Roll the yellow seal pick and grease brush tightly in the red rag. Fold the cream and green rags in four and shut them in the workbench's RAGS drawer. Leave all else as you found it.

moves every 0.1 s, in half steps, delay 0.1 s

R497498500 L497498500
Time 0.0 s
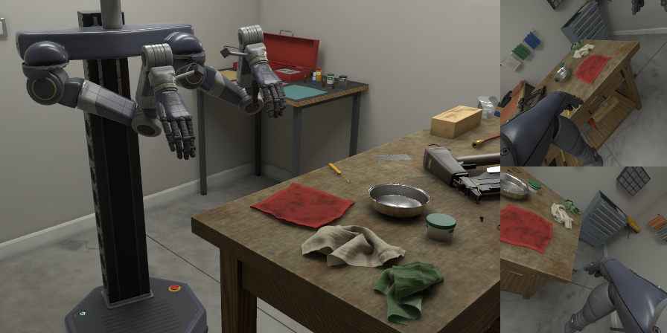C522 R458613571500600500546500411096t515488623i521606624m504606625r487607622l472604602e424615644 L511612656500600500454500589096t515512623i521394624m504394625r487393622l472396602e499621727

R497494500 L496494501
R497482503e500484500 L497482503e500484500
R497466503e498468501 L498466501e499470498
R497454503e500456500 L497454500e500456500
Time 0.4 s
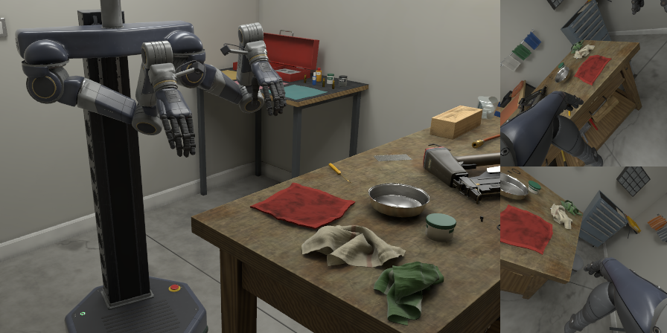C522 R458610571500600500546500411096t515488623i521606624m504606625r487607622l472604602e425614644 L511609656500600500454500589096t515512623i521394624m504394625r487393622l472396602e500619727

R496448501e503450497 L496446501e507452496
R497450500e503452497 L497448503e508456494
R497458500e500458500 L497458500e500460500
R497460500e500462500 L497462500e497462503
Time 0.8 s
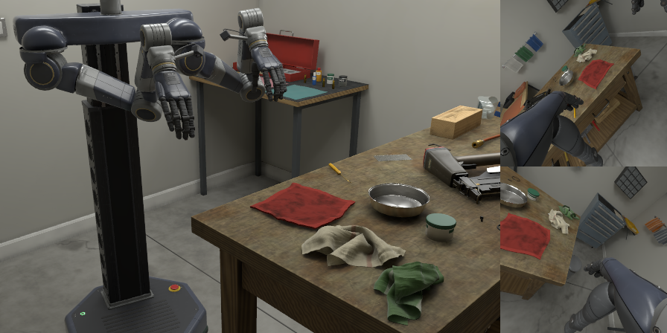C522 R458599571500600500546500411096t515488623i521606624m504606625r487607622l472604602e425603644 L511598656500600500454500589096t515512623i521394624m504394625r487393622l472396602e501609726

R496460501e500462500 L497460503e498462501
R497460503e500462500 L497458503e499462498
R497462503e498462501 L496460501e495460504
R496472501e495468504 L497472500e490470503
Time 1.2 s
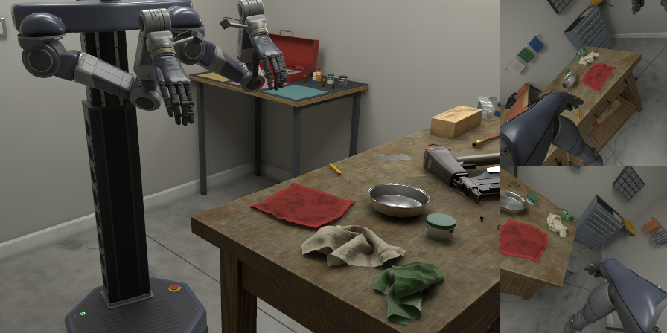C522 R458591571500600500546500411096t515488623i521606624m504606625r487607622l472604602e425595644 L511589656500600500454500589096t515512623i521394624m504394625r487393622l472396602e500600726

R496488501 L497486500e493488501
hold
hold
hold
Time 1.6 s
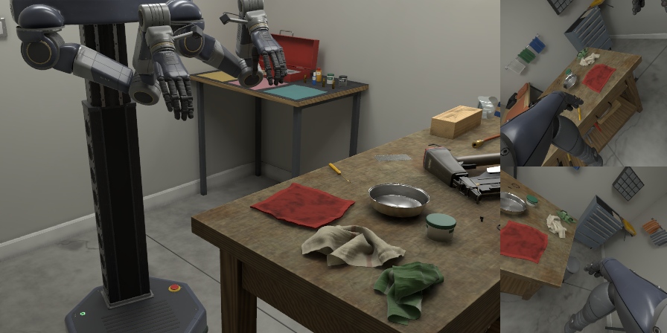C522 R458588571500600500546500411096t515488623i521606624m504606625r487607622l472604602e424591644 L511587655500600500454500589096t515512623i521394624m504394625r487393622l472396602e499596727

R497496500
hold
B505503503
B513508508
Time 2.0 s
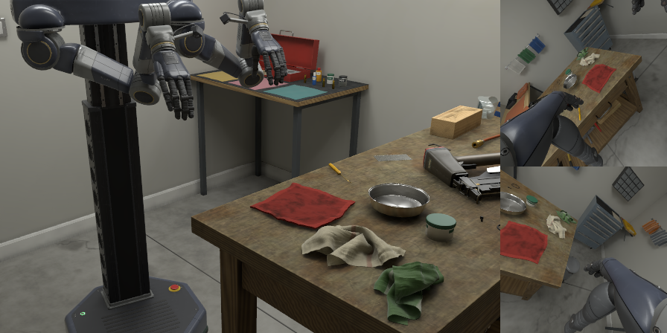C522 R458588571500600500546500411096t515488623i521606624m504606625r487607622l472604602e424590644 L511587656500600500454500589096t515512623i521394624m504394625r487393622l472396602e499596727

B523515513
B532521518
B540526523
B546530527
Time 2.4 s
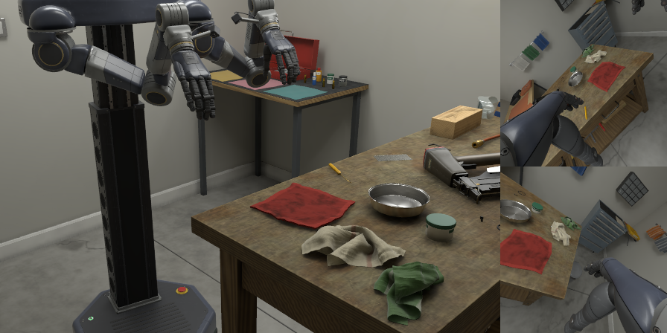C522 R474588568500600500550500413096t515488623i521606624m504606625r487607622l472604602e435590640 L523587655500600500450500587096t515512623i521394624m504394625r487393622l472396602e507596725

L500500500 B550533530
B552535531
B553535532
B552534531
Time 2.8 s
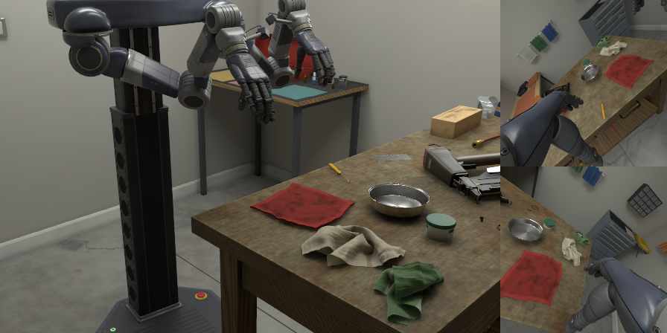C522 R509588563500600500558500418096t515488623i521606624m504606625r487607622l472604602e461590631 L549587654500600500442500582096t515512623i521394624m504394625r487393622l472396602e525596723

B549532529
B544529526
B538525523
B530519518
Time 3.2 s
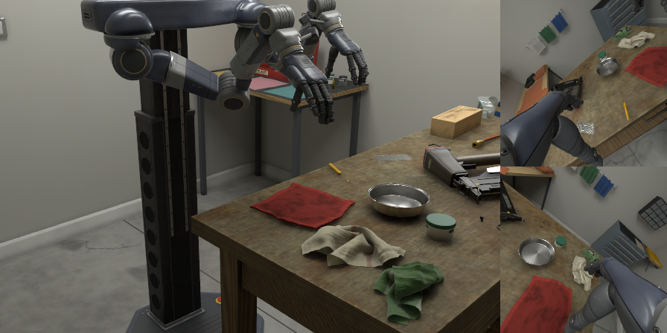C522 R541588561499600500565500424096t515488623i521606624m504606625r487607622l472604602e488590625 L573587655499600500435500576096t515512623i521394624m504394625r487393622l472396602e543596722

B522513513
B512507507
hold
hold
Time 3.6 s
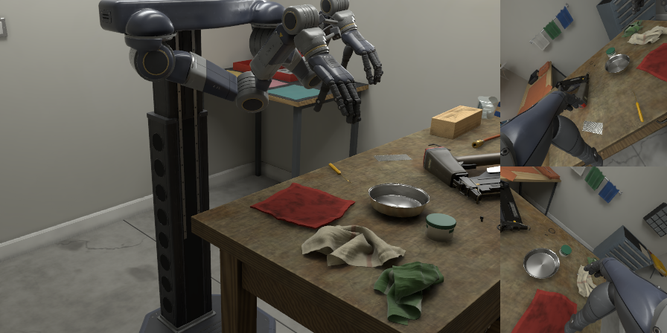C522 R553588561499600500567500426096t515488623i521606624m504606625r487607622l472604602e501590623 L582587657499600500433500574096t515512623i521394624m504394625r487393622l472396602e551596723

hold
hold
hold
hold
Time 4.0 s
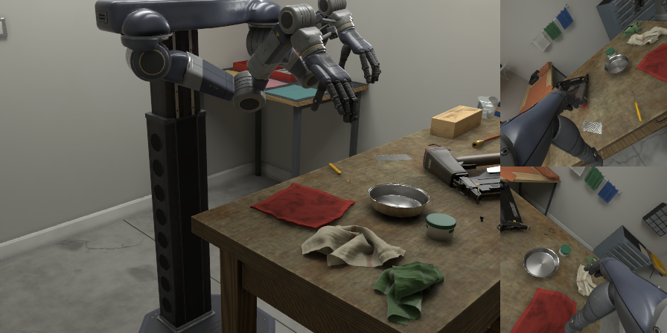C522 R551588562500600500567500426096t515488623i521606624m504606625r487607622l472604602e500590623 L581587657500600500433500574096t515512623i521394624m504394625r487393622l472396602e551596722

hold
hold
hold
hold
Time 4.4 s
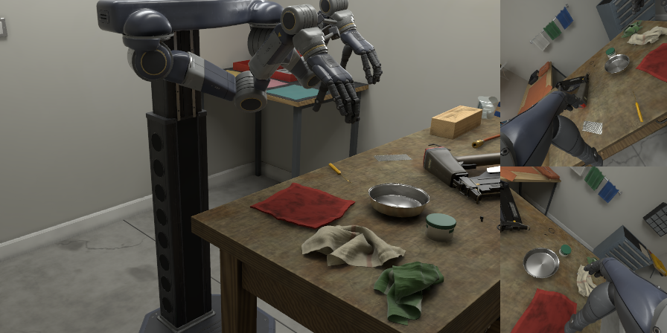C522 R552588561500600500567500426096t515488623i521606624m504606625r487607622l472604602e500590623 L581587657500600500433500574096t515512623i521394624m504394625r487393622l472396602e551596722

Rm500499500
Ri498500500m500488501r500494501l500499500
Ri496500500m500457488r500467498l502482507
Ri495500500m502442464r502438474l505451500
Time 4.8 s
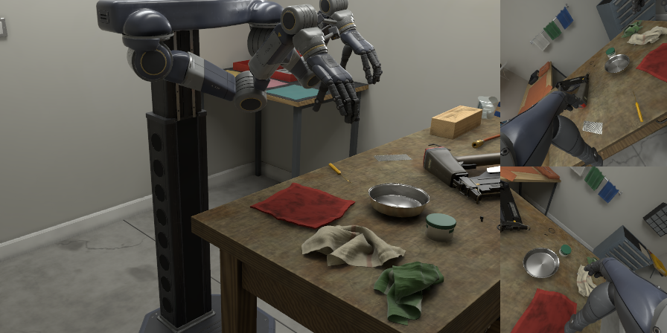C522 R552588561500600500567500426096t515488623i520606624m504598626r487602622l472603603e500590623 L581587657500600500433500574096t515512623i521394624m504394625r487393622l472396602e551596722

Rm502457455r502445453l507438474
Ri498500500m502481466r503470452l505457455
Rl503485459
Rm500498493l500499480
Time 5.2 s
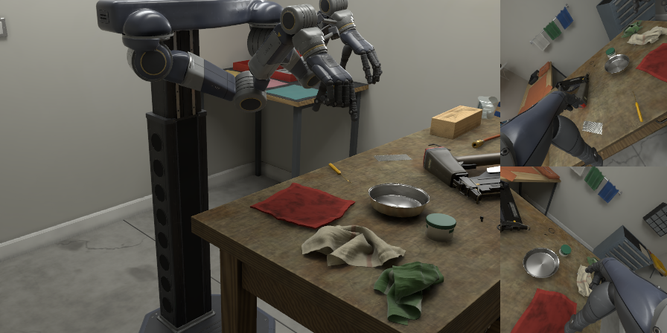C522 R552588561500600500567500426072t515488623i516605624m506545580r490540574l478538572e500590623 L581587657500600500433500574096t515512623i521394624m504394625r487393622l472396602e551596722

Rm500499495l501500494
R498502507500496500500t500507501i500493501r500501496l500500498
R501510523500490500500t500512501i500489501
R506520542500482500500t500513501i500488501
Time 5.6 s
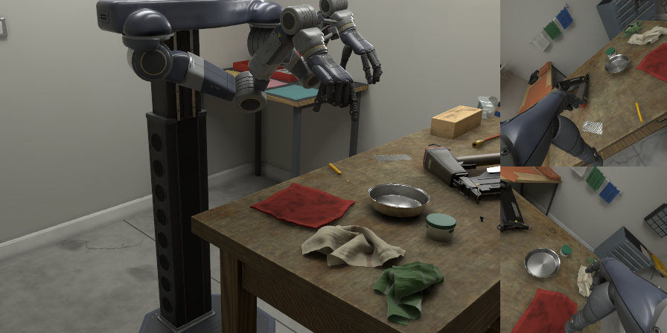C522 R552589563500600500569500427065t515492624i515601625m506543574r490540568l479539560e500591623 L581587657500600500433500574096t515512623i521394624m504394625r487393622l472396602e551596722

R511530561500474500500t500511497i499487492
R513534572502470499500t500511491i500486486
R512536575502468499500t501513483i501488483
R512538575500466500500t500510486i501490490
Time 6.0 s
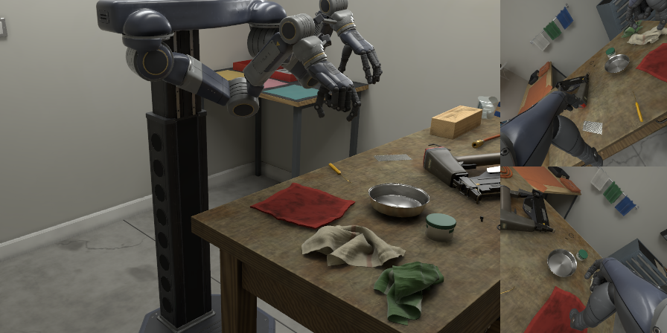C522 R555596577500600500582500443039t516509619i515581615m506543574r490540566l478539560e495596629 L581587657500600500433500574096t515512623i521394624m504394625r487393622l472396602e551596722

R512538575500466500500t500511491i501490496e466524528
R512538575502468499500t501511496i501490499
R512538575502468499500i501495500
R513542572500466500500t500502499i500497500
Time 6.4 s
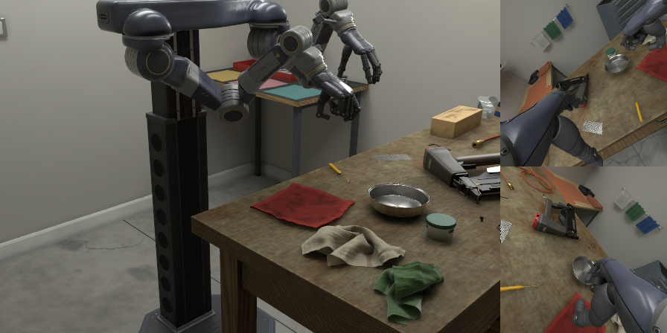C522 R559604593500600500594500465019t517523607i517569608m506543574r490540566l478539560e487602634 L581587657500600500433500574096t515512623i521394624m504394625r487393622l472396602e552596722

R512550568500468500500t500499500
R511560561502468499500
R509568558502468499500t500503500i500499500e467532501
R508570553500468500500t500503499i501496498r500500499l501500499e467530498
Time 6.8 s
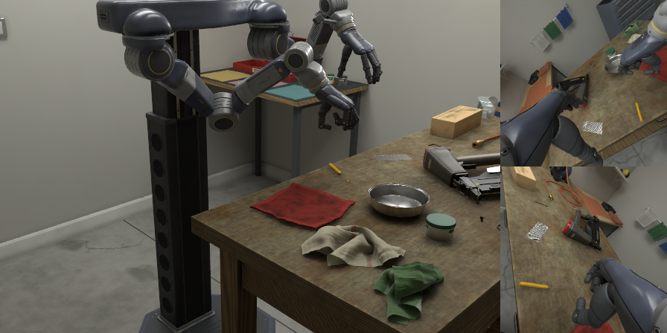C522 R562617608500600500600500490017t517523606i517568608m506543574r490540566l478539560e481609635 L581587657500600500433500574096t515512623i521394624m504394625r487393622l472396602e552596722

R508572553500468500500t500502500i500499500r501500500l501500500e469528494
R508570551502470499500t501503499i501496498m500500499r500500499l501500499e474526493
R507562546502474499500t500501501i499501501m500501500r500500501l500501500
R505548537500478500500r499500500l500501500
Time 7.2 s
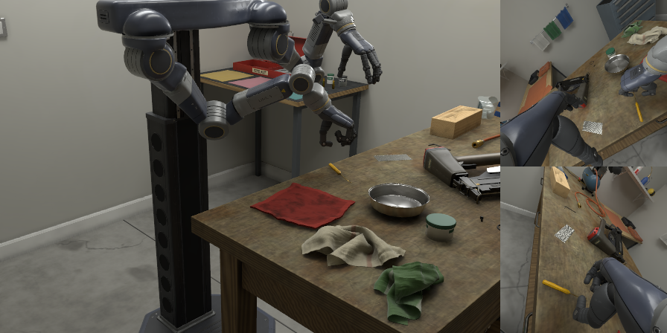C522 R564633620499600500599501514012t517527606i518565607m506543574r490540566l479539559e474615634 L581587657500600500433500574096t515512623i521394624m504394625r487393622l472396602e552596722

R502534527499484498500m500500501r500500501l500500501
R500522516500490497500i500501500
R498508507502496499500
Rr500500499
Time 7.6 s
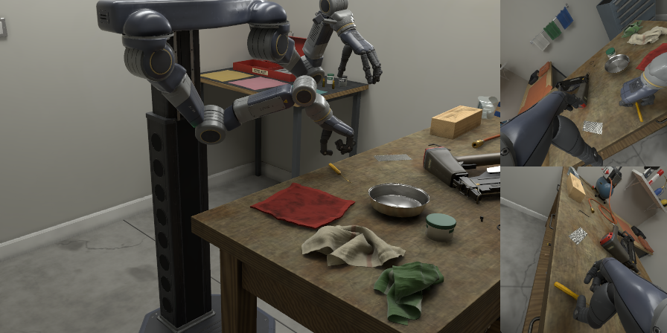C522 R565640625500600500597500524013t517527607i517567608m506543574r490540567l479539560e472618633 L581587657500600500433500574096t515512623i521394624m504394625r487393622l472396602e552596722

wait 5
R496498501
hold
R497498500
hold
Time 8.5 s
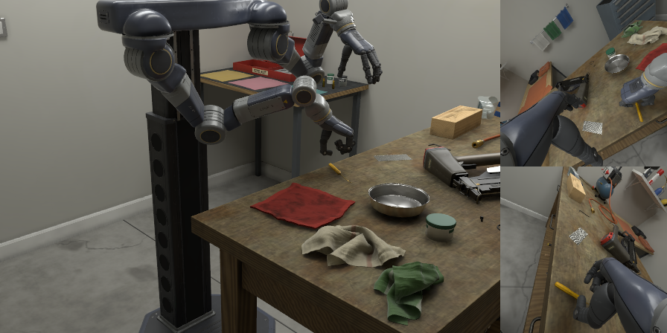C522 R565639625500600500597500524013t517527607i517567608m506543574r490540566l479539560e472618633 L581587657500600500433500574096t515512623i521394624m504394625r487393622l472396602e552596722

hold
R497506500
R497514500
R497524500
R497532500
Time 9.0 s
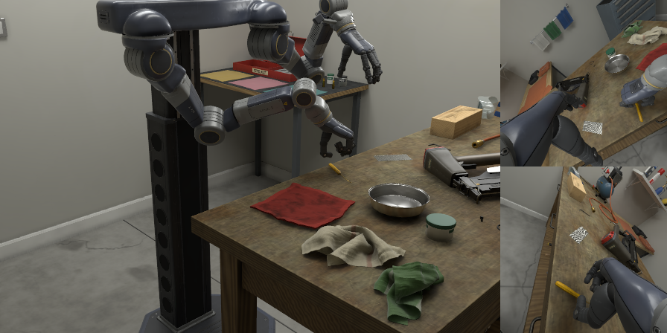C522 R565642625500600500597500524013t517527607i517567608m506543574r490540566l479539560e471618632 L581587657500600500433500574096t515512623i521394624m504394625r487393622l472396602e552596722

R499534498
R499532498
R499524498
R498516501
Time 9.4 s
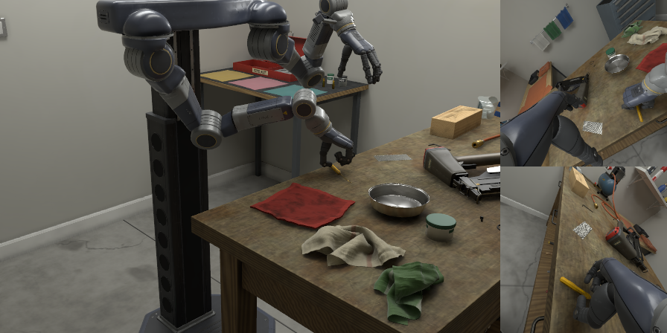C522 R565649624500600500597500524013t517527607i517567608m506543574r490540566l479539560e469621630 L581587657500600500433500574096t515512623i521394624m504394625r487393622l472396602e552596722

R498508501
Re499496506
R497498500
hold
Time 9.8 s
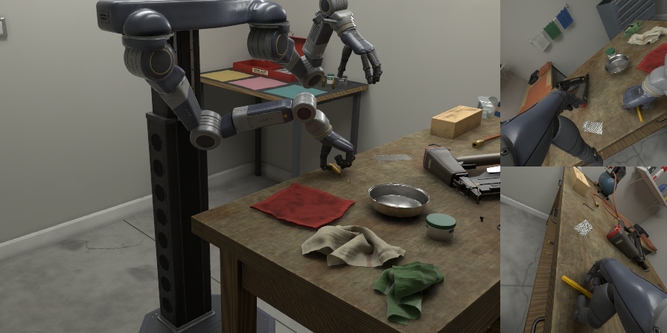C522 R566651625500600500597500524013t517527607i517567608m506543574r490540566l479539560e468621630 L581587657500600500433500574096t515512623i521394624m504394625r487393622l472396602e552596722

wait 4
R497500500
hold
hold
hold
Rt501505500i501495500
hold
Ri500495500
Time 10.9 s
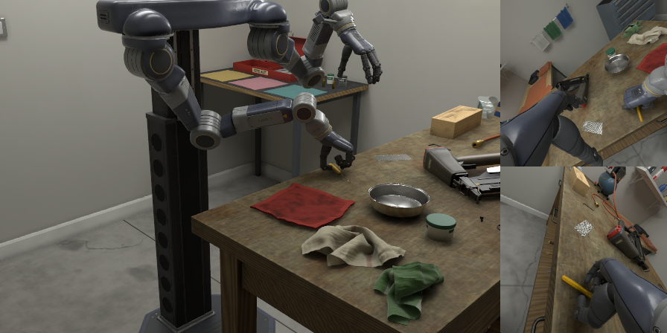C522 R566651624500600500597500524012t517528607i518566608m506543574r490540566l479539560e468621630 L581587657500600500433500574096t515512623i521394624m504394625r487393622l472396602e552596722

Ri500495500
Ri500495500
Rt500502500i501495500
Rt500503500i501495500
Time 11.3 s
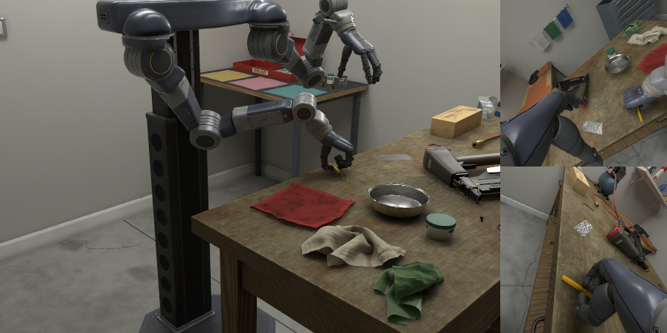C522 R566651625500600500597500524004t518532607i518560608m506543574r490540566l479539560e468621630 L581587657500600500433500574096t515512623i521394624m504394625r487393622l472396602e552596722

Rt500504500i501495500
Ri500495500
Rt499503500i500496500
Rt500499499i500499499
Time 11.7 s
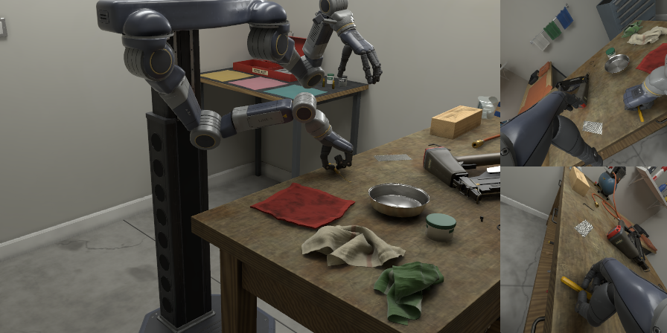C522 R566651625500600500597500524000t518536607i519554608m506543574r490540566l479539560e468621630 L581587657500600500433500574096t515512623i521394624m504394625r487393622l472396602e552596722

Rt500501498i501497498m500500499r500500499l500500499
Rt501502497i501496497m500500497r500500497l500500497
Rt500504498i500495498l501500497
Rm500500497r500500497
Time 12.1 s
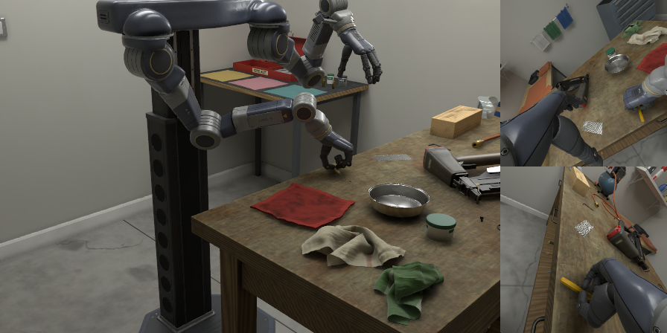C522 R566651624500600500597500524000t518536606i519552607m506543573r490540565l478539559e468621630 L581587657500600500433500574096t515512623i521394624m504394625r487393622l472396602e552596722

Rt500503499i501497499m500500497r500500497l501501498
Rt501504499i501496498m500500497l500500498
Ri501496498m500500497r500500497l500500498
Rt500505498i500495498m500500497r500500497l500500498
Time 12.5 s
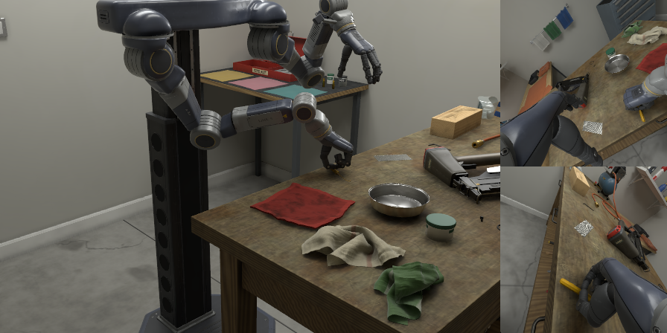C522 R566651625500600500597500524000t518538605i520550607m506543569r490540561l479540556e468621630 L581587657500600500433500574096t515512623i521394624m504394625r487393622l472396602e552596722

Rt500506498m500500497l501501498
Rm500500497r500501498l501501498
Rl500500498
R494498499t501504498i501498498m500501500l500500499
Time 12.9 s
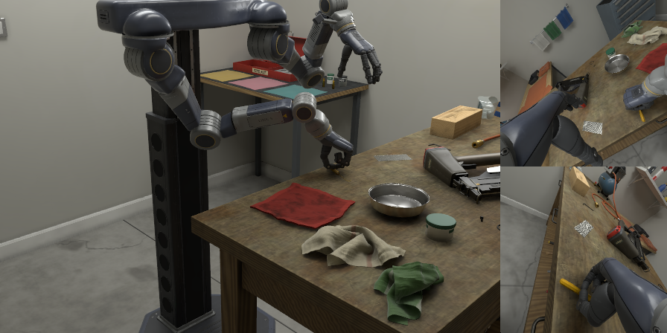C522 R566651625500600500597500524000t518539606i519549607m506543565r490540558l479540553e468621630 L581587657500600500433500574096t515512623i521394624m504394625r487393622l472396602e552596722

R489498499500496500500t500497500i499507500m500500502r500500503l500500502
R489498499t500490502i498516501m500500506r500499504l500499505
Rt500488501i498517501m500500506r500499507
hold
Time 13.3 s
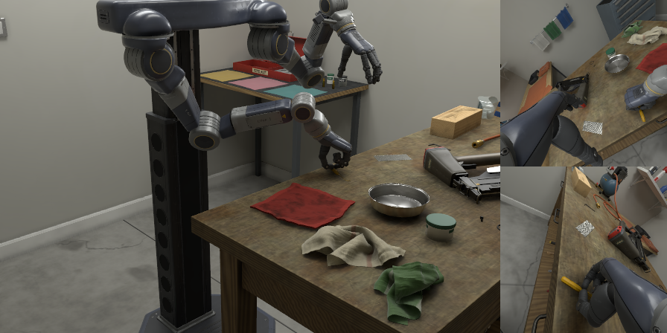C522 R564651624500600500597500526000t518536606i519556607m506543567r490540560l479540554e468622630 L581587657500600500433500574096t515512623i521394624m504394625r487393622l472396602e552596722

R497498500m500500505r500501503l500500502
Rr500500502
Rr500500501l500500502
hold
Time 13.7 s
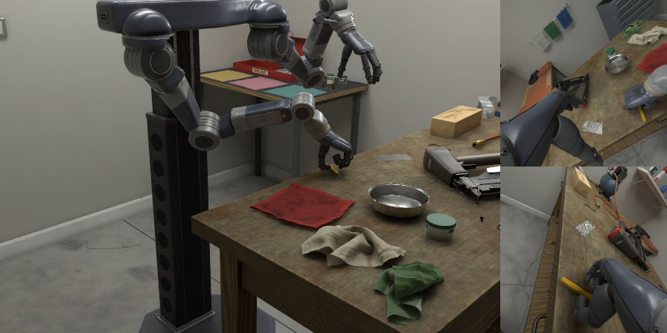C522 R564651624500600500597500526013t518527606i518568608m506543574r490540565l478539558e468622630 L581587657500600500433500574096t515512623i521394624m504394625r487393622l472396602e552596722

hold
Rt499499500
hold
R497500500
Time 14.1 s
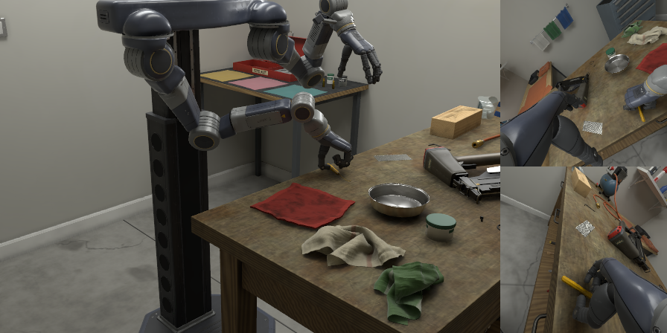C522 R564651624500600500597500526014t518527606i518568608m506543574r490540566l478539559e468622630 L581587657500600500433500574096t515512623i521394624m504394625r487393622l472396602e552596722

R497502500
R497504500
hold
R497502500
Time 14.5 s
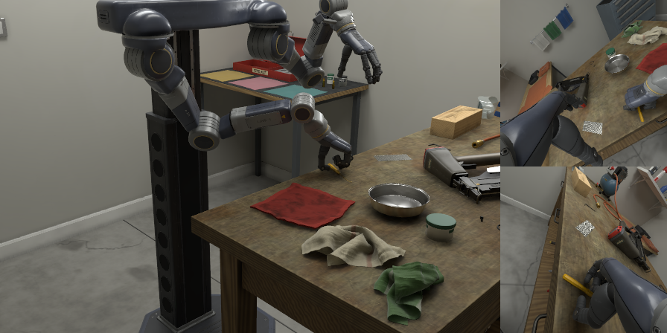C522 R564651624500600500597500526014t517526606i518568608m506543574r490540566l478539559e467622630 L581587657500600500433500574096t515512623i521394624m504394625r487393622l472396602e552596722

hold
R496502501
hold
R497500500
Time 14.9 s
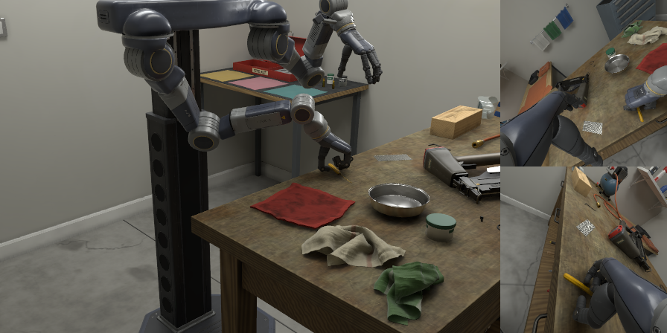C522 R564652624500600500597500526014t517526606i518568608m506543574r490540566l478539559e467622630 L581587657500600500433500574096t515512623i521394624m504394625r487393622l472396602e552596722

hold
hold
R501502502
R505504503499500498500
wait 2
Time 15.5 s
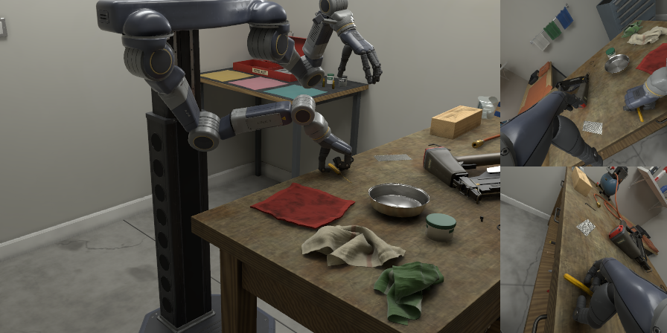C522 R565653625500600500597500526014t517526606i518568608m506543574r490540566l478539559e467622630 L581587657500600500433500574096t515512623i521394624m504394625r487393622l472396602e552596722

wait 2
R497500500
R497502500
R497502500
R497502500
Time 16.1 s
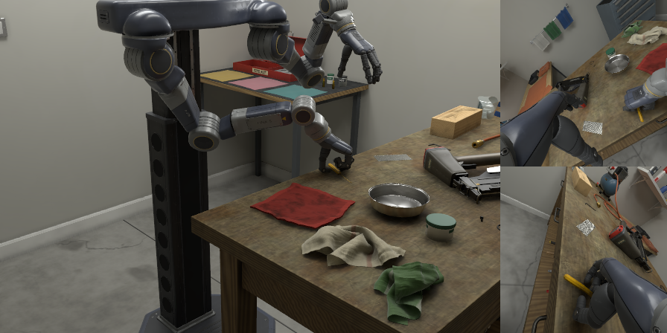C522 R565653625500600500597500526014t517526606i518568608m506543574r490540566l478539559e467622630 L581587657500600500433500574096t515512623i521394624m504394625r487393622l472396602e552596722

Ri499500500
R497502500
hold
R497502500
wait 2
Rt501505500i501496501
hold
Ri500496500
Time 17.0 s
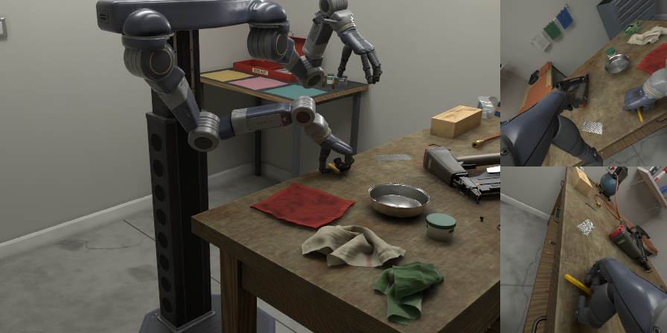C522 R565653625501600500597499526013t517527606i517567607m506543574r490540566l478539559e467622630 L581587657500600500433500574096t515512623i521394624m504394625r487393622l472396602e552596722

R497500500i500495500
Rt500501500
Rt500502500i501496500
Rt500503500i501496500
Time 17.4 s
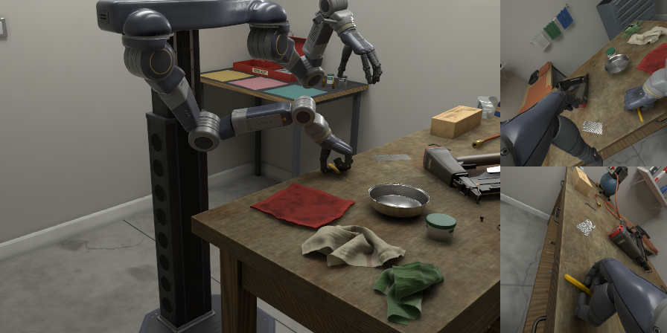C522 R565653625500600500597500526006t518531606i518561607m506543574r490540566l478539559e467622629 L581587657500600500433500574096t515512623i521394624m504394625r487393622l472396602e552596722

Rt500503500i501496501
Rt500503500i500496501
R497502500t500503500i500496500
Rt500500499i500499499
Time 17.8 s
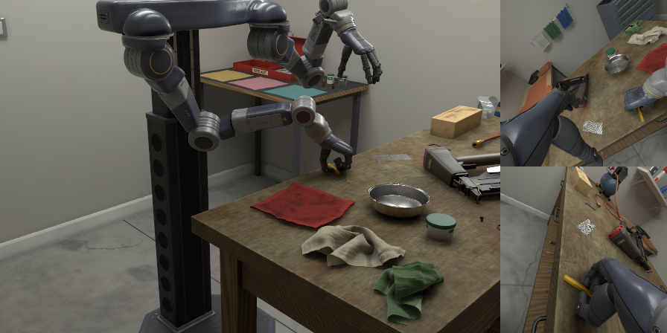C522 R565653625501600500597500526001t518534607i519557608m506543574r490540566l478539559e467622630 L581587657500600500433500574096t515512623i521394624m504394625r487393622l472396602e552596722

R494502499t500502498i500498498m500500498r500501499l501500499
Rt501504497i501496497m500500497r500500497l501501497
R497500500i501495498m500500497
Rt501505498i501495498m500500497r500500497l501500497
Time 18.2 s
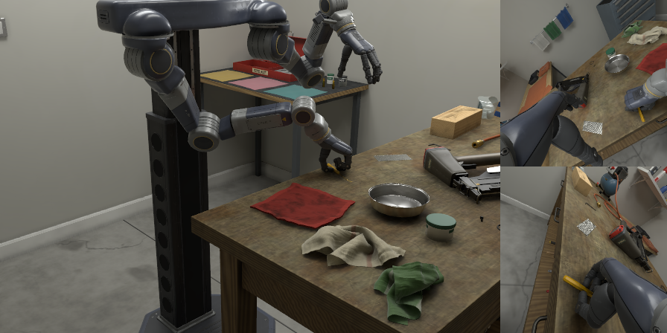C522 R565654625500600500597500526000t518535606i519556607m506543573r491540565l479539558e467622629 L581587657500600500433500574096t515512623i521394624m504394625r487393622l472396602e552596722

Rt500505498m500500497r500500497l500500498
Ri500495498m500500497l500500498
Rm500500497r499500497l500500498
Rt501506498m500500497l500501498
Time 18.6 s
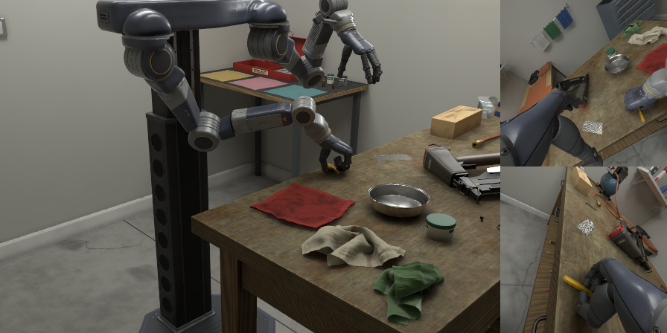C522 R565654625500600500597500526000t518535606i519556607m506543569r491540561l479540555e467622629 L581587657500600500433500574096t515512623i521394624m504394625r487393622l472396602e552596722

R497494500m500500497r500501497l500501498
R497488500
R497480500m500501497r500501498l500501498
R497478500
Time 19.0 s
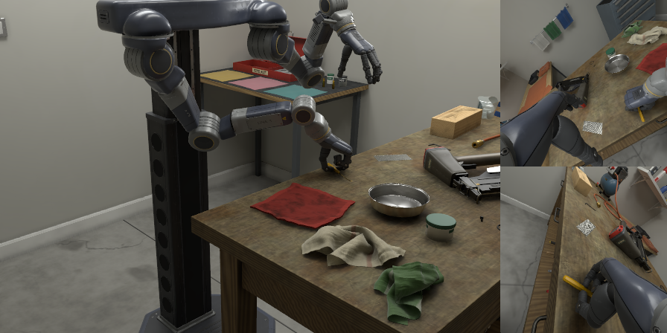C522 R565653625500600500597500526000t518535606i519556607m507543565r490541558l479541552e468622630 L581587657500600500433500574096t515512623i521394624m504394625r487393622l472396602e552596722

R498478501
R498478501m500501499r500501499
R497484500
hold
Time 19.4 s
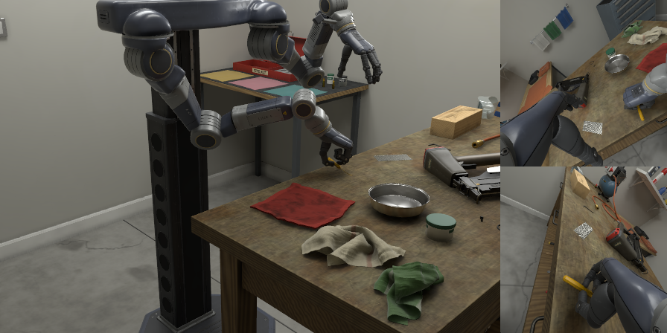C522 R565648625500600500597500526000t518535606i519556607m507544563r490541557l478542551e469621630 L581587657500600500433500574096t515512623i521394624m504394625r487393622l472396602e552596722

Rr499502499
hold
hold
R488492489500506500500
R480486475500512500500
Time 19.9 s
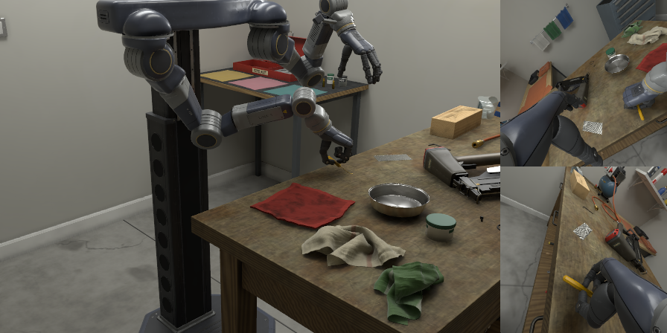C522 R565647624500600500597500525000t518535606i519556607m506545563r490543556l478542551e469621630 L581587657500600500433500574096t515512623i521394624m504394625r487393622l472396602e552596722

R468480461500518500500
R462474451500522500500
R460476448501526502500e484506503
R461482449501526502500
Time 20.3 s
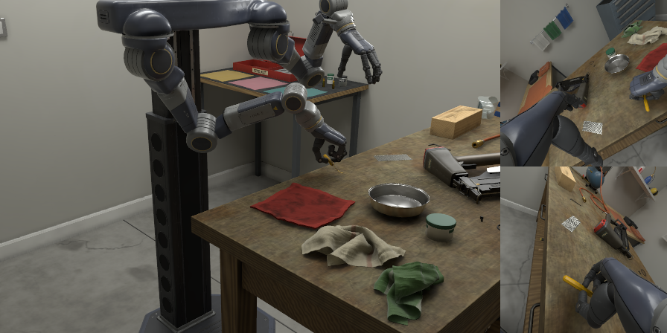C522 R558642615500600500599500511000t518535606i519556607m506545563r490543556l478542551e466623629 L581587657500600500433500574096t515512623i521394624m504394625r487393622l472396602e552596722

R463488452500526500500e481516487
R466494453500528500500e480522472
R468498454500528500500e479524468
R466502455498528501500e480522470
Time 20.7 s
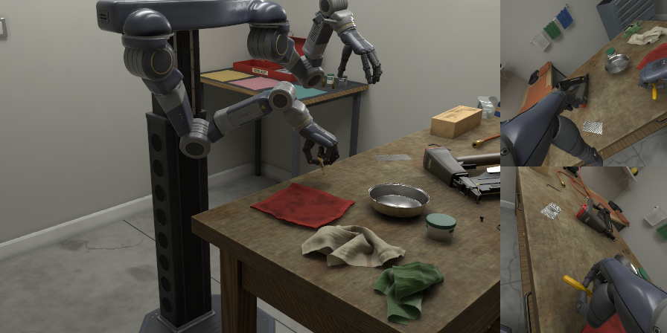C522 R551640604500600501599500489000t518535606i519556607m506545563r490543556l478542551e461626627 L581587657500600500433500574096t515512623i521394624m504394625r487393622l472396602e552596722

R467502457498528501500
R467500457500528500500
R467500457500526500500e481512480
R467502457500526500500e482514471
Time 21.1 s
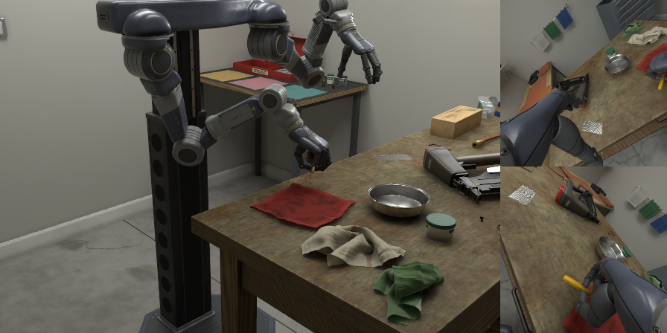C522 R544641594500600500595500468000t518535606i519556607m506545563r490543556l478542551e457630622 L581587657500600500433500574096t515512623i521394624m504394625r487393622l472396602e552596722

R467502457500528500500
R466502455500528500500
R467504457500528500500
R470510460500526500500
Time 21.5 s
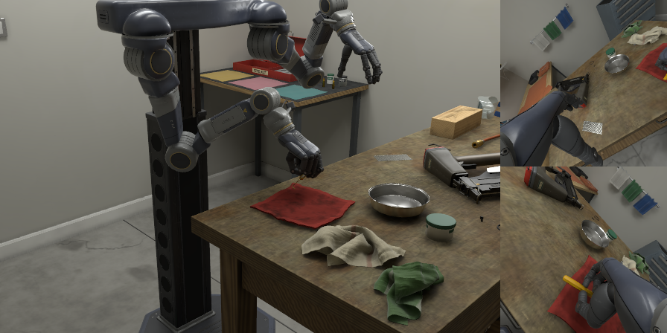C522 R537642585500600500586500449000t518535606i519556607m506545563r490543556l478542551e453633617 L581587657500600500433500574096t515512623i521394624m504394625r487393622l472396602e551596722

R474518465498520501500
R476522471498512501500e476512468
R482522481500508500500
R487520487
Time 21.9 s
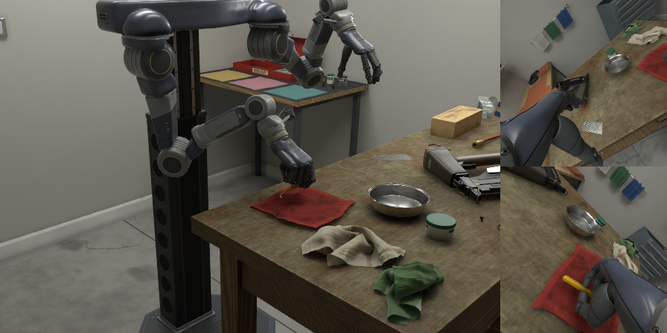C522 R532646577500600500578500438000t518535606i519556607m506545563r490543556l478542551e448635612 L581587657500600500433500574096t515512623i521394624m504394625r487393622l472396602e551596722

R493512495
hold
hold
hold
R497502500
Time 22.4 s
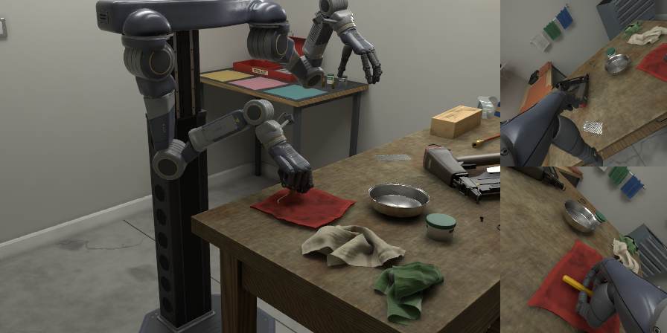C522 R531648576500600500578500437000t518535606i519556607m506545563r490543556l478542551e445636609 L581587657500600500433500574096t515512623i521394624m504394625r487393622l472396602e551596722

R497506500
R497508500
R497510500
R497512500
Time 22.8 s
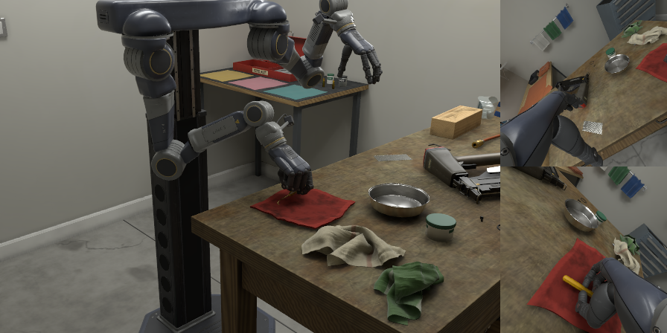C522 R531649576500600500578500437000t518535606i519556607m506545563r490543556l478542551e444636608 L581587657500600500433500574096t515512623i521394624m504394625r487393622l472396602e551596722

R497512500
R497508500500502500500
R497504500
hold
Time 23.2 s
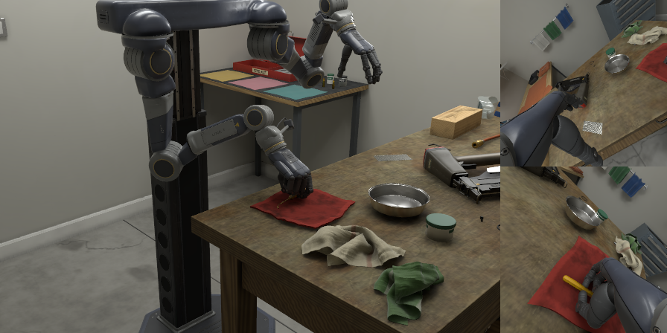C522 R531652576500600500577500437000t518535606i519556607m506545563r490543556l478542551e443637607 L581587657500600500433500574096t515512623i521394624m504394625r487393622l472396602e551596722

hold
hold
Rt500505498i501495498m500500501r500500501l500500501
Rt500500499i500501499m500499505r500498503l501498502
Rt500494500i499508500m500501507r500497508l500499504
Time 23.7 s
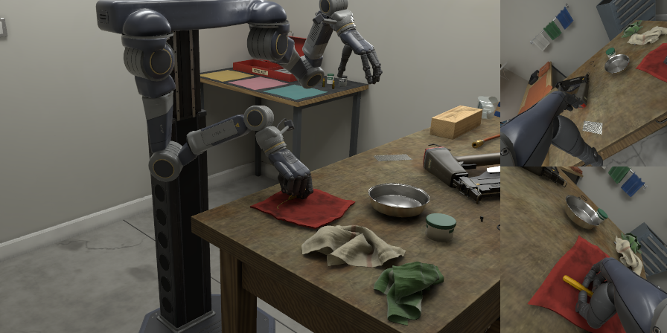C522 R531652576500600500577500436000t518535606i519556607m506545563r490543556l478542551e443637607 L581587657500600500433500574096t515512623i521394624m504394625r487393622l472396602e551596722

Rt500492501i499510500m500499509r500498505l500498505
Ri499509501l500499504
Ri500504501r500500502l501500502
Rm500500502l501500502
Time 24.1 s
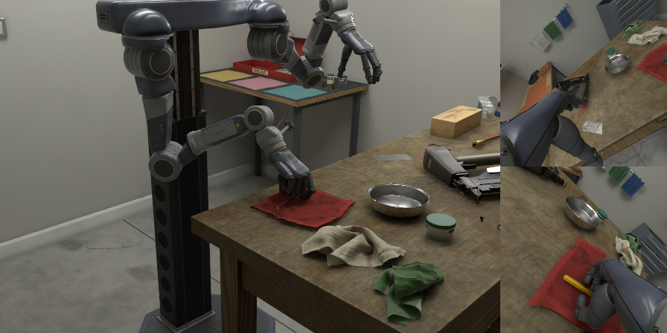C522 R531652576500600500577500436012t517528607i518566608m507544573r490541562l478539557e443637607 L581587657500600500433500574096t515512623i521394624m504394625r487393622l472396602e551596722

Rr500500502
Rr500500502l500500502
Rr500500502
hold
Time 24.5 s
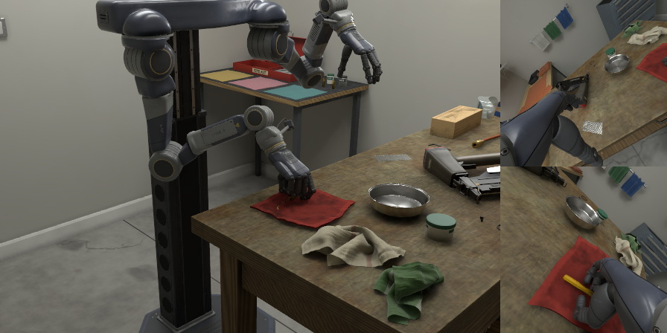C522 R531652576500600500577500436013t518527607i518566608m507544574r490540565l478539559e443637607 L581587657500600500433500574096t515512623i521394624m504394625r487393622l472396602e551596722

hold
R498492501
R498482501
R497472500
R497466500
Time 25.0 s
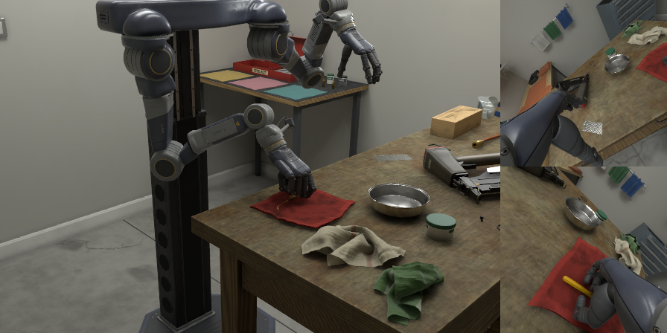C522 R531650576500600500577500436013t518527607i518566608m507544574r490540566l478540559e444636608 L581587657500600500433500574096t515512623i521394624m504394625r487393622l472396602e551596722

R498462501
R497464500
R497474500
R497482500
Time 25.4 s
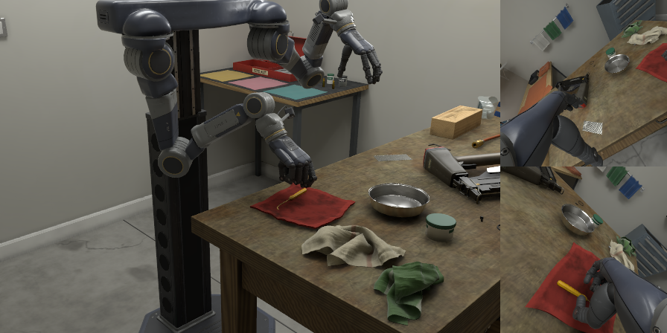C522 R531643576500600500577500436013t518527607i518566608m507544574r490540566l478540559e449635611 L581587657500600500433500574096t515512623i521394624m504394625r487393622l472396602e551596722

hold
hold
hold
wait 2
R498500501
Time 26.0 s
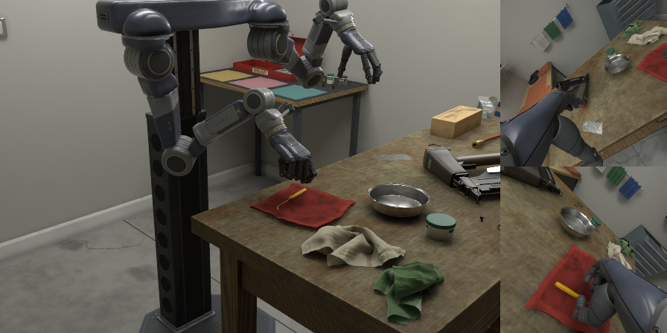C522 R531641576500600500577500436013t518527607i518566608m507544574r490540566l478540559e451634612 L581587657500600500433500574096t515512623i521394624m504394625r487393622l472396602e551596722

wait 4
R498498501
R503494500500498497500
R507490502502496496500
R510486502502496496500e513498500
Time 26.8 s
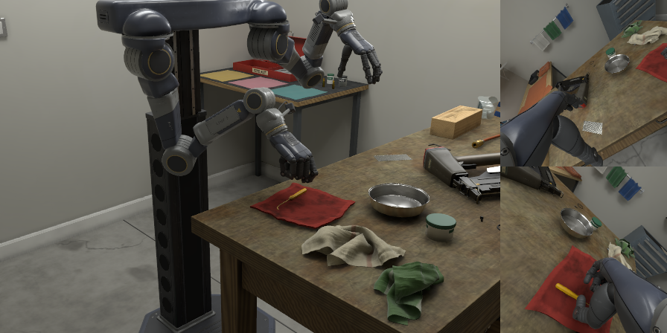C522 R532640576501600500578499437013t518527607i518566608m507544574r490540566l478540559e451634613 L581587657500600500433500574096t515512623i521394624m504394625r487393622l472396602e551596722

R515482503501496494500e516498494
R518478500502494493500e519496495
R523472499502494490500e522494492
R524466498501492489500e525496490
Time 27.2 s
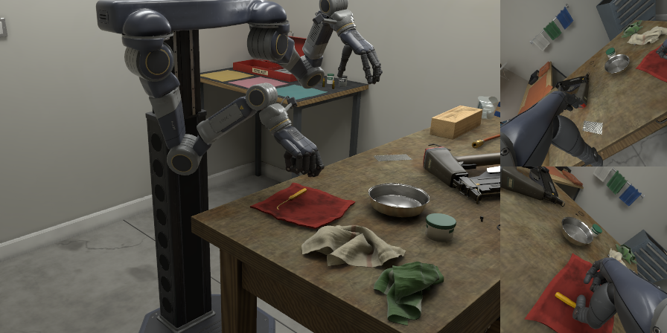C522 R537636577505600502580497440013t518527607i518566608m507544574r490540566l478540559e455634612 L581587657500600500433500574096t515512623i521394624m504394625r487393622l472396602e552596722

R526462497501492489500e528496487
R529458494500490487500e530494483
R531452490497490487500e531492477
R530448486496490485500e534492472
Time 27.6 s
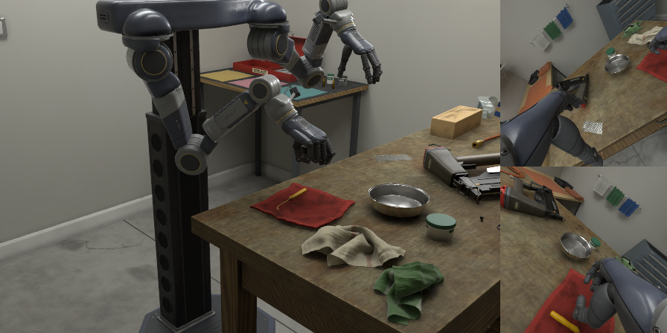C522 R544627576514599502584490446013t518527607i518566608m507544574r490540566l478540559e461632609 L581587657500600500433500574096t515512623i521394624m504394625r487393622l472396602e552596722

R527444483493490485500e533492468
R526440478491488486500e534490462
R525438474489488486500e533486455
R521438469486488486500e529488450
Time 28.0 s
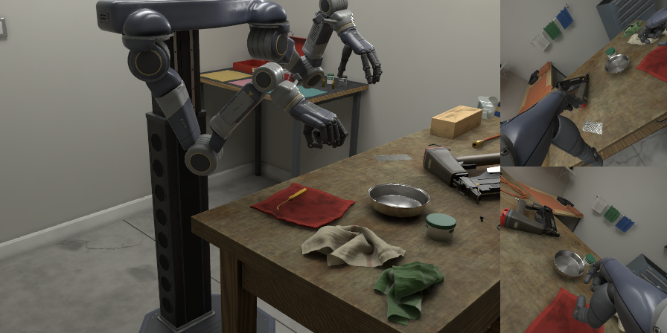C522 R551614571524597498586478454013t518527607i518566608m507544574r490540566l478540559e469630602 L581587657500600500433500574096t515512623i521394624m504394625r487393622l472396602e551596722

R516438466484488487500e526486443
R514438463481488490500e520484437
R508444460478488492500e517482432
R501450458475488495500e508482428
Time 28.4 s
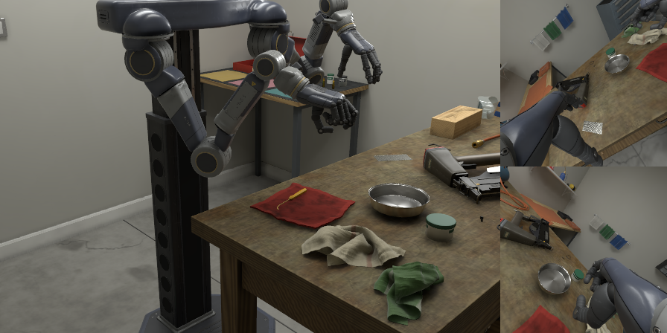C522 R556600563533594488588465466013t518527607i518566608m507544574r490540566l478540559e475627589 L581587657500600500433500574096t515512623i521394624m504394625r487393622l472396602e551596722

R497456456475490498500e502482423
R492462452474492500500e494478420
R488472450477492503500e485478419
R483480451483494504500e477476421
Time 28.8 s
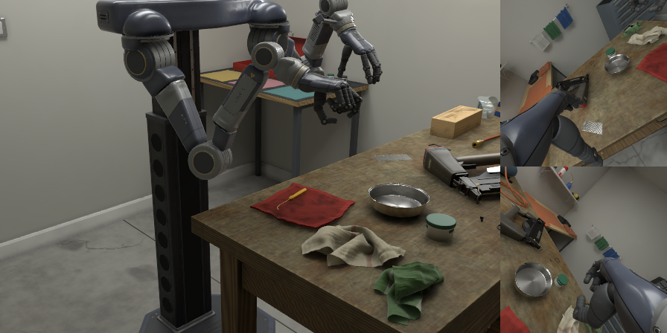C522 R556591552534590472589460481013t518527607i518566608m507544574r490540566l478540559e475622572 L581587657500600500433500574096t515512623i521394624m504394625r487393622l472396602e551596722

R479486452493498504500e468476423
R476494455501502502500e460474426
R472502456507504502500e453474430
R466510455511506504500e447474435
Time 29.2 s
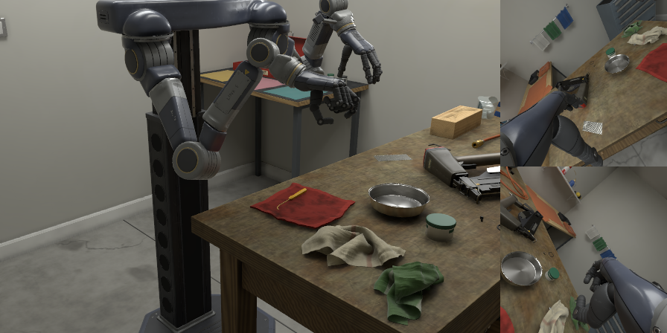C522 R551590542532589468591462483013t518527607i518566608m507544574r490540566l478540559e468617555 L581587657500600500433500574096t515512623i521394624m504394625r487393622l472396602e551596722

R462516456512508508500e443474440
R457522457513510510500e438472447
R453528458513510510500e435474455
R449532459513510510500e433476462
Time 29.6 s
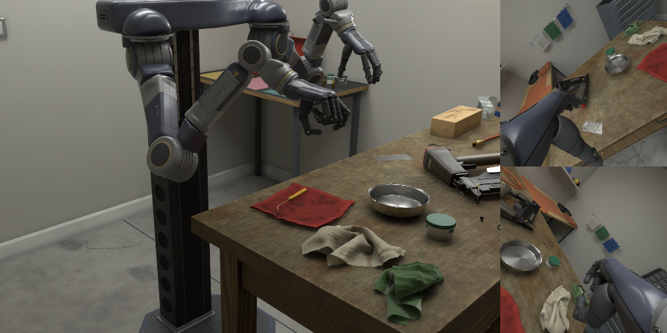C522 R543594532524594475591469474013t518527607i518566608m507544574r490540566l478540559e456611542 L581587657500600500433500574096t515512623i521394624m504394625r487393622l472396602e551596722

R447534463515512511500e434476466
R446534466516512513500e439476473
R446534469515512511500e439476480
R446534472515514511500e440478484
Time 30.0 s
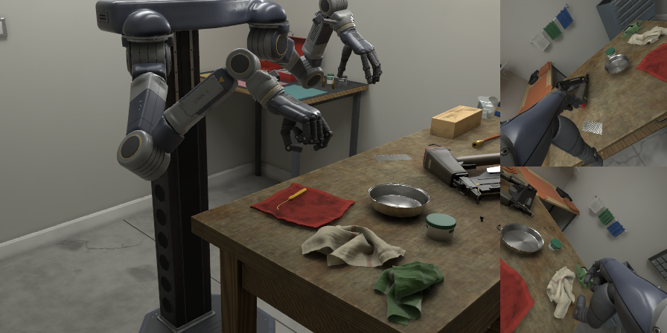C522 R531602524514598484591481463013t518527607i518566608m507544574r490540566l478540559e441606535 L581587657500600500433500574096t515512623i521394624m504394625r487393622l472396602e551596722

R447532476515514511500e447480489
R451530481513512510500e452482492
R456526484512510508500e458484496
R460522486509510508500e466486497
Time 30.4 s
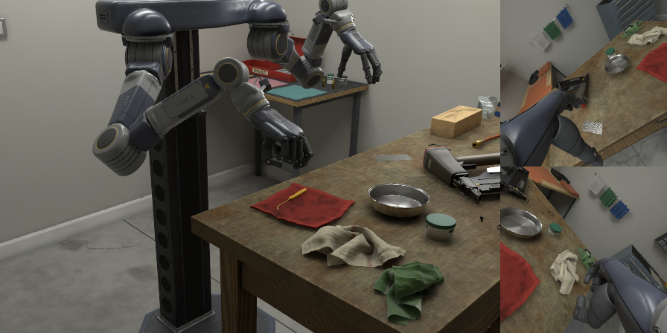C522 R520610520505600493588492452013t518527607i518566608m507544574r490540566l478540559e429602532 L581587657500600500433500574096t515512623i521394624m504394625r487393622l472396602e551596722

R467518488508510506500e472488497
R474514493507506505500e479492499
R481508495505504503500e484494500
R489504499e492496499
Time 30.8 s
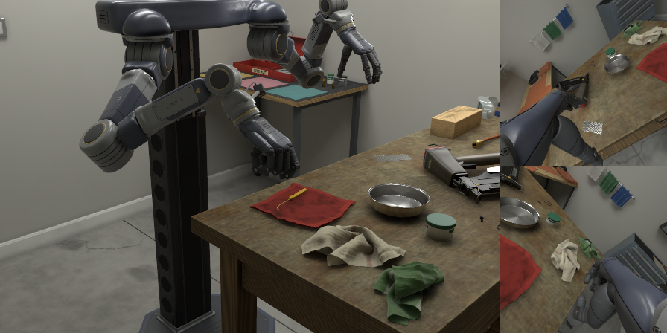C522 R513614517500600499585499447013t518527607i518566608m507544574r490540566l478540559e422599532 L581587657500600500433500574096t515512623i521394624m504394625r487393622l472396602e551596722

R494502499
R498500501500500500500
R498498501
hold
hold
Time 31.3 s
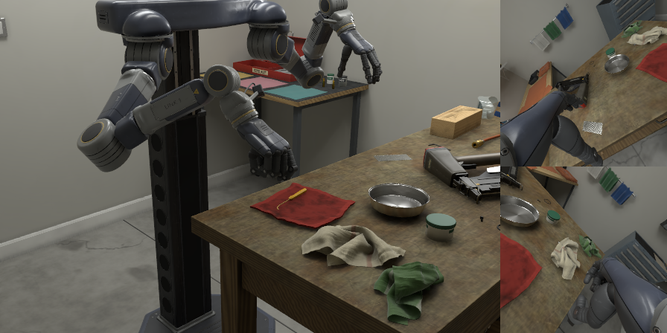C522 R513614517500600500584500446013t518527607i518566608m507544574r490540566l478540559e421599532 L581587657500600500433500574096t515512623i521394624m504394625r487393622l472396602e551596722

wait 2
Li498500500m500512501r500507501l500501500
Li496500500m500543488r500533498l502518507
Li495500500m501558464r502561474l505549500
Lm502543455r502554453l507562474
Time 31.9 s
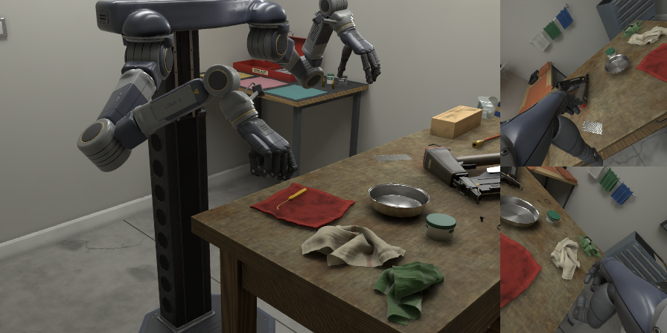C522 R513614517500600500584500446013t518527607i518566608m507544574r490540566l478540559e420599532 L581587657500600500433500574087t515512623i518395624m504425620r487416622l473407607e551596722

Li498500500m502519466r504530452l505543455
Lr502507473l503515462
Lm500502493r500501492l501500480
Lm500501495r500500495
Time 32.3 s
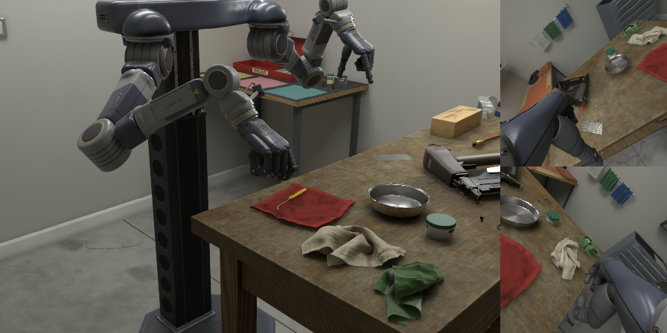C522 R513614517500600500584500446013t518527607i518566608m507544574r490540566l478540559e421599532 L581587657500600500433500574072t515512623i516395624m506456579r490460571l478461565e551596722

L495504494499502498500t500493501i500507501l501500496
L491512476496506493500t500488501i500511501r500500496e490508503
L486522457493510488500t500487501i500513501l500500499e483518498
L480534438489514483500t500487500i500513500
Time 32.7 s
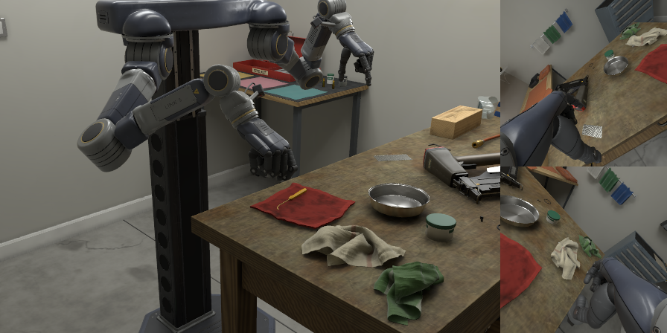C522 R513614517500600500584500446013t518527607i518566608m507544574r490540566l478540559e421599532 L580589653503600498435503576058t515503624i516404625m506457574r490460567l479461560e550597723

L478542425488518479500t500487500i500514500
L477544421487518477500t500487500i500513500
L477544421487518477500t500493500i500507500
L477542421487518477500t500488499i500512499m500500499r500499499l500500499
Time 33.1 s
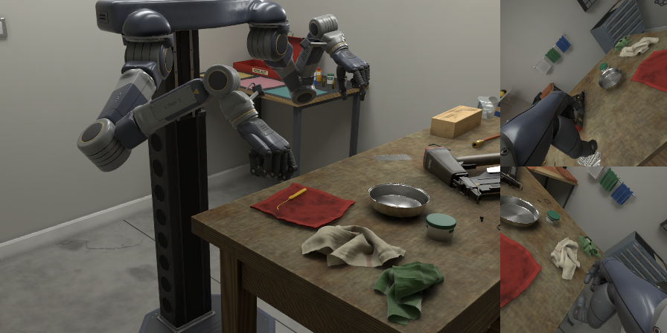C522 R513614517500600500584500446013t518527607i518566608m507544574r490540566l478540559e420599532 L577598636517598488447520583034t515488624i516420625m506457574r490460566l479461559e546609716

L478542425487518477500t499500500i500502500m500499500r500499500l500500501e435582434
L479542430488518479500t500498500i500501500m500500501l500500501e416578429
L480540431488516479500t501489498i501511498m500500499r500500499l501500500e405562435
L482534437489514480500t501500500i499500500m500501500r500501500e411540454
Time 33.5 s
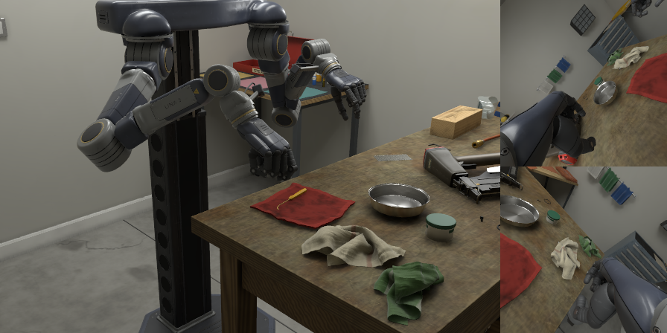C522 R513614517500600500584500446013t518527607i518566608m507544574r490540566l478540559e421599532 L573608618530592476464535586028t515483624i516425625m506456574r490459566l479461560e532626703

L484530443489514483500t500500501e430518477
L483534441489514483500t499504501m500500501r500500501
L481542433489516480500
L479546427488518479500
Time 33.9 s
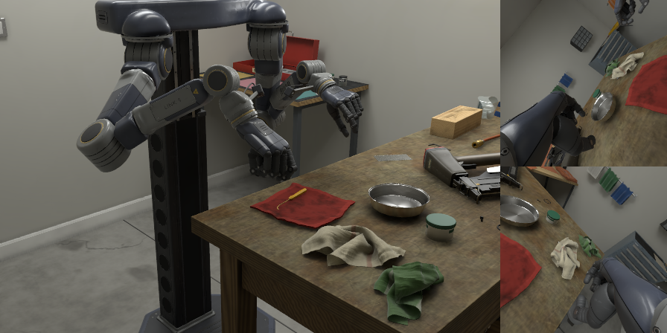C522 R512614517500600500584500446013t518527607i518566608m507544574r490540566l478540559e420599532 L570615604540585465479546586025t515481625i515425625m506457574r490460566l479461559e517631698

L478548422486520480500
L479544421489520480500
L487536421495520481500
L496524423503516485500
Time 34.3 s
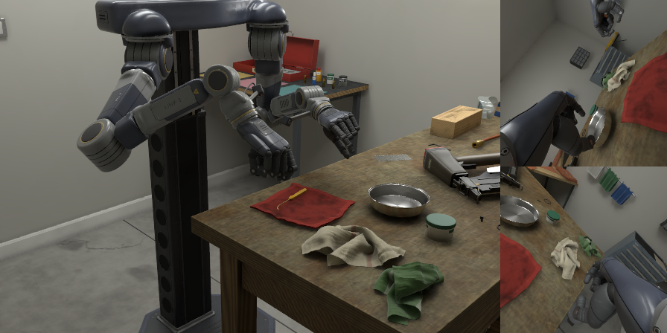C522 R512614517500600500584500446013t518527607i518566608m507544574r490540566l478540559e421599532 L566624586547574452499555584025t515481624i515425625m506457574r490460566l479461559e518630700

L504510432511512491500
L507502442515510496500
L506500444516510497500
L506500441517510496500e430500335
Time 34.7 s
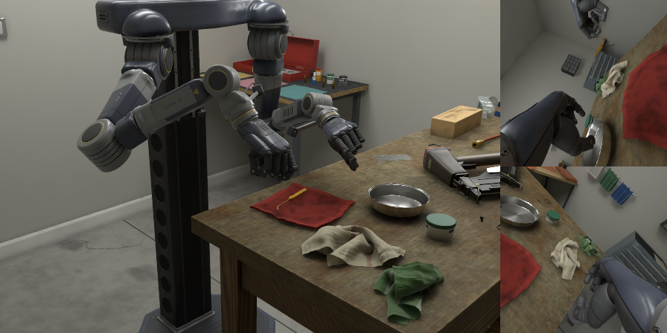C522 R513614517500600500584500446013t518527607i518566608m507544574r490540566l478540559e421599532 L568626571547575454510547588025t515481624i515425625m506457574r490460566l479461559e515637678

L509496438518512493500e458484351
L515490433518512493500e486472366
L518490421521512493500e503458368
L519492412525512493500e511448375
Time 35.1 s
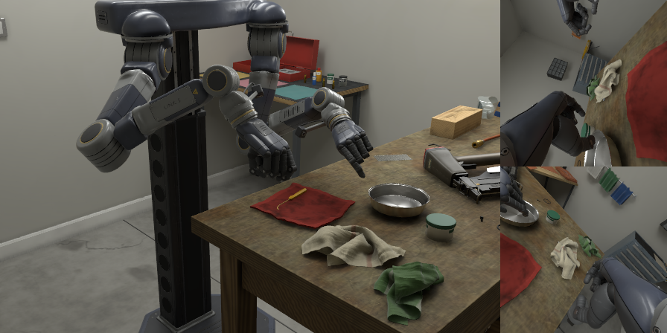C522 R512614517500600500584500446013t518527607i518566608m507544574r490540566l478540559e420599532 L570626556547579461520533592025t515481624i515425625m506457574r490460566l479461559e505634645

L516496409525514493500e519444391
L515504410522514492500e523446411
L511514413516510494500e522452433
L510522414512506495500e524454447
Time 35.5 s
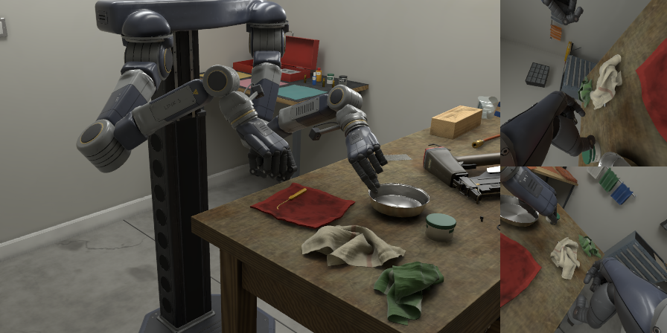C522 R512614517500600500584500446013t518527607i518566608m507544574r490540566l478540559e420599532 L574627535548583471531514594025t515481624i515425625m506457574r490460566l479461559e509622621

L510528414511506494500e528454452
L508532418511506494500
L506530425509506495500
L506524438506504498500
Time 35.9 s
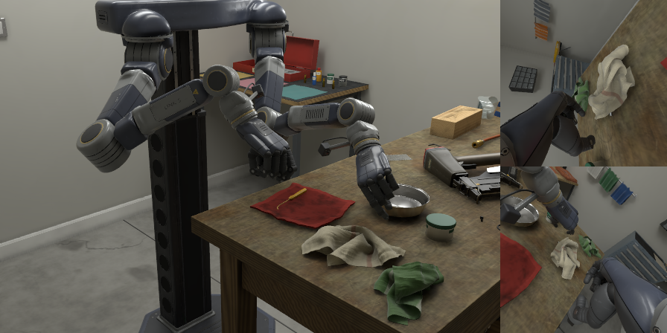C522 R512614517500600500584500446013t518527607i518566608m507544574r490540566l478540559e420599532 L576633517550584477536504593025t515481624i515425625m506457574r490460566l479461559e515612609

L503516456504504499500
L500510474502502499500
L497506490
L497502500
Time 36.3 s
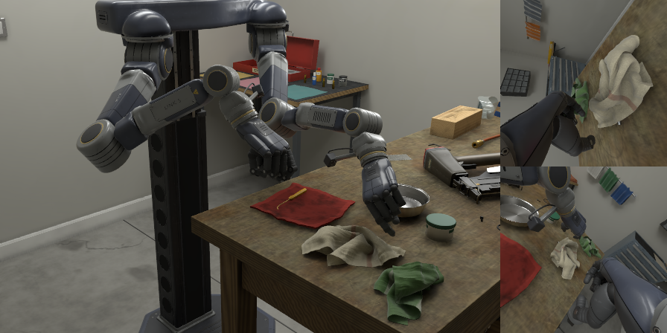C522 R512614517500600500584500446013t518527607i518566608m507544574r490540566l478540559e420599532 L577636507551584479538499592025t515481624i515425625m506457574r490460566l479461559e521604604

hold
hold
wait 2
L499498506
hold
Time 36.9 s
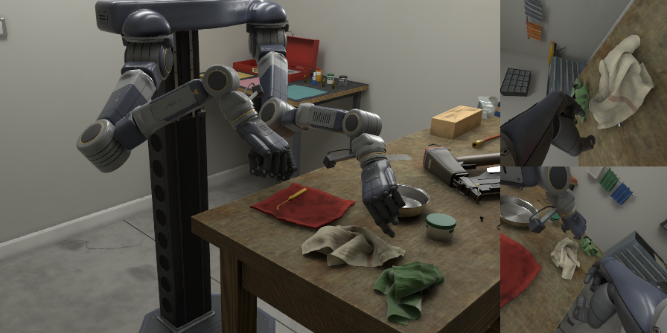C522 R512614517500600500584500447013t518527607i518566608m507544574r490540566l478540559e420599532 L577636507551584479538500592025t515481624i515425625m506457574r490460566l479461559e521604604

hold
hold
L503506503t500498500i500501500
L504514502t501491499i501508499m500500498r500500499l500500499
L507522499t501496500i501503500m500500499l499500500
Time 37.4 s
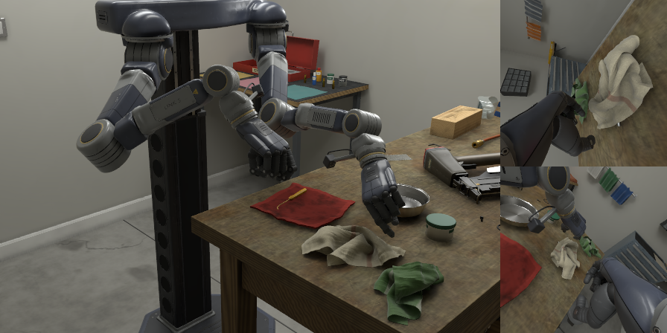C522 R512614517500600500584500446013t518527607i518566608m507544574r490540566l478540559e420599532 L577637508551584479538500592025t515481624i515425625m506457574r490460566l479461559e521604604

L509528498t500501500i500500501m500500501r499500500
L507530499500500500500m500500501r500500501l500500501
L504530499
L503528500
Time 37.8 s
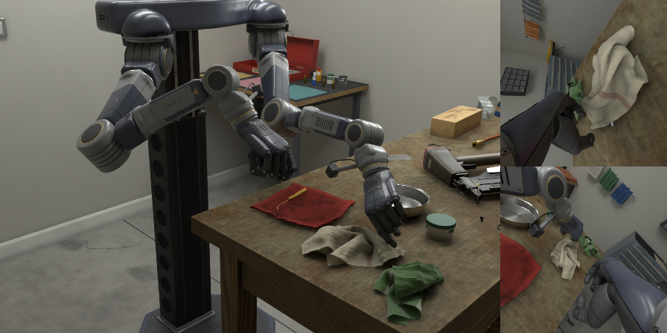C522 R512614517500600500584500446013t518527607i518566608m507544574r490540566l478540559e420599532 L579643507551584479538500592021t515478624i515427626m506457574r490460566l478461559e523604604

L501524504t500501500
L499518506
L500512503
hold
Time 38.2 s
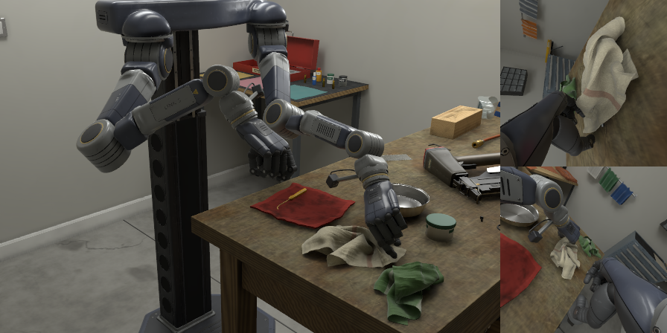C522 R512614517500600500584500446013t518527607i518566608m507544574r490540566l478540559e420599532 L579649506550584479538500592023t515480624i515427626m506457574r490460566l479461560e524605605

Li500499499
hold
hold
Lt501496500i500503500
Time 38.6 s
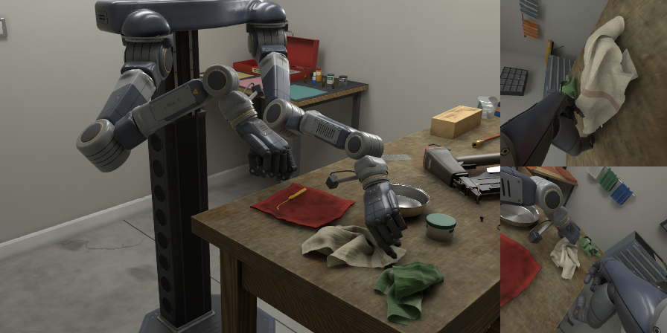C522 R512614517500600500584500446013t518527607i518566608m507544574r490540566l478540559e420599532 L579649506551584479538500592023t514480624i515427625m506457574r490460566l479461560e525605605

Lt501495500
hold
Lt501495500i500504500
hold
Lt501496500i500504500
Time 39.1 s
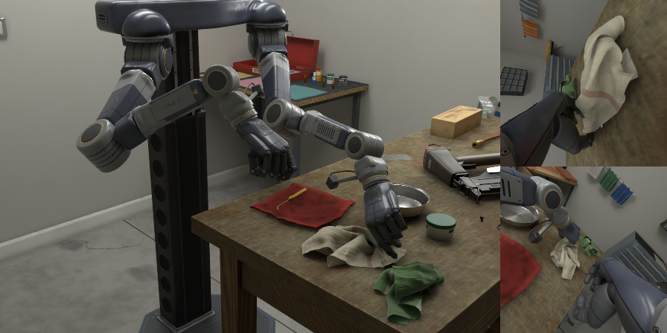C522 R512614517500600500584500446013t518527607i518566608m507544574r490540566l478540559e420599532 L579649506551584479538500592018t514476624i515429625m506457574r490460566l479461560e525605605

Lt501496500i500505500
Lt501495500
Li501506500
Lt501495500i501506500
Li501507500
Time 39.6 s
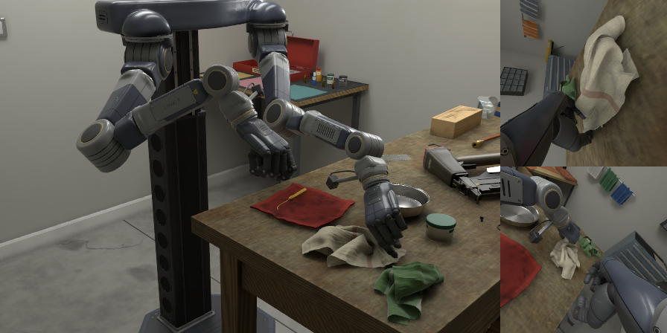C522 R512614517500600500584500446013t518527607i518566608m507544574r490540566l478540559e420599532 L579649506551584479538500592012t514472624i514431626m506457574r490460566l479461560e525605605

Lt501496500i501507500
Lt501496500i501508499
Lt500496500i501509499
Lt500496500i501509499
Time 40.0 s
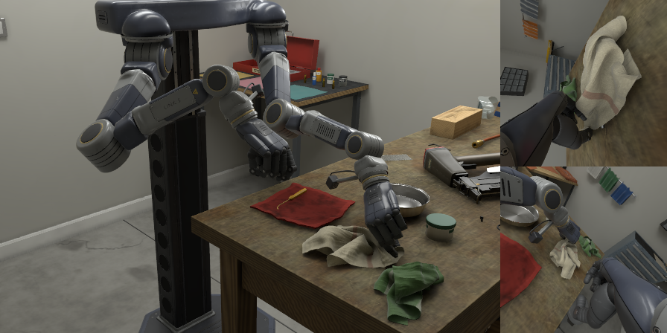C522 R512614517500600500584500446013t518527607i518566608m507544574r490540566l478540559e420599532 L579649506551584479538501592005t515467624i515436626m506457574r490460566l479461560e525605605

Lt500495500
Lt500495500i501508499
Lt500495500i501508499
Lt500494500i501509499
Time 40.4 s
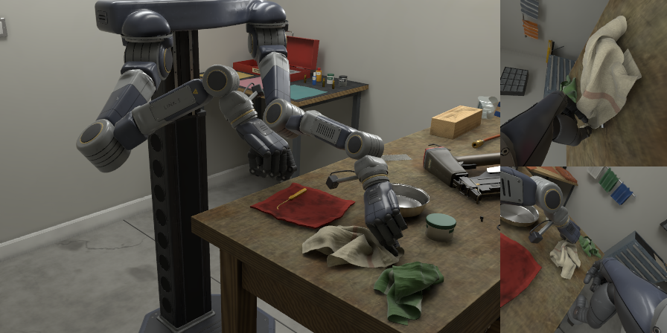C522 R512614517500600500584500446013t518527607i518566608m507544574r490540566l478540559e420599532 L579649506551584478538501592000t514462625i516441626m506457574r490460566l479461560e525605605

Lt500494499i501509498
Lt501494500i502509498
Lt501494499i501504499
Lt501495499i501506498
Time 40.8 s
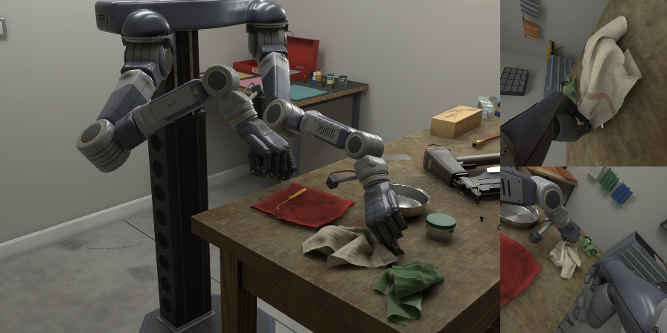C522 R512614517500600500584500446013t518527607i518566608m507544574r490540566l478540559e420599532 L579649506551584479538501592000t514459625i516445627m506457574r490460566l479461560e525605605

L499506506t502490497i502512496m500500499r500500499l500500499
Lt502486495i503516494m500500497r500500497l501500497
Lt502484495i503516494
Lm500500497r500500497
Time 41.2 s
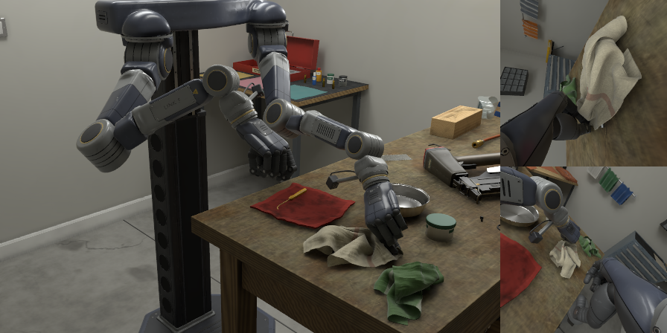C522 R512614517500600500584500447013t518527607i518566608m507544574r490540566l478540559e420599532 L579649506551583479538501592000t514460626i517447626m506457573r490460565l479461559e525605605

Lm500500497r500500497l501500497
Lm500500497
Lm500500497r500500497
Lm500500497r500500497l500500498
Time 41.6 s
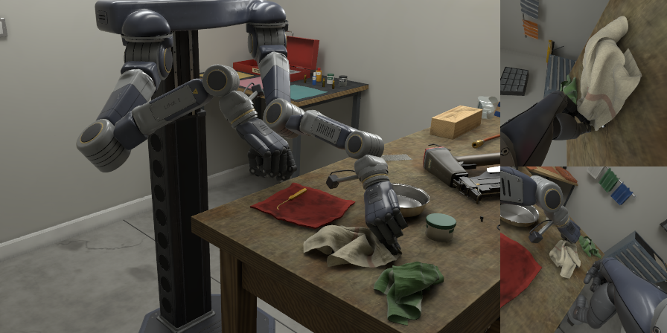C522 R512614517500600500584500447013t518527607i518566608m507544574r490540566l478540559e420599532 L579648506551583478538501592000t515459626i518446626m506457568r491460561l480461555e525605605

L499506506t502482494i502518493m500500497l500500498
L499500506504502502500t502478492i502522491m500500497r499499497l500499498
L496494508i500522490
L496480508503500503500m500499498l500499499
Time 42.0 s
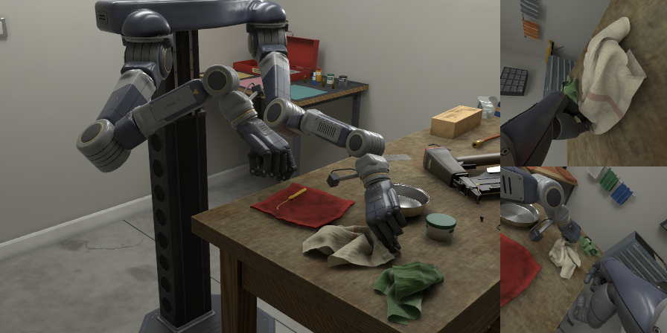C522 R512614517500600500584500446013t518527607i518566608m507544574r490540566l478540559e420599532 L579648506550584479539500592000t512456625i521451625m506457565r490460558l479460552e525604605

L499462506501500504500t505482494i500517493r500499499l500499499
L497456505501500504500t506487497i500510496m500499498e499480486
L497458505503500503500t506489497i500509497m500499499r500498499l500499499
L498462504503500503500t507488497
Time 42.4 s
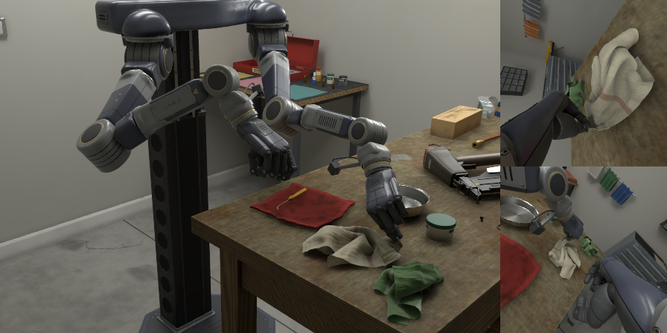C522 R512614517500600500584500446013t518527607i518566608m507544574r490540566l478540559e420599532 L579641507548586480539500592000t508457625i517453624m506455564r490459557l479459551e524603604

L501468504503500503500
L501476504m500501500
L499484506501500502500l500500501
L498492504
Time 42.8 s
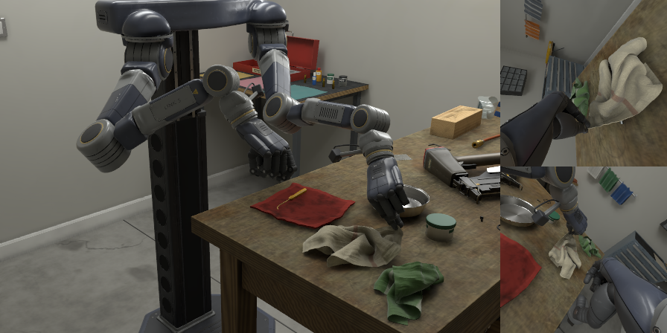C522 R512614517500600500584500446013t518527607i518566608m507544574r490540566l478540559e420599532 L579635507546587482539499592000t508457625i517453624m506455564r490458556l478458551e524600602

hold
hold
hold
L497486505498498501500
L491472508497498503500
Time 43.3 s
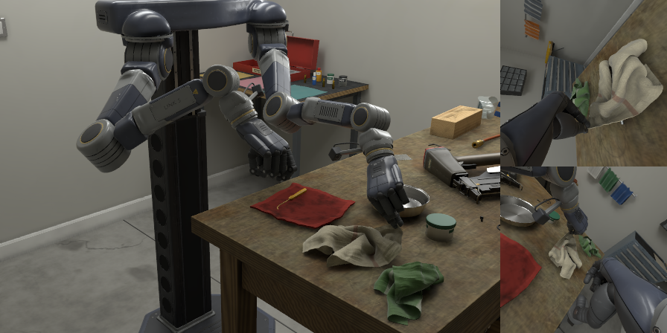C522 R512614517500600500584500446013t518527607i518566608m507544574r490540566l478540559e420599532 L578634507546587482539499592000t508457625i517453624m506455564r490457556l478458552e524599602

L485456510495496504500
L483446511495494504500
L482442512495496504500
L482442512495496504500
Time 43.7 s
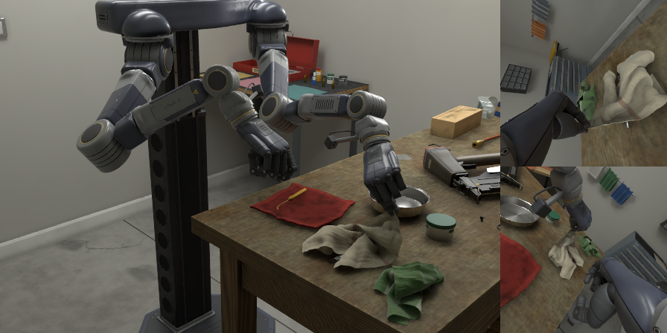C522 R512614517500600500584500446013t518527607i518566608m507544574r490540566l478540559e420599532 L576626508544588481536502593000t508457625i517453624m506455564r490457556l478458552e521600601

L483442511495494504500
L483442511497494503500e482484491
L483442511497496503500e481482490
L483442511495496504500
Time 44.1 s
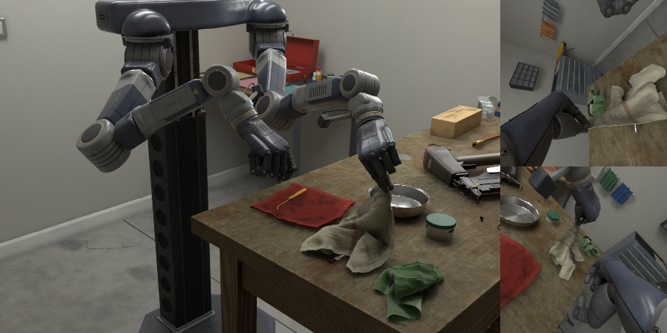C522 R512614517500600500584500447013t518527607i518566608m507544574r490540566l478540559e420599532 L572613510543588480532506594000t508457625i517453624m506455564r490457556l478458552e517598600

L483442511495494504500
L485442513497492503500
L487442513497492503500
L486440511495492504500
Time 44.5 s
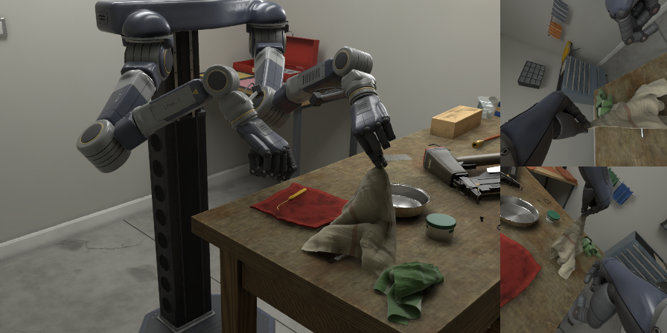C522 R512614517500600500584500447013t518527607i518566608m507544574r490540566l478540559e420599532 L568600512542588479528510596000t508457625i517453624m506455564r490457556l478458552e514595598

L486442511497492503500
L487442513497494503500
L487442513497494503500e491468489
L488440510497492503500
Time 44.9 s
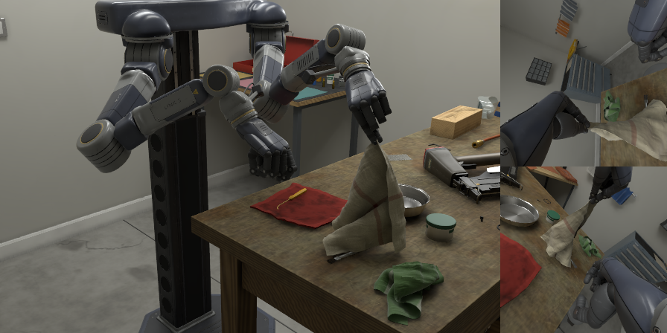C522 R512614517500600500584500447013t518527607i518566608m507544574r490540566l478540559e420599532 L565588514541589478522513597000t508457625i517453624m506455564r490457556l478458552e513590596

L486440511497492503500
L487442513495492504500
L489448512495494504500
L490454510497494503500
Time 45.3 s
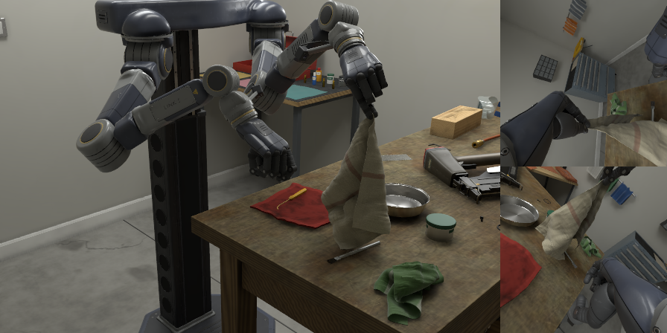C522 R512614517500600500584500446013t518527607i518566608m507544574r490540566l478540559e420599532 L562575516540589478516516597000t508457625i517453624m506455564r490457556l478458552e511583594

L494466508
L495476507498498501500
L497488505
hold
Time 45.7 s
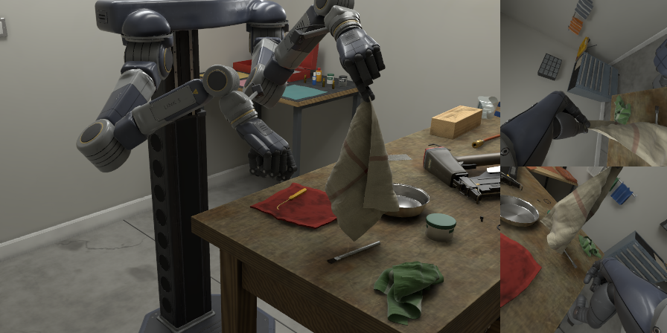C522 R512614517500600500584500446013t518527607i518566608m507544574r490540566l478540559e420599532 L560567517540589478513518598000t508457625i517453624m506455564r490457556l478458552e510579593

L501498504
hold
hold
hold
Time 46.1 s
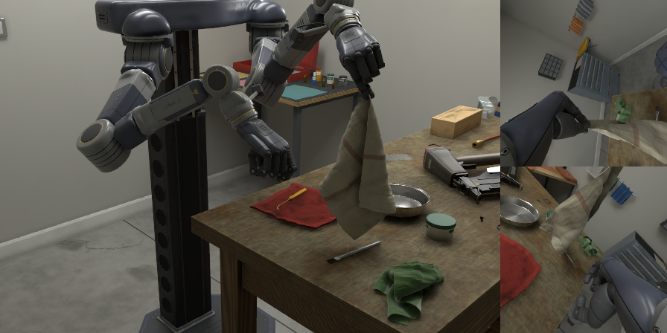C522 R512614517500600500584500446013t518527607i518566608m507544574r490540566l478540559e420599532 L560567517540589478513518597000t508457625i517453624m506455564r490457556l478458552e510579593

hold
hold
hold
hold
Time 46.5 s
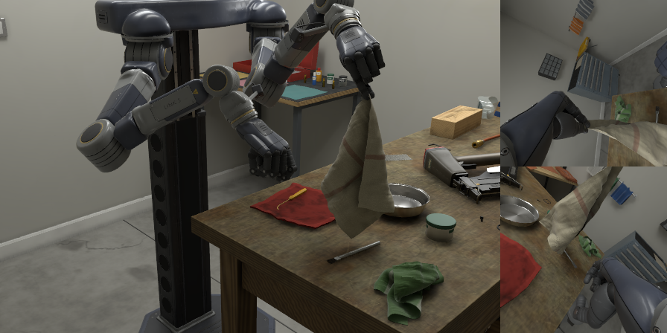C522 R512614517500600500584500446013t518527607i518566608m507544574r490540566l478540559e420599532 L560567517540589478513518597000t508457625i517453624m506455564r490457556l478458552e510579593

hold
hold
hold
hold
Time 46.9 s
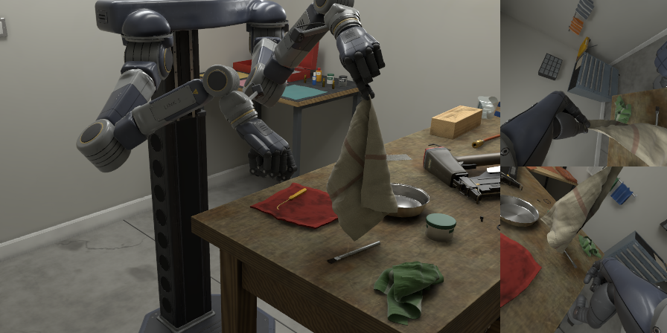C522 R512614517500600500584500446013t518527607i518566608m507544574r490540566l478540559e420599532 L560567517540589478513518597000t508457625i517453624m506455564r490457556l478458552e510579593

hold
hold
hold
hold
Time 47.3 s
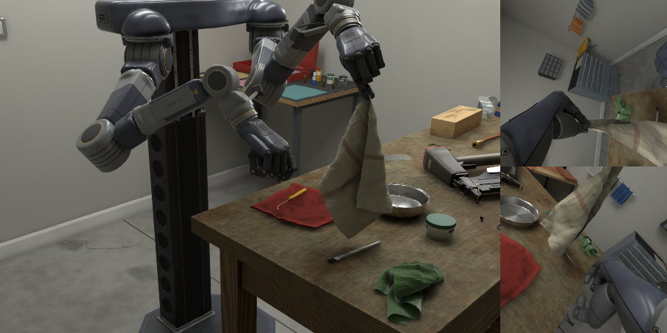C522 R512614517500600500584500446013t518527607i518566608m507544574r490540566l478540559e420599532 L560567517540589478513518597000t508457625i517453624m506455564r490457556l478458552e510579593

hold
hold
hold
hold
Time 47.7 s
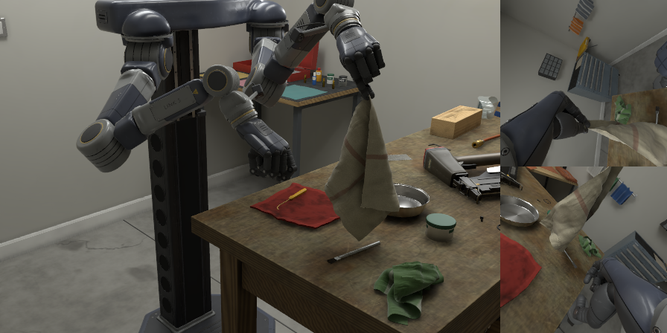C522 R512614517500600500584500446013t518527607i518566608m507544574r490540566l478540559e420599532 L560567517540589478513518597000t508457625i517453624m506455564r490457556l478458552e510579593

hold
hold
hold
hold
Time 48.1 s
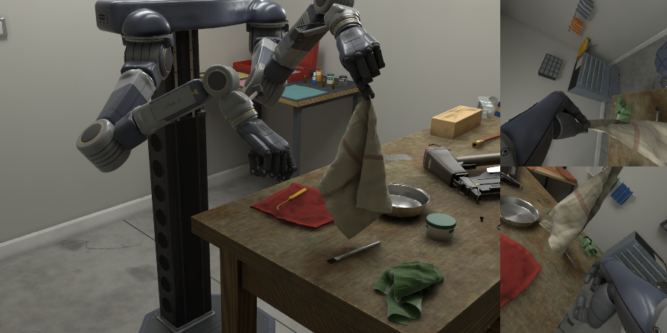C522 R512614517500600500584500446013t518527607i518566608m507544574r490540566l478540559e420599532 L560567517540589478513518597000t508457625i517453624m506455564r490457556l478458552e510579593

hold
hold
hold
hold
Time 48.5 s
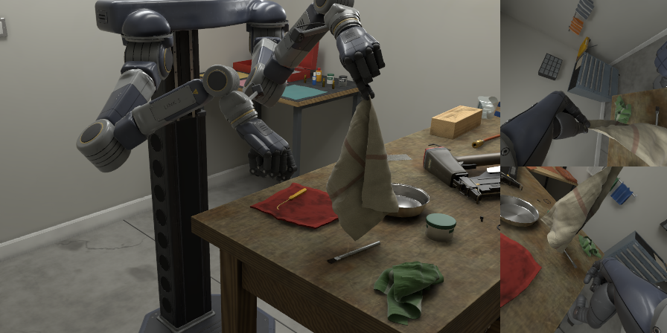C522 R512614517500600500584500446013t518527607i518566608m507544574r490540566l478540559e420599532 L560567517540589478513518597000t508457625i517453624m506455564r490457556l478458552e510579593

hold
hold
hold
hold
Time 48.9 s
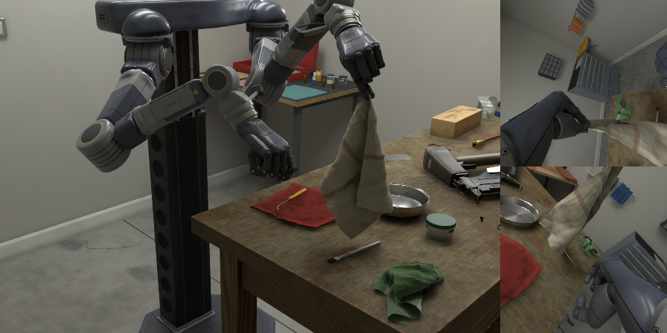C522 R512614517500600500584500446013t518527607i518566608m507544574r490540566l478540559e420599532 L560567517540589478513518597000t508457625i517453624m506455564r490457556l478458552e510579593

hold
hold
hold
hold
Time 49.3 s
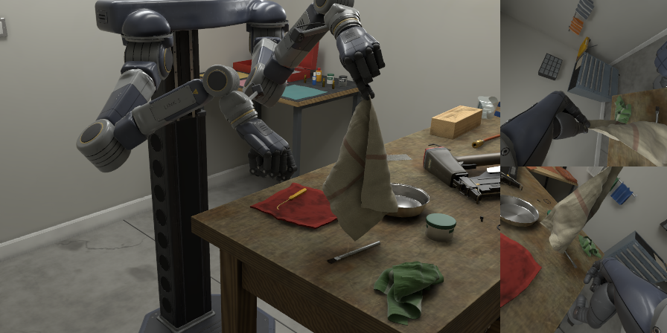C522 R512614517500600500584500446013t518527607i518566608m507544574r490540566l478540559e420599532 L560567517540589478513518597000t508457625i517453624m506455564r490457556l478458552e510579593

hold
hold
hold
hold
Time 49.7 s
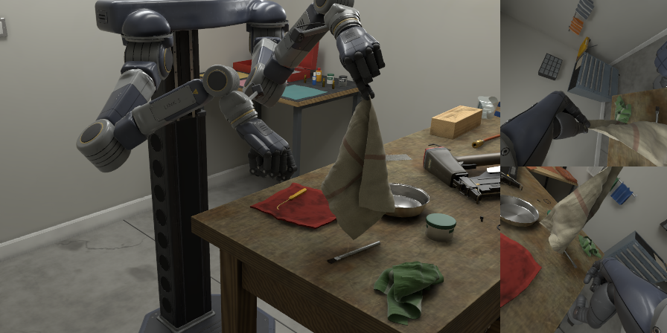C522 R512614517500600500584500446013t518527607i518566608m507544574r490540566l478540559e420599532 L560567517540589478513518597000t508457625i517453624m506455564r490457556l478458552e510579593

hold
hold
hold
hold
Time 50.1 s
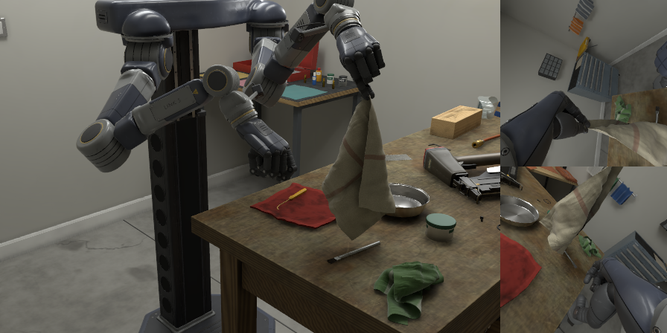C522 R512614517500600500584500446013t518527607i518566608m507544574r490540566l478540559e420599532 L560567517540589478513518597000t508457625i517453624m506455564r490457556l478458552e510579593

hold
hold
hold
hold
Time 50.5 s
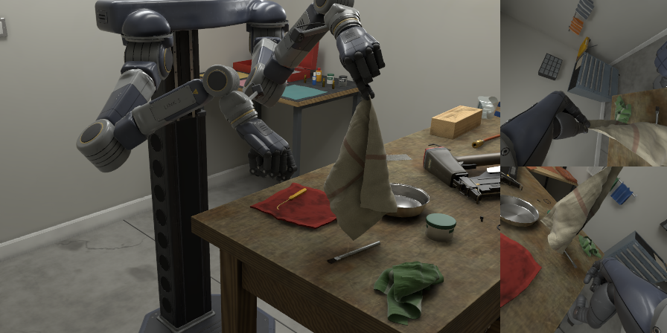C522 R512614517500600500584500446013t518527607i518566608m507544574r490540566l478540559e420599532 L560567517540589478513518597000t508457625i517453624m506455564r490457556l478458552e510579593

hold
hold
hold
hold
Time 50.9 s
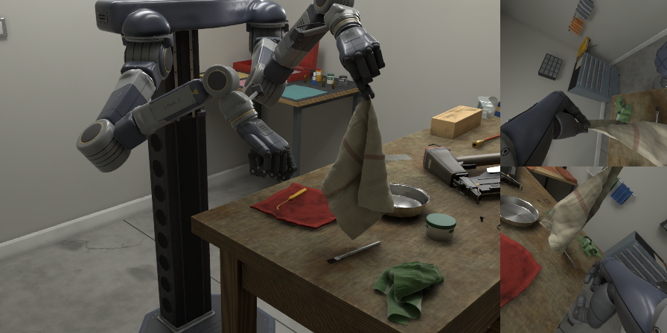C522 R512614517500600500584500446013t518527607i518566608m507544574r490540566l478540559e420599532 L560567517540589478513518597000t508457625i517453624m506455564r490457556l478458552e510579593

hold
hold
hold
hold
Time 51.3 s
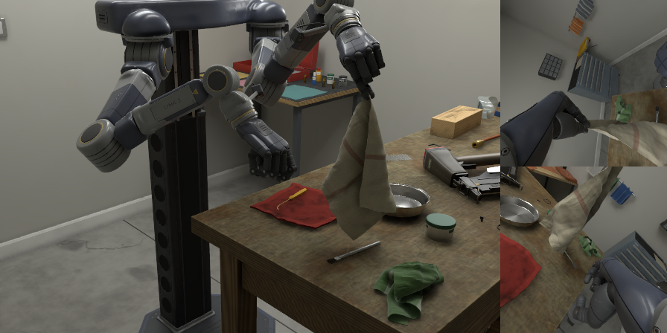C522 R512614517500600500584500446013t518527607i518566608m507544574r490540566l478540559e420599532 L560567517540589478513518597000t508457625i517453624m506455564r490457556l478458552e510579593

hold
hold
hold
Le513504500
L500498503e535516502
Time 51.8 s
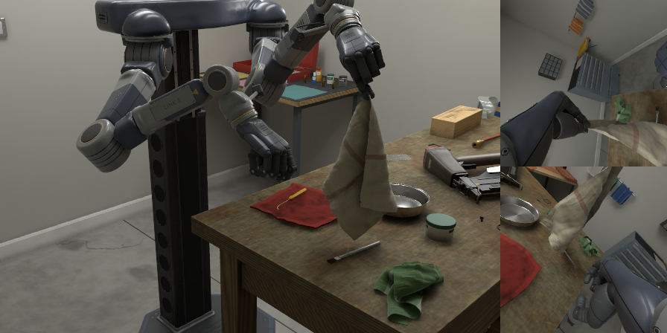C522 R512614517500600500584500446013t518527607i518566608m507544574r490540566l478540559e420599532 L560567517540589478513518597000t508457625i517453624m506455564r490457556l478458552e510579593

Le558526507
Le564522509
Lt508486496i502509496e564518512
Lt508487497i502508497e565514514
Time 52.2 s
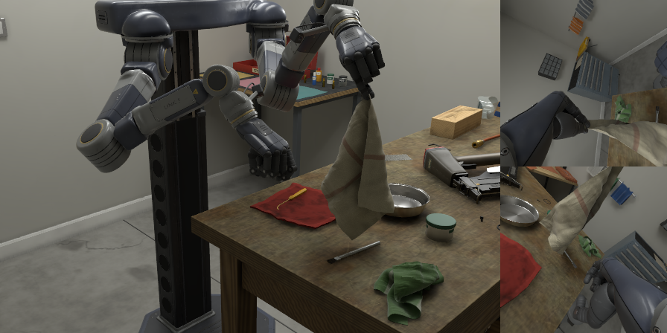C522 R512614517500600500584500447013t518527607i518566608m507544574r490540566l478540559e420599532 L560566517540589478513518598000t508457625i517453624m506455564r490457556l478458552e521583594

Li501508497e564508515
Le562502516
Le564496518
Lt508486496e565494522
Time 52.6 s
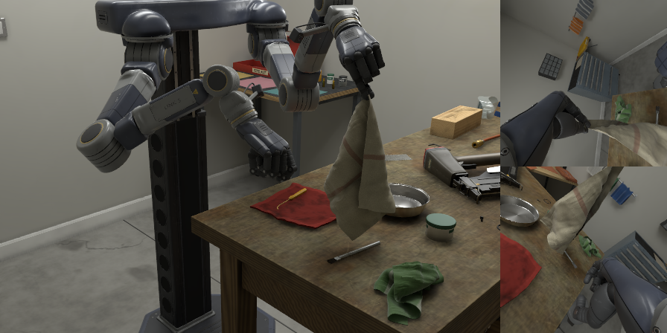C522 R512614517500600500584500446013t518527607i518566608m507544574r490540566l478540559e420599532 L560566517540589478513518598000t508457625i518453624m506454564r490457556l478458552e534586598

Lt508487497e563488523
Lt508485496i502509496e560482523
Lt508487497i502508497e559476524
Le557472526
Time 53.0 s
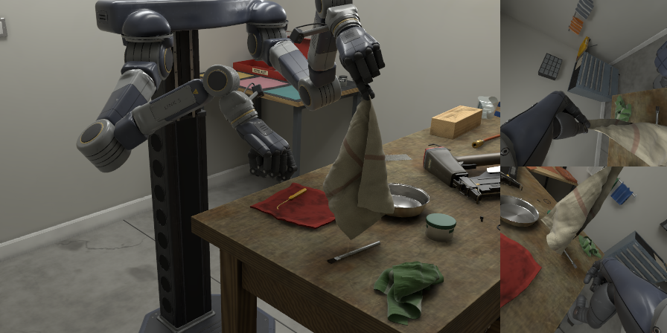C522 R512614517500600500584500446013t518527607i518566608m507544574r490540566l478540559e420599532 L560567517540589478513518598000t508457625i518453624m506455564r490457556l478458552e548583603

Li500507497e552468525
Le550460526
Lt507486496i500508496e548454528
Le544452528
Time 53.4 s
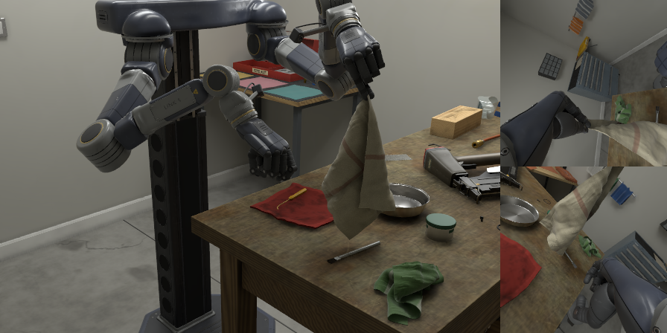C522 R512614517500600500584500447013t518527607i518566608m507544574r490540566l478540559e420599532 L560567517540589478513518598000t508457625i518454624m506454564r490457556l478458552e560576609

Lt508487496i501507497e538448528
Lt508487497e532446526
Re503498500 L498498504e527442527
Le523438528
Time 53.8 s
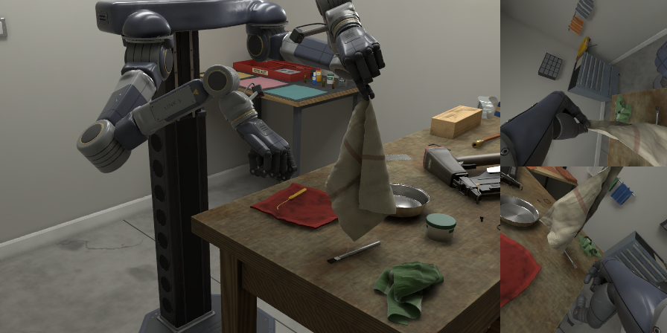C522 R512614517500600500584500447013t518527607i518566608m507544574r490540566l478540559e420599532 L560567517540589479513518598000t508457625i518454624m506455563r490457556l478458552e569565615

L503496513e519452526
L510490525500500503500e516478523
L516482541e520494528
L521476558501502504500e526496538
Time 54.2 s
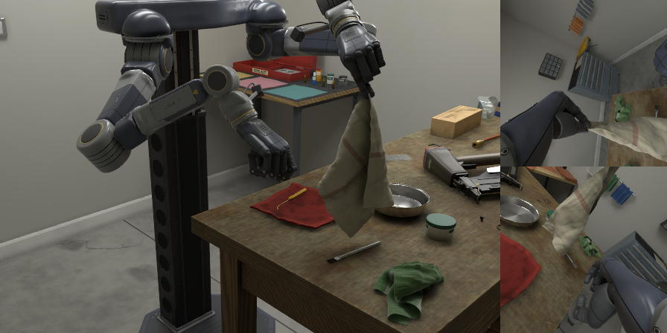C522 R512614517500600500584500446013t518527607i518566608m507544574r490540566l478540559e420599532 L561566519539589478512518598000t509457625i518454624m506454564r490457556l478458552e574555622

L525472568501502504500
L524470571501500504500
L526470569501500504500t507486496i500509496
L526472569501500504500t507484495i501511495l501500499
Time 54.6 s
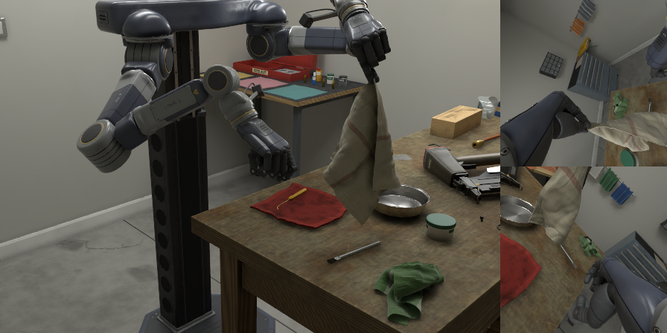C522 R512614517500600500584500447013t518527607i518566608m507544574r490540566l478540559e420599532 L566560533536591478513518598000t509457625i518454624m506454564r490457556l478458552e580554632

L526472567502500506500t508482495i502512495m500501499
L526472567t508484495i502511495e517496546
L527476568501502504500t508486496i501508496e518498553
L529484570501502504500t507488497i500506498
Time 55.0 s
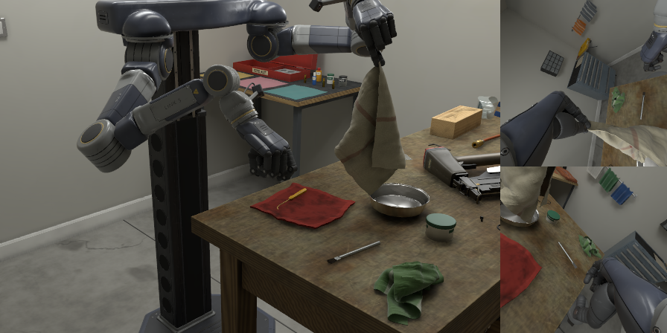C522 R512614517500600500584500447013t518527607i518566608m507544574r490540566l478540559e420599532 L572554547533592479512518598000t509456625i519455624m506454563r490457556l479458551e585554643

L533490569502500506500
L536496566502500506500
L536502566502500506500m500501500
L536504566501502504500l500500501
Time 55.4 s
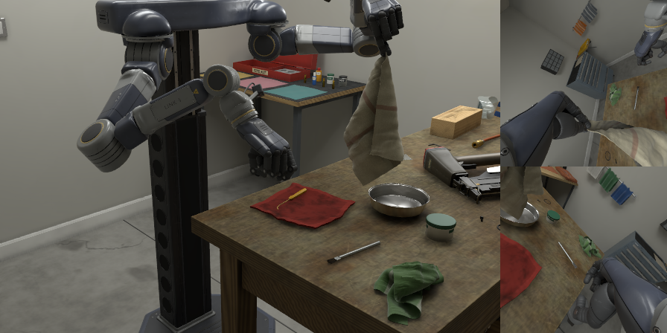C522 R512614517500600500584500447013t518527607i518566608m507544574r490540566l478540559e420599532 L579552562529593479512518598000t508455625i519455624m506454563r490457556l479458551e588557654

L537502568501502504500e505520553
L537502568502500506500e502516553
L536502566502500506500e500520544
L536502566501500504500e498524545
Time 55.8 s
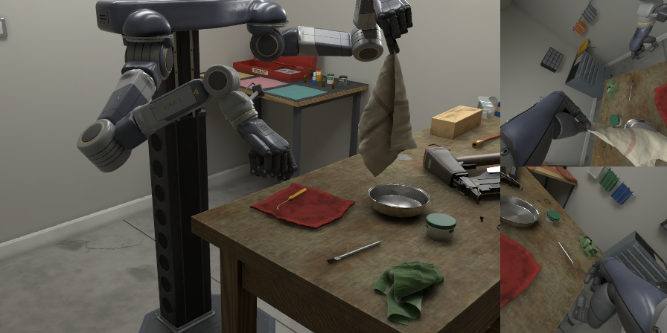C522 R513614517500600500584500447013t518527607i518566608m507544574r490540566l478540559e420599532 L588553577525595480513518598000t508455625i519455624m506454563r490457556l478458552e589562666

L536504566501502504500e496522542
L538504565502502506500e495520541
L538502565502500506500e495512538
L537502568501500504500e494512536
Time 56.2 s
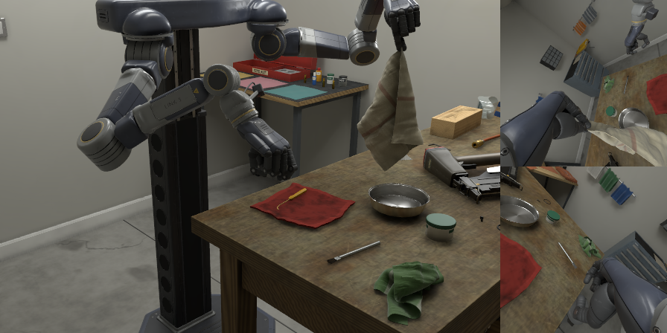C522 R513614517500600500584500446013t518527607i518566608m507544574r490540566l478540559e420598532 L596554591521596480513517598000t508455625i519455624m506454563r490457556l478458552e588567676

R498498501 L536502566501500504500e492512535
L536502566502500506500e491512533
L535508565502502506500e491510530
L534512560501502504500
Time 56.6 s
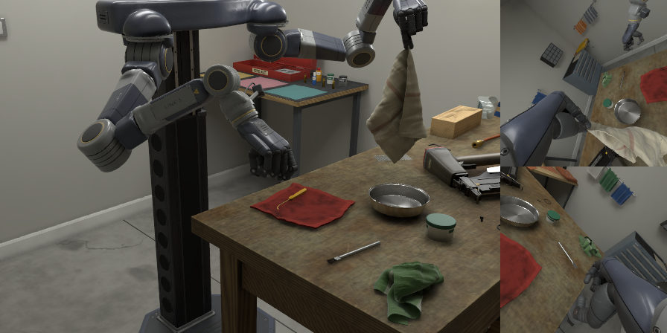C522 R513614517500600500584500447013t518527607i518566608m507544574r490540566l478540559e420599532 L605555606518597481512517598000t508455625i519455624m506454563r490457556l478458552e587570685

L533524553502500506500
L530536546505500506500
L529548541509502505500
L528554537509500505500
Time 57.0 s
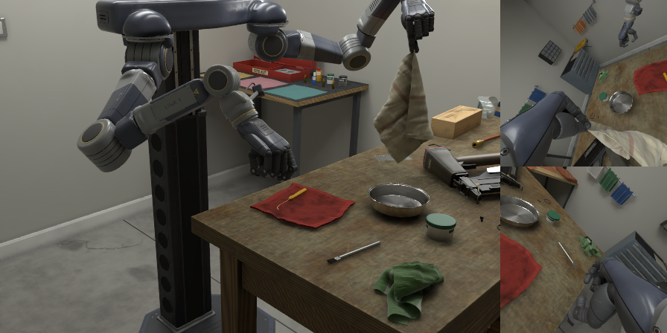C522 R513614517500600500584500446013t518527607i518566608m507544574r490540566l478540559e420599532 L612560618513598482512516598000t508455625i519455624m506454563r490457556l478458552e584574690

L525554534508500506500
L523548531507500505500
L517538524505500503500e493510511
L511526517504500502500
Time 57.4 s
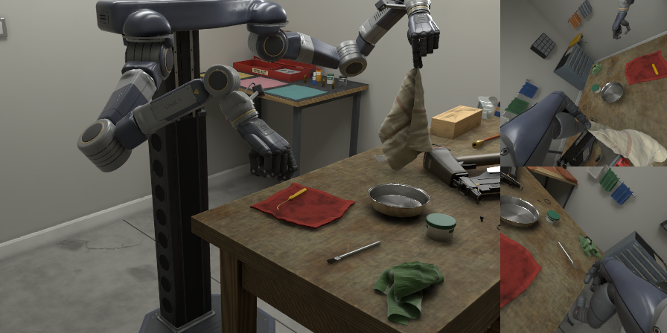C522 R513614517500600500584500446013t518527607i518566608m507544574r490540566l478540559e420599532 L618572626509599488512511599000t508456625i519455624m506454563r490457556l478458552e582580693

L505516509503500500500
L501506504
hold
hold
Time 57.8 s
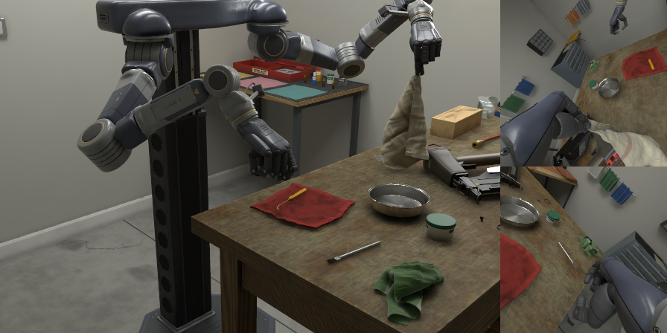C522 R513614517500600500584500446013t518527607i518566608m507544574r490540566l478540559e420599532 L621577628508599490512509599000t508456625i519455624m506454563r490457556l478458552e581581694

hold
L496498501
hold
hold
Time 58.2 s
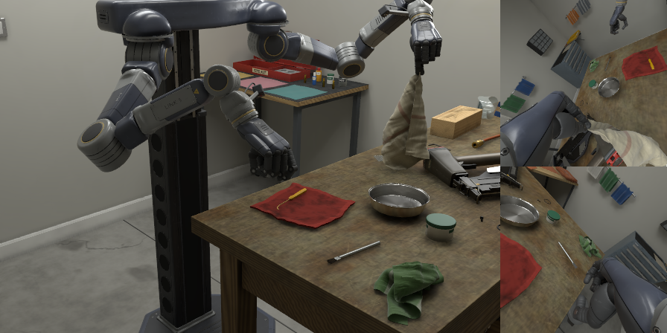C522 R513614517500600500584500446013t518527607i518566608m507544574r490540566l478540559e420599532 L620577628508599490512509599000t508456625i519455624m506454563r490457556l478458552e581581694

hold
hold
hold
hold
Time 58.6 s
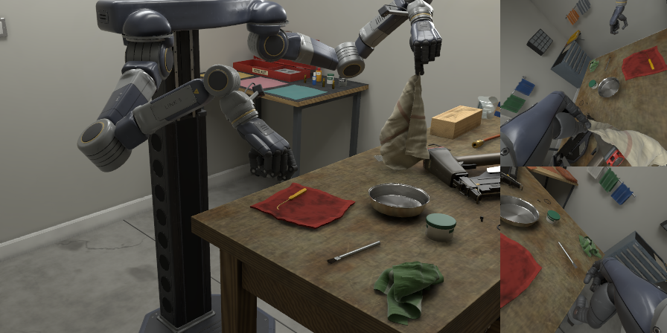C522 R513614517500600500584500446013t518527607i518566608m507544574r490540566l478540559e420599532 L620577628508599490512509599000t508456625i519455624m506454563r490457556l478458552e581581694

hold
hold
hold
hold
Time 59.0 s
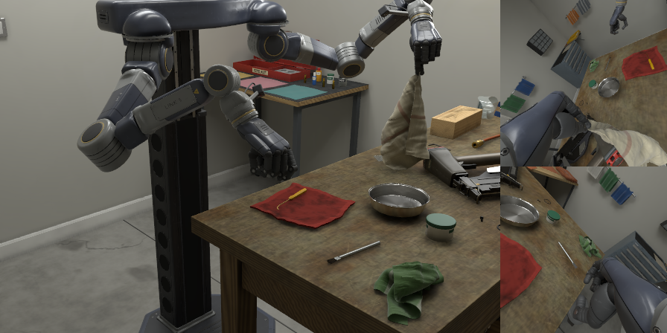C522 R513614517500600500584500446013t518527607i518566608m507544574r490540566l478540559e420599532 L620577628508599490512509599000t508456625i519455624m506454563r490457556l478458552e581581694

hold
hold
hold
hold
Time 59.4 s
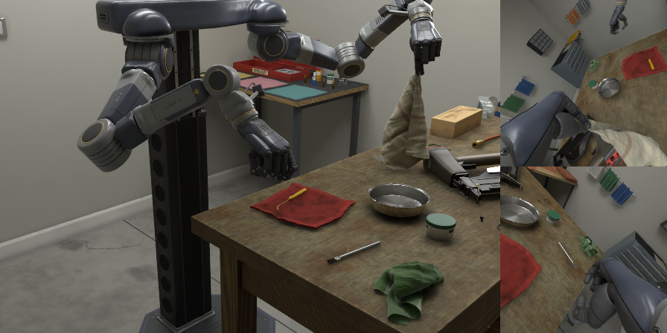C522 R513614517500600500584500446013t518527607i518566608m507544574r490540566l478540559e420599532 L620577628508599490512509599000t508456625i519455624m506454563r490457556l478458552e581581694

L485500497e498496510
L471504493500502500500e492498519
L457508489e490508516
L446514485e489520509
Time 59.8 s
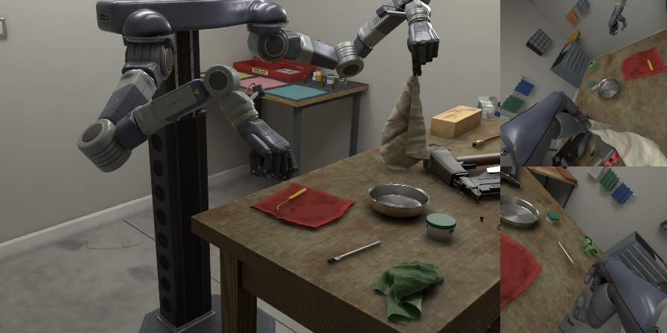C522 R513614517500600500584500447013t518527607i518566608m507544574r490540566l478540559e420599532 L618577627508599490513509599000t508456625i519455624m506454563r490457556l478458552e581580696

L448524483501500502500e491526502
L454532481503500503500e490530500
L461540480503500503500e489532499
L465544482503502503500e489532496
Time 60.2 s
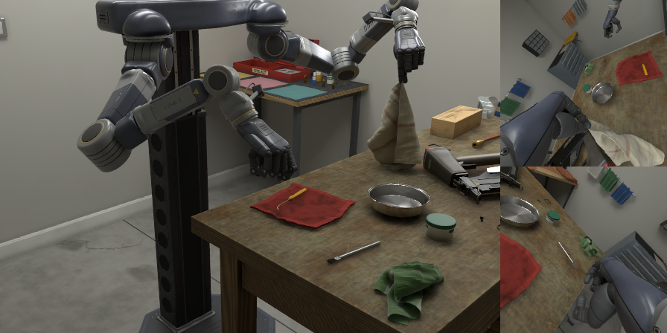C522 R513614517500600500584500446013t518527607i518566608m507544574r490540566l478540559e420599532 L607583623507599491513508599000t508456625i519455624m506454563r490457556l478458552e578586698

L466546484503502503500e487532497
L465548482503500503500
L465548482504500502500
L465546482504500502500
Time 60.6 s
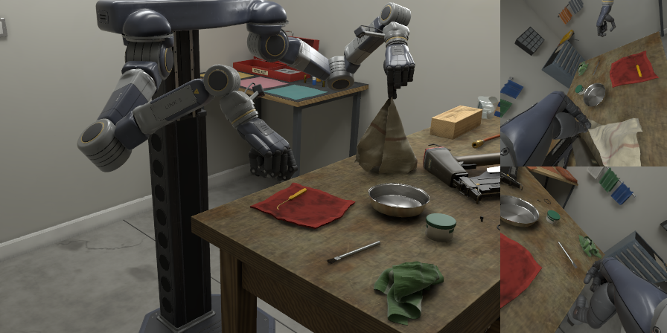C522 R513614517500600500584500446013t518527607i518566608m507544574r490540566l478540559e420599532 L600593619504600494514506599000t508456625i519455624m506454563r490457556l478458552e575593698

L465548482503500503500
L466548481503500503500
L466546481504500502500
L465546482504500502500
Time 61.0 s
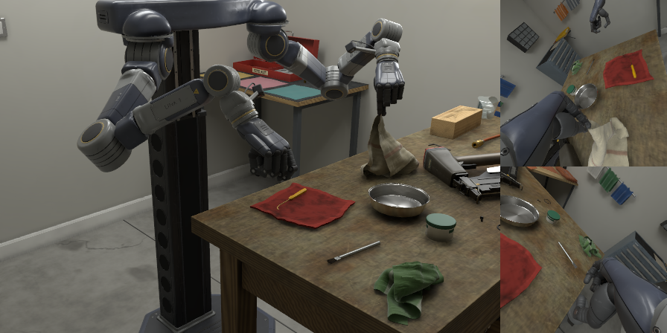C522 R513614517500600500584500446013t518527607i518566608m507544574r490540566l478540559e420599532 L592604615503600496513503599000t508456625i519455624m506455563r490457556l478458552e571601696

L466548484503500503500e483524496
L466548484503500503500
L465546482
L464544481501500502500
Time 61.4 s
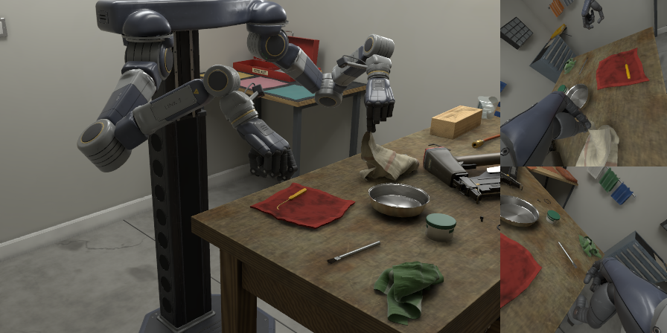C522 R513614517500600500584500446013t518527607i518566608m507544574r490540566l478540559e420599532 L585615611501600499513501599000t508456625i519455624m506455563r490457556l478458552e567607695

L462544479
L462542479e470538483
L461542480
L461544480
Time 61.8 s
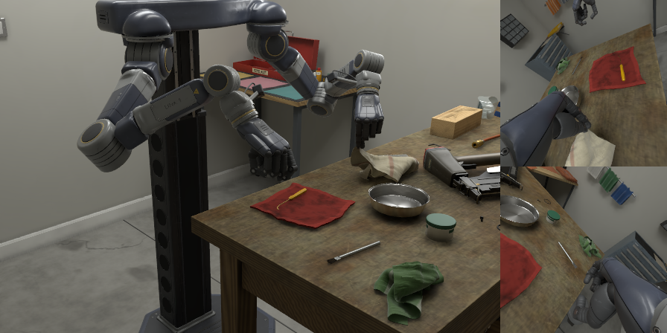C522 R513614517500600500584500446013t518527607i518566608m507544574r490540566l478540559e420599532 L577625606500600500513500599000t508456625i519455624m506455563r490457556l478458552e561615693

L461542480
L461542480
L462544479
L464542481
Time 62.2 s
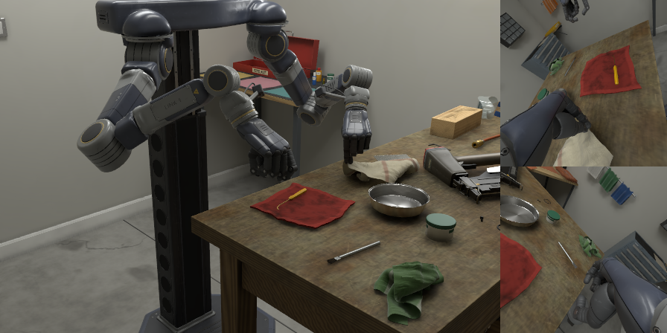C522 R512614517500600500584500446013t518527607i518566608m507544574r490540566l478540559e420599532 L569635602500600500513500599000t508456625i519455624m506455563r490457556l478458552e554622690

L465538482
L470532486
L478524489e486508499
L484516493
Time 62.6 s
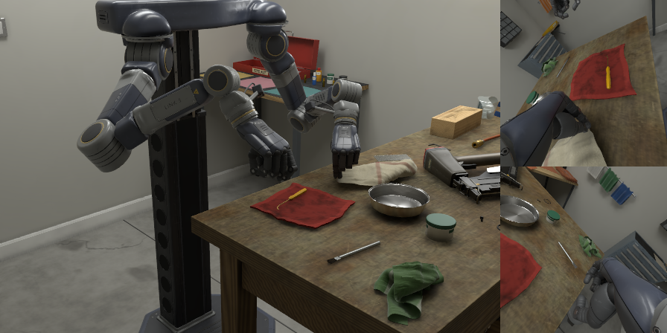C522 R512614517500600500584500446013t518527607i518566608m507544574r490540566l478540559e420599532 L561644597500600500513500599000t508456625i519455624m506455563r490457556l478458552e546627688

L493508498
hold
L498500501
hold
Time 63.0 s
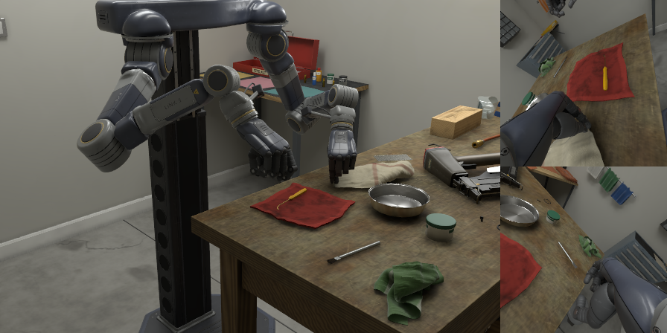C522 R512614517500600500584500446013t518527607i518566608m507544574r490540566l478540559e420599532 L559646596500600500513500599000t508456625i519455624m506455563r490457556l478458552e545627688

Lt507489497m500501500
Lt507497499i499499500m500501503r500501502l500500501
Lt506510500i497486502m500500504r500501504l500501502
Lt507519500i497476502m500503507r500501506l500501505
Lt508522500i497474502m500501508r500501504l500501504
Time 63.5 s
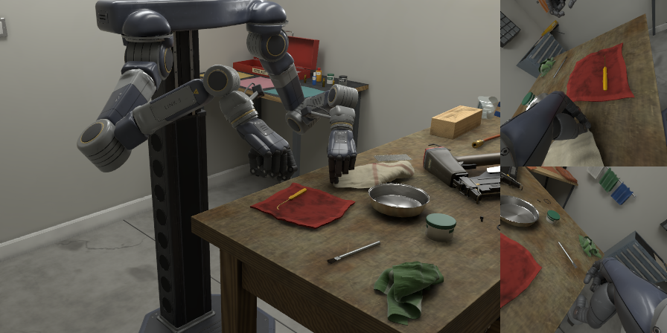C522 R512614517500600500584500446013t518527607i518566608m507544574r490540566l478540559e420599532 L559646596500600500513500599000t508456624i518454623m506455566r490458558l478459553e545627688

Lt506519499i497479500m500502505
Lt501507500i499493500m500500502r500500502l500500502
Lt499501500i499500500m500499502r500500502
Lt499498501r500500502
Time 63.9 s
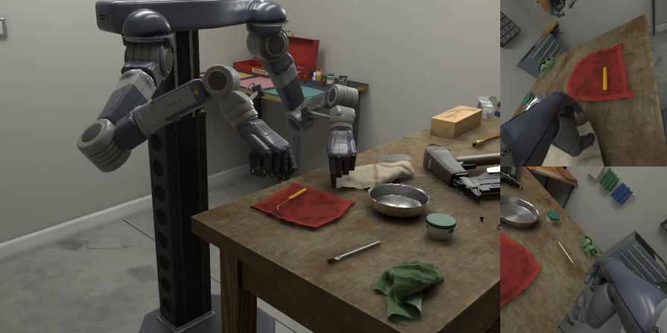C522 R512614517500600500584500446013t518527607i518566608m507544574r490540566l478540559e420599532 L559646596500600500513500599021t516479624i515427625m506457573r490459563l478460557e545627688

Lr500500502l501500501
hold
Li500501500r500501501
Lr500501501l500501501
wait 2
R515506496500504500500t500501500i500499500 L500492503
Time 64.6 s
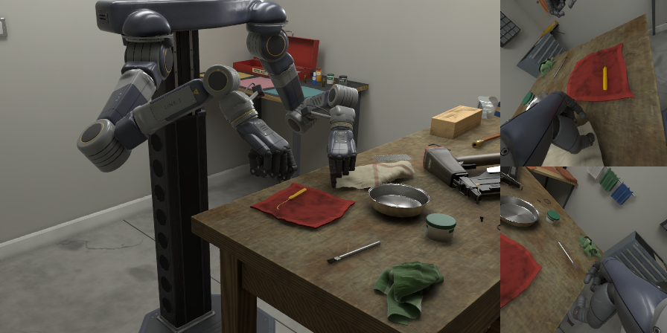C522 R512614517500600500584500446013t518527607i518566608m507544574r490540566l478540559e420599532 L559646596500600500513500599019t515477625i515429625m506456574r490460566l478461559e545627688

R534516491500510500500 L499484506
R553526485500514500500 L499478506
R566532479500516500500 L499474506l501500500
R572536477500518500500 L499470506
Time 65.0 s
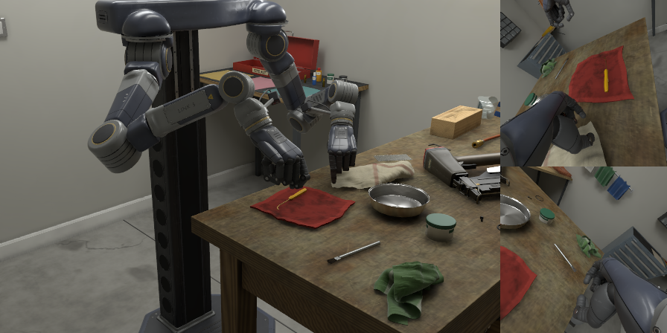C522 R521619514500600500580500440012t518528607i518566608m507544574r490540566l478540559e427599531 L559643597500600500513500599019t515477625i515429625m506456574r490460566l478461559e547627688

R572536477499520498500e565492494 L499468506
R570536479499520498500 L499464508
R568538478499518498500 L500462513500498500500
R564546481499518498500 L505454522500492500500
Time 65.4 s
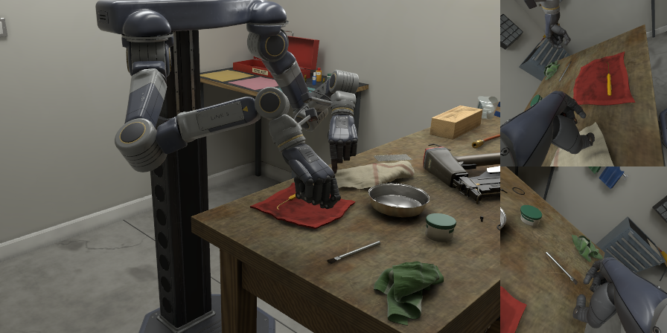C522 R538627509500600501570501429012t518528607i518566608m507544574r490540566l478540559e441598530 L560635598500600500513500599019t515477625i515429625m506456574r490460566l479461559e551624688

R560550482499518498500 L507446531500484500500
R551550484499516498500 L509446534500482500500
R541544487499514498500 L508450532500482500500
R530534489499510498500 L506460526500486500500
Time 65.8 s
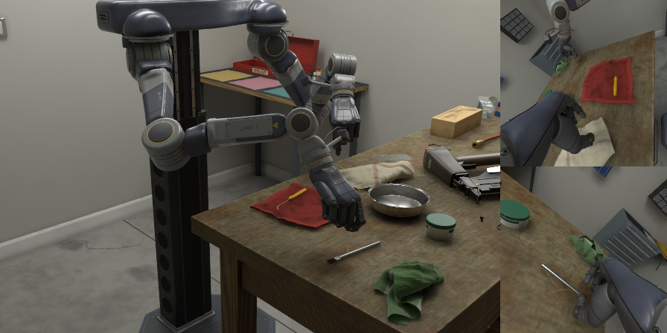C522 R550638505500600501561501421012t518528607i518566608m507544574r490540566l478540559e455598532 L562624604500600500502500600019t515477625i515429625m506456574r490460566l479461559e555621689

R519524492499508498500e526494507 L502472519500492500500
R507512496 L500486510502496499500
hold
R496500501500500500500
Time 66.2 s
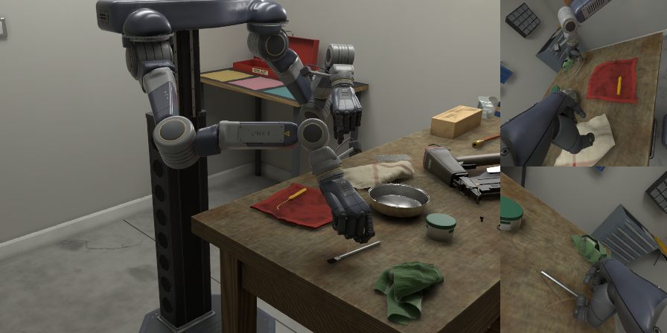C522 R554643503500600500557500418012t518528607i518566608m507544574r490540566l478540559e460598534 L563619607501600500496500600019t515477625i515429625m506456574r490460566l479461559e557619690

hold
R498498501
hold
L497498500
L496498498
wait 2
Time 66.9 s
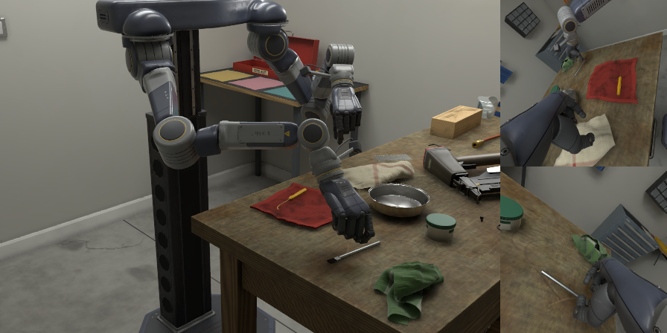C522 R554643503500600500557500418012t518528607i518566608m507544574r490540566l478540559e460598534 L563619607501600500496500600019t515477625i515429625m506456574r490460566l479461559e557619690

hold
R497504500
R497512500
R498518501
R498522501
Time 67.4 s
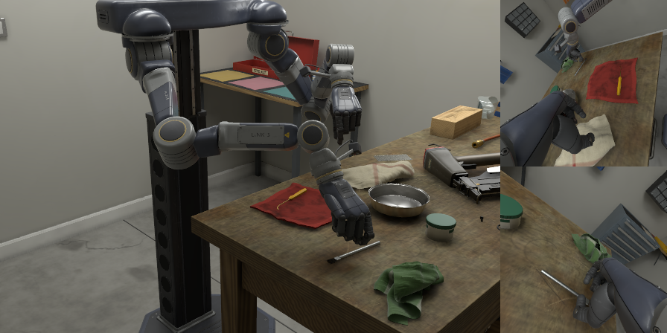C522 R554644503500600500557500418012t518528607i518566608m507544574r490540566l478540559e460598534 L563619607501600500496500600019t515477625i515429625m506456574r490460566l479461559e557619690

R498524501
R497526500
R497524500
R498518501
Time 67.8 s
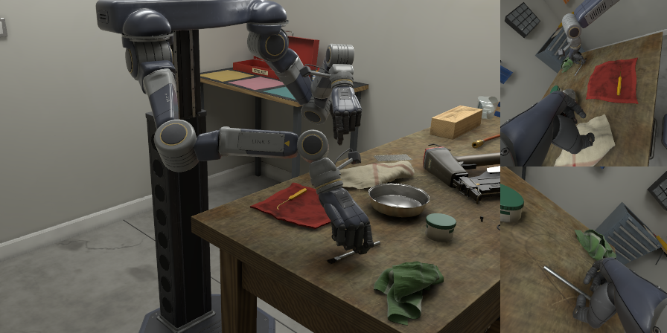C522 R554650503500600500557500418012t518528607i518566608m507544574r490540566l478540559e460601536 L563619607501600500496500600019t515477625i515429625m506456574r490460566l479461559e557619690

R498512501
R497510500
hold
Rt500500499
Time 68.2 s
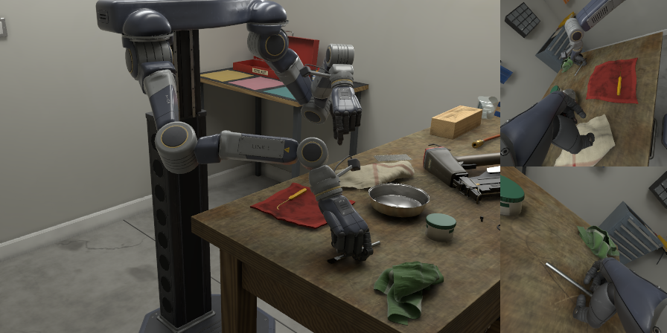C522 R554653503500600500557500418012t518528607i518565608m507544574r490540566l478540559e460602537 L563619607501600500496500600019t515477625i515429625m506456574r490460566l479461559e557619690

Ri499500500
hold
Rt500504500i500496500
hold
Rt500504500i501496500
Rt500503500i501496501
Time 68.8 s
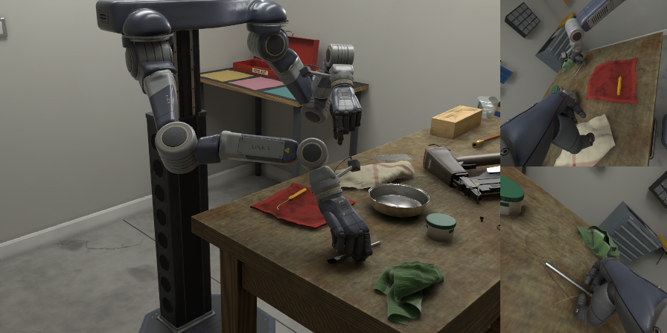C522 R554653503500600500557500418008t518531606i518563607m507544574r490540566l478540559e460602537 L563619607501600500496500600019t515477625i515429625m506456574r490460566l479461559e557619690

Ri500496501
Rt500502500i500496500
Rt500502500i500495500
Rt500503500i501495500
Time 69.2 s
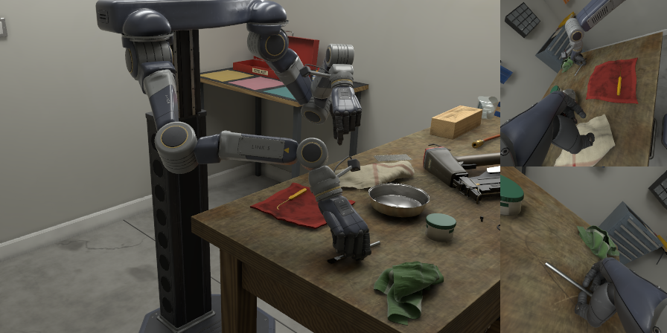C522 R554653503500600500557500418002t518534606i518558608m507544574r490540566l478540559e460602537 L563619607501600500496500600019t515477625i515429625m506456574r490460566l479461559e557619690

Rt500503500i501496500
Rt500499500i500500499
Rt500501498i500498498m500500499r500500499
Rt500504497i500496498m500500497r500500497l501500497
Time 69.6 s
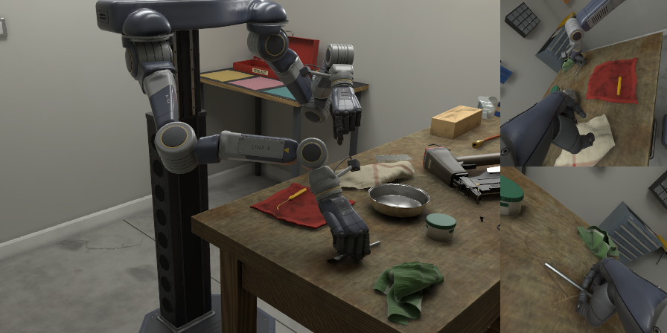C522 R554653503500600500557500418000t518535607i519555608m507544574r490540566l478540559e460602537 L563619607501600500496500600019t515477625i515429625m506456574r490460566l479461559e557619690

hold
R498500501t501505498i501496499m500500497r500500497
Ri501495498m500500497r500500497l501501498
Rm500500497l501501498
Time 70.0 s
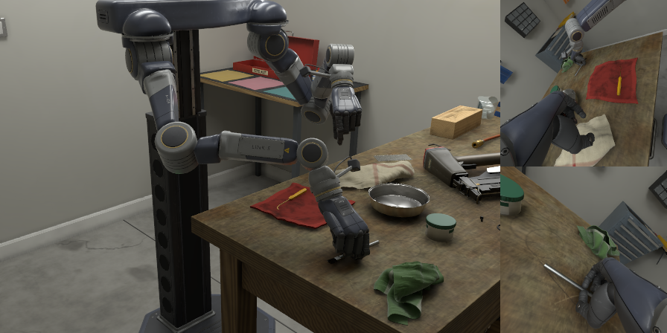C522 R554653503500600500557500418000t517536605i519554607m507544571r490540563l479540556e460602537 L563619607501600500496500600019t515477625i515429625m506456574r490460566l479461559e557619690

Rm500500497r500500497l500500498
R498498501m500500497l500500498
R498492501m500500497r500501497l500500498
R498484501
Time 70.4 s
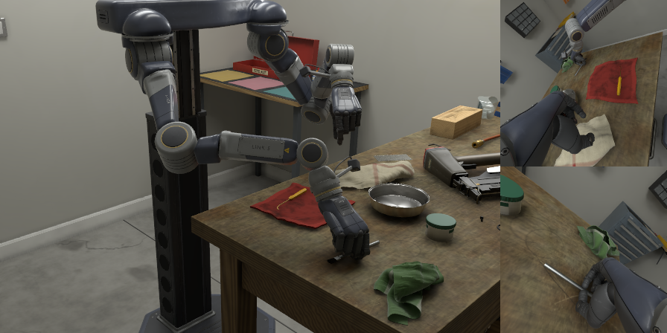C522 R554653503500600500557500418000t518536605i519554607m507544567r490540560l479540554e460602537 L563619607501600500496500600019t515477625i515429625m506456574r490460566l479461559e557619690

R498478501m500500497r500501498l500501498
R496478501
R497478500
R498480501m500501499r500501499l500501499
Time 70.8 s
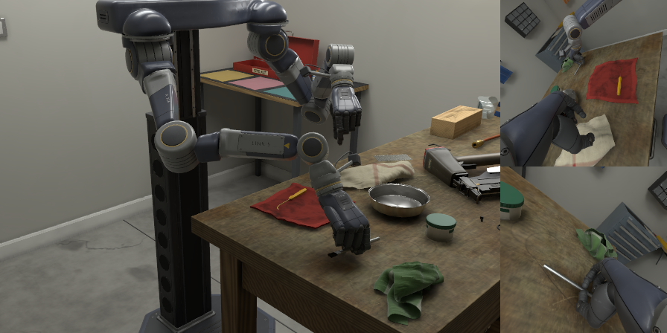C522 R554650503500600500557500418000t518536606i519554608m507544564r490541557l478541552e460601536 L563619607501600500496500600019t515477625i515429625m506456574r490460566l479461559e557619690

hold
R498496501
hold
hold
R491494515500498500500
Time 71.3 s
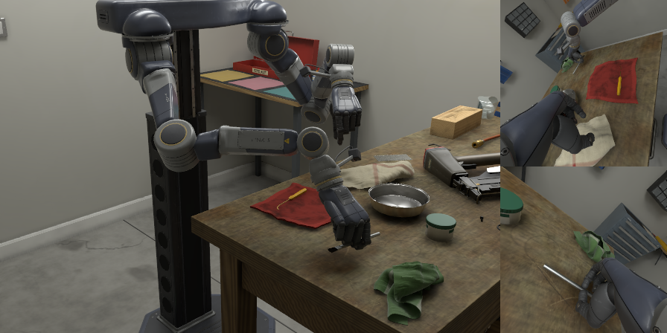C522 R554647503500600500557500418000t518536606i519554608m507545563r490542556l478542551e460600536 L563619607501600500496500600019t515477625i515429625m506456574r490460566l479461559e557619690

R484486531500494500500
R474480547498490501500
R469476557498488501500e468510495
R467474564500488500500e466510497
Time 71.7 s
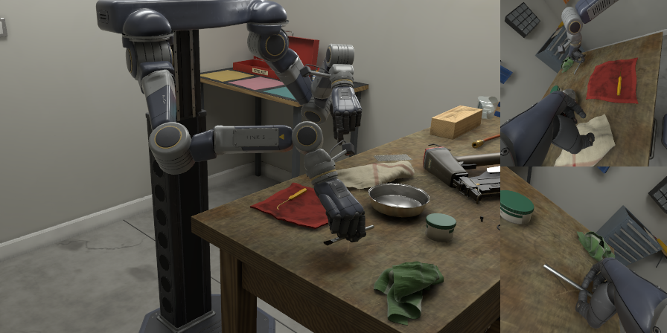C522 R551645509500600500561500420000t518536606i519554608m507545563r490542556l478542551e456602535 L563619607500600500496500600019t515477625i515429625m506456574r490460566l479461559e557619690

R468476565500488500500e472512500
R468482565500490500500e477512503
R469488567501492502500
R469494567501492502500
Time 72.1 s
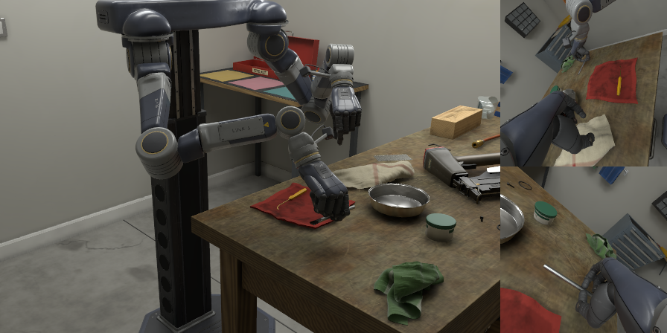C522 R545640523500600499567499426000t518536606i519554608m507545563r490542556l478542551e449605535 L563619607501600500496500600019t515477625i515429625m506456574r490460566l479461559e558619690

R468500568500494500500
R468500568502494499500e483518511
R468500568501494502500e486514509
R467500571501494502500e489516512
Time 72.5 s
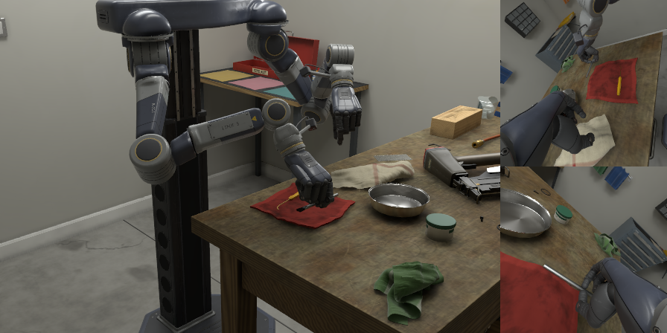C522 R538639538500600499571499430000t518536606i519554608m507545563r490542556l478542551e445610538 L563619607500600500496500600019t515477625i515429625m506456574r490460566l479461559e557619690

R469500569500494500500e490516513
R468502568500494500500e493516514
R468502568501494502500e496516514
R469504567501492502500e497516515
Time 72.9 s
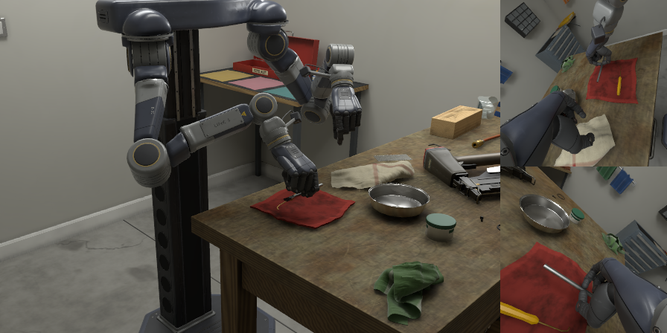C522 R531640553500600499574499433000t518536606i519554608m507545563r490542556l478542551e442613541 L563619607501600500496500600019t515477625i515429625m506456574r490460566l479461559e557619690

R470508564500492500500e494516515
R472514551500496500500t501504499i501494497r500501499e493514514
R478518539
R485522523
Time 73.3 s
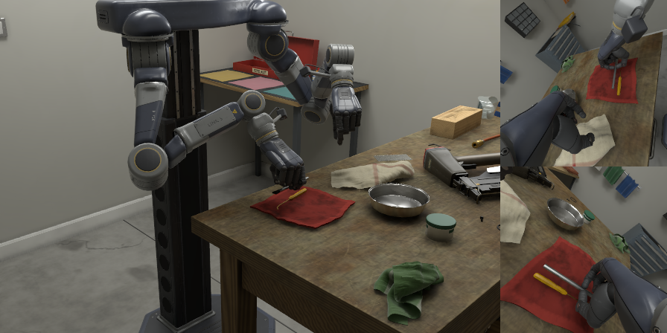C522 R525642567500600499577499436000t518536606i519554608m507545563r490542556l478542551e441617544 L563619607501600500496500600019t515477625i515429625m506456574r490460566l479461559e558619690

R490522510
R495514504
R497504500500498500500
R497500500
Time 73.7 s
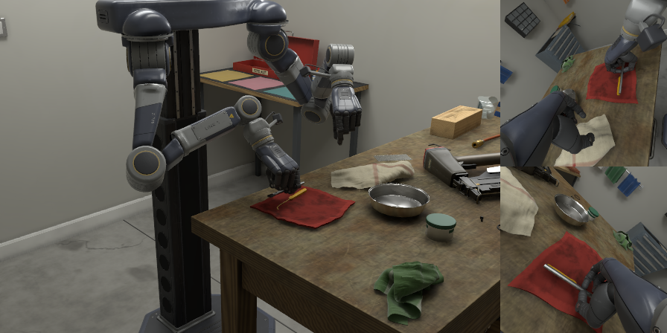C522 R523646570500600500577500436000t518536606i519554608m507545563r490543555l478542551e439619546 L563619607501600500496500600019t515477625i515429625m506456574r490460566l479461559e558619690

hold
hold
R498502501500502500500
R497506500
R497510500500502500500
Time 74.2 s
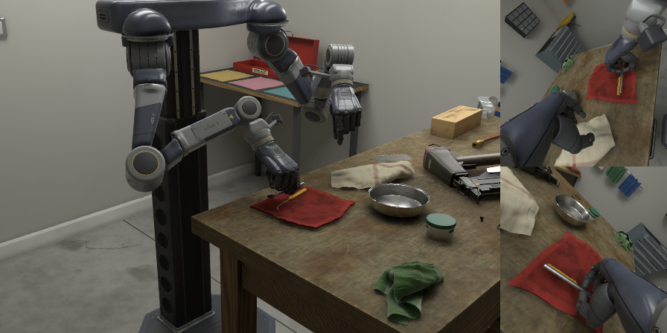C522 R523646570500600500577500437000t518536606i519554608m507545563r490543555l478542551e439619546 L563619607501600500496500600019t515477625i515429625m506456574r490460566l479461559e558619690

R497514500500504500500
R497516500
R497516500500502500500
R497512500
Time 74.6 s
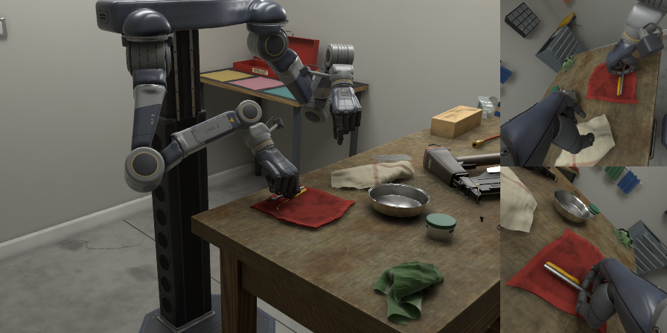C522 R523649570500600500576500435000t518536606i519554608m507545563r490543555l478542551e438620547 L563619607501600500496500600019t515477625i515429625m506456574r490460566l479461559e558619690

R497506500502502499500
hold
hold
hold
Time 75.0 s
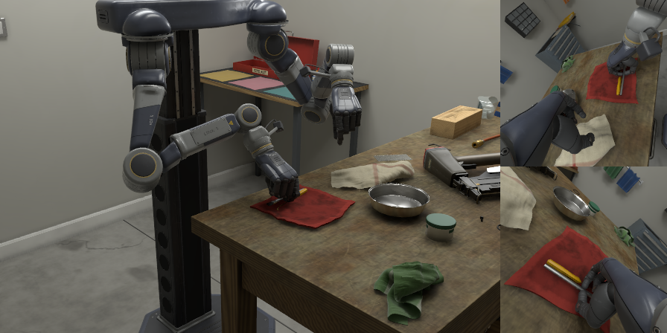C522 R522651570500600500575500434000t518536606i519553608m507545563r490543555l478542551e436620548 L563619607501600500496500600019t515477625i515429625m506456574r490460566l479461559e558619690

Rt500504499i501496497
Rt500501500i500499499
Rt500499500i500501500
Rt500498500i500502500
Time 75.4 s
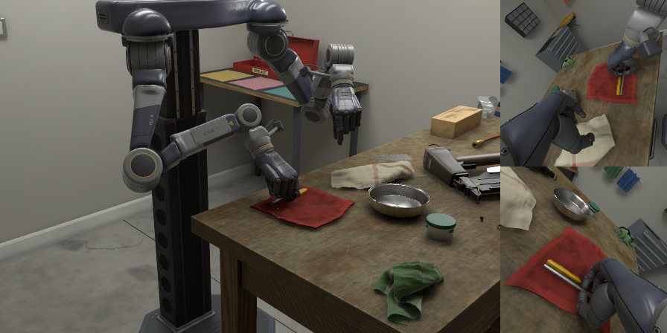C522 R522651570500600500575500434000t518535607i519554608m507545563r490543555l478542551e436620548 L563619607501600500496500600019t515477625i515429625m506456574r490460566l479461559e558619690

Rt500496500i499504500
Rt500495500i499505500
Rt500498500i499508501m500499505r500498504l500498503
Ri499508501m500499506r500499503l500499503
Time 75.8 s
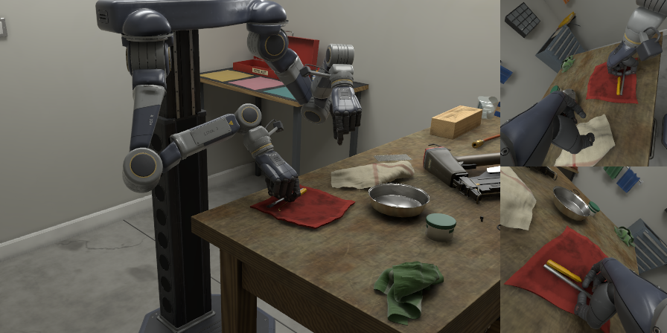C522 R522651570500600500575500434005t518531607i519557607m507545563r490543555l478542551e436620548 L563619607501600500496500600019t515477625i515429625m506456574r490460566l479461559e558619690

Ri499507501m500500506r500498507l501498506
Rm499500506r500499504l501499503
Rm499499505
Rm500499504r500500502l500500502
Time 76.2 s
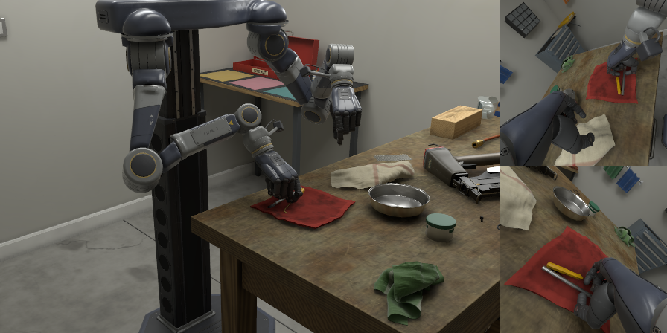C522 R522651570500600500575500434008t518531606i518565608m507544570r490541562l478540556e436620548 L563619607501600500496500600019t515477625i515429625m506456574r490460566l479461559e558619690

Ri499500500m500500502
Ri500499500r500500502
Rr500500502l500500502
Ri500498500
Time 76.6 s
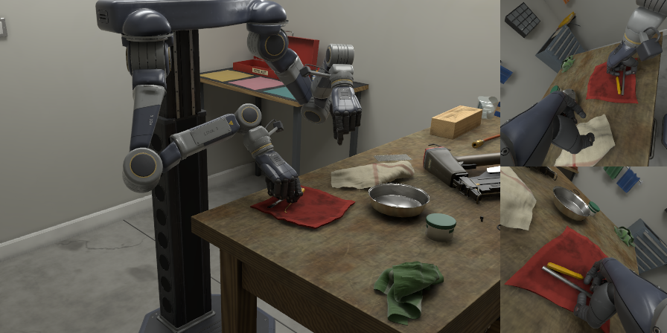C522 R522651570500600500575500434008t518531606i517565608m506543574r490540564l478540558e436620548 L563619607501600500496500600019t515477625i515429625m506456574r490460566l479461559e558619690

Ri500498500r500500502
R498494501i500498500l501499501
R498482501
R495472497500498500500
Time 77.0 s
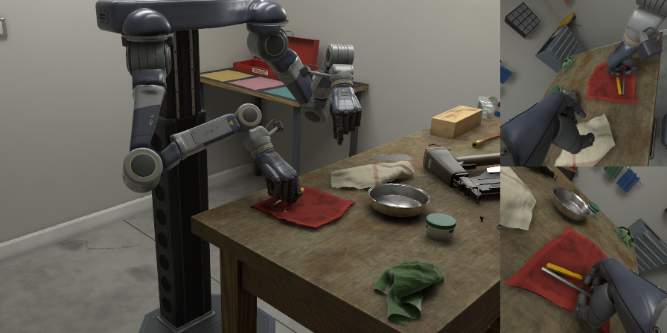C522 R523651570500600500575500434007t518531606i518563608m506543574r490540566l478539560e437620548 L563619607501600500496500600019t515477625i515429625m506456574r490460566l479461559e558619690

R488464492498492501500
R480462488497486500500e484480477
R473466486499480498500e467476475
R470470486500478500500e457476479
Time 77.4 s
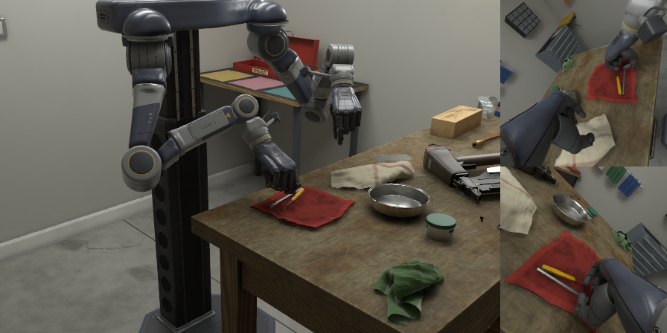C522 R521644568500600499579500439007t518531606i518563608m506543574r490540566l479539560e436618545 L563619607500600500496500600019t515477625i515429625m506456574r490460566l479461559e558619690

R470472483500476500500e454474481
R472474484500478500500
R476476486500482500500
R481480490500484500500
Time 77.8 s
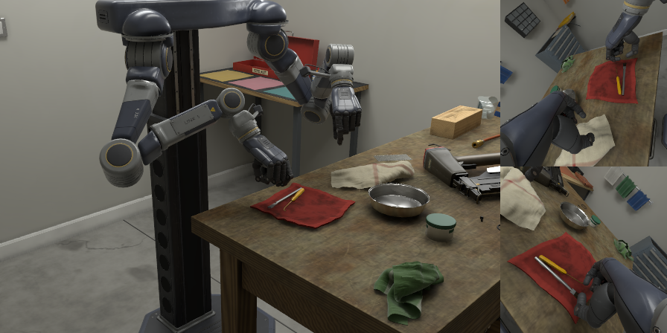C522 R514638564500600499588500453007t518531606i518563608m506543574r490540566l479539560e426612541 L563619607501600500496500600019t515477625i515429625m506456574r490460566l479461559e557619690

R485486494500488500500
R491492495
R496496498500498500500
hold
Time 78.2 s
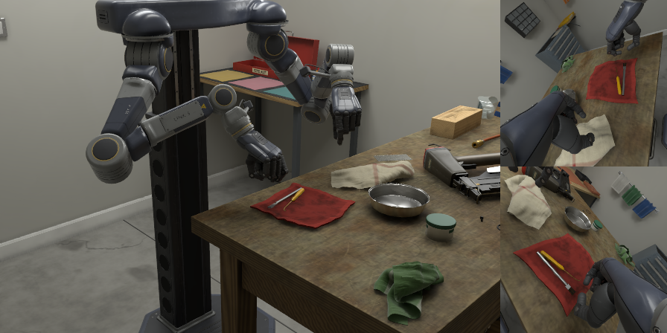C522 R511634562500600499592500461007t518531606i518563608m506543574r490540566l479539560e420610540 L563619607501600500496500600019t515477625i515429625m506456574r490460566l479461559e558619690

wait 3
Rt500499502i500501503
Rt500492510i498510512
Rt501476517i497527517
Rt499464515i498536512
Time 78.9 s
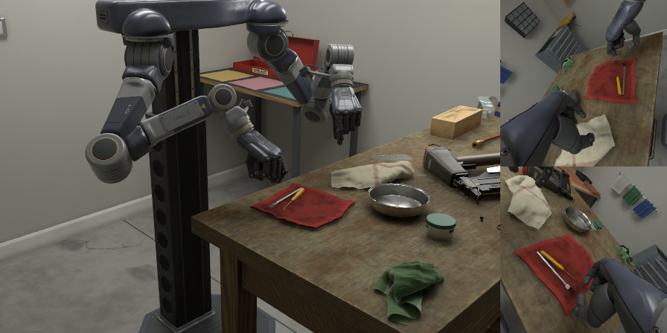C522 R511634562500600499592500461011t518529610i517566613m506544574r490540566l479539560e420609539 L563619607501600500496500600019t515477625i515429625m506456574r490460566l479461559e558619690

Rt498467506i500529503
Rt497480499i501515498
Rt498491498
hold
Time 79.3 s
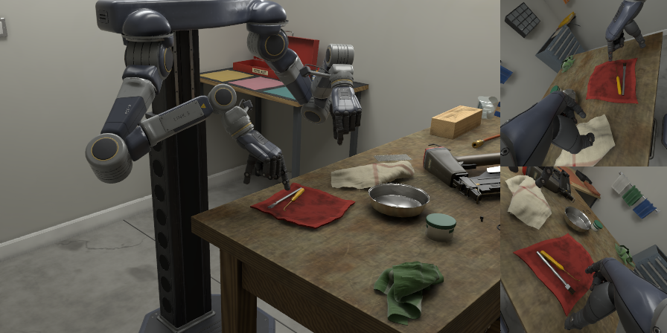C522 R511634562500600499592500461067t516491624i515604624m506544574r490540566l479539560e420609539 L563619607501600500496500600019t515477625i515429625m506456574r490460566l479461559e558619690

hold
R500500503t500501500i500499500
R508504506500504500500t500509501i500491501
R519508513503508500500t500514501i500488501
R532512523503510500500t500515501i500485501
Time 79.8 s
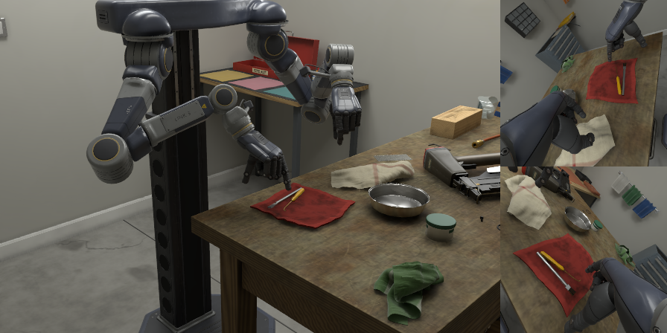C522 R512635563500600499592500460067t515491624i515602625m506544574r490540566l479539560e422610540 L562619607501600500496500600019t515477625i515429625m506456574r490460566l479461559e558619690

R541516528500514500500t500513500i500486500
R544518528500516500500t500513500i500487500e570514507
R543518527500514500500t500505500i500497500
R531514521499512498500t500509500i500493500m500500498r500500498l500501498
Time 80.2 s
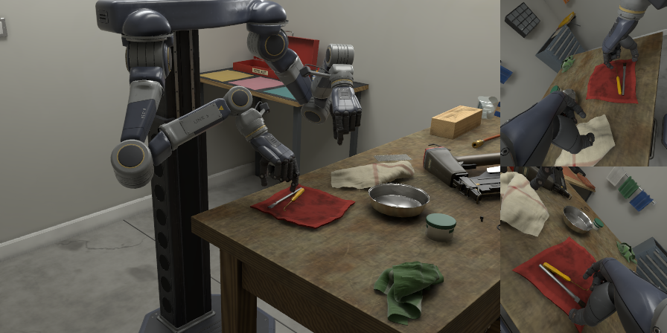C522 R521638568500600501587501451040t515508624i515583625m506544574r490540566l479539560e435614541 L563619607501600500496500600019t515477625i515429625m506456574r490460566l479461559e558619690

R517508514t500504500i500497500m500500501r499500500l500500499
R508502506500502500500m500500501
Rt500502500i500497500m500500501
Rt500506499i500492499m500500497r500500498l500500499
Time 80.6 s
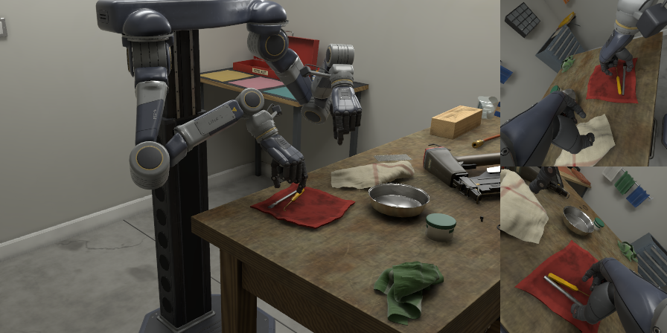C522 R526640571500600500584500446031t515515624i515578625m506544574r490540566l479539559e443615543 L563619607501600500496500600019t515477625i515429625m506456574r490460566l479461559e558619690

Rt499500500i499500500m500500499r501500500l500500501
Rt500498500m500500501l500500501
Rm500500502r500500501
Ri500502500
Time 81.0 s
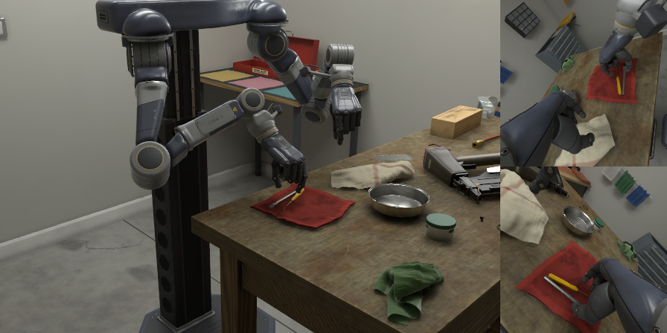C522 R526640571500600500584501446028t515517624i515576625m506544573r490540566l478539560e443615543 L563619607501600500496500600019t515477625i515429625m506456574r490460566l479461559e558619690

hold
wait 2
R498508501
R498518501
R498526501
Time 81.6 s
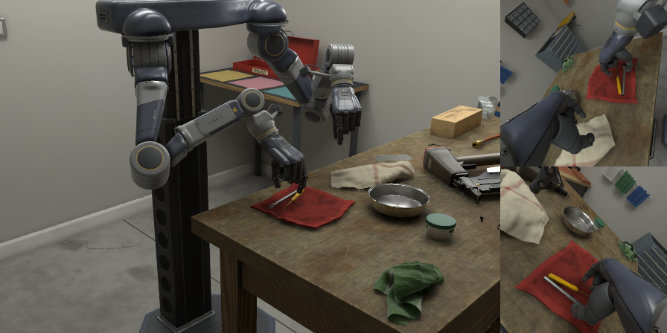C522 R526641571500600500585501447031t515515624i515578625m506544574r490540566l478539560e442615543 L563619607501600500496500600019t515477625i515429625m506456574r490460566l479461559e558619690

R497528503
R496522501
R494516502
R492508506
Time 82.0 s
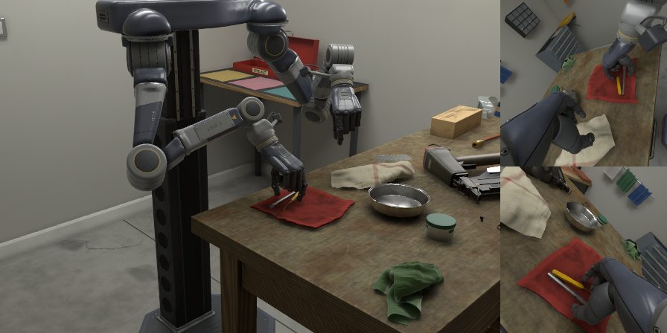C522 R526647571500600500584501447031t515515624i515578625m506544574r490540566l478539560e439617545 L563619607501600500496500600019t515477625i515429625m506456574r490460566l479461559e558619690

R489502509
R488498510e496498498
R488498510e496498498
R488500507e494500499
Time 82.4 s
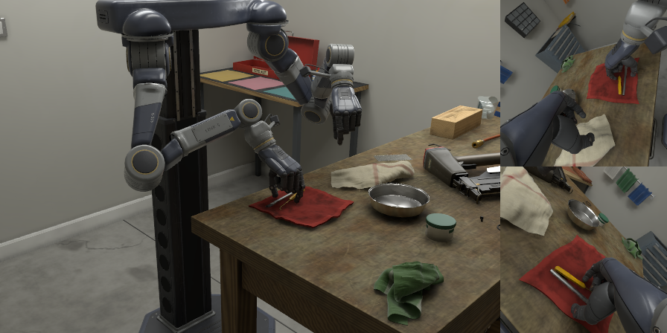C522 R524648573500600500584500446031t515515624i515579625m506544574r490540566l478539560e438618545 L563619607501600500496500600019t515477625i515429625m506456574r490460566l479461559e558619690

R489500506
R492498506
hold
R497500503
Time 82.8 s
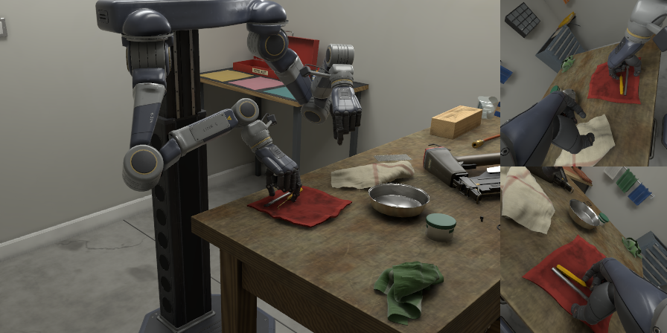C522 R523648574500600500584500446031t515515624i515579625m506544574r490540566l478539560e437618545 L563619607501600500496500600019t515477625i515429625m506456574r490460566l479461559e557619690

hold
hold
hold
R497500503498502494500i500499500
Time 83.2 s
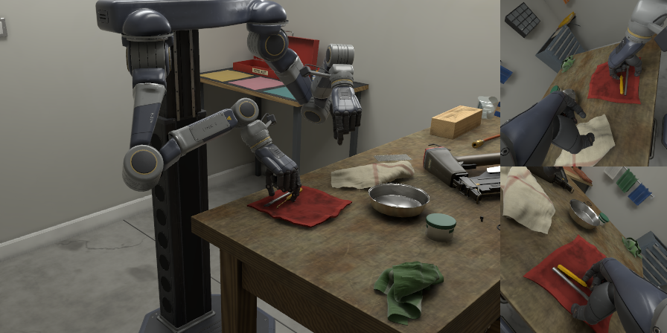C522 R522648574500600500584500446031t515515624i515579625m506544574r490540566l478539560e437618545 L563619607501600500496500600019t515477625i515429625m506456574r490460566l479461559e557619690

R497502503495502491500
R496502501495500491500
R496502501495500491500
hold
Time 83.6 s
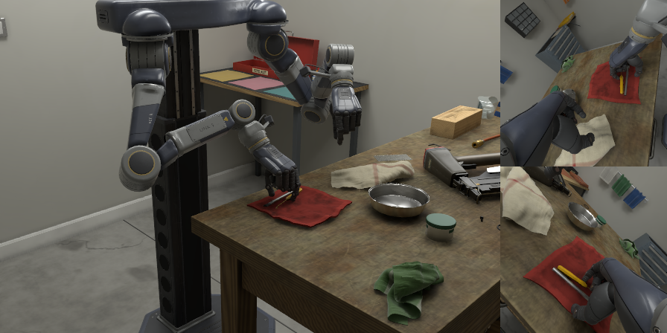C522 R522648575505600498584495446031t515515624i515578625m506544574r490540566l478539560e435618546 L563619607501600500496500600019t515477625i515429625m506456574r490460566l479461559e557619690

hold
hold
Ri502496500
R499504498497500500500
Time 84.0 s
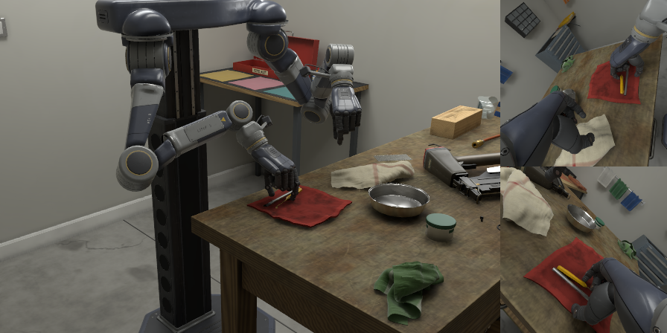C522 R522648575507600497584493446031t515515624i515578625m506544574r490540566l478539560e434618546 L563619607501600500496500600019t515477625i515429625m506456574r490460566l479461559e557619690

hold
Ri502497500
Ri502497500
Ri502497500
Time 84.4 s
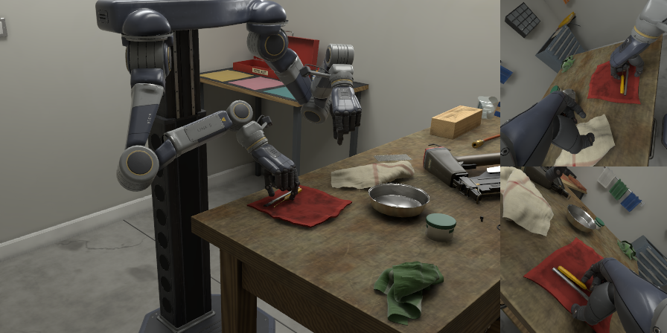C522 R522648575507600496584492446029t515515624i517574625m506544574r490540566l478539560e434618546 L563619607501600500496500600019t515477625i515429625m506456574r490460566l479461559e557619690

Ri502497500
Ri501497500
Ri501497500
Ri501498500
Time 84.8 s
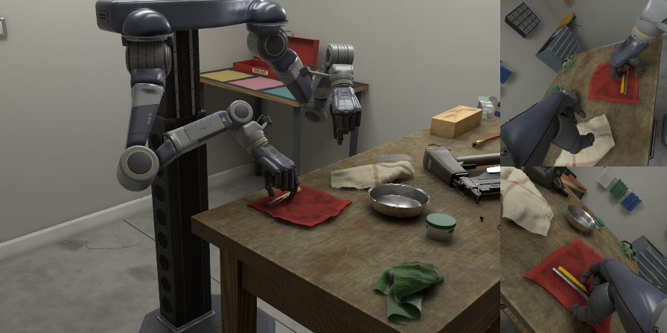C522 R522648575507600496584492446027t515515624i520570625m506544574r490540566l478539560e434618546 L563619607501600500496500600019t515477625i515429625m506456574r490460566l479461559e558619690

hold
Ri501500500
hold
hold
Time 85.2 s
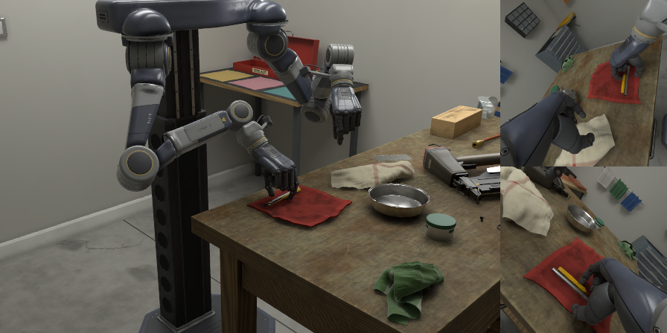C522 R522648575507600496584492446026t515515624i521568625m506544574r490540566l478539560e434618546 L563619607501600500496500600019t515477625i515429625m506456574r490460566l479461559e558619690

hold
hold
hold
R499494498t500509500i494499500 L494504499500494503500t500497500i500502500
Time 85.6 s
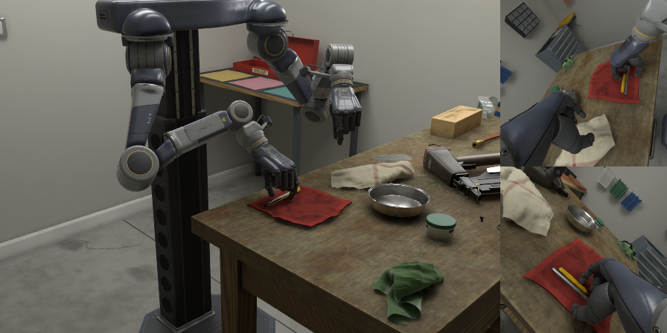C522 R522648575507600496584492446026t515515624i521569625m506544574r490540566l478539560e434618546 L563619607501600500496500600019t515477625i515429625m506456574r490460566l479461559e558619690

R499482498500500500500t500504500i494501500 L489508499499490506500t501491498i501507499m500500499r500499499l500500499
R495476494502500499500t500508500i496496499m500500498r500500498l501501498 L480514498498484507500t500497499i500502499m500501500r500499500l500501500
R488476492503500497500t500502500i499499500m501500500r500500501l501500500 L473518496495478507500t500492498i501508498m500500498r500500498l500500499
R481482490505502496500t500504500m500500501r500500501 L468520495494478508500t499503501i499499501m500500501r500500501l500500501
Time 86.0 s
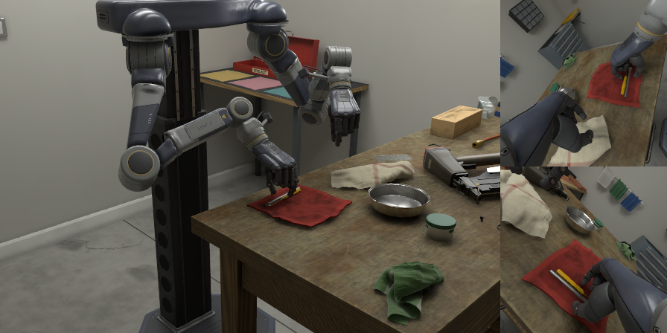C522 R522645574507600497584493446020t515521624i516568625m506544574r490540566l479539559e435618546 L561621607497600499488500599011t516471624i516434625m506456574r490459566l479461559e554622690

R476488486505502493500t500501500m500500501r500500501l500500501 L464520494492478506500
R475492485506502492500t500505499i500495499m500500499r500500499l500500499 L465520492494478505500t500505501r500500501
R475494485508502494500t500501500i500499500m500500499r500500499l500500499 L465520492494478505500i500499500e426532488
R476496486508502494500t500504499i500495499r500500499 L465520492492478506500e418526492
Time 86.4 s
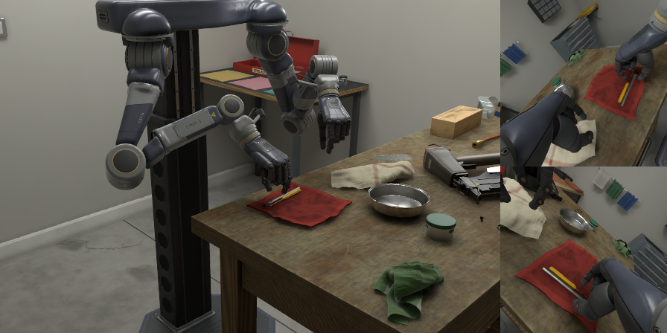C522 R518642571511599501583491445016t515524624i516567625m506543574r490540566l479539560e426617545 L553626605492599493471504596013t515473624i515433626m506457574r490460566l479461560e539630688

R474496488508502494500t499500501i499503501m500500501r500500501l500500501 L466518494492478506500e437512508
R474496488506502495500i499503500r500500501 L468516493494478505500e476492537
R476496486506502495500t500499501 L465520492492478506500e509476558
R476496486508504494500i500501500 L464522494492478506500e525470559
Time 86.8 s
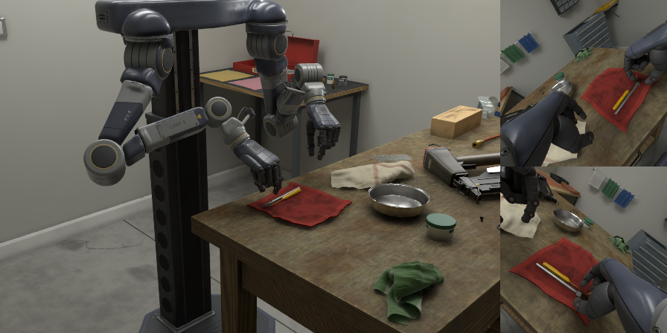C522 R513641568516599506582491443014t515526624i515567625m507543574r490540566l479539560e415614545 L546630602490599486455508589015t515474624i515432625m506457574r490460566l479461560e527632691

R474496488506504492500 L462522495494478508500e531472547
R474498488506502492500 L462522492494478508500e532476533
R474500488508502494500 L464524491492478506500e528480521
R478504489508500494500 L468526490492480506500e526486510
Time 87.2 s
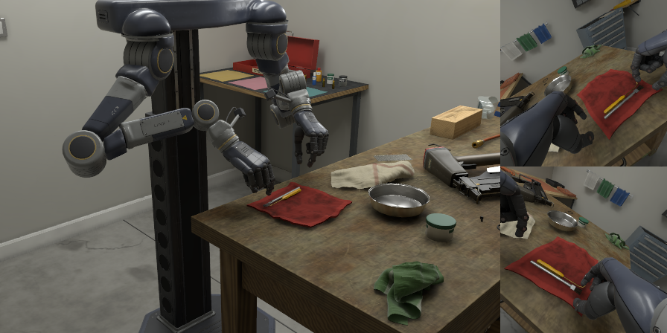C522 R508640565521597511580489440015t515525625i515568625m507543574r490540566l479539560e403609547 L538635600488597479440510579015t515474624i515432625m506457574r490460566l479461560e533626701

R484506493508500494500 L473526489494482505500e524494498
R486508496505500496500 L478522489495486504500e519498492
R490508498503500497500 L484516493497490503500e514500491
R494504499503500497500 L490510498e509500495
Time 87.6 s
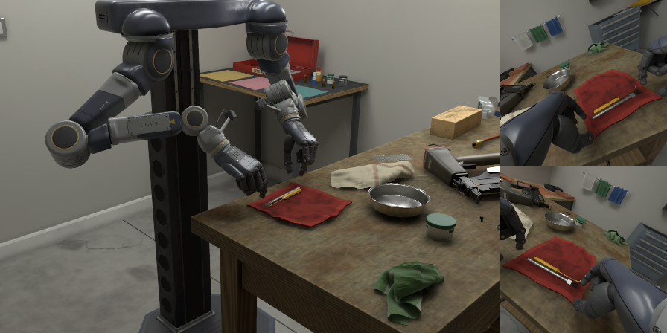C522 R504642563525595516579489440015t515525625i515568625m507543574r490540566l479539560e394604550 L532640597487595473429511570015t515474624i515432625m506457574r490460566l479461560e538624701

L496502501498498501500
hold
hold
hold
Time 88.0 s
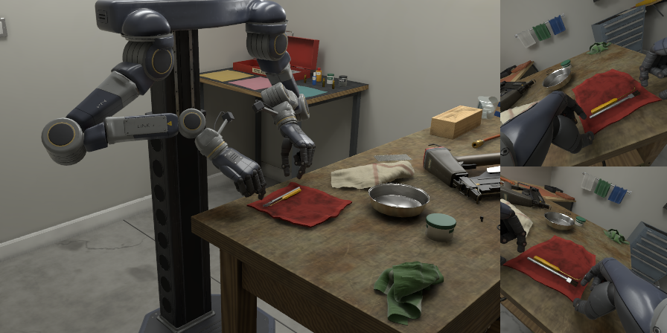C522 R503642563526595517579489439015t515525625i515568625m507543574r490540566l479539560e392603551 L531642597487595471427511568015t515474624i515432625m506457574r490460566l479461560e539624701

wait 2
R501498502
hold
R500500503
hold
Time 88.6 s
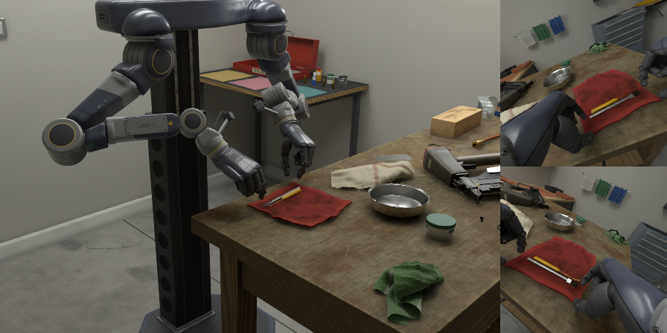C522 R504642563526595517579489440015t515525625i515568625m507543574r490540566l479539560e393603551 L531642597487595471427511568015t515474624i515432625m506457574r490460566l479461560e539624701

hold
L500500500
R502498499 L503500497 B498500500
R506498495 L505500496 B496500500
R506500492 L506498495 B494500500
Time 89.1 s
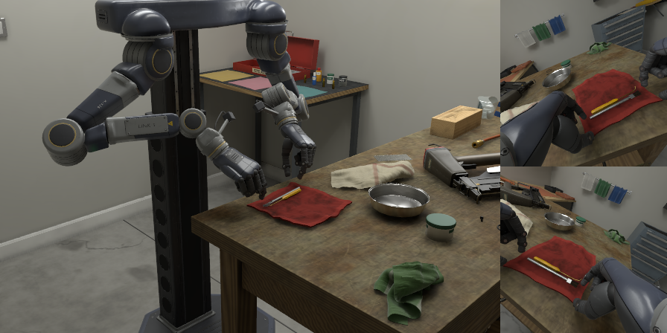C522 R504642563526595517579489440015t515525625i515568625m507543574r490540566l479539560e393604551 L532642596487595471427511568015t515474624i515432625m506457574r490460566l479461560e539624701

R508500491 L508498491 B492500500
R511498488 L513500487 B490500500
R514498486 L514500486 B489500500
R517500483 L514498483500500500500 B487500500
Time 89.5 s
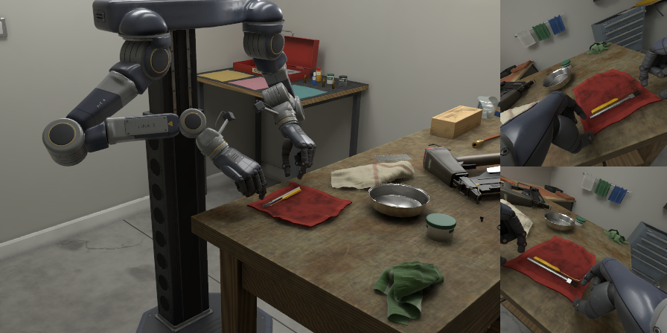C522 R504642563526595517579489440015t515525625i515568625m507543574r490540566l479539560e392604551 L532642597487595471428511568015t515474624i515432625m506457574r490460566l479461560e535626701

R518498480 L518500480 B486500500
R518498480 L518500480 B486500500
R518498480 L520498481 B485500500
R521500478 L522498479e470520470 B484500500
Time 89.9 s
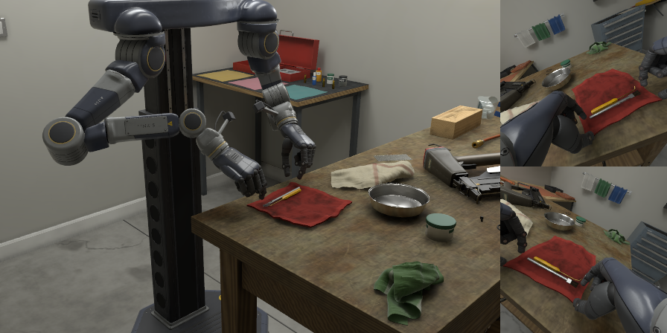C522 R504642563526595517579489440015t515525625i515568625m507543574r490540566l479539560e392604553 L532642596487595472428510568015t515474624i515432625m506457574r490460566l479461560e528629700

R521500478 L519500479 B485500500
R518498480 L518498480 B485500500
R518498480 L519498479 B485500500
R519500482e519490482 L519500482 B486500500
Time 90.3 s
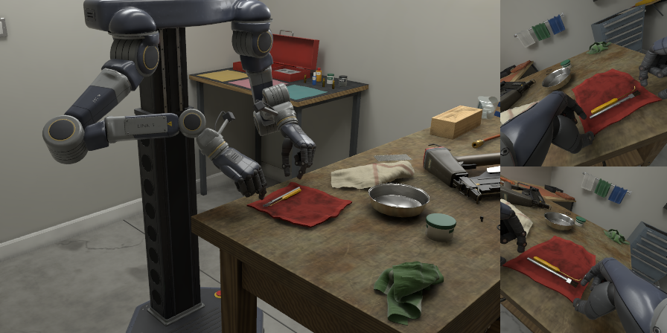C522 R504642563526595518579489440015t515525625i515568625m507543574r490540566l479539560e392603554 L531642597487595472428510568015t515474624i515432625m506457574r490460566l479461560e517633699

R516498484e517490483 L516500484 B488500500
R514500486 L514498486 B489500500
R513500487 L513500487 B491500500
R510498490 L510500490 B493500500
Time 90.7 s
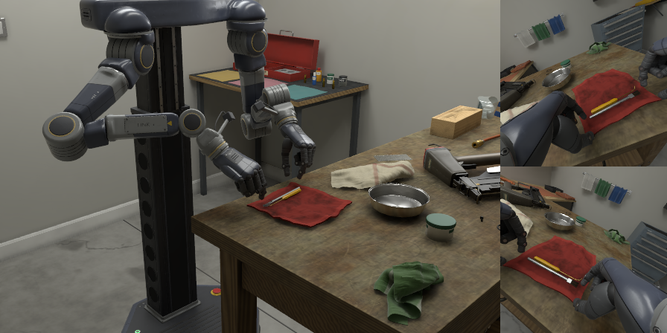C522 R504642563526595517579489439015t515525625i515568625m507543574r490540566l479539560e392602555 L531642597487595472428510568015t515474624i515432625m506457574r490460566l479461560e506636696

R508498494 L508498494 B494500500
R505500496 L505498496 B496500500
hold
hold
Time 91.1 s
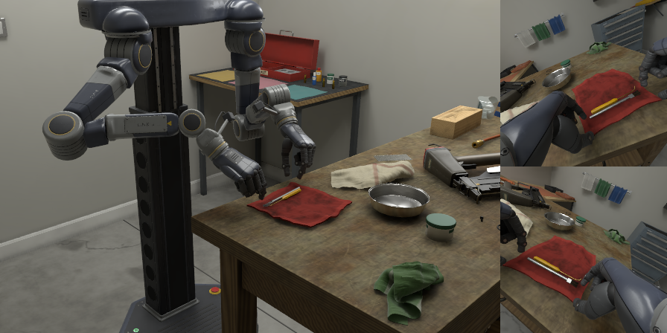C522 R504642563526595517579489440015t515525625i515568625m507543574r490540566l479539560e391601556 L531642597487595472428510568015t515474624i515432625m506457574r490460566l479461560e500637693

hold
R500502503 L500504503
R497506503 L500508503501500502500
R497512503501500502500 L501512504e511498507
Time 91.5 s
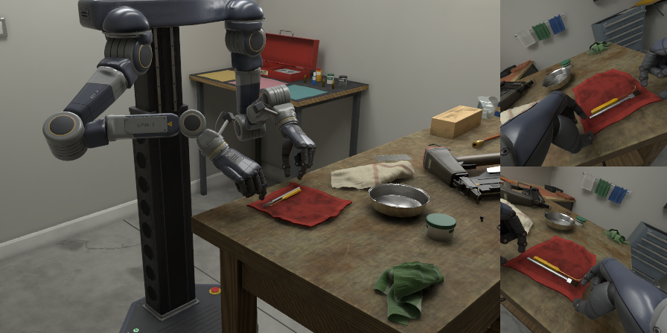C522 R504643563526595517579489440015t515525625i515568625m507543574r490540566l479539560e391601556 L532642596487595472427510568015t515474624i515432625m506457574r490460566l479461560e501637694

R497514503503500503500 L501516504501500502500e520498512
R498516504 L503518503503500503500e517498512
R498516501500500503500 L503518503e511498507
R498514501500500503500 L503516503501500502500e508498506
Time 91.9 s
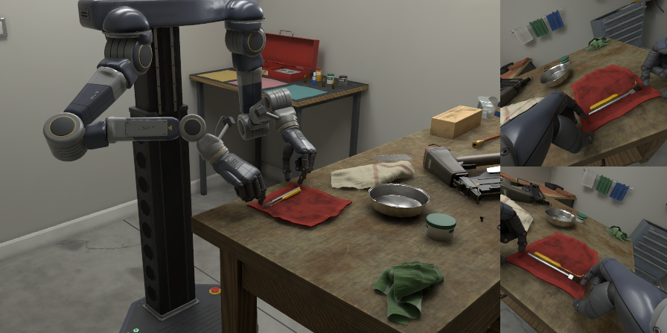C522 R503646563525595519579491439015t515525625i515568625m507543574r490540566l479539560e391602557 L532646597485595473427508568015t515474624i515432625m506457574r490460566l479461560e504637696

R497512503501500502500 L501514504
R497508503501500502500 L500510503501500502500
R497508503 L500506503
L500506500
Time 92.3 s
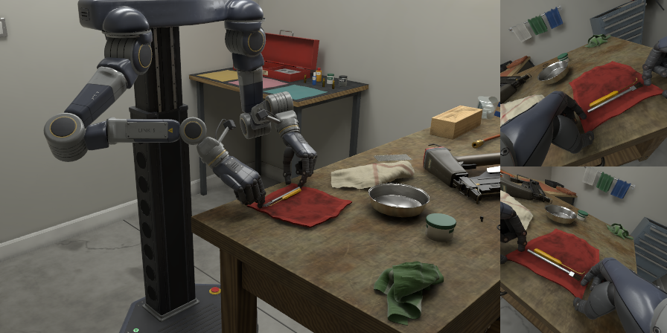C522 R503648563523595519579493439014t515527624i515568625m507543574r490540566l479539560e391602557 L532648597484595474427506568014t516474624i515432625m506457574r490460566l479461560e506636698

R500506500 L500506500
Rt499498500 Lt499501501
hold
Rt499498500 Lt498502501
hold
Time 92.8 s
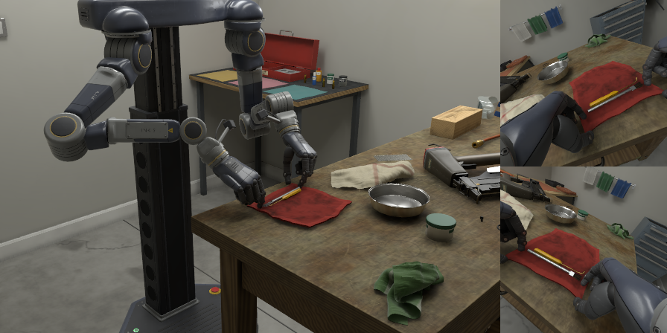C522 R503648563523595519579493439014t516527624i515568625m507543574r490540566l479539560e392602557 L532648597484595474427506568013t516473624i515432625m506457575r490460566l479461560e505636697

Rt499498501
Lt498503500
R500506500501500502500t498497501 L502506499
R500506500505500506500 L505502496505500503500
R502506499509500511500 L503504497510500510500t498503500
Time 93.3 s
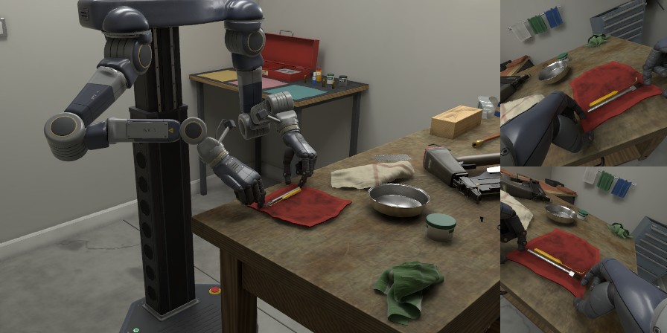C522 R503648563522595520579495439014t516527624i515568625m507543574r490540566l479539560e392602557 L533648597484595475427505569015t516474624i515432625m506457575r490460566l479461560e505636697

R500504500508500509500 L498504501508500509500t498502500i499500500
L497504503
Rt500501500i499501500 L498504504t500499500
Rt501501500i499501500 Lt501498500
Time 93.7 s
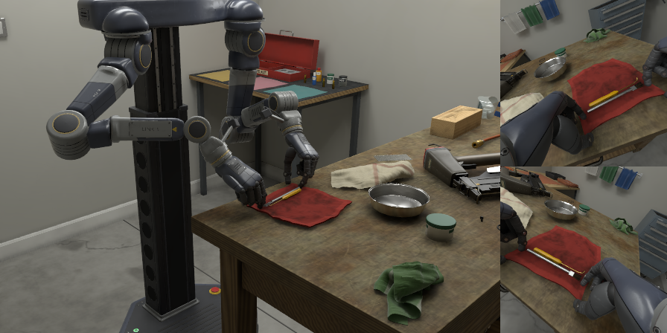C522 R503648563518595524580500439016t514524625i516567625m507543574r490540566l479539560e395600554 L532648597479595479427499568017t514476624i515432625m506457575r490460566l479461560e491637685

Rt501507499i499497500 Lt501495500i500504500
Rt501507499i500496500 Lt501495500i500505500
Lt501495500
Rt500504500i500495500 Lt500496500i500506500
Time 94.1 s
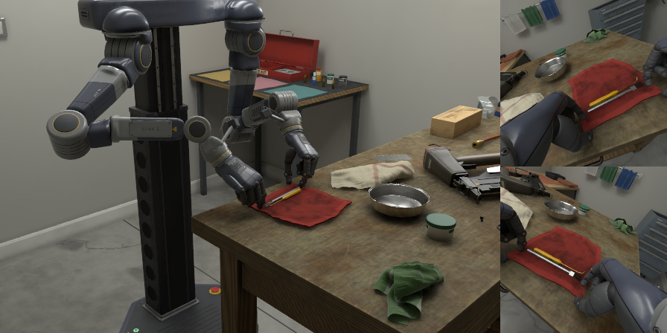C522 R503648563518595524579500439010t515530624i515566625m507543574r490540566l479539560e394600554 L533648597479595478427500568011t515471624i515434626m506457574r490460566l479461560e491637686

Ri500495500 Lt500496500i501506500
Rt500503500i501495500 Lt500496500i501506500
Rt500504500i501494500 Lt500496500i501507500
Ri501494500 Lt500496500i500507500
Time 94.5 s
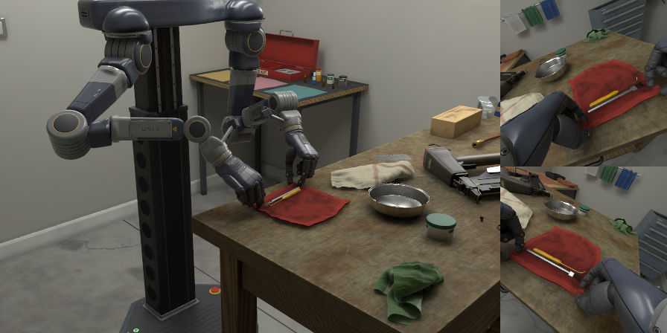C522 R503648563518595524579500439004t515534624i516562626m507543574r490540566l479539560e394600554 L533648597479595478427500568004t515467624i516439626m506457575r490460566l479461560e491637686

Rt500504500i500494500 Lt500496500i501507499
R498506504t500504500i501493499 Lt500495500i501508499
Rt500505500i500498499 Lt500495500i501507499
Rt500505500 Lt500494499i500502499
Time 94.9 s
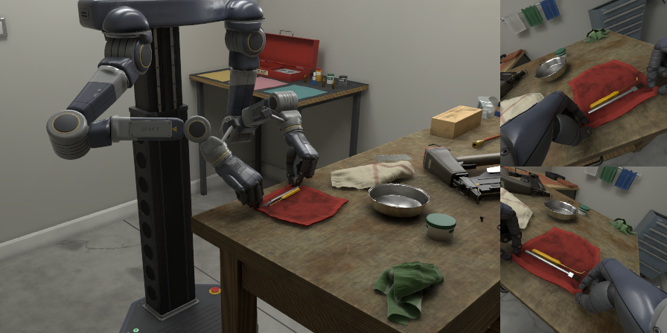C522 R503648563518595524579500439000t515537625i516557626m507543574r490540566l479539560e394600554 L533648597479595479427499568000t515463625i516445627m506457575r490460566l479461560e491637686

Rt500506500 Lt500492499
Rt500507500 Lt500493499i501505499
Rt500507499 Lt500491497i501510497m500500499r500500499l500500499
Rt500507499 Lt501487495i502515495m500500497r500500497l500500497
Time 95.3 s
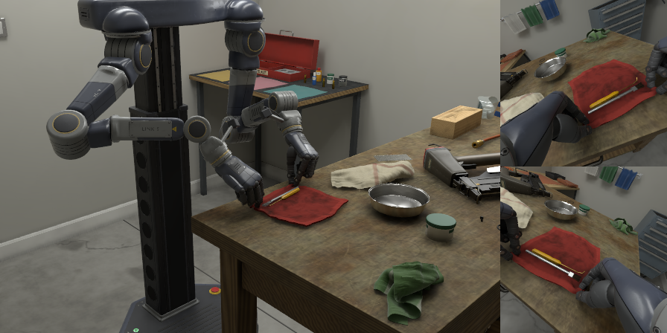C522 R503648563518595524579500439000t514540626i516559626m507543574r490540566l479539560e394600554 L532648597479595479427499568000t515462626i516445627m506456575r490460566l479461560e491637686

Rt501507497i501494498m500500499r500500499l500500499 Lt501486495i503517494l501500497
Rt502511496i502489497m500500497r500500497l501500497 Lm500500497r500500497
Rt502515495i502485496 Lm500500497r500500497l501499498
Rm500500497r500500497l501501497 Lm500500497l500500498
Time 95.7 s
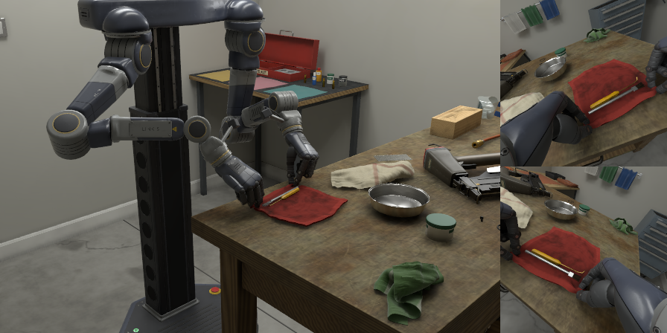C522 R503648563518595524579500439000t515541625i516558626m507544573r490540564l479539558e394600554 L533648597479595479427499568000t516462625i518446626m506456571r490460563l479461557e491637686

Rm500500497r500500497l501500497 Lm500500497r500500497l500500498
Rm500500497r500500497 Lm500500497r500500497l500500498
Rm500500497r500500497l500500498 Lm500500497l500499498
Rt502518494i502485494m500500497r500500497l500500498 Lt500483494i501518493m500500497r500499497l500499498
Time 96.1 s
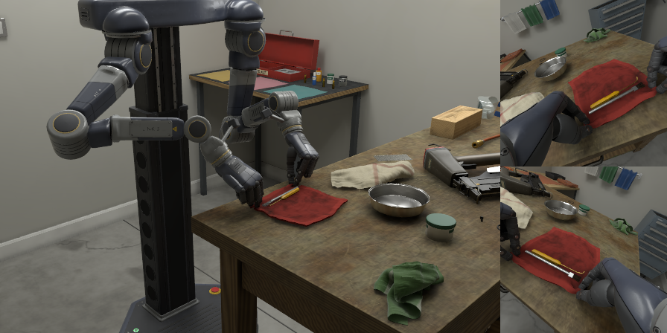C522 R503648563518595524579500439000t514541626i516557626m507544569r490540561l479539555e395600554 L533648597479595479427499568000t516462625i518446626m506456567r491460559l479460554e491637686

R498504501502500506500t503524491i504479491m500500497l500501498 L498502501504500502500t501477491i503524490m500500497l500499498
R500500500505500509500t503525490m500500497r500501498l500501498 L498498501507500505500t502476491m500499498e445490442
R500496497507500512500i504478491m500500497 L498496501509500508500i505524490m500499498r499499499l500499499e443484425
R502490499509500514500r500501498l500501499 L502490499512502511500
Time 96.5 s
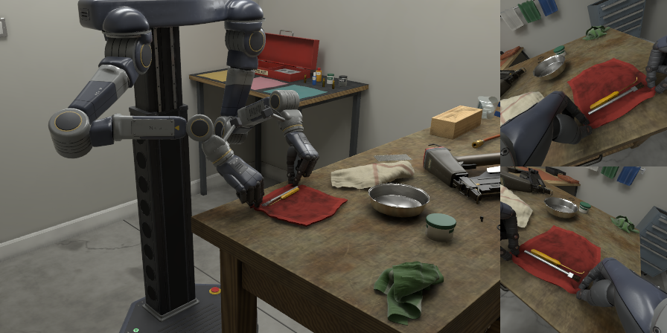C522 R503648563514595527579505439000t514541626i516557626m507544565r490540558l479540552e396598552 L532648597476595482427495568000t515462625i516447626m506456564r491459557l478459552e485636680

R504488499510500515500m500501498r499501499l500501499 L504486499510502512500r499499499e461468405
R506486498511500514500 L506482498510500512500r500498499e461458402
R506488498511500514500r499501499l500501499 L507486496509498508500e452442397
R506488498511500514500r500502499 L504490499506500508500e447426398
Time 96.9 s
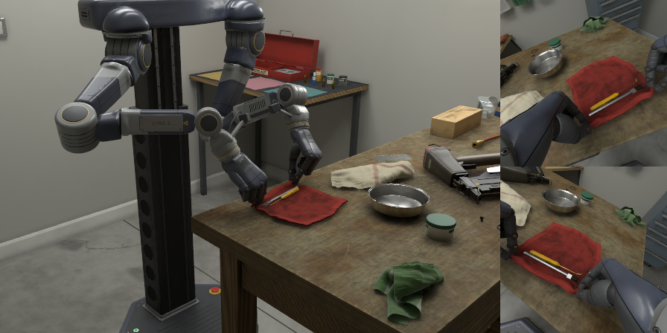C522 R504646562504594534578519440000t515542626i517557626m507545563r490541557l478541551e402593548 L533645596467594490429483568000t515462625i516447626m506455563r490457556l478458551e475630660

R505488496510500512500 L498496501505500506500e457432422
R506490498510500512500e527478486 L498498501503500503500e471448449
R506494501506498508500 Le487472475
L501500504
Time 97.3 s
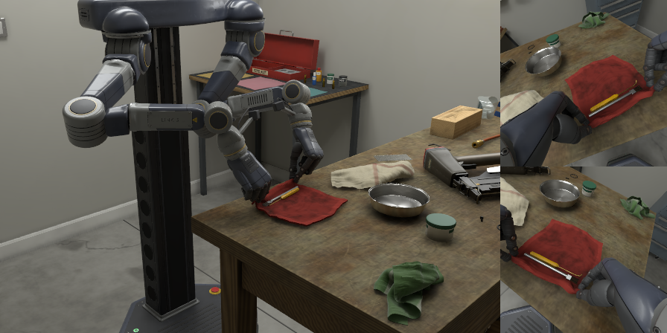C522 R505643561495591542576531442000t515542626i517556626m507545563r490543556l478542551e408589545 L533644596464593492429478567000t515462625i516447626m506455563r490457556l478458551e466616642

R500498503500500500500 L501500504502500499500
hold
hold
hold
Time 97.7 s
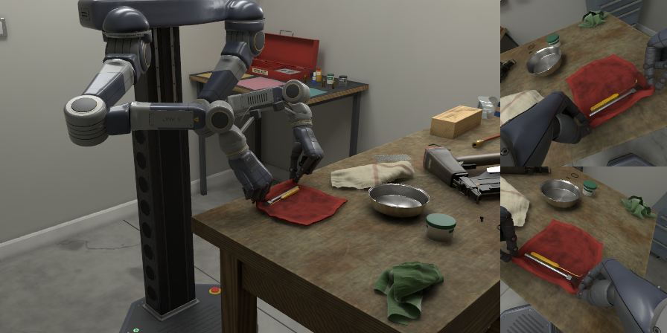C522 R505643561495591542576531443000t515542626i517556626m507545563r490543556l478542551e409588544 L533644596464593493429478567000t515462625i516447626m506455563r490457556l478458551e465615642

L500500503
R501500504
hold
hold
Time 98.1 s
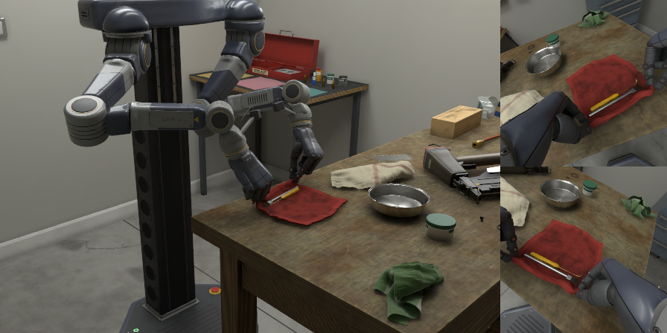C522 R505643561495591542576531443000t515542626i517556626m507545563r490543556l478542551e409588544 L533644596464593493429478567000t515462625i516447626m506455563r490457556l478458551e465615642

hold
L500500503495500497500
L498500504491500492500
L497498505489500486500
L497498505486500483500
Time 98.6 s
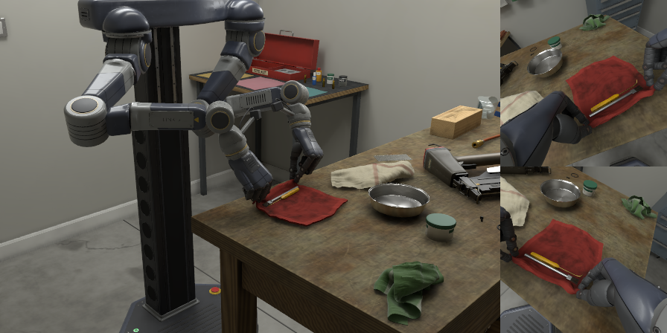C522 R505643561495591542576531443000t515542626i517556626m507545563r490543556l478542551e409588544 L533645596467594490429482568000t515462625i516447626m506455563r490457556l478458551e464616644

L497500505483500483500
L498500504483500483500
L498498504486500483500
L498498504487500485500
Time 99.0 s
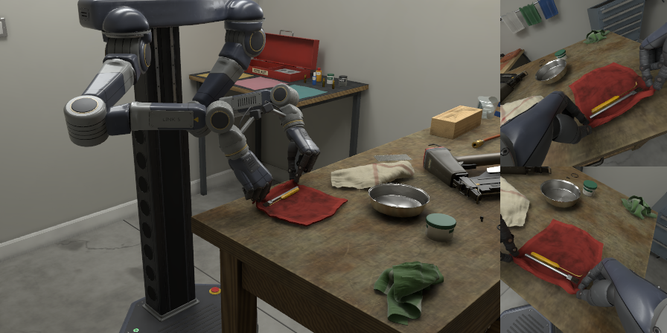C522 R505643561495591542576531443000t515542626i517556626m507545563r490543556l478542551e409588544 L533644596479596479428500569000t515462625i516447626m506455563r490457556l478458551e459620655

L498500504488500489500
L498500504492500494500
hold
L500500503499500498500
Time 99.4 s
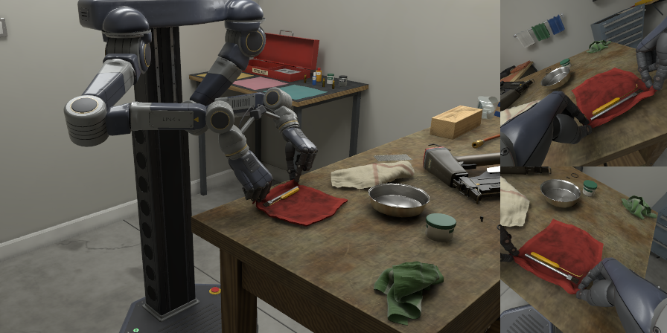C522 R505643561495591542576531443000t515542626i517556626m507545563r490543556l478542551e409588544 L533644596488595471428512568000t515462625i516447626m506455563r490457556l478458551e455621663

R500498503
hold
hold
hold
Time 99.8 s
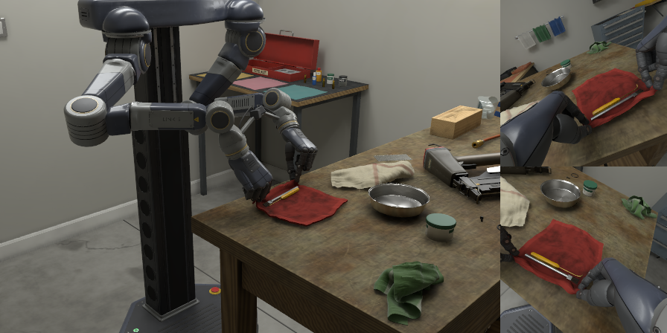C522 R505643561495591542576531443000t515542626i517556626m507545563r490543556l478542551e409588544 L533644596489595471428512568000t515462625i516447626m506455563r490457556l478458551e455621664

hold
L501500504
hold
hold
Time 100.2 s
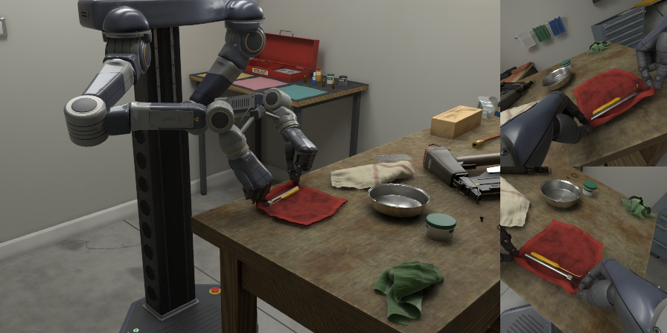C522 R505643561495591542576531443000t515542626i517556626m507545563r490543556l478542551e409588544 L533645596489595471428512568000t515462625i516447626m506455563r490457556l478458551e455621664

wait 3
L500500503e510510510
Le521522522
L500502503500500503500e530528530
L500502503e539532535
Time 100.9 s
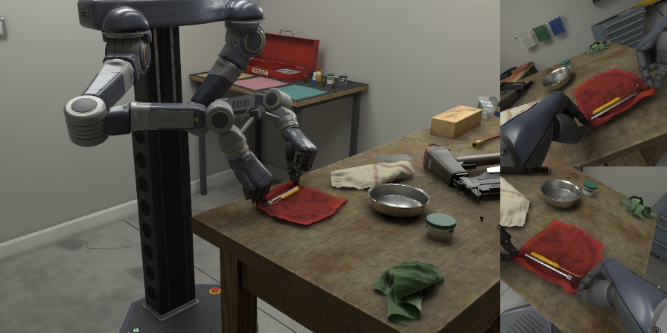C522 R505643561495591542576531443000t515542626i517556626m507545563r490543556l478542551e409588544 L533645596489595471428512568000t515462625i516447626m506455563r490457556l478458551e457623666

L500502503500502503500e549536540
L501502502500502503500e560536544
L500502500500502503500e569534549
L500500500501502504500e579532549
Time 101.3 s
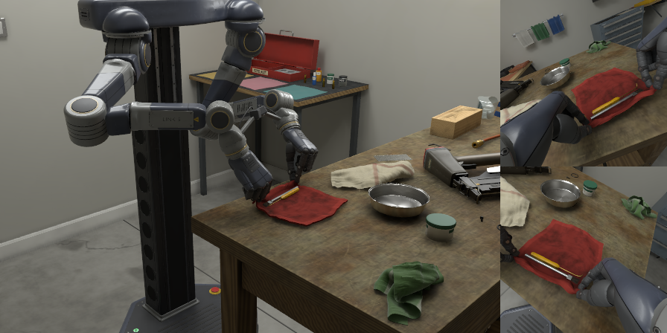C522 R505643561495591542576531443000t515542626i517556626m507545563r490543556l478542551e409588544 L533645596486595471428511569000t515462625i516447626m506455563r490457556l478458551e467631675

L501498502501502504500e586528545
R500500503 L501498502503502503500e591520544
L503498500503500503500e594514539
L503496500503500503500e595506533
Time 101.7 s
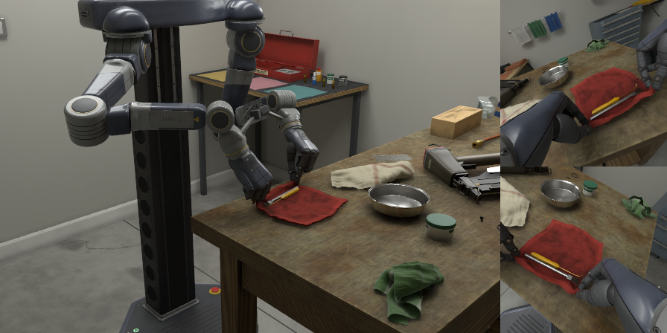C522 R505643561495591542576531443000t515542626i517556626m507545563r490543556l478542551e409588544 L533645596483595472429508570000t515462625i516447626m506455563r490457556l478458551e485637686

L504494499504500502500e594500526
L506494501504498502500e589494520
L503492497e580490515
L503494500503498500500e569488511
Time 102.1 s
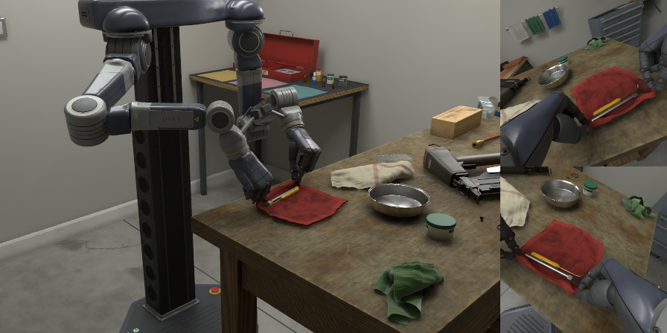C522 R505643562495591542576531443000t515542626i517556626m507545563r490543556l478542551e409588544 L534644595482595475428505570000t515462625i516447626m506455563r490457556l478458551e505637692

L503494500e558486504
L502494499502498499500e544488503
L503496500e531490500
hold
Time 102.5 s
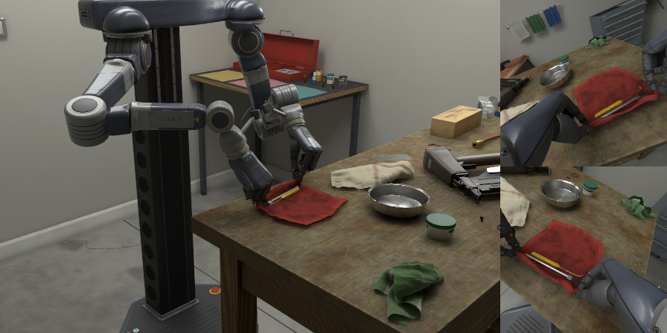C522 R505643562495591542576531443000t515542626i517556626m507545563r490543556l478542551e409588544 L535643595483596476427504569000t515462625i516447626m506455563r490457556l478458551e518634693

hold
hold
R500496500501500502500 L500498503503500503500
R502496499 L501496502506500508500
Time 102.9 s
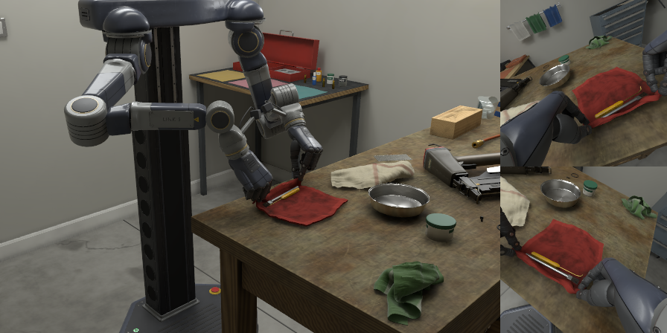C522 R505643562495591542576531443000t515542626i517556626m507545563r490543556l478542551e409588544 L535643595483596477427504569000t515462625i516447626m506455563r490457556l478458551e519634693

R505496496503500503500 L504496499509500511500
R506494495504500505500 L505494496510500512500
R506492498504500505500 L505494496511500514500
R506492498504500505500 L506494498511500514500
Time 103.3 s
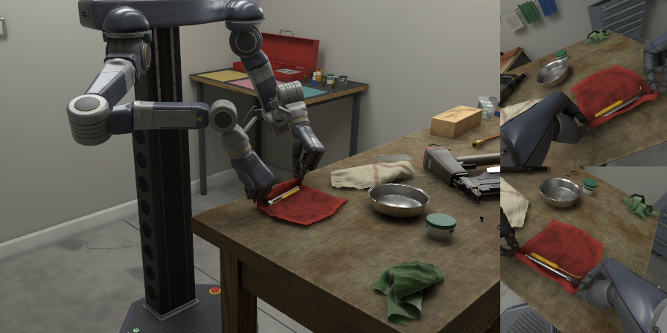C522 R506642561492589544575534443000t515542626i517556626m507545563r490543556l478542551e411587544 L536642594475595483427494568000t515462625i516447626m506455563r490457556l478458551e528631690

R505492496504500505500 L506494498511500514500
R503492495504500505500 L506494498513500515500
R506492495504500505500 L504494499513500515500
R506494495504500505500 L505494496511500514500
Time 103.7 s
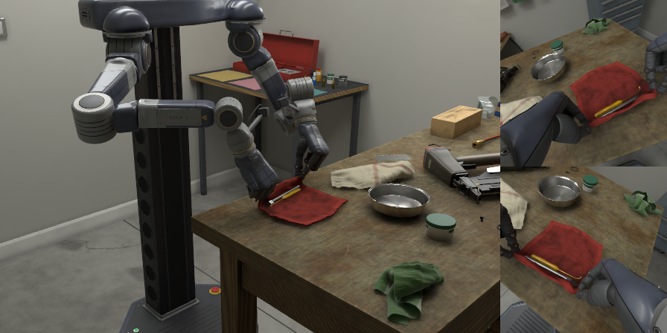C522 R507641560489588547574539445000t515542626i517556626m507545563r490543556l478542551e414586543 L537641593465593492429479567000t515462625i516447626m506455563r490457556l478458551e536627684

R505494496504500505500 L505496496511500514500t502476490
R505494496504500505500 L506496498511500514500
R506496495505500506500 L507496496511500514500
R506498492506502508500 L508498494511500514500
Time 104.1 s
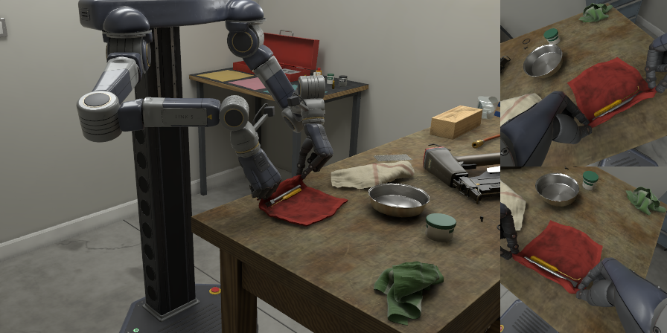C522 R508640558486586550572543446000t515542626i517556626m507545563r490543556l478542551e417585542 L538640593454589500432465564000t515462625i516447626m506455563r490457556l478458551e542623679

R508500491506500508500 L509498492513500515500
R509500492508500509500 L511498494511500514500
R508500494508500509500 L511500494512500511500
R507500496505500506500 L509502495510500510500
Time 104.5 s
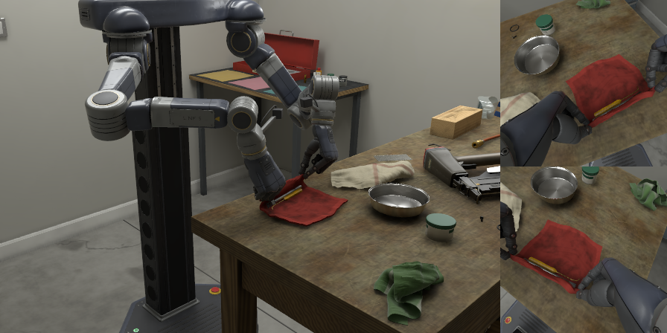C522 R510640556481582554569551448000t515542626i517556626m507545563r490543556l478542551e422584542 L540639591445583508437452561000t515462625i516447626m506455563r490457556l478458551e546619674

R505500496504500505500 L506500498506500508500
R503498497503500503500 L502498499504500507500
R500498500501500502500 L500498500503500503500
hold
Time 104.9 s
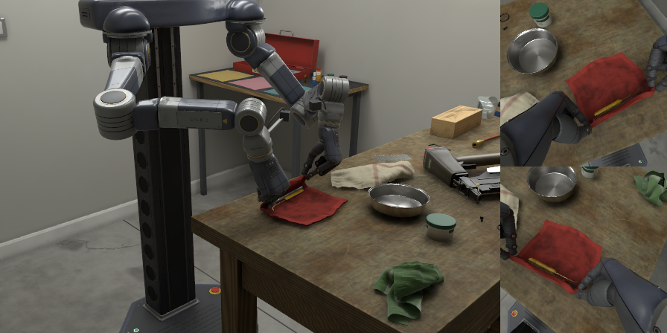C522 R512640555477579557567555450000t515542626i517556626m507545563r490543556l478542551e426584542 L541640590439578513440444558000t515462625i516447626m506455563r490457556l478458551e548616671

hold
hold
hold
hold
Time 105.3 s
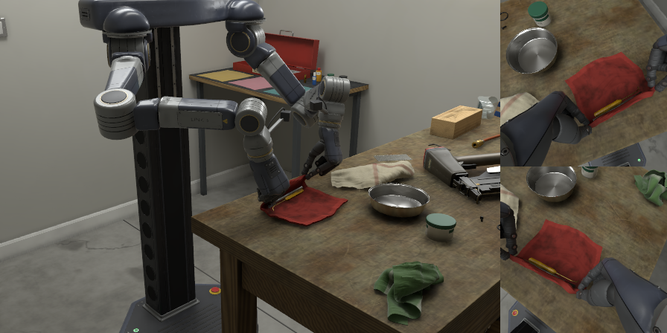C522 R512640555477579557566556450000t515542626i517556626m507545563r490543556l478542551e426584542 L541640590439578513440444557000t515462625i516447626m506455563r490457556l478458551e548616671

hold
R499500498501500502500 L503502500501500502500
R502502496504500505500 L506504498503500503500
R506504495505500506500 L508504494504500505500e511486491
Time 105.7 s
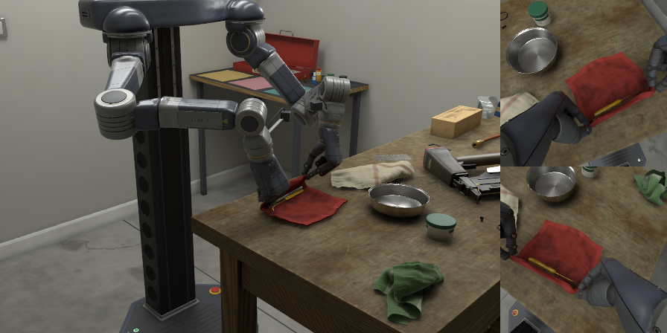C522 R511640555477578558566556450000t515542626i517556626m507545563r490543556l478542551e427584542 L541640590439578514441443557000t515462625i516447626m506455563r490457556l478458551e548616670

R509506492505500506500 L509506492505500506500
R509506492505500506500 L509506492505500506500
R508506494508500506500 L509506495505500506500
R508508494506500508500 L509506495505500506500
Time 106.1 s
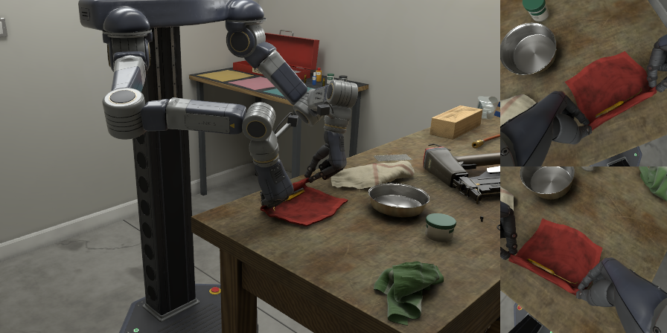C522 R513641553473574561563562453000t515542626i517556626m507545563r490543556l478542551e431583543 L543641588435574517443439555000t515462625i516447626m506455563r490457556l478458551e550613668

R506510495505500506500 L508508494505500506500
R506510495505500506500 L508512494505500506500
R506512495505500506500 L506512495505500506500
R505510496504500505500 L505510496504500505500
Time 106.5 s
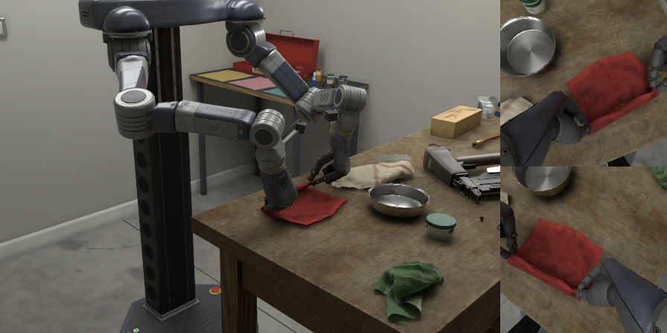C522 R515643552469570565560567456000t515542626i517556626m507545563r490543556l478542551e437584544 L545643587432570520447433552000t515462625i516447626m506455563r490457556l478458551e551612665

R503508497503500503500 L506508498504500505500
R503506497503500503500 L504506499
R502504499503500503500 L500504500501500502500
hold
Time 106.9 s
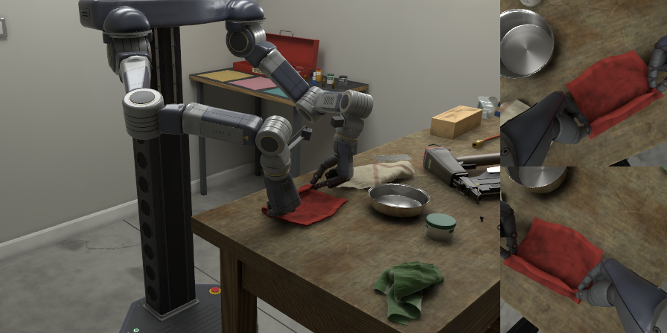C522 R516645551467567567558570458000t515542626i517556626m507545563r490543556l478542551e441584546 L547645586429567522449430550000t515462625i516447626m506455563r490457556l478458551e551610663

hold
L498498501
hold
hold
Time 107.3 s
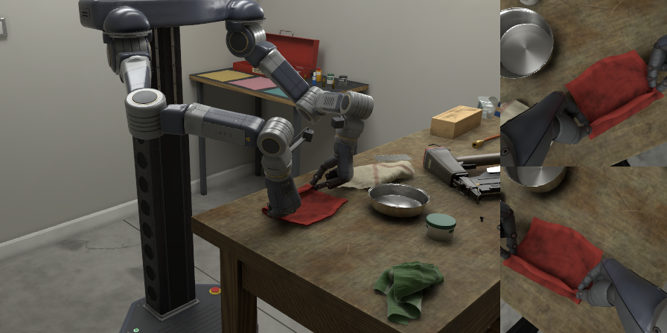C522 R517646551467566567557571459000t515542626i517556626m507545563r490543556l478542551e442584546 L546646586429567522450430550000t515462625i516447626m506455563r490457556l478458551e551610663

hold
R500496503t502521492i502482492m500500501l500500501
R500492503497500500500t502510496i501491496m500498503r500498503l501498502
Rt501496499i500501499m500500506r500499505l501497507e506490498
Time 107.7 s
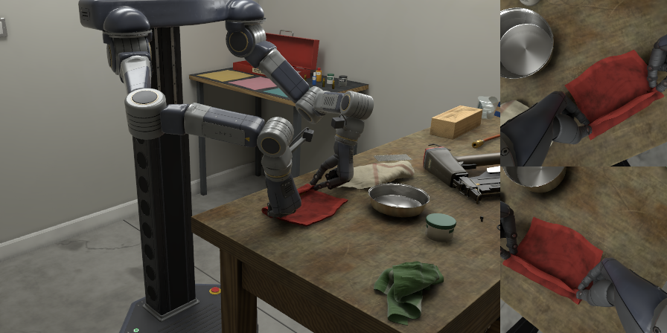C522 R517645551467566567557571459000t514542625i516556626m507545563r490543556l478542551e442584546 L546646586429567522449430550000t515462625i516447626m506455563r490457556l478458551e551610663

Rt501492499i499504500m500499506r500498506l501498507
Rt501492499i499505500l500499506
R498498501t501493499m499500502r500500502
Rt501497500i500501500m499500502r500500502
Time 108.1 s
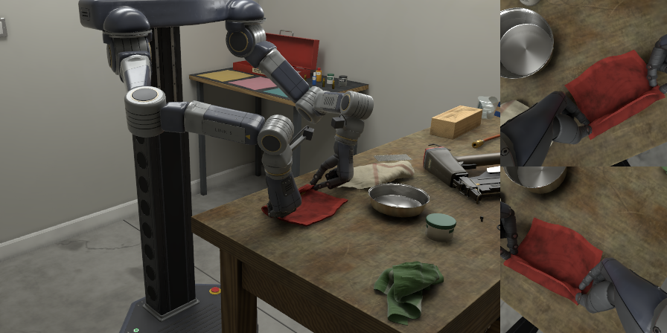C522 R517645551467567566557570458001t515535624i516559625m507543570r490541562l479539558e442583545 L547646586429567522449430550000t515462625i516447626m506455563r490457556l478458551e551610663

Rt501500500m500500502r500500502
Rt500501500m500500502r500500502
Rm500500502r500500502
R500498500499500498500m500500502
R505498496496500495500m500500502
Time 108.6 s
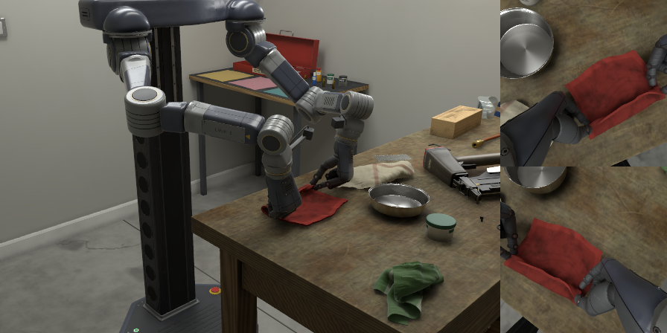C522 R517645551467567566557570458004t515533624i516561625m506543573r490541565l478539559e442583545 L546646586429567522449430550000t515462625i516447626m506455563r490457556l478458551e551610663

R508498494494500492500
R508498491491498489500
R508496491491498489500
R508492491493500488500
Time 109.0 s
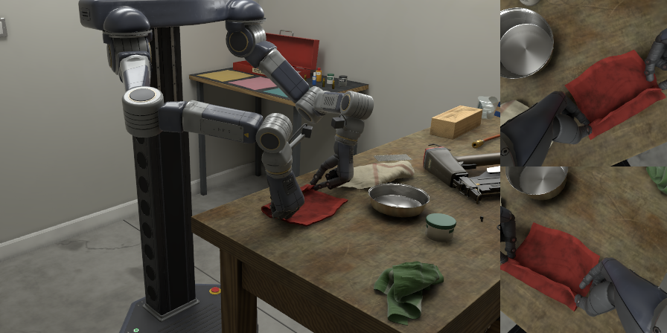C522 R519645548471572562562564455004t515533624i516561625m506543574r490541566l478539559e441583545 L547646586429567522449430550000t515462625i516447626m506455563r490457556l478458551e551610663

R505488493490500488500
R502484496490500488500
R500482497491500489500
R499484496492502491500
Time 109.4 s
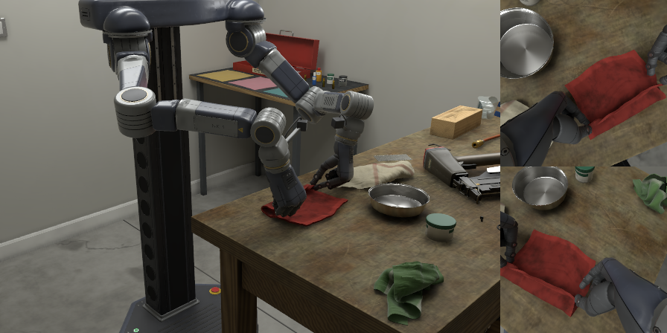C522 R521642547477579557567555451004t515533624i516561625m506543574r490541566l478539559e437583544 L546646586429567522449430550000t515462625i516447626m506455563r490457556l478458551e551610663

R500488497495500494500
R500492500496500495500
hold
hold
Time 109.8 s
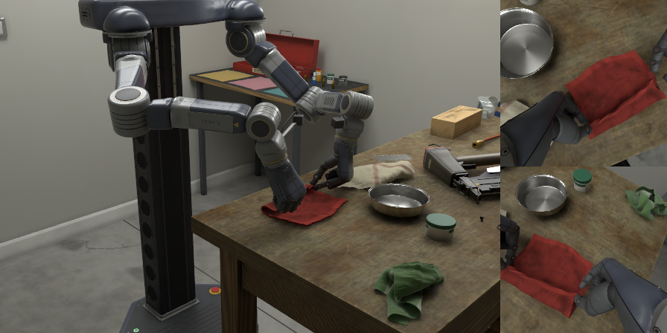C522 R521640546481582554570550448004t515533624i516561625m506543574r490541566l478539559e434582543 L546646586429567522449430550000t515462625i516447626m506455563r490457556l478458551e551610663

hold
L498496501t502476491
R498498501 L498492501501500502500t501483493i503516493m500500502r500501502l500500501
Lt500495497i501503498m500502507r500501504l501502505
Lt500504499i500494499m500501507r500504507
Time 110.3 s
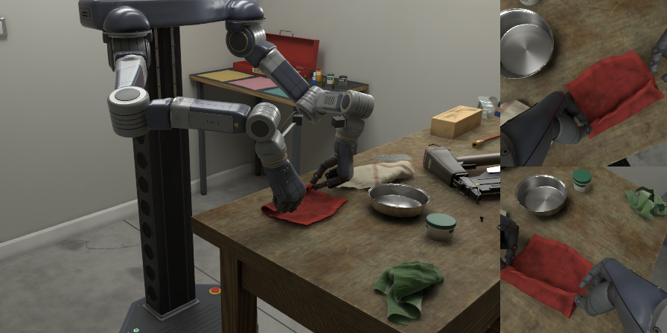C522 R521640546481582554569550448004t515533624i516561625m506543574r490541566l478539559e434582543 L546645586428566522450429550000t515462625i516446626m506455564r490457557l478458552e551610662

L500498503t500505500i500493499m500500505r500502507l501502506
Lt500506500i499494499m500500502r500501505l500501504
Lt500503500i499496500m500500502r500499503
Li499499500m500500502r500500502
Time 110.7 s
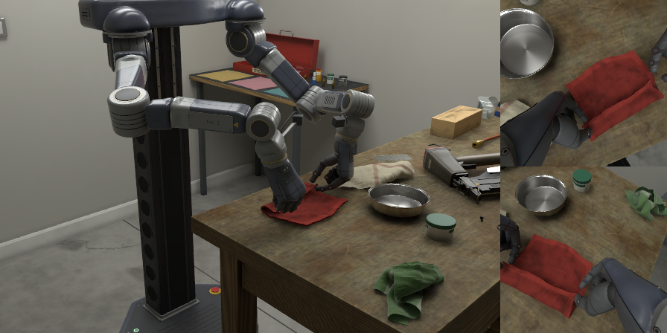C522 R521640546481582554569550448004t515533624i516561625m506543574r490541566l478539559e434582543 L546645586428566522450429550004t515467624i516439625m506456571r490460565l479461559e551610662

Lm500500502l500500501
Lm500500502
L500500500499500498500m500500502
L503500497496500495500
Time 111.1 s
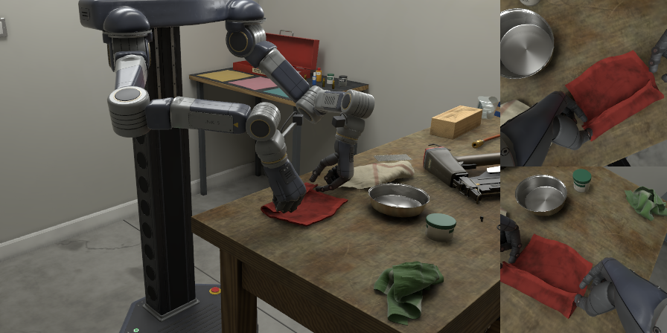C522 R521640546481582554569550448004t515533624i516561625m506543574r490541566l478539559e434582543 L547645586428566522450429550005t515467624i515439625m506457573r490460566l478461560e551610662

L506500495495500494500
L511498494492500491500
L512496493491500489500
L511496494491500489500
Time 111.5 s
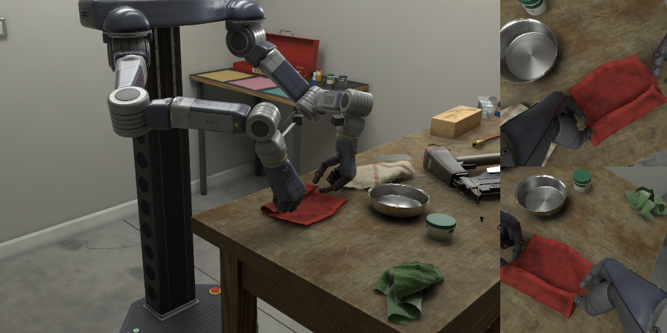C522 R521640545481582554569550448004t515533624i516561625m506543574r490541566l478539559e434582543 L549645584433571519446435553005t515467624i515439625m506457574r490460566l478461560e551610663

L509492495490500488500
L509488498489500486500
L507484502489500486500
L505480506487500485500
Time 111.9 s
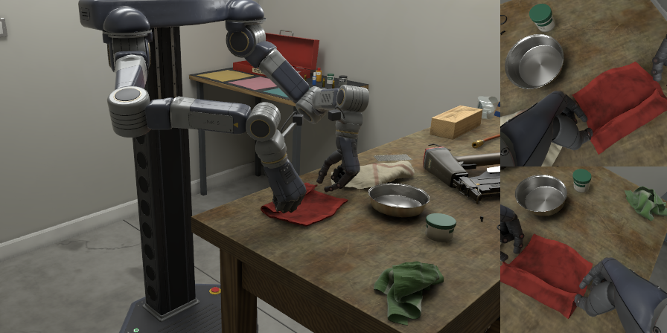C522 R521640545481582554569550448004t515533624i516561625m506543574r490541566l478539559e434582543 L552643583440579513440444558005t515467624i515439625m506457574r490460566l478461560e551611665

L505480509486500483500
L504482515485502481500
L505484522483506483500e496514537
L505486525485508481500e495514541
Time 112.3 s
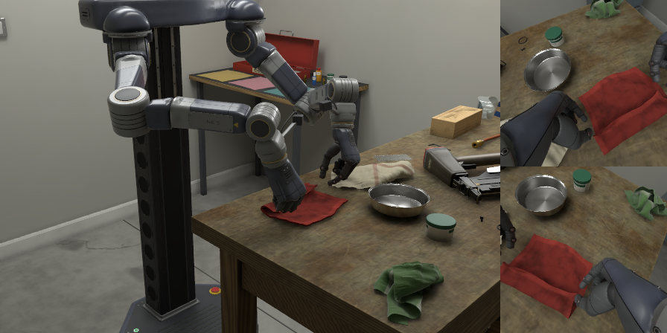C522 R521640546481582554569550448004t515533624i516561625m506543574r490541566l478539559e434582543 L553640584451587505434460564005t515467624i515439625m506457574r490460566l478461560e550614670

L506486526484506480500e489520540
Re504494499 L504486527484506480500e482522541
L504486527484508480500e479522541
L504488527484508480500
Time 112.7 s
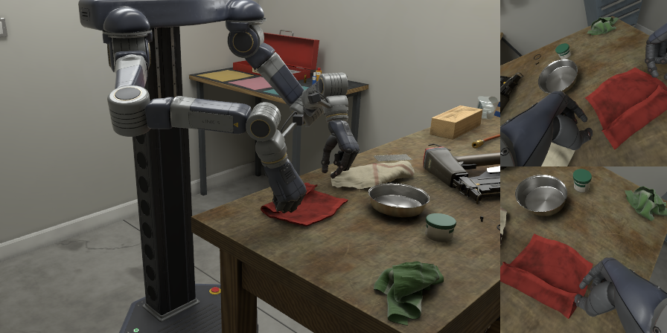C522 R521640546481582554570550448004t515533624i516561625m506543574r490541566l478539559e434582543 L555637590465594495433479571005t515467624i515439625m506457574r490460566l478461560e548618680

L503488526485506481500
L502488522487506485500
L501492517490504488500
L501494514492504491500
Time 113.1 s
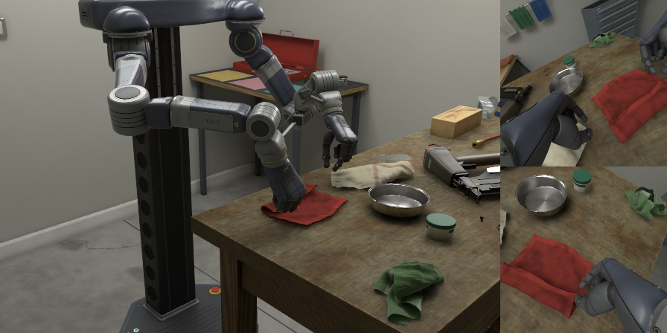C522 R521640546481582554569550448004t515533624i516561625m506543574r490541566l478539559e434582543 L557635594477596486435496576005t515467624i515439625m506457574r490460566l478461560e542623688

L499496508495502494500
L498498504
hold
hold
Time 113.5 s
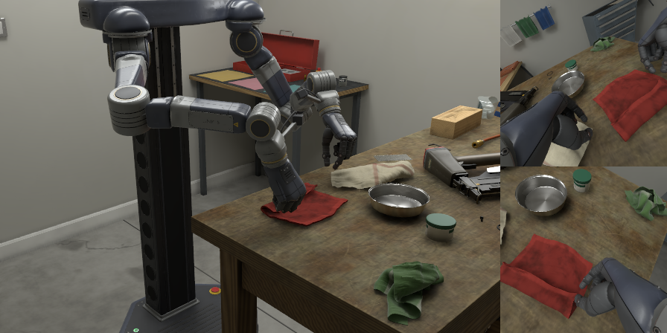C522 R521640546481582554569550448004t515533624i516561625m506543574r490541566l478539559e434582543 L557634596481597483436501577005t515467624i515439625m506457574r490460566l478461560e538625691

L498500501
R497498505497498497500 L494500499
R494494508494496492500 L489500496499502498500
R490492510489496486500 L482500494
R490490513486496483500 L478500492496502498500
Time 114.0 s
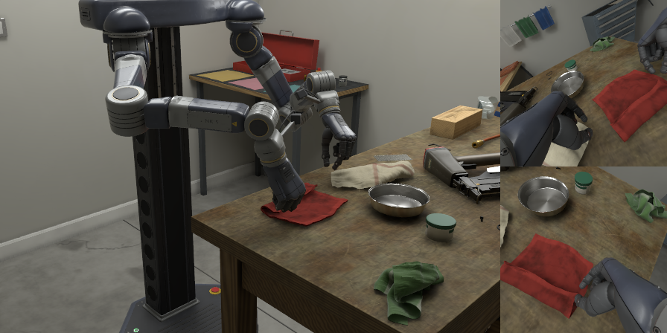C522 R521640546483584552572547448004t515533624i516561625m506543574r490541566l478539559e432582543 L557634595481597483436501577005t515467624i515439625m506457574r490460566l478461560e538625691

R490490516485494481500 L477500491
R490490516485494481500 L477498491497502497500
R490490516486494483500 L477500491497502497500
R490492516484494484500e466500499 L477500491497502497500
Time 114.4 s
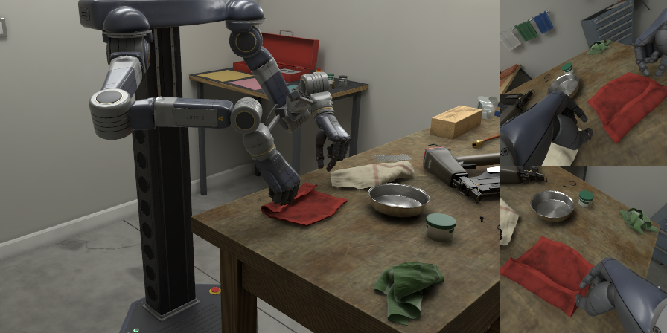C522 R519638549493591542579531447004t515533624i516561625m506543574r490541566l478539559e423584542 L552634593482597482437503578005t515467624i515439625m506457574r490460566l478461560e536627690

R490492516483494483500 L477500491497502497500
R490490516485494481500 L480500491497500497500e500500497
R491490518485494481500 L480500491497500497500
R491492515486494483500 L478498492496502495500
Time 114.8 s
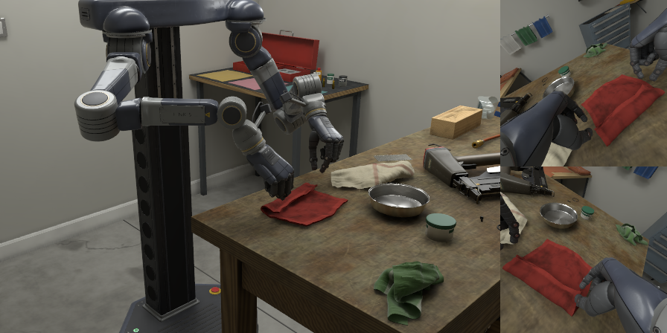C522 R518637552504595530584513448004t515533624i516561625m506543574r490541566l478539559e414585543 L547635590484597480438506578005t515467624i515439625m506457574r490460566l478461560e535627689

R491492515487494485500 L478500492
R493492514489494486500 L482502494499502498500
R493494511491496489500 L488500495
R495496507494498492500 L492498496499500498500
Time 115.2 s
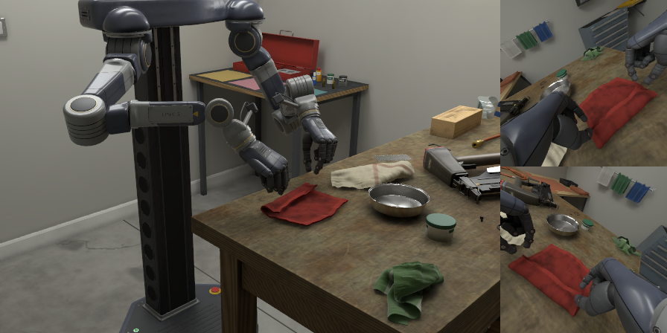C522 R516635554514597521587498452004t515533624i516561625m506543574r490541566l478539559e408588545 L543635588486597479439509579005t515467624i515439625m506457574r490460566l478461560e534628688

R498498504
L498500501
hold
hold
hold
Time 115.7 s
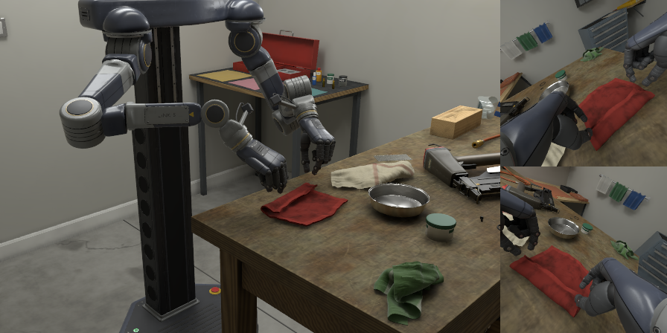C522 R516635555517597518588493452004t515533624i516561625m506543574r490541566l478539559e406590546 L542635587487597478439510579005t515467624i515439625m506457574r490460566l478461560e534628687

Lt499504501i500494502m500500504r500500501
Lt499518503i500480503m499496521r500502512l501501504
Lt500533501i503466501m497475542r498491538l501500525
Lt500538498i503466498m497452544r497460553l497476546
Lt501528496i505475496m499443528r496434540l492441539
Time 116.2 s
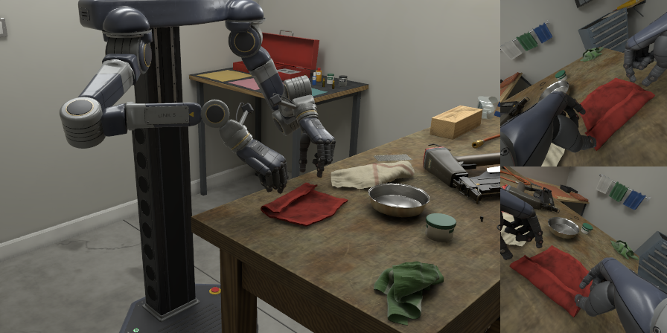C522 R516635555517597518588493452004t515533624i516561625m506543574r490541566l478539559e406590545 L542635587487597478439510579048t515491627i517412628m504445608r490459594l480464576e533628687

Lm501467509r499450517l492437516
Lm501481500r501470500l496462498
Lr501489498l500487495
Ll500494497
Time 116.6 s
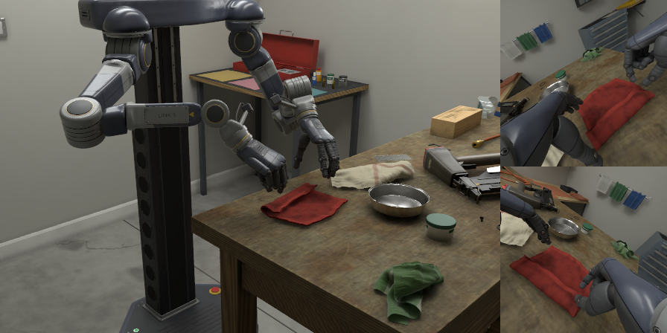C522 R516635555517597518588493452004t515533624i516561625m506543574r490541566l478539559e406590545 L542635587487597478439510579096t515512623i521394624m504397625r488398623l471400605e534628687

hold
Rt500498501i500504501m500500502 Lr500499500
Rt499487503i500517503m499499514r500499506l501500502
Rt499471502i500530502m498515536r499505533l502496516
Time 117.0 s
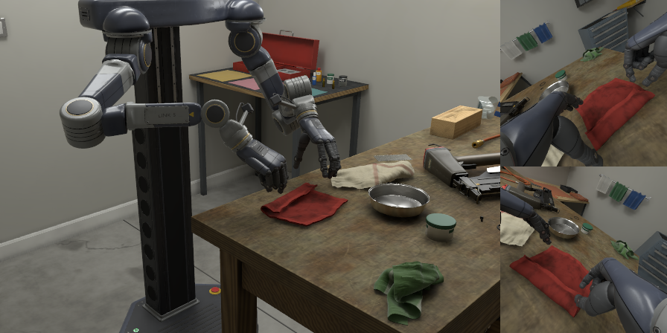C522 R516635555517597518588493452007t515531625i516563626m506543576r490540566l478539560e406590545 L542635587487597478439510579096t515512623i521394624m504394625r488393622l471396602e534628687

Rt500462498i503535498m497547546r497533553l498514542
Rt501468496i504528495m499560533r498564546l493547545
Ri505516496m500541513r498560521l490564525
Rm501522501r499531502l495550501
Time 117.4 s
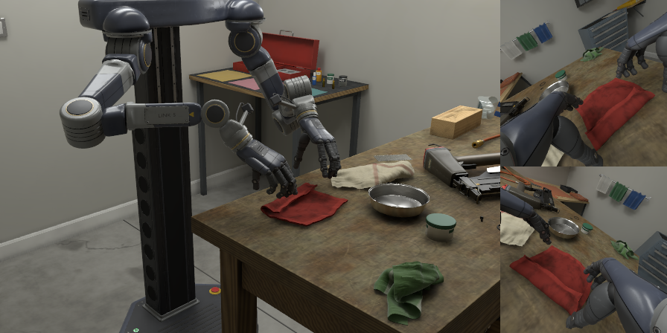C522 R516635555517597518588493452090t515492624i519602625m504593625r488585624l474567609e406590545 L542635587487597478439510579096t515512623i521394624m504394625r488393622l471396602e534628687

Rm500509500r500512498l500521494
Rl501508496
hold
R498500504t500512502i500488502m500493500r500493500l500493503 L497500503t500488501i500506501m500507500r500507500l501505503
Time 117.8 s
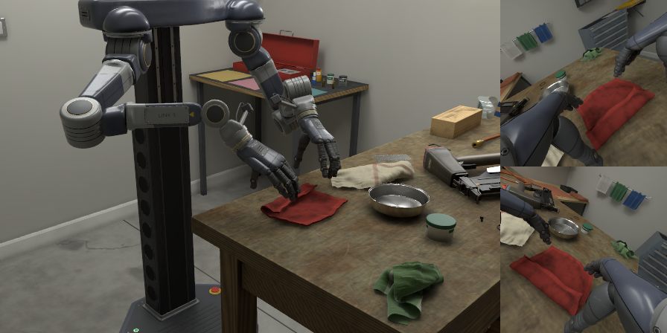C522 R516635555517597518588493452096t515488623i521606624m504606625r488606622l472601604e406590545 L542635587487597478439510579096t515512623i521394624m504394625r488393622l471396602e534628687

R499502506t500517502i500483502m500488500r500488500 L494502499t500483501i500512501m500513500r500512500l501509505
R499504508499500498500i500485501m500488500r500489500 L490502498497500500500t499485501i500513501m500512500r500511500l501509505
R500506513497500497500t500510500i500490500m500488500r500489500l500492503 L486504496t499487500i500512500m500512500r500511500l500510504
R500506516497500497500t499509500i500490500m500488500r500488500l500486502 L483506496499500498500t500486500i500512500m500512500r500511500l500510503
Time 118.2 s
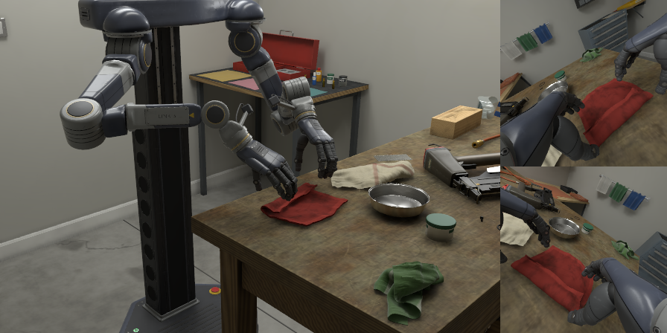C522 R516636556518597518588493452072t516504625i521589626m504594625r488594622l472593608e406590546 L541635586487596477439511579074t515496624i521407625m504406625r488405622l473405607e533629687

R500506513497500497500t499511500i500489500m500488500r500489500l500485501 L483508496t500487500i500511500m500512500r500511500l500513501
R500508513t500510500i500489500m500488500r500489500l500489500 L485508494499500498500t500489500i500512500m500512500r500512500
R500508516497498497500t500509500i500495500m500488500r500488500l500497499 L485508494t500498500i500511500m500512500r500512500l500505498
R500508516t500507500i500495500m500495500r500495500l500497500 L483508496499500498500t500499500i500505500m500505500r500506500
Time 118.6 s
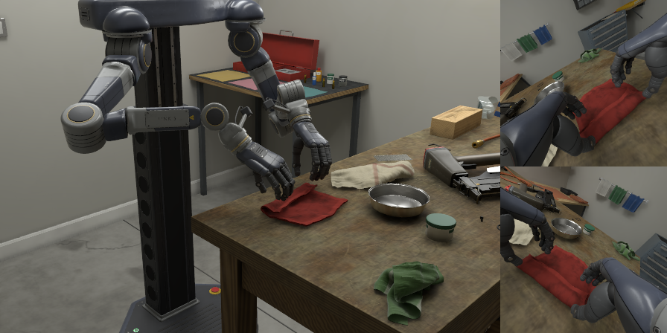C522 R517637558520597516588490453047t515516625i521576626m504579625r488580622l472577609e406593547 L538637585488596477440512579044t515481624i521422626m504422625r488420622l473421610e531630687

R500508516497500497500t500503500m500495500r500495500 L485508494t500498500i501504500m500504500r500505500l500504500
R500506516t500501499m500499499e503508503 L485506494499500498500r500503500
R500506513499500498500t500501500m500498500e501504502 L486506496i500503500
R500506510499500498500t500501500 L487506497499500498500i500501500
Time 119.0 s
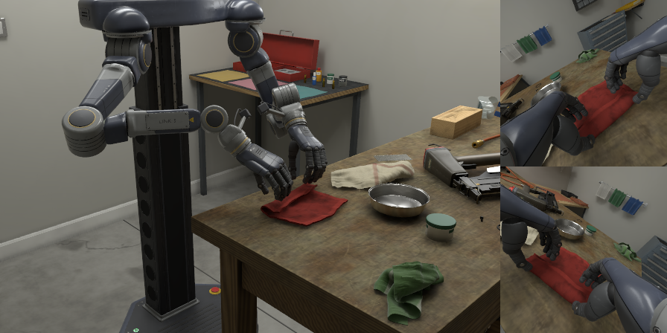C522 R517639561522596515588488453037t515520625i521572626m504573625r488573622l472574609e405596548 L534639583489596476440513579037t515479624i521428626m504427625r488427622l473425609e529631686

R499504508499500498500t500501500 L492504499t500499500
R498502507499500498500 L494502499
hold
R500498503
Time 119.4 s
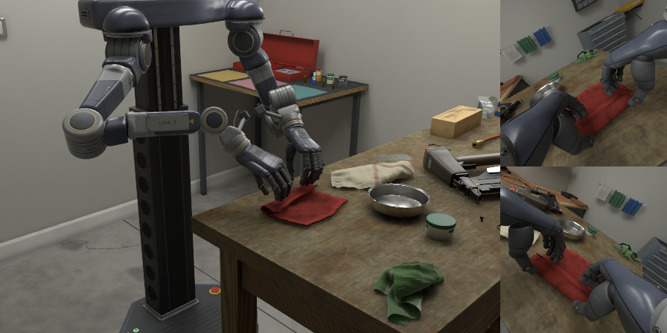C522 R517640563523596514587486453036t515521625i521572626m504572625r488573622l472574609e405598549 L533640583490596476440513579035t515479624i521428626m504428625r488427622l473425609e527631686

hold
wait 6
R498502501 L498502501
R500506503 L498506501
R500510503 L498510501
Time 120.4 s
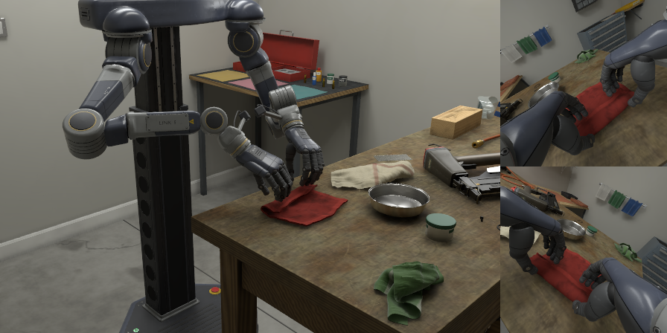C522 R517641563523596514587486453036t515522625i521572626m504572625r488573622l472574609e405598549 L533641582490596476440513579035t515478624i521428626m504428625r488427622l473425609e527631686

R500512503 L500512503
R498514501 L500512503e495502507
R500514503 L498514501e495502507
R500512503 L498514501e492504506
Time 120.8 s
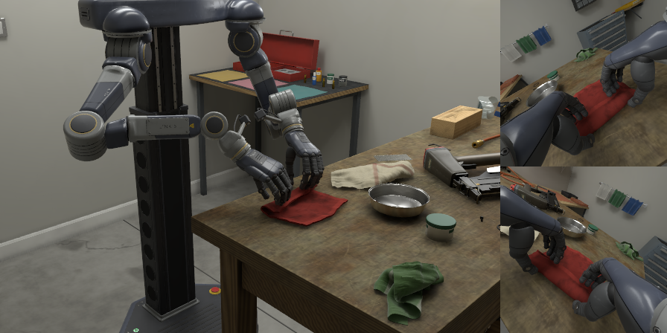C522 R517644563523596514587486453036t515522625i521572626m504572625r488573622l472574609e405599550 L533643582490596476440513579035t515478624i521428626m504428625r488427622l473425609e526632687

R500512503 L498514501e492504506
R498512501 L498512501e494504505
R498510501 L498508501497500500500e494504505
R500506503 L500506503e495502504
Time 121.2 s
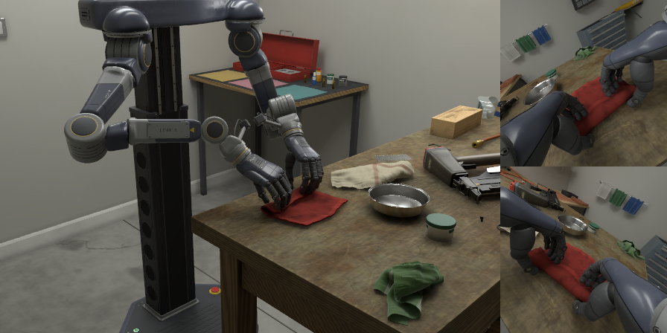C522 R517647563523596514587486453036t515522625i521572626m504572625r488573622l472574609e405601551 L533646582490596475440514579035t515478624i521428626m504428625r488427622l473425609e524633688

R500504503 L500504503500500500500e497500500
hold
L498502501
hold
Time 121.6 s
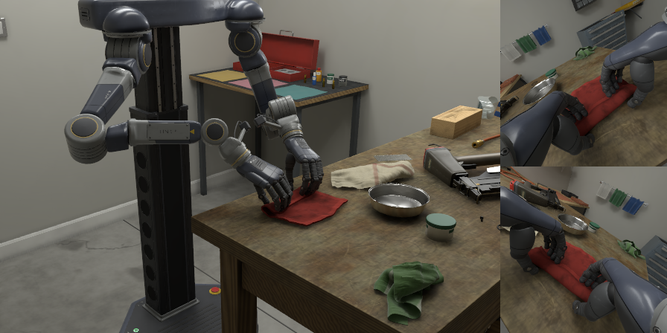C522 R517647563523596514587486453036t515522625i521572626m504572625r488573622l472574609e405602552 L533647582490596475440514578035t515478624i521428626m504428625r488427622l473425609e522633689

hold
R500500500498500501500t500505500i500494500m500496500r500495500l500496500 L501500502t500496500i500505500m500504500r500505500l500504500
Rm500495500l500495500 L503500500t500495500i500506500m500505500l500505500
R501500502t500505500i500493500m500495500r500494500l500495500 Lt500495500i500506500r500506500l500505500
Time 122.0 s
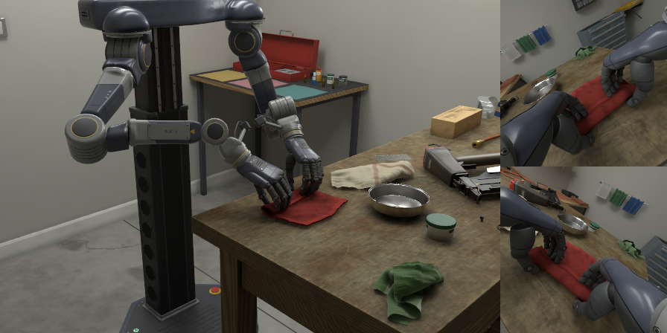C522 R517647563522597514587486454031t515524625i521570626m504570625r488571622l472572609e405601552 L533647582490596475440514578032t515477624i521430626m504430625r488430622l473427609e522633689

R501500502500502500500t500505500i500493500m500495500r500494500l500495500 Lt500496500i500506500m500505500r500506500l500505500
R498500501t500505500i500493500m500495500r500494500l500495500 Lt500496500i500507500m500505500r500506500l500505500
Rt500505500i500492499m500495500r500494500l500495500 Lt500495500i500507499m500505500r500506500l500505500
Rt500505500i500491499m500495500r500494500l500494500 Lt500495500i499509499m500505500r500506500l500505500
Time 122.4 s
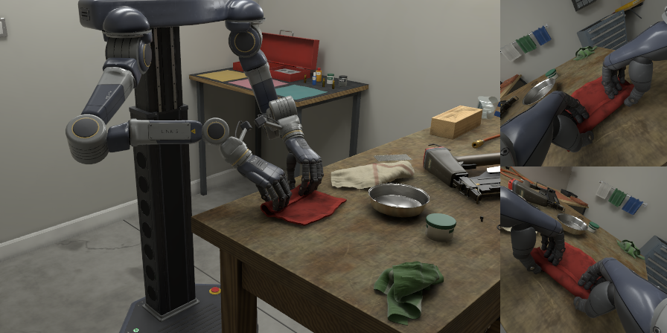C522 R518647563523596513587486453021t515528625i521564627m504564625r488564622l472566609e405602552 L533647582490596475440514579023t515473625i522434626m504435625r488436622l473434609e523633688

Rt500507500i500491499m500495500r500494499l500494500 Lt500494500i499509499m500505500r500506499l500505500
Rt500507499i500497499m500495500r500494499l500494500 Lt500494499i499503499m499505500r500506499l500505500
Rt500507499m500494500r500494500l501494500 L500502503503500500500t500493499m499505500r500506500l500505500
Rt500503499m500494500r500495500l501494500 Lt500493499i500501499m500505500r500505500l500505500
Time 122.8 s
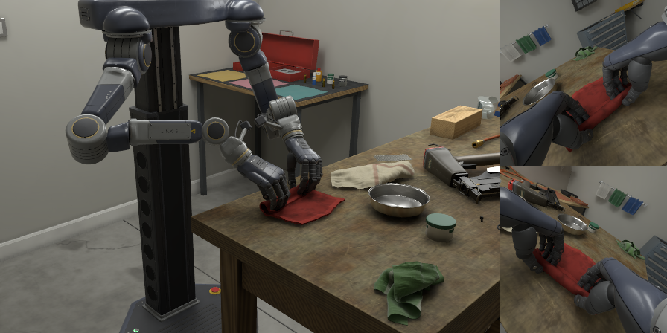C522 R518647563523596514587486453013t515532625i522560626m504559626r488558622l472558609e405602552 L533647582490596475440514579015t515469625i521438626m504440626r488443622l472440609e523633688

Rm499493499r500495500l500494500 Lm500506499r500505500l500505500
Rt500504499i499496499m500498499l500498500 Lt500497499i500503499m500502499r500502499l500503500
Rt500509497i499494498m500498498 Lt500492498i500506499m500504498r500502499
Rt500512497i499493498m500497498 Lt500488497i500508498m500505498r500502499
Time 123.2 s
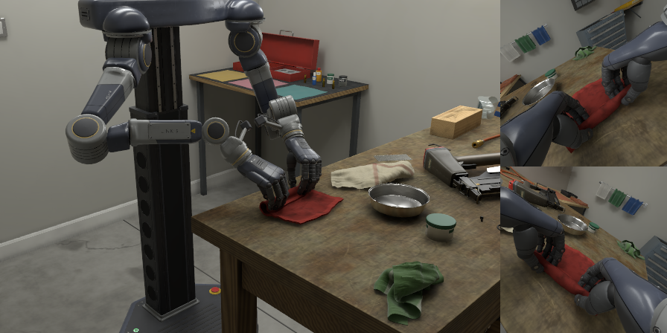C522 R518647563523596514587486453011t515533625i521560626m504557626r488554622l472553610e405602552 L533647582490596475440514579014t515468625i521438626m504441626r487445622l472445609e524633688

Li500507498
hold
Ri500493498 Ll500501500
Rr500498499 Lt500488496
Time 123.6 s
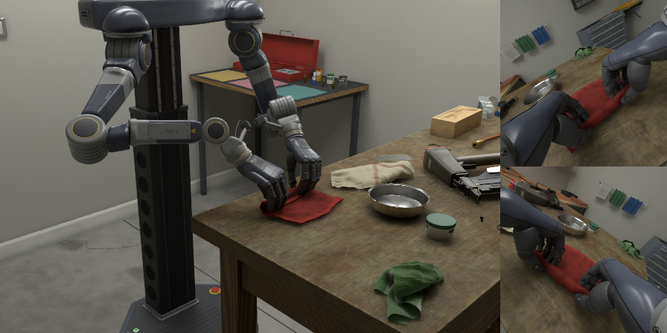C522 R518647563523596514587486453009t515535625i521560626m504557626r488554622l472554610e405602552 L533647582490596475440514579012t515467625i521438626m504442626r487446622l472445609e524633688

R499500498504500505500 L503500503504500505500
R500498497508500509500 L504498502508500509500
R502494496511500514500 L506494501511498514500
R502490496514500517500 L506490501516498516500
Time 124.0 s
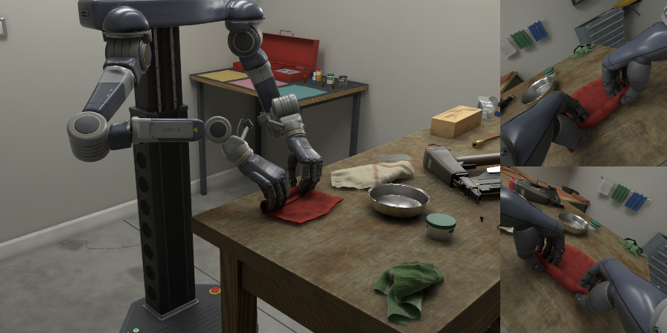C522 R518647563518597518588492453009t515535625i521560626m504556626r488553622l472554610e407600550 L533647582485597479440508579012t516467625i521438626m504442626r487446622l472446609e527632687

R502488496515500519500e534458475 L504488499517500517500
R503486495514500520500 L504488499515500519500
R503488495515502519500t500511497 L506490498515500519500
R502492496515502519500 L506492498515500519500
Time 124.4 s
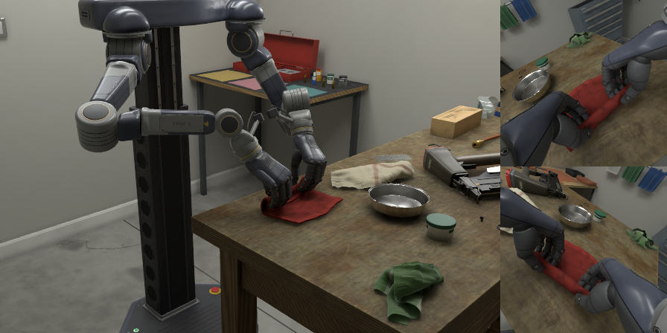C522 R518645562505596528588510453008t515535625i521560626m504556626r487553622l472554610e414592545 L534645581472595490440490579011t516467625i521439626m504442626r487446622l472446609e536627680

R502494496516500520500r500498500 L506492498515500519500
R503496495516500520500i500492498l500499500 L506494498516500520500
R503496495515500519500 L506496498516500520500
R503496497515500519500 L507496499517500517500
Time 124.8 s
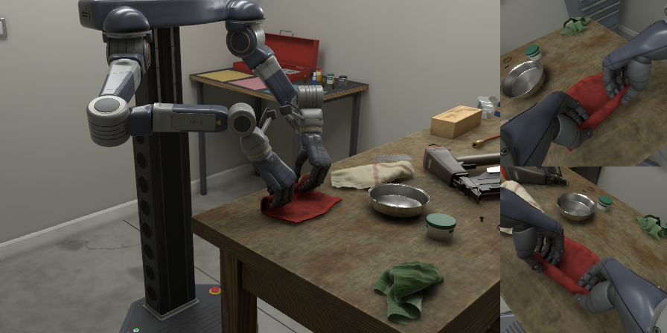C522 R519644562491591540585529455008t516535625i521560626m504556626r487552622l472553610e421588544 L534644581458591502443471577011t516467625i521439626m504442626r487446622l472446609e542622674

R503496497515500519500 L506494501517500517500
R503496495515500519500m500497499e541484500 L504496499515500519500
R503498495515500519500 L506498498515500519500
R502500496516500520500 L506500498516500520500
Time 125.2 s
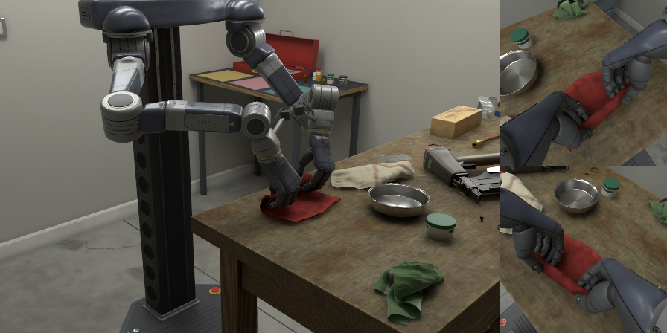C522 R519643561478583551579546459008t516535625i522560626m504556625r487552622l472553610e429585543 L535643581446583513448455572011t516467625i521439626m504442626r487446622l472446609e546617668

R503502497516500520500 L506500498516500520500
R505502496515500519500 L506500498517500517500t500489497
R503502495515500519500 L506502498517500517500
R503502495515498519500 L504502499515500519500
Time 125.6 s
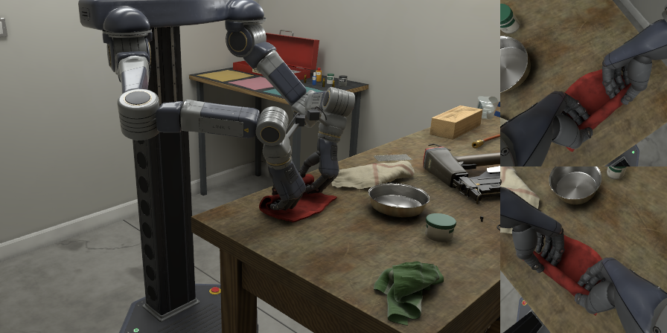C522 R520643561467572561571562466008t516535625i522560626m504555625r487552622l472553610e438584545 L536643580434572523456438565011t516467625i521439626m504443626r487446622l472446609e548613662

R503502497514498517500 L504502499514500517500
R502500499511500514500 L504500499511500514500
R500500500509500511500 L502500499509500511500
R500500500506500508500 L500500500506500508500
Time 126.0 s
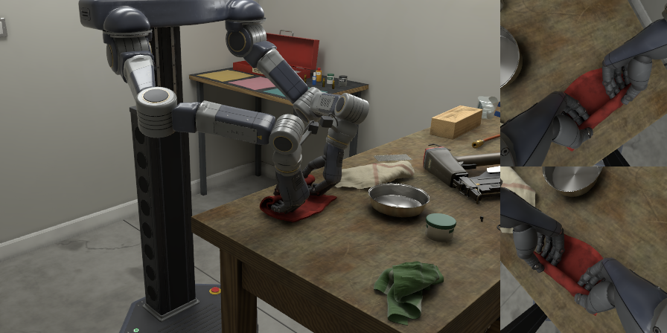C522 R521643560458560568563573474008t516535625i522560626m504555625r487551622l472553610e448584548 L537643579426560530464427558011t516467625i521439626m504443626r487446622l472446609e549609656

hold
hold
hold
R498500501 L501500502
R499500498
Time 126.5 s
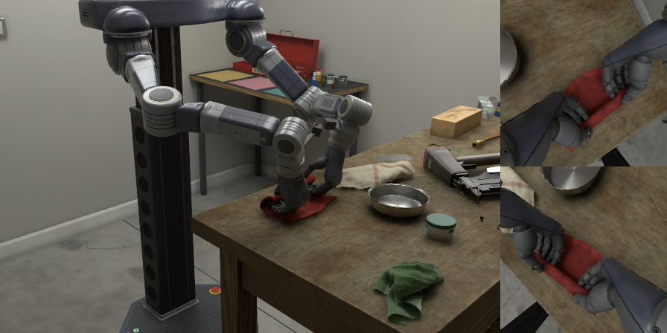C522 R521643560457558569561575475008t516535625i522560626m504555625r487551622l472553610e450584549 L537643579424558531466425557011t516467625i521439626m504443626r487446622l472446609e549608654

R500500497 L503500497
R503502497 L505500496
R503502497 L504500499
R503502497499500498500 L504502499e507490496
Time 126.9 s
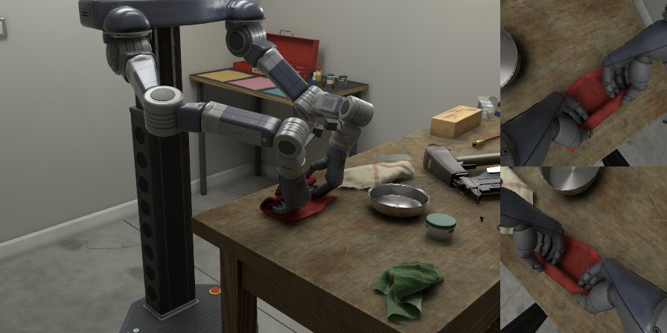C522 R522644559457558569561575475008t516535625i522560626m504555625r487551622l472553610e452584550 L537644578425558531466425557011t516467625i521439626m504443626r487446622l472446609e549607654

R502502496 L503502497499500498500
R500502497497500497500 L503502500497500497500
R502502499 L503502500497500497500
R500502500497500497500 L503502500
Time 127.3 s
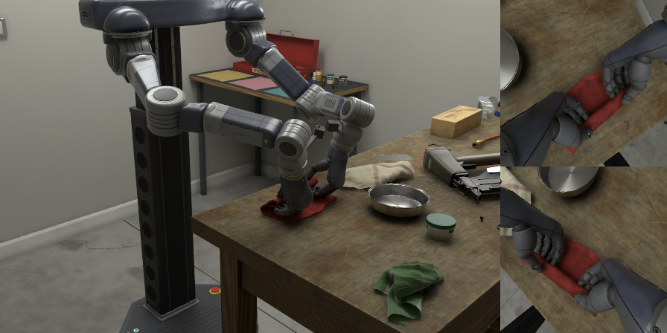C522 R523644558458559569562574474008t516535625i522560626m504555625r487551622l472553610e452584550 L538644578425559530465426558011t516467625i521439626m504443626r487446622l472446609e550607654

R499502498 L500502500499500498500
L500502500
hold
R498500501
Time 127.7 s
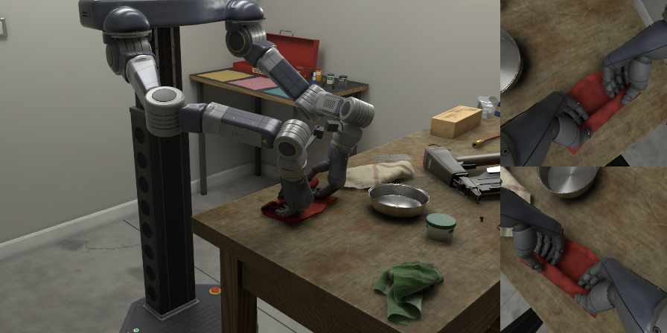C522 R523645558459561568563573474008t516535625i522560626m504555625r487551622l472553610e452584550 L539645577426560529464427558010t516467625i521439626m504444626r487447622l472446609e550607654

Lr500501500
hold
R498498501499500498500 L500500503497500497500
R498496501490500490500t500507497i499496498m500502499r500503500l499504500e477494488 L498496504491500489500t500493498i500503499m500499499r500497500l500496500
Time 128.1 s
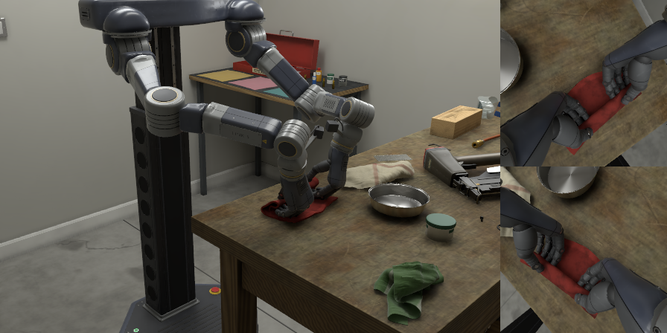C522 R523645558459561568563573473008t516535625i522560626m504555625r487551622l472553610e452584550 L539645577426561529464427559010t516467625i521439626m504444626r487447622l472446609e550607654

R497494503481500480500t499498499i499503499m500508500r500509500l499511500 L498492504484500480500t499501499i500497500m500493500r500490500l500489500
R494490502480500475500t499491499i499508499m500512500r500513500l500514500 L497490503480500475500t499507500i500493500m500489500r500486500l500486500
R497490503480500475500t499490500i500508500m501512501r501510499 L497490503480500475500t499508500m500490500r500488500
R500494503478500474500i500506500m501509500r500510500l500509500 L497492500478500477500t499507500i499496500r500492500l501493500
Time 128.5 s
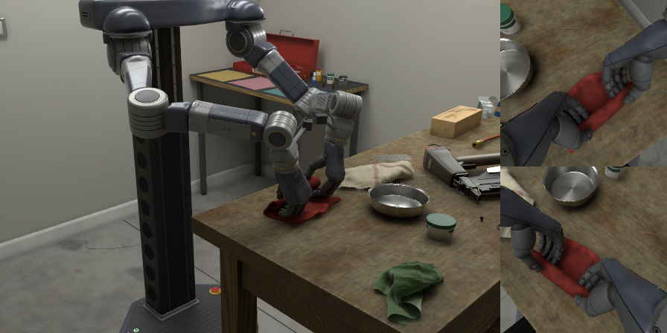C522 R523644558469575559573559465020t515530624i521565625m504564625r487562622l472564610e443584546 L539644577437574521454442567021t515470625i521434626m504435626r487436622l472434609e549610659

R501496502478500474500t500497500i500502500m500503500r500506500l501505500e456504490 L499496498478500477500t500503500
R501494502480500475500 L500496500480500475500r500499500
R501494502480500475500 L500496500480500475500l500499500
R500496503480500475500m500499500e462504495 L497496500478500477500
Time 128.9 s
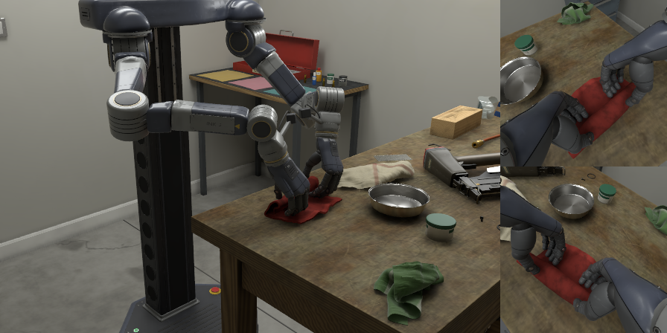C522 R524644557485588545582537457029t515525624i521569625m504569625r488569622l473571610e432585544 L540644576452587508445463574029t515475625i520432626m504431626r487431622l473430609e547615666

R500496503481500477500 L497496500479500478500
R500498503489500486500 L498496501487500485500
hold
hold
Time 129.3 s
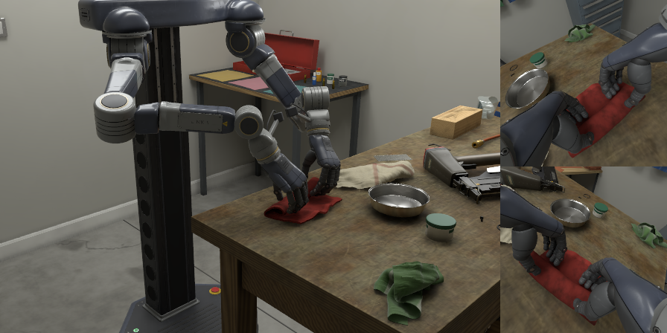C522 R525644557497594535586520454029t515525624i521569625m504568625r488569622l473571610e425586543 L540643576464593497441480578029t515475625i520432626m504431626r487431622l473429609e544620671

hold
hold
hold
R497496503
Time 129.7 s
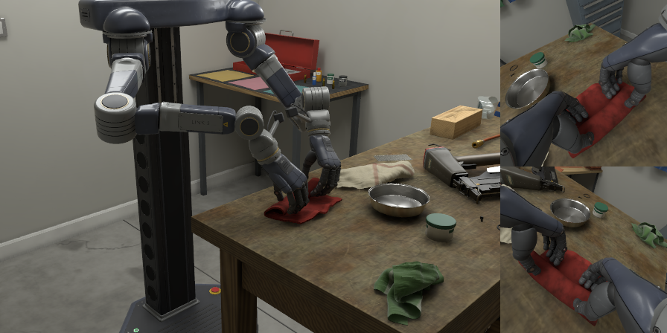C522 R525644557497593535586521454029t515525624i521569625m504568625r488569622l473571610e425586543 L541643575464593497441480578029t515475625i520432626m504431626r487431622l473429609e544620671

R496490501497500497500 L501492504499500498500
R497482500496500495500 L505482506497500497500e508492504
R494474499495500494500 L507472512495500494500e511490507
R493468504494500492500 L511466517494502492500
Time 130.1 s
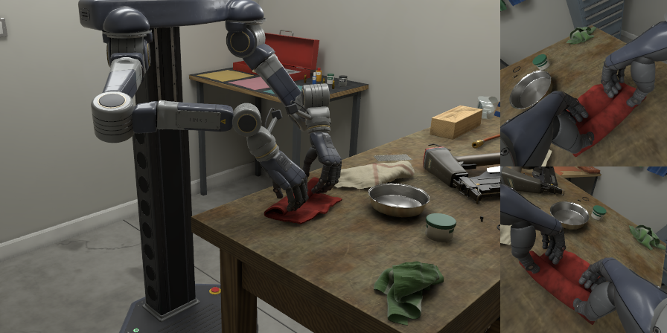C522 R525641556499594534587518453029t515525624i521569625m504568625r488569622l473571610e424585543 L541641576466594496440482578029t515475625i520432626m504431626r487431622l473429609e545619672

R489470509488502492500 L516466526495508491500
R488476517482506491500 L522468533497516490500
R486484524480510491500 L529472541497522490500
R486488530478510489500 L534474547498526491500
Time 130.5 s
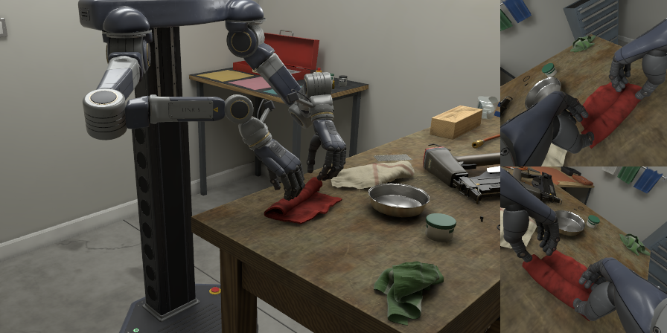C522 R523636558506597523586507449029t515525624i521569625m504568625r488569622l473571610e420584542 L546634582473596495446489584029t515475625i520432626m504431626r487431622l473429609e547618676

R487490531478510489500 L533476550498526491500
R487490531477510491500e501510502 L533476550497526490500
R487490531477510491500e507512502 L533474550498526488500
R486490530478510489500e514518507 L533474550498526488500
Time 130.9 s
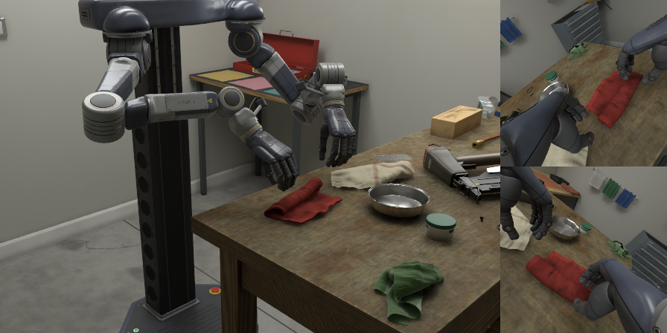C522 R520634564515599506582491443029t515525624i521569625m504568625r488569622l473571610e419586543 L554629593479598498463494593029t515475625i520432626m504431626r487431622l473429609e548618684

R486490530478510489500e516520507 L533474550497526490500
R486490530477510491500e525520508 L532476549498526491500
R489492527480510491500e528518508 L528478544500522490500
R489494525484508493500 L526480538498520491500
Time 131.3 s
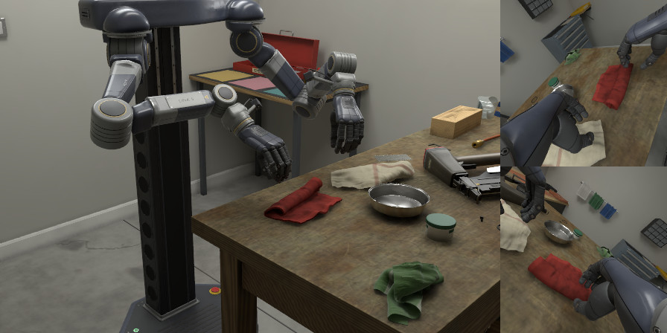C522 R518631570523597488575474440029t515525624i521569625m504568625r488569622l473571610e422590544 L562623604487599499482498598029t515475625i520432626m504431626r487431622l473429609e550615692

R491494518486506496500 L518486529499516496500
R493496511489504496500 L511490520500510497500
R495498507 L503494510500504497500
hold
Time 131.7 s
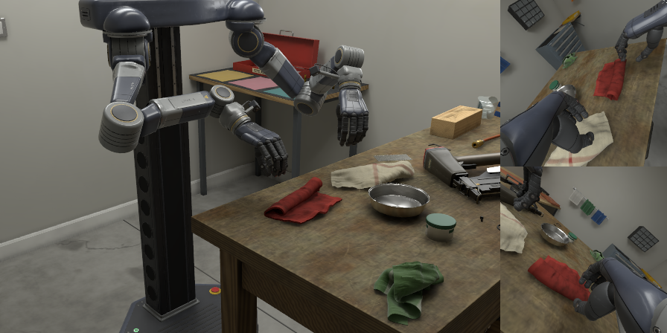C522 R517630573526594478572466439029t515525624i521569625m504568625r488569622l473571610e427593546 L566621609491600500492500600029t515475625i520432626m504431626r487431622l473429609e552613696

L498498501
L498498501
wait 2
R499498498
L497498500
R497500500
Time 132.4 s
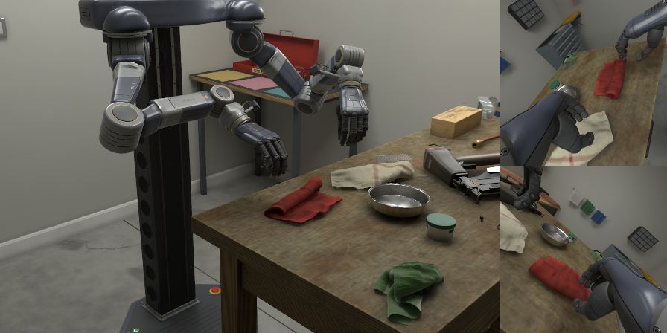C522 R517630573526594478572466439029t515525624i521569625m504568625r488569622l473571610e427593546 L566620610491600500492499600029t515475625i520432626m504431626r487431622l473429609e552613696

L497500500
hold
hold
Rt504502501i500504501m500501500
Rt528515498i502523500m500513504r500505501l499501500
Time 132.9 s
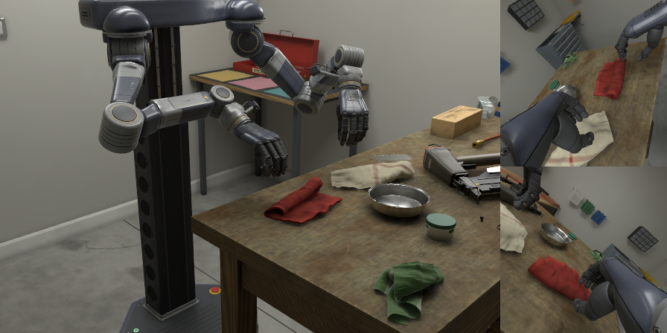C522 R517630573526594478572466439029t515525624i521569625m504568625r488569622l473571610e427593546 L566621609491600500492499600029t515475625i520432626m504431626r487431622l473429609e552613696

Rt547535485i504549491m500542503r499520503l496511499
Rt546552468i505558479m500569487r497546496l493524496
Rt520559457i504549473m501565476r496559483l490541484
Rt495547463m501541476r496551475l492536481
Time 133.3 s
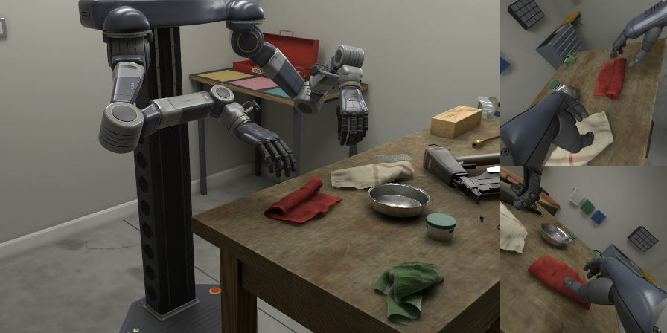C522 R517630573526594478572466439042t562556611i524615618m504611628r486592624l469582609e427593546 L566621609491600500492499600029t515475625i520432626m504431626r487431622l473429609e552613696

Rt487527478i501511489l495524483
Rt490511492i500504496m500506493r499513489l498511490
Rt494504498r500505495l499506494
R498504504499500498500
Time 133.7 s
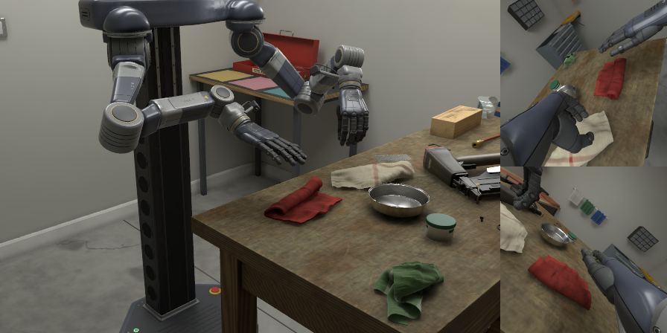C522 R517630573526594478572466439030t559602574i527643598m505652604r482643600l461620589e427593546 L566621609491600500492499600029t515475625i520432626m504431626r487431622l473429609e552613696

R501516507497500497500t498500501i500500499r500502498
R503530513495500494500t499500500i500499500r500502497
R504544520491502492500t501500500i500500499e517526514
R505552525491502492500e522528518 Le505494503
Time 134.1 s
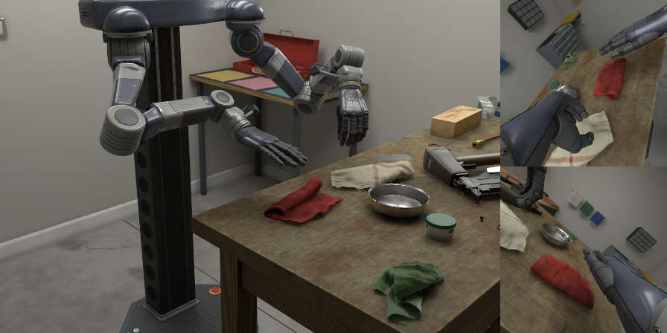C522 R517634574528593476571463440030t555604575i527643597m505653602r483644599l460623585e427596547 L566621609491600500492499600029t515475625i520432626m504431626r487431622l473429609e552613696

R506552523491500492500
R505552522490502490500t499500500
R504550520490502490500t500500499
R504544517492500494500t499500500i500500501
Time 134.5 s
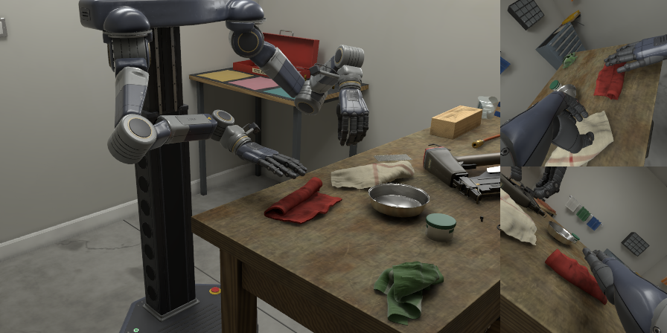C522 R519646579534589468567454442030t556604575i527643596m505653602r483642601l460623585e432603552 L566621609491600500492499600029t515475625i520432626m504431626r487431622l473429609e552613697

R503538513495500497500e516516516
R503530510497500497500e513510510
R503524503499500498500
R501520502
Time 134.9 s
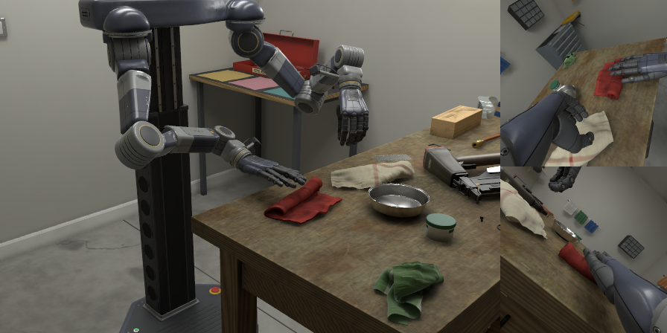C522 R520654582537586464565448444030t555604574i527644597m505653602r483642601l460623585e435607556 L566621609491600500492499600029t515475625i520432626m504431626r487431622l473429609e552613696

R500518500
R500516500i500500499
R500514500
R500512500
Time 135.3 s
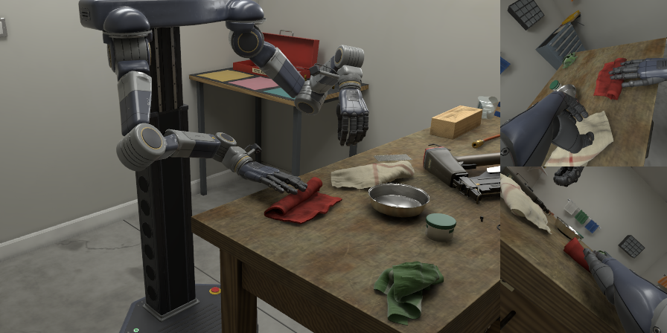C522 R521659581537586464565448445030t555604575i527643597m505653602r483642601l460623585e435609557 L566621609491600500492499600029t515475625i520432626m504431626r487431622l473429609e552613696

R500508500
R498504501
hold
hold
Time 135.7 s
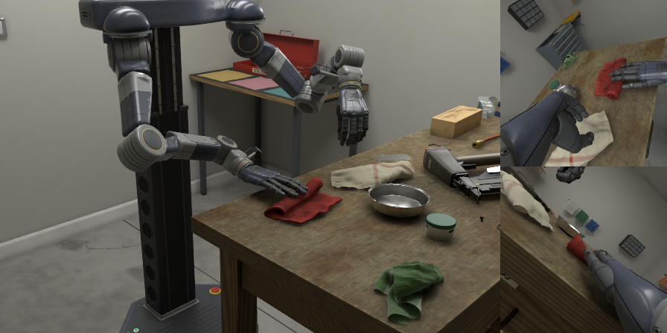C522 R522661582537586464565448445030t555604575i527643596m505653602r483642601l460623585e435610558 L566621609491600500492499600029t515475625i520432626m504431626r487431622l473429609e552613696

hold
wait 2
R505498493
R511498488
R513500487
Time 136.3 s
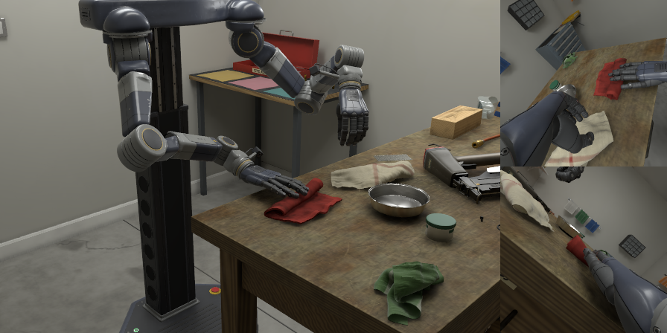C522 R523661581537586464565448445030t555604575i527643596m505653602r483642601l460623585e435609558 L566621609491600500492499600029t515475625i520432626m504431626r487431622l473429609e552613696

R514500489
R514498489
R513498487e509490495
R511498488
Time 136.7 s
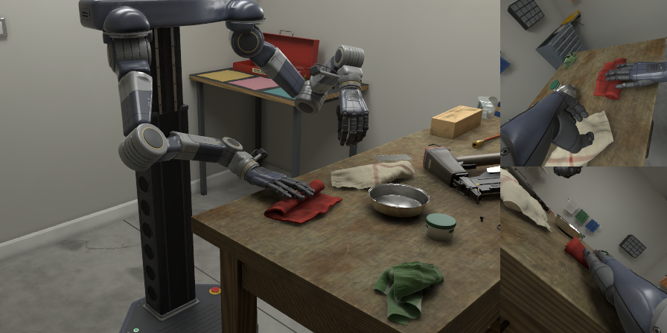C522 R526661578537586464565449445030t555604575i527643596m505653602r483642601l460623585e436609557 L566621609491600500492499600029t515475625i520432626m504431626r487431622l473429609e552613696

R512498490
R513498487
R513498487
R513498487
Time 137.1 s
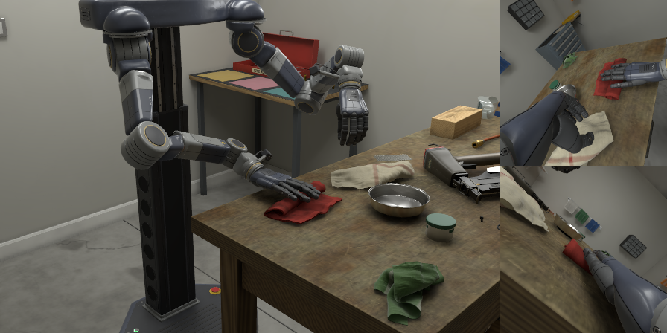C522 R529661575537586464565449445030t555604575i527643596m505653602r483642601l460623585e438607557 L566621609491600500492499600029t515475625i520432626m504431626r487431622l473429609e552613697

R513498487
R514500489
R512500490
R513498487
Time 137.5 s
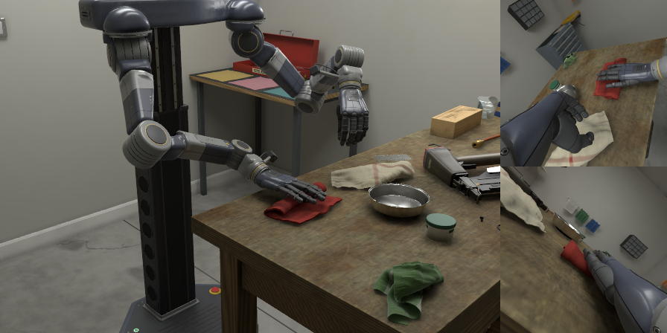C522 R533661572537586464565449445030t555604575i527643596m505653602r483642601l460623585e439607557 L566621609491600500492499600029t515475625i520432626m504431626r487431622l473429609e552613697

R513498487e510490497
R513498487
R511498488
R506498495
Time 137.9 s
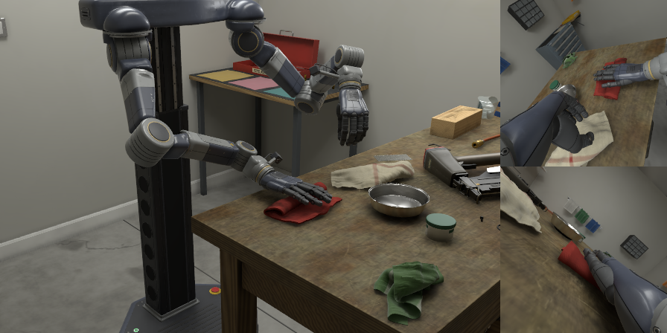C522 R536661569537586464565449445030t555604575i527643596m505653602r483642601l460623585e440605556 L566621609491600500492499600029t515475625i520432626m504431626r487431622l473429609e552613697

hold
hold
hold
R498500501502500499500
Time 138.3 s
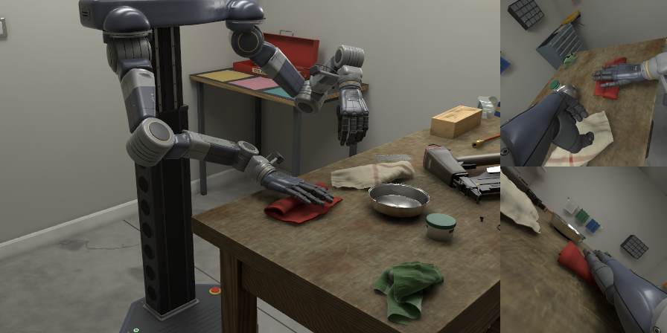C522 R537661569537586464565448445030t555604575i527643596m505653602r483643601l460623585e441605556 L566621609491600500492499600029t515475625i520432626m504431626r487431622l473429609e552613697

R498502501504498499500
R497504503506496498500
R498504504507496499500
R499506506507498499500t501500500
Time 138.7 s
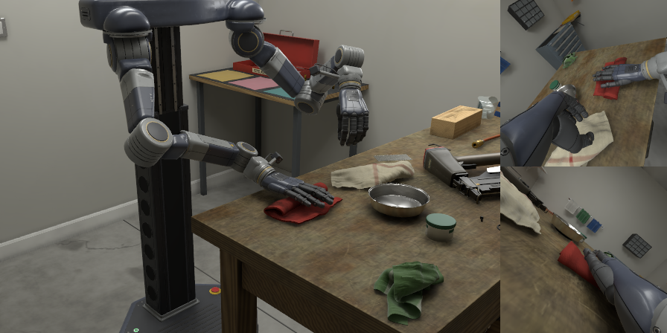C522 R537661569539586468566450444030t555604575i527643596m505653602r483643601l460623585e440605556 L566621609491600500492499600029t515475625i520432626m504431626r487431622l473429609e552613697

R498506504507498499500
R498504504506496498500
R498502501
L497498500
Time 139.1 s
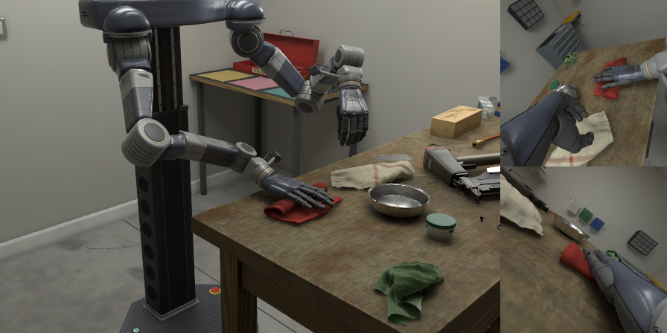C522 R537662570540588473567452443030t556604574i527643596m505653602r483643601l460623585e438605555 L566621609491600500492500600029t515475625i520432626m504431626r487431622l473429609e552613697

Rt499501500
hold
Rt499500500
Rt496502500
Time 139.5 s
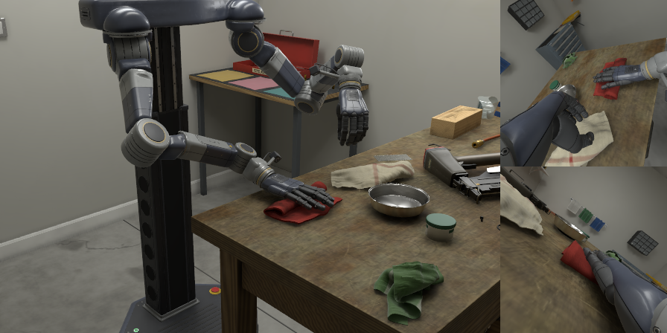C522 R537662570540588473567452443030t557604574i527643596m505653602r483643601l460623585e438605555 L566621609491600500492500600029t515475625i520432626m504431626r487431622l473429609e552613696

Rt495502500
Rt493502500
Rt496501500
Rt502499500
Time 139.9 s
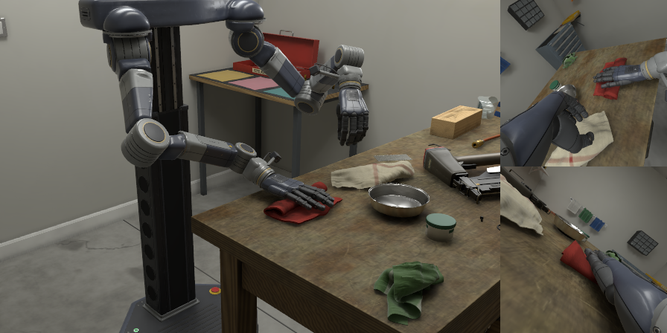C522 R537663570540588473567452443028t551606574i527643596m505653602r483643601l460623585e438605555 L566621609491600500492499600029t515475625i520432626m504431626r487431622l473429609e552613696

Rt506498501
Rt506498501
Rt504498501
Rt503499500
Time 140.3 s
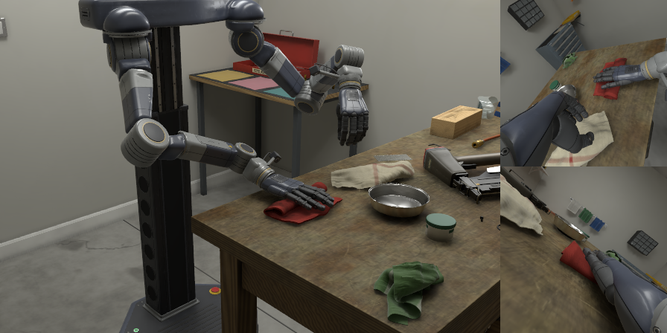C522 R537662570540588473567452443030t556604574i527643596m505653602r483643601l460623585e438605555 L566621609491600500492500600029t515475625i520432626m504431626r487431622l473429609e552613696

Rt501499500
R502500499
R508500494
R510500490t495502500
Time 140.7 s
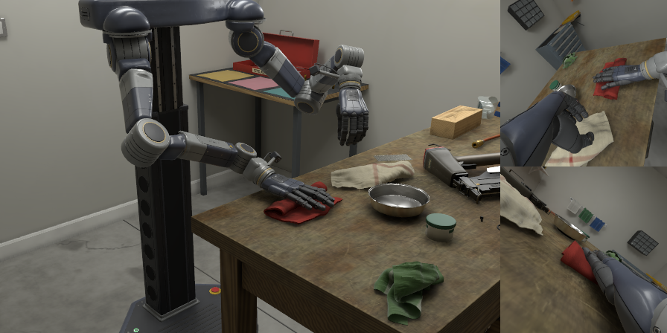C522 R538662570540588473567452443031t559602574i527643596m505653602r483643600l460623585e438605555 L566621609491600500492500600029t515475625i520432626m504431626r487431622l473429609e552613696

R511500488
R512502490t497501500
R511504491t501499500e512492498
R511502491
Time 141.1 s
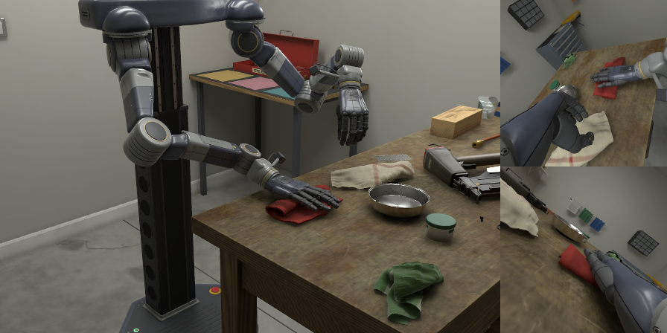C522 R540662568540587473567452443029t554604574i527643596m505653602r483643600l460623585e439605555 L566620609491600500492499600029t515475625i520432626m504431626r487431622l473429609e552613696

R511504491
R512504490
R512504490t499500501
R512504490t499501501
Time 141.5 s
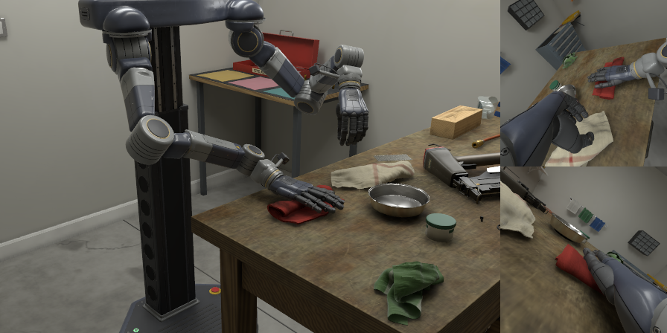C522 R543662565540587473567452443030t556603574i527643596m505653602r483643600l460623585e441603555 L566620609491600500492500600029t515475625i520432626m504431626r487431622l473429609e552613696

R511506488
R510506490
R508504488500500500500
R505504491
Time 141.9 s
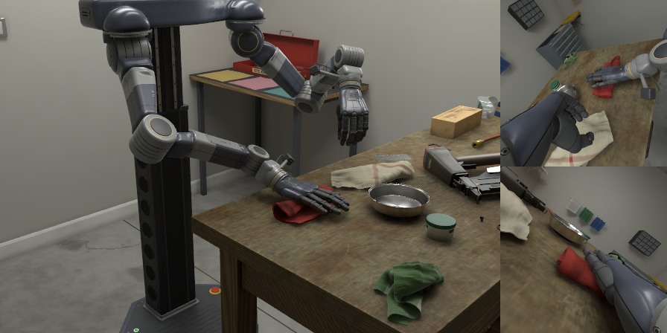C522 R546662563540588473567452443030t556604575i527643596m505653602r483643600l460623585e443603555 L566621610491600500492500600029t515475625i520432626m504431626r487431622l473429609e552613696

R502506496t501500500
hold
Rt501500500
Rt497501500
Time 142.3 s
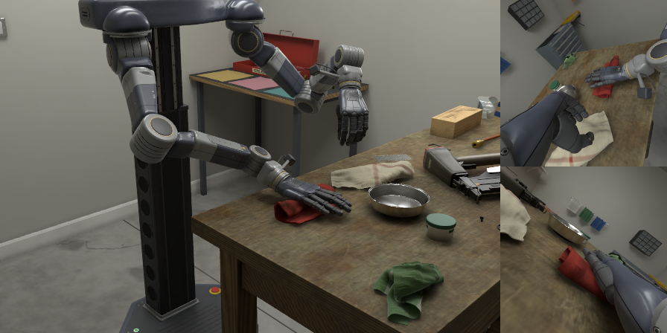C522 R547662563540588474567452443030t557603574i527643596m505653602r483643600l460623585e443603555 L566620609491600500492500600029t515475625i520432626m504431626r487431622l473429609e552613696

hold
Rt499500500
R499504498
R503504495
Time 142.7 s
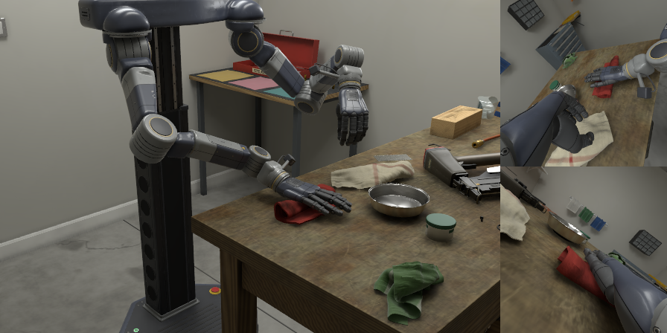C522 R547662562540588474567452443029t554604574i527643596m505653602r483643600l460623585e443603555 L566620609491600500492500600029t515475625i520432626m504431626r487431622l473429609e552613696

R508504491t501500500
R510504490t501500500
R510504490e514494501
R511504488
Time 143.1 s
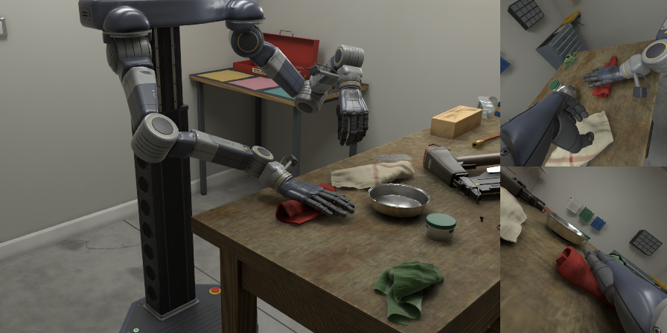C522 R549662561540588474567453443030t556604574i527643596m505653602r483643600l460623585e444602555 L566621609491600500492500600029t515475625i520432626m504431626r487431622l473429609e552613696

R511504488t501500500
R510504490
R508504488t501499500
R508504488
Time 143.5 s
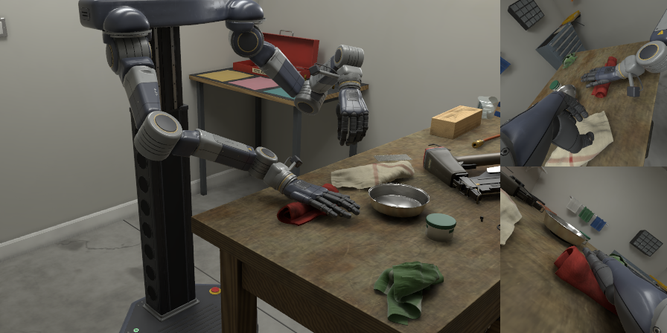C522 R551662558540588474567453443030t558603574i527643596m505653602r483643600l460623585e446601555 L566620609491600500492500600029t515475625i520432626m504431626r487431622l473429609e552613696

R511504488t498501500
R511502488
R510504490t497501500
R510504490t500499500
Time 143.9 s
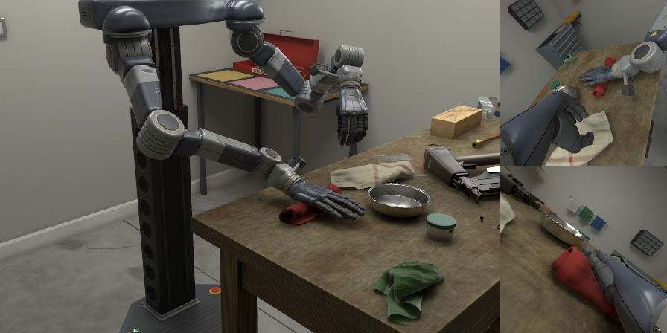C522 R554661556540588474567453443030t556604574i527643596m505653602r483643600l460623585e447600556 L566620609491600500492500600029t515475625i520432626m504431626r487431622l473429609e552613696

R510504490t499500500
R510504490
R511504491
R511504491e515496506
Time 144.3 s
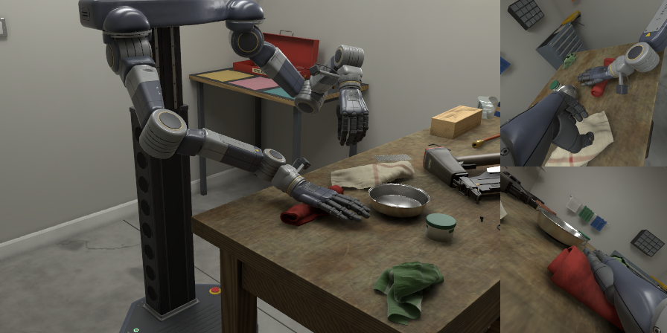C522 R556661553540588474567453443030t555604574i527643596m505653602r483643600l460623585e449600556 L566621609491600500492500600029t515475625i520432626m504431626r487431622l473429609e552613696

R508504494
R503504497
hold
hold
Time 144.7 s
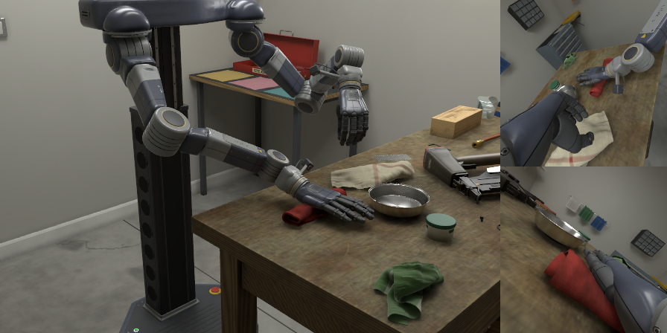C522 R558662552540588474567453443029t555604574i527643596m505653602r483643600l460623585e451599556 L566621609491600500492499600029t515475625i520432626m504431626r487431622l473429609e552613696

Rt501500501
R499504498
R498504494
R495502488t501500500
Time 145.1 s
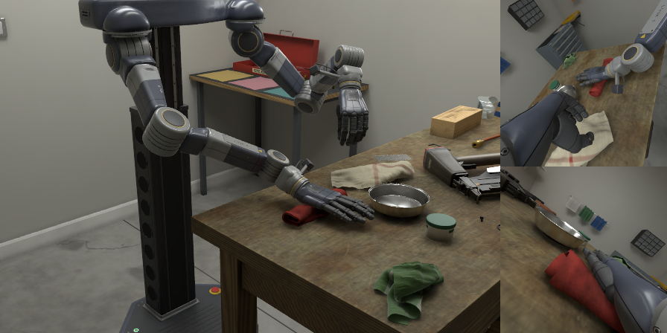C522 R558662551540588474567453443030t556603575i527643596m505653602r483643600l460623585e451599556 L566621609491600500492500600029t515475625i520432626m504431626r487431622l473429609e552613696

R494502484t499500500
R494504484
R494502484t499500500
R496502483
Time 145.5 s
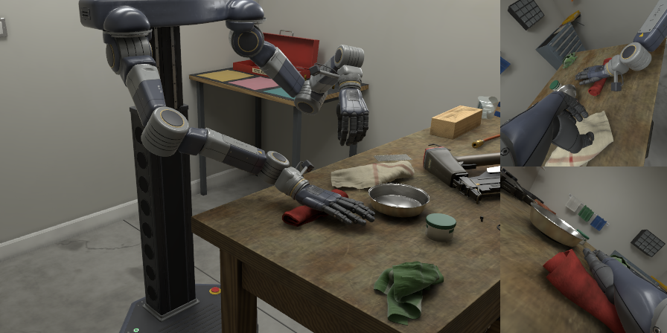C522 R558662549539588474567453443030t556604575i527643596m505653602r483643600l460623585e450598556 L566621609491600500492500600029t515475625i520432626m504431626r487431622l473429609e552613697

R496502483
R494502484
R494502484
R496502483
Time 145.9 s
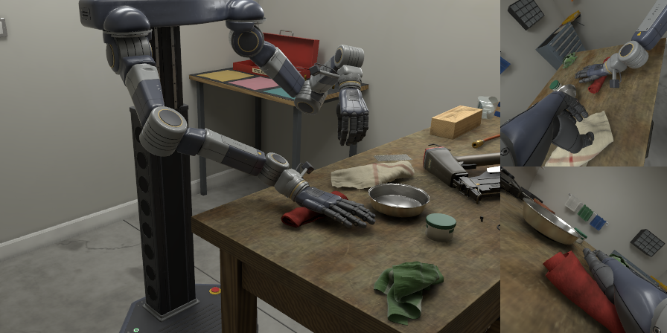C522 R557662545539588474567453443030t555604575i527643596m505653602r483643600l460623585e449598555 L566621609491600500492500600029t515475625i520432626m504431626r487431622l473429609e552613697

R496502483t500501500
R494502484
R494502484
R494502484t497501500
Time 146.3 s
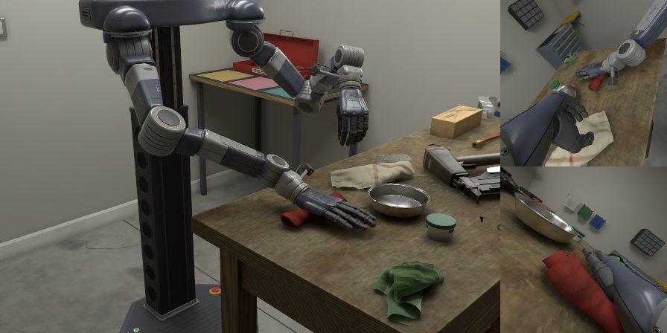C522 R557662542539588474567453443030t557604574i527643596m505653602r483643600l460623585e448598555 L566621609491600500492500600029t515475625i520432626m504431626r487431622l473429609e552613697

R494502484t494502500
R494502484t495502500e500496497
R494502484t501500500
R497500487
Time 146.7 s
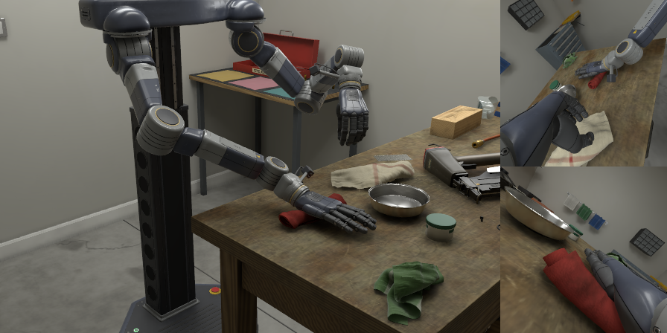C522 R557662539539588474567453443028t552605574i527643596m505653602r483643600l460623585e448597554 L566621609491600500492500600029t515475625i520432626m504431626r487431622l473429609e552613697

R496500493t502499500
hold
Rt502499500
hold
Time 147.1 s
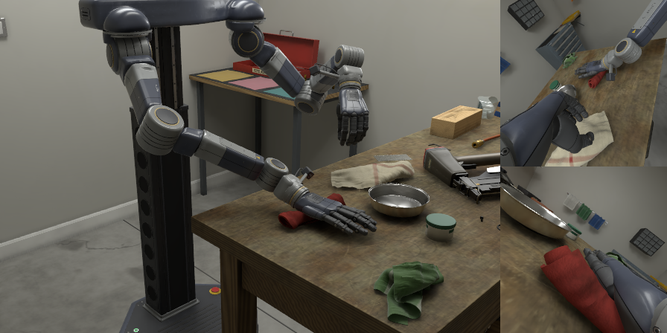C522 R556662537540588474567453443029t555604574i527643596m505653602r483644600l460623585e447597553 L566621609491600500492499600029t515475625i520432626m504431626r487431622l473429609e552613696

hold
R497494500
R497486500
R497476500
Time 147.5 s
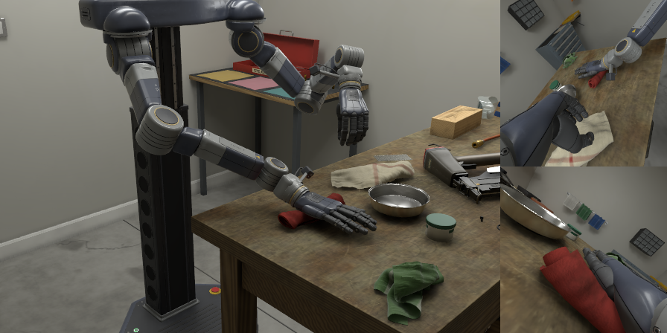C522 R556661537540588474567453443030t556604574i527643596m505653602r483644600l460623585e447596553 L566621609491600500492499600029t515475625i520432626m504431626r487431622l473429609e552613697

R497470503
R497470505t499500500
R492474512
R482476520502506499500e494492492
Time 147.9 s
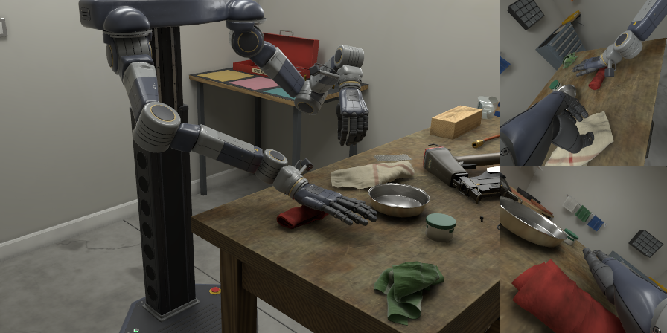C522 R556655538540588473567452443030t556604574i527643596m505653602r483644600l460623585e446594551 L566621609491600500492499600029t515475625i520432626m504431626r487431622l473429609e552613697

R474480532503510497500e491498495
R469486544505512496500e490510500
R464490550507514496500e488516505
R462488552507516496500e489518506
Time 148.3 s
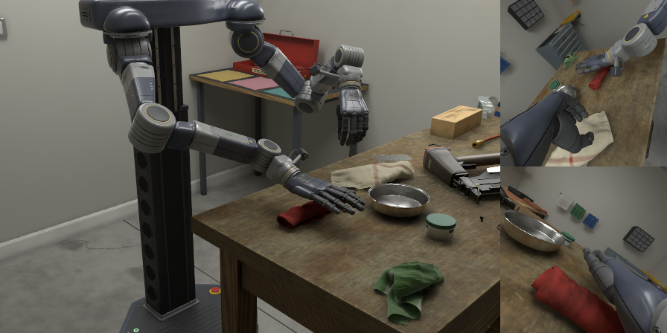C522 R550652546540588473561453437030t555604574i527643596m505653602r483644599l460623585e443594550 L566621609491600500492499600029t515475625i520432626m504431626r487431622l473429609e552613696

R462488552507514496500e494518508
R466490546506512498500e495516507
R471492537504510499500
R479494528504508499500
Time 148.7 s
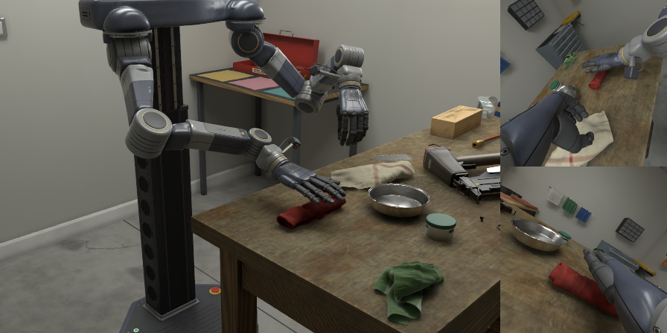C522 R543649556539588473553455428030t556604574i527643596m505653602r483644599l460623585e441598552 L566621609491600500492499600029t515475625i520432626m504431626r487431622l473429609e552613697

R487496519503506497500
R493498511
hold
R497498500
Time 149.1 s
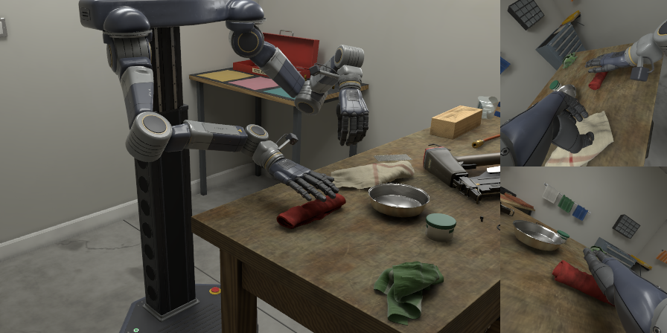C522 R540649560539588473550455426030t556604574i527643596m505653602r483644599l460623585e441601553 L566621609491600500492499600029t515475625i520432626m504431626r487431622l473429609e552613696

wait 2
R495500504 B501500500
R492500506 B503500500
R491500508 B505500500
R490498510 B508500500
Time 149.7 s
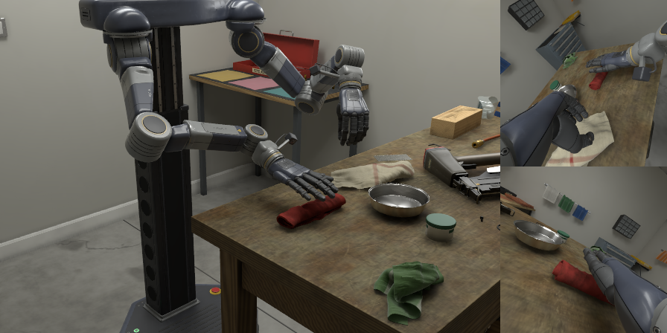C522 R540649560539588473550455426030t556604574i527643596m505653602r483644599l460623585e441601553 L567620609491600500492500600029t515475625i520432626m504431626r487431622l473429609e552613696

R486498514 B510500500
R484500516e499498498 B511500500
R481500518 B512500500
R479498522 B513500500
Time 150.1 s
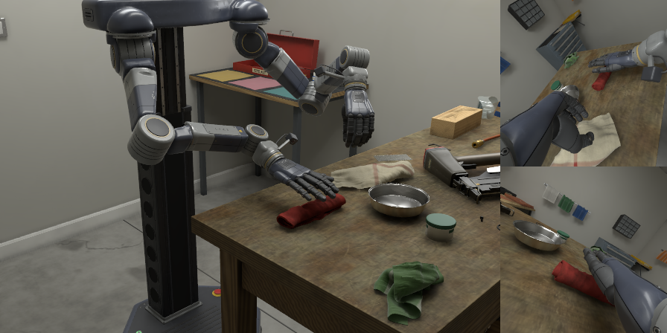C522 R540649560539588473550455426030t556604574i527643596m505653602r483644599l460623585e443601550 L570621605491600500492499600029t515475625i520432626m504431626r487431622l473429609e555613693

R479500522 B514500500
R478500521 B515500500
R478500523r500502498 B515500500
R478500523 B515500500
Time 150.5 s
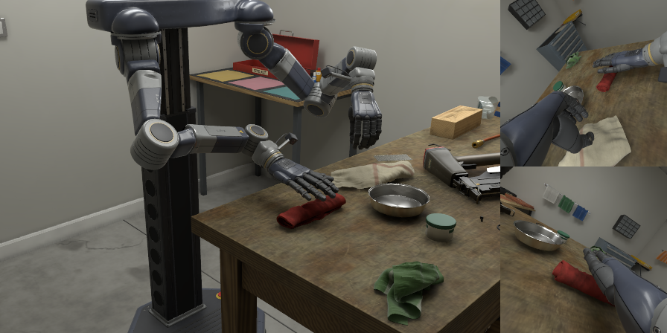C522 R540649560539588473550455426030t556604574i527644596m505653602r483644599l460623585e445603546 L574621601491600500492500600029t515475625i520432626m504431626r487431622l473429609e559613688

R478498523r500502497e498502501 B515500500
R477498522 B515500500
R478498521r500499500 B515500500
R479500522r500499501 B514500500
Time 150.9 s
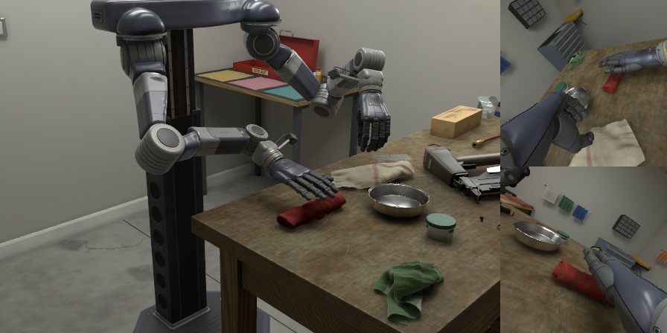C522 R540649560539588473550455426030t556604574i527643596m505653602r483646596l460623585e449604541 L578621596491600500492499600029t515475625i520432626m504431626r487431622l473429609e564613684

R482500520 B513500500
R484500518 B511500500
R484498516 B509500500
R486498511 B508500500
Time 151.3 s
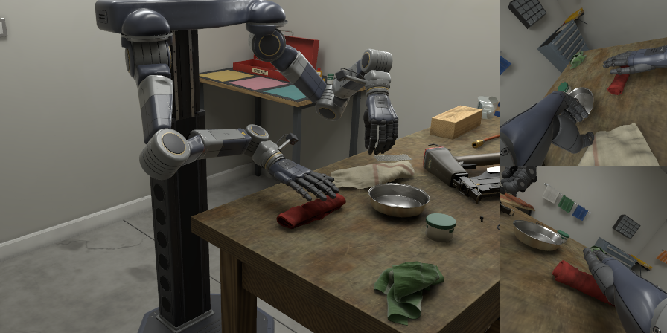C522 R541649560539588473550455426030t556604574i527643596m505653602r483645597l460623585e452606538 L582621592491600500492499600029t515475625i520432626m504431626r487431622l473429609e568613679

R488498510e504498499 B506500500
R492500506 B504500500
hold
R497498503
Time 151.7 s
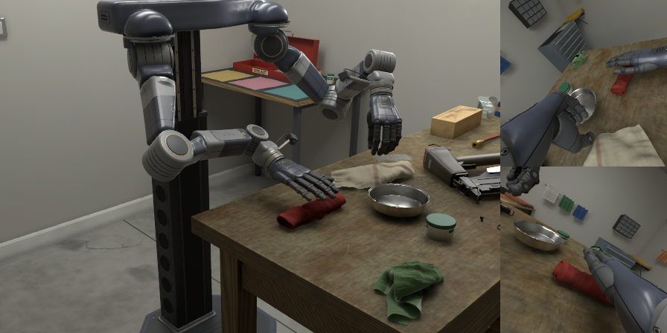C522 R540649560539588473550455426030t556604574i527643596m505653602r483645597l460623585e454606536 L584621590491600500492499600029t515475625i520432626m504431626r487431622l473429609e570613677

hold
hold
hold
hold
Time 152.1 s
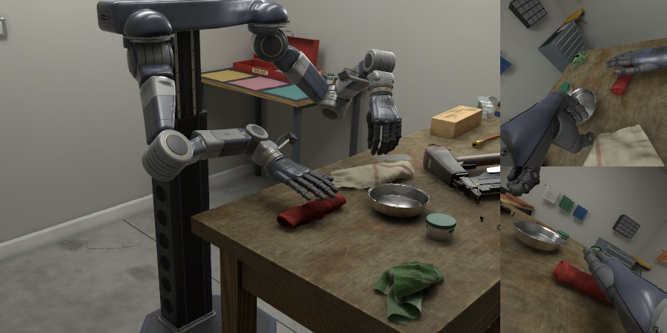C522 R540649560539588473550455426030t556604574i527643596m505653602r483645597l460623585e454606536 L584620590491600500492500600029t515475625i520432626m504431626r487431622l473429609e570613677

R495508494497498503500
R490516488494496505500
R486524480489496509500
R485530476486494509500
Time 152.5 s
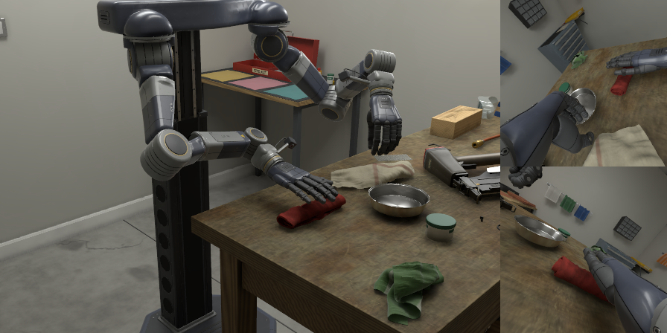C522 R539651558537588471553454428030t556604574i527644596m505653602r483645597l460623585e453606535 L584621590491600500492499600029t515475625i520432626m504431626r487431622l473429609e570613677

R486530480491494508500
R490526488494498505500
R494522492e503500500
R496520498i500500501
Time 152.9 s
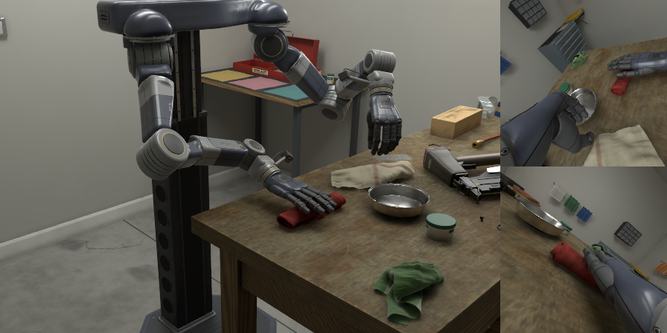C522 R537658554534588466557452433030t556604574i527643596m505653602r483645597l460623585e452605534 L584621590491600500492499600029t515475625i520432626m504431626r487431622l473429609e570613677

R498516501
R498514501
R497510500
R497506500
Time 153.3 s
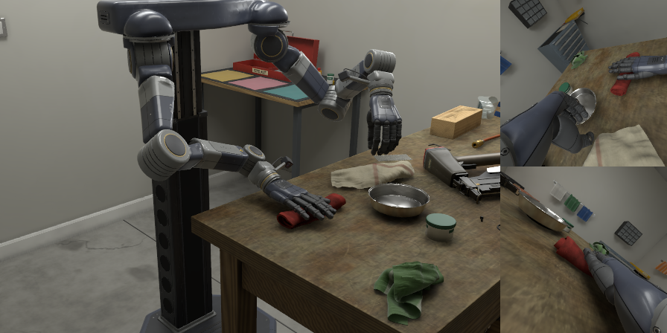C522 R537661554534588466557452433030t555604574i527644597m505653602r483645597l460623585e452606535 L584621590491600500492499600029t515475625i520432626m504431626r487431622l473429609e570613677

Rt500500501i500500499
R498502501
hold
R497502500
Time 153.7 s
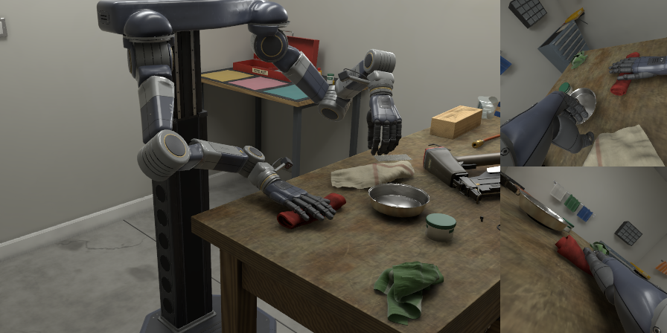C522 R537662554534588466557452433029t556604573i527643597m505653602r483645597l460623585e452606535 L584621590491600500492500600029t515475625i520432626m504431626r487431622l473429609e570613677

Rt499499502
Ri500500501
R499502498
R502502493
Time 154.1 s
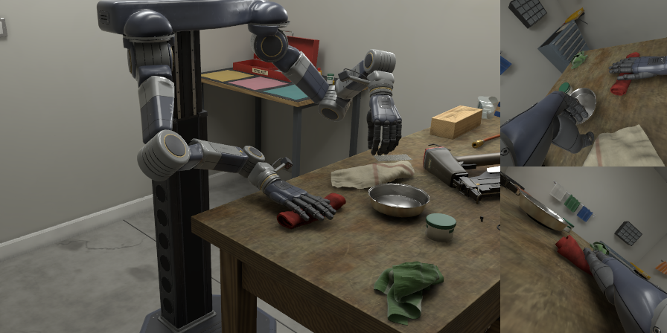C522 R537662554534588466557452433030t556604574i527644596m505653602r483645597l460623585e452606535 L584621590491600500492500600029t515475625i520432626m504431626r487431622l473429609e570613677

R507502486
R510502484i500500499
R512502483
R512502483i500500499
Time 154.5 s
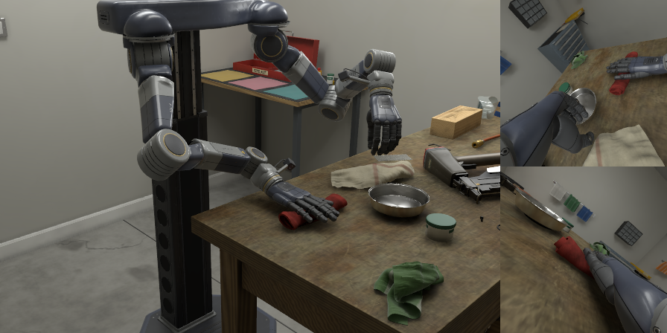C522 R539662551534588466557452433029t555604574i527643597m505653602r483645597l460623585e452606535 L584621590491600500492500600029t515475625i520432626m504431626r487431622l473429609e570613677

R512504483e506490495
R510504484
R510504484
R510504484t500499502
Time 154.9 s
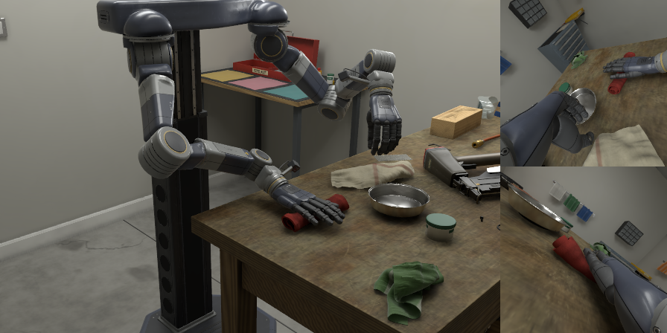C522 R542662548534588466557452433029t555604574i527643596m505653602r483645597l460623585e453604534 L584621590491600500492500600029t515475625i520432626m504431626r487431622l473429609e570613677

R512504483
R512504483
R510504484
R510504484
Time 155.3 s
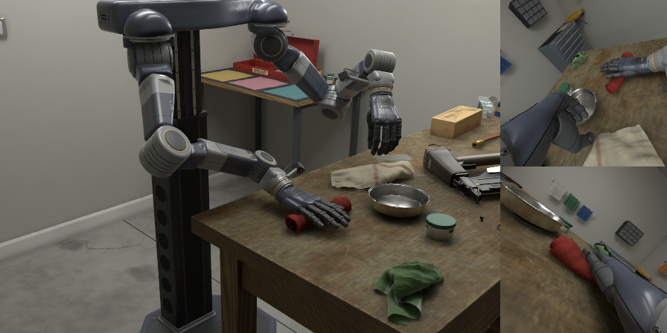C522 R545662544534588466557452433030t556604575i527643596m505653602r483645597l460623585e453603534 L584621590491600500492500600029t515475625i520432626m504431626r487431622l473429609e570613677

R510504484
R510506484e510492497
R510506484t499500500
R512506483t500500499
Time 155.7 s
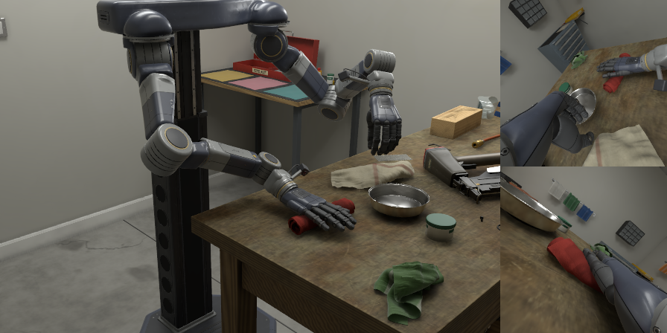C522 R547662541534588466557452433030t555603576i527643596m505653602r483645597l460623585e454602533 L584621590491600500492500600029t515475625i520432626m504431626r487431622l473429609e570613677

R512506483500500503500
R512508483
R513508484
R511508485
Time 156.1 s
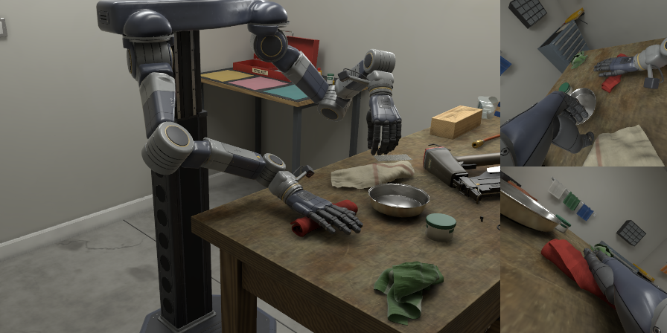C522 R550661537534588467557453433030t554604574i527643596m505653602r483645597l460623585e455601533 L583620590491600500492500600029t515475625i520432626m504431626r487431622l473429609e570613677

R510508487t499500500
R511508485t499501500
R511508485t498501500
R511508485t498501500e514494501
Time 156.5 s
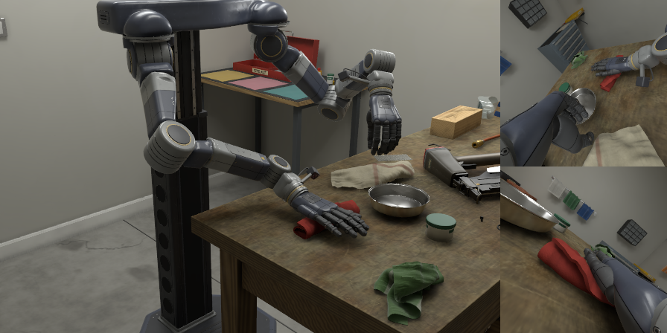C522 R553662533533588467557453432029t554604574i527643596m505653602r483645597l460623585e456600533 L584620590491600500492500600029t515475625i520432626m504431626r487431622l473429609e570613677

R510508484
R504508489
Rt499500500
hold
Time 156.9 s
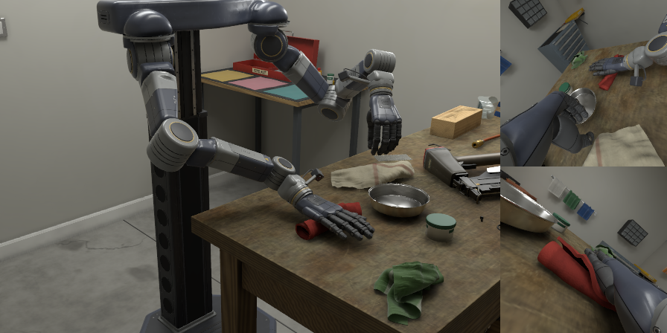C522 R555662531533588467557453433028t552605574i527643596m505653602r483645597l460623585e458599532 L584621590491600500492500600029t515475625i520432626m504431626r487431622l473429609e570613677

hold
R504508492497500500500
R509508485
R510506484
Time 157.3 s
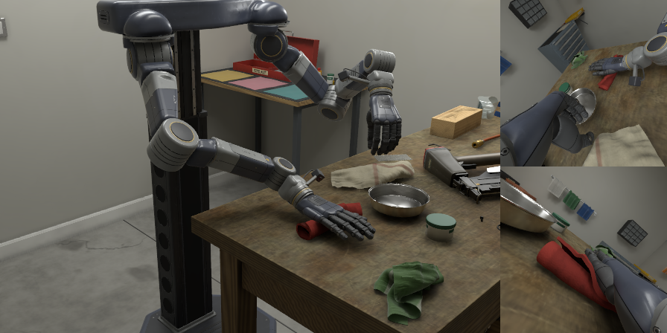C522 R556662530533588467557453433028t551605574i527643596m505653602r483645597l460623585e458599532 L584620590491600500492500600029t515475625i520432626m504431626r487431622l473429609e570613677

R510506484497500500500
R512508483496500498500
R512508483
R509508482
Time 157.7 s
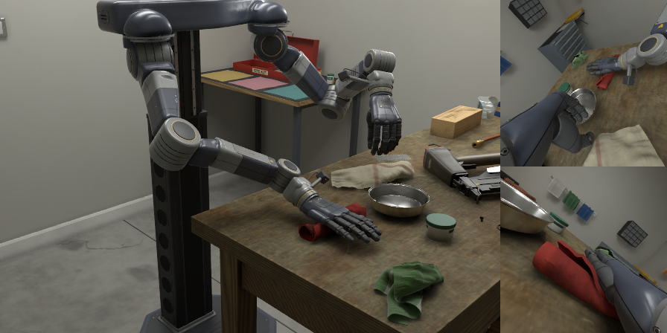C522 R559661527534588466557452433028t551605574i527643596m505653602r483645597l460623585e459598533 L584620590491600500492500600029t515475625i520432626m504431626r487431622l473429609e570613677

R509508482
R510508484496500498500e514498504
R509508482e514498504
R509510482e512502505
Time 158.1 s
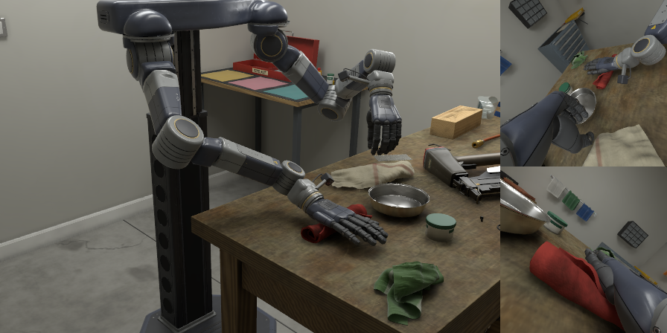C522 R561661523534588466557452434028t551605574i527643596m505653602r483645597l460623585e461597533 L584620590491600500492500600029t515475625i520432626m504431626r487431622l473429609e570613677

R510510481
R510508481495502497500
R509508482t500500501
R509508485
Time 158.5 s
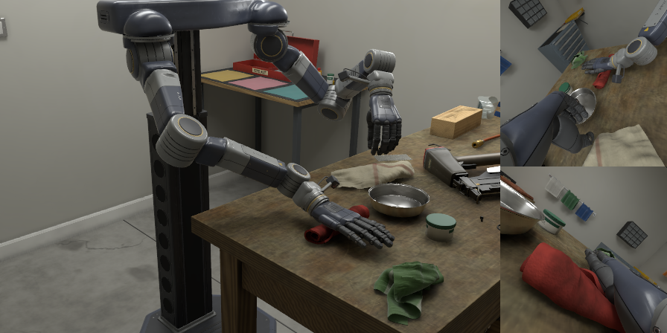C522 R564661519533587464556451433028t551605574i527643596m505653602r483645597l460623585e463597533 L584621590491600500492500600029t515475625i520432626m504431626r487431622l473429609e570613677

R509506485496500495500
R510504484
R509504485
R509502485t501499500
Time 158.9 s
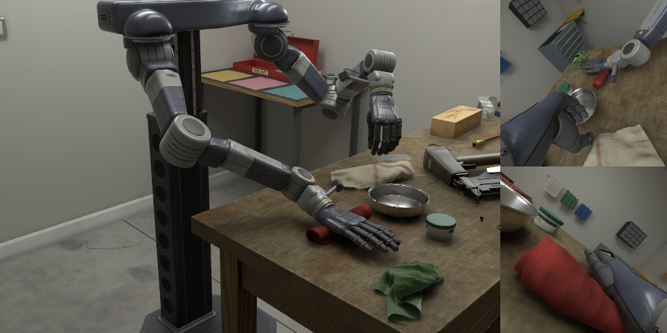C522 R566662516534587464556450434028t552605575i527643596m505653602r483645597l460623585e464597534 L584621590491600500492500600029t515475625i520432626m504431626r487431622l473429609e570613677

R510500484496500498500
R510500484496500495500t502499499e518498506
R509500485497502497500
R505500491t500501499
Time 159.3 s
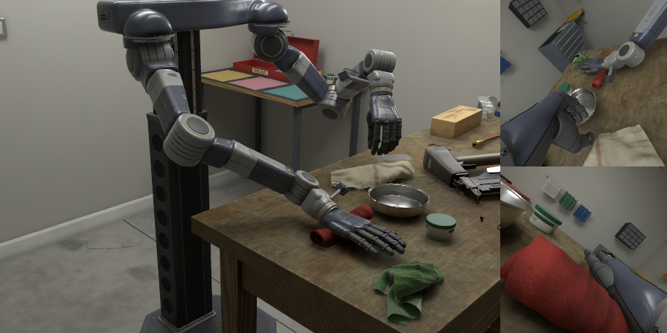C522 R569662512535586462555448434029t553604575i527643596m505653602r483645597l460623585e467597535 L584620590491600500492500600029t515475625i520432626m504431626r487431622l473429609e570613677

R502500496499500498500t497502500
Rt497501500
Rt499500500
hold
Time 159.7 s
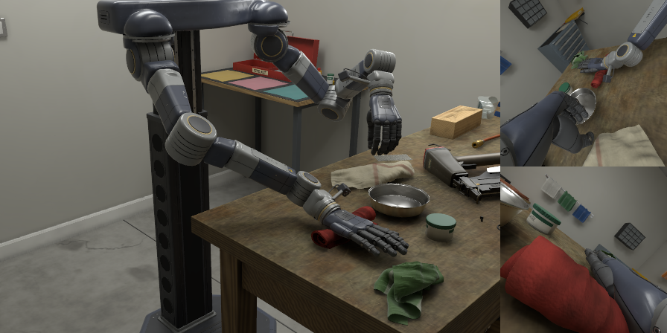C522 R569662511535586462555448434028t551606574i527643596m505653602r483645597l460623585e468596535 L584620590491600500492500600029t515475625i520432626m504431626r487431622l473429609e570613677

hold
hold
Rt499500500
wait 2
Rt499500500
Rt499501500
Rt499501500
hold
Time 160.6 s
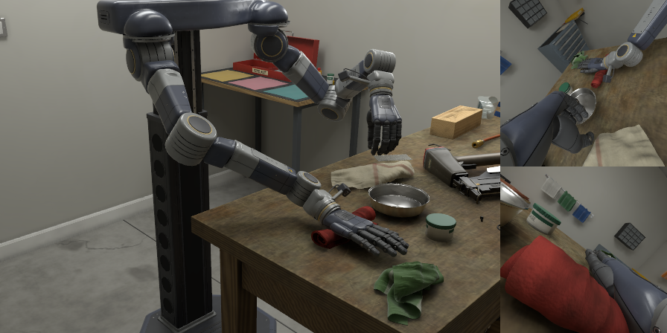C522 R569662511535586462555448434028t550605574i527643596m505653602r483645597l460623585e468596535 L584621590491600500492500600029t515475625i520432626m504431626r487431622l473429609e570613677

Rt501499500
hold
hold
Rt499500501
Rt500500501
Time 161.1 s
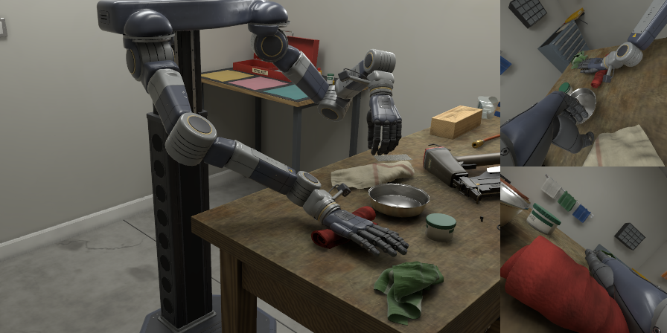C522 R569662511535586462555448434028t550605574i527643596m505653602r483645597l460623585e468596535 L584621590491600500492500600029t515475625i520432626m504431626r487431622l473429609e570613677

hold
hold
hold
Rt501500499
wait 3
Rt499500500
hold
hold
Rt501500500
Rt501500500
hold
Rt499500500
hold
hold
Rt499501500
Rt499501500
hold
Rt501499500
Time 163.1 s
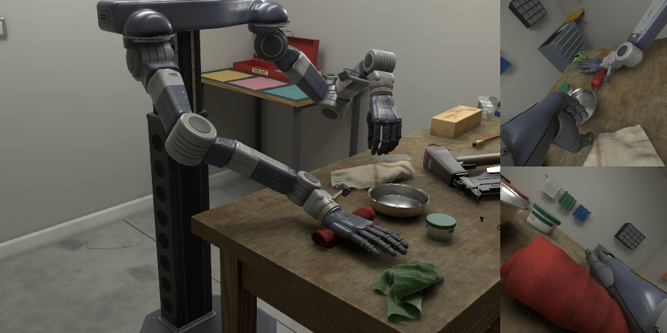C522 R569662511535586462555448434028t550606574i527643596m505653602r483645597l460623585e468596535 L584621590491600500492500600029t515475625i520432626m504431626r487431622l473429609e570613677

hold
hold
Rt499500500
Rt498501500
hold
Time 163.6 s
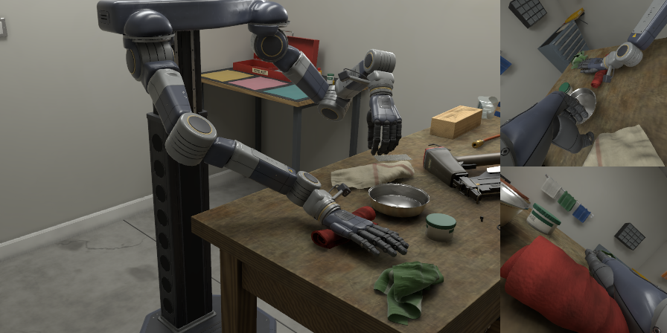C522 R569662511535586462555448434028t551605574i527643596m505653602r483645597l460623585e468596535 L584621590491600500492500600029t515475625i520432626m504431626r487431622l473429609e570613677

hold
Rt501500500
hold
hold
Rt501499500
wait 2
Rt499501500
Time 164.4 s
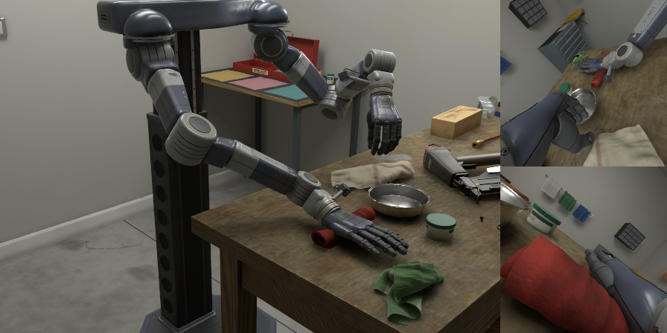C522 R569662511535586462555448434028t551605574i527643596m505653602r483645597l460623585e468596535 L584621590491600500492500600029t515475625i520432626m504431626r487431622l473429609e570613677

hold
R498498501
R498494501t501499500
R500488500
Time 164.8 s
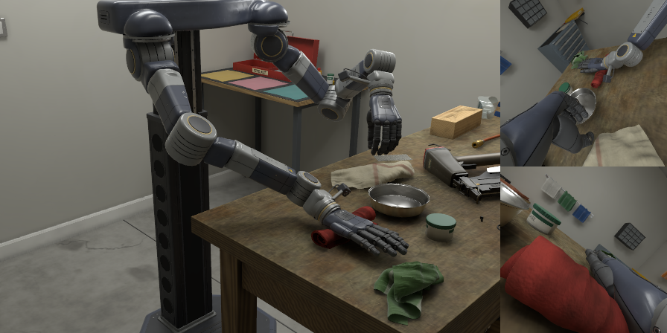C522 R569662511535586462555448434028t550606574i527643596m505653602r483645597l460623585e468596535 L584621590491600500492500600029t515475625i520432626m504431626r487431622l473429609e570613677

R498480501502500499500
R497472503t501500501
R495472504502500499500t504500500
R492474506503500500500
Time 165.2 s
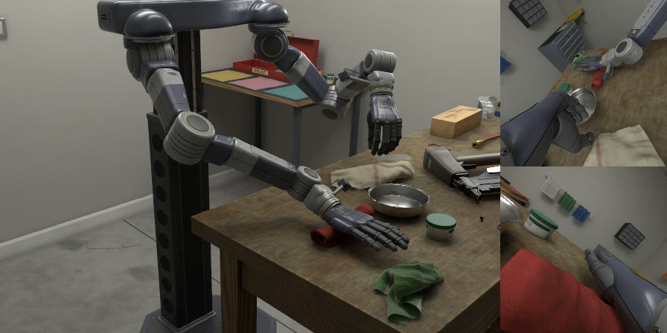C522 R570658512535586462555449434029t552605574i527643596m505653602r483645597l460623585e466595534 L584621590491600500492499600029t515475625i520432626m504431626r487431622l473429609e570613677

R489478512
R482484520501500502500t501499500
R474490529e488494492
R468494534501500502500e486496493
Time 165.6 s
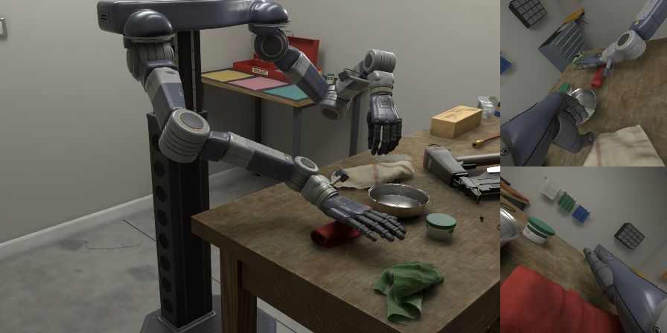C522 R567653514535586464555450433029t555604574i527643596m505653602r483645597l460623585e464593532 L584621590491600500492499600029t515475625i520432626m504431626r487431622l473429609e570613677

R467496535e482502494
R468498537501500502500e485506497
R471498534e489506499
R474498529501500502500
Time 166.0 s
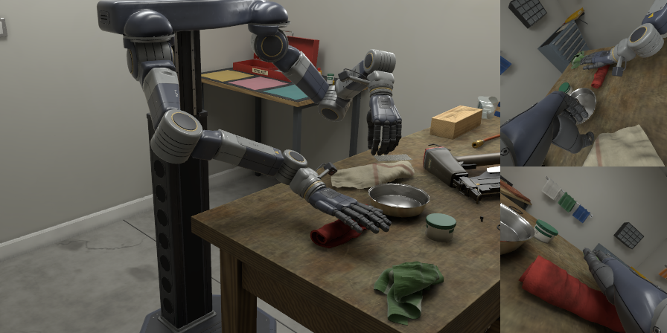C522 R561653522534587464555451433030t556603574i527643596m505653602r483645597l460623585e460593530 L584621590491600500492499600029t515475625i520432626m504431626r487431622l473429609e570613677

R481500521
R487498513
hold
hold
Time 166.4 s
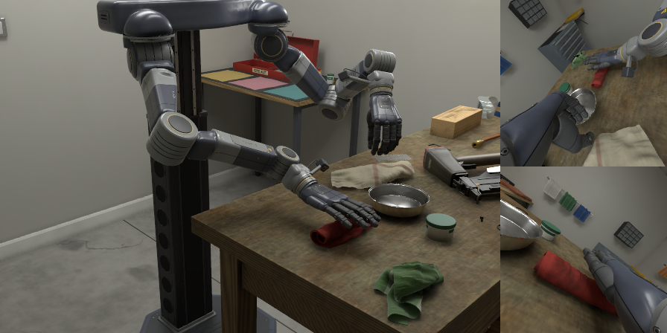C522 R557652527533587465556452432030t556603574i527643596m505653602r483645597l460623585e458594530 L584621590491600500492499600029t515475625i520432626m504431626r487431622l473429609e570613677

R497500500
hold
R498500501
R498504501
R498510501500502500500
R498516504
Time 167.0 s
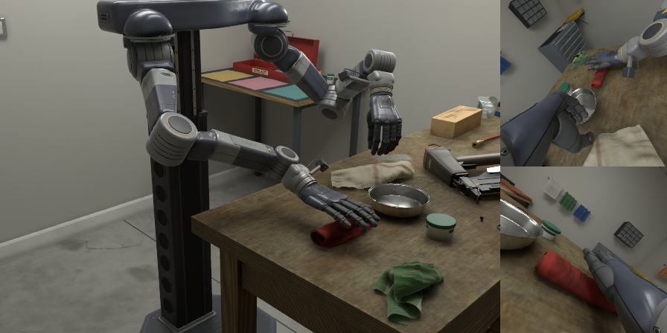C522 R557653527533587465556452432030t556603574i527643596m505653602r483645597l460623585e458595530 L584621590491600500492499600029t515475625i520432626m504431626r487431622l473429609e570613677

R499518506500502503500
R498520504
R498518504e511506507
R498518504500502500500e509504505
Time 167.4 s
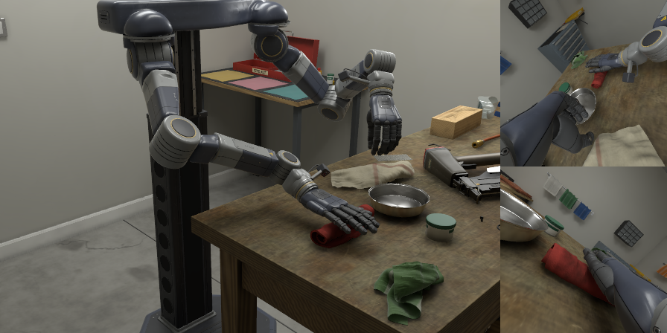C522 R557657527531588464555452432030t556603574i527643596m505653602r483645597l460623585e459597532 L584621590491600500492499600029t515475625i520432626m504431626r487431622l473429609e570613677

R498514501
R498510501
R498506501t500501500
hold
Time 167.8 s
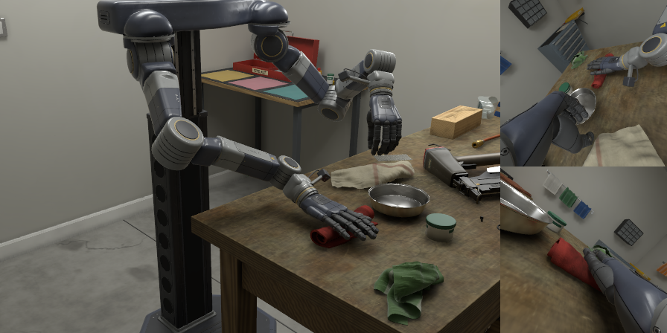C522 R557660528531588464555452431030t556603574i527643596m505653602r483645597l460623585e460598533 L584621590491600500492499600029t515475625i520432626m504431626r487431622l473429609e570613677

hold
hold
R502500493t499500501
R507500486
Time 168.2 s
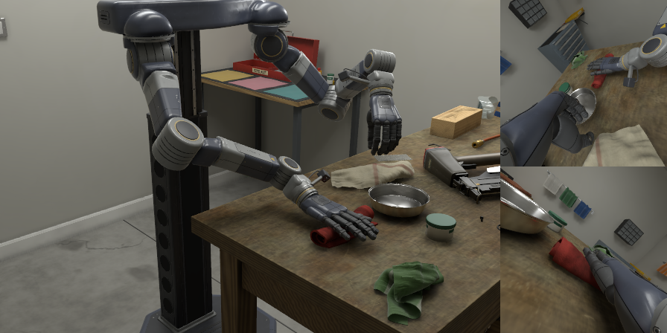C522 R557661528531588464555452431029t556604574i527643596m505653602r483645597l460623585e461598533 L584621590491600500492500600029t515475625i520432626m504431626r487431622l473429609e570613677

R510500484
R510500484t500500501
R510500484t501500500
R511502485
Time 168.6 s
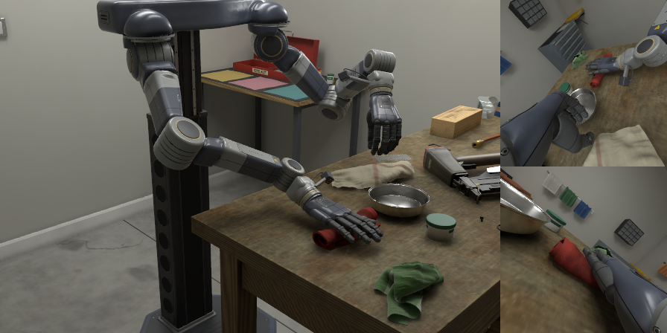C522 R559661525531588464555452431030t556604575i527643596m505653602r483645597l460623585e462598533 L584621590491600500492500600029t515475625i520432626m504431626r487431622l473429609e570613677

R511502485
R511500485t499500500e514492501
R509500485
R509502485
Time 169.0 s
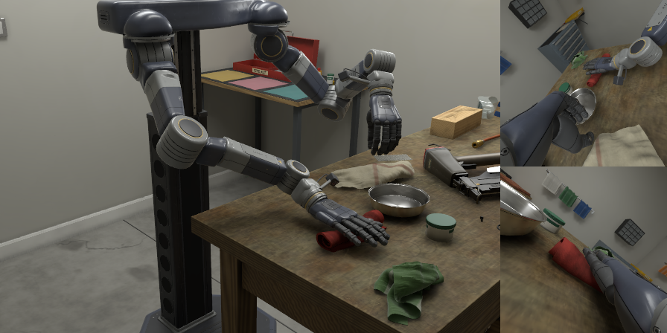C522 R562661522531588464555452431030t556604574i527643596m505653602r483645597l460623585e463597533 L584620590491600500492500600029t515475625i520432626m504431626r487431622l473429609e570613677

R511502485
R510502484
R511502485
R511502485498502501500
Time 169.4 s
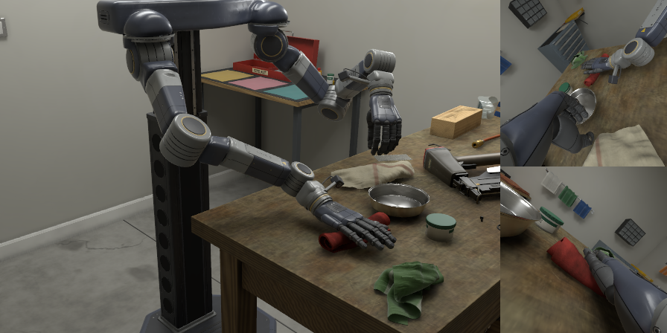C522 R565661518531588464555452431029t555604574i527643596m505653602r483645597l460623585e465596534 L584620590491600500492500600029t515475625i520432626m504431626r487431622l473429609e570613677

R509502485
R510502487
R510504484
R509504485
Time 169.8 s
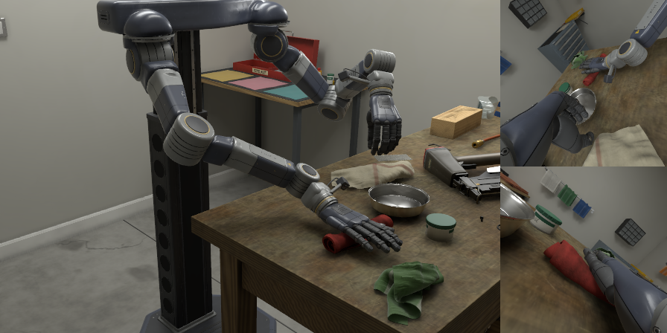C522 R567661515531588464554452431030t555604574i527643596m505653602r483645597l460623585e467596535 L584621590491600500492500600029t515475625i520432626m504431626r487431622l473429609e570613677

R505502491
R500504497
hold
hold
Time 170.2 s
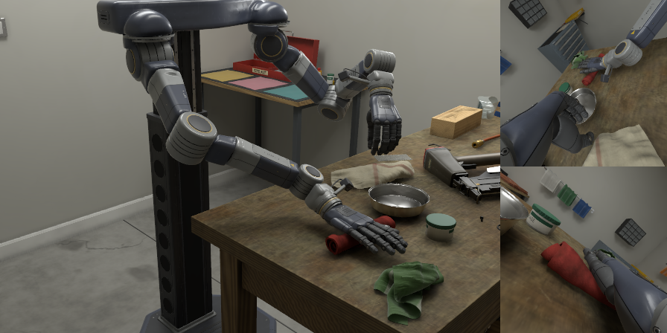C522 R569661513531588464554452431030t555604574i527643596m505653602r483645597l460623585e468596535 L584621590491600500492500600029t515475625i520432626m504431626r487431622l473429609e570613677

R497500500e504494499
R497494500
R497486500
R497478500
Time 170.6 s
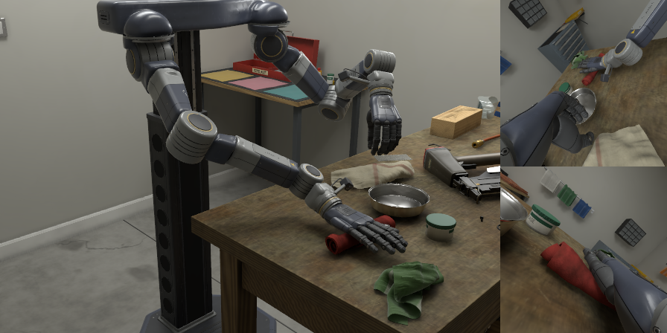C522 R569660513531588464554453431030t555604574i527643596m505653602r483645597l460623585e468595534 L584621590491600500492500600029t515475625i520432626m504431626r487431622l473429609e570613677

R496474501499498498500
R493474501
R486470496500498500500
R480466491500496500500e476480481
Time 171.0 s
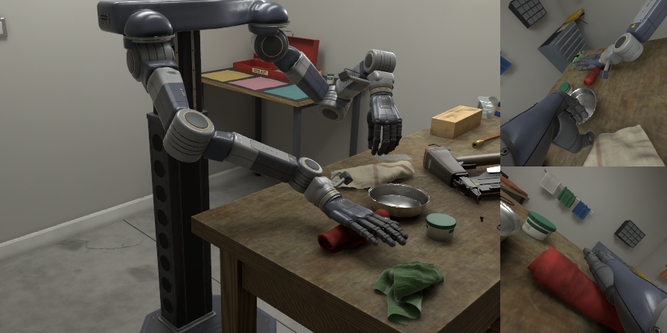C522 R568655513531588463555452432030t555604574i527643596m505653602r483645597l460623585e466593533 L584621590491600500492499600029t515475625i520432626m504431626r487431622l473429609e570613677

R467462485500496500500e464474475
R459460482500494500500e453468471
R453458477500492500500
R451458478500492500500
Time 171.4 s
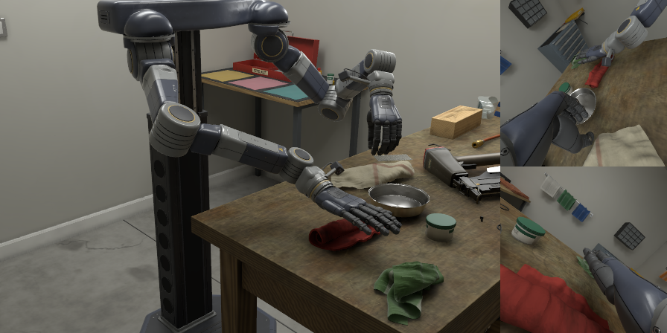C522 R562647510532588464557452434030t555604574i527643596m505653602r483645597l460623585e458587527 L584621590491600500492500600029t515475625i520432626m504431626r487431622l473429609e570613677

R451456478500492500500
R453456477500492500500e444462482
R453456477500494500500e446458485
R452458480500494500500e444460489
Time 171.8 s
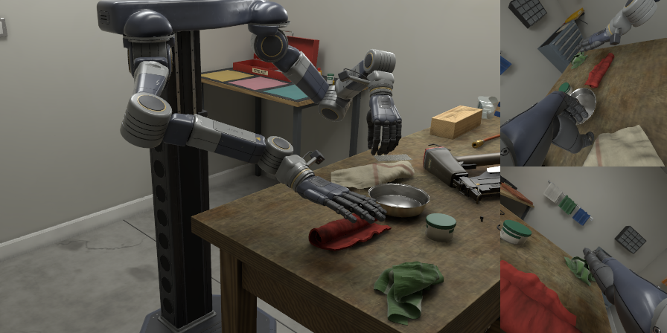C522 R552638504535588466561452437030t555604574i527643596m505653602r483645597l460623585e444580522 L584620590491600500492499600029t515475625i520432626m504431626r487431622l473429609e570613677

R456462481500494500500
R462466482500494500500
R471474487
R481482492501498502500
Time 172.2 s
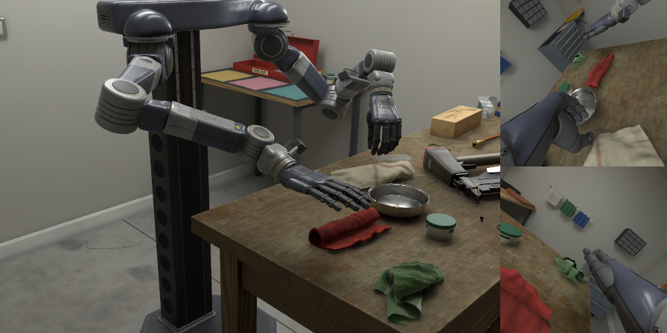C522 R542629500536587468564452440030t555604574i527643596m505653602r483645597l460623585e433572520 L584620590491600500492499600029t515475625i520432626m504431626r487431622l473429609e570613677

R492490496
hold
hold
hold
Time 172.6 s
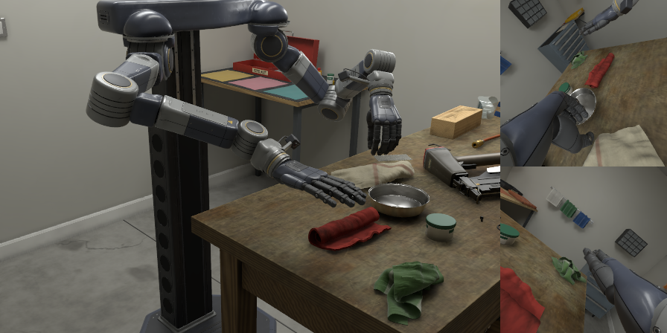C522 R540627499536588469565452441030t555604574i527643596m505653602r483645597l460623585e430570520 L584621590491600500492499600029t515475625i520432626m504431626r487431622l473429609e570613677

hold
R497498503
hold
hold
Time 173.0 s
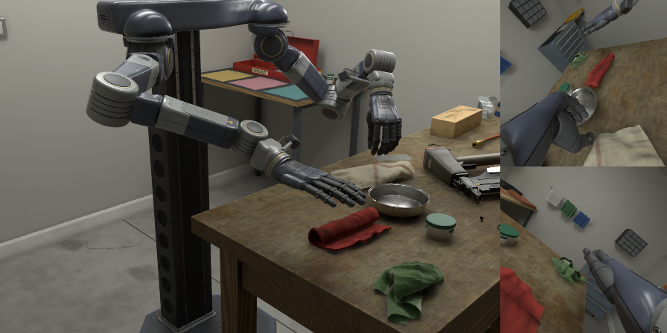C522 R540627499536588469565452441030t555604574i527643596m505653602r483645597l460623585e430570520 L584621590491600500492499600029t515475625i520432626m504431626r487431622l473429609e570613677

hold
hold
hold
hold
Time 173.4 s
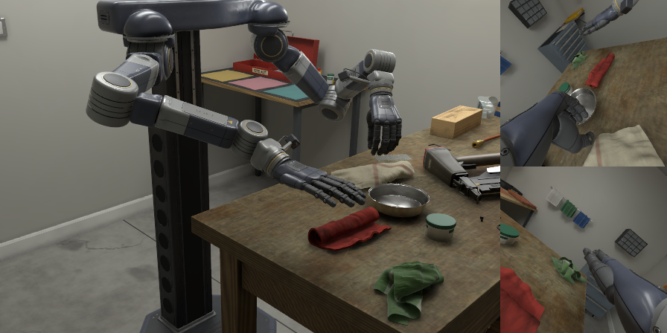C522 R540627499536588469565452441030t555604574i527643596m505653602r483645597l460623585e430570520 L584621590491600500492499600029t515475625i520432626m504431626r487431622l473429609e570613677

hold
hold
hold
hold
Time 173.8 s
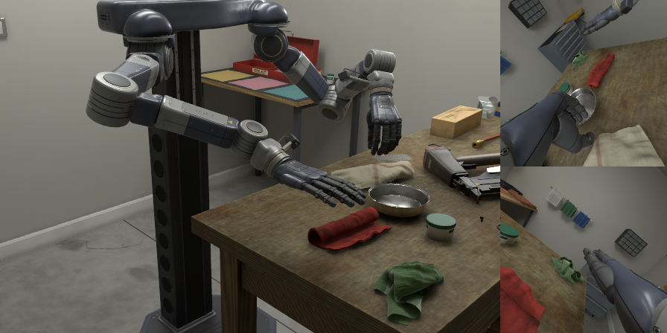C522 R540627499536588469565452441030t555604574i527643596m505653602r483645597l460623585e430570520 L584621590491600500492499600029t515475625i520432626m504431626r487431622l473429609e570613677

hold
hold
hold
hold
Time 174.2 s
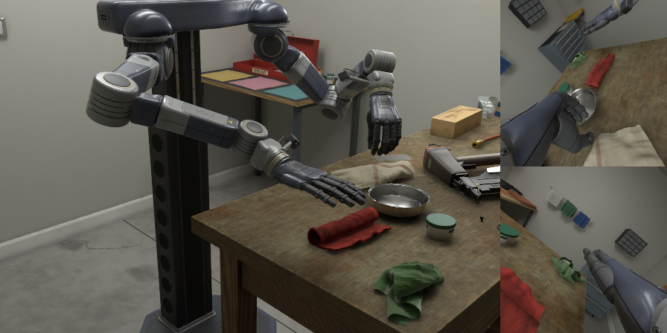C522 R540627499536588469565452441030t555604574i527643596m505653602r483645597l460623585e430570520 L584621590491600500492499600029t515475625i520432626m504431626r487431622l473429609e570613677

R503508513500502497500
R507518528500504497500e517526502
R511530542500506500500e531534503
R515538553500510500500e541542505
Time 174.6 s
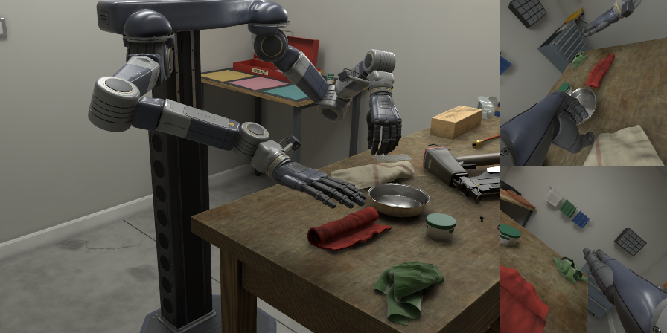C522 R541629501536588468563452440030t555604574i527643596m505653602r483645597l460623585e431573521 L583621590491600500492499600029t515475625i520432626m504431626r487431622l473429609e570613677

R517542559500510500500
R517542559500510500500
R516542557500510500500
R516540557500510500500e552544519
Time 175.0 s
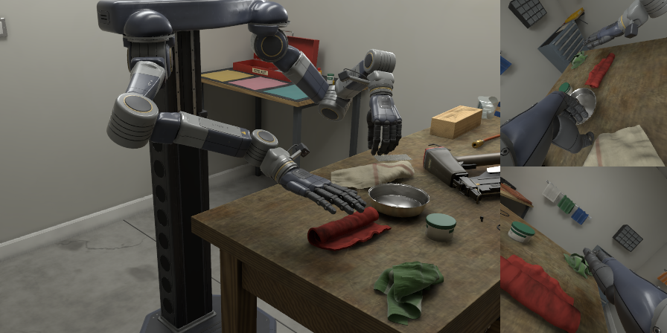C522 R545638513534588466559452435030t555604574i527643596m505653602r483645597l460623585e440583523 L584621590491600500492499600029t515475625i520432626m504431626r487431622l473429609e570613677

R516540557500510500500e553540521
R516540554500510500500e552542525
R512538547500508500500e542538525
R509532534502506499500e532528523
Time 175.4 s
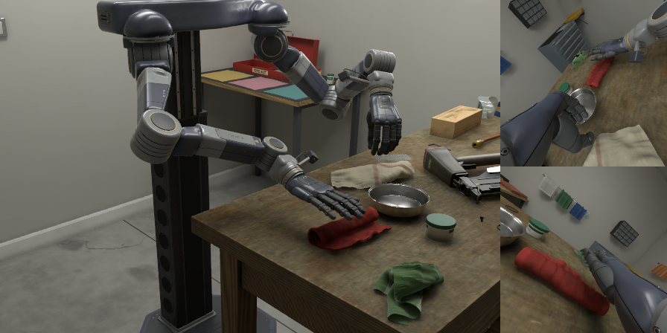C522 R549647526531588463554452430030t555604574i527643596m505653602r483645597l460623585e451593527 L584621590491600500492499600029t515475625i520432626m504431626r487431622l473429609e570613677

R507526521500504497500e521520516
R502522512
R499522506500500500500
R500520503
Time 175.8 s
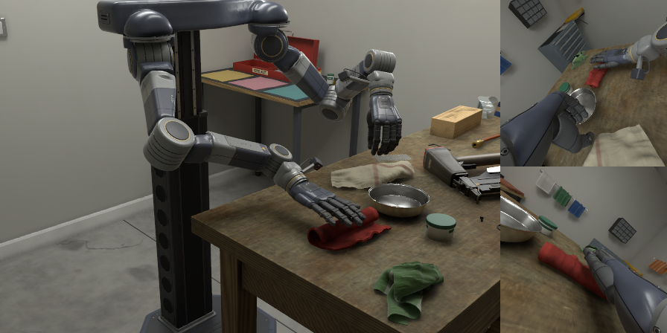C522 R550654531531587462550452429030t555604574i527643596m505653602r483645597l460623585e456598531 L584621590491600500492499600029t515475625i520432626m504431626r487431622l473429609e570613677

R501520502
R500520503
R498518501
R500514503
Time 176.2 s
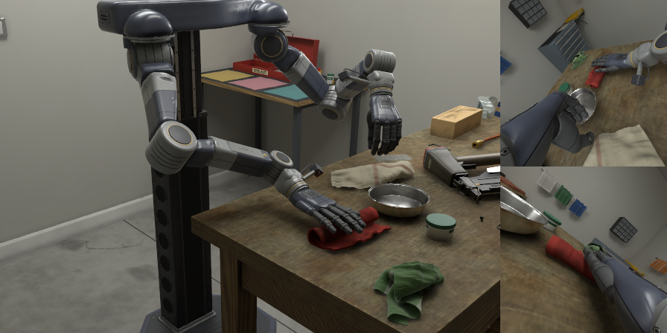C522 R551659531531588463551452429030t555604574i527643596m505653602r483645597l460623585e457601533 L584621590491600500492499600029t515475625i520432626m504431626r487431622l473429609e570613677

R500510503
R498506501
R498504501
hold
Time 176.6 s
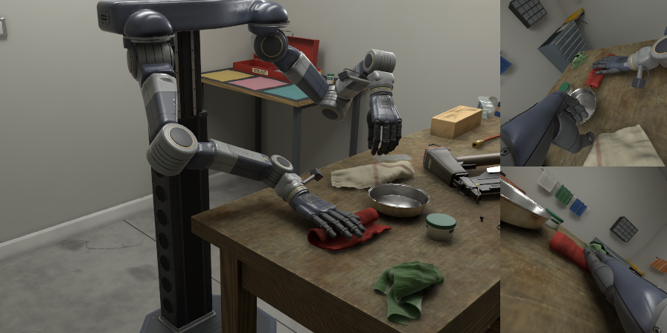C522 R551661532531588463551452429030t555604574i527643596m505653602r483645597l460623585e457602534 L584621590491600500492499600029t515475625i520432626m504431626r487431622l473429609e570613677

hold
hold
R502500493e509492498
R507498486t501500501
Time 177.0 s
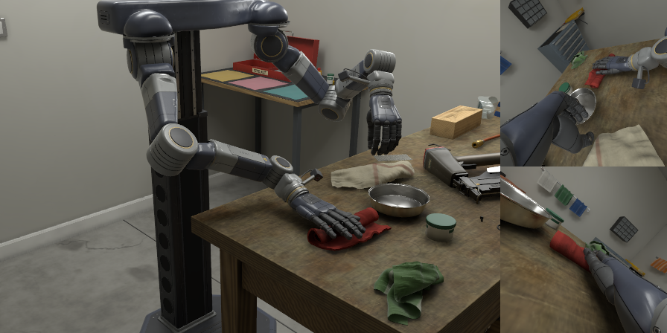C522 R551662532531587463551452429029t555604574i527643596m505653602r483645597l460623585e457602534 L584621590491600500492499600029t515475625i520432626m504431626r487431622l473429609e570613677

R510498484
R510500484
R509500482t498500501
R507500484t495501501
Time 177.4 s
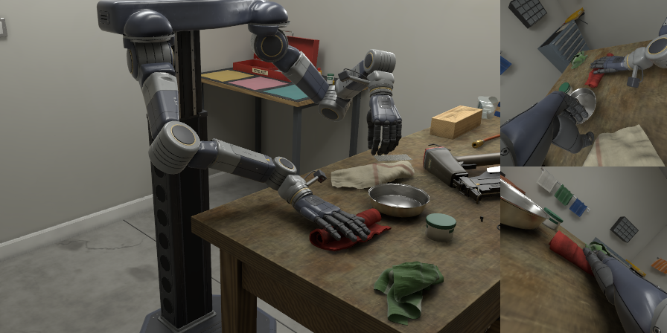C522 R554661528531587463551452429030t557604574i527643596m505653602r483645597l460623585e458601534 L584621590491600500492499600029t515475625i520432626m504431626r487431622l473429609e570613677

R509500485t496501501
R509500482t500499501
R510500484t503498501
R510500484500500503500
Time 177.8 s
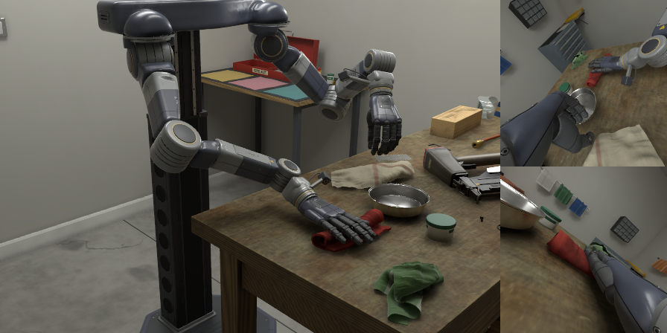C522 R556661525531587463551452429029t553605574i527643596m505653602r483645597l460623585e459600534 L584621590491600500492500600029t515475625i520432626m504431626r487431622l473429609e570613677

R509500485
R509502485e513492500
R509502485
R510502484
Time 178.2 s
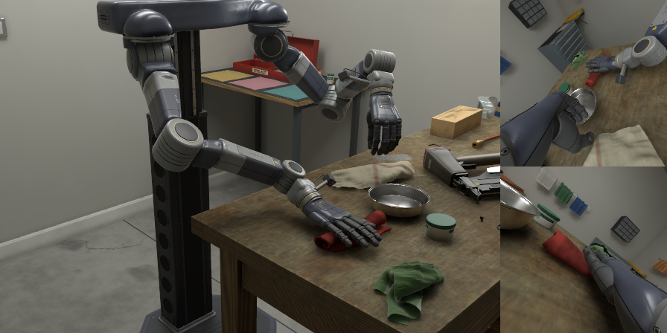C522 R558661521530588463551452429030t556603574i527643596m505653602r483645597l460623585e461599533 L584621590491600500492500600029t515475625i520432626m504431626r487431622l473429609e570613677

R510502484t500500501
R509502485
R510502484
R509502482t498500500
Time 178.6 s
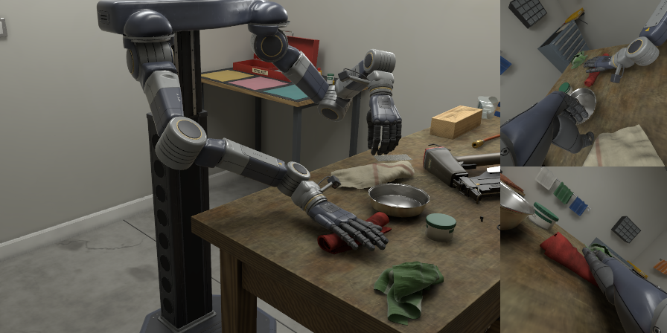C522 R561661518530588463551452429030t557603575i527643596m505653602r483645597l460623585e462598534 L584620590491600500492500600029t515475625i520432626m504431626r487431622l473429609e570613677

R509502482
R509502482t499500500
R510502484
R509502485t500500501e515492503
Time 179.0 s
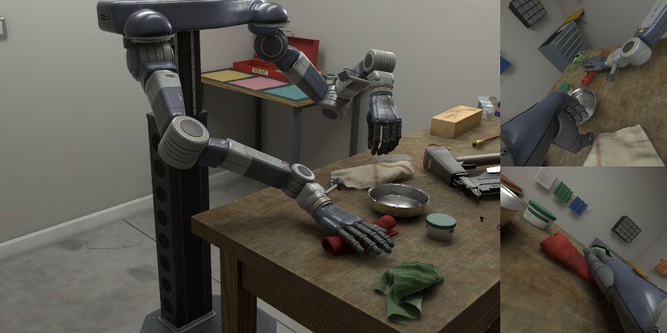C522 R563661514530588463551452429030t555604574i527643596m505653602r483645597l460623585e464598534 L584621590491600500492500600029t515475625i520432626m504431626r487431622l473429609e570613677

R509502485
R509502482
R509502482
R509502482
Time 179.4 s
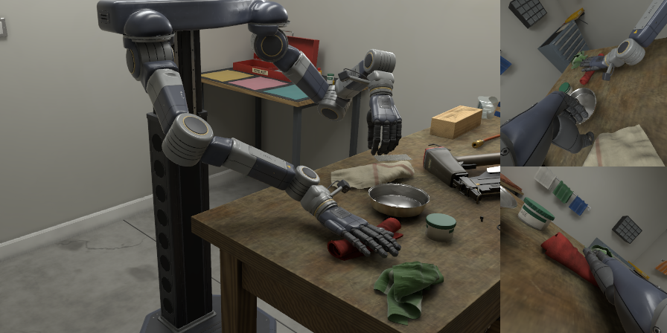C522 R566661511530588463551452429030t556604574i527643596m505653602r483645597l460623585e466596534 L584621590491600500492500600029t515475625i520432626m504431626r487431622l473429609e570613677

R509500482
R509500485
R505502491
hold
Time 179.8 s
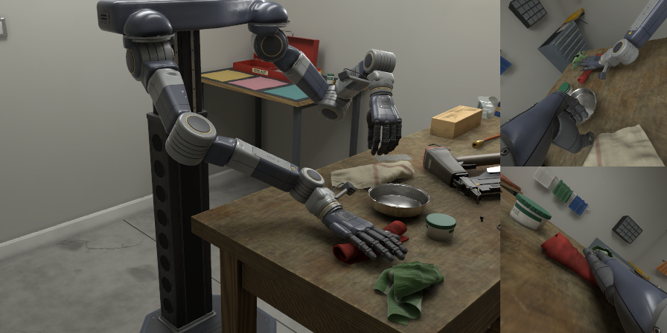C522 R568661507530588463551452429030t556604574i527643596m505653602r483645597l460623585e468596535 L584621590491600500492500600029t515475625i520432626m504431626r487431622l473429609e570613677

hold
hold
hold
hold
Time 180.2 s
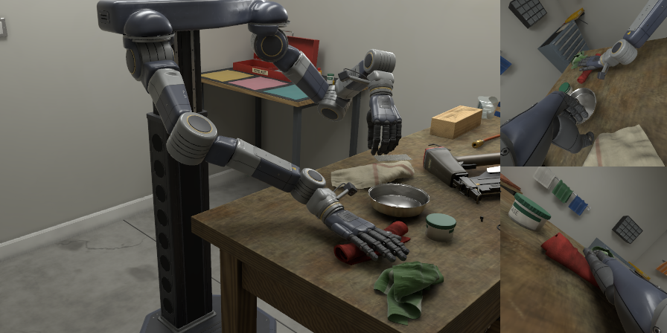C522 R569661507530588463551452429029t555604575i527643596m505653602r483645597l460623585e468596535 L584621590491600500492500600029t515475625i520432626m504431626r487431622l473429609e570613677

hold
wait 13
R498500501501496502500t499500500
R500498500501490502500t500500499
R501498502500488500500t501500500
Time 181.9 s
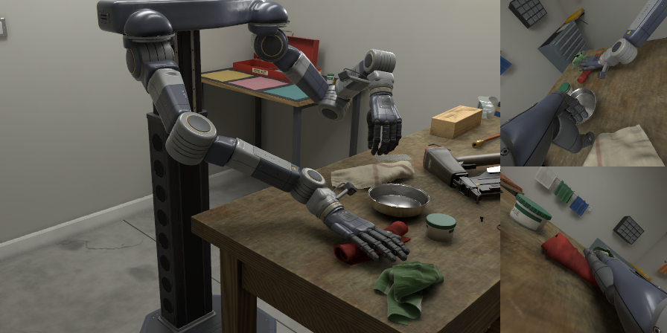C522 R569661507531588464553453430029t554604574i527643596m505653602r483645597l460623585e468596535 L584621590491600500492500600029t515475625i520432626m504431626r487431622l473429609e570613677

R501498502502488499500
R503496500502488499500
R504496499500488500500
R504498499500488500500e501490494
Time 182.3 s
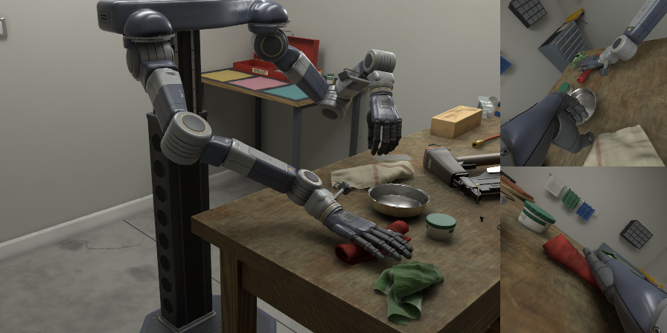C522 R570660507534588467559453435029t556604574i527643596m505653602r483645597l460623585e465595533 L584621590491600500492499600029t515475625i520432626m504431626r487431622l473429609e570613677

R505498496500488500500
R506498495500488500500
R507498496500488500500t501499500
R507498496499488498500
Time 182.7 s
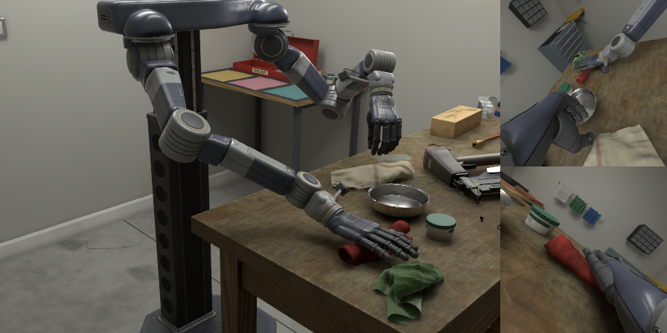C522 R572660506537588471565453440029t556604574i527643596m505653602r483645597l460623585e465593532 L584621590491600500492499600029t515475625i520432626m504431626r487431622l473429609e570613677

R506498495499488498500t500500501
R507500496500488500500
R509500495500490500500
R507498496500488500500
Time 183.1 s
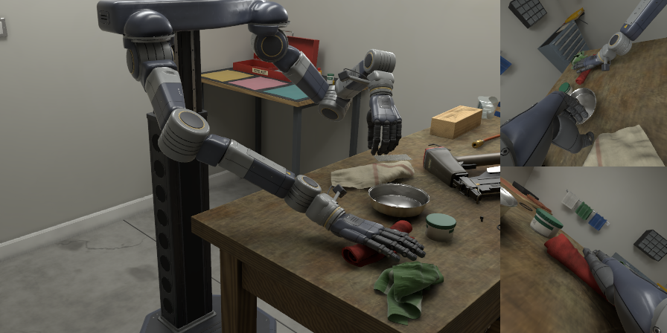C522 R574660505540588474570453447030t556604575i527643596m505653602r483645597l460623585e464593532 L584620590491600500492499600029t515475625i520432626m504431626r487431622l473429609e570613677

R505498496500488500500
R503498497
Rt500500499
hold
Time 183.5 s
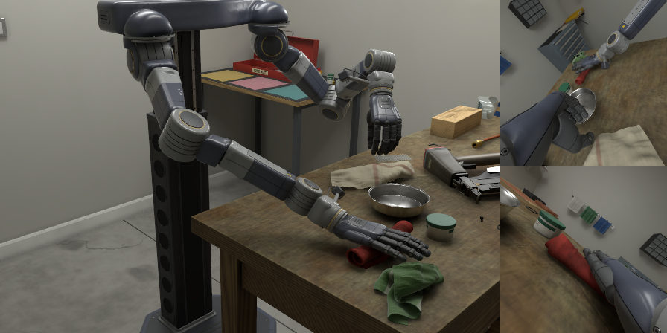C522 R575660505541588477573453451030t556604575i527643596m505653602r483645597l460623585e464593532 L584621590491600500492499600029t515475625i520432626m504431626r487431622l473429609e570613677

hold
hold
hold
L497500490499504496500t500494500i501506500m500506500r500506500l500505500
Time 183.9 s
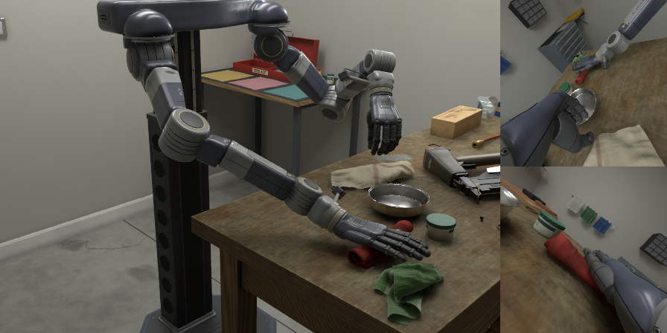C522 R575660505541588477573453451030t555604574i527643596m505653602r483645597l460623585e464593532 L584621590491600500492499600029t515475625i520432626m504431626r487431622l473429609e570613677

Rt499500500 L497500477496510493500
Rt498501500 L496502464497516490500t500494500i500506500m500506500r500506500l500505500
Rt497501500 L496504457496520485500t500495500i500506500m500506500r500506500l500505500
Rt497501500 L496504451494522484500t500495500i500506500m500506500r500506500l500505500
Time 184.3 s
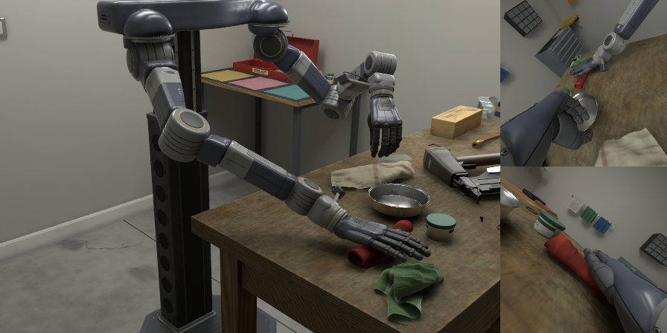C522 R575660505541588477573453451029t554604574i527643596m505653602r483645597l460623585e464593532 L584621584497600498501502600016t515469625i521438626m504438626r487438622l472435609e571612674

L496504451494522484500t500495500i500505500m500506500r500505500l500506500
Rt498500501 L496504454494522484500t500498499i500502499m500501499
L496504454494522484500t500494498i500505499m501502499
L496504451494522484500t500498500i500501500m500501500
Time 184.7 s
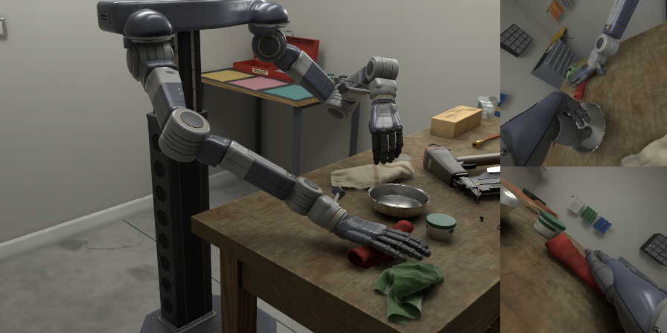C522 R575660505541588477573453451029t551605574i527643596m505653602r483645597l460623585e464593532 L584622573509599494519504598005t515464624i521444625m504443625r487443622l472441609e574610668

L496504451494522484500
L498504453494522484500
L498504453494522484500
Rt499501500 L495504453494520484500
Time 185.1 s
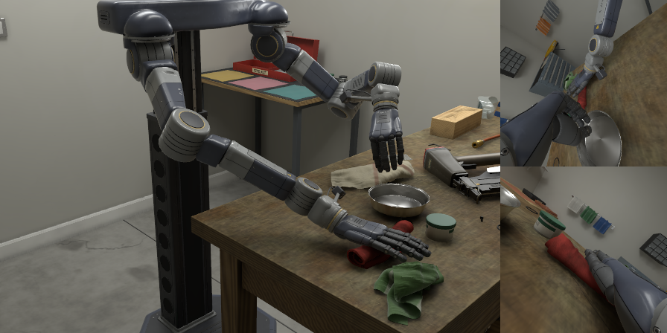C522 R575660505541588477573453451029t551605575i527643596m505653602r483645597l460623585e464593532 L584623562519597488536504593003t515462624i521445625m504444625r487443622l472441609e576607661

L495504453494520484500
Rt500500499 L498504453494522484500e507482468
L498504453493522485500e507480468
Rt501499500 L498506453493522485500e502486465
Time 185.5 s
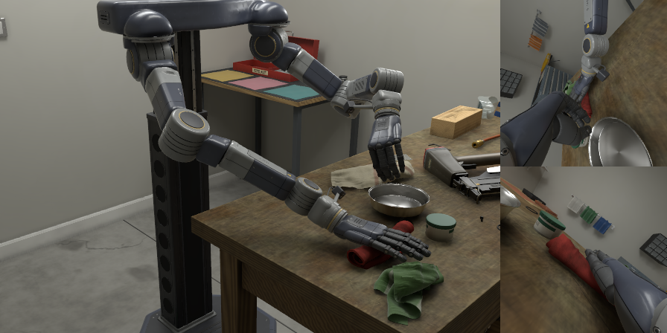C522 R575660505541588477573453451028t551605574i527643596m505653602r483645597l460623585e464593532 L584625550529594481551502586003t515462624i521445625m504444625r487443622l472441609e577604654

Rt499500500 L496508454496522485500
L498510453495516488500
L498514453495512494500
Rt499501500 L496518451495510497500
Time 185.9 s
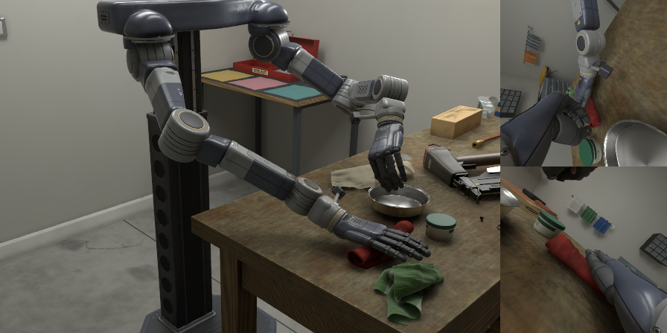C522 R575660505541588477573453451028t550605574i527643596m505653602r483645597l460623585e464593531 L584627539534590473563500578003t515462624i521445625m504444625r487443622l472441609e577601646

L498518450495508494500
L499518452495510494500
Rt502499500 L498518453495510497500
L497520461496508495500
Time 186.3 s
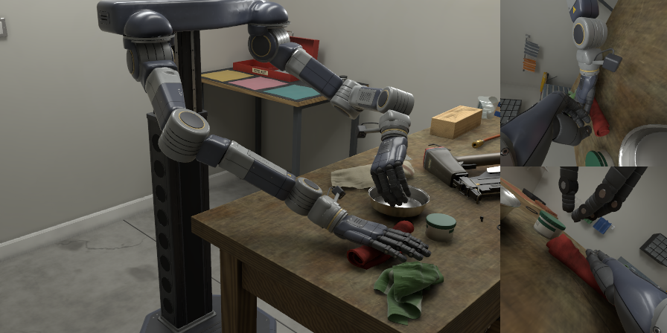C522 R575660505541588477573453451027t550606574i527643596m505653602r483645597l460623585e464593531 L584631527534588467569500573003t515462624i521445625m504444625r487443622l472441609e574599637

Rt502499501 L497520471496506495500
Rt500500501 L499518483
L498516494
Rt499500500 L498518501
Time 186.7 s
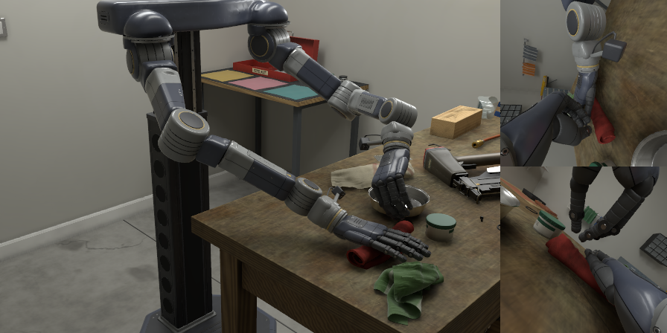C522 R575660505541588477573453451028t552605574i527643596m505653602r483645597l460623585e464593531 L584636521535587464571500570003t515462624i521445625m504444625r487443622l472441609e571598631

L500518503
Rt500499500 L498516501
L497514503
Rt499500500 L497510503
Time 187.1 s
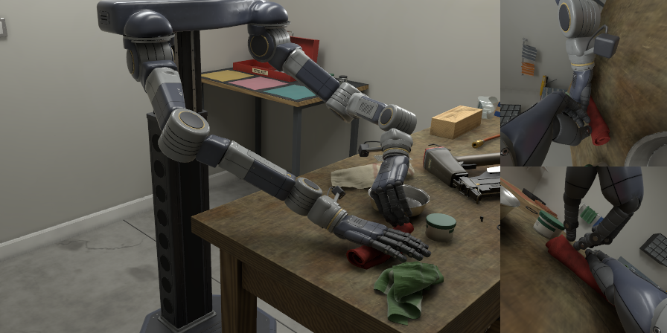C522 R575660505541588477573453451029t550605574i527643596m505653602r483645597l460623585e464593531 L584640521535587464571500570003t515462624i521445625m504444625r487443622l472441609e570600631

Rt501500500 L500506503
hold
hold
hold
Rt499501500
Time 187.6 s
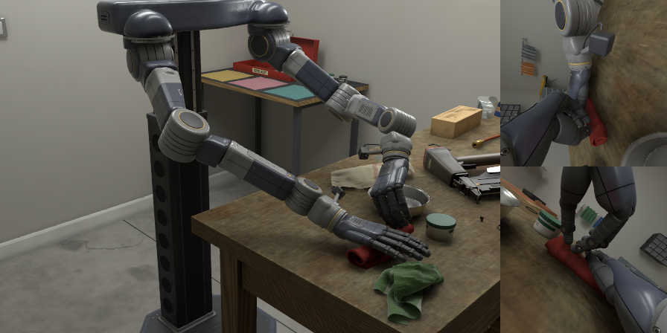C522 R575660505541588477573453451029t551605574i527643596m505653602r483645597l460623585e464593531 L584641521535587464571500570003t515462624i521445625m504444625r487443622l472441609e570601631

R498498501
R496490501t499500500
R489482499500502500500t500499500
R479476497500506500500t502499500e491474486
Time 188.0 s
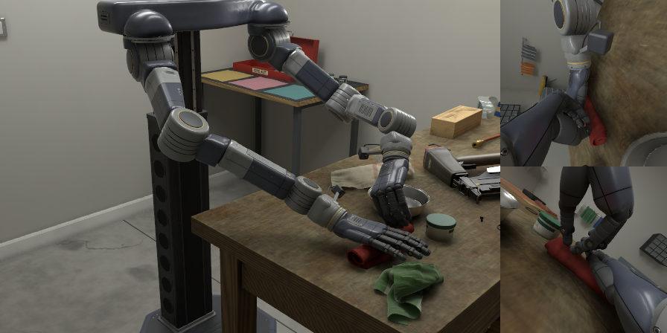C522 R575659505541588477573453451028t550605574i527643596m505653602r483645597l460623585e464592531 L584641521535587464571500570003t515462624i521445625m504444625r487443622l472441609e570601631

R471474496500508503500t504499500
R468472495500510503500t504499500
R469472497498510501500
R476468499498510501500t502500500
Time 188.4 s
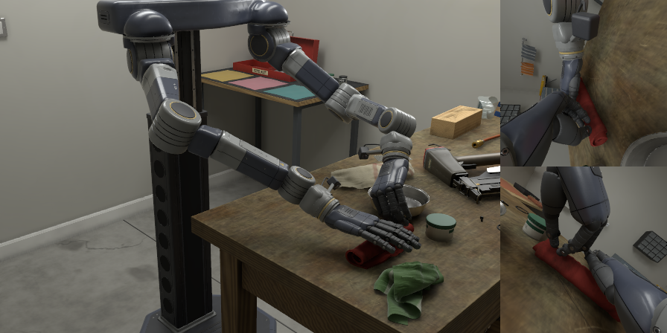C522 R569653503539588474570453446029t554604574i527643596m505653602r483645597l460623585e460586527 L584641521535587464571500570003t515462624i521445625m504444625r487443622l472441609e570600631

R483464501498512501500
R488460505498512501500
R492458509498512501500e508468494
R498456510498512501500
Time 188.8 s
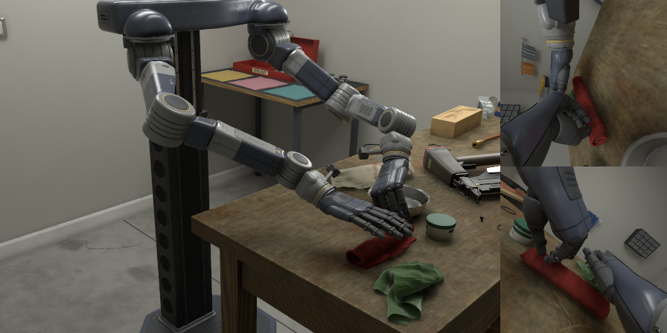C522 R565645503536588469565453441029t556604574i527643596m505653602r483645597l460623585e457582525 L584641521535587464571500570003t515462624i521445625m504444625r487443622l472441609e570601631

R502458512498508501500
R503462510500506500500
R503466510500506500500
R505474509
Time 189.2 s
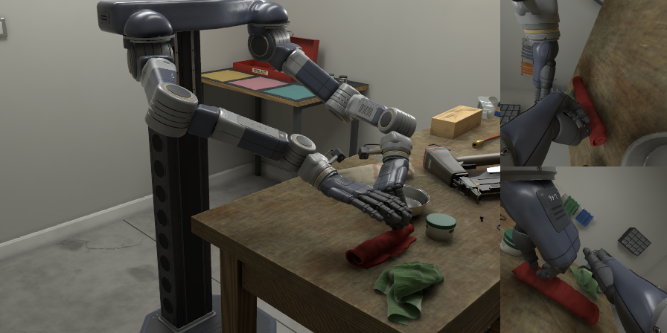C522 R566637505533588467562453437029t556604574i527643596m505653602r483645597l460623585e459576524 L584641521535587464571500570003t515462624i521445625m504444625r487443622l472441609e570601631

R502482506500502500500
hold
R500496503
hold
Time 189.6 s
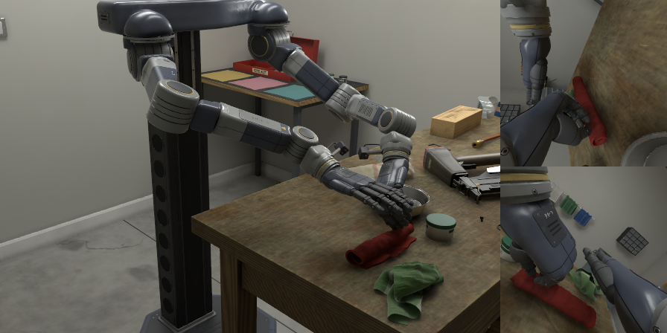C522 R566634506533588466561453436029t556604574i527643596m505653602r483645597l460623585e460574524 L584641521535587464571500570003t515462624i521445625m504444625r487443622l472441609e570601631

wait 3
Rt505497501i500498503m500499501
Rt518481511i498489512m500493508r500497503
Rt521453529i496481518m500478517r502487512l502497504
Rt500426543i495473521m499465520r503481516l505493509
Rt459411540i496474516m499463515r504475517l509486513
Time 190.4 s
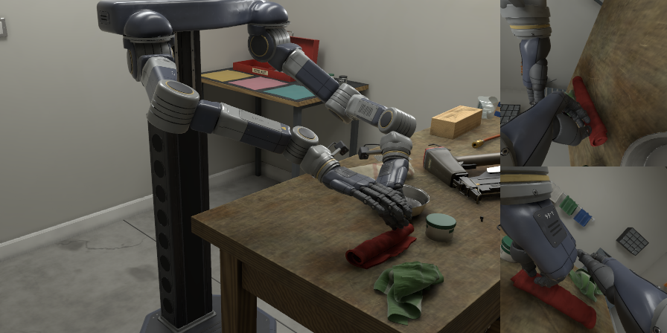C522 R566634506533588466561453436038t572586586i525633607m505645610r483641602l461622586e460574524 L584641521535587464571500570003t515462624i521445625m504444625r487443622l472442609e570601631

Rt449419524i498481510m500476507r503474513l509486512 Lr500499500
Rt456441504m500488502r502481508l506490508
R498498501498500501500t480476496
Rt490492498l501497502
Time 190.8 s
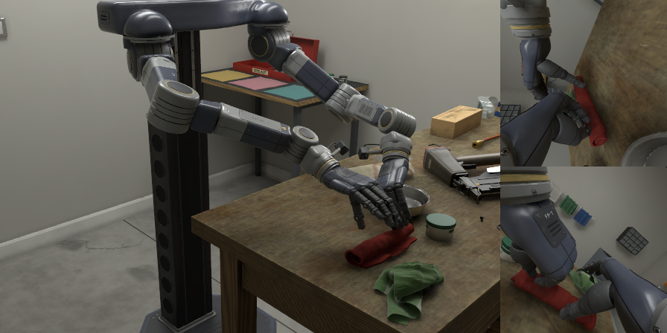C522 R566634506533588466561453436096t525495625i521606624m504608625r487610620l470607600e460574524 L584641521535587464571500570003t515462625i521444626m504445625r488444622l473442609e570601631

Rl501499501
Rt497501500
Rt499506502i500494502m500494500r500494500l501496502
R500502503t500514502i500488501m500488500r500488500l501491505
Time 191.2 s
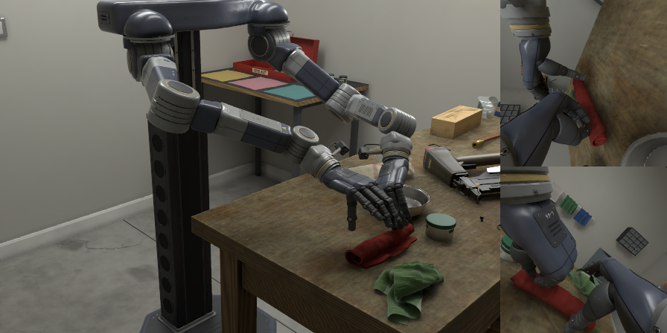C522 R566634506532588466561453436096t515487623i521606624m504606625r488607621l471605602e460574524 L584641521535587464571500570003t515462625i521444626m504444625r488444622l473442609e570601631

R501504502t500515501i500488501m500488500r500488500
R503508503i500490499m500488500r500488500l500495503e511500504
R504510505501502502500i500490500m500488500r500488500l500492503
R503510503i500490500m500489500r500489500l500490503
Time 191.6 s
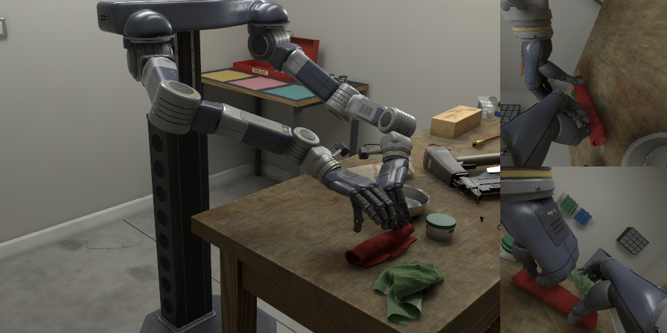C522 R567635506532588466561453436076t515502626i521592625m504593625r488593621l472596607e461574525 L584641521535587464571500570003t515462625i521444626m504444625r488444622l473442609e570601631

R501510504t499502498i500495500m500495500r500495500l500495501
R502510506501502502500t500504500i500501500m500499500r500497500l500498499
R504510505t500505500i500498500m500498500r500499500l499500499
R503510503t500504500m500498500l500501499
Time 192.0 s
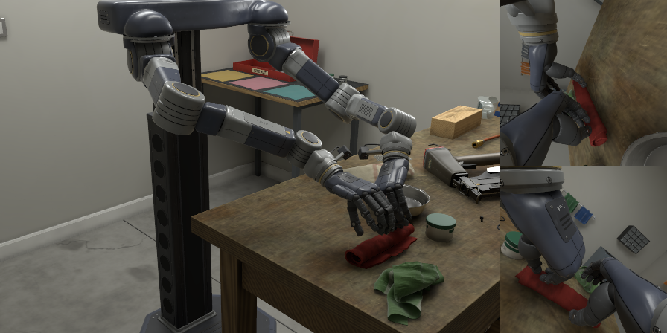C522 R568638507531589466560455435063t515506624i521584625m504583625r488583621l473585610e463576526 L584641521535587464571500570003t515462625i521444626m504444625r488444622l473442609e570601631

R503512503t500504500m500499500l500500499
R503512503501500502500t500504500m500499500
R503510503t500501500m500501500
R501508504t500501500m500501500
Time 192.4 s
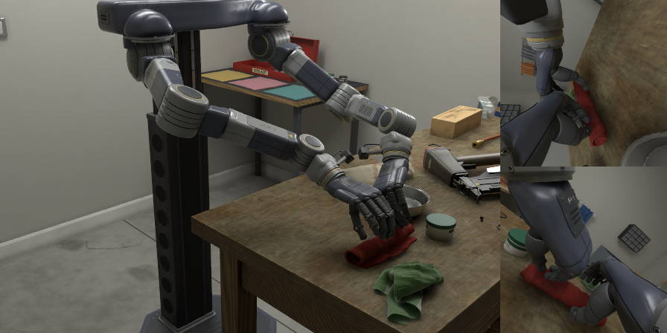C522 R569641507530590467560455434056t515511625i521582625m504582625r488583621l473584609e465577527 L584641521535587464571500570003t515462625i521444626m504444625r488444622l473442609e570601631

R500506503m500501500
R500504500m500499500
R500502503m500499500
R500500503501500502500
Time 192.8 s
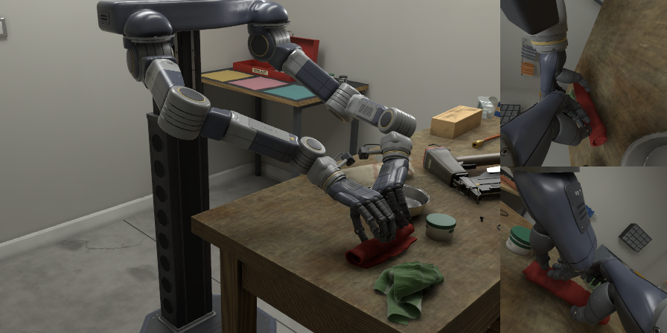C522 R569642507530590467561456434055t515512625i521582625m504582625r488583621l473584609e466579527 L584641521535587464571500570003t515462625i521444626m504444625r488444622l473442609e570601631

hold
hold
R498500501t500501500i500498500m500498500r500498500l500497500
R496502501501500502500t500505500i500495500m500495500r500495500l500494500
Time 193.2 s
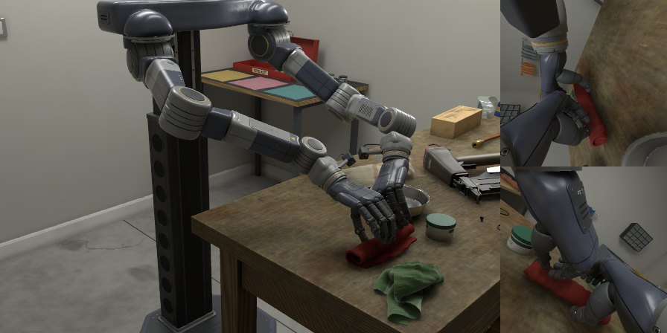C522 R569643508529590468561457434055t515512625i521582625m504582625r488583621l473584609e466579527 L584641521535587464571500570003t515462625i521444626m504444625r488444622l473442609e570601631

R497506503503500503500m500495500
R498506501505500503500t499500500i501500500m500499500r500496500
R497508503505500503500t500504500i500497500m500499500
R497508503505500503500t500502500i500498500m500499500e507494502
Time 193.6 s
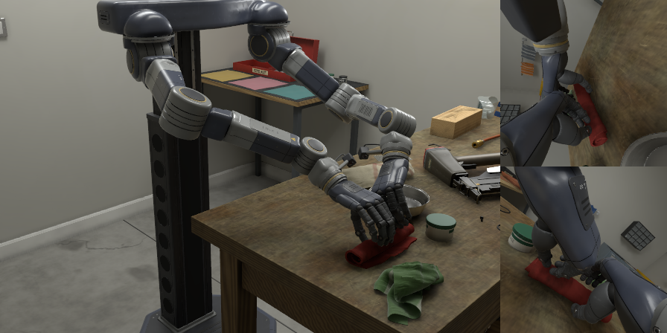C522 R569644508527591470562459433047t515516625i521578625m504577625r488578622l473579609e466579527 L584641521535587464571500570003t515462625i521444626m504444625r488444622l473442609e570601631

R497506503t500504500
R498502501t500500499
Rt500499500
Rt500499500
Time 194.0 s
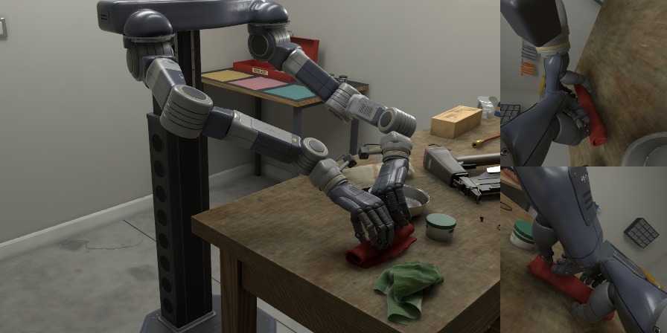C522 R569646508526593472562462432043t515518624i521576626m504576625r488577622l473578609e467578527 L584641521535587464571500570003t515462625i521444626m504444625r488444622l473442609e570600631

hold
hold
hold
Rt500505500i500495500m500495500r500495500l500494500
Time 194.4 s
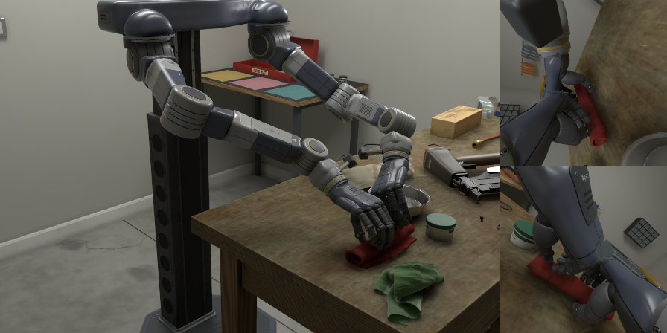C522 R569646508526593472562462432044t515518624i521576626m504576625r488577622l473578609e467578528 L584641521535587464571500570003t515462625i521444626m504444625r488444622l473442609e570600631

R497500503
Rt500505500i500495500m500495500r500495500l500494500
Rt500504500i500494500m500495500r500495500l500494500
Rt500504500i500494500m500495500r500495500
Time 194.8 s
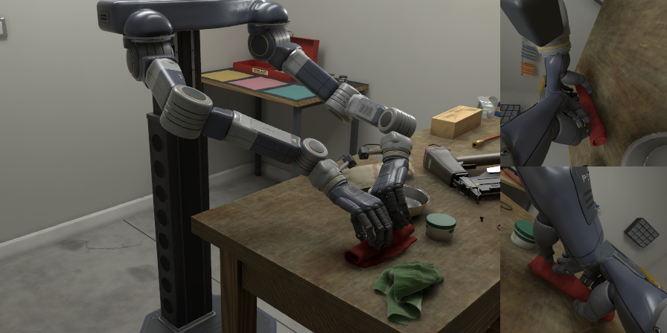C522 R569646508526592472562462432034t515522624i521572626m504571625r488571622l473572609e467578527 L584641521535587464571500570003t515462625i521444626m504444625r488444622l473442609e570600631

Rt500504500i500494500m500495500r500495500l500495500
Rt500505500i500493500m500495500r500495500l500495500
Rt500505500i500492499m500495500r500495500
Rt500506500i500491499m500495500r500495500l500496500
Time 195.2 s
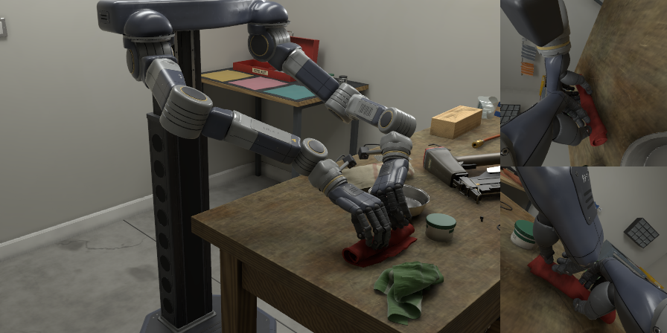C522 R569646508526592472562462432026t515525625i521567626m504565626r488565622l472565609e467578527 L584641521535587464571500570003t515462625i521444626m504444625r488444622l473442609e570600631

Rt500507500i500496499m500494500r500495500l500496500
Rt500507499m500494499r500495500l500496500
Rt500506499m500494499r500495500l500496500
Rt500503499m500493499r500494500l500496500
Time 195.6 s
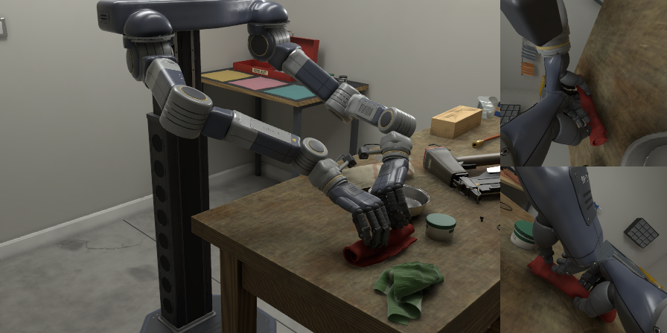C522 R569646508526592472562462432019t515528625i521564626m504561626r488560622l472560609e467578527 L584641521535587464571500570003t515462625i521445625m504444625r488444622l473442609e570600631

Rr500494499l500496500
Rt500508498i500497499m500498499r500497499l500498500
Rt500513497i500495499m500498498
R498502501t501515496i500494498
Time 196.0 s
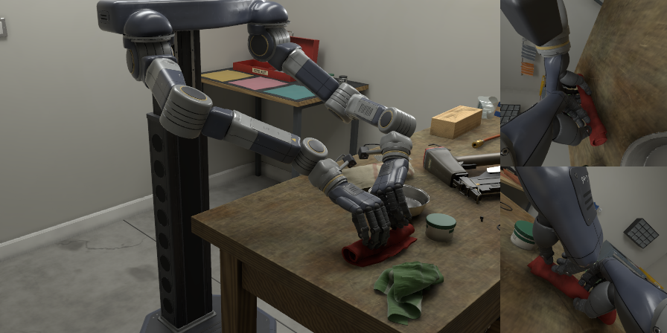C522 R569645508526592472562462432019t515527625i521563625m504559626r487557622l472556609e467578527 L584641521535587464571500570003t515462625i521445625m504444625r488444622l473442609e570600631

Ri500495499 Li500499500
hold
hold
hold
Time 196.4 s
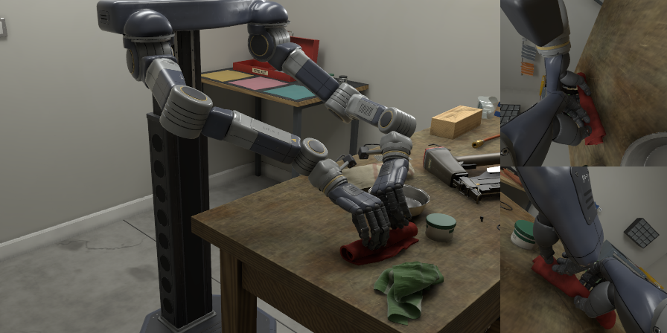C522 R569646508526592472562462432016t516530624i521563626m504559625r487557622l472556609e467578527 L584641521535587464571500570003t515462625i521444625m504444625r488444622l473442609e570600631

hold
hold
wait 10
Li499500500
hold
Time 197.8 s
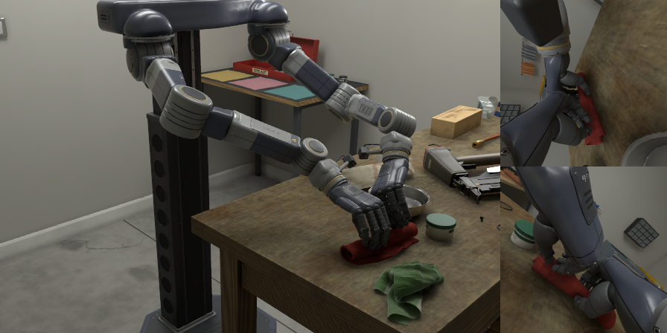C522 R569646508526592472562462432016t516530624i521563626m504559626r487557622l472556609e467578527 L584641521535587464571500570003t515462625i521444625m504444625r488444622l473442609e570600631

hold
Li501500500
Li501500500
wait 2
L498490504
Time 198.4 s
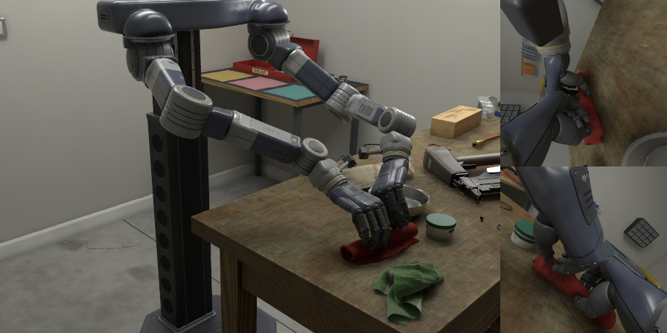C522 R569646508526592472562462432016t516530624i521563626m504559626r487557622l472556609e467578527 L584641521535587464571500570003t515462625i521444625m504444625r488444622l473442609e570600631

L501480507
R498498501 L506470513
R500496503498500501500 L509466521501500502500
R498494504 L513464525501498502500e519486513
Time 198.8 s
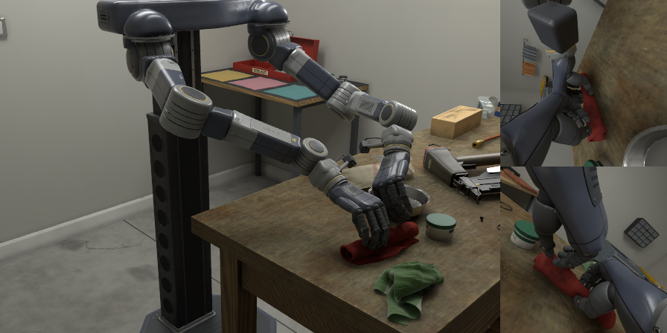C522 R569646508526592472562462432016t516530624i521563626m504559626r487557622l472556609e466578527 L585637523535587464571500570003t515462625i521444625m504444625r488444622l473442609e571600632

R497494503 L517466527501496502500e520484515
R497492503 L518468529503494503500
R495490504501500502500 L518468529503494503500
R494490505 L520472530503494503500
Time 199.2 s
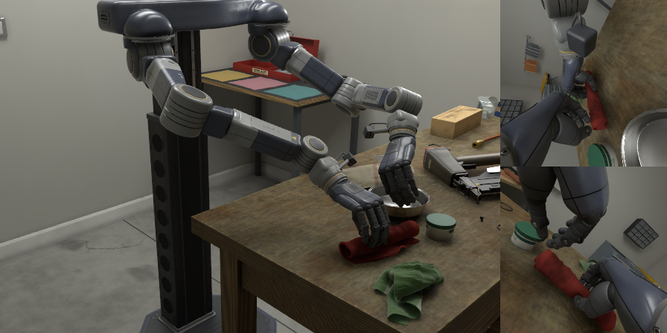C522 R569644508525593472563462432016t516530624i521563626m504559626r487557622l472556609e466577527 L589630529535588467569500573003t515462625i521444625m504444625r488444622l473442609e575597636

R494490505504500502500 L523476531503494503500
R492490506505500503500 L522480533504492502500
R492488506504500505500 L524482535504490505500
R491488508504500505500 L524484535504490505500
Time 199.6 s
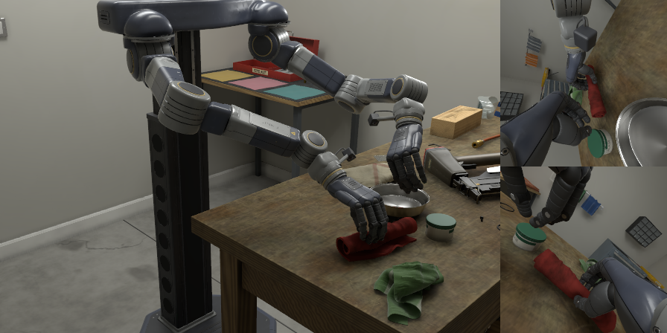C522 R567643509523594475564466431016t516530624i521563626m504559626r487557622l472556609e466576527 L594625536534589471565500576003t515462625i521444625m504444625r488444622l473442609e577596641

R491488508505500503500 L524484535504490505500
R491488508505500503500 L524484535504492505500
R491488508504500505500 L525484534504492505500
R491490508504500505500 L523486531503492503500
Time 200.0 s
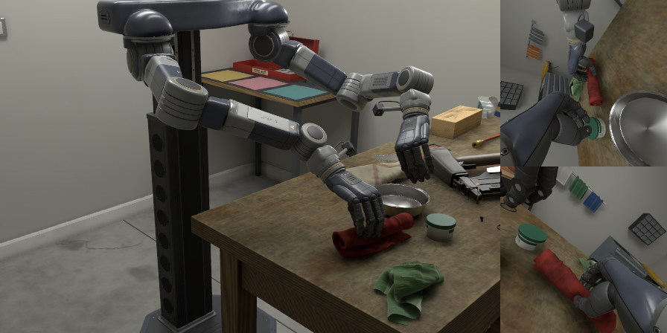C522 R565640511520595478565470430016t516530624i521563626m504559626r487557622l472556609e465573526 L600622544533591476559500581003t515462625i521444625m504444625r488444622l473442609e579596645

R492490506505500503500 L517488527503492503500e510488512
R494492505 L512490521503494503500
R495494504501500502500 L509492514501496502500
L505496509
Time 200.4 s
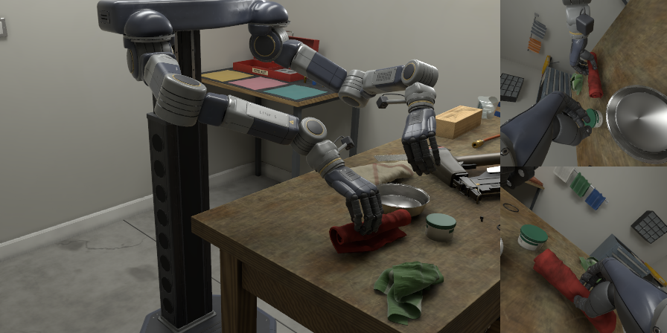C522 R564639512518596480565474429016t516530624i521563626m504559626r487557622l472556609e464571525 L604619549531593479555500584003t515462625i521444625m504444625r488444622l473442609e581594649

hold
hold
hold
R494498502505500503500
R493498504509500505500e506486501
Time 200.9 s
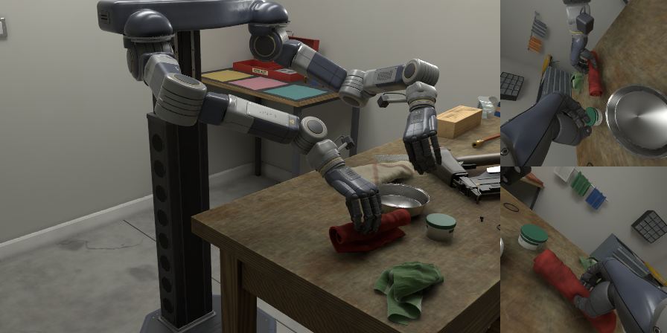C522 R564639512517597481565474429016t516530624i521563626m504559626r487557622l472556609e464571525 L605619550532593479554500584003t515462625i521444625m504444625r488444622l473442609e581594650

R490496503514500507500
R487496506517498512500
R487496506519498513500
R487496506520498512500
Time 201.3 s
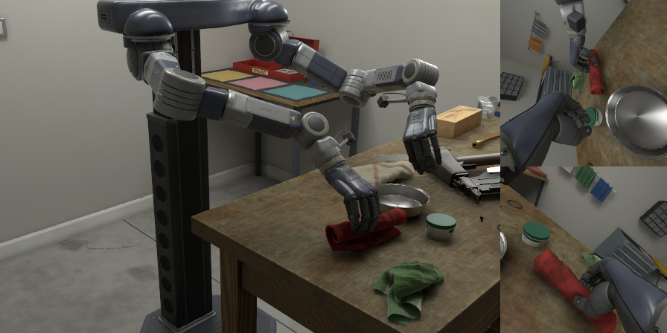C522 R562639513511599491567486427016t516530624i521563626m504559626r487557622l472556609e464568525 L605619550532593479554500584003t515462625i521444625m504444625r488444622l473442609e581594650

R485496507519498510500
R485496507519498510500
R487496506520498512500
R487498506520498512500
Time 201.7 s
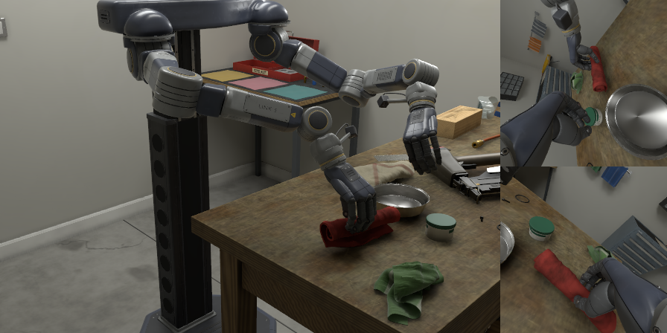C522 R559638515502600506569503427016t516530624i521563626m504559625r487557622l472556609e463567524 L605619550532593479554500584003t515462625i521444625m504444625r488444622l473442609e581594650

R488500507519498513500
R487500506519498513500
R487500506517498512500e514502504
R487500506519498510500
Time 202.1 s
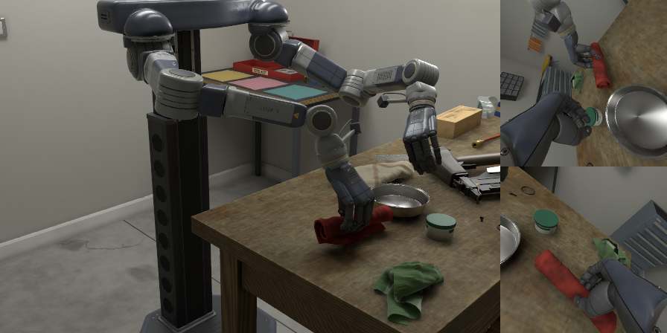C522 R556638517492598520569520430016t516530624i521563626m504559625r487557622l472556609e464568525 L605619550532593479554500584003t515462625i521444625m504444625r488444622l473442609e581594650

R485498504520498512500
R485500504519498513500
R487502506519498513500
R485502507519498513500
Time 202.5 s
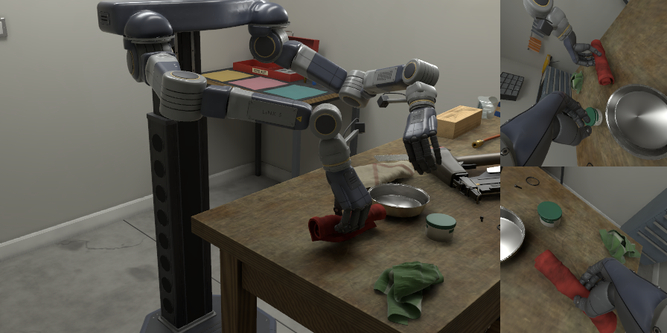C522 R553638518483592534567536435016t516530624i521563626m504559625r487557622l472556609e466569526 L605619550532593479554500584003t515462625i521444625m504444625r488444622l473442609e581594650

R485502507517498512500
R485502507519498510500
R484504506519498513500
R482504507519496513500
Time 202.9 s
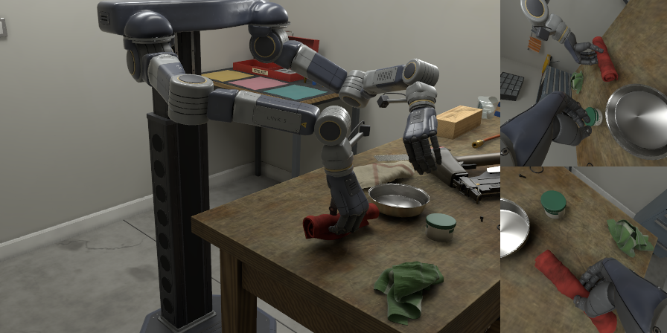C522 R550639520474584547564551443016t517530624i521563626m504559625r487557622l472556609e469572528 L605619550532593479554500584003t515462625i521444625m504444625r488444622l473442609e581594650

R482506507519496513500
R481506505519498513500
R481506508519498513500
R481510508516498513500
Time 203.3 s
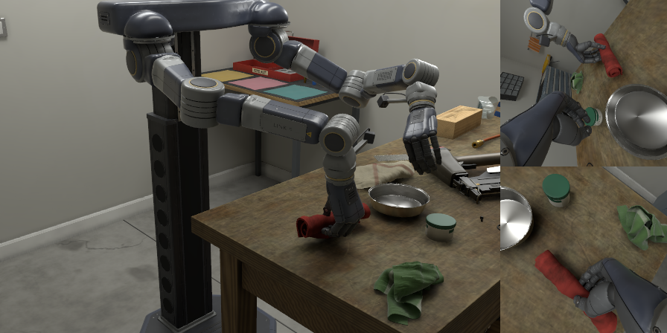C522 R547640521465573558559566453016t517531624i521563626m504559625r487557622l472556609e476574531 L605619550532593479554500584003t515462625i521444625m504444625r488444622l473442609e581594650

R480514511516498513500
R479516515517500512500
R479516515513500510500
R480514514508500506500
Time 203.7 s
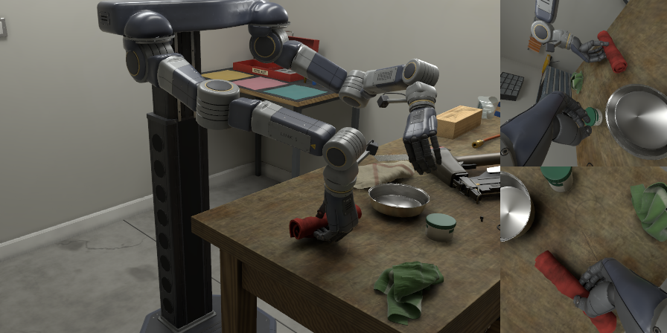C522 R543643523458561567552577463016t517531624i521563626m504559625r487557622l472556609e483577537 L605619550532593479554500584003t515462625i521444625m504444625r488444622l473442609e581594650

R483510514505500503500
R485508510
hold
hold
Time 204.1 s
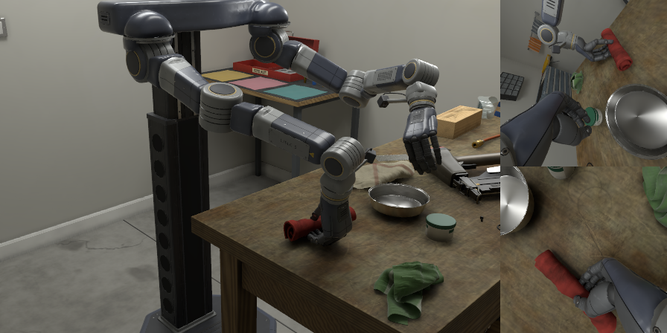C522 R540645526456557569550580467015t517530624i521563626m504558625r487557622l472556609e484579538 L605619550532593479554500584003t515462625i521444625m504444625r488444622l473442609e581594650

hold
R494500502492500496500t499509498i500496499m500500499r500501500l500502501e474492480
R494498502484500490500t498500499i500503499m500508500r500509500l499510501
R496496501482500484500t498491500i500511500m500513500r500517500l499515501
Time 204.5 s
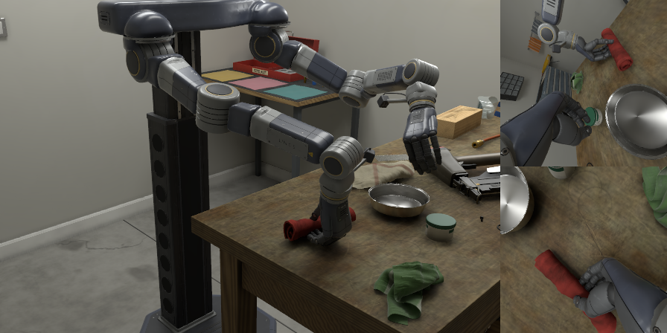C522 R540645526456559568551578464015t517530624i521563626m504558625r487557622l472557609e481578535 L605619550531593479554500584003t515462625i521444625m504444625r488444622l473442609e581594650

R499496498480500482500t498487500i500513500m500513501r501513500l500517500
R500496497480500485500t499487500i500511500m500518501r501509500
R503498495480500485500t500493500i500505500m500517501r500511500l501508499
R505500493480500485500t500498500m500516501r499508500l501504499
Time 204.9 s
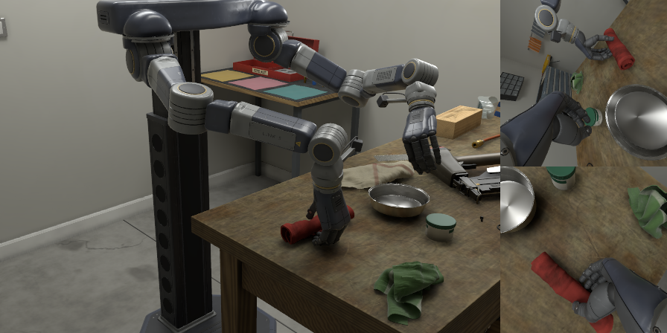C522 R540645525464573558559566454039t515518624i521575626m504568624r488571622l471575610e468576528 L605619550532593479554500584003t515462625i521444625m504444625r488444622l473442609e581594650

R505500493480500485500t500501500m500513501r499504500
R506500492480500482500r500502500
R507500489480500482500m500508501
R510498487480500485500e482490494
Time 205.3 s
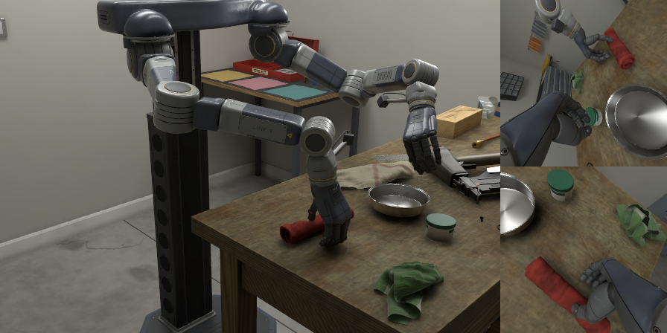C522 R542645523473585545567551445047t515517624i521577626m504579624r487578622l472579609e461575525 L605619550532593479554500584003t515462625i521444625m504444625r488444622l473442609e581594649

R511496485480500485500m500503501r500499500e491488495
R508498491e496492498
R502498499496500495500m500494500
Rm500493500
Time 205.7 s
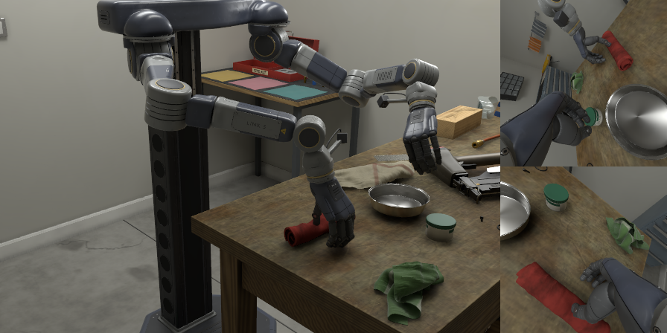C522 R545645520481592535571537440049t515516624i521577626m504584626r488577622l472579609e458573523 L605619550532593479554500584003t515462625i521444625m504444625r488444622l473442609e581594650

Rm500494500
hold
R498498501
R500486500 L499494498
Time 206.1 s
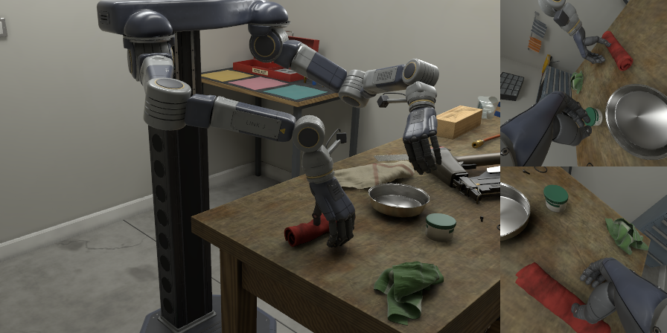C522 R545645520482592534571536440046t515516624i521577626m504577626r488577622l472579609e457573523 L605619550532593479554500584003t515462625i521444625m504444625r488444622l473442609e581594650

R502472499t501501500 L501490494501498502500
R506460498495498494500 L501486489499494506500
R510456497490496488500 L503484487496488511500
R513456494487496485500 L503486487493482516500
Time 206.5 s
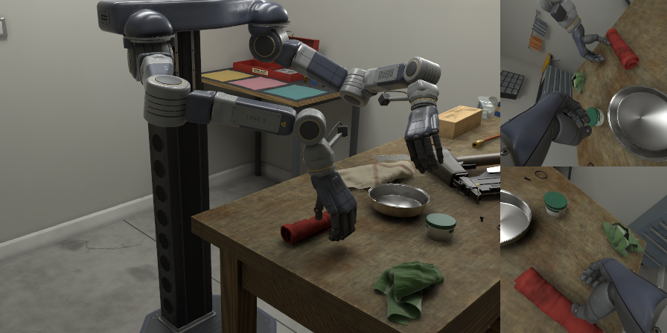C522 R546640519484593532572534439045t515517624i521577626m504577626r488577622l472579609e457570523 L605618548530593480553501585003t515462625i521444625m504444625r488444622l473442609e582593648

R516462494485496481500 L501488486493480516500
R516464494485494481500t499500500 L504488486493480516500
R516464494485494481500e485488497 L504488486494482518500
R515468496488496482500e485486497 L504488489493484516500
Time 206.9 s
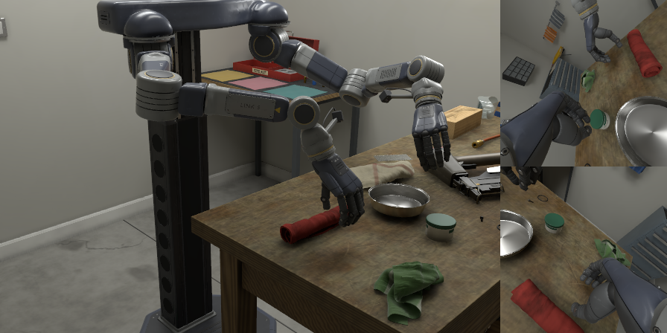C522 R550631517495598521578517439045t515517624i521577626m504577626r488577622l472579609e453567522 L606615545521595479539511591003t515462625i521444625m504444625r488444622l473442609e581593646

R512474495489496483500 L502490490493484514500
R509480498491496489500 L502494493496488511500
R506484498494498492500 L501494494498492507500
R502490499
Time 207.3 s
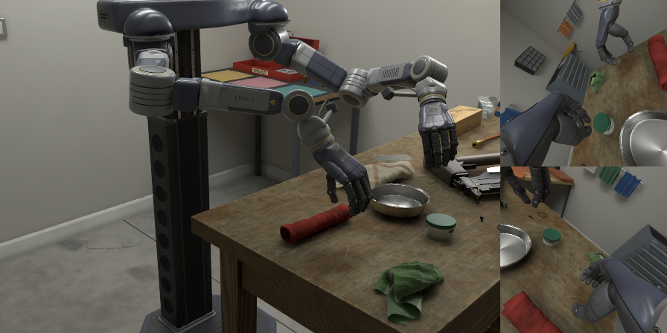C522 R554625515506599513581503441045t515517624i521577626m504577626r488577622l472579609e450565521 L607613542513596477527519594003t515462625i521444625m504444625r488444622l473442609e580592645

R498496501499500498500
L498498501
hold
L498498501498500501500
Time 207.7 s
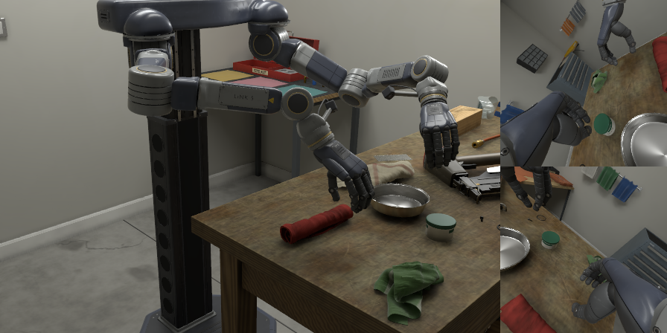C522 R555624515508599511581500441045t515517624i521577626m504577626r488577622l472579609e450565521 L607613542512597477525520595003t515462625i521444625m504444625r488444622l473442609e580592644

R504494499499500496500 L499496498497496503500
R512488495494498489500 L499496496494490502500
R520480489492498484500 L501494492493484504500
R528474487489498478500 L503494487490480503500
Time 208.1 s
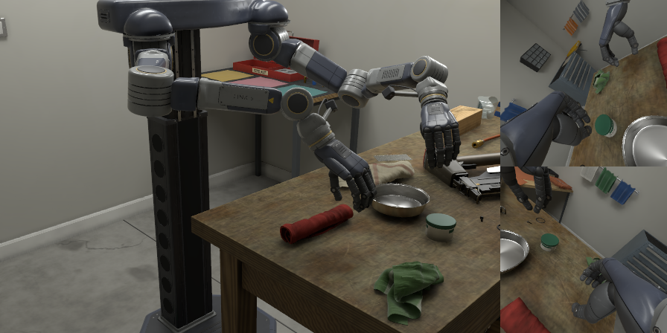C522 R556623514512599509581496442045t515517624i521577626m504577626r488577622l472579609e449565521 L607613541511596475521522595003t515462625i521444625m504444625r488444622l473442609e580593645

R531472485490498475500 L503492485488478505500
R530472486490498475500e503510500 L503494485487476506500
R529472484487498475500 L503492485487476506500e498512501
R530472486487498475500 L503494485489478506500
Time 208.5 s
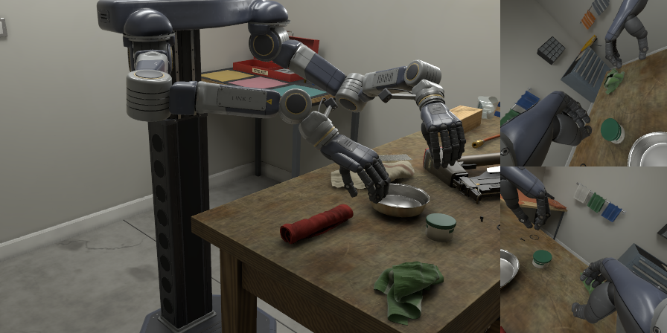C522 R564617510529596502580477444045t515517624i521577626m504577626r488577622l472579609e449568521 L609611537512594469504531595003t515462625i521444625m504444625r488444622l473442609e579597646

R531474485488498473500 L503492485488478505500
R531476485490498475500 L500494484487478506500
R533474486488498476500 L503494485487478506500
R533474486488500476500 L503494485488478505500
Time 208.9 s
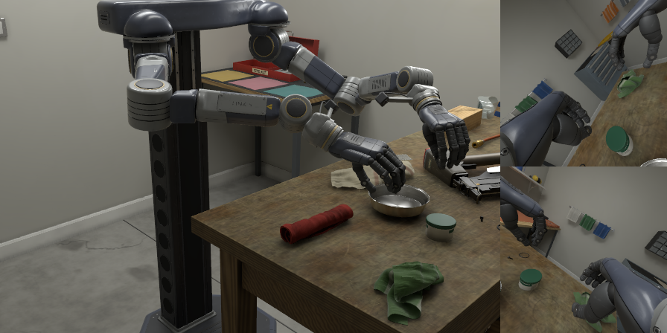C522 R572611506547588495574458448045t515517624i521577626m504577626r488577622l472579609e449573521 L610610533514592462486539591003t515462625i521444625m504444625r488444622l473442609e578599646

R528476487489500478500 L503494487490478503500
R521480488491498479500 L501494489491482505500
R516484492492498484500 L498494491493486504500
R512490495494500489500 L499496496494490502500
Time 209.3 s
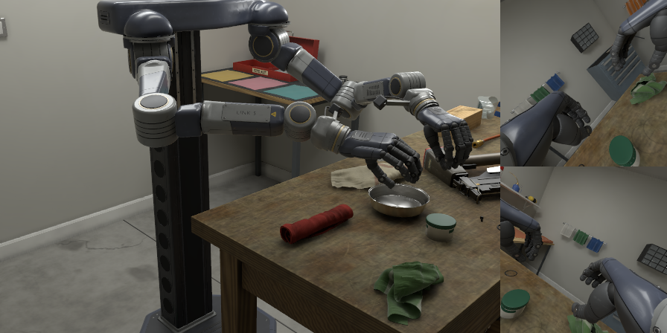C522 R579606503561579489567442453045t515517624i521577626m504577626r488577622l472579609e451582524 L611609529517589458471546584003t515462625i521444625m504444625r488444622l473442609e575602644

R506494498498500494500
L500498500
hold
hold
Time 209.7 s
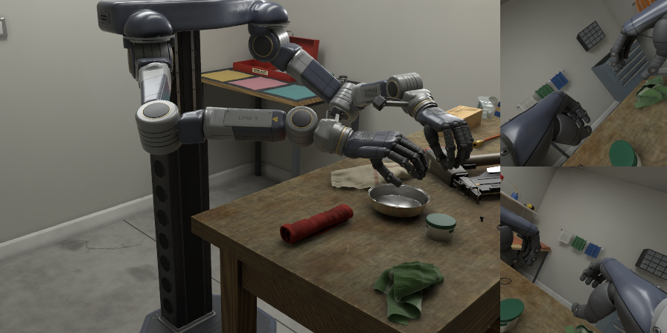C522 R581604502565575487564437455045t515517624i521577626m504577626r488577622l472579609e452586525 L611609528518588456466547581003t515462625i521444625m504444625r488444622l473442609e574603643

L497498503 B500500499
B500500490
B500500474
B500500458
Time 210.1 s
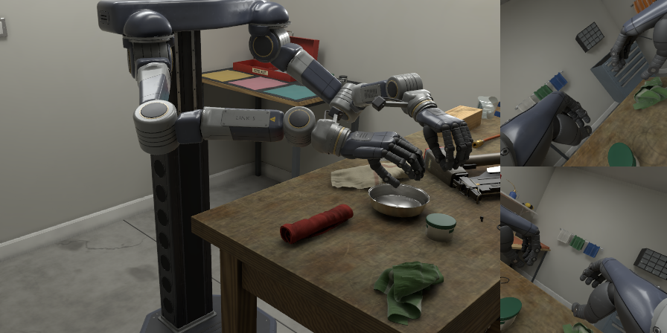C522 R578604499564575485563437454045t515517624i521577626m504577626r488577622l472579609e451586525 L609609525517588456468547582003t515462625i521444625m504444625r488444622l473442609e574603642

B500500450
B500500453
B500500467
B500500486
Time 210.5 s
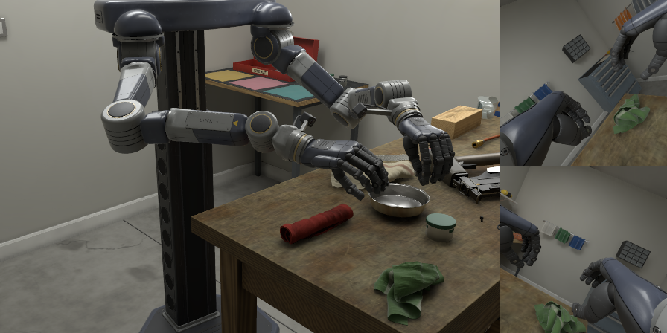C522 R556605484562575477555437445045t515517624i521577626m504577626r488577622l472579609e435586528 L590609505510588454480547586003t515462625i521444625m504444625r488444622l473442609e573603627

hold
hold
hold
hold
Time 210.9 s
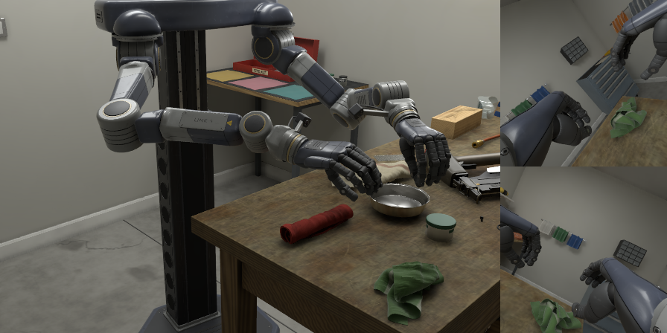C522 R555604484561575476555437445045t515517624i521577626m504577626r488577622l472579609e432586529 L589609505510588454481547586003t515462625i521444625m504444625r488444622l473442609e572603624

hold
hold
hold
hold
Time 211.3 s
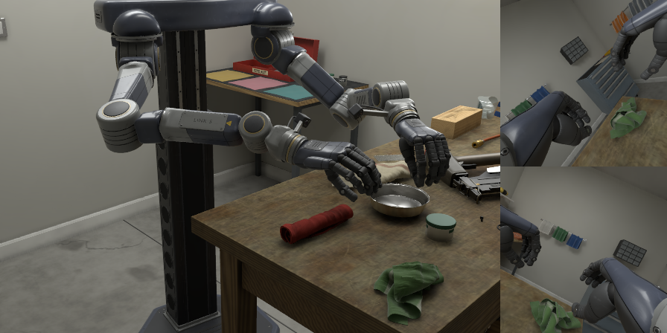C522 R554604483561575476555437445045t515517624i521577626m504577626r488577622l472579609e432586529 L589608504510588454481547586003t515462625i521444625m504444625r488444622l473442609e572603624

hold
Rt500497501i499504501m500495498r500499500
Rt500488501i497513501m500480487r500486494l501494500
Rt500478500i495522499m501472471r501467476l505473491
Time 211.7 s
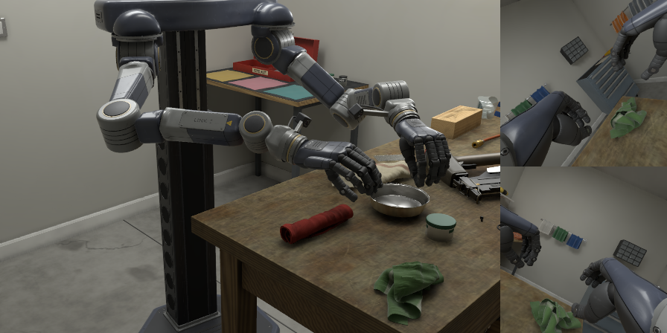C522 R554604483561575476555437445047t515515625i521580626m504574624r488576621l472579609e432586529 L589609504510588454481547586003t515462625i521444625m504444625r488444622l473442609e572603624

Rt500475498i495523497m502474458r502466456l507460470
Rm502487465r500480455l505469456
Rt501491498m501496480r501495471l502487464
Rm500499492l500500480
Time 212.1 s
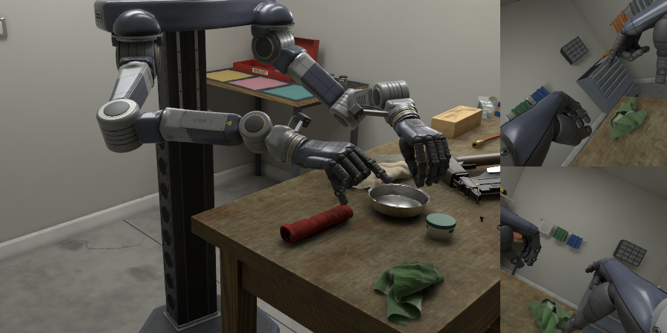C522 R554604483561575476555437445070t514489623i515605624m506544579r489540573l479537572e432586529 L589609504510588454481547586003t515462625i521444625m504444625r488444622l473442609e572603624

Rr501501497l500501495
Rr500500498l501500498
Rl501500498
Rl500500499 Lt500502500i500497501m500500499
Rl500501499 Lt499513502i499484503m501507492r500504497l500501499
Lt500527503i498474503m502515473r502517481l505512492
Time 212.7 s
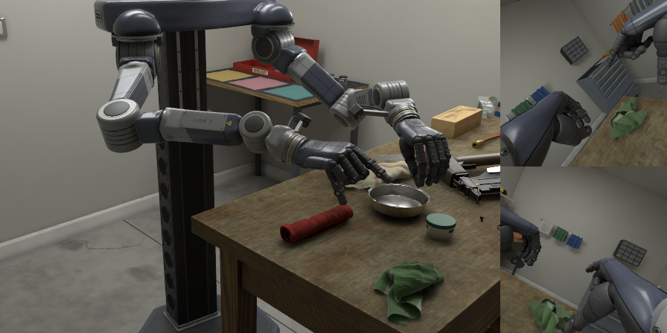C522 R554604483561575476555437445072t515488623i515605624m506543575r490540566l479538560e432586529 L589609504510588454481547586003t515463624i521444626m504445625r488444622l473442609e572603624

Lt500540500i496460499m502513458r503520460l508522474
Lt501532498i495472498m501505464r502511456l506518458
Lt500523496i496479495m501497477r500498469l501506462
Lt500512497i498490497r500497487l499497480
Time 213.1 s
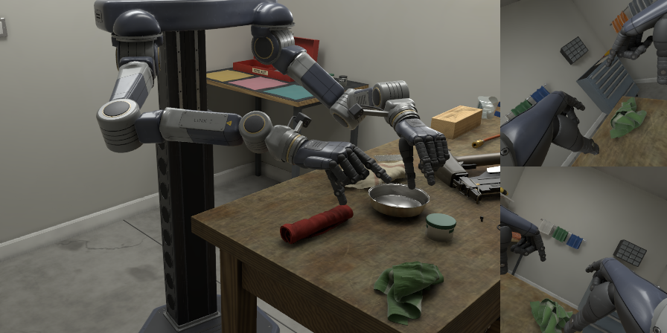C522 R554604483561575476555437445072t515488623i515605624m506543575r490540566l479539560e432586529 L589609504510588454481547586053t515500626i517404627m506460584r491464583l480463583e572603624

Lt500507498l499497493
Lr500500498l500499497
Lr500499496
hold
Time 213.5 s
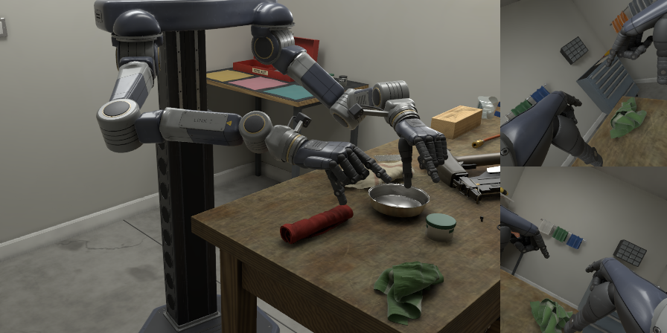C522 R554604483561575476555437445072t515488623i515605624m506543575r490540566l479539560e432586529 L589609504510588454481547586071t515512623i515395624m507457574r490461569l479461561e572603624

Lr500500498
hold
hold
hold
hold
Lr500499500
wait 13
R498500501 L498500501
R498510501e504510499 L498510501e500510497
R498526504e504526499 L497526503e500526497
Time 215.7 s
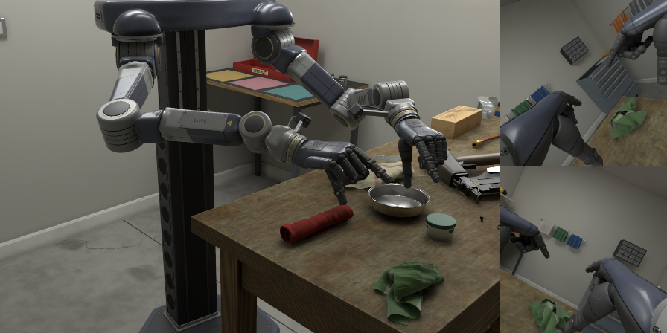C522 R554605483561575476555437445072t515488623i515605624m506543575r490540566l479539560e432586529 L589609504510588454481547586072t515512623i515395624m507457574r490460566l479461560e572603624

R500540503e503540500 L500540503e499538498
R498550501e504548502 L500550503e496544498
R498548501e504546502 L498548501e496544498
R498540501e503540500 L497540503e499538496
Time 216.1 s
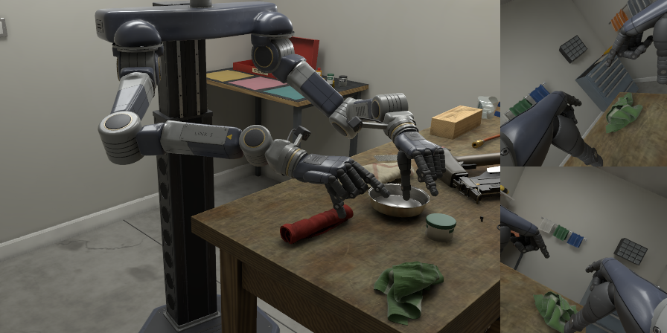C522 R554613483561575476555437445072t515488623i515605624m506543575r490540566l479539560e432595529 L589617504510588454481547586072t515512623i515395624m507457574r490460566l479461560e572611624

R498536504e504538499 L497536503e500536497
R498538504e504538499 L497536503e500536497
R498536501e504536499 L498536501e500536497
R498536501e504536499 L498536501e499536496
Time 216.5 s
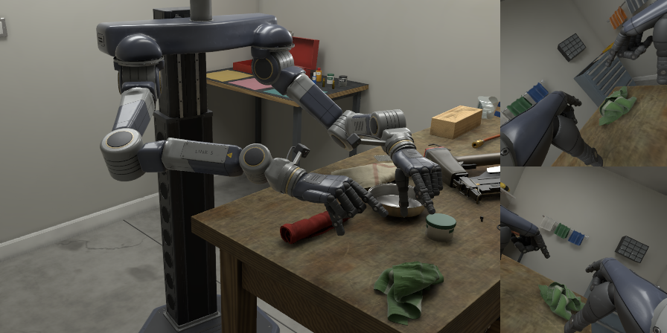C522 R554623484562575476555437445072t515488623i515605624m506543575r490540566l479539560e432604529 L589627504510588454481547586072t515512623i515395624m507457574r490460566l479461560e572620624

R498530501e503532497 L498532501e502534496
R498518501e502520496 L500518503e503526495
Re500506497 L500504503
R498498504
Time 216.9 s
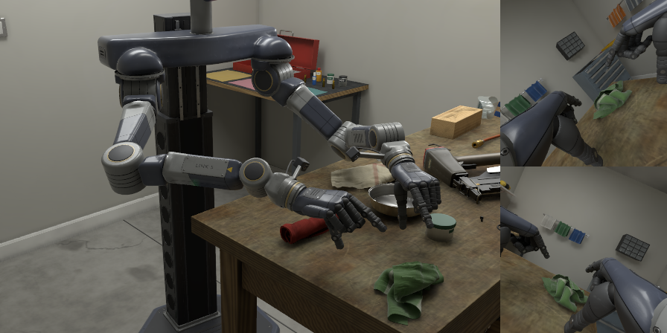C522 R554629483562575476555437445072t515488623i515605624m506543575r490540566l479539560e432611529 L589634504510588454481547586072t515512623i515395624m507457574r490460566l479461560e572628624

hold
hold
L498500501
hold
hold
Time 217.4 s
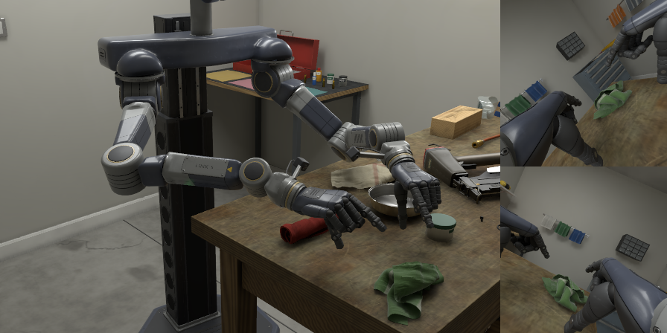C522 R554629483561575476555437445072t515488623i515605624m506543575r490540566l479539560e432611529 L589633504510588454481547586072t515512623i515395624m507457574r490460566l479461560e572628624

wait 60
R500502500t500504501i500491502 L499500498t500496501i500504501
R502504499499500498500t500512502i500482502 L499502496t500488501i500512501
R503506497500500497500 L501504492i500512501
R506506495500502497500t500513500i500489500 L504506489t500487500i500510499
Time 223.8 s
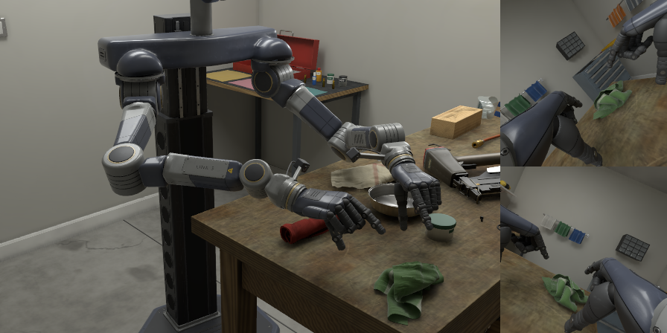C522 R555630483562575476555437445062t515492624i515596626m506543575r490540566l479539560e432612529 L589634504510588454481547586064t515507624i515401626m507457574r490460566l479461560e572628623

R506506495499502496500t500509500i500490500 L504508486t500488500i500510500
R506506495499500496500t500509500i500489500 L504508486t500486500i500512500
R505508493499500496500t500511500i500489500 L503506487t500487500i500513500
R506506495499502496500i500488500 L503506487499500498500t500488500i500512500
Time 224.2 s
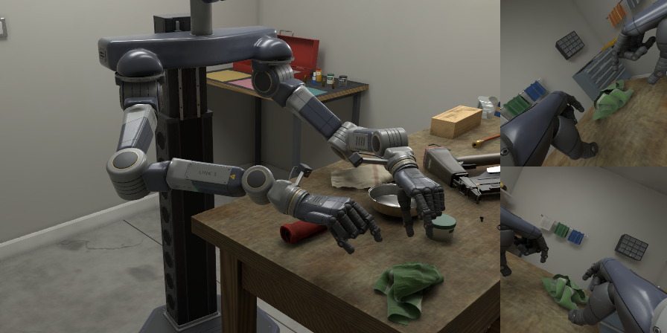C522 R556632481563573475553436444041t516506625i515580626m506543575r490540566l479539560e434615530 L590636500510588454481547586040t515491624i515416626m507457574r490460566l479461560e572627621

R506508495500502497500t500509500i500494500 L503506487t500490500i500512500
R506508495500502497500t500509500i500495500 L503506487t500491500i500505500
R506506495499500496500t500510500 L503506487t500498500i500504500
R506506495499500496500t500501499i500495499 L503508487t500498500
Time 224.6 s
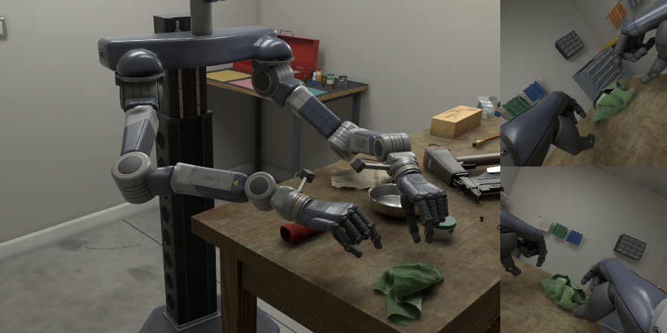C522 R558634480565572474550434444024t515518625i515571626m506543574r490540566l479539560e437618532 L591638497510588453482548586019t515478624i515430625m507457574r490460566l479461560e571625618

R505506493499502496500t500505499i501491498m500500497r500501498l500500498 L500508487i500504499
R506506495t500502499i500498499m500501500r500501500l500500499 L500508487497500500500t500493498i500508498m500500497r500500497l500500498
R508506494500502497500t500507499i500497499m500500499r500500499 L503508487t500499500i500501500m499500500r499500500l500501500
R508506494t500508499i500496499m500500497r500500497l501500497 L503506487t500496499i500503499m500500499r500500499l500500499
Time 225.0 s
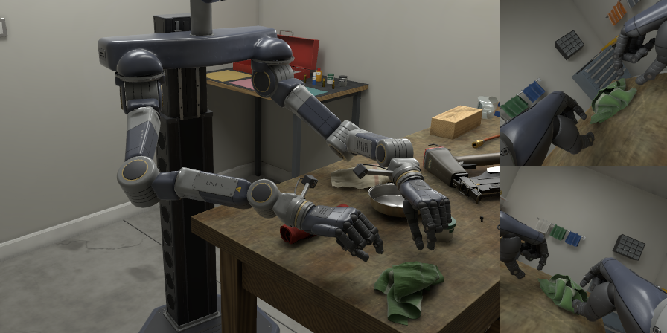C522 R560635478567570474548433444015t516524624i516564624m506543573r490541565l479539559e439621533 L592640494510588453482548586014t515475624i516434625m507457574r490459566l479461559e570624616

R508508494500500497500r500500497 L501506489t500502501i500496501m500500502r500500501l500500501
R508506494t499497501i499505501m500500502r500500502l500500502 L503506487i499497501r500500501
R508506494m500500502r500500502l500500502 L503508487
R509504492m500500502r500500502 L501508489
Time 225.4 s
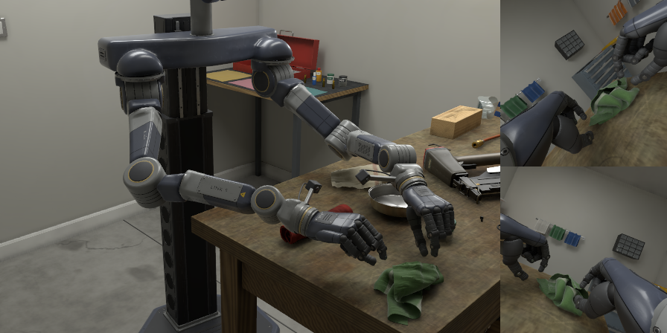C522 R562637476568568474547432444007t516530623i516562624m506543571r490540563l479539557e443622535 L593642490510587453481549585014t515474624i515433625m506457574r490460566l478461559e568623613

R509504492m500500502r500500501l500500501 L501508489
R511504494 L500508487
R511504494 L500506490
R508502494 L499506493
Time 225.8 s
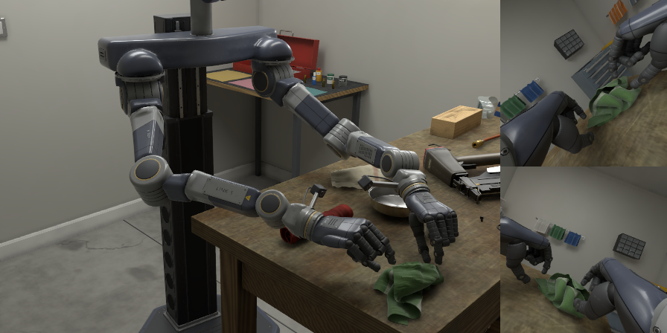C522 R565639474568568474547432444015t515525624i515568625m506543574r490540566l478539559e446621535 L593644487510587453482549585016t515475624i515431626m506457574r490460566l478461560e567621610

R505500496 L498504494
R503500497 L497502497
hold
hold
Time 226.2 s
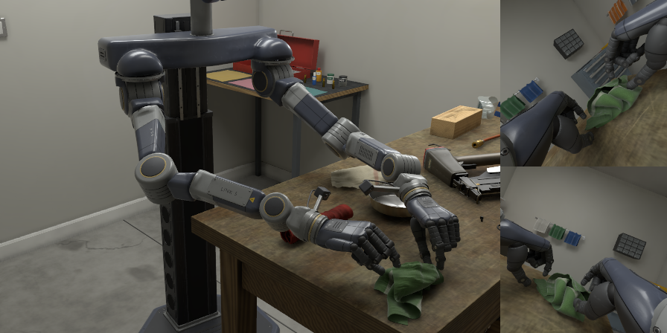C522 R566639472568568474547432444016t515525624i515568625m506543575r490540566l478539560e449619535 L594646485510587453481549585016t515475624i515431626m506457574r490460566l478461560e565620607

hold
hold
hold
L498496504
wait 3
R500498500 L497498500
R503498497 L497500497
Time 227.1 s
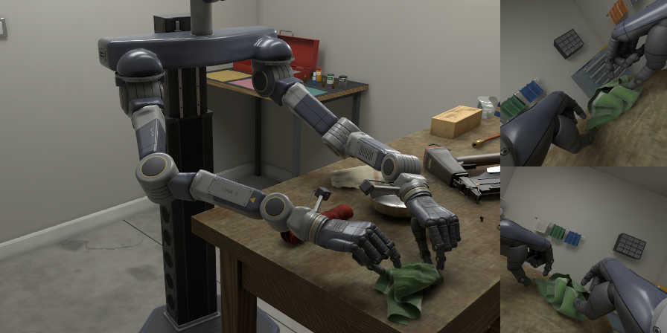C522 R567639472568568474547432444016t515525624i515568625m506543575r490540566l478539560e449619535 L594645485510587453482549585016t515475624i515431626m506457574r490460566l478461560e566620608

R506496498 L499500493
R507496496 L500500490
R508496494 L498500488
R509498495 L498498488
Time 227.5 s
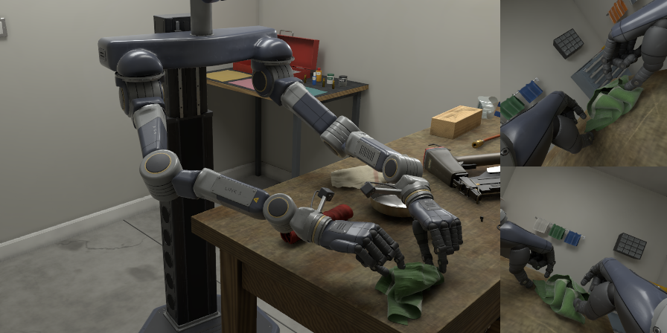C522 R568639471568568474547432444016t515525624i515568625m506543575r490540566l478539560e451618535 L594646482510587453482549585016t515475624i515431626m506457574r490460566l478461560e564618605

R506498498 L501498492
R504496499 L499498493
R503496497 L499498496
R503498500 L496498498
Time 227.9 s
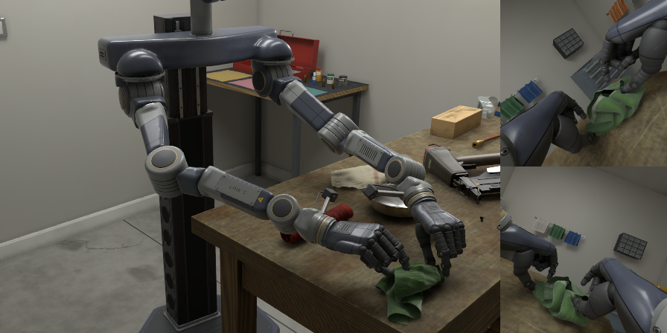C522 R570639470568568474547432444016t515525624i515568625m506543575r490540566l478539560e454615535 L594646480510587453482549585015t515475624i515431626m506457574r490460566l478461560e561614601

hold
hold
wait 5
R500498503
R504500502
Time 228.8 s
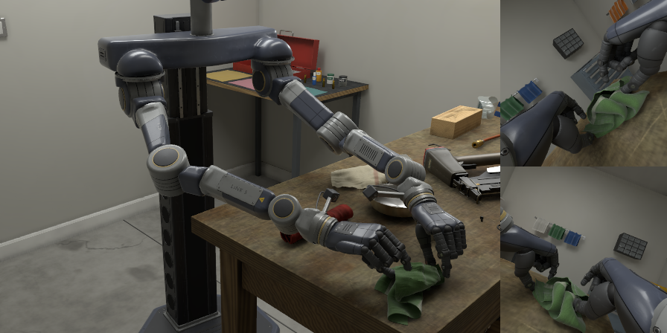C522 R570639469568568474547432444016t515525624i515568625m506543575r490540566l478539560e455615535 L595646479510587453482549585015t515474624i515431626m506457574r490460566l478461560e561613600

R507500499 Lt500501500
R509500498 L498498504
R507498499
R504496502
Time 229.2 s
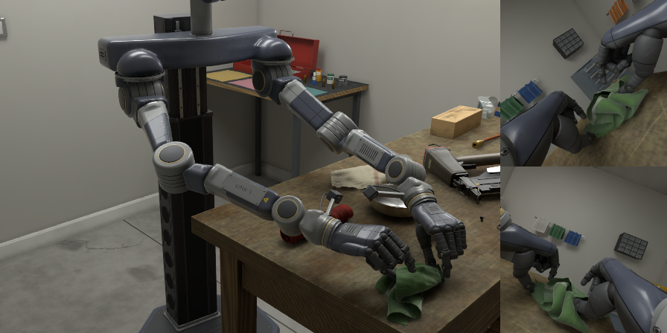C522 R572639468568568474547432444016t515525624i515568625m506543575r490540566l478539560e458613536 L595646479510587453481549585015t515475624i515431626m506457574r490460566l478461560e560613600

R500498503
hold
R497500503
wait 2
Rt501505500i500497500 Lt499497500i500505500
Rt501506500i500496500 L497500505t500496500i501506500
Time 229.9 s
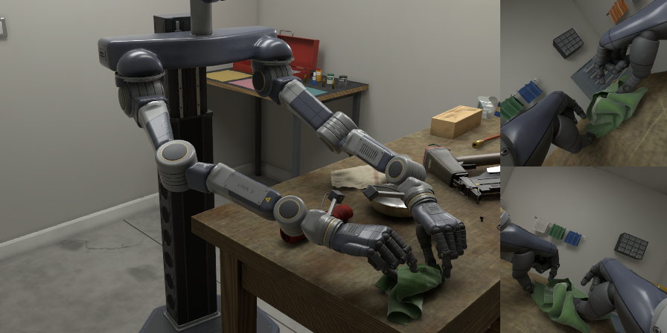C522 R573639468568568474547432444016t515525624i515568625m506543575r490540566l478539560e460612536 L595646479510587453482549585015t515475624i515431626m506457574r490460566l478461560e560613600

Rt500506500i500496500 Lt500496500i501507500
Rt500504500i500496500 L498500507t500496500i500507500
Rt500504500i500496500 L499500506t500496500i500506500
R497500505t500504500i500496500 Li501507500
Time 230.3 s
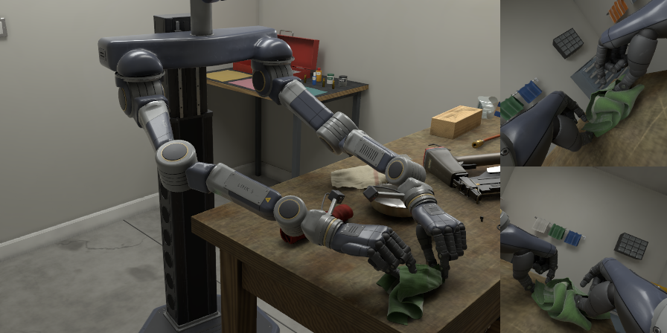C522 R573639468568568474547432444007t515531624i515564625m506543575r490540566l478539560e460612536 L595647479510587453482549585007t515470624i516439626m506457575r490460566l478461560e560613600

Rt499504500i500496500 L497500505t500497500i501507499
Rt500504500i501495500 Lt500496500i501507499
Rt500505500i501495500 L497500505i501506499
Rt500505500i500495500 L497500505t500496500
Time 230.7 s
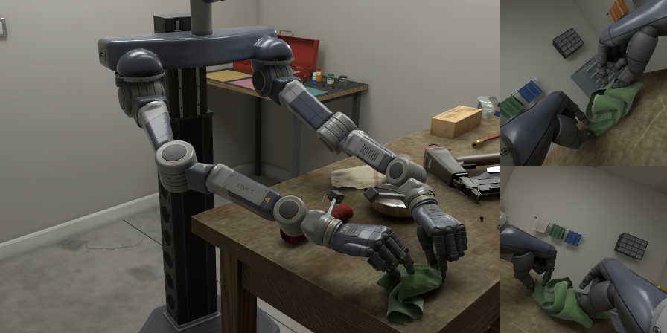C522 R573639468568568474547432444000t515536624i516559625m506543575r490540566l478539560e459612536 L595647479510587453482549585000t515466624i517447625m506457575r490460566l478461560e560614600

Rt500505500i500495500 Lt500496500i501504499
Rt500505500i501495500 Lt500495500
Rt500506500i501494499 Lt499495500
Rt500507499i501493498 Lt499494500
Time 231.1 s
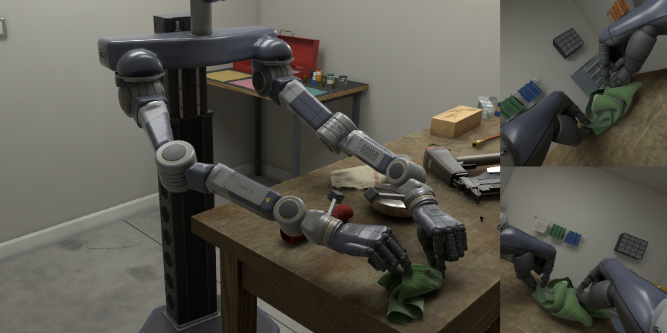C522 R573639468568568474547432444000t515540625i516555626m506543575r490540566l478539560e459612536 L595647479510587452482549585000t515463625i517449626m506457575r490460566l478461560e560614600

Rt500507498 Lt500494498i500505498m500500499
Rt501512495i502486495m500500498r500500498l501500498 Lt501487495i502513495m500500497r500500498l501500498
Rt502519492i504479492m500500497r500500497 Lt502480492i503520492r500500497
Rt502521491i504477491m500500497l501501497 Lt502479492i503521491m500500497l501500497
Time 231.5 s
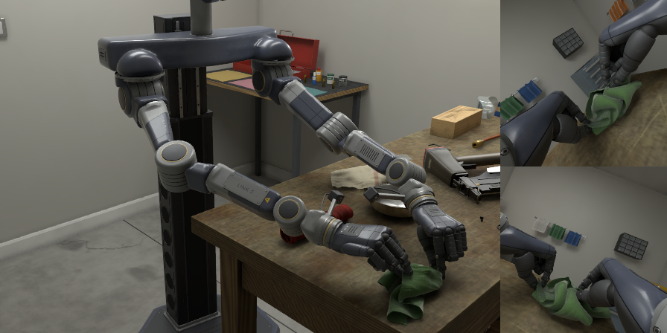C522 R573639468568568474547432444000t515541625i516554626m506543574r490540566l478539559e459612536 L595647479510587453482549585000t515462625i517448626m506457573r490460566l479461559e560614600

Rm500500497r500500497 Li503521491m500500497r500500497
Rm500500497r500500497l501500497 Lm500500497r500500497l501500497
Rt502524491m500500497r500500497l500500498 Lm500500497r500500497
Ri503480491m500500497r500500497l500500498 Lt503478492m500500497r500500497l500500498
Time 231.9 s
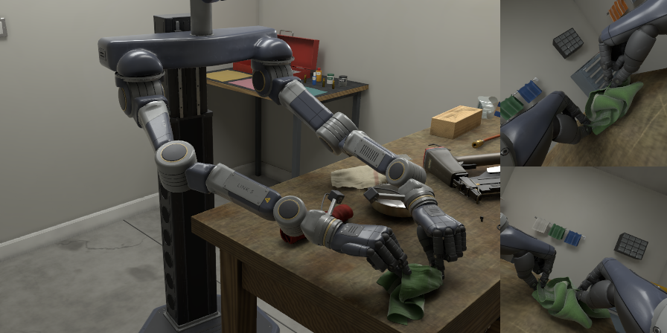C522 R573639468568568474547432444000t515540625i517550625m506543570r490540562l479540556e459612536 L595647479510587453482549585000t514461625i517449625m506457569r490460562l479461556e560614600

Rm500500497r500501497l500500498 Lm500500497r500499497l500500498
Rm500500497l500501498 Lm500500497l500500498
Rm500500497r500501498l500501498 Li504521491m500500497r500499498l500499498
Rm500500497r500501498 Lm500499498r500499498
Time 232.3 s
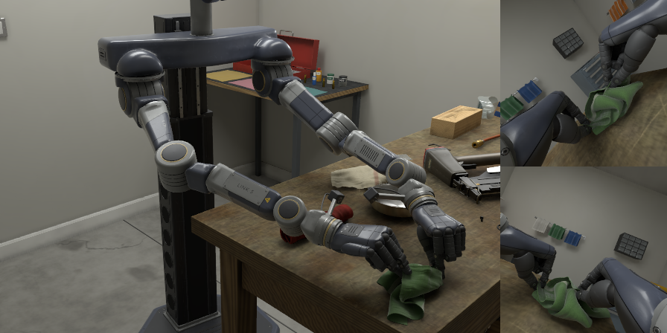C522 R573639468568568474547432444000t515541625i517551626m506543566r490541558l479540553e459612536 L595647479510587453482549585000t514461625i517449625m507456566r490459558l479461553e560614600

Rm500501498l500501499e506488498 Lm500499498l500499499
Rr499501499l500501499 Lm500499499r499499499l500499499
Rm500502499r499501499e505484496 Lr499499499
Re505480496 Ll500499499
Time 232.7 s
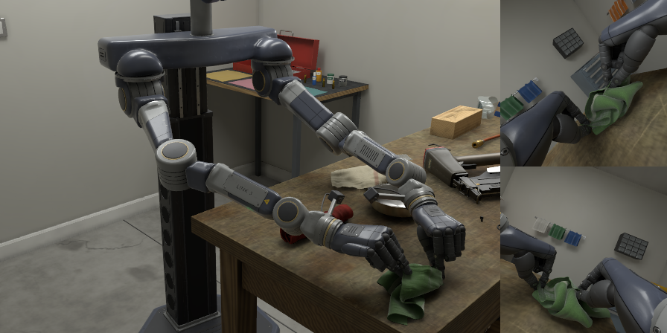C522 R573639468568568474547432444000t515541625i517551626m506544563r490542557l478541552e459611536 L595647479510587452481549585000t514461625i517449625m506455563r490458557l478459552e560614600

Rr500501499e507482496 Lr500499499
Re506482498
Re507480496 L497498505
Re506480498
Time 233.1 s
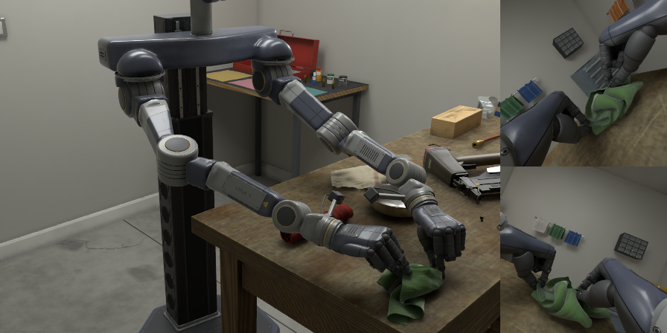C522 R573640468568568474547432444000t515541625i517551626m506545563r490543556l478542551e460608535 L595647479510587453482549585000t514461625i517449625m506455563r490457556l478458551e560614600

R495496507e503480497 L497494505
R494488508498500504500e495486494 L498486510500498500500
R491478508498500507500e486492493 L496476514500496500500t503478491
R488470510499498511500e480494491 L497466521500494500500
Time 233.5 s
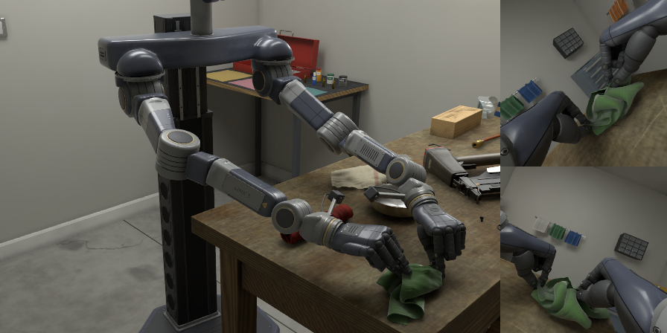C522 R573639468567569473548432444000t515541625i518551626m506545563r490543556l478542551e460604533 L595646480511587453481549585000t514461625i517449625m506455563r490457556l478458551e561614601

R483464511499498514500e477494488 L496458524500492500500e529500526
R479464509499498514500e475490489 L496458527501490502500
R478464508500498513500e480480488 L493456526501492502500
R479468507500498513500e484470490 L493458526503492500500
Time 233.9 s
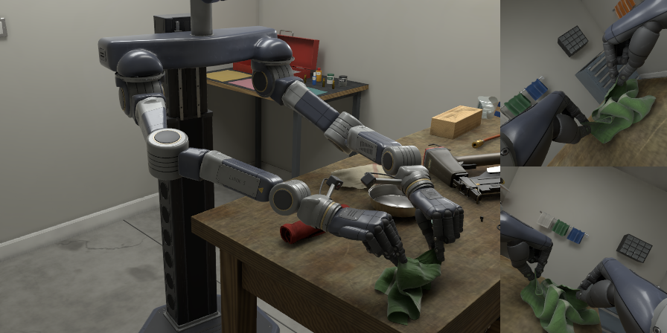C522 R570632468561575473555436446000t515541625i518551625m506545563r490543556l478542551e454603531 L595638484513588454476548584000t514461625i517449625m506455563r490457556l478458551e567615606

R478470505499498514500 L496458527503492500500
R478470505499498514500 L495458525500492500500
R479468507500498513500 L493458526500492500500
R481466508499498511500 L492458525501494502500
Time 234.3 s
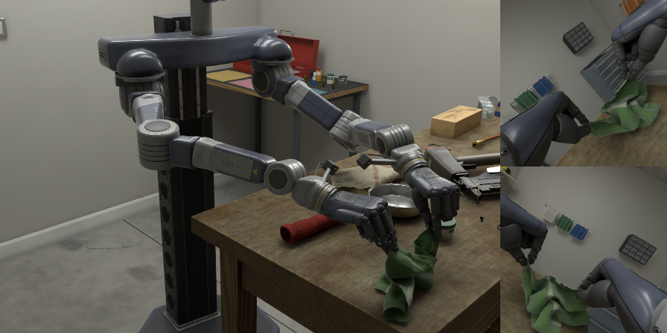C522 R565626468553581474562442447000t515541625i518551626m506545563r490543556l478542551e451596529 L595630489516588455471547583000t514461625i517449625m506455563r490457556l478458551e571615610

R479466507499498511500 L492458525503494500500
R482466507502496512500 L489460525503494500500
R482464507502496512500 L489460525501494502500
R482464507499498511500 L491460523501494502500
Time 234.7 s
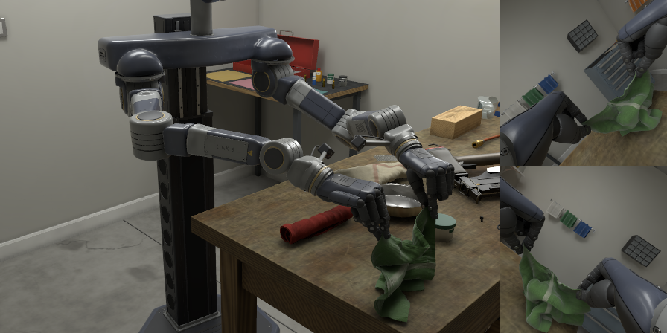C522 R561619469546585475568448448000t515541625i518551626m506545563r490543556l478542551e448590527 L593621495518589457466546582000t514461625i517449625m506455563r490457556l478458551e573614612

R482466507499498511500 L491460523503494500500
R484470506500498510500 L489464522503494500500
R487474506499498508500 L491468518503494500500e507480499
R491480505499498506500 L495476512
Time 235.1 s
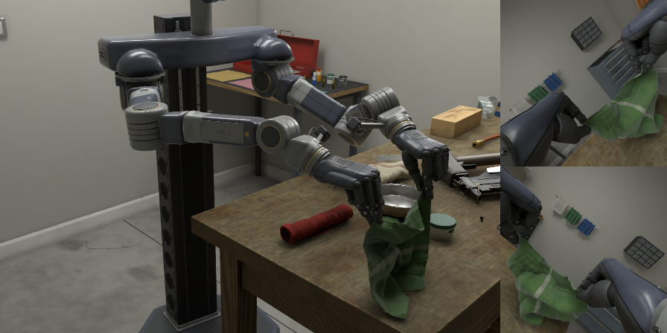C522 R557612470539589476573454450000t514541625i518551626m506545563r490543556l478542551e446585527 L591612500519589460462545581000t514461625i517449625m506455563r490457556l478458551e574612613

R493486504 L495486509501498502500
R495494504500500503500 L497492505
hold
R500498503500500500500
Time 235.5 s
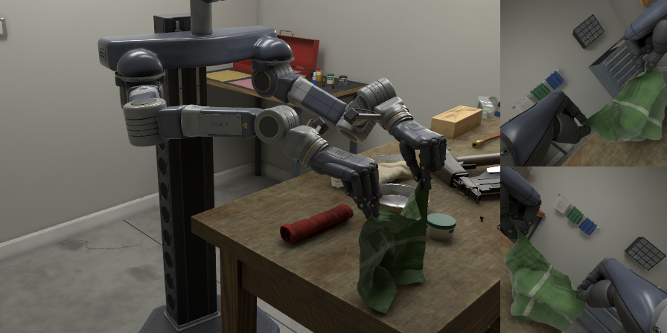C522 R556609470536590476575456450000t514541625i518551626m506545563r490543556l478542551e446583527 L590609501519590461460544581000t514461625i517449625m506455563r490457556l478458551e575610613

hold
R497500503
hold
R497498503
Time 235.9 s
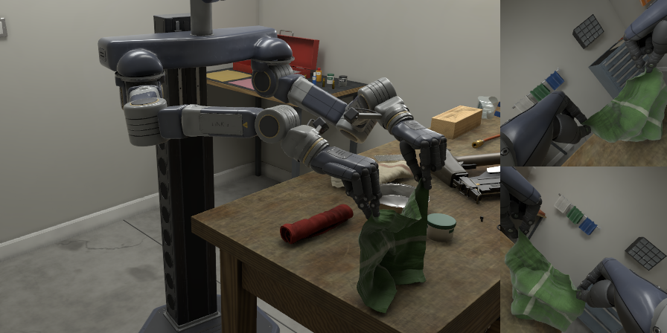C522 R556609470536590476575456450000t514541625i518551626m506545563r490543556l478542551e446583527 L590609501519590461460544581000t514461625i517449625m506455563r490457556l478458551e575610613

L498500501
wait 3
R494494505 L498496507500498500500
R488492507501502502500 L495490512503498500500
R482486510502502506500 L494486518505496503500
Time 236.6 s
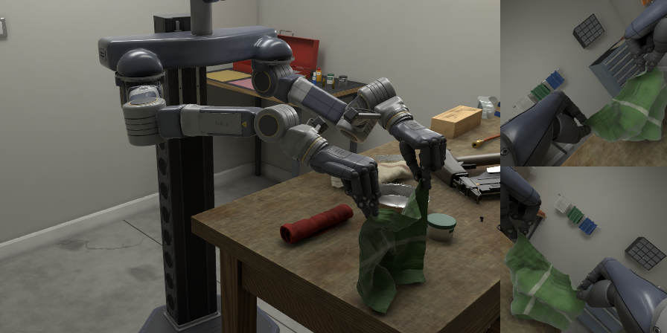C522 R555609470536590476575456450000t514541625i518551626m506545563r490543556l478542551e446583527 L590609502519590462459543581000t514461625i517449625m506455563r490457556l478458551e575610613

R479482509504502507500 L492482522505494503500
R479482512505502506500 L491482523507496502500
R478484511505502506500 L491482523507496502500
R479484509504504505500 L494484521505496503500
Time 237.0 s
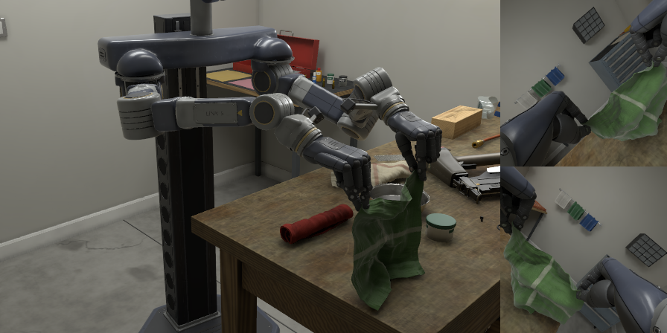C522 R551606472531592478576462448000t514541625i518551626m506545563r490543556l478542551e443580527 L589606506519592466456538581000t513461625i517450625m506455563r490457556l478458551e576608613

R482486510504502505500 L494486518505496503500
R485490507 L494488515504496502500
R489490506501502502500 L495492509503498500500
R494494505501502502500 L498496507
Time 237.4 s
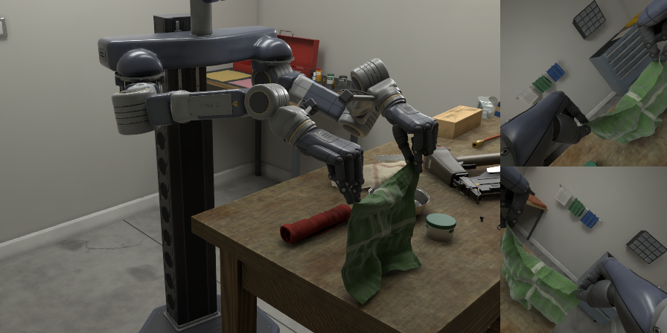C522 R548603473529594480576465446000t514541625i518551626m506545563r490543556l478542551e441577526 L588603510518594470453535581000t513461625i517450625m506455563r490457556l478458551e577606613

hold
hold
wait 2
L498498501
R498494501 L498492501
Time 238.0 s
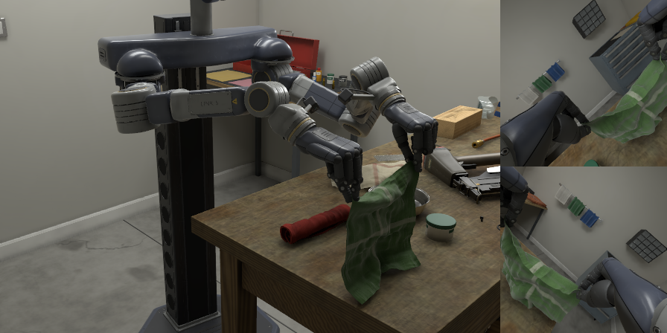C522 R547603473528594480576466445000t514541625i518551626m506545563r490543556l478542551e440577527 L588603510518594471453534581000t513461625i517450625m506455563r490457556l478458551e577605613

R498480501e506482501 L498480501e500478497
R498464504e504464502 L498466501e500462500
R498452504e506458501 L498452504e499454498
R498446504e507456502 L498444504e498450494
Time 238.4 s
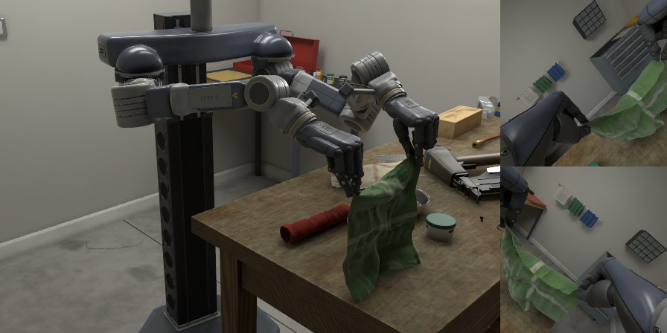C522 R547599473528594480576466445000t514541625i518551626m506545563r490543556l478542551e440572527 L588599510518594471453534581000t513461625i517450625m506455563r490457556l478458551e577601613

R498450504e507458502 L498450501e498454494
R498460501e506466501 L498462501e497462497
R498462501e506466501 L498462501e499462498
R498462501e506466501 L497462503e499462498
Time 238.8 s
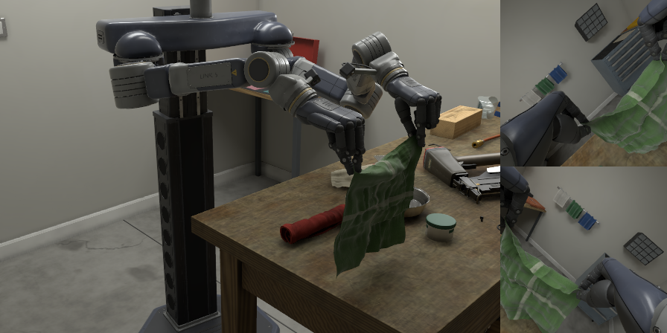C522 R547588473528594480576466445000t514541625i518551626m506545563r490543556l478542551e441563527 L588588510518594471453534581000t513461625i517450625m506455563r490457556l478458551e577591613

R498460504e506464501 L498460504e499462498
R498460504e506464501 L500460503e497462497
R497470503e504468499 L500470503e497466500
R497486503e504482499 L497486503e498480501
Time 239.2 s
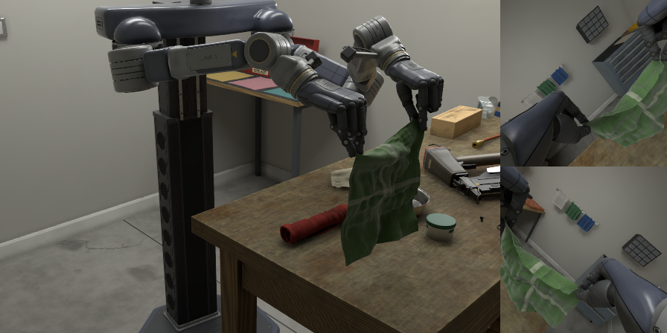C522 R547580473528594480576466445000t514541625i518551626m506545563r490543556l478542551e441554527 L588580510518594471453535581000t513461625i517450625m506455563r490457556l478458551e577582613

hold
hold
hold
hold
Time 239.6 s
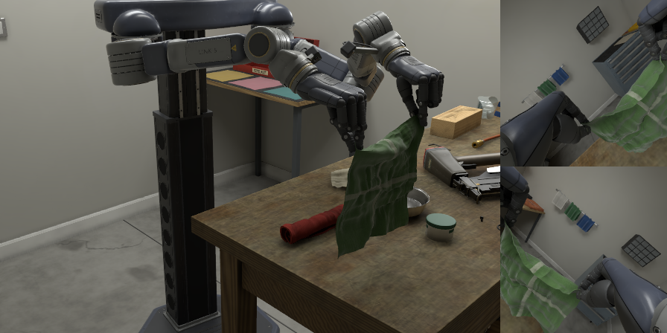C522 R547578473528594480576466445000t514541625i518551626m506545563r490543556l478542551e440551527 L588578510518594471453534581000t513461625i517450625m506455563r490457556l478458551e577580613

R498496504
hold
hold
hold
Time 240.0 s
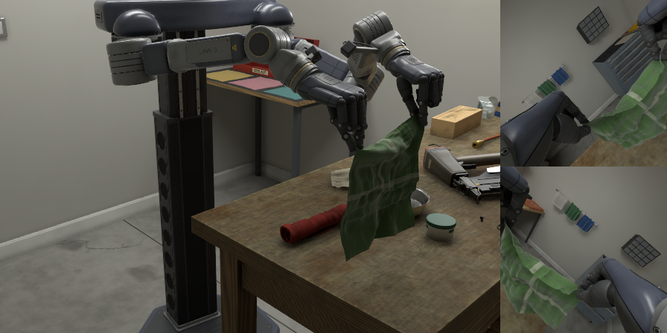C522 R547578474528594480576466445000t514541625i518551626m506545563r490543556l478542551e440551527 L588578510518594471453535581000t513461625i517450625m506455563r490457556l478458551e577580613

hold
hold
hold
hold
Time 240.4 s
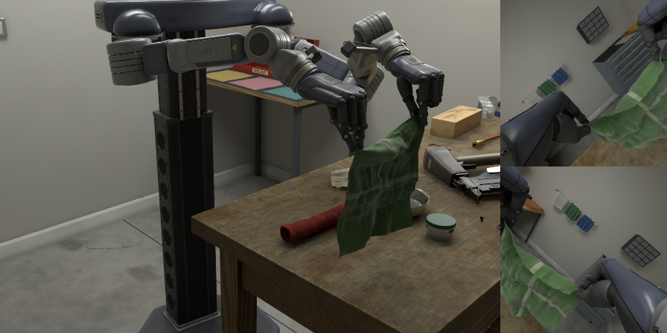C522 R547578473528594480576466445000t514541625i518551626m506545563r490543556l478542551e440551527 L588578510518594471453534581000t513461625i517450625m506455563r490457556l478458551e577580613

hold
hold
hold
hold
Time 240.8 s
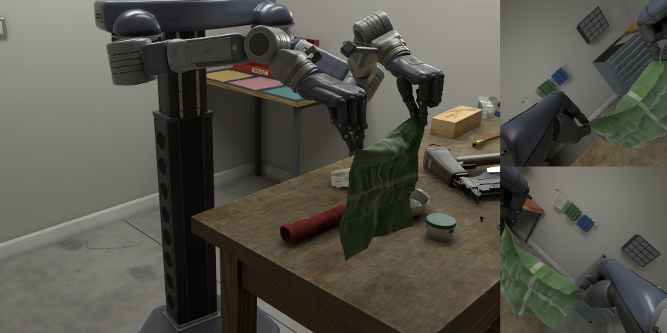C522 R547578473528594480576466445000t514541625i518551626m506545563r490543556l478542551e440551527 L588578510518594471453535581000t513461625i517450625m506455563r490457556l478458551e577580613

B499499501
B494493504
B486484511
B477473518
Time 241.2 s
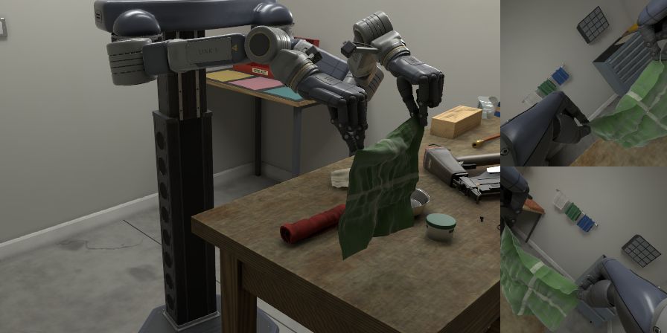C522 R548578474528594480577466445000t514541625i518551626m506545563r490543556l478542551e439551527 L588578511518594471452534581000t513461625i517450625m506455563r490457556l478458551e576580614

B469464523
B464458526
B462455528
B463455529
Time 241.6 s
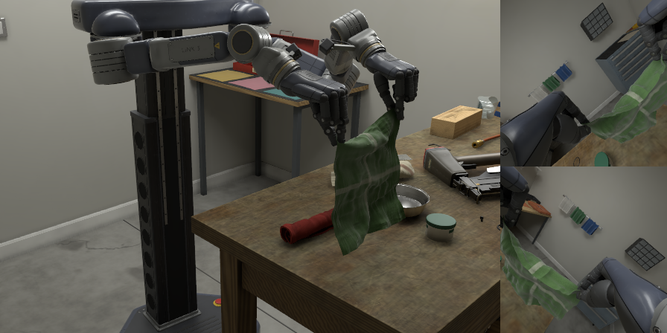C522 R538578483529594482580466451000t514541625i518551626m506545563r490543556l478542551e427551528 L576578523520594472447535578000t513461625i517450625m506455563r490457556l478458551e558580624

L506504498 B466459527
B471465523
B477474517
B486484511
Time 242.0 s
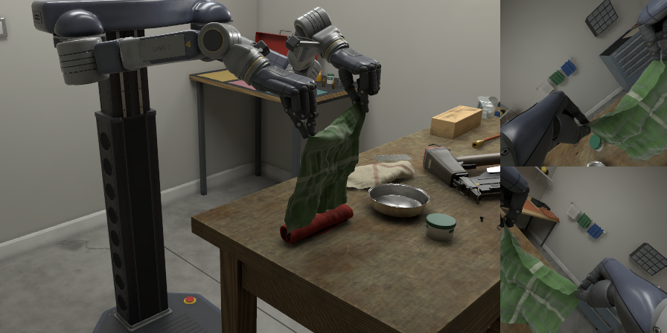C522 R527578492531594485584466457000t514541625i518551626m506545563r490543556l478542551e414552528 L561578535522594474441535573000t513461625i517450625m506455563r490457556l478458551e536580635

hold
hold
hold
hold
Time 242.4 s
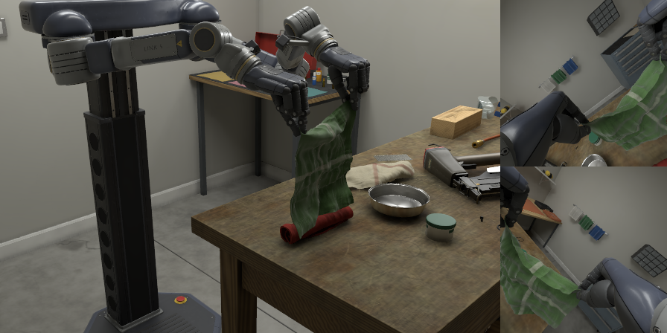C522 R525578494531594485584466459000t514541625i518551626m506545563r490543556l478542551e412552529 L559578537523594474440535572000t513461625i517450625m506455563r490457556l478458551e531580637

L490492503500500500500
L488492505
hold
hold
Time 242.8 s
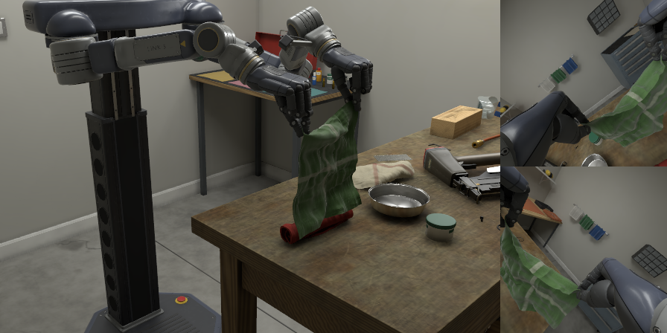C522 R526578495531594485584466459000t514541625i518551626m506545563r490543556l478542551e411551528 L559578538523594474439534572000t513461625i517450625m506455563r490457556l478458551e531580637

hold
hold
hold
hold
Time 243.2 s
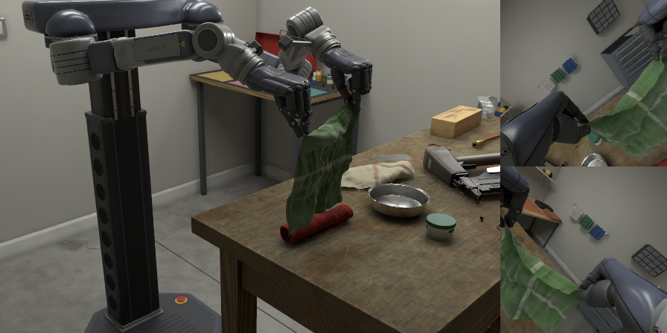C522 R526578494531594485585466459000t514541625i518551626m506545563r490543556l478542551e411551528 L559578537522594474439534572000t513461625i517450625m506455563r490457556l478458551e531580637

hold
hold
hold
hold
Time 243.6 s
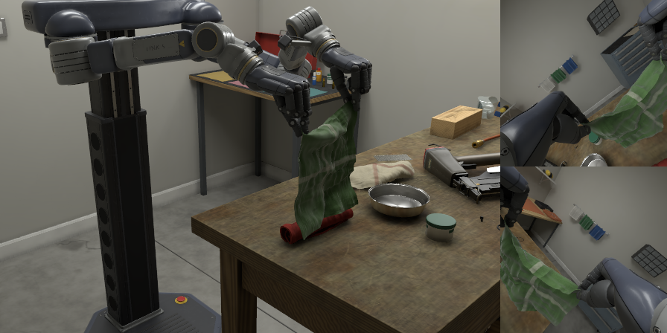C522 R525578494531594485584466459000t514541625i518551626m506545563r490543556l478542551e411551528 L559578538522594474439534572000t513461625i517450625m506455563r490457556l478458551e531580637

hold
hold
hold
hold
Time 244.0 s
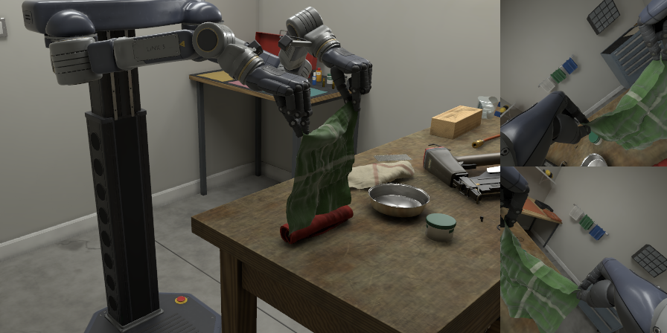C522 R526578494531594485584466459000t514541625i518551626m506545563r490543556l478542551e411551528 L559578537522594474439534572000t513461625i517450625m506455563r490457556l478458551e531580637

hold
hold
hold
hold
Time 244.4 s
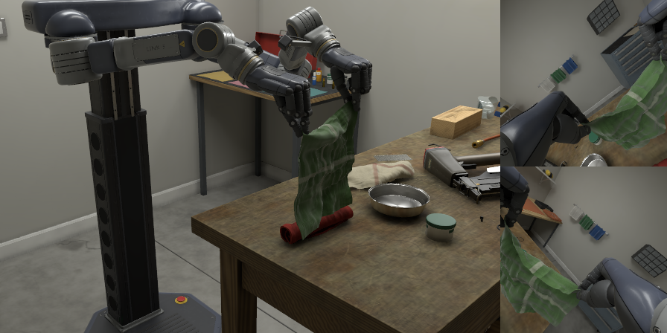C522 R526578494531594485584466459000t514541625i518551626m506545563r490543556l478542551e411551528 L559578537522594474439534572000t513461625i517450625m506455563r490457556l478458551e531580637

hold
hold
hold
hold
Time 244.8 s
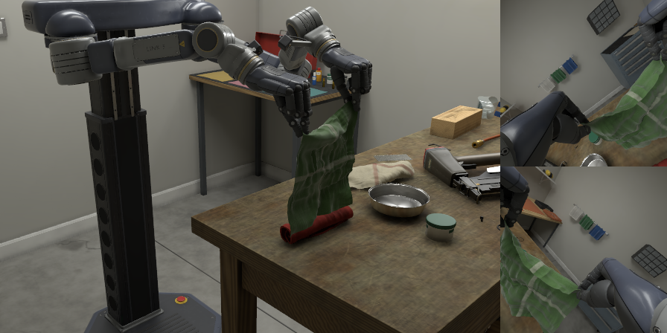C522 R526578494531594485584466459000t514541625i518551626m506545563r490543556l478542551e411551528 L559578538522594474439534572000t513461625i517450625m506455563r490457556l478458551e531580637

hold
hold
hold
hold
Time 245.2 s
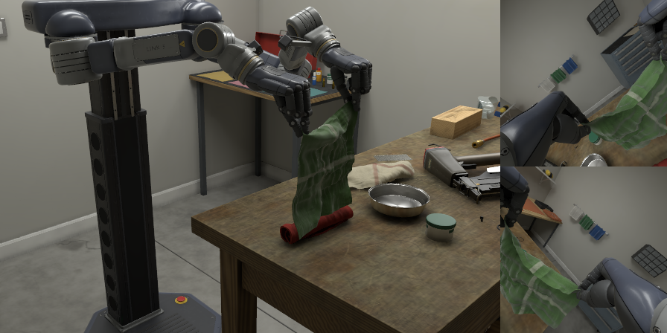C522 R526578494531594485584466459000t514541625i518551626m506545563r490543556l478542551e411551528 L559578537522594474439534572000t513461625i517450625m506455563r490457556l478458551e531580637

hold
hold
hold
hold
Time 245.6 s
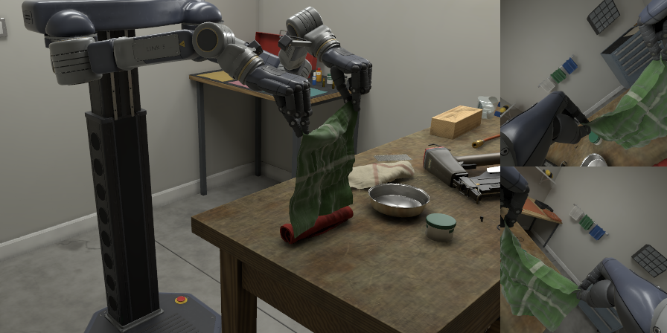C522 R526578494531594485584466459000t514541625i518551626m506545563r490543556l478542551e411551528 L559578537522594474439534572000t513461625i517450625m506455563r490457556l478458551e531580637

hold
hold
hold
hold
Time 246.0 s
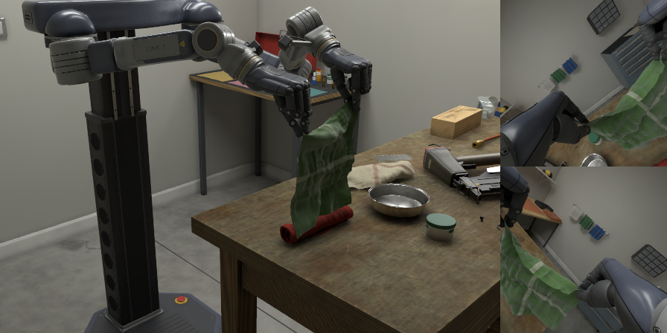C522 R526578494531594485584466459000t514541625i518551626m506545563r490543556l478542551e411551528 L559578537522594474439534572000t513461625i517450625m506455563r490457556l478458551e531580637

hold
hold
R488502510500502500500 L494502508500502500500
R478506521500506500500 L486506514500504500500
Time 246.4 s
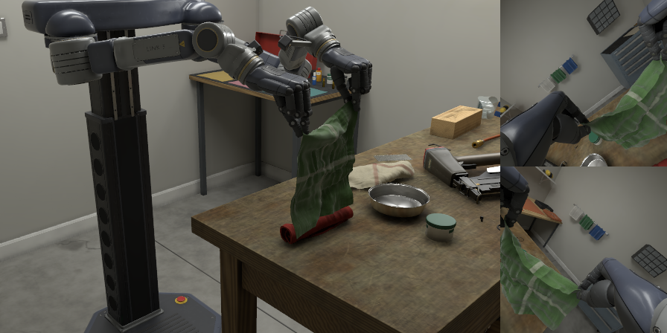C522 R525578495531594485584466459000t514541625i518551626m506545563r490543556l478542551e411551528 L559578538522594474440534572000t513461625i517450625m506455563r490457556l478458551e531580637

R467510529500510500500 L478508521500506500500
R460512536500512500500 L475512523500508500500
R456512538500514500500e465482495 L473514524500508500500
R456514538500514500500e467478498 L473514524500510500500
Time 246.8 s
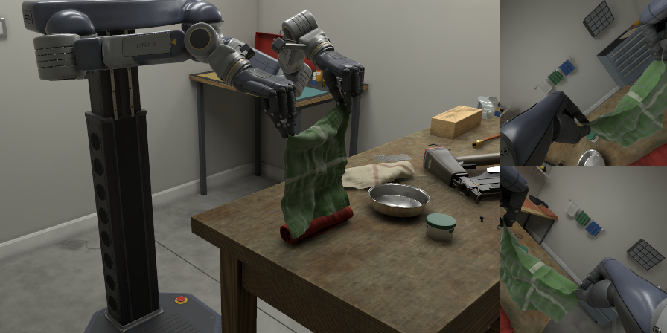C522 R518581501530594483581465452000t514541625i518551626m506545563r490543556l478542551e404549527 L555581542521594473443534575000t513461625i517450625m506455563r490457556l478458551e531584641

R456516538500512500500 L473516524500510500500
R459518539501512502500 L475518526498508501500
R461522535503510503500 L472520526501506502500
R464526532502508506500 L472526526505504503500
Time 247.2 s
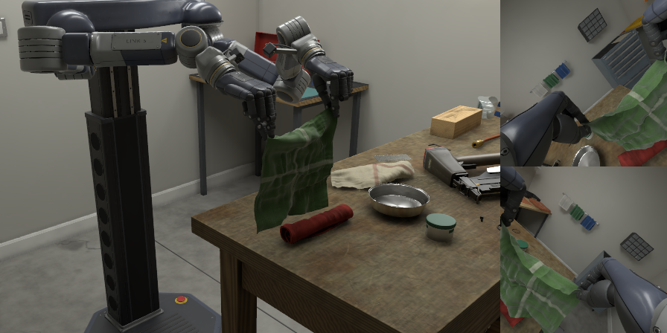C522 R509585509528594480576466445000t514541625i518551626m506545563r490543556l478542551e396545526 L549585547519594471448534578000t513461625i517450625m506455563r490457556l478458551e531590646

R464532529504504507500e486500499 L471534524507502505500
R468538527505500506500e486502499 L469538525507502505500
R469542523506500508500 L472540526507500505500
R472542523506500508500 L473542524508500504500e494518515
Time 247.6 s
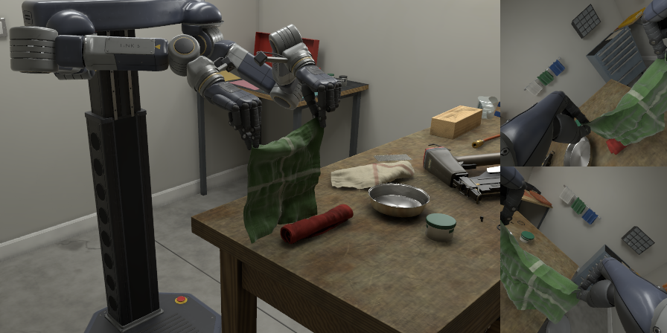C522 R502593515523596482576471442000t514541625i518551626m506545563r490543556l478542551e392546526 L542593552516596475449529581000t513461625i517450625m506455563r490457556l478458551e530595650

R474546522505500506500 L477546522508500504500e493520516
R477548519505500506500 L478548521507500505500e490524516
R480548519505500506500 L480548519507500505500
R478548521504500505500 L480548519505500503500
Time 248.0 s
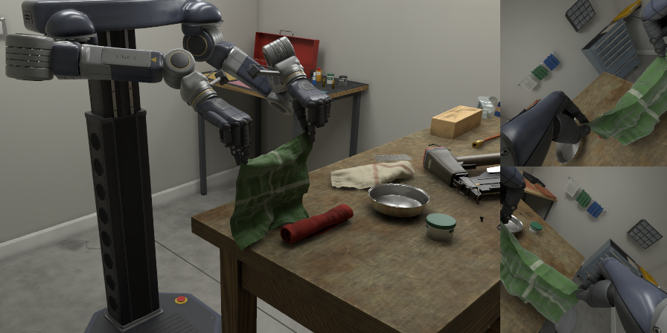C522 R496603519518597486577477441000t514541625i518551626m506545563r490543556l478542551e389549525 L537603557513597481447523582000t513461625i517450625m506455563r490457556l478458551e528601654

R477546522 L477546522
R473546524499500498500e490526498 L473544524499500498500
R472544526 L472544526496500498500
R472542526497500497500 L472544526
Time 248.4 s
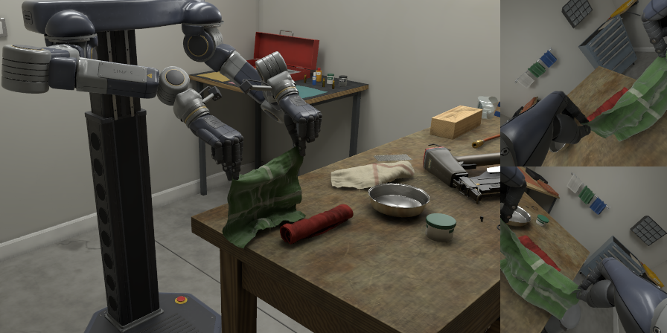C522 R491614524518597487577478441000t514541625i518551626m506545563r490543556l478542551e387555524 L532614562512597481447522582000t513461625i517450625m506455563r490457556l478458551e524609659

R470542527497500497500 L470542527497500497500
R469544528497500497500 L472542528496500495500e462538539
R469542528496500495500 L470542530495500497500e454540545
R469540531495500494500 L469540531492500496500e444544546
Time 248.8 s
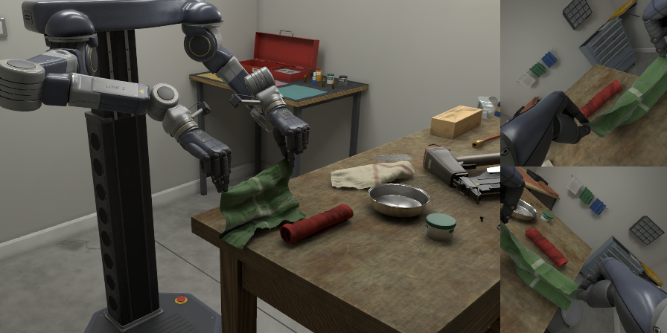C522 R485624529520597485577474441000t514541625i518551626m506545563r490543556l478542551e382563524 L526624567514597478448526581000t513461625i517450625m506455563r490457556l478458551e516618667

R467538532494500492500 L467538532493500495500
R467538532494500492500e476550509 L467538532493500495500
R466536531495500494500e478544511 L467538532493500495500
R465534534495500494500e475544513 L465534534493500495500e413532548
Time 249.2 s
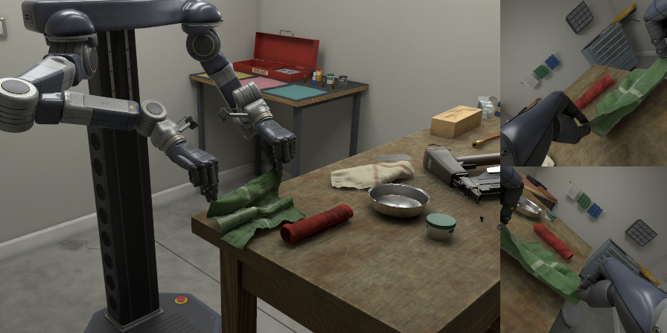C522 R478632536526595480575468443000t514541625i518551626m506545563r490543556l478542551e377574525 L519632574518595473449533580000t513461625i517450625m506455563r490457556l478458551e501628677

R464530535495500494500e473544514 L464528535493500495500e446510557
R464526535495500494500e473542517 L464524535493500495500e486488565
R467524532495500494500e474534516 L468526534495500497500
R470520530495500494500 L471524531496502498500
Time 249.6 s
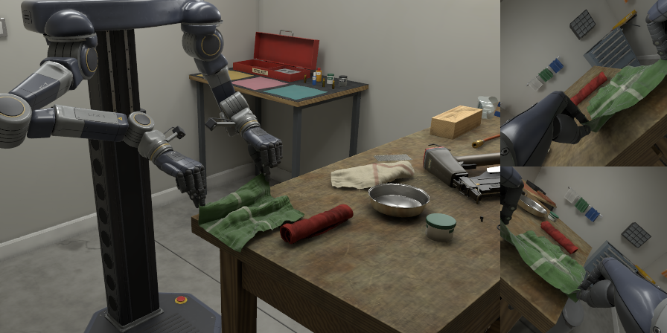C522 R470639543531592477573462444000t514541625i518551625m506545563r490543556l478542551e370584528 L512638581522592467450539577000t513461625i517450625m506455563r490457556l478458551e489631690

R477516522 L476518525496502498500e521474542
R484510516497500497500 L481512518e523478528
R492506509 L489508509e513490513
L495502504500500500500
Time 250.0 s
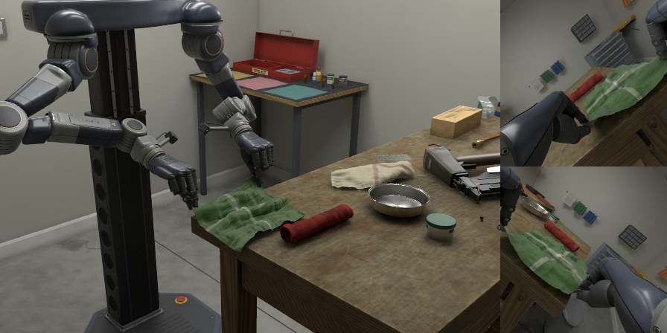C522 R466642547534591474572458445000t514541625i518551625m506545563r490543556l478542551e366589531 L507642585523591465451542577000t513461625i517450625m506455563r490457556l478458551e493626699

hold
R498498501
R498496501
R500490497501502502500 L502490499501498502500
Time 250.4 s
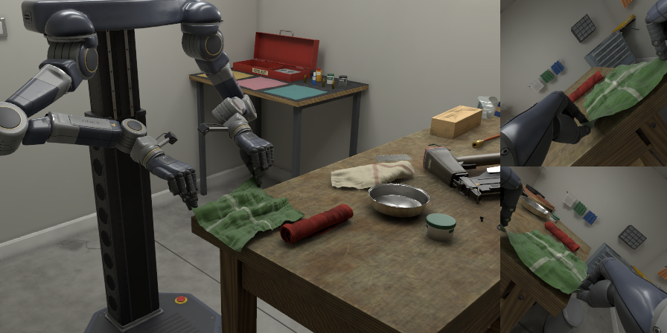C522 R466642547534591474572458445000t514541625i518551625m506545563r490543556l478542551e366589532 L507642585523591465451542577000t513461625i517450625m506455563r490457556l478458551e493625700

R505480493503502503500 L505480493503498503500
R508468491504502507500 L508468488505498503500
R511460485505504509500 L511460485508496504500
R513460481509504511500 L512460483511496507500e488530425
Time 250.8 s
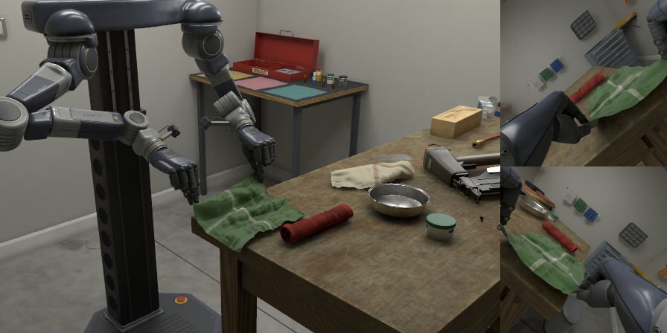C522 R467637545529593476573462443000t514541625i518551626m506545563r490543556l478542551e368586530 L509637583521592468449538577000t513461625i517450625m506455563r490457556l478458551e492628695

R513462481510504512500 L513466484513498510500e519512422
R513464479511502514500e524442483 L516470482517498512500e557490425
R518466475514500517500 L521466475517498512500
R521472475516500520500 L521468469519500513500
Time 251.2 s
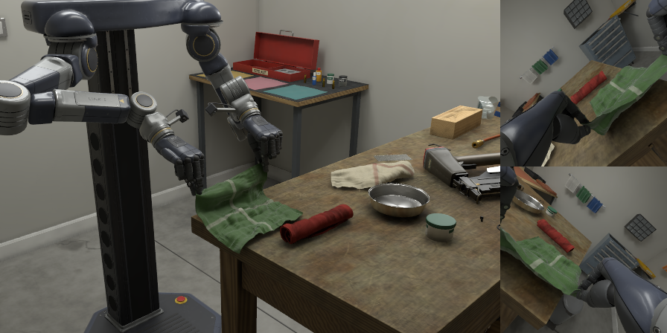C522 R470629541519597483575475439000t514541625i518551626m506545563r490543556l478542551e372576526 L512630579514597480445524580000t513461625i517450625m506455563r490457556l478458551e496630678

R521482475516500520500 L520476468520500515500
R522492474516500520500 L519488469520500515500
R521502472516500520500e536470494 L520502471520500512500
R522508474516500520500 L521510472520500512500
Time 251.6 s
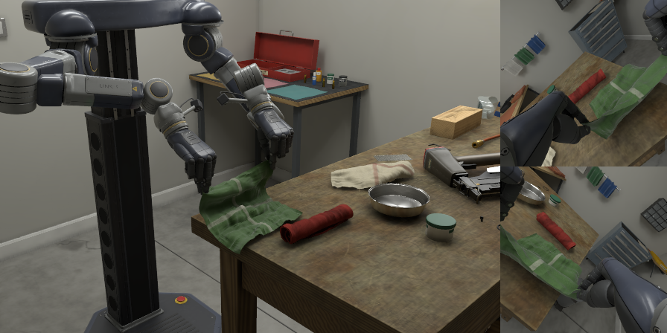C522 R475626535504600496577494437000t514541625i518551626m506545563r490543556l478542551e379565524 L516626573503600495444505582000t513461625i517450625m506455563r490457556l478458551e513620663

R522512474516500520500 L523512471520500515500
R524516473516500520500 L523514471520500515500
R523522471515502519500 L523520471521500513500
R521526475514500517500e545508502 L520524474519500513500
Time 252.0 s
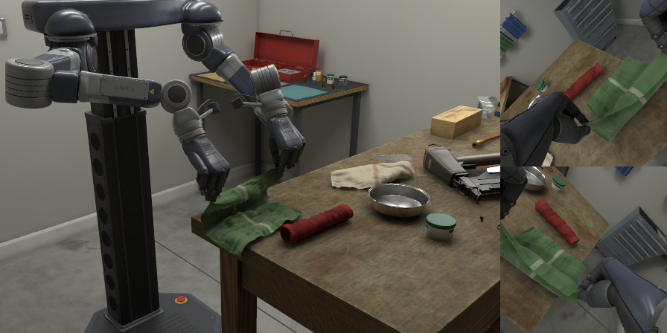C522 R480629528488599509576515437000t513542625i518551626m506545563r490543556l478542551e388562523 L521630566492599512444486582000t513461625i517450625m506455563r490457556l478458551e519612652

R516524479513500515500e544508503 L518524478515500511500
R513520484510500512500e537508504 L514520483512498508500
R510514490508500509500e531510503 L508514488509498505500
R505506493504500505500 L505506493505500503500e503488485
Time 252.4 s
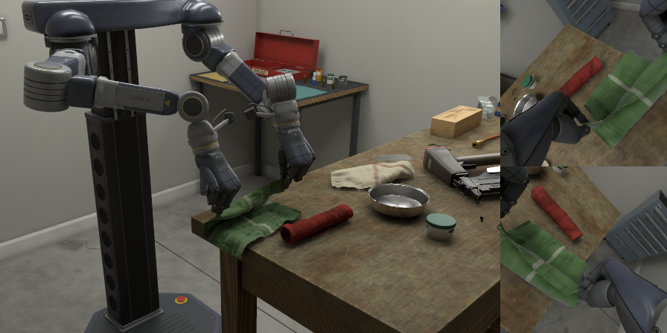C522 R483635524477596518574529439000t513542625i518551626m506545563r490543556l478542551e396564524 L524635562484596523445471579000t513460625i517450625m506455563r490457556l478458551e520607644

R502502499501500502500
hold
R497500503
hold
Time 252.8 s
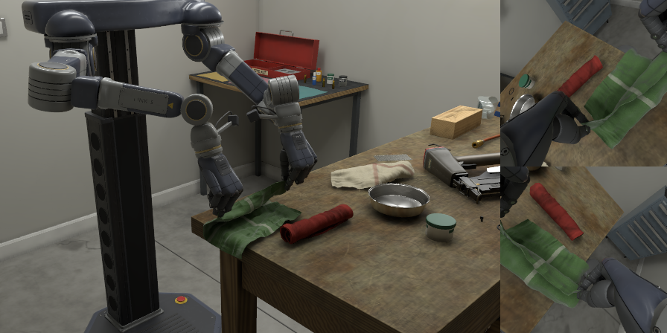C522 R484635524476595519574531440000t513542625i518551626m506545563r490543556l478542551e399564524 L525635561482595525446469578000t513460625i517450625m506455563r490457556l478458551e521606643

hold
hold
R502498499 L501500502
hold
hold
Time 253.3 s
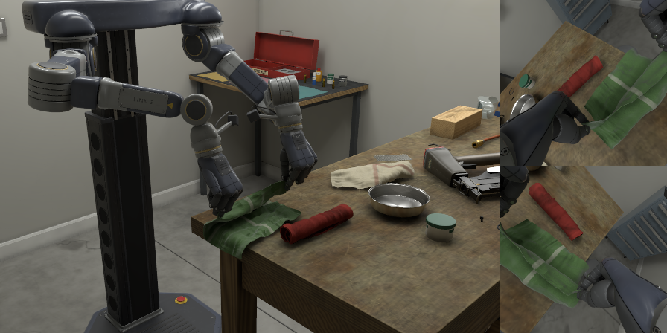C522 R484635523476595519574531440000t513542625i518551626m506545563r490543556l478542551e399564524 L525636561482595525446470578000t513460625i517450625m506455563r490457556l478458551e521606643

hold
R502502496503500503500 L500502497504498502500
R510508490505500506500 L505508493505496503500
R516514482506500508500 L510512487508494506500
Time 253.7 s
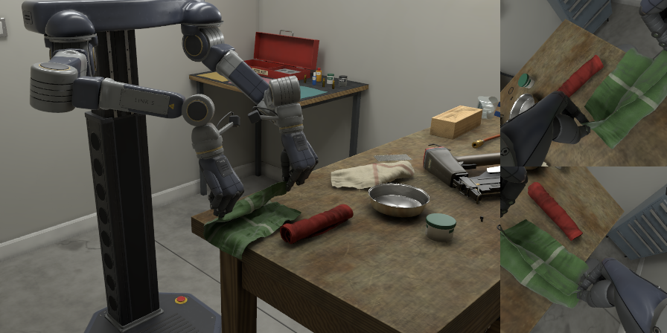C522 R485636522475595520573533440000t513542625i518551626m506545563r490543556l478542551e399564524 L525636560481595527445468577000t513460625i517450625m506455563r490457556l478458551e521605642

R519520476508498509500 L512516483510492510500
R522520474509498511500 L512518483512492508500
R521520475509498511500 L512518483511492507500
R521520478506498508500 L513518484508492506500
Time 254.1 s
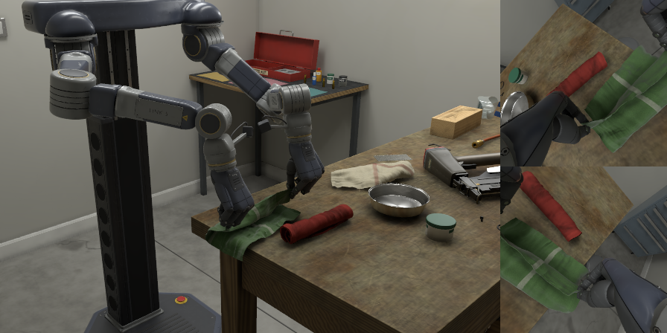C522 R489640517467591527571542443000t513542625i518551626m506545563r490543556l478542551e408568527 L528640557474591533443458571000t513460625i517450625m506455563r490457556l478458551e520602636

R518522480504498507500 L511520485507492505500
R514522483504498507500 L510520487505494503500
R513518484504498505500 L508518491504496505500
R511514488503500503500 L505512493503496503500
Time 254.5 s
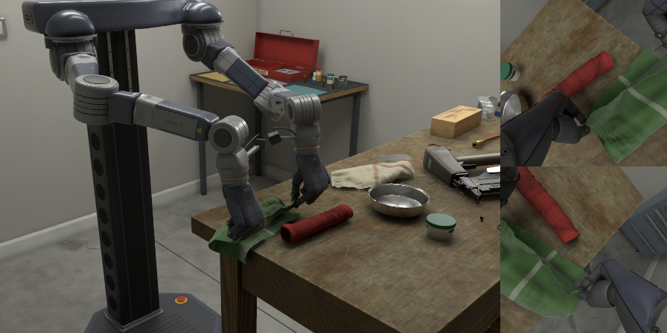C522 R493645512461587530569549446000t513542625i518551626m506545563r490543556l478542551e418572531 L530645553468588536442452565000t513460625i517450625m506455563r490457556l478458551e518598629

R506510492 L502508496
L500504500501498502500
hold
hold
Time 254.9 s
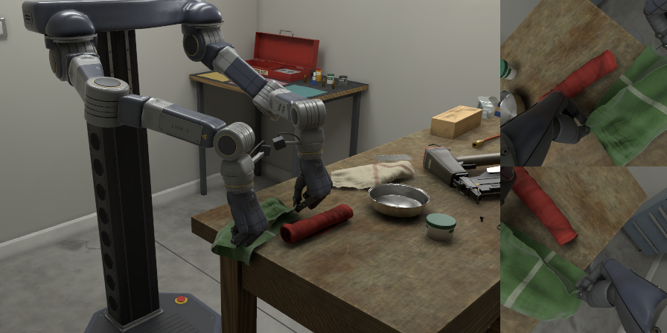C522 R495647510461587531568550447000t513542625i518551626m506545563r490543556l478542551e423574534 L531646552466586537442450564000t513460625i517450625m506455563r490457556l478458551e517597627

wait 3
R498498504
hold
hold
R497498503
hold
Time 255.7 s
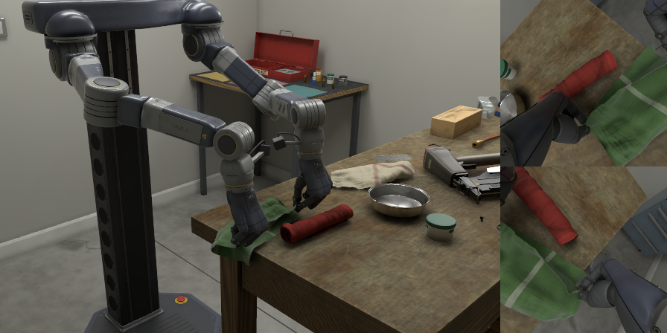C522 R494647511461587530568550447000t513542625i518551626m506545563r490543556l478542551e423574533 L531646552466586537442450564000t513460625i517450625m506455563r490457556l478458551e517597627

Rt504517494i502484493m500499501r500500501l500500501 Lt504483494i503516493m500500501r500500501l500500501
Rt502500499i499501499m500499505r500500503 Lt503497498i500501499m500501505r500501502l501502503
Rt502482500i497520501m500500508r500498508l501498505 Lt503511499i499485500m500502508r500502505l501503505
Rt503476500i498523500m500499510r500498505l501498507 Lt502516500i498481500m500500506r500502508l500502504
Rt503477499i499522499m500499506r500499503l501498506 Lt502517500i498479499m500500503r500501507l500501503
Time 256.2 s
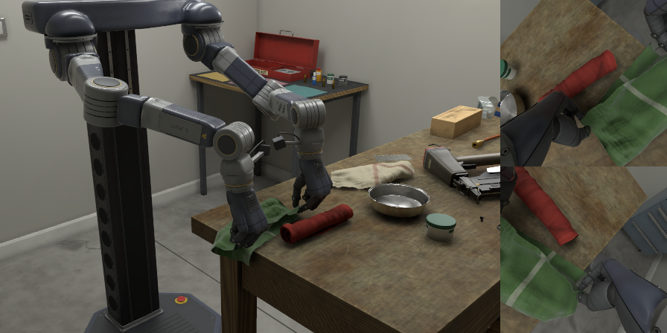C522 R494647511461587530568550447004t514534625i516561626m506545569r490541561l478540554e423574533 L531646552466586537442450564000t515465624i516443625m507457569r490459559l479461555e517597627

Rt501489499i500510499m500499504r500500502l500499504 Lt500509500i499490500m500500502
Ri500502500m500500501 Lt500502500i500497500m500500502r500500502l501500502
Ri500499500r500500502 Lm500500502
R497498500499498498500t500501500r500500502 L500498503497502497500i500500501m500500502r500500501l501500502
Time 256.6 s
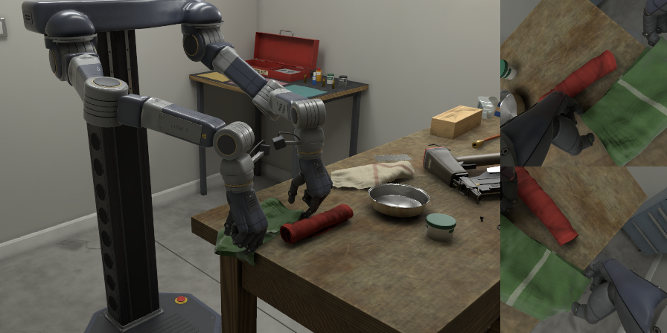C522 R494647511461587530568550447027t516518624i515576626m506543574r490541564l478539560e423574533 L531646552466586537442450564018t515477624i515430625m507457572r490460565l479461557e517597627

R497496497496498495500 L503496503495502494500m500500502l500500502
R494494492492496491500r500499501 L507494505490502490500
R490492488489494483500 L510492510486504486500
R487492487488492482500e449494479 L512490511483508486500
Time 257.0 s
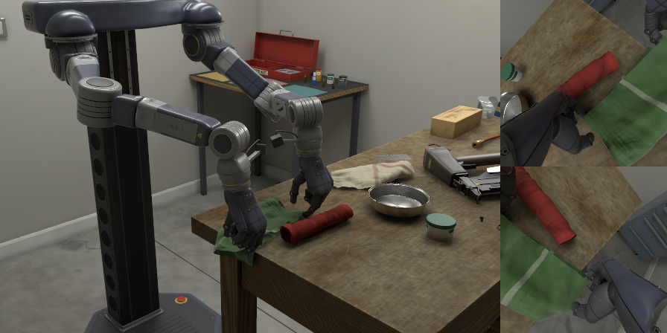C522 R494647509465590526572544447026t516518624i515575625m506544574r490540566l478539560e420574532 L533646552472590532440457567018t515476624i515430626m507457574r490460566l479461559e518599630

R481490487488490482500e452496480 L511488514484512487500
R481490487488488482500e449496482 L511488514487512490500
R481490487489488483500e450502487 L511490514487512490500
R481488490490486482500e447506489 L510488512488512492500
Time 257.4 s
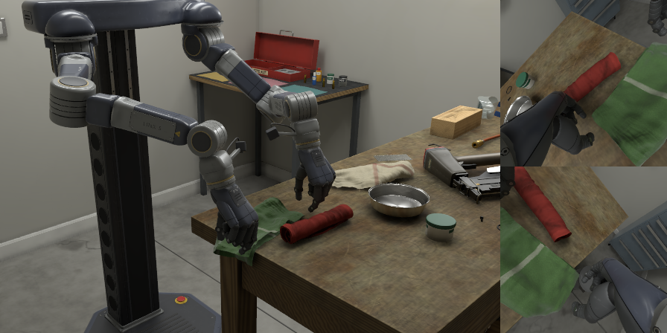C522 R491645505476596514582528449026t516519624i515575625m506544574r490540566l478539560e407572527 L536644555483596523443471576018t515476624i515430626m507457574r490460566l478461559e520604638

R482488494492486481500 L507484512488510492500
R480486498492488481500 L503482513489510493500
R482484500492486481500 L503478513489508493500
R482484500493486482500 L502478512489508493500
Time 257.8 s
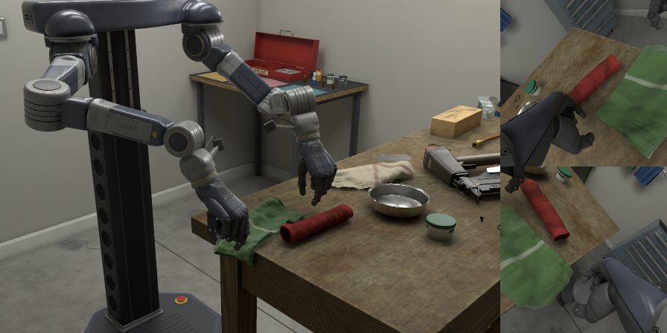C522 R488642503489599506589512457026t516519624i515575625m506544574r490540566l478539560e395574525 L538640557490598516448481583018t515476624i515430626m507457574r490460566l478461559e521607645

R482484500492486484500 L502480512491508495500
R484486500492488484500 L503480510492508496500e507500518
R486486501494488484500 L502482509493506495500e506500516
R488490502495490488500 L501486507493506495500e502502512
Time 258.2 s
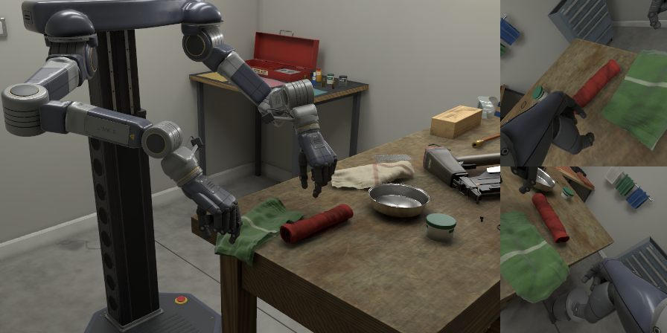C522 R485639502502600499594498466026t516519624i515575625m506544574r490540566l478539560e384576525 L539636558495599509452489587018t515476624i515430626m507457574r490460566l478461559e521609650

R490492500496494493500 L499490506495504497500
R494494502498496494500 L499494506
hold
hold
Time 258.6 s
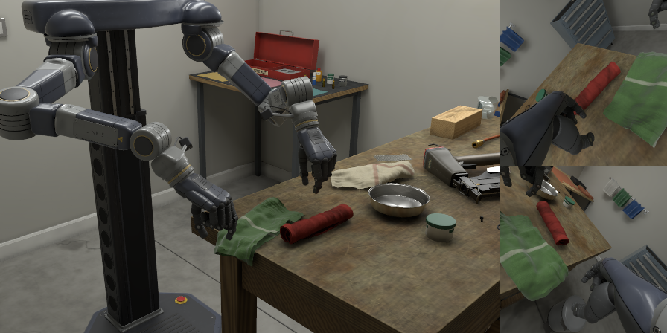C522 R483638502508600497595492471026t516519624i515575625m506544574r490540566l478539560e378578526 L539634559497600507454493588018t515476624i515430626m507457574r490460566l478461559e522609652

hold
R498500501
L500498503
R497502503499496496500 L501496507497504500500
R493506504499490493500 L502496512496508498500
R488508505500486487500 L503494516496510498500
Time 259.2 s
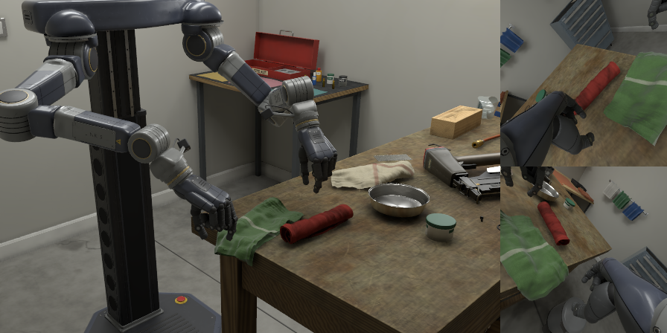C522 R483639502510599497596490473026t516519624i515575625m506544574r490540566l478539560e377579526 L539634560498600506456494589018t515476624i515430626m507457574r490460566l478461559e522609653

R486510501499482483500 L505492519494512499500
R486512501496480483500 L507492521493512498500
R486512501496482483500 L507494521493512498500
R487512503499482483500 L507494521494514499500
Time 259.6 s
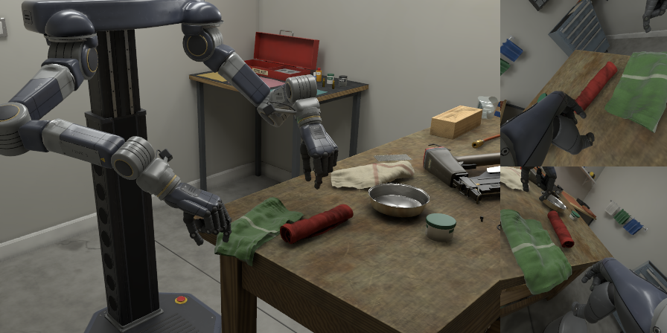C522 R481641502522597498597478486026t516519624i515575625m506544574r490540566l478539560e371588530 L541633563500600501464498593018t515476624i515430626m507457574r490460566l478461559e521611658

R487512503499480483500 L507492521493514498500
R487514503496480483500e498546525 L505494522493512498500
R487514506497480484500 L503494523494512499500
R489514509502480483500 L503492523496514498500
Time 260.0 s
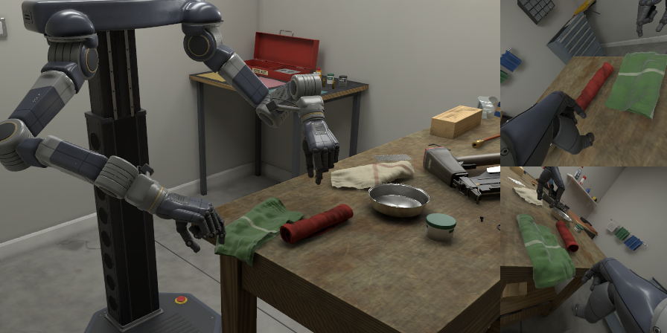C522 R478644503535594501594465501026t516519624i515575625m506544574r490540566l478539560e369600536 L542632567501600497473504596018t515476624i515430626m507457574r490460566l478461559e520613663

R489514509503480482500 L505492522496514498500
R490514510503480482500 L502494522494512499500
R492514512503480482500 L501494523494512499500
R493514514503480482500 L501494523494512499500
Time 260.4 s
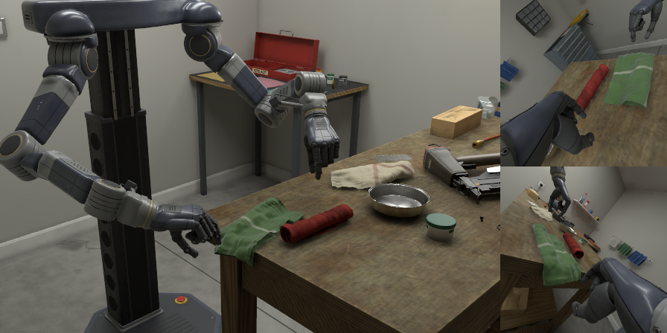C522 R477647505547588509587452513026t516519624i515575625m506544574r490540566l478539560e371608541 L543630572501600493483508598018t515476624i515430626m507457574r490460566l478461559e519615667

R493514514504480483500 L502494522494512499500
R492514512503482485500 L502494522496512501500
R492514512503482485500 L502492522496512501500
R492512512503482485500 L501494520494512499500
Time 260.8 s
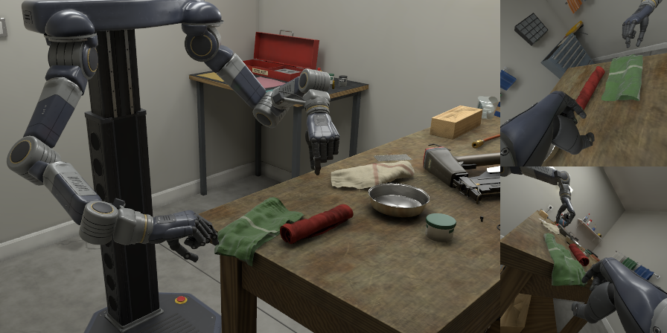C522 R476650507556581519577441524026t516519624i515575625m506544574r490540566l478539560e376612543 L544629576500599489492511599018t515476624i515430626m507457574r490460566l478461559e518616671

R493510511503486487500 L500496518496510498500e501498514
R495508507502490490500 L500496516497506500500
R497504505502492493500 L500496510498504501500
L499498506
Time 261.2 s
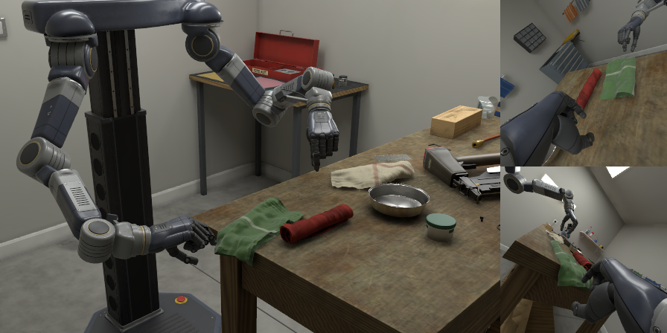C522 R475652509561575527568434530026t516519624i515575625m506544574r490540566l478539560e381612542 L544628579500599485499515599018t515476624i515430626m507457574r490460566l478461559e517617675

hold
hold
Rt500498500i500502500
R500502503500500497500t500490500i500510500
R504504505503502495500t500487500i500513500
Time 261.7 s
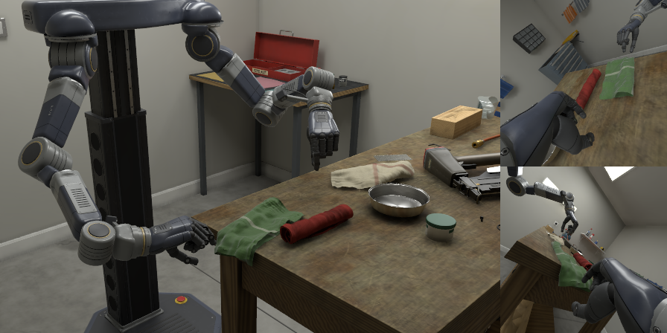C522 R475652510561574528568433530026t516518624i515575625m506544574r490540566l478539560e382612542 L544628580500599486499514599018t515476624i515430626m507457574r490460566l478461559e517616675

R511506507505502491500
R515506509505502488500
R518504509505504488500
R519504510505504488500
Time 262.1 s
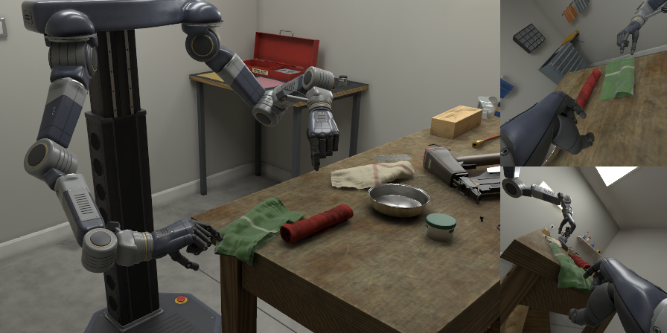C522 R477654510566569529563428527045t516506624i515588625m506544574r490540566l478539560e386613543 L544628580500599486499514599018t515476624i515430626m507457574r490460566l478461559e517616675

R522504511504504489500
R526504512502504490500
R528502516502504490500
R531500516502504490500
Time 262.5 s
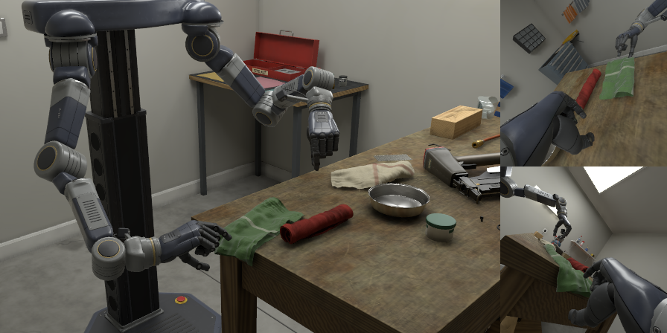C522 R483655512573562529558422523046t516505624i515588625m506544574r490540566l478539560e391615545 L544628580500599486499514599018t515476624i515430626m507457574r490460566l478461559e517616675

R534498516502502493500
R535498518502502496500
R531498516
R524498514
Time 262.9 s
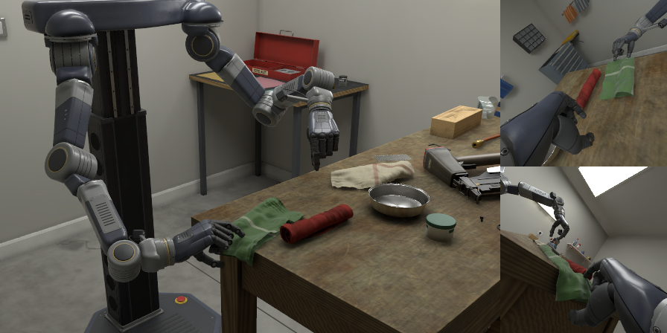C522 R491655516576558529554418520046t516505624i515588625m506544574r490540566l478539560e396616547 L544628580500599486499514599018t515476624i515430626m507457574r490460566l478461559e517616675

R519496510
R514496507
hold
R500498503
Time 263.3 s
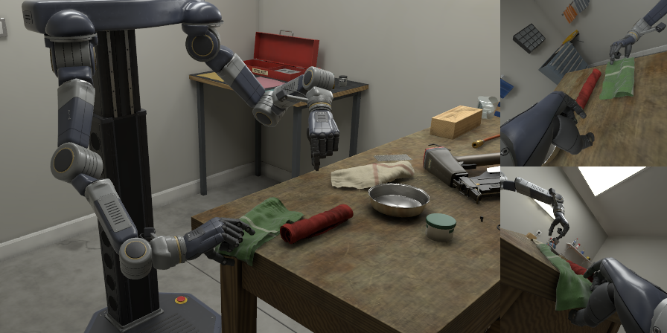C522 R496655518577558529554418520046t516505624i515588625m506544574r490540566l478539560e399616547 L544628580500599486499514599018t515476624i515430626m507457574r490460566l478461559e517616675

hold
hold
R495496504t500510500i500491500
R494496502t500514500i500487500
R494496502i500488500
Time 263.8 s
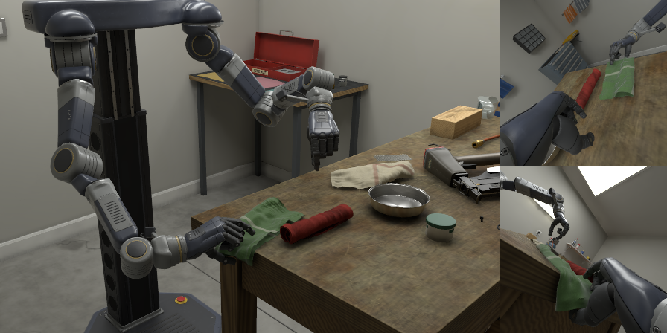C522 R496654518577558529554418520039t516510624i515583625m506544574r490540566l478539560e398617547 L544628580500599486499514599018t515476624i515430626m507457574r490460566l478461559e517616675

R493494501t500510500i500488500
R493494501t500508500i500490500
R493494501t500508500i500495500
R494494499t500502500i500496500
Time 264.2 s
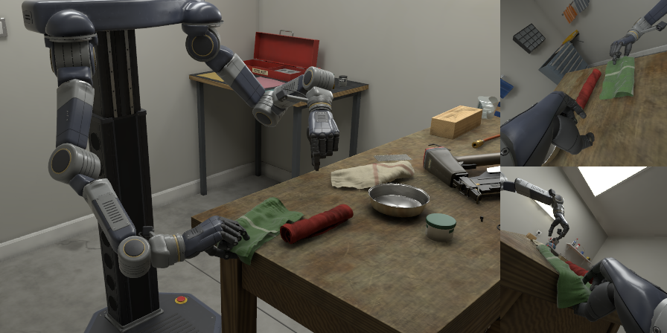C522 R495654518577557529554418520018t515523624i515569625m506544574r490540566l478539560e397617548 L544628580500599486499514599018t515476624i515430626m507457574r490460566l478461559e517616675

R493494498t500503500
R492492499i500496499
R492492499t500510498i501489497m500500498r500501498l501501498
R490494498t501517495i502483495m500500497r500500497
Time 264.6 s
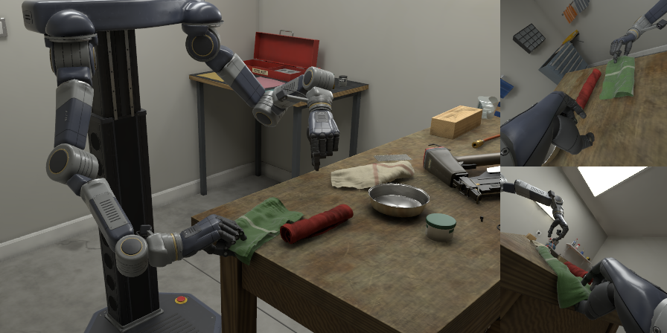C522 R493653517577557529554418520013t516527624i516565625m506544574r490540566l478539560e396617548 L544628580500599486499514599018t515476624i515430626m507457574r490460566l478461559e517616675

R490494498t501516495i502484495m500500497r500500497l501501497
R489496499500498500500t500508498i501491498m500500497r500500497
R489500499t500500501i501497500m500500497r500500497l500500498
R489500499t500498501i500499500m500500497r500500497l500500498
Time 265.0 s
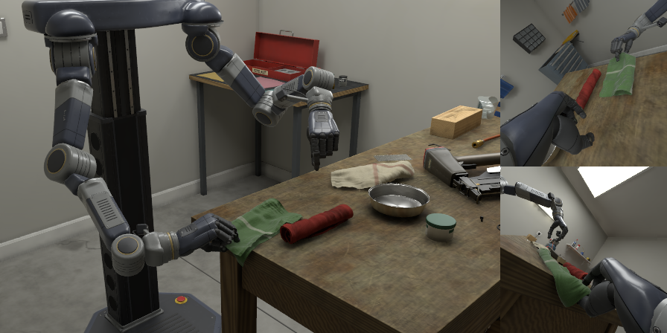C522 R491652516577557529554418520000t516538621i516556623m506544570r490540562l479540556e394617547 L544628580500599486499514599018t515476624i515430626m507457574r490460566l478461559e517616675

R490500498t500498501i500500501m500500497r500500497l500500498
Rt499498501i499501501m500500497r500501498l500501498
Rt499497501i499502501
Rm500500501r500501501
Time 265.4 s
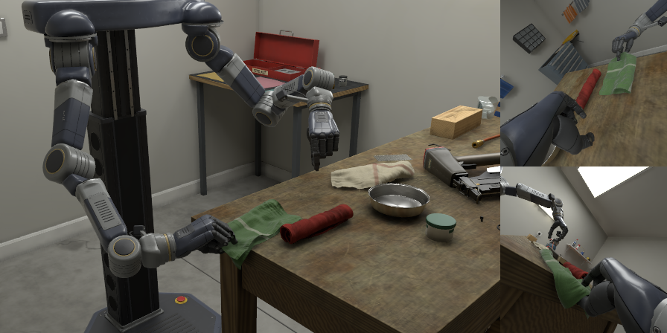C522 R490652516576557529554418520000t516536623i516555624m507544566r490541559l478541554e394617547 L544628580500599486499514599018t515476624i515430626m507457574r490460566l478461559e517616675

Rt500499501m500500502r500500502l501499501
R497498503t500499501i500502501m500500503r500500503l501499502
Rt500501500i500500501m500500503l500499503
Rt501507498i501493498m500500502l500500501
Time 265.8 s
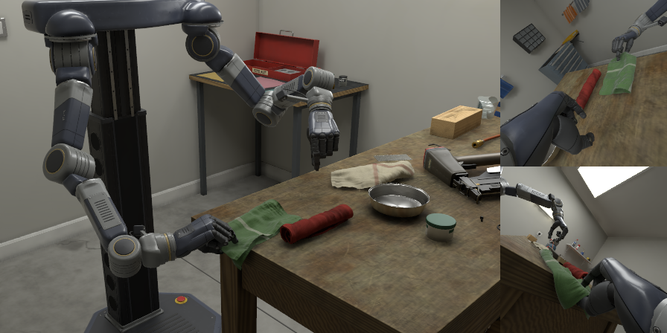C522 R490652516576557529554418520002t515534624i516558625m507544568r490541561l479540555e394617547 L544628580500599486499514599018t515476624i515430626m507457574r490460566l478461559e517616675

Rt501514496i502486495m500500499r500501499l500500499
Rt500502501i500498501m500500505r500499504l500499503
Rt499496501i499504501
Rt501505499i501496499m500500503r500499503
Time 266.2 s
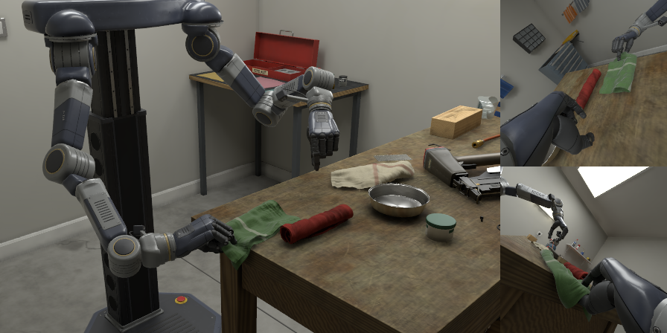C522 R490652516576557529554418520000t515537624i516554625m507543572r490540564l478539557e394617547 L544628580500599486499514599018t515476624i515430626m507457574r490460566l478461559e517616675

Rt501514495i502486494m500500497r500501498l501501498
Rt502518494i503483493r500500497
Rm500500497r500500497
Rm500500497r500500497l500500498
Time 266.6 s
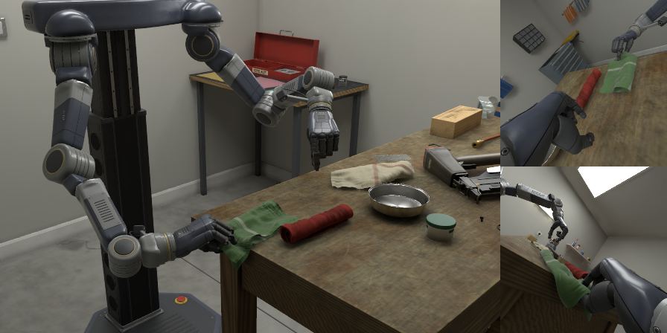C522 R490652516576557529554418520000t515539623i516554625m507543571r490540563l479540557e394617547 L544628580500599486499514599018t515476624i515430626m507457574r490460566l478461559e517616675

Rm500500497l500500498
Rm500500497r500500497l500500498
Rm500500497r500500497l500501498
Rm500500497l500501498
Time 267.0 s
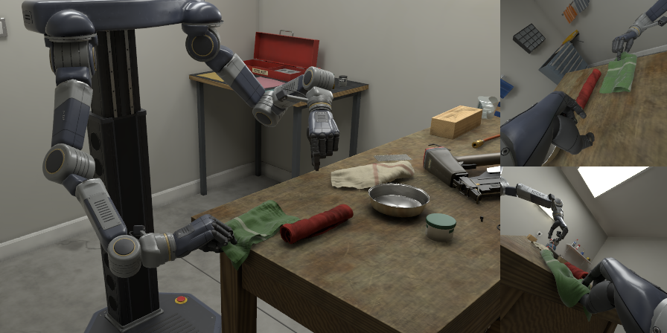C522 R490652516576557529554418520000t515539623i516554625m507544567r491540560l479540554e394617547 L544628580500599486499514599018t515476624i515430626m507457574r490460566l478461559e517616675

Rm500500497r499501498l500501498
Rr499501498l500501498
Rm500501498
Rr500501499l500501499
Rr500502499
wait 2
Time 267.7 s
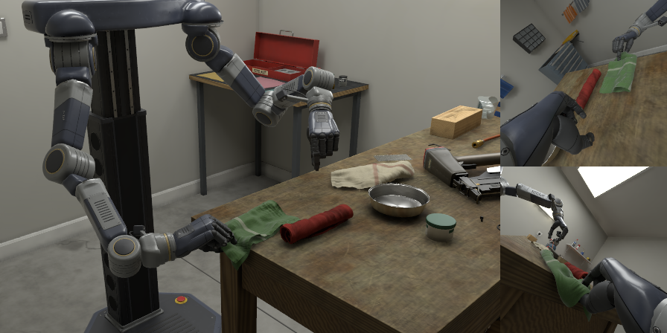C522 R490652516576557529554418520000t515539623i517554625m507545563r490542556l478542551e394617547 L544628580500599486499514599018t515476624i515430626m507457574r490460566l478461559e517616675

R500490503495500504500
R501482504490500510500
R501476507487500516500
R502470509482500520500
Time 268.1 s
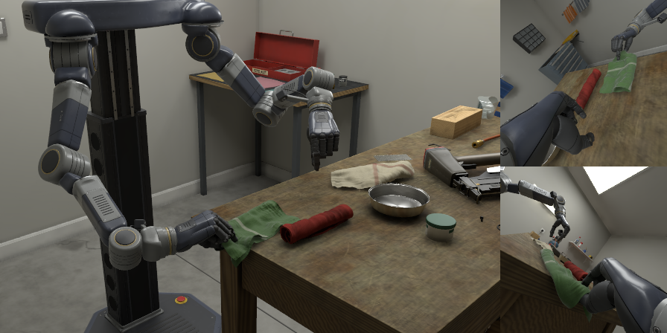C522 R490650516573563527558422524000t515539623i517554625m507545563r490543556l478542551e391617547 L544628580500599486499514599018t515476624i515430626m507457574r490460566l478461559e517616675

R506468511480500519500
R509468511480500519500
R510470512481500521500
R510472512481500521500e486470473
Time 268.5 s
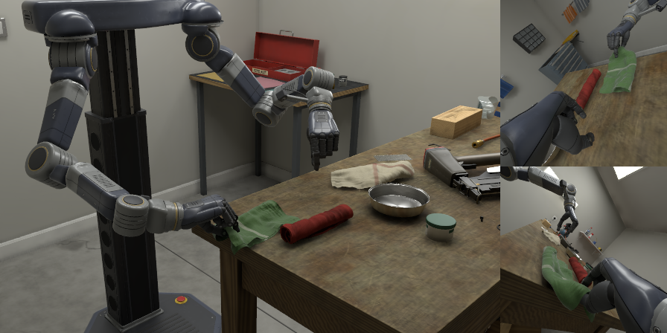C522 R492644518562577516569437535000t515539623i517554625m507545563r490543556l478542551e384616546 L544628580500599486499514599018t515476624i515430626m507457574r490460566l478461559e517616675

R510472512481500521500e490464469
R511474514481500521500e496462470
R513478515481500521500e503460469
R514482517481500521500e509458470
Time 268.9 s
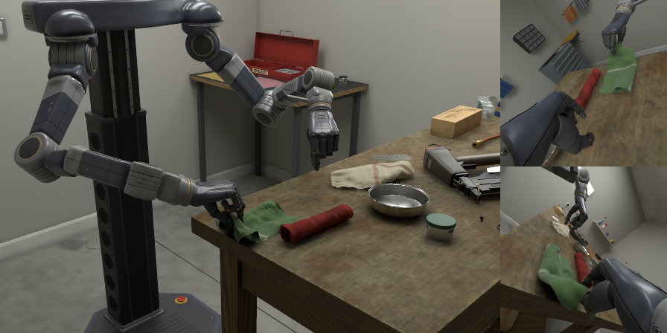C522 R494639520549587504578455543000t515539624i517554625m507545563r490543556l478542551e382609539 L544628580500599486499514599018t515476624i515430626m507457574r490460566l478461559e517616675

R517486517480500519500e516456469
R518488519480500519500
R519488520481500521500
R516488520481500521500
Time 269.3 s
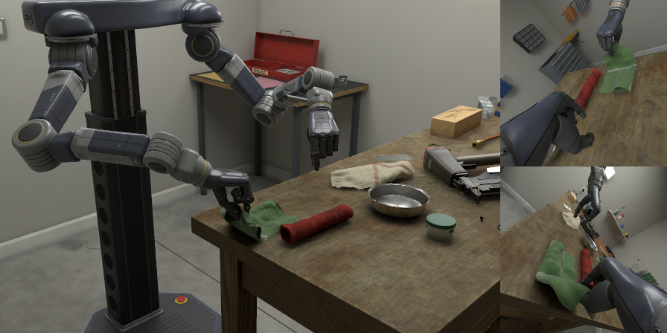C522 R498636523534594490584475548000t515539624i517554625m507545563r490543556l478542551e384599533 L544628580500599486499514599018t515476624i515430626m507457574r490460566l478461559e517617675

R516490520481500521500
R519490520481500521500
R519492520481500521500e550444485
R518496522481500521500
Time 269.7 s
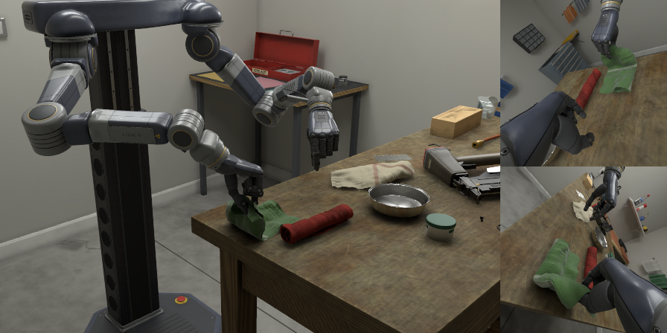C522 R501635526518595476586496550000t515539623i517554625m507545563r490543556l478542551e392588528 L544628580500599486499514599018t515476624i515430626m507457574r490460566l478461559e517617675

R518502522481500521500
R521506522481500521500
R521508522481500521500
R519508520481500521500
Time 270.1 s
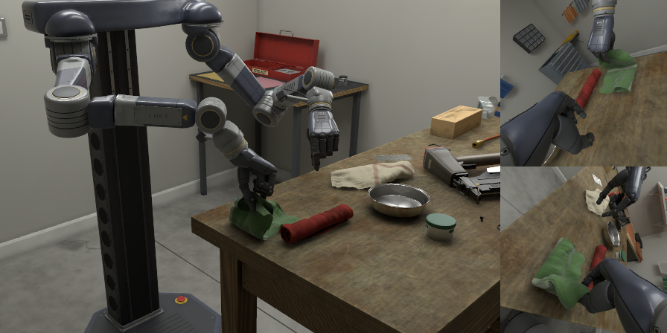C522 R506635530503592462585517549000t515539623i517554625m507545563r490543556l478542551e405578527 L544628580500599486499514599018t515476624i515430626m507457574r490460566l478461559e517617675

R517506517481500518500
R514504517484500516500
R510504515489500512500
R506504508494500508500e531488513
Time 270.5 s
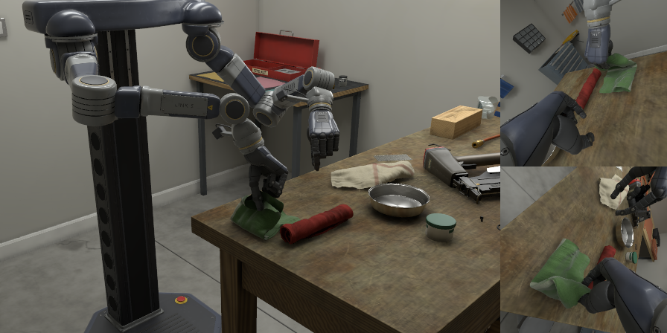C522 R509637534491586451582535546000t515539623i517554625m507545563r490543556l478542551e417573531 L544628580500599486499514599018t515476624i515430626m507457574r490460566l478461559e517617675

R501502504
R498498501498500501500
hold
hold
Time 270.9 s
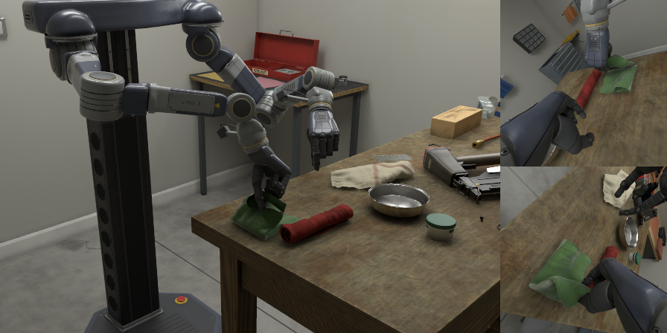C522 R510637534488585448581539545000t515539623i517554625m507545563r490543556l478542551e421571532 L544628580500599486499514599018t515476624i515430626m507457574r490460566l478461559e517616675

hold
hold
hold
R497502500
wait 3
R499500506497498503500
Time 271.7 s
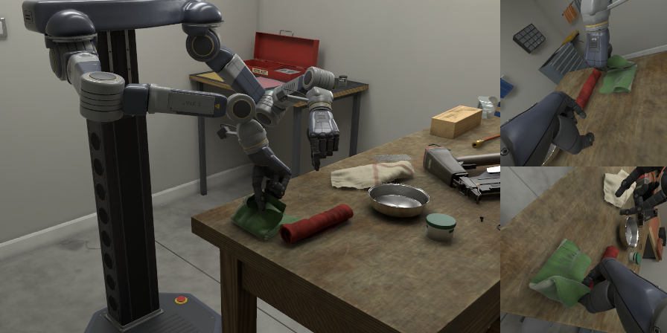C522 R510638534488585448580539545000t515539623i517554625m507545563r490543556l478542551e421571532 L544628580500599486499514599018t515476624i515430626m507457574r490460566l478461559e517616675

R503504510492496506500
R506508516489496512500
R509510521486494514500
R511512522483492517500
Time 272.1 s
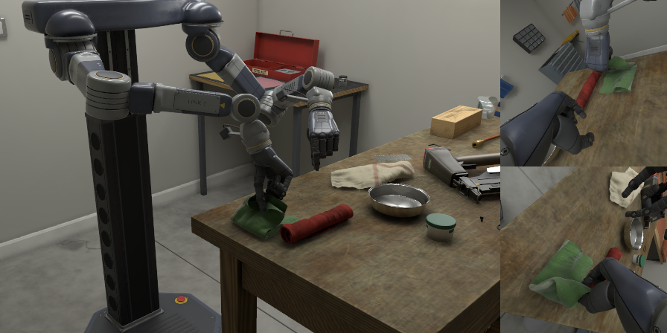C522 R511639536485582444577545545000t515539623i517554625m507545563r490543556l478542551e426570534 L544628580500599486499514599018t515476624i515430626m507457574r490460566l478461559e517616675

R509514521483494517500
R508514519483494514500
R507516518485492513500
R506516516486492511500
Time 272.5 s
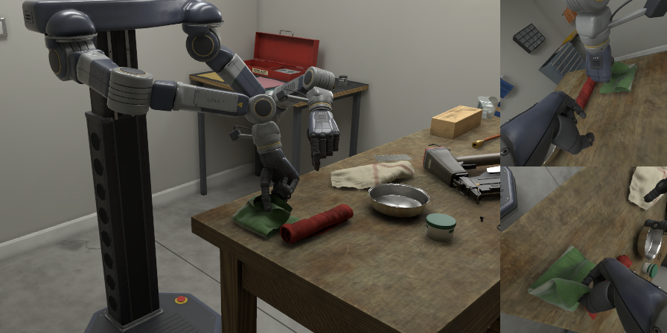C522 R513642540479571433569560542000t515539623i517554625m507545563r490543556l478542551e436570542 L544628580500599486499514599018t515476624i515430626m507457574r490460566l478461559e517616675

R504514515488492510500
R502508512491494508500
R501506507492496506500
R500502503
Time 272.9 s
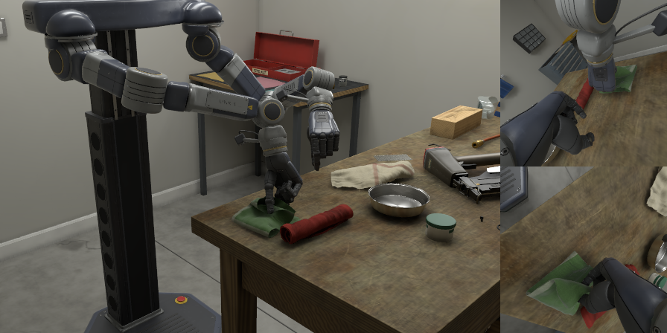C522 R515644543477563426561569540000t515539623i517554625m507545563r490543556l478542551e442571548 L544628580500599486499514599018t515476624i515430626m507457574r490460566l478461559e517616675

hold
hold
hold
hold
hold
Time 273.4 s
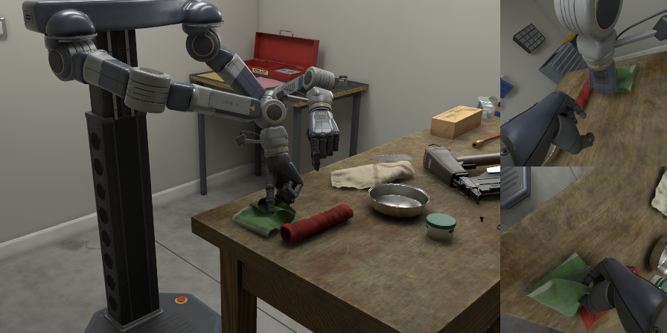C522 R515645543477561424560570539000t515539623i517554625m507545563r490543556l478542551e443572549 L544628580500599486499514599018t515476624i515430626m507457574r490460566l478461559e517616675

hold
R498498501508500491500t501513495i502487495r500500501e486496486
R500498503519500482500t500499499i500501499m500499504r500498503l501498503
R498498501521500478500t500484501i499517501m499499509r500499505l501498506
R500498503521500478500t500478501i498523501m499500507r500498505l501498507
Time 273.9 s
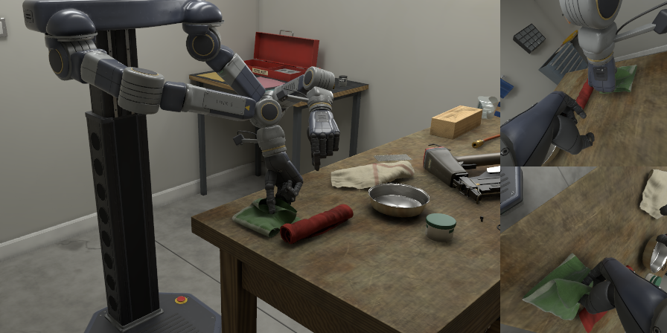C522 R516645543483569430565561544000t515538623i516554624m507544565r490542558l478541553e440571545 L544628580499599486499514599018t515476624i515430626m507457574r490460566l478461559e517616675

R501496504521500478500t500480501i499521501m500500503
R501498504521500478500t500490500i499510500m500500502r500500502l500499503
R500498503521500478500i500502500m500500502r500500502e460514473
R501498502521500478500m500500503r500500502
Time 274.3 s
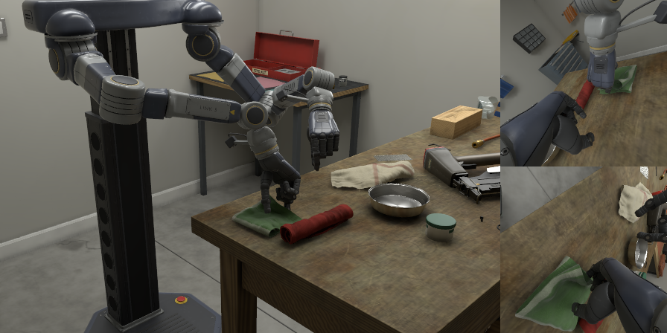C522 R517645545496581442574542553028t515517624i515577625m506544572r490541563l479539559e430574538 L544628580500599486499514599018t515476624i515430626m507457574r490460566l478461559e517616675

R501496502519500476500r500500502
R500498503521500478500r500500502
R501498504521500478500m500500501
R504498505519500479500
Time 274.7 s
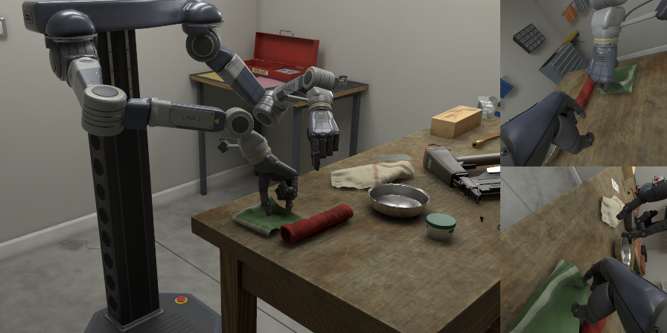C522 R519645546510589455580520557029t515517624i515577626m506544574r490541565l478539559e421579534 L544628580500599486499514599018t515476624i515430626m507457574r490460566l478461559e517617675

R505500506519500479500
R505502506519500479500e472528497
R504500505511500485500e484518500
hold
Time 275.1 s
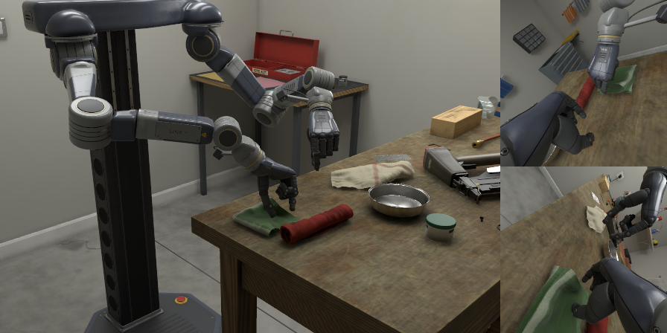C522 R521645547524592468581499558029t515517624i515577626m506544574r490541565l478539559e414586532 L544628580500599486499514599018t515476624i515430626m507457574r490460566l478461559e517617675

R497498503
hold
L498498501
R497500500 L502496506
R497502500 L506492511500498500500
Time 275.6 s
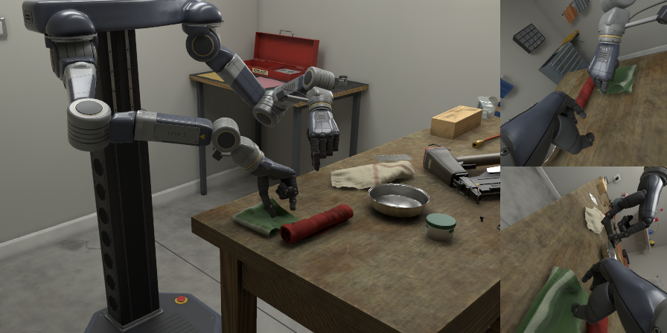C522 R521645547525592469581498559029t515517624i515577626m506544574r490541565l478539559e413587532 L544628580500599486499514599018t515476624i515430626m507457574r490460566l478461559e517616675

R498506501 L511490517500496500500
R497506503 L515488521502494499500
R498504507 L517486524502494499500
R500502510 L517486524500494500500
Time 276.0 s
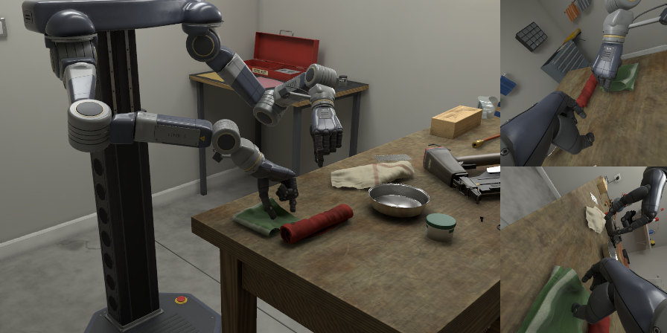C522 R521646547525592468581498559029t515517624i515577626m506544574r490541565l478539559e413587532 L547626583500599486497514599018t515476624i515430626m507457574r490460566l478461559e518616676

R501500514 L518488522500492500500
R501500517 L518490522500492500500
R501498517 L517490524500492500500
R501498517 L517488524500492497500
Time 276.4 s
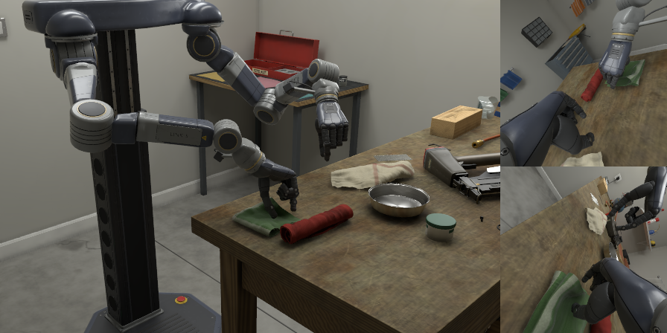C522 R522647550525592468581498559029t515517624i515577626m506544574r490541565l478539559e414588533 L552624588501599486491514599018t515476624i515430626m507457574r490460566l478461559e518616678

R500498516 L518488522500494497500
R500498516 L518488522500494500500
R501498514 L516490520500492500500
R501500514 L512492518500494500500
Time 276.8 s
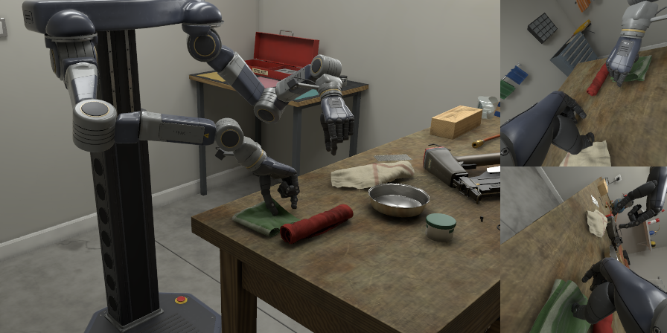C522 R522647553525592468581498559029t515517624i515577626m506544574r490541565l478539559e415588534 L556622593502599486486514598018t515476624i515430626m507457574r490460566l478461559e518615681

R499500511 L509494514500496500500
R498498507 L505494509
L501496504500498500500
hold
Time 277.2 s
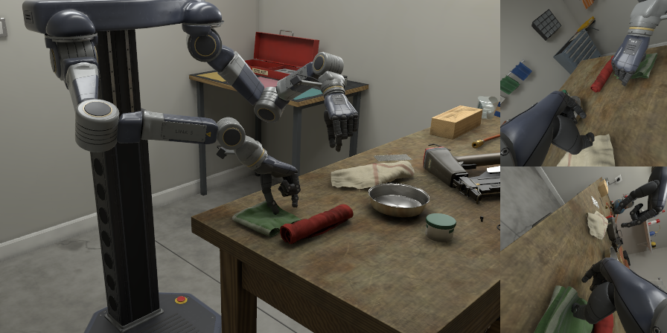C522 R523647556525592468581498559029t515517624i515577626m506544574r490541565l478539559e416588534 L559621596503599486482514597018t515476624i515430626m507457574r490460566l478461559e518615682

hold
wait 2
L494498499
hold
hold
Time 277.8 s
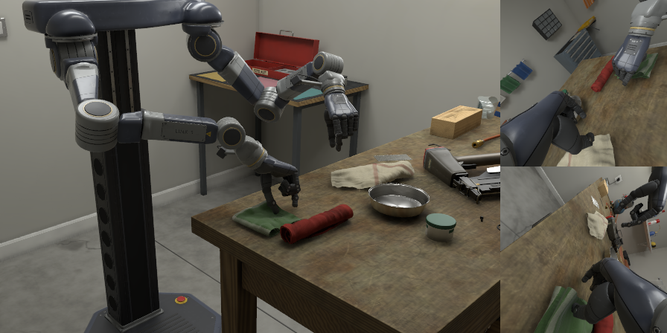C522 R523647556525592468581498559029t515517624i515577626m506544574r490541565l478539559e416588534 L559621596503599486482514597018t515476624i515430626m507457574r490460566l478461559e518615682

L496498501
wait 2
R498500501
R498504501
R496504501
R496504501
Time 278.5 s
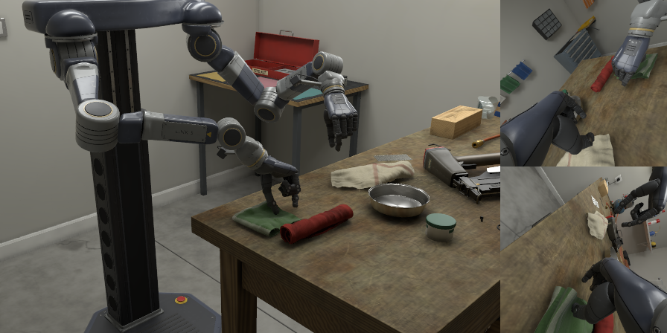C522 R523647556525592468581498559029t515517624i515577626m506544574r490541565l478539559e417588534 L559621596503599486482514597018t515476624i515430626m507457574r490460566l478461559e518615682

L497498500
hold
hold
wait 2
R498498507
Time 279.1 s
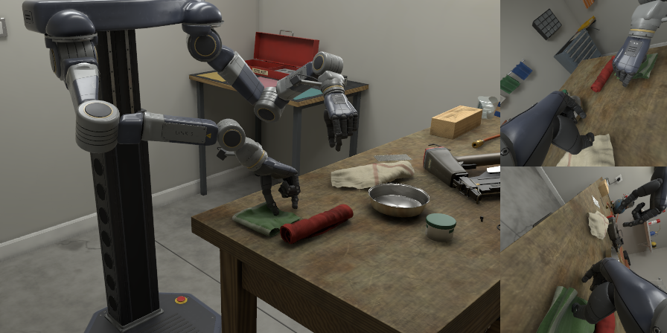C522 R523648556525592468581498559028t515517624i515577626m506544574r490541565l478539559e416589534 L559621596503599486482514597018t515476624i515430626m507457574r490460566l478461559e518615682

R500498516
R503500526
R503500532t501501501e515496506
R500500526
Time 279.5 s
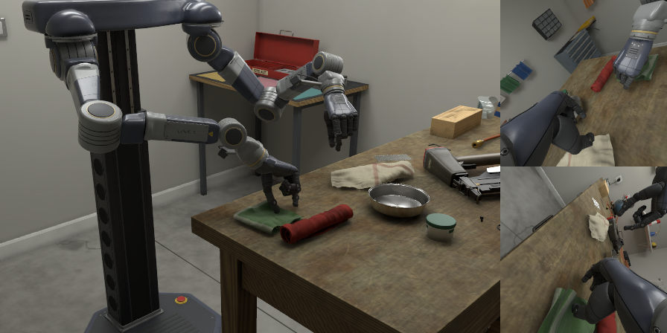C522 R524648560525592468581498559029t514516624i515577626m506544574r490541565l478539559e418589535 L559620596503599486482514597018t515476624i515430626m507457574r490460566l478461559e518615682

R499500514
R498500507t502501500
hold
R498500501
hold
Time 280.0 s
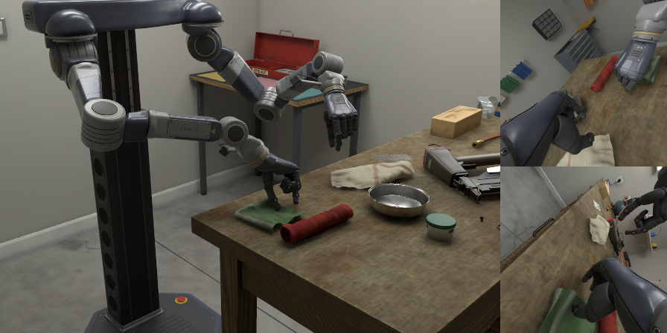C522 R524648562525592468581498559029t514517625i515577626m506544574r490541565l478539559e419588536 L559620596503599486482514597018t515476624i515430626m507457574r490460566l478461559e518615682

R497500503t503501499 L498498501
R496500511 L504496505
R496500524 L511496507e509488505
R498500538 L520494512500498500500
R498500548 L527492517
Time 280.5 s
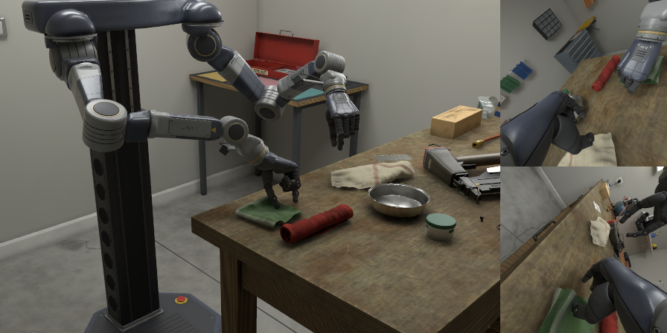C522 R524648566525592468581498559028t515517624i515577626m506544574r490541565l478539559e420588536 L561620597502599486482514597018t515476624i515430626m507457574r490460566l478461559e518614683

R496500552 L528492518500498500500
R498500554 L527492517500496500500
R499500550 L527492517
R501500551e524502517 L528492516502498499500
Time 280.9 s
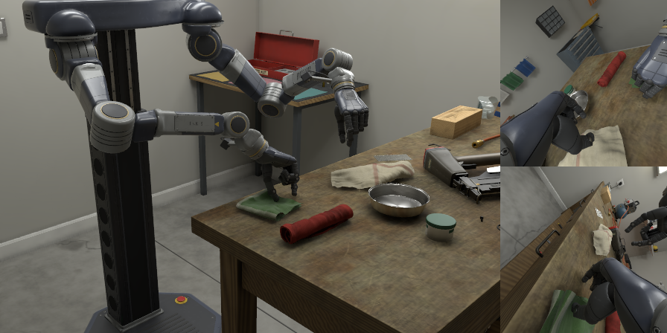C522 R524648577525592468581498559028t515517624i515577626m506544574r490541565l478539559e423590539 L568619601503599486479514597018t515476624i515430626m507457574r490460566l478461559e520612684

R508500551t502501501 L528492518
R512500550 L528492518
R514500548 L528492518
R517500549t502502500 L525490518
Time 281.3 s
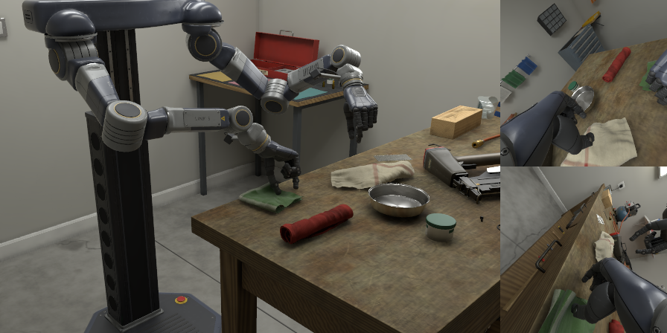C522 R527648588525592468581499559029t515516625i515577626m506544574r490541565l478539559e429591543 L575617605503599487479513597018t515476624i515430626m507457574r490460566l478461559e522609684

R518500547 L525490518
R518500547 L528492518
R518500547t502502500 L528492518
R517500546e531496531 L525492518
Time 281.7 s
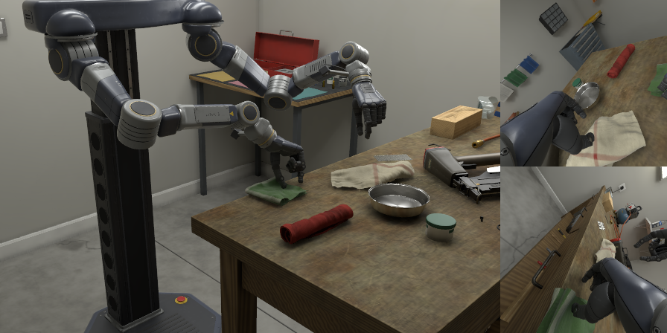C522 R531648599525592468581499559029t515517625i515577626m506544574r490541565l478539559e436592550 L581616609503599487479514597018t515476624i515430626m507457574r490460566l478461559e525606684

R514500543e530494530 L521492516
R514500535t503502500 L520494515
R510500528 L515494511
R505500519 L508494506
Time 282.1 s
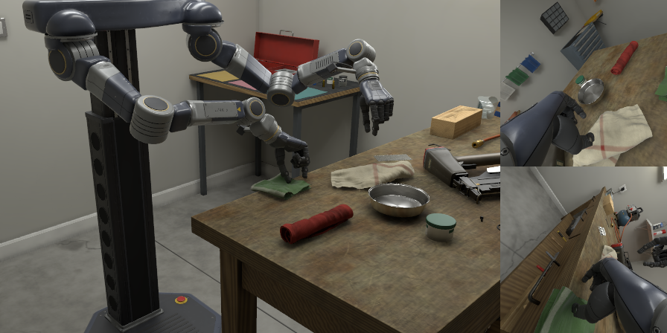C522 R535648608524592468581499559028t514517625i515577626m506544574r490541565l478539559e442591556 L587615613503599487479513597018t515476624i515430626m507457574r490460566l478461559e527603684

R502500509 L503496503
hold
hold
hold
R499488498t501506500i500494500 L495498504
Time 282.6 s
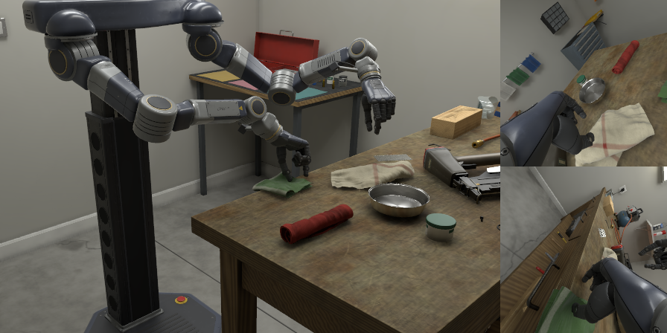C522 R535648610525592468581499559028t515517625i515577626m506544574r490541566l478539559e444591559 L588614613503599487479513597018t515476624i515430626m507457574r490460566l478461559e527602684

R500476497 L494498508500502500500
R505466493i500494500 L493496514500504500500
R511464488500502500500t499504500i500494500 L493496516499506498500
R523470484500504500500t499504500 L493496516499506498500
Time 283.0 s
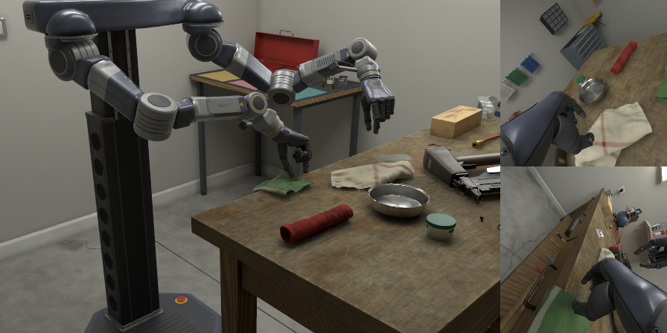C522 R536644609525592468581498559020t516522625i515571626m506544574r490541566l478539559e444589558 L587614615503599487480514597018t515476624i515430626m507457574r490460566l478461559e527602685

R532480479498506501500t500501500i500498500 L490494516500504500500e502494512
R537490475498508501500t500506499i500493499m500500499 L491494518500504500500
R541494474498508501500t500502500i500499500m499500500e523482525 L494496518500506500500
R541500474498508501500m499500500 L493496516
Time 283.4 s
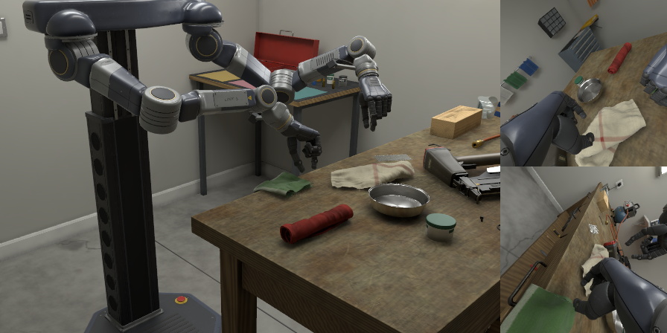C522 R543640605522592467584500555014t515526624i515566626m506544574r490541566l478539559e448586560 L586613619503599486484514598018t515476624i515430626m507457574r490460566l478461559e526602688

R542504476498508501500m500500501 L493494516500504500500
R539514478498510501500 L491494515500506500500
R539518481499510498500 L491494515500506500500
R533520483500510497500 L493494514500506500500
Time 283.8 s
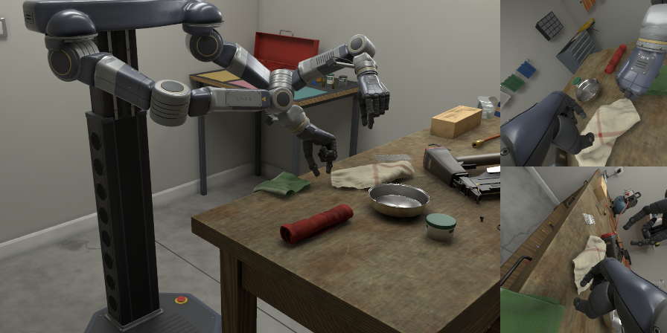C522 R553641599518592464587502549013t515527625i515566626m506544575r490541566l478539559e452584568 L585613622502599486488514598018t515476624i515430626m507457574r490460566l478461559e526602689

R529518484499508498500 L493494511
R522514489500506500500 L494496508500502500500
R513508494500504500500 L495496507500502500500
R503502497 L495498504
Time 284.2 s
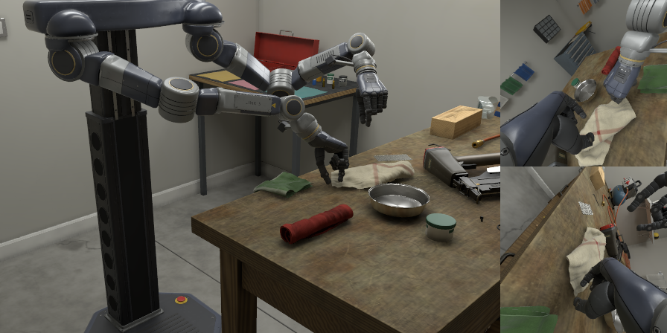C522 R560646596516592463590502543013t515527625i515566626m506544575r490541566l478539559e456584578 L585612625502599486491514599018t515476624i515430626m507457574r490460566l478461559e526602690

R497498500500502497500 L496498501
hold
hold
hold
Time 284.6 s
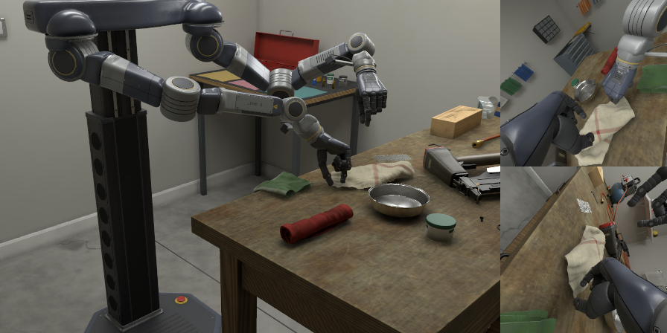C522 R561646595516592463591501542013t515527625i515566626m506544575r490541566l478539559e456584579 L584612625501599486492514599018t515476624i515430626m507457574r490460566l478461559e526602691

hold
hold
hold
R494498499
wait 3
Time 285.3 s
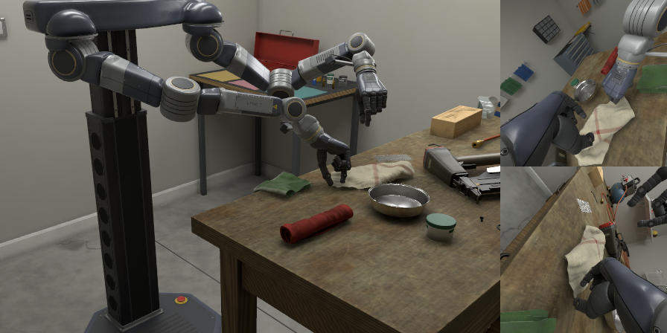C522 R561646595516592463591501542013t515527625i515566626m506544575r490541566l478539559e456584579 L584612625501599486492514599018t515476624i515430626m507457574r490460566l478461559e526602691

R496502501
R496506501
R496510501
R494510499
R494508499
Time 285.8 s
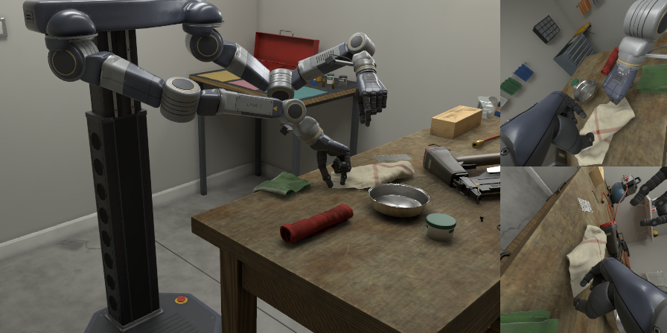C522 R561648595516592463591501542013t515527625i515566626m506544575r490541566l478539559e456585580 L584612625501599486492514599018t515476624i515430626m507457574r490460566l478461559e526602691

R496506498
hold
Ri499502500
hold
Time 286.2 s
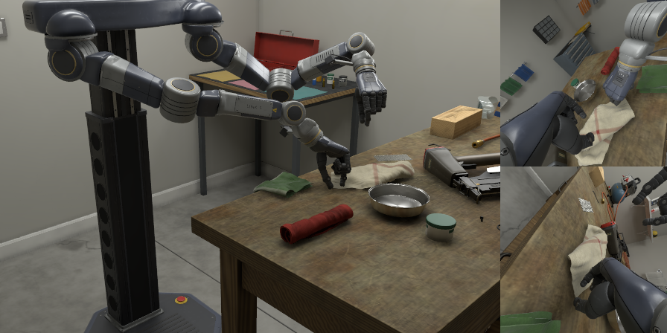C522 R561649596517592463591500542013t515527625i515565625m506544575r490541566l478539559e456586580 L584612625501599486492514599018t515476624i515430626m507457574r490460566l478461559e526601691

hold
Ri500503500
hold
Rt501505500i500498501
Rt500506500
Ri500496500
Rt500505500i501493500
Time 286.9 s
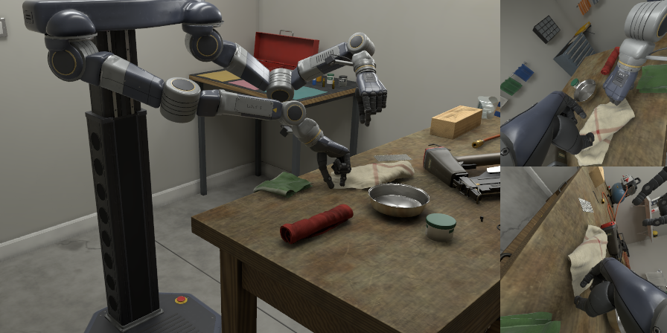C522 R561649596517592463591500542008t515531625i515564626m506544575r490541566l478539559e456585580 L584612625501599486492514599018t515476624i515430626m507457574r490460566l478461559e526601691

R492506496498500501500t500505500
R492506496t500505500i501493500
Rt500505500i501491499
Rt500505500i501490499
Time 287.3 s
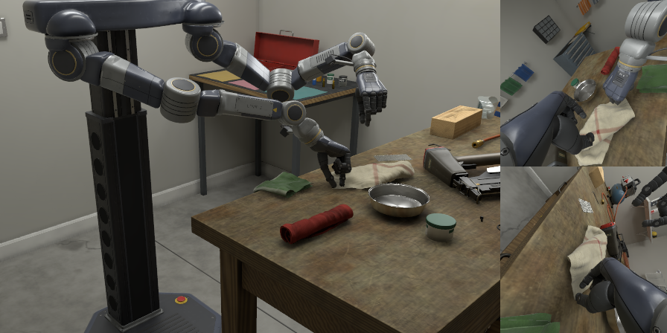C522 R562648596517591463591500543001t515537625i515561627m506544575r490541566l478539559e456585580 L584612625501599486492514599018t515476624i515430626m507457574r490460566l478461559e526601691

Rt500505500i501489498
Rt500506500i502489498
Rt500506500i502490498
hold
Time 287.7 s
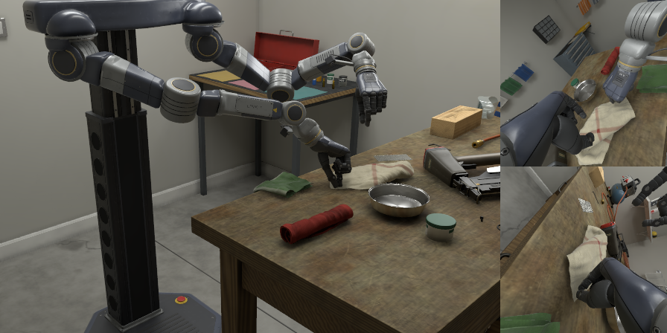C522 R562649596517591463591500542000t515542625i516554626m506544575r490541566l478539559e456585580 L584612625501599486492514599018t515476624i515430626m507457574r490460566l478461559e526602691

Rt501503498m500500499
Rt501510497i502487496m500500497r500500499l500501499
Rt502513495i503483494r500500497l501500497
Rm500500497l501501497
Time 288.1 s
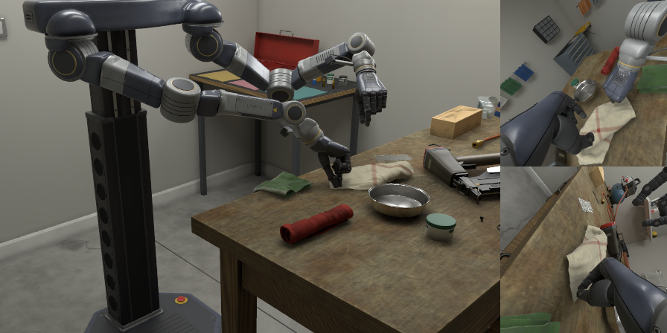C522 R562648596517591463591500542000t515543625i517554626m506544573r490541565l478539559e456585580 L584612625501599486492514599018t515476624i515430626m507457574r490460566l478461559e526602691

Rm500500497r500500497
Rm500500497r500500497l501501498
Rm500500497l500500498
Rm500500497r500500497l500500498
Rm500500497l500500498
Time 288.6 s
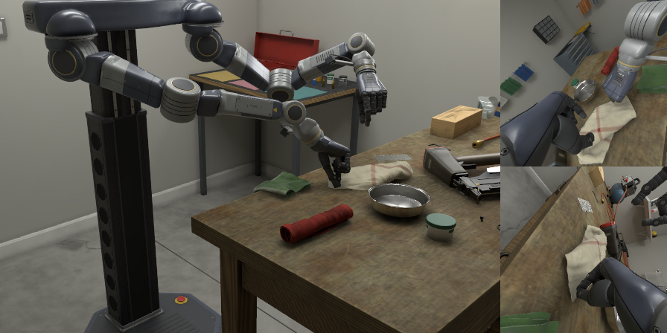C522 R562648595517591463591500542000t515543625i519551626m506544568r490540560l479540554e456585580 L584612625501599486492514599018t515476624i515430626m507457574r490460566l478461559e526602691

Rm500500497r500501497l500501498
Rm500500497l500501498
Rl500501498
Rm500501498r499501498
Rl500501499
Rr500501499
Rr500501500
Rr500501500
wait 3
Rt501516494i500484493
Rt502521492i501479490
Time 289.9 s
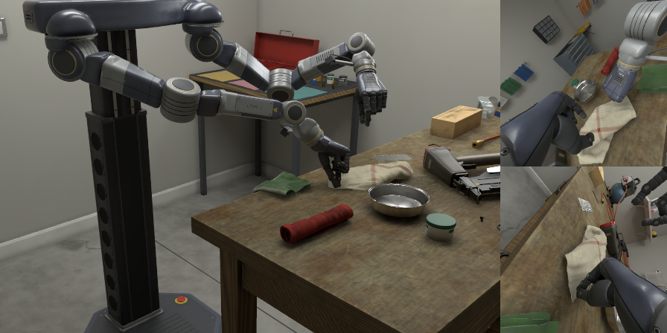C522 R562648595517591463591500542000t515543625i520551626m506545563r490543556l478542551e456585580 L584612625501599486492514599018t515476624i515430626m507457574r490460566l478461559e526602691

Rt502521492i501478490
Rt503521492i502478490
hold
hold
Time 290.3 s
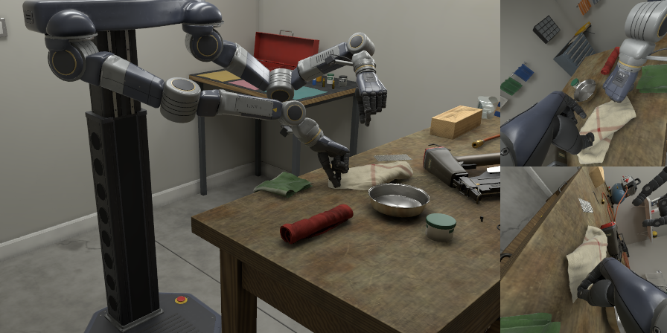C522 R561648596517591463591500542000t513543625i517551626m506545563r490543556l478542551e456585580 L584612625501599486492514599018t515476624i515430626m507457574r490460566l478461559e526602691

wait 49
R492498494503504503500t504520492i503479491
R492492494507510505500t503509496i501490495m500499503r500499502l501499502
R495484497511514504500t503492499i499507499m500498507r500499504l501499503
R494478499513518503500t502484500i498516500m500500508r500498509l501498507
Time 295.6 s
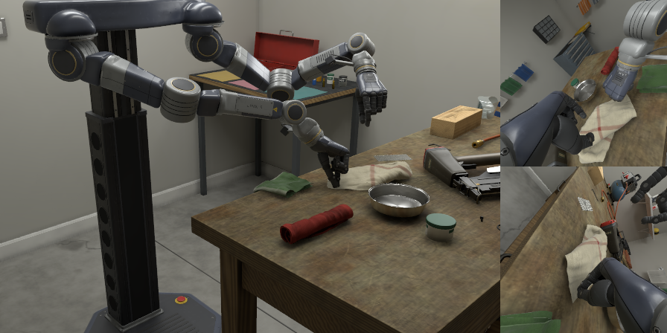C522 R561648595514593465592501539000t513543625i517551626m506545564r490543556l478542551e457585580 L584612625501599486492514599018t515476624i515430626m507457574r490460566l478461559e526602691

R493482498513520503500t501485500l501498506
R492488499514520504500t500489500m500500505l500499504
R493492501514520504500r500500502l500500502
R494494499513520503500m500500502l500500501
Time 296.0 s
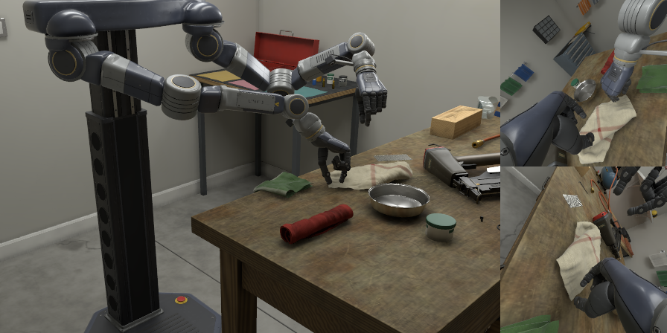C522 R560645595507596473597501526013t515528625i515566626m506544572r490541565l479539558e457583580 L584612625501599486492514599018t515476624i515430626m507457574r490460566l478461559e526602691

R494496499514520501500
R493496501514520501500
R492498499514520501500
R493500498513520500500
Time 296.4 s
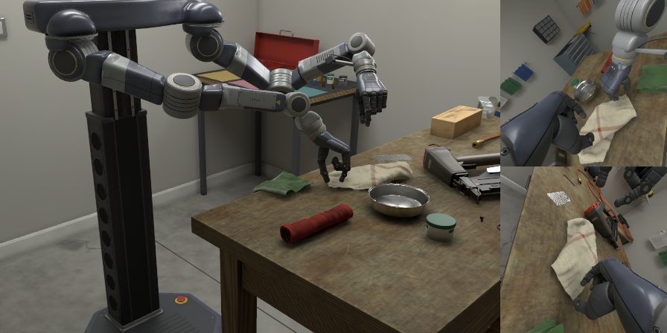C522 R560645596501599483599501510015t515526624i515567626m506544574r490541566l479539559e457583581 L584612625501599486492514599018t515476624i515430626m507457574r490460566l478461559e526602691

R493502498513520500500
R493504501513518500500e501496502
R493504501513518500500
R494500499510516500500
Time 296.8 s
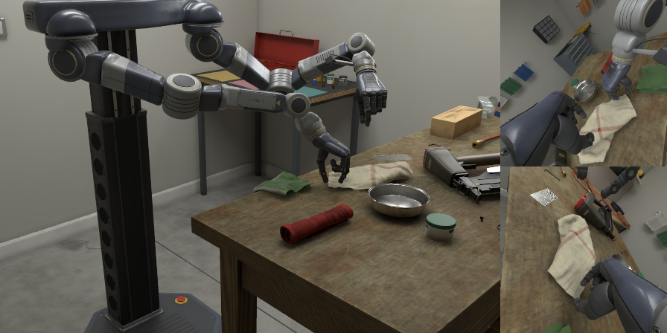C522 R559646596499600493600501495015t515526624i515567626m506544574r490541566l479539559e457583580 L584612625501599486492514599018t515476624i515430626m507457574r490460566l478461559e526602691

R494500499507512499500
R494500499506508501500
R494500499
R494498499502500499500
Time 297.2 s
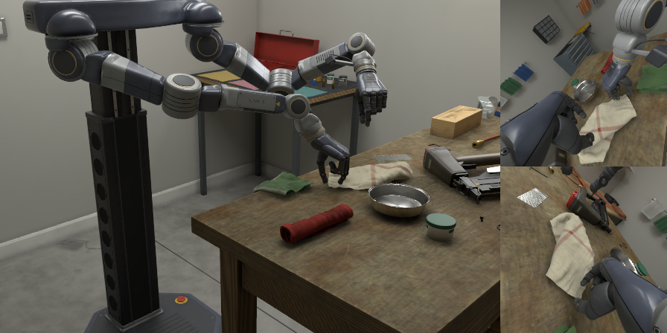C522 R559646596499600500599501486015t515526624i515567626m506544574r490541566l479539559e457583580 L584612625501599486492514599018t515476624i515430626m507457574r490460566l478461559e526602691

hold
hold
R496502501
R496504501
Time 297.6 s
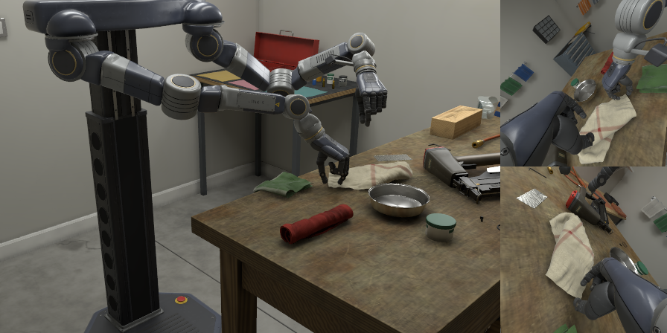C522 R559646596499600501599501486015t515526624i515567626m506544574r490541566l479539559e457583580 L584612625501599486492514599018t515476624i515430626m507457574r490460566l478461559e526602691

R496508501
R496510501
R496508501
R496504501
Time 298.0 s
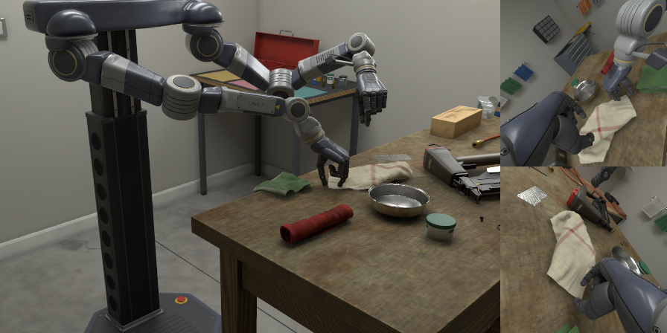C522 R559648596499600500599501486015t515526624i515567626m506544574r490541566l479539559e457584581 L584612625501599486492514599018t515476624i515430626m507457574r490460566l478461559e526602691

Ri500501500
hold
Ri499502500
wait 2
Rt500505500i500497500
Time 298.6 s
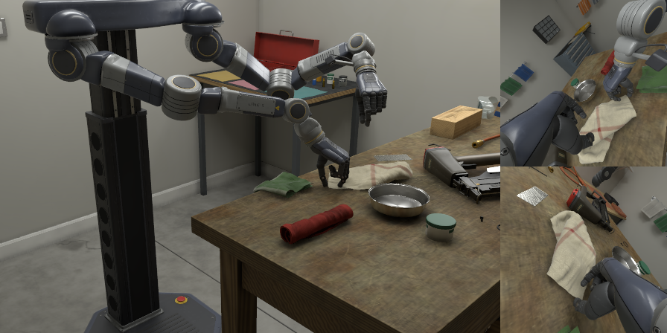C522 R559649596500600500599500486014t515526624i515566625m506544574r490541566l479539559e457584581 L584612625501599486492514599018t515476624i515430626m507457574r490460566l478461559e526602691

hold
Rt500505500i500496500
Rt500504500i500496500
Rt500504500i500496500
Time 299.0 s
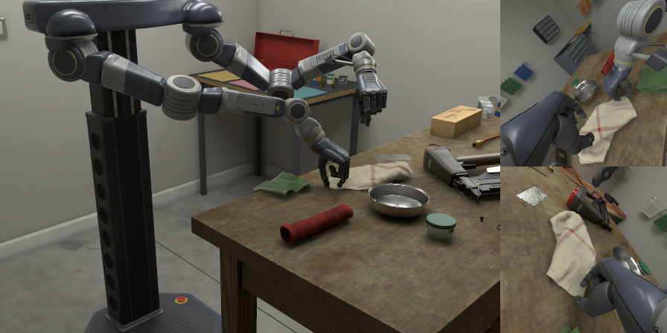C522 R559649596500600500599500486008t515531624i515564625m506544574r490541566l479539559e457584581 L584612625501599486492514599018t515476624i515430626m507457574r490460566l478461559e526602691

R493504501t500504500i501495500
Rt500504500i501495500
Rt500504500i501495500
Rt500504500i501495500
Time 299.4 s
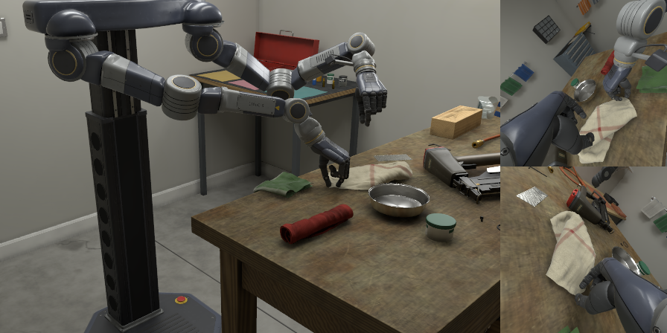C522 R559648596500600500599500486002t515535624i516560626m506544574r490541566l479539559e457584581 L584612625501599486492514599018t515476624i515430626m507457574r490460566l478461559e526602691

Rt500504500i501495500
Rt500505500i501494500
Rt500505500i501494500
Rt500506500i501494499
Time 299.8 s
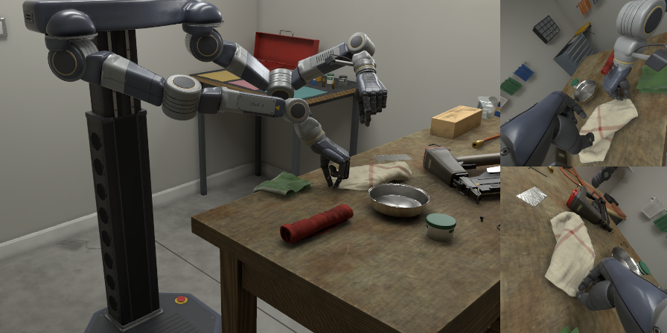C522 R559648596500600500599500486000t515540625i517555626m506544574r490541566l479539559e457584581 L584612625501599486492514599018t515476624i515430626m507457574r490460566l478461559e526602691

Rt500506500i501493498
Ri500497499
Rt500505498i500493498
Rt501511496i502488496m500500497r500500498l500500498
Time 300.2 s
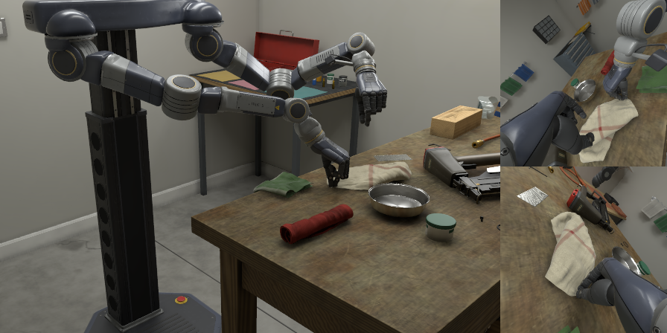C522 R559648596500600501599500486000t515543626i517554626m506544574r490541566l479539559e457584581 L584612625501599486492514599018t515476624i515430626m507457574r490460566l478461559e526602691

Rt502514495i503484494r500500497
Rm500500497l501500497
Rm500500497r500500497
Rm500500497r500500497l501501498
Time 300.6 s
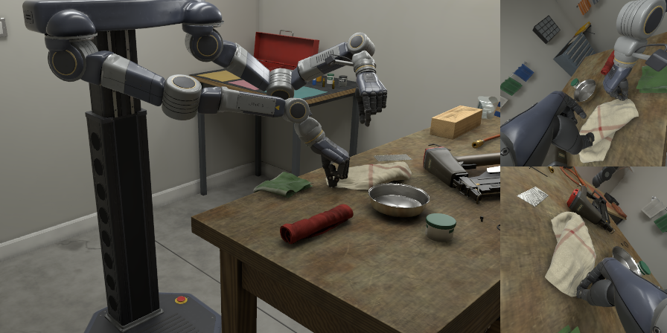C522 R559648596499600501599501486000t515543625i519551626m506544571r490540563l479539557e457584582 L584612625501599486492514599018t515476624i515430626m507457574r490460566l478461559e526601691

Rm500500497l501501498
Rm500500497r500500497l500500498
Rm500500497l500500498
Rm500500497r500501497l500500498
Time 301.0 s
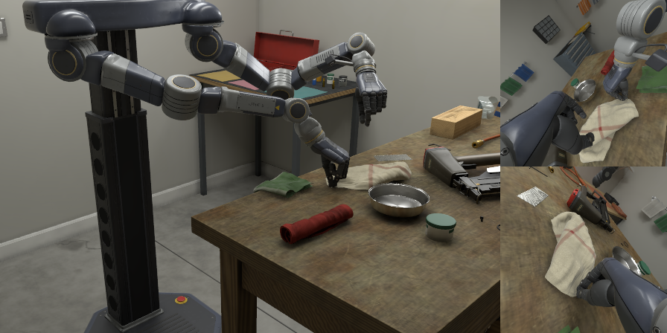C522 R559648596499600501599501486000t515543625i519551626m506544567r490540560l479540554e457584582 L584612625501599486492514599018t515476624i515430626m507457574r490460566l478461559e526601691

Rm500500497l500501498
Rr500501498
Rm500501498l500501499
Rr499501499l500501499
Rr499501499
hold
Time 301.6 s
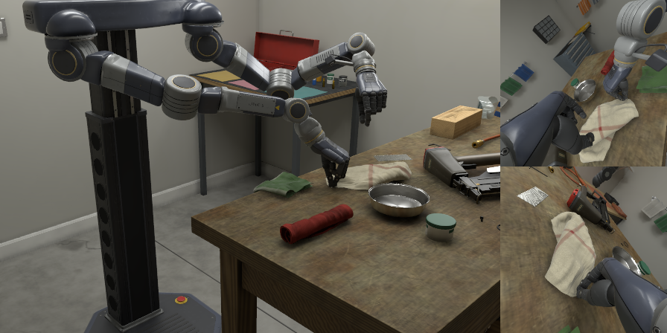C522 R559648596499600501599501486000t515543625i519551626m506545563r490542556l478542551e457584582 L584612625501599486492514599018t515476624i515430626m507457574r490460566l478461559e526601691

Rr500501499
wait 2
Rt502519493i501481492
Rt502521492i501479491
Ri502478490
hold
Rt504522492
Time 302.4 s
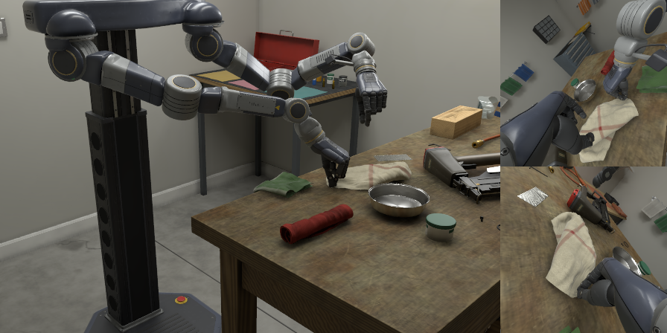C522 R559648596499600501599501486000t513543625i517551625m506545563r490543556l478542551e457584582 L584612625501599486492514599018t515476624i515430626m507457574r490460566l478461559e526601691

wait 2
R495494497
R493482495497502500500
R493464495497502497500
R495452494499504496500t505522491
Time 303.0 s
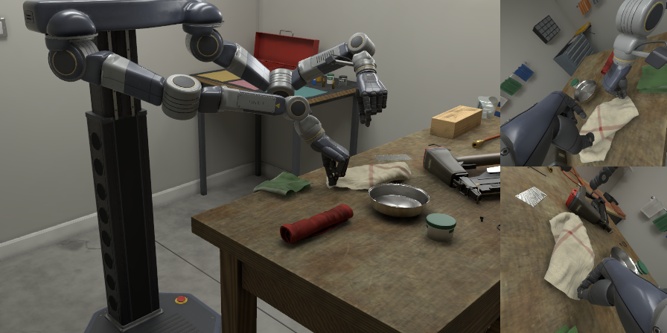C522 R559646596500600499599500485000t512543625i517550625m506545563r490543556l478542551e457583580 L584612625501599486492514599018t515476624i515430626m507457574r490460566l478461559e526602691

R492450491501506494500
R492452491499506493500
R494450489498506491500t504503498i500497499m500499502r500500501l500500501
R494452489498506494500m500499505r500499504l501499504e496478480
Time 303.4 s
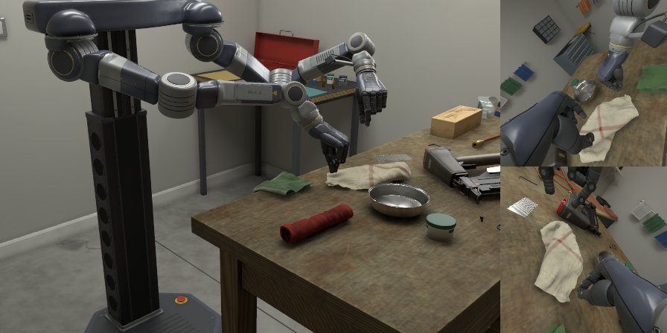C522 R559635594505600499598495481000t512543625i517550625m506545563r490543556l478542551e456581573 L584612625501599486492514599018t515476624i515430626m507457574r490460566l478461559e526602691

R494458489498506494500t504508497i501492497m500499506r500498505l501498505e500476484
R495462491498504494500t503513495i502487495m500500501r500500501l501499501
R493472495499502496500t503508498i501493498m500500497r500501497l500501498
R495480497500502497500t502506498i500496498m500500497r500501498l500501498
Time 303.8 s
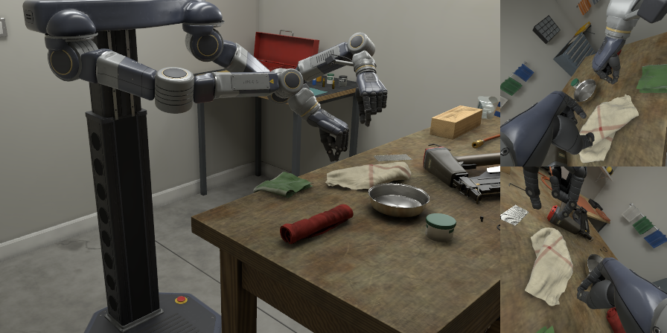C522 R558627591509600497597491477000t513542624i517551625m506544567r490542560l479540554e455576568 L584612625501599486492514599018t515476624i515430626m507457574r490460566l478461559e526601691

R496490498t502505498i500496498m500500501
R497496500t502505498i501496499r500499502l500499502
Rm500500503r500499502
R496498501
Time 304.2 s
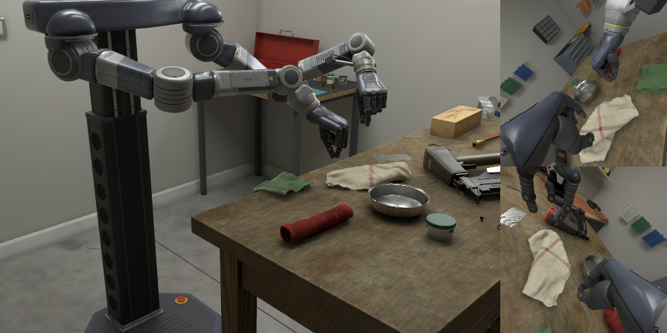C522 R558625591510599497597490477000t513542624i517552626m506544567r490542559l478540554e454575567 L584612625501599486492514599018t515476624i515430626m507457574r490460566l478461559e526601691

R496500501t502504499i501496499
R497504503500498500500t502498499i500503500m500500502r500500502l501500501
R501512507501496502500t501487500i498514501m500499504r500500503l500500502
R503520510501494504500t501480500i498522501m500500505r500500504l500500503
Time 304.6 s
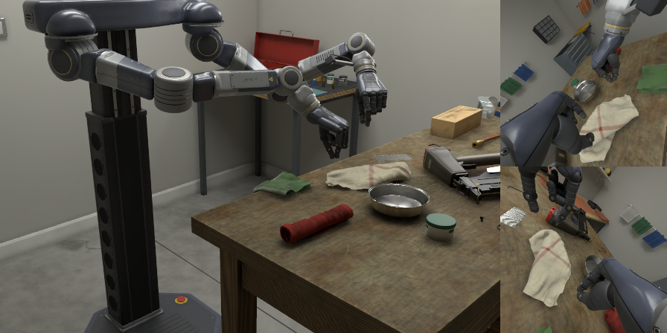C522 R558626591509600497597490478000t514539624i518552626m506544569r490541561l479540555e454576567 L584612625501599486492514599018t515476624i515430626m507457574r490460566l478461559e526601691

R505526512501492504500i498519499m500500504
R505528512501492502500r500500502l500500502
R505528512500492503500m500500501r500500502
R503528510501492504500r500499501
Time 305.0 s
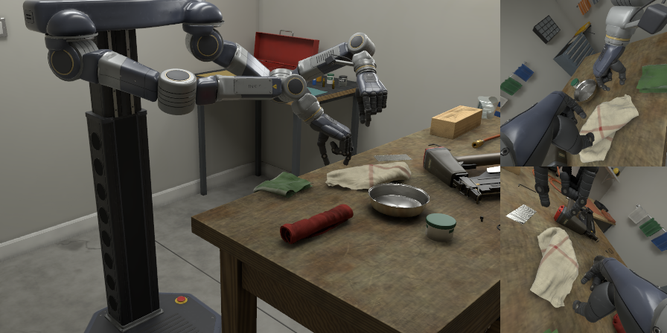C522 R560632594506600499598493483022t514521624i516573626m506544574r490541565l478540558e456578572 L584612625501599486492514599018t515476624i515430626m507457574r490460566l478461559e526601691

R502530512501492504500i499500500r500499501
R500530510501494502500l501499501
R500528510t501501500i500499500
R499526506i500499500
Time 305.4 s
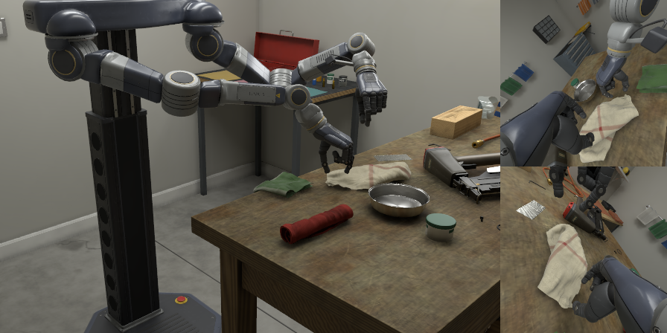C522 R561639596504600500599496488023t514520624i515573626m506544574r490540566l478539559e457580578 L584612625501599486492514599018t515476624i515430626m507457574r490460566l478461559e526601691

R498524504500500500500
R497516503i500499500
R494510502
R496504501
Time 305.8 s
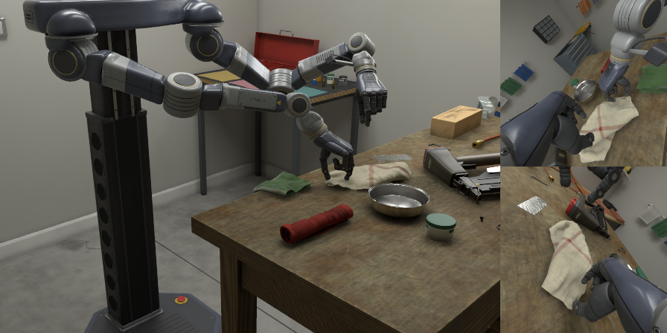C522 R562644597503600500599497488022t515521624i515573626m506544574r490540566l479539559e458582582 L584612625501599486492514599018t515476624i515430626m507457574r490460566l478461559e526601691

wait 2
R494498499
hold
R494502499
R494504499
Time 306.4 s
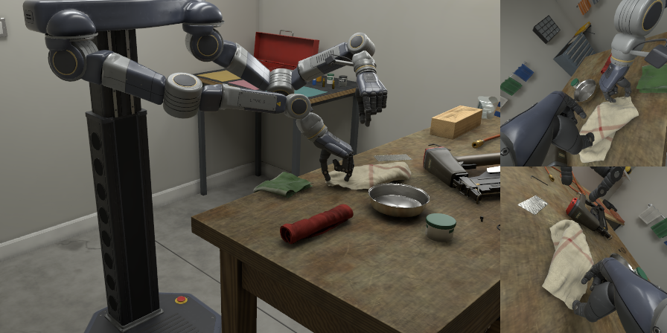C522 R562645597504600500599496488022t515521624i515572626m506544574r490540566l479539559e458583582 L584612625501599486492514599018t515476624i515430626m507457574r490460566l478461559e526601691

R494508499
R494510499
R496512501
R496510501
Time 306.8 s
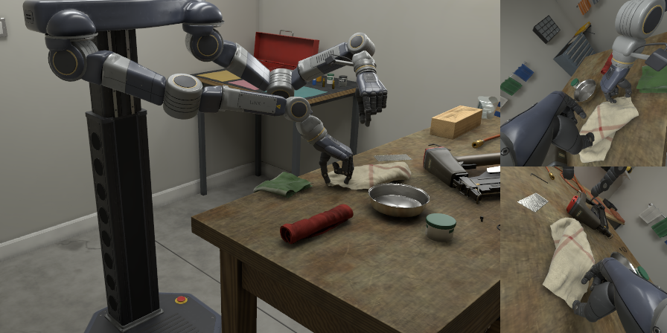C522 R562647597503600500599497488022t515521624i515572626m506544574r490540566l479539559e458584583 L584612625501599486492514599018t515476624i515430626m507457574r490460566l478461559e526601691

R494508499
R494504499
hold
hold
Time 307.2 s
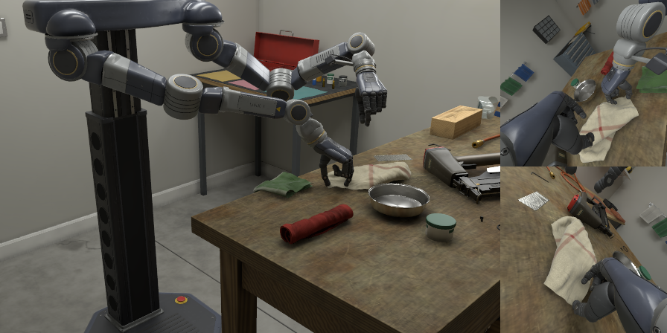C522 R562648597504600500599496488022t515521624i515572626m506544574r490540566l479539559e458584584 L584612625501599486492514599018t515476624i515430626m507457574r490460566l478461559e526601691

hold
R496504498500500503500
R496504498499500506500
R496504501
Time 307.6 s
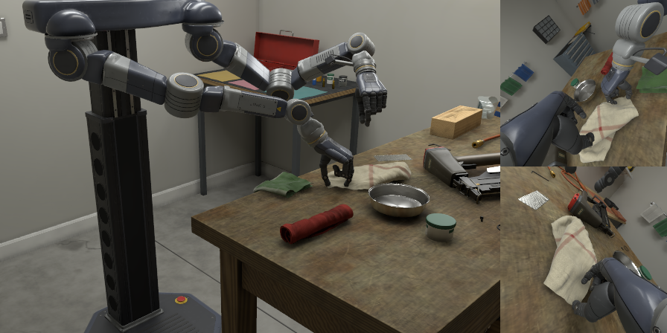C522 R562649597502600500599498488022t516521624i515572626m506544574r490540566l479539559e458584586 L584612625501599486492514599018t515476624i515430626m507457574r490460566l478461559e526601691

Rt499501501
hold
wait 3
Rt500507500i500495500
Ri500494500
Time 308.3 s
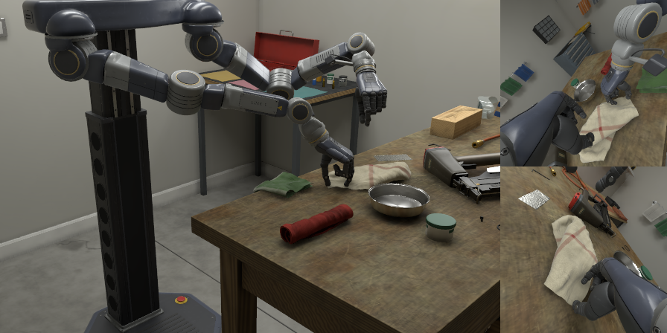C522 R562648597501600500599499488022t515521625i515572626m506544574r490540566l479539559e459583589 L584612625501599486492514599018t515476624i515430626m507457574r490460566l478461559e526601691

Rt501508499i500494500
R493506498t501509499i500494500
Ri500494500
Ri500493500
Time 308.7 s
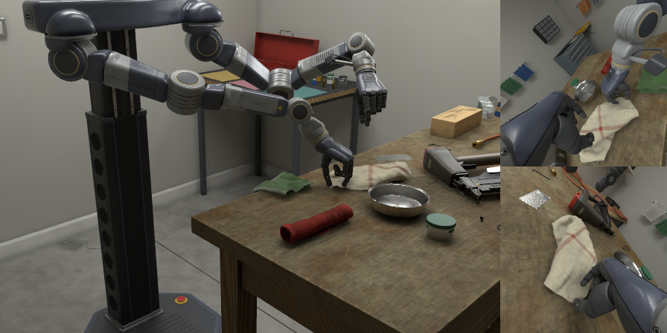C522 R562648597501600500599499488013t515527625i515566626m506544574r490540566l479539559e459583589 L584612625501599486492514599018t515476624i515430626m507457574r490460566l478461559e526601691

Rt500506500i501493500
Rt500505500i501492500
Rt499505500i501492499
Rt500506500i501491499
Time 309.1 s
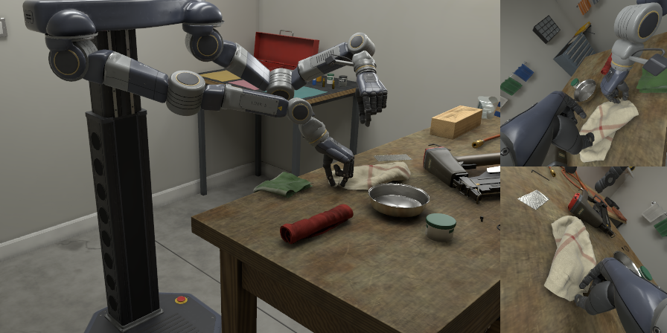C522 R563648597502600500599498488003t515534625i516560627m506544574r490540566l479539559e459583588 L584612625501599486492514599018t515476624i515430626m507457574r490460566l478461559e526601691

Ri501492498
Rt500506500i501493499
Rt500508499i501494498
Rt500507498
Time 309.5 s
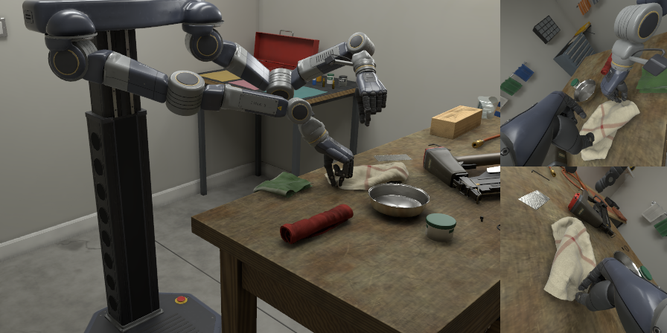C522 R562648597501600500599499488000t515537625i516553626m506544574r490540566l479539559e459583588 L584612625501599486492514599018t515476624i515430626m507457574r490460566l478461559e526601691

Rt501513496i502489497m500500498r500500498l500500498
Rt501516494i502486495m500500497r500500497
Rm500500497l501500497
Rt501516495m500500497r500500497
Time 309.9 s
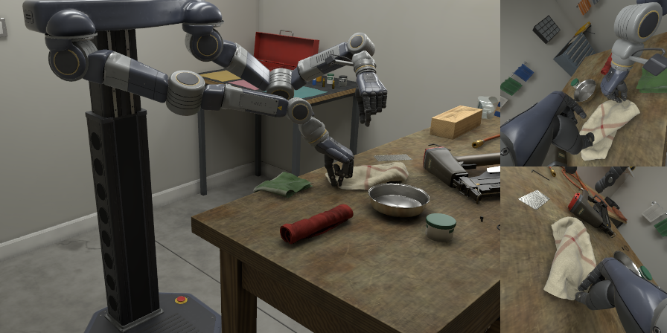C522 R562648597501600500599499488000t515538626i516553626m506544572r490540564l479539558e459583588 L584612625501599486492514599018t515476624i515430626m507457574r490460566l478461559e526601691

Rm500500497r500500497l501501498
Rm500500497r500500497l500500498
Rm500500497r500500497l500500498
Rm500500497l500500498
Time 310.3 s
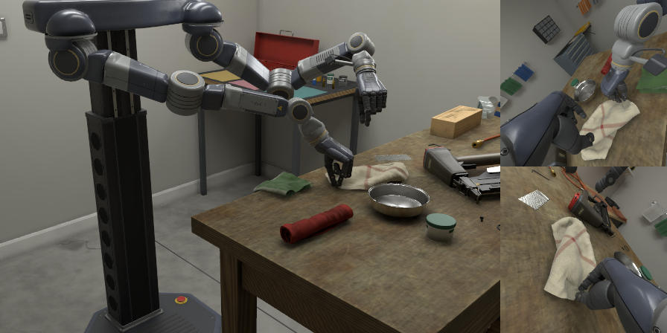C522 R562648597501600500599499488000t515538626i516553626m506544568r490540560l479540555e459583588 L584612625501599486492514599018t515476624i515430626m507457574r490460566l478461559e526601691

Rm500500497r500501497l500501498
Rm500500497l500501498
hold
Rm500501498r499501499l500501499
Rl500501499
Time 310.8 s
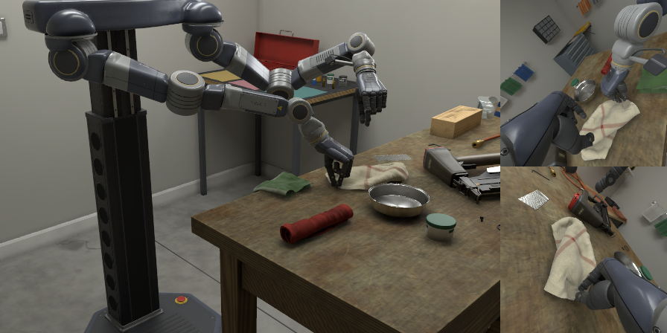C522 R562648597501600500599499488000t515538626i516553626m506544563r490541557l479541552e459583588 L584612625501599486492514599018t515476624i515430626m507457574r490460566l478461559e526601691

Rr499501499
Rr500501499
Rr500502499
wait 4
Rt502521492i504481492
Rt502524490i504477490
Rt502525490
hold
hold
hold
R493496498502500499500
R490486498500502497500
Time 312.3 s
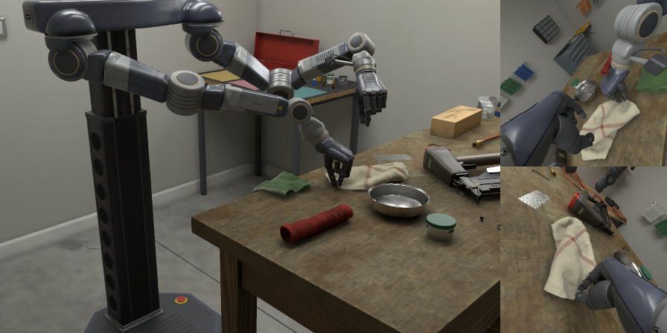C522 R562648597501600500599499488000t516538625i517553626m506545563r490543556l478542551e459583588 L584612625501599486492514599018t515476624i515430626m507457574r490460566l478461559e526601691

R488472495499502496500
R486460493499502493500
R487456490499504493500e492484455
R488456492501506494500
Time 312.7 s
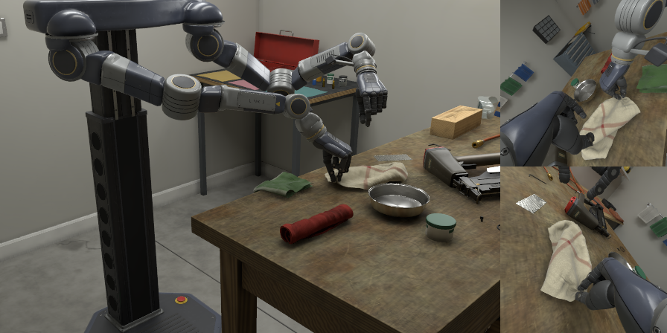C522 R561643596505600499599495487000t516538625i517553626m506545563r490543556l478542551e457583579 L584612625501599486492514599018t515476624i515430626m507457574r490460566l478461559e526601691

R490458490499506496500
R491458489499506496500
R491458489501508494500
R491458489499506496500
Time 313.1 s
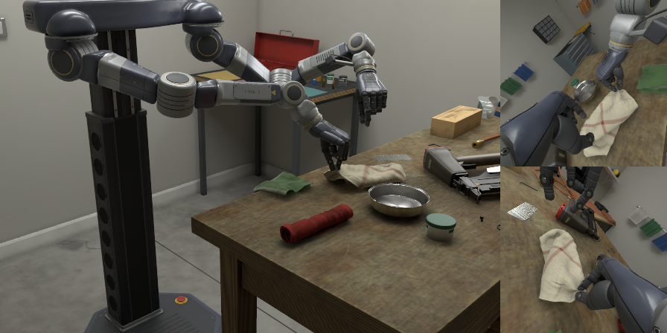C522 R560634594509600499598491483000t516538625i517553626m506545563r490543556l478542551e455579571 L584612625501599486492514599018t515476624i515430626m507457574r490460566l478461559e526601691

R491462489499506496500
R492468491499506496500
R493476495
R495482497499502498500
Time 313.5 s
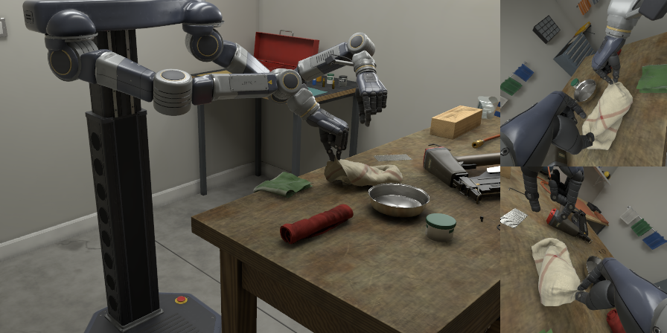C522 R559626591512599498597488478000t516538625i517553626m506545563r490543556l478542551e454577567 L584612625501599486492514599018t515476624i515430626m507457574r490460566l478461559e526601691

R496490498
hold
hold
hold
R493486495500502497500
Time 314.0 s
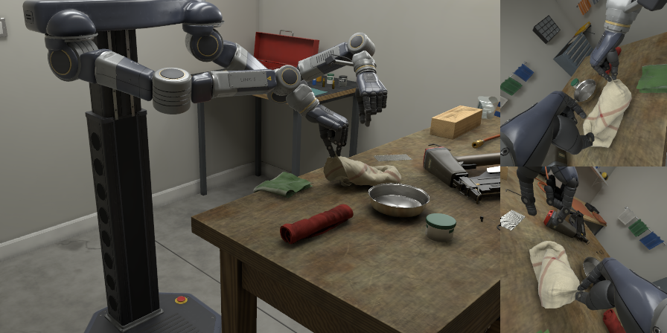C522 R559624591513599497596487477000t515538625i517553626m506545563r490543556l478542551e454576566 L584612625501599486492514599018t515476624i515430626m507457574r490460566l478461559e526601691

R491472489499506496500
R489458483499508496500e496478485
R486450480499510496500e493474482
R484444477498512494500e492474481
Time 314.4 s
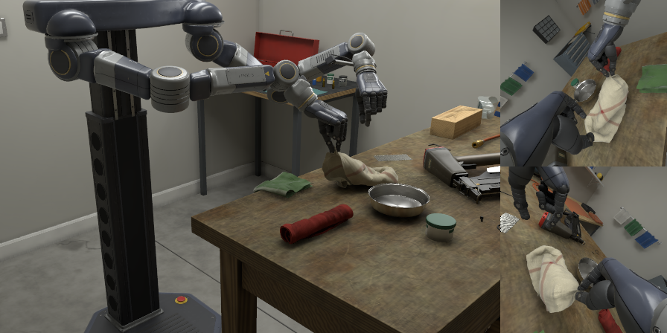C522 R558619588515599496595484473000t515538625i517553626m506545563r490543556l478542551e453574563 L584612625501599486492514599018t515476624i515430626m507457574r490460566l478461559e526601691

R485444479498512494500
R485442479498512494500
R485444479498512494500
R485444479498512494500
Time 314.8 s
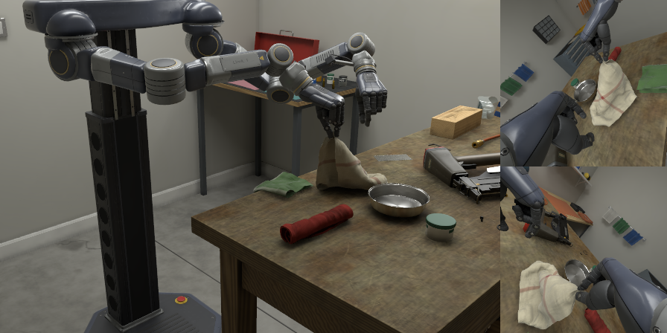C522 R555606583519598493591480465000t515538625i517553626m506545563r490543556l478542551e451568559 L584612625501599486492514599018t515476624i515430626m507457574r490460566l478461559e526601691

R484444477498512494500
R484444477499512496500e494470489
R484446477497510497500e494470492
R481448477496510495500e492472491
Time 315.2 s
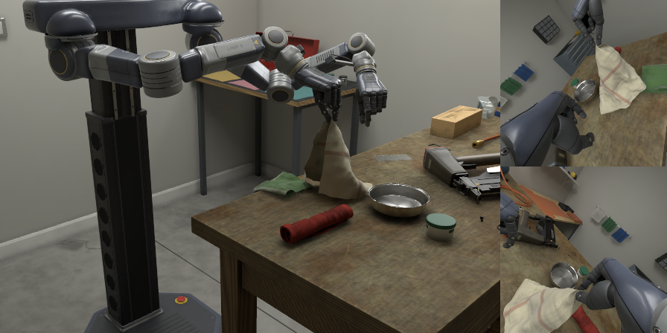C522 R553594578523597490587475457000t515538625i517553626m506545563r490543556l478542551e449563556 L584612625501599486492514599018t515476624i515430626m507457574r490460566l478461559e526601691

R480446475497512497500
R481444477497512497500
R481448477497512497500
R482452478497510497500
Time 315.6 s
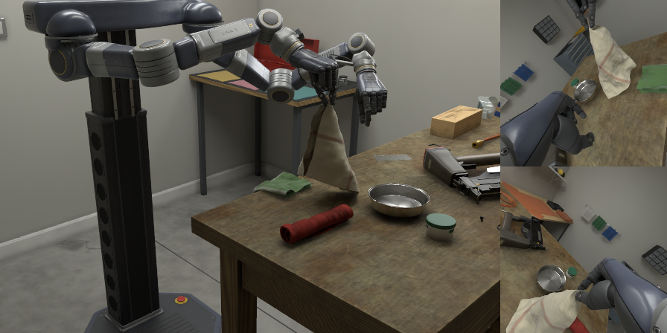C522 R549583573524596486582472450000t515538625i517553626m506545563r490543556l478542551e447557554 L584612625501599486492514599018t515476624i515430626m507457574r490460566l478461559e526602691

R485458481497508497500
R487468487497506497500
R491478492499504498500
R493488495
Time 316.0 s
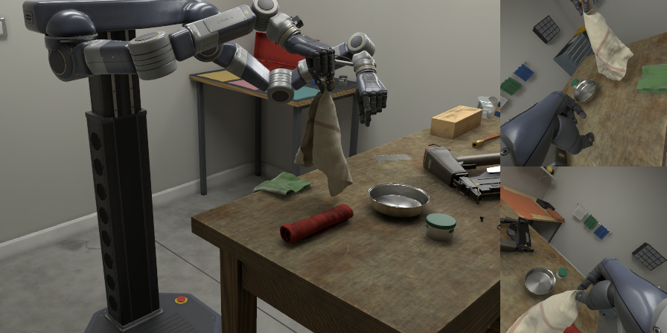C522 R547574568525595482578469446000t515538625i517553626m506545563r490543556l478542551e446553553 L584612625501599486492514599018t515476624i515430626m507457574r490460566l478461559e526602691

R496496498502502499500
hold
hold
hold
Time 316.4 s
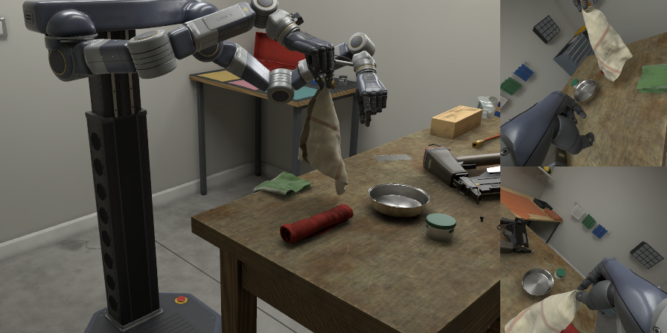C522 R546572568525595482577469444000t515538625i517553626m506545563r490543556l478542551e446552553 L584612625501599486492514599018t515476624i515430626m507457574r490460566l478461559e526602691

hold
R496498501
hold
hold
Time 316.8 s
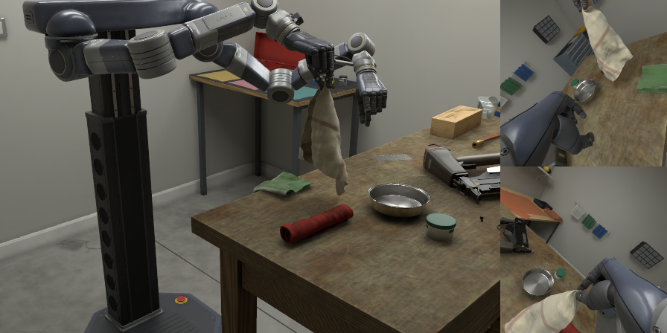C522 R546572568525595482577469444000t515538625i517553626m506545563r490543556l478542551e446552553 L584612625501599486492514599018t515476624i515430626m507457574r490460566l478461559e526602691

hold
hold
hold
hold
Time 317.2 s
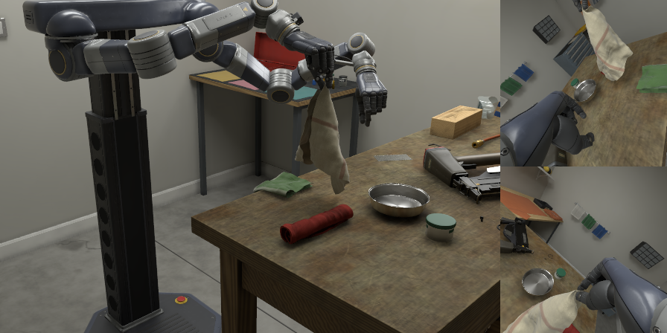C522 R546572568525595482577469444000t515538625i517553626m506545563r490543556l478542551e446552553 L584612625501599486492514599018t515476624i515430626m507457574r490460566l478461559e526602691

hold
hold
hold
hold
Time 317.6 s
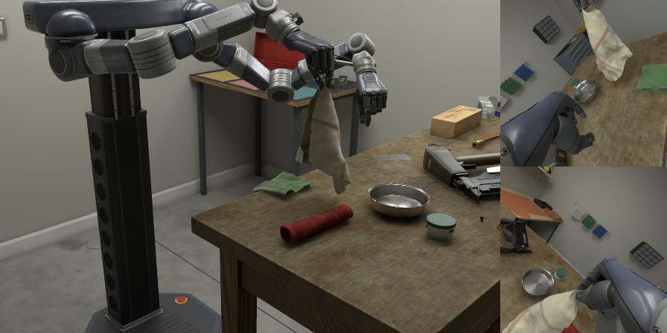C522 R546572568525595482577469444000t515538625i517553626m506545563r490543556l478542551e446552553 L584612625501599486492514599018t515476624i515430626m507457574r490460566l478461559e526602691

hold
hold
hold
hold
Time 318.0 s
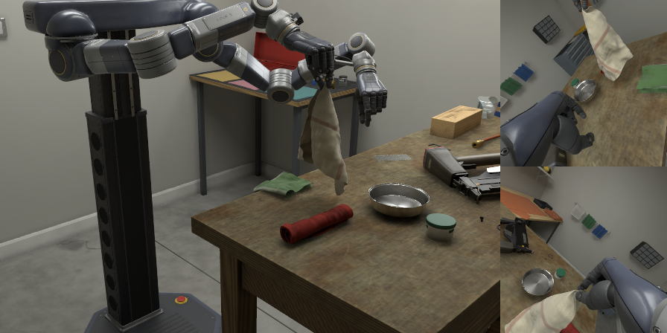C522 R546572568525595482577469444000t515538625i517553626m506545563r490543556l478542551e446552553 L584612625501599486492514599018t515476624i515430626m507457574r490460566l478461559e526602691

hold
hold
hold
hold
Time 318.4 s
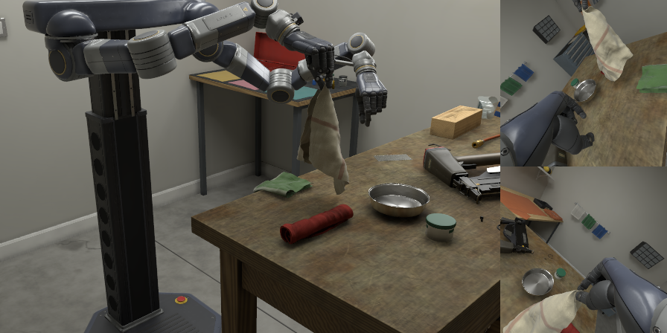C522 R546572568525595482577469444000t515538625i517553626m506545563r490543556l478542551e446552553 L584612625501599486492514599018t515476624i515430626m507457574r490460566l478461559e526602691

hold
hold
hold
R492498496500504497500 L486498496500496503500
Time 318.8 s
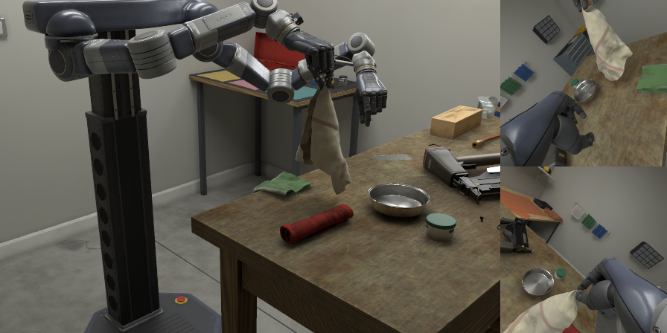C522 R546572568525595482577469444000t515538625i517553626m506545563r490543556l478542551e446552553 L584612625501599486492514599018t515476624i515430626m507457574r490460566l478461559e526602691

R485498491500510497500e493494495 L475496489498490507500
R477498485502516496500 L465498482495484509500
R474496480503520495500 L457498479493478514500
R472498479505522493500 L453498477494476515500
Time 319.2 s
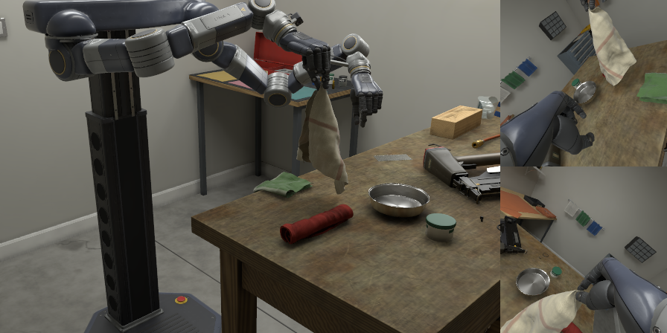C522 R543572565526595481571468437000t515539625i517553626m506545563r490543556l478542551e445551552 L579612622497599483482516597018t515476624i515430626m507457574r490460566l478461559e524605691

R472498479505522493500 L453498477494476515500
R474498480503522495500 L451498475493478514500
R474498480503522495500 L453498477493478514500e474526500
R474498480503520495500 L453498477493476514500e476524499
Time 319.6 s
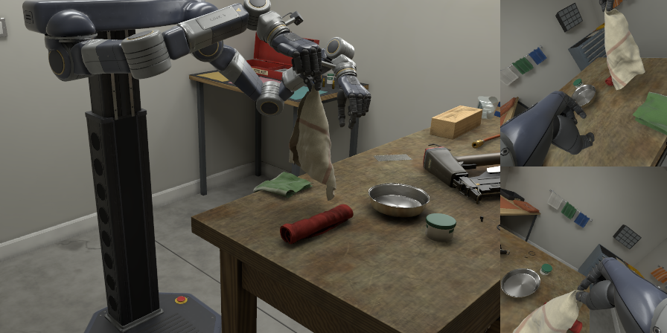C522 R538572561528594480558467425000t515539625i517553626m506545563r490543556l478542551e443552550 L568612616490597477463518591018t515476624i515430626m507457574r490460566l478461559e518612690

R474498480503522495500 L453498477493476514500e475526495
R472498479503522495500 L453498477494478515500
R472498479503522495500 L453500477493478514500
R474498478503520495500 L454502476492478512500
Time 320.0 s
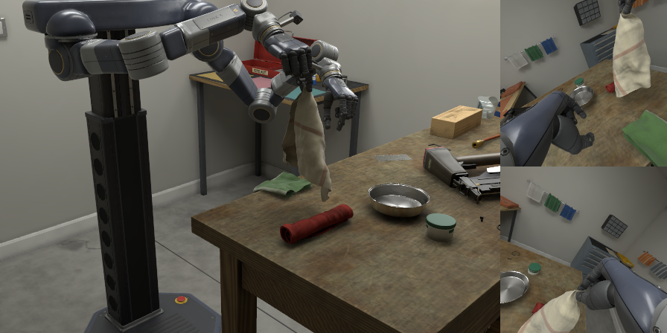C522 R533572556528593478543467416000t514539625i517553626m506545563r490543556l478542551e442552548 L558612611484594470445517582018t515476624i515430626m507457574r490460566l478461559e512618690

R474498480502518493500e495498494 L457502476489478512500
R474500480502518493500e491494492 L457502476488478510500
R472500479501520494500e491500492 L457504476488478510500
R472498479501520494500 L457504476489478512500
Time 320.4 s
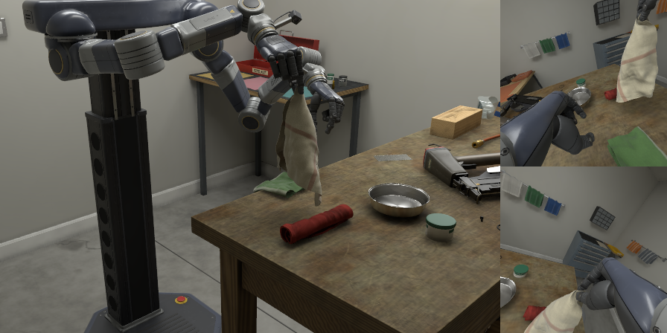C522 R528572551529592475529467410000t514539625i517553626m506545563r490543556l478542551e440551547 L549612605482590459430518569018t515476624i515430626m507457574r490460566l478461559e504625687

R474498480502518493500 L458502477488478510500
R474500480502518493500 L458504477488478510500
R472498479501520494500 L457504476488478510500
R472498479501520494500 L457504476488476510500
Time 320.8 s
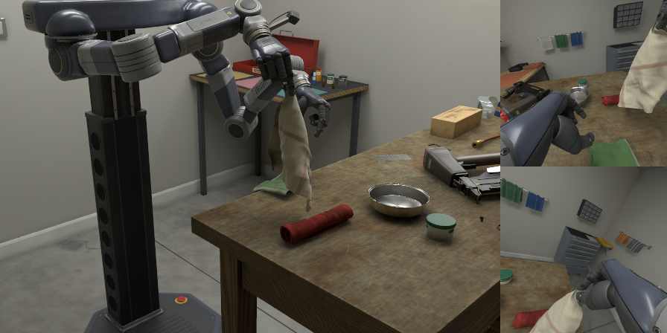C522 R522572546530591472514467407000t514539625i517553626m506545563r490543556l478542551e439552545 L540613599483584448418517554018t515476624i515430626m507457574r490460566l478461559e493631682

R474500480501518494500 L458504477489478512500
R476500483501516494500 L462502479490480510500
R479498484501516494500 L466502481491482508500
R483498488499512496500e493498495 L473502486494488505500
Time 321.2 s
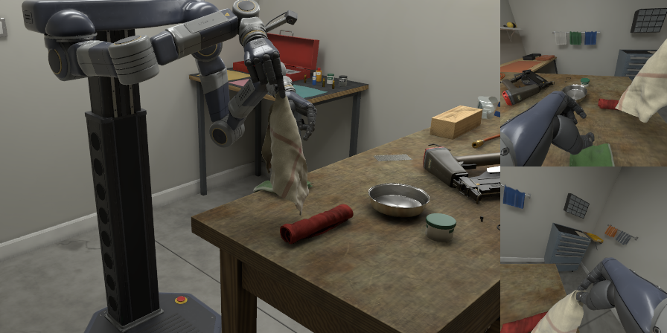C522 R517572542530590468499467406000t514539625i518553626m506545563r490543556l478542551e438554544 L532614594486578438409514538018t515476624i515430626m507457574r490460566l478461559e482636677

R488498492500508497500e495494497 L481500492495492504500
R492498496 L490498498
hold
L497500500
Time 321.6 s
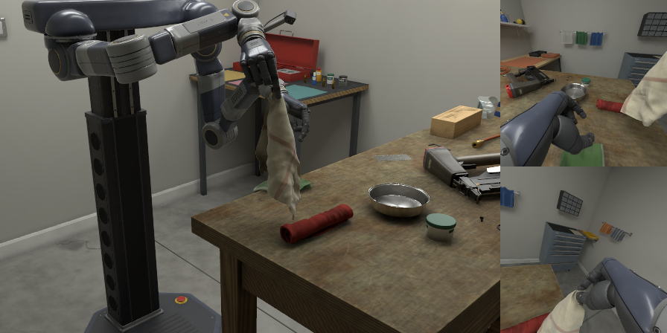C522 R515572540530589467494467406000t514539625i518553626m506545563r490543556l478542551e437553543 L529614592488575435406513533018t515476624i515430626m507457574r490460566l478461559e476637675

hold
hold
hold
R498498501
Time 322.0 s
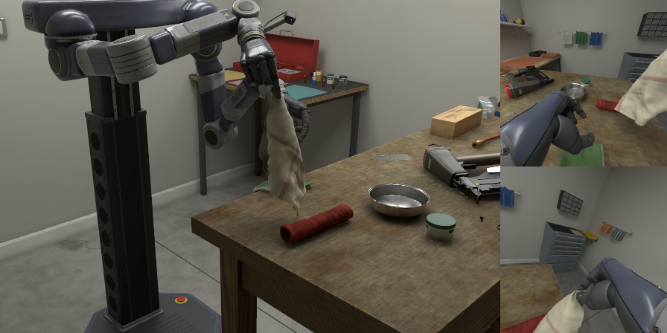C522 R516572540530589467494467406000t514539625i518553626m506545563r490543556l478542551e437553543 L529614592488575435407513533018t515476624i515430626m507457574r490460566l478461559e476637675

hold
R498500501
hold
hold
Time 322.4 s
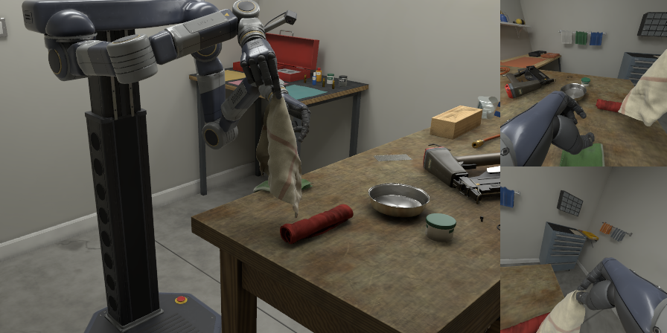C522 R516572540530589467494467406000t514539625i518553626m506545563r490543556l478542551e437553543 L529614592488575435407513533018t515476624i515430626m507457574r490460566l478461559e476637675

hold
hold
hold
hold
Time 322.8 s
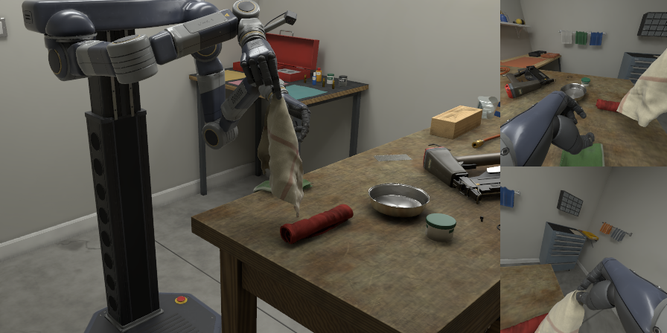C522 R516572540530589467494467406000t514539625i518553626m506545563r490543556l478542551e437553543 L529614592488575435407513533018t515476624i515430626m507457574r490460566l478461559e476637675

hold
hold
hold
hold
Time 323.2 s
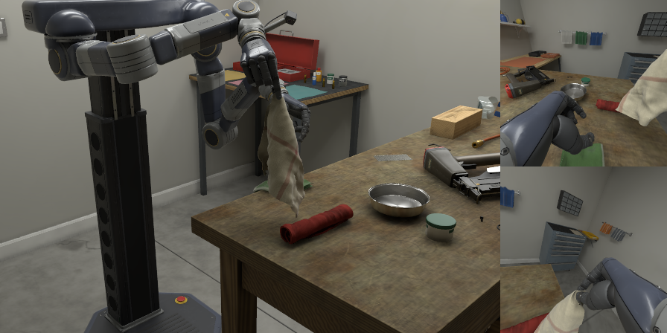C522 R516572540530589467494467406000t514539625i518553626m506545563r490543556l478542551e437553543 L529614592488575435407513533018t515476624i515430626m507457574r490460566l478461559e476637675

hold
hold
hold
hold
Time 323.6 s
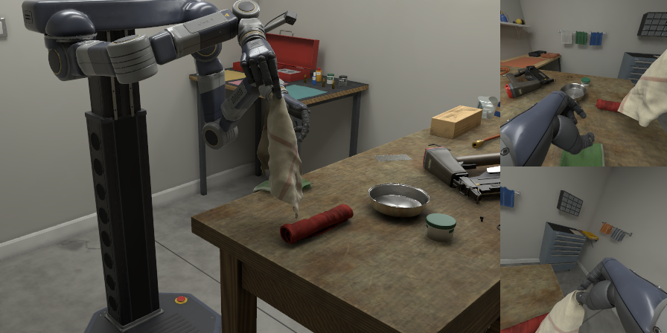C522 R516572540530589467494467406000t514539625i518553626m506545563r490543556l478542551e437553543 L529614592488575435407513533018t515476624i515430626m507457574r490460566l478461559e476637675

hold
hold
hold
hold
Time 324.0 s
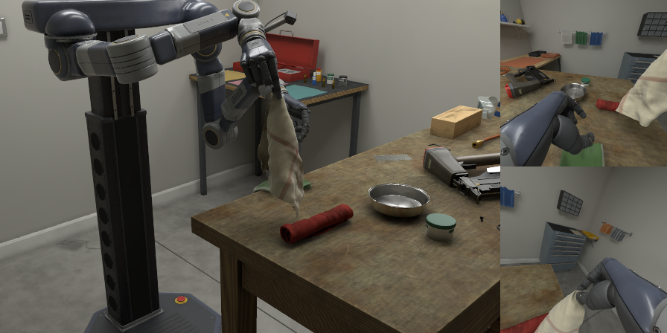C522 R516572540530589467494467406000t514539625i518553626m506545563r490543556l478542551e437553543 L529614592488575435407513533018t515476624i515430626m507457574r490460566l478461559e476637675

hold
hold
hold
hold
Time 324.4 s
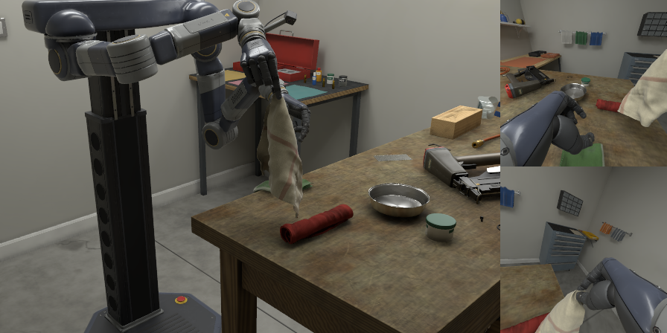C522 R516572540530589467494467406000t514539625i518553626m506545563r490543556l478542551e437553543 L529614592488575435407513533018t515476624i515430626m507457574r490460566l478461559e476637675

hold
hold
hold
hold
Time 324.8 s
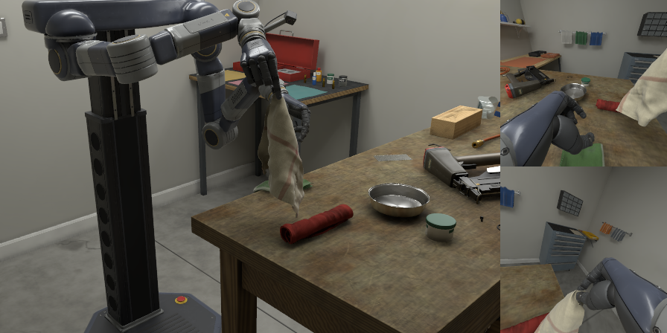C522 R516572540530589467494467406000t514539625i518553626m506545563r490543556l478542551e437553543 L529614592488575435407513533018t515476624i515430626m507457574r490460566l478461559e476637675

hold
hold
hold
hold
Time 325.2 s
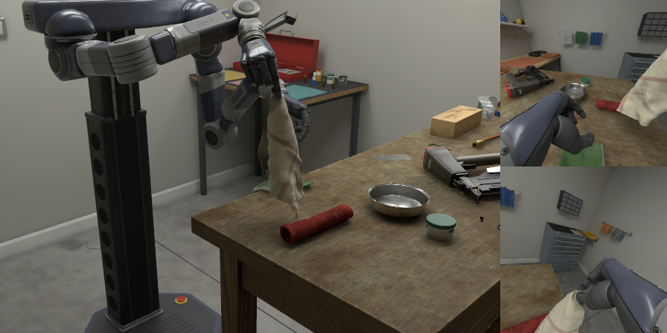C522 R516572540530589467494467406000t514539625i518553626m506545563r490543556l478542551e437553543 L529614592488575435407513533018t515476624i515430626m507457574r490460566l478461559e476637675

hold
hold
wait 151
L489502496502494499500
L478504489503488497500
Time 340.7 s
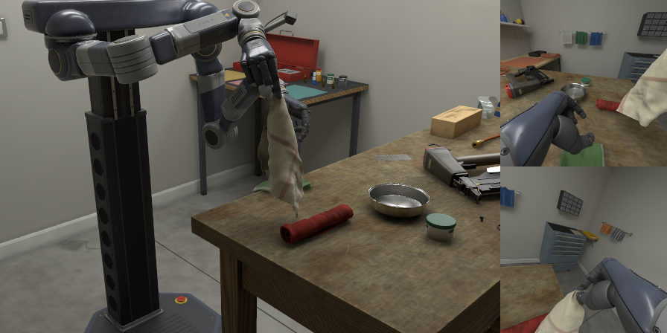C522 R516572540530589467494467406000t514539625i518553626m506545563r490543556l478542551e437553543 L529614592488575435407513533018t515476624i515430626m507457574r490460566l478461559e476637675

L465506482503482497500
L455506480505478496500
L454506478506476498500
L454508478506474498500
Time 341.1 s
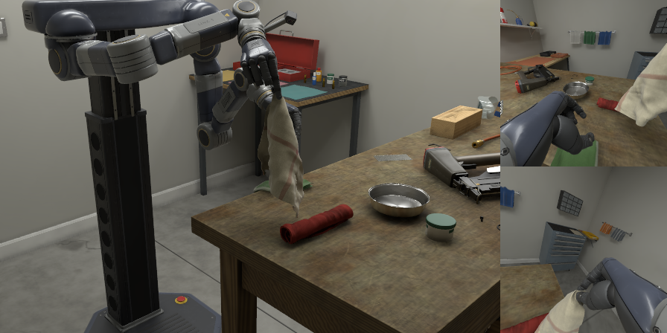C522 R516572540530589467494467406000t514539625i518553626m506545563r490543556l478542551e437553543 L523616589497577437403514521018t515476624i515430626m507457574r490460566l478461559e471638674

R498498501 L457508479506474495500e539496491
L457508479506476495500e559492480
L457508476505476496500e573486463
L457508473505476496500
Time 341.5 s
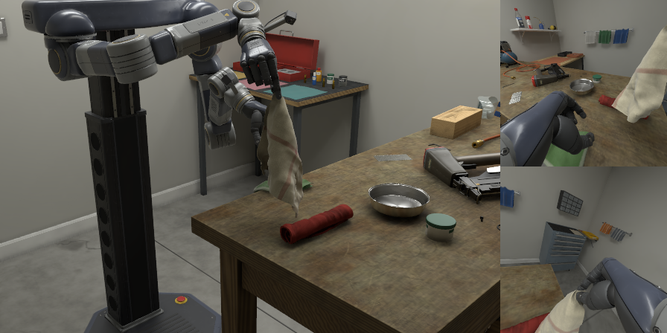C522 R516572540530589467494467406000t514539625i518553626m506545563r490543556l478542551e437553543 L514618584511580441401516503018t515476624i515430626m507457574r490460566l478461559e478637671

L456508469506476498500
L455508467506476498500
L460506471506478498500
L464504472504480499500e478492435
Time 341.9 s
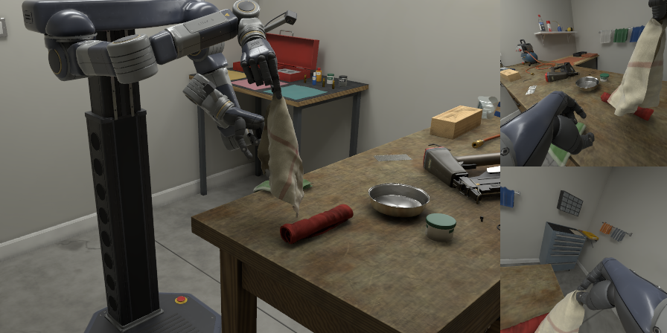C522 R516572540530589467494467406000t514539625i518553626m506545563r490543556l478542551e437553543 L505620577524582447403519485018t515476624i515430626m507457574r490460566l478461559e491632656

L467504475504482499500e432508452
L464508478506484498500e414512465
L467508478506486498500e419508468
L473506483504488499500e438502475
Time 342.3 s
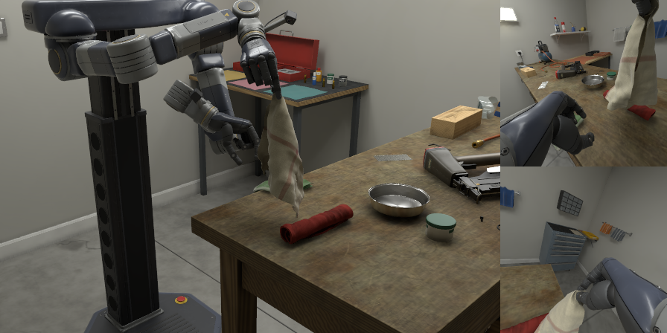C522 R516572540530589467494467406000t514539625i518553626m506545563r490543556l478542551e437553543 L498621571532583455406521472018t515476624i515430626m507457574r490460566l478461559e480632644

L481504487502492499500e459498485
L491502495e479498494
hold
L500498503500500500500
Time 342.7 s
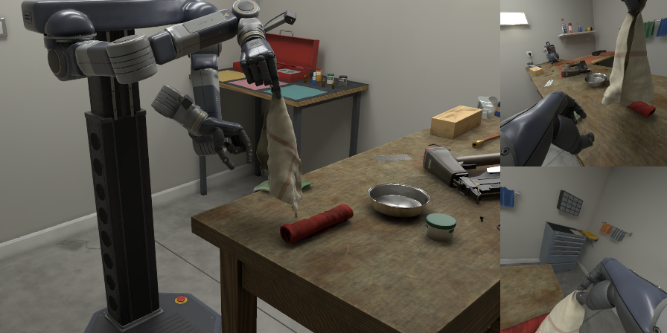C522 R516572540530589467494467406000t514539625i518553626m506545563r490543556l478542551e437553543 L494623568536584459409523466018t515476624i515430626m507457574r490460566l478461559e470632641

L498498501
hold
hold
hold
hold
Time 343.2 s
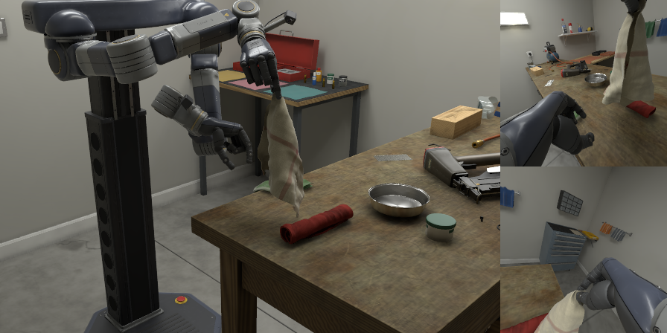C522 R516572540530589467494467406000t514539625i518553626m506545563r490543556l478542551e437553543 L494623569536584459409523466018t515476624i515430626m507457574r490460566l478461559e470632640

L504496502496500501500t500502500i500498500
L511492501490500500500t500504500i500496500e494504508
L520488499487500500500e490506513
L523484497484502500500
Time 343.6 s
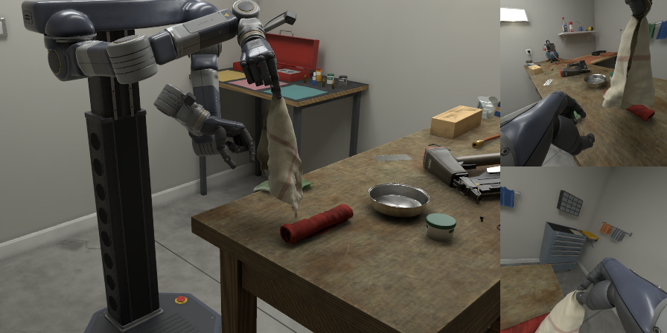C522 R516572540530589467494467406000t514539625i518553626m506545563r490543556l478542551e437553543 L496621568536582455409521465022t515479624i515427626m507457574r490460566l478461559e470633641

L526482497483502501500
L527482498481502502500
L527484498481502502500
L526486497483502501500
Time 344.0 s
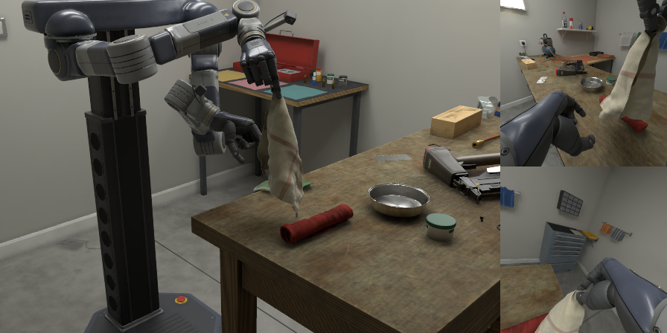C522 R516572540530589467494467406000t514539625i518553626m506545563r490543556l478542551e437553543 L502618567534576444408515464024t515480624i515426626m507457574r490460566l478461559e470633644

L523488494483502501500
L521494491483500501500
L517502486484500500500
L513510481487502500500
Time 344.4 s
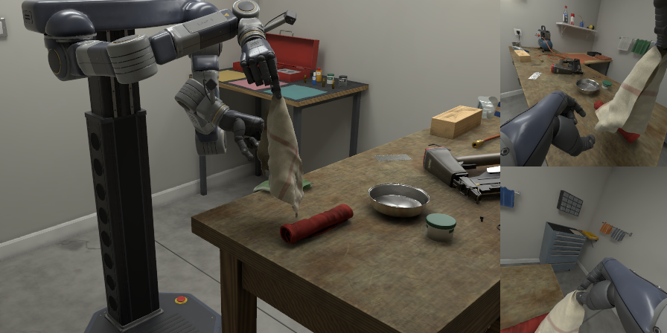C522 R516572540530589467494467406000t514539625i518553626m506545563r490543556l478542551e437553543 L508616564532568435407509464024t515480624i515426626m507457574r490460566l478461559e471634647

L511514478489502499500
L509516480489502499500
L508516481489502499500
L507514484492502499500
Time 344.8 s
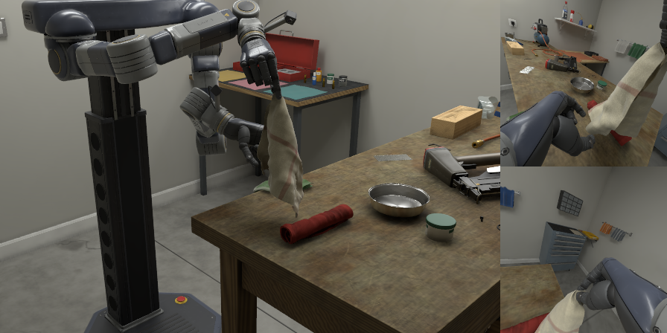C522 R516572540530589467494467406000t514539625i518553626m506545563r490543556l478542551e437553543 L511619559531562428407506464024t515480624i515426626m507457574r490460566l478461559e471635649

L505508488493502498500
L502506493494500499500
L500502497
hold
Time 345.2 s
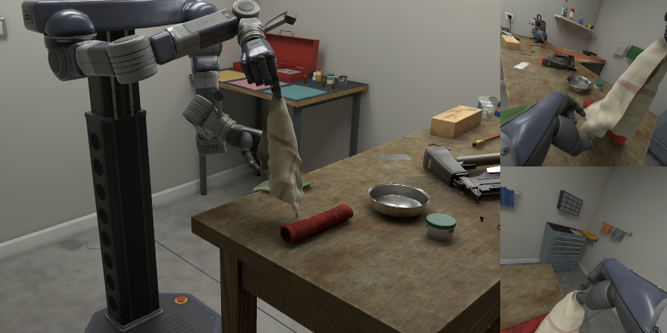C522 R516572540530589467494467406000t514539625i518553626m506545563r490543556l478542551e437553543 L512621556531559425407505465024t515480624i515426626m507457574r490460566l478461559e471635651

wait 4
L500498503
hold
hold
hold
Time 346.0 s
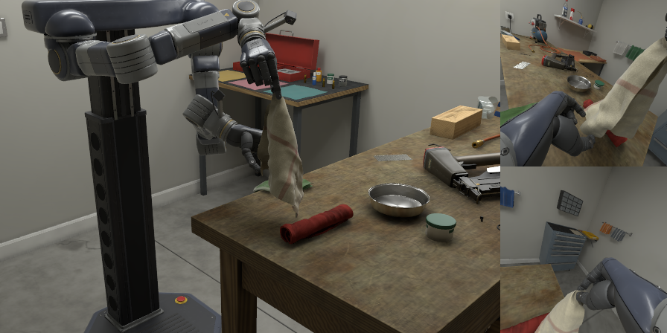C522 R516572540530589467494467406000t514539625i518553626m506545563r490543556l478542551e437553543 L512621556531559425407505465024t515480624i515426626m507457574r490460566l478461559e471635651

L497498500t500494500i500506500
L497496500
L496496501i500507500
L496496501t500496500i500507500
Lt500496500i500507500
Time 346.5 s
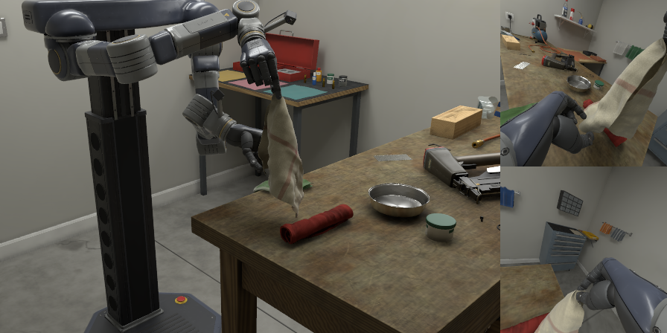C522 R516572540530589467494467406000t514539625i518553626m506545563r490543556l478542551e437553543 L512620556531559425407505465015t515475624i515432626m507457574r490460566l478461559e471635650

Lt500496500i500507499
Lt500496500i501507500
Lt500496500i501506500
Lt500496500i501505500
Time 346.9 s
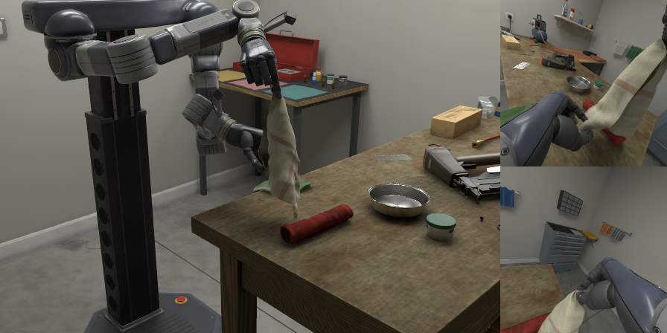C522 R516572540530589467494467406000t514539625i518553626m506545563r490543556l478542551e437553543 L512620556531559425407505465006t515470624i516441626m507457574r490460566l478461559e471635650

Lt500495500i501506500
Lt500495500i501506500
Lt500495500i501506499
Lt500495500i501506498
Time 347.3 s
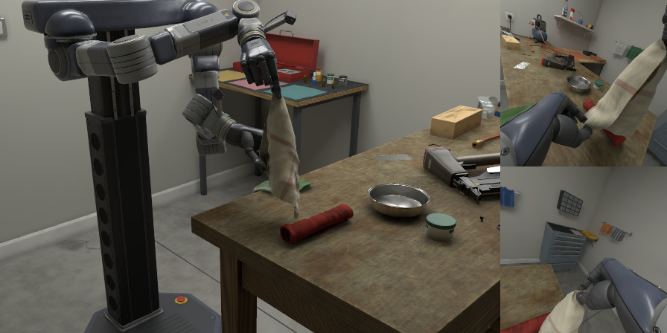C522 R516572540530589467494467406000t514539625i518553626m506545563r490543556l478542551e437553543 L512620556531559425407505465000t515465625i517448626m507457574r490460566l478461559e471635650

Lt500495500
Lt500493499
Lt500495499i500501500
Lt501490497i501509497m500500499r500500499
Lt501484494i502517494m500500497r500500497l501500497
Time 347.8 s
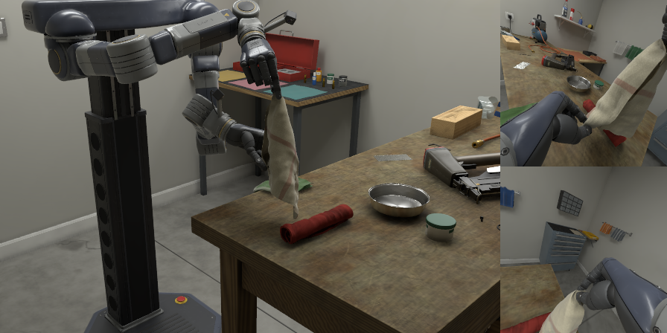C522 R516572540530589467494467406000t514539625i518553626m506545563r490543556l478542551e437553543 L512620556531559425407505465000t515462625i517447626m507457574r490460566l478461559e471635650

Lt502479492i503522491
Lm500500497r500500497
Lm500500497r500500497l501499497
Lt502477491m500500497
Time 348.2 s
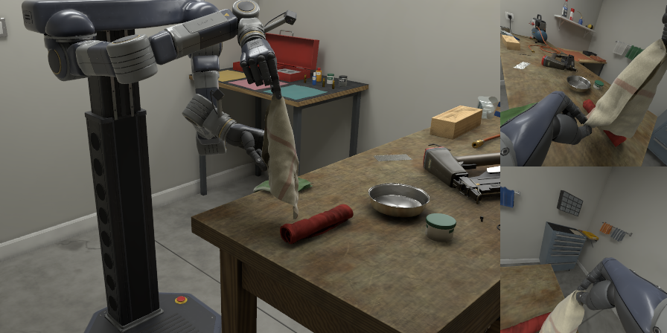C522 R516572540530589467494467406000t514539625i518553626m506545563r490543556l478542551e437553543 L512620556531559425407505465000t515463625i517449626m507456571r490460563l479461556e471635650

Lm500500497r500500497
R497500500500498500500 L501496502502504499500m500500497r500500497l500500498
R495500497500492503500 L508492504504508499500m500500497l500500498
R489502493501486504500 L518486506508512501500m500500497r500499497l500500498
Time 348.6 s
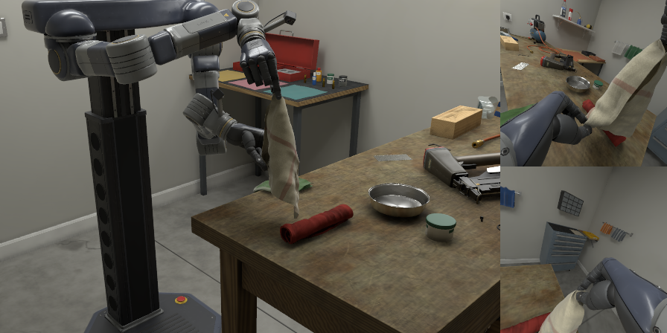C522 R516572540530590467495467406000t514539625i518553626m506545563r490543556l478542551e437553543 L512620556530559425406506467000t515462625i518449626m507456567r490460559l479460553e471635650

R485504489501480504500 L524480507513518500500m500500497l500499499
R484506484499478506500 L526474510513524497500m500499498l500499499
R484506484501476507500 L529474510514524499500r499499499
R484506484501476507500 L529476510514522499500m500499499l500499499
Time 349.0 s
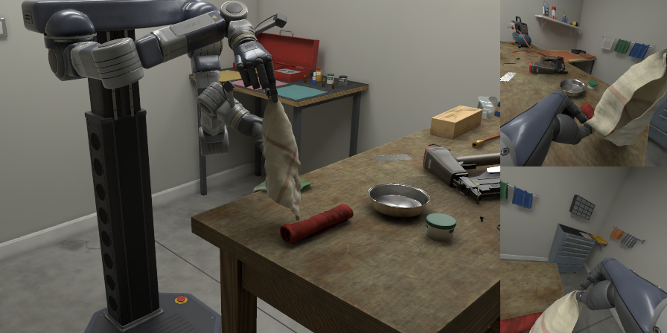C522 R513573537531591472511467406000t514539625i518553626m506545563r490543556l478542551e430554538 L517616558519566427402509482000t516463625i518449626m507456563r490459557l479459552e472635650

R484504484502476506500 L528476508514524499500r500499499
R486504486502478506500 L526474507513524497500r500498499
R486504486499480506500e465500482 L522474505515522496500
R487506487498482507500 L518472503515520493500
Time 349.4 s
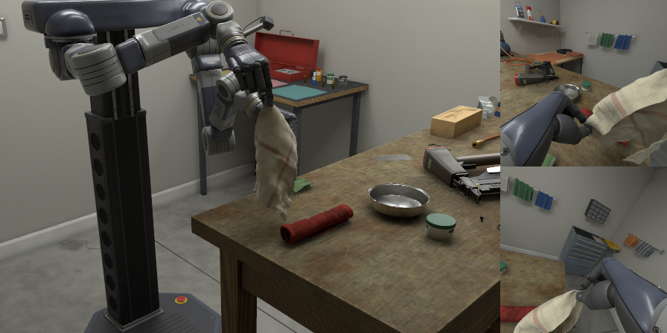C522 R510575533531593479529470409000t514539625i518553626m506545563r490543556l478542551e421556532 L523611559508574433401511500000t516463625i518449626m507455563r490457556l478458551e476634647

R487504487498482507500 L516472500515520493500
R485504489499482506500 L516472497516520492500
R486504486497484505500 L516472497515522490500
R487506487497484505500 L514472499515522490500
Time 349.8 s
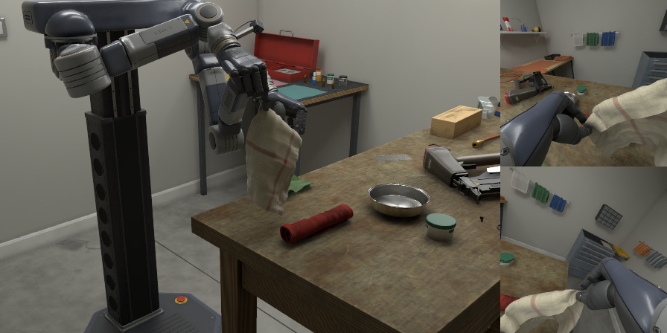C522 R507576530529594481543470415000t514539625i518553626m506545563r490543556l478542551e414557529 L527605559503581441403516517000t516463625i518449626m507455563r490457556l478458551e482630641

R488506489498484507500 L514470499516520492500
R487504487499484506500 L514470499516520492500
R487504487499484506500 L516472497515520493500
R488504489497484505500 L514472499514520491500
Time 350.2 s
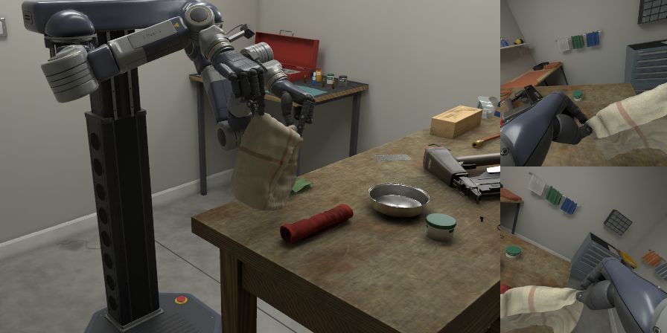C522 R505578527526595483554471421000t514539625i518553626m506545563r490543556l478542551e408559527 L530599558499588452408519535000t516463625i518449626m507455563r490457556l478458551e489625634

R488504489497484505500 L514472499515520490500
R490504490498486507500e478498495 L510474497515520490500
R492504494498488504500 L507472496511520488500
R492502494497492503500 L507472496510520487500
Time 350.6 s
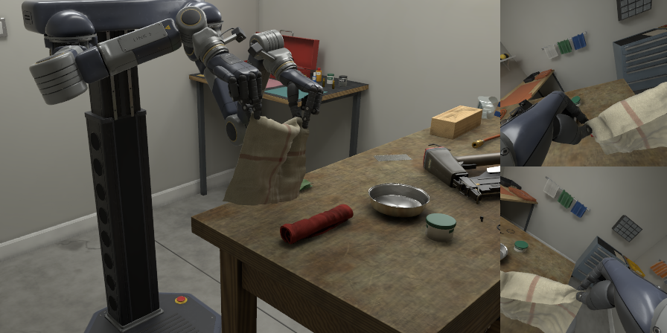C522 R503579524524596484564472429000t514539625i518553626m506545563r490543556l478542551e402560525 L533594558499593462416520551000t516463625i518449626m507455563r490457556l478458551e496619629

R492502496498492504500 L507474496511520485500
R493502495500492503500 L505474496510520484500
R493502495498492501500 L505474496509520485500
R495502497497490503500 L505474496510522487500
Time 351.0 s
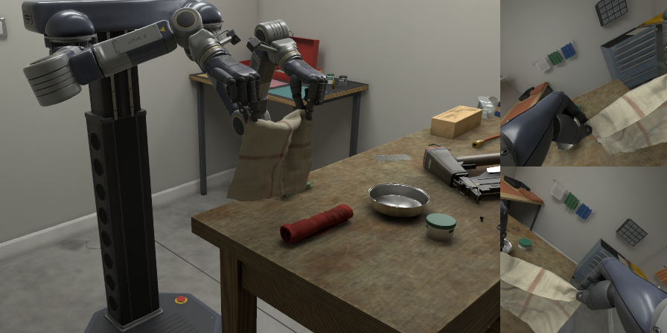C522 R501580523523596485569473433000t514539625i518553626m506545563r490543556l478542551e399560525 L535588557505595470428524565000t516463625i518449626m507455563r490457556l478458551e501613627

R495500497498490504500 L505474496511522485500
R493500495498492504500 L505476496509518485500
R495500497498494501500 L506480498508516488500
R496500498498494501500 L504482499505514491500
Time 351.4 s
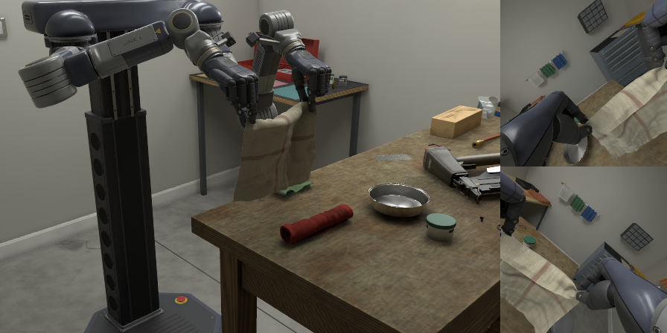C522 R500580521521597484575474439000t514539625i518553626m506545563r490543556l478542551e397561524 L537583556511596476442526577000t516463625i518449626m507455563r490457556l478458551e506608625

R496500501 L502486499505510493500
R496500501498498501500 L500492500503506495500
hold
L498498504
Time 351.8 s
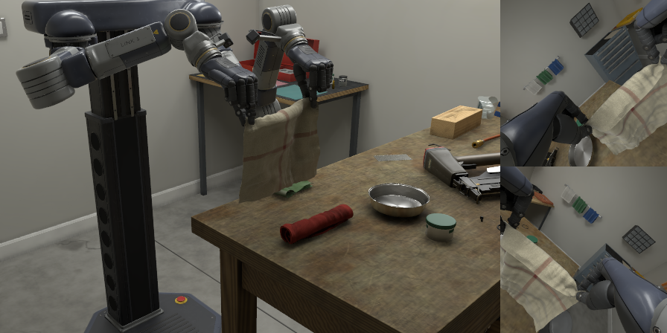C522 R500581521521597484576474441000t514539625i518553626m506545563r490543556l478542551e396561524 L538581555514597479448526582000t516463625i518449626m507455563r490457556l478458551e508605624

R500498503
hold
hold
hold
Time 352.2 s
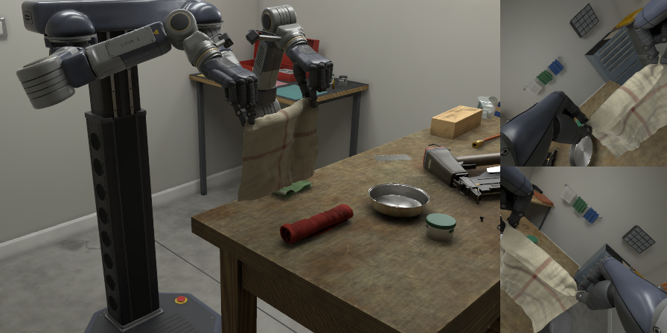C522 R500581521521597484576474441000t514539625i518553626m506545563r490543556l478542551e396561524 L538581555514597478448526582000t516463625i518449626m507455563r490457556l478458551e508605624

R500498503
hold
hold
R500500503
hold
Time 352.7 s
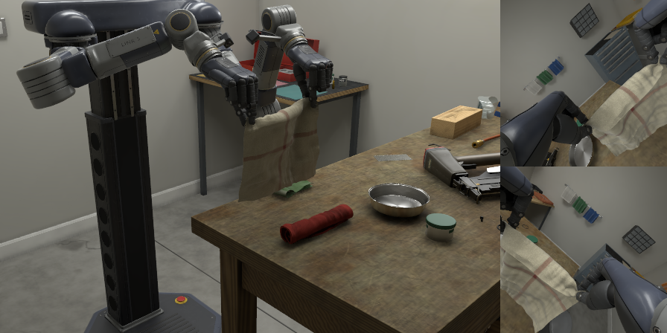C522 R500581521521597484576474441000t514539625i518553626m506545563r490543556l478542551e396561524 L538581555514597478448526582000t516463625i518449626m507455563r490457556l478458551e508605624

hold
hold
R496510501503498497500 L497510500500502503500
R492522496505498496500 L495522497497502505500
R488536492506498495500 L491536495495502507500
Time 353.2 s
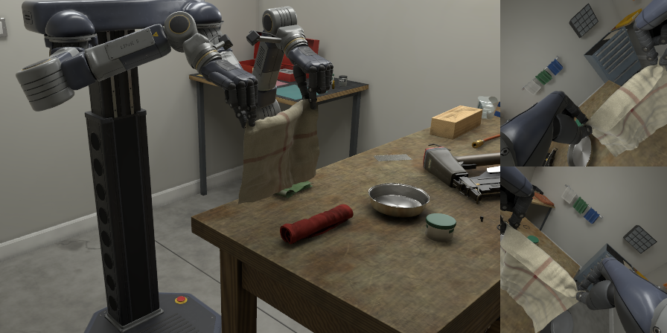C522 R500582521522597486577474441000t514539625i518553626m506545563r490543556l478542551e396563524 L537582555512597478448525582000t516463625i518449626m507455563r490457556l478458551e508606624

R484546490508496494500e466538499 L488546492494504508500
R484550490508496494500 L486552493494504508500
R484550493509496495500 L483552496495502509500
R480550498507498499500 L483550498499502508500
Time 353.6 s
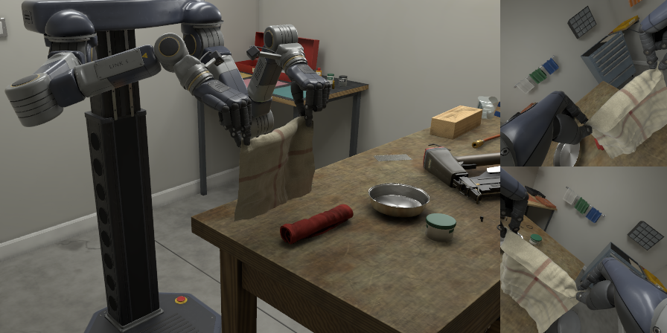C522 R497593518526596492577474442000t514539625i518553626m506545563r490543556l478542551e389571524 L535593553506596474449526582000t516463625i518449626m507455563r490457556l478458551e503613628

R478550502505498503500 L481548502504502505500
R478548508504498505500e484522506 L479548509505502503500
R477546513502500506500e483518504 L476546515505500503500
R474544519e479522507 L475542520
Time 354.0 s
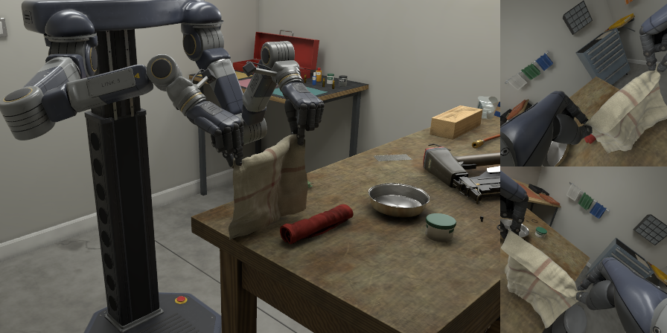C522 R492604519524597496578478442000t514539625i518553626m506545563r490543556l478542551e383578525 L530604553502597476449522583000t516463625i518449626m507455563r490457556l478458551e499619633

R473542524e476528509 L473540524
R473540527e475528510 L473540527
R473538530 L472540528
R473538530 L473538530
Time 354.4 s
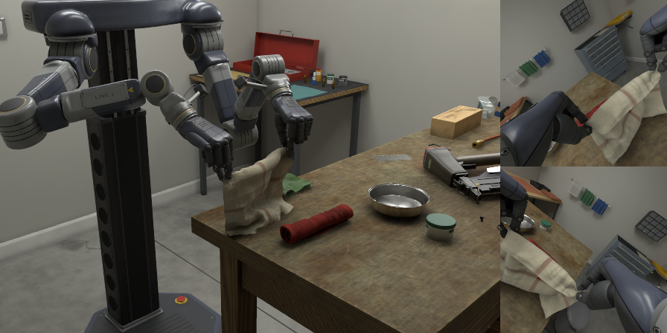C522 R486614524523597496578479441000t514539625i518553626m506545563r490543556l478542551e378584527 L524613558501597477448521583000t516463625i518449626m507455563r490457556l478458551e492626639

R471538531499500498500 L473538530499500498500
R471536531 L473538533
R471534534499500498500 L471536534496500498500
R471534534497500497500e471530521 L471534534
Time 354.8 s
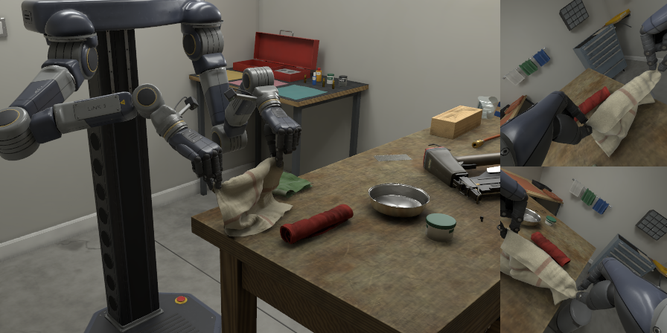C522 R480622530524597496578478442000t514539625i518553626m506545563r490543556l478542551e372591531 L518622565502597476448522583000t516463625i518449626m507455563r490457556l478458551e484632649

R470534535e468530524 L471534534499500498500
R470534535499500498500e470532527 L470534535497500497500
R471532534497500497500e470532530 L468532534496500498500
R473528530497500497500e470528530 L473528530
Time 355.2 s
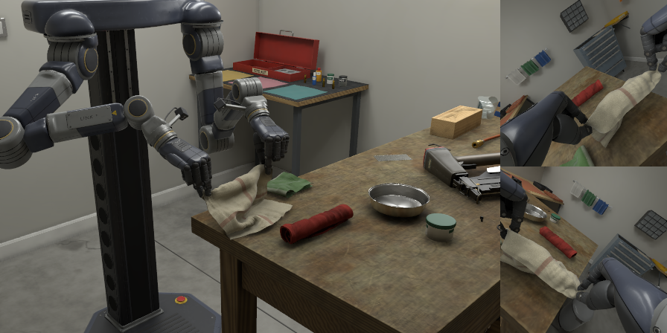C522 R474630538526596494577475442000t514539625i518553626m506545563r490543556l478542551e365599537 L512630572504596473449525582000t516463625i518449626m507455563r490457556l478458551e474637661

R476524527e475522526 L478524526497500500500
R481520521499500498500e481516521 L482520522
R489512515e486510514 L487514516499500498500
R494506508e495506507 L494506508
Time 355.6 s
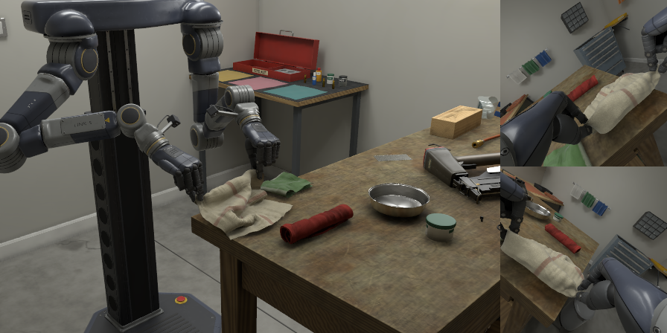C522 R469635543528596493577473442000t514539625i518553626m506545563r490543556l478542551e358604543 L507635577504596471449527582000t516463625i518449626m507455563r490457556l478458551e466638670

R498502504e498502501
Re502500499
hold
hold
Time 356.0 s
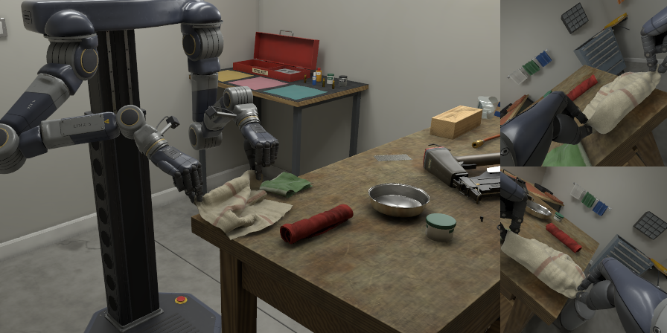C522 R469636543528596493577473442000t514539625i518553626m506545563r490543556l478542551e358605544 L507635577505596471449527582000t516463625i518449626m507455563r490457556l478458551e464638672

hold
R491524508494502492500 L504524499493498495500
R484544516490504488500 L509546495488498492500
R490530516492502491500 L504534499489498493500
R496508508 L501510502
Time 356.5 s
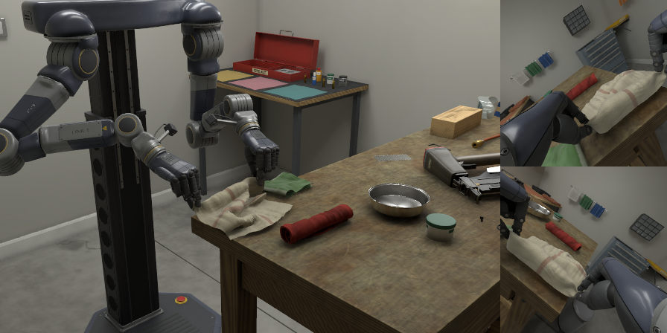C522 R467641544532594489575467442000t514539625i518553626m506545563r490543556l478542551e353610551 L508640576508594467449532580000t516463625i518449626m507455563r490457556l478458551e460638676

hold
hold
hold
hold
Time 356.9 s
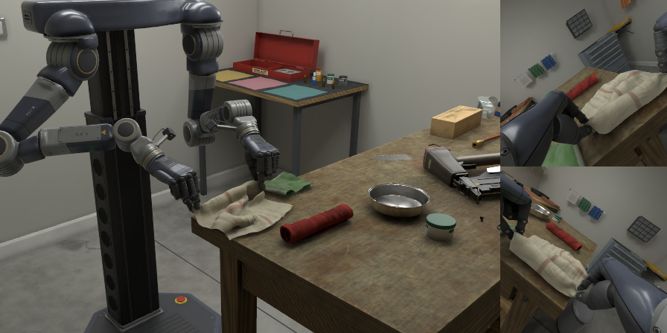C522 R467642545534593488574466443000t514539625i518553626m506545563r490543556l478542551e352611553 L508642576509593465449534579000t516463625i518449626m507455563r490457556l478458551e459637677

hold
B496500500
B483500500
B467500500
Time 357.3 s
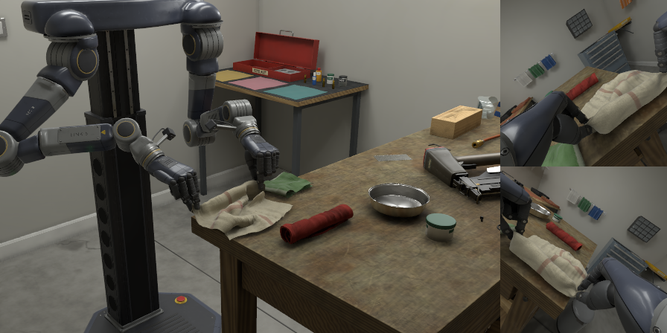C522 R467642545534593488574466443000t514539625i518553626m506545563r490543556l478542551e352611553 L508642577509593465449534579000t516463625i518449626m507455563r490457556l478458551e459637678

B456500500
B454500500
B461500500
B476500500
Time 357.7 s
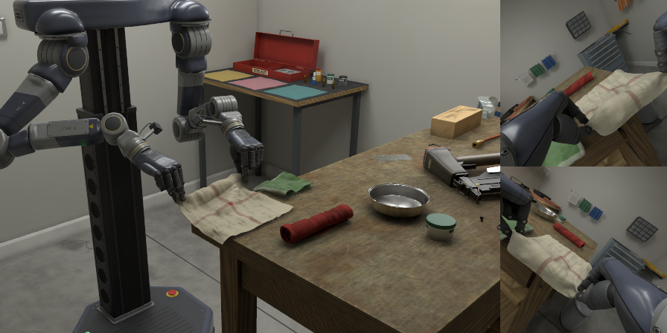C522 R454641559534593487574465443000t514539625i518553626m506545563r490543556l478542551e340611566 L495641590510593465449535579000t516463625i518449626m507455563r490457556l478458551e447637691

hold
L511508488
hold
hold
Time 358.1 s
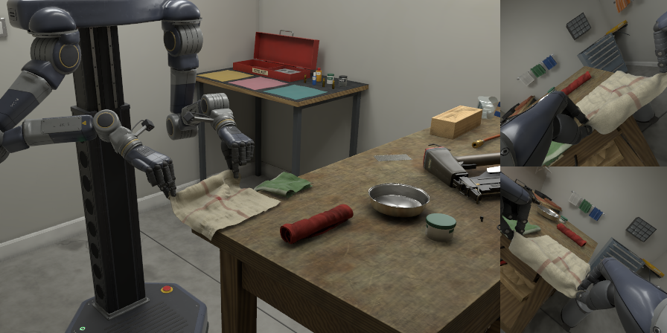C522 R451642562534593487574465443000t514539625i518553626m506545563r490543556l478542551e337611570 L492642594509593465449535579000t516463625i518449626m507455563r490457556l478458551e443637695

hold
hold
hold
hold
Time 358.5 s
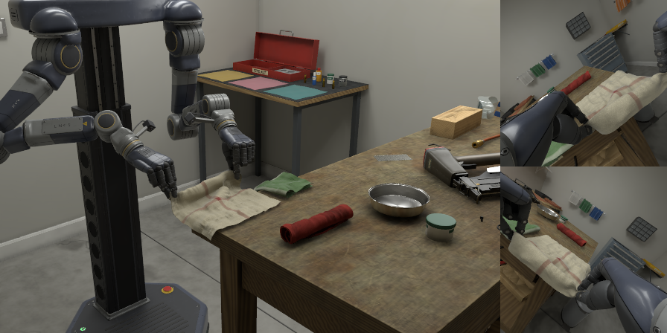C522 R451641563534593487574465443000t514539625i518553626m506545563r490543556l478542551e337611570 L492642594509593465449535579000t516463625i518449626m507455563r490457556l478458551e443637695

hold
hold
hold
R503492497504500505500 L500492500505500503500
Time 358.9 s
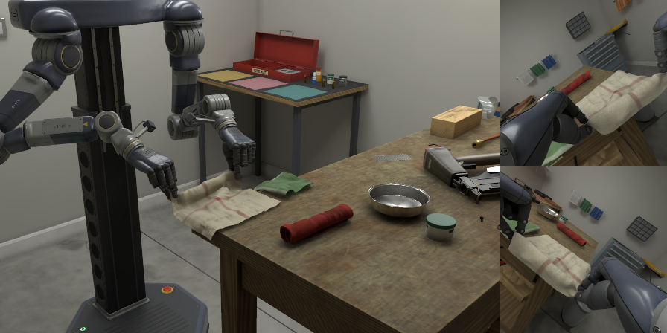C522 R451642562534593488574466443000t514539625i518553626m506545563r490543556l478542551e337611570 L492642593509593465449534579000t516463625i518449626m507455563r490457556l478458551e443637695

R511484488508502509500 L505486493509500508500
R520476481511502514500 L513480487515498511500
R524472475517502517500 L517476483520498515500
R527472476518502519500 L517476483521498516500
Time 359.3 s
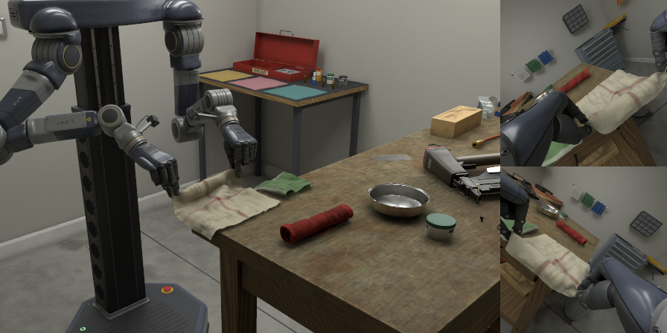C522 R453639560527596493576474440000t514539625i518553626m506545563r490543556l478542551e343608563 L493639592505596472447526581000t516463625i518449626m507455563r490457556l478458551e449638688

R527476476518502519500 L516480484521498516500
R527482476519502520500 L517484483521498516500
R527486476519502520500 L519488482521498516500
R528490474518500519500e556456467 L519494482521500516500
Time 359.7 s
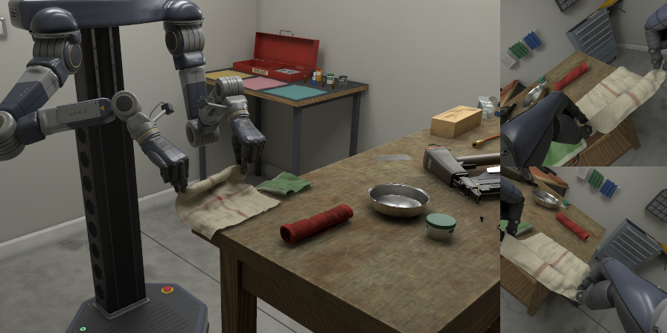C522 R459634554512599507577495437000t514539625i518553626m506545563r490543556l478542551e355599552 L497635588493599488443506582000t516463625i518449626m507455563r490457556l478458551e463635672

R528496474518500519500 L520498481521500516500
R527502473518502519500 L521502478520498518500
R527510473518502519500 L522508479520498518500
R525514474518502519500 L520512481520500518500
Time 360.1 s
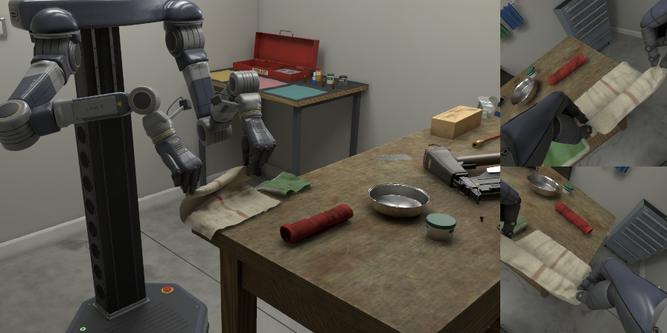C522 R465633548498598521576515437000t514539625i518553626m506545563r490543556l478542551e368591546 L501635584479598504443485581000t516463625i518449626m507455563r490457556l478458551e473629660

R525516474518500519500 L520512481520500518500
R524518475518500519500 L522514479521500516500
R524520475518500519500 L520518481521500516500
R522524477518500519500 L518522480520500518500
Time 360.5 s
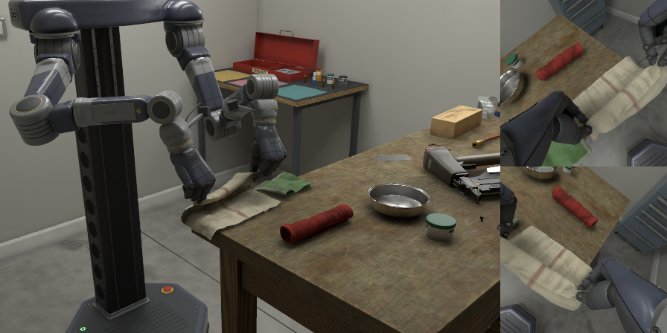C522 R470637543483592535572536440000t514539625i518553626m506545563r490543556l478542551e381588546 L506638580466592520447464577000t516463625i518449626m507455563r490457556l478458551e480621650

R520528481518500519500 L514524483520500518500
R517526483516500516500 L514522486517500514500
R514522483514500514500 L512518490515500511500
R510516487509500511500 L509514492512500508500
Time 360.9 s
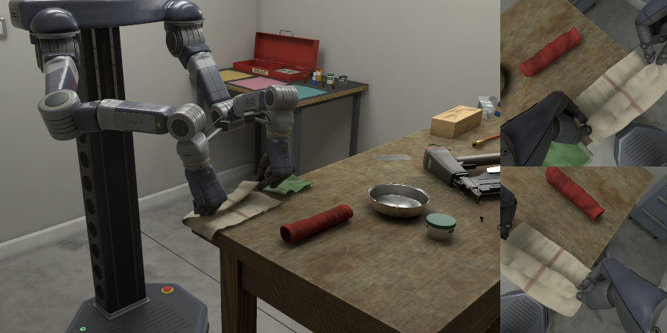C522 R475643538471583548566554447000t514539625i518553626m506545563r490543556l478542551e396585549 L509643576455583533453446570000t516463625i518449626m507455563r490457556l478458551e485612642

R505510493506500508500 L506510495508500506500
R500504497 L502504499
R498500501
hold
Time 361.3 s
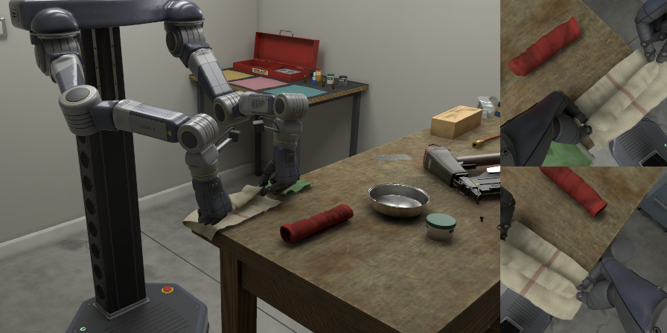C522 R476645536466578553562561451000t514539625i518553626m506545563r490543556l478542551e405584552 L511645575450578539456439566000t516463625i518449626m507455563r490457556l478458551e487606639

hold
hold
hold
Rt503518493i502481492m500500501r500500501 Lt501482493i502515493m500500501r500500501l500500501
Rt502498499i499503499m500499505r500499502l500499501 Lt500502499i499495500m500501505r500501502l501501503
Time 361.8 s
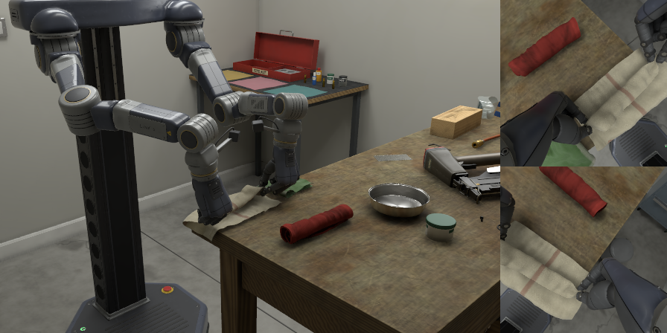C522 R476645536466578552562561450000t514539625i518553626m506545563r490543556l478542551e404584552 L510645575451578538456440566000t516463625i518449626m507455563r490457556l478458551e487607639

Rt501474500i497527500m500499509r500499505l501498506 Lt500524500i498471501m500502508r500501505l501502507
Rt501466500i497535499m500501508r500498505l500498505 Lt500533500i498464500m500500506r500502505l500502505
Rt501469499i498531499m500501504r500499504 Lt500529499i499469499m500499504l500501503
Rt500485499i499518499m500500504l500500502 Li499481499m500500505r500500502l500500502
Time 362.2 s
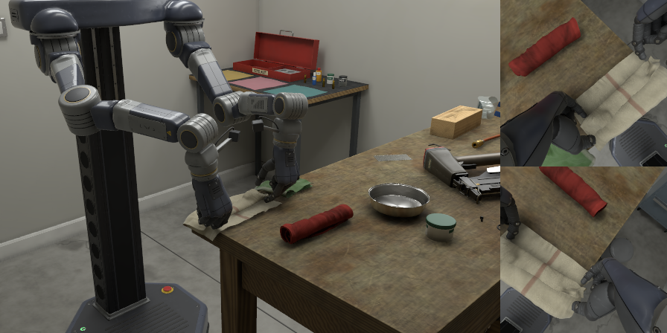C522 R476645536466578552562560450031t515514625i516575626m506545571r490541561l478539556e404584552 L510645575451578538456440567030t515487625i516426626m507456570r490459561l478461557e487607639

Ri499516499r500500502 Lt500505499i499483498r500500502
Ri499516499m500499502r500500502l501500502 Li499483498r500500502
Ri499518499r500500502 Li499482498r500500502l500500501
Ri499519499r500500502l500500502 Li499481498r500500502
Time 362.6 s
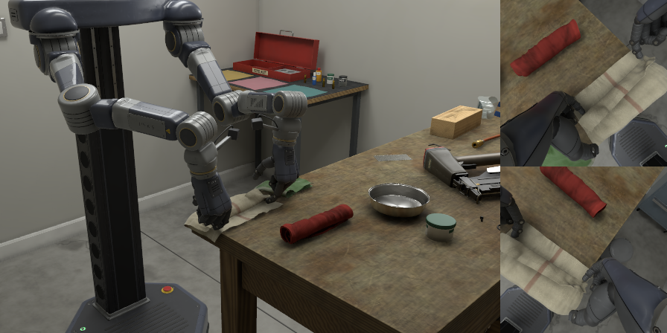C522 R476644536466578552563560450042t515505624i515580625m506544575r490541564l478539558e405583552 L510644575451578538456440567042t515496624i516419625m507457574r490459564l478460558e487606638

Ri500520498l500500501 Li499480498l501500501
Ri500521498r500499501 Li499479498r500501501
Ri500522497r500499501 Li498479498r500501501
Ri500522497 Li498479498
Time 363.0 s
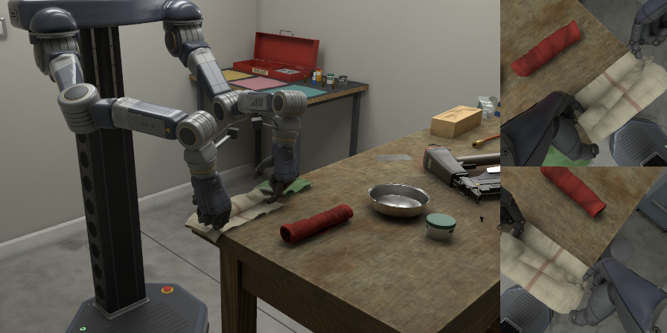C522 R476644536466579552563560450044t515505624i515582625m506544574r490541565l478539559e405583552 L510644575451579538456440567044t515496624i516416625m507457575r490459565l479461559e487606638

Ri500523497 Li498479497
Ri500524497 Li499478497
Ri500524496 Li499478497
Ri500525496 Li499477497
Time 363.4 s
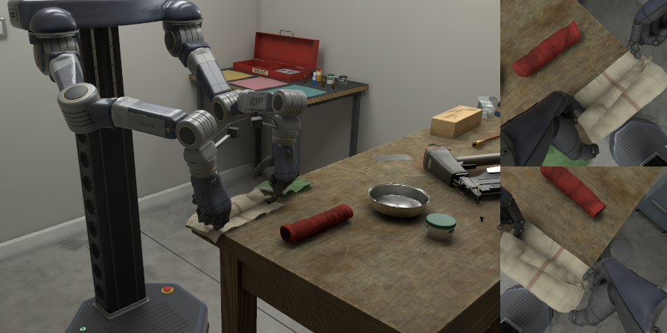C522 R476643536466579552563560450045t515505624i515585626m506544574r490540566l478539559e405583552 L510643575451579537456441567045t515496624i515415625m507457575r490460566l479460559e487606638

Ri501525495 Li499477496
hold
R502514499500500500500i501525495 L501514502503500500500i499476495
R500514497497502497500i501526495 L504514502499498496500
R499512496492502494500 L507512502494498492500
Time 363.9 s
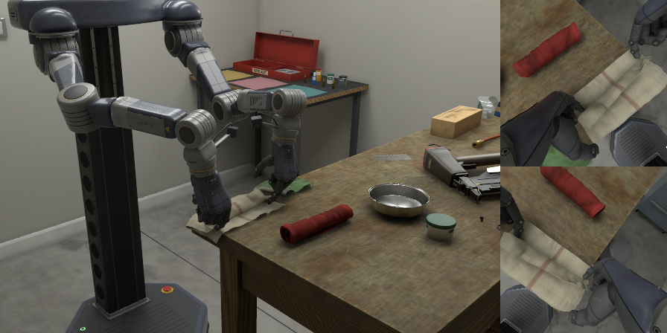C522 R476643536467579551563559450046t515505624i515587625m506544574r490540566l478539559e404583552 L510643575452579537456441568045t515496624i515413626m507457575r490460566l479460559e487606638

R495510491488502489500i501525494e459506485 L511508504488498489500i499477494
R493506488486500486500i500523494 L512506508486498486500i498479494
R488504489486500486500 L512502511486500486500i498485495
R486498493486500486500i499509497 L509496511484500487500i498494498
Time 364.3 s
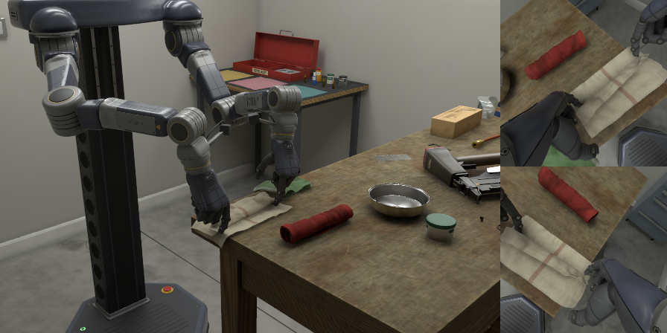C522 R476643534475587544568548444053t515505624i516601623m506544574r490540566l478539559e395584548 L512643575459587528450453572053t515496624i515398623m507457575r490460566l479460559e486612643

R485488497484500484500i498499500 L506488513483500486500i499502501
R484480503483500483500i499485504 L500480516482500484500i501514504
R485480507483500483500i500481505 L495480512480500485500i502517504
R489482512485498481500i500484504 L489482509481502487500i501514502
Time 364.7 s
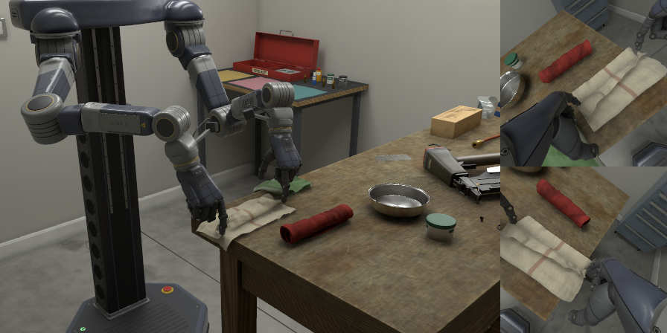C522 R474642532486594533573532439055t515505624i515605622m506544574r490540566l478539559e383587546 L515641576469594516445469578054t515495624i514396623m507457575r490460566l479460559e483619650

R494484515486496480500i500491501 L487484506481504487500i501508501
R495484519488496482500 L484486503480504488500
R497484521486498483500e466510502 L484486503481504490500
R498484523486498480500 L483486504481504490500
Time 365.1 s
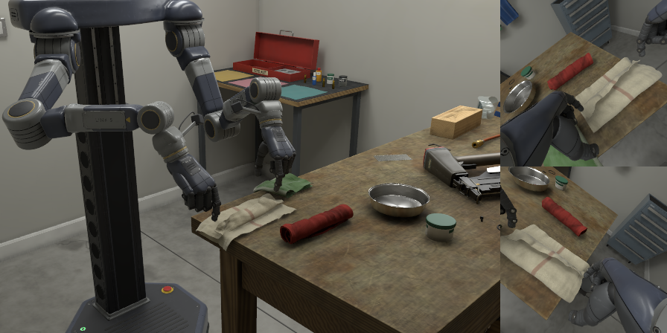C522 R472638534500598522577514438047t515505624i515589625m506544574r490540566l478539559e373591547 L512638577479598502445486582047t515496624i515411625m507457575r490460566l479460559e478625656

R499488527488496482500 L480488501478504489500
R501494530489496480500 L476494499478502489500
R505500532489496480500 L473500496480502491500
R505502532490498482500 L475504495482504494500
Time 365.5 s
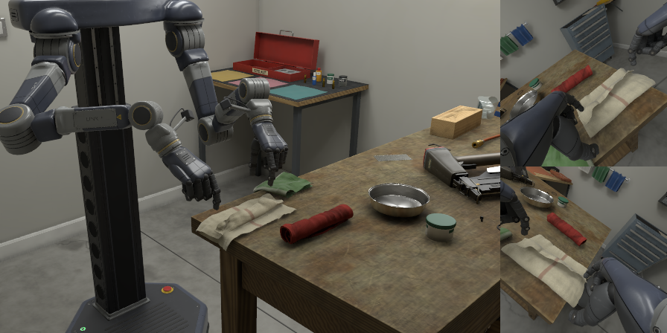C522 R473636539514598512580496440047t515505624i515588625m506544574r490540566l478539559e366595548 L508635576487598487447504584046t515496624i516411625m507457575r490460566l479460559e472630662

R506502529492498484500 L476504493483504496500
R506502523494498487500 L481502495486502496500
R504502517497498490500 L486502499489500496500
R502500512498498494500 L492502499493500498500
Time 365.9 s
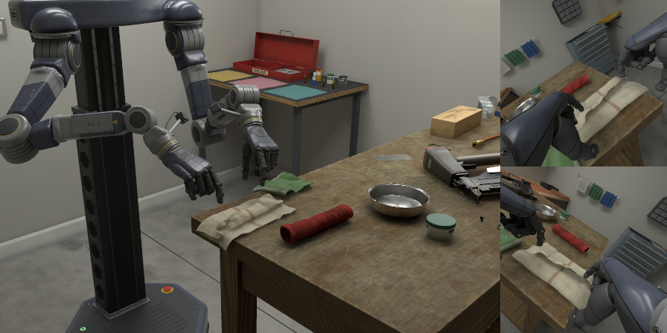C522 R475636545526596506579483442047t515505624i515588625m506544574r490540566l478539559e362602553 L503636574491596475449517584046t515496624i516411625m507457575r490460566l479460559e467634668

R499500506
hold
hold
hold
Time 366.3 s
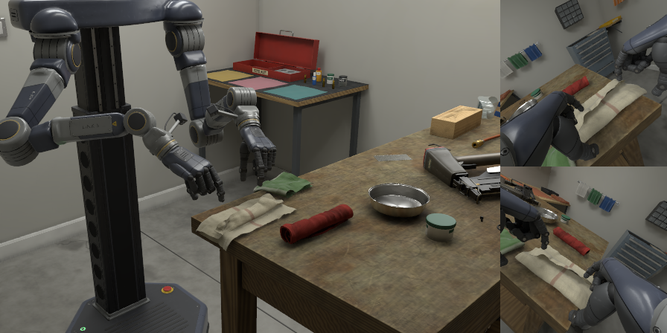C522 R475636546528596506579480442047t515505624i515588625m506544574r490540566l478539559e362604554 L502636573492596472449520584046t515496624i516411625m507457575r490460566l479460559e465634669

hold
R504500499500500497500t500503500i500497500 L504500499497500500500t500496500i500503500
R512502493499502496500t500504500i500494500m500500499e507498499 L508502494494500499500t500494500i500506500m500500499
R520506486499502493500t500502500i500498500m499500500 L514506489492500499500t500497500i500502500m499500500
R524508483498500491500t500505500i500494500m500500499 L519508485492498499500
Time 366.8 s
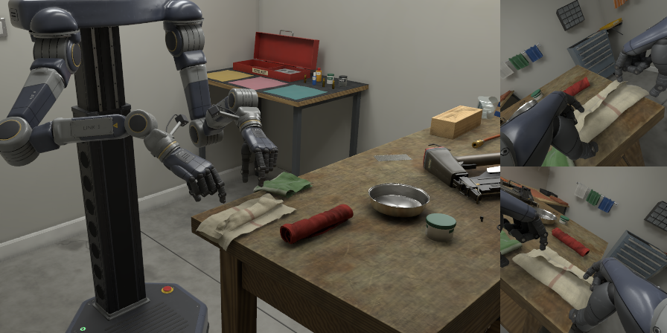C522 R477637545530595505578478442042t515507624i515584625m506544574r490540566l478539559e362604554 L504637572492595470449522583040t515492624i516416625m507457574r490460566l479460559e465634669

R526508481498500488500t500501500i500501500m500500501 L520508484490498500500
R528506480498502488500 L520506484489500499500
R528506480498502488500 L519506485489500499500
R527506483498502488500t500499500 L519506485489498499500
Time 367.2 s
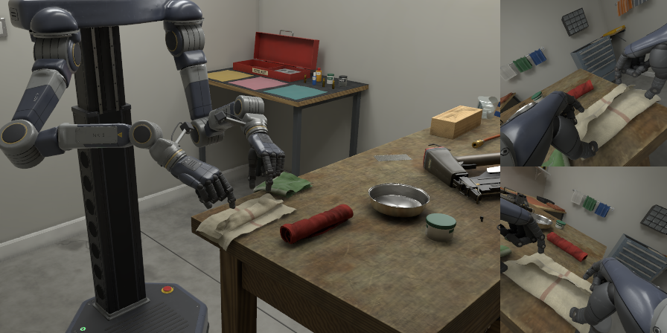C522 R484639540538592504576472442040t515509624i515585625m506544575r490540566l478539559e365606555 L508639567493593463449529581041t516492624i515414625m506457574r490460566l479460559e466634669

R526510481 L520512484492498499500
R526514481499500496500 L519514482494500499500
R524514483e525494493 L519516482
R523516484e525492493 L516518482
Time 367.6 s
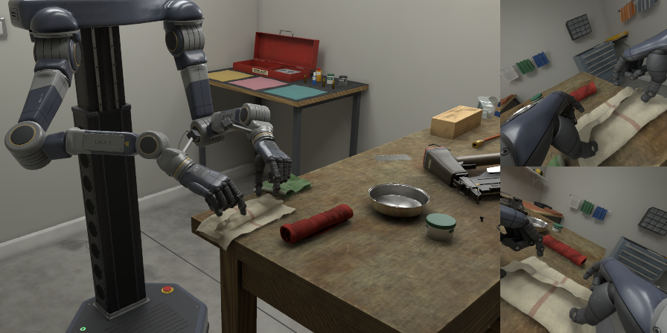C522 R490642535542590504574468442041t515508624i515585625m506544575r490540566l478539559e369607555 L513641563493590458449533579041t515492624i515414625m506457574r490460566l479460559e467633668

R521510485e525490493 L516512482
R518504488e523488494 L516504482
R514500491e517490496 L511502485
R508498494e513494497 L508500491
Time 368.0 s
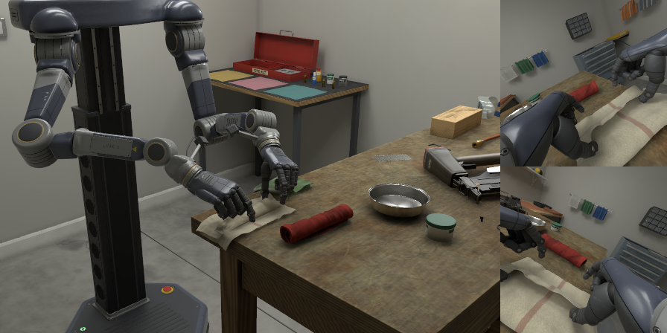C522 R495644532542590504574467442041t515508624i515585625m506544575r490540566l478539559e374605554 L517644558493590458449533579041t515492624i515414625m506457574r490460566l479460559e469632665

R503498497e507496496
Re504498499 L500498500
hold
hold
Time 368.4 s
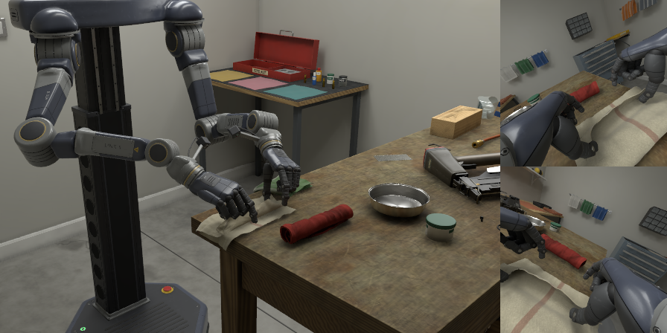C522 R496644531542590504574467442041t515508624i515585625m506544575r490540566l478539559e376604553 L517644557493590458449533579041t516492624i515414625m506457574r490460566l479460559e470631664

hold
L496500498
L494500492
R501498502 L491498486
L492498484
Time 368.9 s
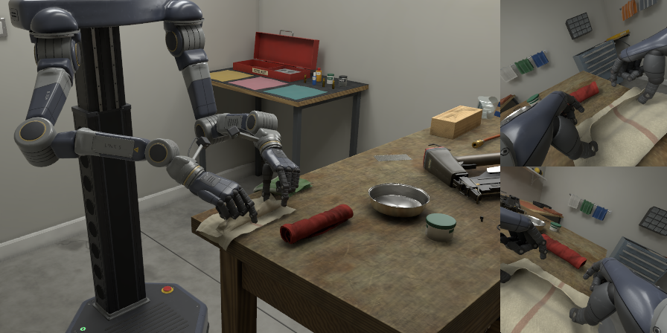C522 R496644531542590504574467442041t515508624i515585625m506544575r490540566l478539559e376604553 L517644556493590458448533579041t515492624i515414625m506457574r490460566l479460559e470631663

R502494499499500498500 L501500486
R503492497 L512500490498498501500
R505492496 L517494499
R505492496 L516490510500500500500
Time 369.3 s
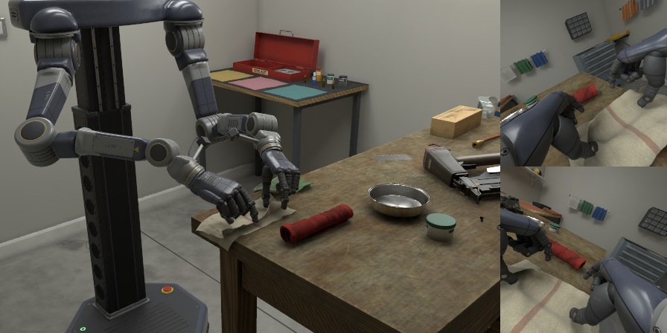C522 R496643530543590503574467442041t515508624i515585625m506544575r490540566l478539559e376604553 L517644553493590457448533579041t515492624i515414625m506457574r490460566l479460559e472630661

R506490495 L516486513
R508490494 L515484511
R508494494 L515484509
R509496492 L517486504
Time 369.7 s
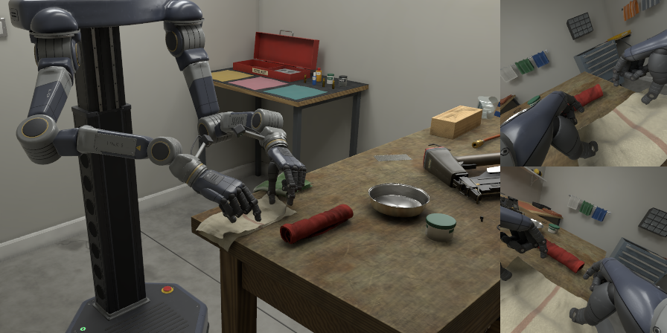C522 R498641528543590503574467442041t515508624i515585625m506544575r490540566l478539559e378602552 L521642555493590458448533579041t515492624i515414625m506457574r490460566l479460559e473629661

R510498490 L516490497
R511500488 L515494490
R510502490 L515498487
R508504491 L513506487
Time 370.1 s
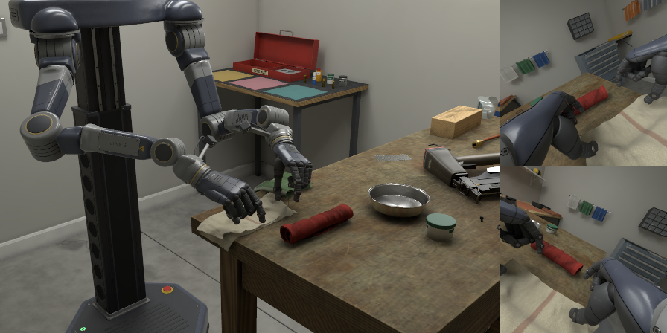C522 R500641526543590503574467442041t515508624i515585625m506544575r490540566l478539559e381600551 L525640554493590458448533579041t515492624i515414625m506457574r490460566l479460559e476627659

R506508492 L510510487
R508508494e516490497 L508512488
R506508495e514492499 L507512489
R503508497e511496501 L504512492
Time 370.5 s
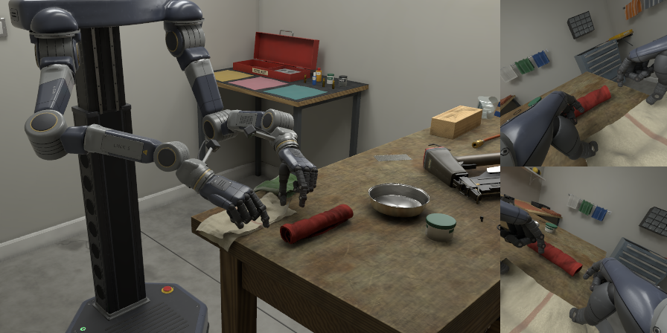C522 R503643523543590503574467442041t515508624i515585625m506544575r490540566l478539559e384598551 L528642550493590458448533579041t515492624i515414625m506457574r490460566l479460559e478625656

R500508500e508498501 L502512496
R500506500 L502508499
hold
hold
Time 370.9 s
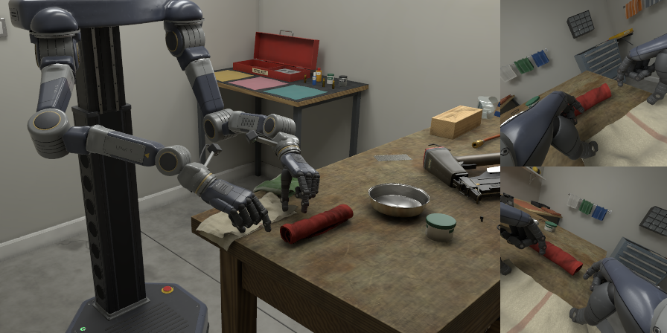C522 R503645522543590503574467442041t515508624i515585625m506544575r490540566l478539559e385598551 L529645549493590458448533579041t515492624i515414625m506457574r490460566l479460559e478625656

hold
R497488503 L498500501
R494476502
R484470500499496498500
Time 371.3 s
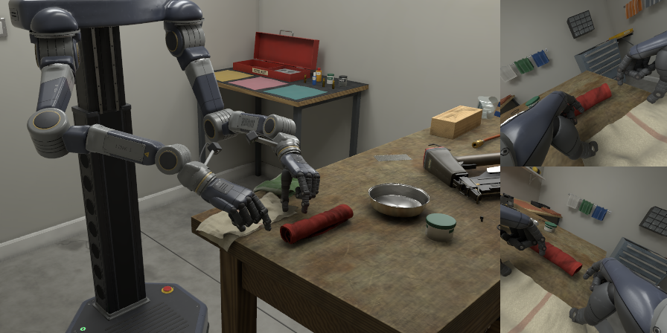C522 R503643522543590503574467442041t515508624i515585625m506544575r490540566l478539559e385598551 L529645549493590458448533579041t515492624i515414625m506457574r490460566l479460559e478625656

R473470499495490497500 L498500504
R463476496491484495500 Lt499500500
R458484496488480495500 L498500501
R455488496486480493500
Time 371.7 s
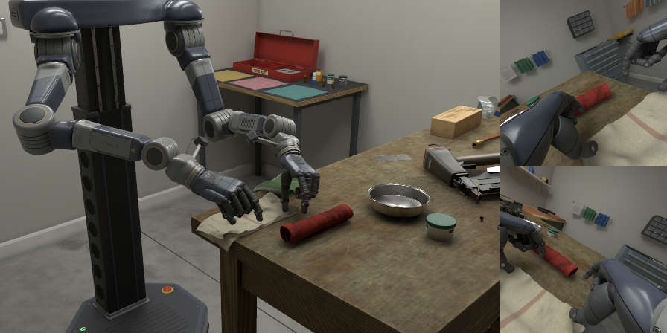C522 R497638521545589502578462450041t515508624i515585625m506544575r490540566l478539559e378594548 L529645549493590457448533579041t515491624i515414625m506457574r490460566l479460559e478625656

R457490494486480493500
R458494496488478495500 Lt499501500
R459494497488478492500
R461498503488478489500 Lt499501501
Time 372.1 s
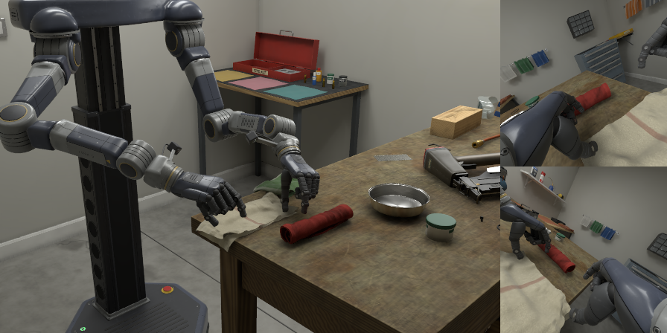C522 R488637519549587501582454467041t515508624i515585625m506544575r490540566l478539559e368593547 L528645549493590458448533579041t515491624i515414625m506457574r490460566l479460559e478625656

R464504504490478488500
R467512504490478485500
R468518505492480484500
R469518507492480484500
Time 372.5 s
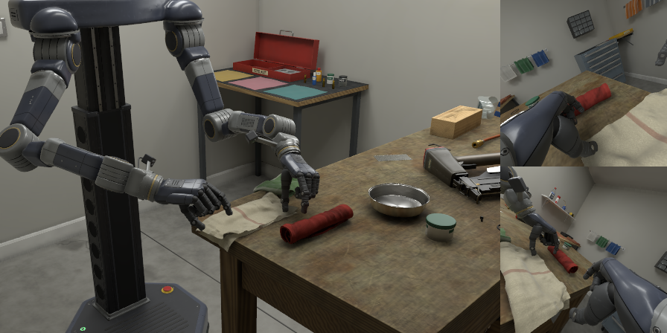C522 R480638520558581504581443484041t515508624i515585625m506544575r490540566l478539559e363609558 L528645549493590458448533579041t515491625i515414625m506457574r490460566l479460559e478625655

R469518507490480485500 Lt500502499
R471520508492480484500
R472522507492480484500
R478526511493480485500
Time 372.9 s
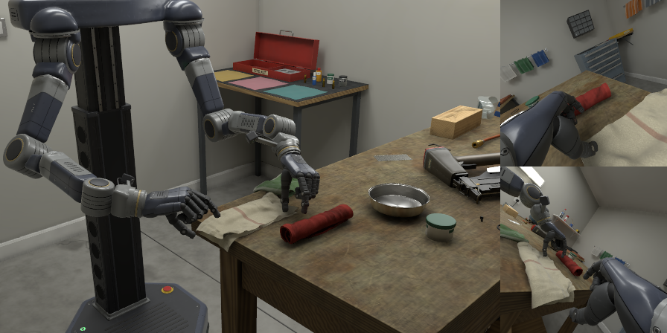C522 R474642521567573509574432499041t515508624i515585625m506544575r490540566l478539559e363617565 L528645549493590458448533579041t515492624i515414625m506457574r490460566l479460559e478625655

R483530514494480484500
R489530515497482484500
R493528514499484486500
R496522511500488490500
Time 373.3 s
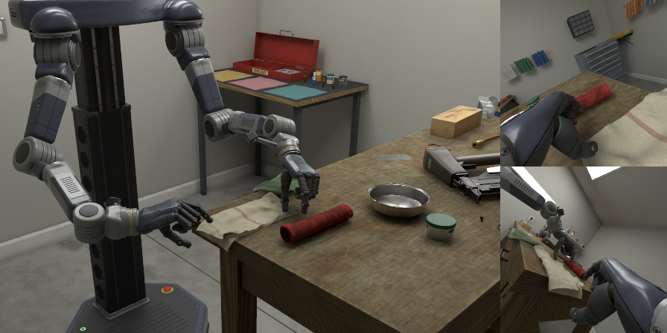C522 R471649524574565516564424511041t515508624i515585625m506544575r490540566l478539559e368619567 L528645549493590458448533579041t515492624i515414625m506457574r490460566l479460559e478625655

R498516510499492493500
hold
R500502503
Lt499502500
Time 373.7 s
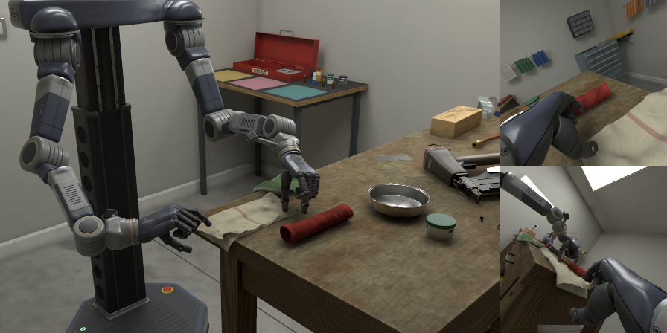C522 R470652525577561520559421515041t515508624i515585625m506544575r490540566l478539559e373618566 L528645549493590458448533579041t515492624i515414625m506457574r490460566l479460559e478625655

R500498503
hold
R502500506
R508500506
R511500507e508492491
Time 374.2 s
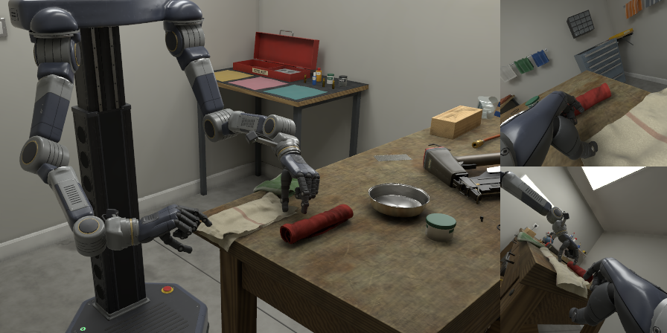C522 R471652525576562520560421515041t515508624i515585625m506544575r490540566l478539559e373618566 L528645549493590458448533579041t515492624i515414625m506457574r490460566l479460559e478625655

R509500505e508492491 Lt500503500
R508502506e509498495
R508500506 Lt501503500
R511500507
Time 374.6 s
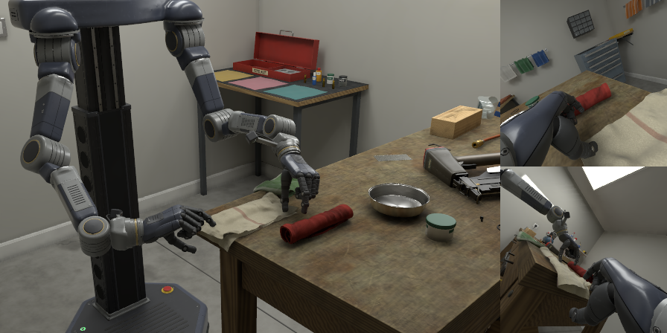C522 R473652526576561520560421515041t515508624i515585625m506544575r490540566l478539559e374618565 L528645549493590458448533579041t515492624i515414625m506457574r490460566l479460559e478625655

R511500507
R508500506 Lt501502500
R508500506
R509500508 Lt501502500
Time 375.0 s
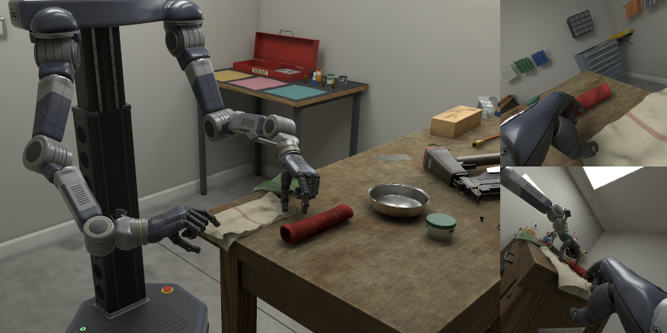C522 R475653527576562520560421515041t515508624i515585625m506544575r490540566l478539559e375618565 L529645549493590458448533579042t516492624i515414625m506457574r490460566l479460559e478625655

R511500507 Lt501502500
R511498507
R508498506 Lt501501500
R508498506
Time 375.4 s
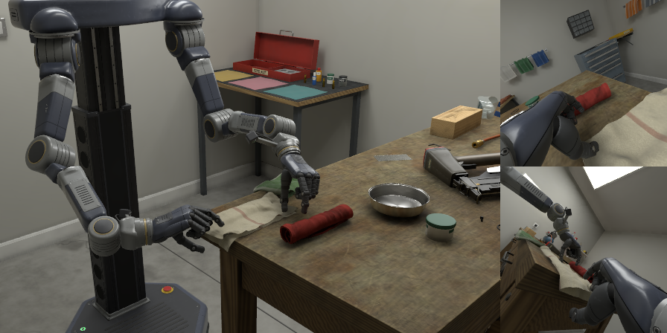C522 R478653528576562520560421515041t515508624i515585625m506544575r490540566l478539559e377618565 L529645549493590458448533579042t517492624i515414625m506457574r490460566l479460559e478625655

R509500508
R511500507498498501500
R509498508
R508496506
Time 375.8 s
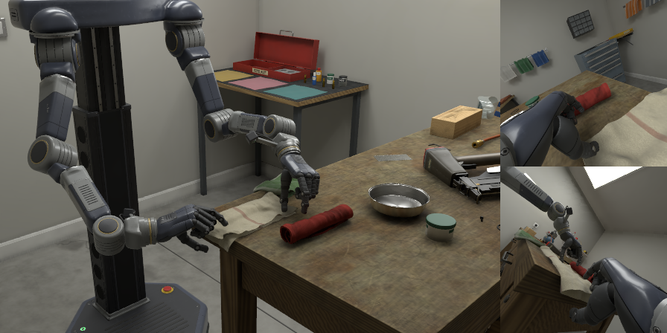C522 R480653529576562520560421515041t515508624i515585625m506544575r490540566l478539559e379617565 L528645549493590458448533579042t517492624i515414625m506457574r490460566l479460559e478625656

R509498508 Lt501500500
R509498508
R508498506
R508498506
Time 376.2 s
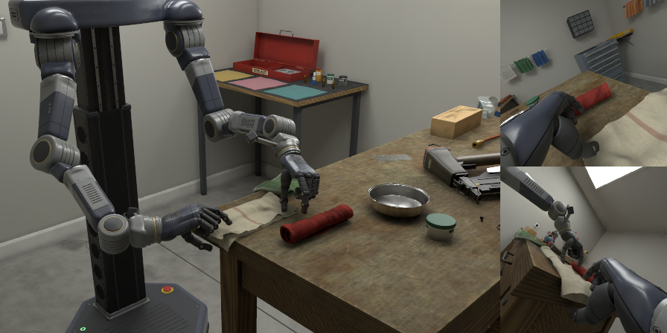C522 R482653530576562520560422516041t515508624i515585625m506544575r490540566l478539559e380617565 L528645549493590458448533579042t518492624i515414625m506457574r490460566l479460559e478625656

R508496506
R508496506
hold
Lt500499500
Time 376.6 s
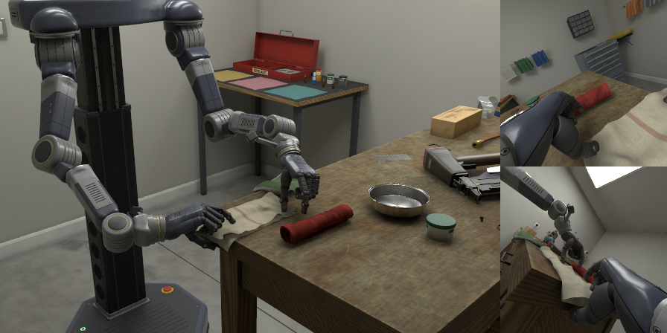C522 R484653531576562520560422516041t515508624i515585625m506544575r490540566l478539559e381617565 L528645549493590458448533579041t518492624i515414625m506457574r490460566l479460559e478625656

R500498503
hold
Rt500505500i500493500
R496496501t500511500i500487500
R496494501t500511500i500487500
R494494502t500510500i500490500
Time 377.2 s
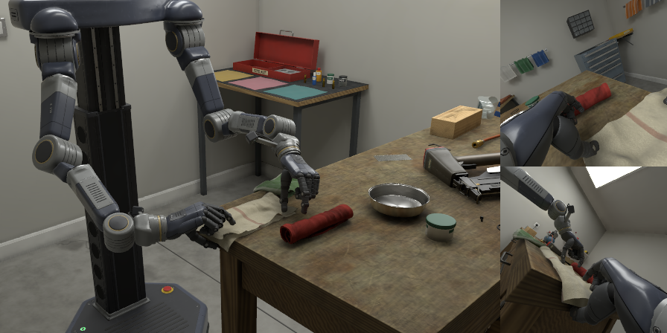C522 R484653531576562520560422516033t515513625i515579625m506544575r490540566l478539559e381617565 L528645549493590458448533579041t518492624i515414625m506457574r490460566l479460559e478625656

R494494502t500508500i500495500
R496494501t500499500i500499500m500500499
R496494501500502497500t501505499i501492499m500500498r500500499l501500499
R496494501t501506498i501491498m500500497r500500498l501500498
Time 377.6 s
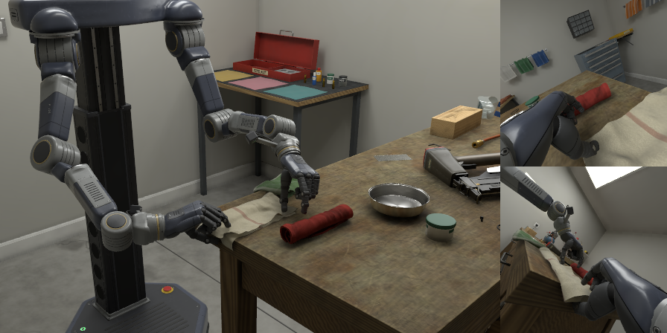C522 R483652531576562520560422516020t515522625i515570625m506544575r490540566l478539559e380618565 L528645549493590458448533579041t518491624i515414625m506457574r490460566l479460559e478625656

R496496501500500500500t501508498i501491498m500500497r500500497l501500497
R496494501t499498501i499503501m500500502r500500501l500500501
R496494501t500504500i500499500m500500501r500500501l500500501 Lt499500501
R494494502t500511498i501491498m500500498r500501498l500501499
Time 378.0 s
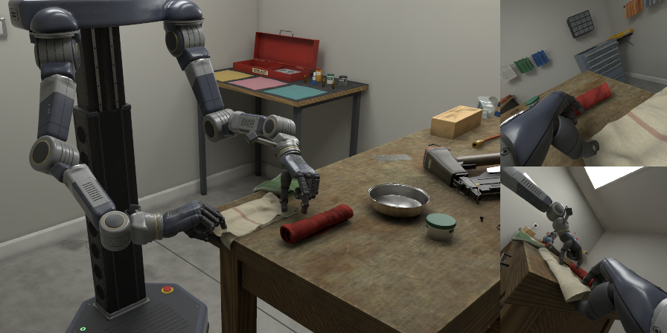C522 R483651530576562520560421515011t516527623i516562624m506543572r490540564l479539557e379618566 L528645549493590458448533579041t518491624i515414625m506457574r490460566l479460559e478625656

R494494502t500499501i500504501m500500501r500500501l500500501
R496494501t500495501i499508502
Rm500500502
R498498501t500497500m500500501 Lt500501499
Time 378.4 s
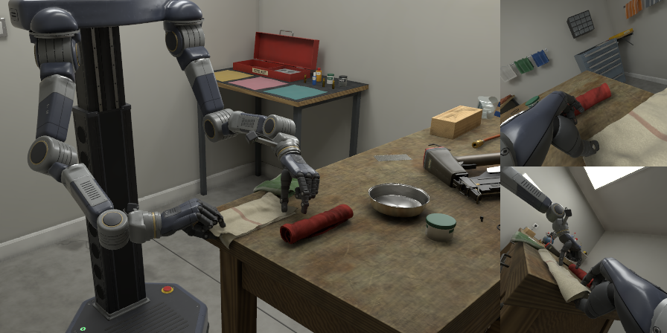C522 R482650530576561520560421515011t515528624i516565625m506543573r490540565l479539559e378618566 L528645549493590458448533579041t518491625i515414625m506457574r490460566l479460559e478625656

hold
L500498503
Rt500504500i500496500 Lt499501500
R497498503t500505500i500494500
Ri500494499 L498498501t498500500
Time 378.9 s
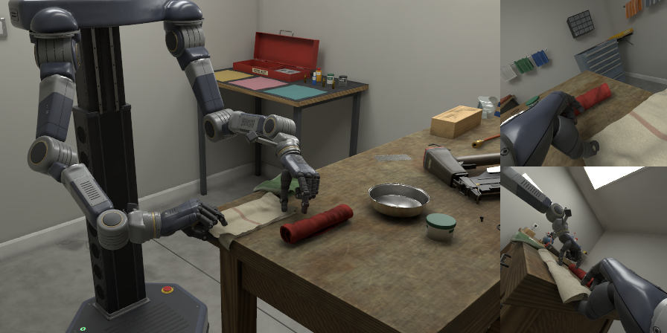C522 R482650530576561520560421515015t515526624i515568626m507543574r490540566l479539559e378618566 L529645549493590458448533579041t518492624i515414625m506457574r490460566l479460559e478625656

R496500501t500504500i501493499 Lt497500500
R496500501t500503500i501494500
R496498501t499503500i500496500
R496500501t500504500i500496500 Lt498500500
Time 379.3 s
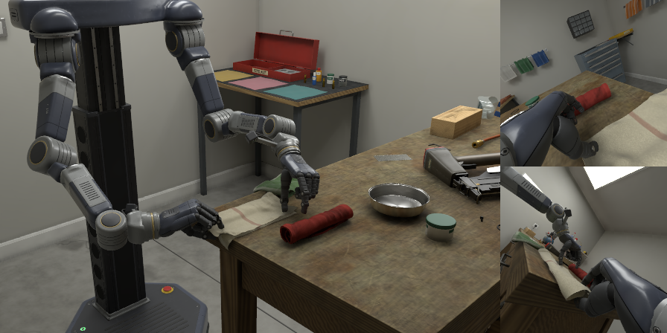C522 R481650530576561520560421515005t515531624i516559625m507543574r490540566l479539559e377618566 L528645549493590458448533579041t516492624i515414625m506457574r490460566l479460559e478625656

R494500502t500504500i500495500
Rt500504500 Lt498500500
Rt500505500i501494500
R498500501t500505500i501493499
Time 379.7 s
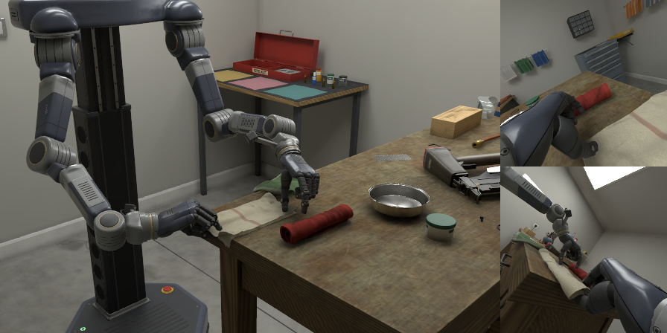C522 R480650530576561520559421515000t515535624i516556626m507543574r490540566l479539559e377618566 L528645549493590458448533579041t515492624i515414625m506457574r490460566l479460559e478625655

Rt500505500i501493498
Rt500506500i500496499
Rt500508499 Lt498501500
Rt500509499
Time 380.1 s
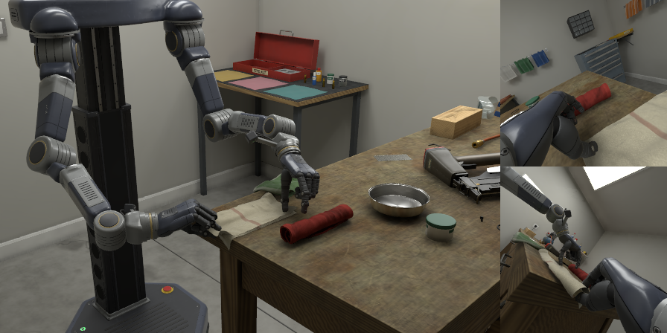C522 R480650530577561520559421515000t515537626i516554626m507543574r490540566l479539559e377618566 L528645549493590458448533579041t515491624i515414625m506457574r490460566l479460559e478625655

hold
Rt501510496i502488496m500500499
Rt502516493i503480493m500500497r500500497l500500498
R500498503t503522491i505474490l501500497
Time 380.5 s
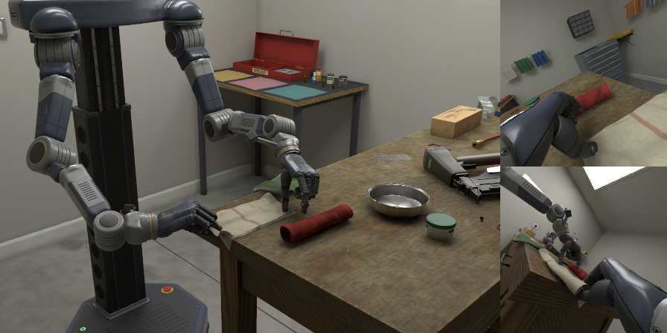C522 R480651529576561520559421515000t514540626i516556627m507543574r490540566l479539559e377618566 L528645549493590458448533579041t515492624i515414625m506457574r490460566l479460559e478625655

Rm500500497r500500497 Lt499501499
Rm500500497r500500497l501501497 Lt500501499
Rm500500497r500500497 Lt500501500
Rm500500497r500500497l500500498 L500498503t501501500
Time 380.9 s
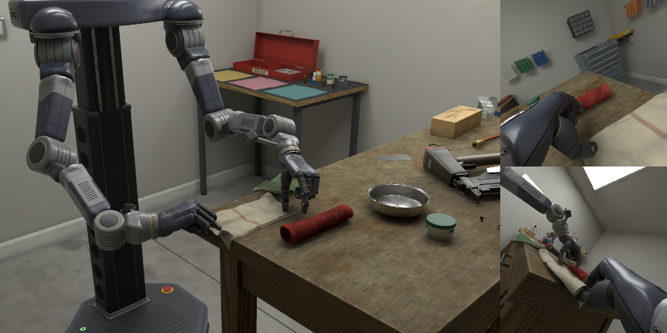C522 R480650529576561520559421515000t515539625i516554626m507543570r490540562l479539556e377618566 L528645549493590458448533579041t515492624i515414625m506457574r490460566l479460559e478625655

R500496503495500504500m500500497r500500497l500500498 L501490507
R502488506494500508500m500500497l500500498 L505480512500500497500t501501500
R504478507489500512500m500500497r500501498l500501498 L509466521501500494500t500500501
R506470511486500514500m500500497 L513456528501500494500
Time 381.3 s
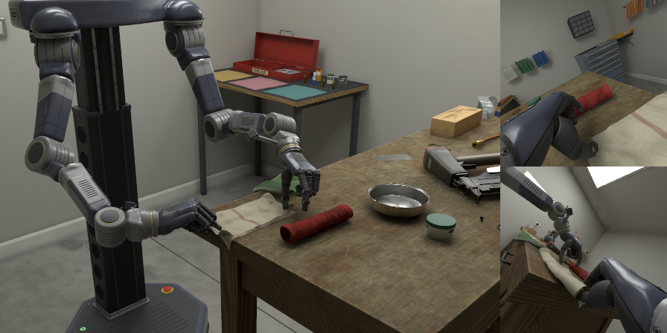C522 R480649530575564518562423517000t515539625i516554626m507543566r490540559l479540553e376618566 L529643550494590458448533579042t516493624i515414625m506457574r490460566l479460559e478625656

R506468511484500516500m500501498r500501498l500501499 L516458536501500494500t499499500
R507472512484500516500r499501499l500501499 L520462540499502493500
R509474511486500517500m500501499r499501499 L521466545499504493500
R509474511486500517500r499501499e490472475 L522468549501504494500
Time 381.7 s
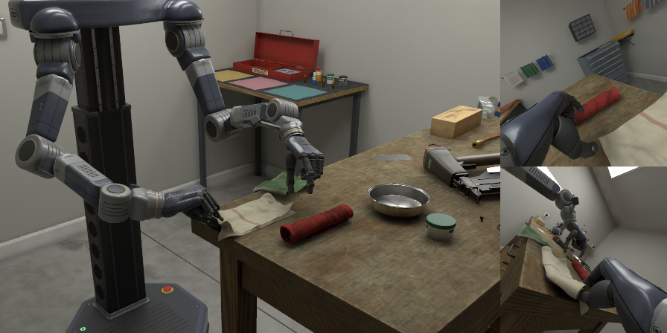C522 R482644531567574510570433525000t515539625i516554626m507544563r490541557l478541552e371617564 L533634557498591458450536579041t515492624i515414625m506457574r490460566l479460559e479626658

R510476512484500516500r500502499e493470472 L522472549499502496500
R510478512484500516500 L522476549498502494500
R511478514484500516500 L521480550498504494500
R513478515486500517500 L521482550498506494500
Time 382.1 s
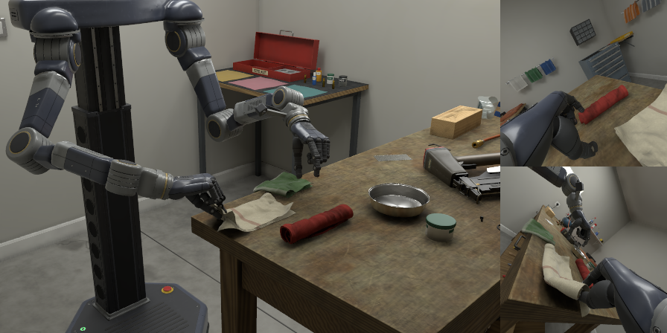C522 R484640533556583501578446532000t515539626i516554626m507545563r490543556l478542551e368611558 L538628567501590457454539580041t515492624i515414625m506457574r490460566l479460559e480627663

R513480515486500517500 L522484549498504494500
R513480515484500516500 L522486549498504494500
R514480517484500516500 L518488550498504494500
R517482517486500517500e521444469 L518488550496504493500
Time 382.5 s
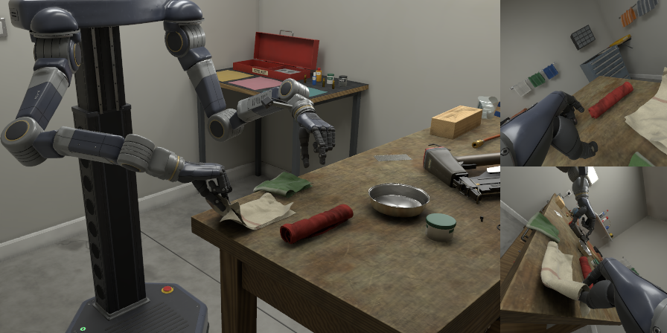C522 R486636535545589491584461537000t515539626i516553626m507545563r490543556l478542551e369603552 L543625578504589455458542581041t515492624i516414625m506457574r490460566l479460559e481628667

R518484519484500518500 L519490552496504493500
R519484520483500517500 L519492552498504494500
R521486522484500516500 L518494553498506494500
R519488523486500517500 L518494553498506494500
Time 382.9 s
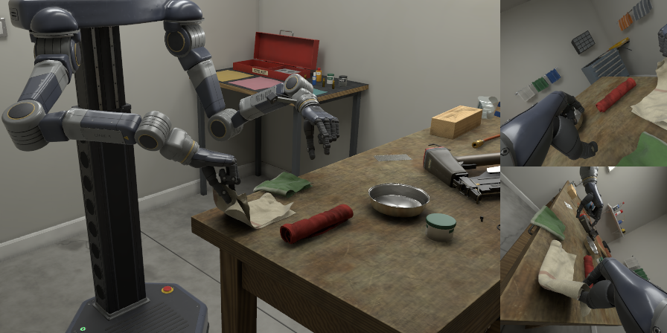C522 R490632539533592480588477541000t515539626i516553626m507545563r490543556l478542551e374590546 L548623589508588453463546581041t515492624i516414625m506457574r490460566l479460559e481629671

R519490523486498517500 L518494550498504494500
R521492522484500516500 L517496549498504494500
R521496522484500516500 L515498547498504494500
R522496523486500517500e557458503 L515498547496506493500
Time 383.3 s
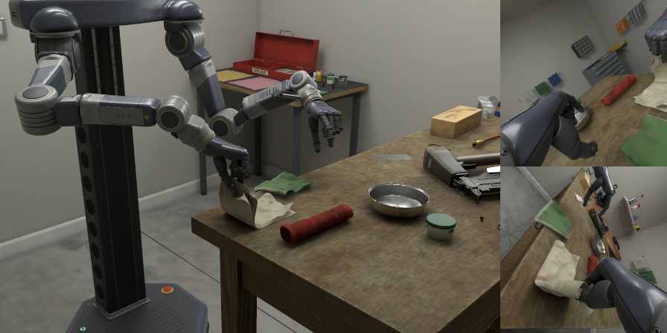C522 R495630543521593469590493543000t515539626i516553626m507545563r490543556l478542551e384581544 L552622600510587451469549581041t515492624i516414625m506457574r490460566l479460559e481630675

R523498525486500517500 L514498545495506494500
R523498525484500516500 L511498542496504495500
R523502525483500517500 L509498539499504496500
R522506523484500518500 L508498538498504494500
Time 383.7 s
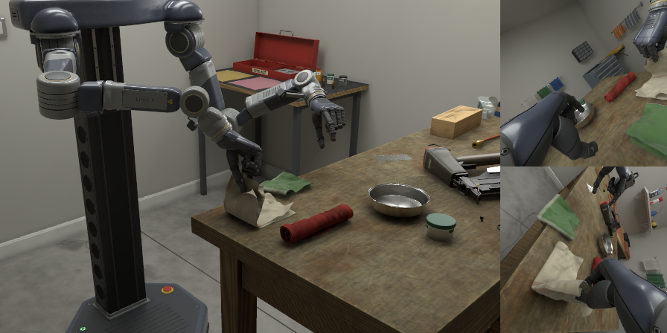C522 R500630547510591459590510543000t515539626i516553626m507545563r490543556l478542551e396573546 L556622610512585448474553581041t515492624i516414625m506457574r490460566l479460559e482630677

R523508525486500517500 L505498535496504495500
R523510525484500516500 L505498532497504497500
R523514525484500516500 L504498527497504497500
R523516525484500516500 L503498526497504497500
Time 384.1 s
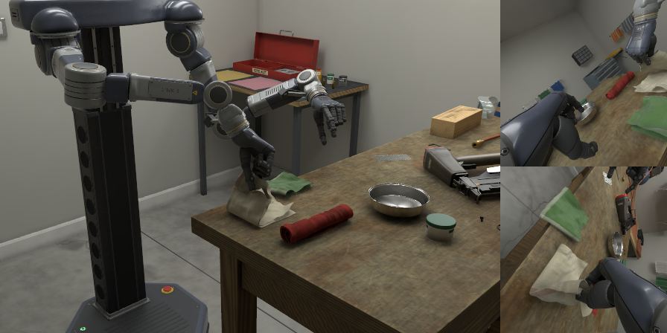C522 R505632552498585448587527541000t515539626i516553626m507545563r490543556l478542551e409569551 L558622617514583446479556580041t515492624i516414625m506457574r490460566l479460559e482630679

R521516522486500514500 L501500520499504498500
R515514519487500513500e547496539 L503498516500504500500
R510512515490500510500e534498532 L500498513
R506508511494500505500e523502522 L499498508
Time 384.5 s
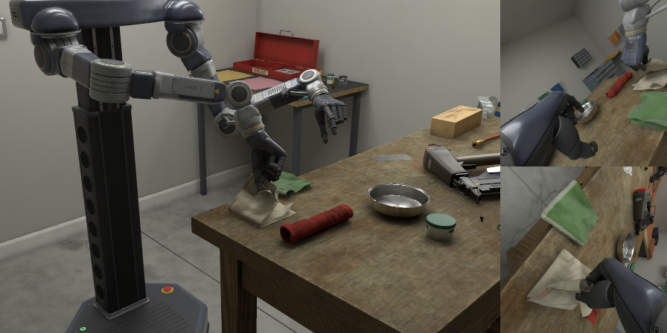C522 R510636557488578439583541537000t515539626i516553626m507545563r490543556l478542551e421568560 L559622622513582445482557580041t515492624i516414625m506457574r490460566l479460559e483629681

R501506504497500503500
R498500501 L497496500499502498500
hold
L497498500500500500500
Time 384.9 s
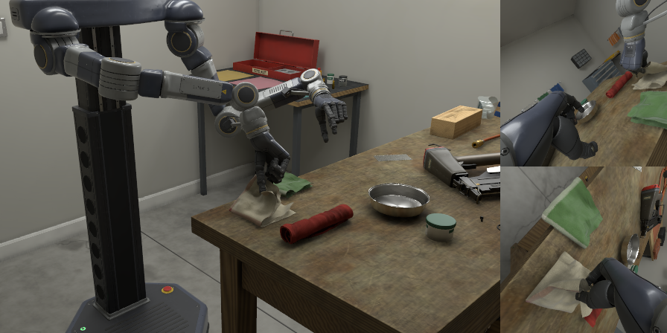C522 R511637558486576437582545536000t515539626i516553626m507545563r490543556l478542551e424568563 L559622623512582444483557580041t515492624i516414625m506457574r490460566l479460559e484629681

hold
hold
L496498501
R496498498 L494498499
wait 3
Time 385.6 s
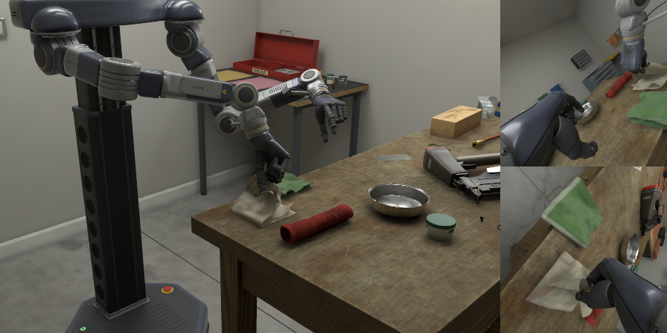C522 R511637558486576437582545536000t515539626i516553626m507545563r490543556l478542551e424568563 L559622623512582444482557580041t515492624i516414625m506457574r490460566l479460559e484629681

R500502503497500503500
R502506506495500507500
R506510511490498510500
R509514514489498512500
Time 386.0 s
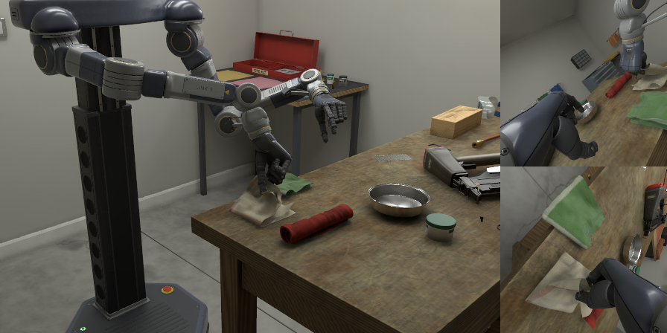C522 R512638558483574435580549534000t515539626i516553626m507545563r490543556l478542551e426568565 L559622623512582444482557580041t515492624i516414625m506457574r490460566l479460559e484629681

R510518515487500513500
R509520511487500513500
R509518511489500512500
R506516508490500510500
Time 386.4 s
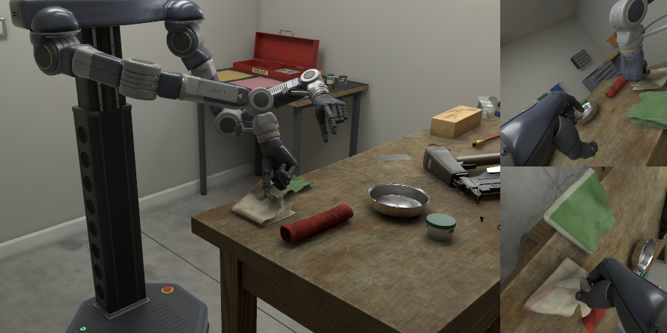C522 R514642561476566428575559530000t515538626i516553626m507545563r490543556l478542551e433571575 L559622623512582444482557580041t515492624i516414625m506457574r490460566l479460559e484629681

R504512507492500506500
R499508506494500505500
hold
hold
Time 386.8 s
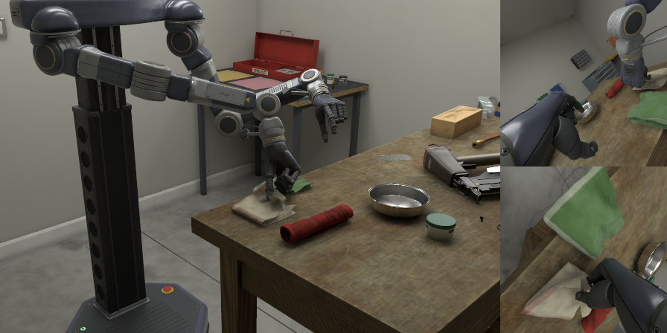C522 R515644562473560425571565526000t515538626i516553626m507545563r490543556l478542551e438574584 L559622623512582444482557580041t515492624i516414625m506457574r490460566l479460559e484629681

R497498500
hold
hold
hold
R497498500508500491500t502523491i504479491
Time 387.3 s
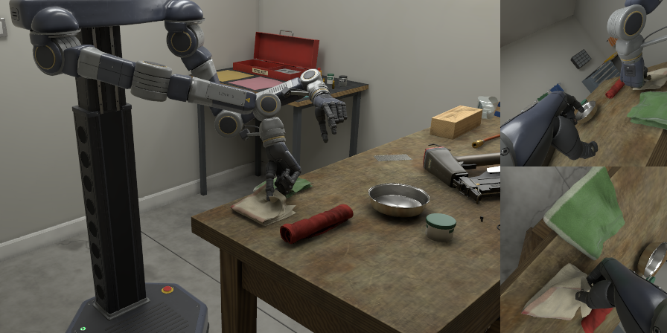C522 R516644562473560425571565526000t515538626i516553626m507545563r490543556l478542551e438574584 L559622623512582444482557580041t515492624i516414625m506457574r490460566l479460559e483629681

R499498498518500480500t501513495i502489496m500500502r500499502l500500501
R499496498521500478500t500494499i500508500m500498507r500499504l501497503
R498496501521500478500t500480499i499522500m500499507r500497507l501498507e471496452
R501496502521500478500t500477499i498524499m500500506r500498507
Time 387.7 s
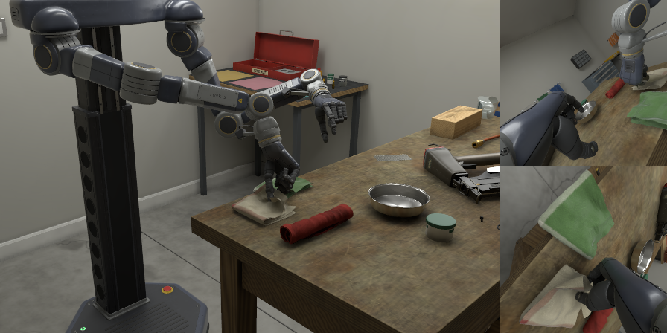C522 R516645562482572433579551534000t515537625i517556626m507543567r490542559l479540553e434573575 L559622623512582444482557580041t515492624i516414625m506457574r490460566l479460559e484629681

R501496502521500478500t500483499i499518499m500501504r500499505l500500504
R500498503521500478500i500506499l500500502
R500498503521500478500t500499500i500501500m500500503r500500502
R501498502521500478500
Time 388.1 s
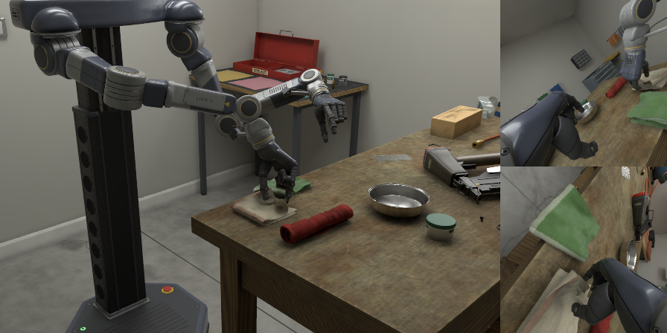C522 R518645563495584445586532540029t515517624i515577625m507544572r490540565l479539559e426574566 L559622623512582444482557580041t515492624i516414625m506457574r490460566l479460559e484629681

R501498502519500476500
R503498503519500476500e468518477
R503498503521500478500
R505498503521500478500
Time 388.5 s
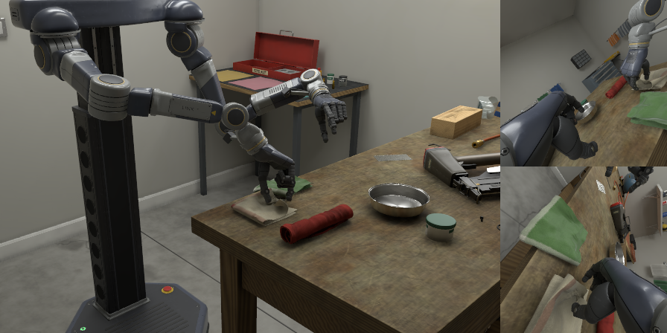C522 R520645564510591459590510543029t515517624i515577625m507544574r490540566l479539559e418578559 L559622623512582444482557580041t515492624i516414625m506457574r490460566l479460559e484629681

R505500503519500479500
R503500503511500488500
hold
hold
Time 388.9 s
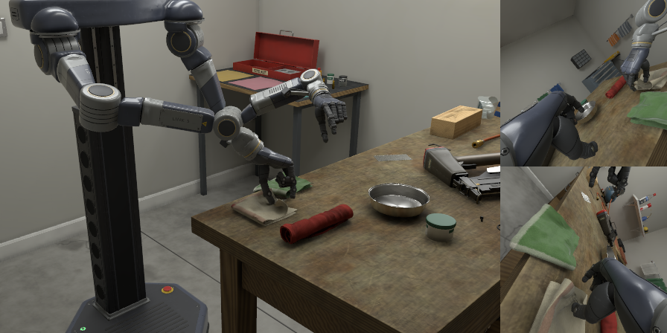C522 R522645565521593469590494543028t515517624i515577625m507544574r490540566l479539559e413584557 L559622623512582444482557580041t515492624i516414625m506457574r490460566l479460559e484629681

R496498501
R496496501
R494490499
R493482498
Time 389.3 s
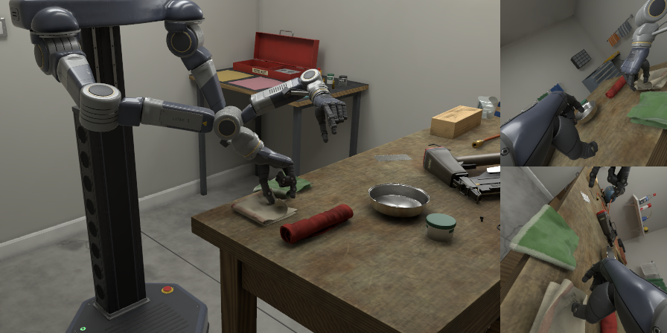C522 R521645565520593469590495543028t515517624i515577625m507544574r490540566l479539559e413584557 L559622623512582444482557580041t515492624i516414625m506457574r490460566l479460559e484629681

R492474494503502497500
R488472489506504498500
R481476480512506495500
R476482473518510493500e468508483
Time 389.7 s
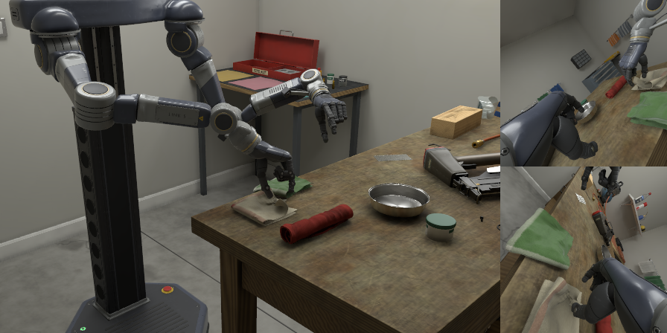C522 R520640563521594472591492541028t515517624i515577625m507544574r490540566l479539559e410582555 L559622623512582444482557580041t515492624i516414625m506457574r490460566l479460559e484629681

R472486469522512492500e462510482
R470490470522512492500
R473492473521512493500
R478492477516510494500
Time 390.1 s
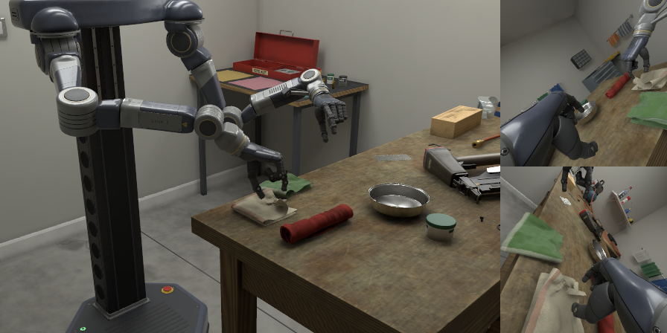C522 R514637557525596485593481531028t515517624i515577625m507544574r490540566l479539559e402585551 L559622623512582444482557580041t515492624i516414625m506457574r490460566l479460559e484629681

R483494483512506495500 L498498501
R488496489509504498500
R493496495504502499500
R496498498
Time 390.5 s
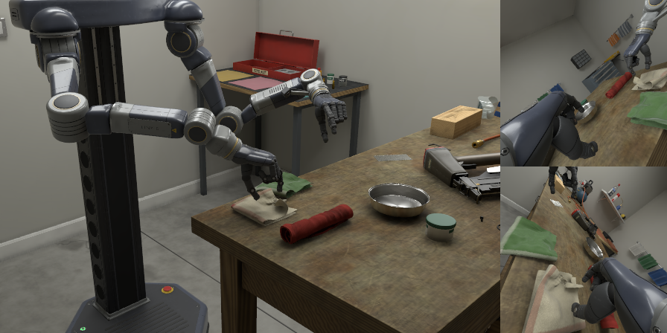C522 R512636554527596492594476525028t515517624i515577625m507544574r490540566l479539559e397588550 L559622623512582444482557580041t515492624i516414625m506457574r490460566l479460559e484629681

hold
hold
R494500502498498501500t500505500i500492500
R491504502496496501500i500489500
R491508502493492504500t500505500i500495500
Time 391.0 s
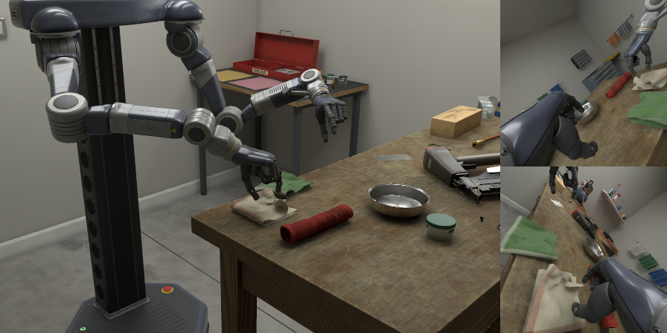C522 R511637554526596491594477526024t515519624i515573625m507544574r490540566l479539559e396588550 L559622623512582444482557580041t515492624i516414625m506457574r490460566l479460559e484629681

R490510503491490505500t500504500i500496500
R488510505491488505500t500504500i500498500
R487510503491488505500t500504500
R488510505491490505500t500501500i500497500
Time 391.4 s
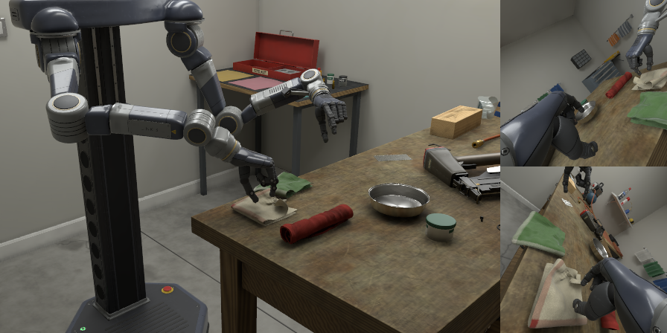C522 R509639554524596487592482535016t515524624i515567626m507544574r490540566l479539559e396588550 L559622623512582444482557580041t515492624i516414625m506457574r490460566l479460559e484629681

R488512505491490505500t500507498i501491498m500500499r500500499l500500499
R490514503491488505500t500503499i500497499m499500500r500500499l501500500
R490518503492490506500t500501500i500502500r499500500l500500501
R491520502495494504500i499505501m500500501r500500501
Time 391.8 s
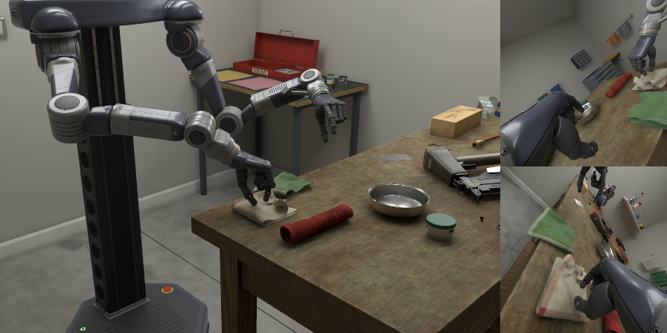C522 R507642554521596482589488543009t515529623i516562624m506544574r490540565l479539559e397588550 L559622623512582444482557580041t515492624i516414625m506457574r490460566l479460559e484629681

R494520502e503504503
R494518502
R496512501
R496508501
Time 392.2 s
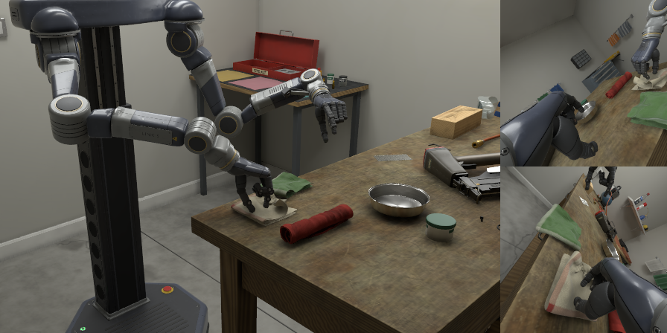C522 R506647555521596481589490545012t515528624i515566625m506544575r490540566l478539560e397589551 L559622623512582444482557580041t515492624i516414625m506457574r490460566l479460559e484629681

hold
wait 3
R501498502t500490500i500509500
R504498502498500501500t500479500i500518500
R504498502t500468499i500524500
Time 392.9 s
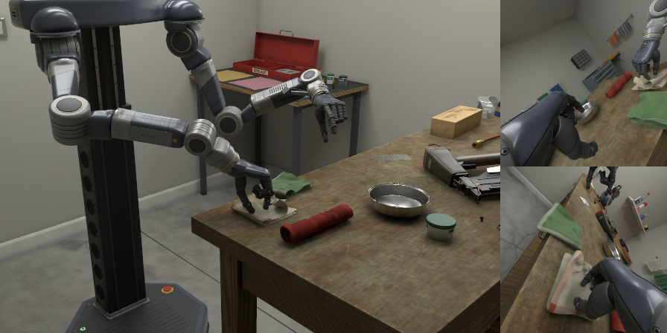C522 R507647555521596481589490545015t515526624i515567625m506544575r490540566l478539560e397590551 L559622623512582444482557580041t515492624i516414625m506457574r490460566l479460559e484629681

R503498503t501468497i500519500
R503498503t501475497
R503498503t501486497
R503498503498500501500t500499500i500499500
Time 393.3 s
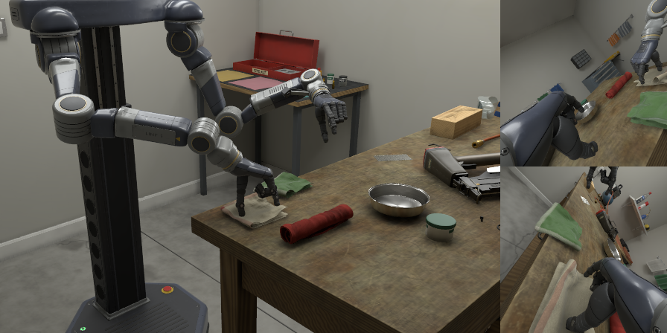C522 R508647555520596481589491545063t515490622i515592626m506544575r490540566l478539560e399589551 L559622623512582444482557580041t515492624i516414625m506457574r490460566l479460559e484629681

R504498505t500517504i500491501m500500498r500500498l501500499
R504498505t500526504i501484500m500500497r500500497l501500497
R504498505t500527503i501482500m500500497
R504498505t501518500m500500497r500500497l501500497
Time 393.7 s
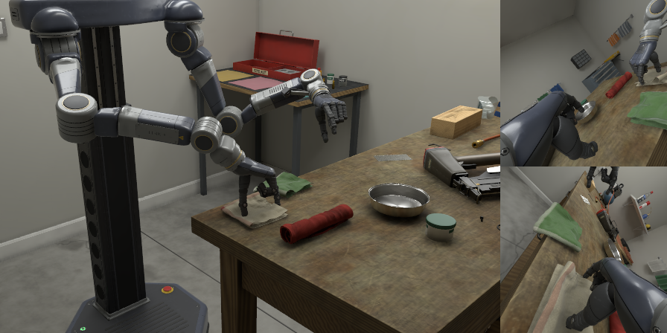C522 R509647556519596480589492545049t515500625i515584626m506544573r490540565l479539559e401589552 L559622623512582444482557580041t515492624i516414625m506457574r490460566l479460559e484629681

R505500503498500501500t500511498i500493498m500500497r500500497l501500497
R505500503t501506498i500496499m500500497r500500497
R504498505t500506499i500495499m500500497r500500497l500500498
R503498503t500503500i500498500m500500497l500501498
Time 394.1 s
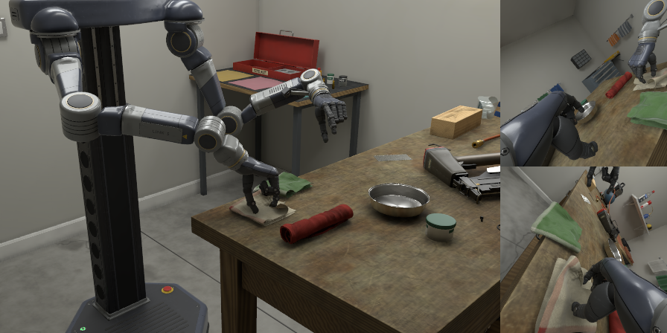C522 R511647556518596479589493545023t515519624i516571624m506544569r490540561l479539555e403588553 L559622623512582444482557580041t515492624i516414625m506457574r490460566l479460559e484629681

R503498503i500498500r500501499l500501499
R504498505501502502500m499500500r499502500l500501500
R504498505m500500502r499501501l500500502
R500498503498500501500m500500503r500500502
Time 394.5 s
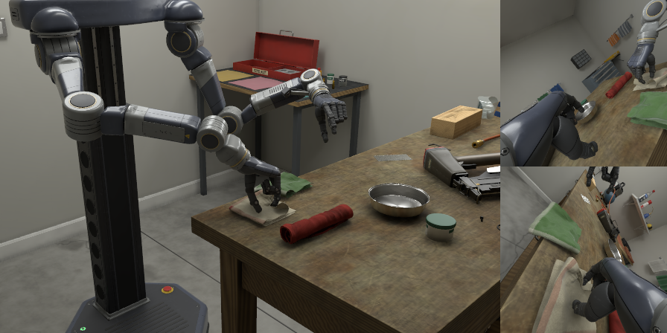C522 R512647557518596480589493545019t516522624i516568625m506544566r490541559l479540554e404588554 L559622623512582444482557580041t515492624i516414625m506457574r490460566l479460559e484629681

Ri499500500m500500503r500500503l500499502
Rl500499502
Rm500500502r500500502
R498498501m500500502
Rr500500501l501500501
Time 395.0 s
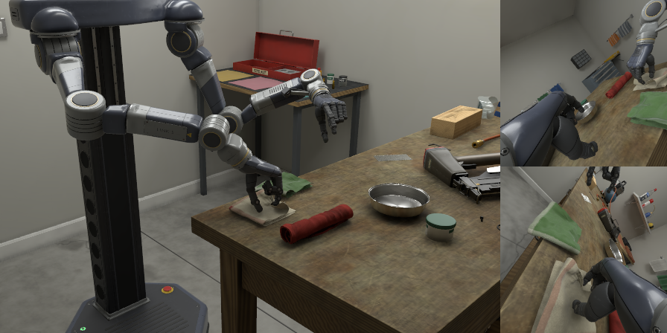C522 R513647557517596479589494545019t516522624i515568625m506544570r490541563l478539557e405588554 L559622623512582444482557580041t515492624i516414625m506457574r490460566l479460559e484629681

hold
Rm500500501r500500501
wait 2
R497492500 L485500491500498500500t500497500i499504500
R498486501t500497500i500503501m500500501l500500501 L471502480t500488500i499512500
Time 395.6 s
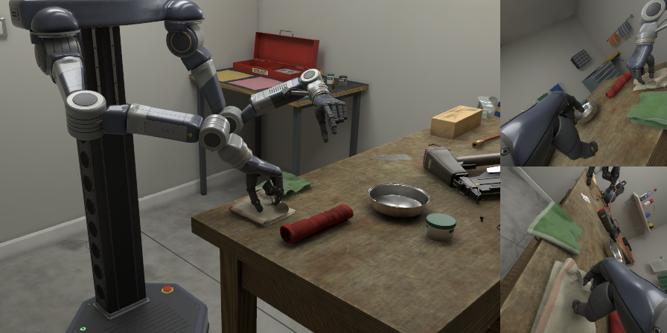C522 R513647557517596479589494545019t516522624i515568625m506543572r490541564l479539558e405588554 L559622623513582444482557580041t515492624i515414625m506457574r490460566l479460559e484629681

R497478503t500492500i500510501m500500502r500500501 L455504470497496500500t500488500i500512500
R497474503t500489500i500514500m500500502r500500502l500500502 L445506462497494500500t500489500i500512500
R498474501502500499500i500511500 L439508457499494498500t500491500i500512500
R500476500503500497500 L440508456499494498500t500492500i500512500
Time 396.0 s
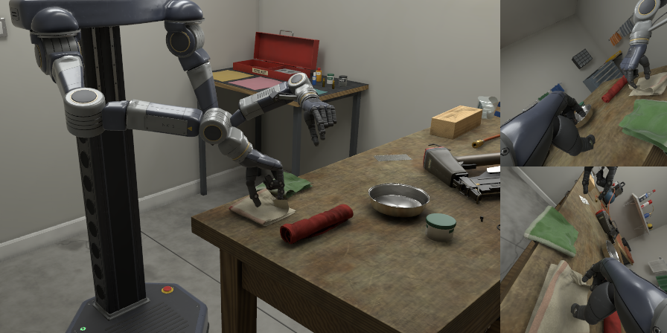C522 R513643558517596479589494545033t515514624i515580625m506543574r490541566l479539559e405586553 L549623615515581444479558579022t515479624i515428625m506457574r490460566l479460559e475633680

R500482497505498493500e495500497 L443510456496492498500t500491500i500506500
R502486496508496488500e489512499 L444514458496490498500t500494500i500503500
R502490496511494485500e490524503 L444514458497490500500t501497499i501506498m500500499
R501492494513494484500 L445514455497490500500t500499500i500503500m501500500
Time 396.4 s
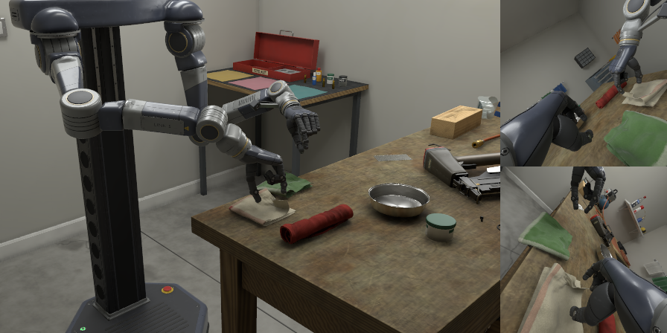C522 R514639557524596485588486546037t515511624i515583625m506543574r490541566l479539560e403586552 L537626606519580443475560576008t515470624i515436626m506457574r490460566l479460559e463637682

R502494493511494485500 L446516454496490498500t500498499i500504499
R502492493513494487500 L448514455496490498500t501491498i501508498m500500498r500500498l500500498
R502492496513496487500 L452512454496490498500t500501500i500501500m500499500r499500500l500501500
R499496496513496487500 L457512450496492498500t500496499i500504499m500500499r500500499l500500499
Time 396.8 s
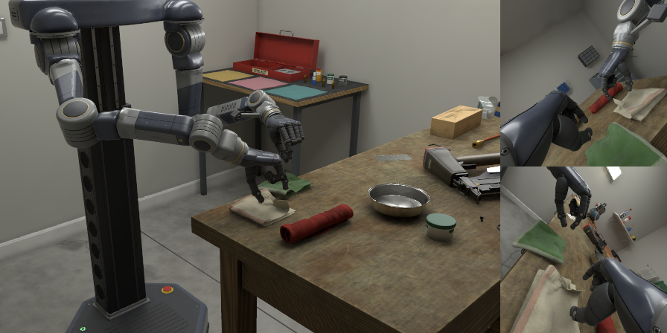C522 R515637556534594495583472548037t515511624i515583625m506543574r490541566l479539560e401592554 L526629595524579443470562572000t516465623i516444624m506457573r490460565l479460558e452638685

R498496494513496487500 L458512449496492498500t499502502i499495502m500500501r500500501l500500501
R499496496513498484500 L460512448496492498500t500497500i500502500
R499498496513498484500 L461512449496492498500t499502501i499495501
R499498496513496487500 L462512451496492498500t500501500m500500501
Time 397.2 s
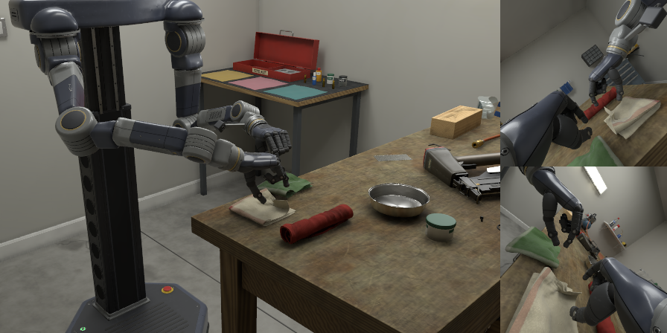C522 R516637555544589505578458546037t515511624i515583625m506543574r490541566l479539560e400598556 L517632583529577442466564569000t515465624i516443625m506457574r490460566l479461559e450638687

R499502496510498490500 L468514454499494498500
R497506497508498491500 L477516459499496498500
R499508498508498491500 L482520466
R500508500506498492500 L486524473
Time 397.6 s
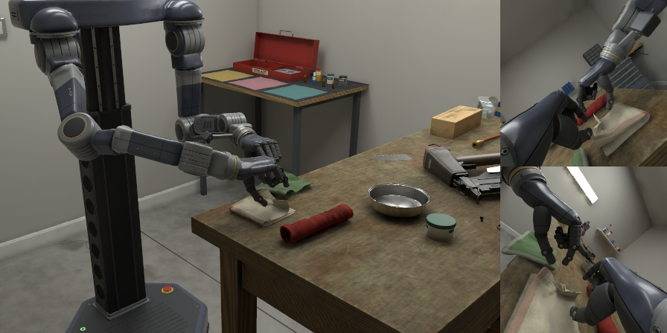C522 R516637554551585513573449544037t515511624i515583625m506543574r490541566l479539560e400603559 L511636573532575443464566566004t515467624i515439625m507457575r490460566l479461559e451638686

R498508501 L492526484
R498508501502500499500 L494524492
R500506503 L496522498
R500508503 L498522501
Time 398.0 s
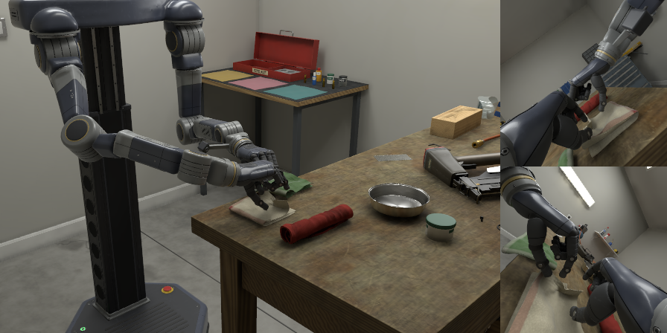C522 R517640554554583516572445543037t515511624i515583625m506543574r490541566l479539560e401604561 L509641569532575442464566566004t515467624i515439625m507457575r490460566l479461559e452638685

R500506503 L498520501
R498506504 L498516501
L497510503
R500502503 L497506503
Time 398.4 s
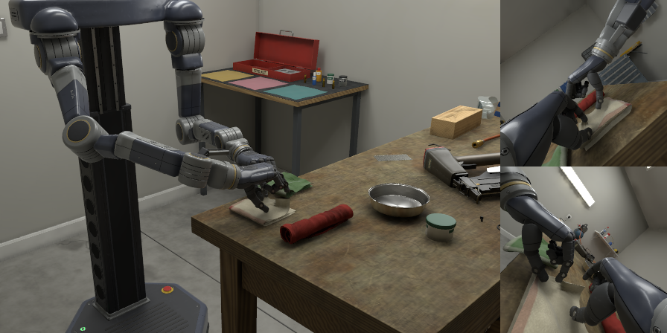C522 R517641554554583516572445543037t515511624i515583625m506543574r490541566l479539560e402605562 L509646569532575442464566566003t515467624i515439625m507457575r490460566l479461559e451638686

L498504501
Lt500501501
Lt500502501
hold
Lt500503501
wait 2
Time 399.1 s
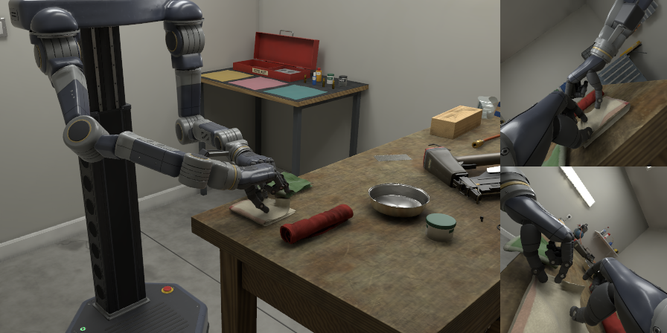C522 R517642554554583516572445543037t515511624i515583625m506543574r490541566l479539560e402605562 L509646569532575443464566566003t515466624i515439625m507457575r490460566l479461559e451638686

R501498504 Lt500503500
R506498508 Lt500504500
R512500511
R516500516
R517498517498500501500
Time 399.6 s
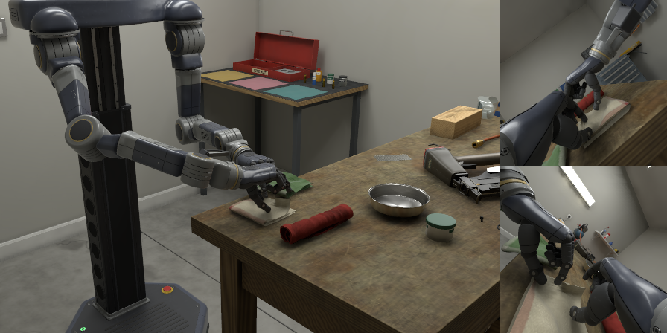C522 R518642555554583516572446543037t515511624i515583625m506543574r490541566l479539560e404605563 L509646569532575443464566566003t515466624i515439625m507457575r490460566l479461559e451638686

R516498516 Lt499504501
R517498514e518490503
R517500514e519490505
R517500514e518490509
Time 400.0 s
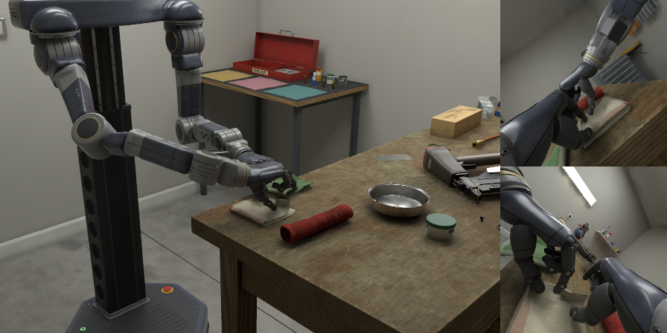C522 R523642559553583515572446543037t515511624i515583625m506543574r490541566l479539560e407603564 L509646569532575442464566566004t515467624i515439625m507457575r490460566l479461559e451638686

R517500514
R517500514
R517500514 Lt499504501
R517500512
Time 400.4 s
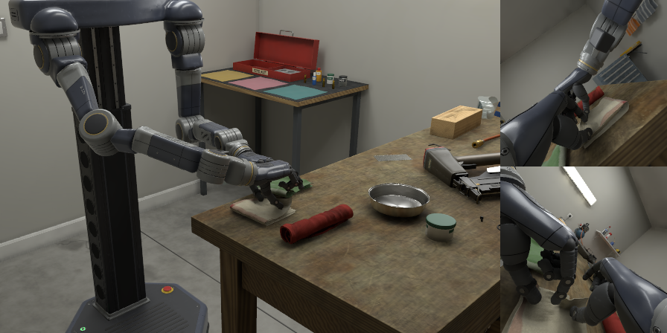C522 R527642561553583515572446544038t515511624i515583625m506543574r490541566l479539560e411602566 L509646569532575442464566566004t515467624i515439625m507457575r490460566l479461559e451638686

R515502509
R509502508
R504500505
R501500502t499500500
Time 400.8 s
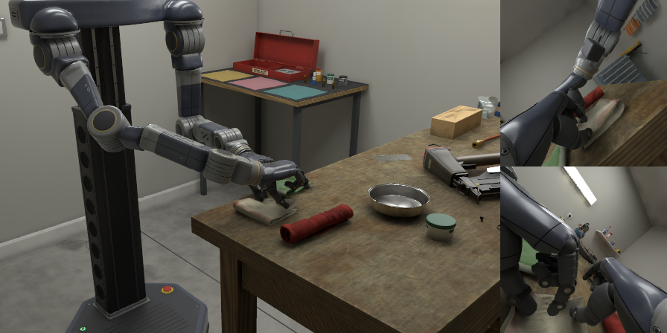C522 R530643563553583515572446544038t516511624i515583625m506543574r490541566l479539560e415600568 L509646569532575442464566566004t515467624i515439625m507457575r490460566l479461559e451638686

hold
Lt500505502
hold
Lt501505501
Lt501505501
R500498503t498499501 L498500501
R500494503 L498496501
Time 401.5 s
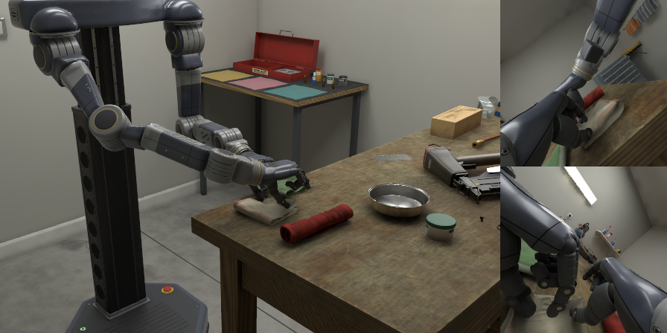C522 R531643563553584515572446544038t516510624i515583625m506543574r490541566l479539560e416600568 L509646569532575442464566566004t515467625i515439625m507457575r490460566l479461559e451638686

R498488501 L497490503
R497480500 L498480504
R494474499 L498472507t500502500
R489474499497502503500t501501499 L498468517500502500500t500497499
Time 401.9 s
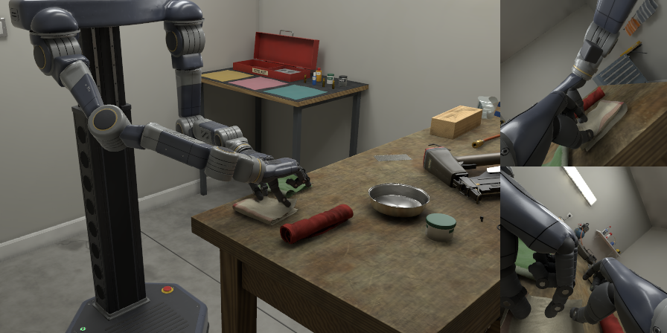C522 R531641563553584515572446543039t514509625i515583625m506543574r490541566l479539560e415600568 L509644570532576443464566566008t515471626i515439625m507457575r490460566l479461559e451638686

R483476496494506508500 L499470527501504502500
R476480493490508510500 L504470536501506502500t500497499
R471482490490510513500 L506470545501508502500
R471486487490510513500e472476466 L506472552501510502500
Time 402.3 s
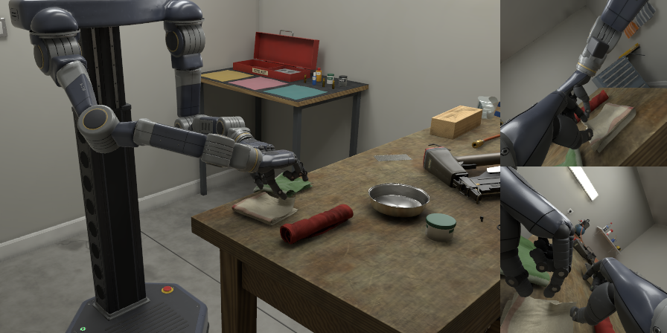C522 R528636561549587509577452543038t515510624i515583625m506543574r490541566l479539560e410599562 L509638575529576442465565568005t515468625i515439625m507457575r490460566l479461559e450638688

R473488489492510512500e477472469 L506474555503510500500
R473494489493508511500 L507478556504510502500
R474498488495508509500 L510478559504510502500
R475500489495506509500 L508478560504510502500
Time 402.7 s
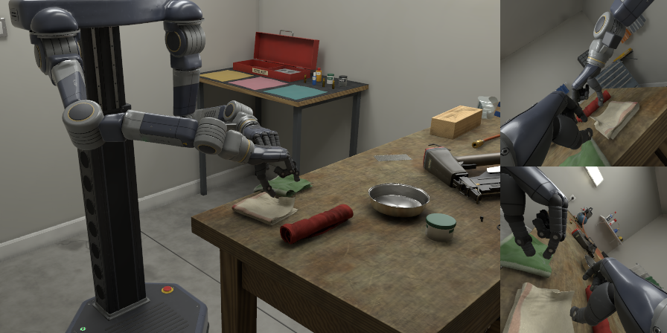C522 R522634558541591500584462540038t515510624i515583625m506543574r490541566l479539560e403594556 L511632587524578442470563571005t515468624i515439625m507457575r490460566l479461559e446638690

R478500489495506509500 L507480559505508503500
R478500489496506508500 L508482553505508503500
R481502492498506507500 L508484548504508502500
R485500494497504505500 L505488537503506500500
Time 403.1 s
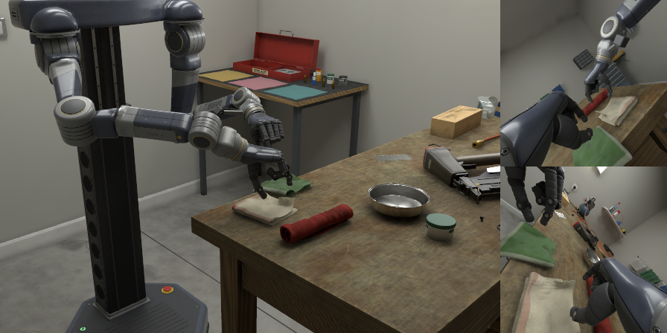C522 R517635555535594495588469537038t515510624i515583625m506543574r490541566l479539560e400591552 L513628599519580443473560575005t515468624i515439625m507457575r490460566l479461559e444638690

R490498498 L502492524
R493498498498502501500 L500494513
hold
hold
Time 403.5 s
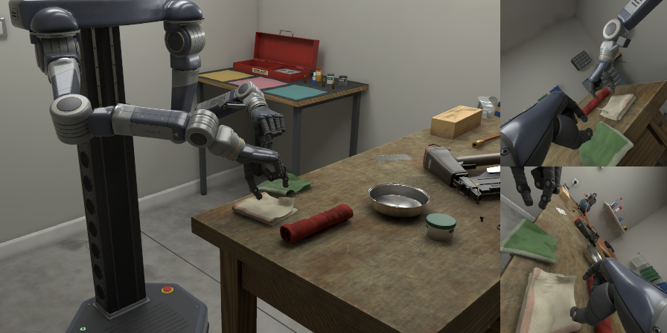C522 R514635554532594493590472535038t515510624i515583625m506543574r490541566l479539560e398589551 L514626605517581443476559577005t515468624i515439625m507457575r490460566l479461559e443638690

L500500500
hold
hold
R500498503 L500500503
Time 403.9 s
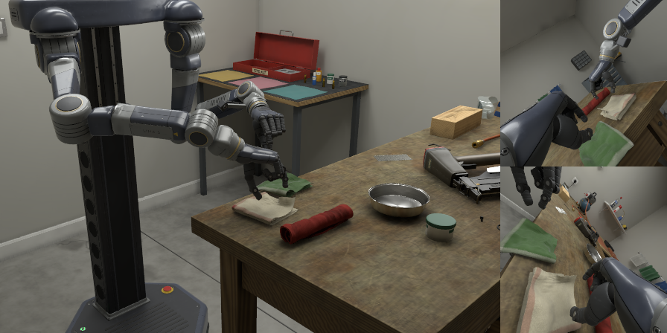C522 R514635554532594492590473535038t515510624i515583625m506543574r490541566l479539560e398589551 L514626605517581444475559577005t515468624i515439625m507457575r490460566l479461559e444638690

hold
R500498503 L500500503
hold
hold
hold
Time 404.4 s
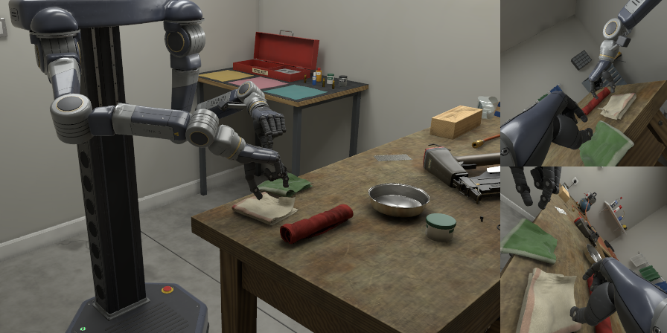C522 R515635554532594492590473535038t515510624i515583625m506543574r490541566l479539560e399589551 L514626605517581444475559577005t515468624i515439625m507457575r490460566l479461559e444638690

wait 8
R500502503500500503500 L497504513499498498500e481498492
R501504504497500505500 L497512528496494498500e456496490
R504506507496500508500 L495520548491488495500
R505508509495500509500 L491522562485484494500
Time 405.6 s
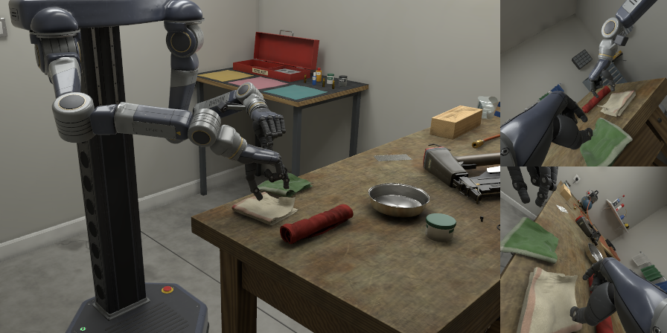C522 R515636554529595491590476535038t515510624i515583626m506543574r490541566l479539560e400588551 L514628609520580443474560576005t515468624i515439625m507457575r490460566l479461559e441637690

R502510509495500509500 L491522562485484494500
R504512507496500511500e525480505 L494528559488484495500
R505512506496500511500e526480507 L496534555489484493500
R505510506495500509500e525486508 L498540551488486492500
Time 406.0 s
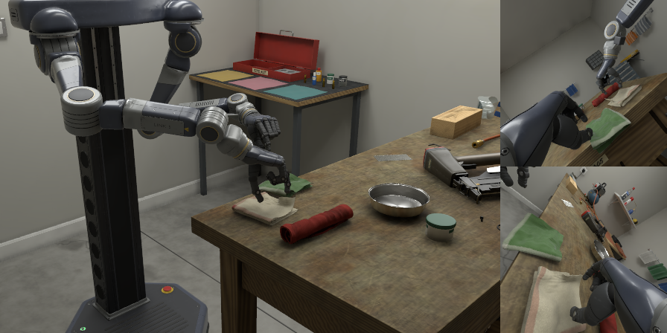C522 R516639556521597488592484536038t515510624i515583625m506543574r490541566l479539560e404585552 L513634622531572438468569565005t515468624i515439625m507457575r490460566l479461559e420632684

R502512506495500509500e520494509 L498546545484486490500e462476466
R502512506494500508500 L497550541483486488500e474482465
R504510505495500507500 L498552538483486488500e486488473
R504512505495502507500 L496554537483488488500e498494478
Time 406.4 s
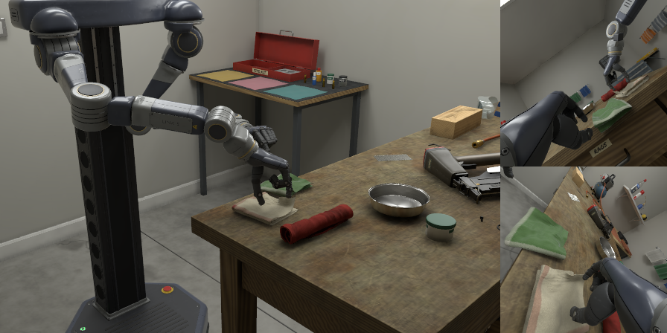C522 R517642556515598484593492536038t515510624i515583626m506543574r490541566l479539560e409583554 L513644631543561434468579552005t515468624i515439625m507457575r490460566l479461559e410627677

R501514504495502507500 L497556531484488490500
R501512504497500505500 L500558526485488489500
R500512503 L503560516487488490500
R500512503 L502560509488490489500
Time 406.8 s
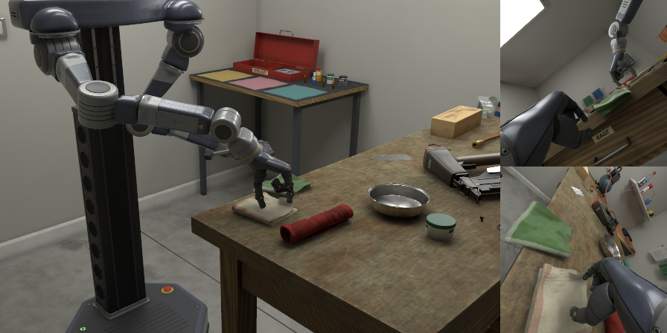C522 R517645557510598482593497536038t515510624i515583625m506543574r490541566l479539560e412582556 L513656637554549432470587538005t515468624i515439625m507457575r490460566l479461559e411626673

R498512501 L503554503490492490500
R498510501 L503548503492492494500
R498506501 L503536503493494495500
L501524502496498495500
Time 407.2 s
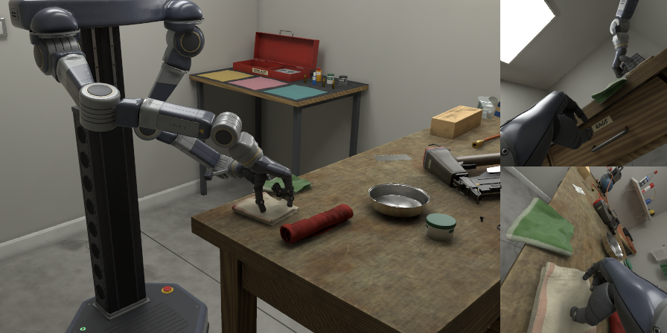C522 R518647557510598482593497536038t515510624i515583625m506543574r490541566l479539560e413583557 L514667638562540432474592530005t515468624i515439625m507457575r490460566l479461559e417629673

R497502503 L498512501
L497504500500500500500
hold
R497498500
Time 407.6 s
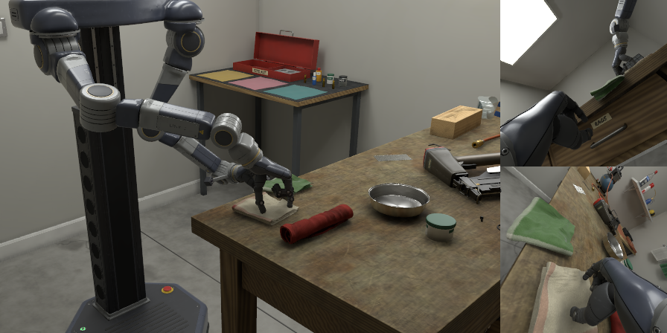C522 R518648557510598482593497536038t515510624i515583625m506543574r490541566l479539560e413584557 L515670638563538432475593528005t515468624i515439625m507457575r490460566l479461559e419630673

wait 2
R494498505 L498498501
R489498509500502500500
R483498514
R480498516500504500500
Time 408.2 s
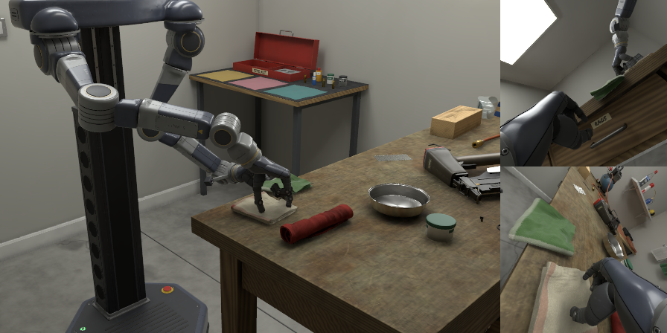C522 R517648558510598482594497535038t515510624i515583625m506543574r490541566l479539560e412584556 L515670638563538432475592528005t515468624i515439625m507457575r490460566l479461559e419630673

R477500516
R478500518500504500500
R478498518498504501500e488486489
R478498518501504502500e488486489
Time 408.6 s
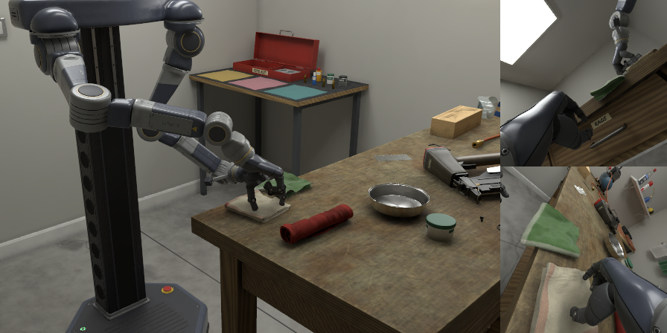C522 R512648561510598481594497533038t515510624i515583625m506543574r490541566l479539560e408583553 L515670638563538432475592528005t515468624i515439625m507457575r490460566l479461559e419630673

R477498516501504502500
R478500518500504500500
R478500518
R478498518500504500500
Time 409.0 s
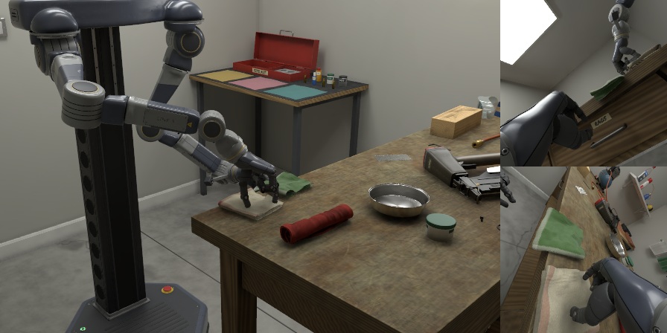C522 R508648565508598481596497530038t515510624i515583625m506543574r490541566l479539560e405580551 L515670638563538432475592528005t515468624i515439625m507457575r490460566l479461559e419631673

R481498515
R483500514500502500500
R486500511500502500500
R491498508
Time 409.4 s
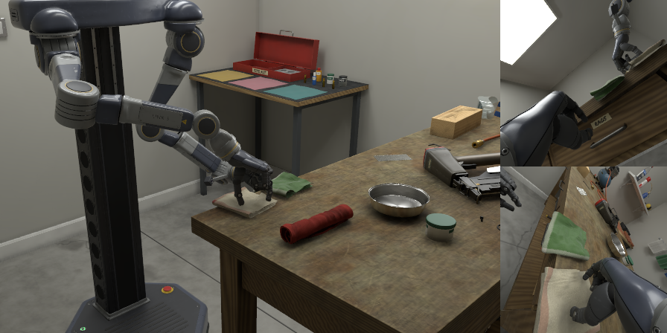C522 R504648568508598481596497527038t515510624i515583625m506543574r490541566l479539560e402580550 L515670638563538432475592528005t515468624i515439625m507457575r490460566l479461559e419631673

hold
hold
R498500501
hold
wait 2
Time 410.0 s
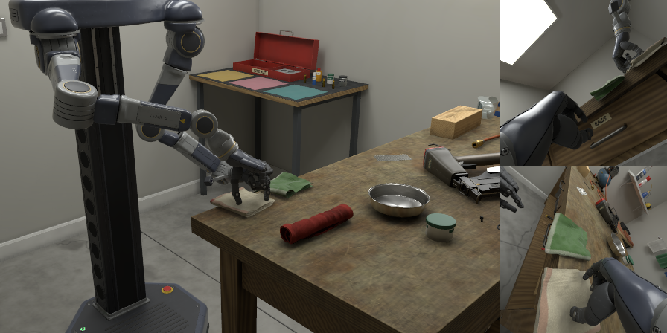C522 R503648569508598481596497527038t515510624i515583625m506543574r490541566l479539560e401580549 L515670638563538432475592528005t515468624i515439625m507457575r490460566l479461559e419631673

Lt499504501i500493502m499500503r500500501
Lt499518503i499480503m499497520r500501514l501502505
Lt500529502i501471502m498477542r498490539l501500526
Lt500538498i505468498m497445545r495457553l497476546
Lt501528495i505476496m499448528r496433539l492441539
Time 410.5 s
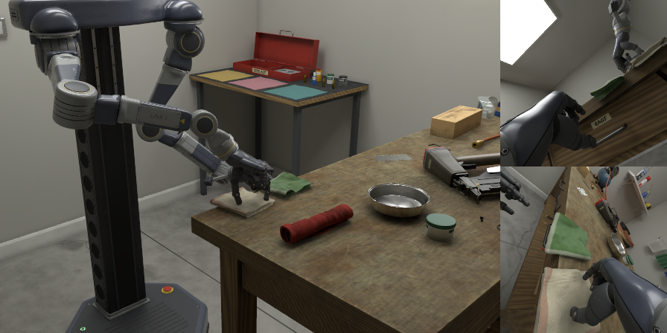C522 R503648569508598481596497527038t515510624i515583625m506543574r490541566l479539560e401580549 L515670638563538432475592528044t515490627i515414628m504446608r489458595l480464577e419631673

Ri499500500 Lt500516496i505485496m500465508l492438516
Lm501483499r502477500l497463497
Lt500502500m500491500r502492498l500486494
Ll500494497
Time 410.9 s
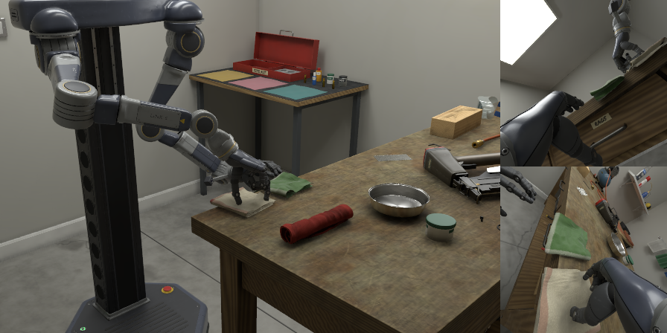C522 R503648569508598481596497527038t515510624i514583625m506543574r490541566l479539560e401580549 L515670638563538432475592528096t515511623i521398626m504397625r487398622l472402605e419631673

Li500496499m500498500
Rt501501501i501500500 Li500498500m500501500r500500499l500499500
R498496501t500504500i501496500 L502502499t500492501i500507500m500509500r500509500l500509504
R498492501t501512499i502489499m500500498r500500498l500500498 L506504492t500484501i500512501m500512500r500512500l500508504
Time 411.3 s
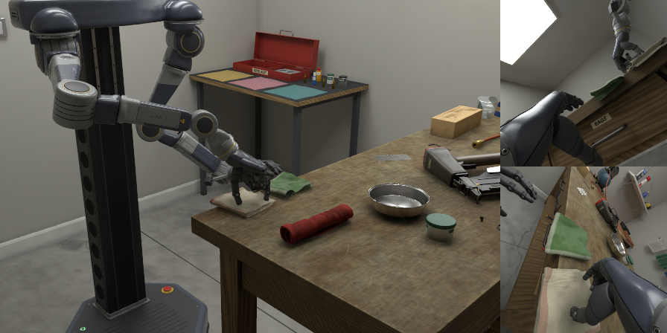C522 R503648569508598481596497527038t515511625i515583625m506543574r490541566l479539560e401580549 L515670638563538432475592528096t515512623i521396625m504395625r488395621l472397603e419631673

R497486503t501518498i501482498m500500497r500500497e500486497 L511508485499500498500t500485501i500511500m500511500r500513500
R497480503t501519497i501482497m500500497l501500497 L515510480496500498500t500488500i500510500m500511500r500512500l501507503
R497478503t499492501i499508501m500500502r500500502l500500501 L516512479496500498500t500488500i500510500m500512500r500512500l501515503
R495480504m500500502r500500502 L515512480497500497500t500487500i500510500m500512500r500512500l500517502
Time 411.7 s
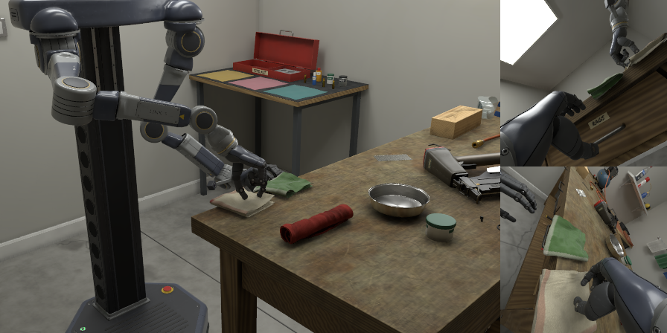C522 R502645569508598481596497527010t516529622i516565623m506543571r490541563l479539557e401578549 L518672634563536431476593527068t515494624i521412626m504410626r488411621l472408608e422632674

R495486504m500500502l500500502 L508506488t500488500i500510500m500512500r500512500l500512500
Rm500500501r500500501 Lt500491500i500511500m500511500r500510500l500502499
Lt500498499i500502499m500501499r500504500l500501500
Lt500501500i500503500m500502500r500502500l500503500
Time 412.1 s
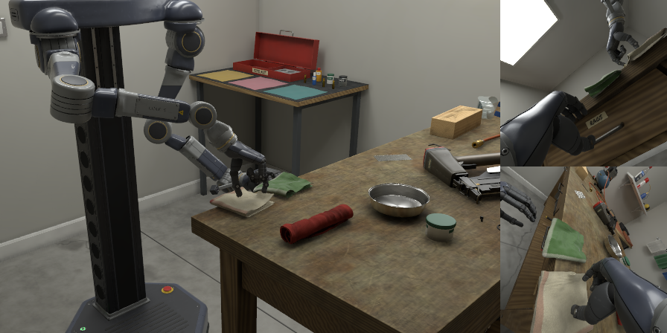C522 R502642569508598481596497527033t515514625i515580626m506543574r490540566l479539559e400576548 L520673632563535431477594526040t515480625i521425626m504425626r488425622l473422609e425633676

R498498501 Lt500499500i500503500m500502500r500501500
R494496505502502496500 L502502499t499500500i500501500m500501500l500501500
R486490509504506492500 L503504495t500497500i500502500m500501500r500501500l500501500
R476486512505510488500 L506508492t500489498i500506499m500503499
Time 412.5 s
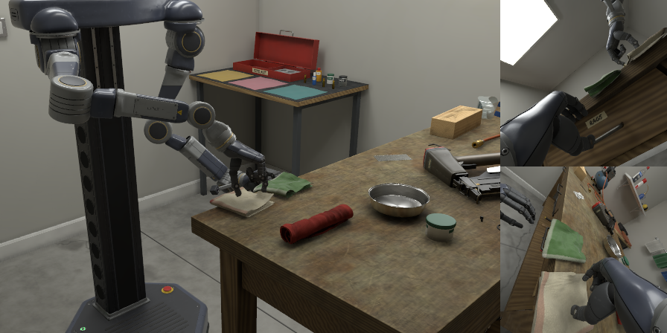C522 R501642570510598482597495526034t515513625i515580626m506543574r490540566l479539559e399577548 L520674631563535431477594526039t515480624i521427626m504425625r488426622l472425609e425633676

R470482517509514482500 L508512488t500498500i500502500m500501500
R468480518509516480500 L510512487499500498500t500501500i500499500m500502500
R468478518509516480500 L510512487t500505501
R468482518509516480500 L510512487
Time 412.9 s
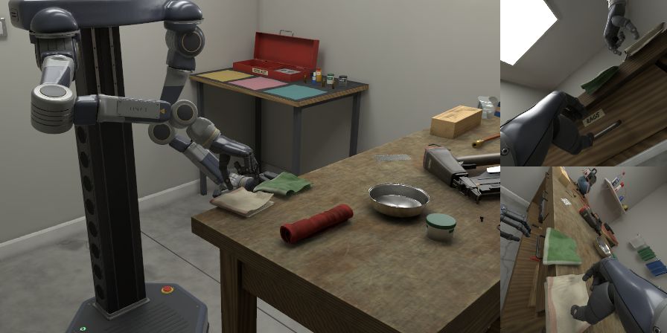C522 R496638573521597486597481514034t515513625i515580626m506543574r490540566l479539559e389581546 L522676628563534431477594526034t515477624i521429625m504427625r488427622l472426609e429635678

R468486518509516480500e448558512 L508510488
R471494518505516481500 L506506492
R473502517502516480500 L505504493
R474508516501516479500 L503504495
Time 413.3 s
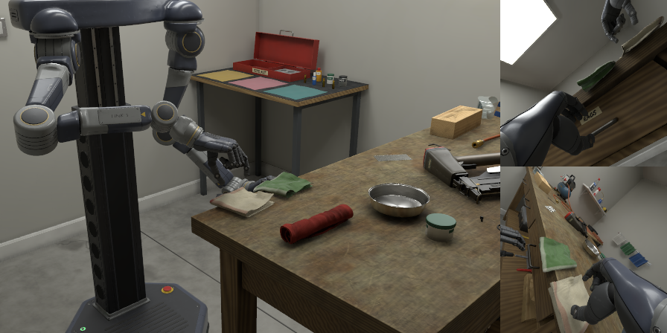C522 R490636577535593488594465501034t515513625i515580626m506543574r490540566l479539559e377595548 L524678626563534431477594526036t515479624i521428625m504428625r488427622l472426609e433636680

R476510517501516479500 L503502497
R474512519501518479500 L503500497
R473514517501518479500 L503500497
R474514516499516480500 L503502497498498501500
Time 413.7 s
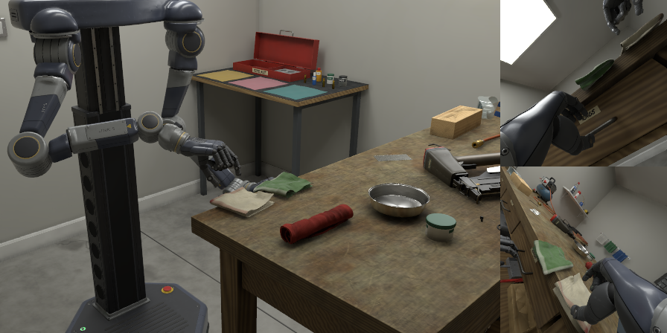C522 R485638580548586484586450488034t515513625i515580626m506543574r490540566l479539559e366615563 L525679625563534431477594526036t515479624i521428625m504428625r488427622l472426609e434637681

R476514517499516480500 L502502496
R479518515499518480500 L503502497
R479520512499518480500 L505502496
R484526508496518480500 L506502495
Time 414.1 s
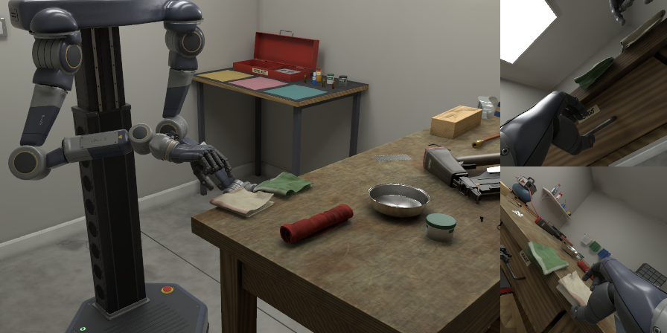C522 R480641583558578477575438477034t515513625i515580626m506543574r490540566l479539559e355630586 L526680624564534431477594525036t515479624i521428625m504428625r488427622l472426609e436637682

R489534506495518481500e483512561 L505502493
R492536506496516483500e493502524 L505502493
R493532504497514484500e500498497 L503502495
R494524502497512487500e504500489 L502502496
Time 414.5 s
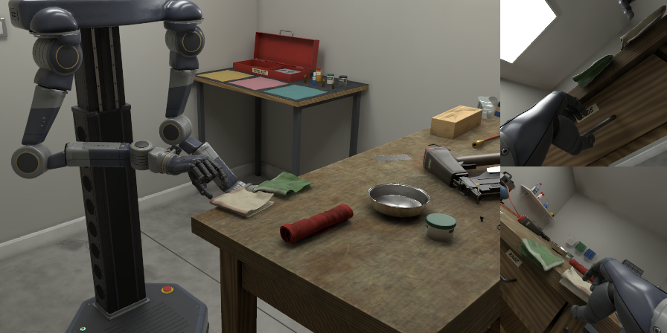C522 R478648584565569467562427470034t515513625i515580626m506543574r490540566l479539559e350633599 L528680622564534431476594525036t515479624i521428625m504428625r488427622l472426609e439637685

R496516501498508491500e507500489 L503500497
R497508503499504496500
hold
hold
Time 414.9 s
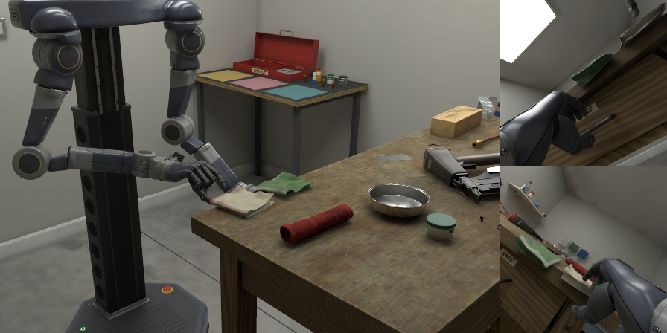C522 R478651584567564463556423468034t515513625i515580626m506543574r490540566l479539559e351633597 L528681622564534431477594525036t515479624i521428625m504428625r488427622l472426609e440638686

hold
hold
R499498498
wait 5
Le507500512
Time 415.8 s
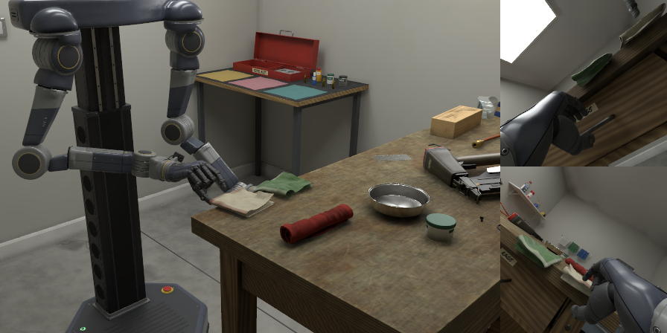C522 R478651584567564463556424468034t515513625i515580626m506543574r490540566l479539559e351633597 L528681622564534431476594525036t515479624i521428625m504428625r488427622l472426609e440638686

hold
hold
hold
Le503502510
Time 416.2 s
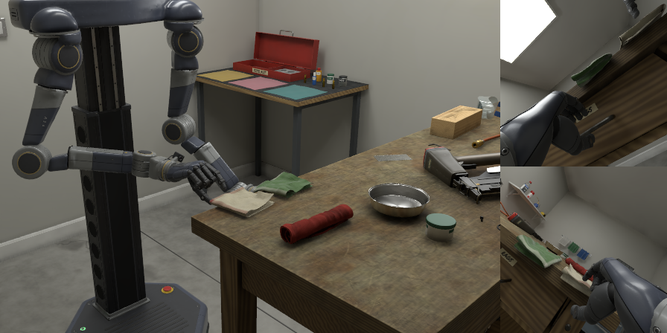C522 R478651584567564463556424468034t515513625i515580626m506543574r490540566l479539559e351633597 L528681622564534431477594525036t515479624i521428625m504428625r488427622l472426609e441637687

hold
hold
hold
hold
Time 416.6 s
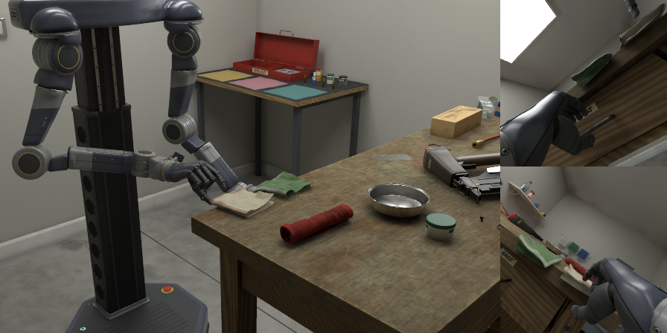C522 R478651584567564463556424468034t515513625i515580626m506543574r490540566l479539559e351633597 L528681622564534431476594525036t515479624i521428625m504428625r488427622l472426609e441638688

Le505500509
hold
hold
hold
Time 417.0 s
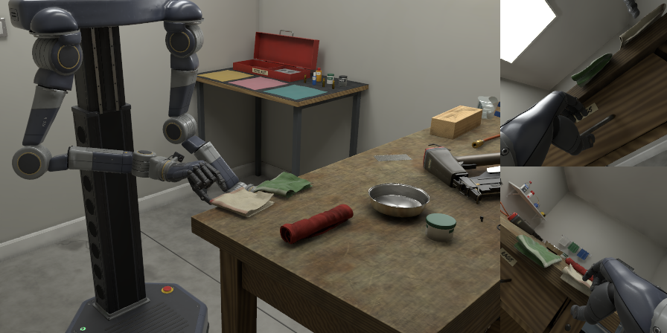C522 R478651584567564463556424468034t515513625i515580626m506543574r490540566l479539559e351633597 L528681622564534431476594525036t515479624i521428625m504428625r488427622l472426609e441638689

Le505500506
hold
hold
hold
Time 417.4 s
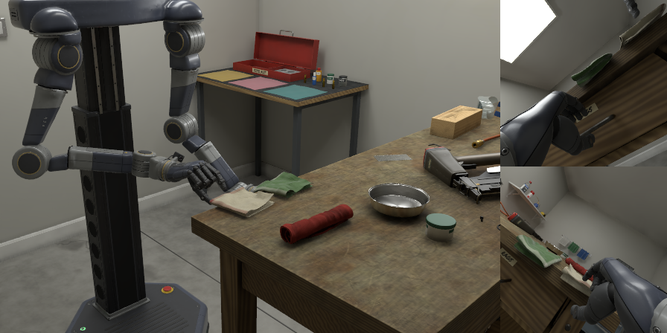C522 R478651584567564463556424468034t515513625i515580626m506543574r490540566l479539559e351633597 L528681622564534431477594525036t515479624i521428625m504428625r488427622l472426609e442638690

Le504500507
hold
hold
Le505500506
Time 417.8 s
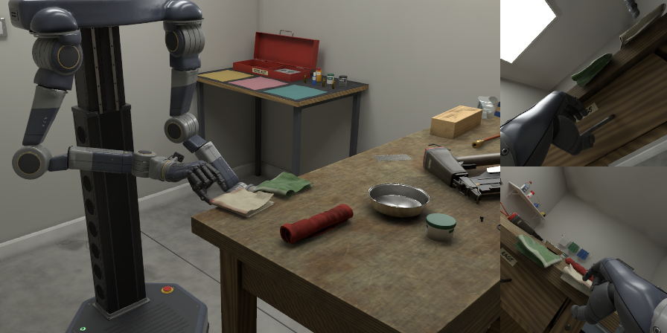C522 R478651584567564463556424468034t515513625i515580626m506543574r490540566l479539559e351633597 L528681622564534431476594525036t515479624i521428625m504428625r488427622l472426609e442638691

hold
Le506500508
hold
L499500498
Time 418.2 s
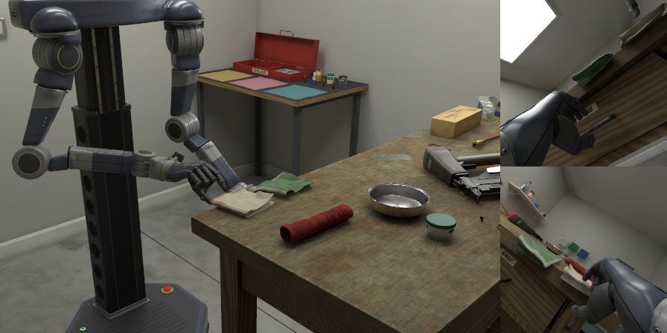C522 R478651584567564463556424468034t515513625i515580626m506543574r490540566l479539559e351633597 L528681622564534431476594525036t515479624i521428625m504428625r488427622l472426609e443637693

L503502497
L506502492
L510504487
L511506485
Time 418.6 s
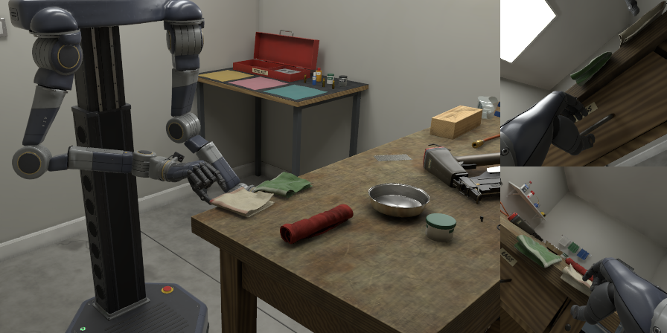C522 R478651584567564463556424468034t515513625i515580626m506543574r490540566l479539559e351633597 L529681621564534431476594525036t515479624i521428625m504428625r488427622l472426609e444638691

L511506485
L513508487
L511508488502502499500e514500455
L511506488e515498459
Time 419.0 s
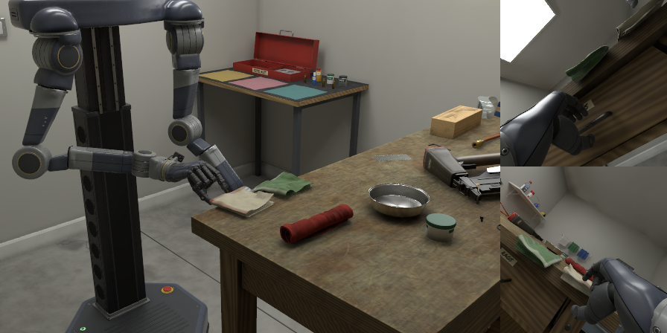C522 R478651584567564463556424468034t515513625i515580626m506543574r490540566l479539559e351633597 L532683617564534431477594525036t515479624i521428625m504428625r488427622l472426609e447638683

L507504486e517498470
L508504491e515498480
L506502495e513500487
L503500497e509500492
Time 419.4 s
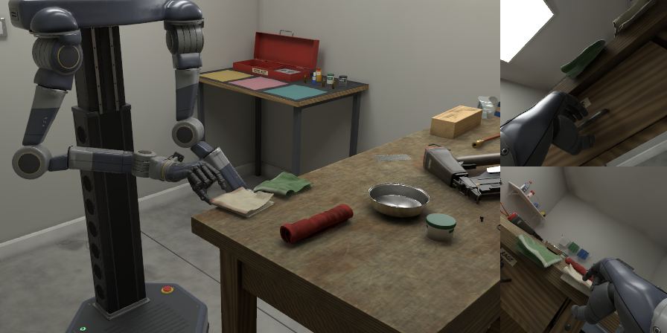C522 R478651584567564463556424468034t515513625i515580626m506543574r490540566l479539559e351633597 L534685615563534431477594526036t515479624i521428625m504428625r488427622l472426609e450637676

Le505500496
hold
hold
Lt500495500i500505500m500505500r500505500l500505500
hold
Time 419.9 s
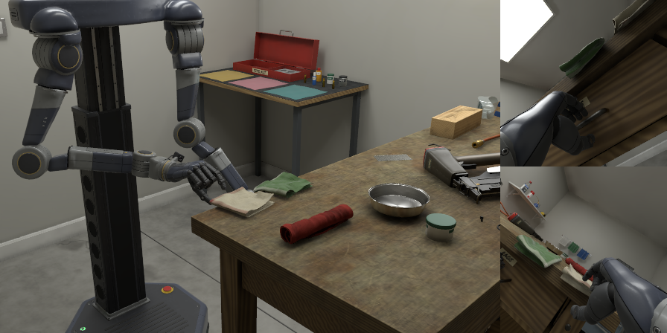C522 R478651584567564463556424468034t515513625i515580626m506543574r490540566l479539559e351633597 L535685614563534431477594526035t515479624i521428625m504428625r488427622l472426609e451637675

Lt500495500i500505500m500505500r500505500l500505500
Lt500496500i500505500m500505500r500505500l500505500
Lt500496500i500505500m500505500r500505500l500505500
Lt500496500i500505500m500505500r500505500l500505500
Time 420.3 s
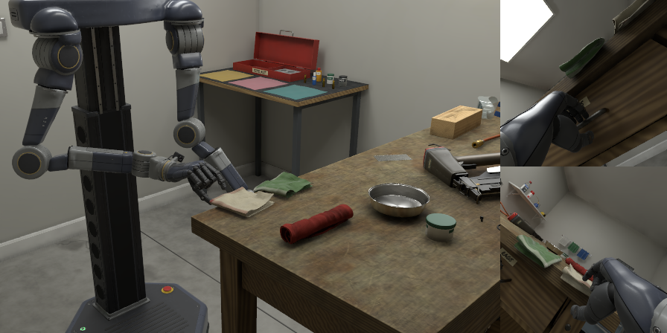C522 R478651584567564463556424468034t515513625i515580626m506543574r490540566l479539559e351633597 L535685614563534431477594526022t515472624i521435626m504435625r488434622l472433609e451637675

Lt500496500i500506500m500505500r500505500l500505500
Lt500496500i500506500m500505500r500505500l500505500
Lt500496500i500506500m500505500r500505500l500505500
Lt500495500i500506500m500505500r500505500l501505500
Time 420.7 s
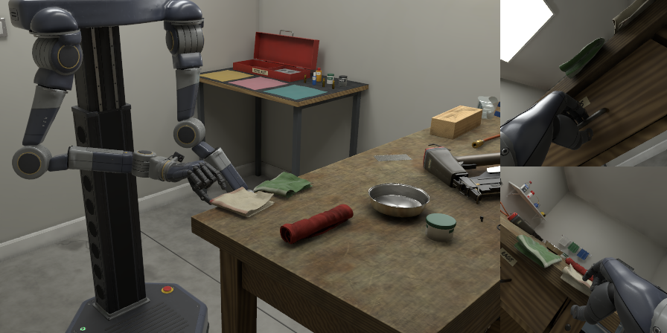C522 R478651584567564463556424468034t515513625i515580626m506543574r490540566l479539559e351633597 L535685614563534431477594526011t515468624i521442626m504441625r488440622l472439609e451637675

Lt500495500i500506500m500505500r500505500l501505500
Lt499495500i500505500m500505500r500505500l500505500
Lt499495500i500503499m500504500r500505500l500504500
Lt500495500i500502499m500503500l500500499
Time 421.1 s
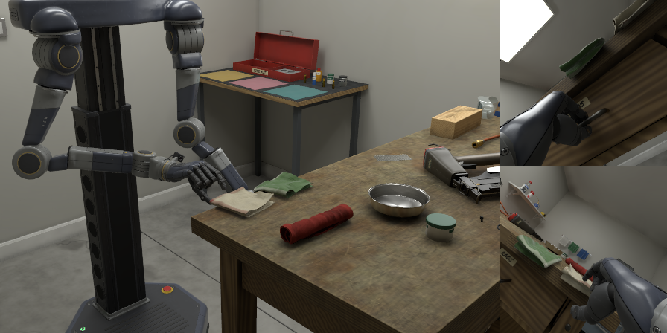C522 R478651584567564463556424468034t515513625i515580626m506543574r490540566l479539559e351633597 L535685614563534431477594526000t515462625i521446627m504448625r488446622l472445610e451637675

Lt501490496i499509497m500502499r500505499l501502499
Lt504470485i498519492m500507496r501505498
Lt507456471i497529485m501511493r501507496
Lt508454466i497531482m501511492r501508496l501503499
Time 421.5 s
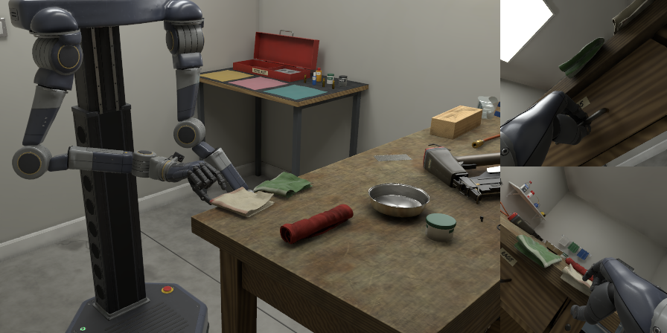C522 R478651584567565463556424468034t515513625i515580626m506543574r490540566l479539559e351633597 L535685614563534431477594526000t515459624i521449626m504452624r488449622l472445609e451637675

L497498503497500500500t508454467m501510494r501507497l501504499
Lt508455468r501506497
hold
Ll501505498
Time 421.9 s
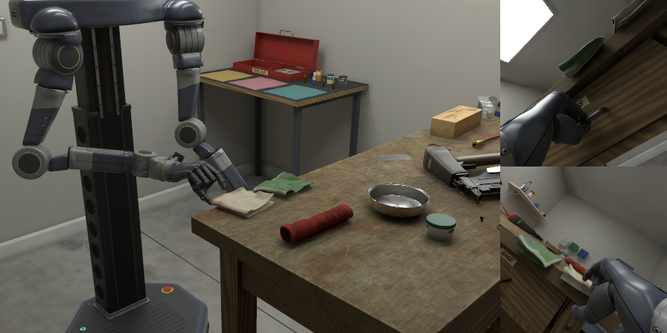C522 R478651584567565463556424468034t515513625i515580626m506543574r490540566l479539559e351633597 L535685614563534431478594526000t515458623i521450625m503454623r487450621l472445609e452637674

L495496507t508455467l501504499
L492496509
L489496512
L486496517
L479496522
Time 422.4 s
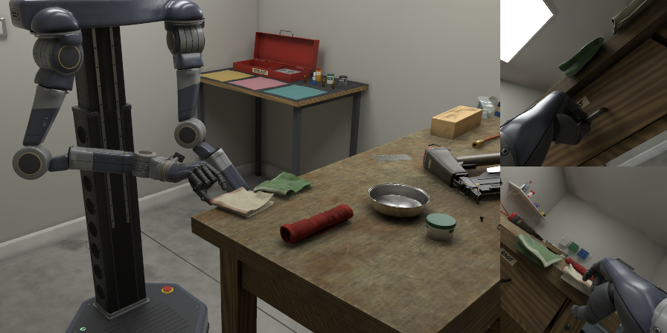C522 R478651584567565463556424468034t515513625i515580626m506543574r490540566l479539559e351633597 L535685614563534430478594526000t515458623i521450625m503454623r487450621l472444610e451637675

L476496525
L474496529
L470496533
L466496538
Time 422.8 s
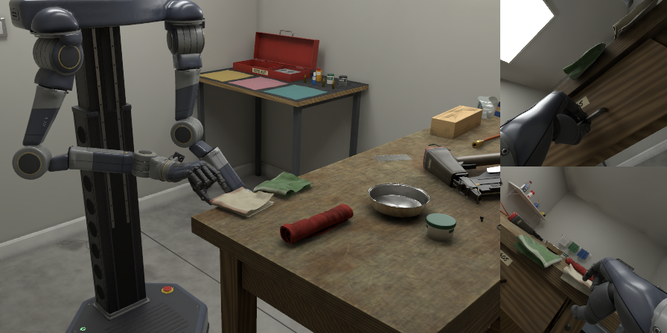C522 R478651584567565463556424468034t515513625i515580626m506543574r490540566l479539559e351633597 L532685618563534430478594526000t515458623i521450625m503454623r487450621l472444610e448638679

L465496539
L463496540
L463496540
L463496540
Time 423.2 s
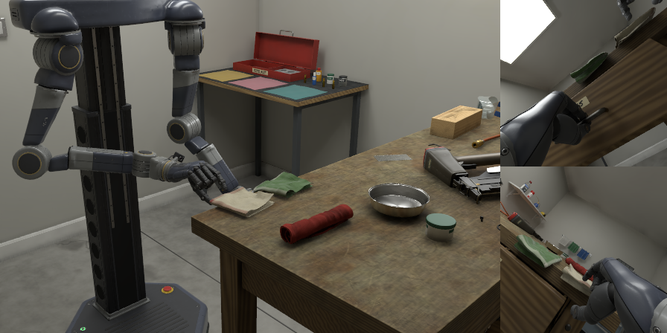C522 R478651584567565463556424468034t515513625i515580626m506543574r490540566l479539559e351633597 L526685624563534431478594526000t515458623i521450625m503454623r487450621l472444610e444638691

L463496540
L462496542
L462496542
L462496542
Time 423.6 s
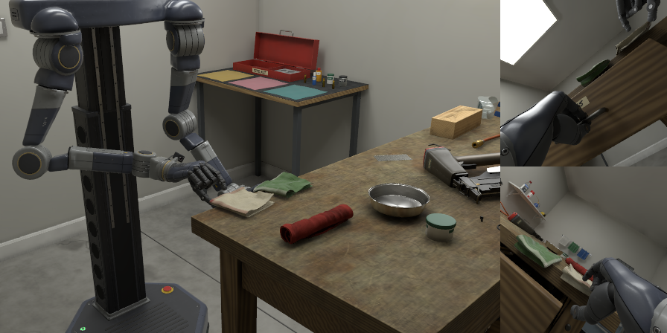C522 R478651584567565463556424468034t515513625i515580626m506543574r490540566l479539559e351633597 L520685631563534431478594526000t515458623i521450625m503454623r487450621l472444610e440637698

L462496542
L462496542
L460496543
L460496543
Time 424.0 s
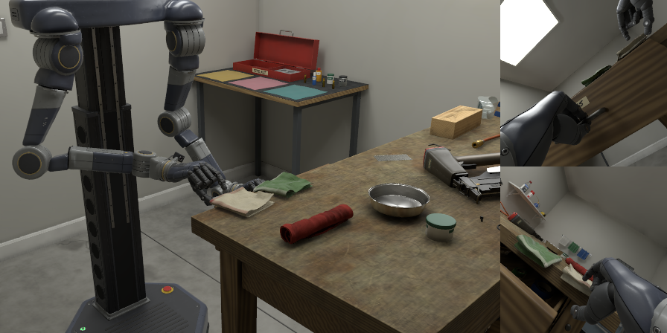C522 R478651584567565463556424468034t515513625i515580626m506543574r490540566l479539559e351633597 L513685638563534431478594526000t515458623i521450625m503454623r487450621l472444610e435635702

L462496542
L462496542
L460496543
L462496542
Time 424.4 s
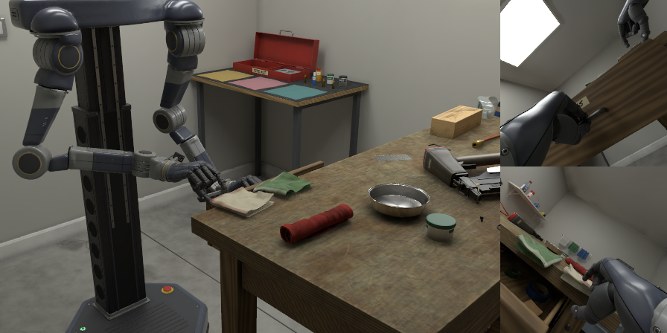C522 R478651584567565463556424468034t515513625i515580626m506543574r490540566l479539559e351633597 L507685645563534430478594526000t515458623i521450625m503454623r487450621l472444610e430633706

L465496536
L471496531
L475496526
L480496519
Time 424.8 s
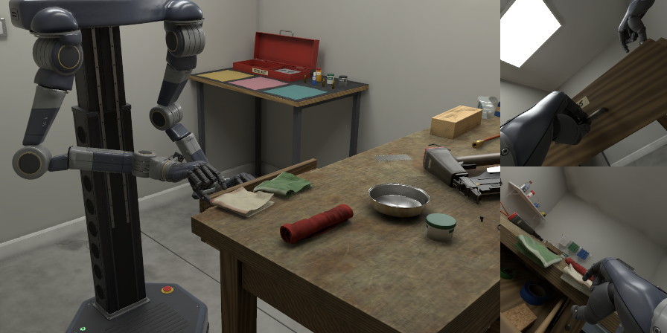C522 R478651584567565463556424468034t515513625i515580626m506543574r490540566l479539559e351633597 L502685650563534430478594526000t515458623i521450625m503454623r487450621l472444610e427631709

L486496514
hold
hold
R498498501499502498500 L487496513
R500498500499504498500 L484496516
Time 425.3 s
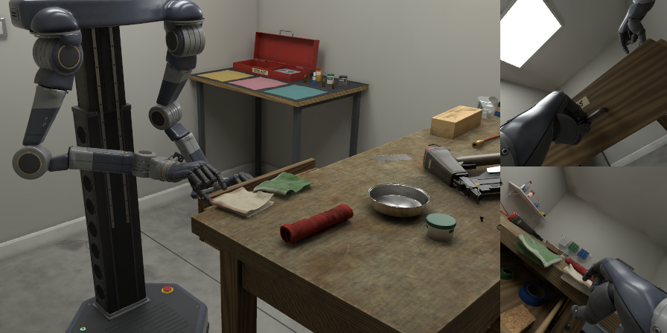C522 R478651584567564463556424468034t515513625i515580626m506543574r490540566l479539559e351633597 L501685651563534430478594526000t515458623i521450625m503454623r487450621l472444610e426631709

R502498499499504498500 L481496518e483494501
R502498499497504497500 L481496518e482494500
R502498499497504497500e509502498 L481496518e484494503
R502498499497504497500 L481496518e487494503
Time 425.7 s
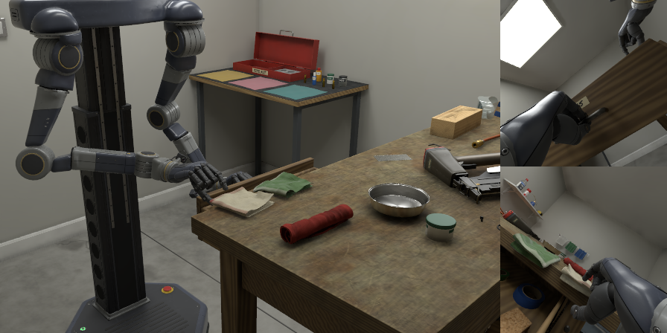C522 R479651583566563460554422467034t515513625i515580626m506543574r490540566l479539559e353634599 L500685652563534431478594526000t515458623i521450625m503454623r487450621l472444610e425630709

R502500499 L482496520
R502498499497504497500 L480496519
R500498500497504497500 L480496519
R501498502499504498500e510502502 L480496519
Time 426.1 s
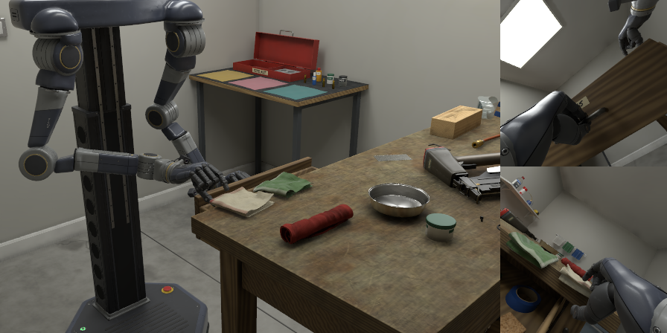C522 R480651582567561457551421467034t515513625i515580626m506543574r490540566l479539559e354634599 L498685654564534431478594526000t515458623i521450625m503454623r487450621l472444610e423630709

R502498499499504498500 L481496518e486494499
R503498497497504497500 L481496518e485494497
R502498499499504496500 L481496518e486494501
R500498500499504496500 L481496518e487494503
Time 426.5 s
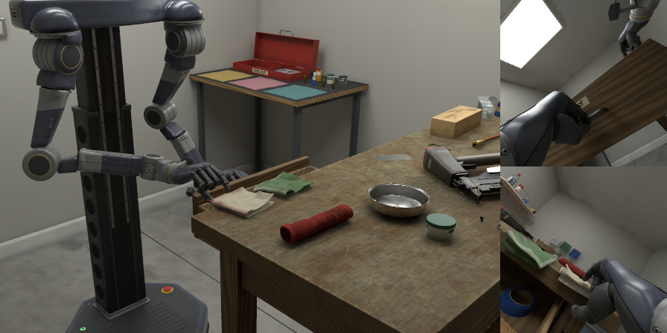C522 R481651582566559454549420467034t515513625i515580626m506543574r490540566l479539559e356635600 L497685656563534431478594526000t515458623i521450625m503454623r487450621l472444610e422630708

R502498499e510502502 L481496518e488494502
R502498499497504497500e511502504 L480496519e488492502
R502498499e509502508 L480496519e488492502
R502498499499504498500e509504511 L480496519e488494502
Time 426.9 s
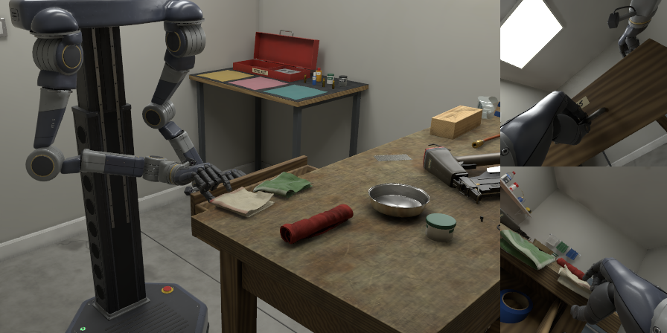C522 R482651581566558452546418466034t515513625i515580626m506543574r490540566l479539559e358635601 L495685658563534431478594526000t515458623i521450625m503454623r487450621l472444610e421629708

R502498499497504497500e509504511 L481496518e487494503
R502498499 L481496518e487494503
R502498499499502498500 L480496519e487494500
R502498499499502498500 L480496519e487492500
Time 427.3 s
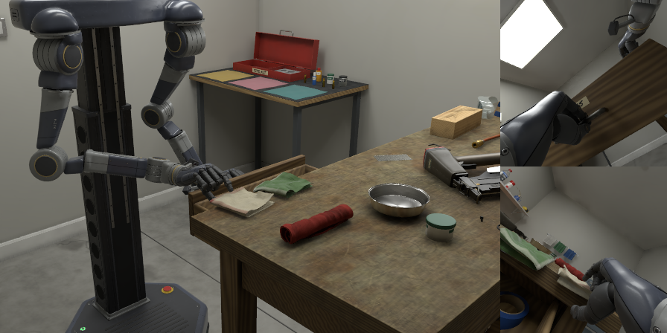C522 R483651580566556450545417466034t515513625i515580626m506543574r490540566l479539559e360636603 L493685660563534430478594526000t515458623i521450625m503454623r487450621l472444610e420629708

R502498499499502498500 L480496519e488494502
R502498499499502498500 L481496518e488494502
R502498499 L481496518e488494502
R502498499500502500500 L480496519e489494499
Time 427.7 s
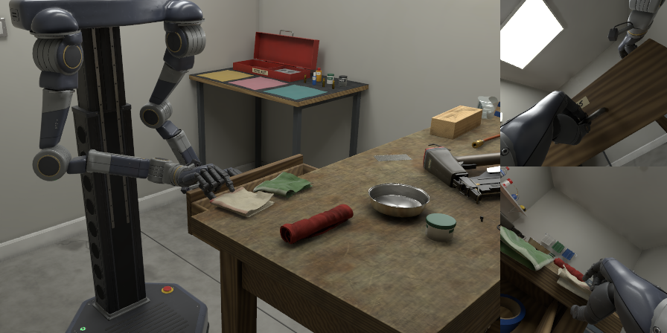C522 R485651579565555448544417466034t515513625i515580626m506543574r490540566l479539559e361637606 L492685661563534430478594526000t515458623i521450625m503454623r487450621l472444610e418628707

R500498497 L480496519
R500498497499502498500 L480496519
R500498497 L481496518
R502496499 L481496518
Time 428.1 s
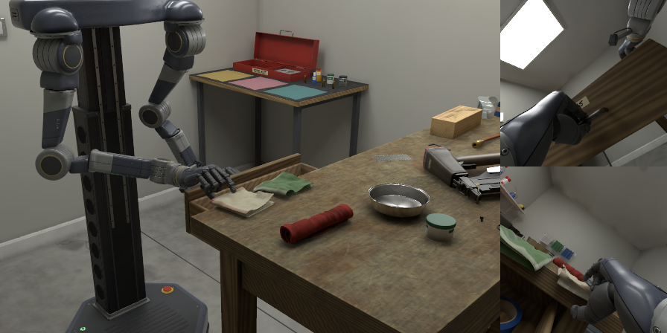C522 R486651578565555447543416466034t515513625i515580626m506543574r490540566l479539559e362637609 L490685663563534430478594526000t515458623i521450625m503454623r487450621l472444610e418628707

R502498499499502498500 L480496519e487494497
R502498499 L480496519e488494495
R500498497 L480496519e489494499
R500498497 L480496519e490494500
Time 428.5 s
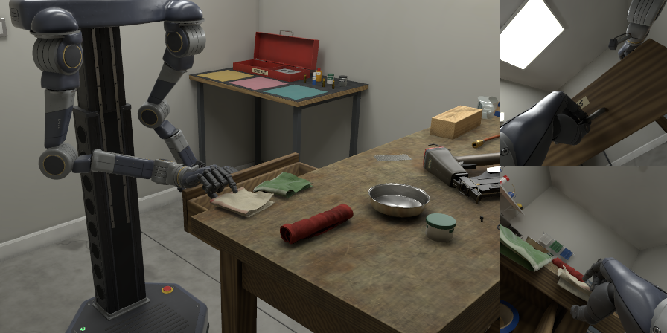C522 R487651578565554446542416466034t515513625i515580626m506543574r490540566l479539559e364638611 L488685665563534430478594526000t515458623i521450625m503454623r487450621l472444610e417628706

R502496499499502498500 L480496519e489494499
R502496499 L481496518
R500498497500502500500 L481496518
R500498497 L480496519
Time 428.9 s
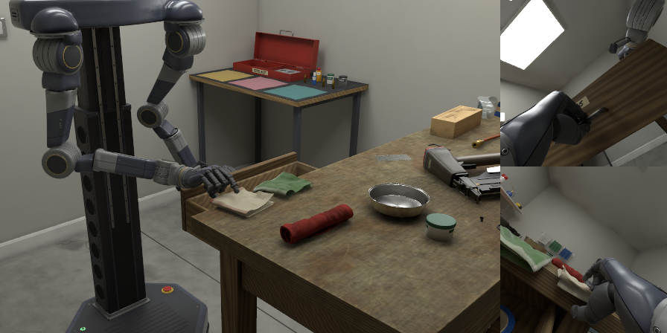C522 R488651577564554446541416466034t515513625i515580626m506543574r490540566l479539559e365638614 L487685667563534430478594526000t515458623i521450625m503454623r487450621l472444610e416628706

R500498497499502498500 L480496519
R500498497 L480496519e489494496
R502498499 L480496519e489496493
R502498499 L481496518e490496498
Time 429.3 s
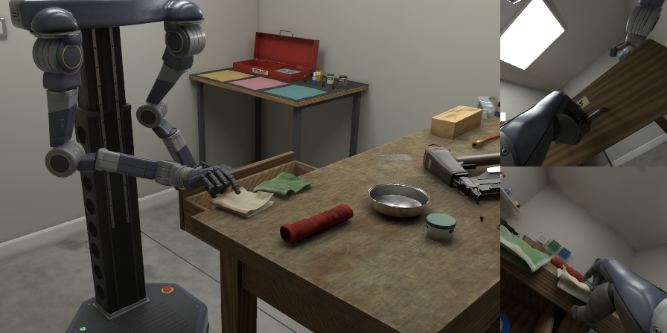C522 R489651576564554445541416465034t515513625i515580626m506543574r490540566l479539559e367638617 L485685669563534430478594526000t515458623i521450625m503454623r487450621l472444610e415627706

R500498497499502498500 L481496518e492494499
R502498499 L481496518e492494499
R502496499 L480496519e492494499
R500496497500502500500 L480496519e492494499
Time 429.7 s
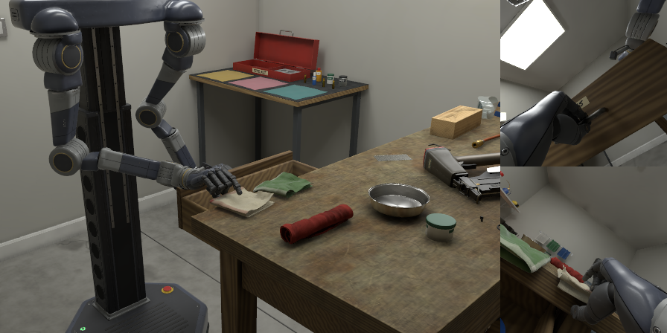C522 R490651575564553444540415465034t515513625i515580626m506543574r490540566l479539559e369638620 L483685671563534430478594526000t515458623i521450625m503454623r487450621l472444610e415627705

R499498498 L483496517
hold
L488496510
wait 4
R494496502
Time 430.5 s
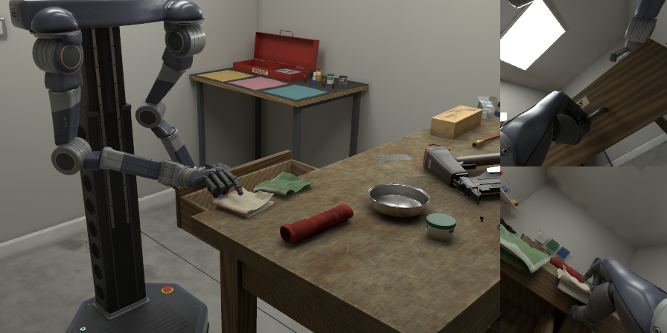C522 R490651574563553443540415465034t515513625i515580626m506543574r490540566l479539559e370638622 L482685672563534430478594526000t515458623i521450625m503454623r487450621l472444610e414627705

hold
R494496502
hold
hold
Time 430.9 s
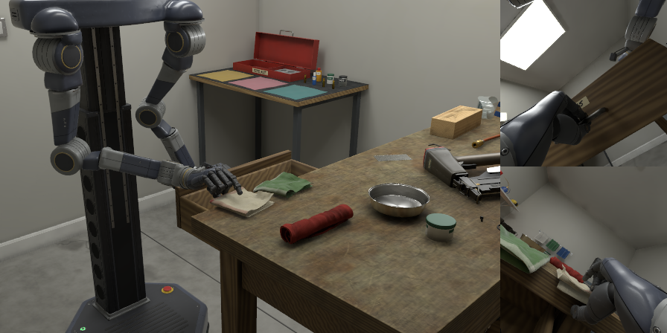C522 R490651574563553443540415465034t515513625i515580626m506543574r490540566l479539559e369638621 L482685672563534430478594526000t515458623i521450625m503454623r487450621l472444610e414627705

Rt500506500i500496500
R495496504t500507500i500495500
R494496505500500497500i500495500
R494496505t500505500i500494500
Rt500504500i500494500
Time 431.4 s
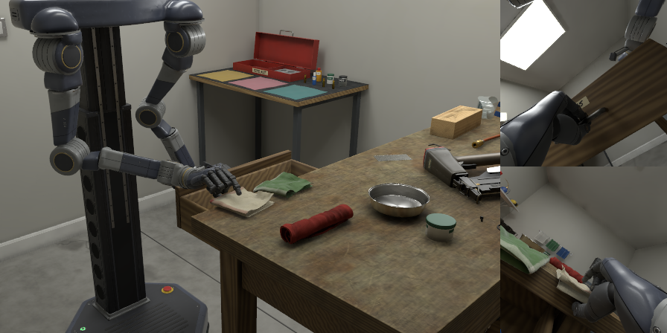C522 R490651575563553443539415465026t515519625i515576626m506543574r490540566l479539559e369638621 L482685672563534430478594526000t515458623i521450625m503454623r487450621l472444610e414627705

R494496505t500504500i500494500
R494498505t500505500i500494500
R494498505t500505500i500494500
Rt500505500i500494500
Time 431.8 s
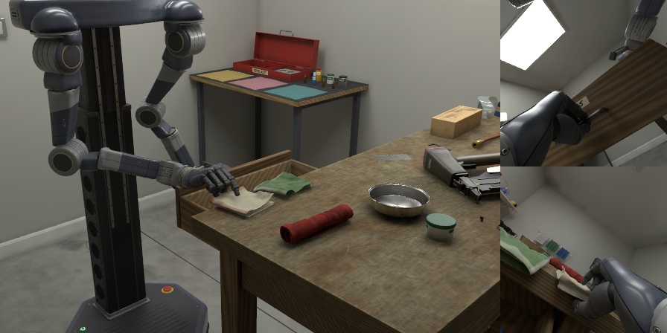C522 R489651575564553443539415465017t515524625i515569626m506543574r490540566l479539559e368638620 L482685672563534430478594526000t515458623i521450625m503454623r487450621l472444610e414627705

R494498502t500505500i500494500
R493498504t500505500i500494500
R494496505t500505500i501493500
R494498505t500506500i501493500
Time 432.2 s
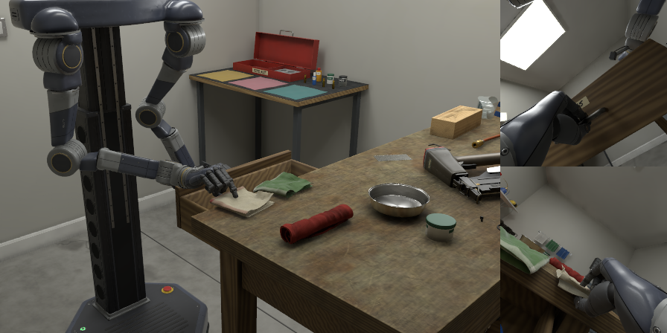C522 R489651576564553443539415465008t515530625i515562626m506543574r490540566l479539559e367638618 L482685672563534430478594526000t515458623i521450625m503454623r487450621l472444610e414627705

Rt500506500i501493500
R494498505t500506499i501493499
R494498505t500506499i501492498
R494500505t500506500i501492498
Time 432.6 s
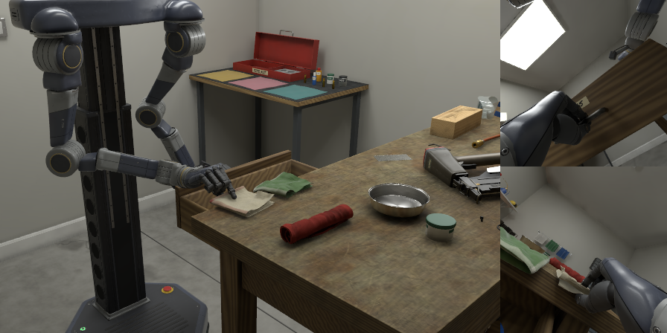C522 R488651576564553443539415465000t515536625i516556627m506543574r490540566l479539559e367638617 L482685672563534430478594526000t515458623i521450625m503454623r487450621l472444610e414627705

Ri500497499
Rt500507500
R496500501t500509499
Rt501508498i502491498
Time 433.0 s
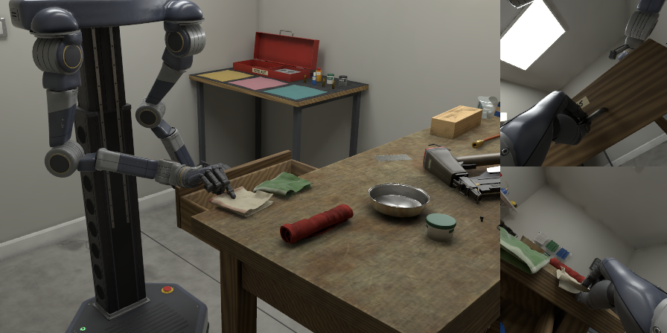C522 R488651577564552443539415465000t515538626i516555626m506543574r490540566l479539559e366638617 L482685672563534430478594526000t515458623i521450625m503454623r487450621l472444610e414627705

Rt502515494i503484494m500500498r500500498l500500498
Rt502523491i504475490m500500497r500500497
Rt502524491i504473489m500500497l501500497
Rm500500497r500500497
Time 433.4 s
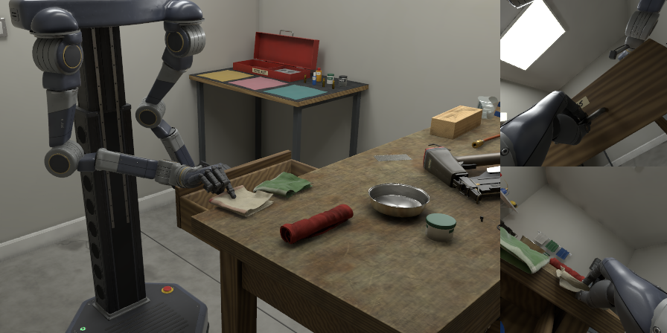C522 R488651577564552443539415465000t515541625i517556627m506543572r490540564l479539558e366638616 L482685672563534430478594526000t515458623i521450625m503454623r487450621l472444610e414627705

Rm500500497r500500497l501501498
Rm500500497l500500498
Rm500500497r500500497l500500498
R497496503501500502500m500500497l500500498
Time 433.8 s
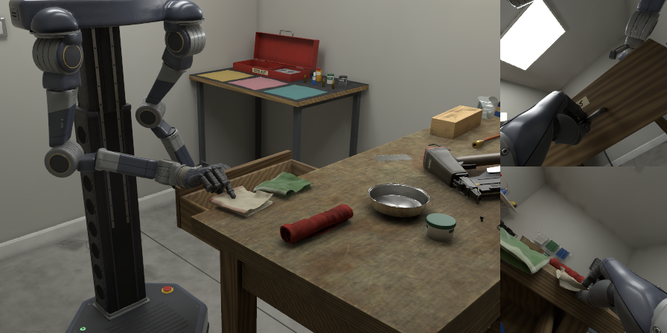C522 R488651577564552443539415465000t515541626i517555627m506543568r490540561l479540555e366638616 L482685672563534430478594526000t515458623i521450625m503454623r487450621l472444610e414627705

R495490504m500500497r500500497l500501498
R494482505503500503500m500500497l500501498
R494476505503500503500m500501498r499501498l500501498
R494470505503502503500m500501498
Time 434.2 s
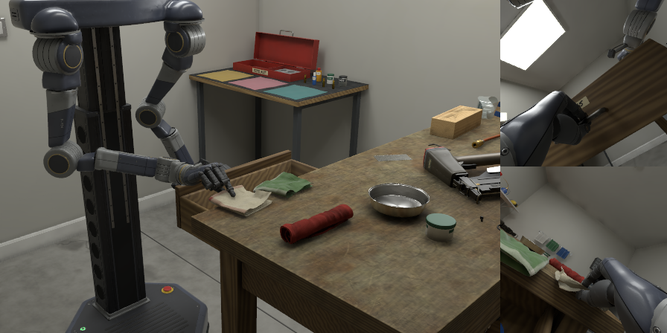C522 R487649577563554444540416464000t515541626i517555627m506543565r491540558l479540553e366638615 L482685672563534430478594526000t515458623i521450625m503454623r487450621l472444610e414627705

R492470506504502505500m500501499l500501499
R490468510504498505500m500501499r500501499
R489466512504496505500
R487464513505496506500r500502499
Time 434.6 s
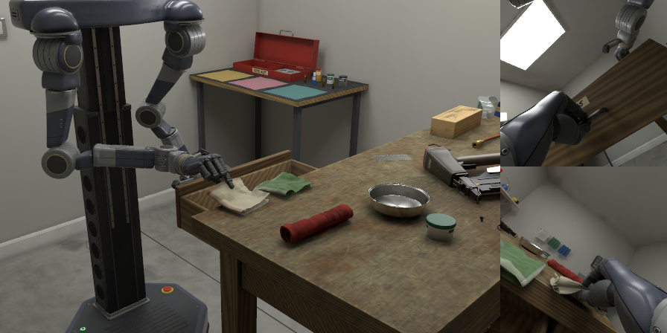C522 R486643579561557445543418462000t515541626i517555627m506545563r490541557l478542551e365638613 L482685672563534430478594526000t515458623i521450625m503454623r487450621l472444610e414627705

R487464513505496506500
R487466516505496506500
R486466517505494506500
R486464517505494506500
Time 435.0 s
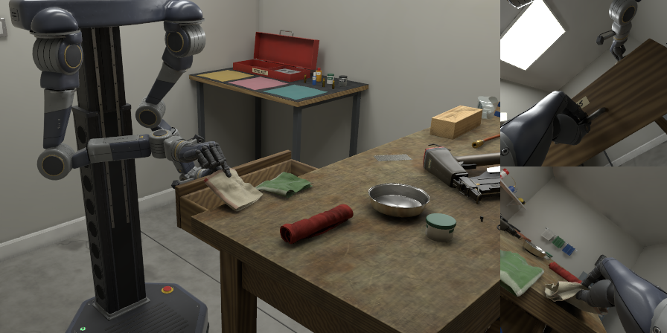C522 R484636581560563450548422460000t515541626i517555627m506545563r490543556l478542551e363637609 L482685672563534430478594526000t515458623i521450625m503454623r487450621l472444610e414627705

R485466520505492506500
R483466524505492506500
R483468524505492506500
R484472521505492506500
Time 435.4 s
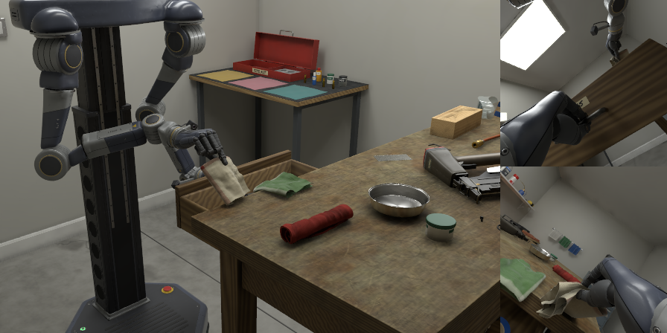C522 R482629586559568456554426460000t515541626i517555627m506545563r490543556l478542551e362637606 L482685672563534430478594526000t515458623i521450625m503454623r487450621l472444610e414627705

R484476518505494506500
R489480515504494505500
R492486509
R494492505
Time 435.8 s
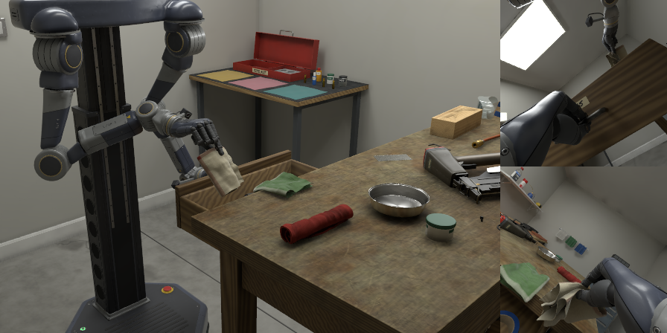C522 R479624590558572462560431460000t515541626i517555627m506545563r490543556l478542551e362637606 L482685672563534430478594526000t515458623i521450625m503454623r487450621l472444610e414627705

R495496504
hold
hold
hold
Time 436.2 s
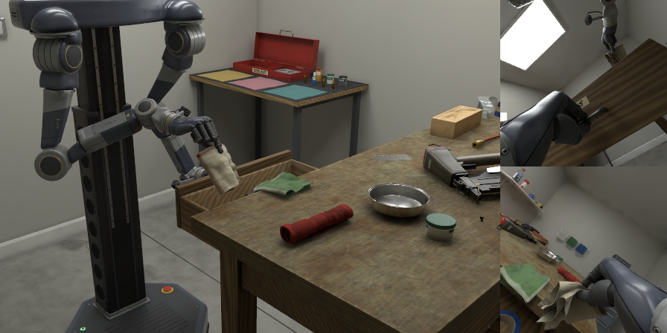C522 R479623590558572462560431460000t515541626i517555627m506545563r490543556l478542551e362637606 L482685672563534430478594526000t515458623i521450625m503454623r487450621l472444610e414627705

hold
hold
hold
hold
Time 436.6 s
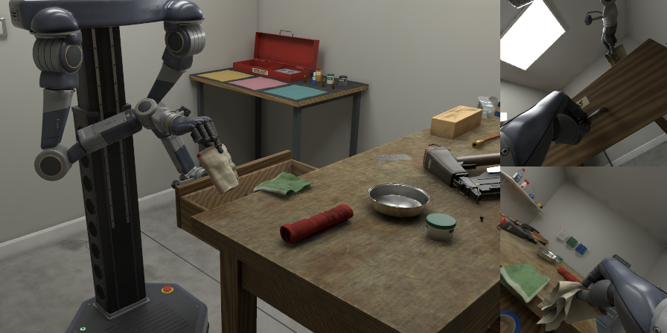C522 R479623590558572462560431460000t515541626i517555627m506545563r490543556l478542551e362637606 L482685672563534430478594526000t515458623i521450625m503454623r487450621l472444610e414627705

hold
hold
hold
hold
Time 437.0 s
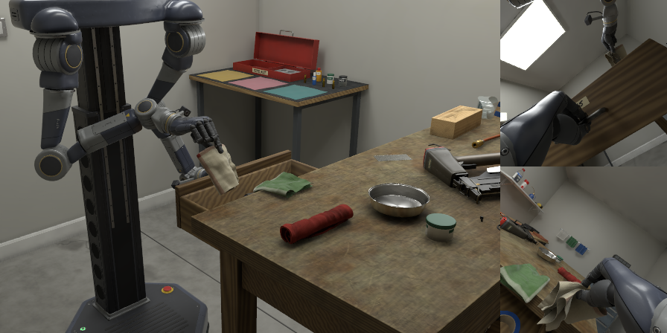C522 R479623590558572462560431460000t515541626i517555627m506545563r490543556l478542551e362637606 L482685672563534430478594526000t515458623i521450625m503454623r487450621l472444610e414627705

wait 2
R496496508500496500500
R497492515501492502500
R497488521501488502500
R498486525501486502500e498500504
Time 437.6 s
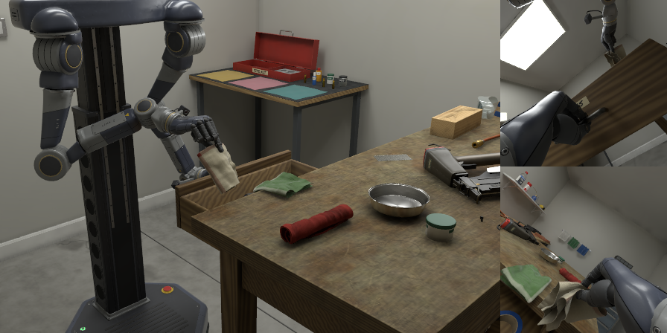C522 R479622592559573464562431462000t515541626i517555627m506545563r490543556l478542551e362637606 L482685672563534430478594526000t515458623i521450625m503454623r487450621l472444610e414627705

R497486528501484502500e501502507
R498486530501484502500e502502506
R498490523501488502500e503500503
R496492514500494500500
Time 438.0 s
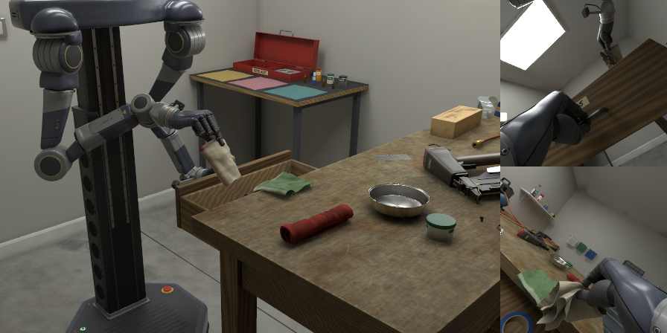C522 R480620598561574472567433468000t515541626i517555627m506545563r490543556l478542551e362637607 L482685672563534430478594526000t515458623i521450625m503454623r487450621l472444610e414627705

R496496508500496500500
hold
R496498501500500500500
hold
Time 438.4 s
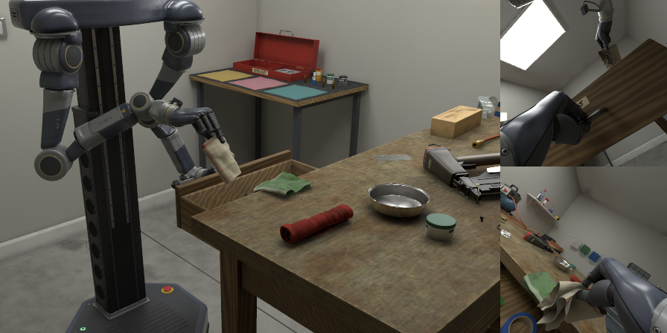C522 R480619600562574474568433471000t515541626i517555627m506545563r490543556l478542551e362637606 L482685672563534430478594526000t515458623i521450625m503454623r487450621l472444610e414627705

hold
R497498503
hold
L489496506 B500500502
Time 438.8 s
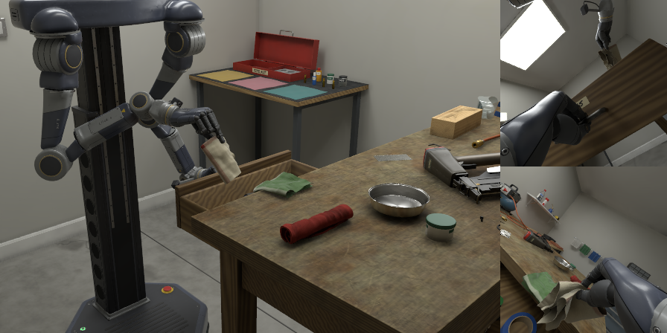C522 R480619600561574474568433470000t515541626i517555627m506545563r490543556l478542551e362637607 L482685672563534430478594526000t515458623i521450625m503454623r487450621l472444610e414627705

L490496503498500501500 B500500504
L488496502498502501500 B500500506
L490496500498504501500 B500500507
L490496498498504501500 B500500509
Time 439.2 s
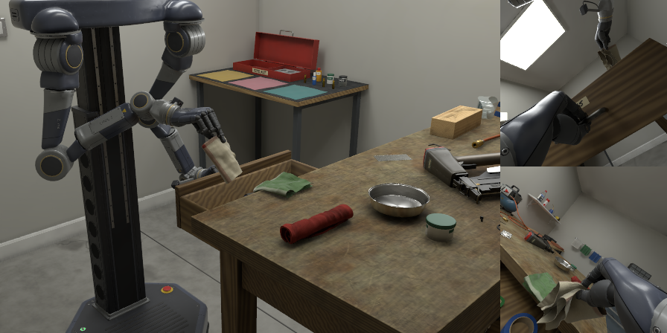C522 R480619600562574475569433471000t515541626i517555627m506545563r490543556l478542551e363637606 L482685672564534431478594526000t515458623i521450625m503454623r487450621l472444610e414627705

L489496496498504501500 B500500511
L491496495498504501500 B500500512
L491496492498506501500 B500500513
L491496489498506501500 B500500515
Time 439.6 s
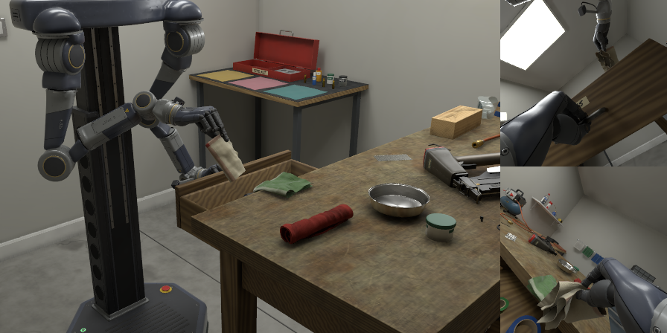C522 R482619603562574477570433473000t515541626i517555627m506545563r490543556l478542551e365637605 L482685672563534431478594526000t515458623i521450625m503454623r487450621l472444610e413627705

L491496489498506501500 B500500517
L491496486498506501500 B500500518
L491496486498508501500 B500500519
L492496484498508501500 B500500520
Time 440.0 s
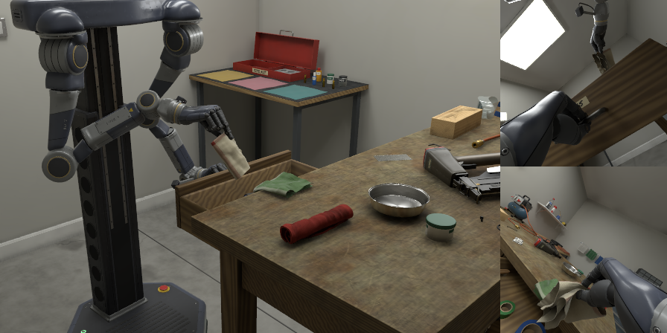C522 R485619608564574480571433477000t515541626i517555627m506545563r490543556l478542551e368637604 L482685672564534431478594526000t515457623i521450625m503454623r487450621l472444610e412628706

L492496484498508501500 B500500521
L490496482498508501500 B500500521
L492496481498510501500 B500500522
L492496481498510501500 B500500523
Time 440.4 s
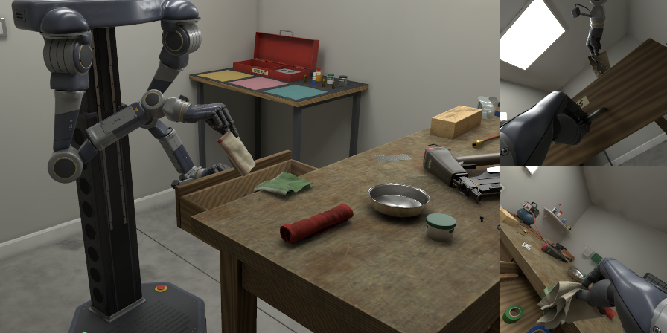C522 R489619613565574484572433482000t515541626i517555627m506545563r490543556l478542551e372637602 L482685672563534431478594526000t515457623i521450625m503454623r487450621l472444610e410628707

L491496479498510501500 B500500524
L491496479498508501500 B500500524
L491496479498508501500 B500500523
L492496481498510501500 B500500523
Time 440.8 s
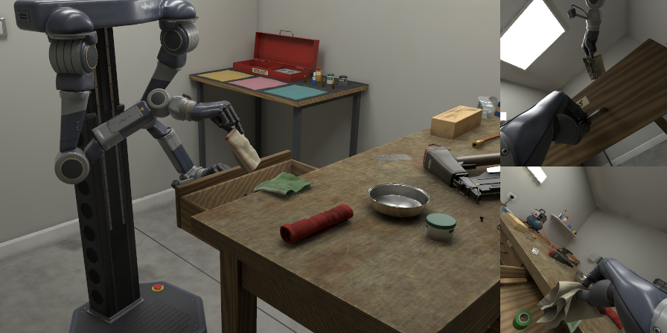C522 R493619620566574489573433487000t515541626i517555627m506545563r490543556l478542551e377637600 L482685672563534431477594526000t515457623i521450625m503454623r487450621l472444610e409629708

L492496478498510501500e503500510 B500500524
L492496478498510501500 B500500524
L492496481499510498500 B500500523
L492496481499508498500 B500500522
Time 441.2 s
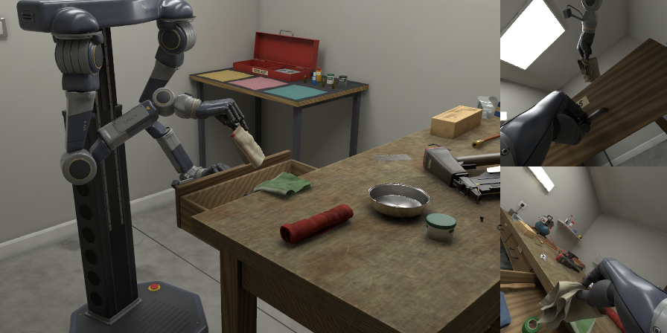C522 R496619627566574494574433492000t515541626i517555627m506545563r490543556l478542551e382637599 L482685672563534430477594526000t515457623i521450625m503454623r487450621l472444610e407630710

L492496481498508501500 B500500522
L490496482498508501500 B500500521
L492496484498508501500 B500500520
L492496484498508501500 B500500519
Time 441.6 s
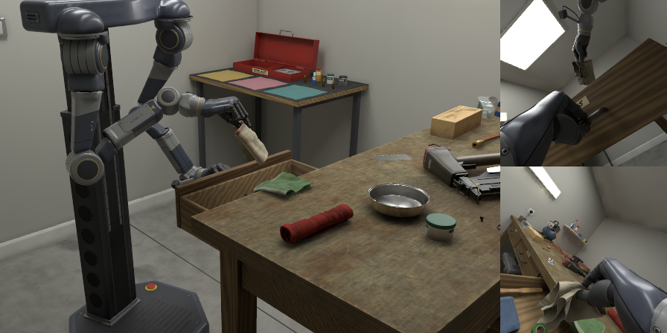C522 R498619634567574498574433497000t515541626i517555627m506545563r490543556l478542551e386637598 L482685672564534431478594526000t515457623i521450625m503454623r487450621l472444610e406630710

L491496486498508501500 B500500518
L491496486498506501500 B500500516
L491496489498506501500 B500500515
L491496489498506501500 B500500514
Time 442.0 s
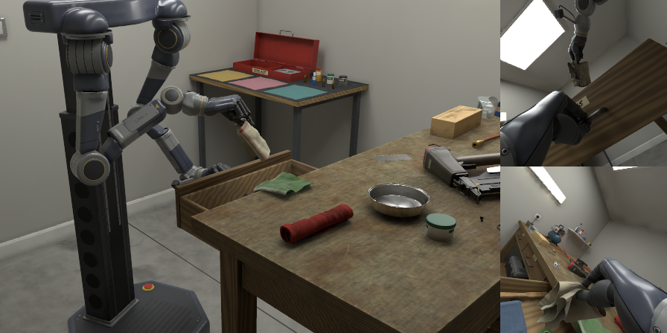C522 R500619640567574502574433501000t515541626i517555627m506545563r490543556l478542551e390637598 L482685672563534431478594526000t515457623i521450625m503454623r487450621l472444610e405631711

L491496492498504501500 B500500512
L491496495498504501500 B500500510
L491496495 B500500509
L490496498497502500500 B500500508
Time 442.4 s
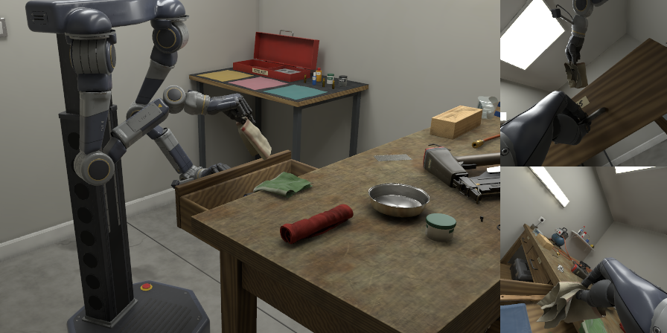C522 R501619644567574504574433504000t515541626i517555627m506545563r490543556l478542551e393637597 L482685672563534431478594526000t515457623i521450625m503454623r487450621l472444610e404631712

L490496500497502500500 B500500506
L490496503498502501500 B500500504
hold
L489496506
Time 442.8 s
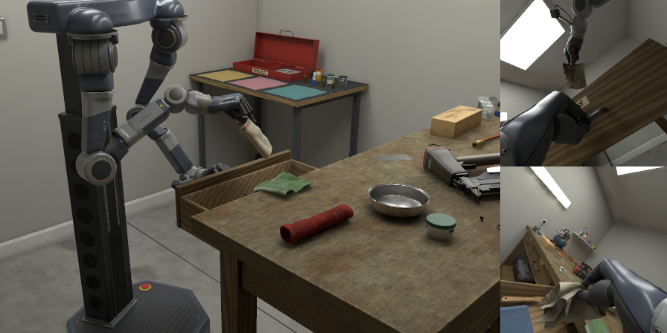C522 R501619646567574506574433506000t515541626i517555627m506545563r490543556l478542551e394637597 L482685672563534430478594526000t515457623i521450625m503454623r487450621l472444610e404632712

hold
hold
L498498501500500500500
Re507498489
Re513498481
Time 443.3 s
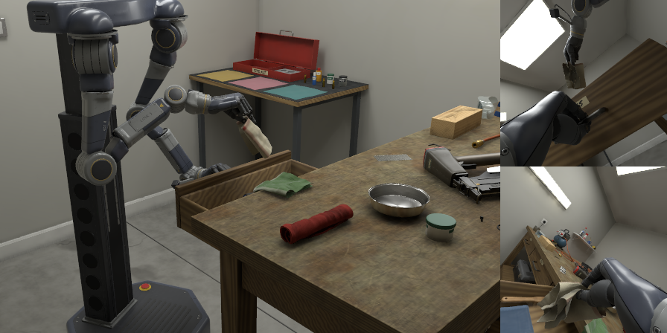C522 R501619646567574506574433506000t515541626i517555627m506545563r490543556l478542551e394637597 L482685672563534430478594526000t515457623i521450625m503454622r487451621l472444610e404632712

Re516496479
Re518494475
R500500503500498500500e521494478
R509502508498496501500e517500496
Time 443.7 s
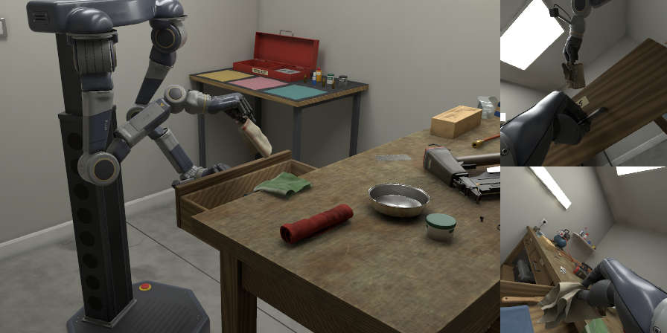C522 R501619646567574506574433506000t515541626i517555627m506545563r490543556l478542551e398636593 L482685672563534430478594526000t515457623i521450625m503455622r487451621l472444610e404632712

R521504516500492503500e517504514
R532506523499486506500e535498505
R540506527497482505500e562488478
R544504528498482504500e581478460
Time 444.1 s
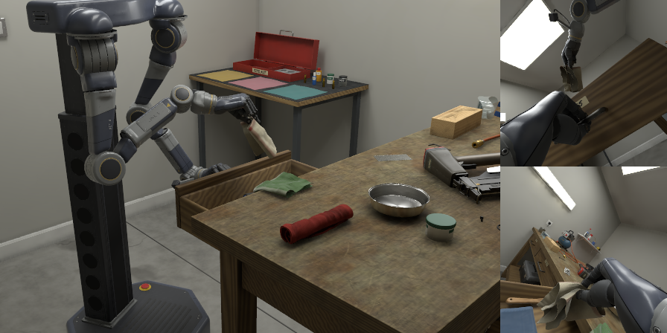C522 R506620649564576509576435511000t515541626i517555626m506545563r490543556l478542551e403636593 L482685672563534430478594526000t515457623i521450625m503455622r487451621l472444610e404632712

R545506530499482506500 Lt509456468m502507496r501504498l502505498
R547508532499480506500
R547508532499480506500
R544512528498482507500 Lm501508494
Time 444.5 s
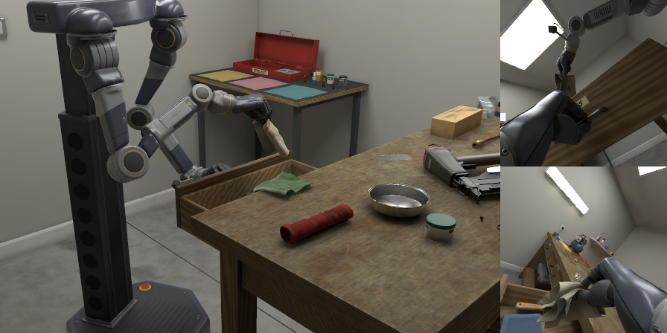C522 R516622656558579517576439523000t515541626i517555626m506545563r490543556l478542551e421630584 L482685672563534430478594526000t515457623i521450625m504455623r488451621l472444609e404632712

R542518525497482505500 Ll501504499
R539524525498480504500
R537526524498482504500 Li497530482m501507495
R537528524498482504500
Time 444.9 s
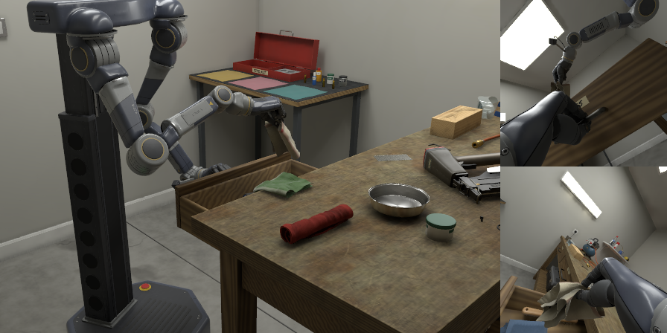C522 R526627662551582524575443535000t515541626i517555626m506545563r490543556l478542551e435621580 L482685672563534430478594526000t515457623i521450625m504455622r488451621l472444610e404632712

R536530522498482504500e552450488
R536530522498482504500e554444490
R535530520498482504500e551444497
R528530518498484504500
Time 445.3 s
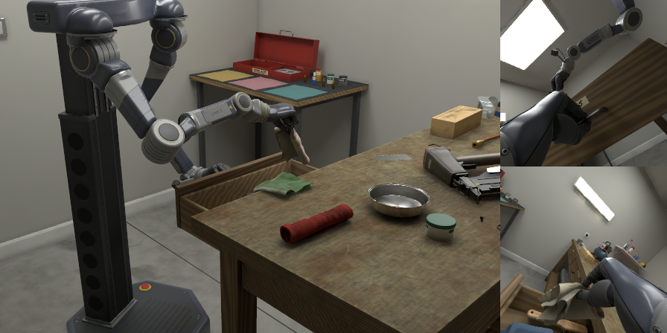C522 R535634668545585529571447546000t515540626i517555626m506545563r490543556l478542551e446611578 L482685672563534430478594526000t515457623i521450625m504455622r488451621l472444610e404632712

R523532515497488503500
R516536510497492503500
R509538508497492503500
R508538509498492501500
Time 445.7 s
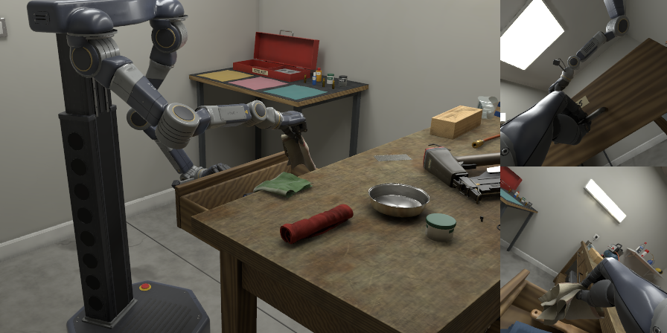C522 R541642671539586531568450554000t515540626i517555626m506545563r490543556l478542551e455602580 L482685672563534430478594526000t515457623i521450625m504455622r488451621l472444610e404632712

R509538508498494501500
R508534506498494504500
R505528506497494503500
R503520503498496501500
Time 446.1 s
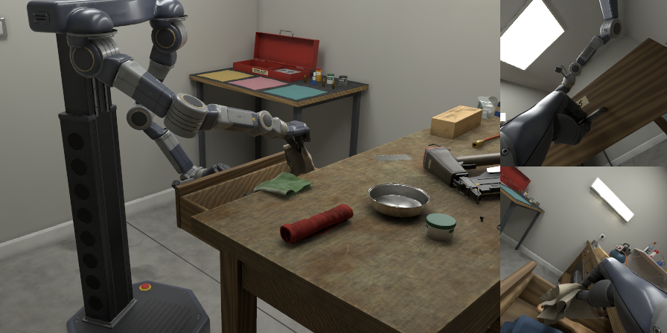C522 R543650673536588532566452558000t515540626i517555626m506545563r490543556l478542551e460595584 L482685672563534430478594526000t515457623i521450625m504455622r488451621l472444610e404632712

R500514503
R501506502500498500500 Lm502508495r501503499
hold
R497498500
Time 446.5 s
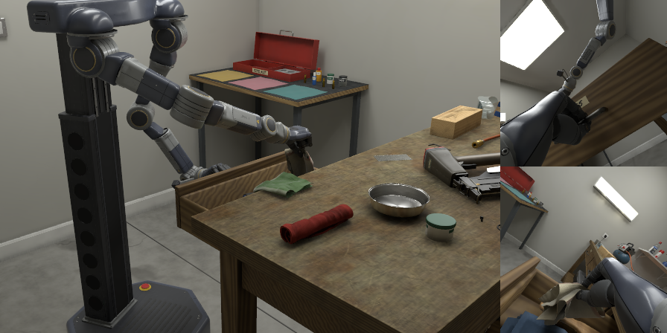C522 R544654673534588532564453560000t515540626i517555626m506545563r490543556l478542551e463591587 L482685672563534430478594526000t515457623i521450625m504455622r488451621l472444610e404632712

hold
hold
hold
hold
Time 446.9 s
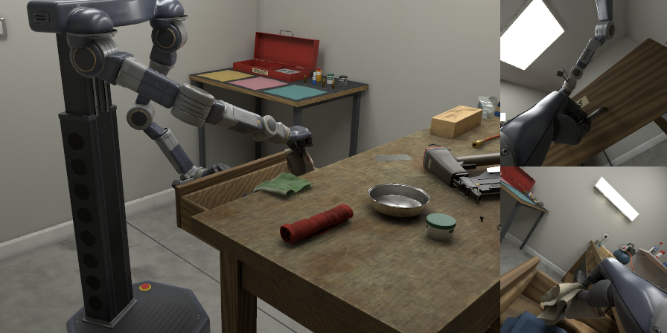C522 R544654673534588532564453560000t515540626i517555626m506545563r490543556l478542551e464590587 L482685672563534430478594526000t515457623i521450625m503455622r488451621l472444610e404632712

hold
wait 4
R497504500
R496510498
R494516499
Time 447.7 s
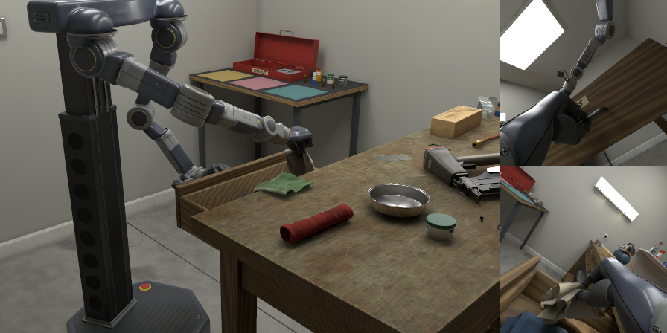C522 R544655673534588532564453560000t515540626i517555626m506545563r490543556l478542551e464591587 L482685672563534430478594526000t515457623i521450625m503455622r488451621l472444610e404632712

R494518499
R496520501
R496522498
R495522497
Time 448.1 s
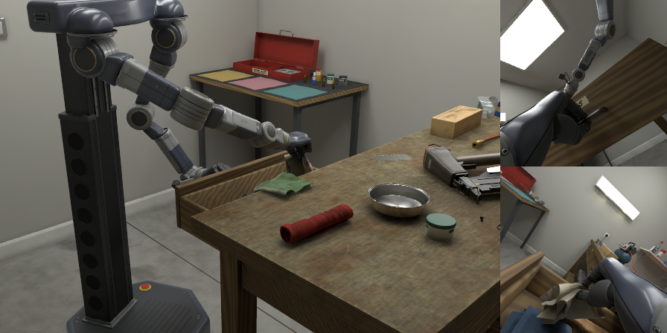C522 R544659673534588532564453560000t515540626i517555626m506545563r490543556l478542551e463593588 L482685672563534430478594526000t515457623i521450625m503455622r488451621l472444610e404632712

R493518495 Lt508456469m502509494l500505499
R489514493498502501500
R487512490497502503500
R483510488497500503500 Lr500503499l501506498
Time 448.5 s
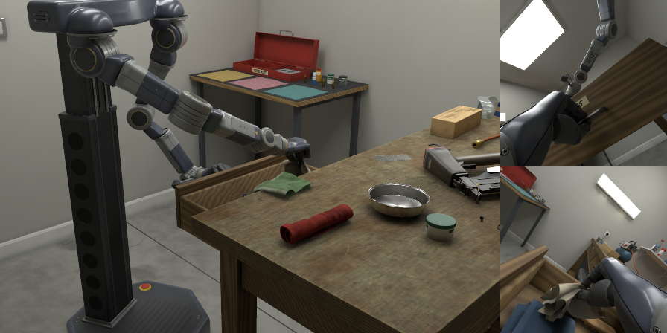C522 R543664672534589531565454560000t515540626i517555626m506545563r490543556l478542551e462596589 L482685672563534430478594526000t515457623i521450625m504455622r488451621l471444610e404632712

R481508487497500503500
R483508486497500503500
R483508486495500504500
R481510487495500504500
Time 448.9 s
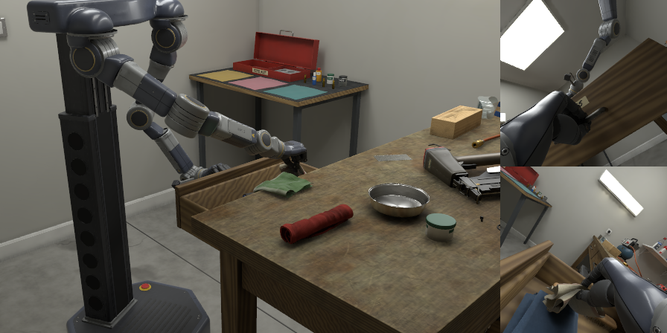C522 R539666669532590529566457561000t515540626i517555626m506545563r490543556l478542551e460597586 L482685672563534430478594527000t515457623i521450625m504455622r488451621l471445610e404632712

R481510487497500505500
R483508488497500505500 Lm501508494l502506498
R487506490495500504500
R489504493 Lm501507495l503506498
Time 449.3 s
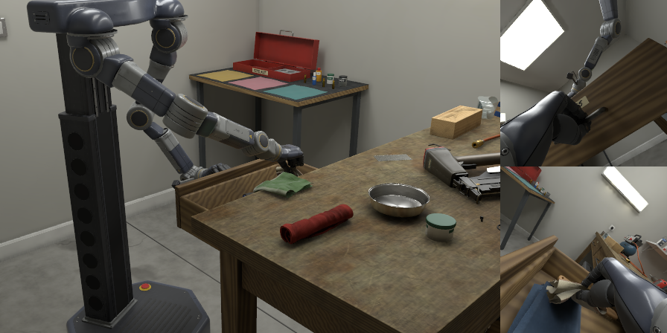C522 R536669666529592527568461562000t515540626i517555626m506545563r490543556l478542551e459597583 L482685672563534430478594527000t515457623i521450625m504455622r488451621l472445610e404632712

R493502495498500501500
Ll502506498
R496498501
hold
hold
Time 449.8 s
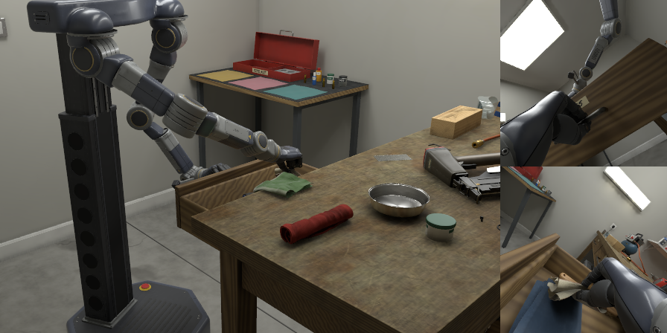C522 R535669665528593525568462563000t515540626i517555626m506545563r490543556l478542551e459596582 L482685672563534430478594527000t515457623i521450625m504455622r488451621l472445610e404632712

hold
hold
R498498501
R498500501
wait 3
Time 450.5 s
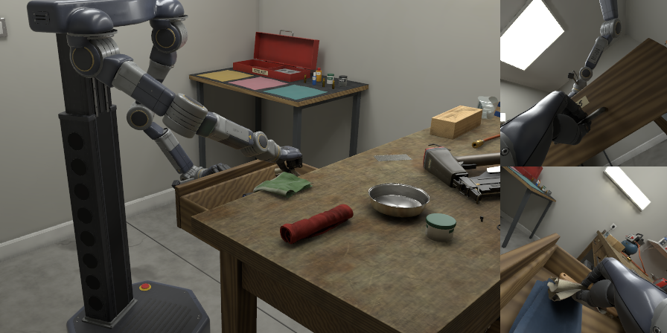C522 R535670665528593525568462563000t515540626i517555626m506545563r490543556l478542551e459596582 L482685672563534430478594527000t515457623i521450625m504455622r488451621l472445610e404632712

R496500498498500501500
R492504494497500503500
R488508492497500503500
R485512489495500504500
R484514490497498505500
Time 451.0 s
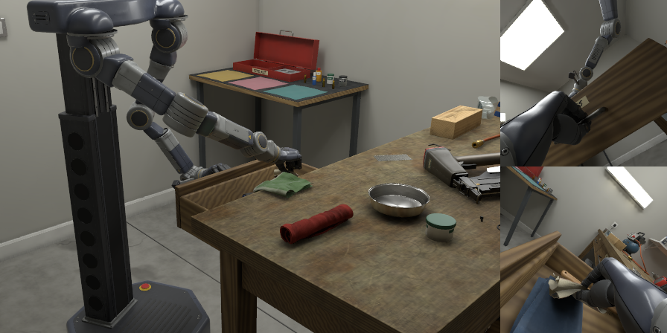C522 R534671664526593524569465564000t515540626i517555626m506545563r490543556l478542551e459596582 L482685672563534430478594527000t515457623i521450625m504455622r488451621l472445610e404632712

R485512489497498505500
R487512490495500504500
R487514490494500505500
R487516490495500504500
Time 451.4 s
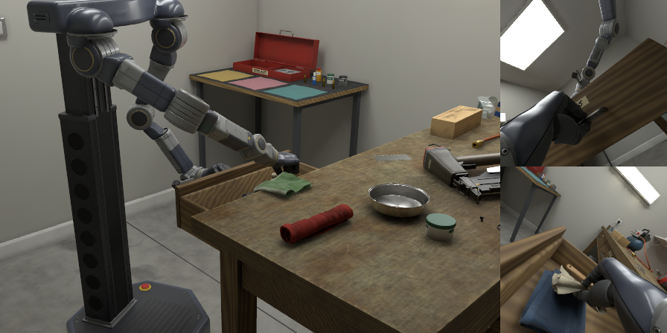C522 R531674661523595521569469565000t515540626i517555626m506545563r490543556l478542551e460593581 L482685672563534430478594527000t515457623i521450625m504455622r488451621l472445610e404632712

R487516490495500504500
R485516491495500504500
R488514492495500504500
R489516493497500505500
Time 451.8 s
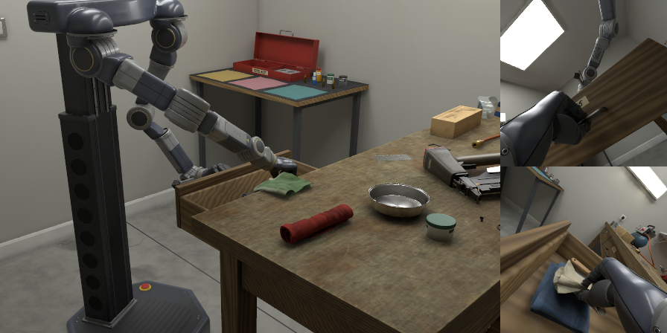C522 R529678659520596518570474566000t515540626i517554626m506545563r490543556l478542551e461593581 L482685672563534430478594527000t515457623i521450625m504455622r488451621l472445610e404632712

R492514496498500504500
R493510498497500503500
R495506497
hold
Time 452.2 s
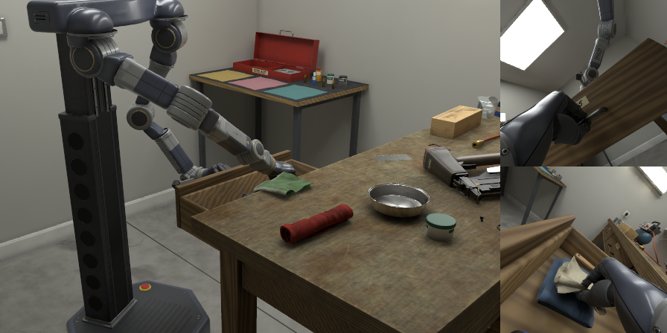C522 R527682657516597515571478567000t515540626i517554626m506545563r490543556l478542551e462591583 L482685672563534430478594527000t515457623i521450625m504455622r488451621l472445610e404632712

hold
hold
R494498499t502520493i503478491m500500501
R493498498t501505497i501493497m500499505r500498503l501498502
R493496498t500487499i498511499m500501507r500499505l500499504
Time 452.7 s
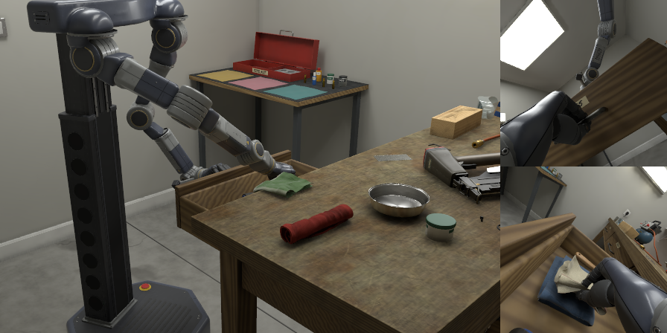C522 R527682657516598515571478567000t515540626i517554626m506545563r490543556l478542551e462591583 L482685672563534430478594527000t515457623i521450625m504455622r488451621l472445610e404632712

R493496498t500481499i498517499m500499509r500498506l500498505
R493496498t500479499i498520499m500499507
R493494498t500489500i499511500r500500502l500500502
R495494497t500497500i500503500r500500502l501500502
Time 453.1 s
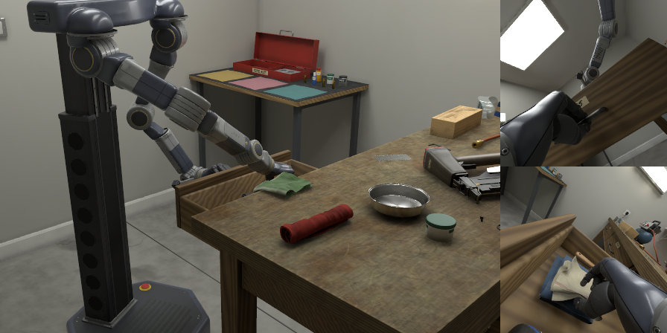C522 R526682656516598515571478567018t515524625i515570626m506544573r490541562l478539556e461592581 L482685672563534430478594527000t515457623i521450625m504455622r488451621l472445610e404632712

R495494497i500499500r500500502
R493492498r500500502l500500502
R493488498r500500502l500500502
R493486498
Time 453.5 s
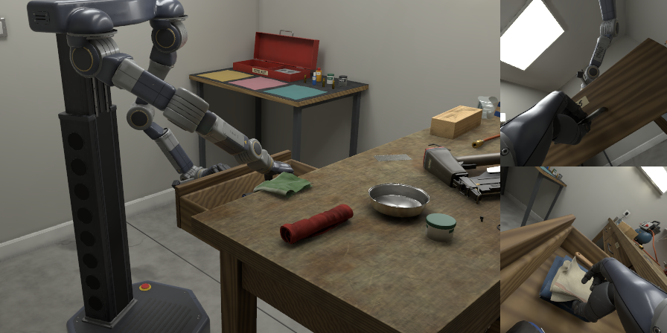C522 R525680656516598515571478567022t515521625i515573625m506544574r490541564l479539558e460592580 L482685672563534430478594527000t515457623i521450625m504455622r488451621l472445610e404632712

R495484497
R495480497 Lt507457470i497530483m501508495l503506498
R493476498
R490472498502502499500
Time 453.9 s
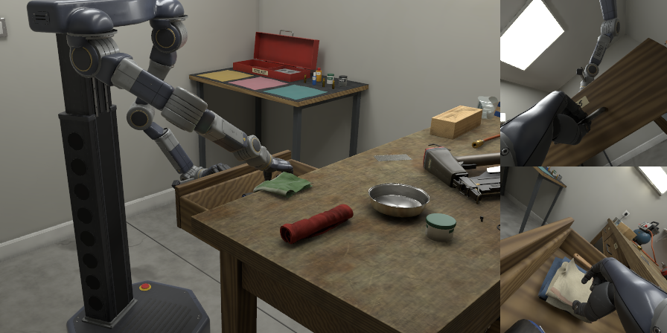C522 R525677655516598515571478567022t515521625i515573625m506544574r490541566l478539560e459590577 L482685672563534430478594527000t515457623i521450625m504455622r488451621l472445610e404632712

R492468496503504497500 Lt507457469m500507495l503506498
R492464496503504497500
R493464498503504497500
R496476498503504497500 Ll502505498
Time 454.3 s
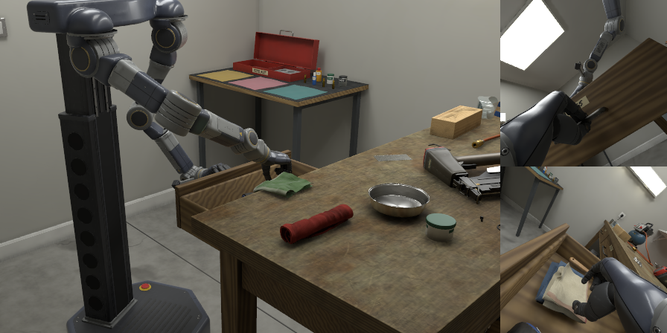C522 R524670654518597516572476565022t515521625i515573625m506544574r490541566l478539560e455592572 L482685672563534430478594526000t516457623i521449626m506455622r488451621l473445610e404632712

hold
hold
hold
hold
R493492498500504497500t500496500i500504500 L494498502
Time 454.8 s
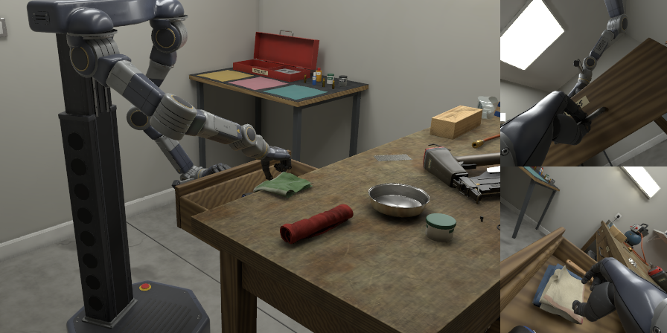C522 R523667654519597517573474563022t515521625i515573625m506544574r490541566l478539560e453593570 L482685672563534430478594526000t516457623i521449626m506455622r488451621l473445609e404632712

R489480493503510495500t500491500i500508500
R485466489504516492500i500508500
R484458484505522491500
R486456483507524489500
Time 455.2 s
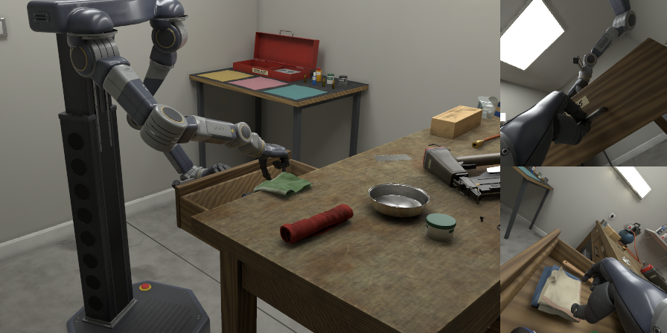C522 R522663652524596517576471557032t515514625i515580625m506544574r490541566l478539560e445602567 L482685672563534430478594526000t516457623i521449626m506455622r488451621l473444610e404632712

R486460483505524488500
R486468483505524488500
R485476481503524487500
R485480481503524487500e440550528
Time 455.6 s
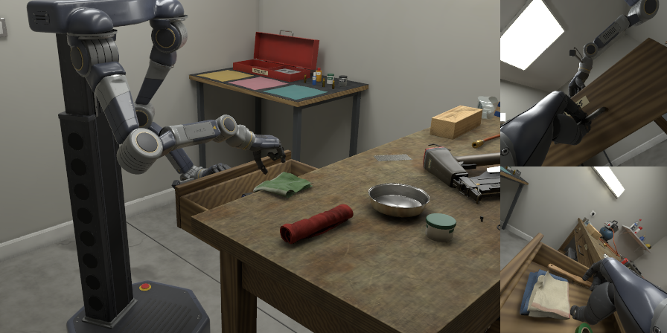C522 R520655648535592516583461541035t515512625i515581625m506544574r490541566l478539560e430617569 L482685672563534430478594526000t516457623i521449626m506455622r488451621l473444610e404632712

R485484481503522487500
R485486481501522486500
R485486481501524486500
R485486481503524487500
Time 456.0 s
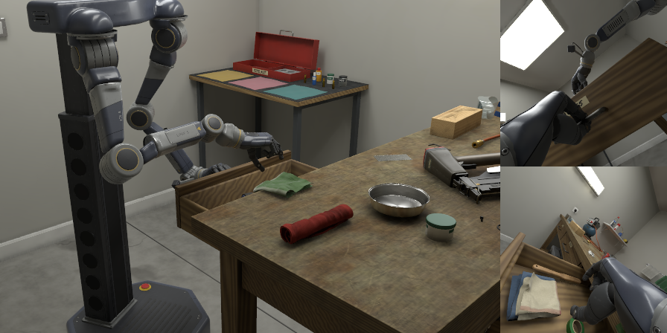C522 R517651644546588511584452525035t515512625i515581625m506544574r490541566l478539560e416628576 L482685672563534430478594526000t516457623i521449626m506455622r488451621l473444609e404632712

R485488481503522487500
R485488481501522486500 Lt506457470i496531482l501504498
R485488481501524486500
R486488483501524489500
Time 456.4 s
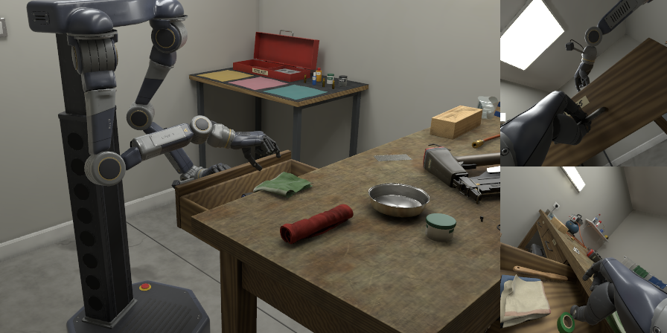C522 R515648639556583504582444509035t515512625i515581625m506544574r490541566l478539560e402635589 L482685672563534430478594526000t516457623i521449626m506455622r488451621l473444609e404632712

R488490482501524489500
R486496480498524488500
R485502479495524488500
R485502479495524488500
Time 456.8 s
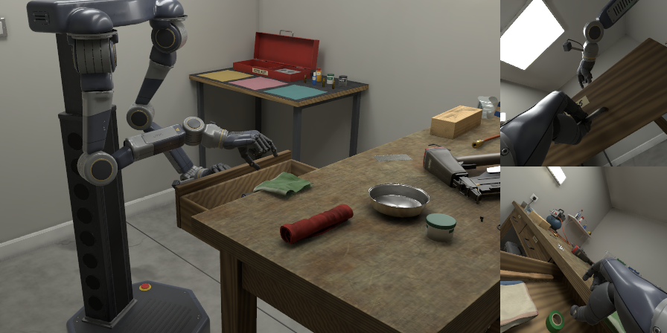C522 R513646634563577493577437493035t515512625i515581625m506544574r490541566l478539560e396636595 L482685672563534430478594526000t516457623i522449626m506455622r488451621l473444609e404632712

R486502480497524490500
R486504480497524490500
R486504480495524488500
R488504482495524488500
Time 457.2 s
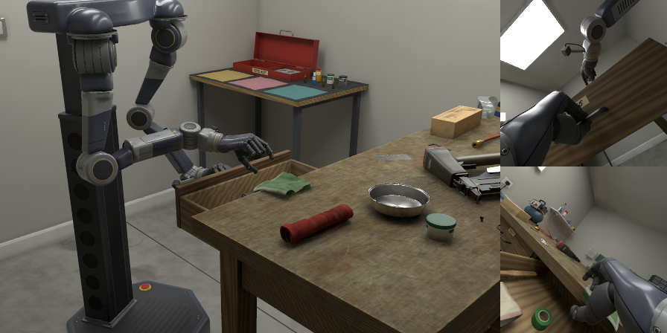C522 R510647629567571479569430482035t515512625i515581625m506544574r490541566l478539560e396637595 L482685672563534430478594526000t516457623i522449626m506455622r488451621l473444609e404632712

R486504480497524490500
R489504478497524490500
R493506475497526490500
R498508473497526490500
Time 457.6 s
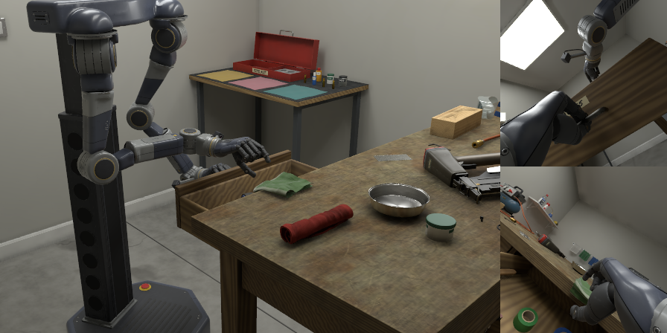C522 R508648624568565465558424472035t515512625i515581625m506544574r490541566l478539560e395637601 L482685672563534430478594526000t516457623i522449626m506455622r488451621l473444609e404632712

R505512468495524491500
R506512466494522492500
R506510472495518494500
R503508479496514495500
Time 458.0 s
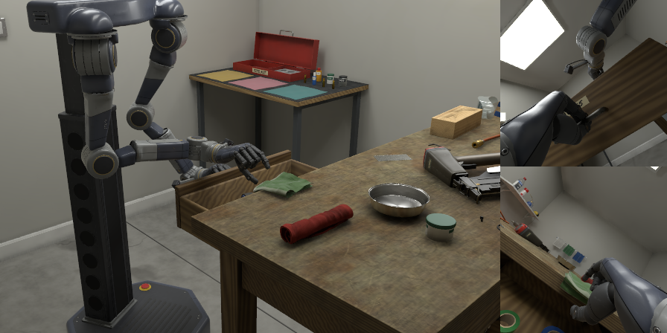C522 R509650616564559450547419465035t515512625i515581625m506544574r490541566l478539560e392638616 L482685672563534430478594526000t516457623i522449626m506455622r488451621l473444609e404632712

R503506485497510497500
hold
R497498500499502498500
R497498500
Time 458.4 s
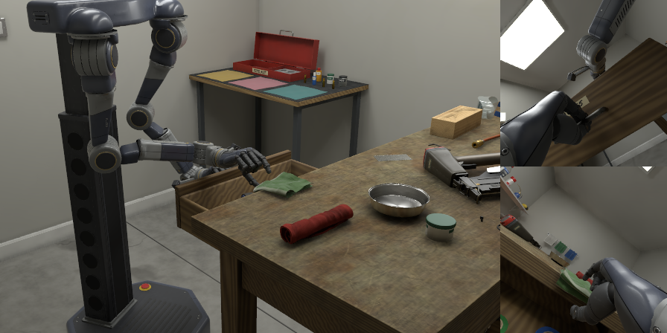C522 R510651613561556445542417463035t515512625i515581625m506544574r490541566l478539560e393637623 L482685672563534430478594526000t516457623i522449626m506455622r488451621l473444609e404632712

hold
Rt500497500i500503500
R500500497t500494500i500506500
R504502492
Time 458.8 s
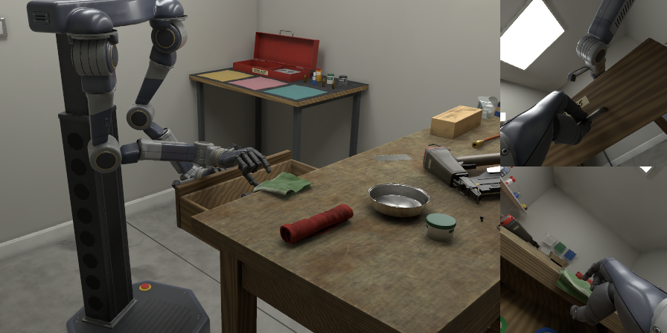C522 R510651613561556444542417463036t515512625i515582625m506544574r490541566l478539560e394637624 L482685672563534430478594526000t516457623i522449626m506455622r488451621l473444609e404632712

R510502487502498499500
R516502484
R517504483
R514502483
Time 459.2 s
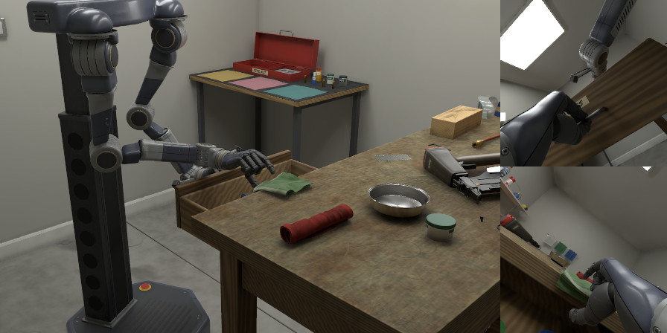C522 R513652610562556445542417463044t515507625i515587625m506544574r490541566l478539560e395636625 L482685672563534430478594526000t516457623i522449626m506455622r488451621l473444609e404632712

R514502483
R516500482
R516498482 Lt505457470i496531481r501504498l501503499
R516498484
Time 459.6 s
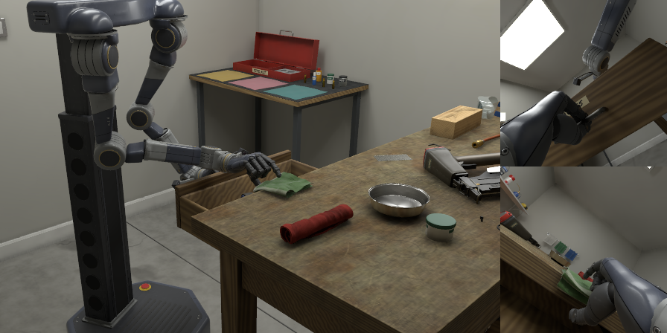C522 R517653606562556445542417463044t515507625i515587625m506544574r490541566l478539560e397636628 L482685672563534430478594526000t516457623i522449626m506455622r488451621l473444609e404632712

R514498486
R511498485
R507498489
R504498492
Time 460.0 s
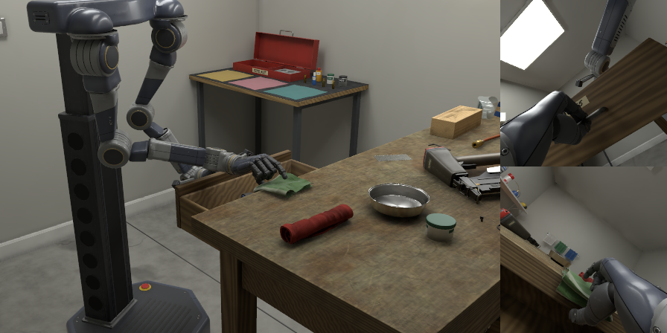C522 R521653603562556445542417463044t515507625i515587625m506544574r490541566l478539560e400635630 L482685672563534430478594526000t516457623i521450625m506455622r488452621l473444609e404632712

hold
hold
hold
R497494503t500508500i500491500
R494490505t500512500i500488500
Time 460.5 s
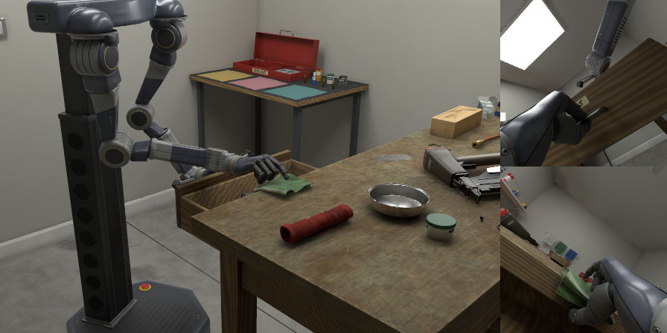C522 R521653602562556445542417463044t515507625i515587625m506544574r490541566l478539560e401635631 L482685672563534430478594526000t516457623i521450625m506455622r488452621l473444609e404632712

R493488504i500488500
R493490504t500507500i500495500
R494490505t500501500i500497500
R494488505t500502500
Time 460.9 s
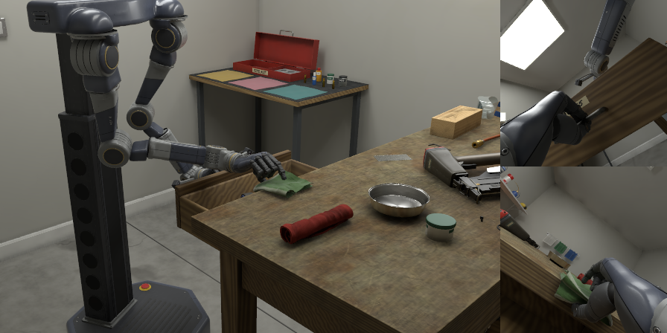C522 R521651603562556445542417463026t515518625i515575625m506544574r490541566l478539560e400635631 L482685672563534430478594526000t516457623i521450625m506455622r488452621l473444609e404632712

R494488505t500502499i500496499
R493490504t501509498i501490498m500500498r500500498l501500498
Rt500501500i500501500m500500501r500499500l501500500
Rm500500501
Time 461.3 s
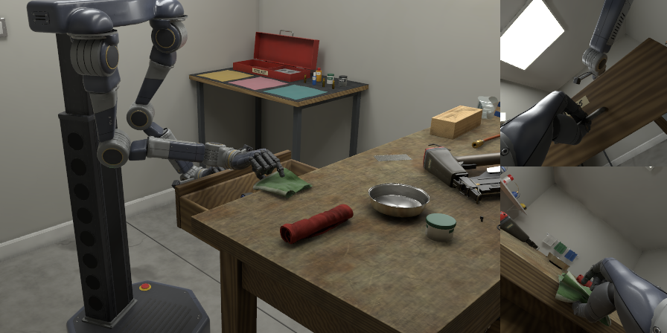C522 R520649604562556445542417463020t515522624i516570625m506544573r490541565l479539559e399635630 L482685672563534430478594526000t516457623i521450625m506455622r488452621l473444609e404632712

R497498500i499505501l500500501
Rr500500501
Rt500504500i500497500 Lt504460473i496529483m499506496
R496500501t500506500i500495500 Lt502465480i497525487m499504498r500502499l500502499
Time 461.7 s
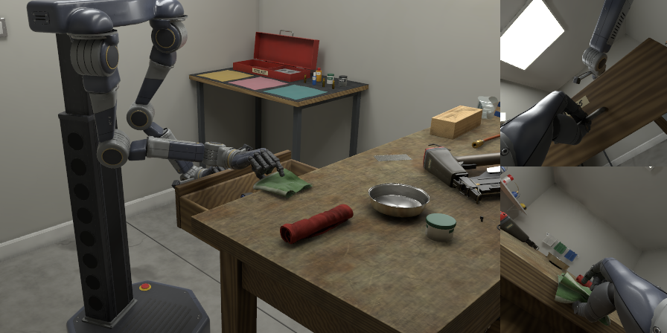C522 R520649604562556445542417463023t515521624i515573625m506544574r490540566l479539560e399635630 L482685672563534430478594526000t516457623i521450625m506455622r488452621l473444609e404632712

R494502502 Lt500472486i497521490m499502499r500501499
R493502504t500505500i500495500 Lt499477489i497519491m499501499r500501500l500502500
R494502505t500504500i500495500 Lt499480491i498518492r500501500l501501500
R495502504t500504500i500495500 Lt499481492i497517493m500500499
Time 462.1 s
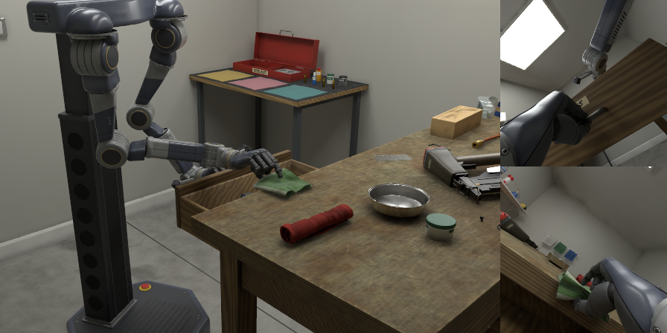C522 R519649604562556445542417463013t515527625i515567625m506544574r490540566l479539560e398635630 L482685672563534430478594526000t515458623i522449626m504454622r488451621l472444609e404632712

R495502504t500504500i500495500 Lt499483493i498516493l501502499
R493504504t500504500i500495500 Lt499484493m501500500l500502500
R493504504t500505500i501495500 Lt498484493i498516493l500501500
R495502504500502500500t500505500i501495500e501502494 Lt499484494i502517493m500500501l499500500
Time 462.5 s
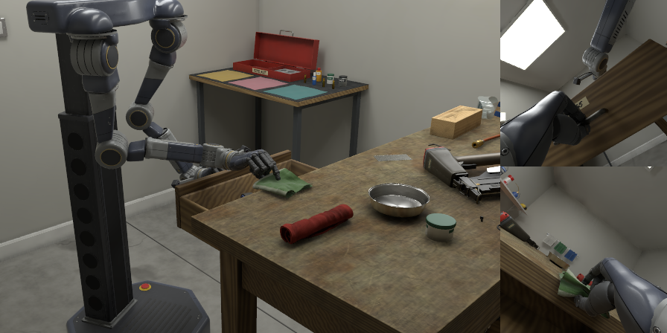C522 R518650605562556445542417463005t515532625i515561626m506544574r490540566l479539560e398635629 L482685672563534430478594526000t514459624i517448626m505454622r488451621l473445609e404632712

R495502504t500505500i501495500 Lr499500500l499500500
Rt500505500i500495500 Lt499484494i500516494
Rt500505500i500495500 Li497514494l501501500
Rt500506500i501494500 Lt498484494m500499500
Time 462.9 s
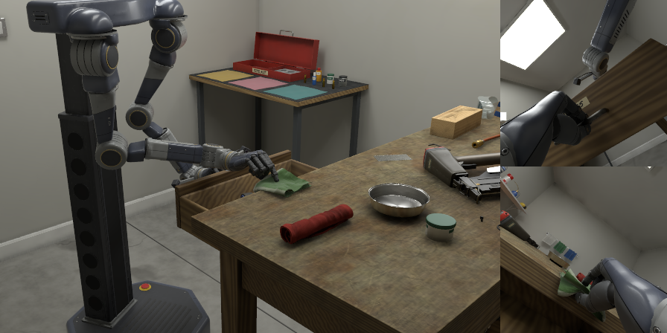C522 R518651605561556444542417462000t515537625i516557626m506544574r490540566l479539560e398636629 L482685672563534430478594526000t515460624i521449626m505454623r487451622l471444609e403632712

Rt500507500i501493499 Lt498485494i499514494
Rt500508499i501492498 Li501515494r501501500
Rt500509499i500495499
Rt501512496i502488496m500500499r500500499l500500499
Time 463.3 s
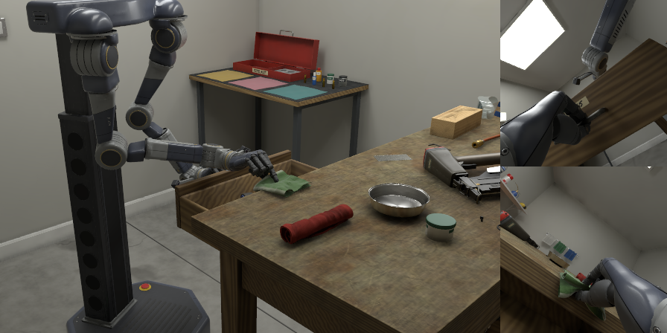C522 R518651605561556444542417462000t515539626i516555627m506544574r490540566l479539560e398636629 L482685672563534431478594526000t515459624i523449626m505453623r487451622l472444610e404632712

Rt502521493i504479492m500500497r500500497l500500497 Li494511496r500502499
Rt503526490i505474489l501500497 Lr501503499l499501500
Rm500500497r500500497 Li494512495
Rm500500497r500500497l501501498 Li498515494
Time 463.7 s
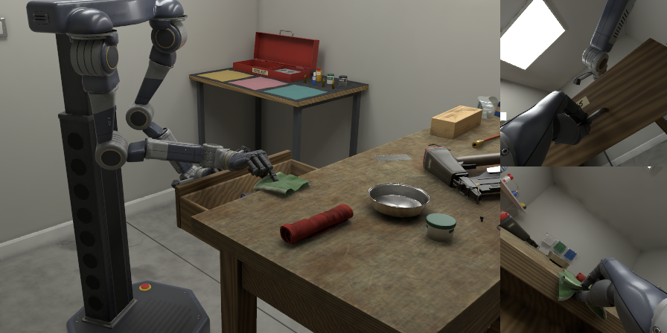C522 R517651605561556444542417462000t515538626i516553626m506544572r490540563l479539557e398636629 L482685672563534430478594526000t514459624i521448626m505453623r487451622l472444610e404632712

Rm500500497r500500497l500500498 L497500503l501502499
R498496501m500500497r500500497l500500498
R497492503m500500497r500500497l500500498
R495484504m500500497l500501498
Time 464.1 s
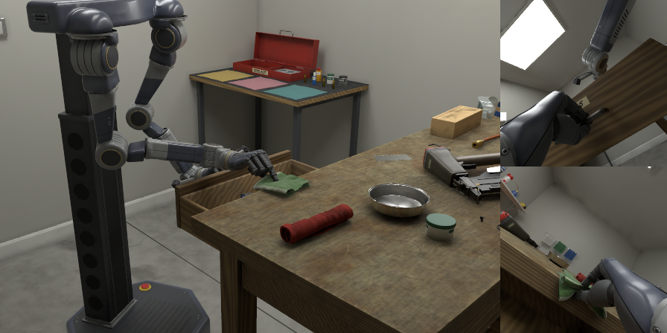C522 R518650606561556444542417462000t515539626i516554626m506544568r490540560l479540554e398636629 L482685672563534430478594526000t514459624i525449626m505453623r488452622l472445609e404632712

R494478502503500500500m500500497r500501498l500501498
R493474504504498502500m500500497r500501498l500501498 Lt500485494r500501499
R494472508m500501498
R492468509503496503500m500501498r499501499l500501499
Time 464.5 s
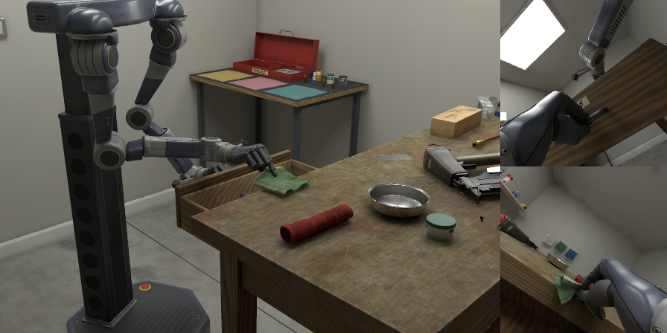C522 R517646606561558446543418461000t515539626i516554626m506544564r490541557l478541552e397636628 L482685672563534430478594526000t515459624i525449626m505453623r488452622l472445609e404632712

R490466513504494505500
R490466516504492505500r500502499
R490466516504492505500
R490466519505492506500 Li495515494l501501500
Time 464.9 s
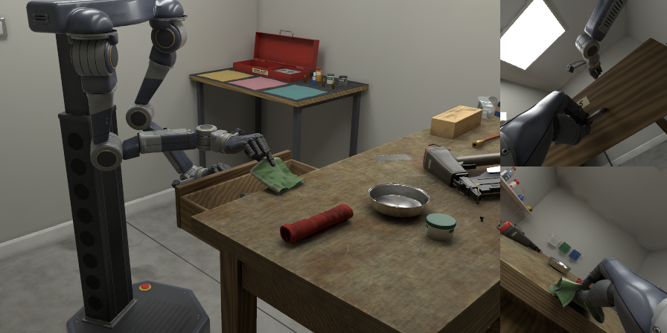C522 R515639609562561450547421461000t515539626i516554626m506545563r490542556l478542551e394636627 L482685672563534430478594526000t515459624i525449626m505453623r488452621l472445609e404632712

R489466522505490506500
R490468526504486507500
R491472530504482507500 Lt501484494i494516493r499500500
R492474535504480507500
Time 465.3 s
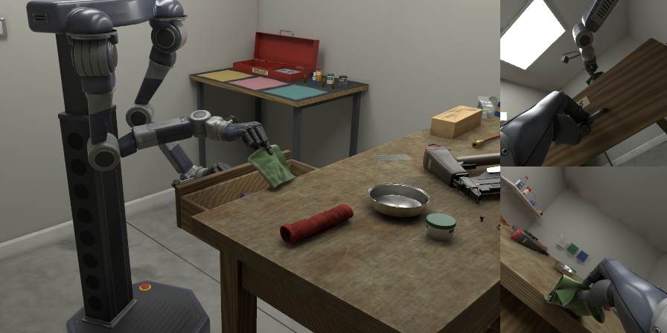C522 R513632615562566458555425463000t515539626i516554626m506545563r490543556l478542551e392636626 L483685672563534430478594526000t515460624i526449626m505453623r488452621l473445609e404632712

R492474538505478509500
R493476539506476508500e498502488 Li501515494r501501500
R498482538505478506500e501502489
R502488537502478506500
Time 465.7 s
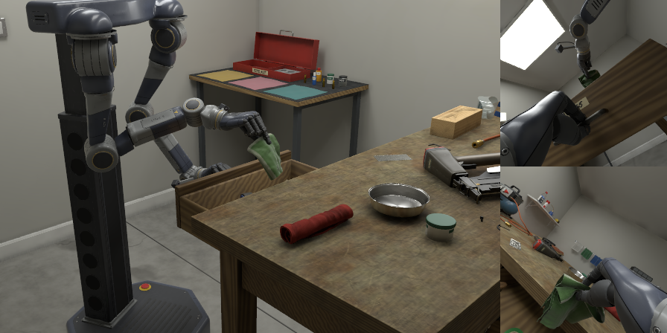C522 R512627623564571472565430471000t515539626i516554626m506545563r490543556l478542551e391636625 L482685672563534430478594526000t514460624i519448626m505453623r487452622l473445609e403632712

R504492536501476504500
R505496535501476504500
R507498533501476504500 Lt502483494l499500500
R508498535501476504500
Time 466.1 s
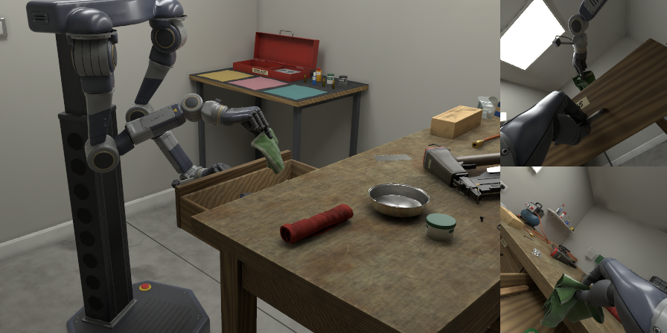C522 R514626632565574484572433483000t515539626i516554626m506545563r490543556l478542551e392636624 L482685672563534430478594526000t514460624i521449626m505453623r488452622l473445609e404632712

R509498534501476504500
R508498532501478504500
R506498529501480504500
R505498525501482502500
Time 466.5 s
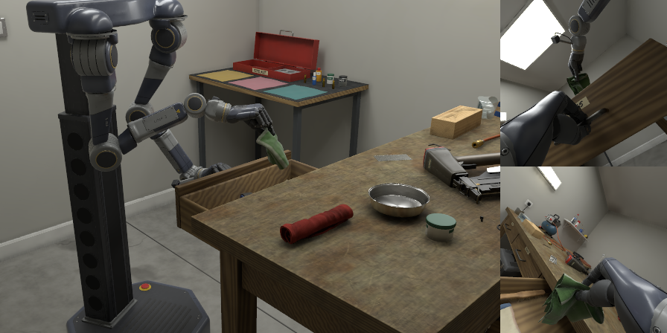C522 R516626639564577496577436495000t515539626i516554626m506545563r490543556l478542551e394636626 L482685672563534430478594526000t515460624i521449626m505453623r488452622l472445609e404632712

R504498517501488502500
R500498510500492503500
hold
hold
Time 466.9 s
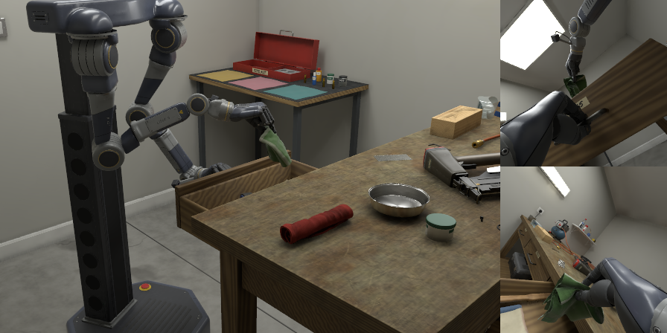C522 R517626643563578502578437502000t515539626i516554626m506545563r490543556l478542551e396636627 L482685672563534430478594526000t515460624i521449626m505453623r488452622l472445609e404632712

hold
hold
R498500501500500497500 Lt503483493r499500500l499501500
R496502501
R493504501501496494500
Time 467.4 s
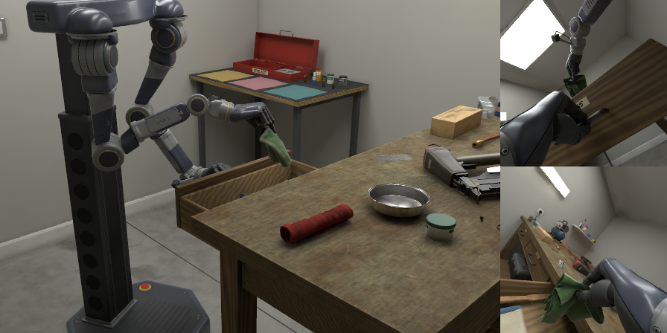C522 R517626643563577502577437501000t515539626i516554626m506545563r490543556l478542551e395636626 L482685672563534430478594526000t515460624i521449626m505453623r487452622l472445610e404632712

R490506500501492492500
R487510500501488489500
R484508503503484487500
R484506503503482487500
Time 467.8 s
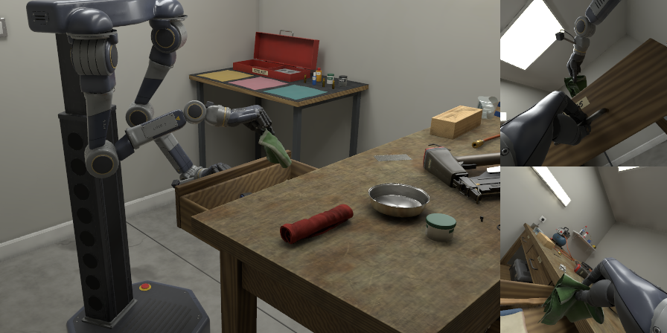C522 R515628643568573507573431506000t515539626i516554626m506545563r490543556l478542551e393638616 L482685672563534430478594526000t515460624i521449626m505453623r487452622l471445610e404632712

R484504503501482489500
R484502506502482490500
R487500506502484493500 Lr501503499l500502500
R491500505502488496500
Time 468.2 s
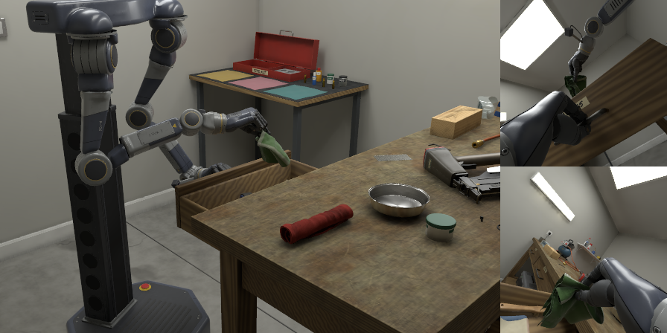C522 R512628644572567518565426514000t515539626i516554626m506545563r490543556l478542551e393637596 L482685672563534430478594526000t515460624i521449626m505453623r487452622l471445610e404632712

R493500504e504494473
R496500501500498500500e503496485
R498498501
hold
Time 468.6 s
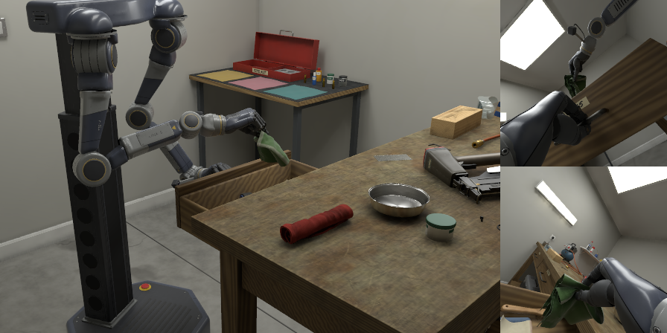C522 R512629644572566521564425516000t515539626i516554626m506545563r490543556l478542551e394635590 L482685672563534431478594526000t515460624i521449626m505453623r487453622l471446610e404632712

hold
Lt502482493r500501499l501502499
hold
hold
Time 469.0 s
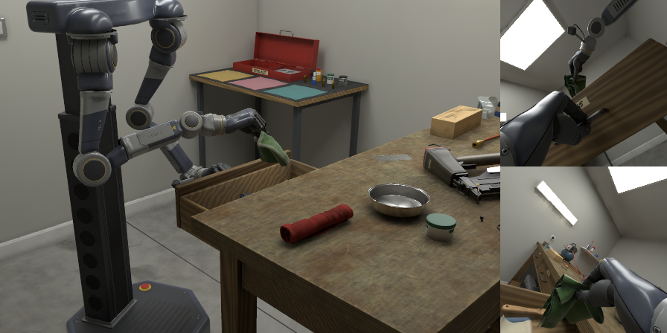C522 R512629645572566521564425517000t515539626i516554626m506545563r490543556l478542551e394635590 L482685672563534430478594526000t515460624i521449626m505453623r487453622l471446610e404632712

R504498505498498501500
R512498511497494503500
R521502519497490505500
R527502524496488508500
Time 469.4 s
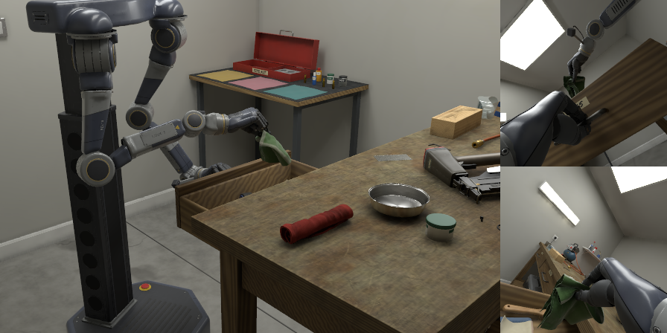C522 R514629646570568523565426520000t515539626i516554626m506545563r490543556l478542551e396635590 L482685672563534430478594526000t515460624i521449626m505453623r487453621l471446610e404632712

R531498529495486509500e576482463
R537496532495484509500
R539498535495482509500
R539504535495482509500
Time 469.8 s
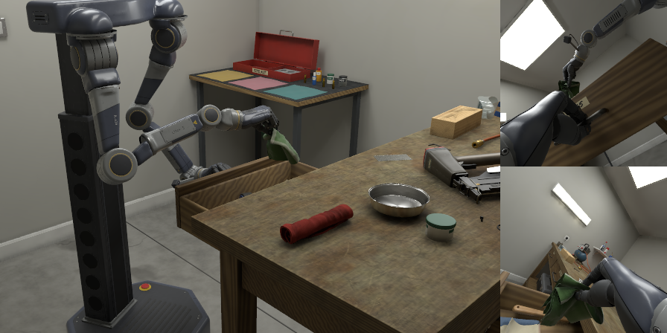C522 R522629653562574528568433530000t515539626i516554626m506545563r490543556l478542551e413631582 L482685672563534430478594526000t515460624i521449626m505453623r487453621l471446610e404632712

R537510532495484509500
R534516532494484508500 Lr501500500
R534520532494482508500
R534524532492482509500
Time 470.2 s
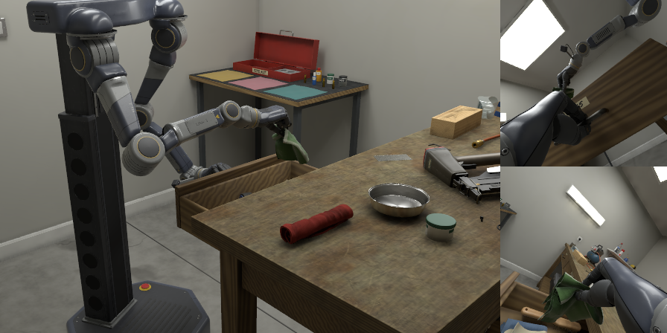C522 R530632660552579531568439542000t515539626i516554626m506545563r490543556l478542551e432620575 L482685672563534430478594526000t515460624i521449626m505453623r488452622l471446610e404632712

R533526530494482508500
R531526529495482509500
R530526524495484509500
R525528521495488507500
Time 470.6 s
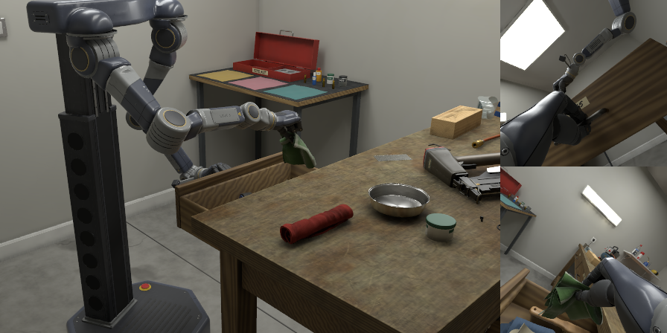C522 R537639666541584534565446554000t515539626i516554626m506545563r490543556l478542551e449603573 L482685672563534430478594526000t515460624i521449626m505453623r488452622l471446610e404632712

R520530518495492504500 Lr499499500l502502500
R514532514495494504500
R510534512497494503500
R509532511497494503500 Lr501503499
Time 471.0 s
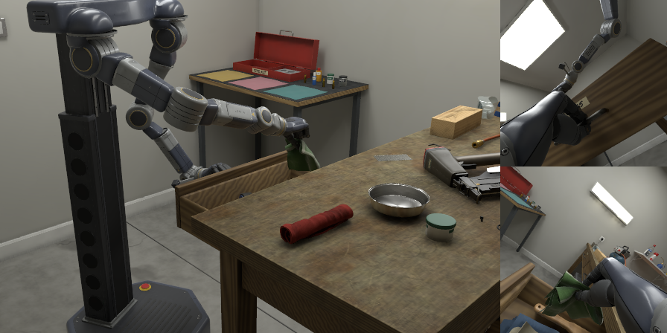C522 R542646670536587533563451560000t515539626i516554626m506545563r490543556l478542551e460591579 L482685672563534430478594526000t515460624i521449626m505453623r487451622l472446610e403632712

R506526508497496503500
R505516506498496501500
R501512504
hold
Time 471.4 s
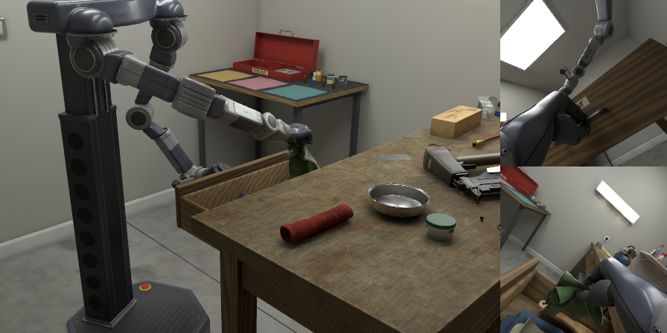C522 R544651671534588533562452562000t515539626i516554626m506545563r490543556l478542551e465585585 L482685672563534430478594526000t515460624i521449626m505453623r488453622l472446610e403632712

hold
hold
Lr500501500l500502499
hold
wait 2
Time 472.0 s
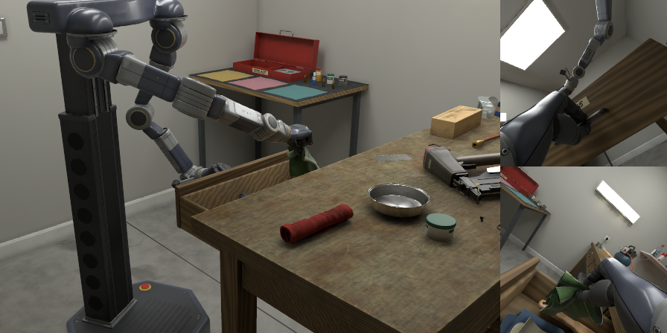C522 R544652671534588533562452562000t515539626i516554626m506545563r490543556l478542551e465585585 L482685672563534430478594526000t515460624i521449626m505453623r488453622l472446610e403632712

R498504501
R497510500
R496516498
R497520497498500501500
R497522497
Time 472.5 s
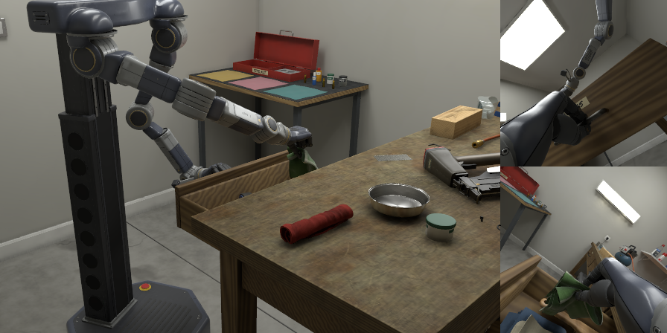C522 R544654671534588534562452562000t515539626i516554626m506545563r490543556l478542551e465587586 L482685672563534430478594526000t515460624i521449626m505453623r488453622l472446610e403632712

R497522497
R495524497
R495520497
R492516494498500501500
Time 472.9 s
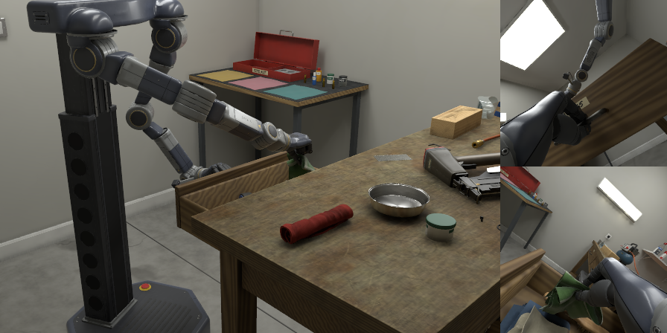C522 R543660670533588533562453563000t515539626i516554626m506545563r490543556l478542551e465589588 L482685672563534430478594526000t515460624i521449626m505453623r488453622l472446610e403632712

R487512490497500503500
R484510487497500503500
R483508486497500503500
R483508486497500503500
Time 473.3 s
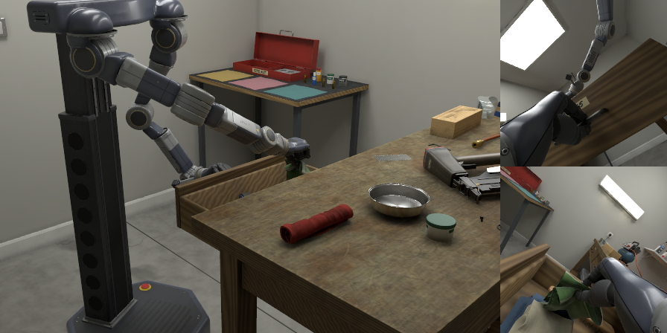C522 R541663668532589532563455563000t515539626i516554626m506545563r490543556l478542551e464590586 L482685672563534430478594526000t515460624i521449626m505453623r488453622l472446610e403632712

R481510487495500504500
R481510487494500505500
R483510488495500507500
R484510487495500507500
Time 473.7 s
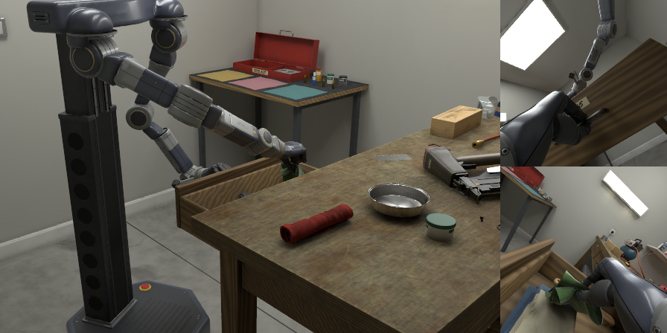C522 R538665665529591529564459565000t515539626i516554626m506545563r490543556l478542551e463590583 L482685672563534430478594526000t515460624i521449626m505453623r488453622l472446610e403632712

R484512487494500505500
R484512487494500505500
R485514489494500505500
R488512492495500504500
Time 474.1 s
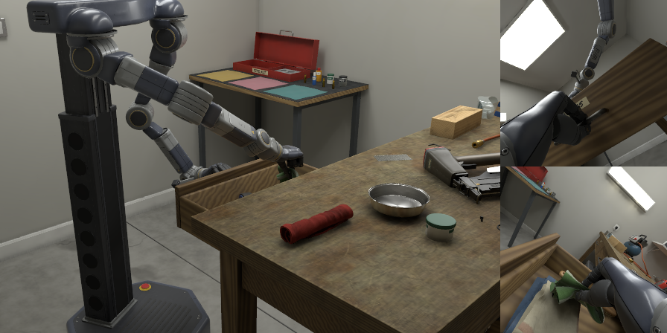C522 R535668662525594525566465566000t515539626i516554626m506545563r490543556l478542551e463587582 L482685672563534430478594526000t515460624i521449626m505453623r488453622l472446610e403632712

R486510493495500504500
R489506493
R493504498498500501500
R494502499
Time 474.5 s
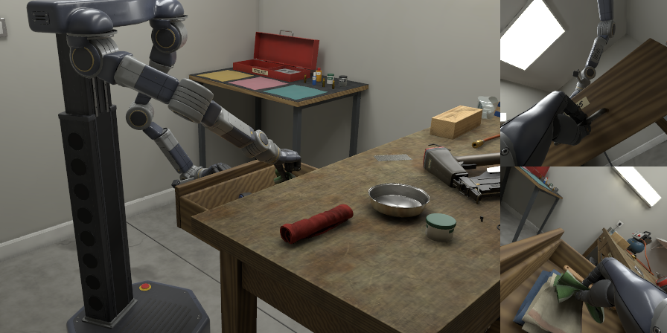C522 R532671660522595522567469567000t515539626i516554626m506545563r490543556l478542551e463586581 L482685672563534430478594526000t515460624i521449626m505453623r488453622l472446610e403632712

R497500500
hold
hold
hold
R496502501
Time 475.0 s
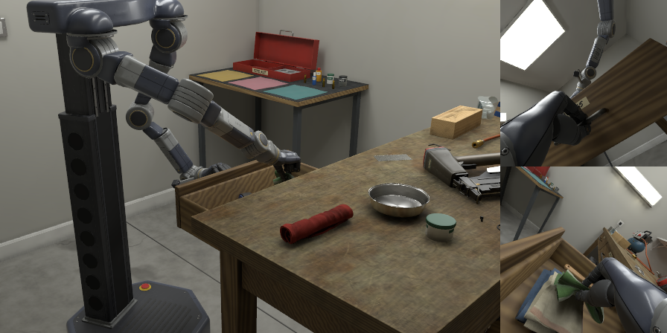C522 R532671659522595522567469567000t515539626i516554626m506545563r490543556l478542551e463586581 L482685672563534430478594526000t515460624i521449626m505453623r488453622l472446610e403632712

R493506498503500497500
R489512493506500495500
R486516493508500494500
R486516493508498494500
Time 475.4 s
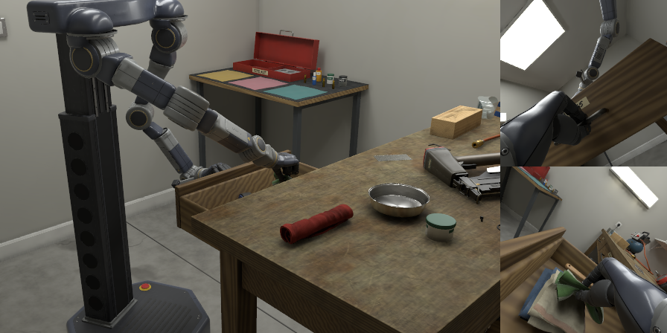C522 R531674658524594525566466566000t515539626i516554626m506545563r490543556l478542551e461591579 L482685672563534430478594526000t515460624i521449626m505453623r488453622l472446610e403632712

R488516492508498491500
R489514493508500491500
R489514496509500492500
R491512495508498491500 Lt502481492r499500500l502502499
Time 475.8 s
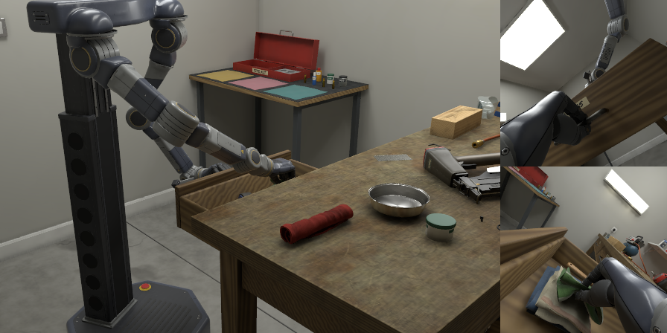C522 R529677657530591531564457564000t515539626i516554626m506545563r490543556l478542551e454600576 L482685672563534430478594526000t515460624i521449626m505453623r488453622l472446610e403632712

R492510496508498491500
R493506498506498495500
R496504498505498496500
Lr501500500l500501500
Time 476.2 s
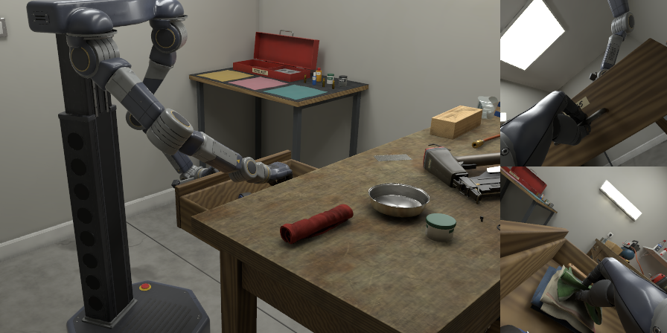C522 R528679656534587536560451563000t515539626i516554626m506545563r490543556l478542551e450605576 L482685672563534430478594526000t515459624i521449626m505453623r487452622l472446610e404632712

hold
hold
Li499514494r501503498l500502499
R494498499497502503500t502523492i504480492m500500501r499500500
R489494496492502506500t501505497i501497498m500499505r499499502l501499503 Lr500502499
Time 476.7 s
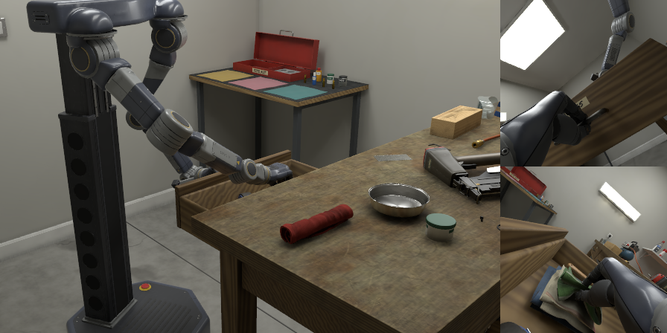C522 R528679656534587536560450563000t515539626i516554626m506545563r490543556l478542551e450605576 L482685672563534430478594526000t515459624i521449626m505453623r488452622l472446610e404632712

R485490491491502508500t500486499i499516500m500498508r500498505l501497505
R483486488489500509500t500479498i499522499m500500506r500498509l500498504
R481486487489500509500t500477498i499523499m500500504l500499503
R484484487491500508500t500488499i500512499m500500502
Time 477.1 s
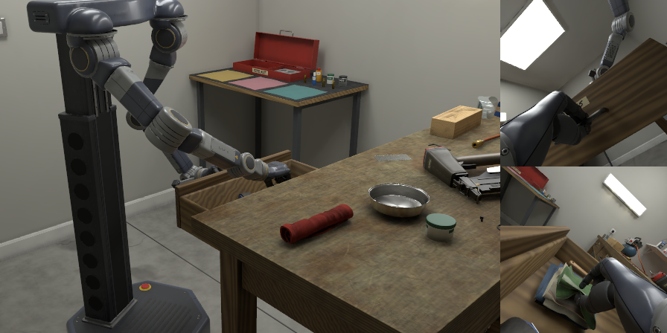C522 R525678654530591530563458565011t515529625i516566626m507543570r490540561l479539555e450602572 L482685672563534430478594526000t515459623i522450626m505452623r487453622l471445610e404632712

R487486487494500505500i500503500m500500504r500500502l501500502
R490486490495502504500
R492486494495502504500t500501500l500500502
R495482494497502503500l500500502
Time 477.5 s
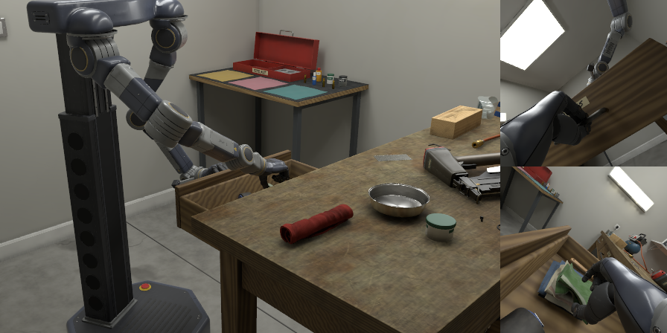C522 R522675651526593525565464567029t515517624i515577625m507544574r490540566l479539558e450598569 L482685672563534430478594526000t515459623i522450626m505452623r487453622l471445610e404632712

R496482495498502504500 Ll502502499
R496480495498504504500
R496478498497504503500
R497476497497504503500
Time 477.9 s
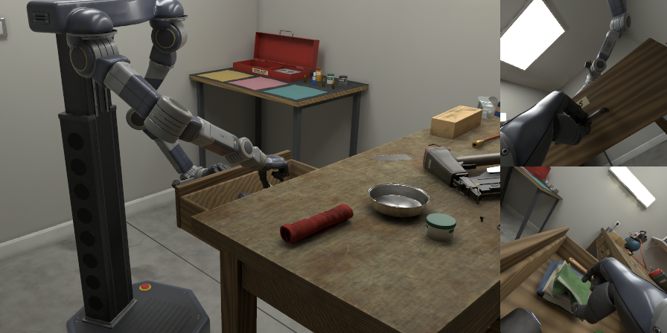C522 R521671650523595523568467566028t515517624i515576625m506544574r490540566l478539559e451594567 L482685672563534430478594526000t515459623i522450626m505452623r487453622l472445609e404632712

R497476497497504503500 Ll500501500
R499476498498504501500
R499476498500504500500
R497478497502504499500
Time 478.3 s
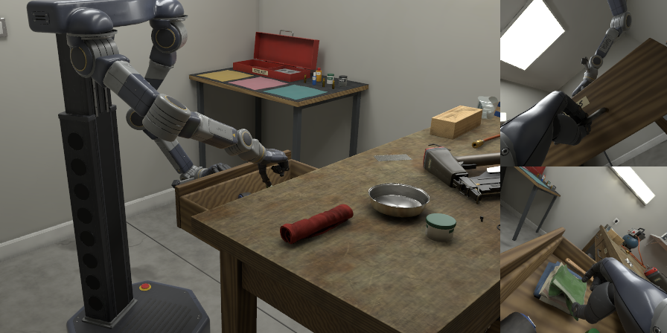C522 R521666649522595520570470564028t515517624i515576625m506544574r490540566l478539560e450592565 L482685672563534430478594526000t515459623i522450626m505452623r487453622l472445610e404632712

R497482497500504500500
hold
hold
hold
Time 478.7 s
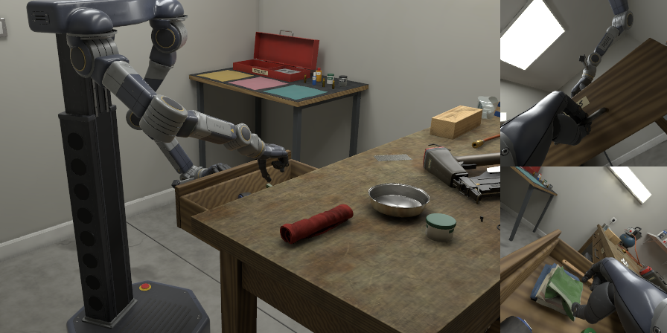C522 R521663648523595520572470562028t515517624i515576625m506544574r490540566l478539560e449592563 L482685672563534430478594526000t515459623i522450626m505452623r487452622l472445610e404632712

hold
hold
R498500501
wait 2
R503500510
R508502519498500501500
R513506528495498504500
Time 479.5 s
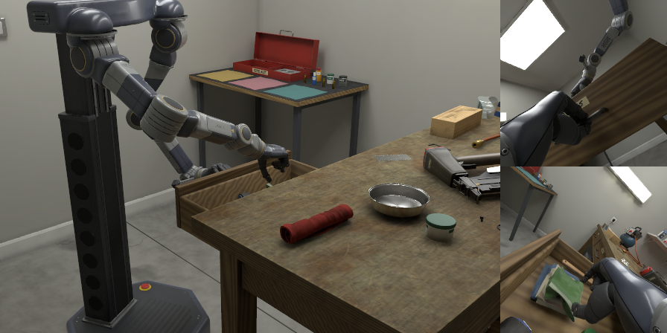C522 R522663649523595520572470562028t515517624i515576625m506544574r490540566l478539560e449593564 L482685672563534430478594526000t515459623i522450626m505452623r487452622l472445610e404632712

R518506534494498505500 Li497514494l500502499
R518510534495498504500
R514516530495498504500
R511522522495498504500
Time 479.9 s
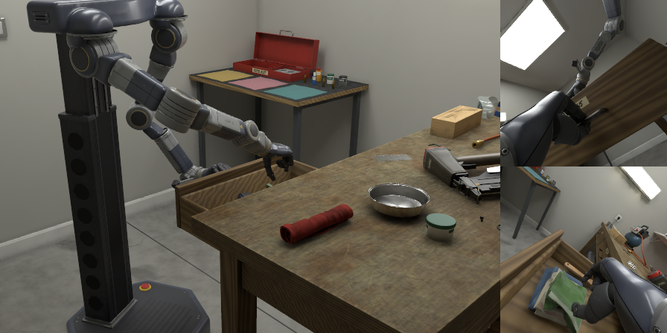C522 R526665656519597517572474564028t515517624i515576625m506544574r490540566l478539560e457589572 L482685672563534430478594526000t514459623i518449626m505452623r487452622l471445610e404632712

R506526516497498503500
R502528512498498501500
R500528510498498501500
R499524506498498501500 Lr500501500l500502500
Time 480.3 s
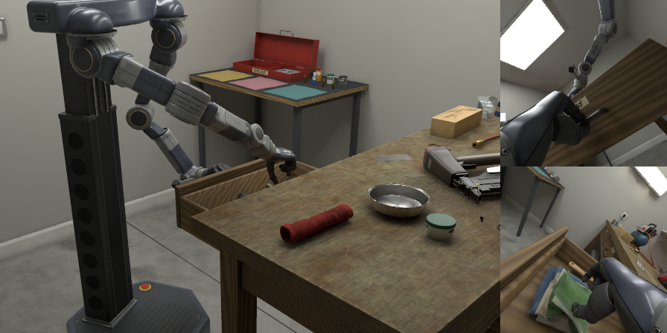C522 R527671660516598515572478566028t515517624i515576625m506544574r490540566l478539560e462587580 L482685672563534430478594526000t514459623i517449626m505452623r487452622l471445609e404632712

R498522501
R498520501
R496522501
R494522502
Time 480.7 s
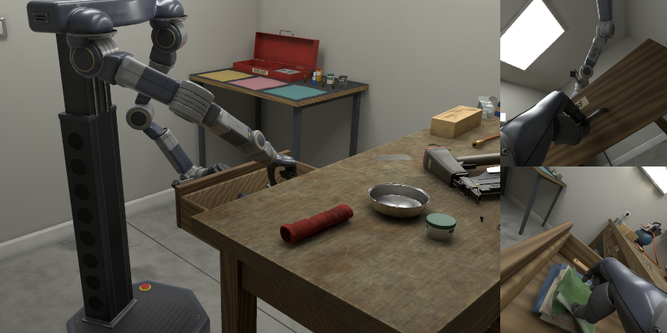C522 R528677660516598514571479567028t515517624i515576625m506544574r490540566l478539560e463588584 L482685672563534430478594526000t514459623i517449626m505452623r487452622l471445610e404632712

R496520501
R498520501
R497520500 Ll500503499
R496518501
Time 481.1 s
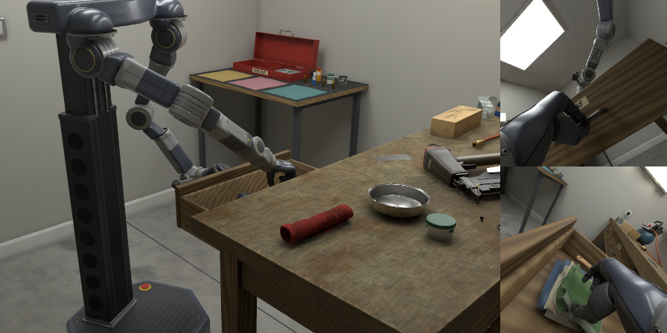C522 R528682660516598514571479567028t515517624i515576625m506544574r490540566l478539560e463591586 L482685672563534430478594526000t514459623i517449626m505452623r487452622l471445610e404632712

R498516501
R497512503
R498508501
hold
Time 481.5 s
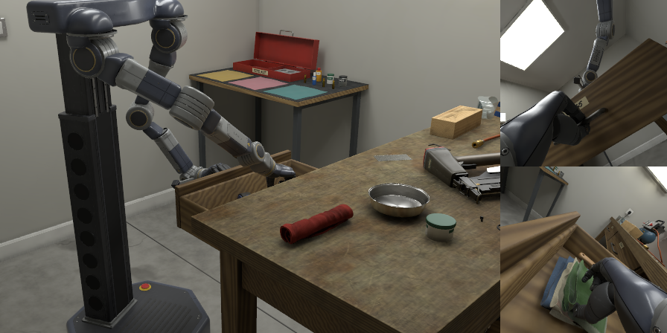C522 R527685660516598514571479567028t515517624i515576625m506544574r490540566l478539560e463593588 L482685672563534430478594526000t514459623i517449626m505452623r487452622l470445610e404632712

hold
Rt499500501 Lt502482493r501500500
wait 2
Rt500501500
R497498500
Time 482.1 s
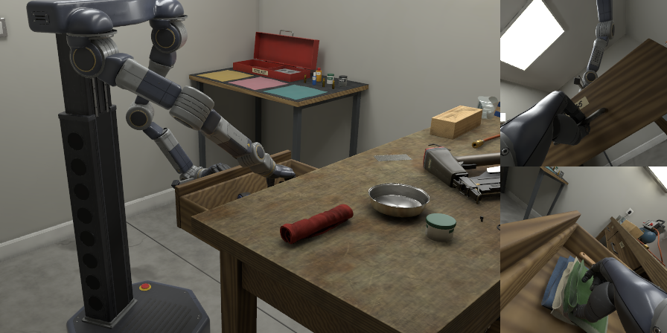C522 R527686661516598514571479567029t515516625i515576625m506544574r490540566l478539560e463593588 L482685672563534430478594526000t514459623i517449626m505452623r488452623l470445610e404632712

R497492500t500502499
R498482501
R498474501
R497470500
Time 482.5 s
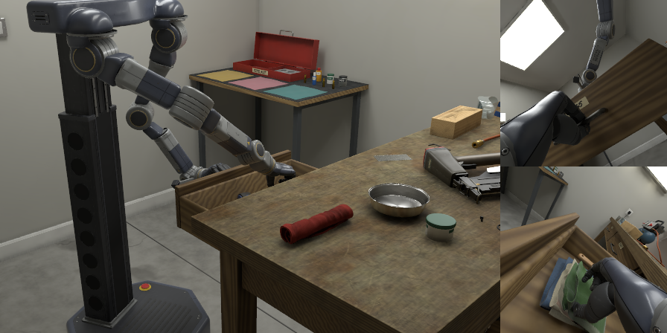C522 R527683660516598514571479567027t515518624i515576625m506544574r490540566l478539560e463592587 L482685672563534430478594526000t514459623i517449626m505452623r488452623l470445610e404632712

R497470500t500499500
R496468498
R493468495502502499500
R491466489502504499500 Lt501481492r499500500l500503499
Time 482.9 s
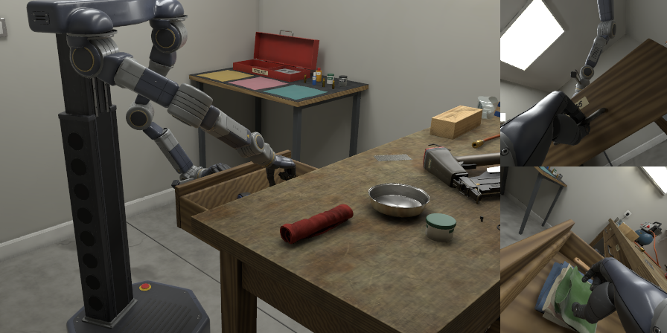C522 R527676660516598514571479567027t515518624i515576625m506544574r490540566l478539560e462590583 L482685672563534430478594526000t514459623i517449626m505452623r488452623l470445610e404632712

R488464482503504497500
R486462480505504496500
R485460479505506496500
R486462480502506496500 Lt500482492r501504498l499502500
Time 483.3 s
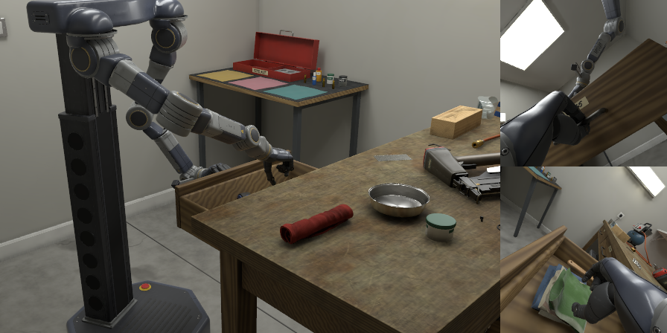C522 R525668656519597516573475564028t515518624i515576625m506544574r490540566l478539560e457592574 L482685672563534430478594526000t513459623i517449626m504452623r487452623l470445610e404632712

R488468482502504496500e482496471
R491474486e489490478 Lr501502499l500503499
R492480491502502499500e490496485
R493488495e494498492 Lr501500500l501504499
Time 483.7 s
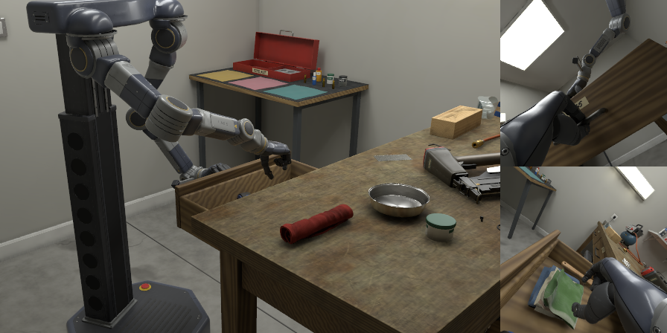C522 R523662652522596517574473561028t515518624i515576625m506544574r490540566l478539560e451593567 L482685672563534430478594526000t513459623i517449625m504452624r487453622l469446610e404632712

hold
hold
hold
R500504510498500501500 Lt501482492r499500500l502504499
R505512519498498504500
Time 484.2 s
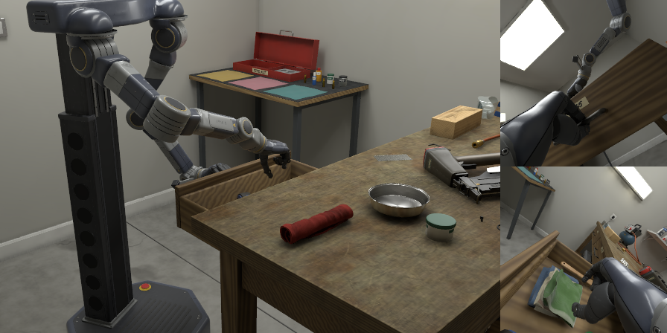C522 R523661651522596517575472561028t515518624i515576625m506544574r490540566l478539560e450593566 L482685672563534430478594526000t513459623i517449625m504452624r488452622l469446610e404632712

R510520528495496507500
R514524533494496508500
R512526534494496508500
R508528529492496506500 Ll503505499
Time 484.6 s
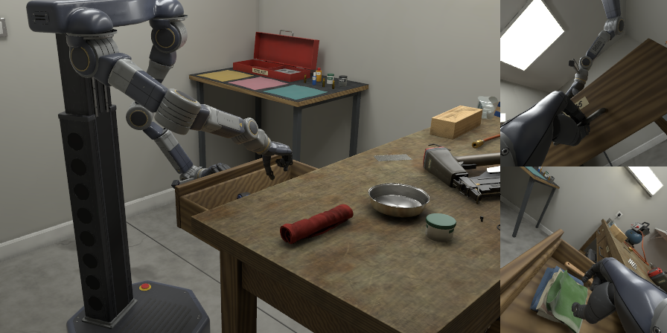C522 R525665657517597515574478563028t515518624i515576625m506544574r490540566l478539560e457590573 L482685672563534430478594526000t513459623i517449625m504452623r487452622l469446610e404632712

R503530523494496505500
R500532518495496504500
R497532515497496503500
R496530514497498503500 Lr500499500l502506498
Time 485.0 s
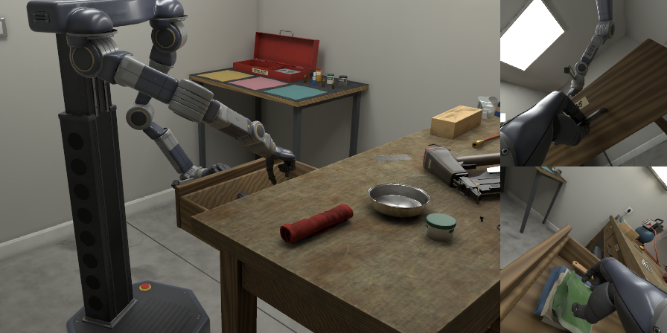C522 R526672662512599511573484566028t515518624i515576625m506544574r490540566l478539560e464586583 L482685672563534430478594526000t513459623i517449625m504452623r487452622l470446611e404632712

R493526511
R490524510 Lt500482493i503514495r501504498l500505498
R489522509500500500500 Lr501504498
R491520508 Li501512495l501505498
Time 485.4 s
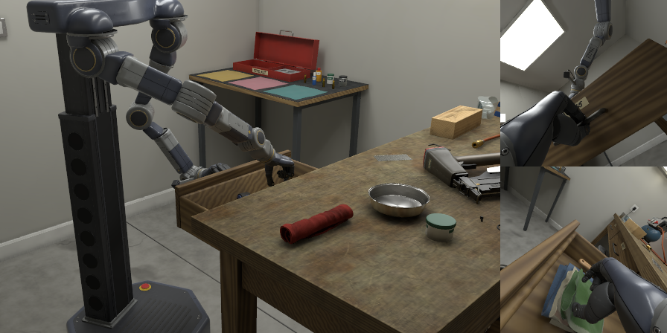C522 R525679664510599510573486567028t515518624i515576625m506544574r490540566l478539560e464589588 L482685672563534430479594527000t513459623i519449626m504452623r487452622l469447611e404632712

R492518506 Li497508497r500500501l502505499
R494518505
R494516505 Li499509496
R494514505 Li499512495r500501499l503505498
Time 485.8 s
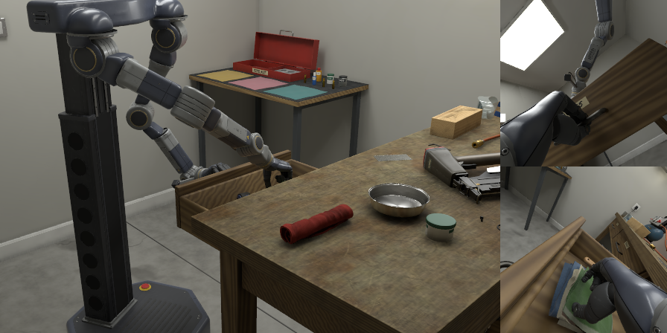C522 R524683666510599509573486567028t515518624i515576625m506544574r490540566l478539560e463593590 L482685672563534430478594527000t514459623i521449626m505452623r487453623l470447611e404632712

R497510503
R496506501 Li498509497
R496504501 Ll502506498
Li499510496l503506498
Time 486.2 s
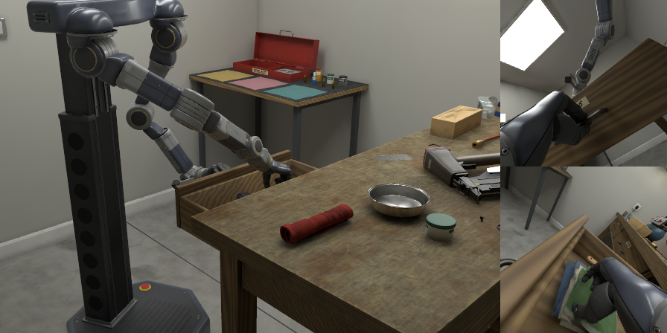C522 R524686666510599509573486567028t515518624i515577625m506544574r490540566l478539560e463595591 L482685672563534430478594527000t514459623i521450626m504452624r487453622l471446611e404632712

Li499512495
Rt501499501 Li499511496
Lt500482492i499510496
R497500500
hold
Rt501498500
R497500500 Lr500499500l503505498
R497494500
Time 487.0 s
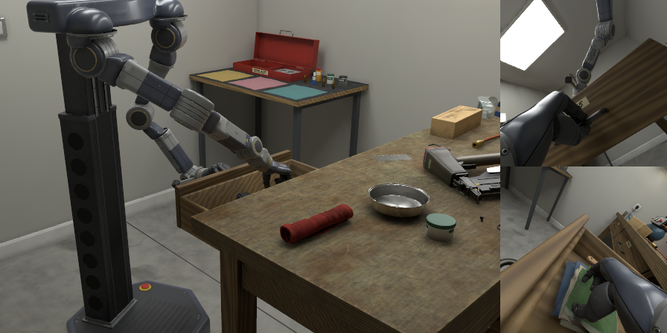C522 R524686666510599509573486567027t515518625i515577625m506544574r490540566l478539560e463595591 L482685672563534430478594526000t514460623i522449626m505452623r487453622l471447611e404632712

R497486500 Lt500482493i498511496r501502499
R498476501e508480494
R498468501t501499500e510472490
R497464500e506478485 Lt501481493r500501500l503505498
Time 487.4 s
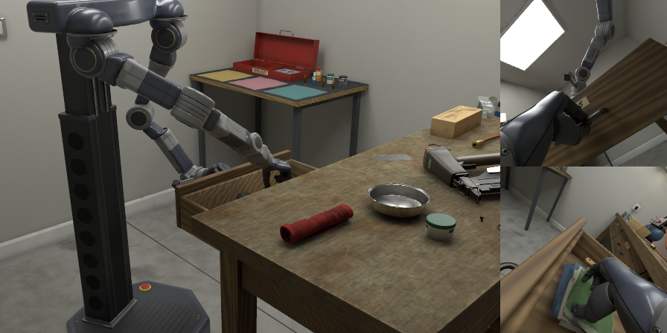C522 R524682666510599509573486567029t515516625i515577625m506544574r490540566l478539560e463593589 L482685672563534430478594526000t514460623i522449626m505452623r488453621l471447611e404632712

R495464497t500501500e499484480
R494462492503500497500e490496469
R492462484505502496500e479508458
R487460475505506493500e467518447
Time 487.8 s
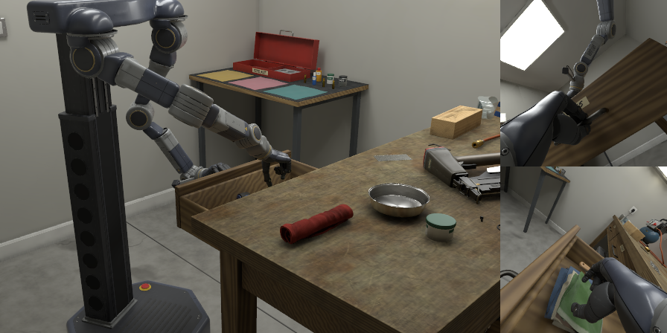C522 R523674665511599511573484567028t516517625i515577625m506544574r490540566l478539560e463590584 L482685672563534430478594526000t514459624i522449626m505452623r487453622l471447611e404632712

R485456469508508491500
R485454469508506491500
R485456469508506491500
R486460470506506492500
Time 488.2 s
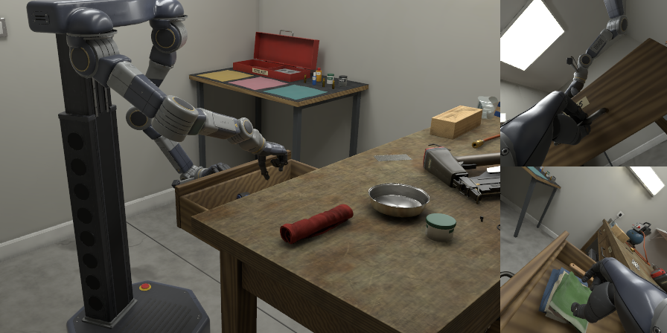C522 R520664658518597515575476562028t516517625i515577625m506544574r490540566l478539560e454595572 L482685672563534430478594526000t514459624i522449626m505452623r487453622l471447611e404632712

R487466475505506493500
R492474481505504493500 Lr500500499l504506498
R493482488503502495500
hold
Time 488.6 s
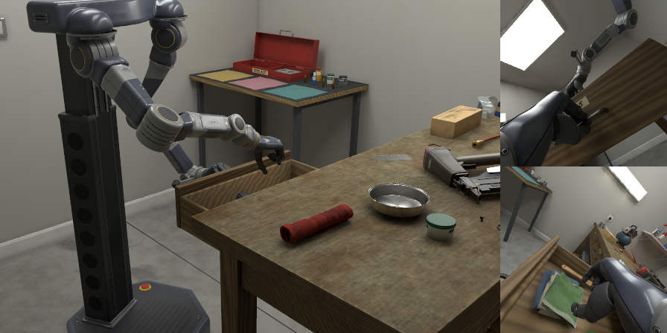C522 R519658653524595519576469558028t516517625i515577625m506544574r490540566l478539560e446599564 L482685672563534430478594526000t514459624i522449626m505452623r487453622l472447611e404632712

R497498500
hold
hold
R496494498500502500500t500492500i500508500 L496502501t504473487i497518492m500504498r501503499l501505498
R491484495502504499500t500483500i500516500 L499502498t506463479i496524488m500507496r501505498
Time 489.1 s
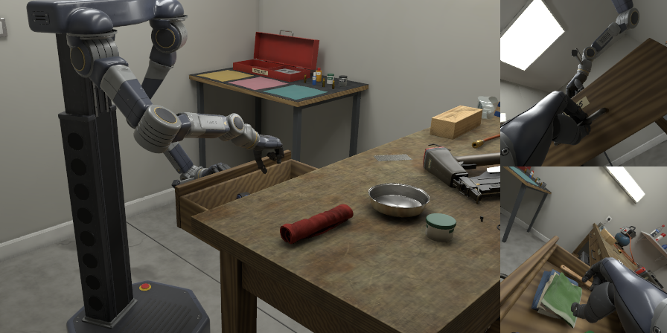C522 R518657652525595519576469558028t516517625i515577625m506544574r490540566l478539560e444599564 L482685672563534430478594526000t514459624i522449626m504452623r487452621l472447611e404632712

R485472491503506497500t500476500i500523500 L502502496t506463478
R481462487502510496500t500478498i500521498 L505500493r501504498
R479458481503512495500 L508500488i497523488
R478456479503512495500 L508498488
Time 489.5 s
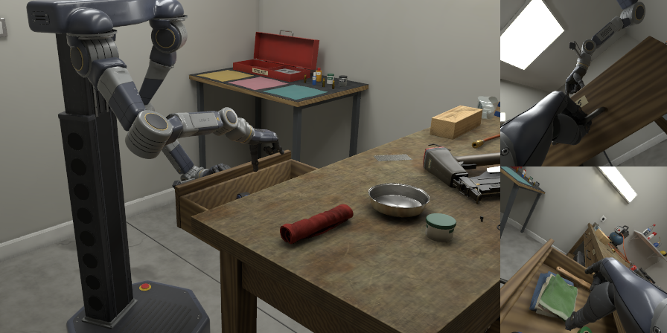C522 R515650650528594519578466552067t516491624i515603625m506544574r490540566l478539560e439602561 L483685671563535431478594526000t514456622i522451625m503454622r488457620l471448610e404632712

R478456482503510495500 L513496487
R478460482503510495500 L519494482
R479468481503510495500 L524494475m502506497
R482474481502508496500 L533494468503500500500
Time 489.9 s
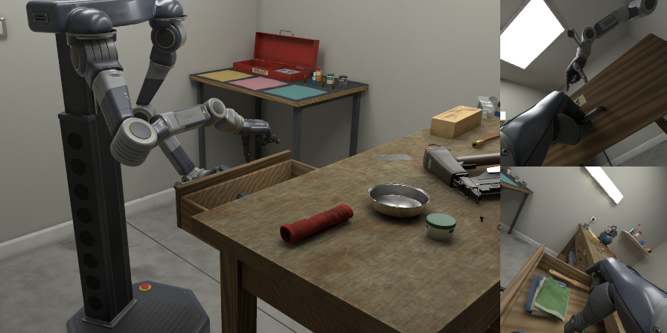C522 R511641646534592519581461545070t515488623i515603625m506544574r490540566l478539560e431606558 L485686668563534430477594526000t513455622i521453625m503453623r489458619l472451609e406633711

R484480480500506497500 L538494461504500502500
R484482480502506499500 L539494460504500502500
R482482481503508497500 L541494459504500502500
R483482483502508496500 L539492460504500502500
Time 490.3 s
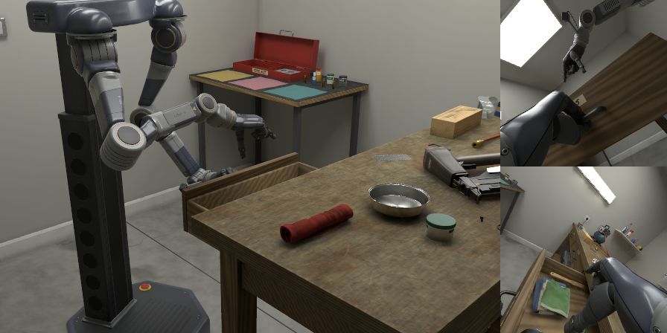C522 R507636642537591518582459540070t515488623i515603625m506544574r490540566l478539560e425608556 L491686662562537431476593527000t513456622i521453625m505452624r489458619l472451609e408634711

R483482483500506497500 L539492460504500502500
R482482481500506497500 L539492460504500502500
R482482481502506496500 L539492460504500502500
R482482481503506497500 L539492460504500502500
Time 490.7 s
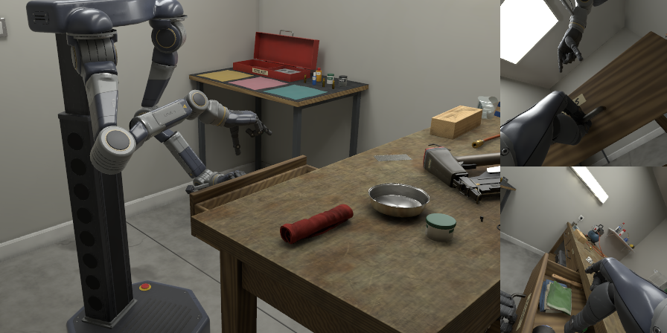C522 R504632638541590517583456535070t515488623i515603625m506544574r490540566l478539560e418610556 L498686655562540432473592530000t513456622i521453625m505452624r489458619l473451609e412635710

R482482481500508497500 L539492460504500502500
R482482481500508497500 L541492461504500502500
R483482483502506499500 L539492463504500502500
R483484483502506499500 L539490463504500502500
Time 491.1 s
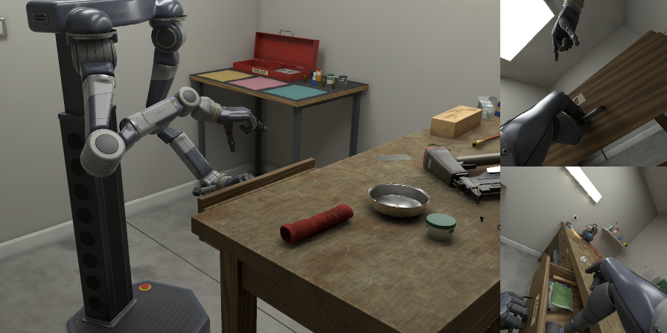C522 R500628634543589515584454530070t515488623i515603625m506544574r490540566l478539560e412612555 L504686647561543433472591532000t513456622i521453625m505452624r489458619l473451609e417636711

R483488483500506497500 L539490463504500502500
R485490481500506497500 L538490464504500502500
R485490481500506500500 L538490464
R483490483500506500500 L538490464503500500500
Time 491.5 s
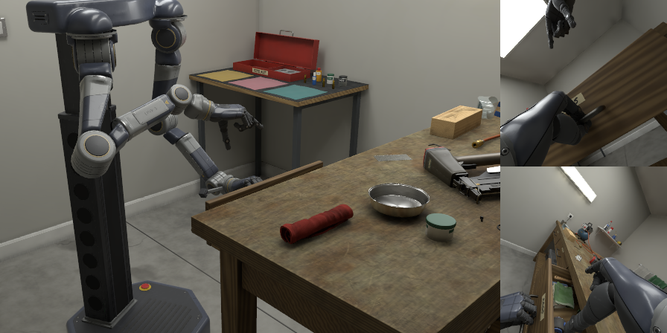C522 R497625630546588514584452525070t515488623i515603625m506544574r490540566l478539560e407613554 L510686641560546434470589534000t513456622i521453625m505452624r489458619l473451609e423637711

R483490483500506500500 L538490464504500502500
R485490481500506500500 L538490464504500502500
R485490481500504497500 L538490464
R483490483500504497500 L539488465503500500500
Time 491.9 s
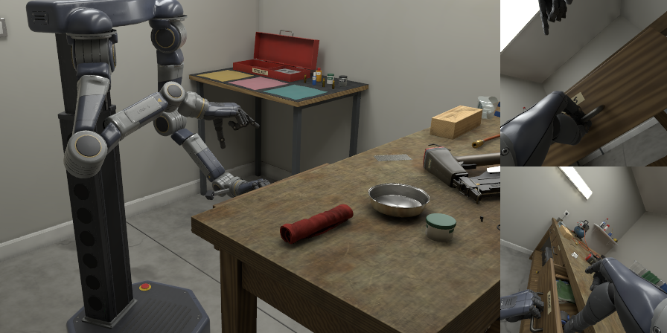C522 R493623626546588512585452522070t515488623i515603625m506544574r490540566l478539560e402612554 L516686634559548435468588536000t513456622i521453625m505452624r489458619l473452609e430638711

R485490481500506500500 L539488465504500502500
R483490483500506500500 L539488465
R483490483500506500500 L539488463501500502500
R485490481502506499500 L539488463503500503500
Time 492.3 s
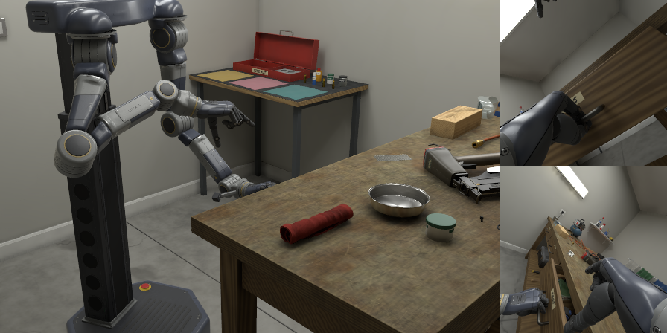C522 R490621622548587510585451518070t515488623i515603625m506544574r490540566l478539560e397612553 L522687628558550436467587538000t513456622i521453625m505452624r489458619l473452609e437638709

R486490483502506499500 L538488464
R486490486500504500500 L536488468503500500500
R488494489499504498500 L530488473
R494496492 L525486480
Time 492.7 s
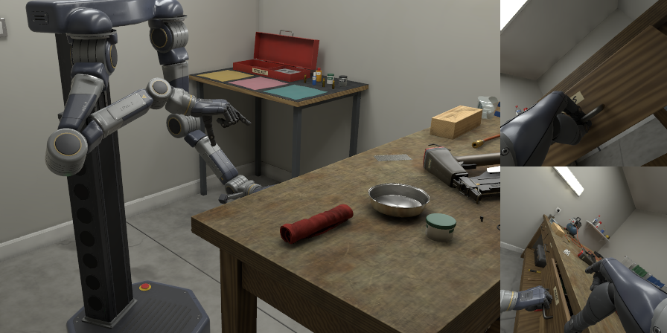C522 R487619618549587509586451514070t515488623i515603625m506544574r490540566l478539560e392610552 L527687622557552437465585539000t514456622i521453625m505452624r489458619l473452609e443637704

R495496497500502500500 L520486484
L517486489500498500500
hold
L512486493500500500500
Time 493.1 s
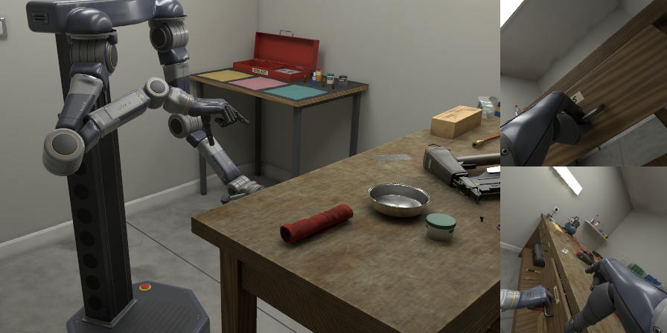C522 R486618618549587508586450513070t515488623i515603625m506544574r490540566l478539560e390610552 L529687621557553437465585540000t514456622i521453625m505452624r489458619l473452609e445637702

hold
hold
hold
hold
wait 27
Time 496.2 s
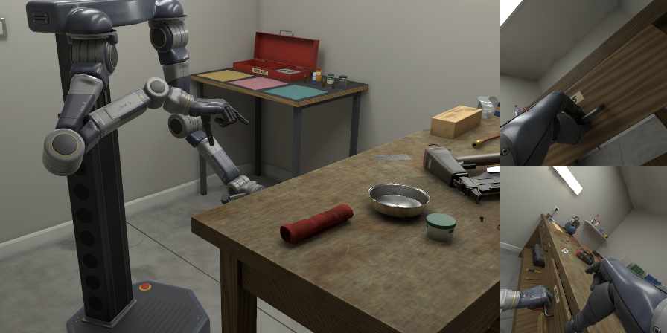C522 R486618618549587508586450513070t515488623i515603625m506544574r490540566l478539560e390610552 L529687621557553437465585540000t514456622i521453625m505452624r489458619l473452609e444637702

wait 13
L515486490
L520486486
L520486484e513496481
L520486484m500507496e511496478
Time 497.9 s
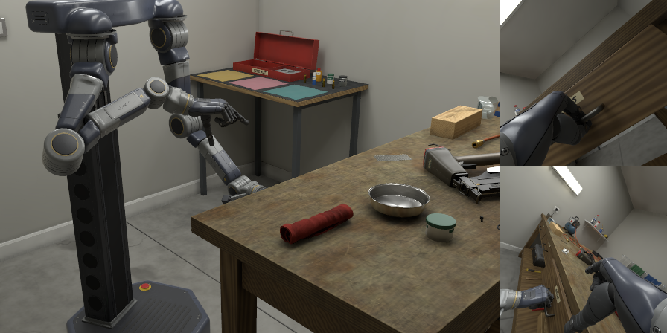C522 R486618618549587508586450513070t515488623i515603625m506544574r490540566l478539560e390610552 L530687620557553437465585540000t514456622i521453625m505453624r489458619l473452609e445637701

L521486485e513496481
L521486485e514496483
L520486484e514494483
L519486485e514494483
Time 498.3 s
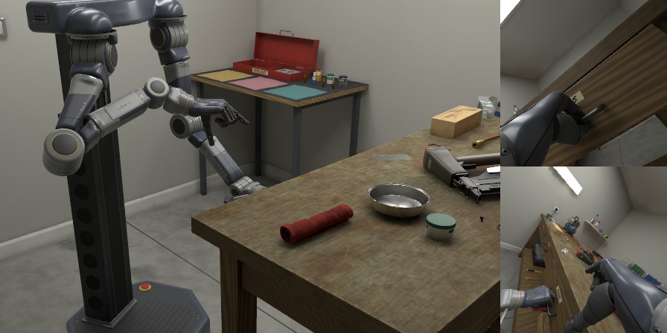C522 R486618618549587508586450513070t515488623i515603625m506544574r490540566l478539560e390610552 L532687618557553437464585540000t514456622i521453625m506453624r489458619l473452609e447636698

L519486485e514494483
L520486484e516494482
L520486484e516494482
L520486484e516494482
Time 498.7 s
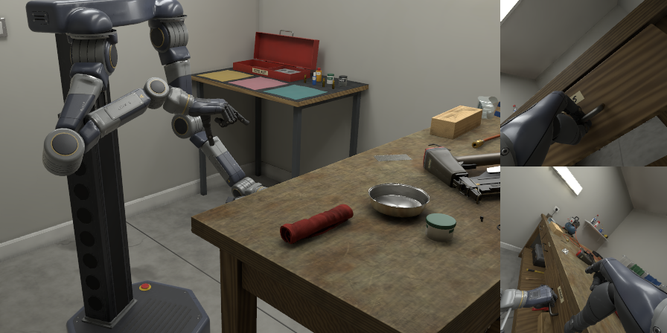C522 R486618618549587508586450513070t515488623i515603625m506544574r490540566l478539560e390610552 L533687616557553437464585540000t514456622i521453625m506453624r489458619l473452609e448635695

L520486484e516492482
L519486485e516492482
L519486485e516492482
L520486484e518492480
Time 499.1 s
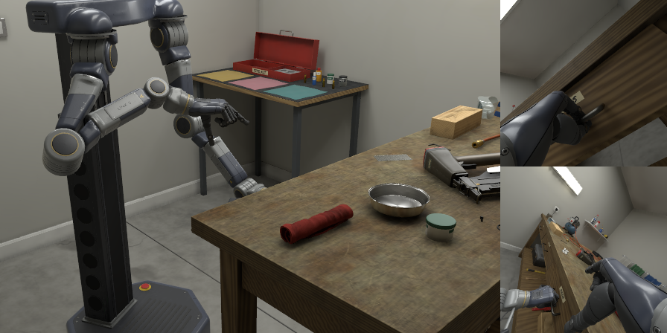C522 R486618618549587508586450513070t515488623i515603625m506544574r490540566l478539560e390610552 L535687614557553437464585540000t514456622i521453625m506453624r489458619l473452609e450634692

L520486484e518490480
L520486486e519490482
L520486486e519490482
L521486485e520490481
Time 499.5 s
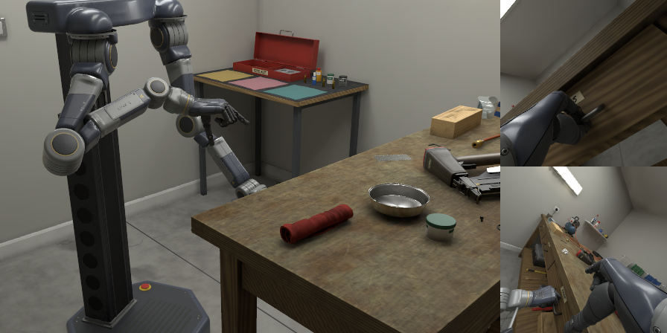C522 R486618618549587508586450513070t515488623i515603625m506544574r490540566l478539560e390610552 L537687613557553437465585540000t514456622i521453625m506453624r489458619l473452609e453633689

L521486485e520488481
L521486485
L520486486
L521486485
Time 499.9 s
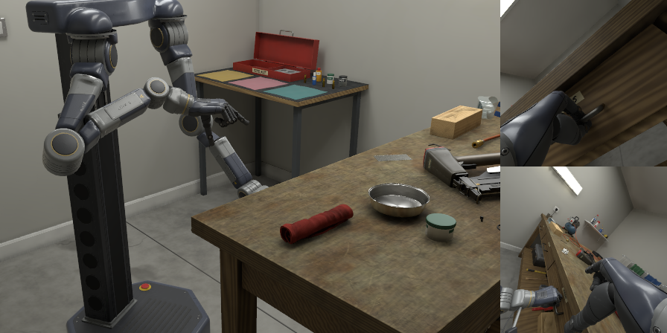C522 R486618618549587508586450513070t515488623i515603625m506544574r490540566l478539560e390610552 L538687611557553437464585540000t514456622i521453624m506453623r489458619l473452609e456631686

L524486483
L500502500500500500500
hold
hold
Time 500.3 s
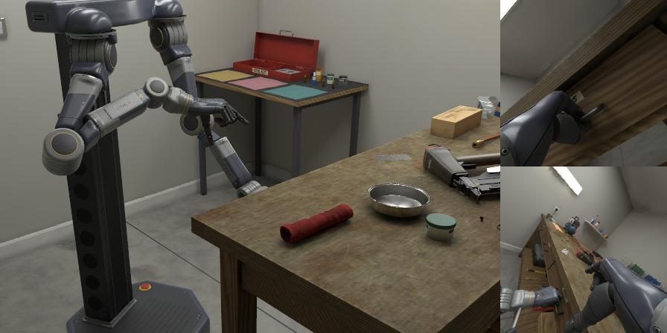C522 R486618618549587508586450513070t515488623i515603625m506544574r490540566l478539560e390610552 L538687611557553437465585539000t514454622i521452625m506452624r489458619l473451609e457631686

L503496497
hold
hold
hold
hold
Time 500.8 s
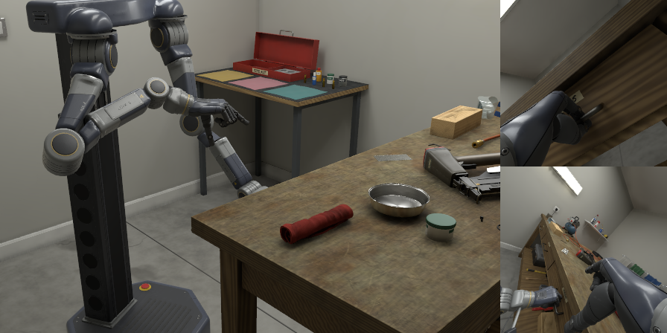C522 R486618617549587508586450513070t515488623i515603625m506544574r490540566l478539560e390610552 L538687611557553437465585539000t514454622i521453625m506452624r489458619l473451609e456631686

hold
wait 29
L502494499t507468481
L500494500t505478488i498512494m499502497r499494502l499496501
L498492501t502503499i500492500m499488501r499485502l498484502
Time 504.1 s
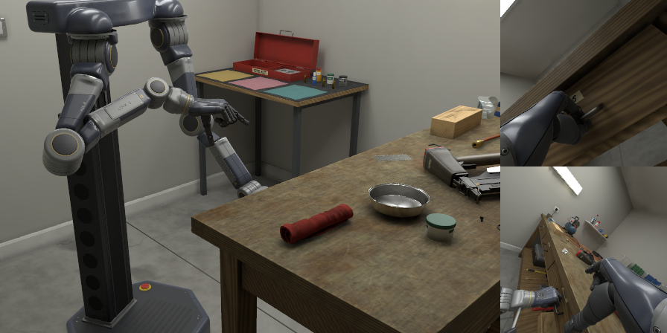C522 R486618617549587508586450513070t515488623i515603625m506544574r490540566l478539560e390610552 L538687611556553437464585540000t514454622i521452625m506452624r489458619l473451609e456631686

L497490505t501523502i499476501m500479502r498473503l499476501
L497490505t500529503i498475501m499474502r499474501e483504498
L497490503t500525503i499479501m499475502r500483500l501490499e486502496
L498488501t500510501i499483501m498479502l501493499e487502500
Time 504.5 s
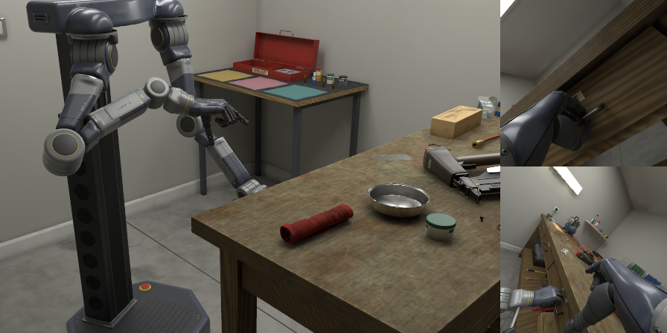C522 R486618618549587508586450513070t515488623i515603625m506544574r490540566l478539560e390610552 L537687612556554437464584540017t515471623i522438624m505439623r487434622l471430610e452632687

L497486503i499486500m499482502r501494500e484504503
L495484507t500499500i499487500m499485502r501498500e477506506
L492482509e472508510
L489484512r500501500
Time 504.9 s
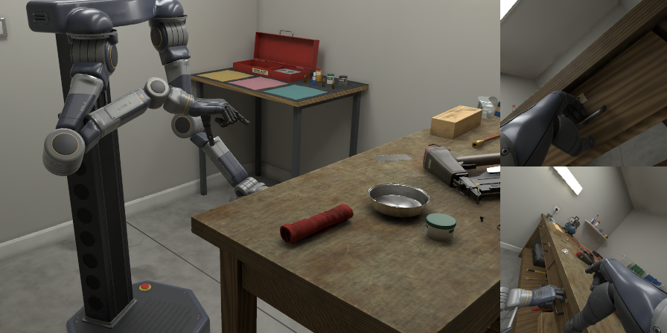C522 R486618617549587508586450513070t515488623i515603625m506544574r490540566l478539560e390610552 L535685614556553437464585539043t515481624i521424624m504422624r488424622l472423609e448634688

L487486516i500499501m500497501
L484488518i501506501m501505501
L484486518i501507500m501509500
L486486517m501509500
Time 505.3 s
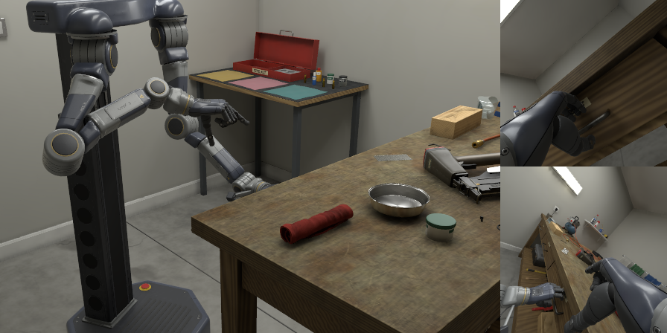C522 R486618617549587508586450513070t515488623i515603625m506544574r490540566l478539560e390610552 L533682616556553437464585540047t515481624i521420625m503417626r488425622l472423609e442636692

L487488516i500503500
L492494509
L495496504
L498498501
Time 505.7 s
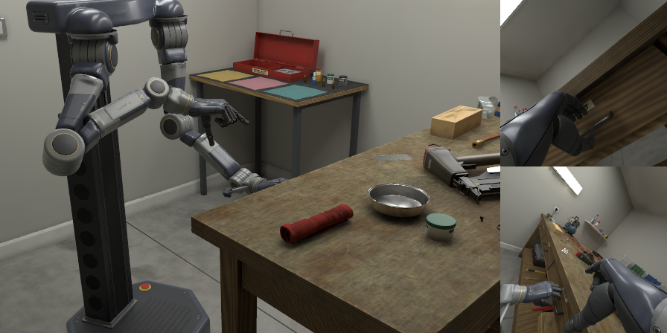C522 R486618617549587508586450513070t515488623i515603625m506544574r490540566l478539560e390610552 L531680619556553437464585540040t515481624i521426625m504425626r488425622l472423609e438637697

hold
hold
L497498503t500501500i500499500m500499500r500499500
L493494511500498500500t500509500i500490500m500491500r500491500l500491500
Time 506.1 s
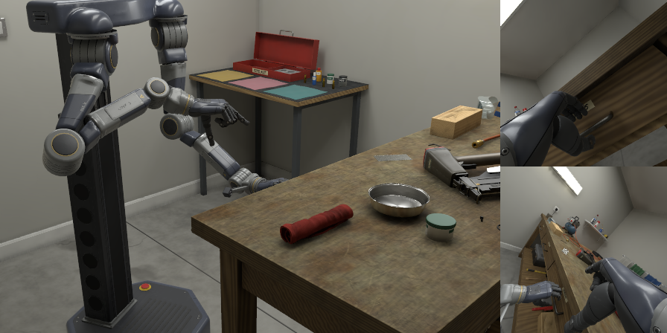C522 R486618617549587508586450513070t515488623i515603625m506544574r490540566l478539560e390610552 L531680619556553437464585540040t515481624i521426625m504426626r488425622l472423609e438637697

L487492521501496502500t500518500i500482500m500483500r500483500l500483498
L479488531503494503500t500524500i500476500m500476500r500478500l500479495
L474484537503494503500t500523498i500478498m500477499r500478500l500482493
L478484533501496502500t500515498
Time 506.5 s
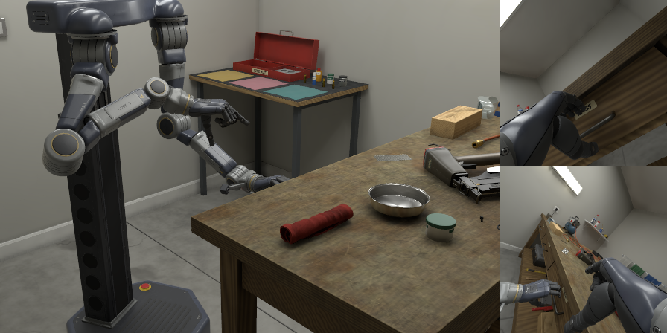C522 R486618617549587508586450513070t515488623i515603625m506544574r490540566l478539560e390610552 L528678623558555439462584540074t515497625i521408626m504409626r488409622l472406607e433638703

L485488525501496502500r500492500
L489490522503496500500i500498500
L485492520503496500500r500499500
L482492522501496502500e475498520
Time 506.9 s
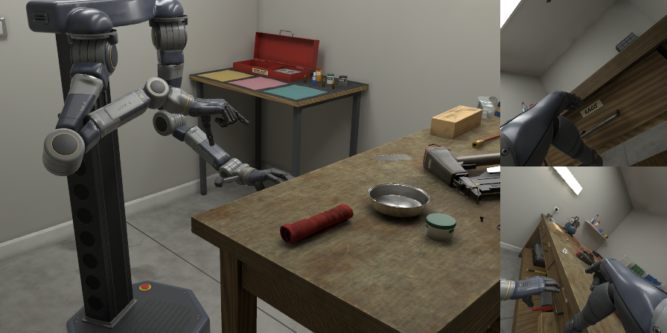C522 R486618617549587508586450513070t515488623i515603625m506544574r490540566l478539560e390610552 L525676630559557442460582540096t515512623i521394624m504394625r488393622l472396602e429638712

L480490526501496502500e466496509
L479484528500494503500e461494509
L471482531501494504500e456492516
L471484537503494503500e454490517
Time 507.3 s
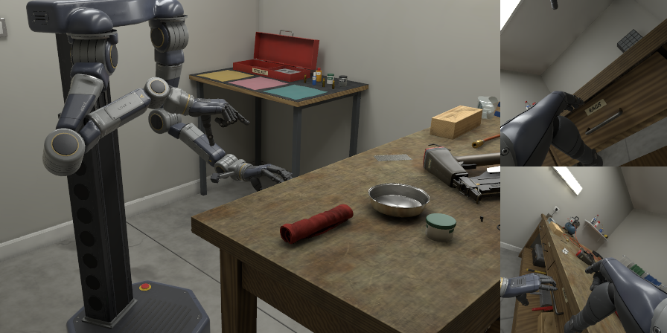C522 R486618617549587508586450513070t515488623i515603625m506544574r490540566l478539560e390610552 L521674635560558445457581539096t515512623i521394624m504394625r488393622l472396602e423637716

L474486537503494503500e455488514
L477486535503494503500e458488509
L482488528501496502500e467490507
L488490520501496502500e476492502
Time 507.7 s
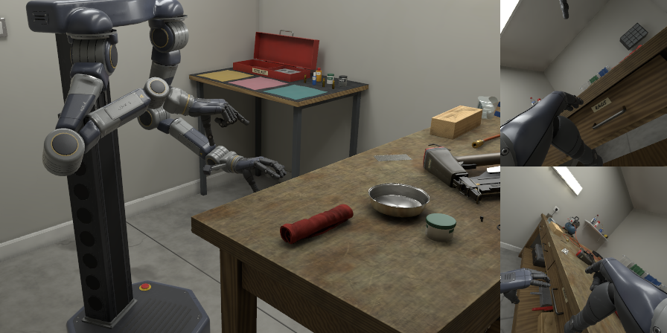C522 R486618617549587508586450513070t515488623i515603625m506544574r490540566l478539560e390610552 L515671642561561449453579539096t515512623i521394624m504394625r488393622l472396602e413634719

L493494511
L497498505
hold
hold
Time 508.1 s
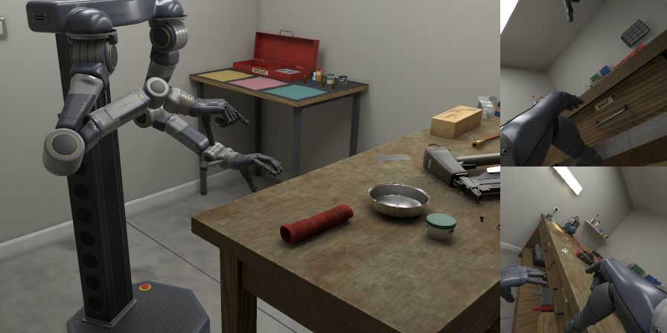C522 R486618617549587508586450513070t515488623i515603625m506544574r490540566l478539560e390610552 L514670645561562450452579539096t515512623i521394624m504394625r488393622l472396602e410633720

hold
hold
hold
hold
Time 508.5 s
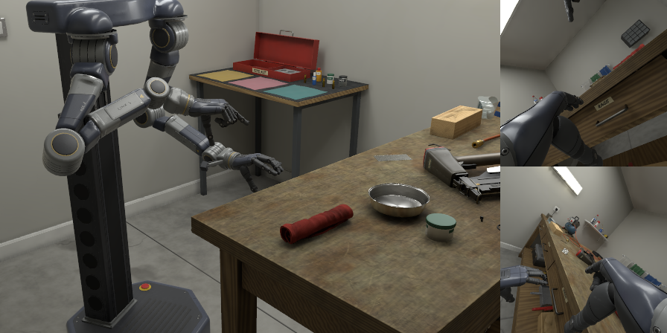C522 R486618617549587508586450513070t515488623i515603625m506544574r490540566l478539560e390610552 L514670645561562450452579539096t515512623i521394624m504394625r488393622l472396602e410633720

hold
hold
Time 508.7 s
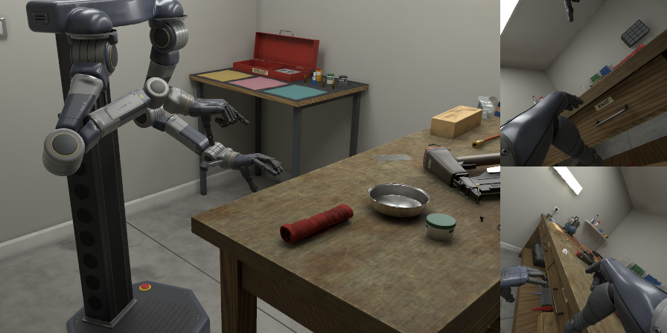C522 R486618617549587508586450513070t515488623i515603625m506544574r490540566l478539560e390610552 L514670645561562450452579539096t515512623i521394624m504394625r488393622l472396602e410633720

hold
hold
hold
hold
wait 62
done
